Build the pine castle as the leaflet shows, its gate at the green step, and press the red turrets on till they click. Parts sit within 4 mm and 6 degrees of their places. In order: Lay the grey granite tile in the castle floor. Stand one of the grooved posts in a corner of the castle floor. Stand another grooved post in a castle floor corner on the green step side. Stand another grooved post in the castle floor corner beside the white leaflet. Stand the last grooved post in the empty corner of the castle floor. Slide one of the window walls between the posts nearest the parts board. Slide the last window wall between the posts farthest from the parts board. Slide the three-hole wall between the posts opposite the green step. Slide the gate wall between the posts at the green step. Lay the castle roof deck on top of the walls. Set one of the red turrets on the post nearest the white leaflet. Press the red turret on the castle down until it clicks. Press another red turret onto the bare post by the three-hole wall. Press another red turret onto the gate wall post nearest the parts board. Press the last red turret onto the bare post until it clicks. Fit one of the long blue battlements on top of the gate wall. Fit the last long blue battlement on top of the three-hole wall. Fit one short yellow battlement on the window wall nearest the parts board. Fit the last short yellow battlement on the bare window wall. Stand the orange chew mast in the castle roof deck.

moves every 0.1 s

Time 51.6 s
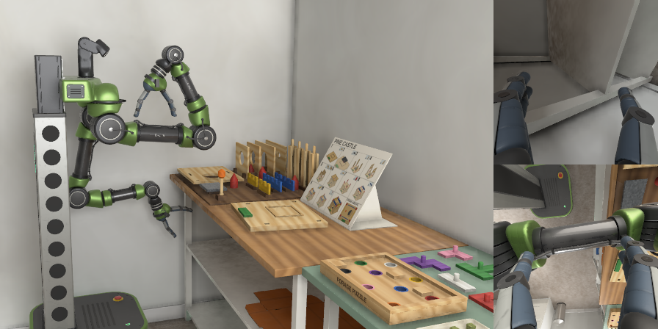C511 R419549776500600500593500537126t500425646i512574647m488574647e462574794 L429697897578554531450584480126t500575645i512426647m488426647e314653850

R499500499 L499499500t500499500i500501500m500501500
L493501496502503500500t500495500i500505500m500505500
L484504491504507501500t500495500i500505500m500505500
L473508484508512502500t500495500i500505500m500505500
L465509480510515503500t500496501i500503501m500503501
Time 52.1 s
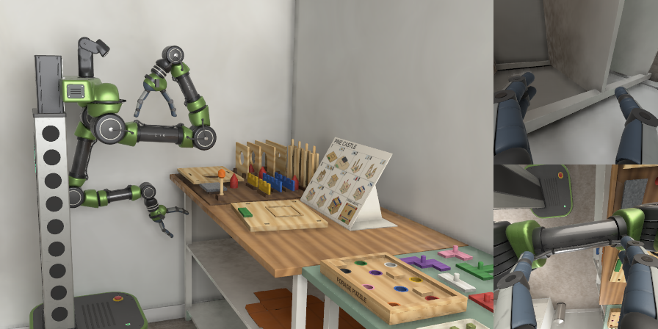C511 R419549776500600500593500537126t500425646i512574647m488574647e462574794 L424698893580554527447584489120t500569646i512432647m488432647e310652849

L459509477512518504500t500486503i500511502m500511502
R499499500 L457508476512519504500t500496501i500503501m500503501
L456506476512519504500t500490501i500508501m500508501
L457505476511519505500t500507497i500495498m500495498
L457503477511519505500t500507498
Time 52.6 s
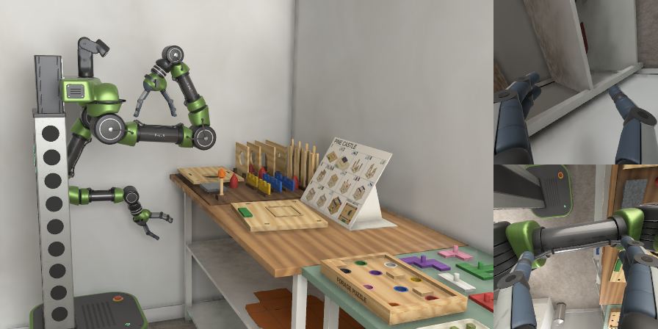C511 R419549776500600500593500537126t500425646i512574647m488574647e462574794 L406701883582555514443580518108t500563647i512437648m488437648e292644842

L458502477511519505500
L464501480509516504500
L473500485507512503500i500499500m500499500
L484500491504508502500
L492500496
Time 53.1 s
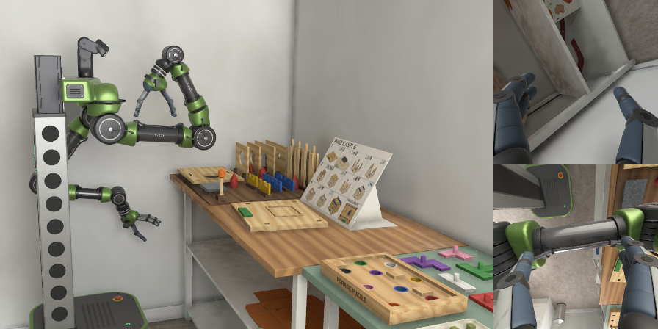C511 R419549776500600500593500537126t500425646i512574647m488574647e462574794 L393702876581558504445574538118t500568646i512433647m488433647e280635839

hold
hold
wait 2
R499498499 L500497500
R499495499e500495500 L500494500e500495501
R499490499e500491500 L500490500e500491501
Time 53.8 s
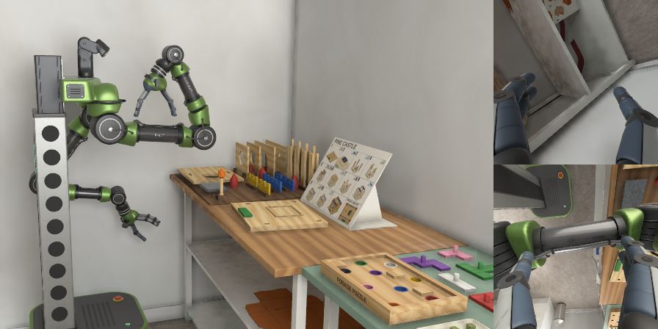C511 R419549776500600500593500537126t500425646i512574647m488574647e462574794 L393701876581559504445574539118t500568646i512433647m488433647e279635838

R499486500e500487500 L499487500e500485501
R498483500e500483500 L499483500e500482501
R499479500e500479500 L499478500e500478500
R499475499e500475500 L499474500e500475500
R499471499e500471500 L499471499e500473500
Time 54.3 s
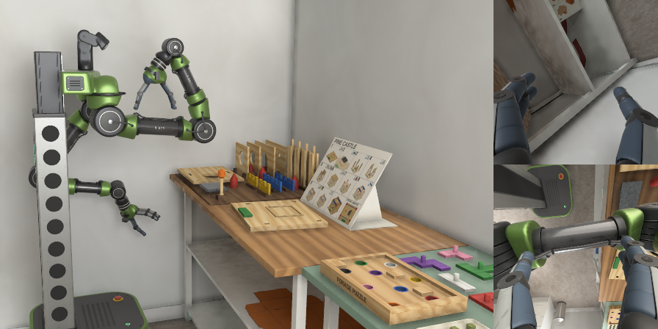C511 R419541776500600500593500537126t500425646i512574647m488574647e462566794 L393694876581559504445574539118t500568646i512433647m488433647e279627838

R499467499e501467500 L500468499e499472500
R499467500e500467501 L500467499e499472501
R499468500e500469501 L500468500e500472500
R499472500e500472500 L499471500e500472500
R499472499e500472500 L499472500e500473500
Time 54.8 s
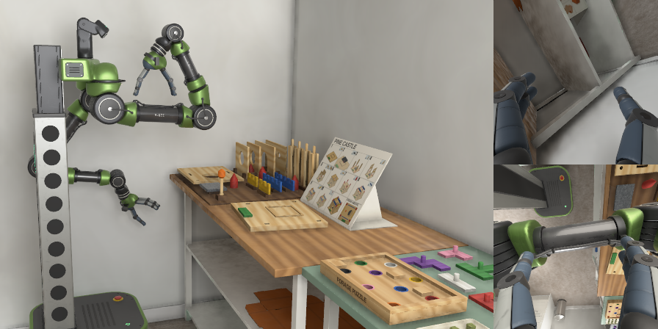C511 R419528776500600500593500537126t500425646i512574647m488574647e462553795 L393680876581559504445574539118t500568646i512433647m488433647e279615838

R499474499e500474500 L499474500e500474500
R499473499e500473500 L500473500e500474500
R498473500e500473500 L500473500e500474500
R499473500e500474500 L500473500e500474501
R499474500e500475500 L499474500e500474501
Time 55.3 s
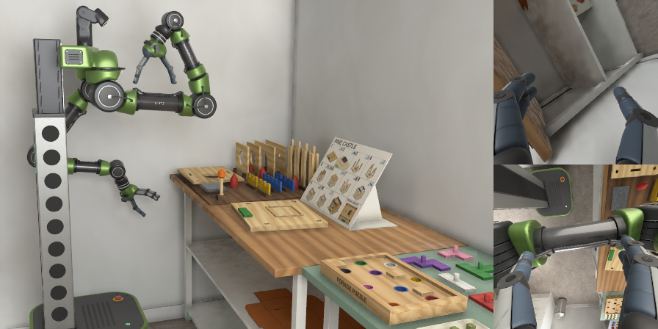C511 R419516776500600500593500537126t500425646i512574647m488574647e462541795 L393669876581559504445574539118t500568646i512433647m488433647e279603838

R499473499e500474500 L499473500e500474500
R499474499e500474500 L499473500e500474500
R498474499e500474500 L500474499e500474500
R499475499e500475500 L500474499e500474501
R499475499e500475500 L500475500e500474501
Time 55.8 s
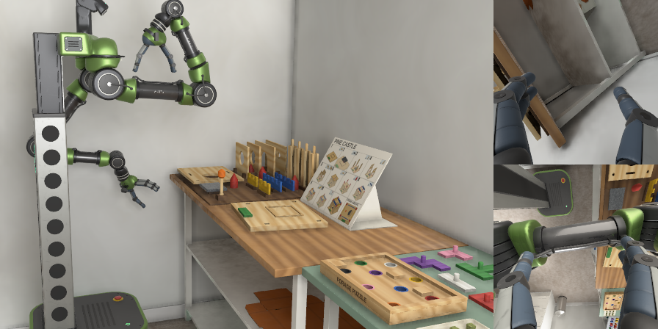C511 R419505776500600500593500537126t500425646i512574647m488574647e462530795 L393658876581559504445574539118t500568646i512433647m488433647e279592838

R499473500e500473500 L499473500e500474500
R499474500e500475500 L499474500e500474500
R498473500e500473500 L499473500e500474500
R498473499e500474500 L499473500e500474500
R498473499e500474500 L499473500e500474500
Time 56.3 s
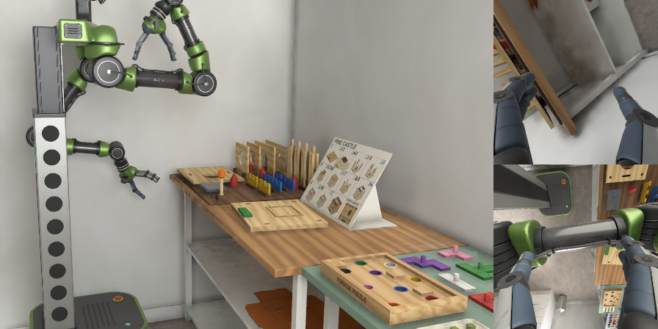C511 R419494776500600500593500537126t500425646i512574647m488574647e462519795 L393647876581559504445574539118t500568646i512433647m488433647e279581838

R499474499e500475500 L499474499e500474501
R499473499e500474500 L499473499e500474501
R499474499e500474500 L500474499e500474501
R499473500e500473500 L500472500e500474500
R499474500e500475500 L499474500e501474500
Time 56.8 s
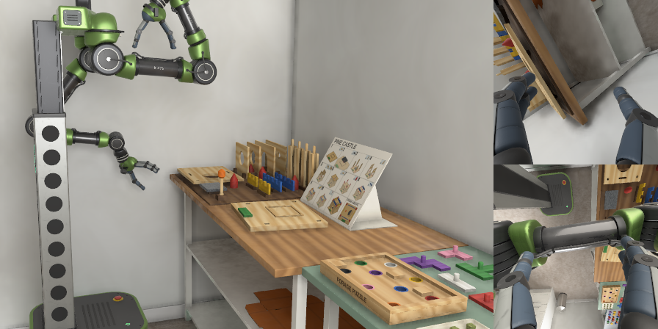C511 R419483776500600500593500537126t500425646i512574647m488574647e462508795 L393636876581559504445574539118t500568646i512433647m488433647e279570838

R499473500e500474500 L499473500e500474500
R499475499e500475500 L499475500e500474500
R498475499e500475500 L499475500e500474501
R498474499e500474500 L499473500e500474501
R499473499e500474500 L499473500e500474501
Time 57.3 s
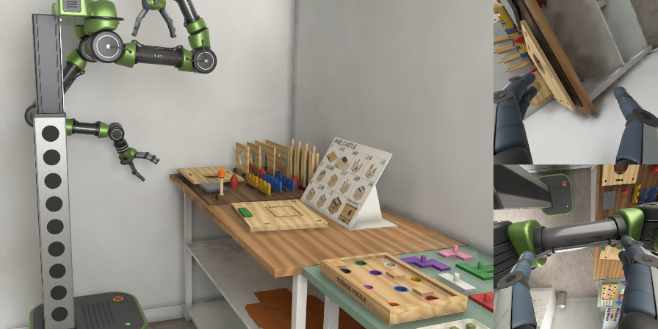C511 R419472776500600500593500537126t500425646i512574647m488574647e462497795 L393625876581559504445574539118t500568646i512433647m488433647e279559838

R499473499e500473500 L499473499e500474501
R499473499e500474500 L499474499e500474501
R499473500e500474500 L500473499e500474500
R499473500e500474500 L499473500e501474500
R498474500e500474500 L499473500e501474500
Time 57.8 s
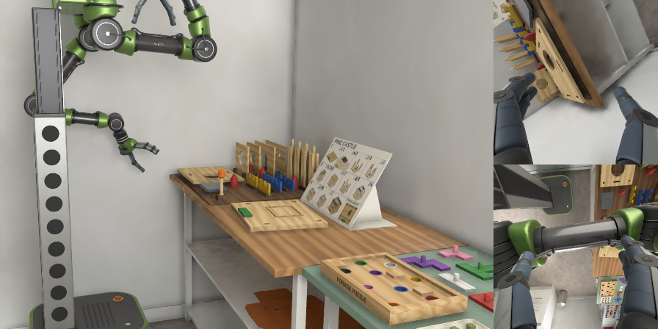C511 R419461776500600500593500537126t500425646i512574647m488574647e462486795 L393614876581559504445574539118t500568646i512433647m488433647e279548838

R498475499e500475500 L499474500e501474500
R498476499e500477500 L499476500e501474501
R499479499e499480499 L499479500e502475501
R499483499e499484500 L499483500e501479501
R499487499e500488500 L499487499e501485501
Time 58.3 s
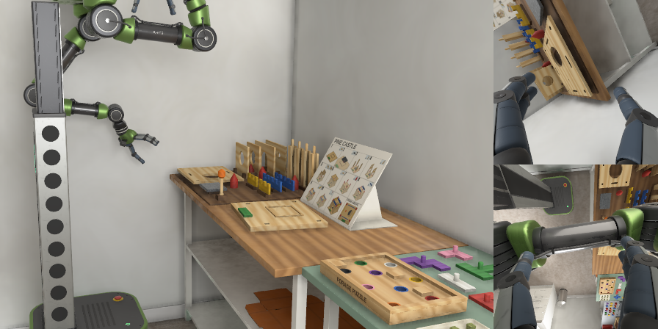C511 R419451776500600500593500537126t500425646i512574647m488574647e462476794 L393604876581559504445574539118t500568646i512433647m488433647e279537838

R499491499 L499492499e500491501
hold
hold
L499498500
hold
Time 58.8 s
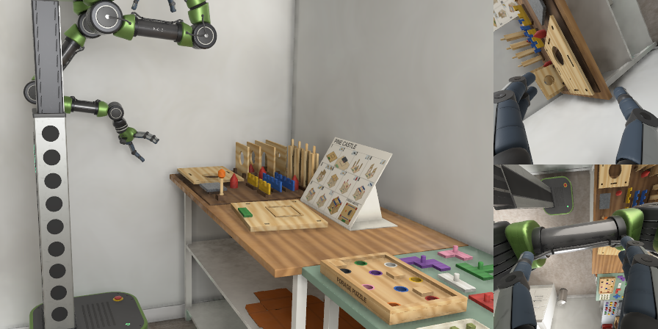C511 R419449776500600500593500537126t500425646i512574647m488574647e462475794 L393602876581559504445574539118t500568646i512433647m488433647e279535838

hold
hold
R500508500498500505500 L506500496500505502500
R501517501495500510500 L512500491500510504500
R503528501493500517500 L520500487500516506500
R504533501491500520500 L525500485500519508500
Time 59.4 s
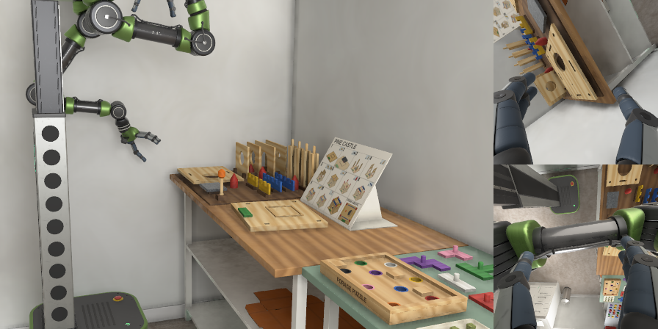C511 R419454776490599496592511537126t500425646i512574647m488574647e460484794 L396602874579561497446572544118t500568646i512433647m488433647e282538841

R502536499491500522500 L527501483500522509500
R499537498490500522500 L527501482501522509500
R496536497490500522500 L526500482501522509500
R494536496490500522500 L526500482502522508500
R492535496491500522500 L526500482502522508500
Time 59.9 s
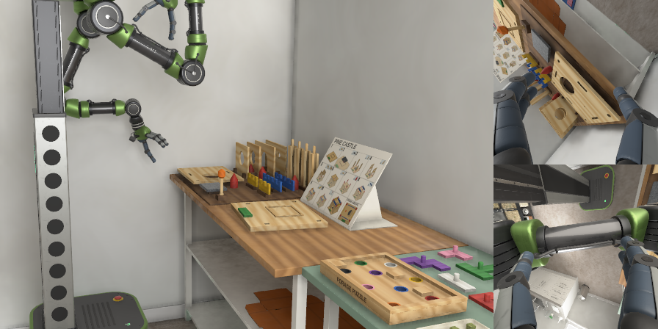C511 R419468776462591483584542534126t500425646i512574647m488574647e449513788 L407603867567570476452565559118t500568646i512433647m488433647e295547849

R490535495491500522500 L526501482503522508500
R488534494491500522500 L527501482504522508500
R487533493490500522500 L527501482505523508500
R485532492491500522500 L527500482505522507500
R483531492491500522500 L526501482506522507500
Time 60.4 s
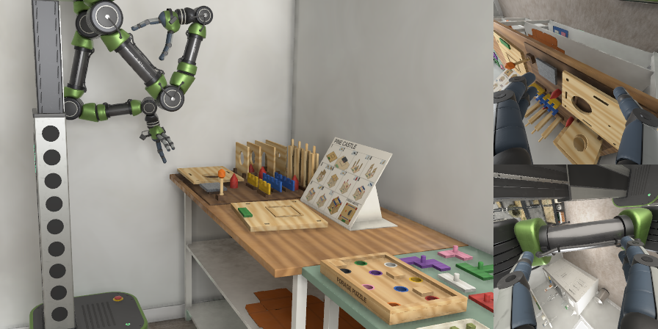C511 R414484773432568471563574525126t500425646i512574647m488574647e429537779 L419604858546580460470556577118t500568646i512433647m488433647e313553856

R481530491491500522500 L526500482506522506500
R479528490491500522500 L526501482506522506500
R478527489491500522500 L526500482507522505500
R476525489491500522500 L526501482507522505500
R475524489491500522500 L526501482507522504500
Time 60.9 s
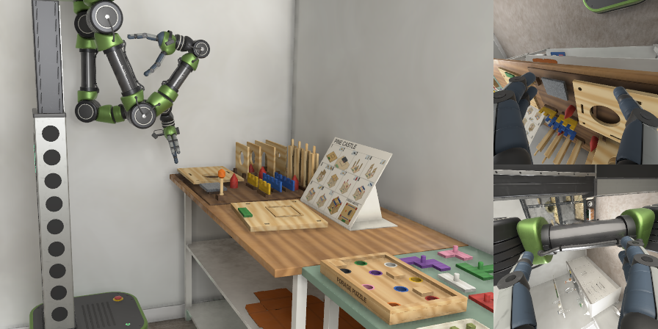C511 R405495769415538464535593513126t500425646i512574647m488574647e403552768 L430605850525587457492546588118t500568646i512433647m488433647e331556859

R474522489491501522500 L526501482507522504500
R473520488491501522500 L526500482508522503500
R471518487490501522500 L525500482509522502500
R470516487491500522500 L525501481509522502500
R469514487491500522500 L525501481508522501500
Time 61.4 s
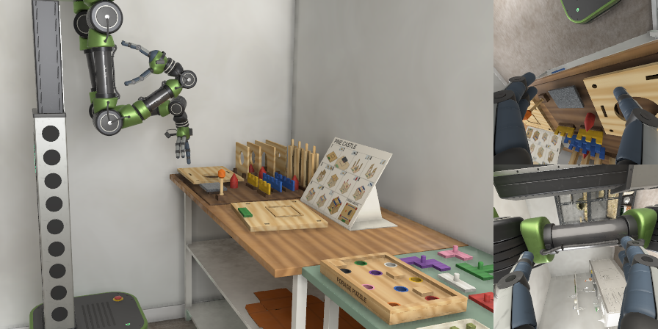C511 R394503764408502462503600500126t500425646i512574647m488574647e373556755 L440606843507592463520535591118t500568646i512433647m488433647e347555857

R469512487491500522500 L525501481508522501500
R469510487491500522500 L525501482508522500500
R468508487491500522500 L524501482509522499500
R468506487491501522500 L524501482509522498500
R467503487491501522500 L524501482508522498500
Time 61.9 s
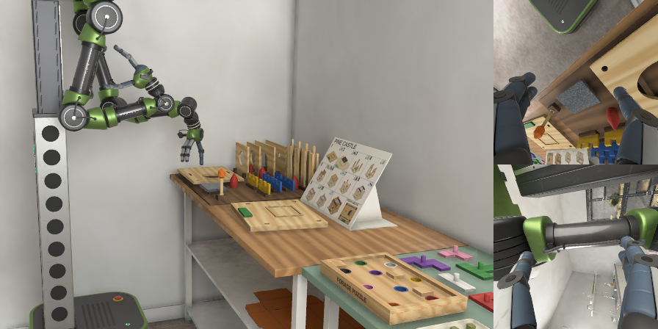C511 R381506758413467464470594487126t500425646i512574647m488574647e345550743 L451607835496597474549524584118t500568646i512433647m488433647e360552853

R468501487491501522500 L524501481508522498500
R468499487491500522500 L524501482508521497500
R470498488492500521500 L524502482508522496500
R475497490494500516500 L523502482507522496500
R482497494496501511500 L523502482507522495500
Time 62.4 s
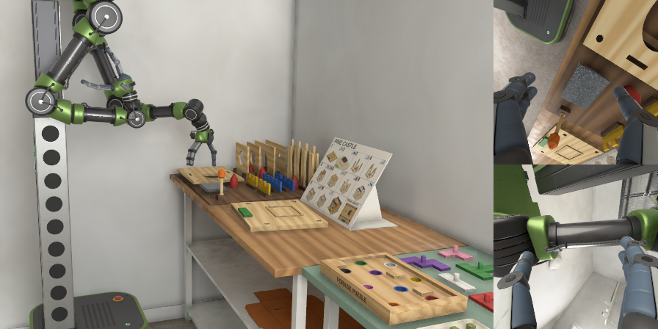C511 R369506753428437471442578477126t500425646i512574647m488574647e321535733 L461608828493599488574513566118t500568646i512433647m488433647e370549848

R490498497 L523503482507522495500
L523504483507522494500
R499500500499500500500 L522508484506521495500
L519512485505519495500
L512518490503513496500
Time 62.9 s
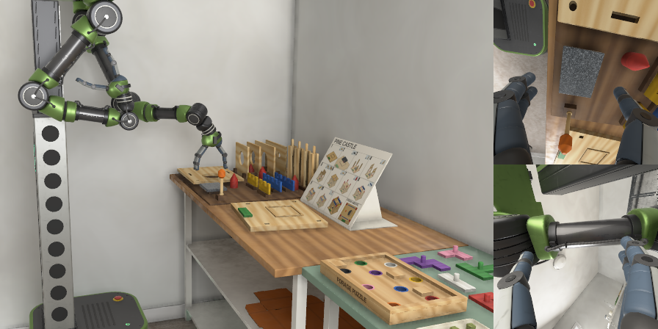C511 R367505752431433472438575475126t500425646i512574647m488574647e317531733 L471611820498600499592502540118t500568646i512433647m488433647e376546844

R498499501500500500500 L505520496
L500516499
hold
hold
hold
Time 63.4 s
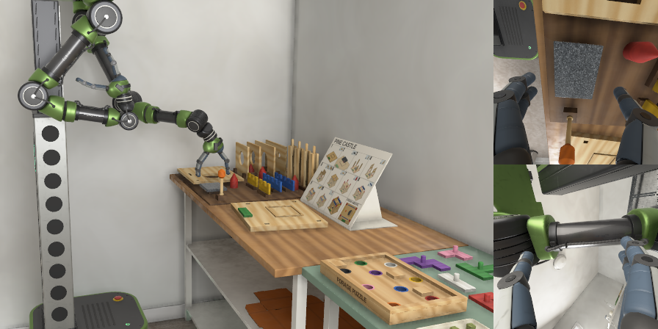C511 R367505752431433472438575475126t500425646i512574647m488574647e317531733 L473616819500600500594500535118t500568646i512433647m488433647e377545843

hold
hold
hold
R497500501 L498499501
hold
hold
L499499501
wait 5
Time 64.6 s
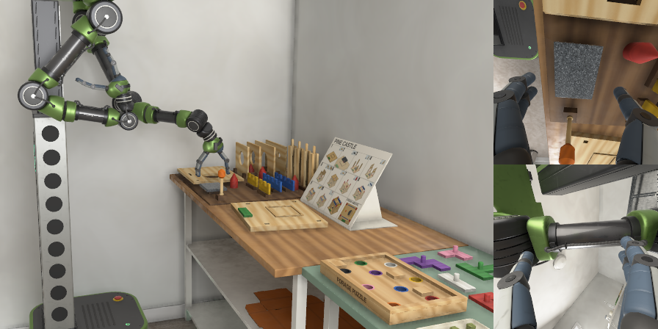C511 R366505752431433472438575475126t500425646i512574647m488574647e317531732 L473616819500600500594500535118t500568646i512433647m488433647e377545843

L499509501t500495500i500505500m500505500
L499519501
L498529501i500505500m500505500
L499532501t500496500i500505500m500505500
L499528501t500496500i500505500m500505500
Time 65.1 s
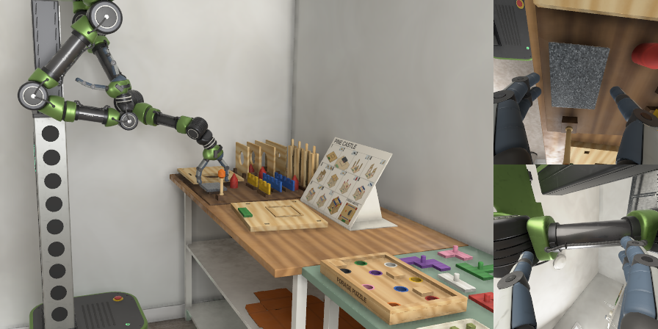C511 R366505752431433472438575475126t500425646i512574647m488574647e317531732 L473626820500600500594500535104t500561646i512440647m488440647e379544842

L499522501t500496500i500505500m500505500
Lt500496500i500505500m500505500
L498505500t500496500i500505500m500505500
Lt500496500i500505500m500505500
Lt500496500i500505500m500505500
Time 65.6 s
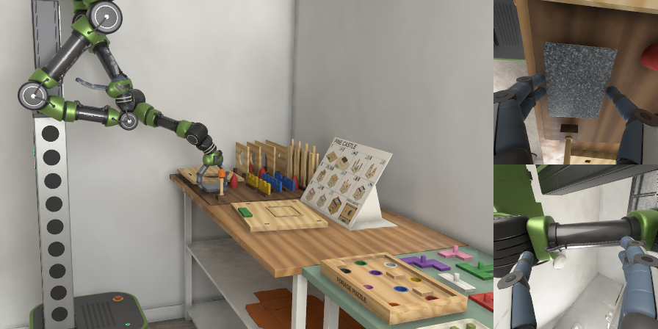C511 R366505752431433472438575475126t500425646i512574647m488574647e317531732 L472630820500600500594500535091t500556646i512448647m488448647e381543842

Lt500496500i500505500m500505500
Lt500495500i500505500m500505500
Lt500499500i500501500m500501500
L500498501t500486500i500510500m500510500
L500490501t500472498i500521499m500521499
L500480501t500463494i500529497m500529497
L499465500t500464495
L499452500t500463494i500531496m500531496
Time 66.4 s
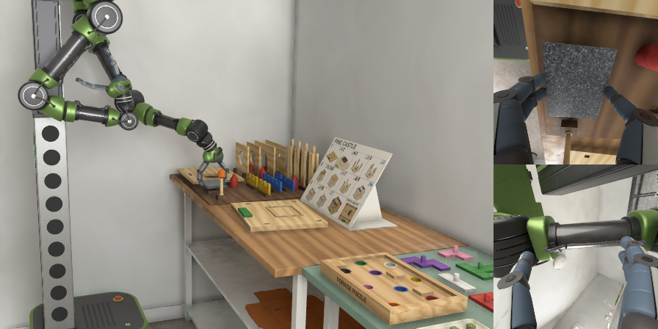C511 R366505752431433472438574475126t500425646i512574647m488574647e317531732 L473625820500600500594500535084t500551645i512450646m488450646e379544842

L499444500t500464494i500532496
L499441500
L499442500
L499445500
L499455500
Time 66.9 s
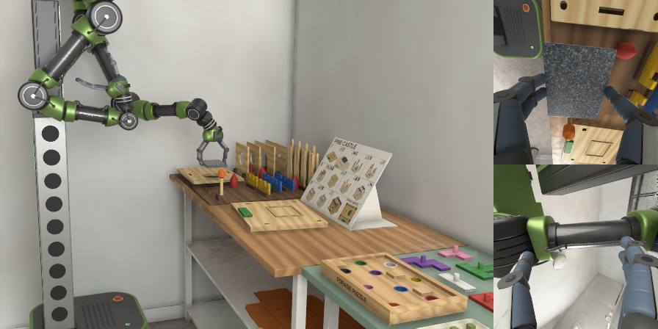C511 R366505752431433472438575475126t500425646i512574647m488574647e317531732 L473602820501600500594500535084t500551645i512450646m488450646e375546844

L499467500
L499481500
hold
hold
hold
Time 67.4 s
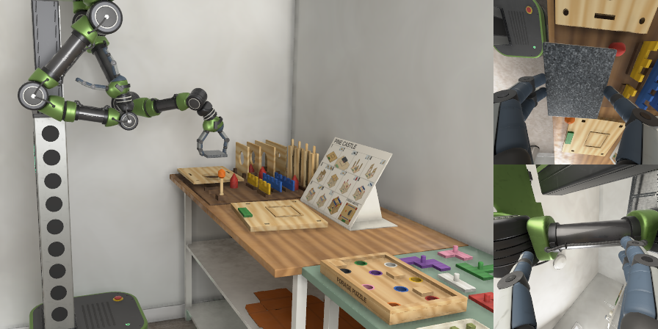C511 R366505752431433472438575475126t500425646i512574647m488574647e317531732 L473594820500600500594500535084t500551645i512450646m488450646e375546844

hold
B501500498
B503498492
B506496483
B509493473
B512491463
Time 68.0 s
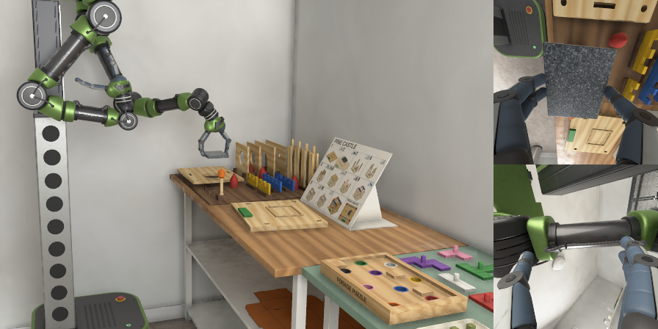C511 R366505751430433475437575478126t500425646i512574647m488574647e317531732 L475594814500600500595500531084t500551645i512450646m488450646e380546841

B515489454
B518487446
B521485439
B523483433
B524482427
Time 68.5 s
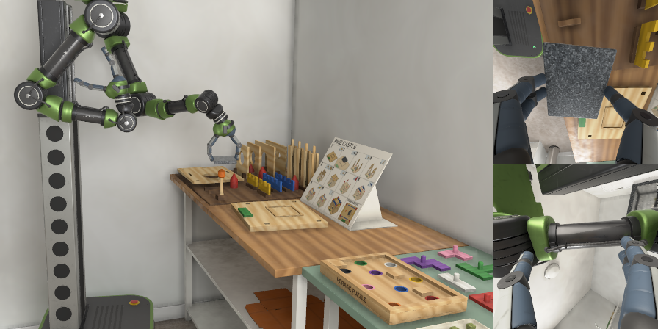C511 R368505743426433490434575490126t500425646i512574647m488574647e315531734 L487594783500600500599500512084t500551645i512450646m488450646e398546829

B525481422
B527480418
B528479415
B528478413
B528477413
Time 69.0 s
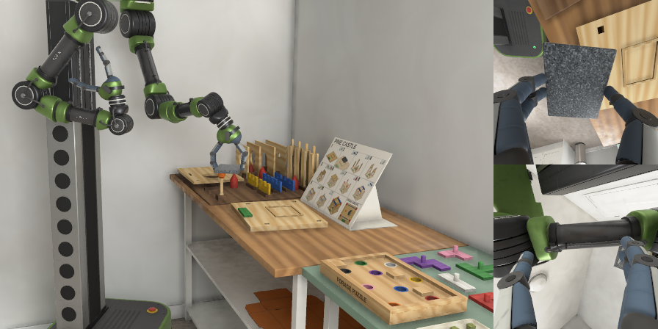C511 R366505731426433511434574510126t500425646i512574647m488574647e313531738 L492594735500600500598500482084t500551645i512450646m488450646e420546804

B528478413
L498498501 B528479415
B527480418
B526480422
B524481426
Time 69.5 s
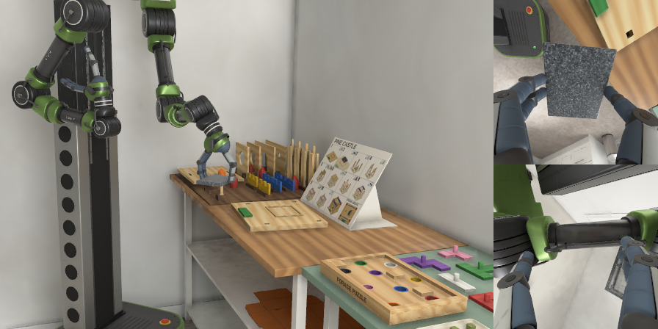C511 R361505719433433532440574529126t500425646i512574647m488574647e313531741 L482594686500600500589500454084t500551645i512450646m488450646e434546774

B522483432
B520485439
B518487446
B516489454
B513492463
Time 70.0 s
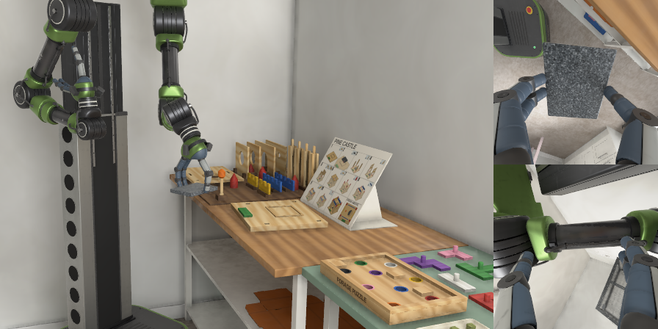C511 R355505712441433546447575541126t500425646i512574647m488574647e312531744 L467594654500600500577500437084t500551645i512450646m488450646e438546751

B509494472
B506496481
B503498491
hold
hold
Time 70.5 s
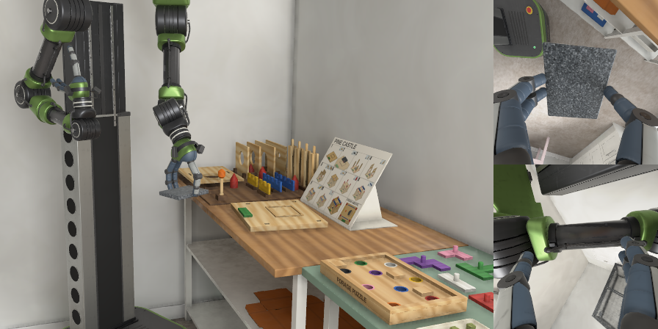C511 R353505710444433549450575544126t500425646i512574647m488574647e313531745 L461594646500600500573500432084t500551645i512450646m488450646e439546744

hold
hold
hold
hold
hold
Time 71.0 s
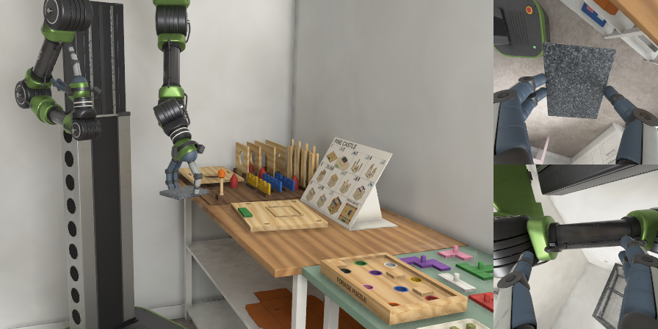C511 R353505710444433549450574544126t500425646i512574647m488574647e313531745 L462594646500600500574500432084t500551645i512450646m488450646e439546744

hold
L509501513500497500500
L520504524500493500500
L532508537500489500500
L539509544500487500500
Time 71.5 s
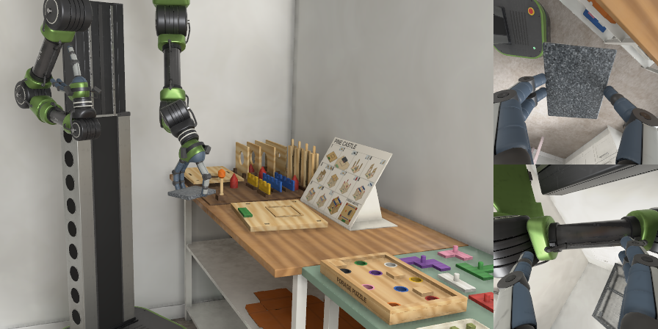C511 R353505710444433549450575544126t500425646i512574647m488574647e313531745 L468596654500600500579500439084t500551645i512450646m488450646e440548748

L542511548500485500500
L543511549500485500500
L543511549500485500500
L543511549500485500500
L543511549500485500500
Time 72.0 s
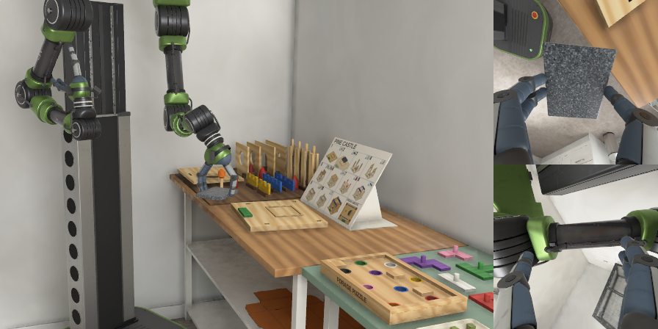C511 R353505711444433549450575544126t500425646i512574647m488574647e313531745 L487601674499600500590500457084t500551645i512450646m488450646e442552762

L543512549500485500500
L543512549501485500500
L543511548501485500500
L542511548501485499500
L542511548500485499500
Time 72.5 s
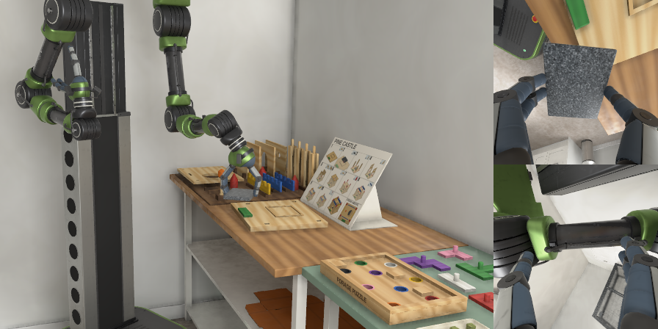C511 R353505711444433549450575544126t500425646i512574647m488574647e313531745 L506607694499600500598501478084t500551645i512450646m488450646e443554771

L542512549500485499500
L542512549500485500500
L543512548500485500500
L542512548501485500500
L542512548500485500500
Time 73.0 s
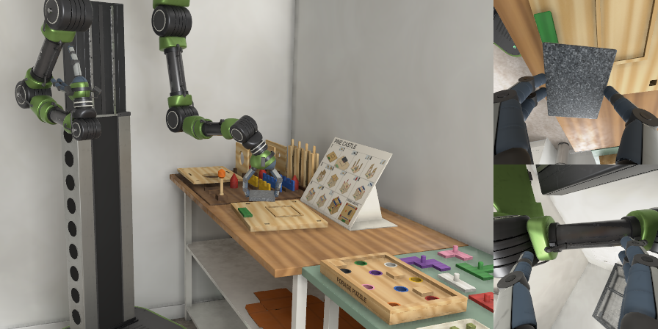C511 R353505711444433549450575544126t500425646i512574647m488574647e313531745 L524613714499600500600501500084t500551645i512450646m488450646e445555775

L542513548501485499500
L542513548500485499500
L541515546500486499500
L535519539500488500500
L526523530501491500500
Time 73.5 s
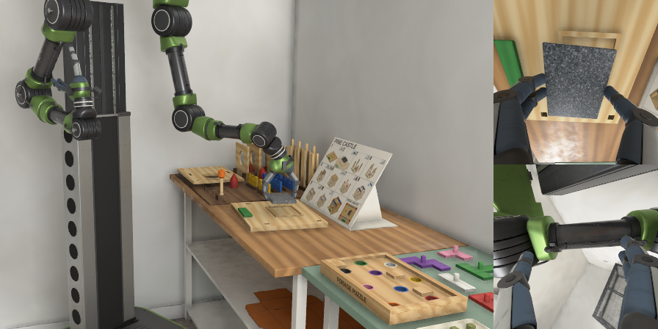C511 R354505711444433549450575544126t500425646i512574647m488574647e313531745 L541620733498600499598502521084t500551645i512450646m488450646e451554775

L515523517
L506519508
L501511502500499499500
L499504500
hold
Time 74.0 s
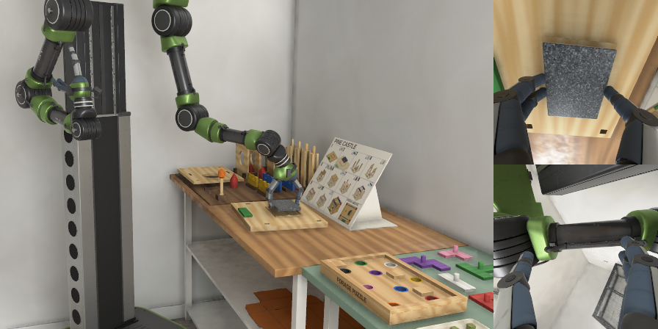C511 R354505711444433549450575544126t500425646i512574647m488574647e313531745 L544627736499600499597501524084t500551645i512450646m488450646e455553775

hold
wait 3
L499498500
L498498500
hold
hold
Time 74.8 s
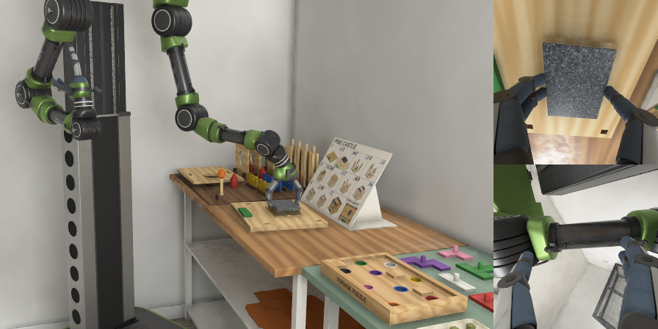C511 R354505711444433549450575544126t500425646i512574647m488574647e313531745 L544627736499600500597501524084t500551645i512450646m488450646e454553775

hold
hold
hold
hold
L500502499
L501505498
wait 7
L499501500
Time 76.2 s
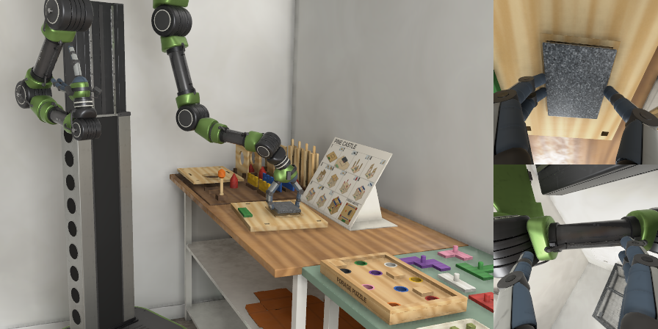C511 R354505711444433549450575544126t500425646i512574647m488574647e313531745 L544629736499600500597501524084t500551645i512450646m488450646e455553774

L499503500
L499504500
L500504501
hold
hold
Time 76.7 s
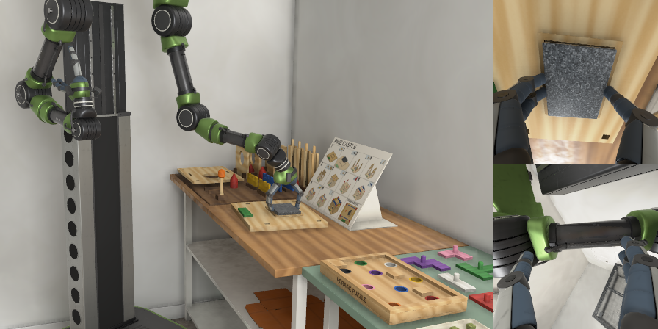C511 R354505711444433549450575544126t500425646i512574647m488574647e313531745 L544631736499600500597501524084t500551645i512450646m488450646e456553774

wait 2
L499501500t500472497i500524498m500524498
Lt500491500i500508500m500508500
Lt500501500i500499500m500499500
Lt500502500i500498500m500498500
Lt500502500i500497500m500497500
Lt500503500i500496500m500496500
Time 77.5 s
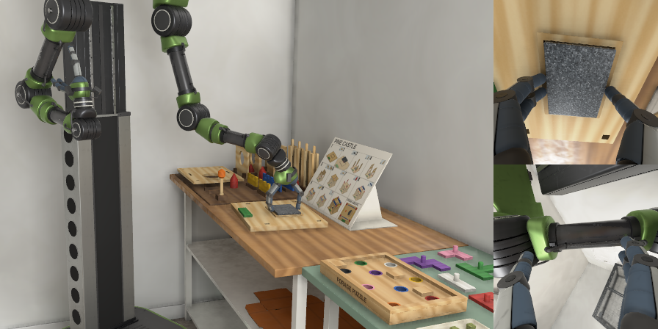C511 R353505711444433549450575544126t500425646i512574647m488574647e313531745 L544631736499600499597502524089t500554645i512448646m488448646e456552774

Lt500508500i500492500m500492500
Lt500509500i500494500m500494500
hold
Lt500502500
L500497501t500498500
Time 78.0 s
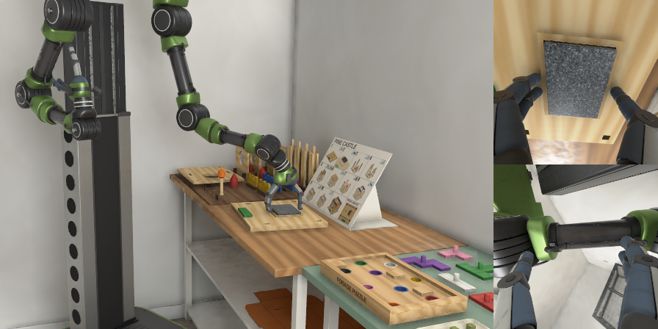C511 R353505711444433549450575544126t500425646i512574647m488574647e313531745 L544631736499600500597501524104t500563645i512441646m488441646e456553774

L499486500
L499475500
L499470500
L499474501
L499484501
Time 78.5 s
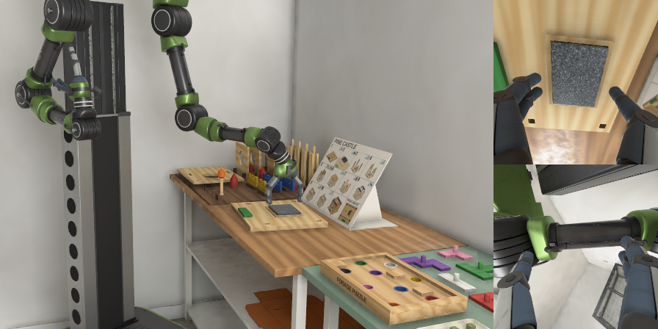C511 R353505711444433549450575544126t500425646i512574647m488574647e313531745 L544623736499600500597501524102t500560645i512441646m488441646e454553775

hold
hold
L500499500
hold
L500498503500499500500t500494500i500505500m500505500
L501494515500495500500t500487500i500513500m500513500
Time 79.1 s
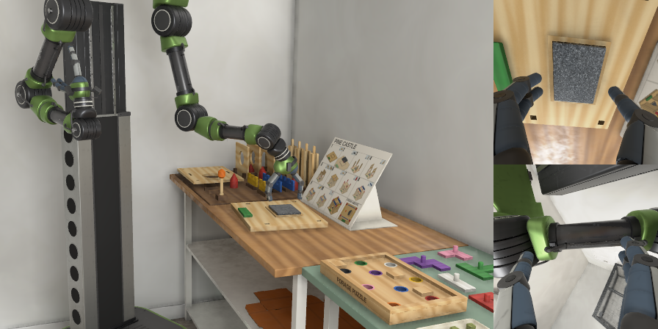C511 R353505711444433549450575544126t500425646i512574647m488574647e313531745 L544621736499600500597501524097t500557645i512444646m488444646e454553775

L503489531500489500500t500487500i500513500
L505483547500484500500t500487500i500513500m500513500
L507480557500480499500t500498500i500501500m500501500
L507478563500478499500t500490500i500508500m500508500
L507477565500477500500t500496500i500504500m500504500
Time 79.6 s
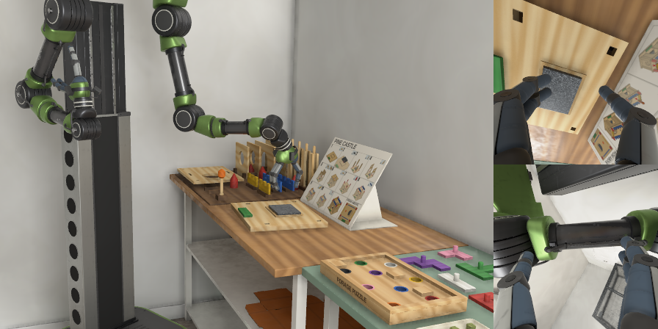C511 R353505711444433549450575544126t500425646i512574647m488574647e313531745 L547613757500600499588501548068t500542645i512458646m488457646e451554779

L507477565501477500500t500495500i500505500m500505500
L507477565501477500500t500492500i500506500m500506500
L507477564501477500500t500481496i500514498m500514498
L507477564501478500500t500496500i500504500m500504500
L507477564501478500500t500507501i500497501m500497501
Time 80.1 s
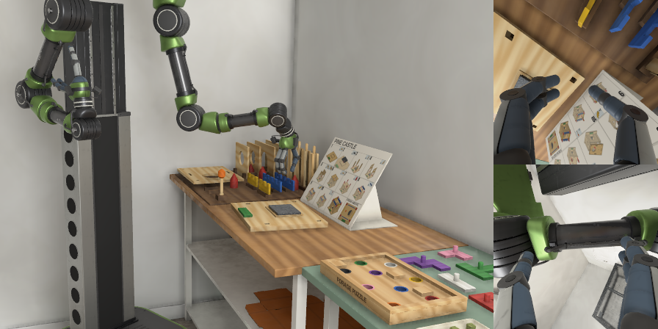C511 R353505711444433549450575544126t500425646i512574647m488574647e313531745 L550604784500600499567501574046t500530644i512468646m488467646e453554783

L507477564501478500500t500511502m500494501
L508477565501477500500i500496500
L507477565501477500500
L507477564501477500500
L507477564500477500500
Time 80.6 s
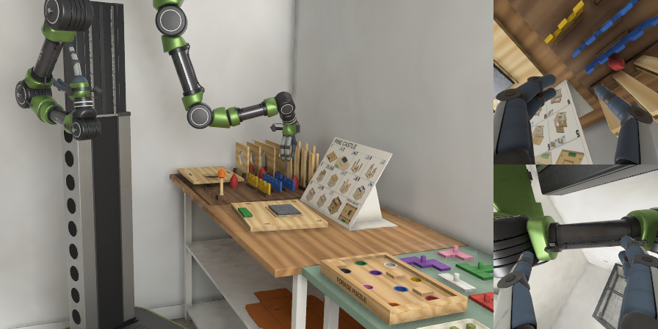C511 R354505711444433549450575544126t500425646i512574647m488574647e313531745 L554594811500600499539501592059t500539645i512462646m488462647e461552788

L507477564500477500500
L507477564501478500500
L507477564501478500500
L507477564501478500500
L507477564501477500500
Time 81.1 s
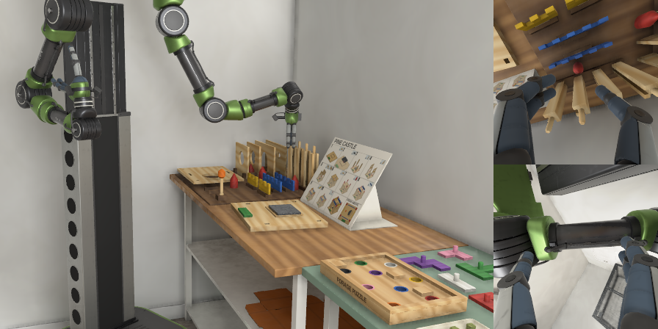C511 R354505711444433549450575544126t500425646i512574647m488574647e313531745 L558585839501600499507501600060t500539645i512462646m488462647e473547797

L507477564501477500500
L507478564501477500500
L507479564500477500500
L507484562500478500500
L505490556501480500500
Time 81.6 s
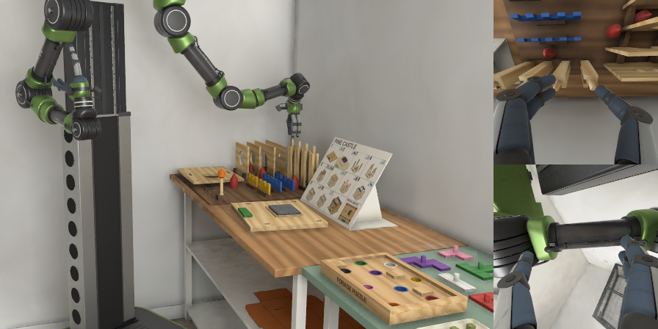C511 R354505711444433549450575544126t500425646i512574647m488574647e313531745 L561578863500600499476501597060t500539645i512462646m488462647e488535811

L503502538501487500500
L501512519
L499513504
L499508499
hold
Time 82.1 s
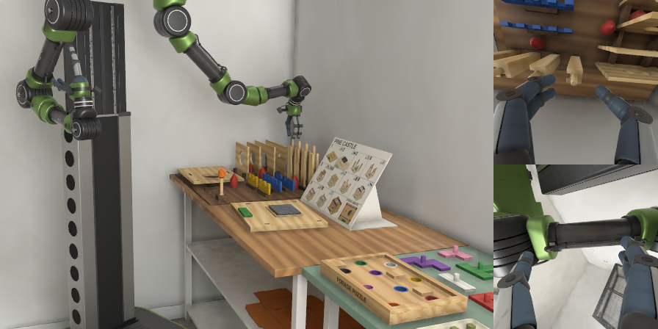C511 R354505711444433549450575544126t500425646i512574647m488574647e313531745 L562581873500600500465500594060t500539645i512462646m488462647e492530817

L499500499500500500500
hold
L499501500t500496500i500504500m500504500
L499510499t500495500i500505500m500505500
L499521498t500495500m500505500
L499531497t500495500i500505500m500505500
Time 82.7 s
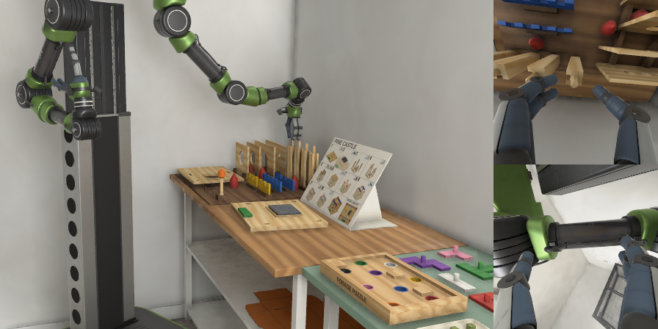C511 R354505711444433549450575544126t500425646i512574647m488574647e313531745 L562584873500600500465500594052t500535646i512466646m488466647e492530817

L499535497t500495500i500505500m500505500
L499532498t500495500i500505500m500505500
L499525499t500495500i500505500m500505500
L499515500t500495500i500505500m500505500
L499506500500500500500t500495500i500505500m500505500
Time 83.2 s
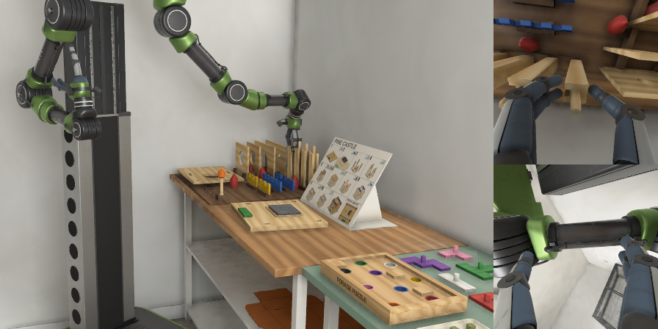C511 R354505711444433549450575544126t500425646i512574647m488574647e313531745 L562597873500600500465500594037t500527646i512473646m488473647e492530817

Lt500495500i500505500m500505500
Lt500495500i500505500m500505500
Lt500495500i500505500m500505500
Lt500494498i500504499m500504499
Lt500482493i500513496m500514495
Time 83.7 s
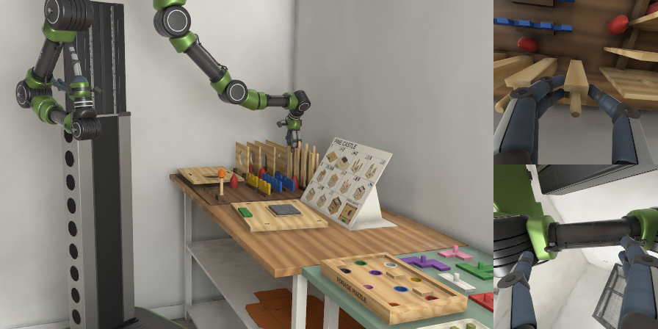C511 R354505711444433549450575544126t500425646i512574647m488574647e313531745 L562597873500600500465500594029t500523646i512477647m488477647e492529817

L499498499t500471486i500522492m500522491
L499489499t500469484i500525490m500525489
L497479498500499500500i500526489m500526489
L488467492500495500500
L477463483500490500500
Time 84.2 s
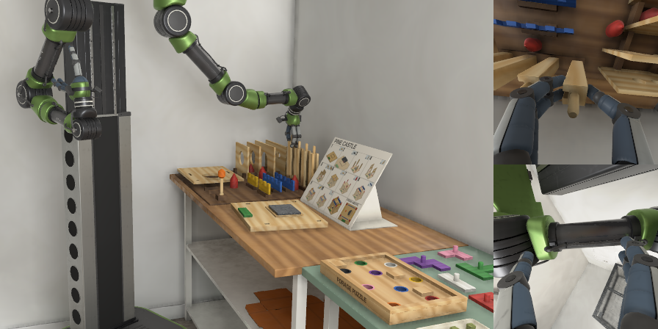C511 R354505711444433549450575544126t500425646i512574647m488574647e313531745 L560590872500600500463500593026t500520644i512478646m488478647e491531816

L465467471500484500500
L458475462500480499500
L459483459502480496500
L466488460505482492500
L475492463508486488500
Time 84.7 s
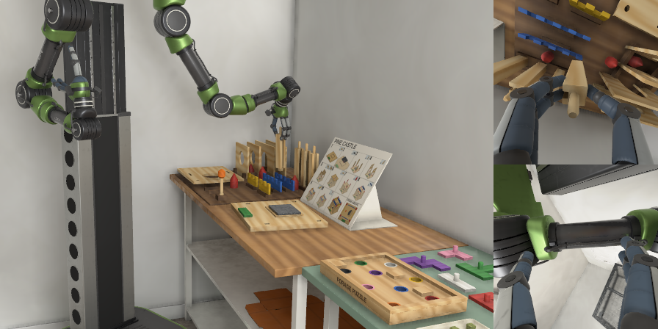C511 R353505711444433549450575544126t500425646i512574647m488574647e313531745 L546581857506600504440501580026t500520644i512478646m488478647e478543807

L482494466509488484500
L486496467508489482500
L487498468506488481500
L488500468503488481500
L490501470501488481500
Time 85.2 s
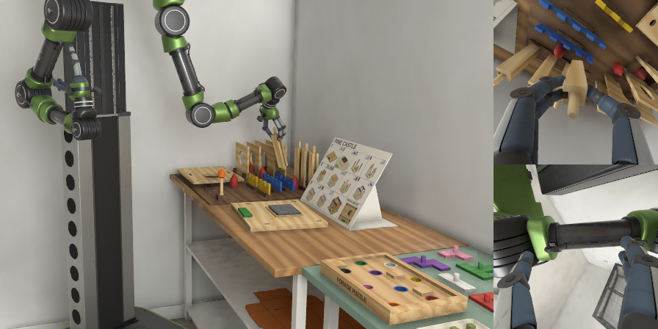C511 R353505711444433549450575544126t500425646i512574647m488574647e313531745 L540580843530594517428511569026t500520644i512478646m488478647e460552796

L493501476499490485500
L495501483498492489500
L498500490
L499500496
hold
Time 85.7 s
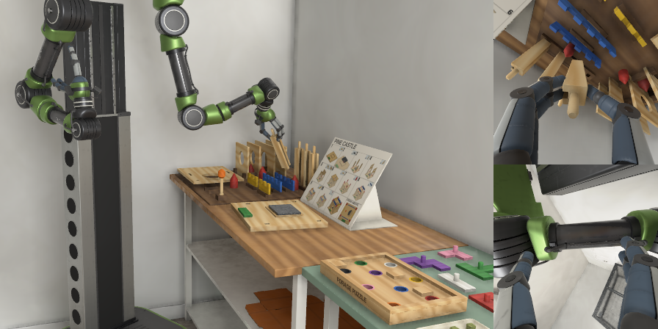C511 R353505711444433549450575544126t500425646i512574647m488574647e313531745 L539580838540590518425521562026t500520644i512478646m488478647e452554792

hold
hold
L502496486502498495500
L506493471504496490500
L509490454504494484500
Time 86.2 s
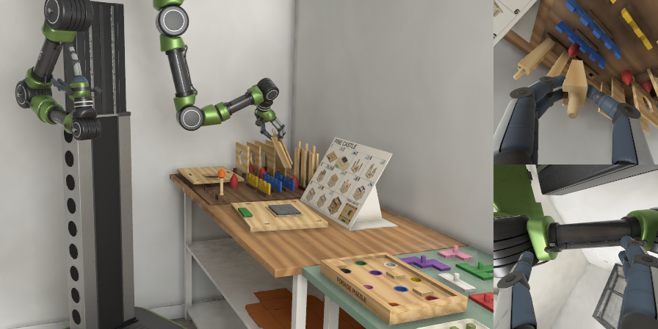C511 R354505711444433549450575544126t500425646i512574647m488574647e313531745 L541579832545586522424525561026t500520644i512478646m488478647e451554791

L510489444502492481500
L509490440497491480500
L509492441493491480500t500471486m500527489
L509495448489490482500
L508498456487489484500
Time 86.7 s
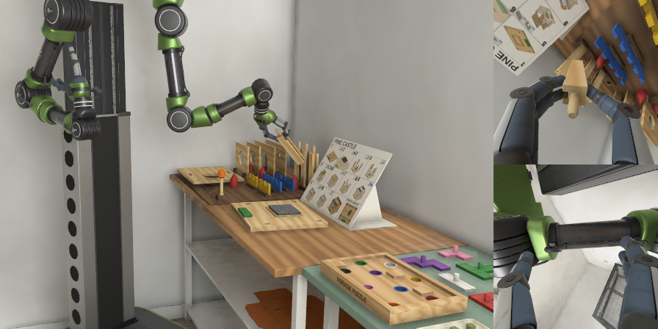C511 R353505711444433549450575544126t500425646i512574647m488574647e313531745 L545576809564573524427549548025t500520644i512478646m488478647e442556787

L507499468486487486500
L506501478485485488500
L504501484484484490500
L503502487484484492500
L501502488484484494500
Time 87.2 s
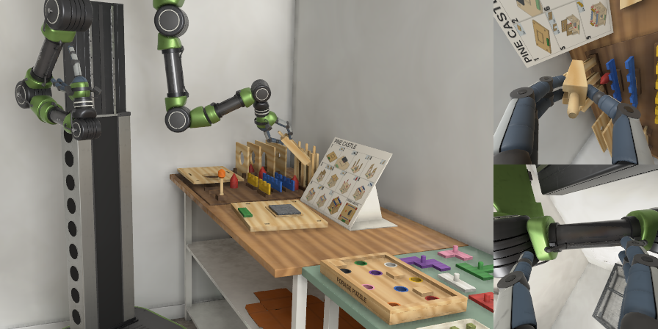C511 R353505711444433549450575544126t500425646i512574647m488574647e313531745 L548576800570567524429568518025t500520644i512478646m488478647e441556786

L500503487484484495500
L499504487483484495500
L498504486483484496500
L497504485483484497500
L496504484483483499500
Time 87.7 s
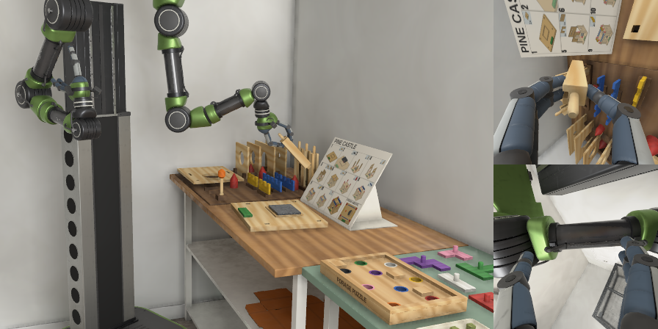C511 R353505711444433549450575544126t500425646i512574647m488574647e313531745 L548578795568569525432572487025t500520644i512478646m488478647e441556786

L497504484483483500500
L499505483483484501500
L502505483483484502500
L505505482483484503500
L508504481484484505500
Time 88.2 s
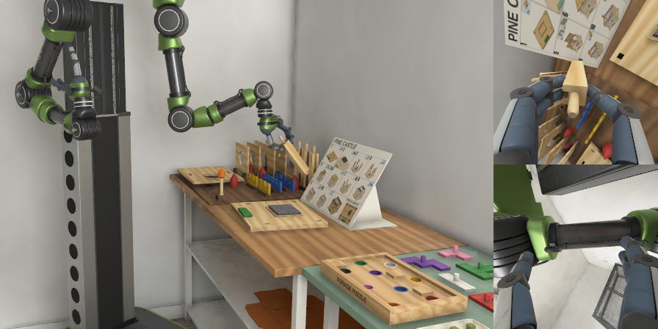C511 R353505711444433549450575544126t500425646i512574647m488574647e313531745 L548581787560577522439562451025t500520644i512478646m488478647e444556786

L508504480484484506500
L508504478484484507500
L507504477484484508500
L508503476485485510500
L507503475486485511500t500472487i500527488m500527488
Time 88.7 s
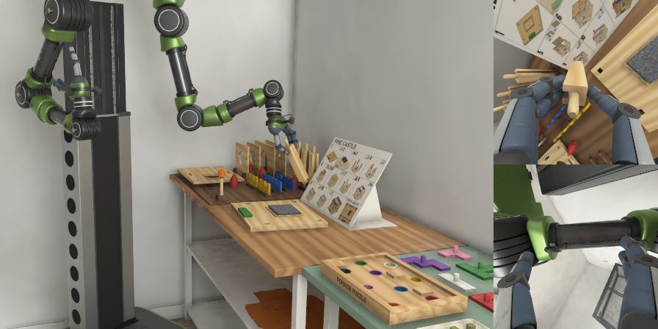C511 R353505711444433549450575544126t500425646i512574647m488574647e313531745 L551583777545588516447541426025t500520644i512478646m488478647e453554786

L507502473487485513500
L506502471488485514500
L506501469490486516500
L505501467492486517500
L504500464494487518500
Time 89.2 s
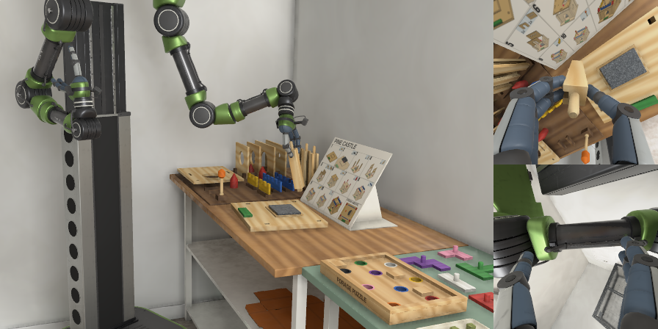C511 R354505711444433549450575544126t500425646i512574647m488574647e313531745 L553584764521597510459518411025t500521644i512478646m488478646e465551783

L503499462496487519500
L501499460499488520500
L502499458501488519500
L510500452500486513500
L521501447499482505500
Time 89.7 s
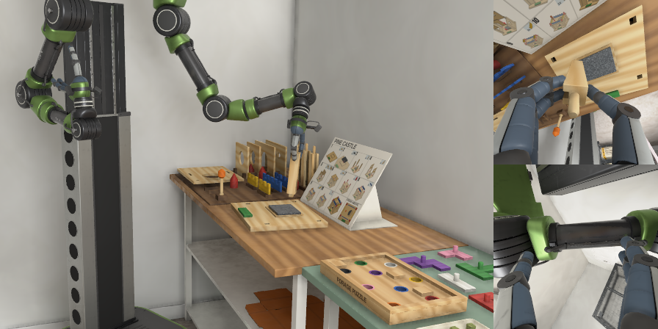C511 R354505711444433549450574544126t500425646i512574647m488574647e313531745 L555585746494599510474508404025t500521644i512478646m488478646e479544777

L529502443498479499500
L531503442497477496500
L530503441497476495500
L528504440497477494500
L525505442498478494500
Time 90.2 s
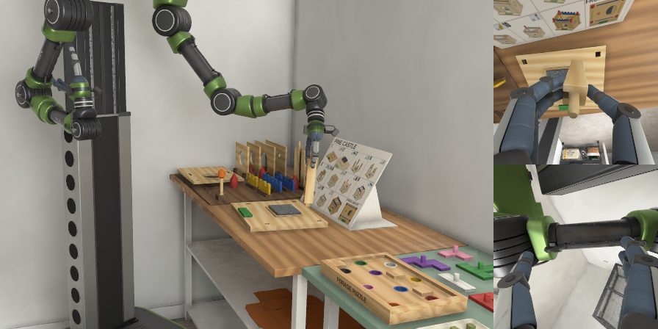C511 R354505711444433549450575544126t500425646i512574647m488574647e313531745 L568587720495600505507505400025t500521644i512478646m488478646e488536767

L522508447498480494500
L515511463498485496500
L508514479499491497500
L502511494
hold
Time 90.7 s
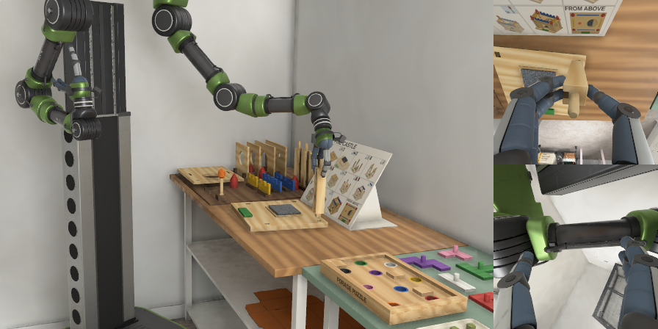C511 R354505711444433549450575544126t500425646i512574647m488574647e313531745 L573592708498600503524504403025t500521644i512478646m488478646e492531760

hold
L499499501
hold
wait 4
L499502500
L499506499499500499500
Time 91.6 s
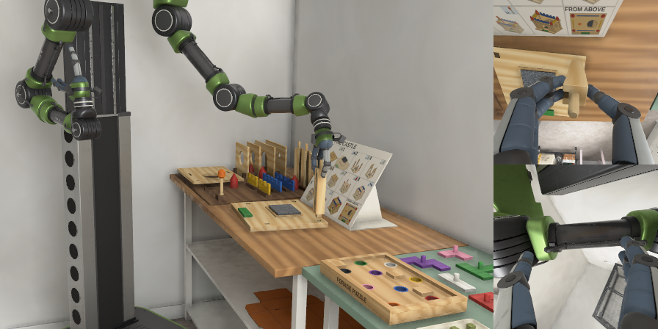C511 R354505711444433549450575544126t500425646i512574647m488574647e313531745 L573592708498600503524503403025t500521644i512478646m488478646e491532760

L499509499
L499509499
L499509500
L499508500
L499509501
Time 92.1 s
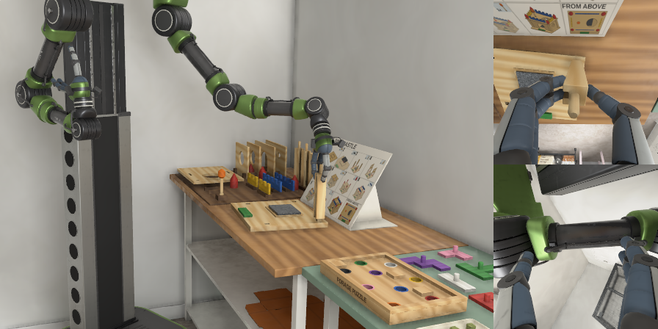C511 R354505711444433549450575544126t500425646i512574647m488574647e313531745 L573596708499600502524503403025t500521644i512478646m488478646e491532760

L499508501
hold
L499502500
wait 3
Lt500485495i500514495m500514495
Lt500501500i500501500m500501500
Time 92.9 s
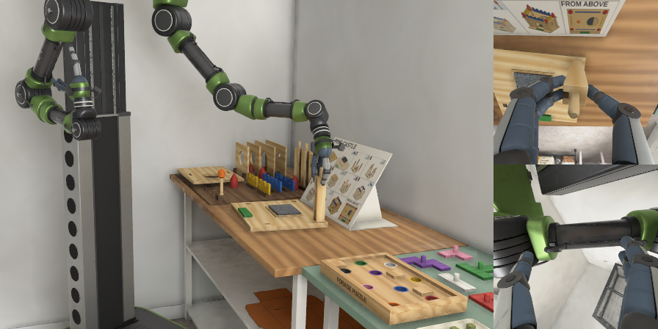C511 R354505711444433549450575544126t500425646i512574647m488574647e313531745 L573598708499600502524503403026t500521645i512478646m488478646e492531760

Lt500501500i500499500m500499500
Lt500502500i500497500m500497500
Lt500502500i500496500m500496500
Lt500508500i500492500m500492500
Lt500510500i500492500m500492500
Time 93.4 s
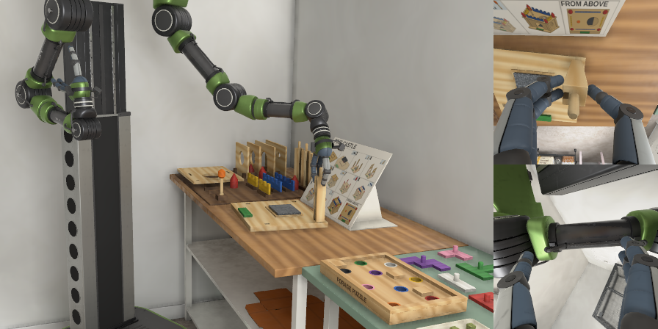C511 R354505711444433549450575544126t500425646i512574647m488574647e313531745 L573599708499600502524503403036t500526645i512473647m488473647e492531760

hold
hold
hold
L499493501
L499482501t500500501
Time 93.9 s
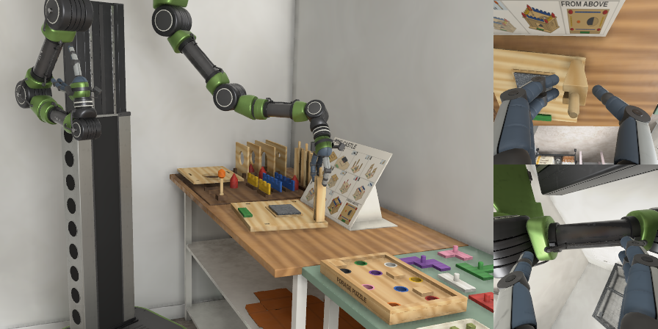C511 R354505711444433549450575544126t500425646i512574647m488574647e313531745 L573598708499600502524502403050t500534645i512467647m488467647e492531760

L499470500
L499461500
L499462500
L499469500
L498480501
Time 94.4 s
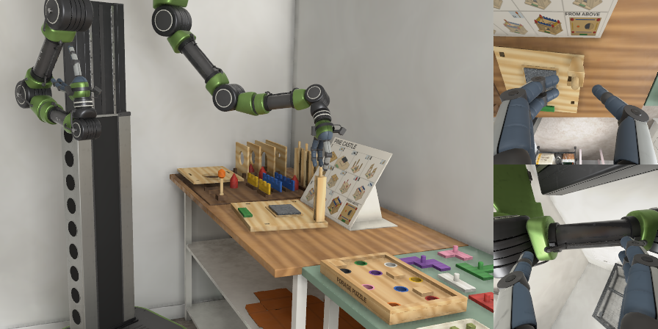C511 R353505711444433549450575544126t500425646i512574647m488574647e313531745 L573584708499600502524502403050t500534646i512467647m488467647e491532760

hold
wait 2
L499499500
hold
L499495507t500505500i500495500m500495500
L499488520
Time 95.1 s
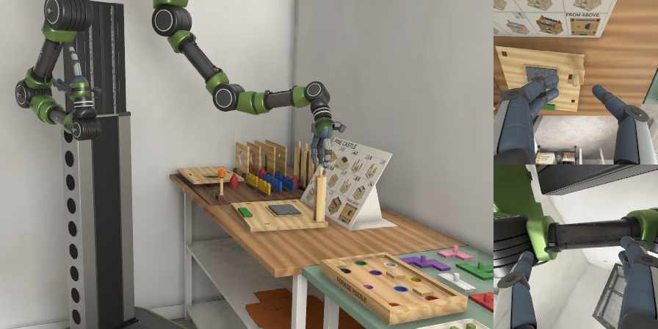C511 R354505711444433549450575544126t500425646i512574647m488574647e313531745 L573582708499600502524502403051t500535646i512466646m488466647e491532760

L498483538
L497482553500499500500
L497486564500498500500
L496489569
L496492571500498500500
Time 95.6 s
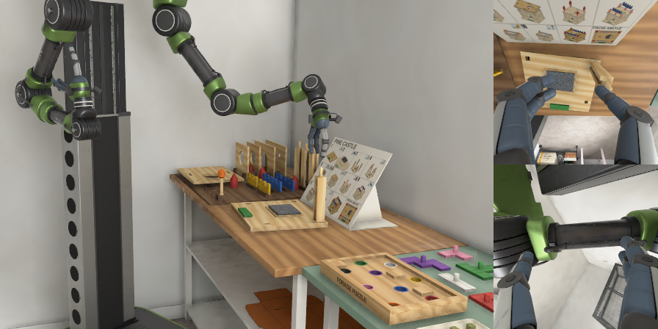C511 R353505711444433549450575544126t500425646i512574647m488574647e313531745 L573576729500600502525502403059t500539646i512462646m488463647e488538770

L496494571
L496495570500498500500
L496496570
L496496570500498500500
L496497571
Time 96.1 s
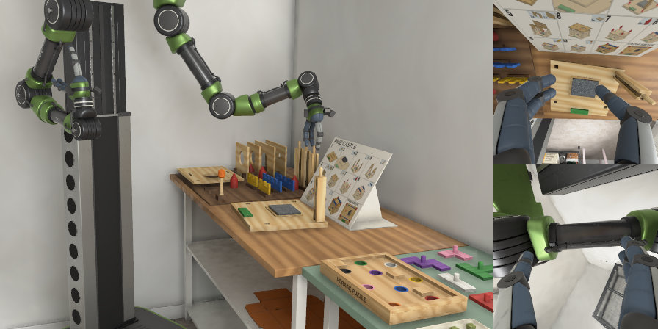C511 R354505711444433549450575544126t500425646i512574647m488574647e313531745 L572574759500600501528501404059t500539646i512462646m488462647e484541782

L496497571500498500500
L496498571
L496498570500498500500
L496498570
L496498570500498500500
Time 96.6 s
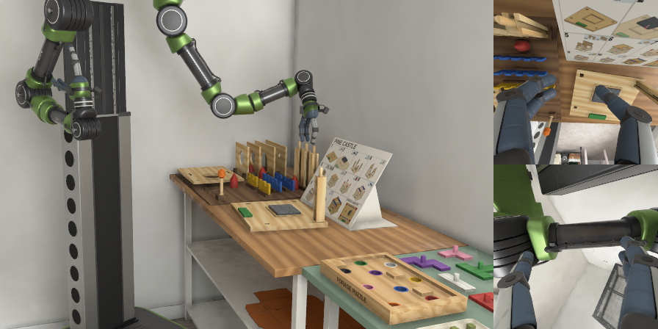C511 R354505711444433549450575544126t500425646i512574647m488574647e313531745 L571574786500600501530501405059t500539646i512462646m488462647e483542794

L496498570
L496499570500498500500
L496498570
L496499570500498500500
L496499570
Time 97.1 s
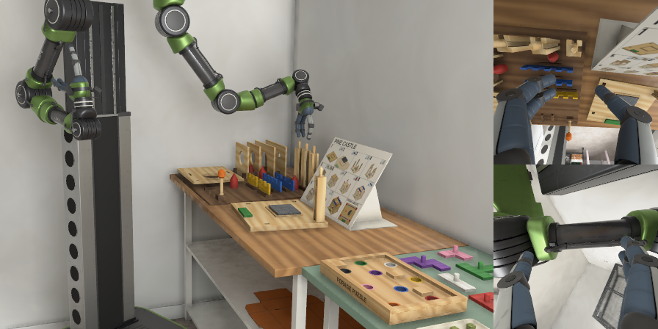C511 R354505711444433549450575544126t500425646i512574647m488574647e313531745 L570574819500600500532500405059t500539646i512462646m488462647e486538806

L496499570500498500500
L496499569
L496502568500498500500
L496506565
L496512552
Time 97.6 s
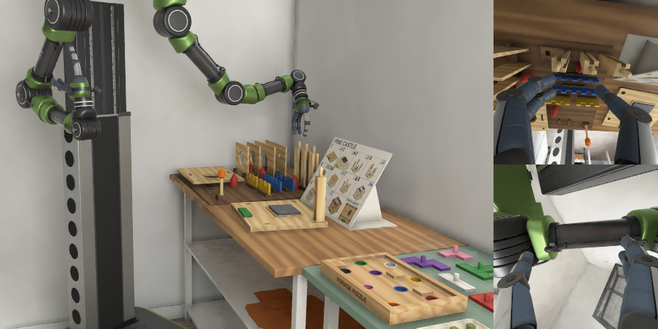C511 R354505711444433549450575544126t500425646i512574647m488574647e313531745 L569574846500600499534499406059t500539646i512462646m488462647e490530821

L497518531
L498518512
L499512501
hold
hold
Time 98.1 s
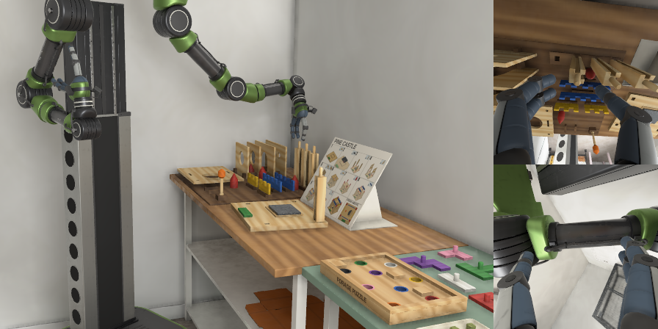C511 R354505711444433549450575544126t500425646i512574647m488574647e313531745 L568581856500600499535500406059t500539646i512462646m488462647e491527825

hold
hold
L500510499t500495500i500505500m500505500
L500522498
L500533498501500499500t500495500i500505500m500505500
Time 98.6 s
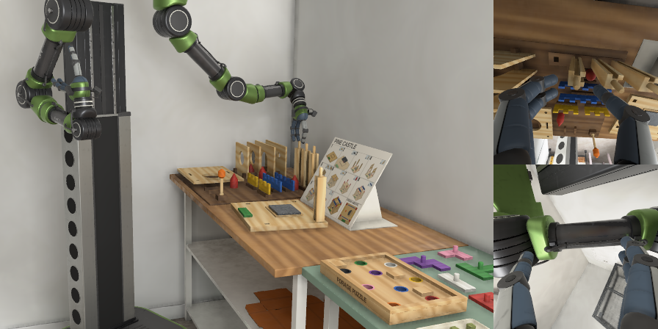C511 R353505711444433549450575544126t500425646i512574647m488574647e313531745 L569584856500600499535500406053t500535646i512465647m488465647e491526825

L499536498t500494500i500505500m500505500
L499532499t500494500i500505500m500505500
L499525499t500494500i500505500m500505500
L499514499t500494500i500505500m500505500
Lt500494500i500505500m500505500
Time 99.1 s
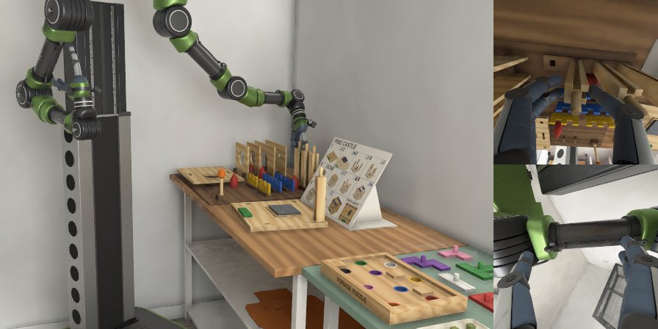C511 R354505711444433549450575544126t500425646i512574647m488574647e313531745 L569597856500600500535500406036t500526646i512473647m488473647e492526825

Lt500494500i500505500m500505500
Lt500494500i500505500m500505500
Lt500494500i500505500m500505500
L499499500t500498500i500501500m500501500
Lt500487495i500509497m500510497
L499498500t500476488i500518493m500519493
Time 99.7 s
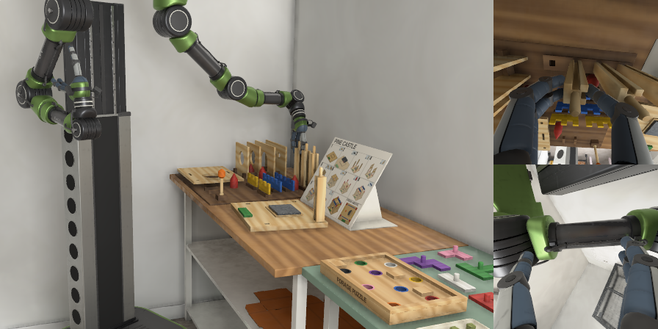C511 R354505711444433549450575544126t500425646i512574647m488574647e313531745 L569597856501600500535500406027t500521646i512477647m488477647e491526825

L499491500t500468482i500526490m500526489
L499481499t500470484i500525490
L499466499t500472485
L499455498
L499447499
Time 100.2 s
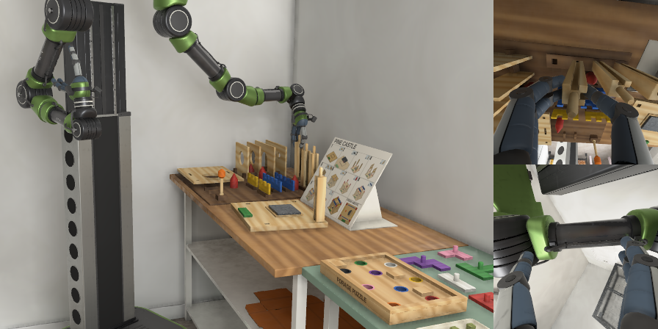C511 R354505711444433549450575544126t500425646i512574647m488574647e313531745 L569588856501600501535500406023t500518644i512477646m488478646e490527824

L499445499
L499444500
L499447500
L499457500
L499469499
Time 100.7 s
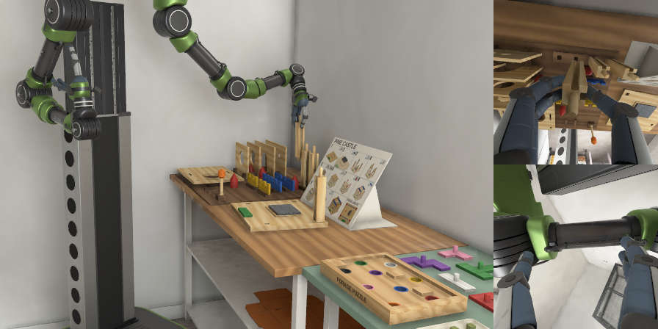C511 R354505711444433549450575544126t500425646i512574647m488574647e313531745 L569568856501600501535500406023t500518644i512477646m488478646e491526825

L499483499
L499492499
hold
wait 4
L498499499
hold
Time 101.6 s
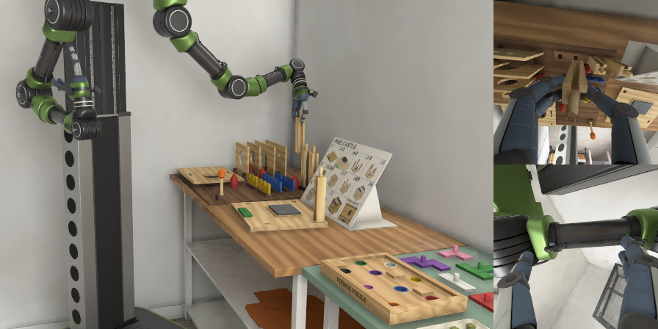C511 R354505711444433549450575544126t500425646i512574647m488574647e313531745 L569562856501600500535500406023t500518644i512477646m488478646e492525825

Lt500473486i500526489m500526489
hold
hold
B501499501
B502496503
B505491506
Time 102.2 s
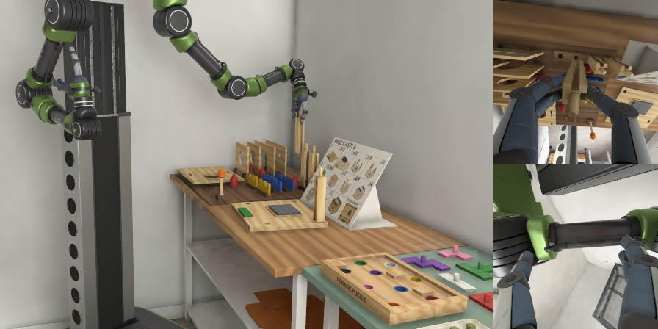C511 R354505711444433549450575543126t500425646i512574647m488574647e313531744 L568562856501600500535500406023t500518644i512478646m488478646e492525825

B509485509
B513480513
B515475516
B518470519
B521466522
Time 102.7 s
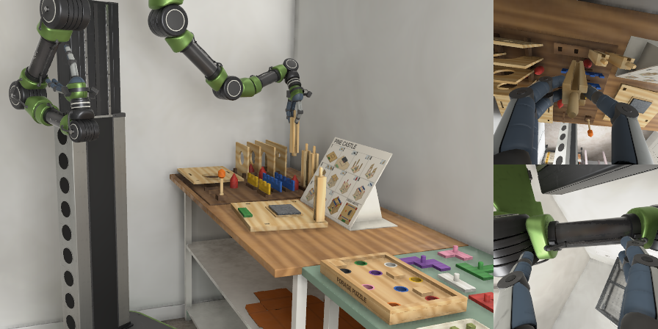C511 R354505697442433546448575541126t500425646i512574647m488574647e312531729 L561562852501600500539500408023t500518644i512478646m488478646e486525818

B524462526
B526458528
B529454530
B531451533
B534447536
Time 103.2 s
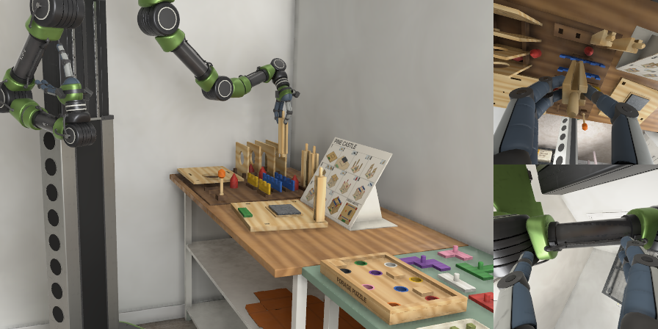C511 R356505673438433541444575536126t500425646i512574647m488574647e312531697 L549562846501600500547500412023t500518644i512478646m488478646e476525802

B536444537
Lt500474487m500527489 B538442539
B539440540
B540438542
B541436543
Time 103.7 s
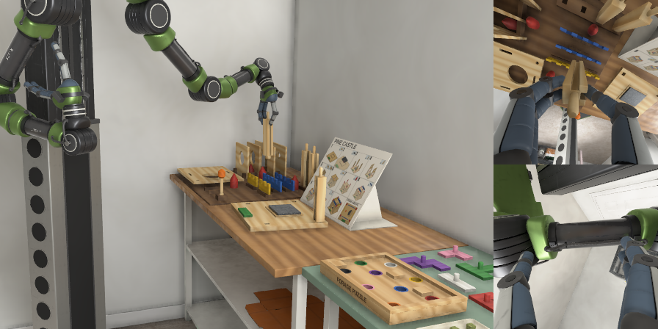C511 R365505631432433531439575527126t500425646i512574647m488574647e317531652 L530562831500600500560500420023t500518644i512478646m488478646e465525780

B542435544
B542434544
B543433544
B543433544
B543434544
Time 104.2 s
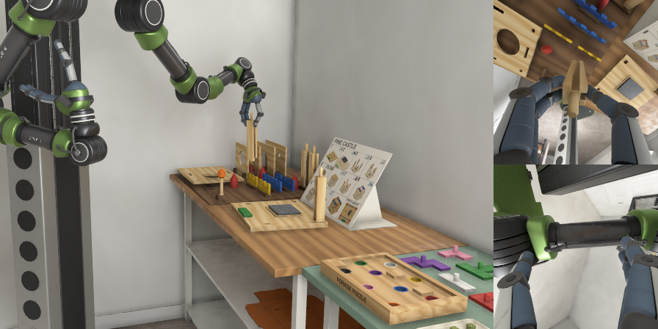C511 R381505590428433520436575518126t500425646i512574647m488574647e330531603 L512562813500600500572500431023t500518644i512478646m488478646e457525752

B542435544
B542436543
B541437542
B539439541
B537442540
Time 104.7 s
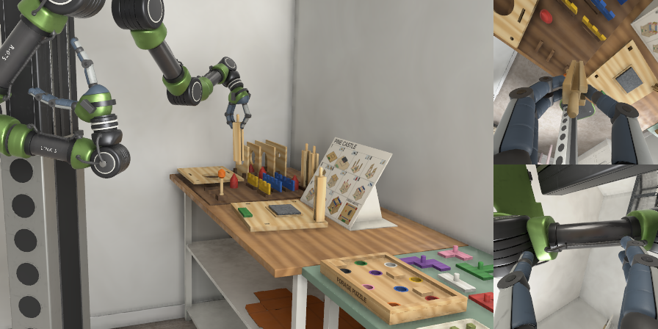C511 R403505553426433509434575508126t500425646i512574647m488574647e350531558 L498562794500600501582500442023t500518644i512478646m488478646e453525725

B536444538
B534447535
B532450533
B529454531
B527457529
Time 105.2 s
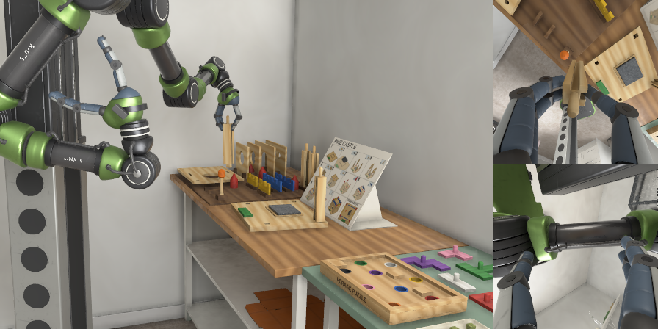C511 R423505528425433500433575500126t500425646i512574647m488574647e372531524 L490562778500600501588500452023t500518644i512478646m488478646e452525703

B524461526
B521466522
B518470519
L499499500 B515475517
B513479514
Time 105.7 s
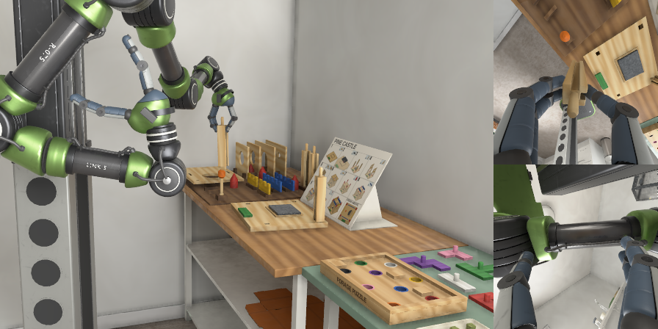C511 R440505510426433494434575494126t500425646i512574647m488574647e387531504 L485562765500600501592500460023t500518644i512478646m488478646e453525689

B510485510
B506490506
B503495503
Lt500474488i500526489m500527488
hold
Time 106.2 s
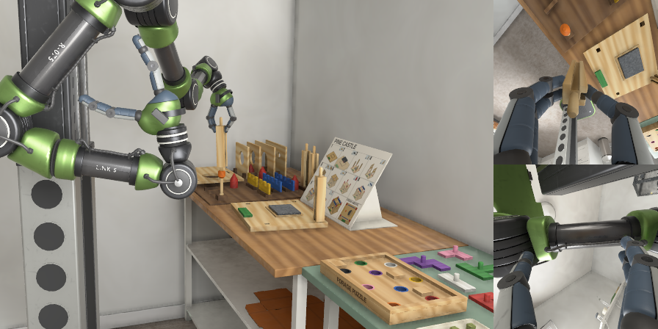C511 R445505505426433492434575493126t500425646i512574647m488574647e392531499 L484562762500600501592500462023t500518644i512478646m488478646e454525685

hold
hold
hold
hold
hold
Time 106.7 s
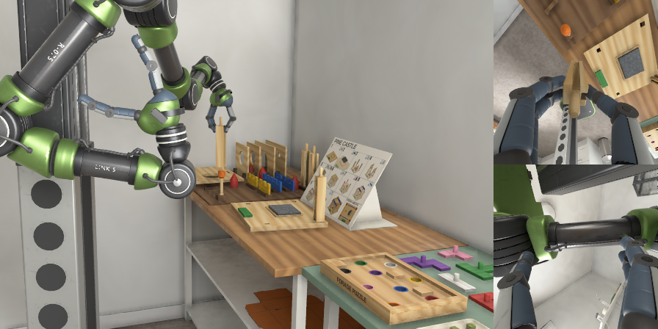C511 R444505506426433492434575493126t500425646i512574647m488574647e392531499 L484562762500600501592500462023t500518645i512478646m488478646e454525685

hold
hold
L508503487500497500500
L517507474500493500500
L527512458500489501500
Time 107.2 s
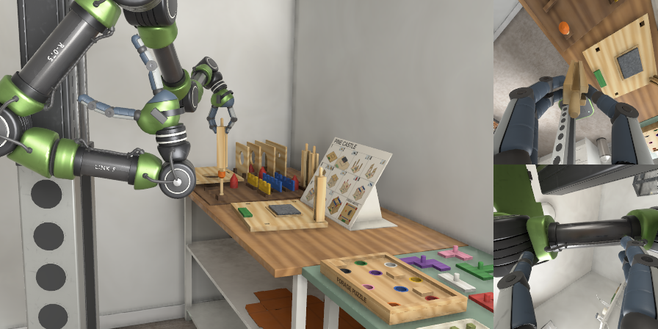C511 R444505506426433492434575493126t500425646i512574647m488574647e392531499 L485563760500600501593500463023t500518645i512478646m488478646e455528682

L532514450501487501500
L535516446501485501500
L536517446501485501500
L536517446500485501500
L535517446500485501500
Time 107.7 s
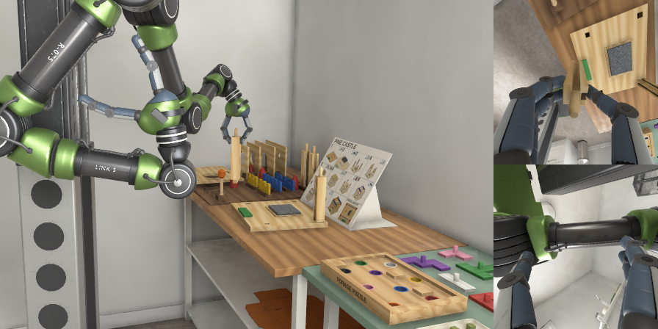C511 R444505506426433492434575493126t500425646i512574647m488574647e392531499 L500570737498600502599502485023t500518645i512478646m488478646e458543662

L535518446500485500500
L535518446500485500500
L536518446500485500500
L536518446500485501500
L535519446500485501500
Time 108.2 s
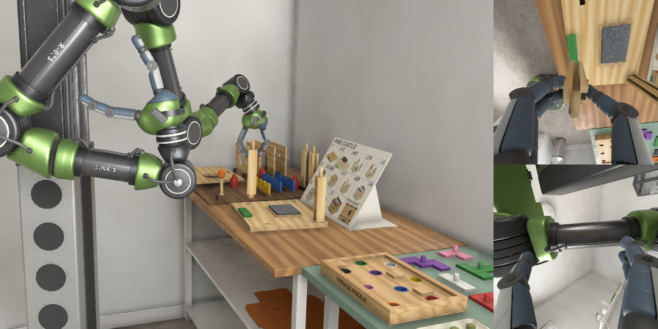C511 R444505506426433492434575493126t500425646i512574647m488574647e392531499 L515578715496600501600504507023t500518645i512478646m488478646e459551643

L534520448500486501500
L529524455500488500500
L522526465500491500500
L512526479
L505522490
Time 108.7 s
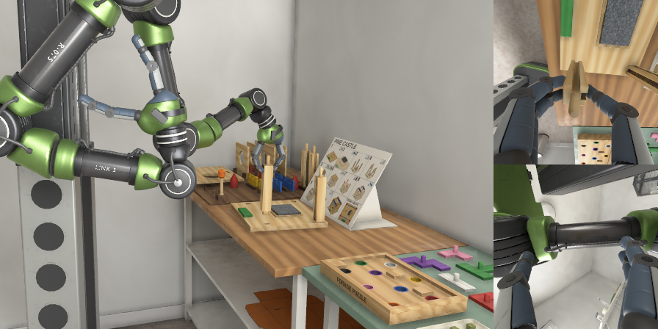C511 R444505505426433492434575493126t500425646i512574647m488574647e392531499 L527588697495600500597505523023t500518645i512478646m488478646e457554631

L501514497
hold
hold
hold
hold
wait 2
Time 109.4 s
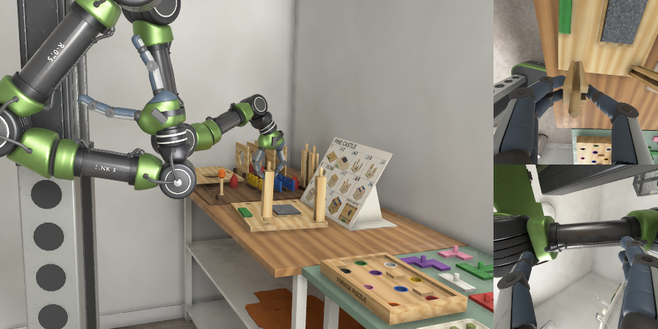C511 R444505506426433492434575493126t500425646i512574647m488574647e392531499 L527592697495600500597505523023t500518645i512478646m488478646e456554630

L499500499500499498500
L499501499501499497500
hold
hold
L499499500500500499500
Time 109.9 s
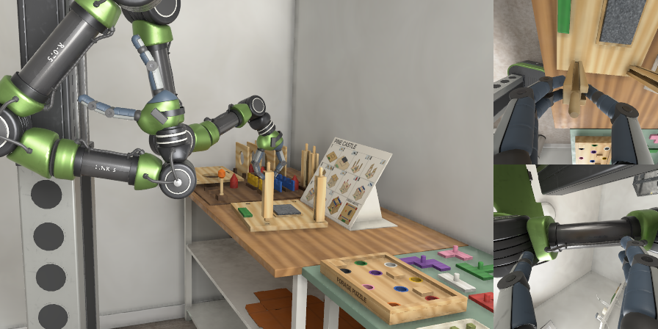C511 R444505506426433492434575493126t500425646i512574647m488574647e392531499 L527593697498600501597502524023t500518645i512478646m488478646e455554629

hold
hold
hold
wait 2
L500502499
L500506499
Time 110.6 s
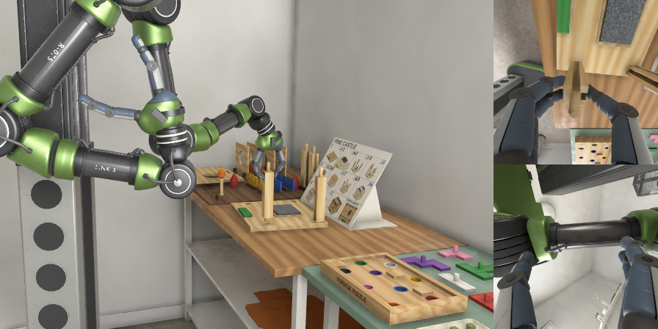C511 R444505506426433492434575493126t500425646i512574647m488574647e392531499 L527593697498600501597501524023t500518645i512478646m488478646e455554629

L500508499
L499508499
L500508499
L499508499
L500508499
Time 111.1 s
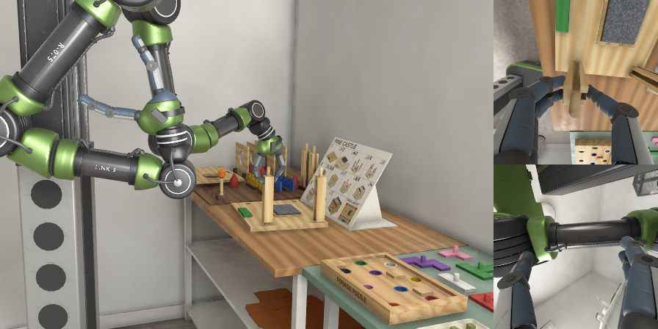C511 R444505506426433492434575493126t500425646i512574647m488574647e392531499 L527597697498600501597502524023t500519645i512478646m488478646e454555628

L499507499
L500505499
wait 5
L499500500
hold
hold
L500501500t500486495i500514495m500514495
Lt500499500i500501500m500501500
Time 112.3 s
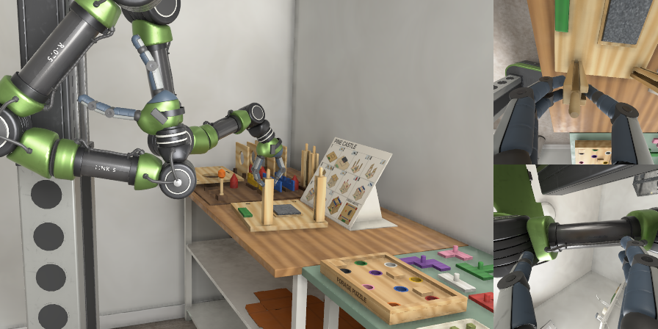C511 R444505506426433492434575493126t500425646i512574647m488574647e392531499 L527599697498600501597501524024t500519645i512478646m488478646e454555628

Lt500501500i500499500m500499500
Lt500502500i500497500m500497500
Lt500503500i500497500m500497500
Lt500510500i500492500m500492500
Lt500513500i500490500m500490500
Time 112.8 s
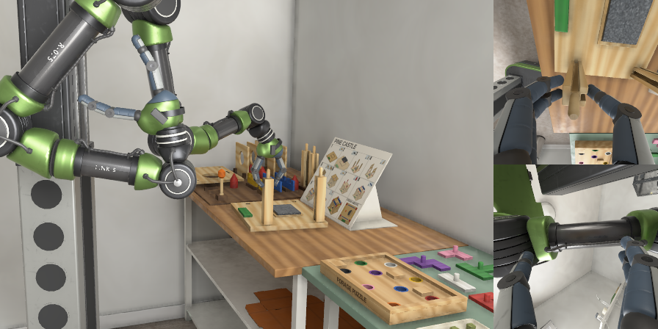C511 R444505506426433492434575493126t500425646i512574647m488574647e392531499 L527599697498600501597501524034t500524645i512473646m488473646e454555628

Lt500510500i500494500m500494500
hold
Lt500501500
L499493499
L499482499
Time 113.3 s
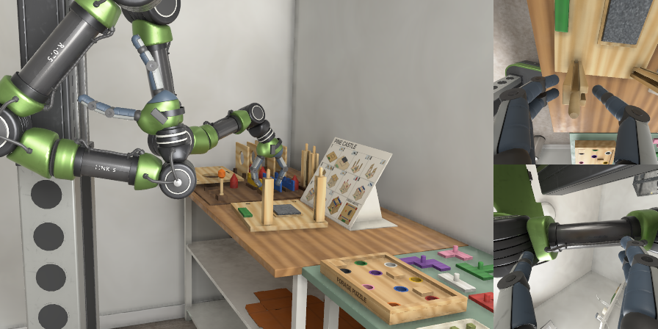C511 R444505506426433492434575493126t500425646i512574647m488574647e392531499 L527599697498600501597501524050t500534645i512467646m488467646e454555628

L499470499
L500461500
L500456500
L500455500
L499460499
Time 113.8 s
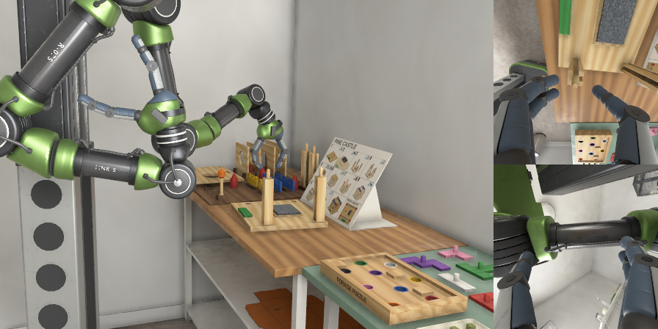C511 R444505506426433492434575493126t500425646i512574647m488574647e392531499 L527582697499600501597501524050t500534645i512467646m488467646e456554631

L499470499
L500481499
L500490499
hold
hold
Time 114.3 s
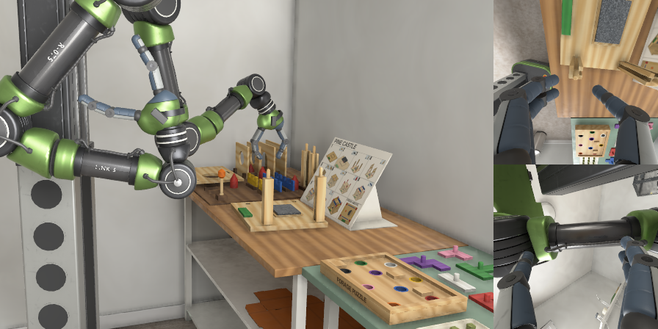C511 R444505506426433492434575493126t500425646i512574647m488574647e392531499 L527575697498600501597501524050t500534645i512467646m488467646e458553633

hold
hold
B499504499
B498510497
B497518494
B496526492
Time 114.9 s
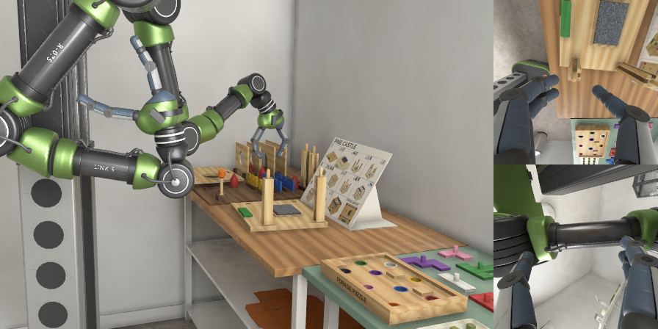C511 R443505509426433493434575494126t500425646i512574647m488574647e390531503 L527575699498600501597501523050t500534645i512467646m488467646e458553636

B494533490
B493540488
B492546486
B491552485
B490557483
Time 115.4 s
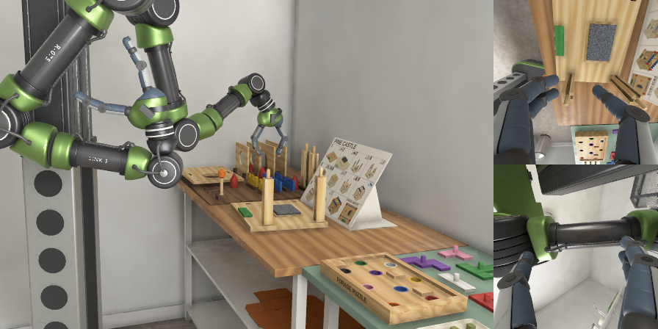C511 R434505531426433497433575497126t500425646i512574647m488574647e382531525 L527575717498600501598501519050t500534645i512467646m488467646e455553655

B490561481
B490564480
B489567480
B488569479
B488570479
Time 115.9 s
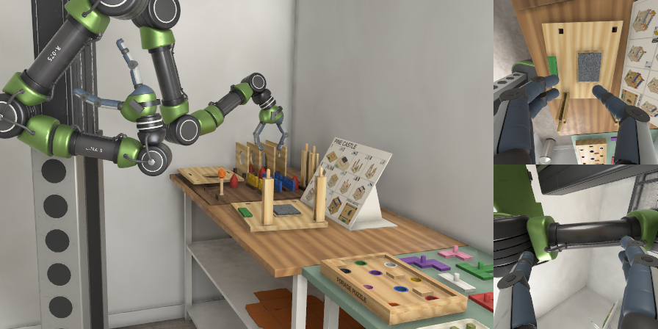C511 R423505564426433502433575501126t500425646i512574647m488574647e371531561 L530575743498600501599501512050t500534645i512467646m488467646e454553686

B489570479
B489570479
B489568479
B489566480
B490562481
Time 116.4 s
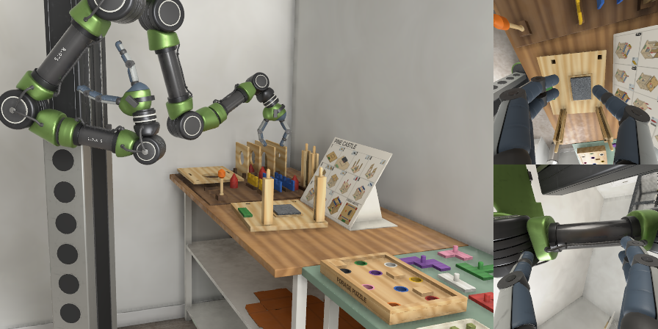C511 R415505599426433507434575506126t500425646i512574647m488574647e363531599 L534575770499600501600501504050t500534645i512467646m488467646e454553718

B490558482
B491553484
B491548485
L499499498 B493542487
B494535489
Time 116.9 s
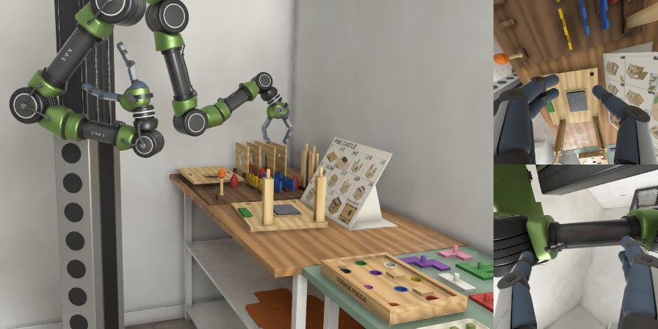C511 R410505625426433511434575510126t500425646i512574647m488574647e358531629 L539575788499600501600501499050t500534645i512467646m488467646e456553742

B495528492
B496521494
B498513496
hold
hold
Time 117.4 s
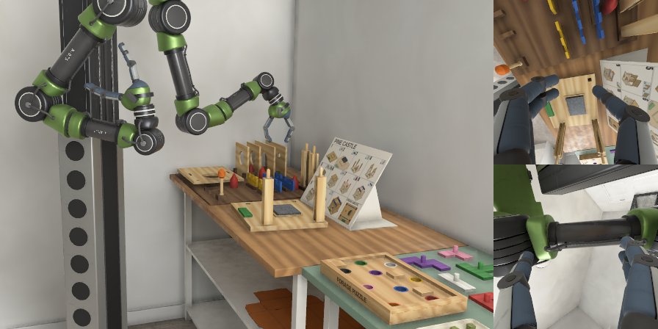C511 R409505633426433513434575511126t500425646i512574647m488574647e357531640 L540575794499600501600501497050t500534645i512467646m488467646e457553751

hold
L508498510500497500500t500505500i500495500m500495500
L517499524500494500500
L527498538500491500500
L532498545500490499500
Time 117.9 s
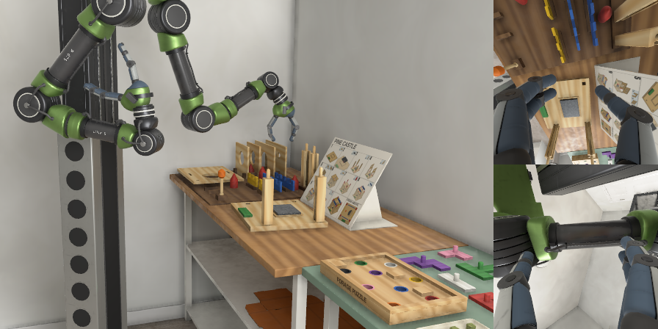C511 R409505632426433513434575511126t500425646i512574647m488574647e357531639 L546575801498600501600502504059t500538645i512463646m488463646e462552754

L536497548500489499500
L536497548500488499500
L536497548500488499500
L536497548501488499500
L536498549501488499500
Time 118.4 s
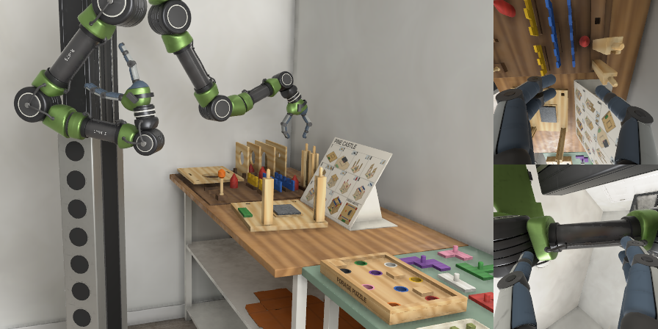C511 R409505632427433513434575511126t500425646i512574647m488574647e357531639 L562574822499600500598501521059t500539645i512463646m488463646e478542768

L536499548501488499500
L532505544501489499500
L528510537501491499500
L517516524501494499500
L508517511
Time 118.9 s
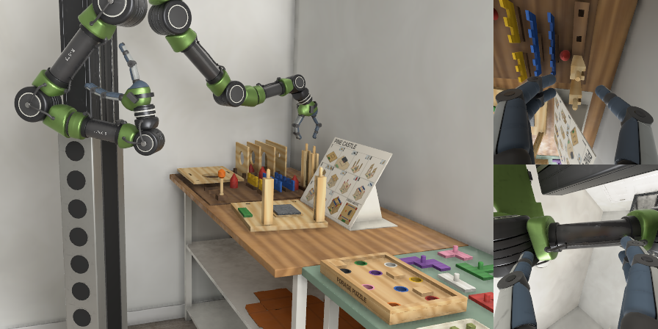C511 R410505632427433513434574511126t500425646i512574647m488574647e357531640 L575578838499600500594501534059t500539645i512463646m488463646e490529779

L501513501
hold
L499501498
hold
hold
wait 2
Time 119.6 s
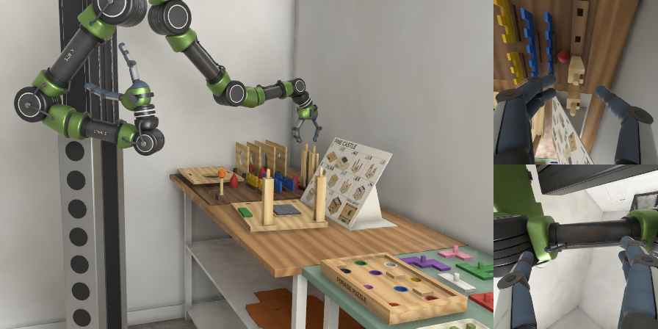C511 R410505632427433513434575511126t500425646i512574647m488574647e357531639 L575581839500600500594500535059t500539645i512463646m488463646e490529779

hold
L498497499
hold
hold
hold
L499510500t500496500i500504500m500504500
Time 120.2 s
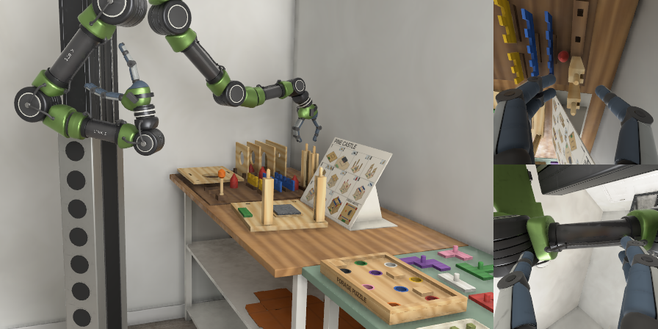C511 R410505632427433513434575511126t500425646i512574647m488574647e357531640 L575581839500600500594500535059t500539645i512463646m488463646e490529779

L498521501t500495500m500505500
L498533501t500495500i500505500
L498536501t500495500i500504500m500505500
L499532500500500499500t500495500i500504500m500505500
L499524499t500495500i500504500m500505500
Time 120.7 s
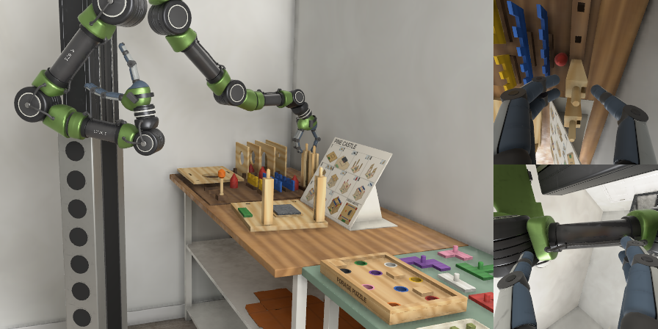C511 R410505632427433513434575511126t500425646i512574647m488574647e357531639 L575594839500600500594500535045t500531645i512469646m488470646e491528780

L499514499t500495500i500504500m500505500
L498506499t500495500i500504500m500505500
Lt500495500i500504500m500505500
Lt500495500i500504500m500505500
Lt500495500i500504500m500504500
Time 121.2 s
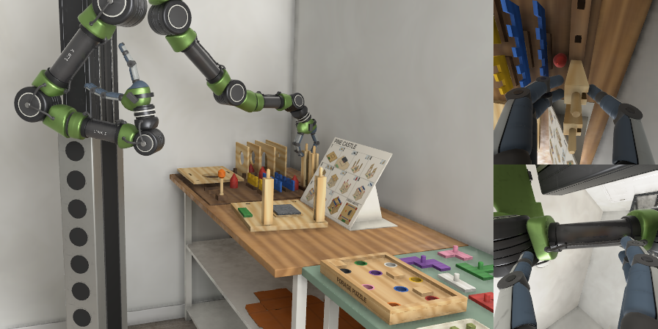C511 R410505632427433513434575511126t500425646i512574647m488574647e357531640 L575597839500600500594500535031t500524645i512474646m488477646e491528780

Lt500495500i500504500m500504500
Lt500501500i500504500m500500501
L499497499t500501500i500501500
L499490499t500488496i500507498m500509497
L499479499t500475489i500516495m500519493
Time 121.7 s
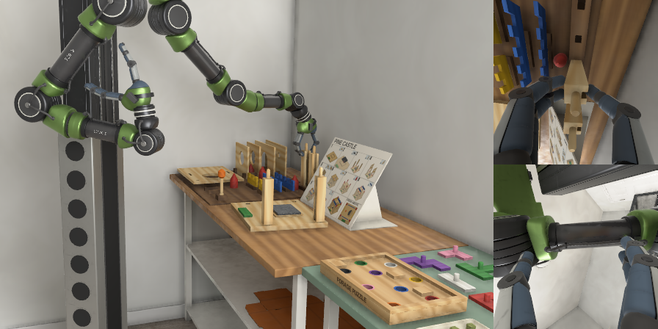C511 R410505632427433513434575511126t500425646i512574647m488574647e357531640 L575595839500600500594500535026t500521645i512477646m488478647e491528780

L499464499t500468483i500524490m500526489
L499452499t500471485i500525490
L499443499m500526489
L499440499t500473487
L499440499
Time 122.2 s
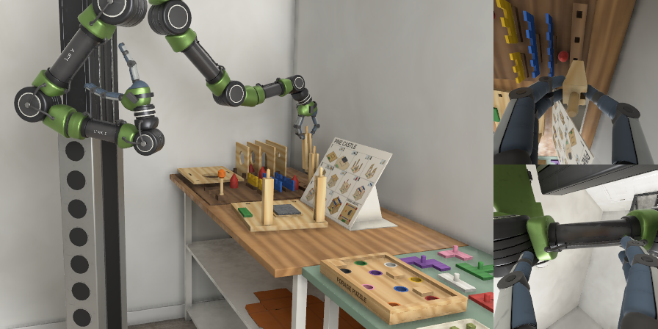C511 R410505632427433513434575511126t500425646i512574647m488574647e357531640 L575577839501600500594499535023t500518643i512477646m488478646e490529779

L499440499
L499440499
L499440499
L498440499
L498443499
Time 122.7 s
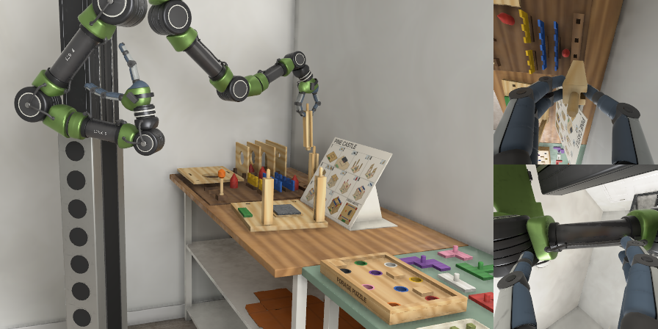C511 R410505632427433513434575511126t500425646i512574647m488574647e357531640 L575550839501600500594499534023t500518643i512477646m488478646e494524782

L498453499
L499466499
L499480500
hold
hold
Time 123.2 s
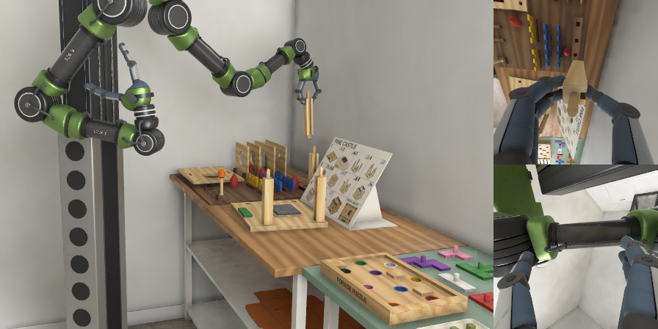C511 R410505632427433513434575511126t500425646i512574647m488574647e357531640 L575539839500600500594500535023t500518643i512477646m488478646e496520784

hold
B499501499
B496504496
B491510490
Lt500474488i500526489 B483518482
B476526473
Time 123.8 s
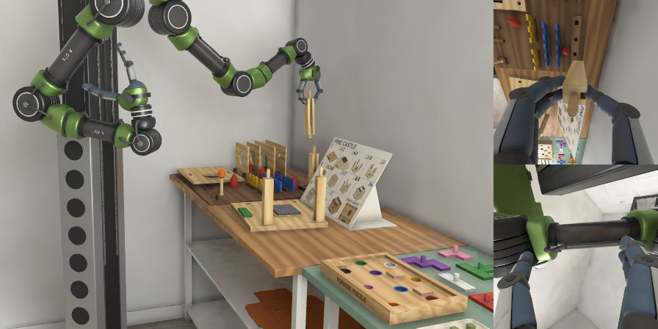C511 R406505635427433514434574513126t500425646i512574647m488574647e353531645 L577539838500600500595500532023t500518643i512478646m488478646e496520786

B469533466
B464539460
L498500502 B460544455
B457548451
B454552447
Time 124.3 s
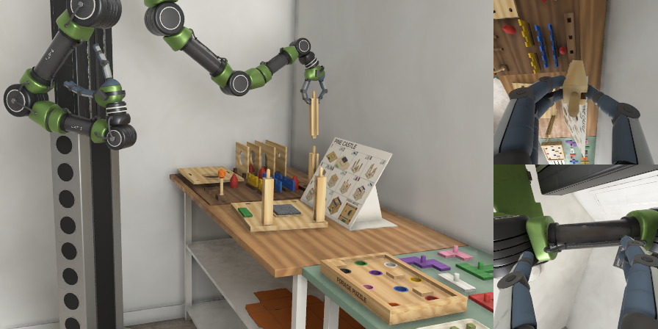C511 R383505661430433525437575522126t500425646i512574647m488574647e333531677 L581539837501600500598499518023t500519644i512478646m488479646e495520796

B452554445
B451554444
B452553445
B453552447
B456550450
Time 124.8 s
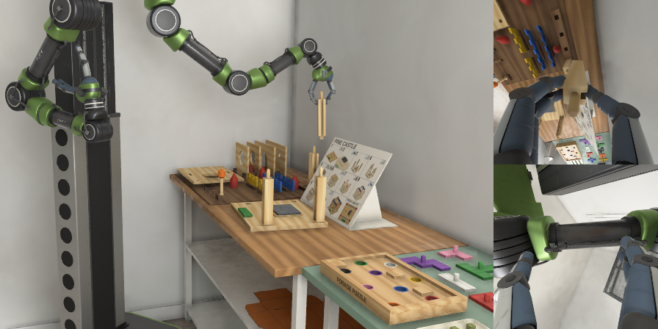C511 R361505698436433538442575534126t500425646i512574647m488574647e315531724 L589539833500600500600500499023t500519644i512478646m488479646e497520809

B459545454
B464540459
B469534465
B475527471
B481520479
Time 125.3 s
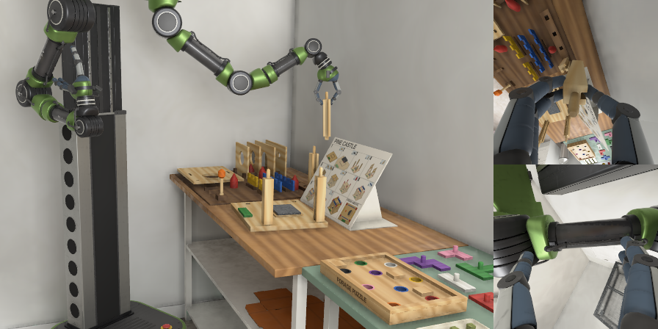C511 R349505728442433547448575541126t500425646i512574647m488574647e308531760 L594539829500600500599500485023t500519644i512478646m488479646e499520818

B488512487
hold
hold
hold
hold
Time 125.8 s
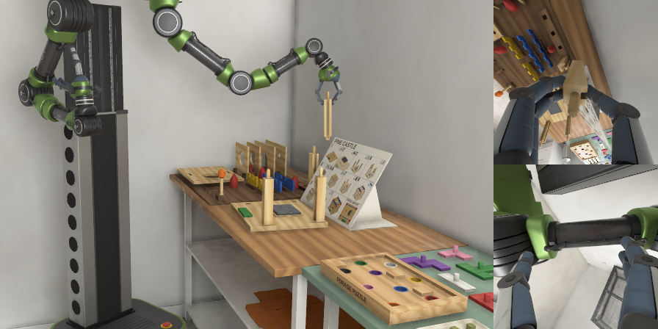C511 R348505732443433548449574543126t500425646i512574647m488574647e307531766 L595539827500600500598500482023t500519644i512478646m488479646e500520820

hold
hold
hold
hold
hold
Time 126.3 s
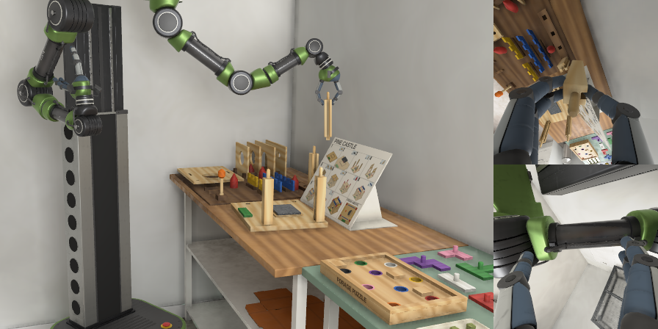C511 R348505732443433548449575542126t500425646i512574647m488574647e306531765 L595539828500600500598500483023t500519644i512478646m488479646e500520820

L497499497500501500500
L492502490500506500500
L486506482500512500500
L479511472500518501500
L474514465501521501500
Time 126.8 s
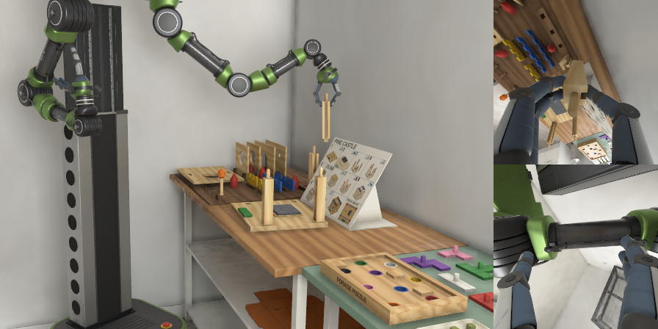C511 R348505732443433548449575542126t500425646i512574647m488574647e306531765 L592541823500600500596500472023t500519644i512478646m488479646e497523818

L472515461501523501500
L471516460501524501500
L471516460500525501500
L472517461500525501500t500474489i500526489m500526489
L472517462500525501500
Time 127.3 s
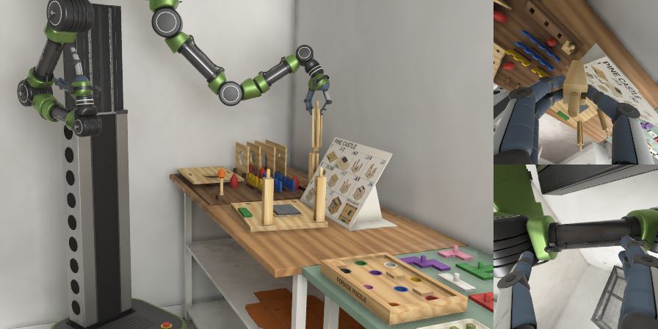C511 R348505732443433548449575543126t500425646i512574647m488574647e306531765 L580549806499600502580501440023t500519644i512478646m488479646e490532812

L472518462501524501500
L471519461501524501500
L471520461501524501500
L471521460501525501500
L472523461501525501500
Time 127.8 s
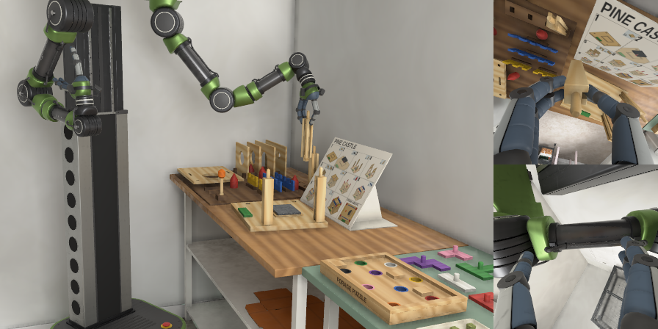C511 R348505732443433548449575542126t500425646i512574647m488574647e306531765 L569557790499600504554504416024t500520644i512479646m488480646e482538807

L471527461501524501500
L472531462500523501500
L475541466500521501500
L480550473500517500500
L487557484500510500500
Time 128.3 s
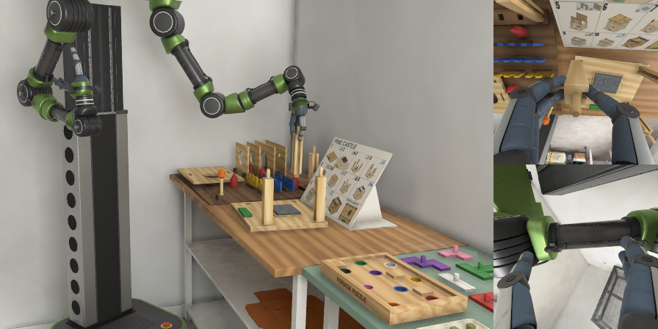C511 R348505732443433548449575543126t500425646i512574647m488574647e306531765 L558573775499600505524505403024t500520645i512479646m488480646e473543802

L493557492
L497546498
L499532500
L499517501
hold
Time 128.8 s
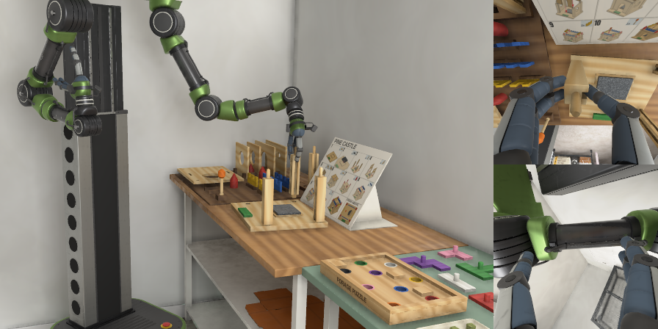C511 R348505732443433548449575542126t500425646i512574647m488574647e306531765 L557591773499600505520505402024t500520645i512479646m488480646e469545802

hold
hold
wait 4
L499500501498500499500
L499501502496500499500
hold
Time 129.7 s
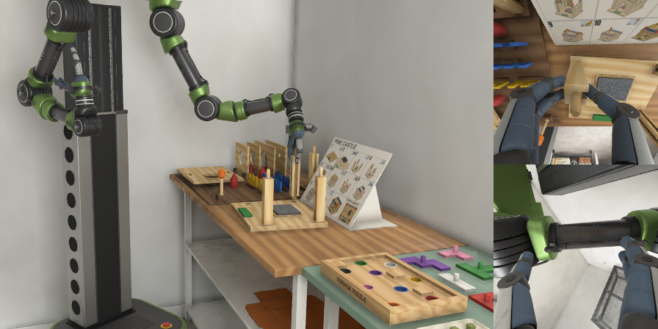C511 R348505732443433548449575543126t500425646i512574647m488574647e306531765 L557592773500600503520503402024t500520645i512479646m488480646e468546803

hold
L499499501499501500500
L499499500
hold
hold
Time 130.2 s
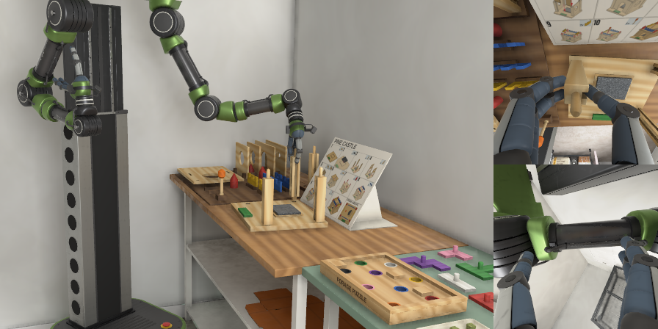C511 R348505732443433548449575543126t500425646i512574647m488574647e306531765 L557592774500600501520501402024t500520645i512479646m488480646e468546803

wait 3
L499503500500499500500
L499507500
L498511500
L499511500
L499511500
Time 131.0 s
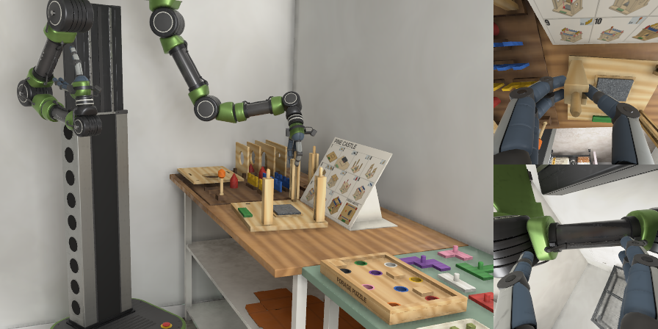C511 R348505732443433548449575543126t500425646i512574647m488574647e306531765 L557595774500600501520501402024t500520645i512479646m488480646e468546803

L499510500
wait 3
Lt500479491i500519492m500519492
Lt500493498i500507498m500507498
Lt500501500i500499500m500499500
Lt500502500i500498500m500498500
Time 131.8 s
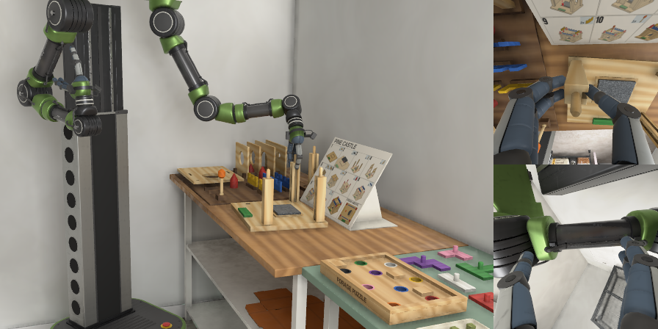C511 R348505732443433548449575543126t500425646i512574647m488574647e306531765 L557598774500600501520501402027t500522645i512477646m488478646e468546803

L499501500t500503500i500497500m500497500
Lt500503500i500496500m500496500
L499500500t500507500i500493500m500493500
Li500496500m500495500
hold
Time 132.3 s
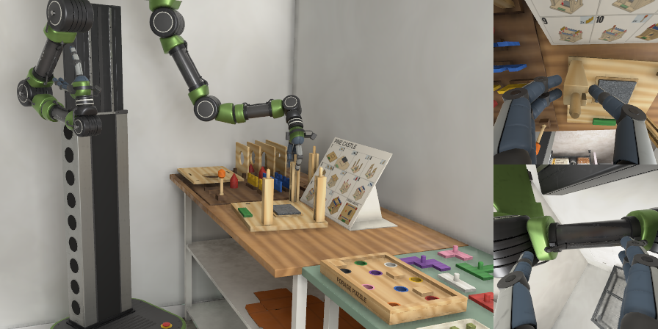C511 R348505732443433548449575543126t500425646i512574647m488574647e306531765 L557598774500600501520501402041t500529645i512471646m488471646e468546803

Li500499501
Lt500501501
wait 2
L499485500t500509500i500492500m500491500
L499470501
L501456504
L504452511500499500500
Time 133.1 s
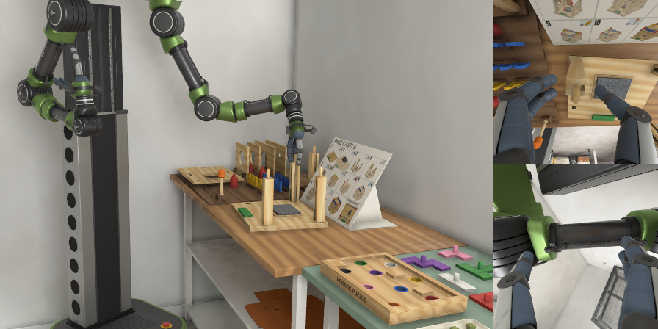C511 R348505732443433548449575543126t500425646i512574647m488574647e306531765 L557591774500600501520501402058t500538646i512463647m488463646e468546803

L511458526500498500500
L519468541499496500500
L525479553499495500500
L527485558500495500500
L527488559500495500500
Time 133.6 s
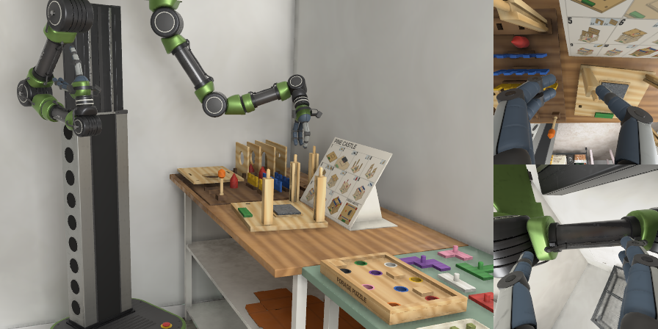C511 R348505732443433548449575543126t500425646i512574647m488574647e306531765 L565578790500600500525500403060t500539646i512462647m488462646e476542809

L527489559500495500500
L527491558500495500500
L527493558500495500500
L524500553500495500500
L521507545500496500500
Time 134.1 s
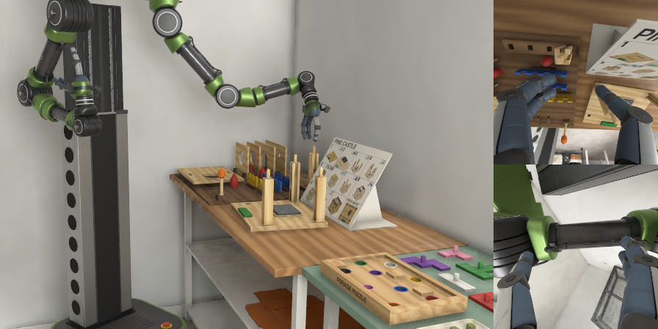C511 R348505732443433548449575542126t500425646i512574647m488574647e306531765 L577575814500600500532500405060t500539646i512462647m488462646e487533819

R498500500 L513514529501497499500
L506516514
L500512504
hold
L498501499500500500500
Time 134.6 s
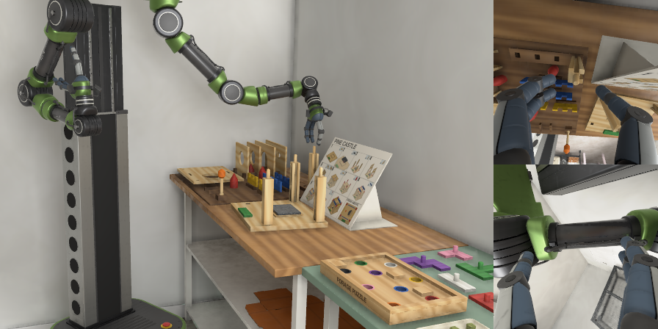C511 R348505732443433548449575542126t500425646i512574647m488574647e306531765 L581581822500600500535500406060t500539646i512462647m488462646e490530822

hold
hold
L499510500t500496500i500504500m500504500
L499521500t500495500i500505500m500505500
L499533500t500495500i500505500m500505500
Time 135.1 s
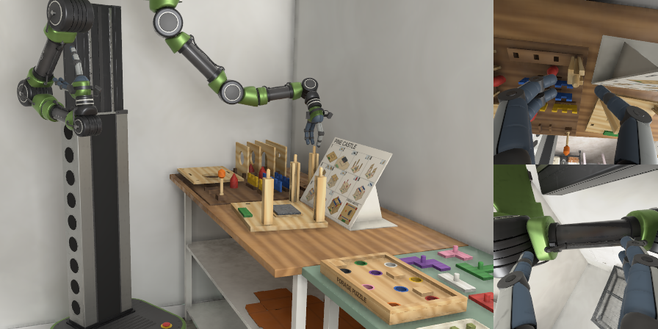C511 R348505732443433548449575542126t500425646i512574647m488574647e306531765 L581584822500600500535500406055t500536646i512465647m488465646e490530822

L499536500t500495500i500505500m500505500
L499532500t500495500i500505500m500505500
L498525500t500495500i500505500m500505500
L498514499t500495500i500505500m500505500
L498506499t500495500i500505500m500505500
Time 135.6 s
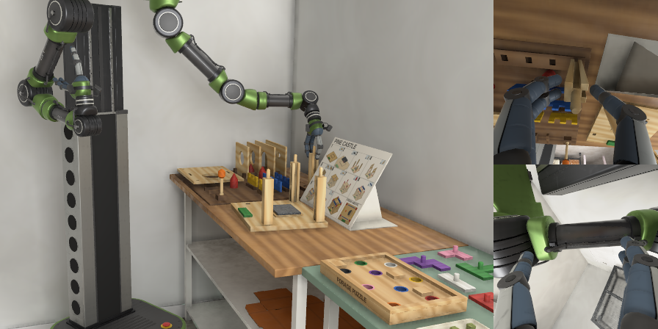C511 R348505732443433548449575542126t500425646i512574647m488574647e306531765 L581597822500600500535500406041t500529646i512472647m488472647e491529822

Lt500495500i500505500m500505500
Lt500495500i500505500m500505500
Lt500495500i500505500m500505500
Lt500495500i500505500m500505500
Lt500499500i500505500m500501500
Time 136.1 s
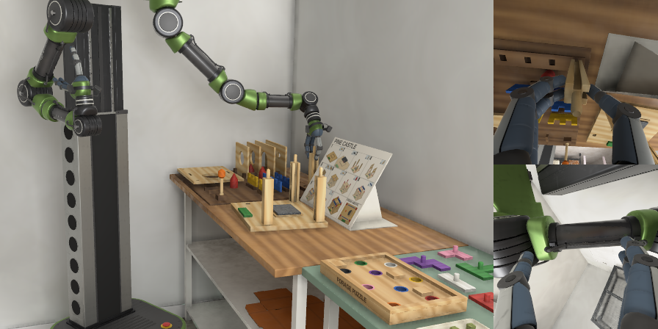C511 R348505732443433548449575542126t500425646i512574647m488574647e306531765 L581597822500600500535500406028t500523646i512478647m488478647e491529822

L499497500t500493497i500505498m500505498
L499489500t500481492i500514495m500514495
L499479500t500470485i500522490m500523491
L499471500t500469484i500524489m500525490
L498471500i500524490
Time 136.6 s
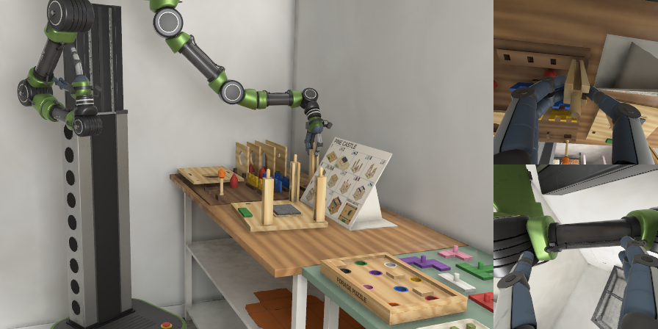C511 R348505732443433548449575542126t500425646i512574647m488574647e306531765 L581592822500600500535500406024t500520644i512480646m488479646e490530822

L498479500t500474488i500523491m500523491
Lt500479492i500519493m500519493
Lt500476490i500521492m500522492
Lt500473487i500524490m500524490
Lt500471486i500525490m500525490
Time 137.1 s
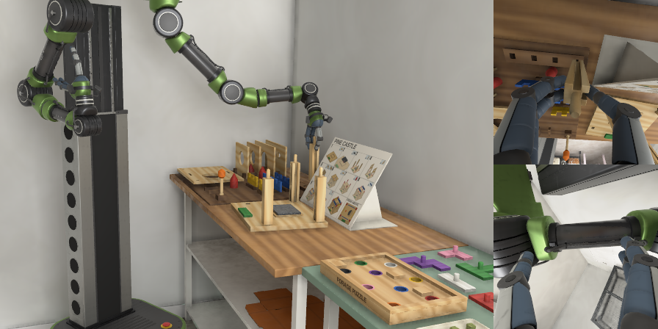C511 R348505732443433548449575542126t500425646i512574647m488574647e306531765 L581587822500600500535500406024t500520644i512480646m488479646e490530822

L497498498
L487498490
L475497479500501500500
L461497468
L453496461500502500500
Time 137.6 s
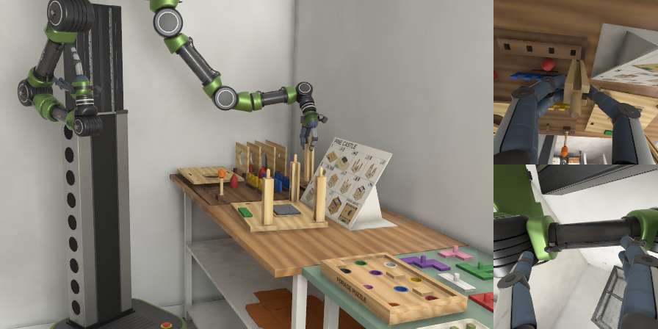C511 R348505732443433548449575542126t500425646i512574647m488574647e306531765 L573586815500600500534500406023t500520644i512480646m488479646e484536819

L449496458501502500500
L448496457
L448497457501502501500
L448497456
L448497456500502501500
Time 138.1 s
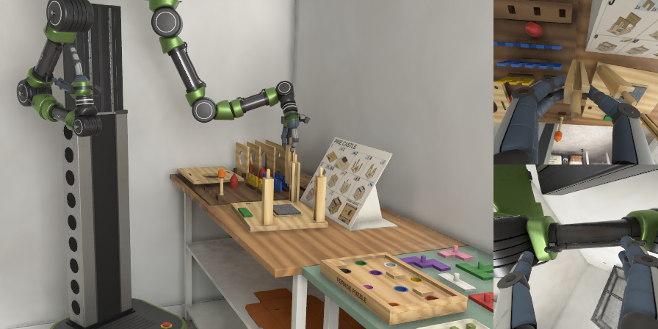C511 R348505732443433548449575542126t500425646i512574647m488574647e306531765 L551585797500600502532501405023t500520644i512480646m488479646e464548811

L448497457
L448497457500502501500
L449497457
L449498457501502500500
L449499457501502500500
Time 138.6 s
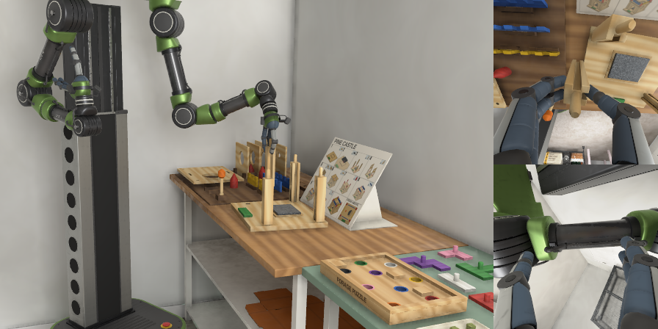C511 R348505732443433548449575542126t500425646i512574647m488574647e306531765 L530584779500600503529503404023t500520644i512480646m488479646e445554807

L449499457
L450501458500502501500
L457507464
L466515472
L480519483
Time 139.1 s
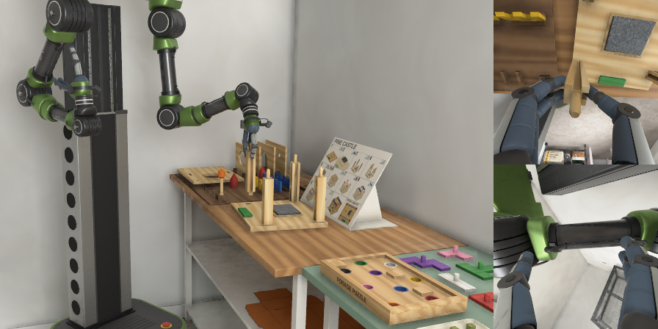C511 R347505732443433548449575543126t500425646i512574647m488574647e306531765 L511587763499600503527503404023t500520644i512480646m488479646e431556808

L490519492
L497513498500500500500
Lt500472487i500525489m500525489
hold
hold
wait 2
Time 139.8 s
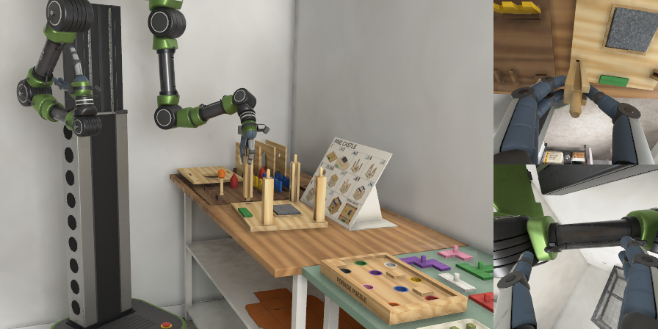C511 R348505732443433548449575543126t500425646i512574647m488574647e306531765 L510592762499600503527503404023t500520644i512480646m488479646e428556809

hold
L500500500
L500501500
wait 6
L500503501499501500500
L501506502
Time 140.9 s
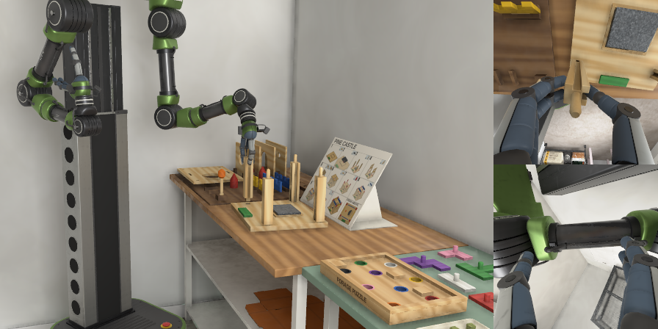C511 R348505732443433548449575543126t500425646i512574647m488574647e306531765 L510592762499600503527503404023t500520644i512480646m488479646e428556809

L501509502
L500509501
L500509500
L499510500
L499510500
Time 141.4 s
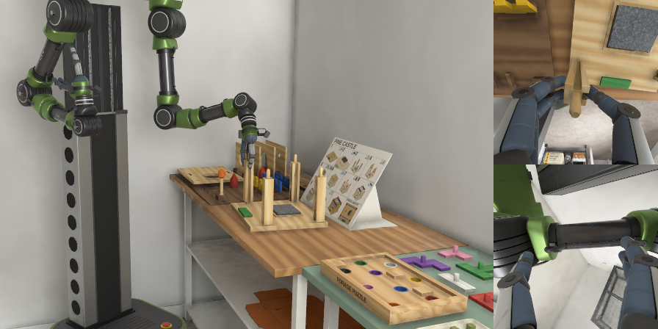C511 R348505732443433548449575543126t500425646i512574647m488574647e306531765 L510596762499600503526503404023t500520644i512480646m488479646e428556809

L499509500
L499506501
hold
hold
hold
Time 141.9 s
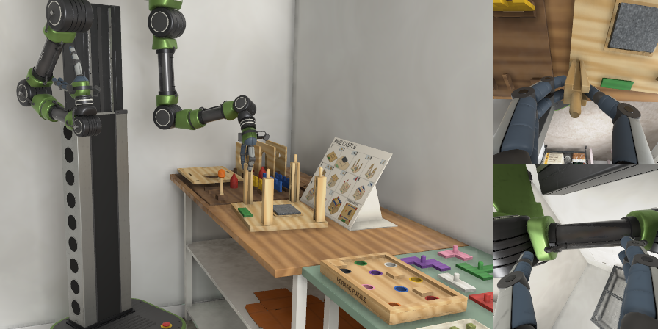C511 R347505732443433548449575543126t500425646i512574647m488574647e306531765 L510599762499600502526502404024t500520644i512480646m488479646e427556809

L500501500t500479491i500519492m500520492
Lt500493498i500507498m500507498
Lt500501500i500499500m500499500
Lt500502500i500498500m500498500
Lt500502500i500497500m500497500
Lt500503500i500496500m500496500
Lt500507500i500493500m500494500
Lt500507501
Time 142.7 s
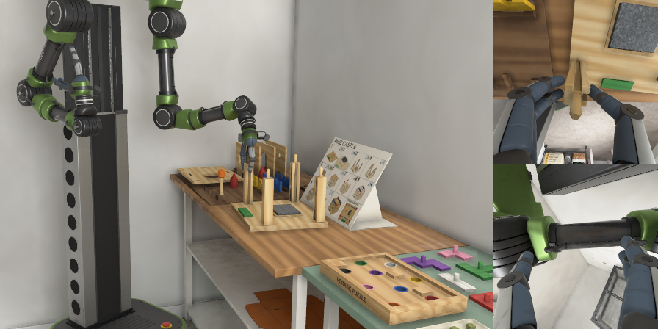C511 R348505732443433548449575543126t500425646i512574647m488574647e306531765 L510599762499600503526503404035t500526644i512474646m488474646e427556809

hold
Lt500502501
hold
hold
L500485500
L500469501
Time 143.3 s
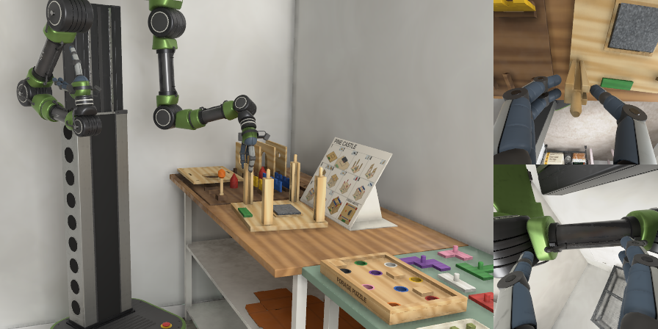C511 R348505732443433548449575543126t500425646i512574647m488574647e306531765 L510597762499600503526503404043t500531646i512470646m488471646e427556809

L499453504500499500500
L498447510500497500500
L497451526500492499500
L496459543500486499500
L495471558500482499500
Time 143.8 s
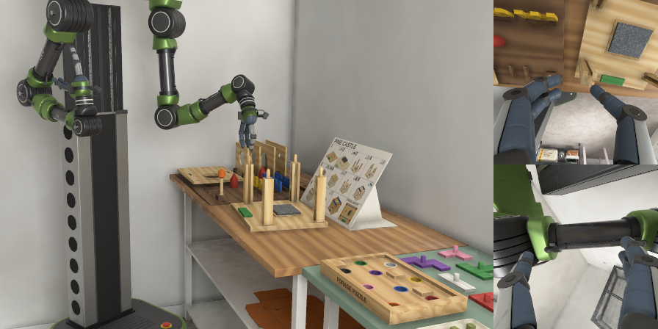C511 R348505732443433548449575543126t500425646i512574647m488574647e306531765 L510577772500600502536502407043t500531646i512470646m488471646e428556809

L494479565501480498500
L493486568501479498500
L493490569502479498500
L493493569502479499500
L494495569502479499500
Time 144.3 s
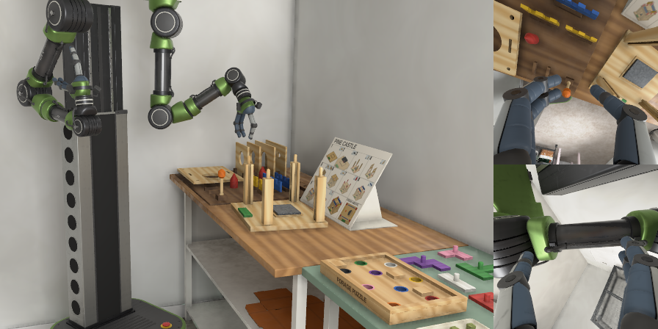C511 R347505732443433548449575542126t500425646i512574647m488574647e306531765 L507572800502600503562501422043t500531646i512470646m488471646e420556810

L494496569502479498500
L494498569503478498500
L494499569503478498500
L494499569503478499500
L494499570503479499500
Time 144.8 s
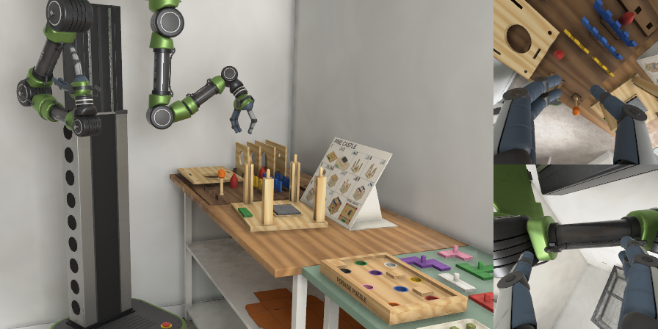C511 R347505732443433548449575542126t500425646i512574647m488574647e306531765 L505570829503600506584501445043t500531646i512470646m488471646e418556806

L494500570503479499500
L494501570503479499500
L495501570503479499500
L495501570503479499500
L495501570503478499500
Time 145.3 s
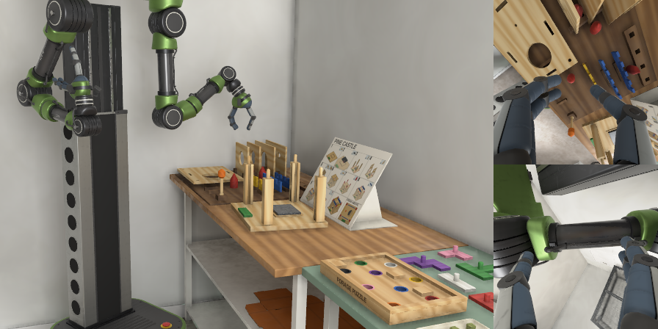C511 R347505732443433548449575542126t500425646i512574647m488574647e306531765 L503571859502599510596500473043t500531646i512470646m488471646e426556809

L495502569503478499500
L494502569503478500500
L495502569503479500500
L495503569503479500500
L495504569503479500500
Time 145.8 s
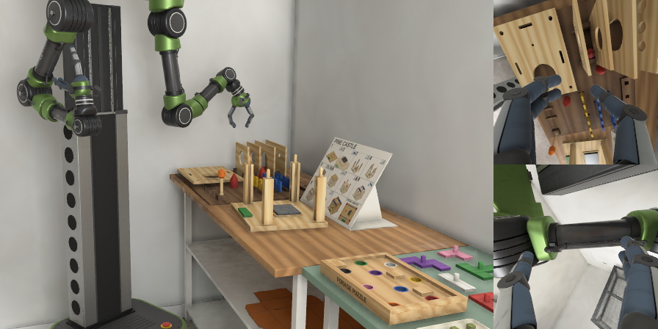C511 R348505732443433548449575542126t500425646i512574647m488574647e306531765 L501572888499599513600500505043t500531646i512470646m488471646e434555819

L494506569504479500500
L494509568504479500500
L495515565504480500500
L496528551503484500500
L497540535502489500500
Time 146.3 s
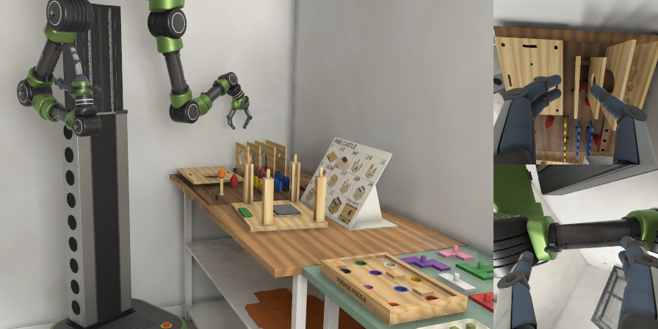C511 R348505732443433548449575542126t500425646i512574647m488574647e306531765 L499578915495599516595500532043t500531646i512470646m488471646e441552832

L498543517
L499535506
L500521499
L500509498
hold
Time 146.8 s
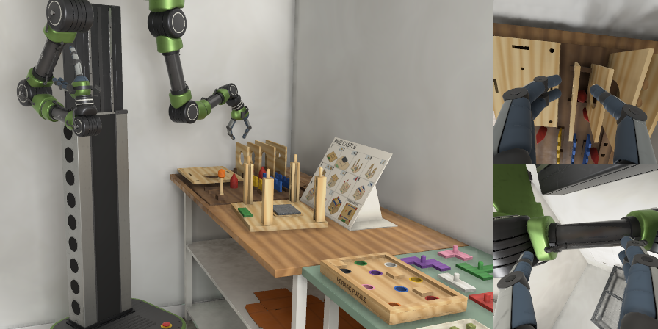C511 R348505732443433548449575542126t500425646i512574647m488574647e306531765 L498590918494599516594500535043t500531646i512470646m488471646e440552831

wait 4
L500499498
hold
hold
hold
L500507499500500501500t500496500i500504500m500503500
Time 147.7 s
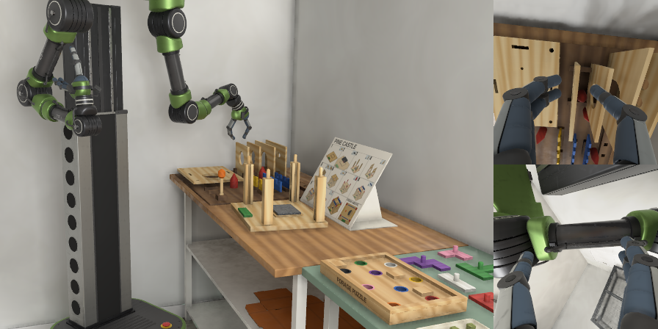C511 R348505732443433548449575542126t500425646i512574647m488574647e306531765 L499590918494598516594500535043t500531646i512470646m488471646e440553831

L500515500t500495500i500505500m500504500
L500524500t500495500
L500526500t500495500i500505500m500504500
L499522499t500495500i500505500m500504500
L499516499t500495500m500504500
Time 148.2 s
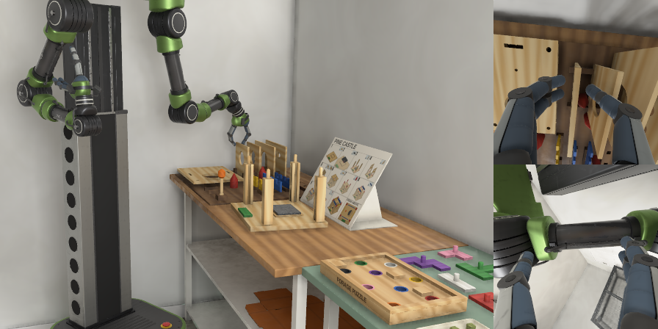C511 R348505732443433548449575542126t500425646i512574647m488574647e306531765 L499599918493598516594501535030t500523646i512477646m488476646e440553830

L499508498t500495500i500505500m500504500
Lt500495500i500504500m500504500
Lt500495500i500504500m500504500
Lt500495500i500505500m500504500
Lt500495500m500504500
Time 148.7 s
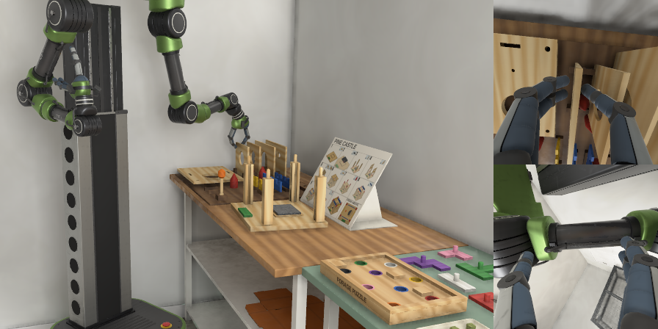C511 R348505732443433548449575542126t500425646i512574647m488574647e306531765 L499601918493598516594500535017t500516646i512483646m488482646e439553830

Lt500495500i500505500m500504500
Lt500495500i500505500m500504500
Lt500495500i500505500m500504500
Lt500499500i500501500m500504501
Lm500504501
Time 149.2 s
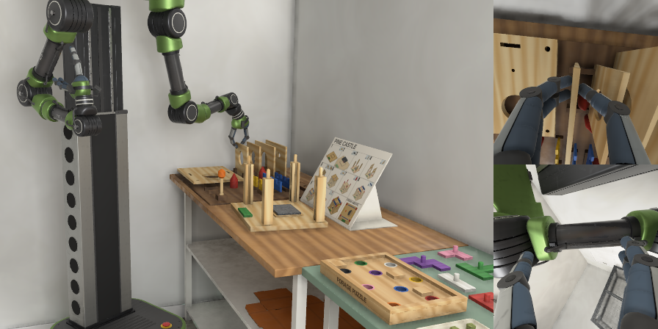C511 R348505732443433548449575542126t500425646i512574647m488574647e306531765 L499601918494598516594500535007t500511646i512487647m488487647e439553830

Lt500498499i500502499m500500499
L500499500t500486494i500511496m500508496
L500492500t500475486i500519491m500517491
L500482500t500469480i500526487m500524488
L500469499t500471481
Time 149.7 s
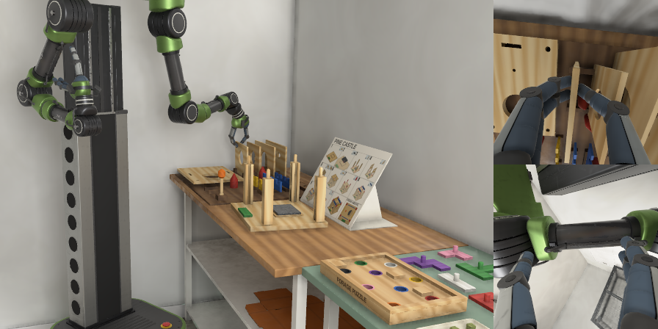C511 R348505732443433548449575542126t500425646i512574647m488574647e306531765 L499600918493598516594501535003t500508645i512488646m488488646e440553830

L499461499t500472482
L499463499
L499472499m500524488
L500484499
hold
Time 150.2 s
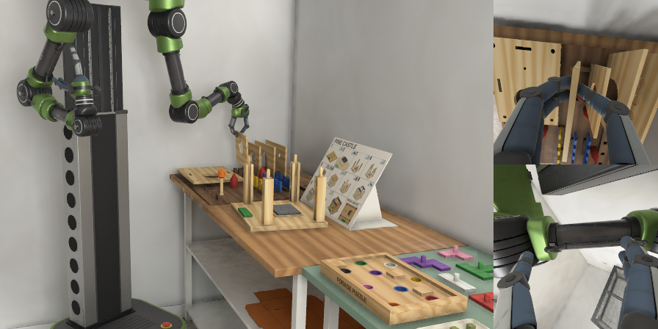C511 R348505732443433548449575542126t500425646i512574647m488574647e306531765 L499586918494598517594500535003t500508644i512489646m488488646e441552832

L500497499
hold
hold
L504495485500504500500
L509490470500509500500
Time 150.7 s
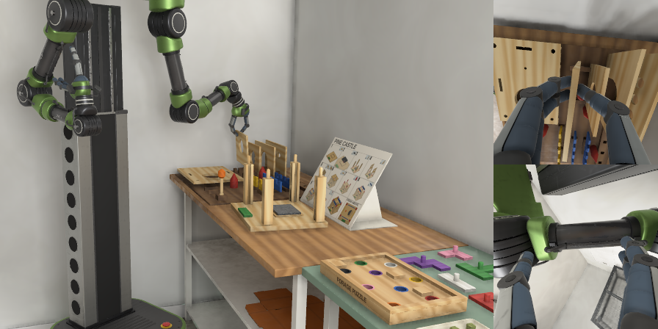C511 R348505732443433548449575542126t500425646i512574647m488574647e306531765 L499586917494598516594500534003t500508644i512489646m488488646e441552832

L514485453499515500500
L517481445499518501500
L519481440499519501500
L520480438499519501500
L520481438499519501500
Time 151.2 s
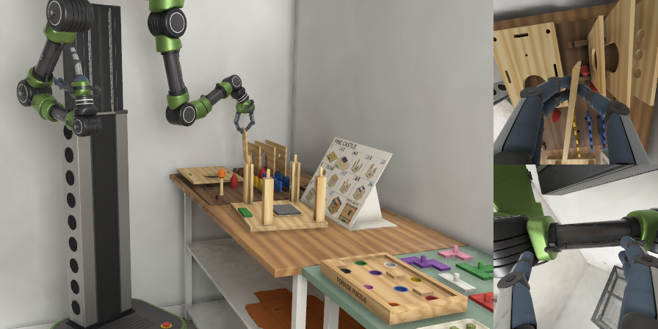C511 R348505732443433548449575542126t500425646i512574647m488574647e306531765 L506579895497598517599502511003t500508644i512489646m488488646e438554823

L519480438499520501500
L519480438499520501500
L519480438499520501500
L520480439499519501500t500473483m500525487
L520481439499519501500
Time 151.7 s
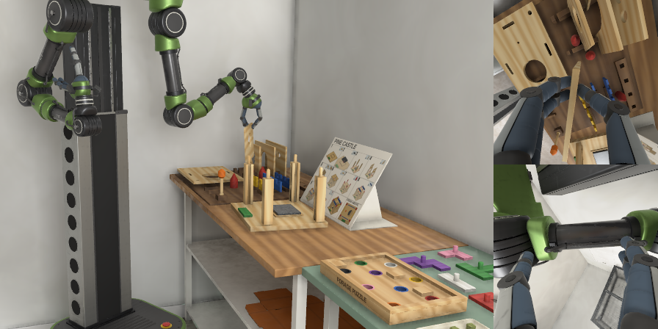C511 R348505732443433548449575542126t500425646i512574647m488574647e306531765 L514571869500598518598503482003t500508644i512489646m488488646e436555817

L520481439499520501500
L520481438499520501500
L519480439499520501500
L519480439498519501500
L519480439499519501500
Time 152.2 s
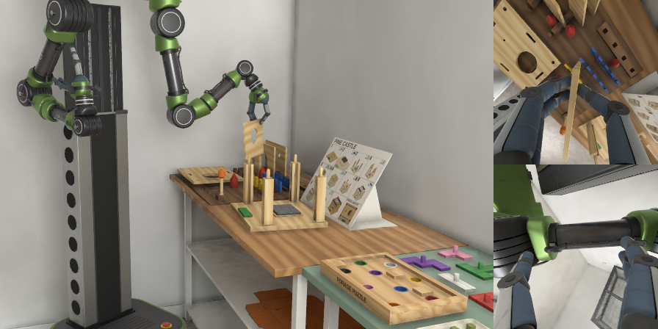C511 R348505732443433548449575542126t500425646i512574647m488574647e306531765 L523563843503598517589505454003t500508644i512489646m488488646e439555815

L520480439499519501500
L520480438499520501500
L520481438499520501500
L520481439499520501500
L520481439500520501500
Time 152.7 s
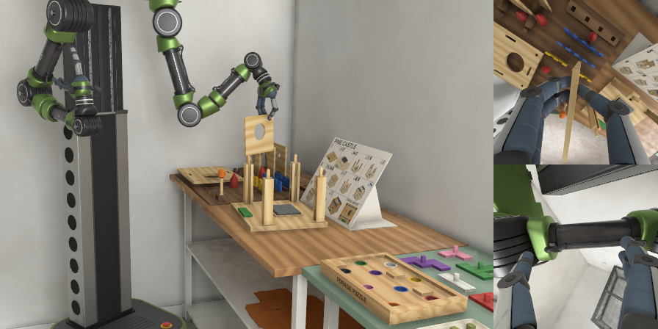C511 R348505732443433548449575542126t500425646i512574647m488574647e306531765 L531555817506599516572506431003t500508644i512489646m488488646e449553812

L519481439500520501500
L519481439500520501500
L519481439499519501500
L519481439499519501500t500474484i500526487m500525486
L519482438500520501500
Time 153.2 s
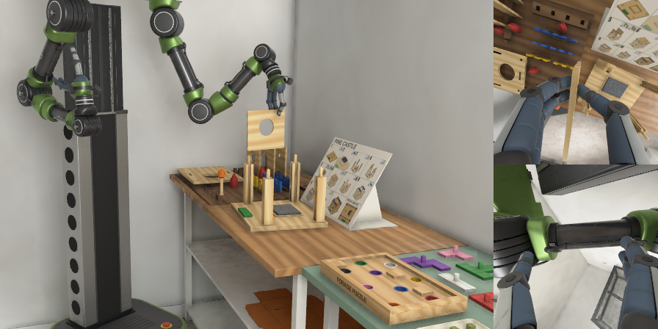C511 R348505732443433548449575543126t500425646i512574647m488574647e306531765 L540547791509599514549508413003t500508644i512489646m488488646e463549806

L518484440500520500500
L515493448500517500500
L511503460500513501500
L506512476500508501500
L502515489
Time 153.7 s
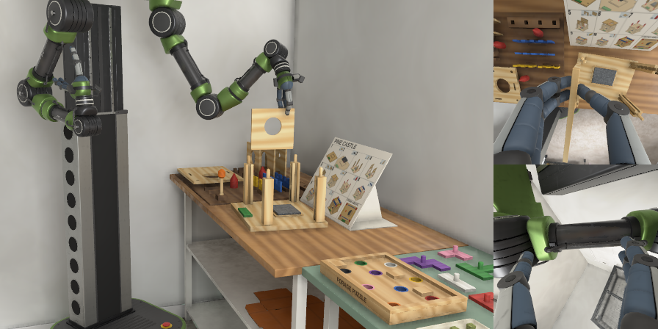C511 R348505732443433548449574543126t500425646i512574647m488574647e306531765 L547546771511599513528509404003t500508644i512489646m488488646e471544798

L499512498
hold
hold
hold
hold
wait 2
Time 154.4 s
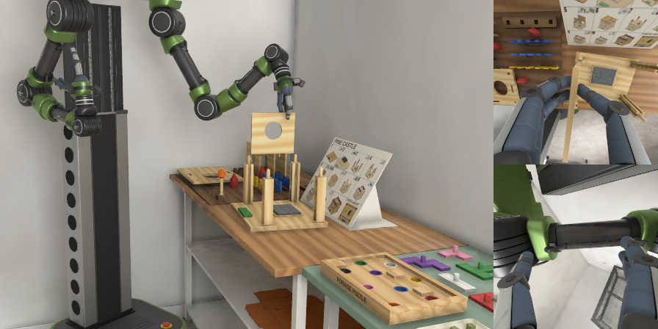C511 R348505732443433548449575543126t500425646i512574647m488574647e306531765 L547549770511599512527509404003t500508644i512489646m488488646e470545798

L498499501
hold
hold
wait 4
L499505501
L499512502
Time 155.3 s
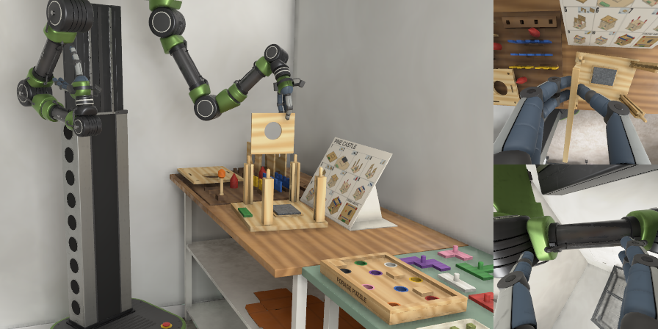C511 R348505732443433548449575543126t500425646i512574647m488574647e306531765 L547550770511599512527509404003t500508644i512489646m488488646e469545798

L499520502
L499522501
L499519500t500474485i500526486m500526486
L499514500
L498511500
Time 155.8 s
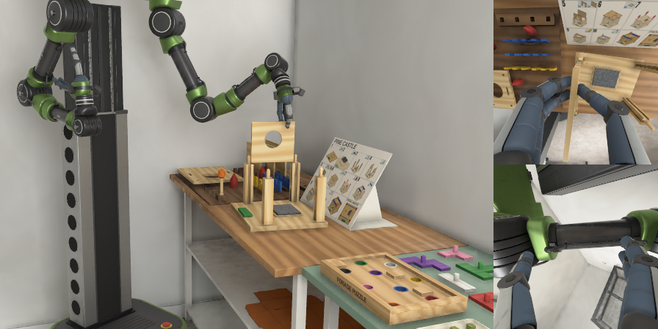C511 R348505732443433548449575543126t500425646i512574647m488574647e306531765 L547558770511599512527509404003t500508644i512489646m488488646e465547799

L498510501
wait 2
L499500500
L499499500
hold
L499501500
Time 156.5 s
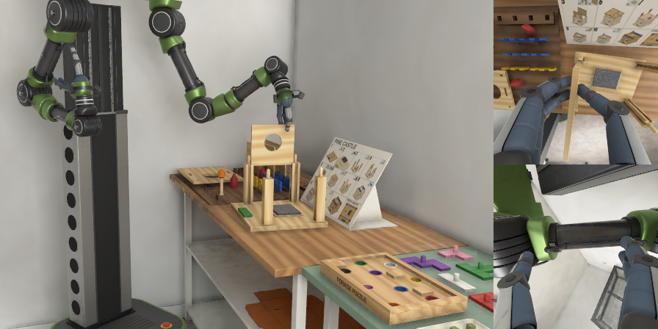C511 R348505732443433548449575543126t500425646i512574647m488574647e306531765 L547561771511599512527509404003t500508644i512489646m488488646e464548800

L499511500
L499523500
L498534500500501500500
L499538500
L499540501
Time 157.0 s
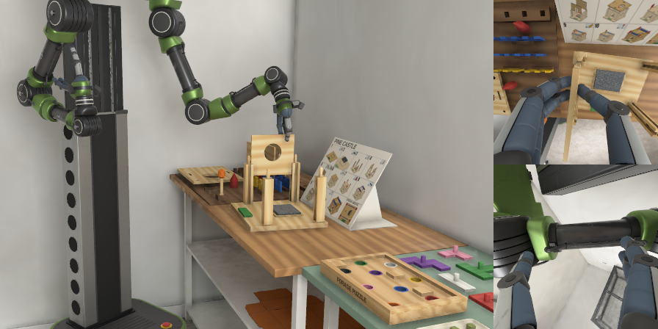C511 R348505732443433548449575543126t500425646i512574647m488574647e306531765 L547572770511599512526509404003t500508644i512489646m488488646e460549801

L499540501
L499540501
L499540500
L499538500
L498535500
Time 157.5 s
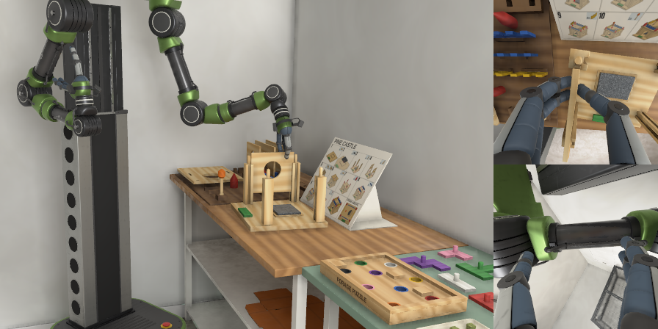C511 R348505732443433548449575543126t500425646i512574647m488574647e306531765 L547589770511599512526509404003t500508644i512489646m488488646e455551802

L498527500
L499520500
L499515500
L499512500t500475486m500526485
L499508500
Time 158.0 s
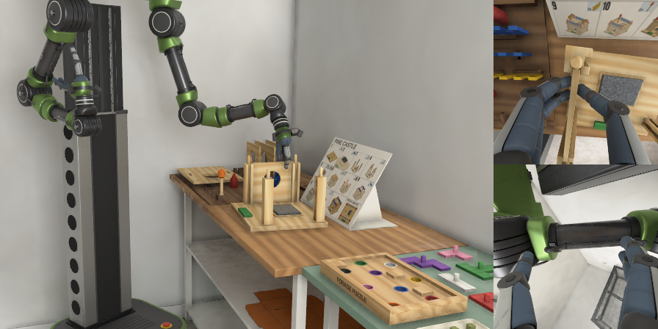C511 R348505732443433548449575543126t500425646i512574647m488574647e306531765 L547598770511599512526509404003t500508645i512489646m488488646e453552802

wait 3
Lt500487494i500514494m500514494
Lt500499500i500501500m500501500
Lt500501500i500499500m500499500
L499500501t500502500i500497500m500497500
Lt500503499i500497499m500497499
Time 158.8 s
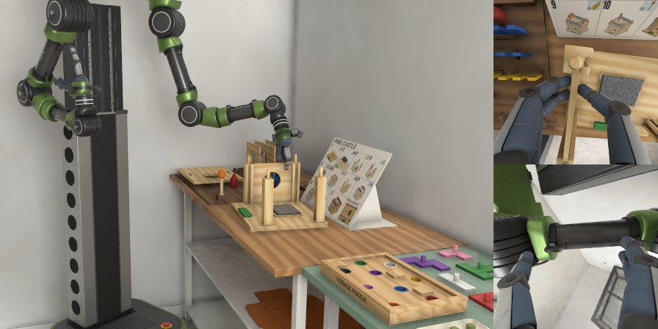C511 R348505732443433548449575543126t500425646i512574647m488574647e306531765 L547598770511599512526509404008t500511645i512486647m488486646e453552802

Lt500508500i500495500m500494500
Lt500508500m500495500
Lm500498500
Li500499500
Lm500501500
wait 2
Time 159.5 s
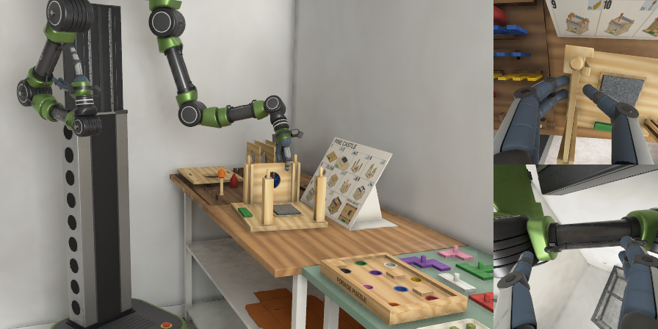C511 R348505732443433548449575543126t500425646i512574647m488574647e306531765 L547599771511599512526509404020t500519645i512482646m488482646e453552803

L499485500t500507500i500492500m500493500
L498472503500499500500
L495467520499493499500i500494500
L490473540499487499500
L486482557499482499500
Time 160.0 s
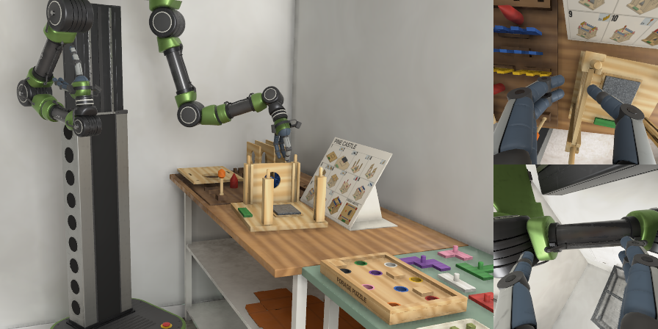C511 R348505732443433548449574543126t500425646i512574647m488574647e306531765 L545589778511599512535507407034t500526645i512475647m488475646e451552804

L484488564500481499500
L484492565500480500500
L484494565500480500500
L485495565500479499500
L484496565500479499500
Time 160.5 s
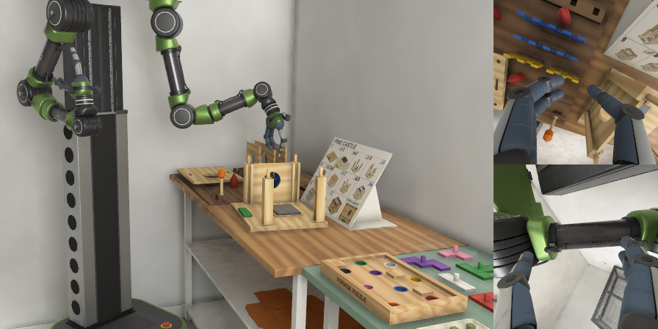C511 R348505732443433548449575542126t500425646i512574647m488574647e306531765 L539586803508599513558506419034t500526645i512475647m488475646e442555810

L484496565500479499500
L484496565500480499500
L484497565500480499500
L485497565501480499500
L485497564501480499500
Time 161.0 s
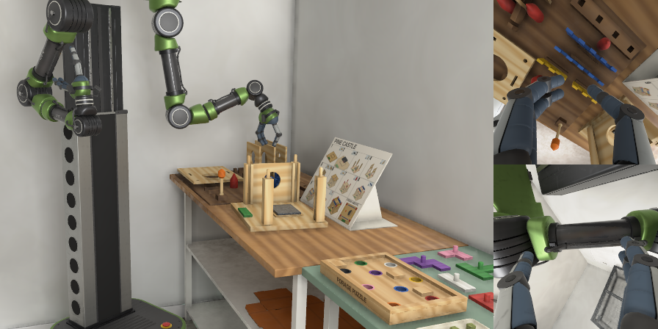C511 R348505732443433548449575542126t500425646i512574647m488574647e306531765 L532585834505599515581504442034t500526645i512475647m488475646e437555812

L485497564501480499500
L485498564501479499500
L485498565501479499500
L485497565501479499500
L484497565501480499500
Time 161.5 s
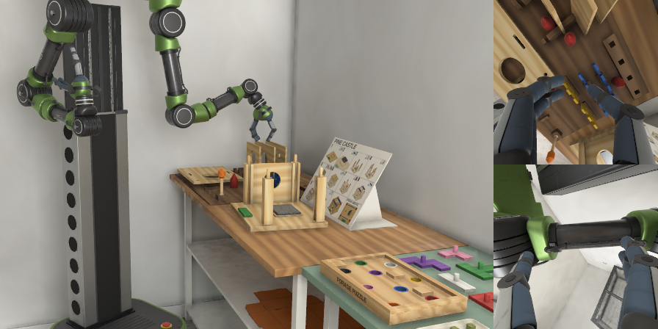C511 R348505732443433548449575542126t500425646i512574647m488574647e306531765 L526584861502599516595503469034t500526645i512475647m488475646e438555816

L484498565501480499500
L484498565501480499500
L484498564501480499500
L485498564501480499500
L485498564501480499500
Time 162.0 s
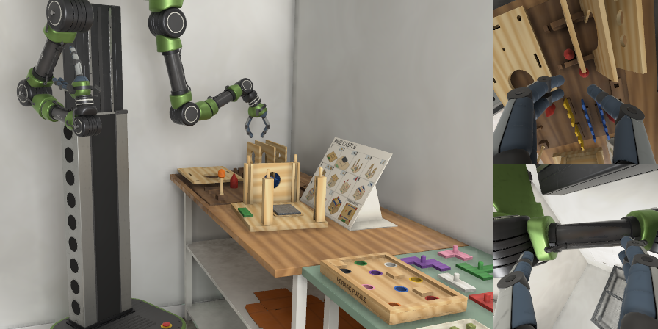C511 R348505732443433548449575542126t500425646i512574647m488574647e306531765 L520583889499599516600502498034t500526645i512475647m488475646e442554823

L485498565501479499500
L484499564501479499500
L484500563501480500500
L485504560501481500500
L487509553502483500500
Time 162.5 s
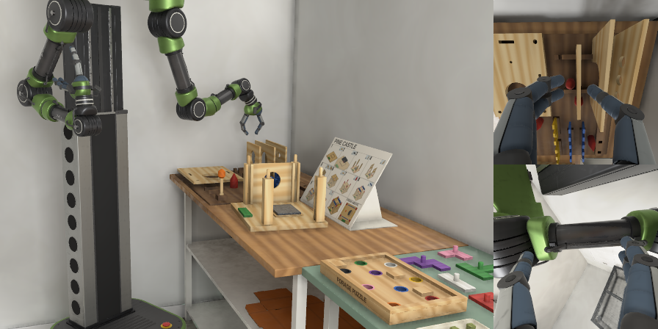C511 R348505732443433548449575542126t500425646i512574647m488574647e306531765 L514584916495599516596501528034t500526645i512475647m488475646e448550836

L491516535502488499500
L495519517
L499514504
hold
L500501498
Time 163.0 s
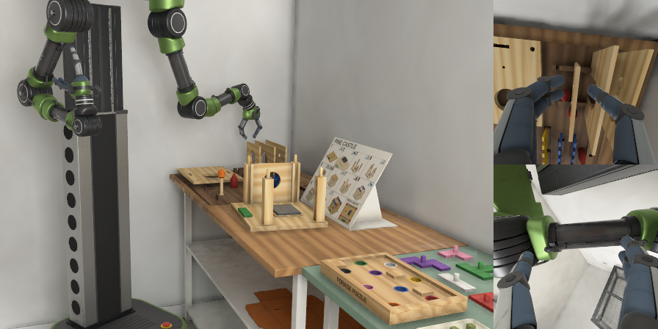C511 R348505732443433548449575542126t500425646i512574647m488574647e306531765 L512590923494598517594500535034t500526645i512475647m488475646e448548839

hold
hold
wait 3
L500499498
hold
hold
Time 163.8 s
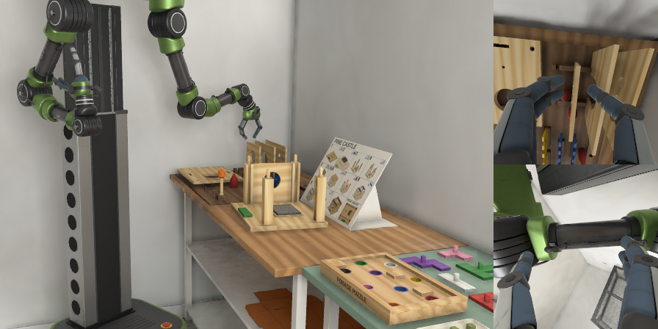C511 R348505732443433548449575542126t500425646i512574647m488574647e306531765 L513590923494598517594500535034t500526645i512475647m488475646e448549839

hold
L500507499t500497500i500504500m500503500
L500515500499500500500t500496500i500505500m500504500
L500524500i500505500
L500526500t500496500i500505500m500504500
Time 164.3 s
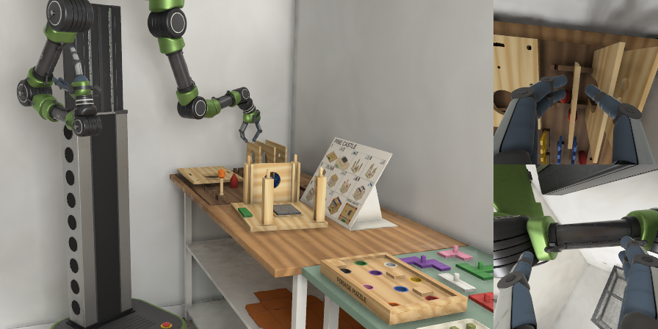C511 R348505732443433548449575542126t500425646i512574647m488574647e306531765 L513595923494599516594500535027t500523645i512479647m488479646e448548839

L500522499t500496500i500505500m500504500
L499516499t500496500i500505500
Lt500496500i500505500m500504500
L499503499t500496500i500505500m500504500
Lt500496500i500505500
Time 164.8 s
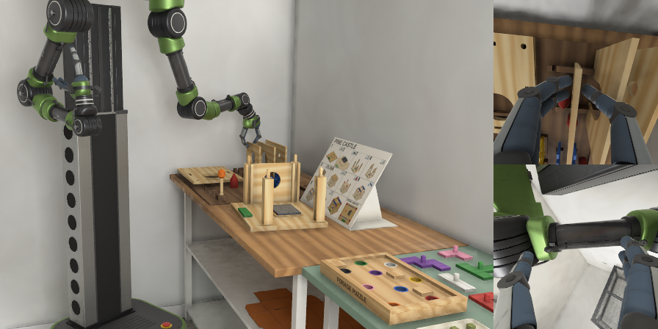C511 R348505732443433548449575542126t500425646i512574647m488574647e306531765 L513601923494599516594500535014t500516645i512487647m488484646e448549839

Lt500496500i500505500m500504500
Lt500496501i500505500m500504501
Lt500496501i500505500
Lt500501500i500501500m500505500
Lm500506499
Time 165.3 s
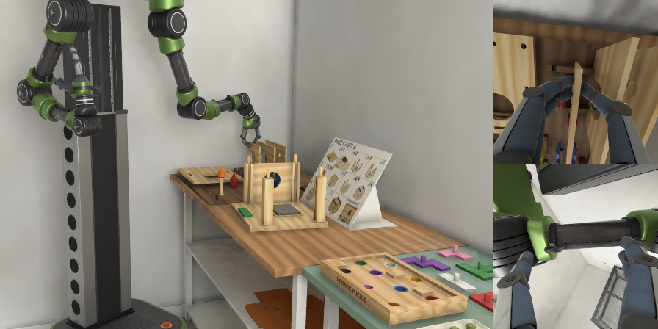C511 R348505732443433548449575542126t500425646i512574647m488574647e306531765 L513601923494599516594500535008t500514646i512490647m488489647e448549839

Li500500499m500506500
L499498499t500498499i500502499m500501500
L499491499t500486494i500510495m500507496
L499483499t500475487i500519491m500516491
L500470499t500469482i500525487m500523487
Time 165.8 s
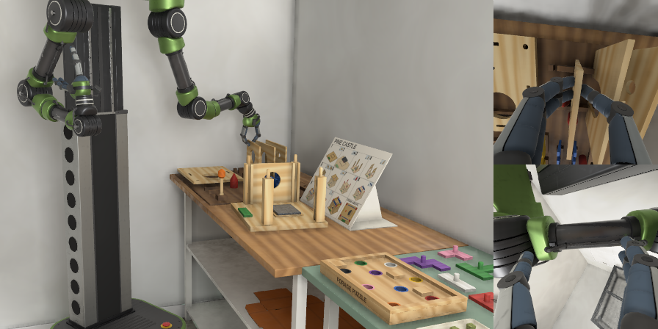C511 R348505732443433548449575542126t500425646i512574647m488574647e306531765 L513598923494599516594500535003t500512644i512492646m488491646e448549839

L500462499t500471483
L500463499m500523487
L500471499m500524487
L499483499
hold
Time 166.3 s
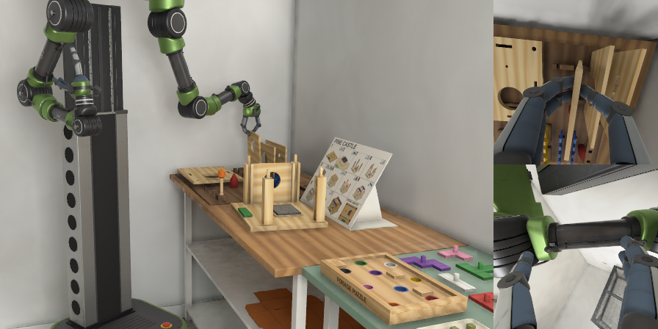C511 R348505732443433548449575542126t500425646i512574647m488574647e306531765 L513586923494599516594500535003t500511644i512492646m488491646e449548840

hold
hold
L501484496500501500500
L502469490500502500500
L506455478500505500500
L508453465499508500500
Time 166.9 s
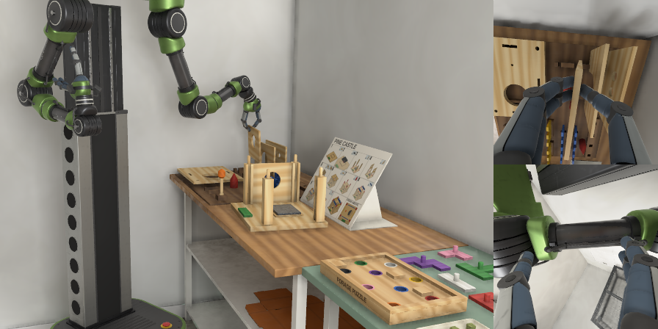C511 R348505732443433548449575542126t500425646i512574647m488574647e306531765 L513578921494599516594500533003t500511644i512492646m488491646e450548840

L511456452499510501500
L512462445499512501500t500473484m500524486
L514469439499513501500
L514474437499514500500
L514479434499514501500
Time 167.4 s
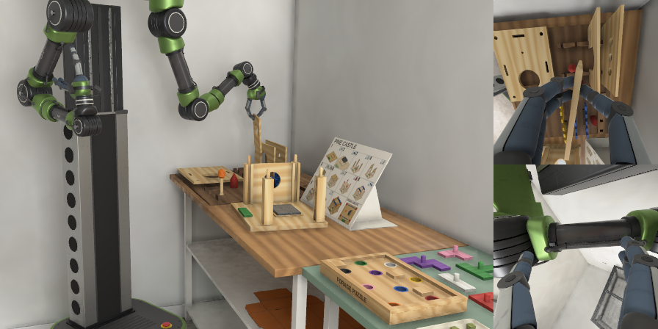C511 R348505732443433548449575542126t500425646i512574647m488574647e306531765 L519563898496599517599501516003t500511644i512492646m488491646e450550833

L514482434499514501500
L514485433499514501500
L514487433498514500500
L514489433498514501500
L514490433498514501500
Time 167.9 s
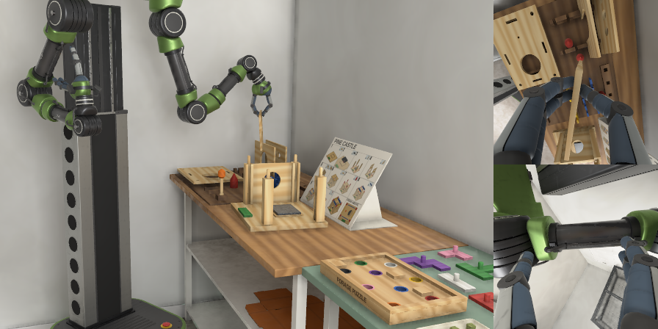C511 R348505732443433548449575542126t500425646i512574647m488574647e306531765 L525556870499599516600502496003t500511644i512492646m488491646e449552824

L515491433499515501500
L515492433499515500500
L515493433499515500500t500474485i500525486
L514493433499514500500
L514493433499514501500
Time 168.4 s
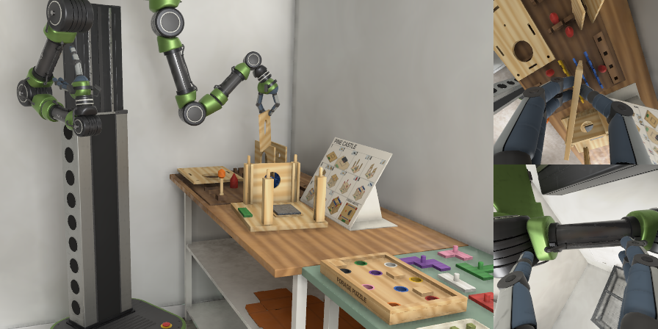C511 R348505732443433548449575542126t500425646i512574647m488574647e306531765 L531553842501599516597503474003t500511644i512492646m488492646e450553817

L514493433499514501500
L515492433499515501500
L515493433499515501500
L514493433499515500500
L514493433499514500500
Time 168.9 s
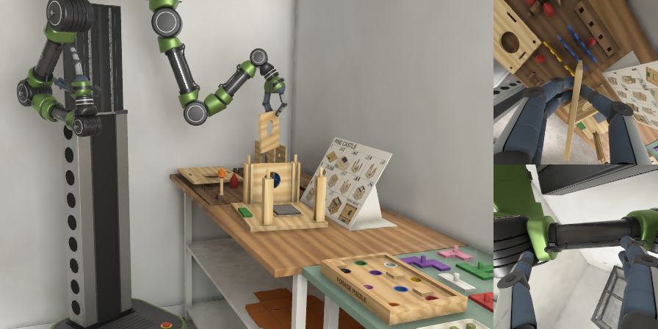C511 R348505732443433548449575542126t500425646i512574647m488574647e306531765 L538551814503599516589505454003t500511644i512492646m488492646e456551811

L514492434499514500500
L514492434499514501500
L515493434499515501500
L515493433499515501500
L515493433499515501500
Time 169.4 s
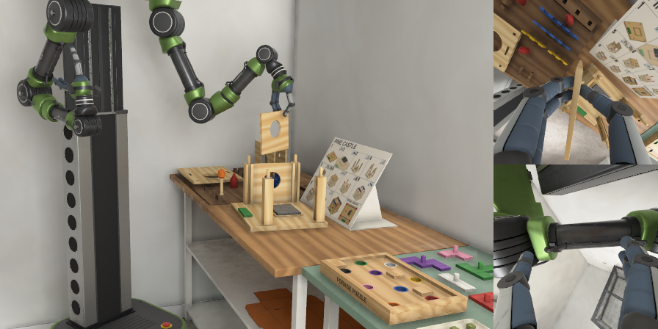C511 R348505732443433548449575543126t500425646i512574647m488574647e306531765 L544548785505599514577505437003t500511644i512492646m488492646e464548802

L514492433499514500500
L514492434499514500500
L513492434499514500500
L514493434499515501500t500474486m500525485
L514493434499515501500
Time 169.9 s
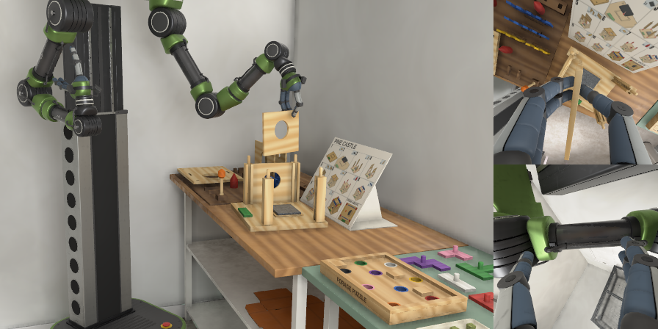C511 R348505732443433548449574543126t500425646i512574647m488574647e306531765 L551546757507599513562506422003t500511644i512492646m488492646e473541790

L514493434500515500500
L514493434500514500500
L514493434500514500500
L514494434499515500500
L514494435499515500500
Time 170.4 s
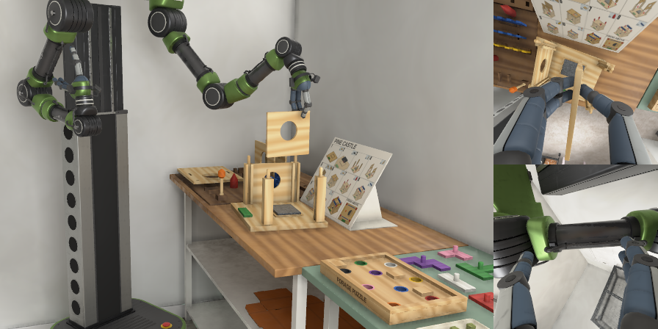C511 R348505732443433548449574543126t500425646i512574647m488574647e306531765 L557543728508599512544507411003t500511644i512492646m488492646e481530776

L513496436499514500500
L512503444499512500500
L509511455499510500500
L506517474
L502518489499503500500
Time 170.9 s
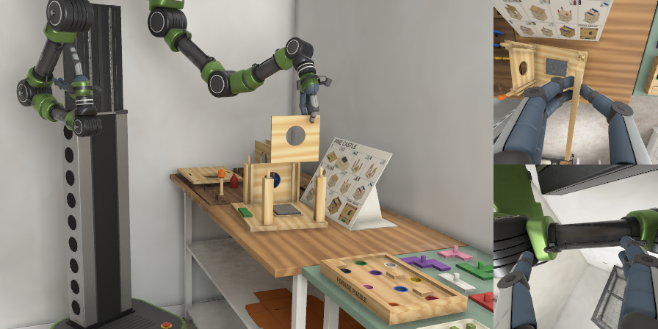C511 R348505732443433548449574543126t500425646i512574647m488574647e306531765 L562545707509599511529508405003t500511644i512492646m488492646e487519765

L500513499i500526485
hold
hold
hold
hold
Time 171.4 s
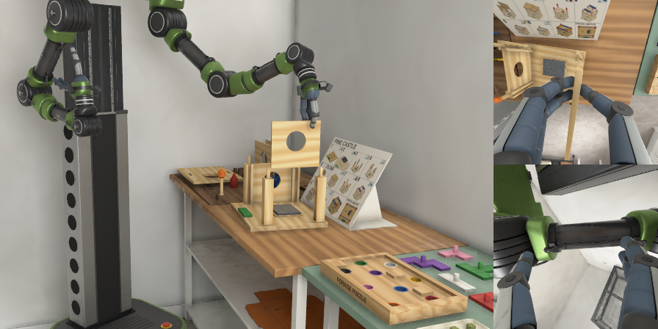C511 R348505732443433548449575543126t500425646i512574647m488574647e306531765 L562549705510599510527507404003t500511644i512492646m488492646e486520765

hold
hold
L498498502
hold
Lt500475487m500525485
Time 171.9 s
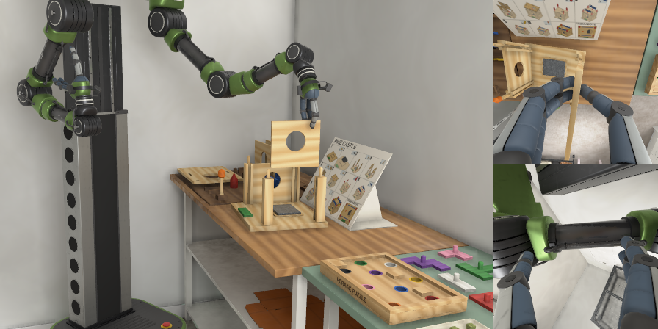C511 R348505732443433548449575543126t500425646i512574647m488574647e306531765 L562549705510599510528507404003t500511644i512492646m488492646e486520766

L499499501
hold
hold
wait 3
L499482501
L499467501
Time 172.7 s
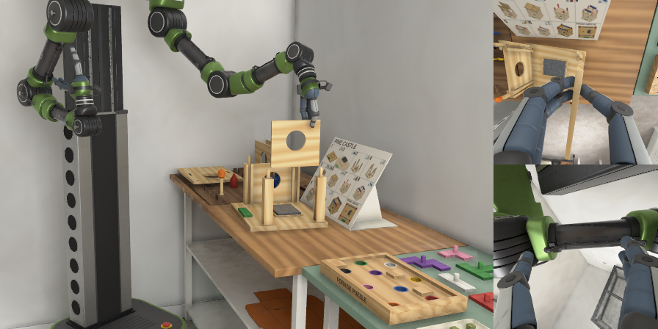C511 R348505732443433548449575543126t500425646i512574647m488574647e306531765 L562547705510599510528507404003t500512644i512493646m488492646e486520765

L499455501
L498459501
L499471501
hold
hold
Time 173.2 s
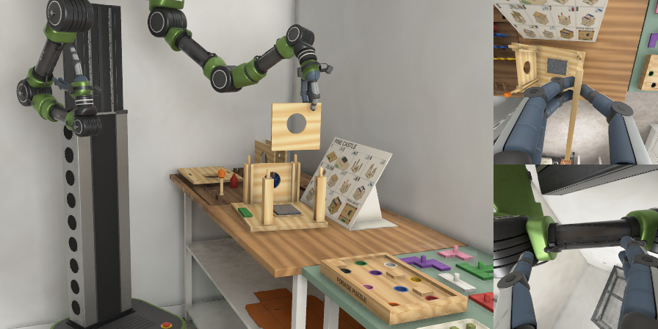C511 R348505732443433548449575543126t500425646i512574647m488574647e306531765 L562534706510599510528507404003t500512644i512493646m488492646e489515763

hold
hold
R499502501 L498501501
R499509501e500510499 L498508500e501507499
R499518501e501519499 L498517500e501516499
R499525500e501526500 L499524500e501523499
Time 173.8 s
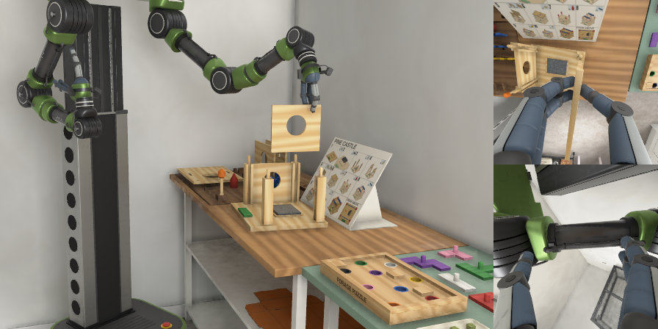C511 R348508732443433548449575543126t500425646i512574647m488574647e306533765 L562537706510599510528507404003t500512644i512493646m488492646e489517763

R499525500e501527500 L500524501e501524499
R499520501e500522500 L500518501e501520499
L499510501
hold
R498500501 L498499501
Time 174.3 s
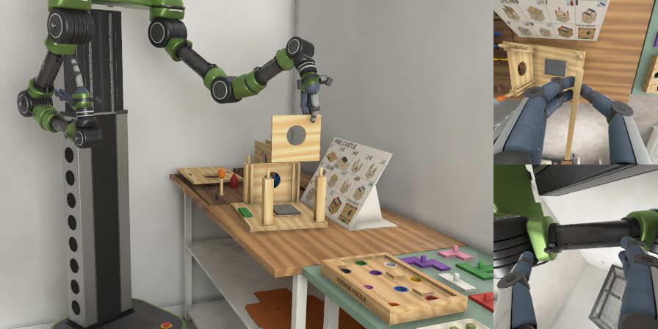C511 R348515732443433548449575543126t500425646i512574647m488574647e306541765 L563544705510599510528507404003t500512644i512493646m488492646e489525763

hold
hold
hold
L498496501502500505500
L496494501503500509500
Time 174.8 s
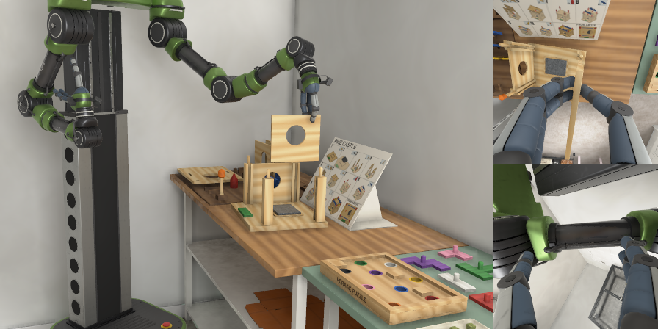C511 R348515732443433548449575543126t500425646i512574647m488574647e306541765 L562544706507599511527508404003t500512644i512493646m488492646e489524763

L496500501503500512500
L496510501502499511500
L496517501
L497516501
L498511501
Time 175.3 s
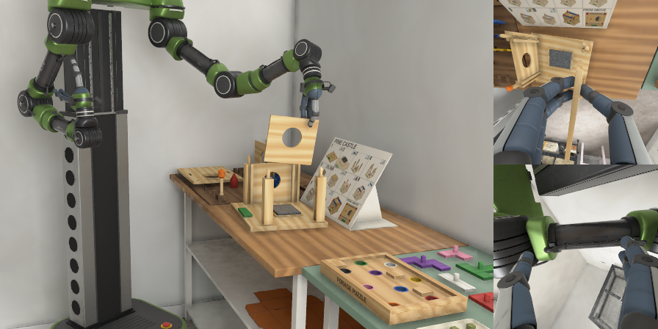C511 R348515732443433548449574543126t500425646i512574647m488574647e306541765 L561549706496599513527514405003t500512644i512493646m488492646e492520762

hold
hold
hold
L499502500498500499500
L500505500497500499500t500475488i500526484m500526484
L500511500
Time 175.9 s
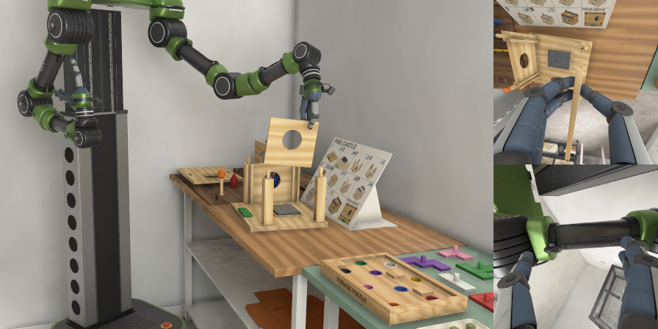C511 R348515732443433548449575543126t500425646i512574647m488574647e306541765 L561550706497599512527512404003t500512644i512493646m488492646e491521763

L499514500
L499516500
L499513500
L499508501
hold
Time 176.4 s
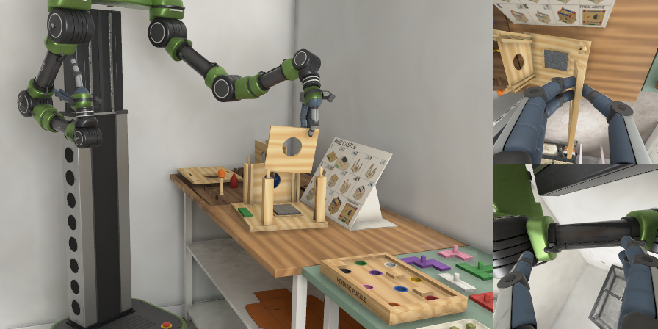C511 R348515732443433548449575543126t500425646i512574647m488574647e306541765 L561556705497599511527511404003t500513645i512494645m488493645e490524764

Lt500473486i500525486m500524485
hold
hold
L498499501497501499500
L498499502495502497500
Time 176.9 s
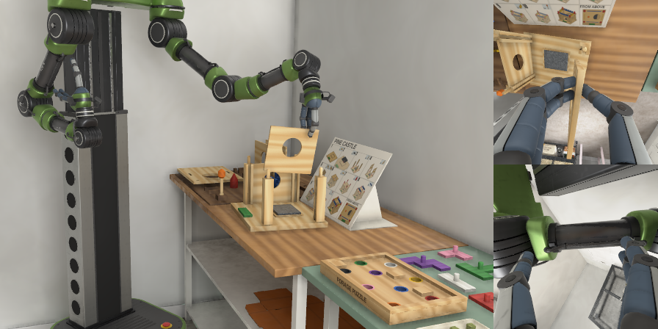C511 R348515732443433548449575543126t500425646i512574647m488574647e306541765 L561557705497599510527511404003t500513645i512494645m488493645e490524764

L498499502494502497500
L498499503494501497500
hold
hold
hold
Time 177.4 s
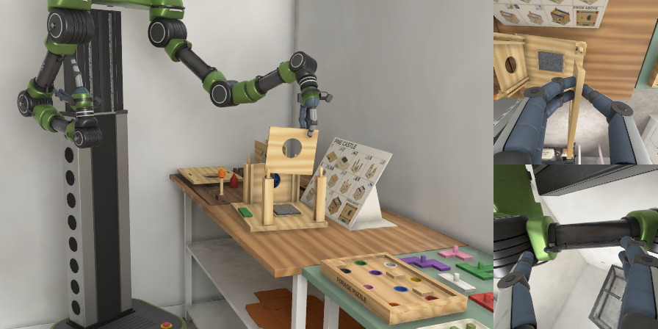C511 R348515732443433548449575543126t500425646i512574647m488574647e306541765 L561557706501600503525503403003t500513645i512494645m488493645e488529767

hold
hold
L499502500
L499505500
L499507500
L499508500
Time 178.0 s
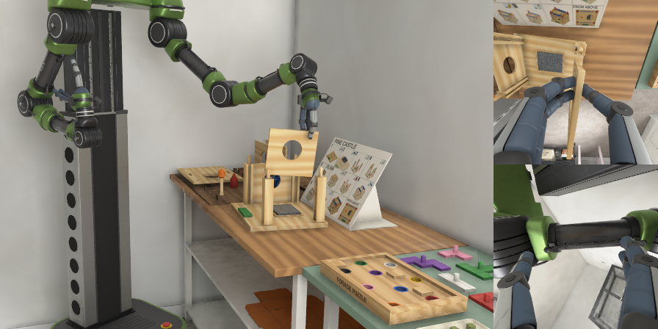C511 R348515732443433548449575543126t500425646i512574647m488574647e306541765 L561559706501600503526503403003t500513645i512494645m488493645e488529767

L499508500
L499507500
L499504500
hold
hold
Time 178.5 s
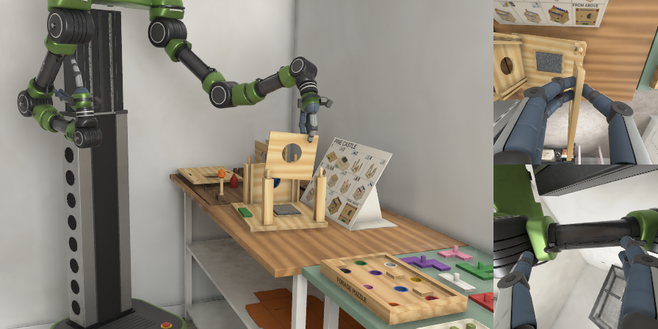C511 R348515732443433548449575543126t500425646i512574647m488574647e306541765 L561561706501600503525503403003t500513645i512494645m488493645e488530767

L499499501
hold
L499501501
L499511501
L499523501
L499534501
L499539500
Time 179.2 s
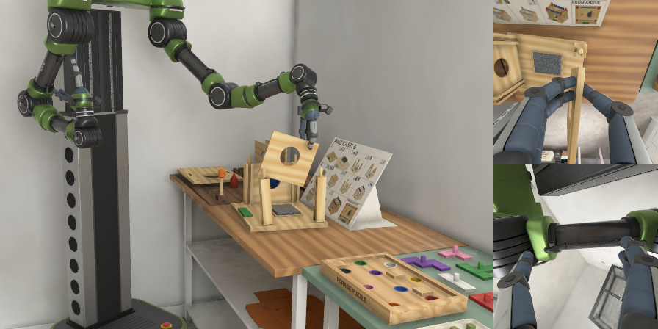C511 R348515732443433548449575543126t500425646i512574647m488574647e306541765 L561569706501600503525503403003t500513645i512494645m488494644e487531768

L498542500m500522487
L497543500t500472485i500523486m500521489
L496544500
L494544500t500470484m500518492
L493542500
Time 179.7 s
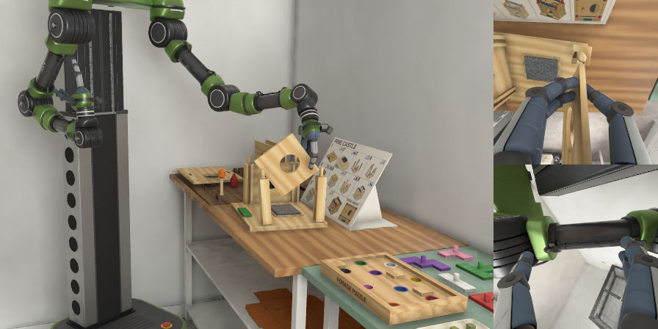C511 R348515732443433548449574542126t500425646i512574647m488574647e306541765 L562586706500600503525503403003t500515646i512497644m488495643e486533769

L493538499t500469483i500520488m500519491
L493531499
L494523499
L495517499
L496514499
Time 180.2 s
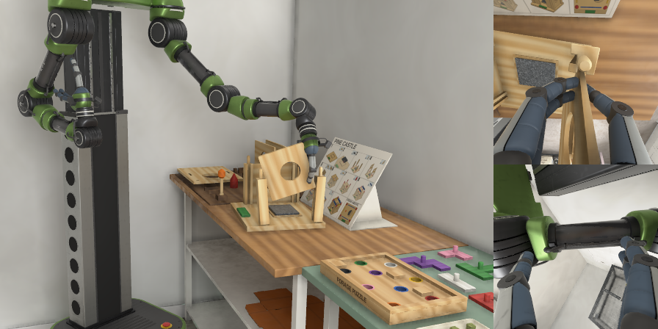C511 R348515732443433548449575543126t500425646i512574647m488574647e306541765 L561597706500600503525503403003t500515646i512497644m488494643e485533770

L497510499
hold
hold
hold
Lt500469482i500519489m500519492
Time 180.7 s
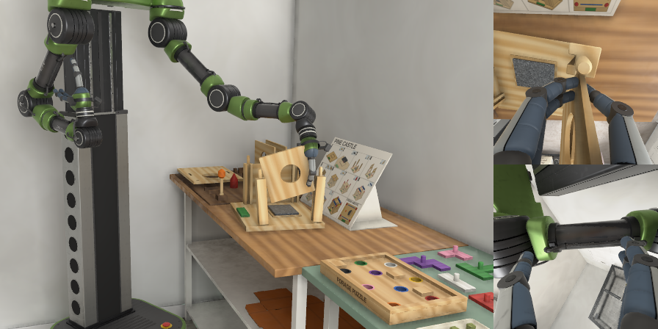C511 R348515732443433548449575543126t500425646i512574647m488574647e306541765 L561599706500600503525503403003t500515646i512497644m488494643e486533769

Lt500470483i500518490m500518492
Lt500485494i500509496m500509497
Lt500501500i500501500m500501500
Lt500502500i500499500m500499500
Lt500502500i500497500m500497500
Lt500502500i500496500m500496500
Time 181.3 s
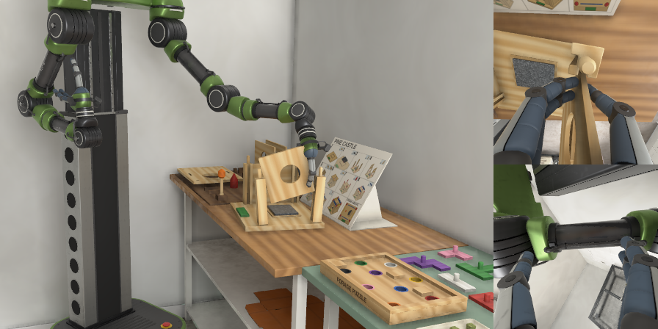C511 R348515732443433548449575543126t500425646i512574647m488574647e306541765 L561599706500600503525503403008t500519647i512495645m488492644e485533769

Lt500503499i500490501m500493501
Li500490501m500493502
Lt500501499i500491501m500494502
Lt500499499
Lt500498500i500497501m500497501
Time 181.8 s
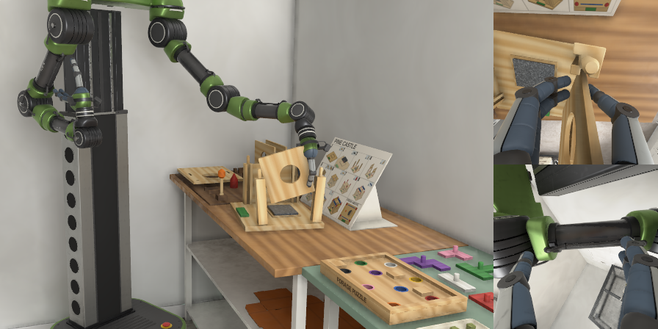C511 R348515732443433548449575543126t500425646i512574647m488574647e306541765 L561599706500600503526503403020t500521646i512484646m488484646e485534769

hold
Lt500499500
Li500499500
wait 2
L499499500i500505500m500505500
L499499499500501500500i500505500
L499499498
L500499498i500505500m500505500
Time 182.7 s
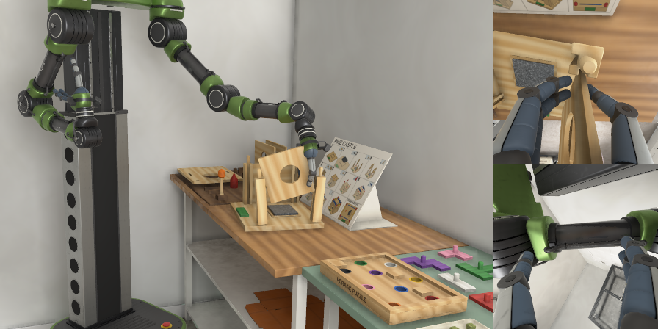C511 R348515732443433548449575543126t500425646i512574647m488574647e306541765 L561599705500600503525503403016t500520646i512486646m488486646e485533769

L499499498500501500500i500505500m500505500
Li500505500m500505500
Li500505500m500505500
Li500505500m500505500
Lt500498499i500501499m500501499
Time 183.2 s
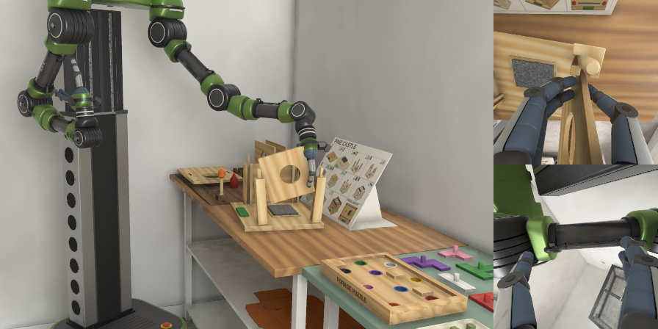C511 R348515732443433548449575543126t500425646i512574647m488574647e306541765 L561600705500600503524503403010t500520646i512493647m488492647e486532769

Lt500494498i500503498m500503498
Lt500490496i500505497m500506496
Lt500489496m500508496
Li500504498
Lt500491497
hold
L499497500
L498492500
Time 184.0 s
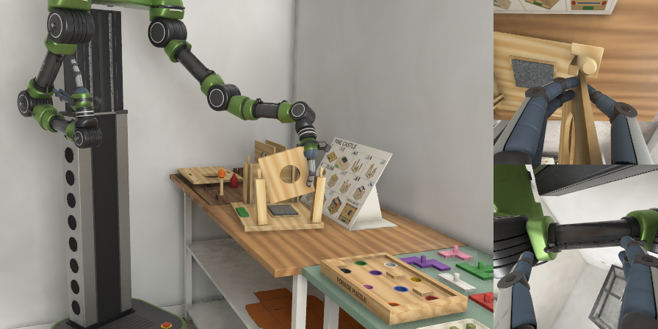C511 R348515732443433548449575543126t500425646i512574647m488574647e306541765 L561600705500600503524503403006t500517644i512496645m488492646e486532769

L497485500
L496481500
L495479500
L494479499
L494479499
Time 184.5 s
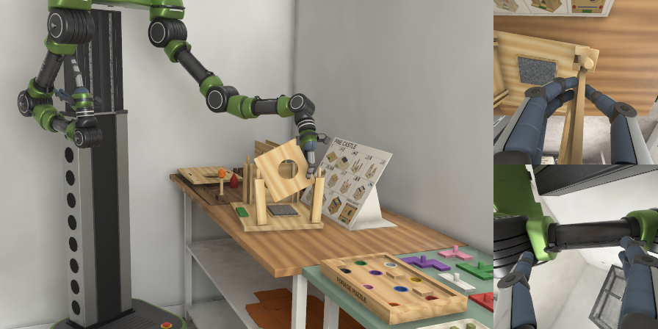C511 R348515732443433548449575542126t500425646i512574647m488574647e306541765 L560592704501600503524503403005t500516644i512495645m488493646e484534769

L494480499
L494480499
L495482499
L495484500
L496489500
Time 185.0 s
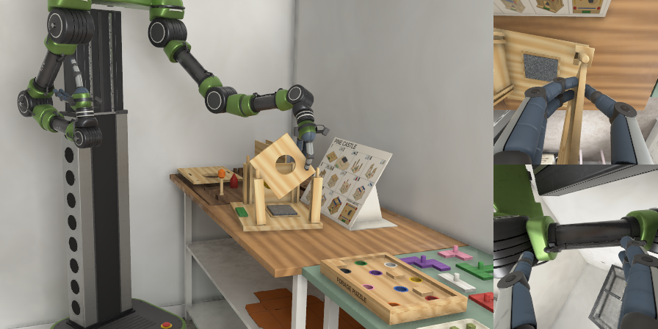C511 R348515732443433548449575543126t500425646i512574647m488574647e306541765 L558585704501600503524503403005t500516644i512496645m488493646e483535769

Lt500493498i500505498m500508497
hold
hold
hold
Lt500484493i500511495m500514493
Lt500475487i500518490m500522488
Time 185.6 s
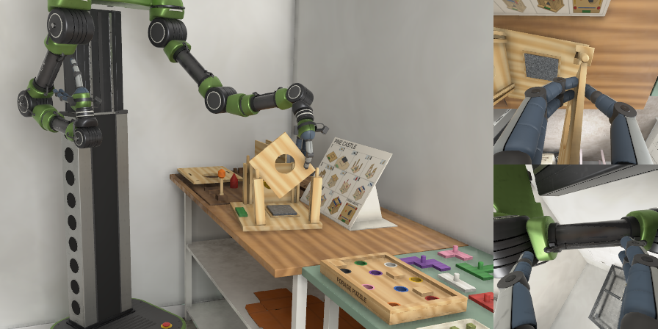C511 R348515732443433548449575543126t500425646i512574647m488574647e306541765 L558584704500600503524503403005t500516645i512496645m488493646e483535769

Lt500473485i500520489m500524487
Li500521488
Lm500524486
hold
L498496504
L496493509499500499500
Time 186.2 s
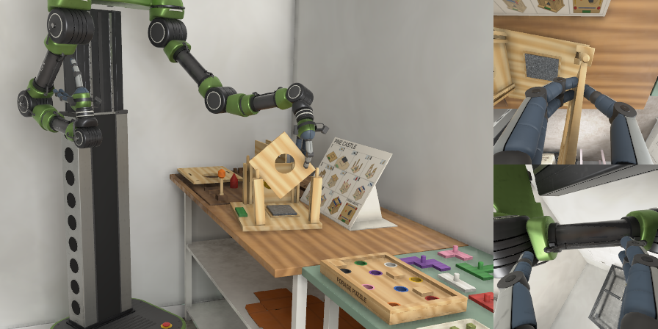C511 R348515732443433548449575543126t500425646i512574647m488574647e306541765 L558583704501600503524503403003t500515644i512496644m488493646e483535769

L493495517500500497500
L491500522500500496500
L492507523500500494500
L493514520500500494500
L494521513500500494500
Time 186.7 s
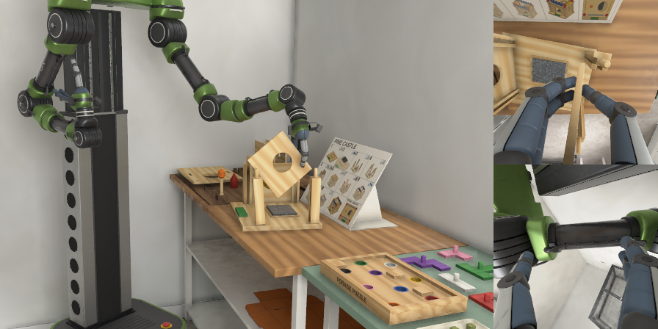C511 R348515732443433548449575542126t500425646i512574647m488574647e306541765 L556585712508600503524501403003t500514643i512495645m488495645e477543775

L495525507500500495500t500475487i500524486m500522488
L495527503500500495500
L495528501501500495500i500525484m500520489
L494526500501500495500
L492527499502501494500t500473485i500522487m500521489
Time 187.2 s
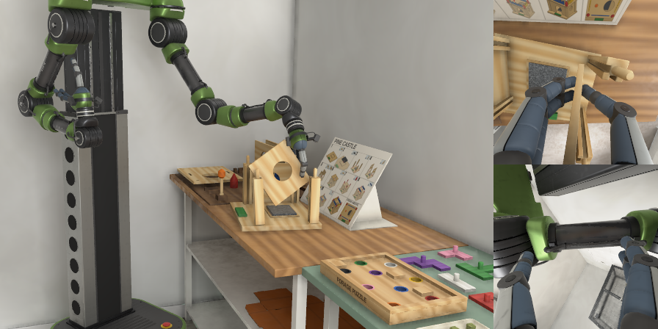C511 R348515732443433548449575542126t500425646i512574647m488574647e306541765 L555596714512599502525499403003t500514643i512495645m488494646e473547778

L494519498
Li500519489m500523486
hold
hold
hold
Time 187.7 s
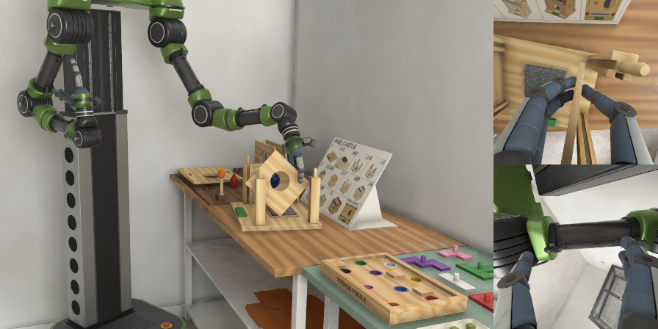C511 R348515732443433548449575543126t500425646i512574647m488574647e306541765 L555599714517598503524499403003t500514643i512495645m488494646e470549778

hold
L500503500502499501500
L500507500504499501500
L501510500506499502500
L501509500505500502500
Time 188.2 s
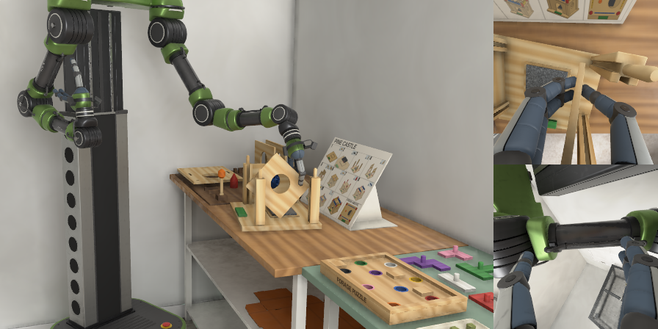C511 R348515732443433548449575543126t500425646i512574647m488574647e306541765 L555602714516598508525504403003t500514643i512495645m488494646e471548777

L501505500
hold
L499500501501500500500i500520490m500524486
hold
hold
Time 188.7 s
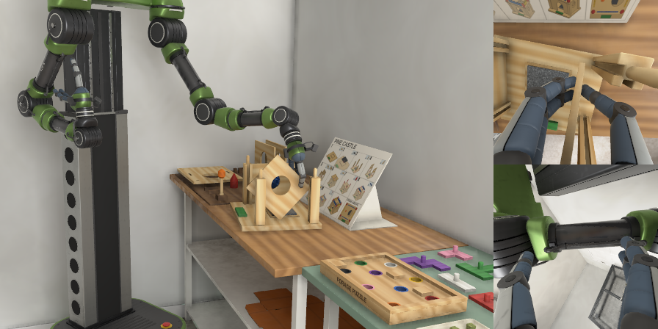C511 R348515732443433548449575543126t500425646i512574647m488574647e306541765 L555603714515598511525507403003t500514643i512494645m488494646e472547776

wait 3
Lt500479489i500516492m500520488
Lt500484493i500511495m500516491
Lt500488496i500508497m500513493
L498498500t500491497i500506498m500511494
L492496499t500492498i500504499m500510495
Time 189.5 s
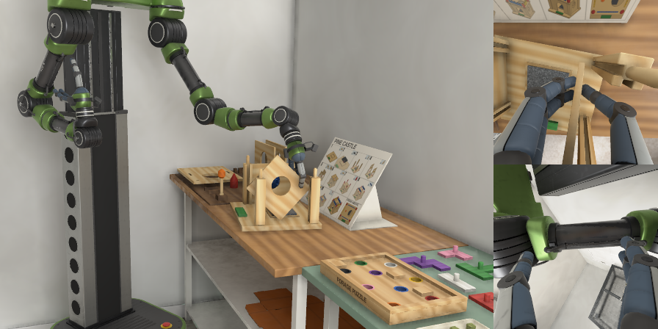C511 R348515732443433548449575543126t500425646i512574647m488574647e306541765 L555603714515598511525507403004t500515644i512494646m488494646e472547776

L485493498t500493498m500509496
L480492497t500494498i500503499m500508496
L477492497i500503499m500507496
L477492497t500495498i500502499
L476494497
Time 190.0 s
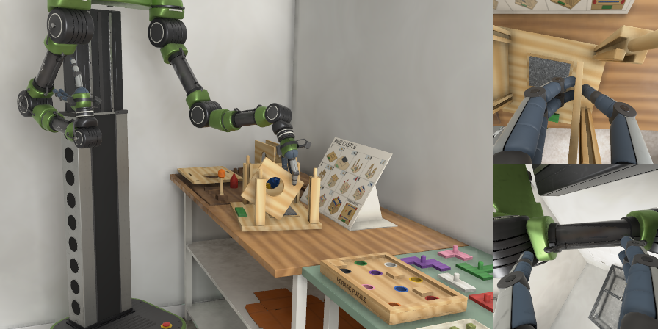C511 R348515732443433548449575543126t500425646i512574647m488574647e306541765 L548600712516598511525507403005t500515644i512493647m488494646e467550777

L477495497t500496499m500506497
L476497497
L476498497
L476500497
L476501497
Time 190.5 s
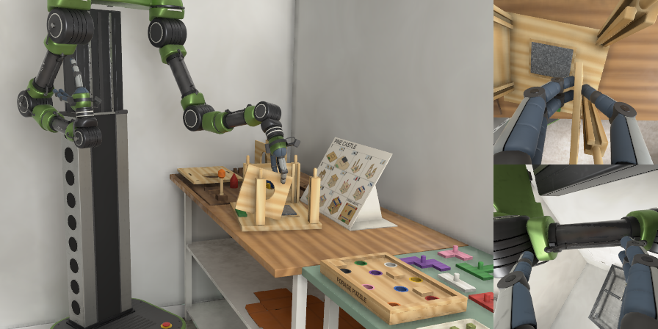C511 R348515732443433548449575543126t500425646i512574647m488574647e306541765 L538599711516598511525507403005t500516644i512492646m488494645e461554779

L477502497m500505498
L478503497
L480503497
L486503499
L493501500
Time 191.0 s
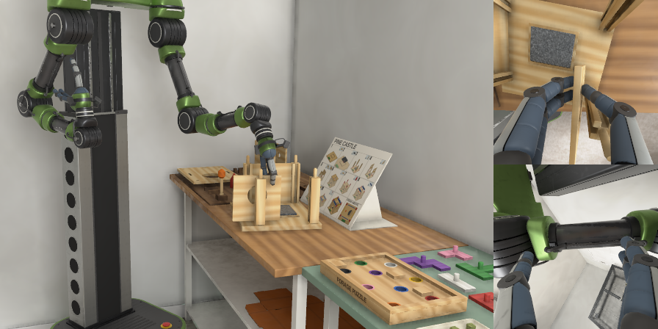C511 R348515732443433548449575543126t500425646i512574647m488574647e306541765 L529600710515598511525507403006t500516644i512492646m488494646e456556780

hold
hold
hold
L500500501499500503500
L501499501499500506500
L501499501498500508500
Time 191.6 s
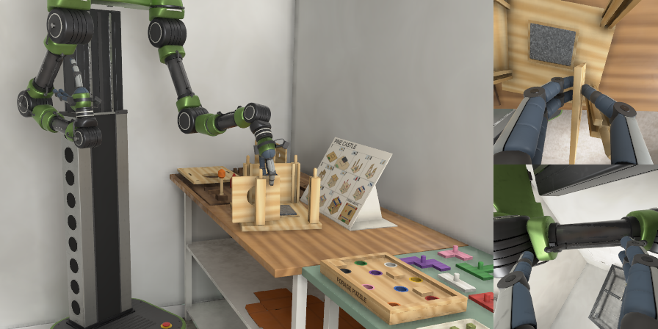C511 R348515732443433548449575543126t500425646i512574647m488574647e306541765 L529600710513599510524507403006t500516644i512492646m488494646e456556780

L501499501498500508500
hold
hold
hold
Lt500493497i500504499m500508496
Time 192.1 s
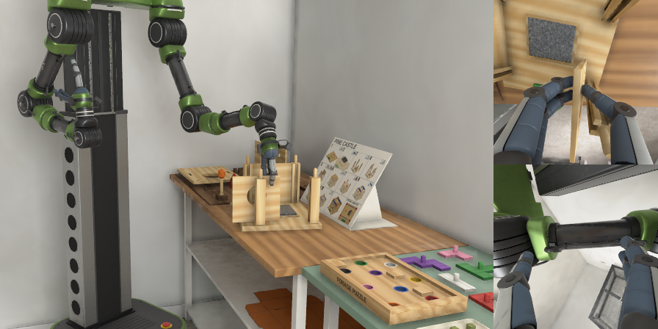C511 R348515732443433548449575543126t500425646i512574647m488574647e306541765 L529600710506599509524507403006t500516644i512492646m488494646e459555780

Lt500483492i500512495m500515492
Lt500474485i500520490m500522487
Lt500473484i500522489m500524486
hold
L499497501t500474486
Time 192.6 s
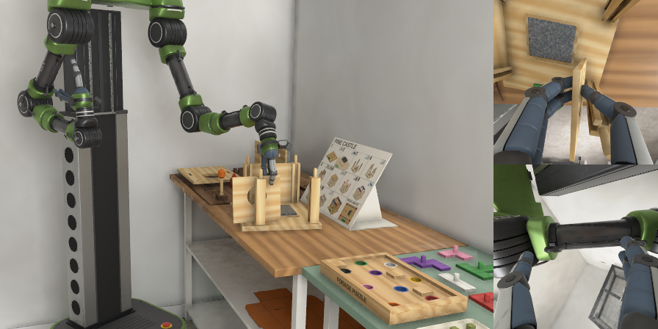C511 R348515732443433548449575543126t500425646i512574647m488574647e306541765 L529600710506599509524507403003t500513643i512493646m488495645e459555780

L499491503500501500500i500521489m500524485
L499481505500502500500
L499466505501503500500
L499453503
L499444501
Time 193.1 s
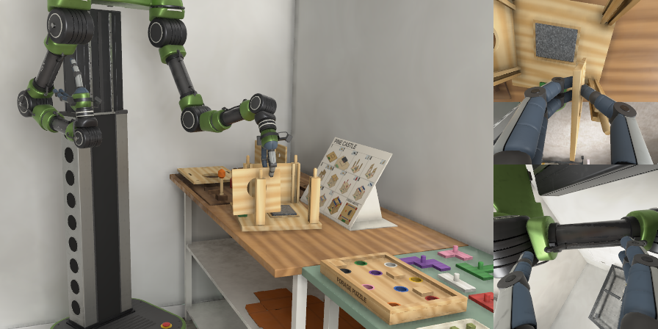C511 R348515732443433548449575543126t500425646i512574647m488574647e306541765 L529591711506599509521508403003t500513643i512493646m488495645e460555779

L499441500501501501500
L499440500
L500440500501501501500
L502440500
L506442499501501501500
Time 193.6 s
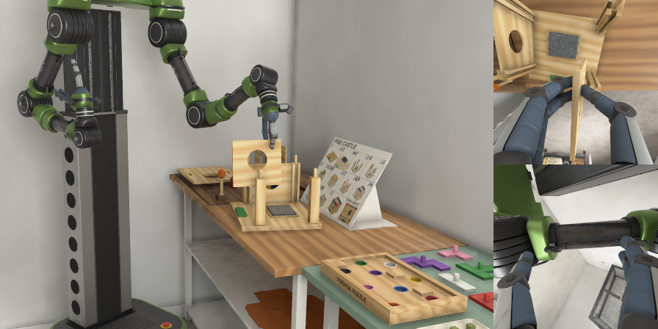C511 R348515732443433548449575543126t500425646i512574647m488574647e306541765 L529566711506599510520509402003t500513643i512493646m488495645e466549773

L515448496
L525455493501502501500
L535468490
L541479489501502500500
L544490487501501500500
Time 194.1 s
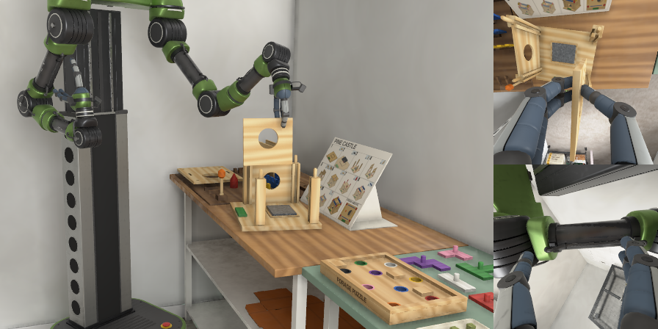C511 R348515732443433548449574543126t500425646i512574647m488574647e306541765 L540549707505599511518510402003t500513643i512493646m488495645e478537766

L544495488501501500500
L537498489501501500500
L528499492
L517499495
L510499498
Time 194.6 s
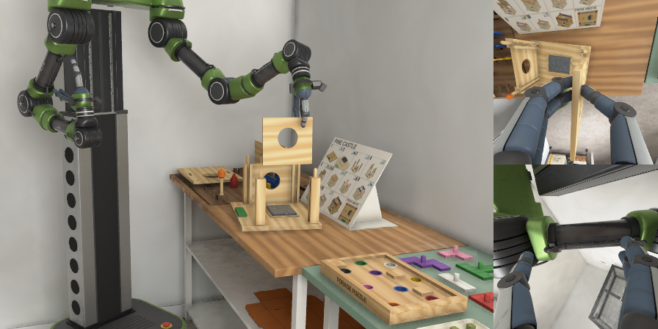C511 R348515732443433548449574543126t500425646i512574647m488574647e306541765 L555548703505599513517512402003t500513643i512493646m488495645e487525761

hold
L501499500
hold
hold
hold
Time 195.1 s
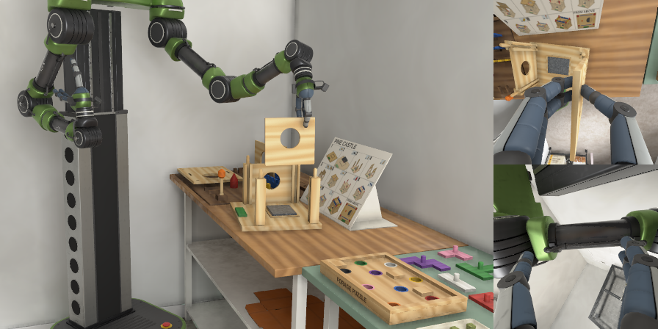C511 R348515732443433548449575543126t500425646i512574647m488574647e306541765 L557548702505599513517512402003t500513643i512493646m488495645e488524761

L499501501502502501500
L499503501504504502500
L499504501504505502500
L499504500503504501500
L500503500502502501500
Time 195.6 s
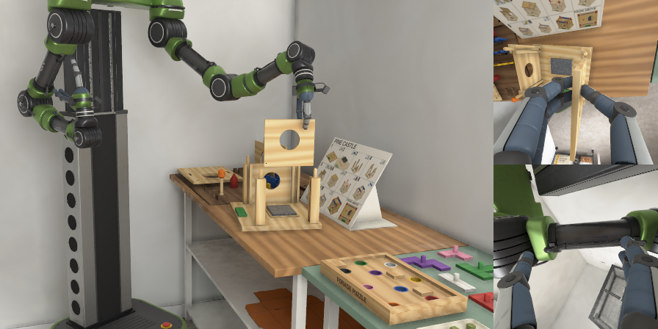C511 R348515732443433548449575543126t500425646i512574647m488574647e306541765 L557550702504598517511516402003t500513643i512493646m488495645e489523760

L499503500
L499501501
hold
Lt500475487m500525485
hold
hold
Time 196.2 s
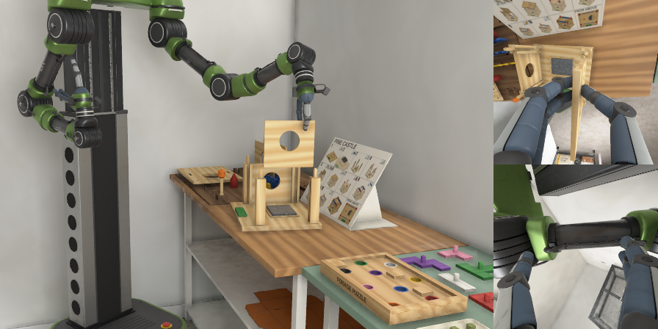C511 R348515732443433548449575543126t500425646i512574647m488574647e306541765 L557551702504598518511517402003t500514643i512493646m488495645e489522760

L499506501500501500500
L499513501
L499520501
L499521501
L499519501
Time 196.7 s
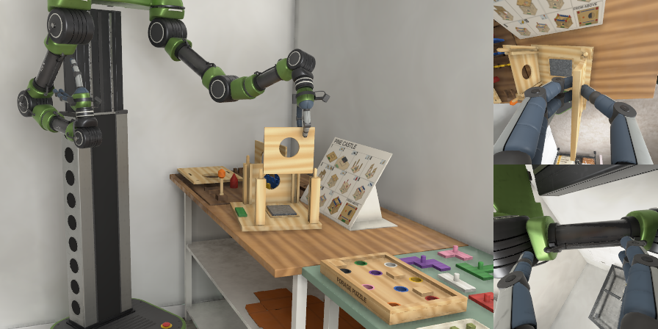C511 R348515732443433548449575543126t500425646i512574647m488574647e306541765 L557557702504598518510518402003t500514643i512493646m488495645e488524761

L499515501
L499511501
L499508501
L499505501
hold
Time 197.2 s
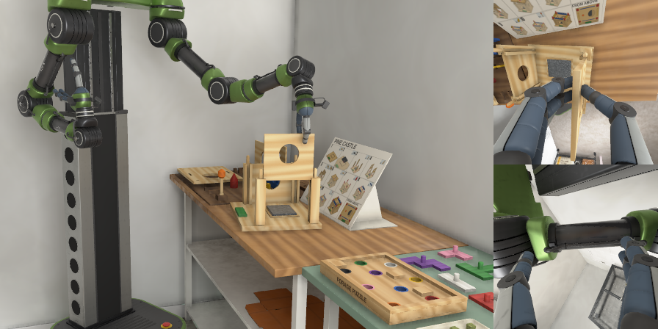C511 R348515732443433548449575543126t500425646i512574647m488574647e306541765 L557562702504598518510518402003t500514643i512493646m488495645e487526762

hold
hold
L499509501
L499520501
L499531501
L499534500
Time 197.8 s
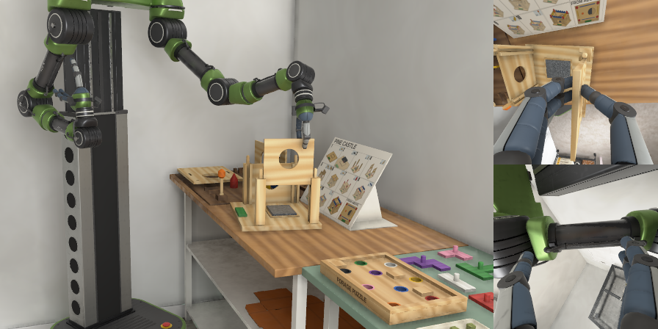C511 R348515732443433548449575543126t500425646i512574647m488574647e306541765 L557568702504598518510518402003t500514643i512493646m488495645e486527762

L499535500
L499535500
L499535501
L499535501
L498535501
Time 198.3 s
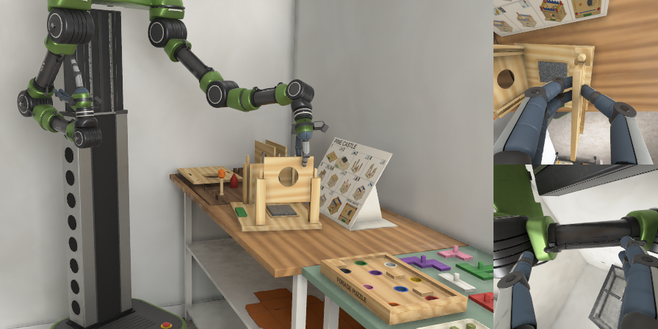C511 R348515732443433548449575543126t500425646i512574647m488574647e306541765 L557583702504598518510518402003t500514643i512493646m488495645e485529763

L499534501
L499531501
L499526501m500525484
L499519501
L499515501
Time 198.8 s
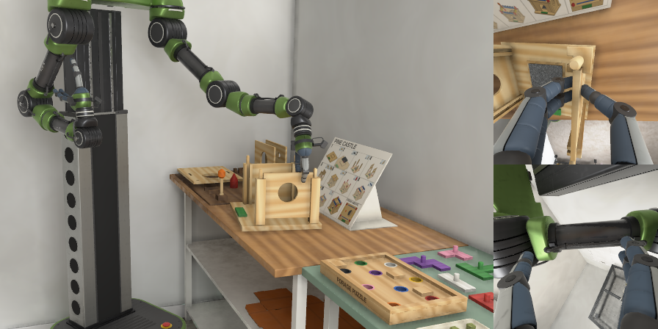C511 R348515732443433548449575543126t500425646i512574647m488574647e306541765 L557596702504598518510518402003t500514643i512493646m488495645e485529763

L499512501
L499510501
L499506501
L499502500
hold
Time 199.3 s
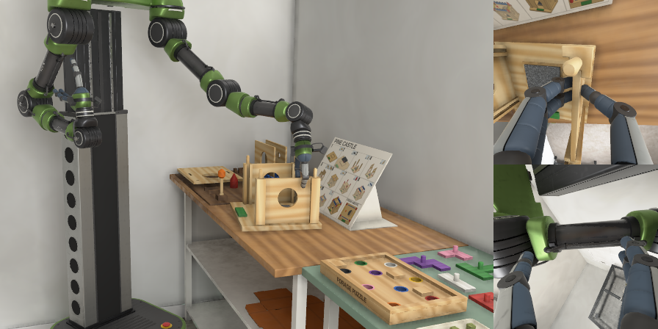C511 R348515732443433548449575543126t500425646i512574647m488574647e306541765 L557600702504598518510517402003t500514643i512493646m488495645e486528763

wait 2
Lt500481491i500517492m500520489
Lt500493498i500506498m500507497
Lt500501500i500499500m500499500
Lt500502500i500498500m500498500
Lt500503500i500497500m500497500
Lt500504500i500496500m500496500
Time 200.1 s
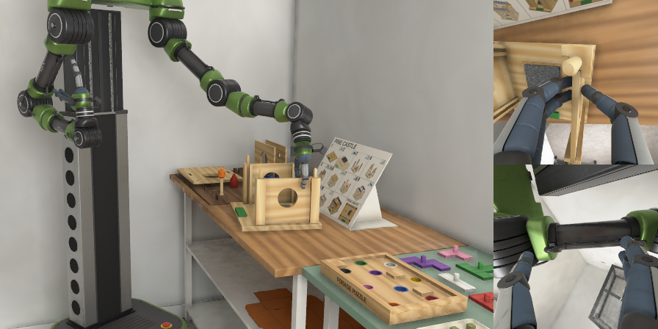C511 R348515732443433548449575543126t500425646i512574647m488574647e306541765 L557601702504598518510518402009t500517644i512490647m488492646e486528762

Lt500509501i500487500m500487500
Lt500507501i500489500m500488501
Lt500503501
Lt500499501
L499497501
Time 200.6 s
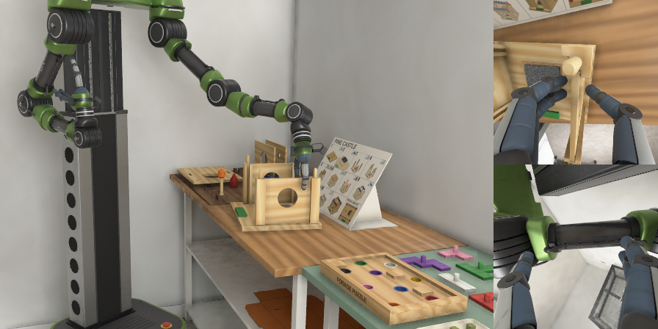C511 R348515732443433548449575543126t500425646i512574647m488574647e306541765 L557600702504598518510517402027t500523645i512479647m488480646e486528762

L499487501m500499500
L499475501
L499470501
L499474501
L499484501
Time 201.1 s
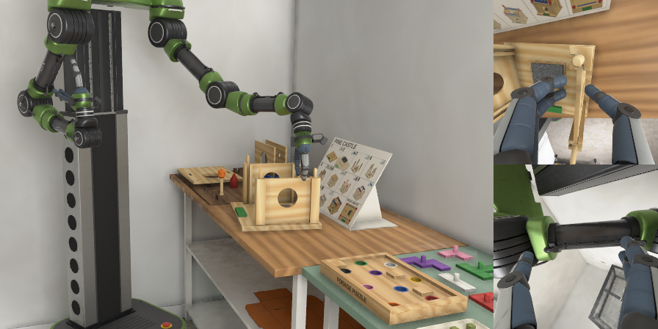C511 R348515732443433548449575543126t500425646i512574647m488574647e306541765 L557592702504598518510517402026t500522645i512479647m488479646e485530763

hold
hold
hold
hold
L498486508500498499500t500504500i500496500m500496500
L498474517500496499500
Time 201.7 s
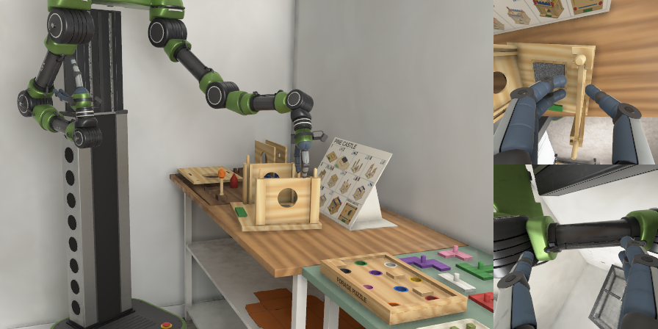C511 R348515732443433548449575543126t500425646i512574647m488574647e306541765 L557589703504598518511517402030t500524645i512477647m488477646e485530763

L497466534499493499500t500504500
L496468549499490500500m500498500
L495475561499487500500
L494481567499485500500
L494487568499485500500
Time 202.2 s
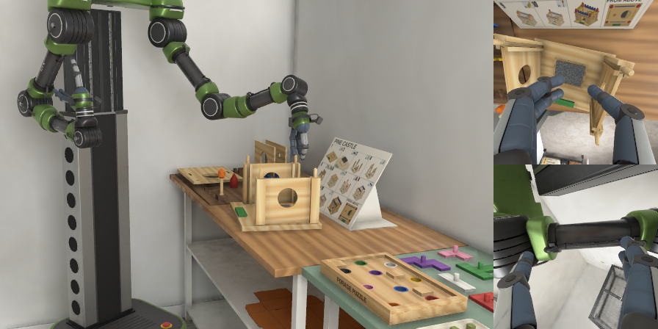C511 R348515732443433548449575542126t500425646i512574647m488574647e306541765 L555577725502599516527515405035t500527645i512475647m488475647e479542775

L493490568500485500500
L493493568500485500500
L493494568500485499500
L493496569500485499500
L493497569500485499500
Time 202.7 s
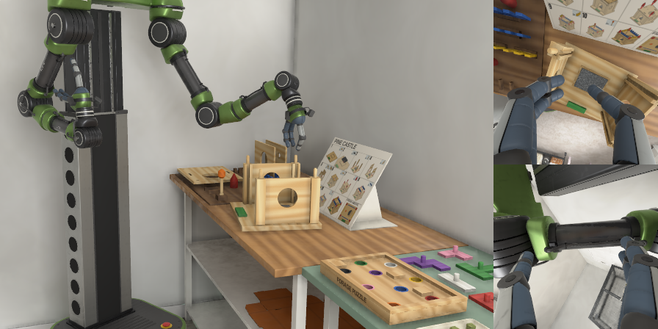C511 R348515732443433548449575543126t500425646i512574647m488574647e306541765 L553575754500599515548513413035t500527645i512475647m488474647e472551789

L493498569499485499500
L493498568499485499500
L493498568499485499500
L493499568500485499500
L493499568500485499500
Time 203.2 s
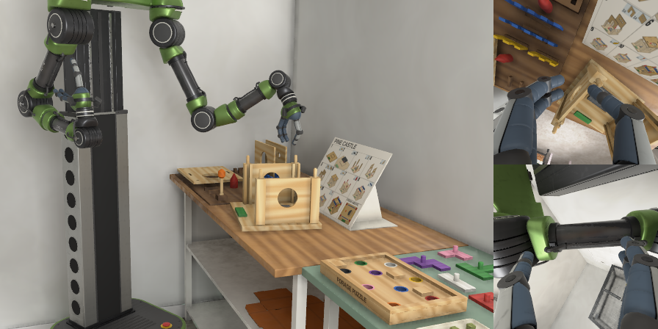C511 R348515732443433548449575543126t500425646i512574647m488574647e306541765 L551574780499599513564511424035t500527645i512475647m488474647e466557801

L493500568500486499500
L493499568500486499500
L494499568500485499500
L494499568500485499500
L493500568500485499500
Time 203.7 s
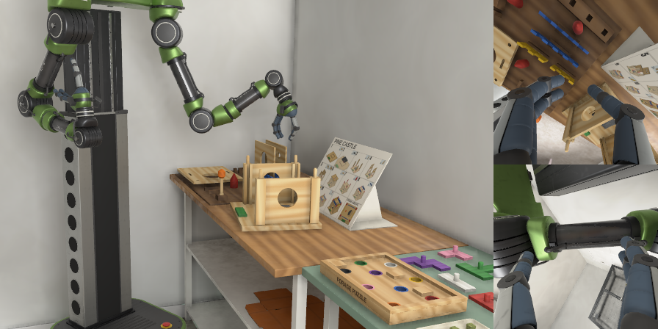C511 R348515732443433548449575542126t500425646i512574647m488574647e306541765 L548574812497599512580509441035t500527645i512475647m488474647e461559811

L493499568500485499500
L493499568500485499500
L494499568501485499500
L494499568501485498500
L493499568501485498500
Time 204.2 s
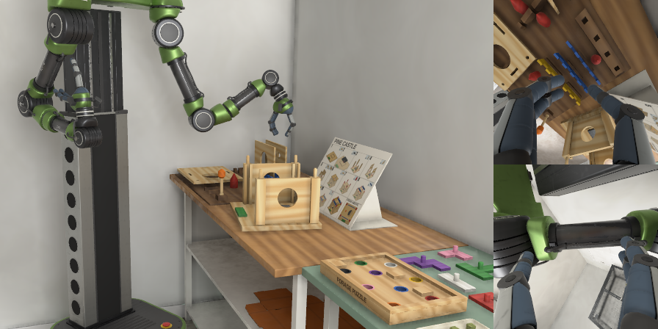C511 R348515732443433548449575542126t500425646i512574647m488574647e306541765 L546574841496599510592507461035t500527645i512475647m488474647e460559819

L493499568501485498500
L493499567501485499500
L493499567501485499500
L493499567500486499500
L493500568500486498500
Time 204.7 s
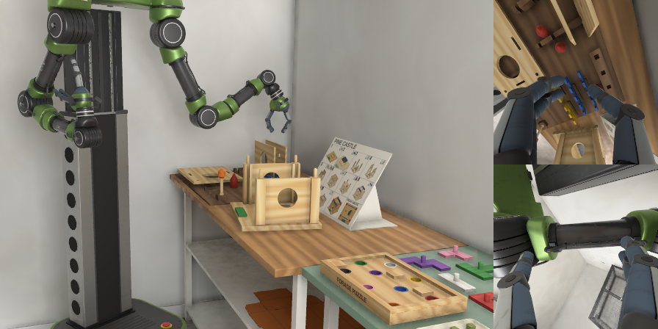C511 R348515732443433548449575542126t500425646i512574647m488574647e306541765 L544574870496599509598506481035t500527645i512475647m488474647e462557829

L494499568501485498500
L493499567501485498500
L493499567501485498500
L493500567501485498500
L493501567501485499500
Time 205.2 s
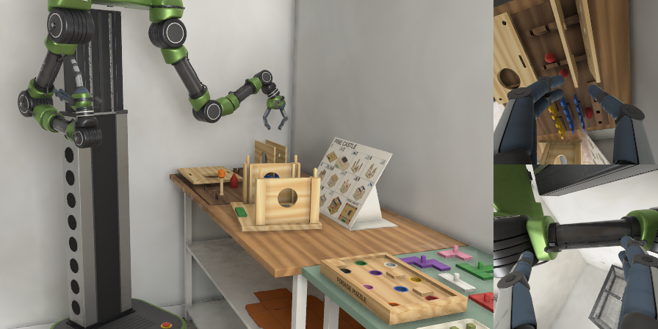C511 R348515732443433548449575542126t500425646i512574647m488574647e306541765 L542575899496600509600503503035t500527645i512475647m488474647e465552841

L494501567502485499500
L494502567502485499500
L494503566502485498500
L493505566501486498500
L493509564501486498500
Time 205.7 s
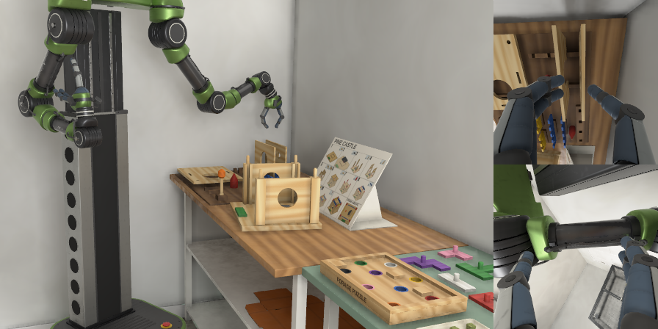C511 R348515732443433548449575542126t500425646i512574647m488574647e306541765 L539577928496600509597502525035t500527645i512475647m488474647e468543855

L494520554501488499500
L495531540502491499500
L498535522
L499531509
L500519501
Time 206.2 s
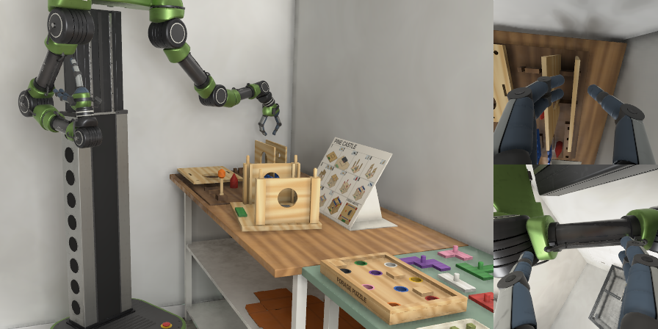C511 R348515733443433548449575542126t500425646i512574647m488574647e306541765 L538589941496599509594501534035t500527645i512475647m488474647e470536863

hold
hold
L500499498
L500499498500499500500
hold
hold
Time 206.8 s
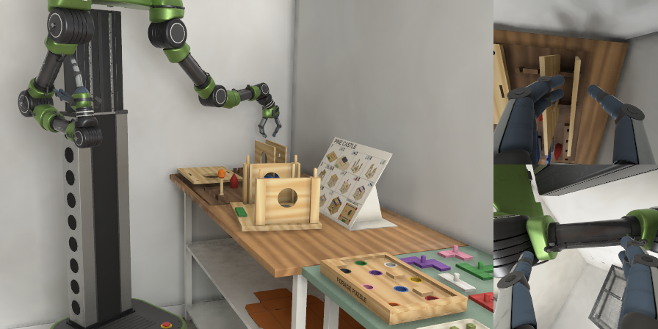C511 R348515732443433548449575542126t500425646i512574647m488574647e306541765 L538590941496599510594501535035t500527645i512475647m488474647e469537862

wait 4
L500499498
hold
hold
L499506498t500495500i500505500m500505500
L499515498500501499500
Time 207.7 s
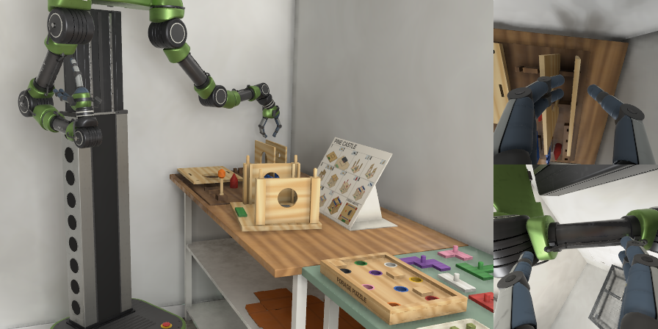C511 R348515732443433548449575542126t500425646i512574647m488574647e306541765 L538590941496599510594501535034t500526645i512476647m488475647e469537862

L499523498i500505500m500505500
L499526499t500495500i500505500m500505500
L500522500i500505500m500505500
L500515499t500495500i500505500m500505500
L500507499t500495500i500505500m500505500
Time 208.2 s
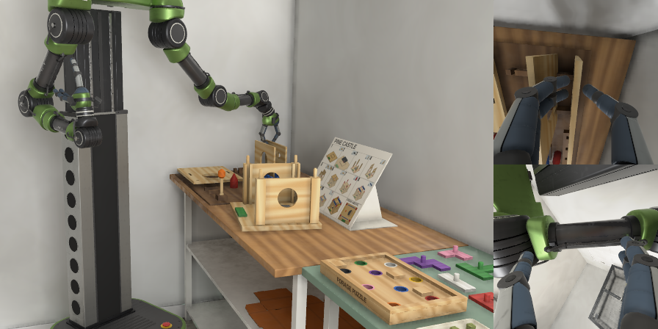C511 R348515732443433548449575542126t500425646i512574647m488574647e306541765 L538600941497599510594500534018t500518645i512483647m488483647e469537862

Lt500495500i500505500m500505500
L499500499t500495500i500505500m500505500
Lt500495500i500505500m500505500
Lt500495500i500506500m500505500
Lt500501500i500501500m500505500
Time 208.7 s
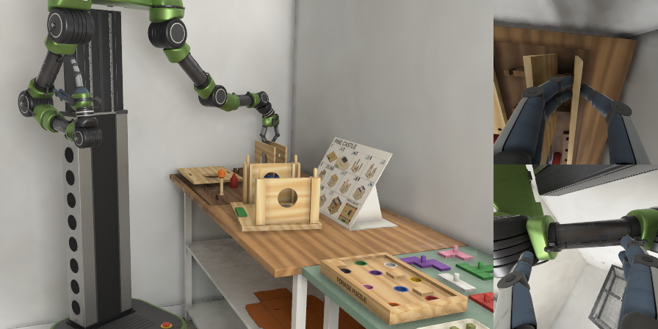C511 R348515732443433548449575542126t500425646i512574647m488574647e306541765 L538601941497599510594500534006t500513646i512489648m488490647e469537862

Lt500489495i500509496m500508496
Lt500477487i500518490m500516491
Lt500469480i500524487m500523487
L500497499t500470482
L500488499t500472482
L500477499t500472483
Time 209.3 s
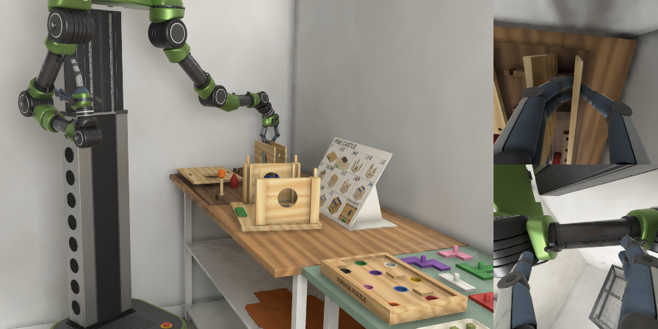C511 R348515733443433548449575542126t500425646i512574647m488574647e306541765 L538601941496599510594500534003t500510644i512491646m488491646e469537862

L500462499
L499450499
L499441499
L499437499
L499437499
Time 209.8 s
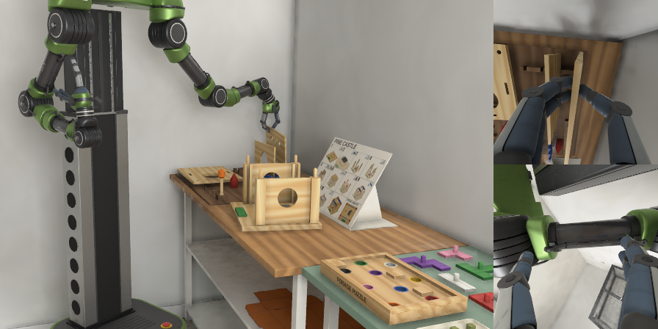C511 R348515732443433548449575542126t500425646i512574647m488574647e306541765 L538581941497599510594500534003t500510644i512491646m488490646e469537862

L500437499
L499438499
L499440499
L499450499
L499463499
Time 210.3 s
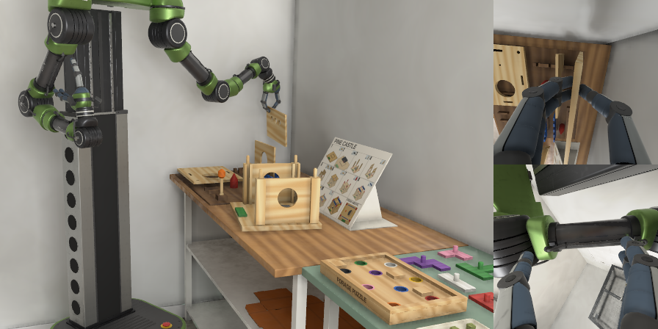C511 R348515732443433548449575542126t500425646i512574647m488574647e306541765 L538556941497599510594500534003t500510644i512491646m488490646e473531866

L499479499t500473484m500524487
hold
hold
hold
hold
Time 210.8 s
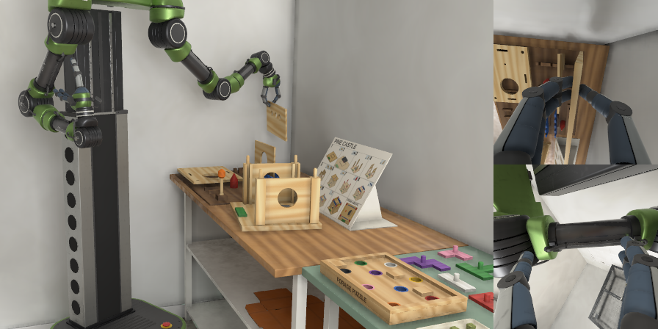C511 R348515732443433548449575542126t500425646i512574647m488574647e306541765 L538551941497599510594500534003t500510644i512491646m488490646e473529867

hold
B501499500
B505495500
B511490500
B517484500
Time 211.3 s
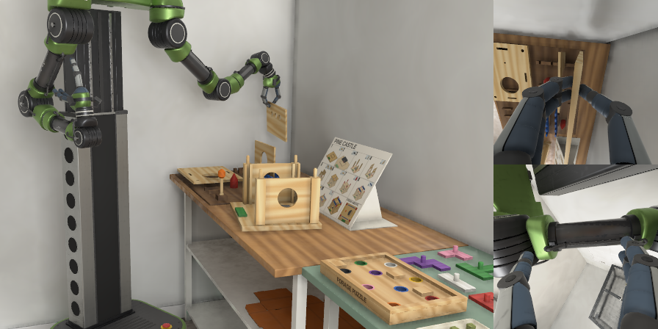C511 R348515730443434548449575542126t500425646i512574647m488574647e307541763 L538551938497599510594500534003t500510644i512491646m488490646e474529865

B523478500
B528472500
B534468500
L500498497m500525486 B538464500
B542460500
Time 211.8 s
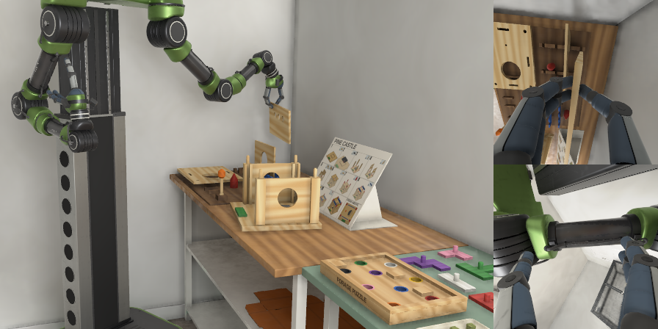C511 R350515707443433548449575542126t500425646i512574647m488574647e310541743 L541551915497599510594500534003t500510644i512491646m488490646e476530844

B545456500
B549453500
B551451500
B553449500
B554448500
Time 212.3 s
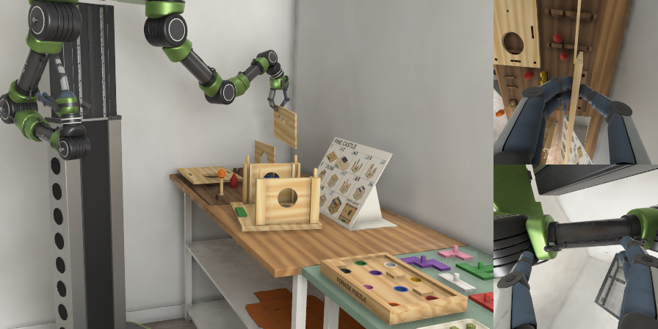C511 R354515671443433548449575542126t500425646i512574647m488574647e313541708 L545551879497599510594500534003t500510644i512491646m488490646e480529810

B555447501
B555447501
B555448500
B553449500
B551451500
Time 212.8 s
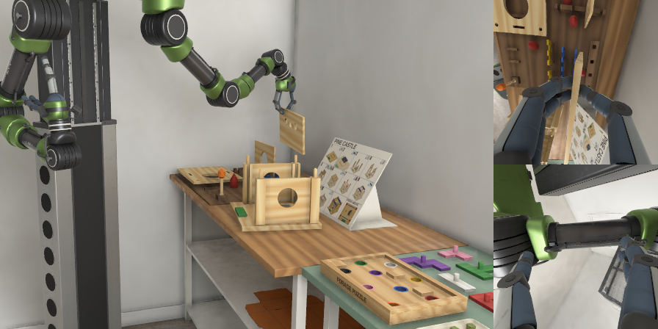C511 R359515633443433548449575542126t500425646i512574647m488574647e317541669 L549551841496599510594500534003t500510644i512491646m488490646e484529772

B548454500
B545458500
Lt500474485m500525485 B540461500
B536465500
B532469500
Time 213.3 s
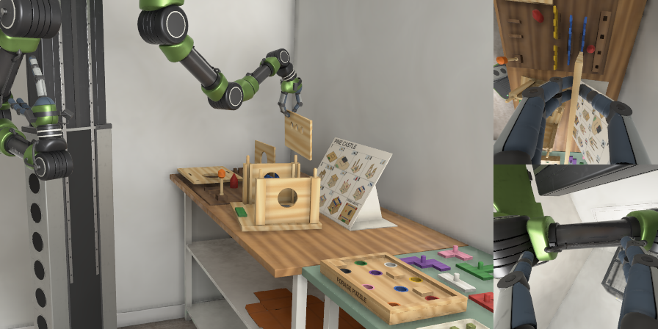C511 R363515603443433548449575542126t500425646i512574647m488574647e321541638 L553551812496599510594500534003t500510644i512491646m488491646e488529741

B527474500
B521480500
B515486500
B510491500
hold
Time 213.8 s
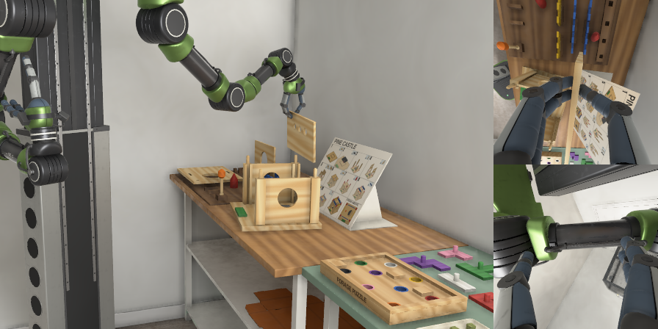C511 R364515591443433548449575542126t500425646i512574647m488574647e322541624 L554551800496599510594500534003t500510644i512491646m488491646e489529727

hold
hold
hold
hold
hold
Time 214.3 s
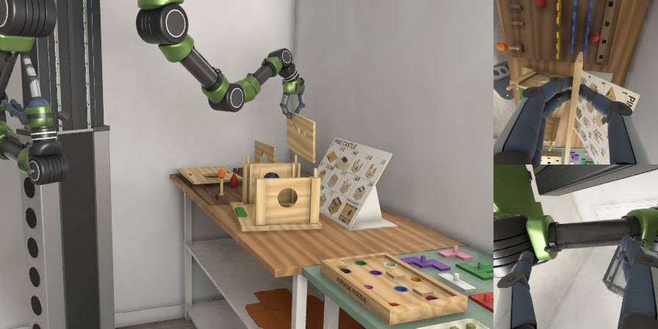C511 R364515592443433548449575542126t500425646i512574647m488574647e323541625 L554551801497599510594500534003t500510644i512491646m488491646e489529727

hold
hold
hold
L499498497
L501495485499502500500
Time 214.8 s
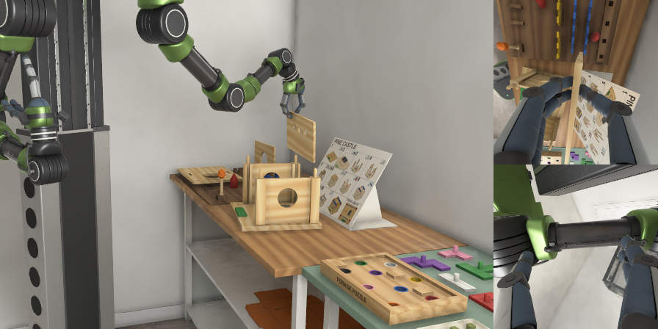C511 R364515592443433548449575542126t500425646i512574647m488574647e323541625 L554551800496599510594500534003t500510644i512491646m488491646e489529727

L502492471498503501500
L505488455496505501500
L505486445495506502500
L506485440495507502500
L506485439495507502500
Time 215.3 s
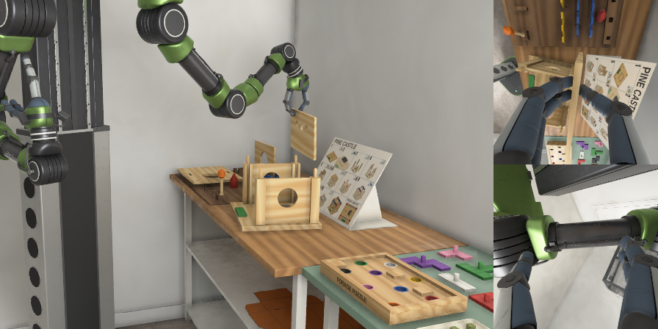C511 R364515592443433548449575542126t500425646i512574647m488574647e323541625 L556546780495600506596503527003t500510644i512491646m488491646e491534720

L507486438495507503500
L506489440495506503500
L505498450496505502500
L503508462496504502500
L502516478
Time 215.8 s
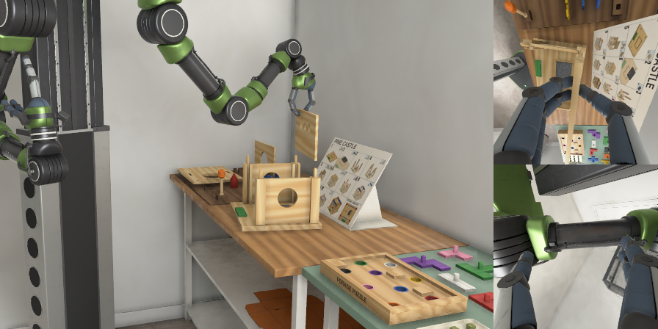C511 R364515592443433548449575542126t500425646i512574647m488574647e322541624 L558545759492600501598508519003t500510644i512491646m488491646e493539711

L500516490
L499512497t500474486i500524487m500526484
hold
hold
hold
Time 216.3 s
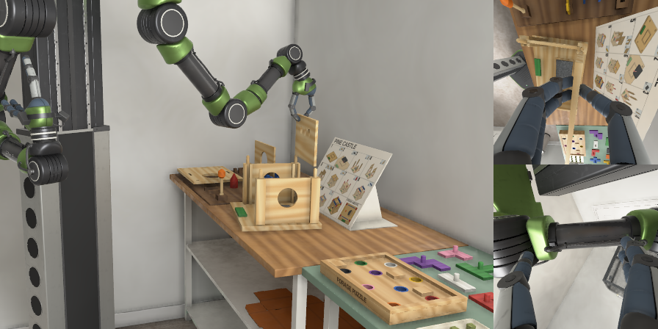C511 R364515592443433548449575542126t500425646i512574647m488574647e322541624 L559550758491600500598509518003t500510644i512491646m488491646e491541709

hold
L499505499499501499500
L499512499
L499519499499501499500
L499521499
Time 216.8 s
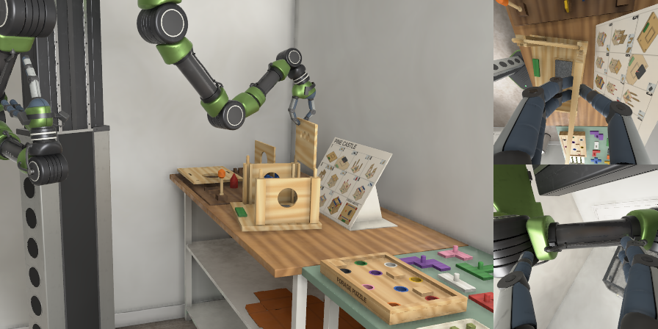C511 R364515592443433548449575542126t500425646i512574647m488574647e322541624 L559553758492600500598508517003t500510644i512491646m488491646e490543708

L500518499
L499514499
L499511499
L499509499
hold
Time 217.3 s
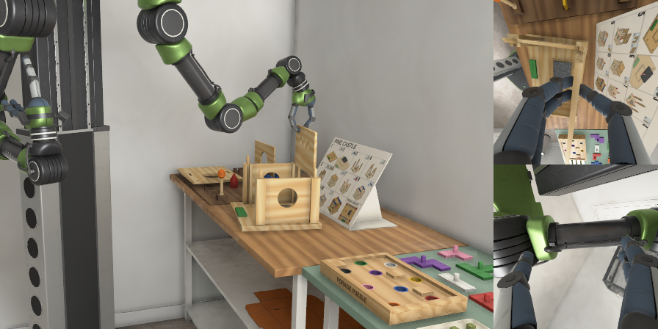C511 R364515592443433548449575542126t500425646i512574647m488574647e322541624 L559560758492600500598508517003t500510644i512491646m488491646e488545707

L499502499
hold
hold
hold
L499509499
L499520499
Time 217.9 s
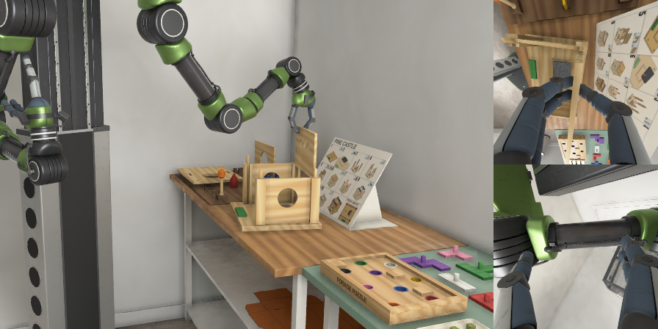C511 R364515592443433548449575542126t500425646i512574647m488574647e322541624 L559561758492600500598508517003t500510644i512491646m488491646e487546706

L499531499
L499533499
L499534499
L499535499
L499535499
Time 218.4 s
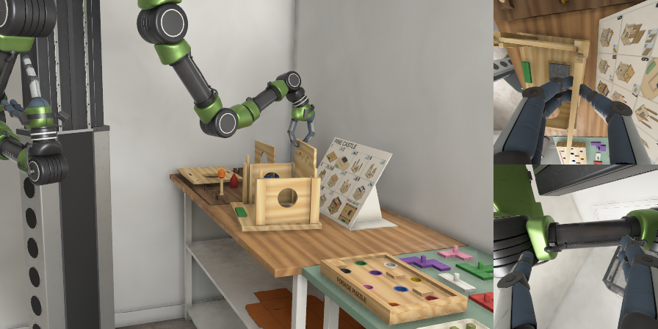C511 R364515592443433548449575542126t500425646i512574647m488574647e322541624 L559576757492600500598508517003t500510644i512491646m488491646e484549703

L499535499
L499535499500500499500
L499533499
L499531499
L499525499
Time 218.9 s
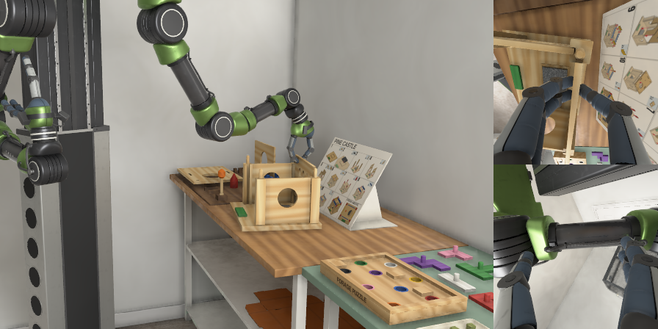C511 R364515592443433548449575542126t500425646i512574647m488574647e322541624 L559591757492600500598507517003t500510644i512491646m488491646e480552701

L500519499
L499515499
L499512499
L499510499
L499506499
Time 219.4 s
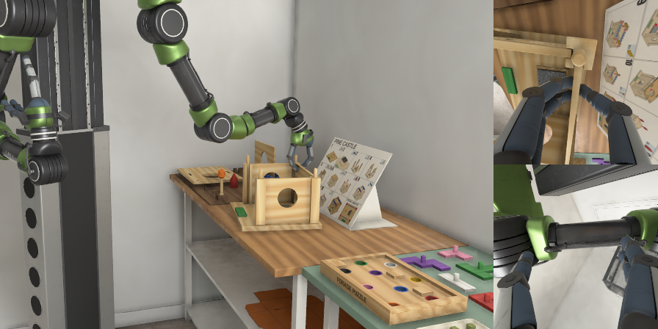C511 R364515592443433548449575542126t500425646i512574647m488574647e322541624 L559598757493600500598507517003t500510644i512491646m488491646e479553700

hold
L499501500
Lt500475486
hold
L499501500500500500500t500481491i500518491m500521489
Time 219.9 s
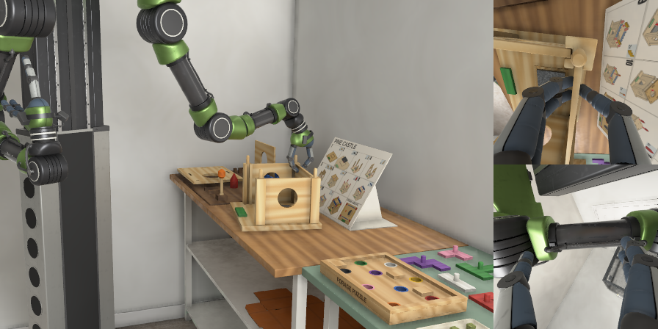C511 R364515592443433548449575542126t500425646i512574647m488574647e322541624 L559599757493600500598507517003t500511644i512491646m488491646e480553700

Lt500493498i500506498m500507497
Lt500501500i500499500m500499500
Lt500502500i500498500m500498500
Lt500503500i500497500m500497500
Lt500504500i500496500m500496500
Lt500510500i500490500m500491500
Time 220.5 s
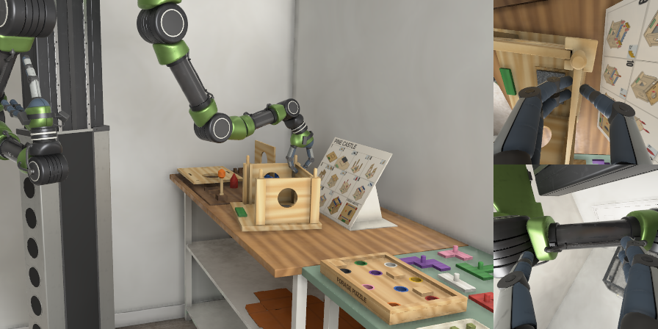C511 R364515592443433548449575542126t500425646i512574647m488574647e322541624 L559599758493600500598507517012t500515645i512486646m488486646e479553700

Lt500508500
Lt500505501m500494500
hold
L500497499
L500488499m500499500
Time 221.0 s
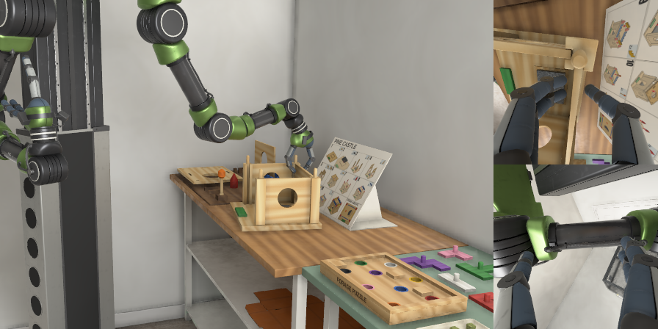C511 R364515592443433548449575542126t500425646i512574647m488574647e322541624 L559599757493600500598507517026t500522646i512479646m488479646e479553700

L500475499
L499463499
L499455499
L499453499t500501500
L499453500
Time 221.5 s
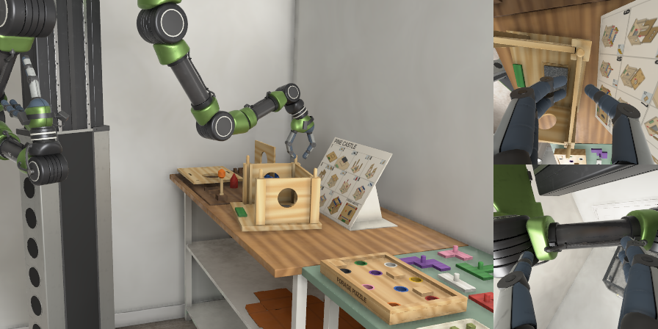C511 R364515592443433548449575542126t500425646i512574647m488574647e322541624 L559583757493600500598507517027t500522646i512478646m488478647e481551701

L499462500
L499473500
L499485499
hold
hold
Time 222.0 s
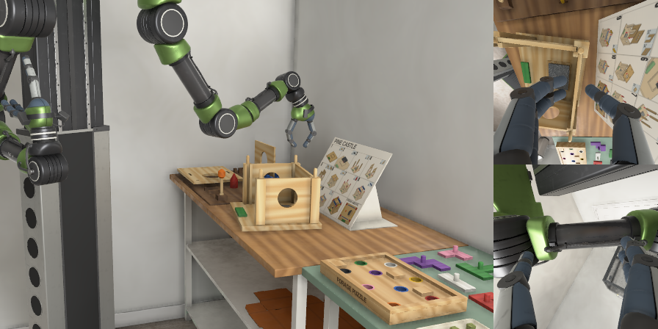C511 R364515592443433548449575542126t500425646i512574647m488574647e322541624 L559574757493600500598507517028t500523646i512478646m488478647e484549703

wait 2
B497504501
B492510504
B486518507
B481525510
B475532513
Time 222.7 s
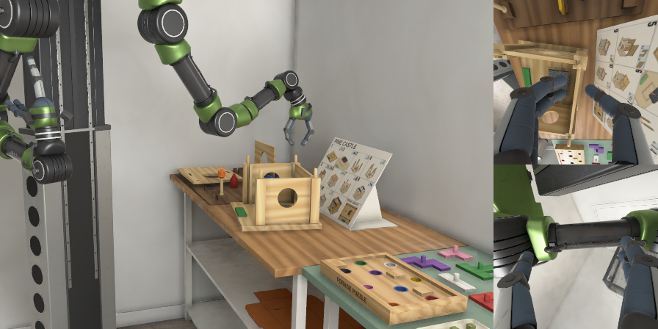C511 R365515598442433547448574542126t500425646i512574647m488574647e323541631 L557574767493600500598507518028t500523646i512478646m488478647e483549713

B470538516
B465544518
B462548520
B459552521
B456555523
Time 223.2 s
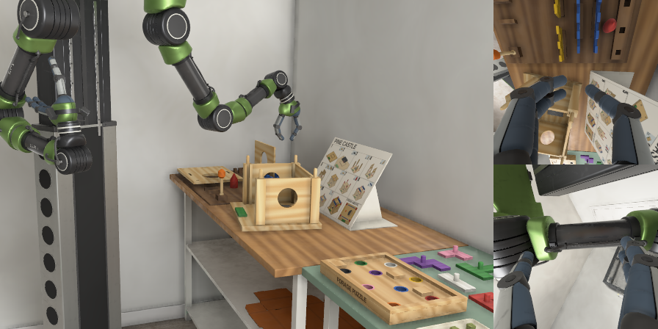C511 R368515626439433543445575538126t500425646i512574647m488574647e324541655 L548574807493600499597507525028t500523646i512478646m488478647e478549747

B454557523
B453558524
B454558524
B454558524
B456556523
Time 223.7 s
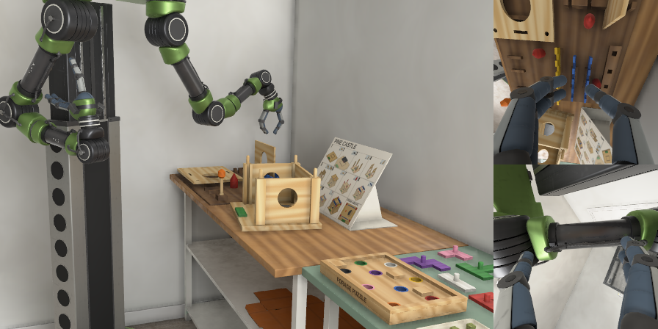C511 R369515662436433538442575533126t500425646i512574647m488574647e323541687 L533574858493600499594507533028t500523646i512478646m488478647e469549792

B458553522
B461549520
B465544518
B469539516
B474533514
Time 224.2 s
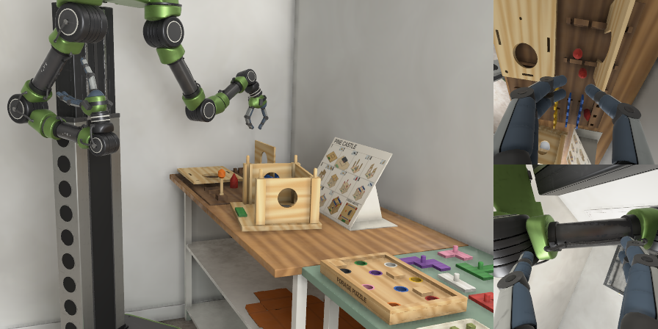C511 R367515692433434533440575529126t500425646i512574647m488574647e320541714 L518574898493600498592507539028t500523646i512478646m488478647e458549828

B479527511
B485520508
B491512505
hold
hold
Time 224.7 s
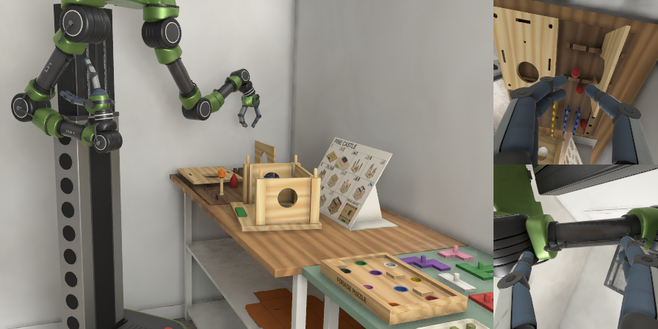C511 R366515703432434531439575527126t500425646i512574647m488574647e318541724 L511574913493600498591507542028t500523646i512478646m488478647e453549841

L502499499i500499500m500499500 B500500500
L507503511502501500500t500504500i500496500m500496500
L514510528504503499500
L522516542506504498500t500503500
L527519548507505498500
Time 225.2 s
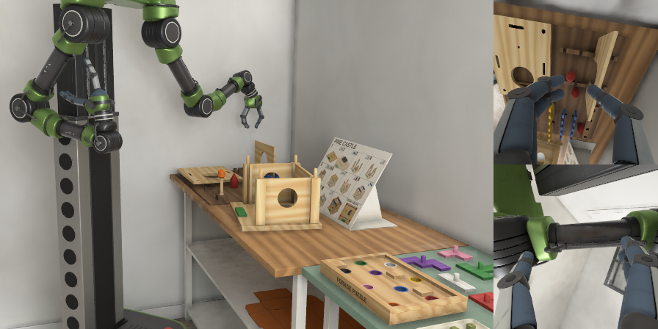C511 R366515702432433531439575528126t500425646i512574647m488574647e318541723 L516577920494600501592505540035t500527646i512475647m488475647e456546844

L527523546508505498500
L523527539507504498500
L514527525505503498500
L506523512
L501515503
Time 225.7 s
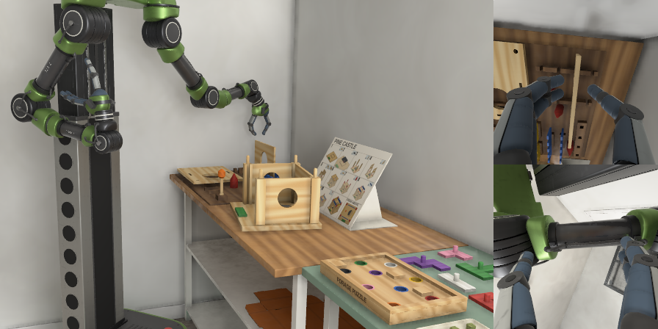C511 R367515702432433531439575528126t500425646i512574647m488574647e318541723 L524588935496600509594501535035t500527646i512475647m488475647e461537853

hold
L500501499501500500500
hold
L500499499
L499501499t500495500i500504500m500504500
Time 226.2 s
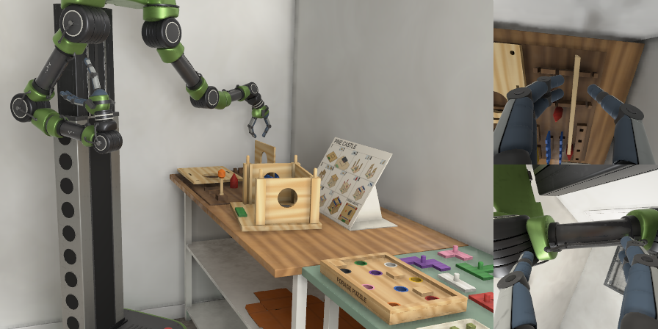C511 R367515702432433531439575528126t500425646i512574647m488574647e318541723 L525590935496599510594500535035t500527646i512475647m488475647e461538852

L499508500t500494500i500505500m500505500
L498516500m500505500
L499523501t500494500i500505500m500505500
L499525500t500494500i500505500m500505500
L499522500t500494500i500505500m500505500
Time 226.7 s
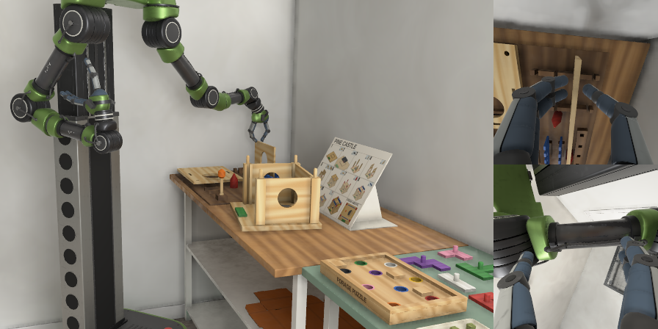C511 R366515702432433531439575528126t500425646i512574647m488574647e318541723 L524597935496599510594500535020t500518646i512481647m488481647e461537853

L499516499t500494500i500505500m500505500
Lt500494500i500505500m500505500
L499503499t500494500i500505500m500505500
Lt500494500i500505500m500505500
Lt500499500i500505500m500502500
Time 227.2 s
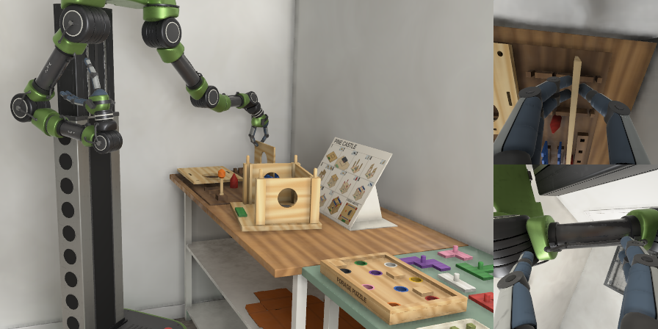C511 R366515702432433531439575528126t500425646i512574647m488574647e318541723 L524601935496599510594500535006t500511646i512487647m488488647e461537853

Lt500488494i500509496m500509496
Lt500477486i500517491m500518491
Lt500469479i500524487m500524487
Lt500471481
L500498499
L500496499m500524488
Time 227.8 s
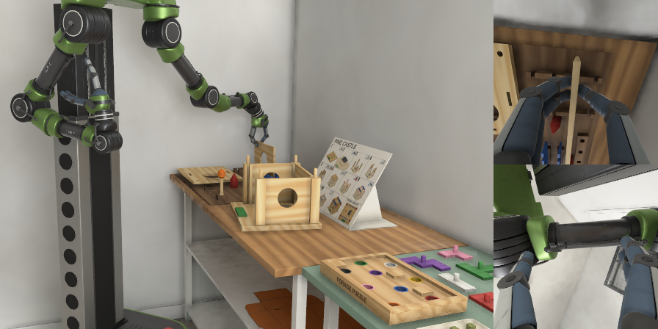C511 R367515702432433531439575528126t500425646i512574647m488574647e318541723 L524601936496599510594500535003t500508644i512489646m488489646e461537853

L500490499
L500481499
L499470499
L499461499
L499463499
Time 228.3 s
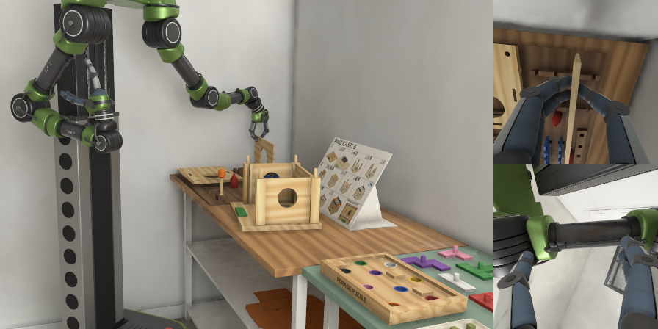C511 R367515702432433531439575528126t500425646i512574647m488574647e318541723 L524593936496599511594500535003t500508644i512489646m488489646e461538852

L499471499
L499484499
hold
hold
hold
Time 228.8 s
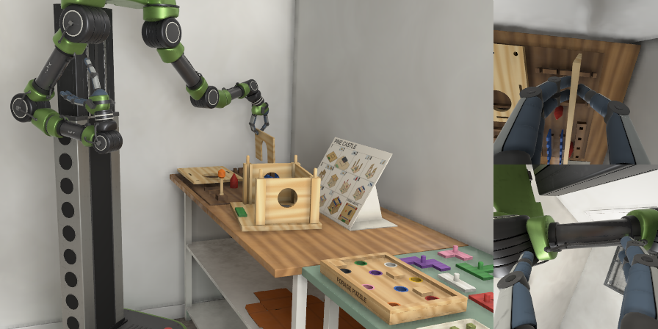C511 R367515702432433531439575528126t500425646i512574647m488574647e318541723 L524586936496599510594500535003t500508644i512489646m488488646e461537853

hold
R499495498e499495498 L499494499t500473483m500525487e500494501
R499488498e499487498 L499486499e500486501
R499478499e499478498 L500476499e501477501
R498470499e498473499 L500468499e501472501
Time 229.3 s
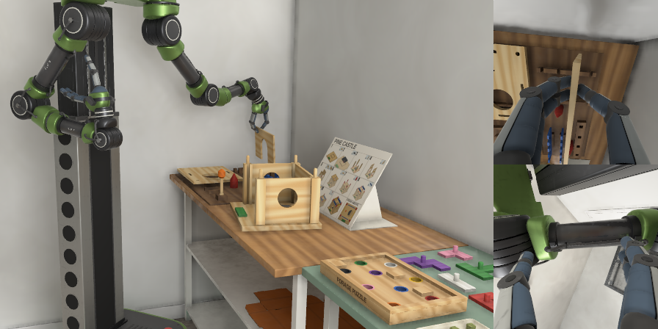C511 R367511702432433531439575528126t500425646i512574647m488574647e318538723 L524583936496599510594500535003t500508644i512489646m488488646e461534853

R498468499e498472499 L499466499e501471502
R499470498e499473499 L499468499e500472501
R499473498e499474498 L499471499e500472501
R499474498e499474498 L499473499e500472501
R499478499e500474498 L500476499e500473501
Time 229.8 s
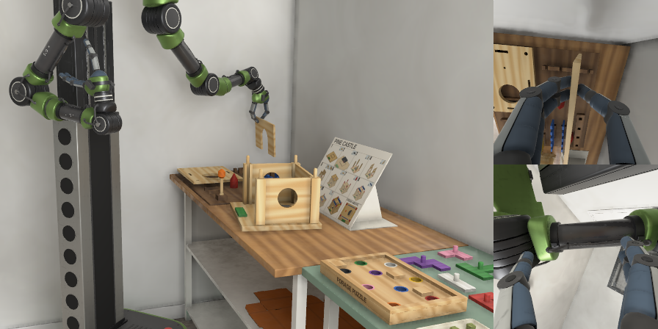C511 R366499702432433531439575528126t500425646i512574647m488574647e318526723 L524570936496599510594500535003t500508644i512489646m488488646e461523853

R499486499e500480498 L499484499e500478501
hold
R499499498
hold
hold
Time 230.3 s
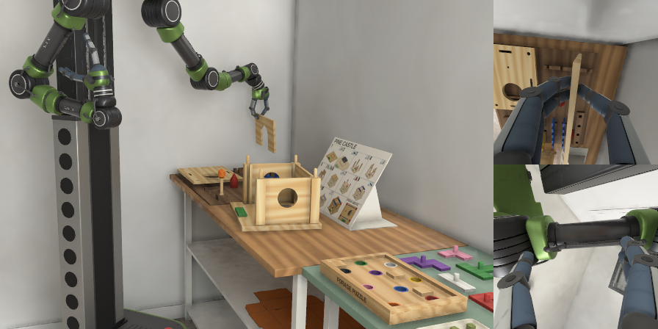C511 R366495702432433531439575528126t500425646i512574647m488574647e318521723 L524566936496599510594500535003t500508644i512489646m488488646e461517853

hold
Lt500473484m500526486 B501499500
B503494500
L500498498 B507486500
B512477500
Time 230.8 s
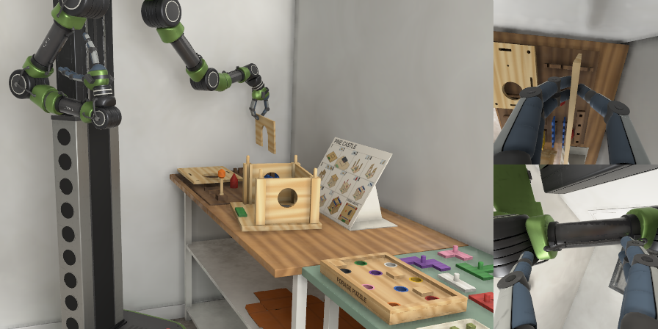C511 R366495700432434532439575527126t500425646i512574647m488574647e318521721 L524567933496599510594500535003t500508644i512489646m488488646e461518850

B517468500
B521460501
B525452501
B528446501
B530442500
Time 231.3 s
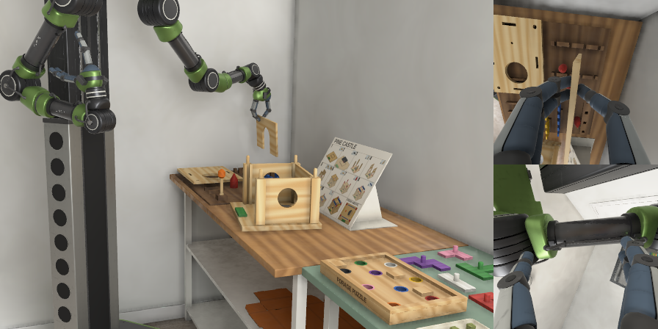C511 R368495672432433531439575528126t500425646i512574647m488574647e320521698 L525566906496599510594500535003t500508644i512489646m488488646e462518826

B532439500
B534436500
B534435501
B534435501
B533437501
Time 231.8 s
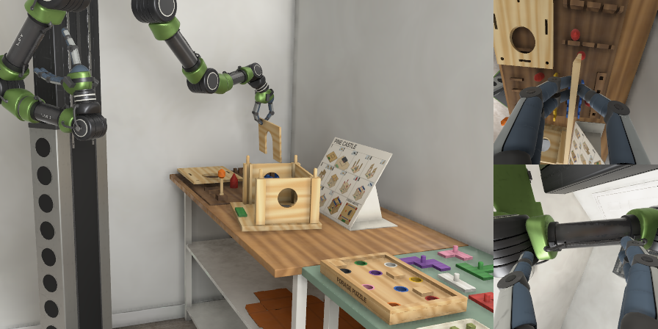C511 R370495635432433531439575527126t500425646i512574647m488574647e322521660 L527566869496599510594500535003t500508644i512489646m488488646e464518790

B531440500
B529445500
B526451500
B523457501
B518464501
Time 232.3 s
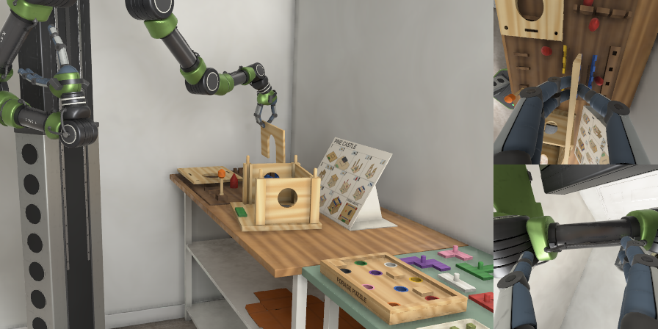C511 R372495606432433531439574527126t500425646i512574647m488574647e323521629 L529566840496599511594500535003t500508644i512489646m488488646e466517760

B514472501
L498499501499500499500 B510482500
L498500502 B505491500
R499499503
hold
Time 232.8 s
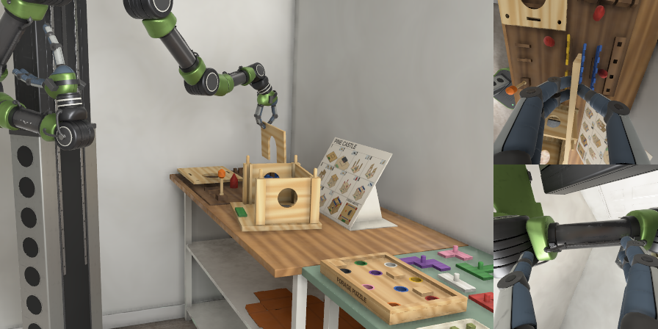C511 R373495598432433531439575527126t500425646i512574647m488574647e324521619 L529566833496599510594500535003t500508644i512489646m488488646e466517750

hold
L499498499t500474485m500527485
hold
hold
hold
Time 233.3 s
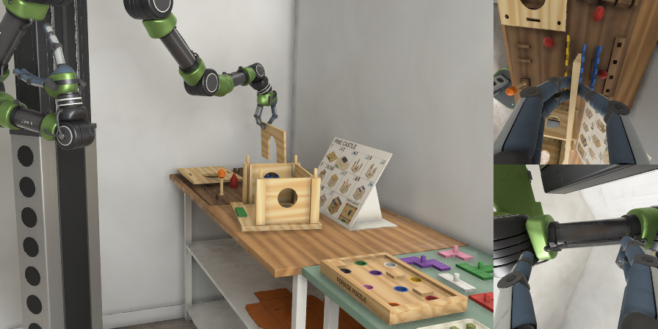C511 R372495599432433531439575527126t500425646i512574647m488574647e324521620 L529566833497599510594500535003t500508645i512489646m488489646e466518750

hold
hold
L498485495
L497471488499501500500
L495459473499502500500
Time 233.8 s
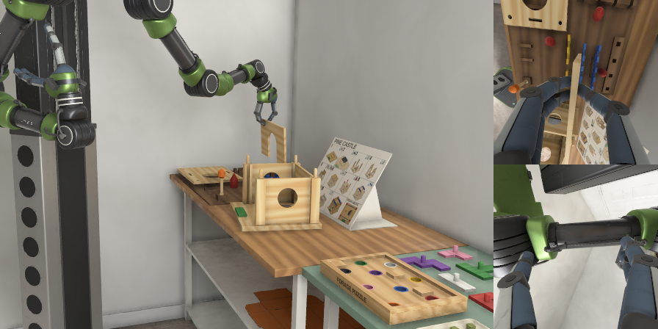C511 R373495599432433531439575527126t500425646i512574647m488574647e324521620 L528561832497599510594500535003t500508645i512489646m488489646e465518749

L492459459499503501500
L490464447498503501500
L488471440498503502500
L487478437497504502500
L486484435497504502500
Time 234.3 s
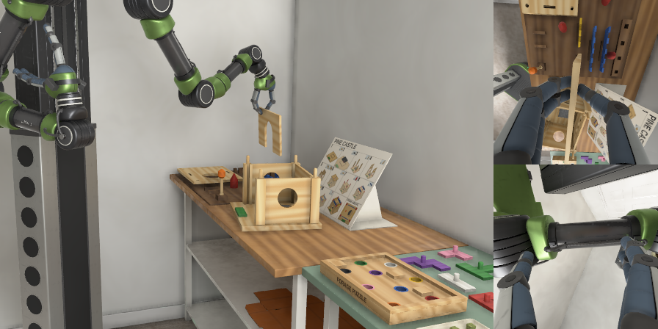C511 R373495599432433531439575527126t500425646i512574647m488574647e324521620 L524548809496600509595502530003t500508645i512489646m488489646e462527739

L486488434497504502500
L486490434497504502500
L487491433497504502500
L487492433497504502500
L487493433497504502500
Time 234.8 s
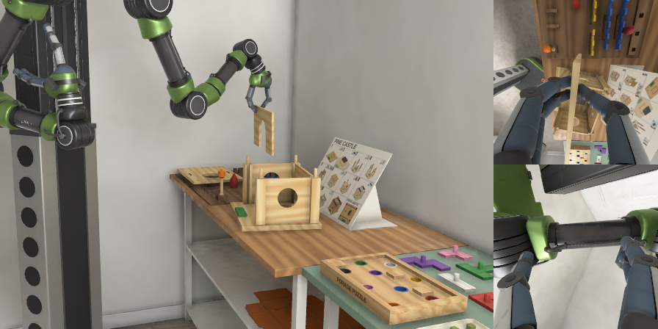C511 R373495599432433531439575527126t500425646i512574647m488574647e324521619 L518544781494600506597505525003t500508645i512489646m488489646e456536725

L486494433497504502500
L486494433497504502500
L487497435497504502500
L489504444497504502500
L491512456
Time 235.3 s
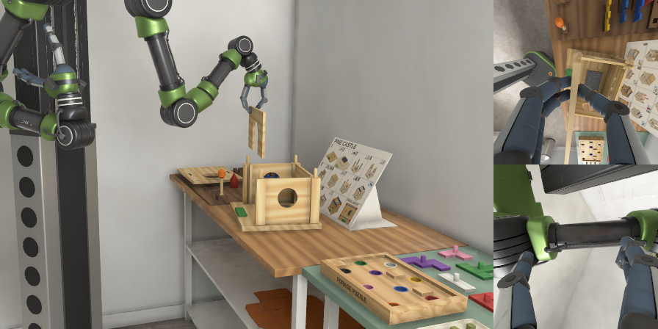C511 R372495599432433531439575527126t500425646i512574647m488574647e324521619 L513543755491600504598508519003t500508645i512489646m488489646e449542711

L494518473
L497518487499501500500
L499513496
hold
hold
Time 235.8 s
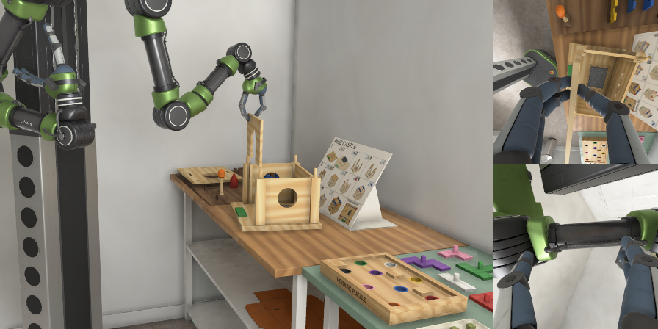C511 R372495599432433531439575527126t500425646i512574647m488574647e324521619 L512549751491600503598508517003t500508645i512489646m488489646e444544706

hold
hold
L499506498499501499500
L499512498t500475486i500524487m500527484
L499520498
L499522498
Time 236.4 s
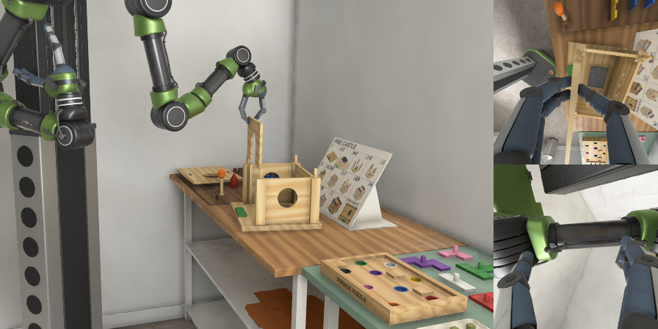C511 R373495599432433531439575527126t500425646i512574647m488574647e324521619 L512553750492600503598508517003t500508645i512489646m488489646e442544704

L500520499
L500516499
L500511499
L499509499
L499506499
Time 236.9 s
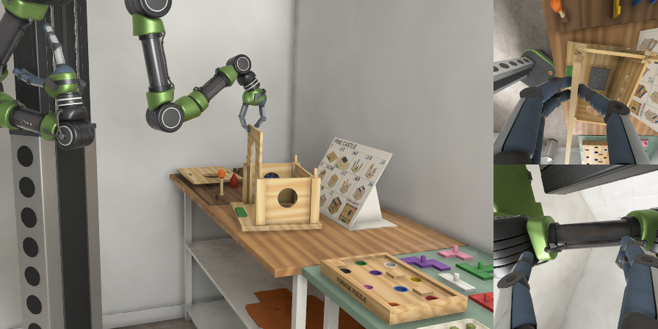C511 R372495599432433531439575527126t500425646i512574647m488574647e324521619 L512560750492600503598508516003t500508645i512489646m488489646e438545702

hold
hold
hold
L499510500
L499520500
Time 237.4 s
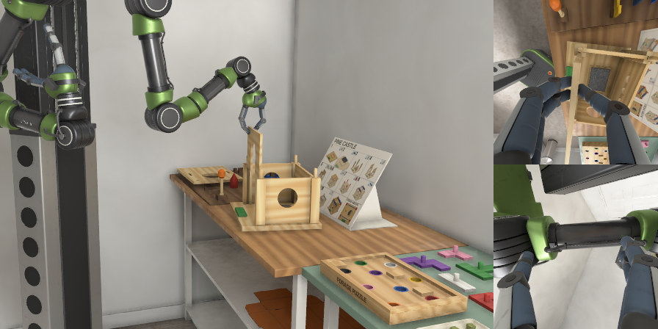C511 R372495599432433531439575527126t500425646i512574647m488574647e324521619 L512562750492600503598508516003t500508645i512489646m488489646e438545702

L499531499
L499533499
L499535499500500499500
L499535499
L500535500
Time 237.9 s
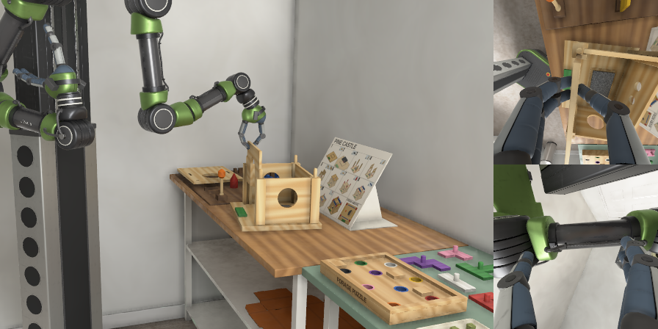C511 R372495599432433531439575527126t500425646i512574647m488574647e324521619 L512577750492600503598507516003t500509645i512489646m488489646e433546698

L499535499
L500535500
L499535499
L499531500
L499526499
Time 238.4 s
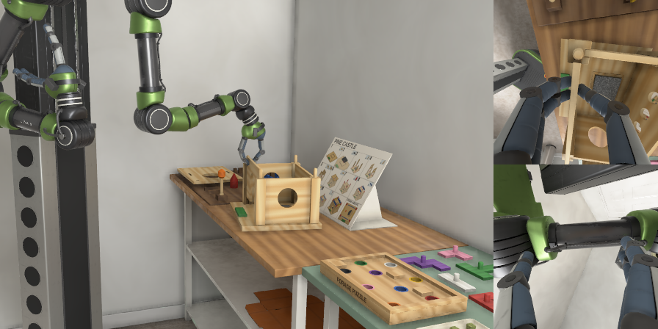C511 R372495599432433531439575527126t500425646i512574647m488574647e324521619 L512592750492600503598507516003t500509645i512489646m488489646e430546696

L500520500
L500515499
L500512500
L499510499
L499507500
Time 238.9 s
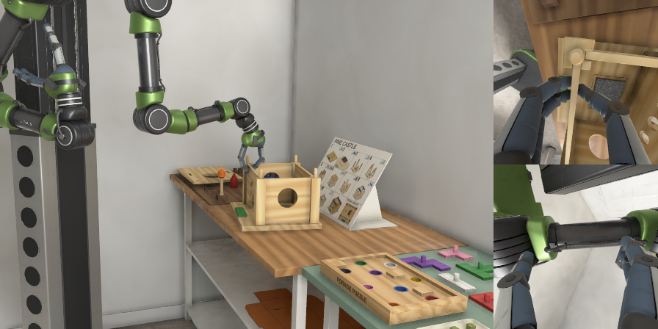C511 R372495599432433531439575527126t500425646i512574647m488574647e324521619 L512598750492600503598507516003t500509645i512489646m488489646e429546695

hold
hold
hold
hold
L500501499500500500500t500480490i500518491m500521488
Lt500493497i500507498m500508497
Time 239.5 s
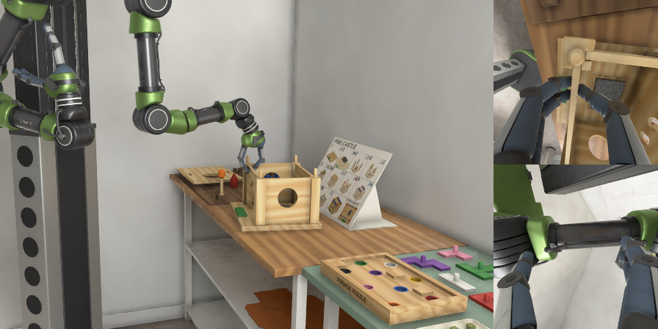C511 R372495599432433531439575527126t500425646i512574647m488574647e324521619 L512599750493600503598507516003t500509645i512489646m488489646e429546695

Lt500501500i500499500m500499500
Lt500502500i500498500m500498500
Lt500503500i500497500m500497500
Lt500504500i500496500m500496500
Lt500512500i500491500m500491500
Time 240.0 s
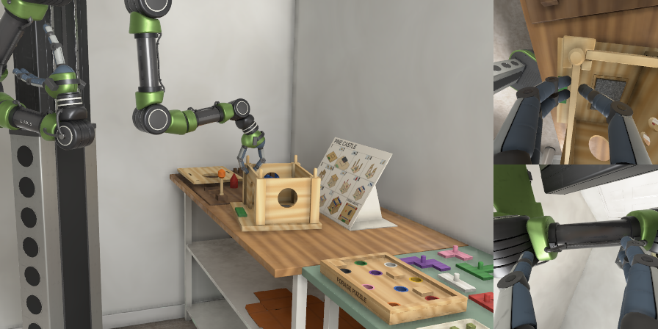C511 R372495599432433531439575527126t500425646i512574647m488574647e324521619 L512599750492600503598507516012t500514645i512484646m488484646e429546695

Lt500510500i500493500m500493500
hold
hold
L500498500
L500488500
L500475500
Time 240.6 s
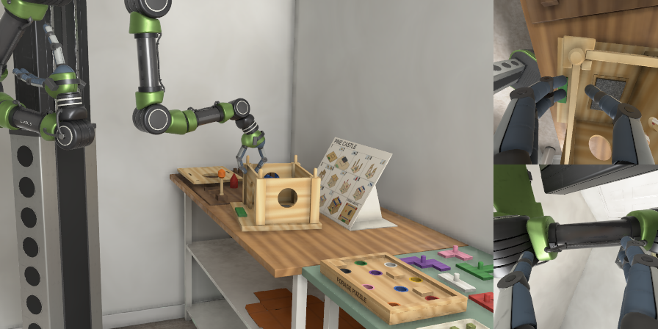C511 R372495599432433531439575527126t500425646i512574647m488574647e324521619 L512598750492600503598507516027t500522645i512478646m488478647e429546695

L500462500
L499457500
L499462500
L499472500
L500485499
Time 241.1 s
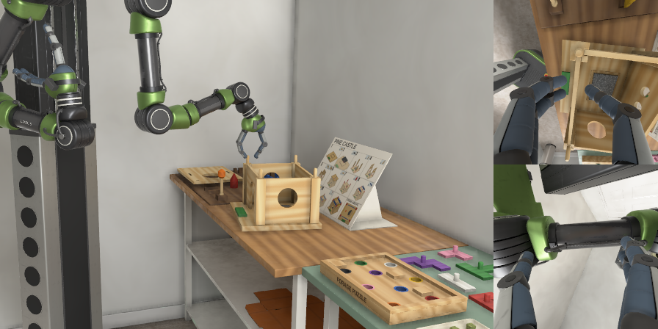C511 R372495599432433531439575527126t500425646i512574647m488574647e324521619 L512584750493600503598507516027t500522645i512478646m488478647e431546696

L500493499
hold
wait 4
L500500500
L500501501
hold
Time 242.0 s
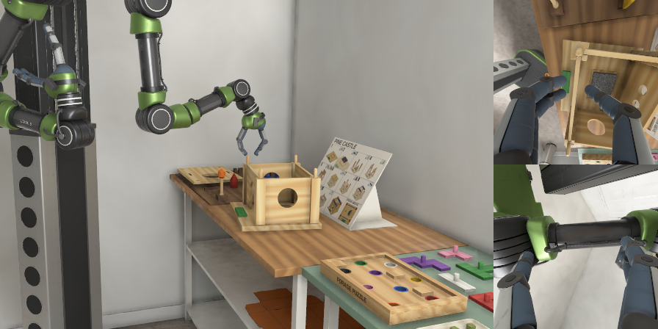C511 R372495599432433531439575527126t500425646i512574647m488574647e324521619 L512582750492600503598507516027t500522645i512478646m488478647e431546697

hold
hold
hold
L499499499 B497503499
B493509496
B488517493
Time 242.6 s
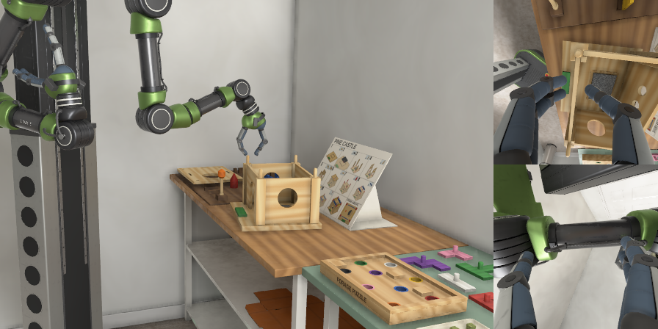C511 R372495600432433531439574528126t500425646i512574647m488574647e323521621 L512581751492600504598507516027t500522645i512478646m488478647e431546698

B483524491
B477530489
B472536486
B469542483
B466547481
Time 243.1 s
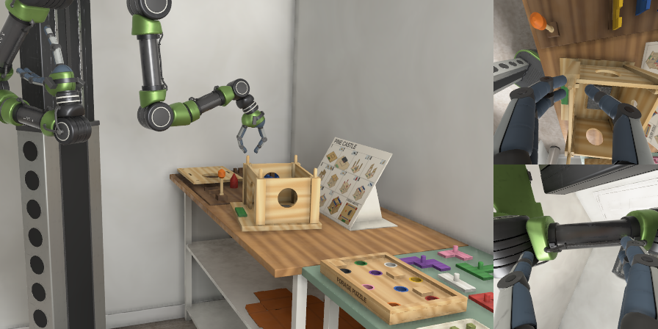C511 R364495623434433535441575531126t500425646i512574647m488574647e318521644 L512581767493600504599507511027t500522645i512478646m488478647e429546716

B463551480
B460555479
B458558478
B456560477
B456561476
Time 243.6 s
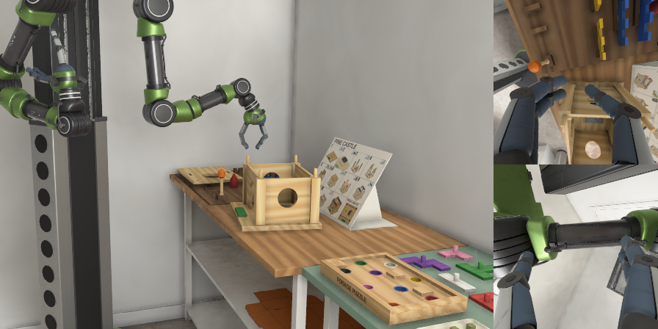C511 R356495660437433540443575535126t500425646i512574647m488574647e311521683 L514582792493600504600507503027t500522645i512478646m488478647e427546747

B456561476
B456560476
B457559477
B459557478
B461554479
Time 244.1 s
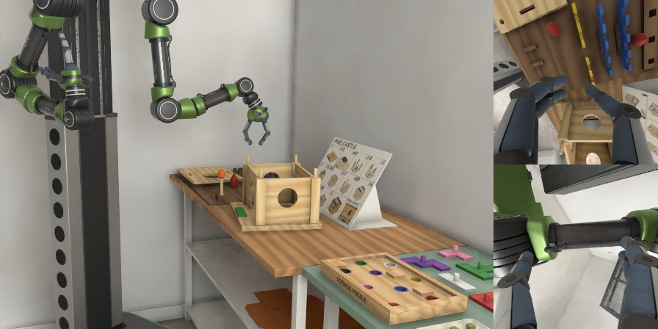C511 R350495700440433545446575539126t500425646i512574647m488574647e307521726 L518582818493600504600507495027t500522645i512478646m488478647e428546780

B463550481
B467545483
B471539485
B475534486
B479528489
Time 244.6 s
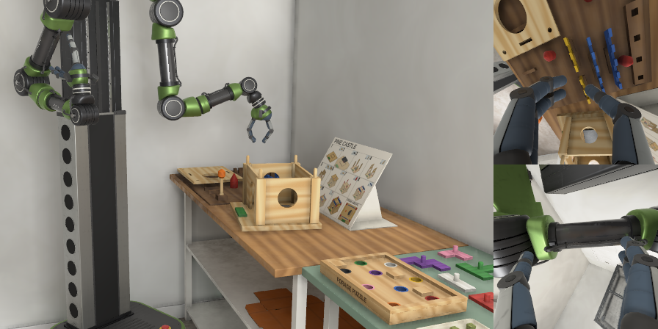C511 R347495728443433548449575542126t500425646i512574647m488574647e306521758 L522582836494600505599507489027t500522645i512478646m488478647e430546804

B484521492
B489514495
B495507497
hold
hold
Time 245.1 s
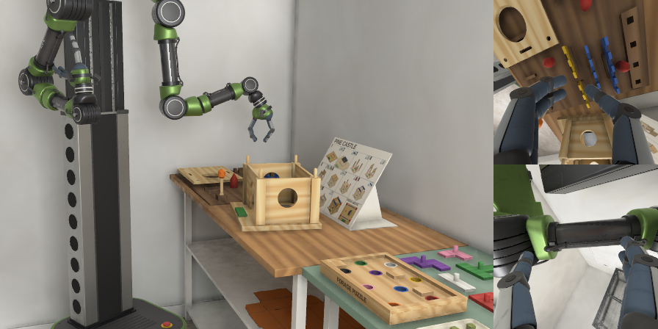C511 R347495735443434549449575543126t500425646i512574647m488574647e307521768 L523582841494600505599507488027t500522645i512478646m488478647e431546812

hold
hold
hold
hold
hold
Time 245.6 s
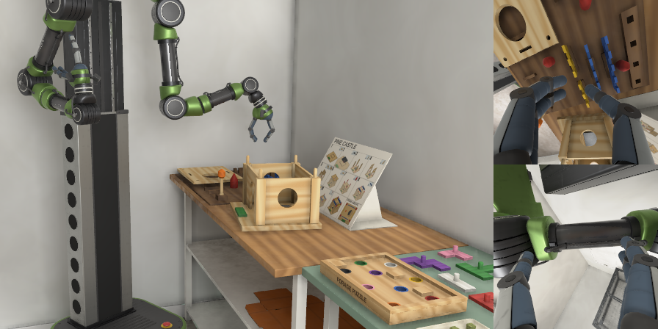C511 R347495734444433549449575543126t500425646i512574647m488574647e306521767 L524582840494600505599507488027t500522645i512478646m488478647e431546811

hold
hold
L492503501500505500500t500503500i500498500m500498500
L484508504500510500500t500511500i500489500m500489500
L474513507499516501500t500519500i500481500m500481500
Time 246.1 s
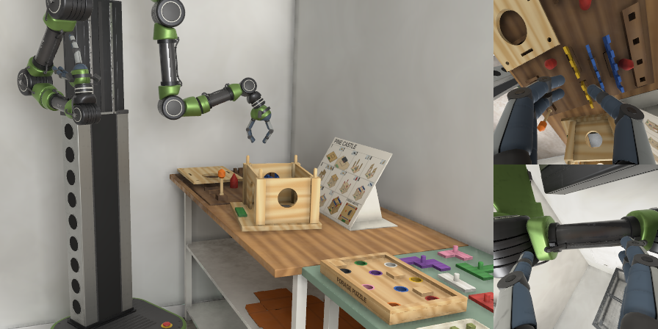C511 R347495734444433549449575543126t500425646i512574647m488574647e306521767 L521583841494600505598507482039t500529645i512473646m488473647e429546811

L469516509499519501500t500521500i500478500m500478500
L466518510499521501500
L466519510500522501500m500492500
L466519509500522501500i500497500
L466518509500522501500
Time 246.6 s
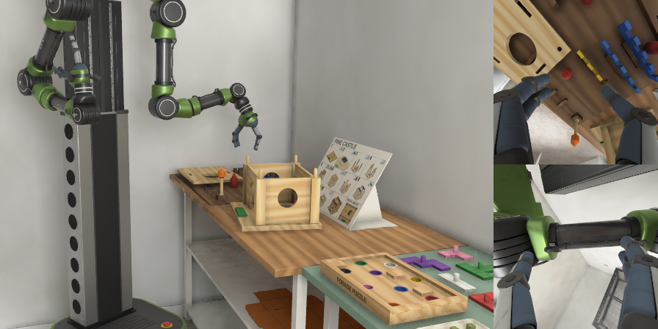C511 R347495734444433549449575543126t500425646i512574647m488574647e306521767 L507591845494600507588508452075t500547645i512454646m488455647e422546807

L466519509500522502500
L466519510500522502500
L466519510500522502500
L466519510500522501500
L466520510500522502500
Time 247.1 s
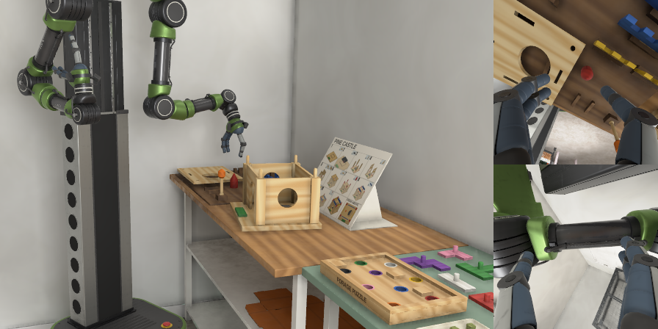C511 R347495734444433549449575543126t500425646i512574647m488574647e306521767 L492599849495600508568509427076t500547645i512454646m488455647e418545803

L466520510500523502500
L467520510500523502500
L467521509500522501500
L470525508501519501500
L474528507501516501500
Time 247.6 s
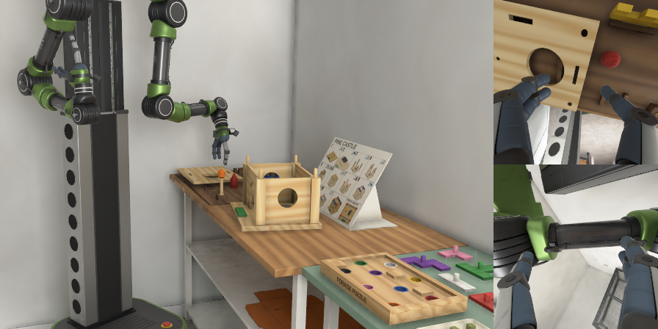C511 R347495734444433549449575543126t500425646i512574647m488574647e306521767 L479609854496599510542510410076t500547645i512454646m488455647e417545799

L483527504501511501500
L492522502
L498514501
hold
hold
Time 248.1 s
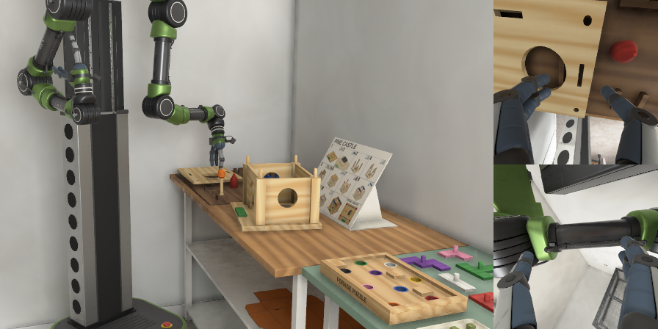C511 R347495734444433549449575543126t500425646i512574647m488574647e306521767 L476616855496599511535511407076t500547645i512454646m488455647e418545799

hold
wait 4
L500510499
L500521499
L500531499
L500534500
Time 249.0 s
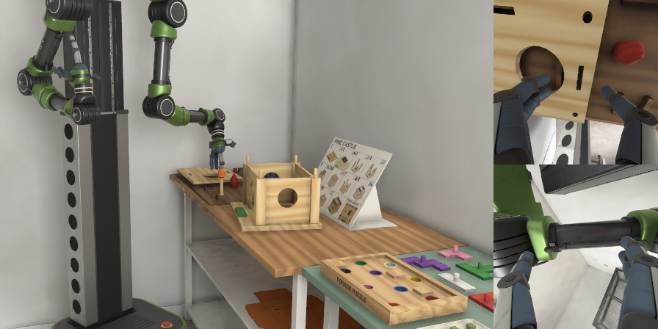C511 R347495734444433549449575543126t500425646i512574647m488574647e306521767 L476622854496599511535511407076t500547645i512454646m488455647e419545800

L500531500
L500524500500500500500
L500514500
hold
hold
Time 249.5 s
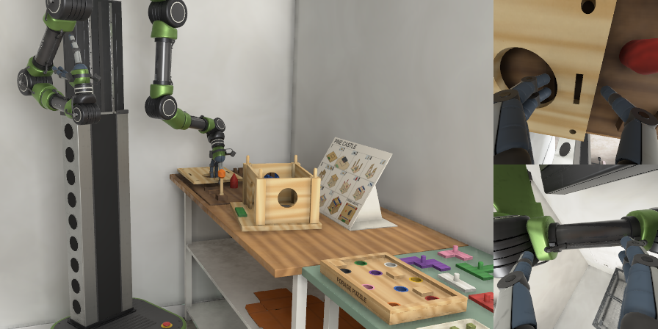C511 R347495734444433549449575543126t500425646i512574647m488574647e306521767 L476631854496599510535511407076t500547645i512454646m488455647e420545802

L499500499
hold
hold
hold
Lt500495500i500505500m500505500
hold
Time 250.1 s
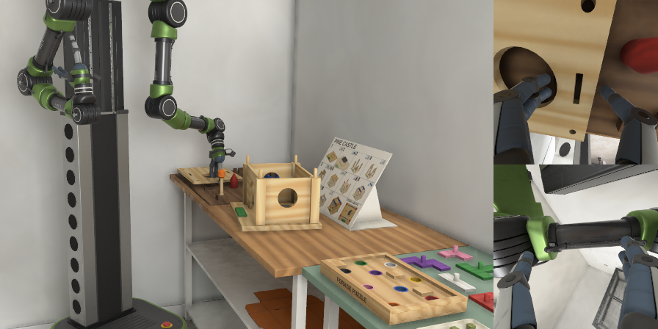C511 R347495734444433549449575543126t500425646i512574647m488574647e306521767 L475631854496599511535511407071t500545645i512456646m488457647e420545802

Lt500495500i500505500
Lt500495500i500505500m500505500
Lt500495500i500505500m500505500
Lt500495500i500505500m500505500
Lt500495500i500505500m500505500
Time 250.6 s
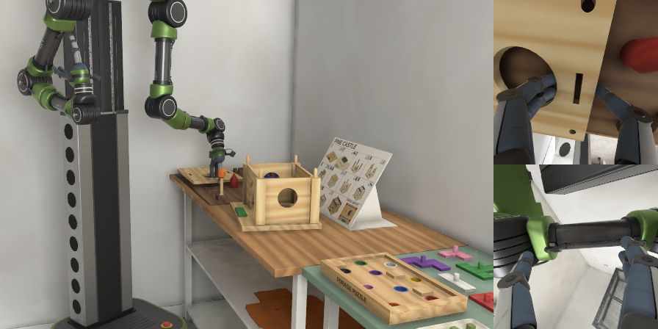C511 R347495734444433549449575543126t500425646i512574647m488574647e306521767 L475631854496599510535511407057t500537645i512463646m488463647e420545802

Lt500495500i500505500m500505500
Lt500495500i500505500m500505500
Lt500501500i500505500m500500499
Lt500493499m500506499
Lt500480495i500514497m500516497
Lt500468489i500523494m500525494
Lt500466488i500525493m500526493
L500494500t500467488i500527492m500528492
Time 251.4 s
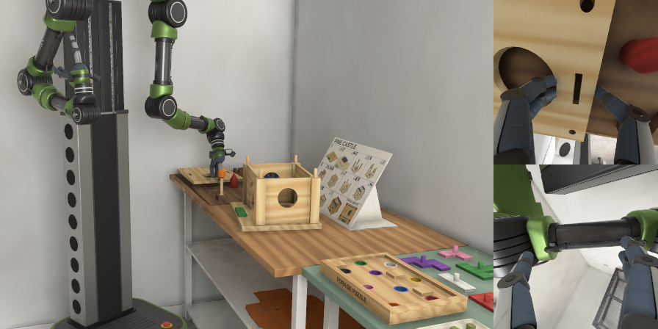C511 R347495734444433549449575543126t500425646i512574647m488574647e306521767 L475631854496599511535511407050t500533645i512467646m488466646e420545802

L500483500
L500468500
L500453500
L500442500
L500435500
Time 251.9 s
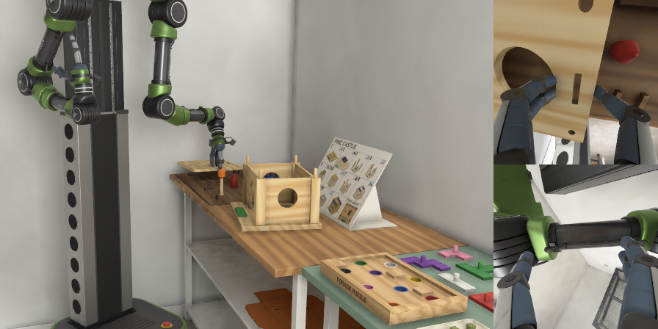C511 R347495734444433549449575543126t500425646i512574647m488574647e306521767 L476615854497600509535510407050t500532644i512466647m488465647e418545799

L500441499
L500453500
L500470499
L500484500
hold
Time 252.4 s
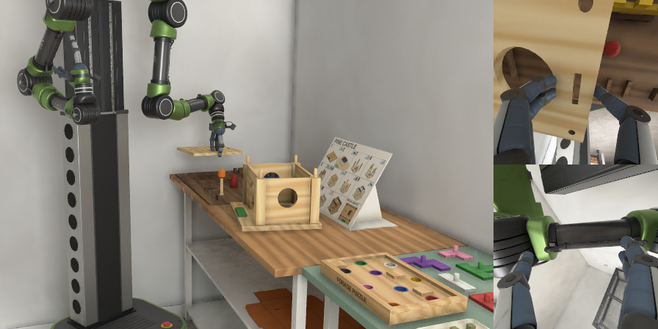C511 R347495734444433549449575543126t500425646i512574647m488574647e306521767 L476600854497600509535510407050t500532644i512466647m488465647e418545798

hold
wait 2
R500502499 L499501500
R500509499e500509500 L499508500e499509500
R500518499e500518500 L499517500e499518499
R499525499e500525500 L500524499e499526500
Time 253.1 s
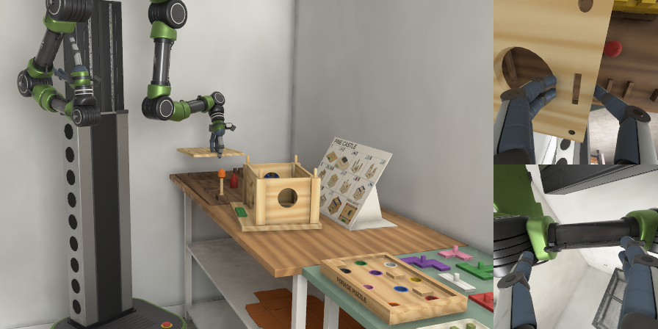C511 R347498734444433549449575543126t500425646i512574647m488574647e306523767 L475602854497600509535510407050t500532644i512466647m488465647e418547798

R499525499e500526501 L500523499e499527500
R499520500e499521500 L500518499e499521500
L500510500502500501500
hold
L500499500503500501500
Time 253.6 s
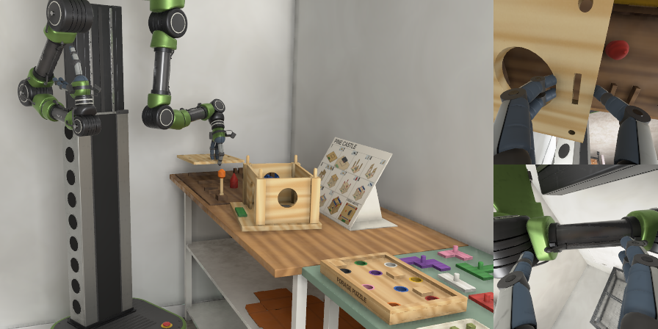C511 R347505734444433549449575543126t500425646i512574647m488574647e306531767 L476610854496600509535510407050t500532644i512466647m488465647e418555799

R500501499
L499499499t500469490i500529491m500529491
hold
L500494499503499500500
L501480499504497497500
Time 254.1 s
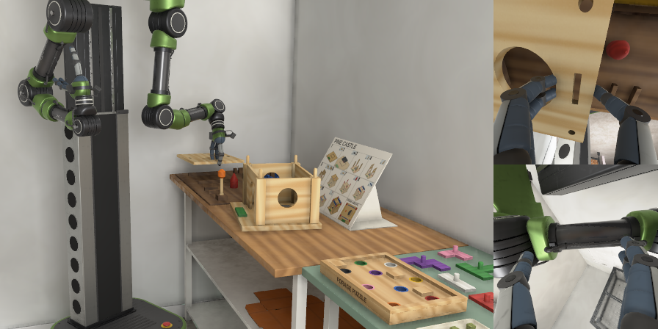C511 R347505734444433549449575543126t500425646i512574647m488574647e306531767 L476610854496599510535511407050t500532644i512466647m488465647e417555798

L503463497506495493500
L508448493507493490500
L515441486507493490500
L524441478506494492500
L531448469505497495500
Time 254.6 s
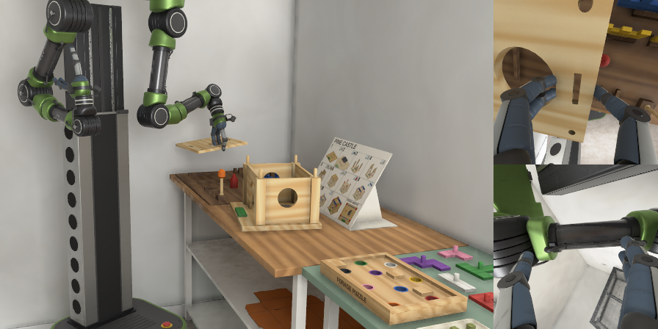C511 R347505734443433549449575543126t500425646i512574647m488574647e306531767 L480590851507598517545512411050t500532644i512466647m488465647e413554794

L536458460503500498500
L538467454502502501500
L536476447500504503500
L534483442499505504500
L530488438499506505500
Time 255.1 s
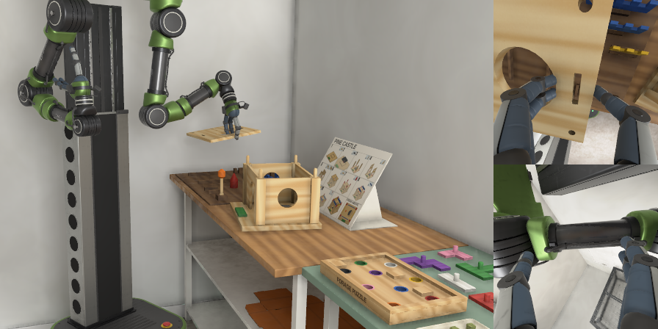C511 R347505734444433549449575543126t500425646i512574647m488574647e306531767 L495576831508598518542513410050t500532644i512466647m488465647e413555803

L527492436499506506500
L524494435499507506500
L523496434500506506500
L523499434500506506500
L524501434500505505500
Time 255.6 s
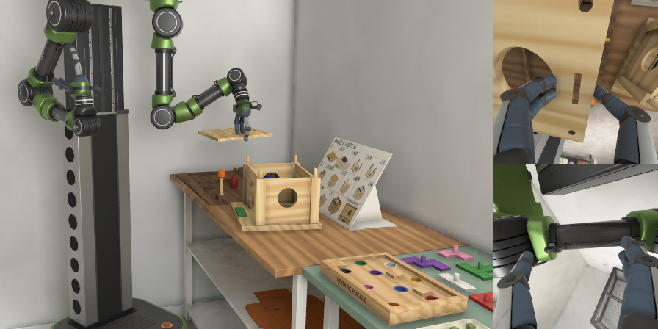C511 R347505734444433549449575543126t500425646i512574647m488574647e306531767 L506574804501599516533514407050t500532644i512466647m488465647e423556810

L525502435500505505500
L526503435500505504500
L527504436500504504500
L528504436501504503500
L529505437501503503500
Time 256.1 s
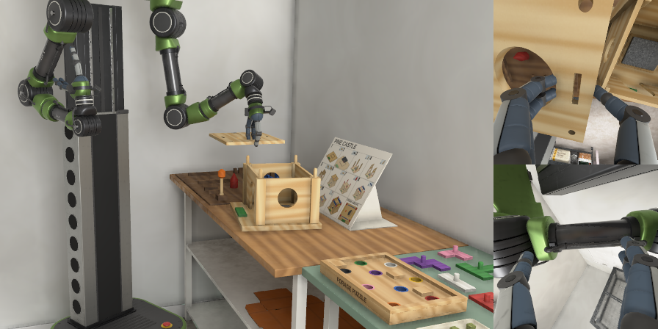C511 R347505734444433549449575543126t500425646i512574647m488574647e306531767 L517576777497599514527515405050t500532644i512466647m488465647e439555807

L529504437501503502500
L530504438501503502500
L531503438
L532502438502503501500
L531501439
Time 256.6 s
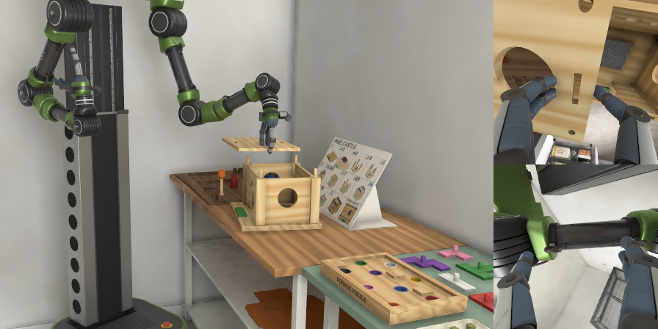C511 R347505734444433549449574543126t500425646i512574647m488574647e306531767 L530578750495599514522515404050t500532644i512466647m488465647e456550795

L529499438502503500500
L527498437502503500500
L523496436502503499500
L519494435502503499500
L514492434502503499500
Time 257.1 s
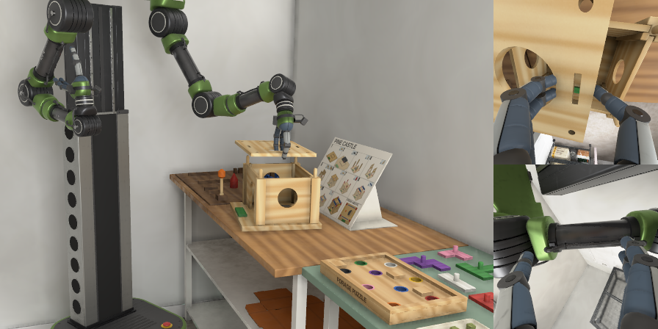C511 R347505734444433549449574543126t500425646i512574647m488574647e306531767 L541578723495599516519516403050t500532644i512466647m488465647e471539779

L510492436502503499500t500470491i500529490
L506499444503503499500
L503507457
L501515475
L500516490
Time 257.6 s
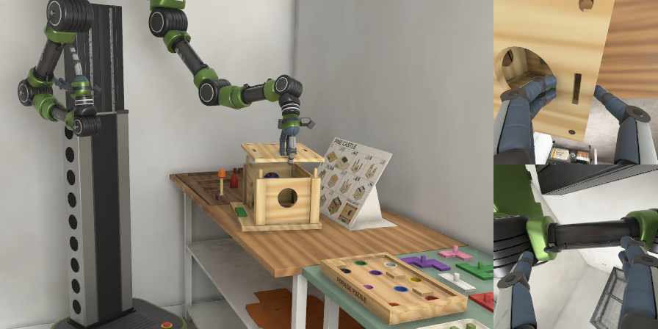C511 R347505733444433549449574543126t500425646i512574647m488574647e306531767 L543578701497598517515518403050t500533644i512467647m488465647e478527765

L499511500
hold
hold
hold
hold
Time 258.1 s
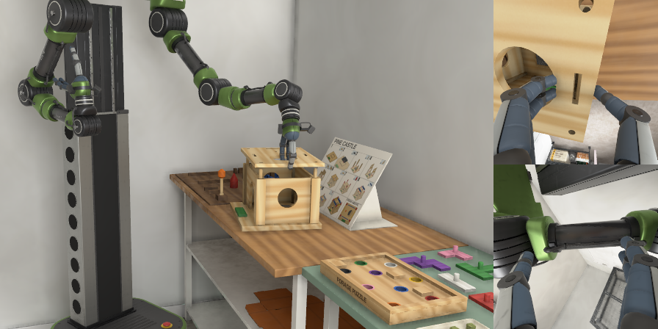C511 R347505734444433549449575543126t500425646i512574647m488574647e306531767 L544582700497599517515517403050t500533644i512467647m488466647e478527765

hold
hold
L499497502
hold
hold
hold
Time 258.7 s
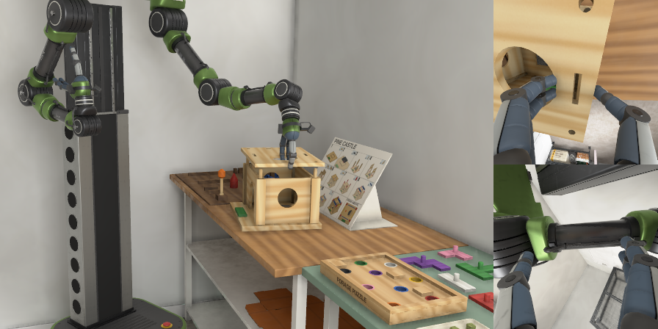C511 R347505734444433549449575543126t500425646i512574647m488574647e306531767 L544582700497599517515517403050t500533644i512467647m488466647e478527765

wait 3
L499501501501500499500
L499505501
L499507501
L498508501
L499507500
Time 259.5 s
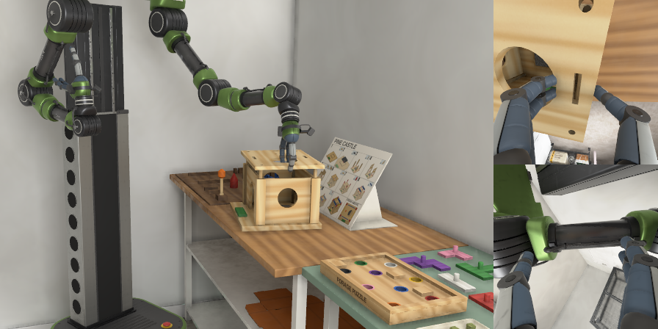C511 R347505734444433549449575543126t500425646i512574647m488574647e306531767 L544584700498599516516516403050t500533644i512467647m488466647e477528765

L499507500
L499504501
hold
L499499501501500500500
hold
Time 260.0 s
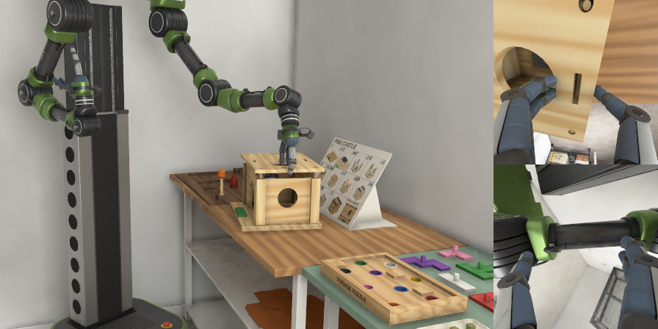C511 R347505734444433549449575543126t500425646i512574647m488574647e306531767 L544587700498599516515516403050t500533644i512467647m488466647e477528766

hold
L499501501
L499505501
L498509501
L498510501502500501500
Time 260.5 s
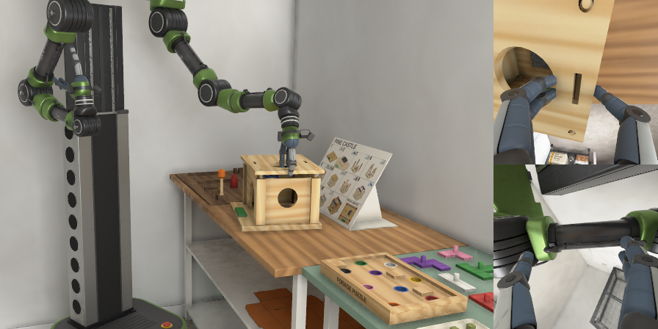C511 R347505734444433549449575543126t500425646i512574647m488574647e306531767 L544589700498599516516516403050t500533644i512467647m488466647e477528766

L498510501
L499508500
L499505500
L499501501501500500500
L499499501
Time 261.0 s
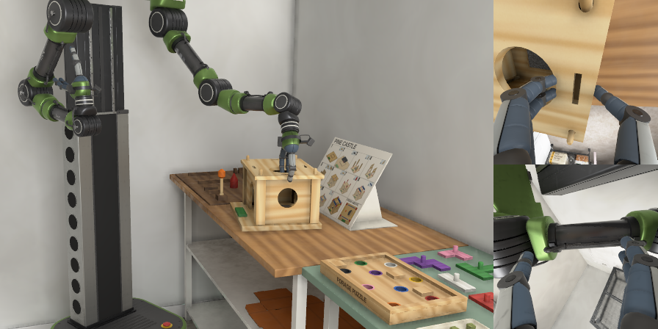C511 R347505734444433549449575543126t500425646i512574647m488574647e306531767 L544593700497599516515516403050t500533644i512467647m488466647e478527765

hold
hold
L499499501500500500500t500477495i500523493m500522494
Lt500492499i500508499m500508499
Lt500501500i500499500m500499500
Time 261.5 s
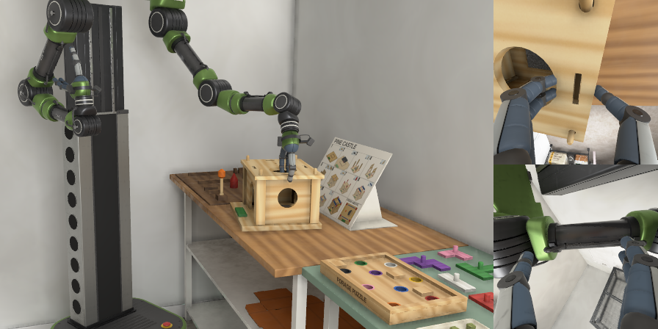C511 R347505734444433549449575543126t500425646i512574647m488574647e306531767 L544592700498599514515515402051t500534645i512466647m488465647e477528766

Lt500502500i500498500m500498500
Lt500502500i500497500m500497500
Lt500503500i500496500m500496500
Lt500507501i500493500m500494500
Li500495500m500496500
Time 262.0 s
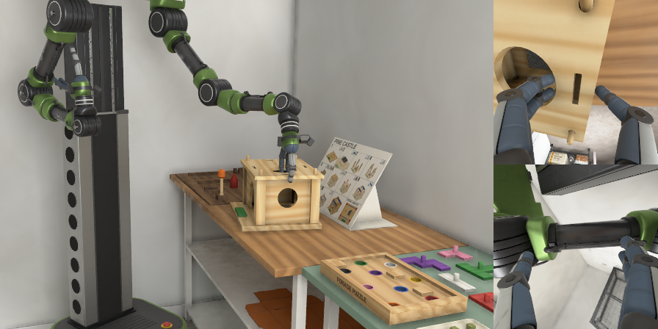C511 R347505733444433549449575543126t500425646i512574647m488574647e306531767 L544593700498599516515516402063t500540645i512460647m488459647e478528765

hold
hold
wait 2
L499485501
L499472503
L495464514499499500500
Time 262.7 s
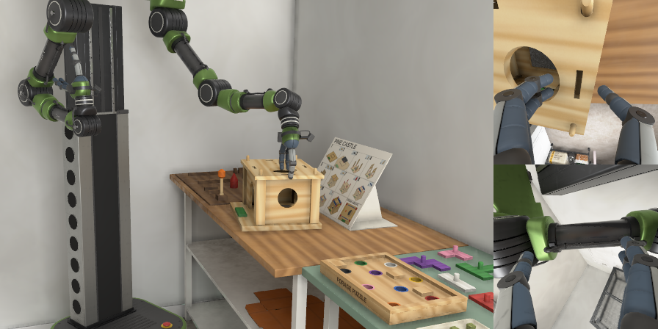C511 R347505733444433549449575543126t500425646i512574647m488574647e306531767 L544587700498599515515516402067t500542646i512458647m488458647e477528766

L489468529499497500500
L483479546499495500500
L480488557499494500500
L478495563499494500500
L478498565498493500500
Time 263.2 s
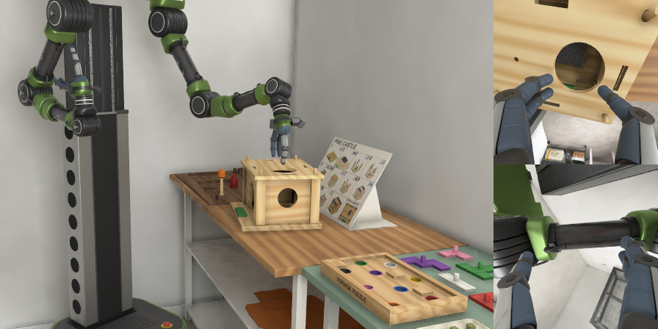C511 R347505734444433549449575543126t500425646i512574647m488574647e306531767 L538580718497599513522513403067t500542646i512458647m488458647e468541779

L477500564498493500500
L477501564499493500500
L477501564499493500500
L477501564499493500500
L477501564499494500500
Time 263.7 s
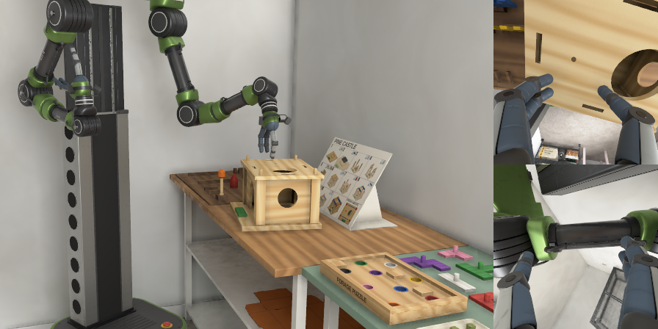C511 R347505734444433549449575543126t500425646i512574647m488574647e306531767 L528580745497599510532510406067t500542646i512458647m488458647e453551795

L476502564499494500500
L477502564499494500500
L477503563499493500500
L477503563499493499500
L477503563499493499500
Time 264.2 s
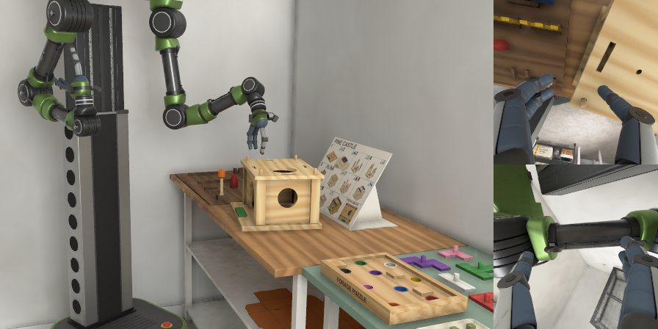C511 R347505734444433549449575543126t500425646i512574647m488574647e306531767 L518582774497600506541507409067t500542646i512458647m488458647e437555807

L477503563499493499500
L477504563499493500500
L477505563499494500500
L478506563499494499500
L478507563500494499500
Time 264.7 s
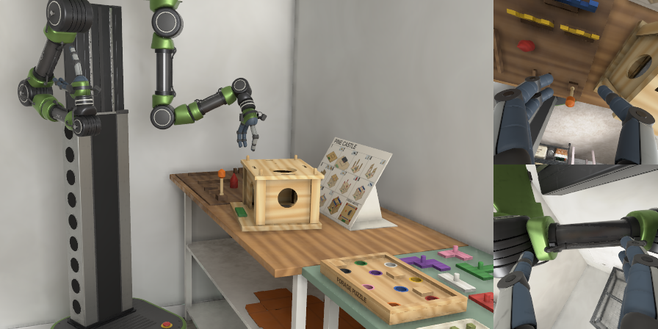C511 R347505734444433549449575543126t500425646i512574647m488574647e306531767 L509584801498600503550504413067t500542646i512458647m488458647e422556810

L478507562500493499500
L478509562500493500500
L478510562499493499500
L478514562499494499500
L478517561499494499500
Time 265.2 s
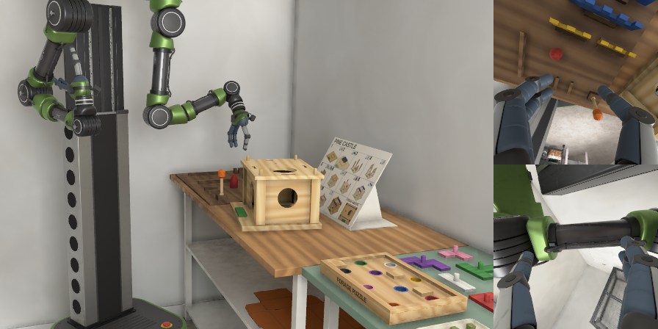C511 R347505734444433549449575543126t500425646i512574647m488574647e306531767 L501587825499600501558502418067t500542646i512458647m488458647e416555805

L481526555500494500500
L484536547500495500500
L490548530
L495555515
L498549504
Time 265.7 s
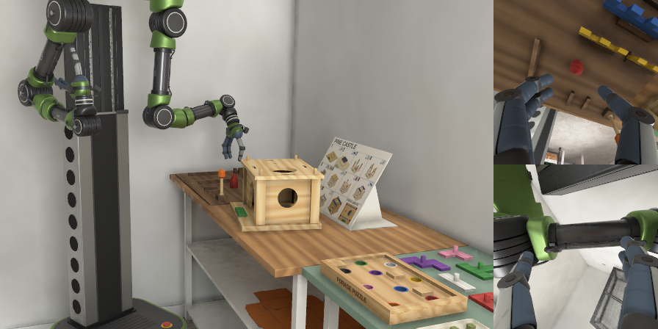C511 R347505734444433549449575543126t500425646i512574647m488574647e306531767 L495606843499600500563500422067t500542646i512458647m488458647e417555802

L500537500
L500520500
hold
hold
L500500499
hold
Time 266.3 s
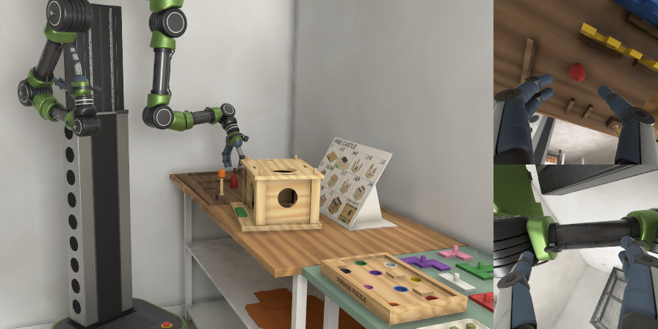C511 R347505734444433549449575543126t500425646i512574647m488574647e306531767 L495613843499600501563501422067t500542646i512458647m488458647e417555802

L500502499t500496500i500504500m500504500
L500512500500499499500t500495500i500505500m500505500
L500524499499499499500t500495500
L501535499t500495500i500505500m500505500
L501539499t500495500i500505500m500505500
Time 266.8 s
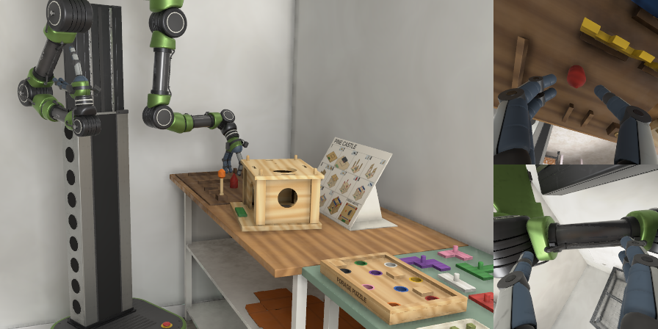C511 R347505734444433549449575543126t500425646i512574647m488574647e306531767 L495621842500600500563500423055t500536646i512464647m488464647e417555802

L500535500t500495500i500505500m500505500
L500527500t500495500i500506500m500506500
L500516500t500495500i500506500m500506500
Lt500495500i500506500m500506500
L499502499t500495500i500506500m500506500
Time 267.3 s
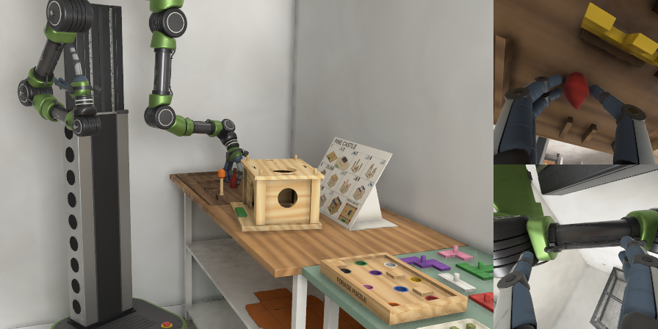C511 R347505734444433549449575543126t500425646i512574647m488574647e306531767 L495630843500600500563500422040t500529646i512472647m488472647e419555803

Lt500495500i500506500m500506500
Lt500495500i500506500m500506500
Lt500495500i500506500m500506500
Lt500499500i500506500m500506500
Lt500493498i500506498m500506498
L500500500t500480492i500514494m500514494
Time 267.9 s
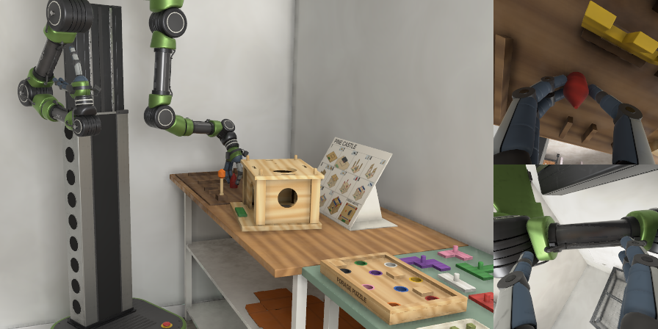C511 R347505734444433549449575543126t500425646i512574647m488574647e306531767 L495630842500600500563500423029t500525646i512479647m488479647e418555803

L500499500t500469485i500522490m500522490
L500494500t500467483i500524489m500524489
L500487500t500469485i500525490m500525490
L500480500t500471486m500526489
L500475500i500526489
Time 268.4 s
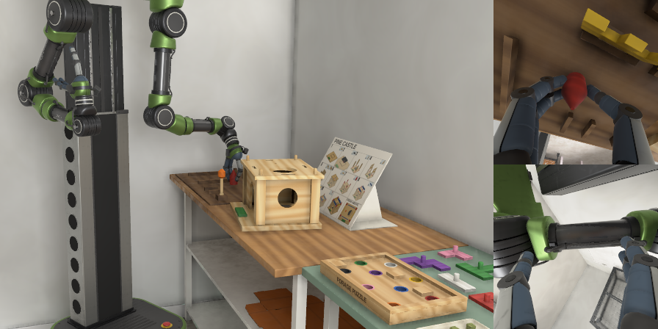C511 R347505734444433549449575543126t500425646i512574647m488574647e306531767 L495626843500600500563500423026t500522644i512479646m488479646e418555803

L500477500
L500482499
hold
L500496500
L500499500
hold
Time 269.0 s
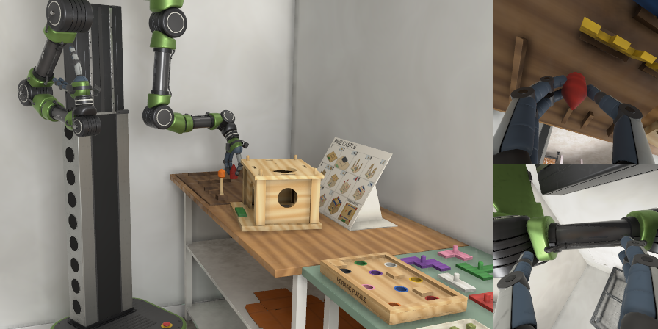C511 R347505734444433549449575543126t500425646i512574647m488574647e306531767 L495620842500600500563500423026t500522644i512479646m488479646e417555802

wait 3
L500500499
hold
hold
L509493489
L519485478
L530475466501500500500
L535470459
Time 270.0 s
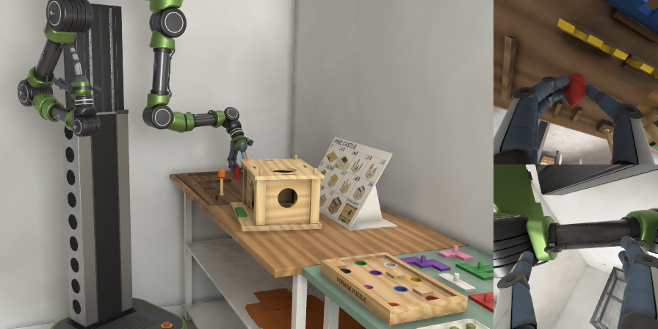C511 R347505734444433549449575543126t500425646i512574647m488574647e306531767 L501615835500600501563501423002t500509639i512492642m488488643e417555803

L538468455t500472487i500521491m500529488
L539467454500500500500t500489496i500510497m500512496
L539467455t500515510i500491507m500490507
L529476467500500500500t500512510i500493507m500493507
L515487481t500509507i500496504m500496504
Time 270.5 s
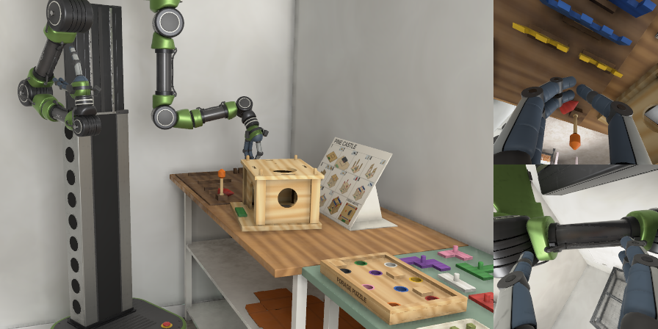C511 R347505734444433549449575543126t500425646i512574647m488574647e306531767 L516603817499600502563502422004t500511644i512491646m488491646e422556809

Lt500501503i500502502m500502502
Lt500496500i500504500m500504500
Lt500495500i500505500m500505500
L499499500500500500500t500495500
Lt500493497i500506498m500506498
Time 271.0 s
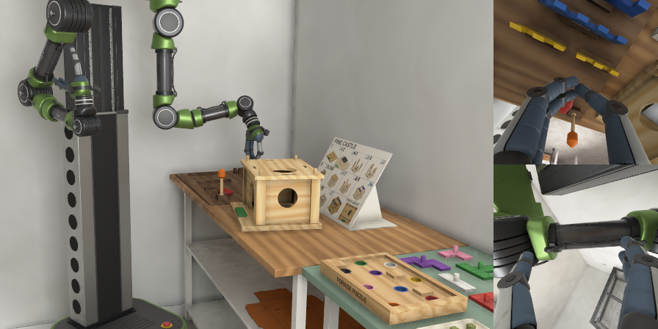C511 R347505734444433549449575543126t500425646i512574647m488574647e306531767 L517602817499600501563501423000t500507645i512496647m488496647e423556809

Lt500482490i500515493m500515493
Lt500475483i500521488m500521488
L496503497499503502500t500483489i500513492m500513492
L491507493496508504500t500505499i500492499m500492499
L485513488494513508500t500525503i500477502m500477502
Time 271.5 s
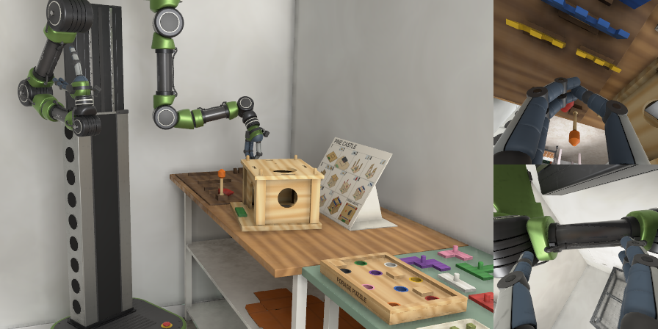C511 R347505734444433549449575543126t500425646i512574647m488574647e306531767 L515603815497600499559502419000t500504641i512496644m488496644e423556809

L481516484492517510500t500531504i500472503m500472503
L478518482492519512500t500526503i500475502m500475502
L477519481493519513500t500513501
L477519481493519514500
L477519481494519514500t500501500i500498500m500498500
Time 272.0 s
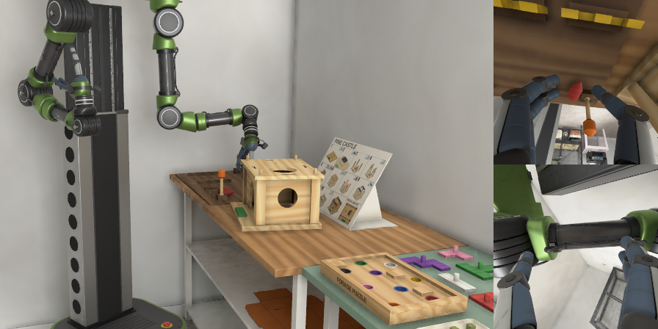C511 R347505734444433549449575543126t500425646i512574647m488574647e306531767 L505611808478597493535501406048t500533645i512468647m488468647e427556810

L478518481495519514500
L477519481496519514500
L481516484497516512500
L485512488497513509500
L491506492
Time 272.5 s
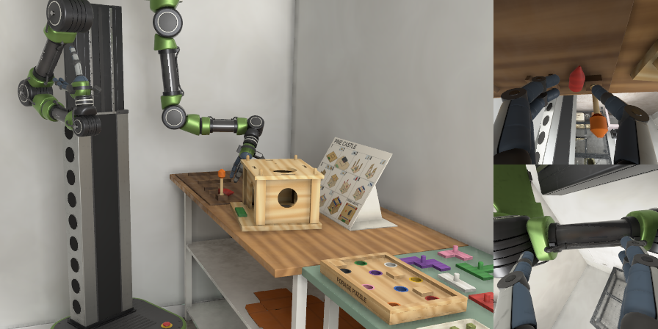C511 R347505734444433549449575543126t500425646i512574647m488574647e306531767 L497618801459591495512500401048t500533645i512468647m488468647e432556811

L496502496499504503500
L499500499500501501500
L500500500
hold
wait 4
L494510499
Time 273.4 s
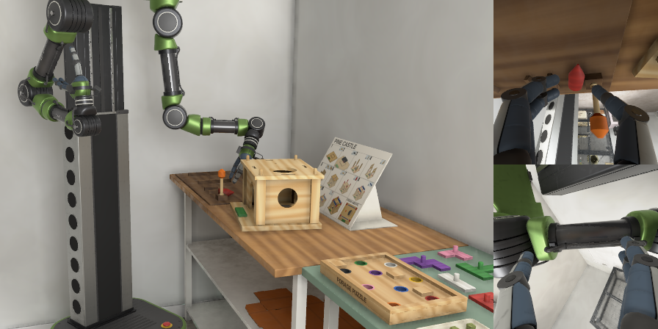C511 R347505734444433549449575543126t500425646i512574647m488574647e306531767 L496619800458591496510500400048t500533645i512468647m488468647e433556811

L489521498
L486529497
L486528498
L488524499
L489520501
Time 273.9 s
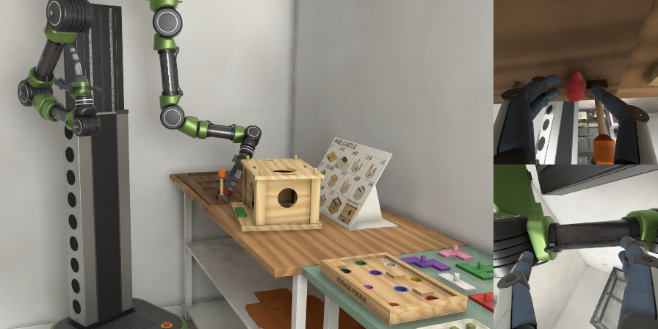C511 R347505734444433549449575543126t500425646i512574647m488574647e306531767 L492628800458591496510500400048t500533645i512468647m488468647e431556811

L492514504
L494507507
L495502509
L495500509
L494499509
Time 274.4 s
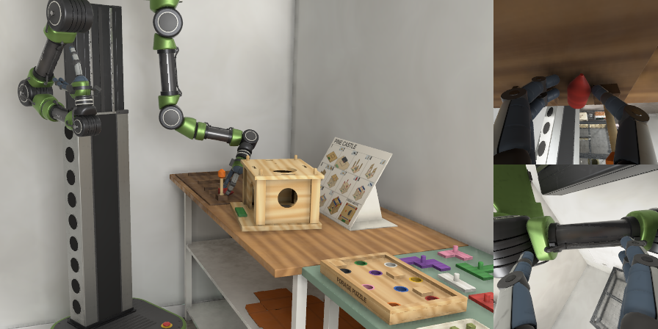C511 R347505734444433549449575543126t500425646i512574647m488574647e306531767 L489632802458591496510500400048t500533645i512468647m488468647e429556810

L494499508
hold
hold
hold
hold
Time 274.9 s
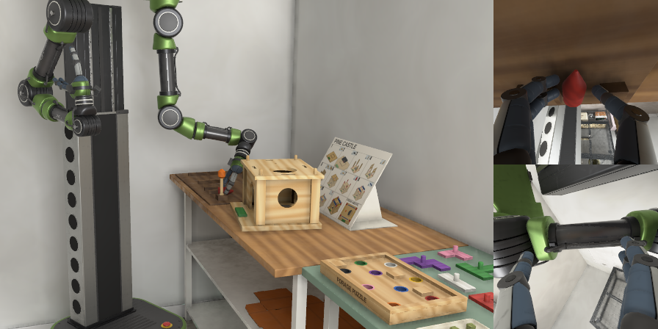C511 R347505734444433549449575543126t500425646i512574647m488574647e306531767 L487632804458591496510500401048t500533645i512468647m488468647e428556810

hold
hold
hold
hold
hold
L497500501
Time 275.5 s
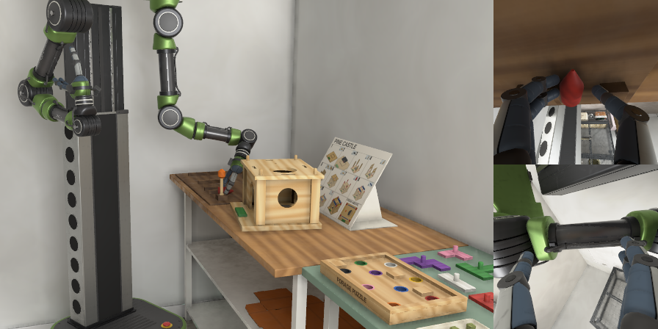C511 R347505734444433549449575543126t500425646i512574647m488574647e306531767 L487632804458591496510500400048t500533645i512468647m488468647e428556810

L495500501
L493500501500499500500
L493500500
L495500500
L497500500
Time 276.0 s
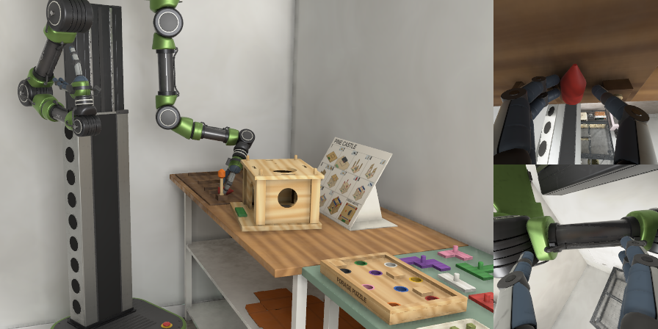C511 R347505734444433549449575543126t500425646i512574647m488574647e306531767 L485632805458591495511500401048t500533645i512468647m488469647e426556810

hold
Lm500498500
hold
Lt500496500i500504500m500504500
Lt500495500i500505500
Li500505500m500505500
Lt500495500i500505500m500505500
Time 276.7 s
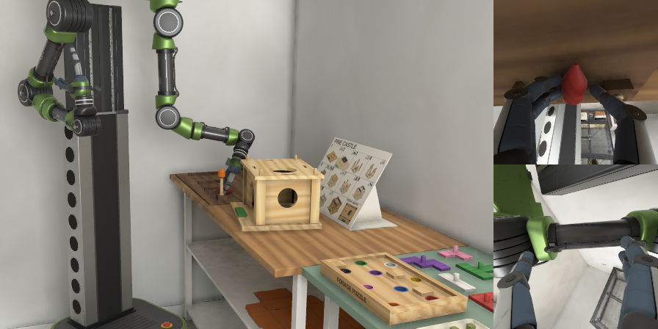C511 R347505734444433549449575543126t500425646i512574647m488574647e306531767 L485632805458591495511500401040t500529645i512472647m488473646e426556810

Lt500495500i500505500m500505500
Lt500495500i500505500m500505500
Lt500495500i500505500m500505500
Lt500494499i500504499m500504499
Lt500482493i500514495m500513495
Lt500472486i500523491m500522491
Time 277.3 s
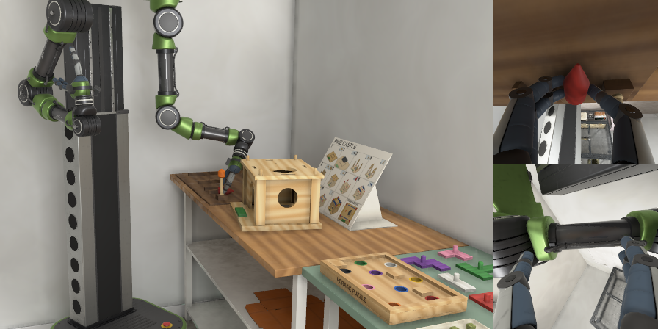C511 R347505734444433549449575543126t500425646i512574647m488574647e306531767 L485632805458591495511500401030t500524645i512477647m488477646e426556810

Lt500469484i500525490m500524490
Li500526490m500525490
Lt500471487m500526490
L499500501
hold
hold
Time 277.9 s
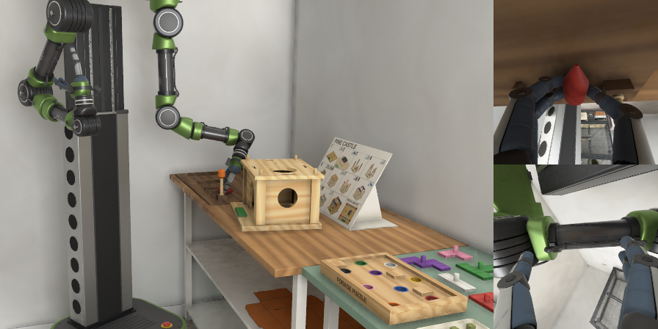C511 R347505734444433549449575543126t500425646i512574647m488574647e306531767 L485632805458591495511500401028t500522644i512477646m488477646e426556810

L500500500
hold
L500499500
L501492500
L503483500
L509474501
L513470501
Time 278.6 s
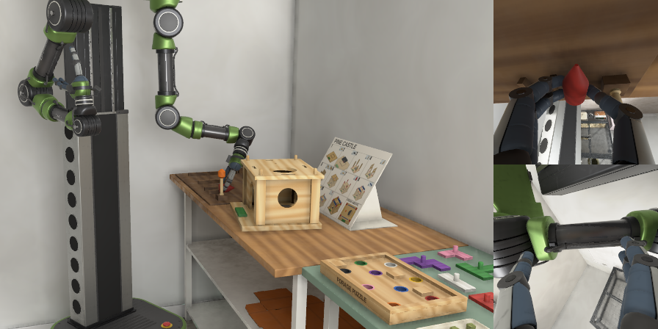C511 R347505734444433549449575543126t500425646i512574647m488574647e306531767 L486628805458591495511500401028t500522644i512477646m488477646e425556810

L514473501
L511480501
L506489501
hold
L500498500
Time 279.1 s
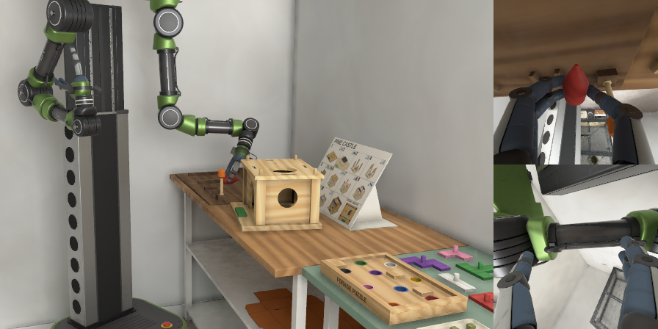C511 R347505734444433549449575543126t500425646i512574647m488574647e306531767 L490620806458591495511500401028t500522644i512477646m488477646e428556810

hold
hold
L505489497501500495500
L511479494502501490500
L518471489502502484500
L523469486503504481500
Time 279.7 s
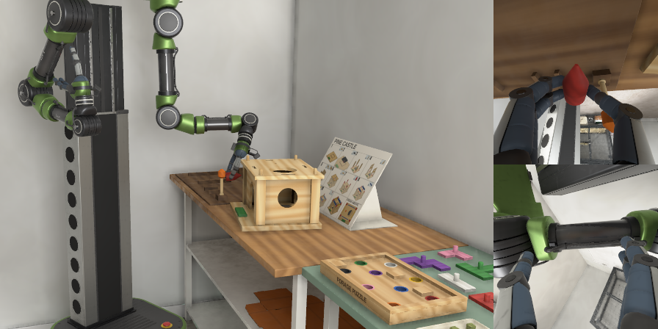C511 R347505734444433549449575543126t500425646i512574647m488574647e306531767 L494615804467594497510501400028t500522644i512477646m488477646e425556810

L526470484503506479500
L528471483503507479500
L529473483502508479500
L529475483501508479500
L529476483501508478500
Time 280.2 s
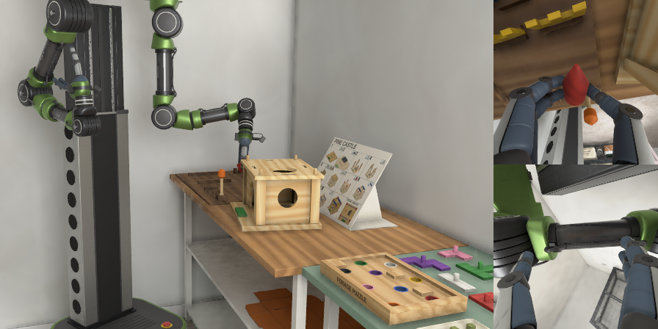C511 R347505734444433549449575543126t500425646i512574647m488574647e306531767 L506603797497600503500503400028t500522644i512477646m488477646e422556810

L529477483500508478500
L529477483500508478500
L529478483500508479500
L529479483499508479500
L530479483499508478500
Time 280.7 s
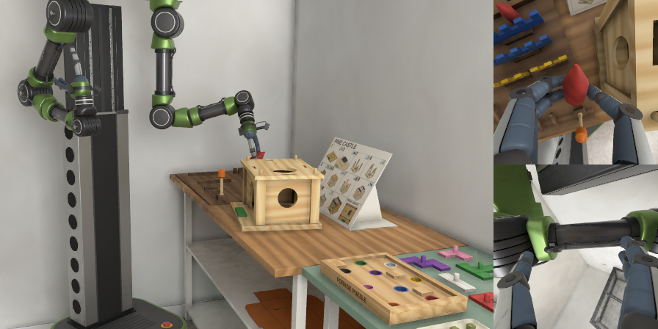C511 R347505734444433549449575543126t500425646i512574647m488574647e306531767 L519593790528596501490505401028t500522644i512477646m488477646e421556810

L530479483498508478500
L530479484497508478500
L530480484496509479500
L530480484496509479500t500472488i500527489m500526489
L531481483496508479500
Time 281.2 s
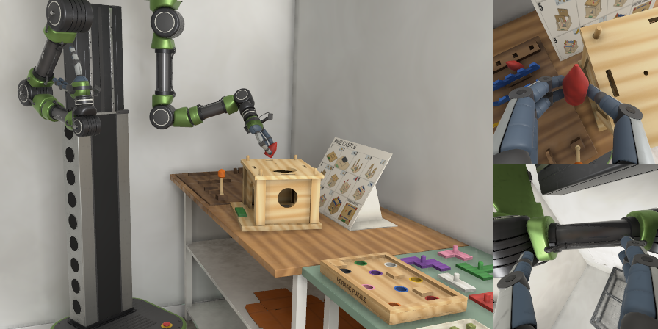C511 R347505734444433549449575543126t500425646i512574647m488574647e306531767 L533585782556583492479505402028t500522644i512477646m488478646e422556811

L531481483495508478500
L531481484494507479500
L530481484494508479500
L531482484493507479500
L530485485493507479500
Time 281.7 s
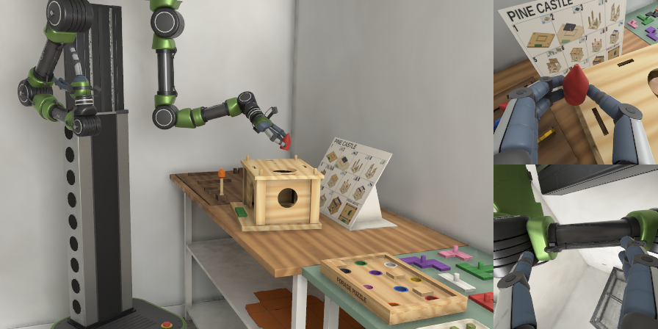C511 R347505734444433549449575543126t500425646i512574647m488574647e306531767 L547576775577561479469505405028t500522644i512477646m488478646e425556810

L526494487493506483500
L520504490495505487500
L512512494497503492500
L505516497
L501512499
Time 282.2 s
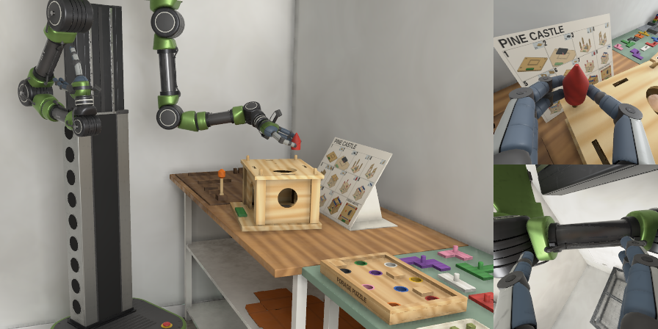C511 R347505734444433549449575543126t500425646i512574647m488574647e306531767 L555577771585544470465505407028t500522644i512477646m488478646e429556810

hold
hold
hold
L499504500499500499500
L499508500
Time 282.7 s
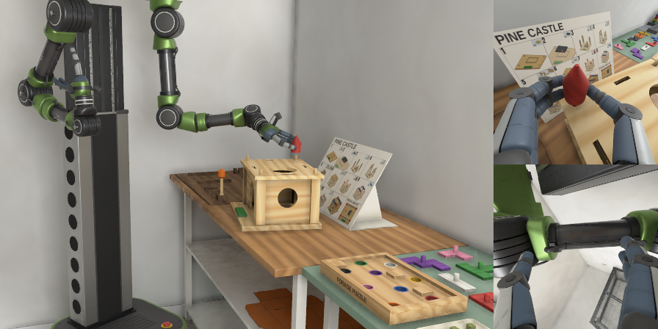C511 R347505734444433549449575543126t500425646i512574647m488574647e306531767 L555579770585544470464505407028t500522644i512477646m488478646e428556810

L498511500
L499511500
L499510500
L499509500
L499507500
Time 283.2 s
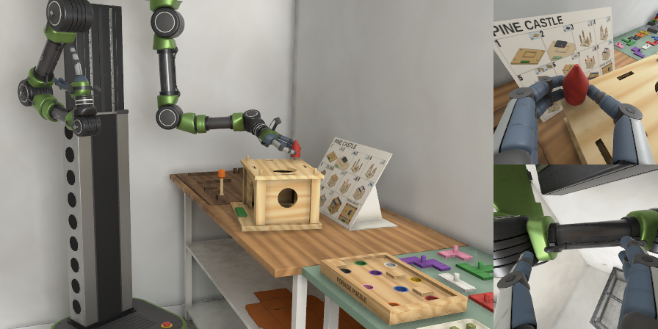C511 R347505734444433549449575543126t500425646i512574647m488574647e306531767 L555584770585543470464504407028t500522644i512477646m488478646e428556810

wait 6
L499499500
hold
hold
L499503500
L499506500
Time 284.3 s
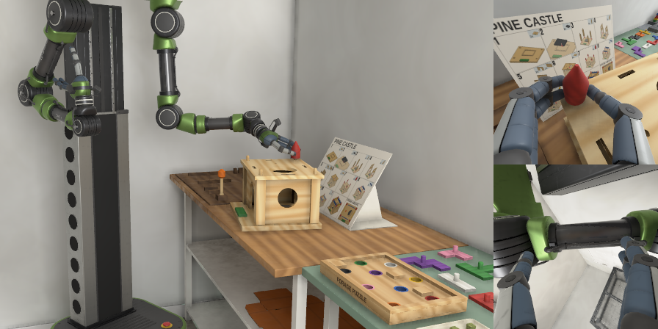C511 R347505734444433549449575543126t500425646i512574647m488574647e306531767 L555585770585543470465504407028t500522644i512477646m488478646e428556810

L499507500
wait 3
Lt500485495i500514495m500514495
Lt500501500i500501500m500501500
Lt500501500i500499500m500499500
Lt500502500i500497500m500497500
Lt500503500i500496500m500496500
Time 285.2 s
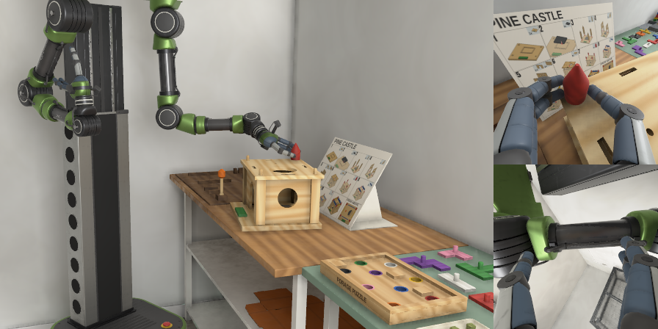C511 R347505734444433549449575543126t500425646i512574647m488574647e306531767 L555587771585543470465504407033t500525645i512475647m488476646e428556810

Lt500508500i500492500m500492500
Lt500509500i500492500m500492500
Lt500507501
hold
Li500499500
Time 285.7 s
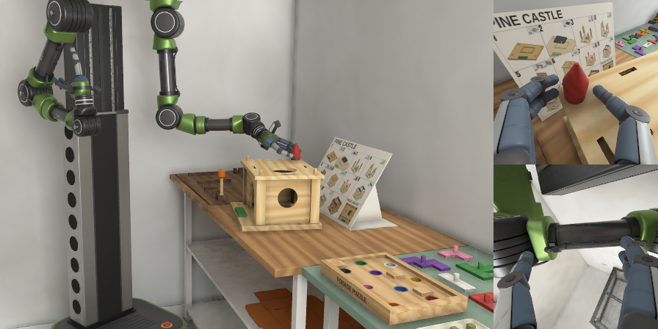C511 R347505734444433549449575543126t500425646i512574647m488574647e306531767 L555587770585543470465504407052t500535646i512466647m488467646e428556810

Lm500499500
hold
L500499500501499502500
L500497500503497507500
L500496499505495512500
L501495499506493516500
L501495499506492519500
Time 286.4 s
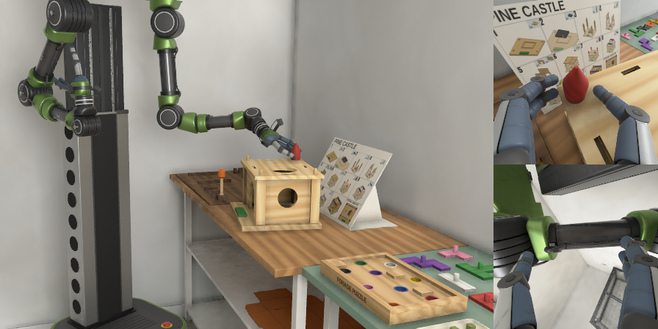C511 R347505734444433549449575543126t500425646i512574647m488574647e306531767 L555586770581554476468505405052t500535646i512466647m488466646e430556810

L502495499506492520500
L501495499505491521500
L502495499505491521500
L502495499504491521500
L502496499504491521500
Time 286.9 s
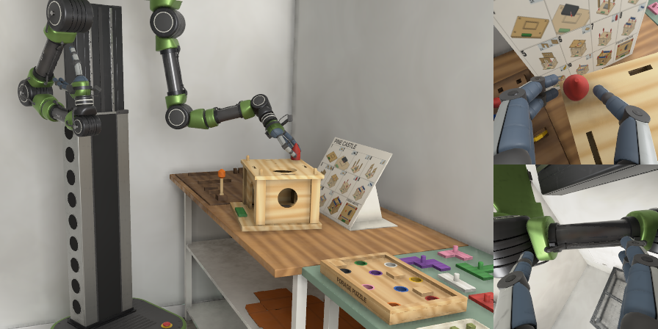C511 R347505734444433549449575543126t500425646i512574647m488574647e306531767 L555585770563577490479504402052t500535646i512466647m488466646e440555808

L502496499503491521500
L502496499502490521500
L502497500501490521500
L502498500500491522500
L502498500500491522500
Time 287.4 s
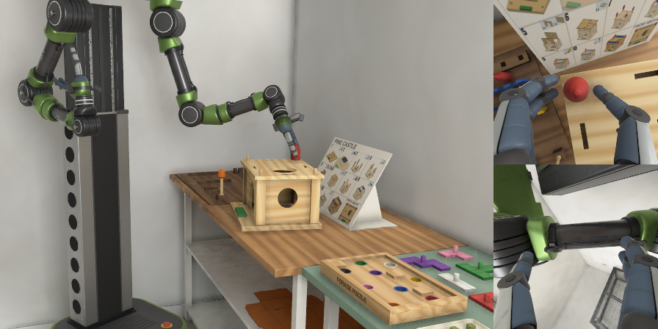C511 R347505734444433549449575543126t500425646i512574647m488574647e306531767 L556584770537593500492503400052t500535646i512466647m488466646e454552805

L502498500499491521500
L502498500499490521500
L501498500498490520500
L501498500498492518500
L501499500498494513500
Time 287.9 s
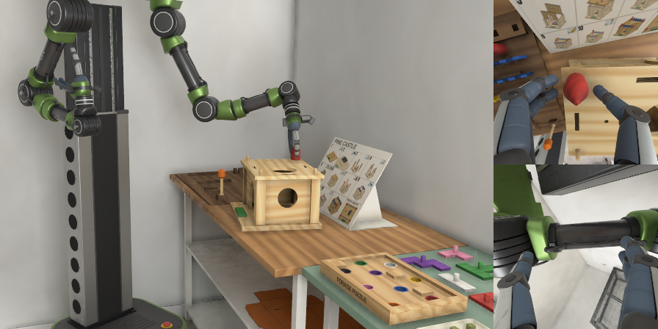C511 R347505734444433549449574543126t500425646i512574647m488574647e306531767 L556584770510599501504501400052t500535646i512466647m488466646e468546802

L500499501499496508500
L499499500499498504500
hold
hold
hold
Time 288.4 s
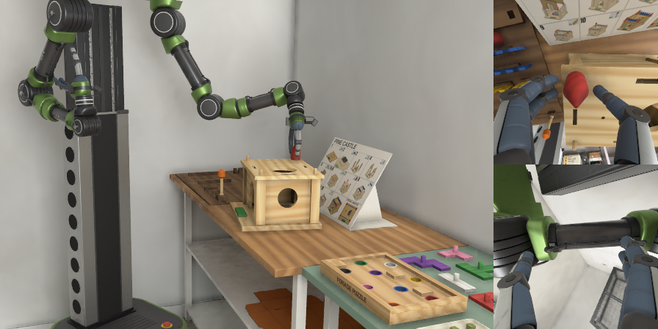C511 R347505734444433549449575543126t500425646i512574647m488574647e306531767 L556584770500600500508500400052t500535646i512466647m488466646e471545802

Lt500496500i500504500m500504500
Lt500495500i500505500m500505500
Lt500495500i500505500
Lt500495500i500505500m500505500
Lt500495500i500505500m500505500
Lt500495500i500505500m500505500
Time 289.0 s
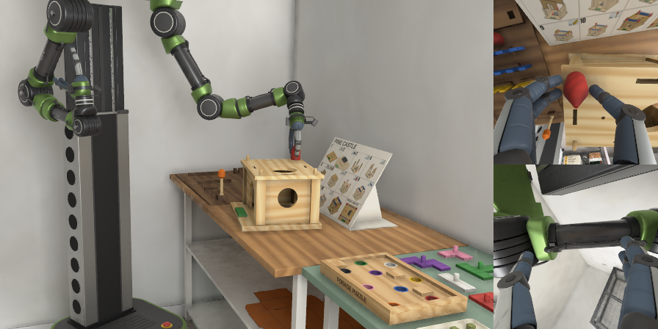C511 R347505734444433549449575543126t500425646i512574647m488574647e306531767 L556584770500600500508500400038t500528646i512473647m488473646e471545802

Lt500495500i500505500m500504500
Lt500495500i500505500m500505500
Lt500499500i500505500
Li500501500m500504500
Lt500493498i500505499m500503499
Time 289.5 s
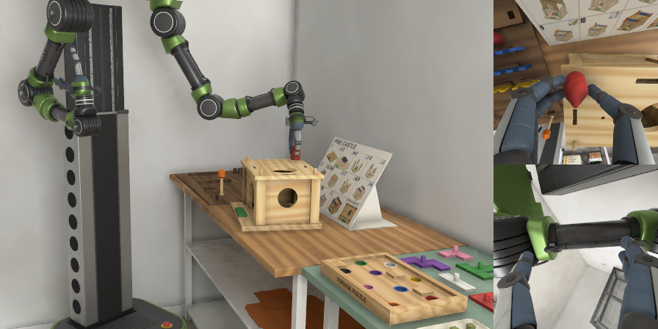C511 R347505734444433549449575543126t500425646i512574647m488574647e306531767 L556584770500600500508500400031t500525646i512477647m488478647e471545802

Lt500480492i500514495m500512496
Lt500469486i500523491m500520492
Lt500468484i500526489m500524490
Lt500470485
Li500527489
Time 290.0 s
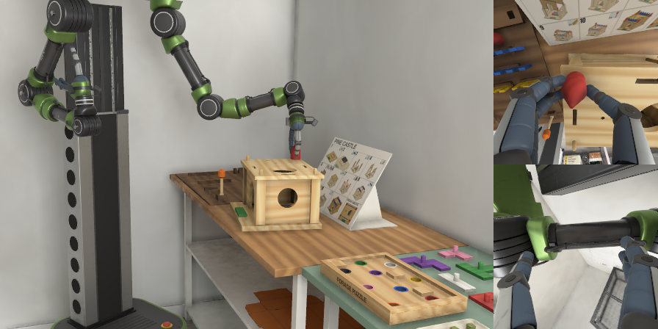C511 R347505734444433549449575543126t500425646i512574647m488574647e306531767 L556584770500600500508500400026t500521644i512477647m488479646e471545802

Lt500471486
L498498501
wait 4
L499500500
L499503500
L499507500
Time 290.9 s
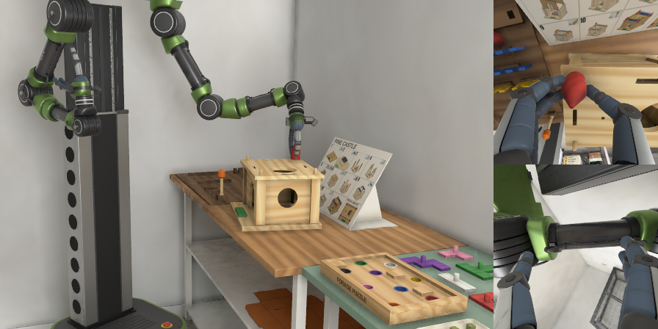C511 R347505734444433549449575543126t500425646i512574647m488574647e306531767 L556584770500600500508500400026t500521644i512478647m488479646e471545802

L498509501
L498511501
L498513501
L499514501
Lt500470485i500525490
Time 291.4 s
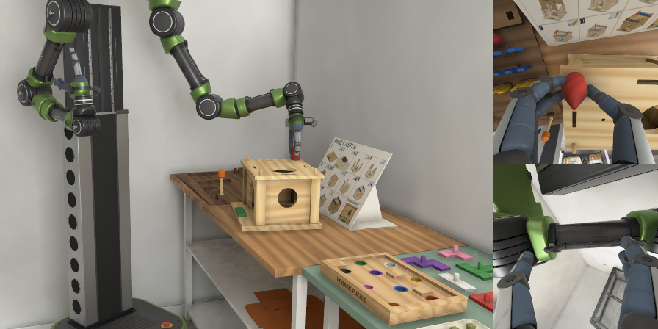C511 R346505734443433549449575543126t500425646i512574647m488574647e306531767 L556585770501600500508500400026t500521644i512478646m488480645e471545802

hold
hold
L498506502
L498502502
L498498502
L499496502
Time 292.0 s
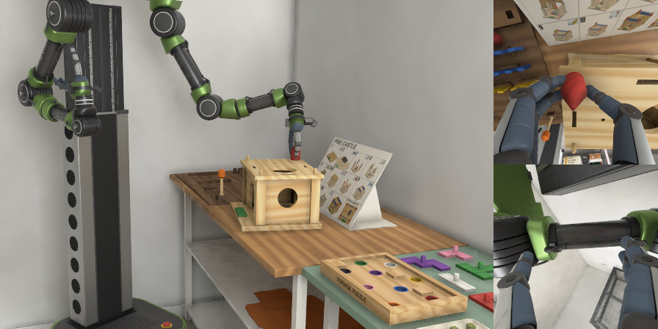C511 R347505734444433549449575543126t500425646i512574647m488574647e306531767 L556585770500600500508500400026t500520643i512477646m488479646e471545802

L499495501
hold
hold
hold
L499497501
hold
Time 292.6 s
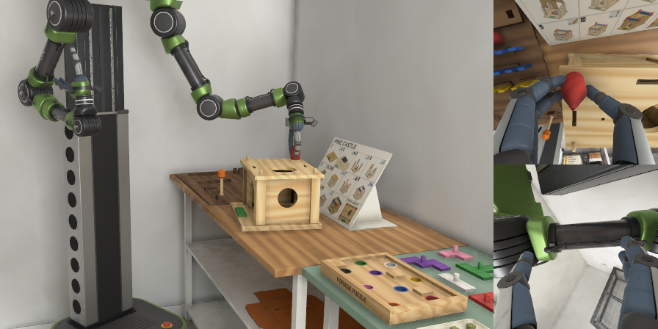C511 R347505734444433549449575543126t500425646i512574647m488574647e306531767 L556585770500600500508500400026t500521643i512477646m488479646e471545802

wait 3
L499499501t500485495i500514496m500513496
L499500501t500499500i500501500m500501500
Lt500501500i500499500m500499500
Lt500502500i500498500m500497500
Lt500502500i500497500m500496500
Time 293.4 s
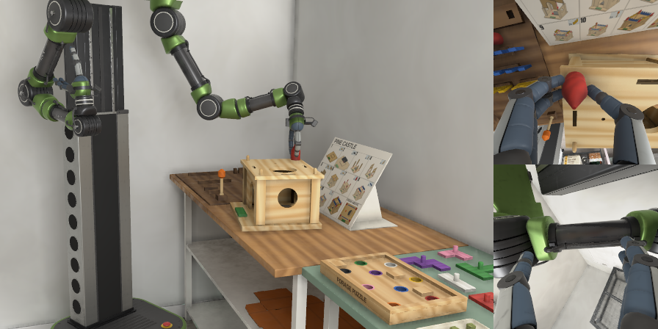C511 R347505734444433549449575543126t500425646i512574647m488574647e306531767 L556585770500600500508500400032t500524644i512475647m488476646e471545802

Lt500506500i500493500m500492500
Lt500509501
hold
Lt500503501
hold
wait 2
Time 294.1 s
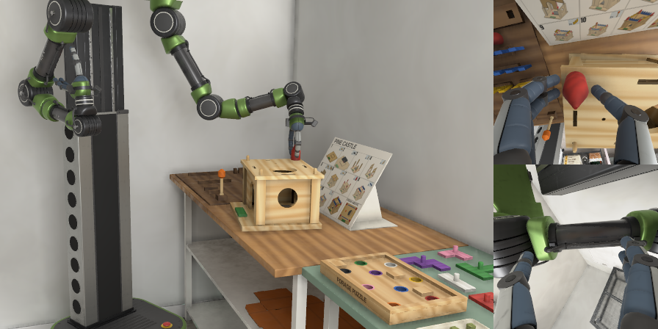C511 R347505734444433549449575543126t500425646i512574647m488574647e306531767 L556585770500600500508500400047t500532645i512468647m488469647e471545802

L499485500t500504500i500496499m500496500
L499470501t500509500i500492499m500491500
L499455506500500499500i500492500
L499453515500499499500
L501465533501499497500
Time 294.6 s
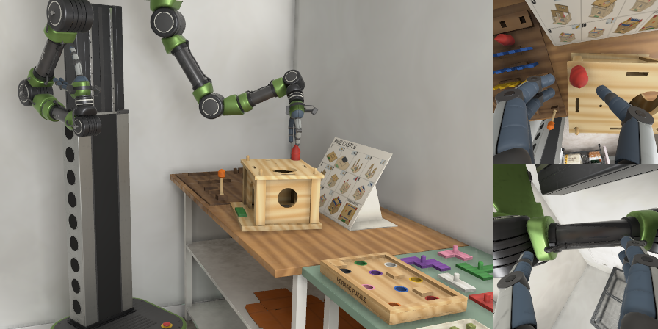C511 R347505734444433549449575543126t500425646i512574647m488574647e306531767 L556571773501600500509500400063t500540645i512461647m488461647e473544803

L503482551501498496500
L504497563501498496500
L504505568500498496500
L504507568500498495500
L504508568501498495500
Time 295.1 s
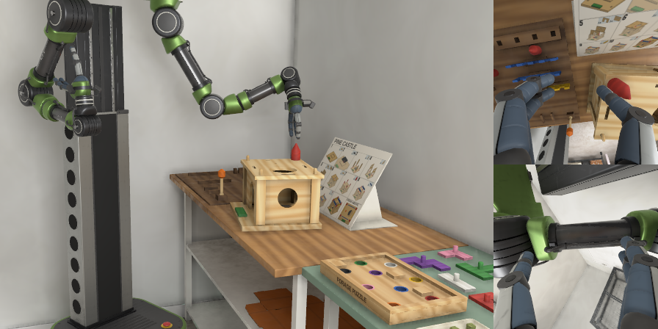C511 R347505734444433549449575543126t500425646i512574647m488574647e306531767 L559571799508600500511499401064t500541645i512460647m488460647e472545811

L504508568501498495500
L504509567501498495500
L503511567501498495500
L503515565502498495500
L503527557502498496500
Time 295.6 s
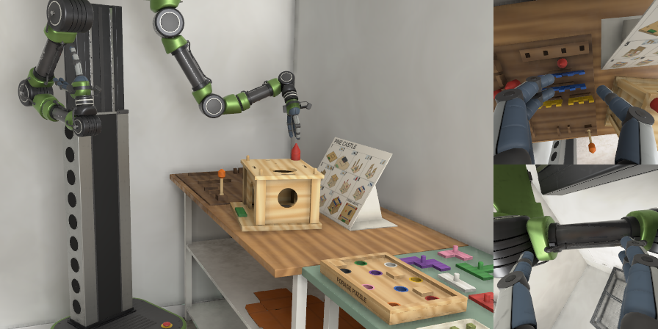C511 R347505734444433549449575543126t500425646i512574647m488574647e306531767 L561576828515599502514499401064t500541645i512460647m488460646e471545821

L503540546501498497500
L501554530
L500562517501499498500
L499565506
L499563501501500499500
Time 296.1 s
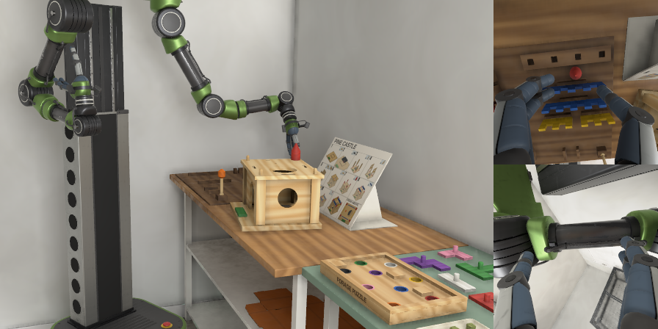C511 R347505734444433549449575543126t500425646i512574647m488574647e306531767 L562600838517599502516500401064t500541645i512460647m488460646e469545825

L499551499
L499538499
L499520499
hold
hold
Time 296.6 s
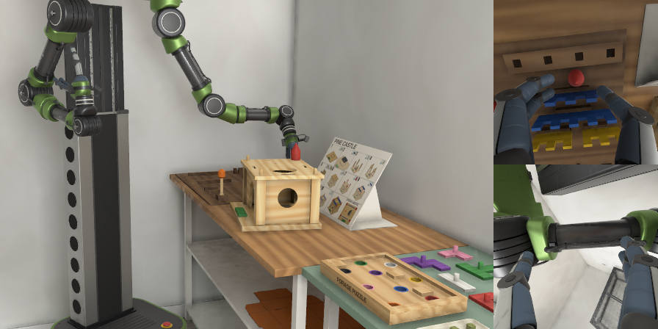C511 R347505734444433549449575543126t500425646i512574647m488574647e306531767 L562613838517598503516500401064t500541645i512460647m488460646e470544825

L498499500
hold
L499501500t500496500i500504500m500504500
L499511499t500495500i500505500m500505500
L499523499t500495500i500505500m500505500
L499534499t500495500i500505500m500505500
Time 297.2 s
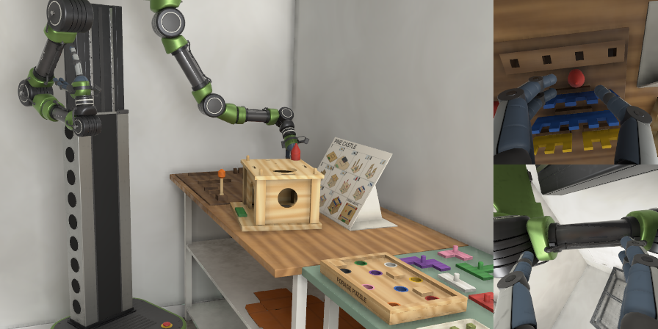C511 R347505734444433549449575543126t500425646i512574647m488574647e306531767 L562616838517599503516500401056t500537645i512464647m488464647e470544826

L499538499t500495500i500505500m500505500
L499535499t500495500i500505500m500505500
L499527499t500495500i500505500m500505500
L499516499t500495500i500506500m500505500
Lt500495500i500506500m500505500
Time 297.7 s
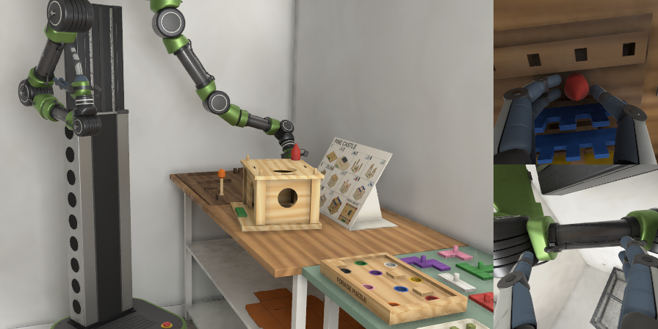C511 R347505734444433549449575543126t500425646i512574647m488574647e306531767 L562630838517599503516500401042t500529645i512471647m488471647e475541827

Lt500495500i500506500m500505500
Lt500495500i500506500m500505500
Lt500495500i500506500m500505500
Lt500500501i500501500m500505500
Lt500501500m500505500
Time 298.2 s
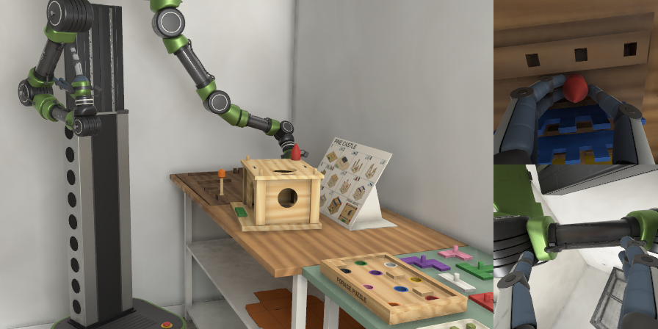C511 R347505734444433549449575543126t500425646i512574647m488574647e306531767 L562630838517598503516500401031t500525646i512477647m488477647e475541827

L499498500t500487496i500510497m500508498
L498489500t500474489i500520493m500516494
L499479500t500473488i500521492m500518493
L499472500t500478491i500519493m500517494
L499471499i500520492m500517493
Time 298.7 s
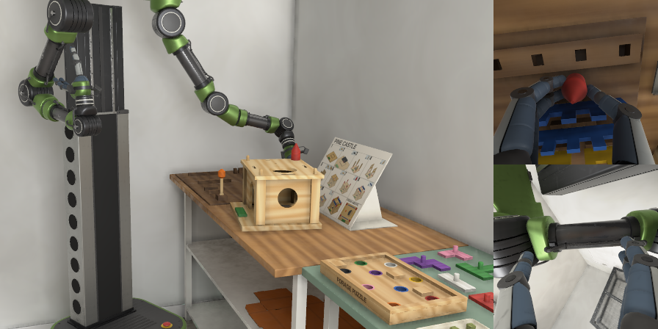C511 R347505734444433549449575543126t500425646i512574647m488574647e306531767 L562625838517598503516500401027t500522644i512478647m488479647e473543826

L498480499t500478491i500521492m500518493
hold
Lt500477490i500522492m500519493
Lt500476490
Lt500476489i500523491m500520492
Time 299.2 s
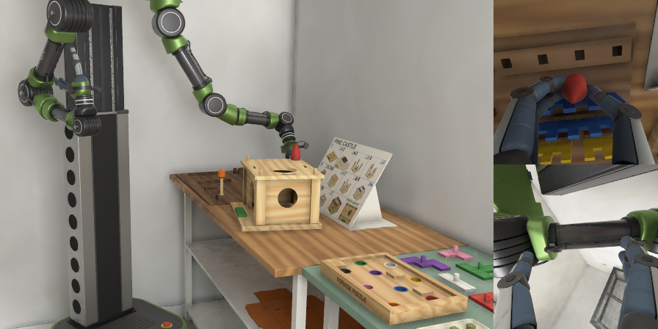C511 R347505734444433549449575543126t500425646i512574647m488574647e306531767 L562620838517598503516500401027t500522644i512478647m488479646e471544826

Lt500475489
Li500524491m500521492
L500498499t500474488m500521491
Li500525490m500522491
Lt500473488
L499499499
hold
L499499499
hold
L500491498
L501476497
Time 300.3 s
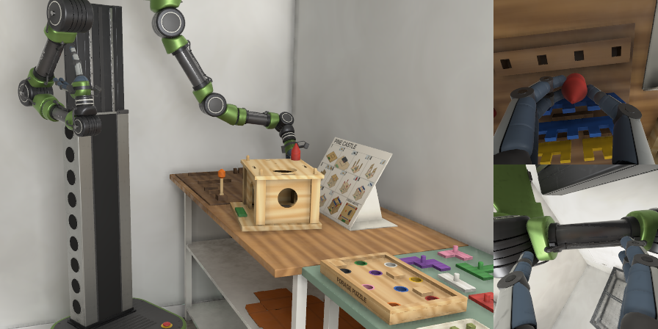C511 R347505734444433549449575543126t500425646i512574647m488574647e306531767 L562620838517599503516500401026t500522644i512478647m488479646e471544826

L504460492
L508448485501500501500
L513444476
L517445468
L520450460501501501500t500472487i500527489m500524490
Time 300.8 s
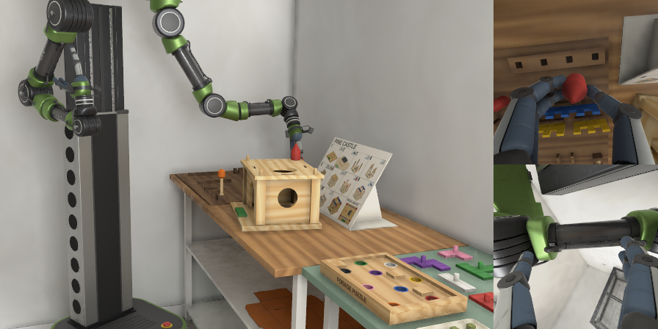C511 R347505734444433549449575543126t500425646i512574647m488574647e306531767 L567600831517599504516501401026t500522644i512478647m488479646e472544823

L521455454501501501500
L521460450502501501500
L520464446
L518468443
L516470440
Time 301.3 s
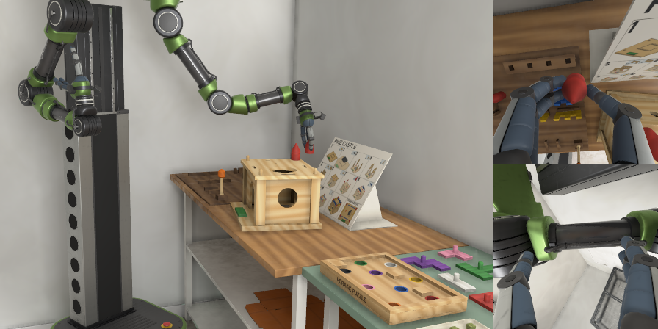C511 R347505734444433549449575543126t500425646i512574647m488574647e306531767 L576584810515599506515504401026t500522644i512478647m488479646e479540815

L514473439
L512476438
L510478437
L507479436500500500500
L504481435
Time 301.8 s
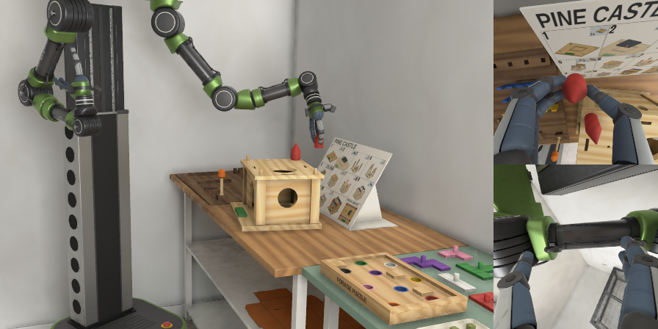C511 R347505734444433549449575543126t500425646i512574647m488574647e306531767 L581574783515599506515504401026t500522644i512478647m488479646e486535805

L501483434
L499485434500499500500
L497487434
L494489434
L491492433
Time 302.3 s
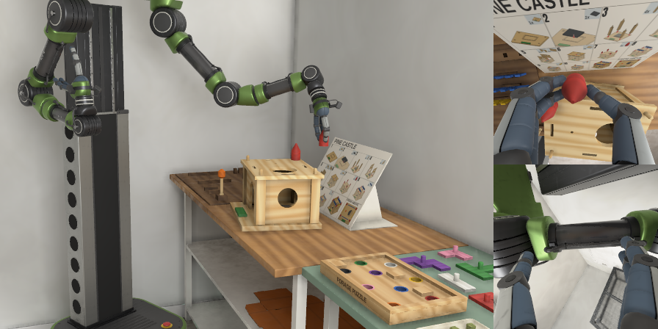C511 R347505734444433549449575543126t500425646i512574647m488574647e306531767 L581568755514599507516504401026t500522644i512478647m488479646e489530792

L489495433499499500500
L487498434
L485499434500499501500
L482500435
L480501435
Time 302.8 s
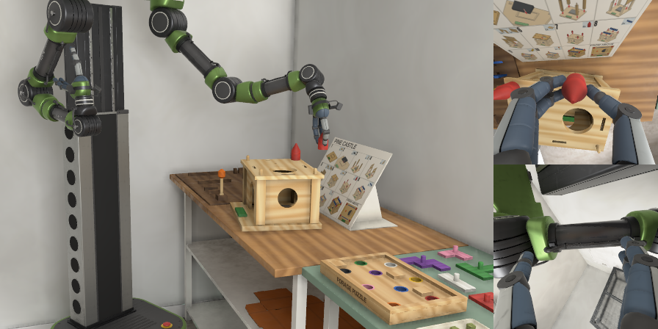C511 R347505734444433549449575543126t500425646i512574647m488574647e306531767 L576567727513599507517505402026t500522644i512478647m488479646e489525779

L477503437500500499500
L477507443
L479515453
L485520469
L491522484
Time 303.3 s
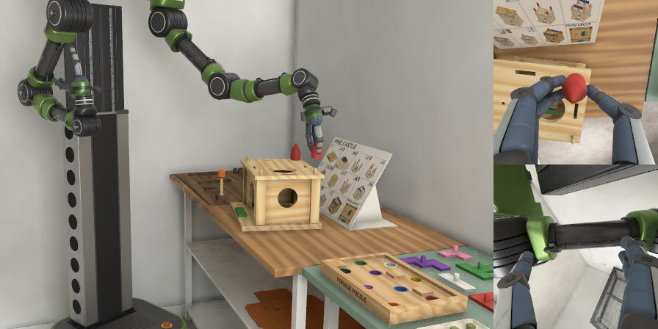C511 R347505733444433549449575543126t500425646i512574647m488574647e306531767 L567572704514599508517505402026t500522644i512478647m488479646e486521768

L496517495
L499510500
hold
hold
hold
hold
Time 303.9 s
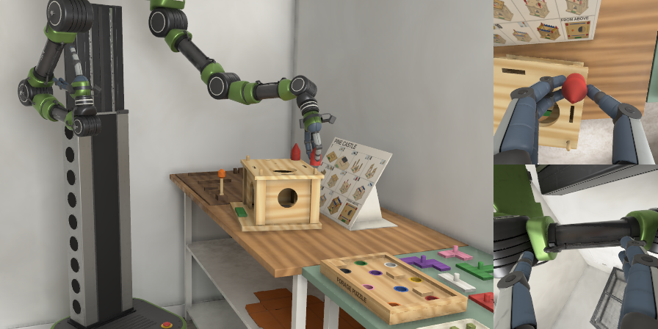C511 R347505734444433549449575543126t500425646i512574647m488574647e306531767 L567577703514599507517505402026t500522644i512478647m488479646e486521767

hold
hold
L499499502
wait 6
L499503501
L500506501
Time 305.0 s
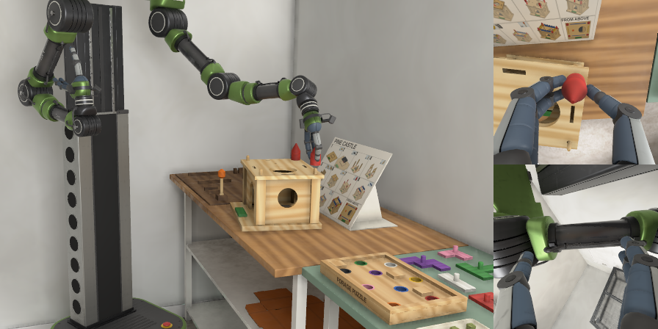C511 R347505734444433549449575543126t500425646i512574647m488574647e306531767 L567577703514599507517505402026t500522644i512478647m488479646e486522767

L500509501
L500510500
L499510500
L499509500
L499506501
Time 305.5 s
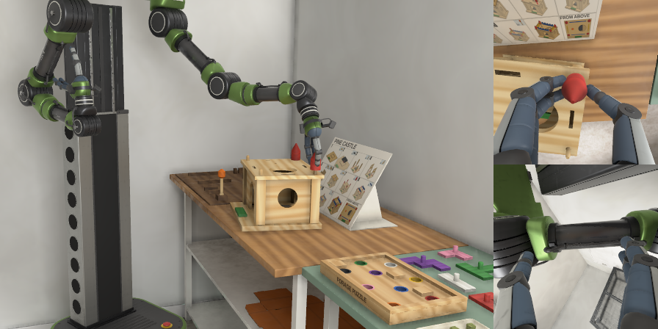C511 R347505734444433549449575543126t500425646i512574647m488574647e306531767 L567581703514599507517505402026t500522644i512478647m488479646e486521767

hold
hold
hold
hold
L499504501
L499509501
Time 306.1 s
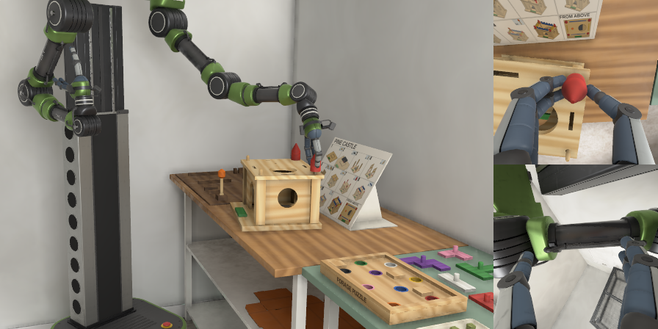C511 R347505734444433549449575543126t500425646i512574647m488574647e306531767 L567582703514599507517505402026t500522644i512478647m488479646e486521767

L499512501
L499511500
L499511501t500473488i500527488m500525489
L498513501
L499515501
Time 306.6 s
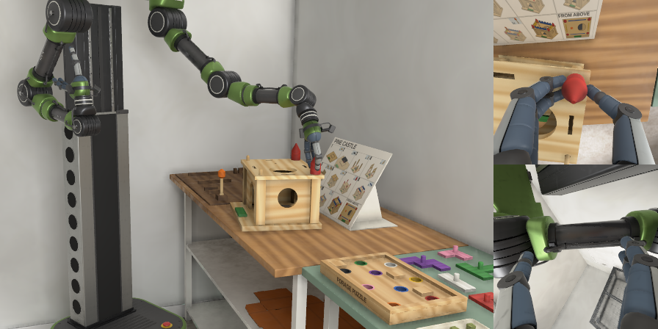C511 R347505734443433549449575543126t500425646i512574647m488574647e306531767 L567585703515599507517504402026t500522644i512478646m488479646e487520767

L499516501t500470485i500526490m500523491
L499515502501500502500
hold
hold
hold
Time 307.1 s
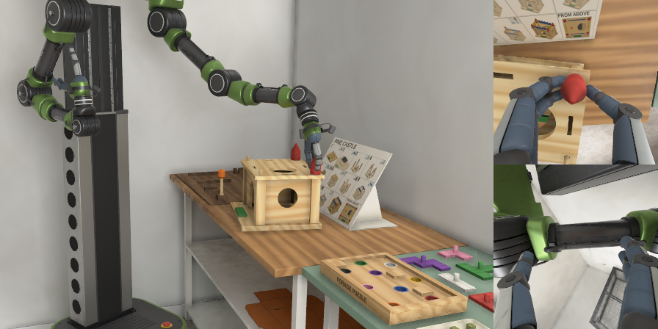C511 R346505734443434549449575543126t500425646i512574647m488574647e306531767 L567585703515599507517505402026t500520643i512477646m488478646e488519766

L498508503
L498503503
L499499502
L499496502
hold
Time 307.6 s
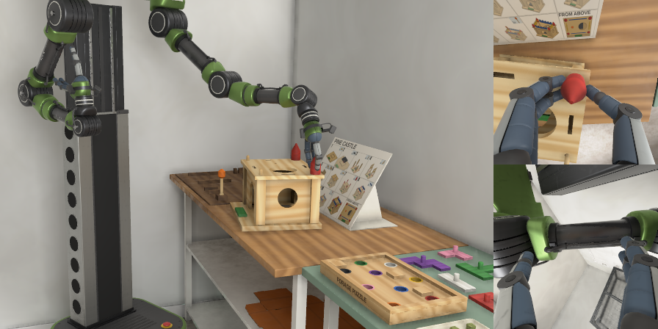C511 R348505733444433549449574543126t500425646i512574647m488574647e306531767 L567585703513599508517506402026t500520643i512477646m488478646e487520766

L498496502
hold
hold
hold
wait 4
L499499500t500485495i500514496m500513496
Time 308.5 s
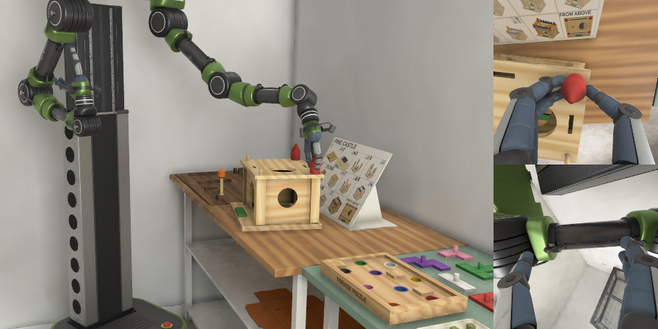C511 R347505734444433549449575543126t500425646i512574647m488574647e306531767 L567584703513599508517505402026t500521643i512477647m488478646e487521767

L499501500t500500499i500501500m500501500
Lt500501500i500499500m500499500
Lt500502500i500497500m500497500
Lt500502500i500496500m500496500
Lt500507501i500493500m500493500
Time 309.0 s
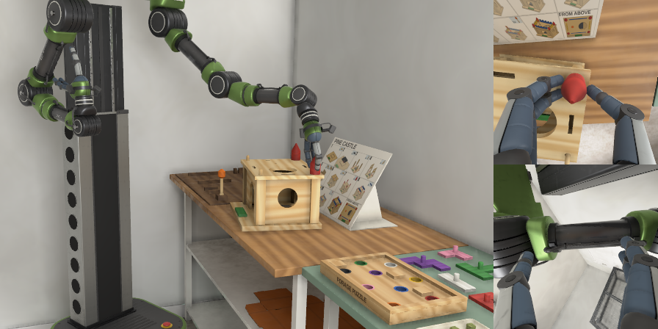C511 R347505734444433549449575543126t500425646i512574647m488574647e306531767 L567585703513599508517505402034t500525644i512473647m488474646e487520767

Lt500509501
Lt500506501
Lt500503501
hold
L499499501
L499497501t500504500i500496500m500496500
L499484501t500509500i500492500m500491500
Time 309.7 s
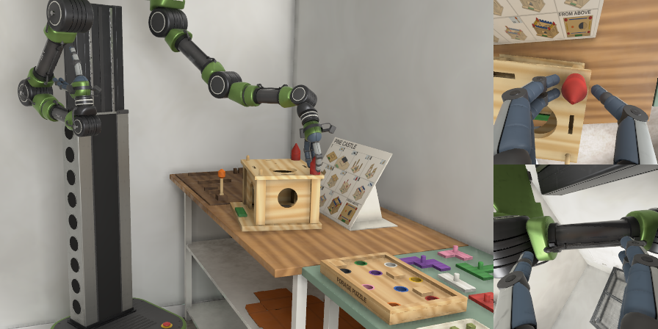C511 R347505734444433549449575543126t500425646i512574647m488574647e306531767 L567585703513599508517505402048t500533645i512468647m488468647e487520767

L500469502
L502457509500498500500
L505456520500496500500
L509466538499492501500
L513479553499489501500
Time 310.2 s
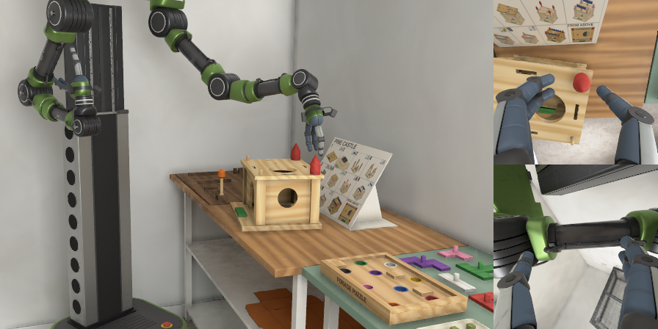C511 R347505733444433549449575543126t500425646i512574647m488574647e306531767 L569570708513599508520505402063t500541645i512461647m488460647e486523770

L514490565499487501500
L512495569500486501500
L508497571500485501500
L505498570499485502500
L501498570499485501500
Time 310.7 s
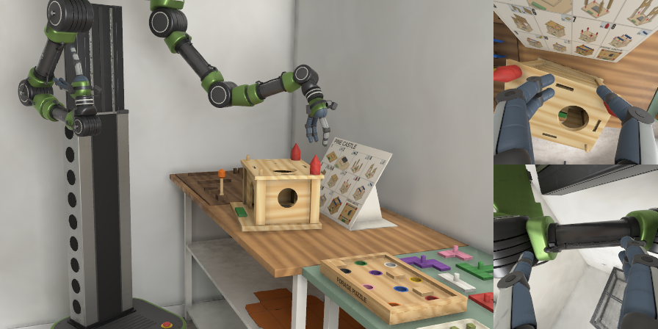C511 R347505734444433549449575543126t500425646i512574647m488574647e306531767 L574567734510599508538504408063t500541645i512461647m488460647e485531783

L497498570499485501500
L494498571500484501500
L492498571499484501500
L490499570499484501500
L489499570499485501500
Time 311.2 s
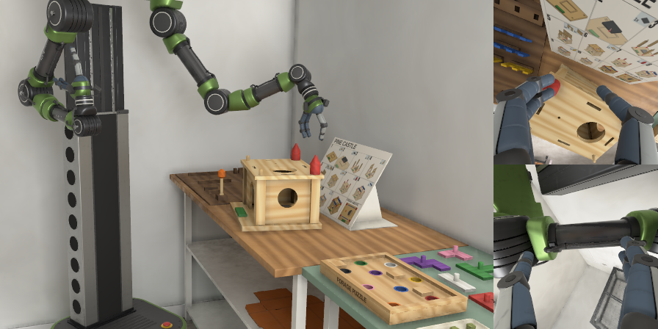C511 R347505734444433549449575543126t500425646i512574647m488574647e306531767 L572567767507599508560502420063t500541645i512461647m488460647e479539797

L487500569500485501500
L486500569500485501500
L485501569499484501500
L483502569499484501500
L482502569499484501500
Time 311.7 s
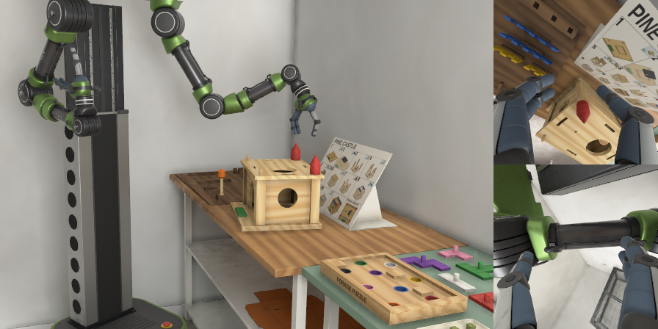C511 R347505734444433549449575543126t500425646i512574647m488574647e306531767 L567567796503600507576502435063t500541645i512461647m488460647e472545808

L481503568499485501500
L480504568499485501500
L479505567500485501500
L478506566500485500500
L477507566500485500500
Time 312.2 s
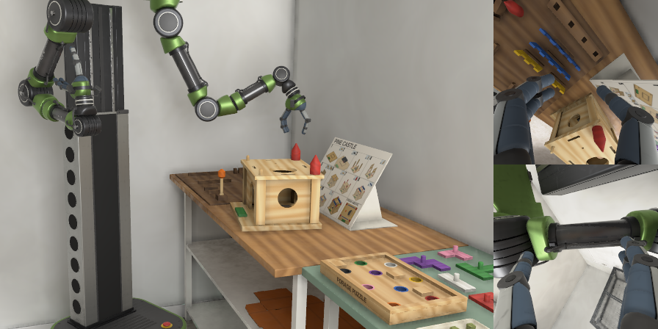C511 R347505734444433549449575543126t500425646i512574647m488574647e306531767 L559570825501600506589502454063t500541645i512461647m488460647e465548816

L476508566499486500500
L474509565499486500500
L473509564499486500500
L472511563499486500500
L470511563499486500500
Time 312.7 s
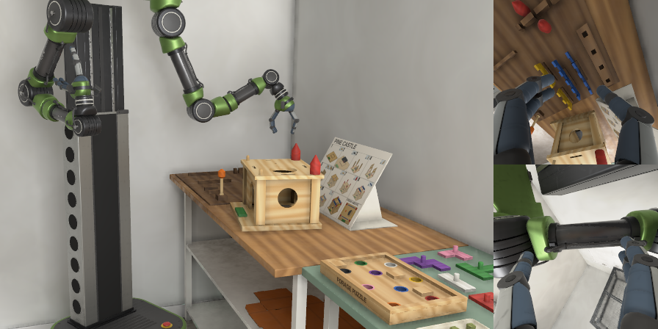C511 R347505734444433549449575543126t500425646i512574647m488574647e306531767 L549574853500600504596501473063t500541645i512461647m488460647e458550823

L468512562499486500500
L465514560499486500500
L463515557499486500500
L460517555499486500500
L459518553500486500500
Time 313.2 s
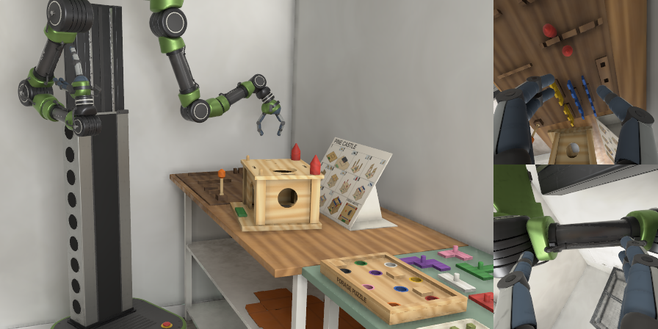C511 R347505734444433549449575543126t500425646i512574647m488574647e306531767 L534580878499600501600501494063t500541645i512461647m488460647e452551829

L457521551500486500500
L456525547500487500500
L457533541500488499500
L462542534500490499500
L474552521500493500500
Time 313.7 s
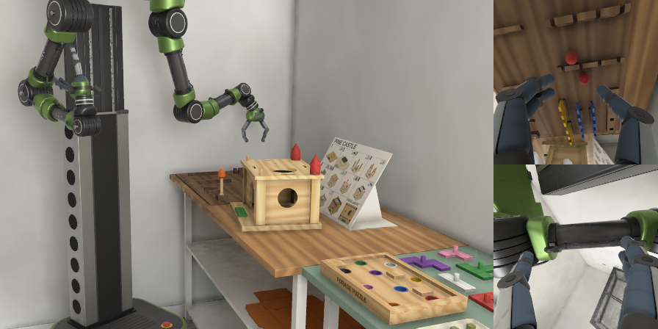C511 R347505734444433549449575543126t500425646i512574647m488574647e306531767 L517592898500600500599500512063t500541645i512461647m488460647e445552831

L486558510500496500500
L496552502
L500539499
L500522499
hold
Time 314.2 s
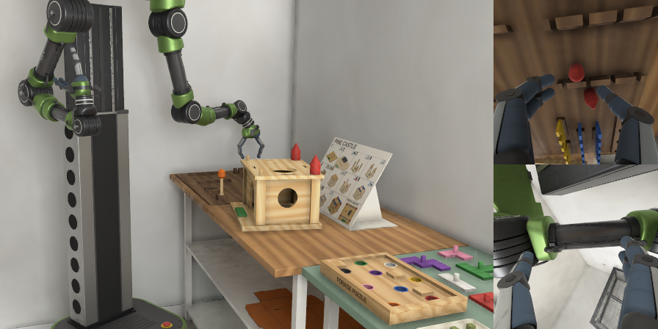C511 R347505734444433549449575543126t500425646i512574647m488574647e306531767 L514612901500600500599500516063t500541645i512461647m488460647e443552830

hold
hold
hold
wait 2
L500499498
L501499498
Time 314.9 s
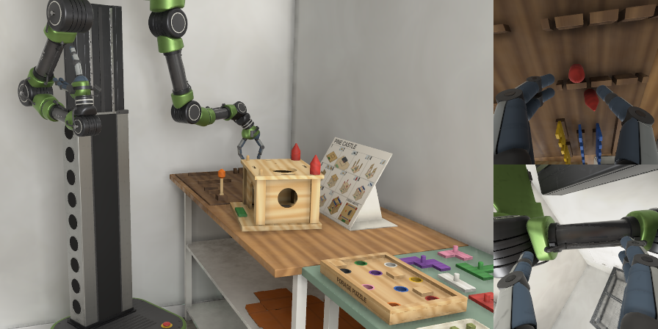C511 R347505734444433549449575543126t500425646i512574647m488574647e306531767 L514613901500600500599500516063t500541645i512461647m488460647e443553830

hold
hold
hold
L500511499t500496500i500504500m500504500
L501524499t500495500i500505500m500505500
L501536498t500495500i500505500m500505500
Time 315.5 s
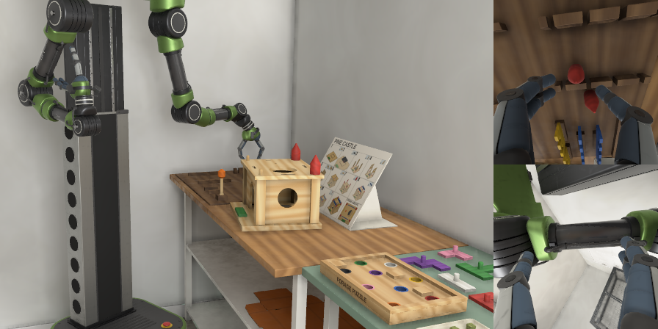C511 R347505734444433549449575543126t500425646i512574647m488574647e306531767 L514616900500600500599500516058t500538645i512463647m488463647e443552830

L501539499t500495500i500505500m500505500
L500535499t500495500i500505500m500505500
L499527499t500495500i500506500m500505500
L499516499t500495500i500506500m500505500
Lt500495500i500506500m500505500
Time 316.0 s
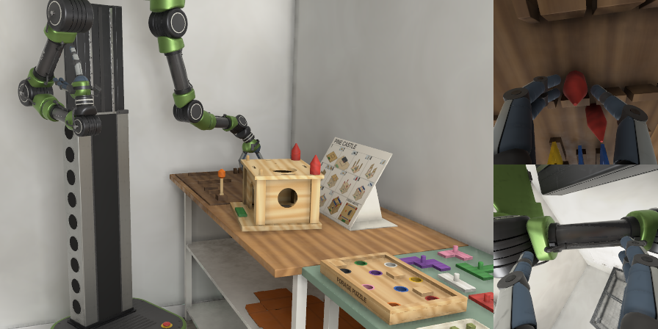C511 R347505734444433549449575543126t500425646i512574647m488574647e306531767 L514630900500600500599500516044t500531646i512471647m488470647e445552832

Lt500495500i500506500m500505500
Lt500495500i500506500m500505500
Lt500495500i500506500m500505500
Lt500495500i500506500m500505500
Lt500499500i500501499m500505500
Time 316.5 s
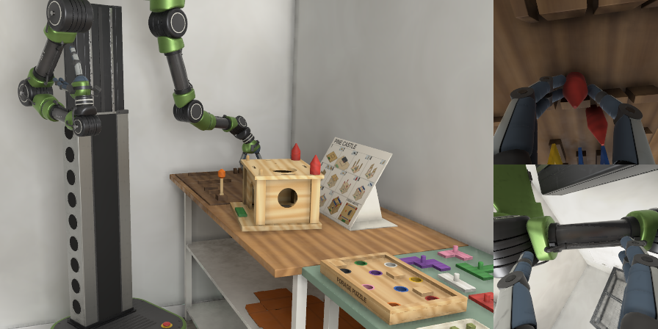C511 R347505734444433549449575543126t500425646i512574647m488574647e306531767 L514630900500600500599500516031t500525646i512478647m488477647e445552832

L499497499i500501499m500502500
L499489499t500487495i500511496m500508497
L499479499t500475490i500520493m500516494
L500472499t500475490i500520493m500517494
L499472499t500478491
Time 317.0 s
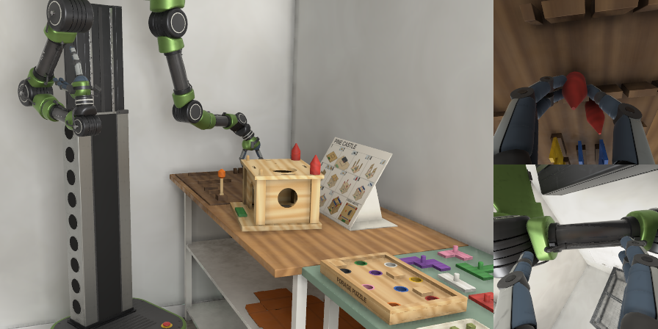C511 R347505734444433549449575543126t500425646i512574647m488574647e306531767 L514625900500600500599500516027t500522645i512478646m488478646e444552831

L499481499m500517494
L499490499i500520493
hold
hold
hold
L500493484500505501500
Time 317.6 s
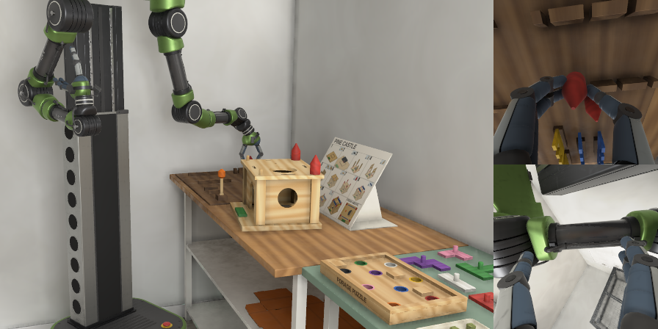C511 R347505734444433549449575543126t500425646i512574647m488574647e306531767 L514620900500600500599500516027t500522644i512478646m488478646e443552831

L499487468500510501500
L498480450500516500500
L497477440500519500500
L497475435500521500500t500476490i500523492m500520493
L498475433500522500500t500473487i500525490m500522491
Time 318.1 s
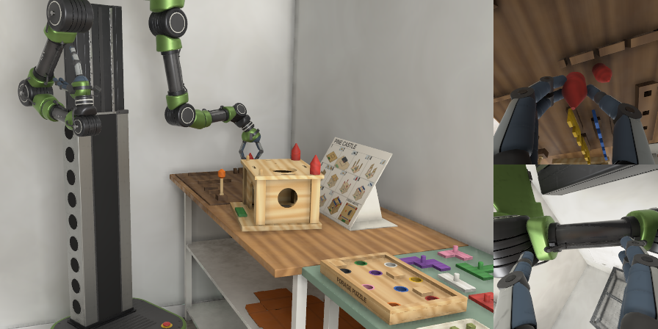C511 R347505734443433549449575543126t500425646i512574647m488574647e306531767 L514614884500600500600500498027t500522644i512478646m488478646e436555820

L498475433499522500500t500470486i500527489m500525490
L498475433499522501500
L498475434499522501500
L498475434499522501500
L498475434499521500500
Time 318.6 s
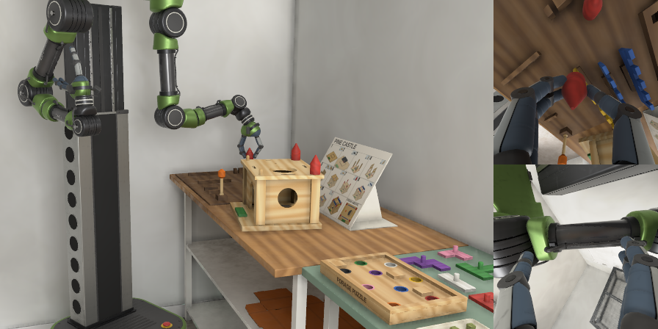C511 R347505734443433549449575543126t500425646i512574647m488574647e306531767 L513602853499600501593501463026t500522644i512479647m488478646e427556810

L498475433499521500500
L498475433499521500500
L498475434499522500500
L498475434499522501500
L499475434499522501500
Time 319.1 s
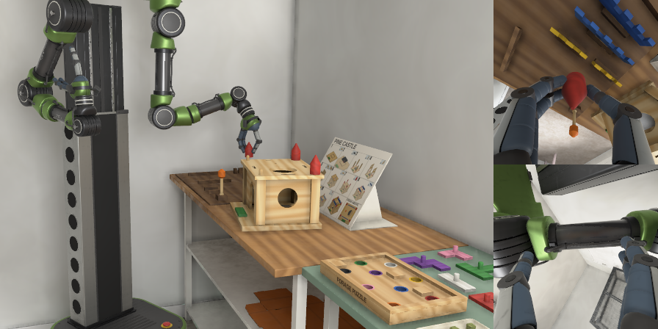C511 R347505734443433549449575543126t500425646i512574647m488574647e306531767 L512591826499600501577501436026t500522644i512479647m488478646e420556807

L499476433499522501500
L498476433499522500500
L498476433499522500500
L498475433499522500500
L499476433499521501500
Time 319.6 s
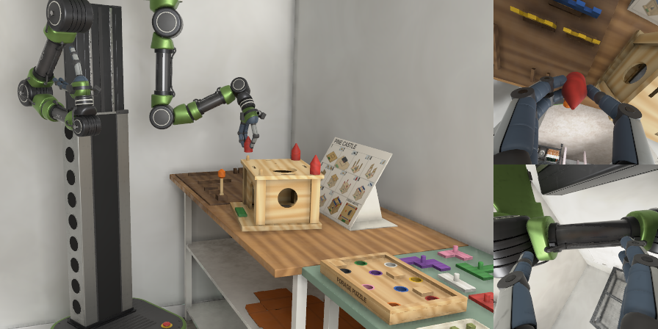C511 R347505734443433549449575543126t500425646i512574647m488574647e306531767 L510581798499600502553502415026t500522644i512479647m488478646e421556810

L499476433499521500500
L499477432499522501500
L499479433499522500500
L499487440499519501500
L499498451499516500500
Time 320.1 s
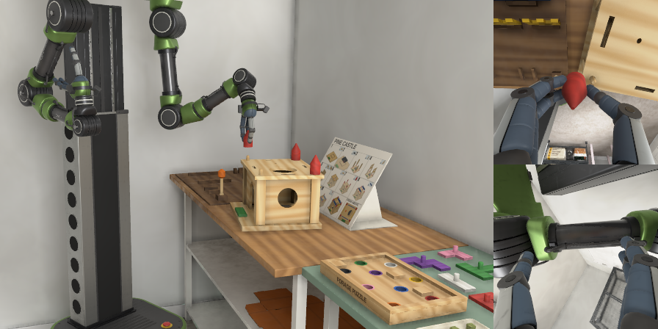C511 R347505734444433549449575543126t500425646i512574647m488574647e306531767 L510572770499600503524503403026t500522644i512479647m488478646e433556808

L500509469
L500515485499505500500
L500512496
hold
hold
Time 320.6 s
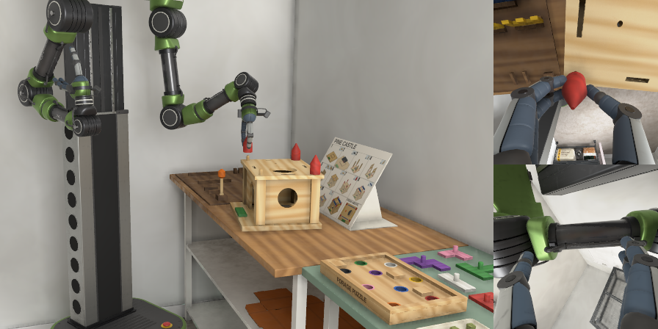C511 R347505734444433549449575543126t500425646i512574647m488574647e306531767 L510576762499600502516502401026t500522644i512479647m488478646e434556807

hold
hold
Lt500471487m500525489
hold
L499500501
hold
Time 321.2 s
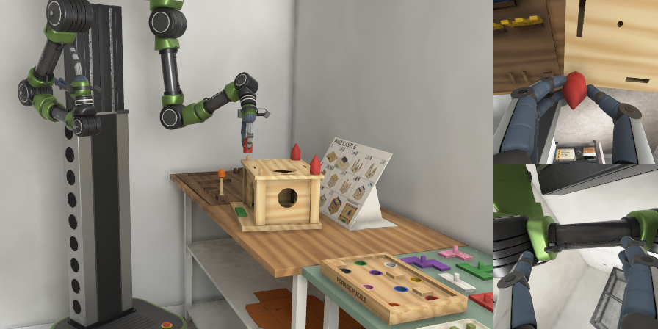C511 R347505734444433549449575543126t500425646i512574647m488574647e306531767 L510576762499600502516502401026t500522644i512479646m488479646e434556807

hold
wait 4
L501503500501500501500
L502507499
L502510499501500501500
L501510499
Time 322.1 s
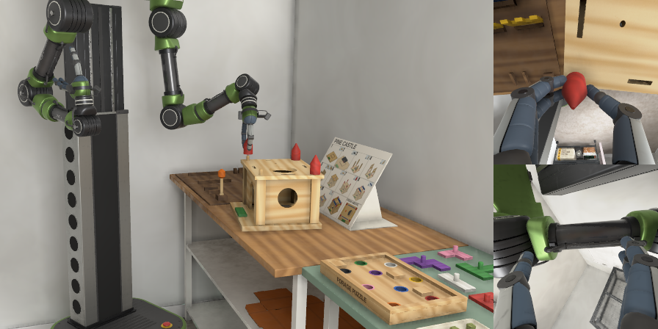C511 R347505734444433549449575543126t500425646i512574647m488574647e306531767 L510578762498600503516503401026t500522644i512479646m488479646e434556807

L500510500
L499510501
hold
L500504500500500500500
L500501500
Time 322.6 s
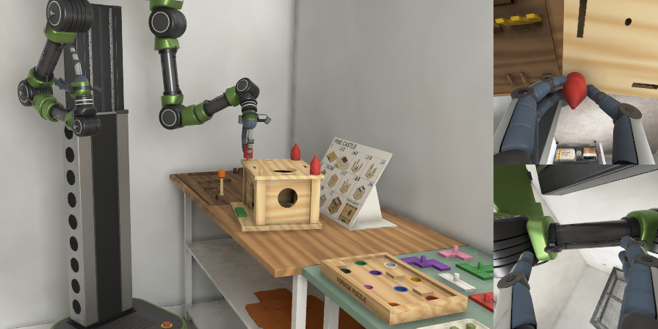C511 R347505734444433549449575543126t500425646i512574647m488574647e306531767 L510582762498600503516503401026t500522644i512479646m488479646e433556808

hold
hold
L500504500
L500509500
L499512500
L499512500
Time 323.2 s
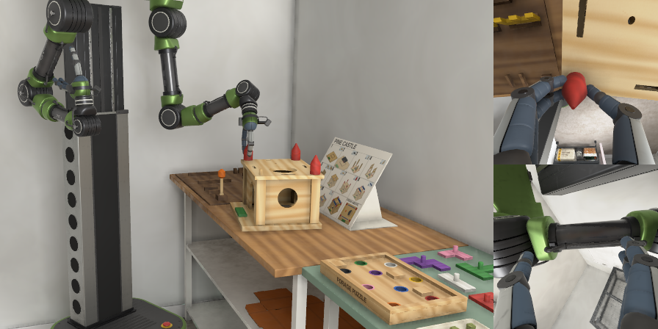C511 R347505734444433549449575543126t500425646i512574647m488574647e306531767 L510584762498600503516503401026t500522644i512479646m488479646e433556808

L500511500
L500514500
L500515501t500470485m500524491
L500516501
hold
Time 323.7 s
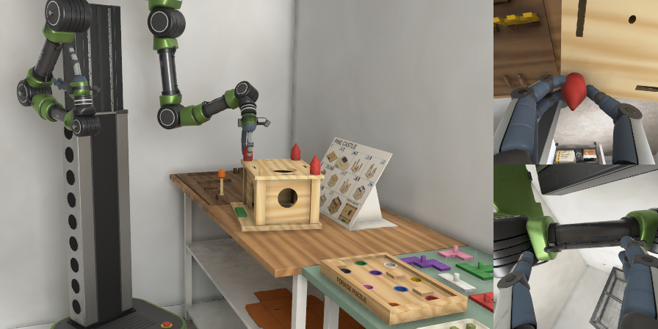C511 R346505734443434549450575543126t500425646i512574647m488574647e306531767 L510585762499600502516503401026t500521643i512478646m488478645e432556808

hold
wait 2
Lt500473488
hold
L501515502
L501516501
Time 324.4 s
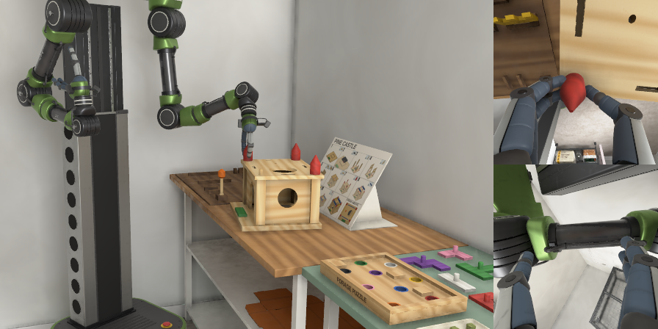C511 R346505734443434549450575543126t500425646i512574647m488574647e306531767 L510586762499600502516502401025t500519642i512478646m488477646e432556808

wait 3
L500511501
hold
hold
L500507501
L500503501
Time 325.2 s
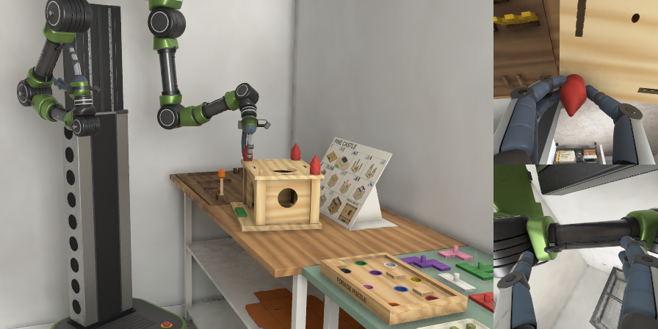C511 R346505734443433549449575543126t500425646i512574647m488574647e306531767 L510587762499600503516503401025t500520643i512478646m488478646e432556808

L500500501
L500498501
L500498501
L500498501
hold
hold
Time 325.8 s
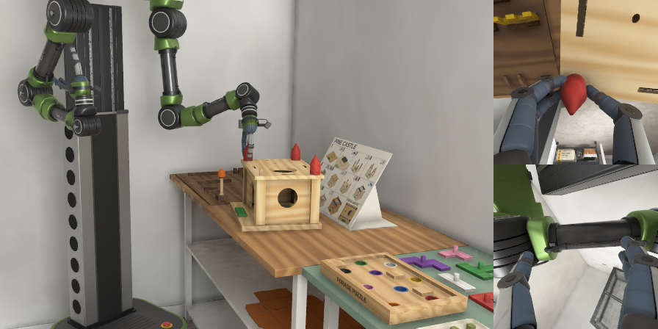C511 R347505734444433549449575543126t500425646i512574647m488574647e306531767 L510586762498600503516503401025t500520643i512479646m488478646e432556808

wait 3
L499498500
hold
L499498500
hold
hold
L500500500t500485495i500514496m500513496
L500502500t500501500i500501500m500501500
Lt500501500i500499500m500499500
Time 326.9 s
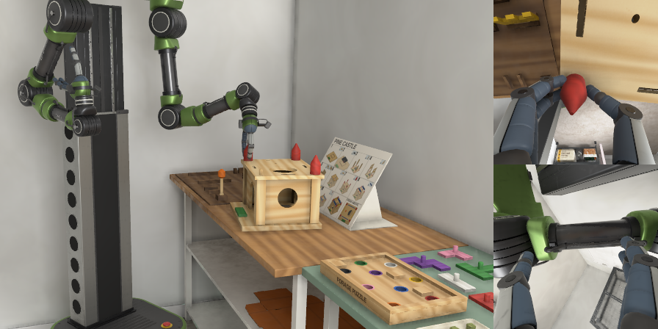C511 R347505734444433549449575543126t500425646i512574647m488574647e306531767 L510586762498600503516503401028t500522644i512478647m488477647e432556808

L499502500t500502500i500497500m500497500
Lt500503500i500496500m500497500
Lt500507501i500491500m500493500
Lt500509501i500493500
Lt500506501
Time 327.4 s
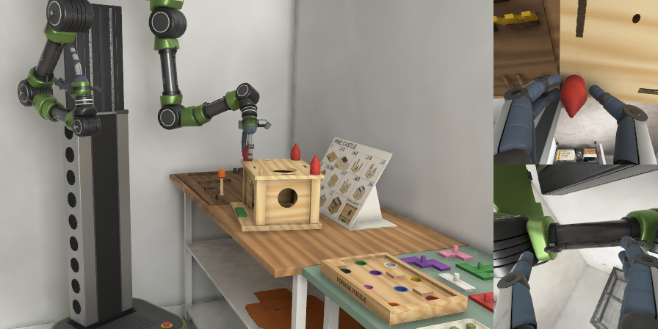C511 R347505734444433549449575543126t500425646i512574647m488574647e306531767 L510587762498600503516503401044t500530644i512470647m488470647e432556808

Lt500503501
Lt500501501
hold
L500497501t500504500i500496500m500496500
L500484501t500509500i500491500m500491500
L501470501
L506461506502501498500
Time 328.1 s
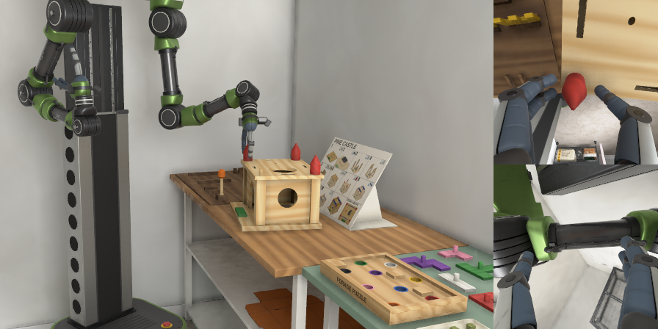C511 R347505734444433549449575543126t500425646i512574647m488574647e306531767 L510584762498600503516503401057t500537645i512464647m488464647e433556808

L514463514505503495500
L527476526509507491500
L537492537513510489500
L542503545515512488500
L543508549516513488500
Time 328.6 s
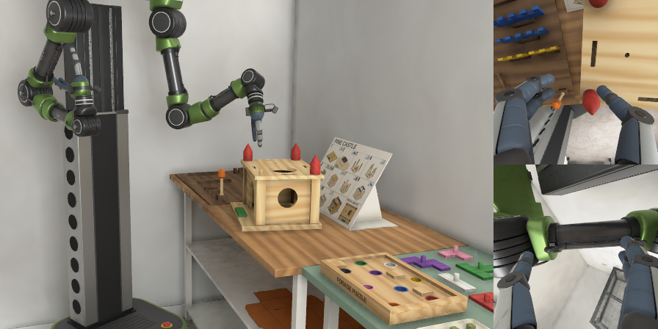C511 R347505734444433549449575543126t500425646i512574647m488574647e306531767 L522574773511598515507514401064t500541645i512460647m488460647e441555806

L541508550517513488500
L539508550518514489500
L536507550518515491500
L533507550518516493500
L530507550518517494500
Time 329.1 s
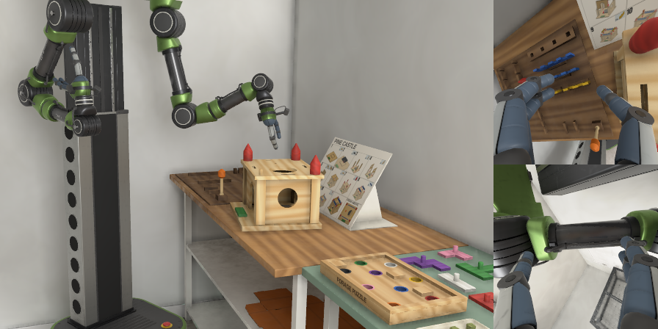C511 R347505734444433549449575543126t500425646i512574647m488574647e306531767 L539577795530589534490538408064t500541645i512460647m488460647e446554807

L528506549517517495500
L526506548517517497500
L523506548517518499500
L520507548517518501500
L517507547516519502500
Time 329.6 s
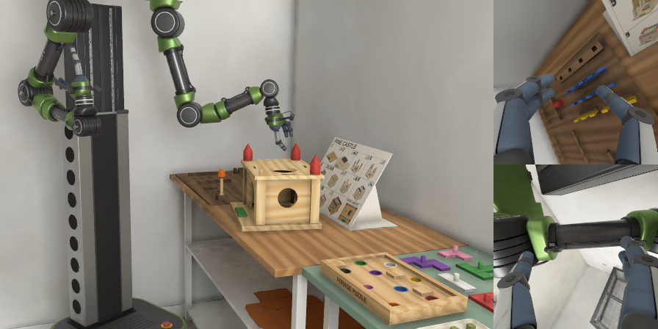C511 R347505734444433549449575543126t500425646i512574647m488574647e306531767 L551580816544578545470560425064t500541645i512460647m488460647e450553809

L515507545516519503500
L512508544515519505500
L510509543514519507500
L507509542513519508500
L504510541512519509500
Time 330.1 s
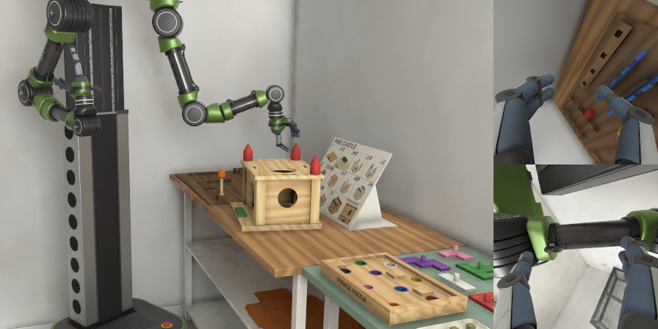C511 R347505734444433549449575543126t500425646i512574647m488574647e306531767 L557584835551572547448570451064t500541645i512460647m488460647e454552812

L501511540512519510500
L498512539511519511500
L496512538510518512500
L493512537508518514500
L491513536507518515500
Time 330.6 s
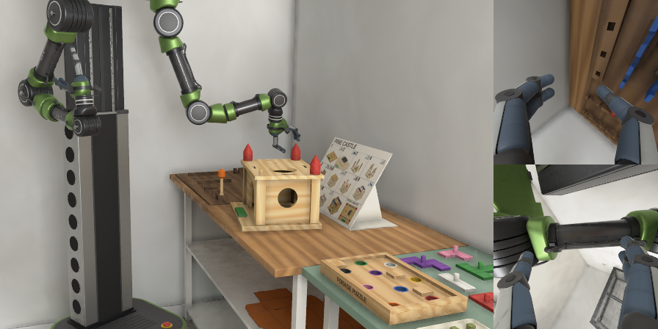C511 R347505734444433549449575543126t500425646i512574647m488574647e306531767 L557589852552573544427565479064t500541645i512460647m488460647e457551816

L488514535506518516500
L486514534505518516500
L483514532504517516500
L480515531502517517500
L477515530501516518500
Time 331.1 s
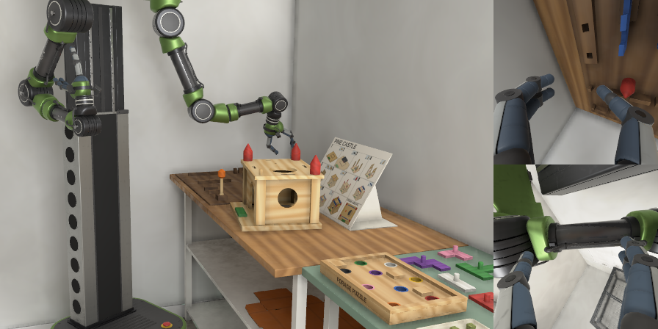C511 R347505734444433549449575543126t500425646i512574647m488574647e306531767 L551596866544582536411546505064t500541645i512460647m488460647e459550820

L475514530500516519500
L473514528499515519500
L471514527498515519500
L469513526497514519500
L468512524496513520500
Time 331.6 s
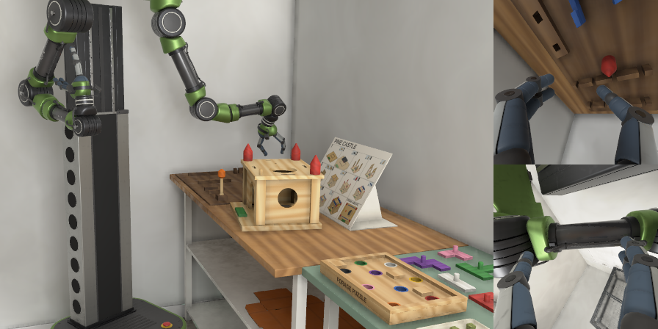C511 R347505734444433549449575543126t500425646i512574647m488574647e306531767 L539603878527593526406521525064t500541645i512460647m488460647e462548825

L467514522495511520500
L469517519494509519500
L478521513495505514500
L489522506497502508500
L496517501
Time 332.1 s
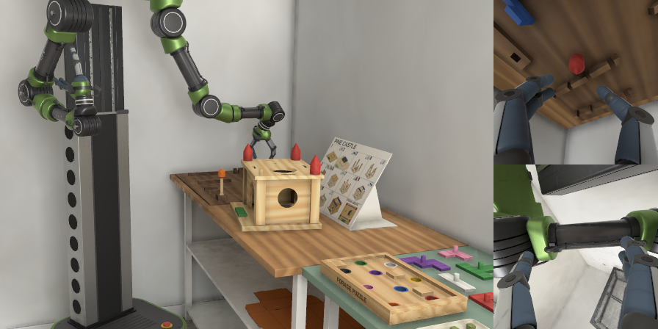C511 R347505734444433549449575543126t500425646i512574647m488574647e306531767 L528611885507598516407500536064t500541645i512460647m488460647e465546830

hold
L499502498500500500500
hold
L499499499
hold
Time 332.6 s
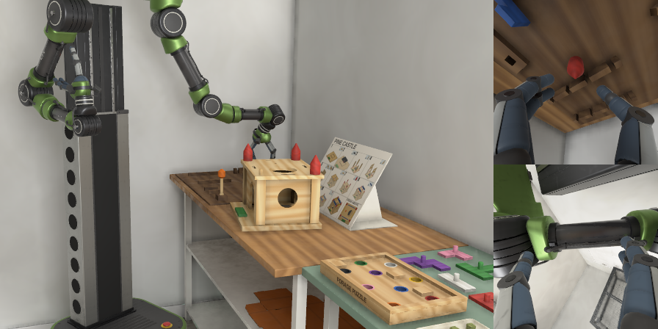C511 R347505734444433549449575543126t500425646i512574647m488574647e306531767 L528613885506599516407500536064t500541645i512460647m488460647e466545830

hold
L499511499t500495500i500505500m500505500
L499524499
L498535498t500495500i500505500m500505500
L499538499t500495500i500505500m500505500
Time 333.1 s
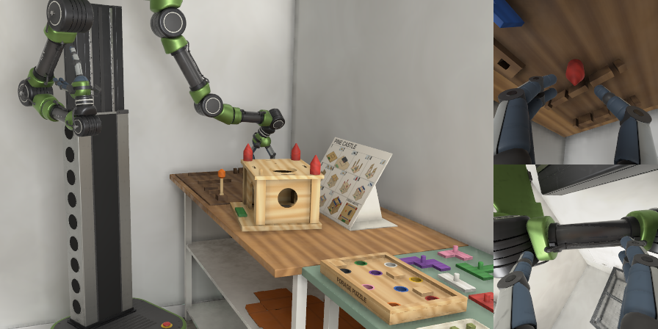C511 R347505734444433549449575543126t500425646i512574647m488574647e306531767 L528620885506599516407499536055t500536645i512464647m488464647e467545831

L499534499500500499500t500495500i500505500m500505500
L499527499t500495500i500505500m500505500
L499516499t500495500i500506500m500505500
Lt500495500i500506500m500505500
Lt500495500i500506500m500505500
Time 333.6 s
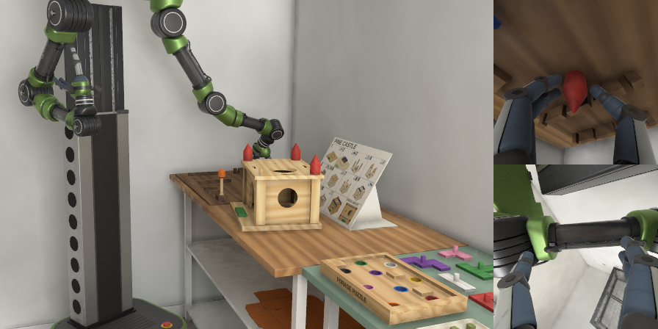C511 R347505734444433549449575543126t500425646i512574647m488574647e306531767 L528630885506599516407500536041t500529646i512472647m488471647e470543833

Lt500495500i500506500m500505500
Lt500495500i500506500m500505500
Lt500495500i500506500m500505500
Lt500499500i500501500m500505500
L499497500t500494498i500506498m500505499
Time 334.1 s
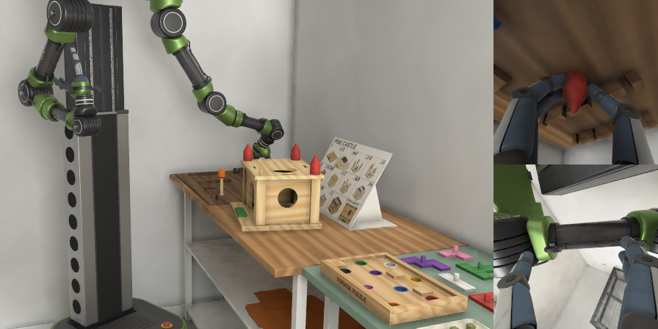C511 R347505734444433549449575543126t500425646i512574647m488574647e306531767 L528630885506598516407500536030t500525646i512478647m488477647e470543833

L499489499t500481493i500515495m500513496
L499479499t500470486i500523490m500522491
L499472499t500469484i500526489m500525489
L499472500t500470485m500526489
L499480499
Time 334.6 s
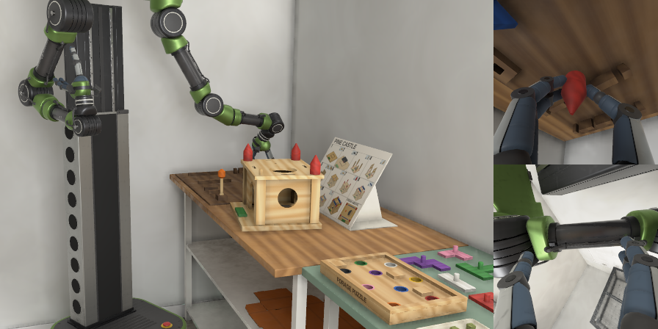C511 R347505734444433549449575543126t500425646i512574647m488574647e306531767 L528622885507598516407500536026t500521644i512479647m488478647e467545831

hold
Lt500476490i500522492m500522492
Lt500479492i500519493m500519493
hold
L499497499
L500484498502502498500
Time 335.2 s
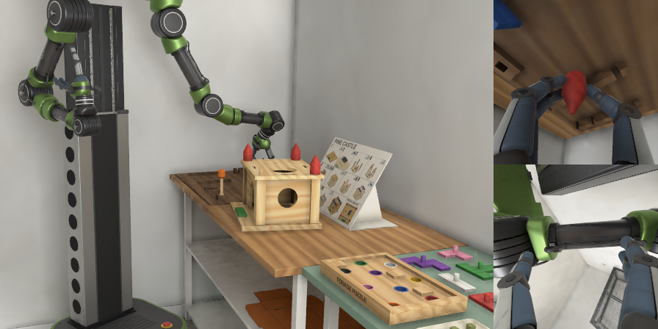C511 R347505734444433549449575543126t500425646i512574647m488574647e306531767 L528620885506598516407500536027t500522644i512479647m488478647e466545831

L502469494503505496500
L506455484504510495500
L509449473505514494500
L512450461505518494500t500476490i500522492m500521492
L513455453505520495500t500473488i500524491m500524491
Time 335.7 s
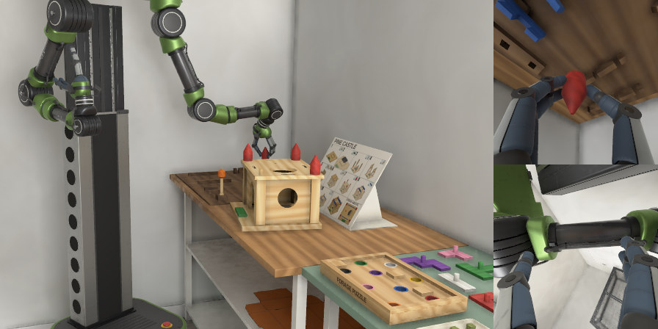C511 R347505734444433549449575543126t500425646i512574647m488574647e306531767 L531604878516597520413504549027t500522644i512479647m488478647e458550824

L513461446505521496500t500470486i500526489m500526489
L511466443504521496500
L508471439504521497500
L505474438503521497500
L501477437503521497500
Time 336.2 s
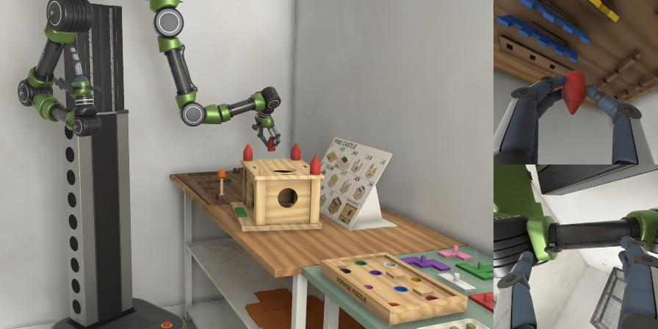C511 R347505734444433549449575543126t500425646i512574647m488574647e306531767 L536589854527594519432504574026t500521644i512479647m488478647e450553814

L498478437503522498500
L495480436503522498500
L493480436503522498500
L491481436503522498500
L490482436502523498500
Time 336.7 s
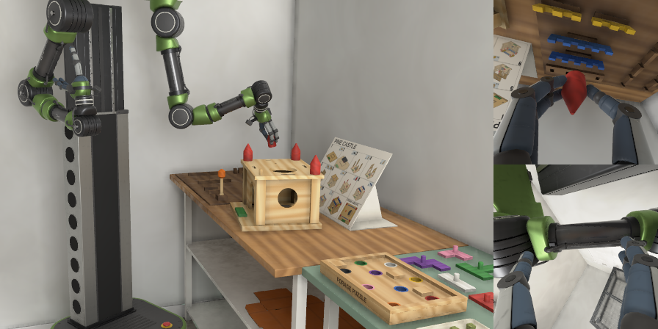C511 R347505734443433549449575543126t500425646i512574647m488574647e306531767 L534580826536592514459502591026t500521644i512479647m488478647e440555809

L490483436502523499500
L490485436501524499500
L491486436501524500500
L491488436501524501500
L493490435501523501500
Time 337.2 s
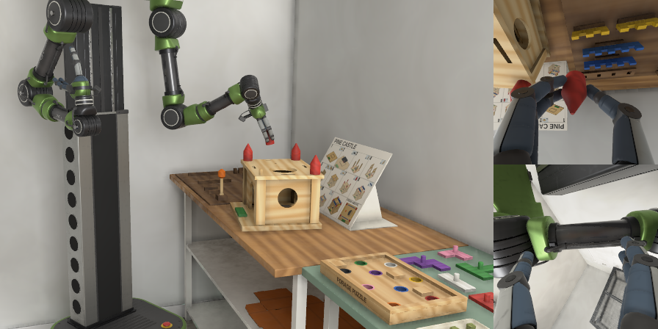C511 R347505734443433549449575543126t500425646i512574647m488574647e306531767 L530574799539592504493499600026t500521644i512479647m488478647e435556807

L494492434501523501500
L496494434501522502500
L497496434501522503500
L498498434501521503500
L499500433500520504500t500474488i500524490m500524490
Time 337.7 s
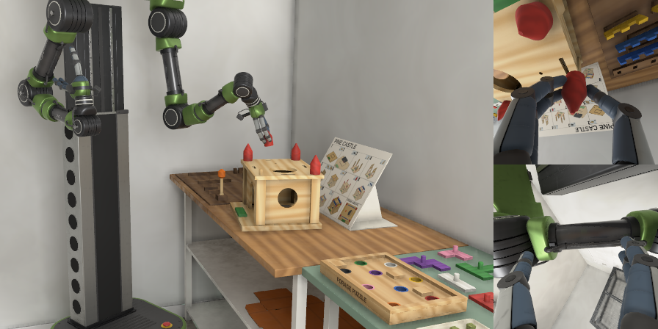C511 R347505734444433549449575543126t500425646i512574647m488574647e306531767 L528572771536593494525497597026t500521644i512479647m488478647e439555802

L501500433500519504500t500471486i500526489m500526489
L502500433500518505500
L502500433501517505500
L501500433501517505500
L499499433501516505500
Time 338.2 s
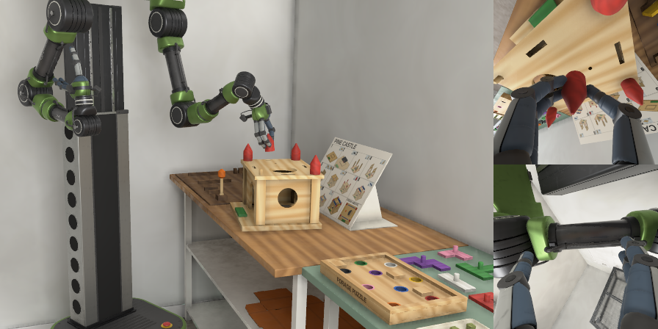C511 R347505734444433549449575543126t500425646i512574647m488574647e306531767 L529572742527595487549498587026t500521644i512479646m488478646e448551790

L496498434501516505500
L493496434501516505500
L490495435501516505500
L486494435501516506500
L483495438501516505500
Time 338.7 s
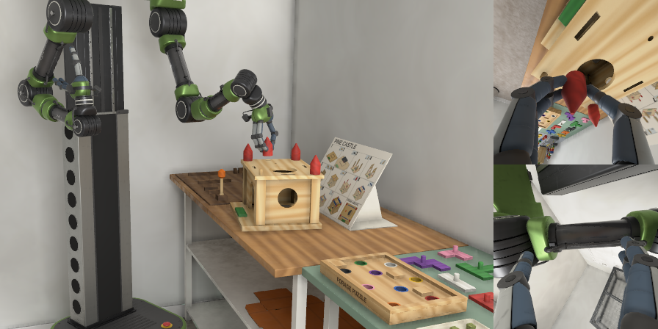C511 R347505733444433549449574543126t500425646i512574647m488574647e306531767 L526571713516597484568501573026t500521644i512479646m488478646e455544774

L483501446501514505500
L485509459501511503500
L490515476500506502500
L495517489
L499513499t500476490i500522491m500522490
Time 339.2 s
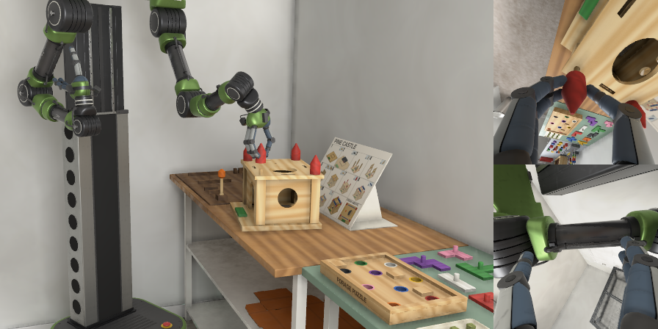C511 R347505733443433549449575543126t500425646i512574647m488574647e306531767 L520575696509598484578503563026t500521644i512479646m488478646e456539765

Lt500480492i500519493m500519492
L500502502
hold
hold
L500503501501500500500
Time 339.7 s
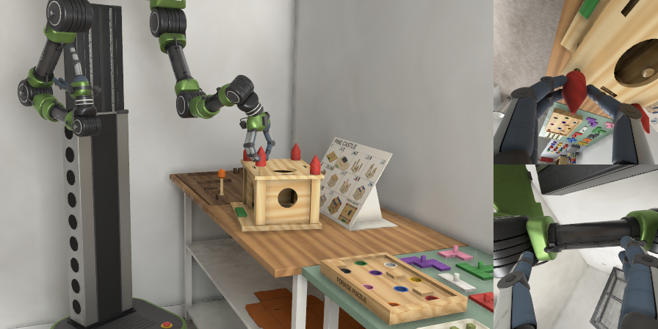C511 R347505733444433549449575543126t500425646i512574647m488574647e306531767 L520577697509598484578503563027t500522644i512479646m488478646e456540765

L501506501503500500500
L501509501
L501510501
L500510501
L500509501
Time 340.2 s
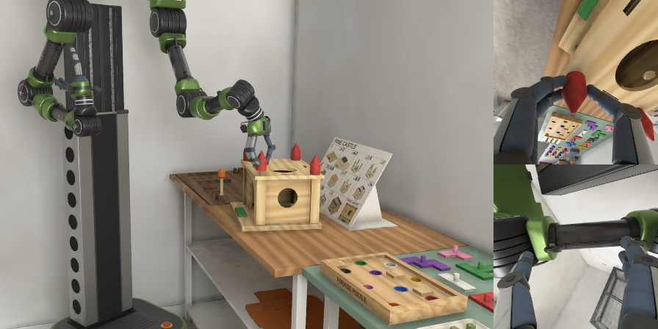C511 R347505733444433549449575543126t500425646i512574647m488574647e306531767 L521581697509599487578502563027t500522644i512479646m488478646e456539765

L499506501
hold
hold
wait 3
L500499502
hold
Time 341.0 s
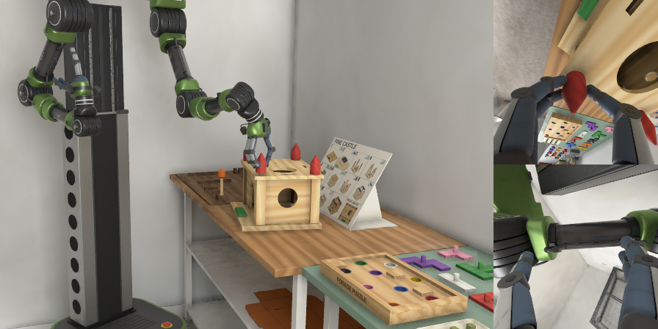C511 R347505733444433549449575543126t500425646i512574647m488574647e306531767 L521582697509599486578502563027t500522644i512479646m488478646e456539765

hold
L499504502
L499509502
L499512501
L500512501
L500511501
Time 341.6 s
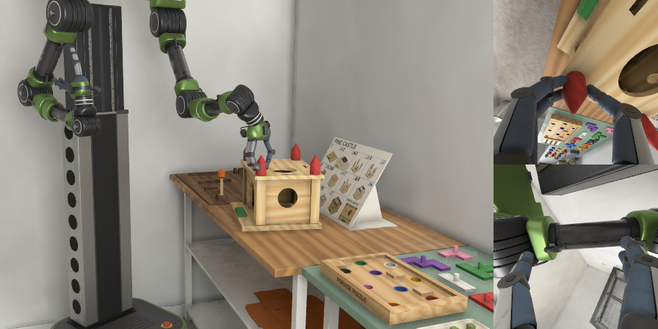C511 R347505734444433549449575543126t500425646i512574647m488574647e306531767 L521585697509599486578502563026t500522644i512479646m488478646e456540765

L500513502t500476491i500521492m500521492
L500515502t500473489i500523491m500524491
L500515502t500470485i500526490
L500515502
hold
hold
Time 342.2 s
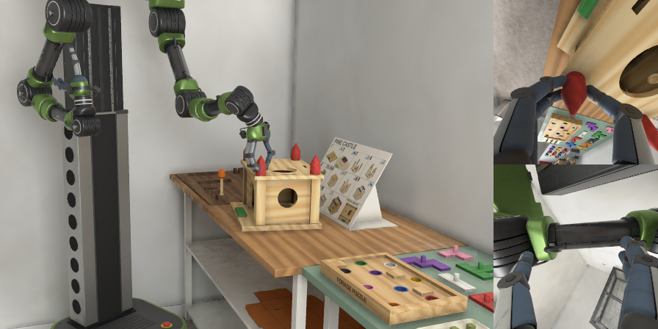C511 R346505734443434549449575543126t500425646i512574647m488574647e306531767 L521586697510598485578502563026t500521643i512479646m488478645e456540765

L500508502
L500502502
L500498502
L500496501
L500495501
Lt500473488i500524491m500523492
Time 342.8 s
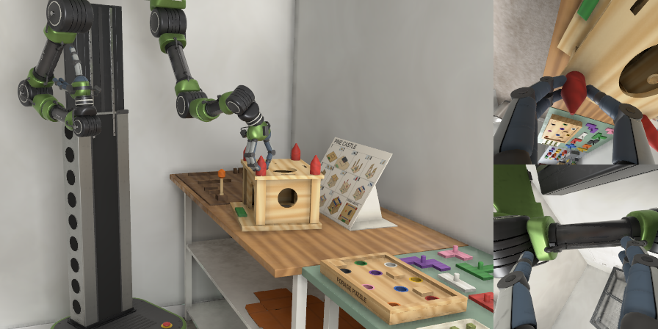C511 R347505733444433549449574543126t500425646i512574647m488574647e306531767 L521585697508599486578502563026t500521643i512479646m488478646e456540765

Lt500478492i500520493m500519494
Lt500475489i500523491m500522492
Lt500471487i500525490m500524491
Lt500470485i500526489m500525490
hold
hold
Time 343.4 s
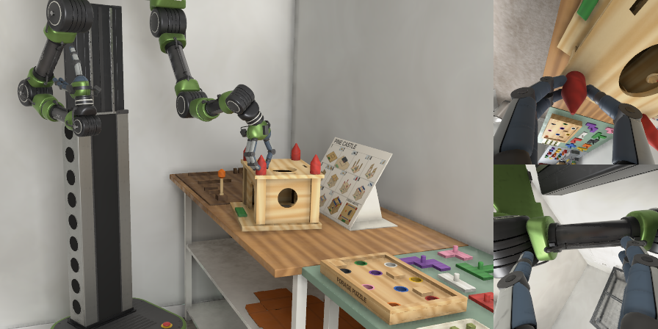C511 R347505733444433549449574543126t500425646i512574647m488574647e306531767 L521585697509599486578502563026t500521644i512479646m488478646e456540765

hold
L499500502t500478491i500519493m500518494
L499501502t500493498i500506499m500505499
Lt500501500i500499500m500499500
Lt500502500i500498500m500498500
Lt500503500i500497500m500497500
Lt500504500i500495500m500496500
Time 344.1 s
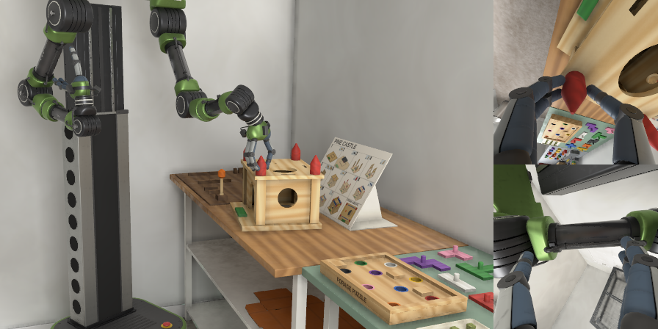C511 R347505733444433549449575543126t500425646i512574647m488574647e306531767 L521585697509599486578502563032t500524644i512476647m488475646e456540766

Lt500508501i500491500m500493500
Lt500506501i500493500m500495500
Lt500504501i500496500
Lt500502500
hold
L499497501t500501500
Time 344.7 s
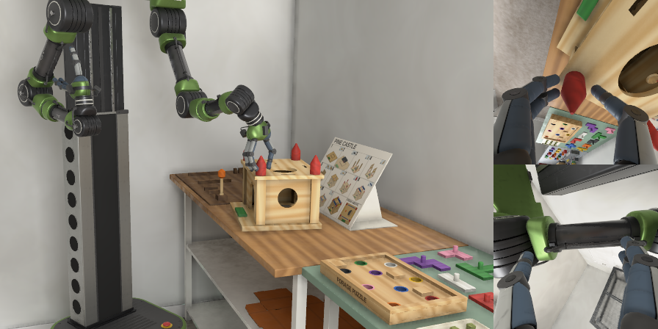C511 R347505733444433549449575543126t500425646i512574647m488574647e306531767 L521585697509599486578502563047t500532645i512468647m488469646e456540766

L499485501
L500471502
L501460508500501500500
L502459518501501501500
L504471537503502502500
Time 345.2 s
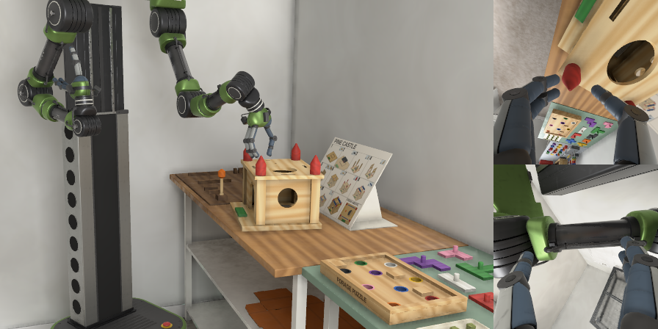C511 R347505733444433549449575543126t500425646i512574647m488574647e306531767 L521572700508599487578502562047t500532645i512468647m488469646e456539765

L506486553504503503500
L507498564505504504500
L507504568505505504500
L507506569505505503500
L507507568505505503500
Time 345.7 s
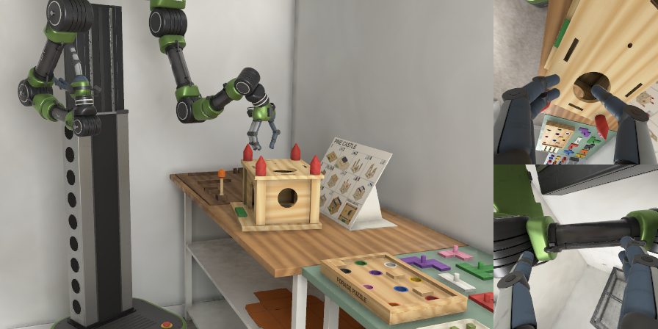C511 R347505734444433549449575543126t500425646i512574647m488574647e306531767 L524572727503600493582502557047t500532645i512468647m488469646e455546778

L507508567506504503500
L507508567506504503500
L507509567506504503500
L507509568505504503500
L507510568506504503500
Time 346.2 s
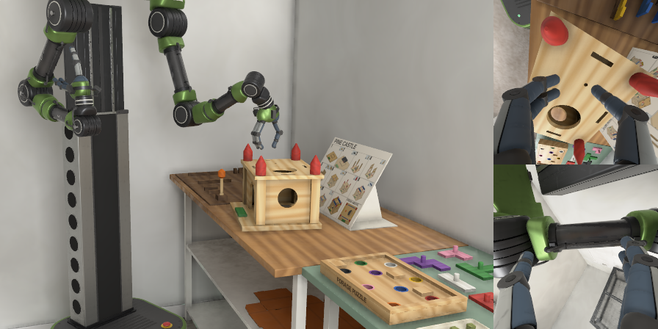C511 R347505734444433549449575543126t500425646i512574647m488574647e306531767 L528576755498600500586502552047t500532645i512468647m488469646e450551792

L507510567506504502500
L507510567506505502500
L507510566506505502500
L507511566506505502500
L507512566506504502500
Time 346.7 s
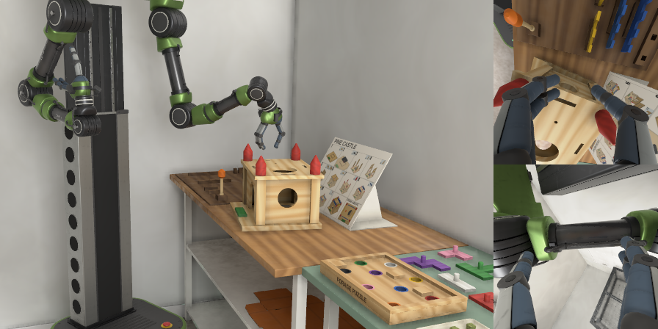C511 R347505734444433549449575543126t500425646i512574647m488574647e306531767 L531580784495599509589501546047t500532645i512468647m488469646e445554802

L507513566506504502500
L507514566506504502500
L507515566506505502500
L507517565506505502500
L507520564506504502500
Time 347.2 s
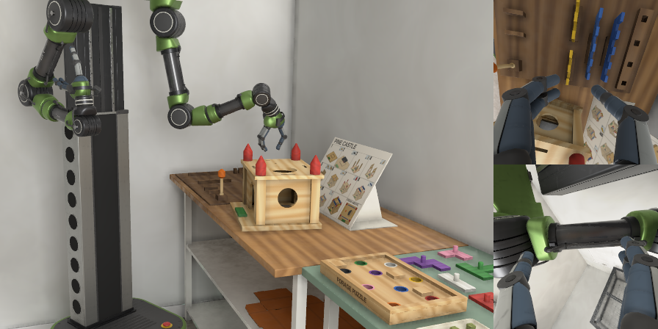C511 R347505734444433549449575543126t500425646i512574647m488574647e306531767 L535587812492598517592501540047t500532645i512468647m488469646e441555807

L507523562506504501500
L506531556505504501500
L504540548504504501500
L502551531503503501500
L500556515
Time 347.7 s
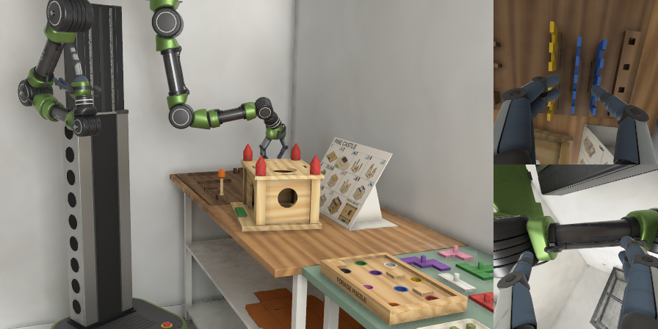C511 R347505734444433549449575543126t500425646i512574647m488574647e306531767 L537603832491597523594501535047t500532645i512468647m488469646e440555810

L499550503
L499538500
L499521499
hold
hold
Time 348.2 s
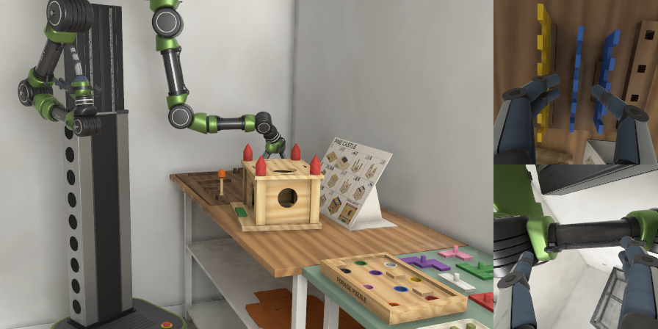C511 R347505734444433549449575543126t500425646i512574647m488574647e306531767 L537615833491597524594500535047t500532645i512468647m488469646e440555810

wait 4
L500499499
hold
hold
hold
L499509499t500496500i500505499m500504500
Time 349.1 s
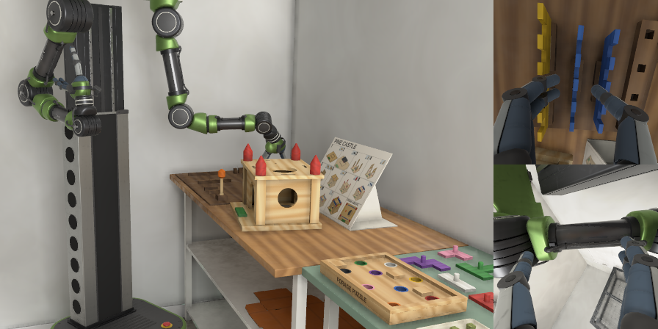C511 R347505734444433549449575543126t500425646i512574647m488574647e306531767 L537615832491597524594500535047t500532645i512468647m488469646e440555810

L499519499501500500500i500506499m500505500
L499529499t500495500
L500532500t500496500i500505500m500505500
L500528500t500496500i500504500m500505500
L500521500t500496500i500504500m500505500
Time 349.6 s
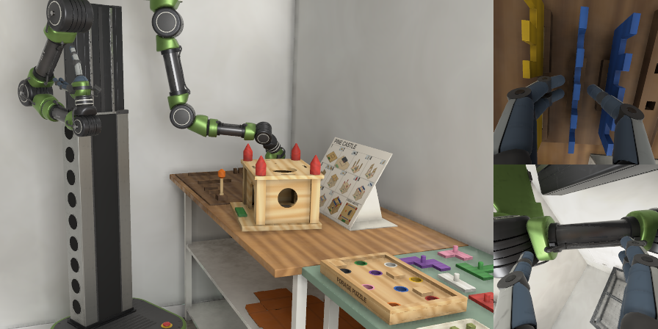C511 R347505734444433549449575543126t500425646i512574647m488574647e306531767 L537627832491596525594500535032t500525645i512476646m488476646e441555810

L499512500t500496500i500504500m500505500
Lt500496500i500504500m500505500
L499501500t500496500i500504500m500505500
Lt500496500i500504500m500505500
Lt500496500i500504500m500505500
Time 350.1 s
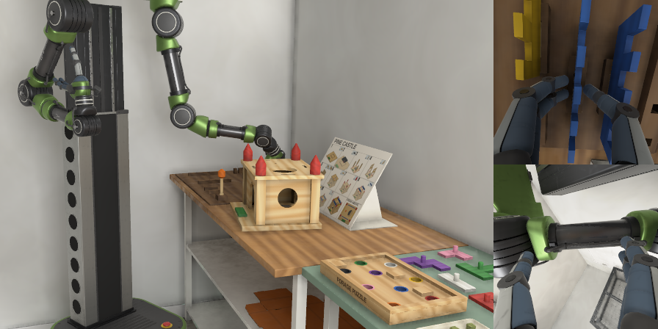C511 R347505734444433549449575543126t500425646i512574647m488574647e306531767 L537629832491596525594500535020t500519645i512482646m488483646e442555810

Lt500496500i500504500m500505500
Lt500496500i500504500m500505500
Lt500496500i500504500m500505500
Lt500496500i500504500m500505500
Lt500496500i500504500m500505500
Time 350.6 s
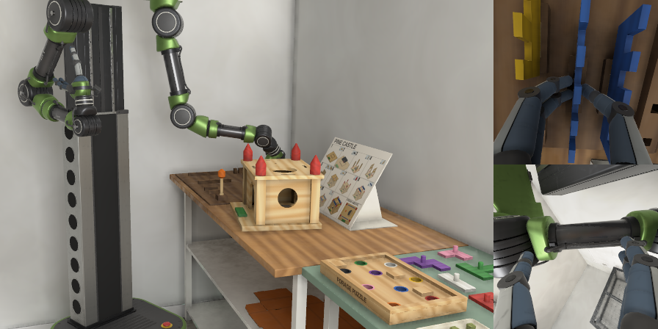C511 R347505734444433549449575543126t500425646i512574647m488574647e306531767 L537629832491596525594500535008t500514645i512487646m488490647e442555810

Lt500498500i500504500m500502500
L499498500t500501500i500504500m500500499
L499489500i500505500m500500499
L500479500t500493497i500504498m500506497
L500472500t500480491i500511495m500516494
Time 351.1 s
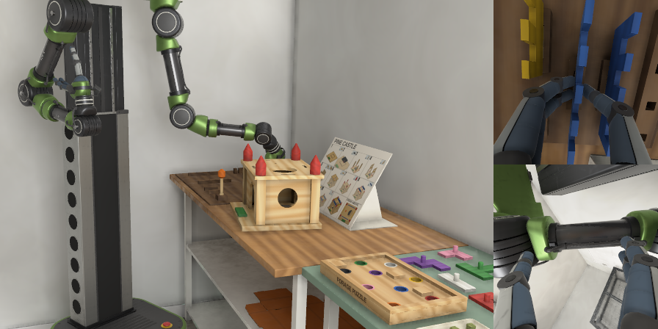C511 R347505734444433549449575543126t500425646i512574647m488574647e306531767 L537625832491596525594500535005t500513645i512491646m488491646e441555810

L500472499t500470483i500519490m500523489
L499481499t500470482i500522488m500525487
L499490500t500472483
L499497500i500523487
hold
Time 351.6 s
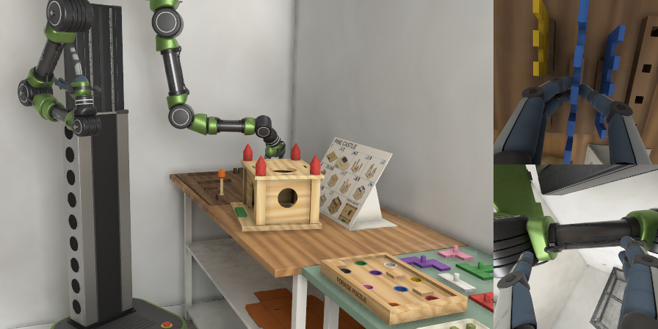C511 R347505734444433549449575543126t500425646i512574647m488574647e306531767 L537619832491596525594500535003t500511644i512491646m488491646e440555810

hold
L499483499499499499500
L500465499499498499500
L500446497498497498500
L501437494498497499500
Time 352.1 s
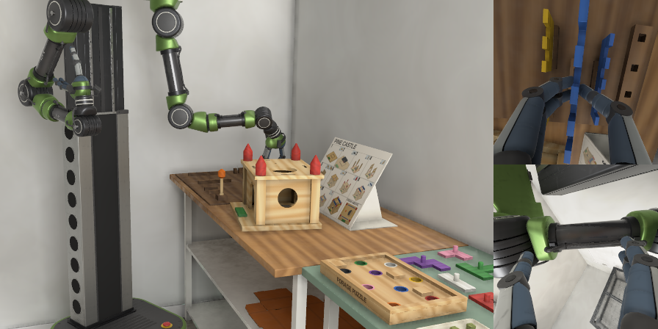C511 R347505734444433549449575543126t500425646i512574647m488574647e306531767 L537607832492597523593499537003t500511644i512491646m488491646e439555810

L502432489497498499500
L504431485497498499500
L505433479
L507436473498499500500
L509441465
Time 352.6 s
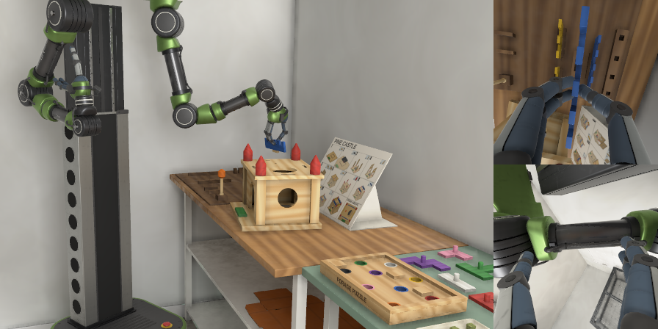C511 R347505734444433549449575543126t500425646i512574647m488574647e306531767 L539579824493598520592499539000t500502640i512497643m488499643e445554810

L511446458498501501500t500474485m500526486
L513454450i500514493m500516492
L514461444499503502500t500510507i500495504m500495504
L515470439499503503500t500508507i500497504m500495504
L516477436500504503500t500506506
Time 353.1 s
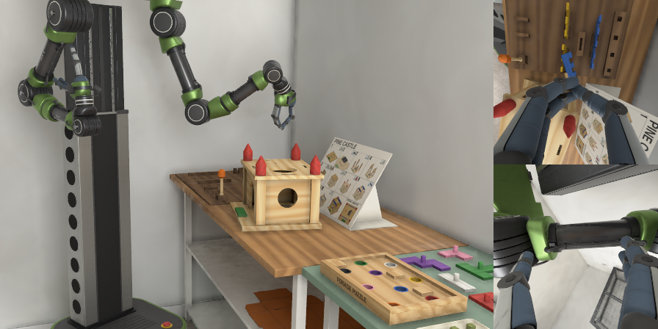C511 R347505734444433549449575543126t500425646i512574647m488574647e306531767 L545562801491598519593502536000t500503643i512496646m488498646e459550803

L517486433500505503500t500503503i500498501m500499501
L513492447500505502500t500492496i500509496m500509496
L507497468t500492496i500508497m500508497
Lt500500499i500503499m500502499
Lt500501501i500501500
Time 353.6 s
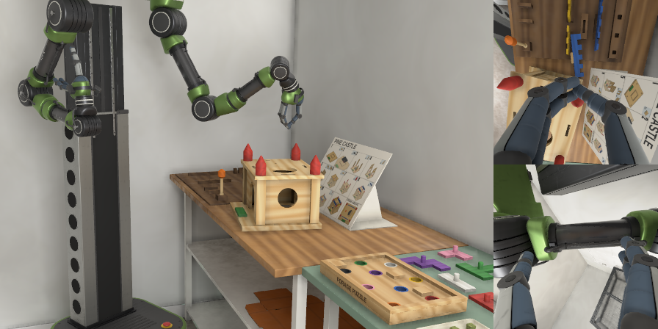C511 R347505733444433549449574543126t500425646i512574647m488574647e306531767 L550559784490598519595504531000t500505644i512497646m488498646e468545795

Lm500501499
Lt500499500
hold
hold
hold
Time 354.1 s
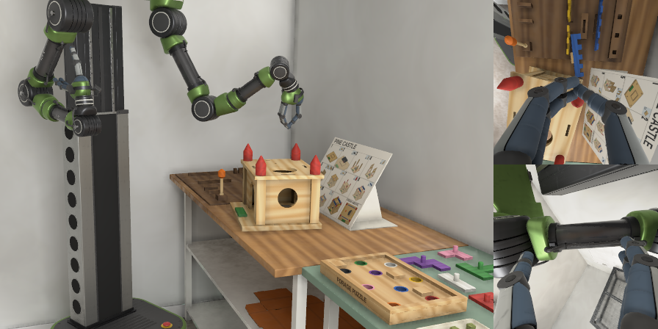C511 R347505734444433549449575543126t500425646i512574647m488574647e306531767 L550560785490598519595504531000t500505644i512497646m488497646e468545795

hold
L500516512498500492500t500500499m500500499
L501534524496499485500t500513503i500489503m500488503
L502549534494498479500t500537506i500466506m500467506
L502552537493498477500t500551503i500442501m500442501
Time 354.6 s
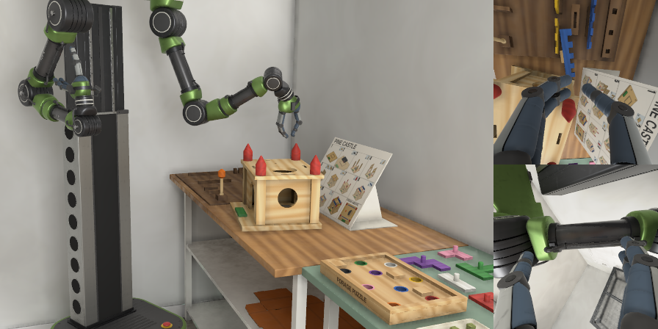C511 R347505734444433549449575543126t500425646i512574647m488574647e306531767 L551571792505599515594490533033t500527650i512477651m488478651e458550800

L502553536493499477500t500548498i500451498m500452499
L502553536494499477500t500531496i500466495m500466495
L503553536494499476500t500515496i500485496
L504554536494498476500
L504554536493498476500t500502499
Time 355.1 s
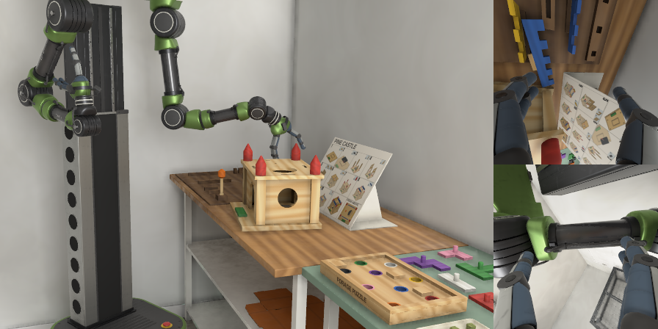C511 R347505734444433549449575543126t500425646i512574647m488574647e306531767 L554593807538592506585463537116t500567645i512434647m488435647e434556809

L503552533493496478500
L501537523487483484500
L500520511480468490500
L500505503472455495500
L501500500468448497500
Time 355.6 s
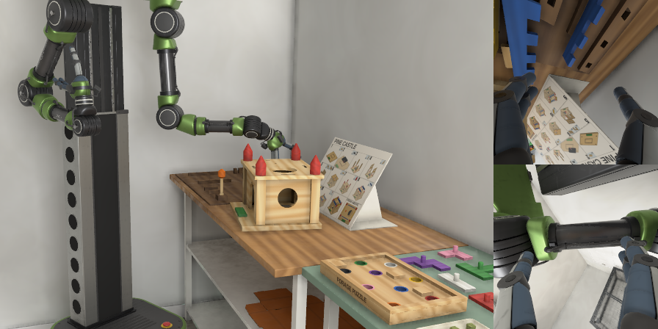C511 R347505734444433549449575543126t500425646i512574647m488574647e306531767 L554605815553585501556464574117t500568645i512434647m488434647e429556810

L501498500466445499500
L501498500466444499500
L500499500465444500500
L500499500465444499500
L499500500465444500500
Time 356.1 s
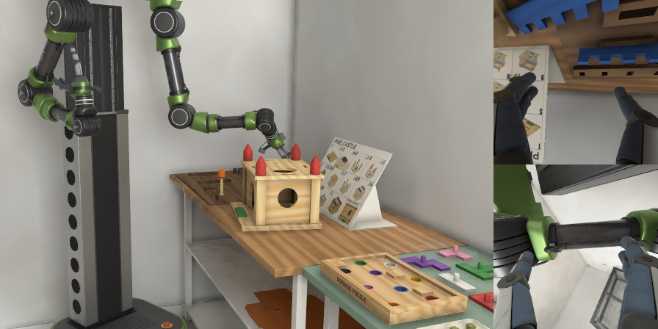C511 R347505734444433549449575543126t500425646i512574647m488574647e306531767 L555605815554584501488506599117t500568645i512434647m488434647e441555808

L499499500465444500500
L499499500465444500500
L499499500465444500500
L500499500465445500500
L499499500465445499500
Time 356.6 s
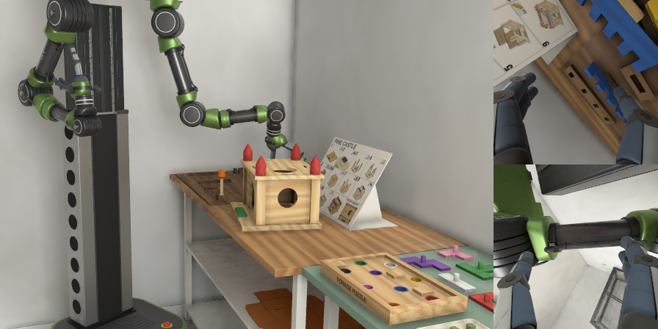C511 R347505734444433549449575543126t500425646i512574647m488574647e306531767 L555605814553585502421549536117t500568645i512434647m488434647e452553809

L499499501465445499500
L499499501465444499500
L499499501465445499500
L499499500465445499500
L499499500464445499500
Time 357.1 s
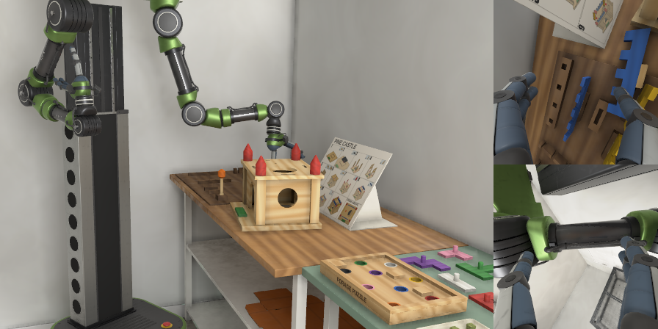C511 R347505734444433549449575543126t500425646i512574647m488574647e306531767 L555605815553585502430545445117t500568645i512434647m488434647e453552813

L499499500464444499500
L498499500464444499500
L498499499465445499500
L498499497474455501500
L499499495486469506500
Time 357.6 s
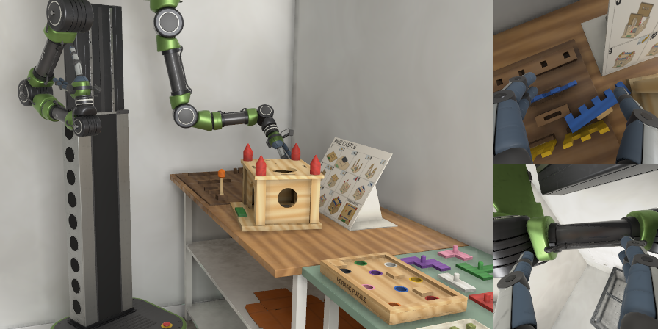C511 R347505734444433549449575543126t500425646i512574647m488574647e306531767 L554605815551586502494506400117t500568645i512434647m488434647e443555813

L500499492496482512500
L501500491500487517500
L501500490501488520500
L501500490501487521500
L501499489500487521500
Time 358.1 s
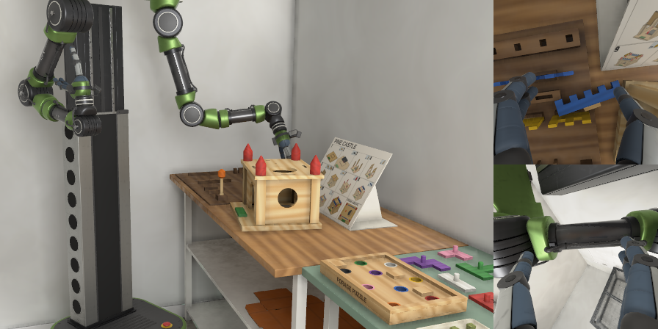C511 R347505734444433549449575543126t500425646i512574647m488574647e306531767 L554605811526596510514506401117t500568645i512434647m488434647e450553813

L500499490500487521500
L500499490499488521500
L501500490498488521500
L501500490497488521500
L501500490496488521500
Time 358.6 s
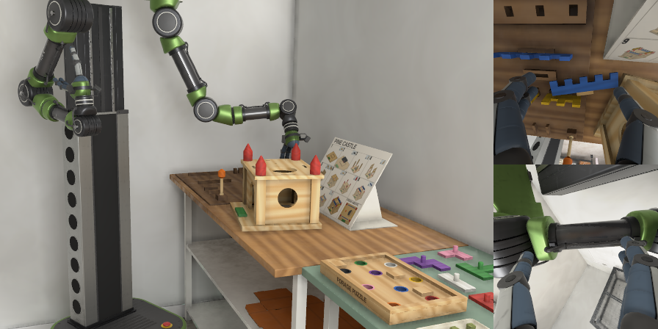C511 R347505734444433549449575543126t500425646i512574647m488574647e306531767 L554606807494599510529511405117t500568645i512434647m488434647e465548813

L500500491495488520500
L500500491494488520500
L500500492495490517500
R498500500 L500499494496492512500
L499499496497495507500
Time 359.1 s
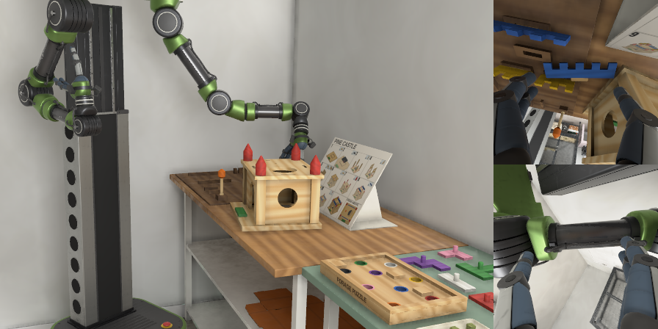C511 R347505734444433549449574543126t500425646i512574647m488574647e306531767 L554606803468595500540513409117t500568645i512434647m488434647e479540813

hold
hold
hold
hold
R498501500 L499500500
R498506500e500506500 L499505500e500506500
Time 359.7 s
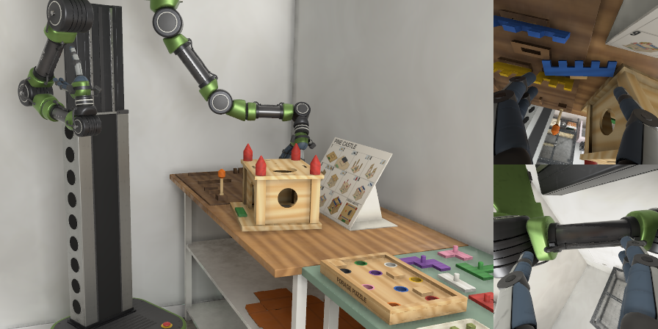C511 R347505734444433549449575543126t500425646i512574647m488574647e306531767 L554606803467594498541513410117t500568645i512434647m488434647e480540814

R498515500e500515500 L499514500e500515500
R499525500e500524500 L498524500e501523500
R499530499e501528499 L499529500e501526500
R499531499e501528499 L499530500e501526500
R498528500e501527500 L499527500e501526500
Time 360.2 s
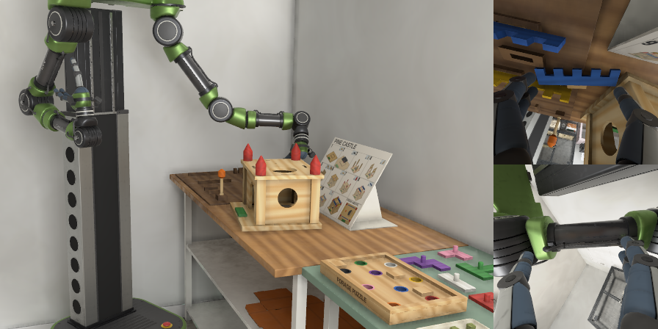C511 R347516734444433549449574543126t500425646i512574647m488574647e306540767 L554617803467594498541513410117t500568645i512434647m488434647e480548814

R498521500e499525501 L499520500e499527500
hold
hold
hold
hold
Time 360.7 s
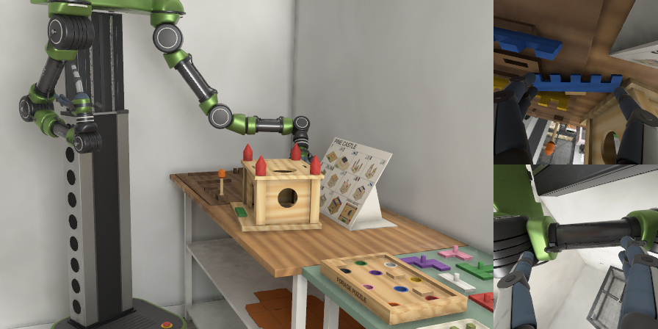C511 R347520734444433549449575543126t500425646i512574647m488574647e306546767 L554621803467594498541513410117t500568645i512434647m488434647e480555814

hold
L495510500t500498500i500501500m500501500
L491519501499501499500t500496501i500503501m500502501
L488527501498501499500t500499500i500501500m500499500
L489525501498500498500m500500499
L490522500
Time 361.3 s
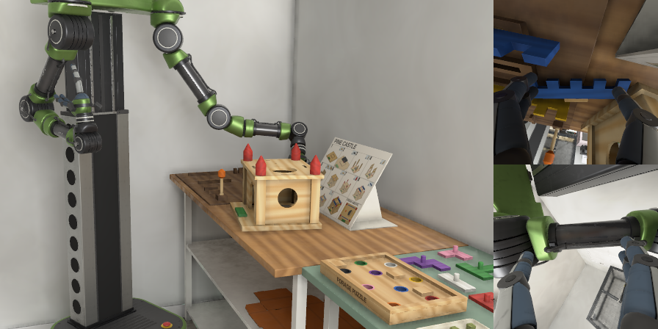C511 R347520734444433549449575543126t500425646i512574647m488574647e306546767 L551628803467594497540511409114t500566646i512435647m488434647e478556814

L492517500m500501500
L494513499
L495511499
hold
hold
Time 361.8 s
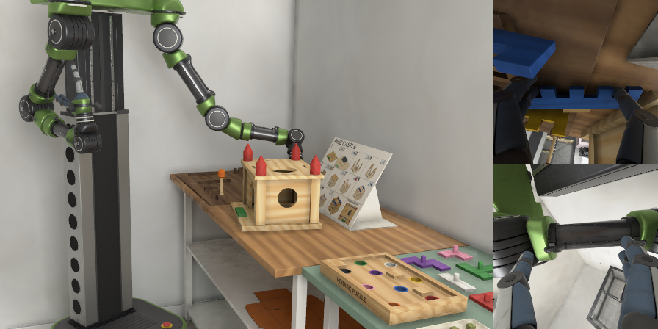C511 R347520734444433549449575543126t500425646i512574647m488574647e306546767 L549635803468595497541511409114t500566645i512435647m488435647e476557814

L499500500
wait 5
Lt500495500i500505500m500504500
hold
Lt500495500m500504500
Lt500499500i500499500m500499500
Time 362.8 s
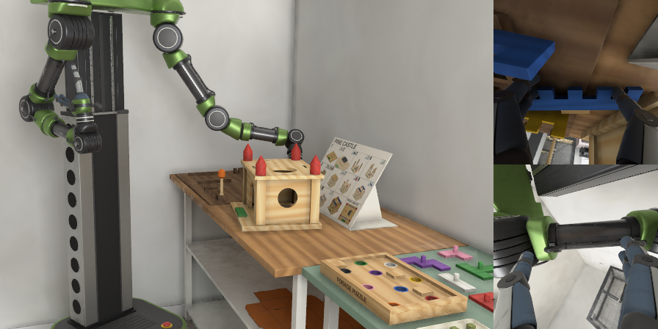C511 R347520734444433549449575543126t500425646i512574647m488574647e306546767 L549635803468595497541511409107t500562645i512440647m488438647e476557814

Lt500490501i500506501m500508501
Lt500480502i500514502m500516502
Lt500474501i500520501m500523502
Lt500478501i500515501
Lt500481500i500509500m500523502
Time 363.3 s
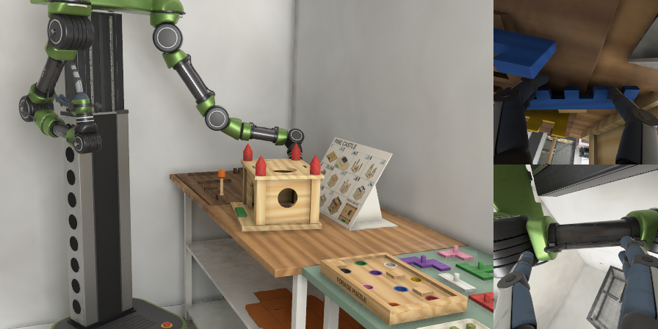C511 R347520734444433549449575543126t500425646i512574647m488574647e306546767 L549634803468595497541511409095t500555646i512452648m488435646e476557814

Lt500488500i500499500m500519502
Lt500493500i500494499m500516502
Lt500497500i500492499m500515502
L499498501t500498500i500491499m500513502
L500493502t500499501m500510502
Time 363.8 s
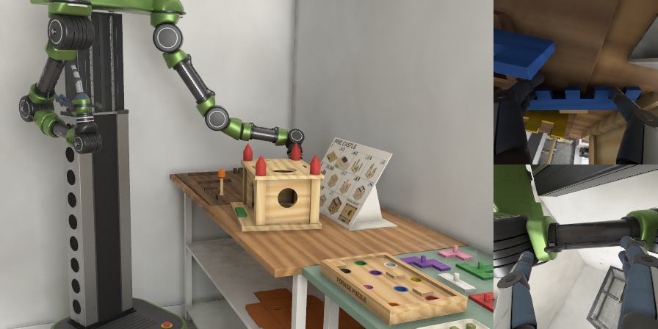C511 R347520734444433549449575543126t500425646i512574647m488574647e306546767 L549635803468595497541511409101t500558645i512444647m488436646e476557814

L501486505t500499501i500499500
L502481508m500508501
L502479510i500502500m500509501
L502481510t500492501i500504501m500512502
L501485508t500489501i500506501m500513502
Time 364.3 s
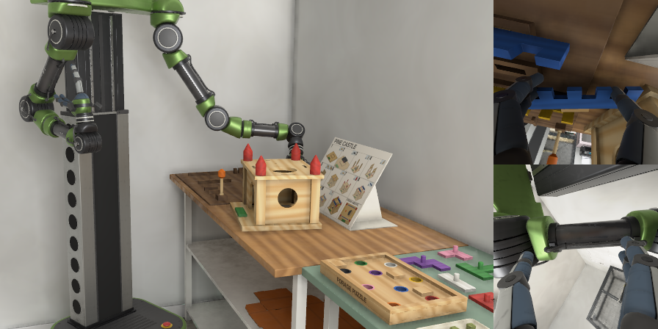C511 R347520734444433549449575543126t500425646i512574647m488574647e306546767 L550628806468595497541510409101t500560645i512446647m488438646e476557815

L500491505
Lt500491501i500502500m500511502
Lt500495501i500499500m500510502
Lt500496501i500497500m500509502
Lt500497500i500496499m500508501
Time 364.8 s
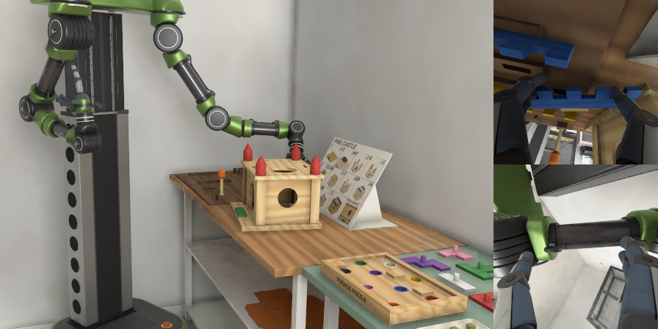C511 R347520734444433549449575543126t500425646i512574647m488574647e306546767 L550626807468595497541511409101t500560645i512447648m488437646e476557816

L498490502t500498500i500496499m500507501
L497475505499499498500t500495501i500500499m500511502
L496456509498497496500m500508501
L494442510497496495500t500495501i500500501
L494434509497496494500t500496501i500498500m500507501
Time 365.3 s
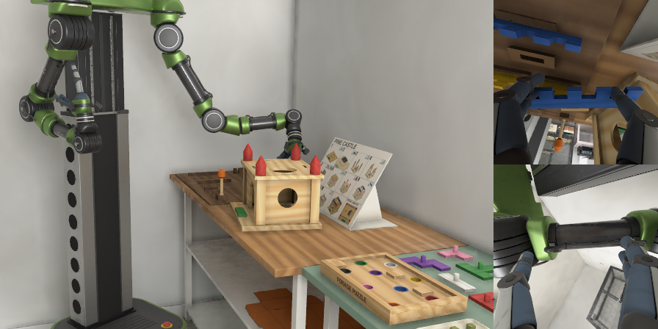C511 R347520734444433549449575543126t500425646i512574647m488574647e306546767 L550615810472596494543507410102t500560645i512446647m488438646e472559816

L493431507498496494500m500506501
L495430503498496493500t500495501i500501500m500509502
L495430500498497493500t500492501i500503501m500511502
L496430497498497493500t500491501
L496430494499498493500i500503500m500512501
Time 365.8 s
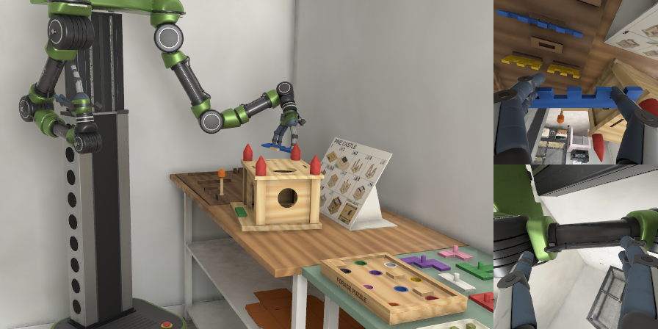C511 R347520734444433549449575543126t500425646i512574647m488574647e306546767 L548582811484598490549499413100t500560645i512447648m488438646e469560818

L496431489500498492500m500511501
L494432483502500490500t500493501m500510502
L491442475505502488500t500495501i500498500m500509502
L488458466509506486500t500496501i500496500m500508502
L485477459512509486500t500497500m500507501
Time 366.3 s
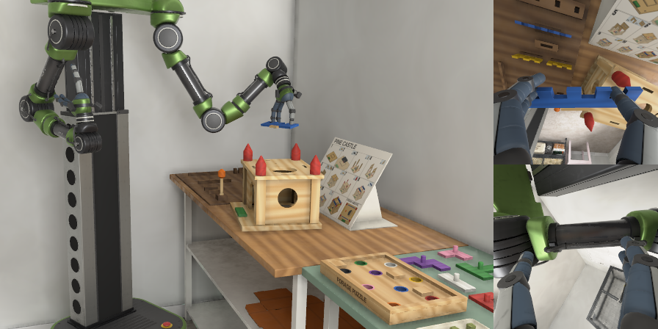C511 R347520734444433549449575543126t500425646i512574647m488574647e306546767 L546559802501600496546496411101t500560645i512446648m488437646e472559815

L483490455514510485500
L483496454514510485500t500494501i500501500m500511501
L482499454514510484500t500492501i500503500m500512501
L482500456513510483500t500493501i500502500m500509501
L481500458513510483500t500494501i500499500m500508501
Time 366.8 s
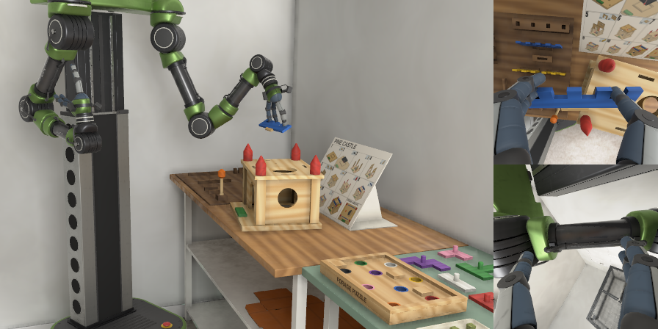C511 R347520734444433549449575543126t500425646i512574647m488574647e306546767 L539557783525596515533506406101t500560645i512447647m488438646e462564804

L480501460512510482500t500496501m500507502
L479500461511509481500t500497501i500497500
L479501461510509480500m500506501
L479500461510508480500t500496501i500499500m500508501
L479501460509508479500t500492501i500503500m500511501
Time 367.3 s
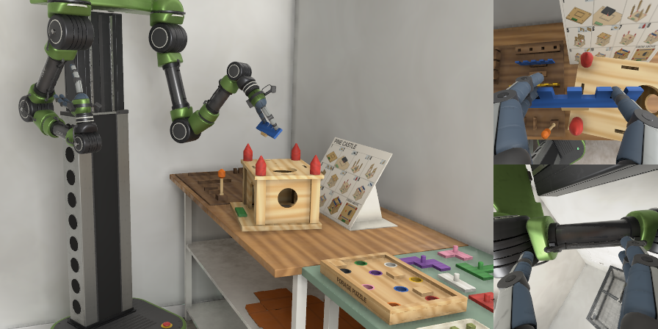C511 R347520734443433549449575543126t500425646i512574647m488574647e306546767 L531557766552581525523514404102t500561645i512445648m488438646e446569800

L479501460508508479500t500487501i500506500m500514501
L479501460507508478500i500506500
L479501460506507478500t500490501i500503500m500512502
L479502460505507478500t500494501i500498500m500510502
L479502459504506477500t500496501i500496500m500509502
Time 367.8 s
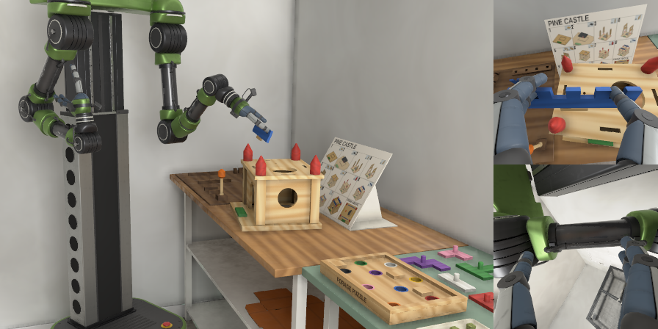C511 R347520734443433549449575543126t500425646i512574647m488574647e306546767 L523557749578558525518517403099t500559645i512449648m488437646e431571805

L480503459502506477500t500498501i500495500m500508502
L480503459501506477500
L480508460499506477500t500498500i500497499m500506501
L481518462499506478500t500495501i500500499m500509502
L484530469498505482500t500491501i500504500m500512501
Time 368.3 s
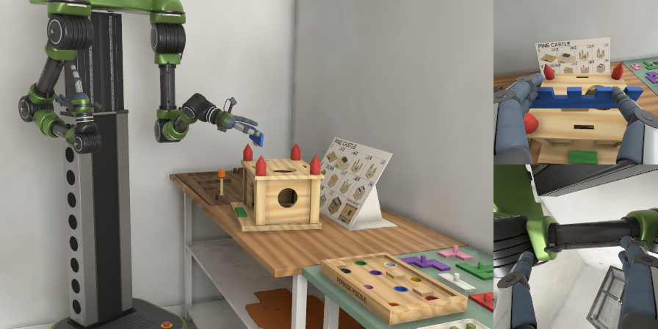C511 R347520734443433549449575543126t500425646i512574647m488574647e306546767 L515560732594529519516512402102t500560645i512445647m488438646e426571812

L490539481t500490501
L496540492t500492501i500502500m500510501
L499534499t500495501i500499500m500508501
L500523501t500497501i500497500
L500512501t500498501i500496500m500507502
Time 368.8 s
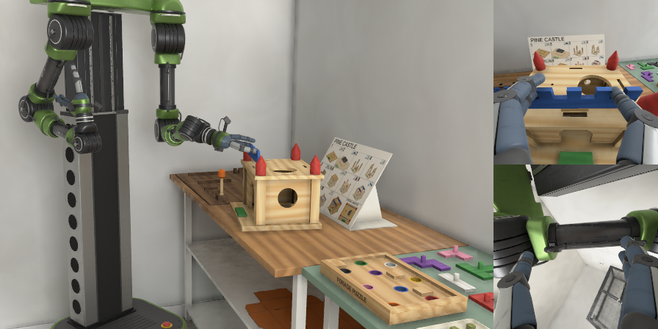C511 R347520734444433549449575543126t500425646i512574647m488574647e306546767 L514574729596523517515510402101t500560645i512446647m488438646e425571815

hold
Lm500506501
Lt500493501i500502500m500509501
Lt500489501i500505500m500512501
Lt500484501i500508501m500515502
Lt500487501i500505501m500514502
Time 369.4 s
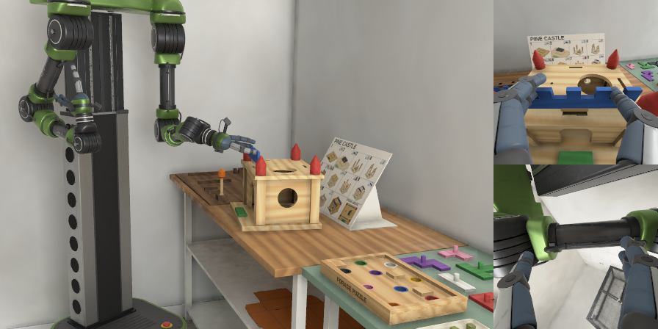C511 R347520734444433549449575543126t500425646i512574647m488574647e306546767 L514575729596523517515510402098t500558645i512450648m488437646e425571816

Lt500492501i500501500m500512502
Lt500496501i500496500m500510502
Lt500497501i500495500m500509502
Lt500498500i500495499m500508501
Lt500498500i500496499m500507501
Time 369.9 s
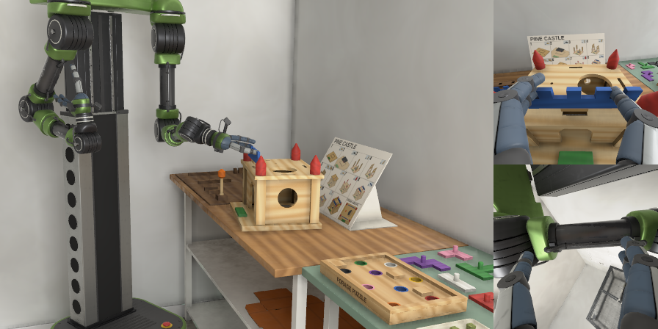C511 R347520734444433549449575543126t500425646i512574647m488574647e306546767 L514575729596523517515510402102t500560645i512446647m488437646e425571816

Lt500495501i500500499m500511502
Li500501500m500509501
Lt500495501m500508501
L500500501t500496501i500499500m500507501
Li500498500m500506501
Lt500497501
Lt500496500i500499500m500508501
Lt500493501i500502501m500510502
Lt500490501i500504501m500512502
L500500501t500491501i500503500m500510501
L501503501500501500500t500493501i500501500m500509501
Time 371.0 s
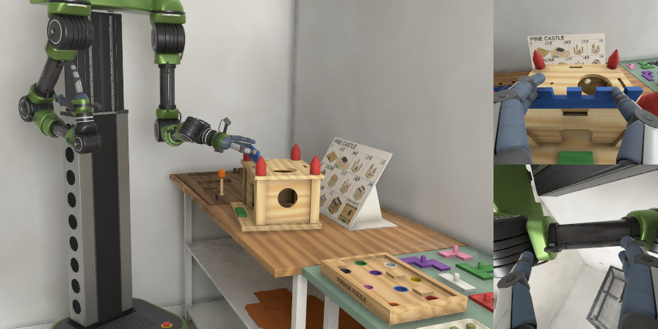C511 R347520734444433549449575543126t500425646i512574647m488574647e306546767 L514575729596523517515510402100t500560645i512447648m488438646e425571816

L502506502500501501500t500495501i500499500
L502509502t500497501i500498500m500508502
L501509501i500497499m500507501
Lt500497500m500506501
Lt500495501i500499500m500509502
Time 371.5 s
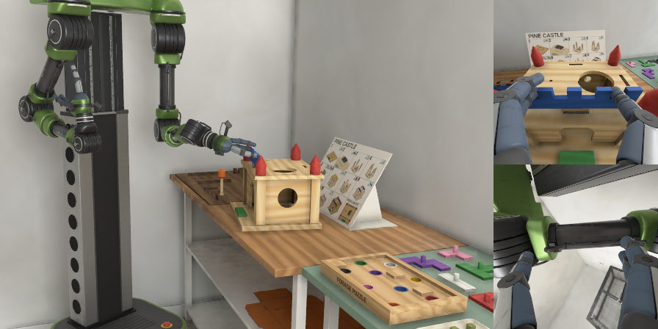C511 R347520734444433549449575543126t500425646i512574647m488574647e306546767 L514578729596524516514510401102t500560645i512445647m488438646e424571816

Lt500493501i500501500m500510502
Lt500494501m500508501
Lm500508501
Lt500495501
Lt500496501i500499500m500507501
Lt500497500
Li500498500m500506501
Lt500496501i500499500m500507501
Lm500506501
Lt500497501i500499500
Lt500495501i500501500m500508501
Lt500492501i500503500m500511502
L500500500499500501500t500490501i500504500
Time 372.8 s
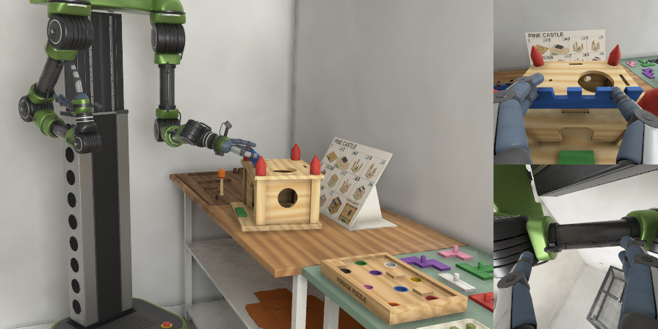C511 R347520734444433549449575543126t500425646i512574647m488574647e306546767 L514578729596524516514510401101t500560645i512446647m488438646e424571816

L499501500t500491501
L500503500t500494501i500500501m500509501
L500505501t500496501i500498500m500508501
L500504501t500497501i500497500m500507501
Lt500498500i500497499
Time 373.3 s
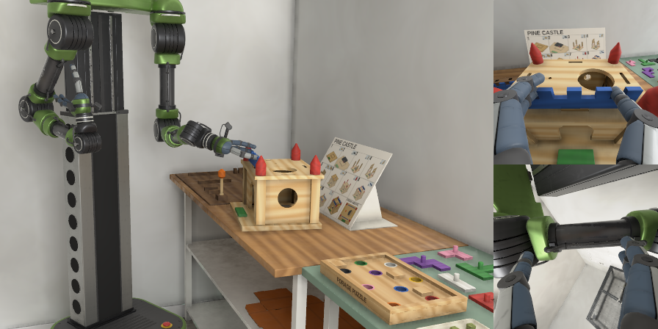C511 R347520734444433549449575543126t500425646i512574647m488574647e306546767 L514580729596525515513510401102t500560645i512446647m488438646e424571816

Lt500497500
Lt500494501i500501500m500510502
Lt500494501m500508501
L500500500t500496501i500500501m500507501
L500502500t500497501i500499500m500506501
L500504500i500498500m500505501
L500505500t500495501i500501500m500508502
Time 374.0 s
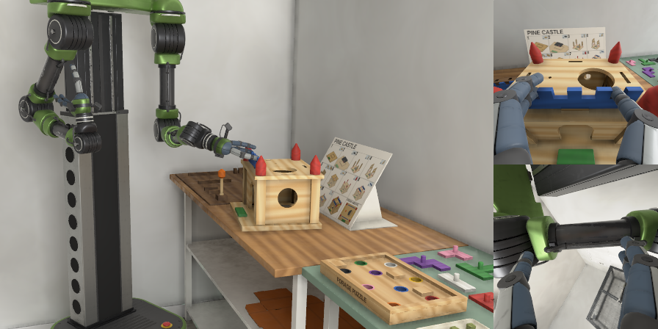C511 R347520734444433549449575543126t500425646i512574647m488574647e306546767 L514580729596525516513510401103t500561645i512444647m488438646e424571816

L500505501t500491501i500504500m500511502
Lt500489501i500506500m500513502
Lt500489501
Lt500492501i500501500m500510501
Lt500494501i500498500m500509501
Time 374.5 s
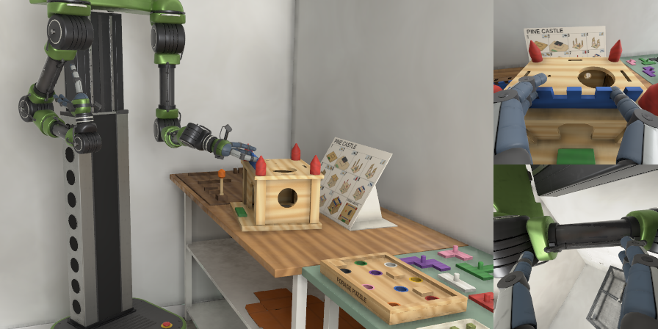C511 R347520734443433549449575543126t500425646i512574647m488574647e306546767 L514582729596525516513510401099t500559645i512449647m488438646e424571817

Lt500496501i500496500m500508501
Lt500498501i500497500m500506501
Lt500499500i500501500m500502500
L499500502t500499500m500499500
Lt500501500i500501500m500497500
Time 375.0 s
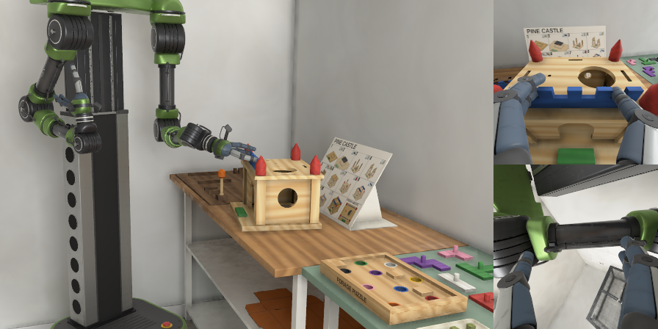C511 R347520734444433549449575543126t500425646i512574647m488574647e306546767 L514582729596525515513510401102t500561645i512448647m488437646e424571817

Lt500502500i500497500m500496500
L500500501t500504500i500495500m500496500
L500498501t500505501i500489500
L498490500m500501501
L495480500t500501500i500493499
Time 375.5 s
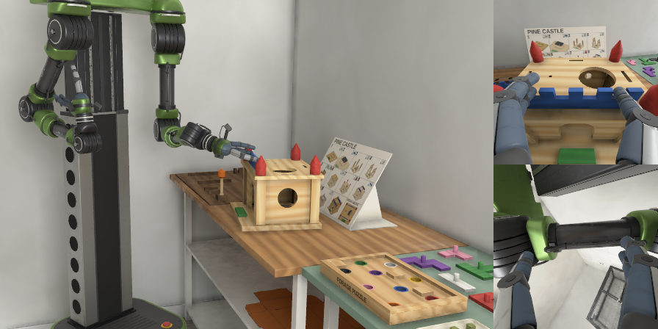C511 R347520734444433549449575543126t500425646i512574647m488574647e306546767 L514580729596525515513510401115t500567646i512437647m488433646e424571817

L490468499t500499500m500503501
L486462498
L488463498m500501500
L493470499
L498482500
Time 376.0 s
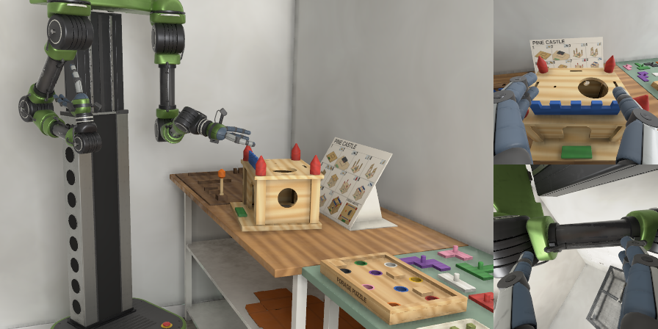C511 R347520734443433549449575543126t500425646i512574647m488574647e306546767 L510566729596525515513510401114t500566646i512435647m488435647e425571816

hold
hold
hold
hold
B503497501
B509493503
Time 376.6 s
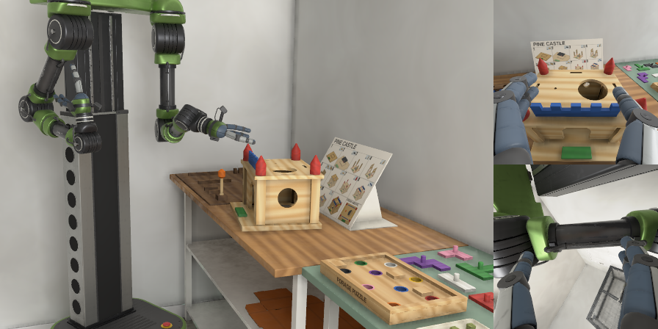C511 R347520733443433549449575543126t500425646i512574647m488574647e306546767 L510565729596525516514509401114t500566646i512435647m488435647e425571815

B516488506
B522483509
L502501496 B529477511
B535473513
B540469516
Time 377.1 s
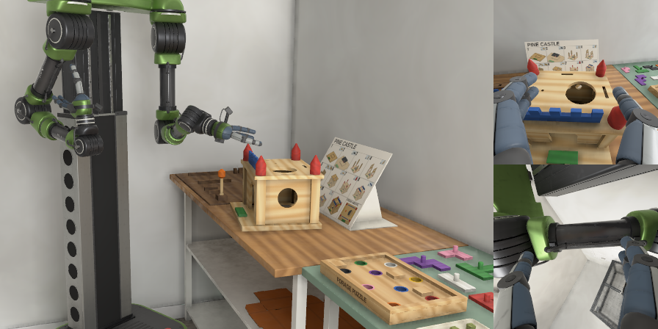C511 R352520715442433547448575541126t500425646i512574647m488574647e310546750 L515565717595525519517509402114t500566646i512435647m488435647e427571802

B544466518
B549462519
L500500499 B553460520
B556457521
B558456522
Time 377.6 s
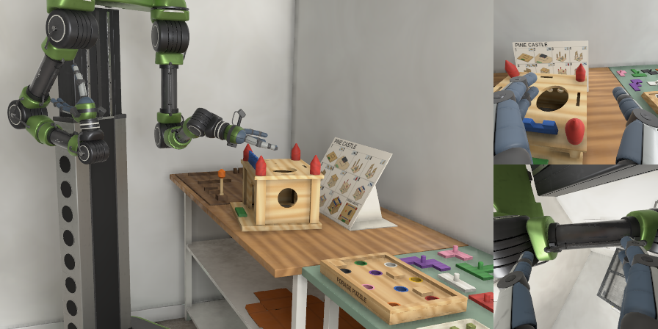C511 R364520681439433542445575537126t500425646i512574647m488574647e319546714 L527565694593525526524510403114t500566646i512435647m488435647e432571774

B560454523
B560454524
B560454524
B559455523
B558456522
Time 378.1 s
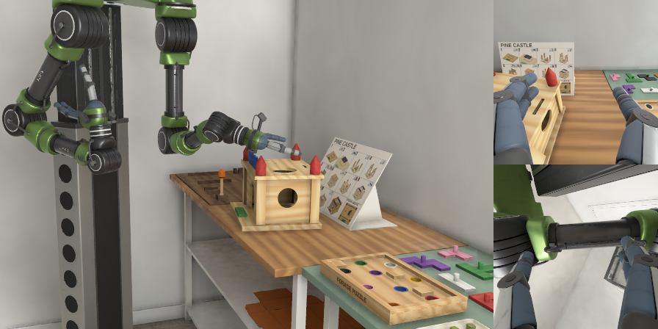C511 R382520643435433537442575533126t500425646i512574647m488574647e334546672 L543565669591525533532510406114t500566646i512435647m488435647e442571742

B556457521
B552460520
B548463519
B544466517
B539470515
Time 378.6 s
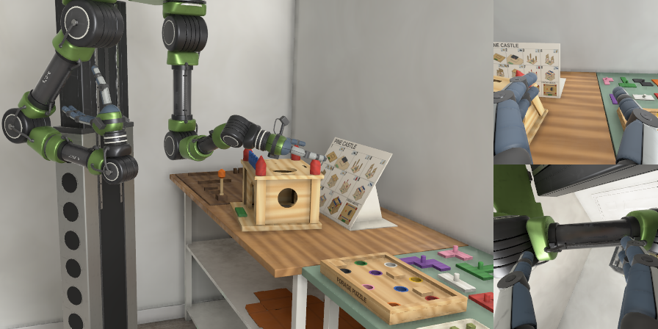C511 R398520612433433532440575529126t500425646i512574647m488574647e349546638 L557565649588525540538510408114t500566646i512435647m488435647e452571714

B534474513
B527479511
B521483508
B514489506
B508494503
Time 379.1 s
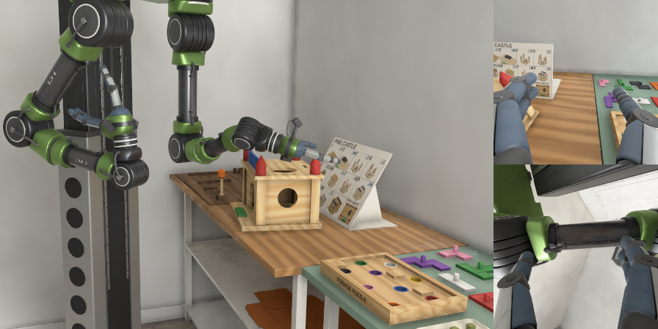C511 R407520599432433530439575527126t500425646i512574647m488574647e357546620 L564565641587525542541510409114t500566646i512435647m488435647e457571701

hold
hold
hold
hold
hold
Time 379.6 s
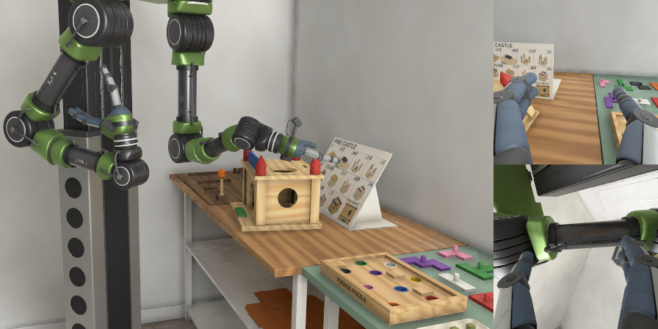C511 R406520600432433530439575527126t500425646i512574647m488574647e358546620 L564565642587525542541510409114t500566646i512435647m488435647e458571700

hold
L499500515500497502500t500492500i500509500m500508500
L498500532499493505500t500488500i500512500m500512500
L496500550498489507500t500489500i500512500m500511500
L496500559497487509500t500489500i500512500m500511500
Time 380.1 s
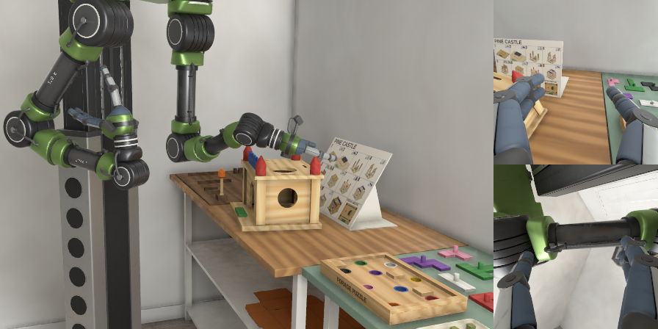C511 R407520599432433530439575527126t500425646i512574647m488574647e358546620 L563565652582530549548511413091t500555646i512447647m488447647e456571702

L496501565496485509500t500489500i500512500m500512500
L496501566496485509500t500489500i500512500m500512500
L496501566495484509500t500489500i500512500m500512500
L496500566495485509500t500488500i500512500m500512500
L496500567494484509500t500488500i500512500m500512500
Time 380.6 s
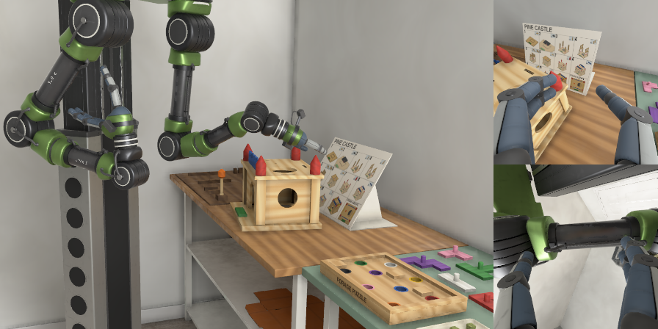C511 R407520599432433530439575527126t500425646i512574647m488574647e358546620 L562566681565544562564513424056t500538646i512465647m488464647e448570705

L496500567494484508500t500488500i500510500m500511500
L496501567493484508500t500492498i500506499m500506499
L496501566493484507500t500497500i500503500m500503500
L496501566493485507500t500492498i500506499m500506499
L496500566492485506500t500483495i500513497m500514497
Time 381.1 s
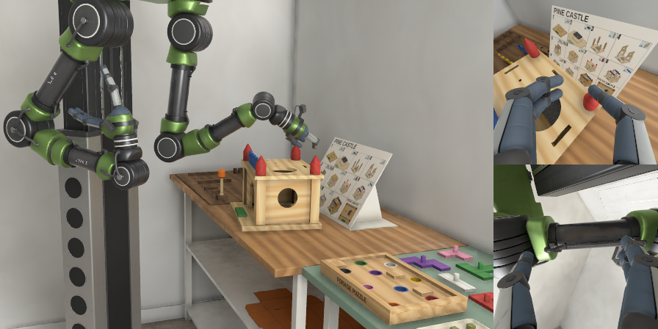C511 R407520599432433530439575527126t500425646i512574647m488574647e358546620 L560567709544558569578514439033t500525644i512475646m488475646e446570700

L497500567492484506500t500497500i500503500m500503500
L497500567491484505500t500506502i500496501m500496501
L497501567491484505500
L496501568491484504500
L496500568491484504500
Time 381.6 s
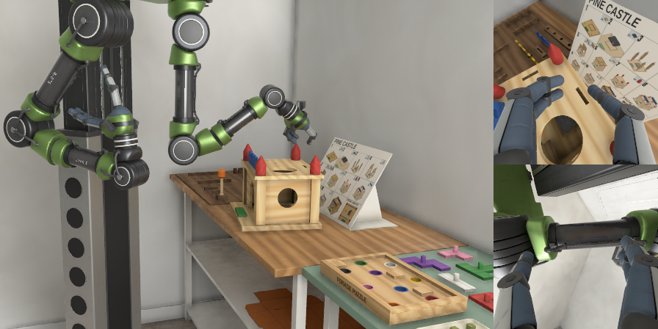C511 R407520599432433530439575527126t500425646i512574647m488574647e358546620 L558568738523570568589513457036t500527645i512474646m488474647e455571694

L496500568491484503500
L496500567490484502500
L496501567490484501500
L496501568490484501500
L495501568490484501500
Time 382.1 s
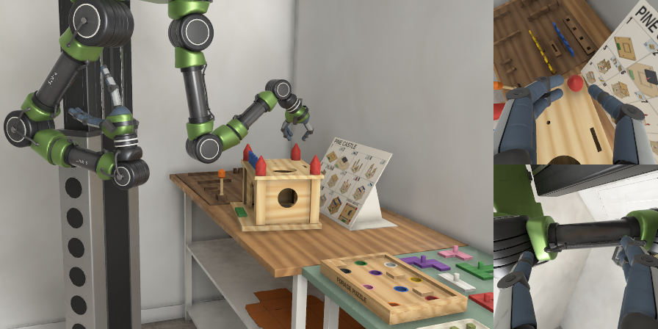C511 R407520599432433530439575527126t500425646i512574647m488574647e358546620 L556569766506580560597511477037t500527645i512474646m488473647e472570701

L495501568490484500500
L495502567490483499500
L495503567490483498500
L496504567490484498500
L495505567490484497500
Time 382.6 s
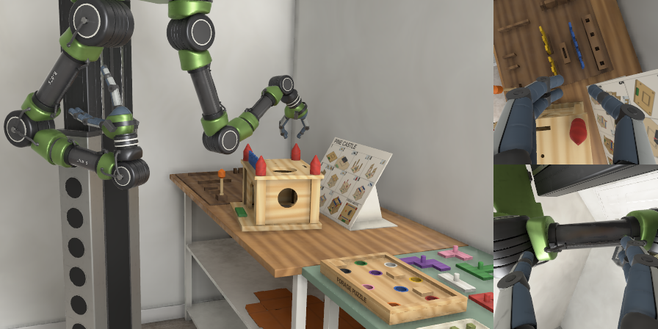C511 R407520599432433531439575527126t500425646i512574647m488574647e358546620 L555571795494588547600507499037t500527645i512474646m488473647e485565717

L495507567490484497500
L495510566491484496500
L495514565491484495500
L495519563492484495500
L494524560492484495500
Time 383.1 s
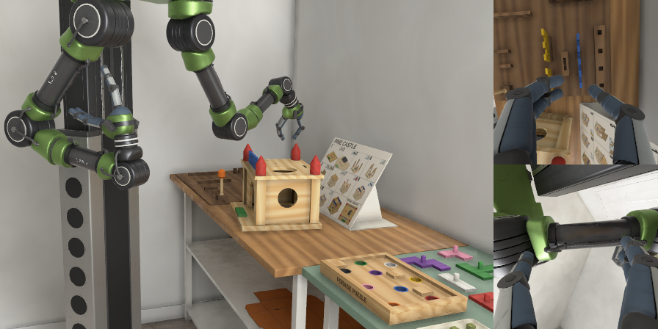C511 R407520600432433531439575527126t500425646i512574647m488574647e358546620 L553577823490594531597503522037t500527645i512474646m488473647e493556736

L495534553494486495500
L495544544495488495500
L497555527
L498561513
L500564502501499499500
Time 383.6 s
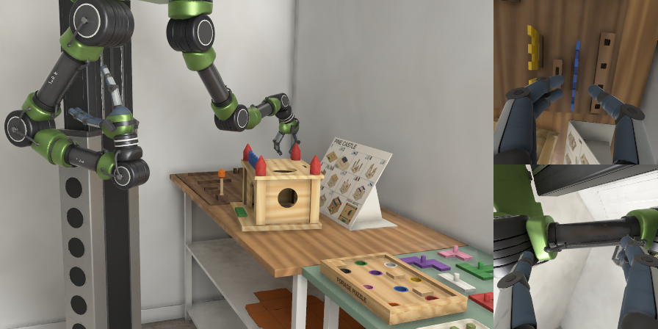C511 R407520600432433531439575527126t500425646i512574647m488574647e358546620 L551598838490597524594501535037t500527645i512474646m488473647e494549746

L500563498
L500552498
L500537499
L500520499
hold
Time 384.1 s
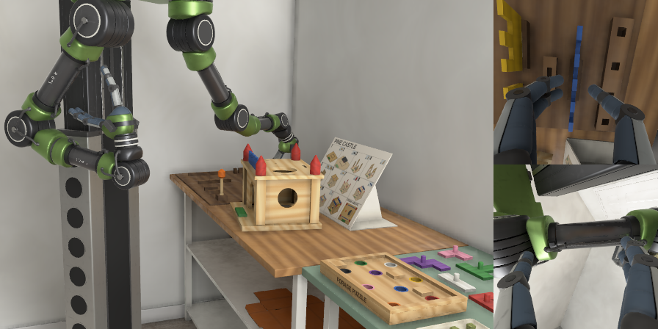C511 R407520600432433530439575527126t500425646i512574647m488574647e358546620 L552616838491597524594500535037t500527645i512474646m488473647e494549746

hold
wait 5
L499498499
hold
hold
hold
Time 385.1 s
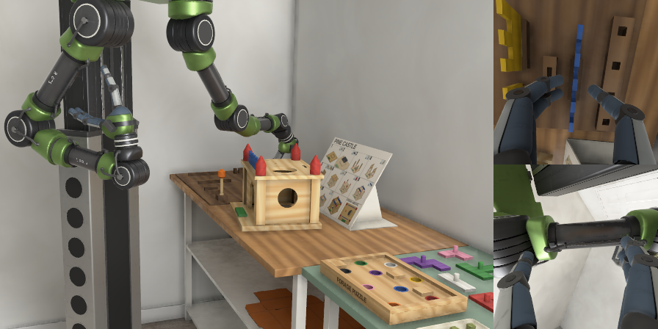C511 R407520600432433530439575527126t500425646i512574647m488574647e358546620 L551616837491597524594500535037t500527645i512474646m488473647e494550746

L499509499t500496500i500504500m500504500
L499519499t500495500m500505500
L498528499499500500500t500495500i500504500m500505500
L499531499t500495500i500504500m500505500
L499527499t500495500i500504500m500505500
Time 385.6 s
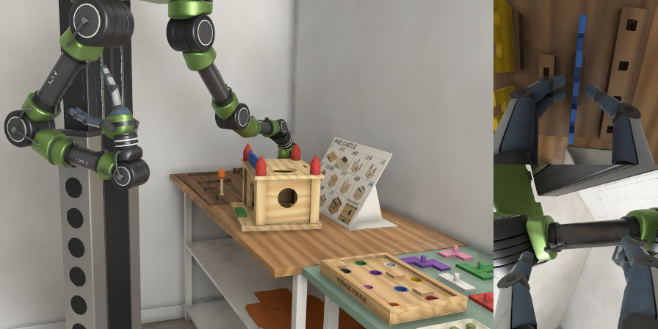C511 R407520600432433530439575527126t500425646i512574647m488574647e358546620 L551624837491597524594501535027t500522645i512478646m488479647e495548748

L499520499t500495500i500504500m500505500
L499511499t500495500i500504500m500505500
L499504499t500495500i500504500m500505500
Lt500495500i500504500m500505500
Lt500495500i500504500m500505500
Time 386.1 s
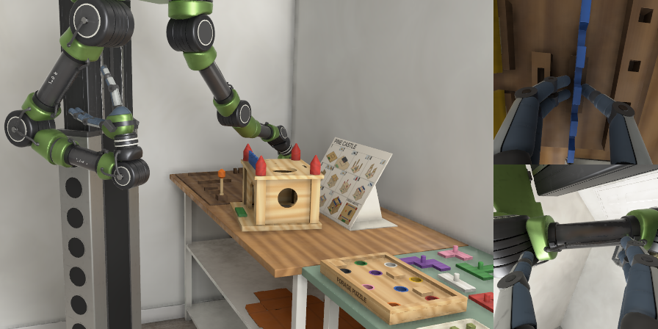C511 R407520600432433530439575527126t500425646i512574647m488574647e358546620 L551629837491597524594500535012t500514645i512484646m488486647e496546750

Lt500495500i500504500m500505500
Lt500495500i500504500m500505500
Lt500500499i500504500m500501500
L500497499t500498499i500501500m500502499
L500489499t500487494i500508497m500511496
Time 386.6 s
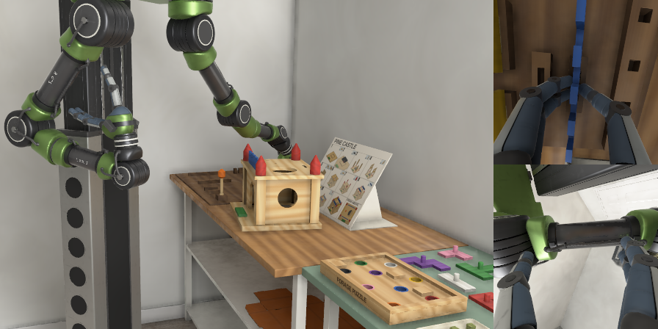C511 R407520600432433530439575527126t500425646i512574647m488574647e358546620 L551629837491597524594500535007t500512646i512488647m488489647e496546749

L500479499t500475487i500516492m500519491
L499472499t500469480i500523487m500526486
L499472499t500471481i500523488
L499480499t500472482
L499489499i500523488
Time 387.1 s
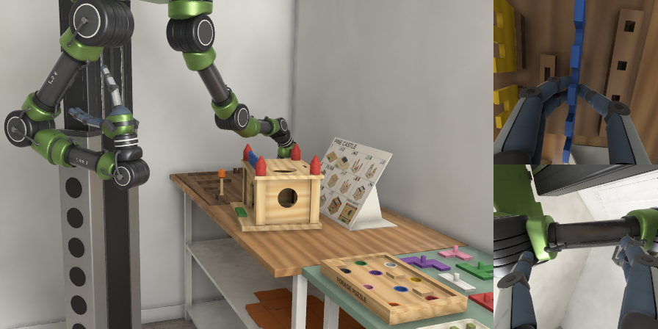C511 R407520599432433530439575527126t500425646i512574647m488574647e358546620 L551620837491597524594500535003t500508644i512489646m488489647e494549747

hold
hold
hold
L500483499
L500467498
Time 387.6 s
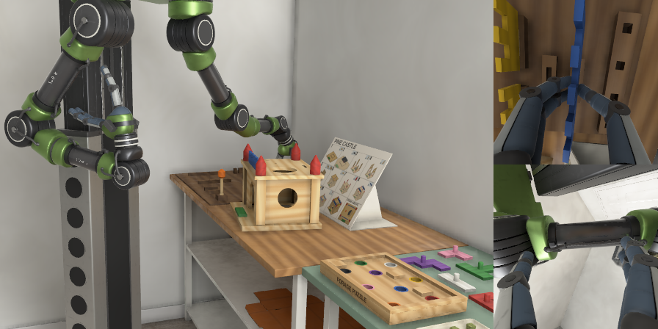C511 R407520600432433530439575527126t500425646i512574647m488574647e358546620 L551617837491597524594500535003t500508644i512489646m488489647e494549746

L501448496
L501440494500501500500
L502434490
L502434486500501501500
L502435481500501501500
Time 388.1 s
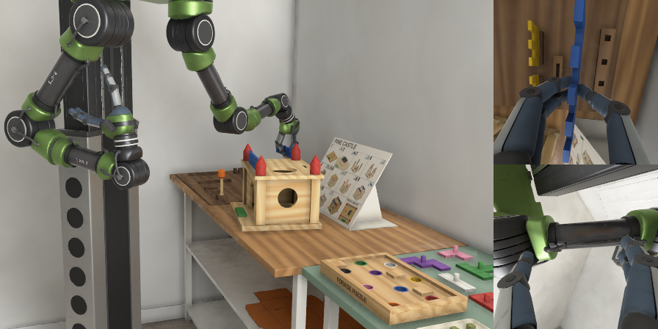C511 R407520600432433530439575527126t500425646i512574647m488574647e358546620 L552592834491597524594500534002t500508644i512489646m488489647e493551743

L503437476499502501500
L503441468499502502500t500473484m500526486
L504445461499502502500
L505452453499502502500
L505458448499502502500
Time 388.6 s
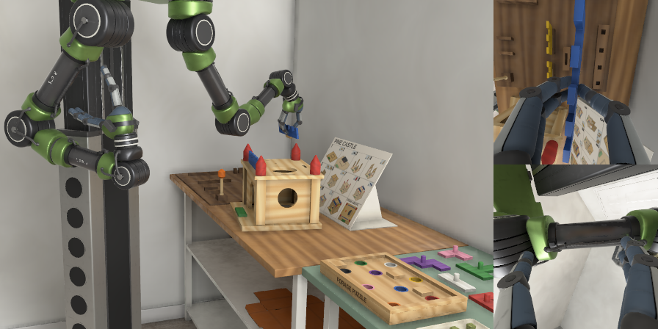C511 R407520600432433530439575527126t500425646i512574647m488574647e358546620 L553568819490597524595502531003t500508644i512489646m488489647e495553740

L506467442498503503500
L507475438498503503500
L507483435498503503500
L508489433499503503500
L508494432499503503500
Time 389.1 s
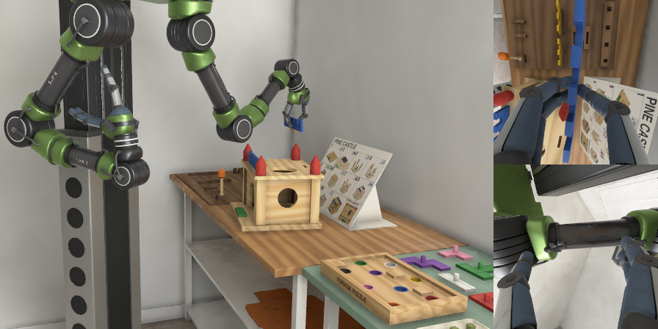C511 R407520600432433530439575527126t500425646i512574647m488574647e358546620 L556560796488597523596506527003t500508644i512489646m488489647e497557730

L508498432499504503500
L507501432498504503500
L507502433498504503500
L508502433498503502500
L508504433498503502500
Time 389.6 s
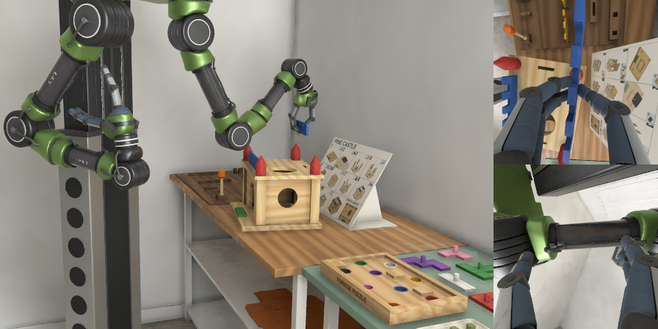C511 R407520599432433530439575527126t500425646i512574647m488574647e358546619 L560560765485596522597510522003t500508644i512489646m488489647e496562717

L508506433499503502500
L507510434499504503500i500524487m500527485
L506519439
L505529448499503502500
L503541466
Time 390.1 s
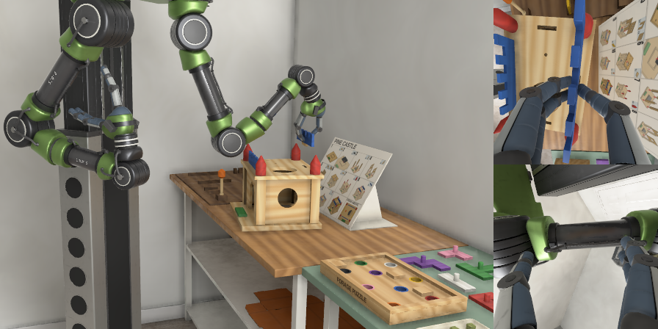C511 R407520599432433530439575527126t500425646i512574647m488574647e358546619 L563567739483596522598514517002t500508644i512489646m488490647e492565705

L501546483
L499541495
L499530500
L499516501500500500500
hold
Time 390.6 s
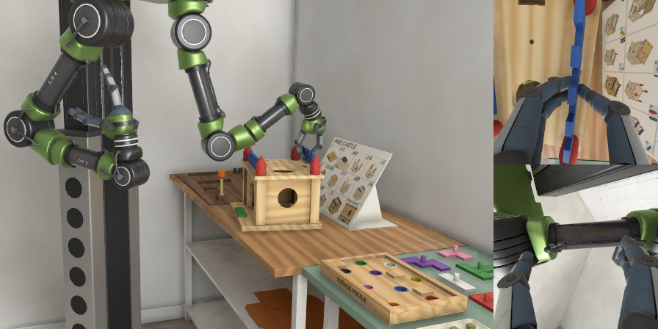C511 R407520599432433530439575527126t500425646i512574647m488574647e358546620 L563582737482596522598514516002t500508644i512489646m488490647e483568701

hold
hold
Lt500474485
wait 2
L499503500
L499508500500501499500
L499511500
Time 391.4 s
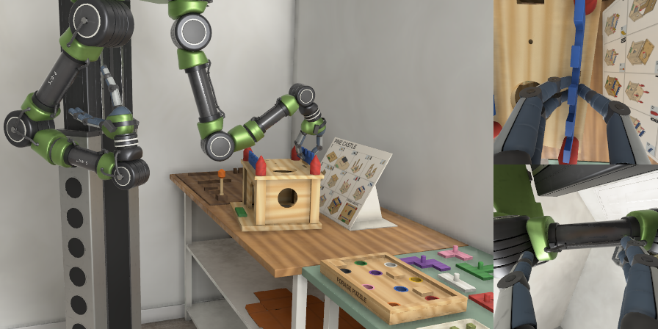C511 R407520599432433530439575527126t500425646i512574647m488574647e358546620 L563583737482596522598514516003t500509644i512489646m488490647e483568701

L499511500
L499510499
L499510499
L500507499
hold
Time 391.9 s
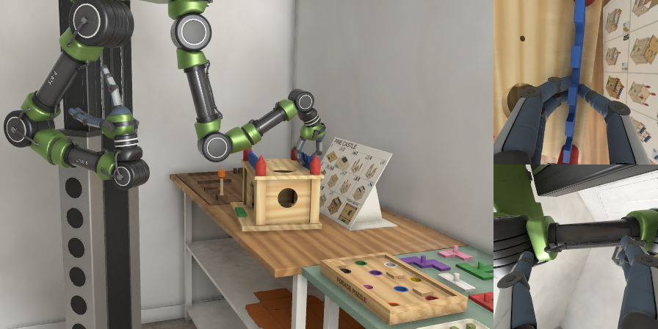C511 R407520599432433530439575527126t500425646i512574647m488574647e358546620 L563587737483596522598514516003t500509644i512489646m488490647e480569701

hold
Lt500480490i500519491m500521489
Lt500493497i500507497m500508497
Lt500501500i500499500m500499500
Lt500502500i500498500m500498500
Lt500503500i500497500m500497500
Lt500504500i500496500m500497500
Lt500507500i500494500m500494499
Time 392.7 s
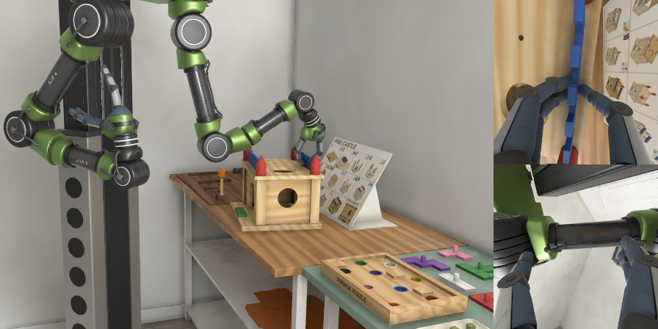C511 R407520599432433530439575527126t500425646i512574647m488574647e358546620 L563588737483596522598514515010t500513645i512485646m488486647e480569701

Li500497500m500496499
Lm500497500
hold
hold
hold
L499490500t500509501i500492501m500492500
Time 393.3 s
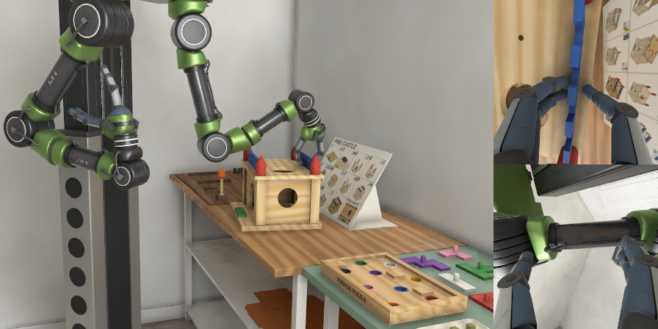C511 R407520599432433530439575527126t500425646i512574647m488574647e358546620 L563588737483596522598514515020t500519645i512482646m488481647e480569701

L499479500
L499469500i500493500
L499466500
L499471500
L500478500
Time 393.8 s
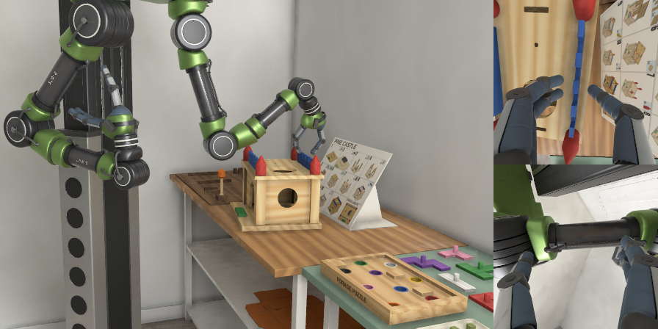C511 R407520599432433530439575527126t500425646i512574647m488574647e358546620 L563576737483596522598513515036t500527646i512474646m488474647e485568702

L499488499
hold
hold
hold
L499499500
R499496500e500496500 L499495500e500496500
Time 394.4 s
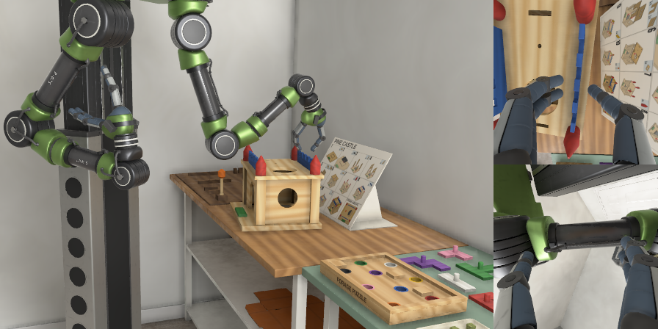C511 R407520599432433530439575527126t500425646i512574647m488574647e358546620 L563574737483596522598514515037t500527646i512474646m488474647e487567702

R499488500e500488500 L499488500e500488500
R499479500e500480500 L500478500e501480500
R499471499e499474501 L499471500e502474500
R499469499e499472501 L499468500e503472501
R499469499e499472501 L499468499e502472500
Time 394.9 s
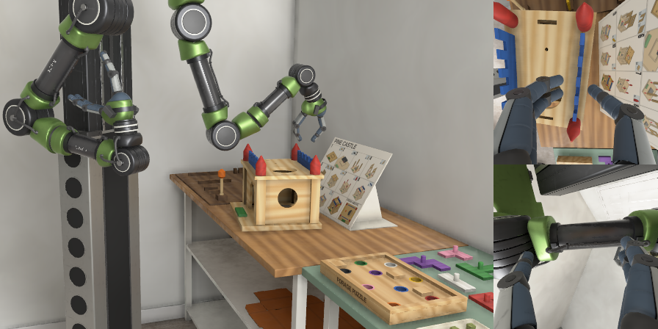C511 R407510599432433530439575527126t500425646i512574647m488574647e358538620 L563564737483596522598514515037t500527646i512474646m488474647e488559703

R499471500e499472500 L499470499e501473500
R499473500e500473500 L499472499e500473500
R499473500e500473500 L499473500e500473500
R499474499e500473500 L499474500e499473500
R499477499e501474500 L499477500e498474499
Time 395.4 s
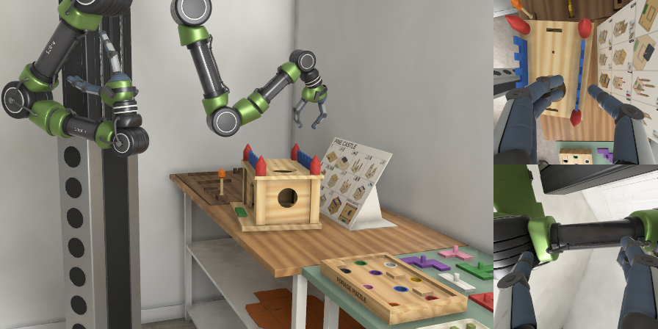C511 R407498599432433530439575527126t500425646i512574647m488574647e358527620 L563552737483596522598514515037t500527646i512474646m488474647e488548703

R499484500e501478499 L499483500e496478499
R499492500
hold
hold
hold
hold
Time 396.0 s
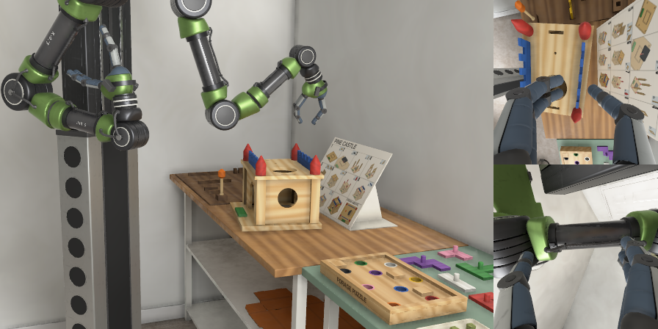C511 R407495599432433530439575527126t500425646i512574647m488574647e358521619 L563549737483596522598514516037t500527646i512474646m488474647e487542702

hold
B498502500
B492508500
L499499500 B482518499
L498499503500500500500 B471528498
B462537498
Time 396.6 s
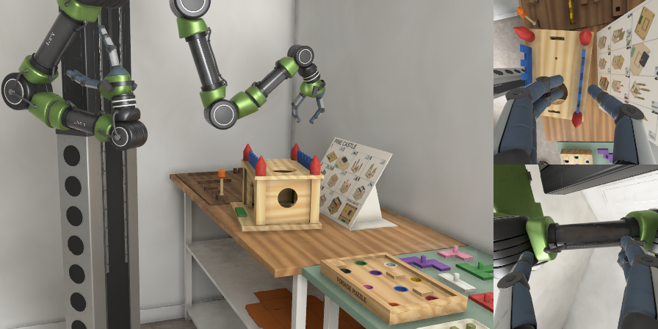C511 R404496605432433530439574528126t500425646i512574647m488574647e354521628 L560549742483596523598514515037t500527646i512474646m488474647e484542710

B457543498
B455545498
B456543498
B460538498
B468531498
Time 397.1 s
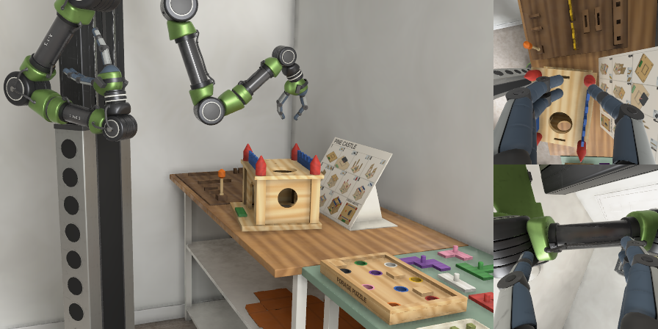C511 R391495638432434531439575527126t500425646i512574647m488574647e343521657 L549549774483596522598514515037t500527646i512474646m488474647e473542739

B478522499
B489511500
hold
hold
hold
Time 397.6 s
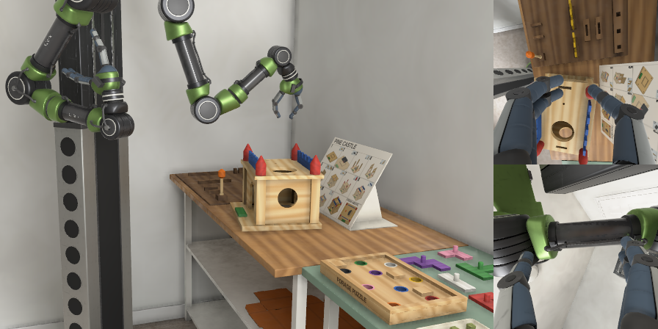C511 R389495644432433531439575528126t500425646i512574647m488574647e341521665 L546549780483596523598514514037t500527646i512474646m488474647e470542746

hold
hold
hold
hold
hold
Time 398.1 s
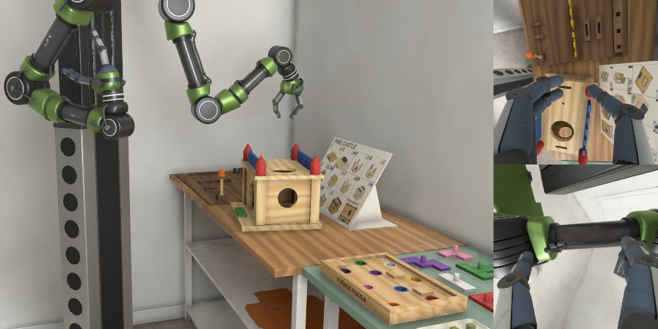C511 R389495645432433531439575527126t500425646i512574647m488574647e340521665 L546549780483596523598514514037t500527646i512474646m488474647e470542746

hold
L496512504500499499500
L491525512501497498500
L486540522501496497500
L483548526501495497500
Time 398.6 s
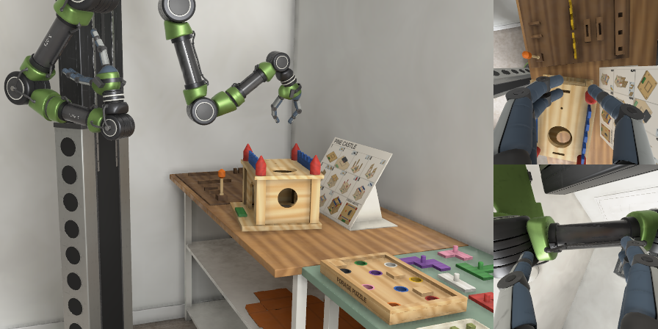C511 R389495644432433531439574528126t500425646i512574647m488574647e340521665 L544556783484596523598512517037t500527646i512474646m488474647e465544746

L481552528501494496500
L481554528501494496500
L482554528502494496500
L483555528502495496500
L483554527502495496500
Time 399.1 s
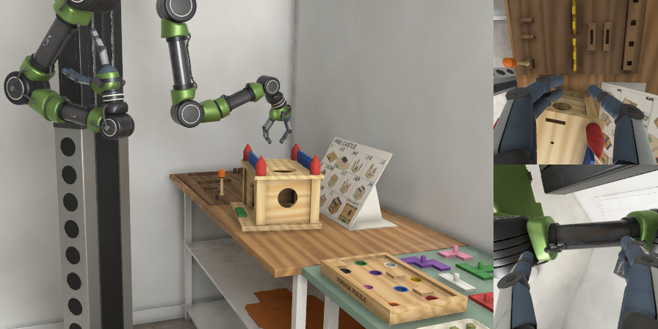C511 R389495644432433531439575527126t500425646i512574647m488574647e340521665 L537579796487596523596507525037t500527646i512474646m488474647e452546743

L482555527502495496500
L482555526502494497500
L483555526502494497500
L485555522501495497500
L488553517501497497500
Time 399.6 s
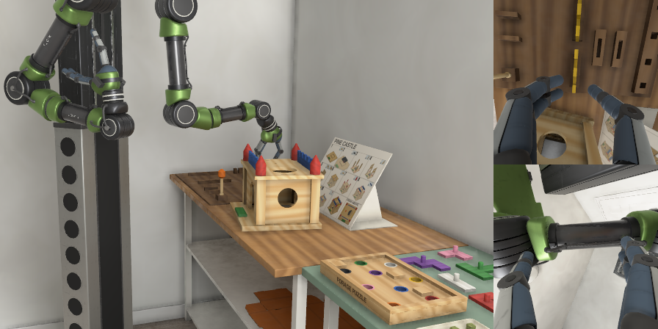C511 R389495644432433531439575527126t500425646i512574647m488574647e340521665 L530602807489597524594502533037t500527646i512474646m488474647e447546741

L492544510501498498500
L496532504
L499518501
hold
hold
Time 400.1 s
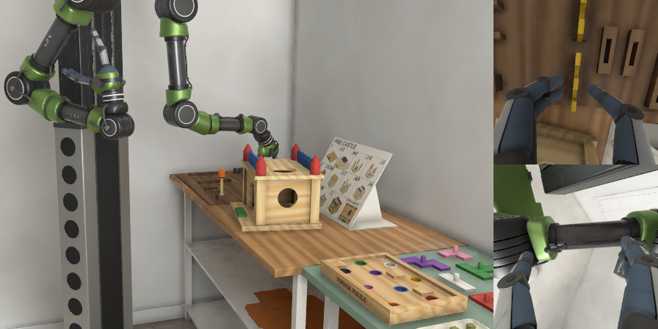C511 R389495644432433531439575527126t500425646i512574647m488574647e340521665 L528616810491597524594500535037t500527646i512474646m488474647e447546742

hold
hold
L499509500t500494500i500505500m500505500
L499519501
L499529501t500494500m500505500
L500531501t500494500i500505500m500505500
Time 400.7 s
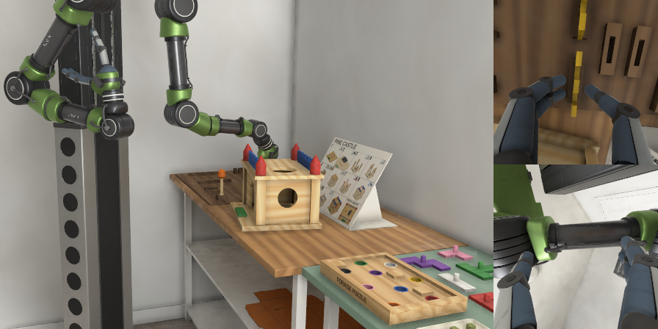C511 R389495644432433531439575527126t500425646i512574647m488574647e340521665 L528621810491597524594500535027t500522646i512478646m488478647e448546742

L500527500t500494500i500505500m500505500
L500520500t500494500m500505500
L500512500t500494500i500505500m500505500
Lt500494500i500505500m500505500
Lt500494500i500505500m500505500
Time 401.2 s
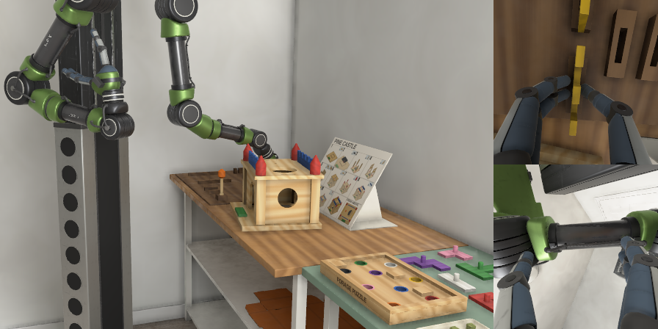C511 R389495644432433531439575527126t500425646i512574647m488574647e340521665 L528629810491597524594500535011t500513646i512485646m488485647e451546744

Lt500494500i500505500m500505500
L499499499t500499500i500505500m500506500
Lt500493497i500504498m500505498
Lt500481490i500513494m500514493
L500498500t500471481i500520489m500521488
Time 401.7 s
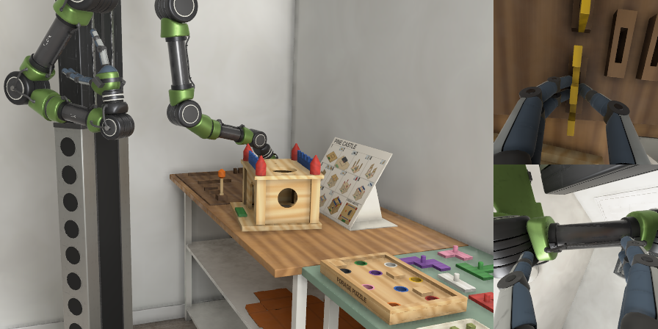C511 R389495644432433531439575527126t500425646i512574647m488574647e340521665 L528629810491597524594500535004t500509646i512488646m488488647e450546744

L500489500t500470480i500523488m500524487
L500478500
L500472499t500472482i500524488m500525487
L499473499
L499481499
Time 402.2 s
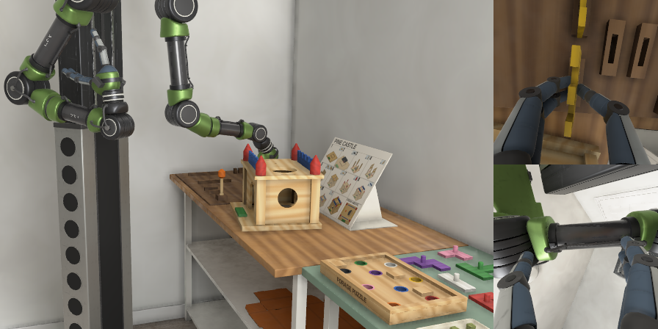C511 R389495644432433531439575527126t500425646i512574647m488574647e340521665 L528622810491597524594500535003t500508644i512488646m488488646e448546742

hold
hold
hold
hold
hold
L500484499500502500500
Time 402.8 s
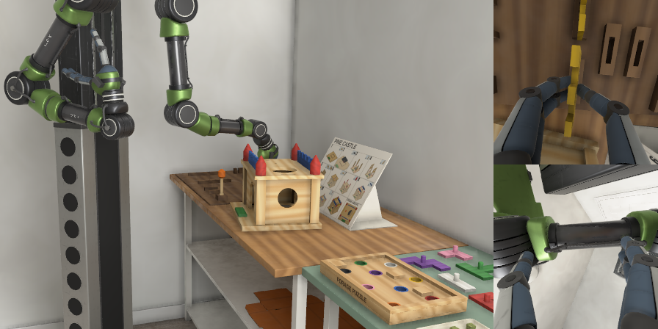C511 R389495644432433531439575527126t500425646i512574647m488574647e340521665 L528619810491597524594500535003t500508644i512488646m488488646e448546742

L500468497500504500500
L501451492500509500500
L501446486500514501500
L501449482500519501500
L501457479500522502500
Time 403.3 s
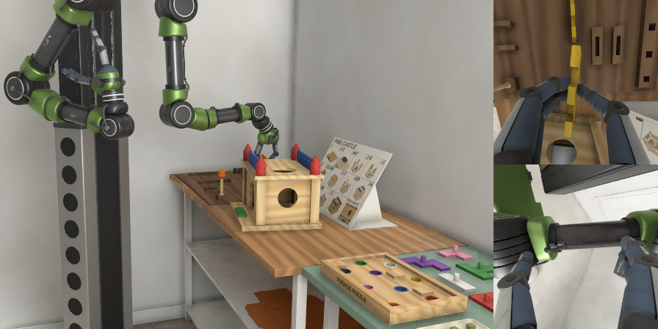C511 R389495644432433531439575527126t500425646i512574647m488574647e340521665 L529600805495596526598501518003t500508644i512488646m488488646e444546739

L501467479499523502500
L502473479499524502500
L502478479500524502500
L502480479500524502500t500473483
L502483479500523502500
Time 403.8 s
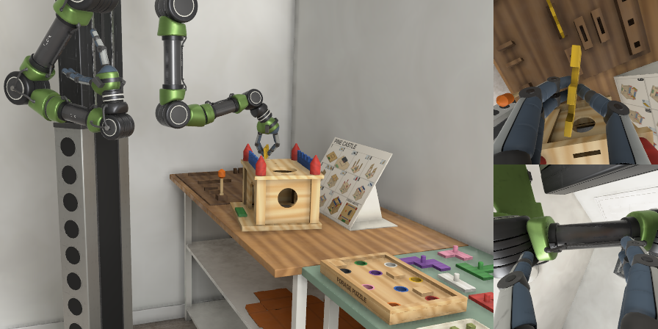C511 R389495644432433531439575527126t500425646i512574647m488574647e340521665 L530589797501596527598504483003t500508644i512488646m488488646e441546737

L502485479500523501500
L502487479500524501500
L502487479500524501500
L502488479500524502500
L502489479501523502500
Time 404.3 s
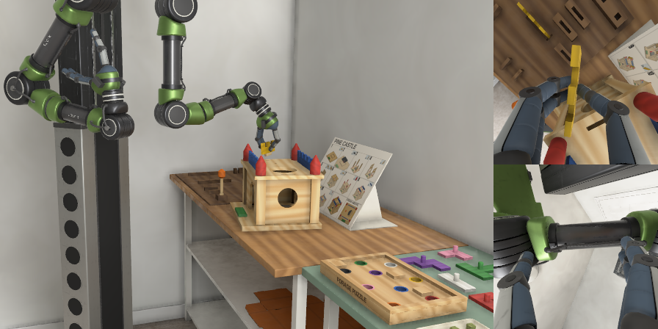C511 R389495644432433531439575527126t500425646i512574647m488574647e340521665 L531583788508596526587506450003t500508644i512488646m488488646e440546737

L502490479501523501500
L501490479501523501500
L501490479500524501500
L501490479500524501500
L502490480501524501500
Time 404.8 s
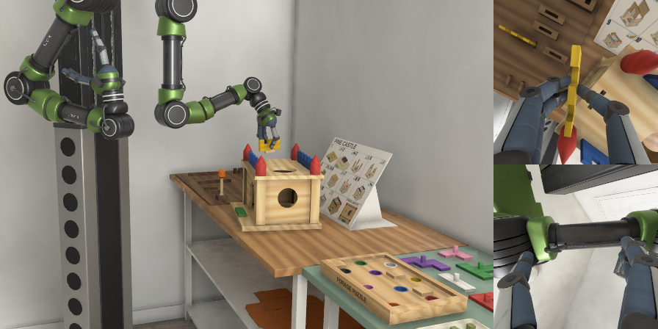C511 R389495644432433531439575527126t500425646i512574647m488574647e340521665 L532579779515596523564508424003t500508644i512488646m488488646e440546737

L502491480501523501500
L502492479501523501500
L502492479501523501500t500473484i500525487
L502492479501524501500
L502493480501523501500
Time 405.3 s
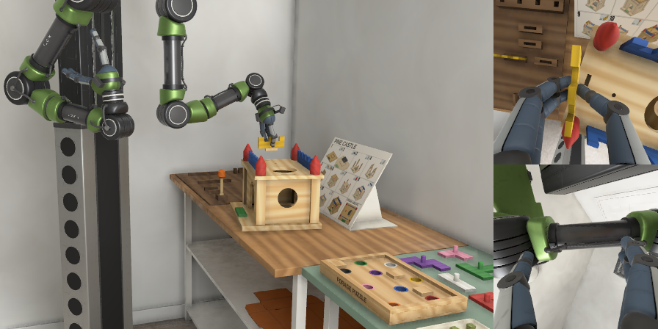C511 R389495644432433531439575527126t500425646i512574647m488574647e340521665 L533576770521596519535511407003t500508644i512488646m488488646e441546738

L502501483501520501500
L501509486501516500500
L501517491500510500500
L500518495500505500500
L500513499
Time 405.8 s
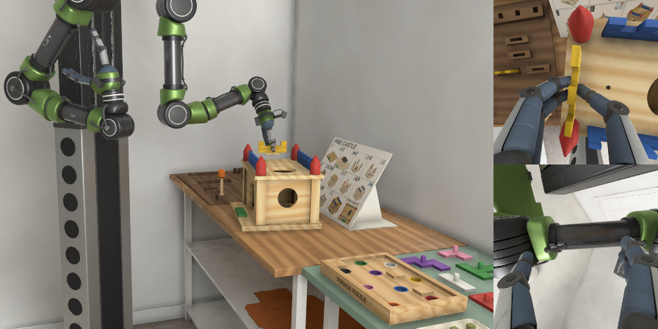C511 R389495644432433531439575527126t500425646i512574647m488574647e340521665 L533581765524596515517511402003t500508644i512488646m488488646e441546738

hold
hold
L499500500
hold
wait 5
L500504501
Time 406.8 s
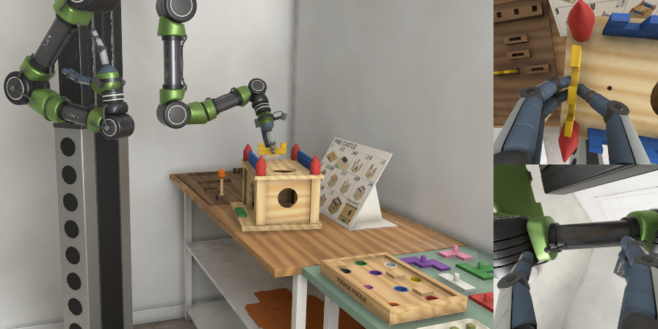C511 R389495644432433531439575527126t500425646i512574647m488574647e340521665 L533582765524596515517511402003t500508644i512488646m488488646e441546738

L500508501500500499500
L500511501
L500511500
L499511500
L499510500t500474484m500526486
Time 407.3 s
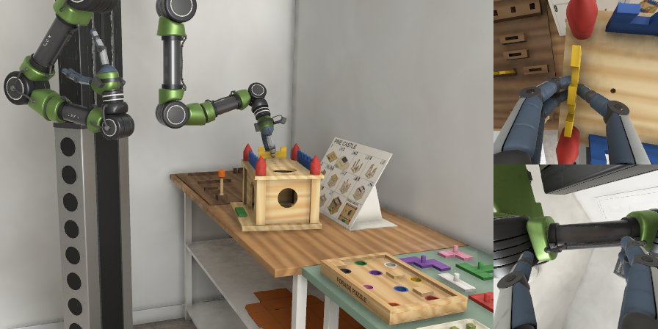C511 R389495644432433531439575527126t500425646i512574647m488574647e340521665 L533586766525596515517511402003t500508644i512488646m488488646e440546737

L500507500
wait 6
L500501500
hold
hold
Lt500480489i500520490m500520490
Lt500493497i500507497m500507497
Lt500501500i500499500m500499500
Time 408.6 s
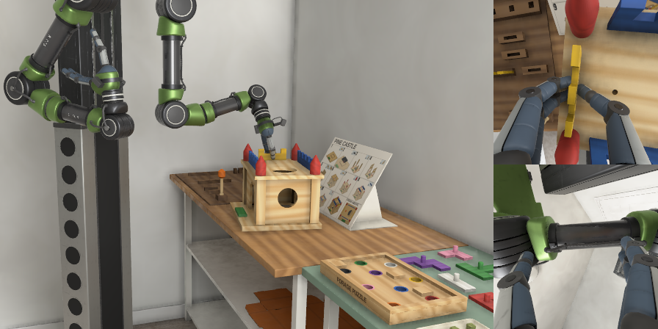C511 R388495644432433531439575528126t500425646i512574647m488574647e340521665 L533587766525596515517511402004t500509645i512488646m488488646e440546737

Lt500502500i500498500m500498500
Lt500503500i500497500m500497500
Lt500504500i500496500m500496500
Lt500512500i500491500m500491500
Li500494500m500494500
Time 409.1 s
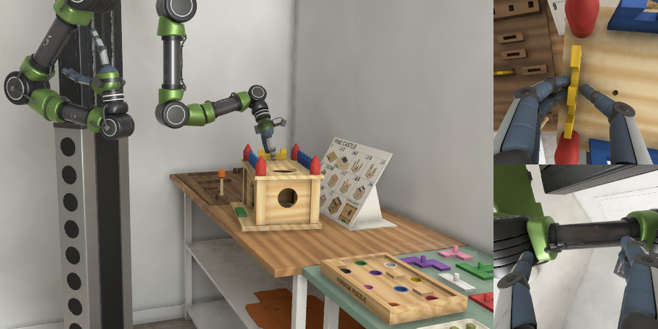C511 R389495644432433531439575527126t500425646i512574647m488574647e340521665 L533588766525596515517511402020t500518645i512480646m488481646e440546737

Lm500496500
Lt500504501
L500498499
L500490499
L500480500
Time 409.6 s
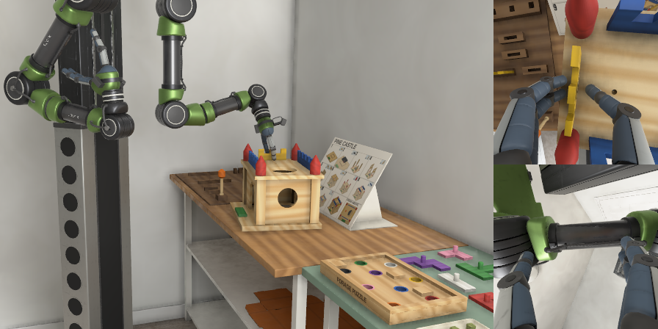C511 R389495644432433531439575527126t500425646i512574647m488574647e340521665 L533586766525596515517511402028t500523646i512479646m488479647e440546737

L500470500
L499466500t500499500
L499471500
L499479500
L500489500
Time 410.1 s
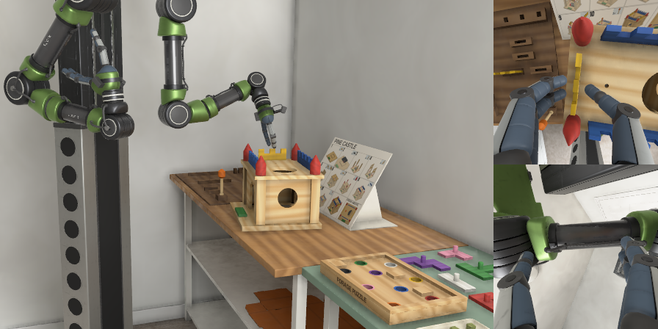C511 R389495644432433531439575527126t500425646i512574647m488574647e340521665 L533575766525596516517511402027t500522646i512479646m488479647e442546739

hold
hold
hold
L498499507499495501500t500504500i500496500m500496500
L496499515499490501500t500505500i500495500m500495500
L494499524498484502500
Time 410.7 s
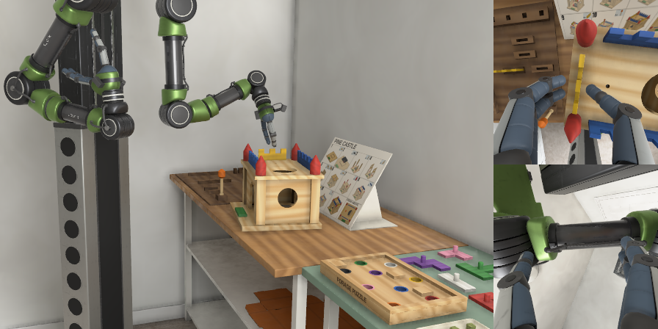C511 R389495644432433531439575528126t500425646i512574647m488574647e340521665 L533574768524596516522511403032t500525646i512476646m488476647e443546739

L493499528498480502500
L492499530498478503500
L491500531498477503500
L491501531498477503500
L491502531498477502500
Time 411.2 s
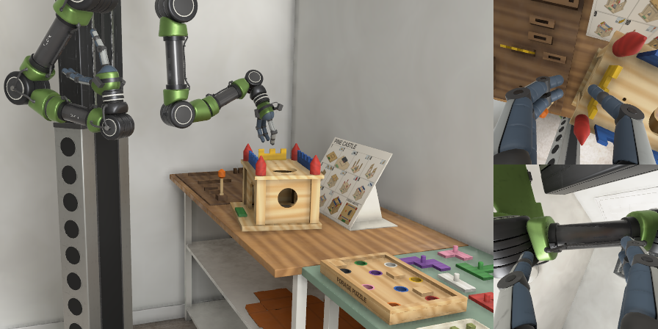C511 R389495644432433531439575527126t500425646i512574647m488574647e340521665 L530574780515597518550509414037t500527646i512474646m488474647e445546740

L491502530497477502500
L491503530497478502500
L491504530497478501500
L492505530497478501500
L492507530497477501500
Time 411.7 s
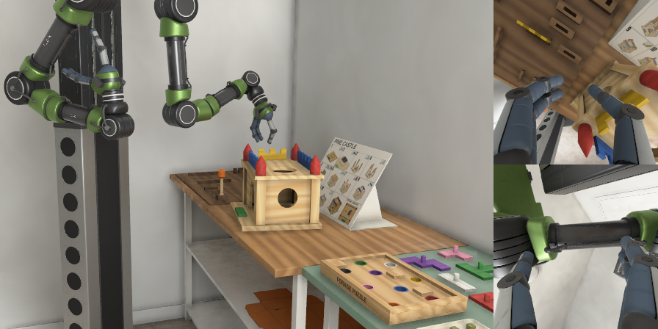C511 R389495644432433531439575527126t500425646i512574647m488574647e340521665 L526576793506598517575507434037t500527646i512474646m488474647e447546742

L492507530496477501500
L492509531496477500500
L493510532496477500500
L494513533497478500500
L494515533497478500500
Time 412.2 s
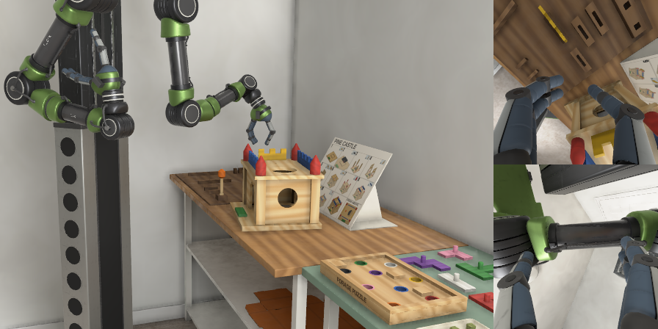C511 R389495644432433531439575527126t500425646i512574647m488574647e340521665 L523580807500599512593504463037t500527646i512474646m488474647e450546746

L495518534497478499500
L495521535496477499500
L495524537496477499500
L496527539497477499500
L495530539497478499500
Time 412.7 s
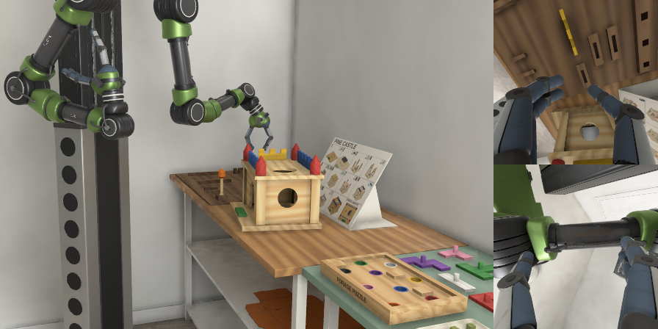C511 R389495644432433531439575527126t500425646i512574647m488574647e340521665 L521589822498600505600502495037t500527646i512474646m488474647e453545752

L494531539498478499500
L491533539498478499500
L489534538498478498500
L489539533498480498500
L490543525499484499500
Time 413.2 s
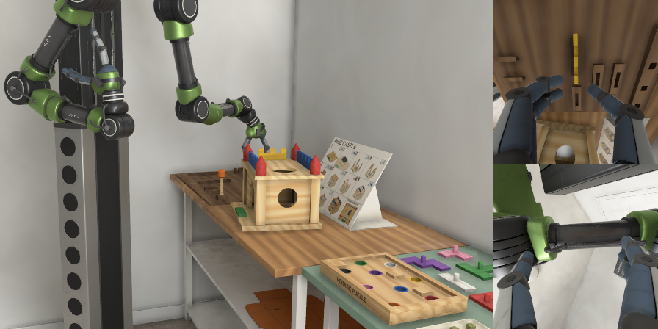C511 R389495644432433531439575527126t500425646i512574647m488574647e340521665 L518604839499600500596501527037t500527646i512474646m488474647e457543760

L493538515500490500500
L496529506
L499516501
hold
hold
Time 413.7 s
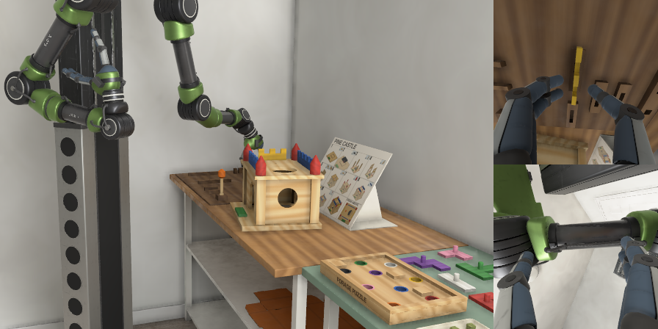C511 R389495644432433531439575527126t500425646i512574647m488574647e340521665 L516616843499600500594501535037t500527646i512474646m488474647e458542763

hold
hold
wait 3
L499498499
hold
hold
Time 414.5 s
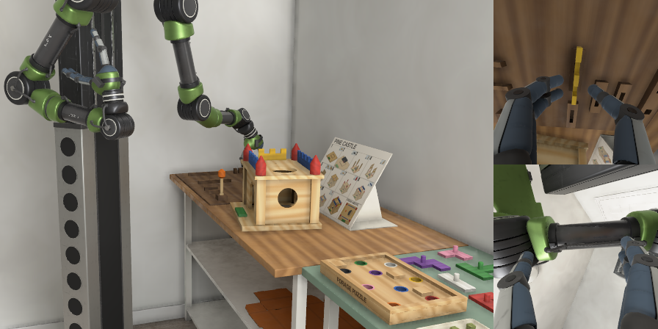C511 R389495644432433531439575527126t500425646i512574647m488574647e340521665 L516616843499600500594501535037t500527646i512474646m488474647e458542763

hold
L499509499500500499500t500495500i500504500m500504500
L499519500m500505500
L499529500t500495500i500504500m500505500
L499531501t500494500i500504500m500505500
L500527500t500495500i500504500m500505500
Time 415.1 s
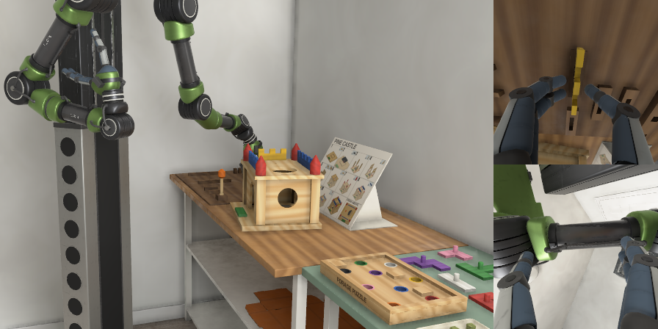C511 R389495644432433531439575527126t500425646i512574647m488574647e340521665 L516624843500600500594500535026t500521646i512478646m488479647e459541765

L500520499t500494500i500504500m500505500
L500511499t500494500i500504500m500505500
Lt500494500i500504500m500505500
Lt500494500i500504500m500505500
L499499499t500494500i500504500m500505500
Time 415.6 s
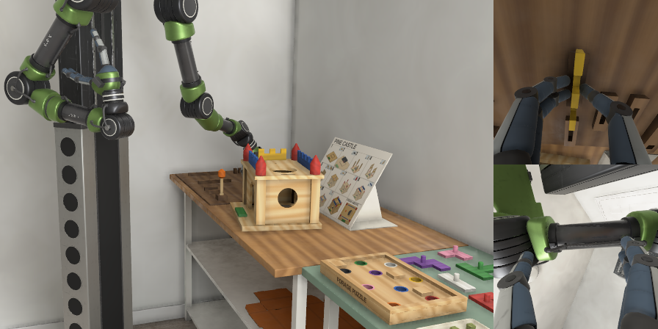C511 R389495644432433531439575527126t500425646i512574647m488574647e340521665 L516629843500600500594500535010t500512646i512484646m488486647e460541767

Lt500494500i500504500m500505500
Lt500500499i500504501m500501500
Li500504500m500500499
L500498499t500492496i500504498m500507497
L500489499t500479490i500512494m500516493
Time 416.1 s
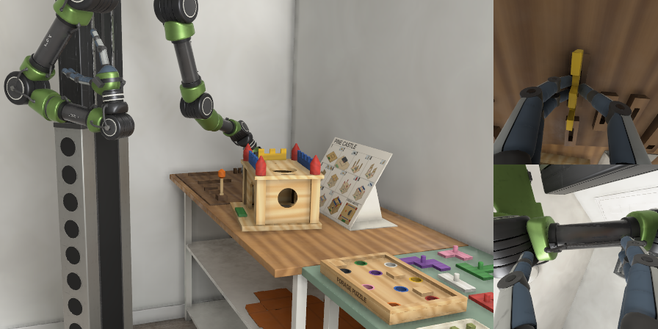C511 R389495644432433531439575527126t500425646i512574647m488574647e340521665 L516629843500600500594500535006t500511645i512488647m488488647e460541767

L500479499t500470483i500519490m500523489
L500472499t500469480i500523488m500526487
L499472499t500470481
L499480499t500471482
Li500524488
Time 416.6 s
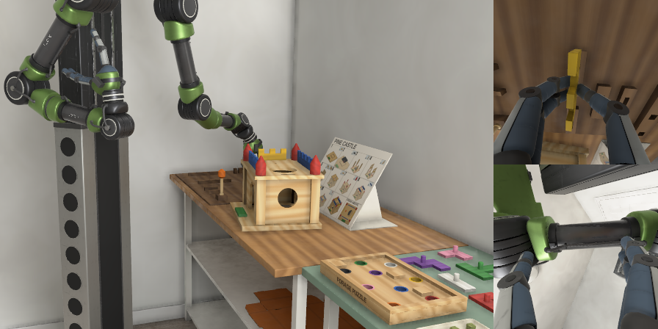C511 R389495644432433531439575527126t500425646i512574647m488574647e340521665 L516621843500600500594500535003t500507644i512488646m488488646e458542764

hold
hold
L501483498500501500500
L501466496
L502448492500503500500
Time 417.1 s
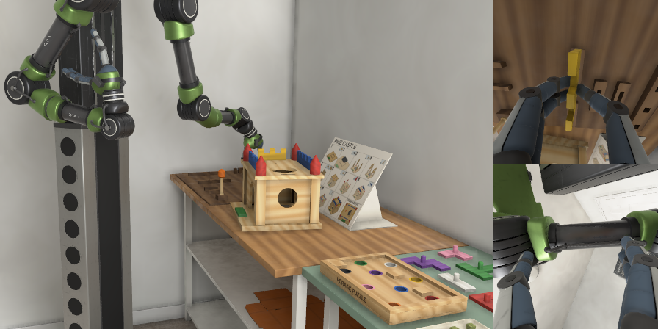C511 R389495645432433531439575527126t500425646i512574647m488574647e340521665 L516613843500600500594500534003t500507644i512488646m488488646e458542763

L502440487500504500500
L505436480499507500500
L506438472499509500500
L508442464499512501500
L509448456499515501500
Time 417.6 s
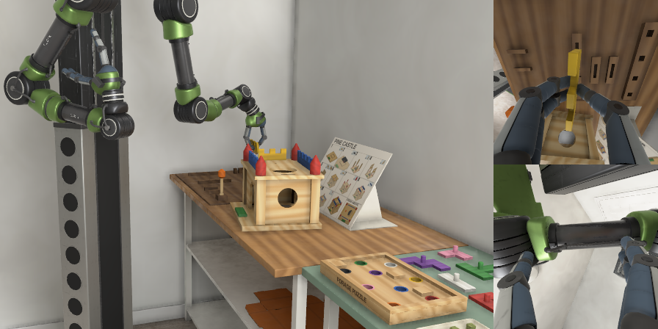C511 R389495644432433531439575527126t500425646i512574647m488574647e340521665 L518590834500600500597500525003t500507644i512488646m488488646e455544757

L510454449499518501500
L511461443499520502500
L511468439499522502500
L512474436499523502500
L513480434499524502500t500472483i500525487
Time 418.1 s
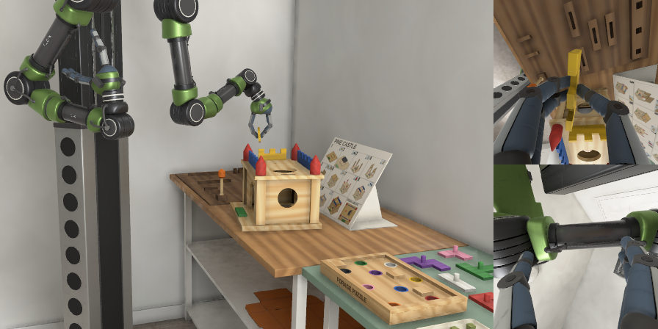C511 R389495644432433531439575527126t500425646i512574647m488574647e340521665 L523572808498600500600502493003t500507644i512488646m488488646e453545750

L513484433500524502500
L513489432500524502500
L513492432500524502500
L513495431500524502500
L514497432500524502500
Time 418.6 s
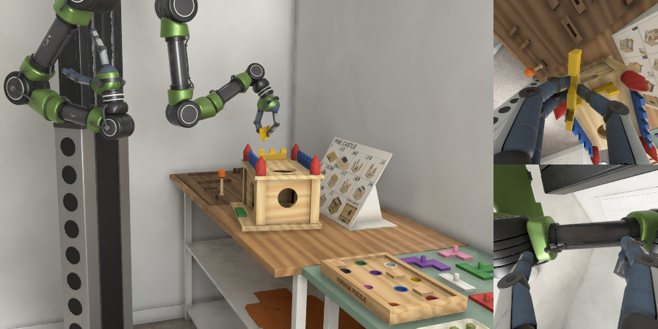C511 R389495644432433531439575527126t500425646i512574647m488574647e340521665 L528568780495600503591506459003t500507644i512488646m488488646e449546743

L514499431500525502500
L514500432500525501500
L514501431500525501500
L514501431500524501500
L514501431500524502500
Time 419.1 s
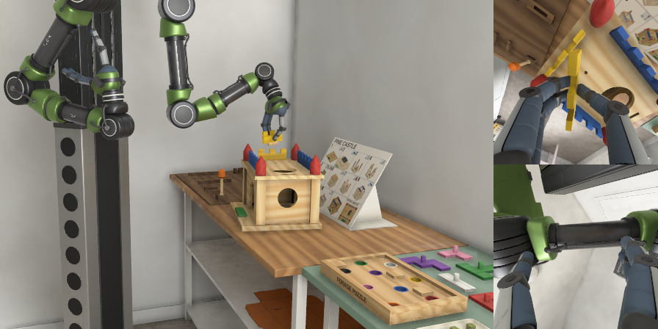C511 R389495644432433531439575527126t500425646i512574647m488574647e340521665 L534568751494600506571509430003t500507644i512488646m488488646e448546741

L514501431500524502500
L514502431500524501500
L514502431500524501500
L514504431500524501500
L514504431500525501500
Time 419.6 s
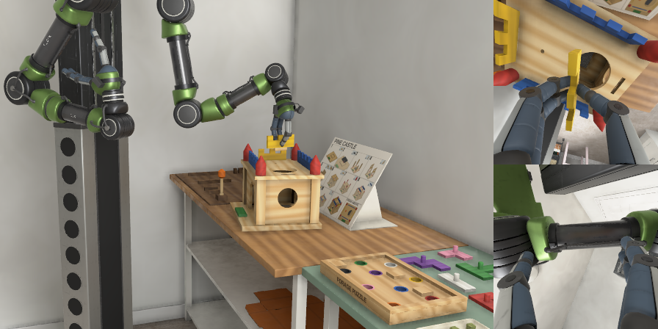C511 R389495644432433531439575528126t500425646i512574647m488574647e340521665 L539569723494599510542512410003t500507644i512488646m488488646e455545739

L514506431501525501500
L513509434501524500500
L510520447500518500500t500473484i500525486
L507530463500513500500
L503532481
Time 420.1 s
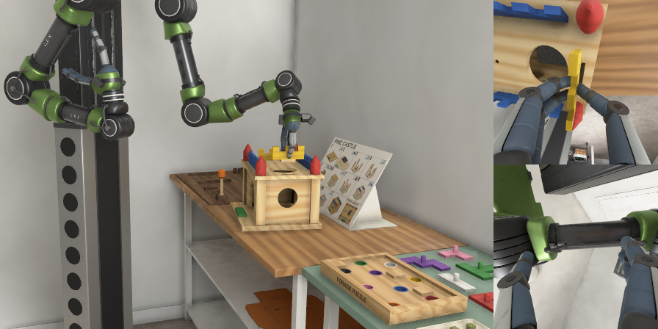C511 R389495644432433531439574528126t500425646i512574647m488574647e340521665 L544575701496599513517514402003t500508644i512488646m488488646e464544734

L501526492
L499516499
hold
hold
L500500500
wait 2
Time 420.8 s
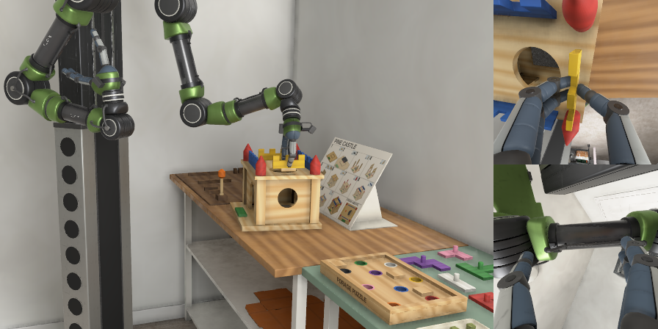C511 R389495644432433531439575528126t500425646i512574647m488574647e340521665 L544582699497599513514513402003t500508644i512488646m488488646e463544733

hold
hold
hold
hold
hold
L499499501
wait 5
L498503501499500500500i500526485m500527486
L498507502
L498511502
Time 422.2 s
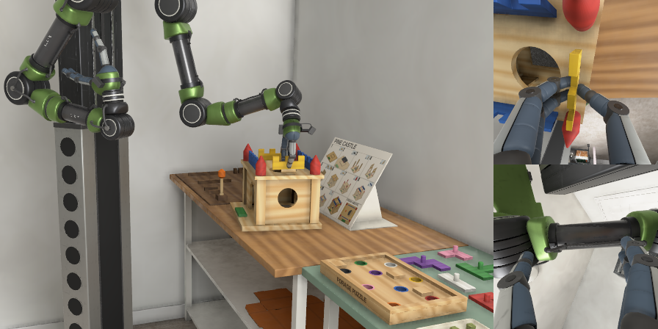C511 R389495644432433531439575528126t500425646i512574647m488574647e340521665 L544583699497599512514513402002t500508645i512488646m488489646e463544734

L499511501
L499511500
L499510500
L499507500
hold
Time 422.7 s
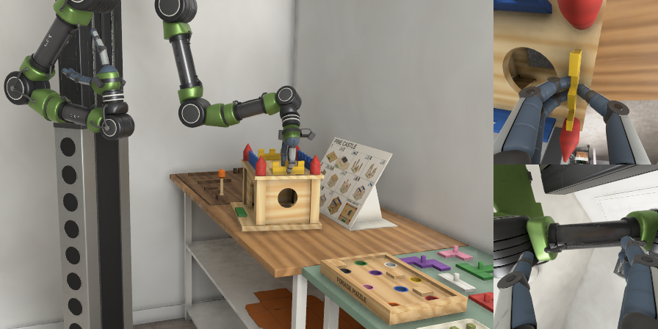C511 R389495644432433531439575528126t500425646i512574647m488574647e340521665 L544587699497599512514513402002t500508645i512488646m488489646e462544734

hold
Lt500473485
hold
Lt500479490i500520490m500520491
Lt500493497i500507497m500507497
Lt500501500i500499500m500499500
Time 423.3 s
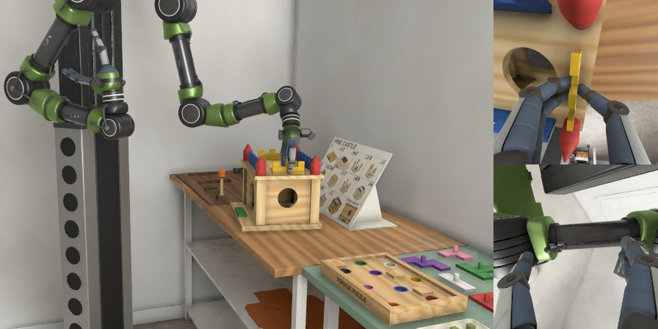C511 R389495644432433531439575528126t500425646i512574647m488574647e340521665 L544587699497599512514513402004t500509645i512488646m488488647e462544734

Lt500502499i500498500m500498500
Lt500503499i500497500m500497500
Lt500503500i500496500m500496500
Lt500508500i500494500m500495500
Lt500507501i500497501m500497500
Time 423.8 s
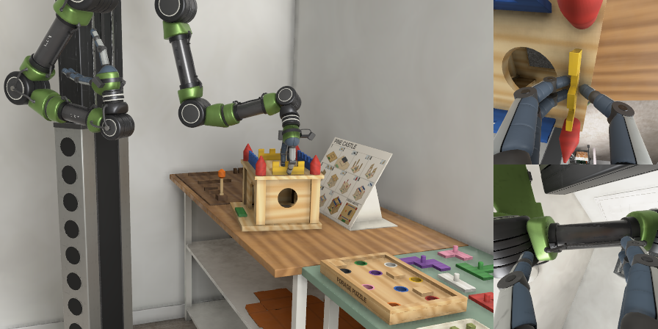C511 R389495644432433531439575528126t500425646i512574647m488574647e340521665 L544588699497599512514513402016t500516645i512482646m488483647e462544734

hold
Li500501500
Li500501500
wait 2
L499485501t500509500i500492500m500492500
L498470502499500500500t500517500i500484500m500484500
L494457509499497500500t500518500i500482500m500482500
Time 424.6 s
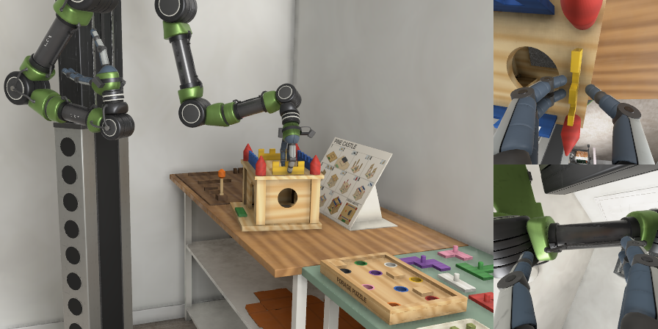C511 R389495644432433531439575528126t500425646i512574647m488574647e340521665 L544584699497599512514512402034t500526646i512476647m488475647e462544734

L486456519499494500500
L476464534499488500500
L467475546498484499500
L462485554498481499500m500499500
L460491557498481499500
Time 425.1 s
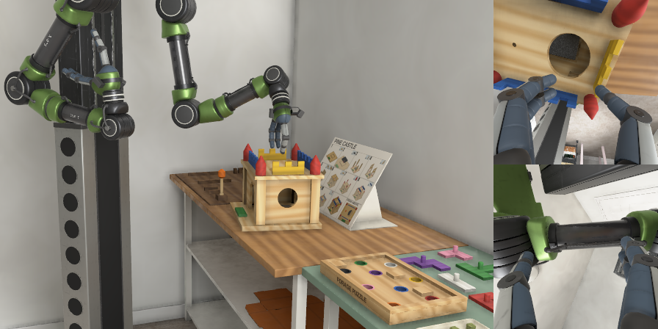C511 R389495644432433531439575528126t500425646i512574647m488574647e340521665 L534570713496600509531509405058t500538646i512463647m488463647e452546738

L460494557499480500500
L460496557499480500500
L460498556499480499500
L460499556499480499500
L460500556499481499500
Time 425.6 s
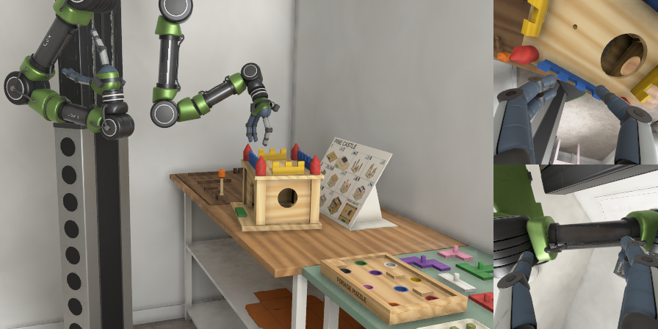C511 R389495644432433531439575528126t500425646i512574647m488574647e340521665 L518568737496600504557506418058t500538646i512463647m488463647e432545738

L460501557500481499500
L460502557500481499500
L461503557500480499500
L461505557500480499500
L461508557500480499500
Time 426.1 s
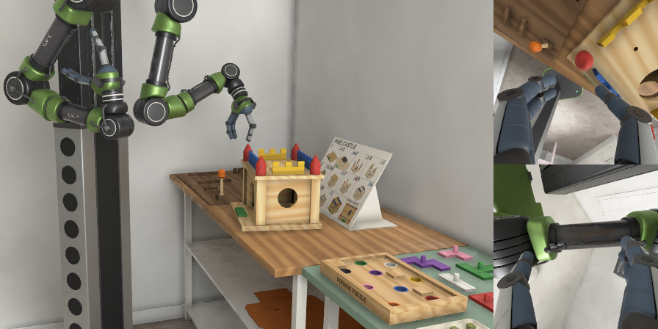C511 R388495644432433531439575528126t500425646i512574647m488574647e340521665 L503568759497600501576503435058t500538646i512463647m488463647e424543725

L461511557500481499500
L462515556500481499500
L465525551500483499500
L470536544501485499500
L480550529501490499500
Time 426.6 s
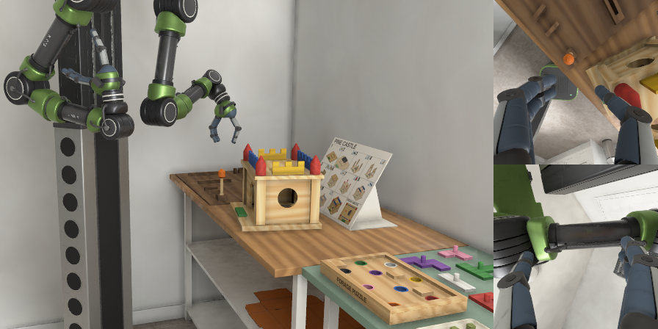C511 R388495644432433531439575528126t500425646i512574647m488574647e340521665 L486576783500600499592500460058t500538646i512463647m488463647e433542716

L490557515
L497553505
L500540501
L500522500
L500510500
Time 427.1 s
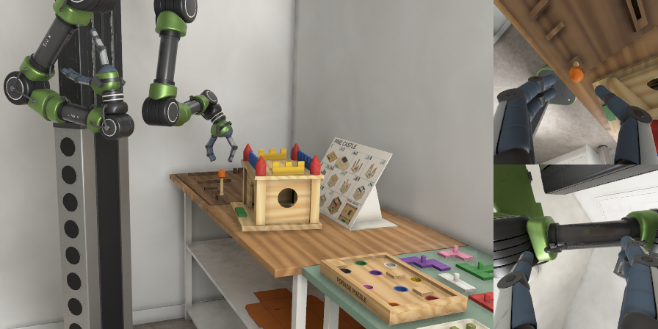C511 R388495644432433531439575528126t500425646i512574647m488574647e340521665 L483595787500600500593500464058t500538646i512463647m488463647e434542714

hold
hold
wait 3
L501500499
hold
hold
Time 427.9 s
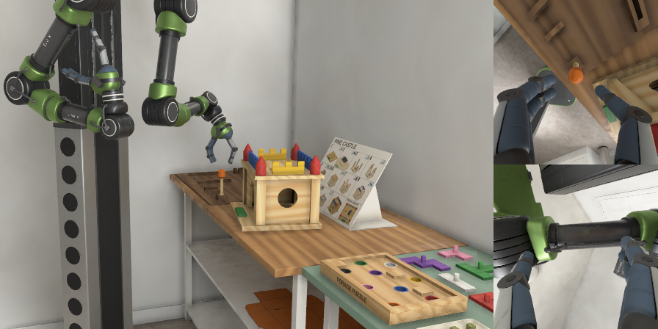C511 R388495644432433531439575528126t500425646i512574647m488574647e340521665 L483596787500600500593500464058t500538646i512463647m488463647e434542714

hold
L501510500t500496500i500504500m500504500
L501520500t500495500i500505500m500505500
L501529501t500495500i500505500m500505500
L501531501t500495500i500505500m500505500
L501528501t500495500i500505500m500505500
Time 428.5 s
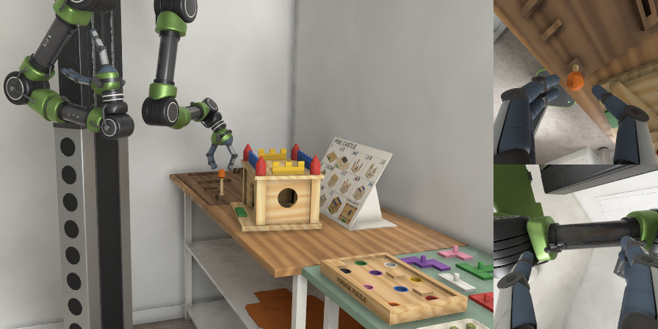C511 R388495644432433531439575528126t500425646i512574647m488574647e340521665 L484603787500600500593500464049t500533646i512468647m488468647e434542714

L500521500t500495500i500505500m500505500
L500512500t500495500i500505500m500505500
Lt500495500i500505500m500505500
Lt500495500i500505500m500505500
L500500500500500501500t500495500i500505500m500505500
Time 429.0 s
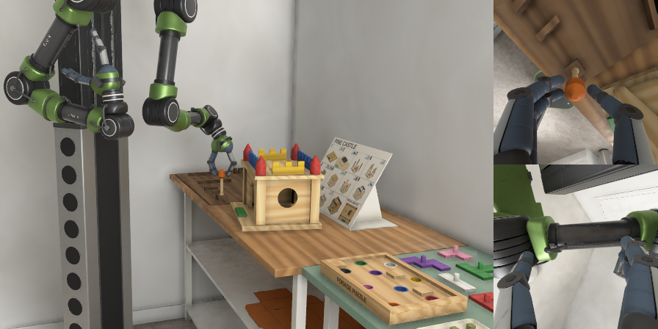C511 R388495644432433531439575528126t500425646i512574647m488574647e340521665 L484610787500600500593500464033t500525646i512475647m488475647e434542715

Lt500495500i500505500m500505500
Lt500495500i500505500m500505500
Lt500495500i500505500m500505500
L500498499t500499500i500501500m500501500
L500490499t500488495i500509497m500509497
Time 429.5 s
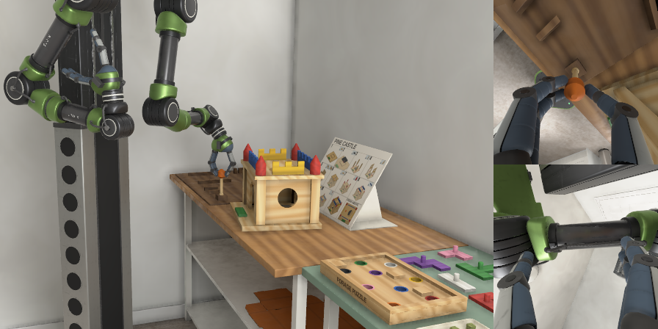C511 R388495644432433531439575528126t500425646i512574647m488574647e340521665 L484610787499600500593501464024t500521646i512480647m488480647e434542715

L500482499t500476488i500518492m500519492
L500476500t500468482i500525488m500526488
L500477500t500471485i500525489
L500484500
L500492500
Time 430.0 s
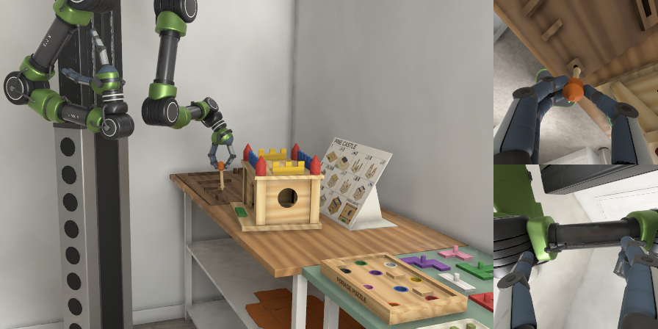C511 R388495644432433531439575528126t500425646i512574647m488574647e340521665 L484602787499600500593501464020t500517644i512481646m488481647e433542714

hold
hold
hold
L502485500498498498500
L503469501496496496500
L505450502494494495500
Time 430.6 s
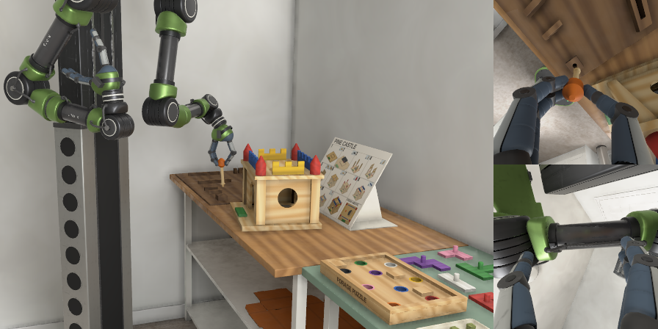C511 R388495644432433531439575528126t500425646i512574647m488574647e340521665 L484597787501600498594498466020t500517644i512481646m488481647e434542715

L507441502492493495500
L510436501492493495500
L512436500492493496500
L517437499493494497500
L523439497493495499500
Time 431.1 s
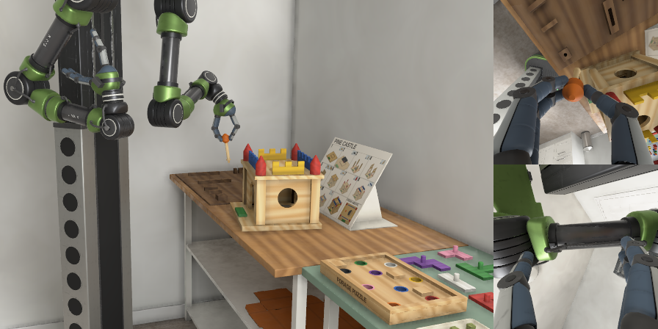C511 R388495644432433531439575528126t500425646i512574647m488574647e340521665 L489571787508599488597489476020t500517644i512481646m488481647e437544722

L531443493495497501500
L538449489496498503500
L546457483498500505500
L551465478500502506500
L554474471503504506500
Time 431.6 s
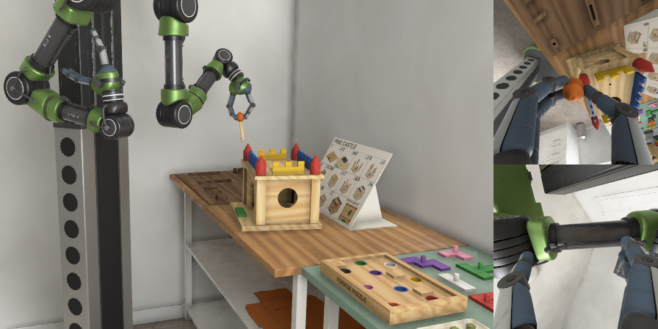C511 R388495644432433531439575527126t500425646i512574647m488574647e340521665 L505550782504599484597493479019t500517644i512481646m488481647e444546738

L554482465505506506500
L552489458507507505500
L549492454508507505500
L545496450508507503500t500473487i500526489m500527488
L541500448507506502500
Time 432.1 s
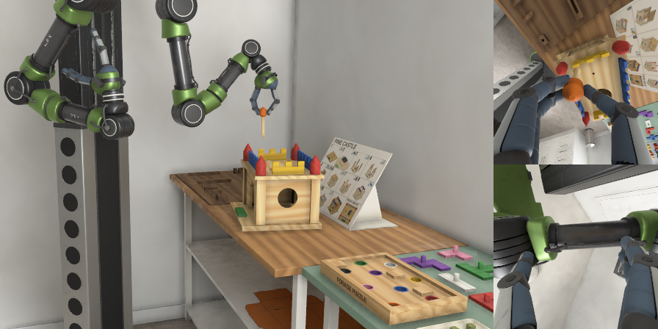C511 R389495644432433531439575527126t500425646i512574647m488574647e340521665 L526545766494600494595504470019t500517644i512481646m488481647e455545745

L534513451506506501500
L526526457505505500500
L515540472
L506546486
L500541497
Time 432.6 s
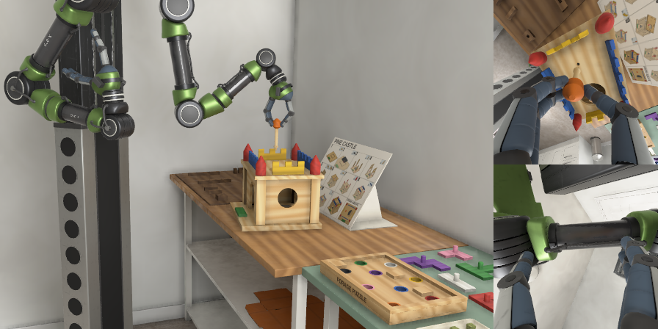C511 R389495644432433531439575528126t500425646i512574647m488574647e340521665 L537556750492600502593508464020t500517644i512481646m488481647e453546741

L498530501500500499500
L499516501
hold
hold
hold
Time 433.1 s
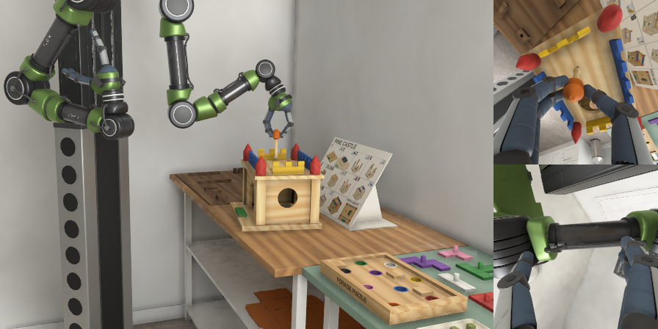C511 R389495644432433531439575527126t500425646i512574647m488574647e340521665 L537564750493600502593507464020t500517644i512481646m488481647e449546740

hold
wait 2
L499499500
L498499500
hold
hold
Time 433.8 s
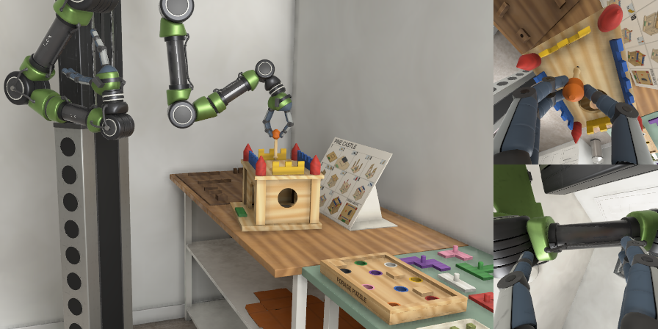C511 R389495644432433531439575528126t500425646i512574647m488574647e340521665 L536564750493600502593507464020t500517644i512481646m488481647e448546740

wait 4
L500503501
L501507501
L501511501
L500511501
L499511500
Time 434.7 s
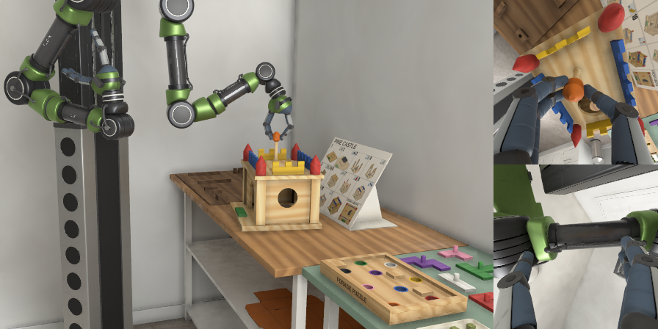C511 R389495644432433531439575528126t500425646i512574647m488574647e340521665 L537567750493600502593507464020t500517644i512481646m488481647e447546740

L499510500
hold
hold
L500501500t500474488i500526488m500527487
hold
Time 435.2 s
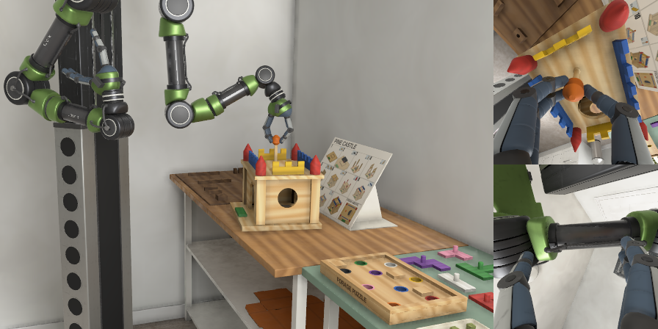C511 R389495644432433531439575528126t500425646i512574647m488574647e340521665 L537570750493600502593507464019t500518644i512481646m488481646e446546740

hold
Lt500480491i500520492m500521491
Lt500493498i500507498m500507498
Lt500501500i500499500m500499500
Lt500502500i500498500m500498500
Lt500503500i500497500m500497500
Lt500503500i500496500m500496500
Lt500512500i500488500m500488500
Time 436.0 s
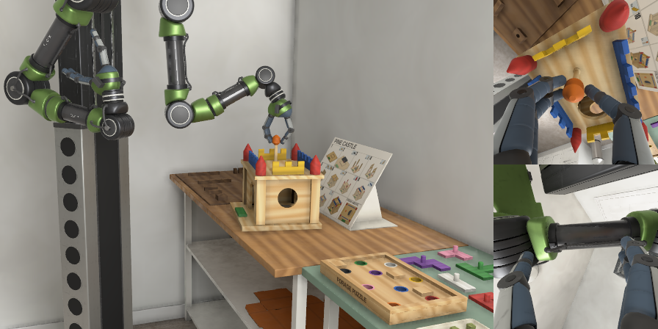C511 R389495644432433531439575527126t500425646i512574647m488574647e340521665 L537570750493600502593507464029t500523645i512477646m488477647e446546740

Lt500511501i500490500m500490500
Lm500493500
hold
L499497500
L499484500
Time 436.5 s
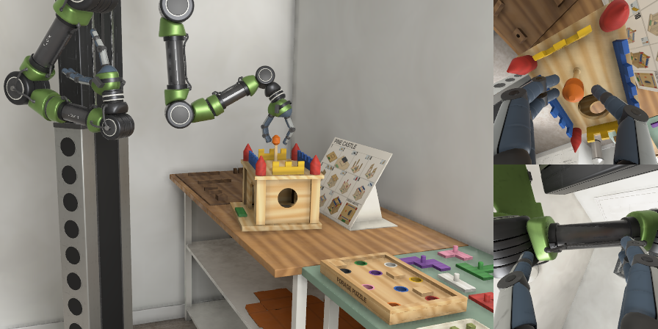C511 R389495644432433531439575528126t500425646i512574647m488574647e340521665 L536570750493600502593507464048t500533646i512468647m488468647e446546740

L498470500
L489461498498498501500
L477462496495496504500
L463469495491495507500
L453477494489494508500
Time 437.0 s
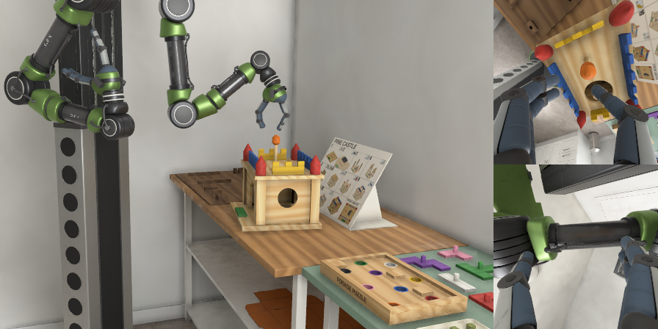C511 R389495644432433531439575528126t500425646i512574647m488574647e340521665 L529555749489599495594509467048t500533646i512468647m488468647e449546741

L447483494488493509500
L447485493488493509500
L455488494489494508500
L467491495492496506500
L481495497495498504500
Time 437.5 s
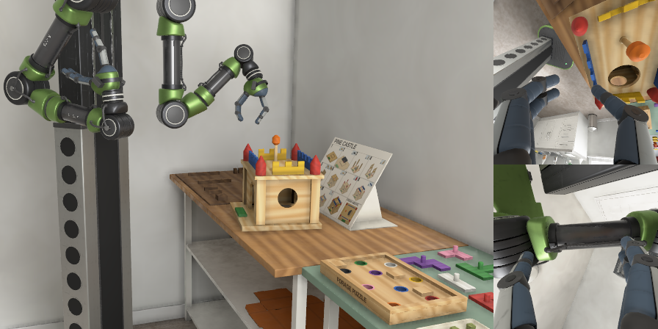C511 R388495644432433531439575527126t500425646i512574647m488574647e340521665 L509550746480596479596514474048t500533646i512468647m488468647e440546738

L492498498498499502500
hold
hold
hold
hold
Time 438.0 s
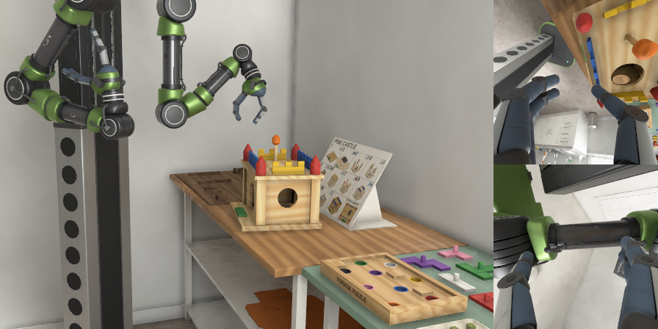C511 R389495644432433531439575528126t500425646i512574647m488574647e340521665 L508550746479595478596515474048t500533646i512468647m488468647e440546738

hold
hold
hold
hold
hold
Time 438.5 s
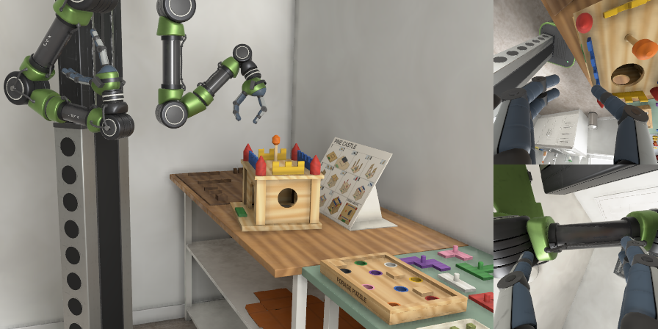C511 R389495644432433531439575528126t500425646i512574647m488574647e340521665 L508550746479595478595515474048t500533646i512468647m488468647e440546738

done
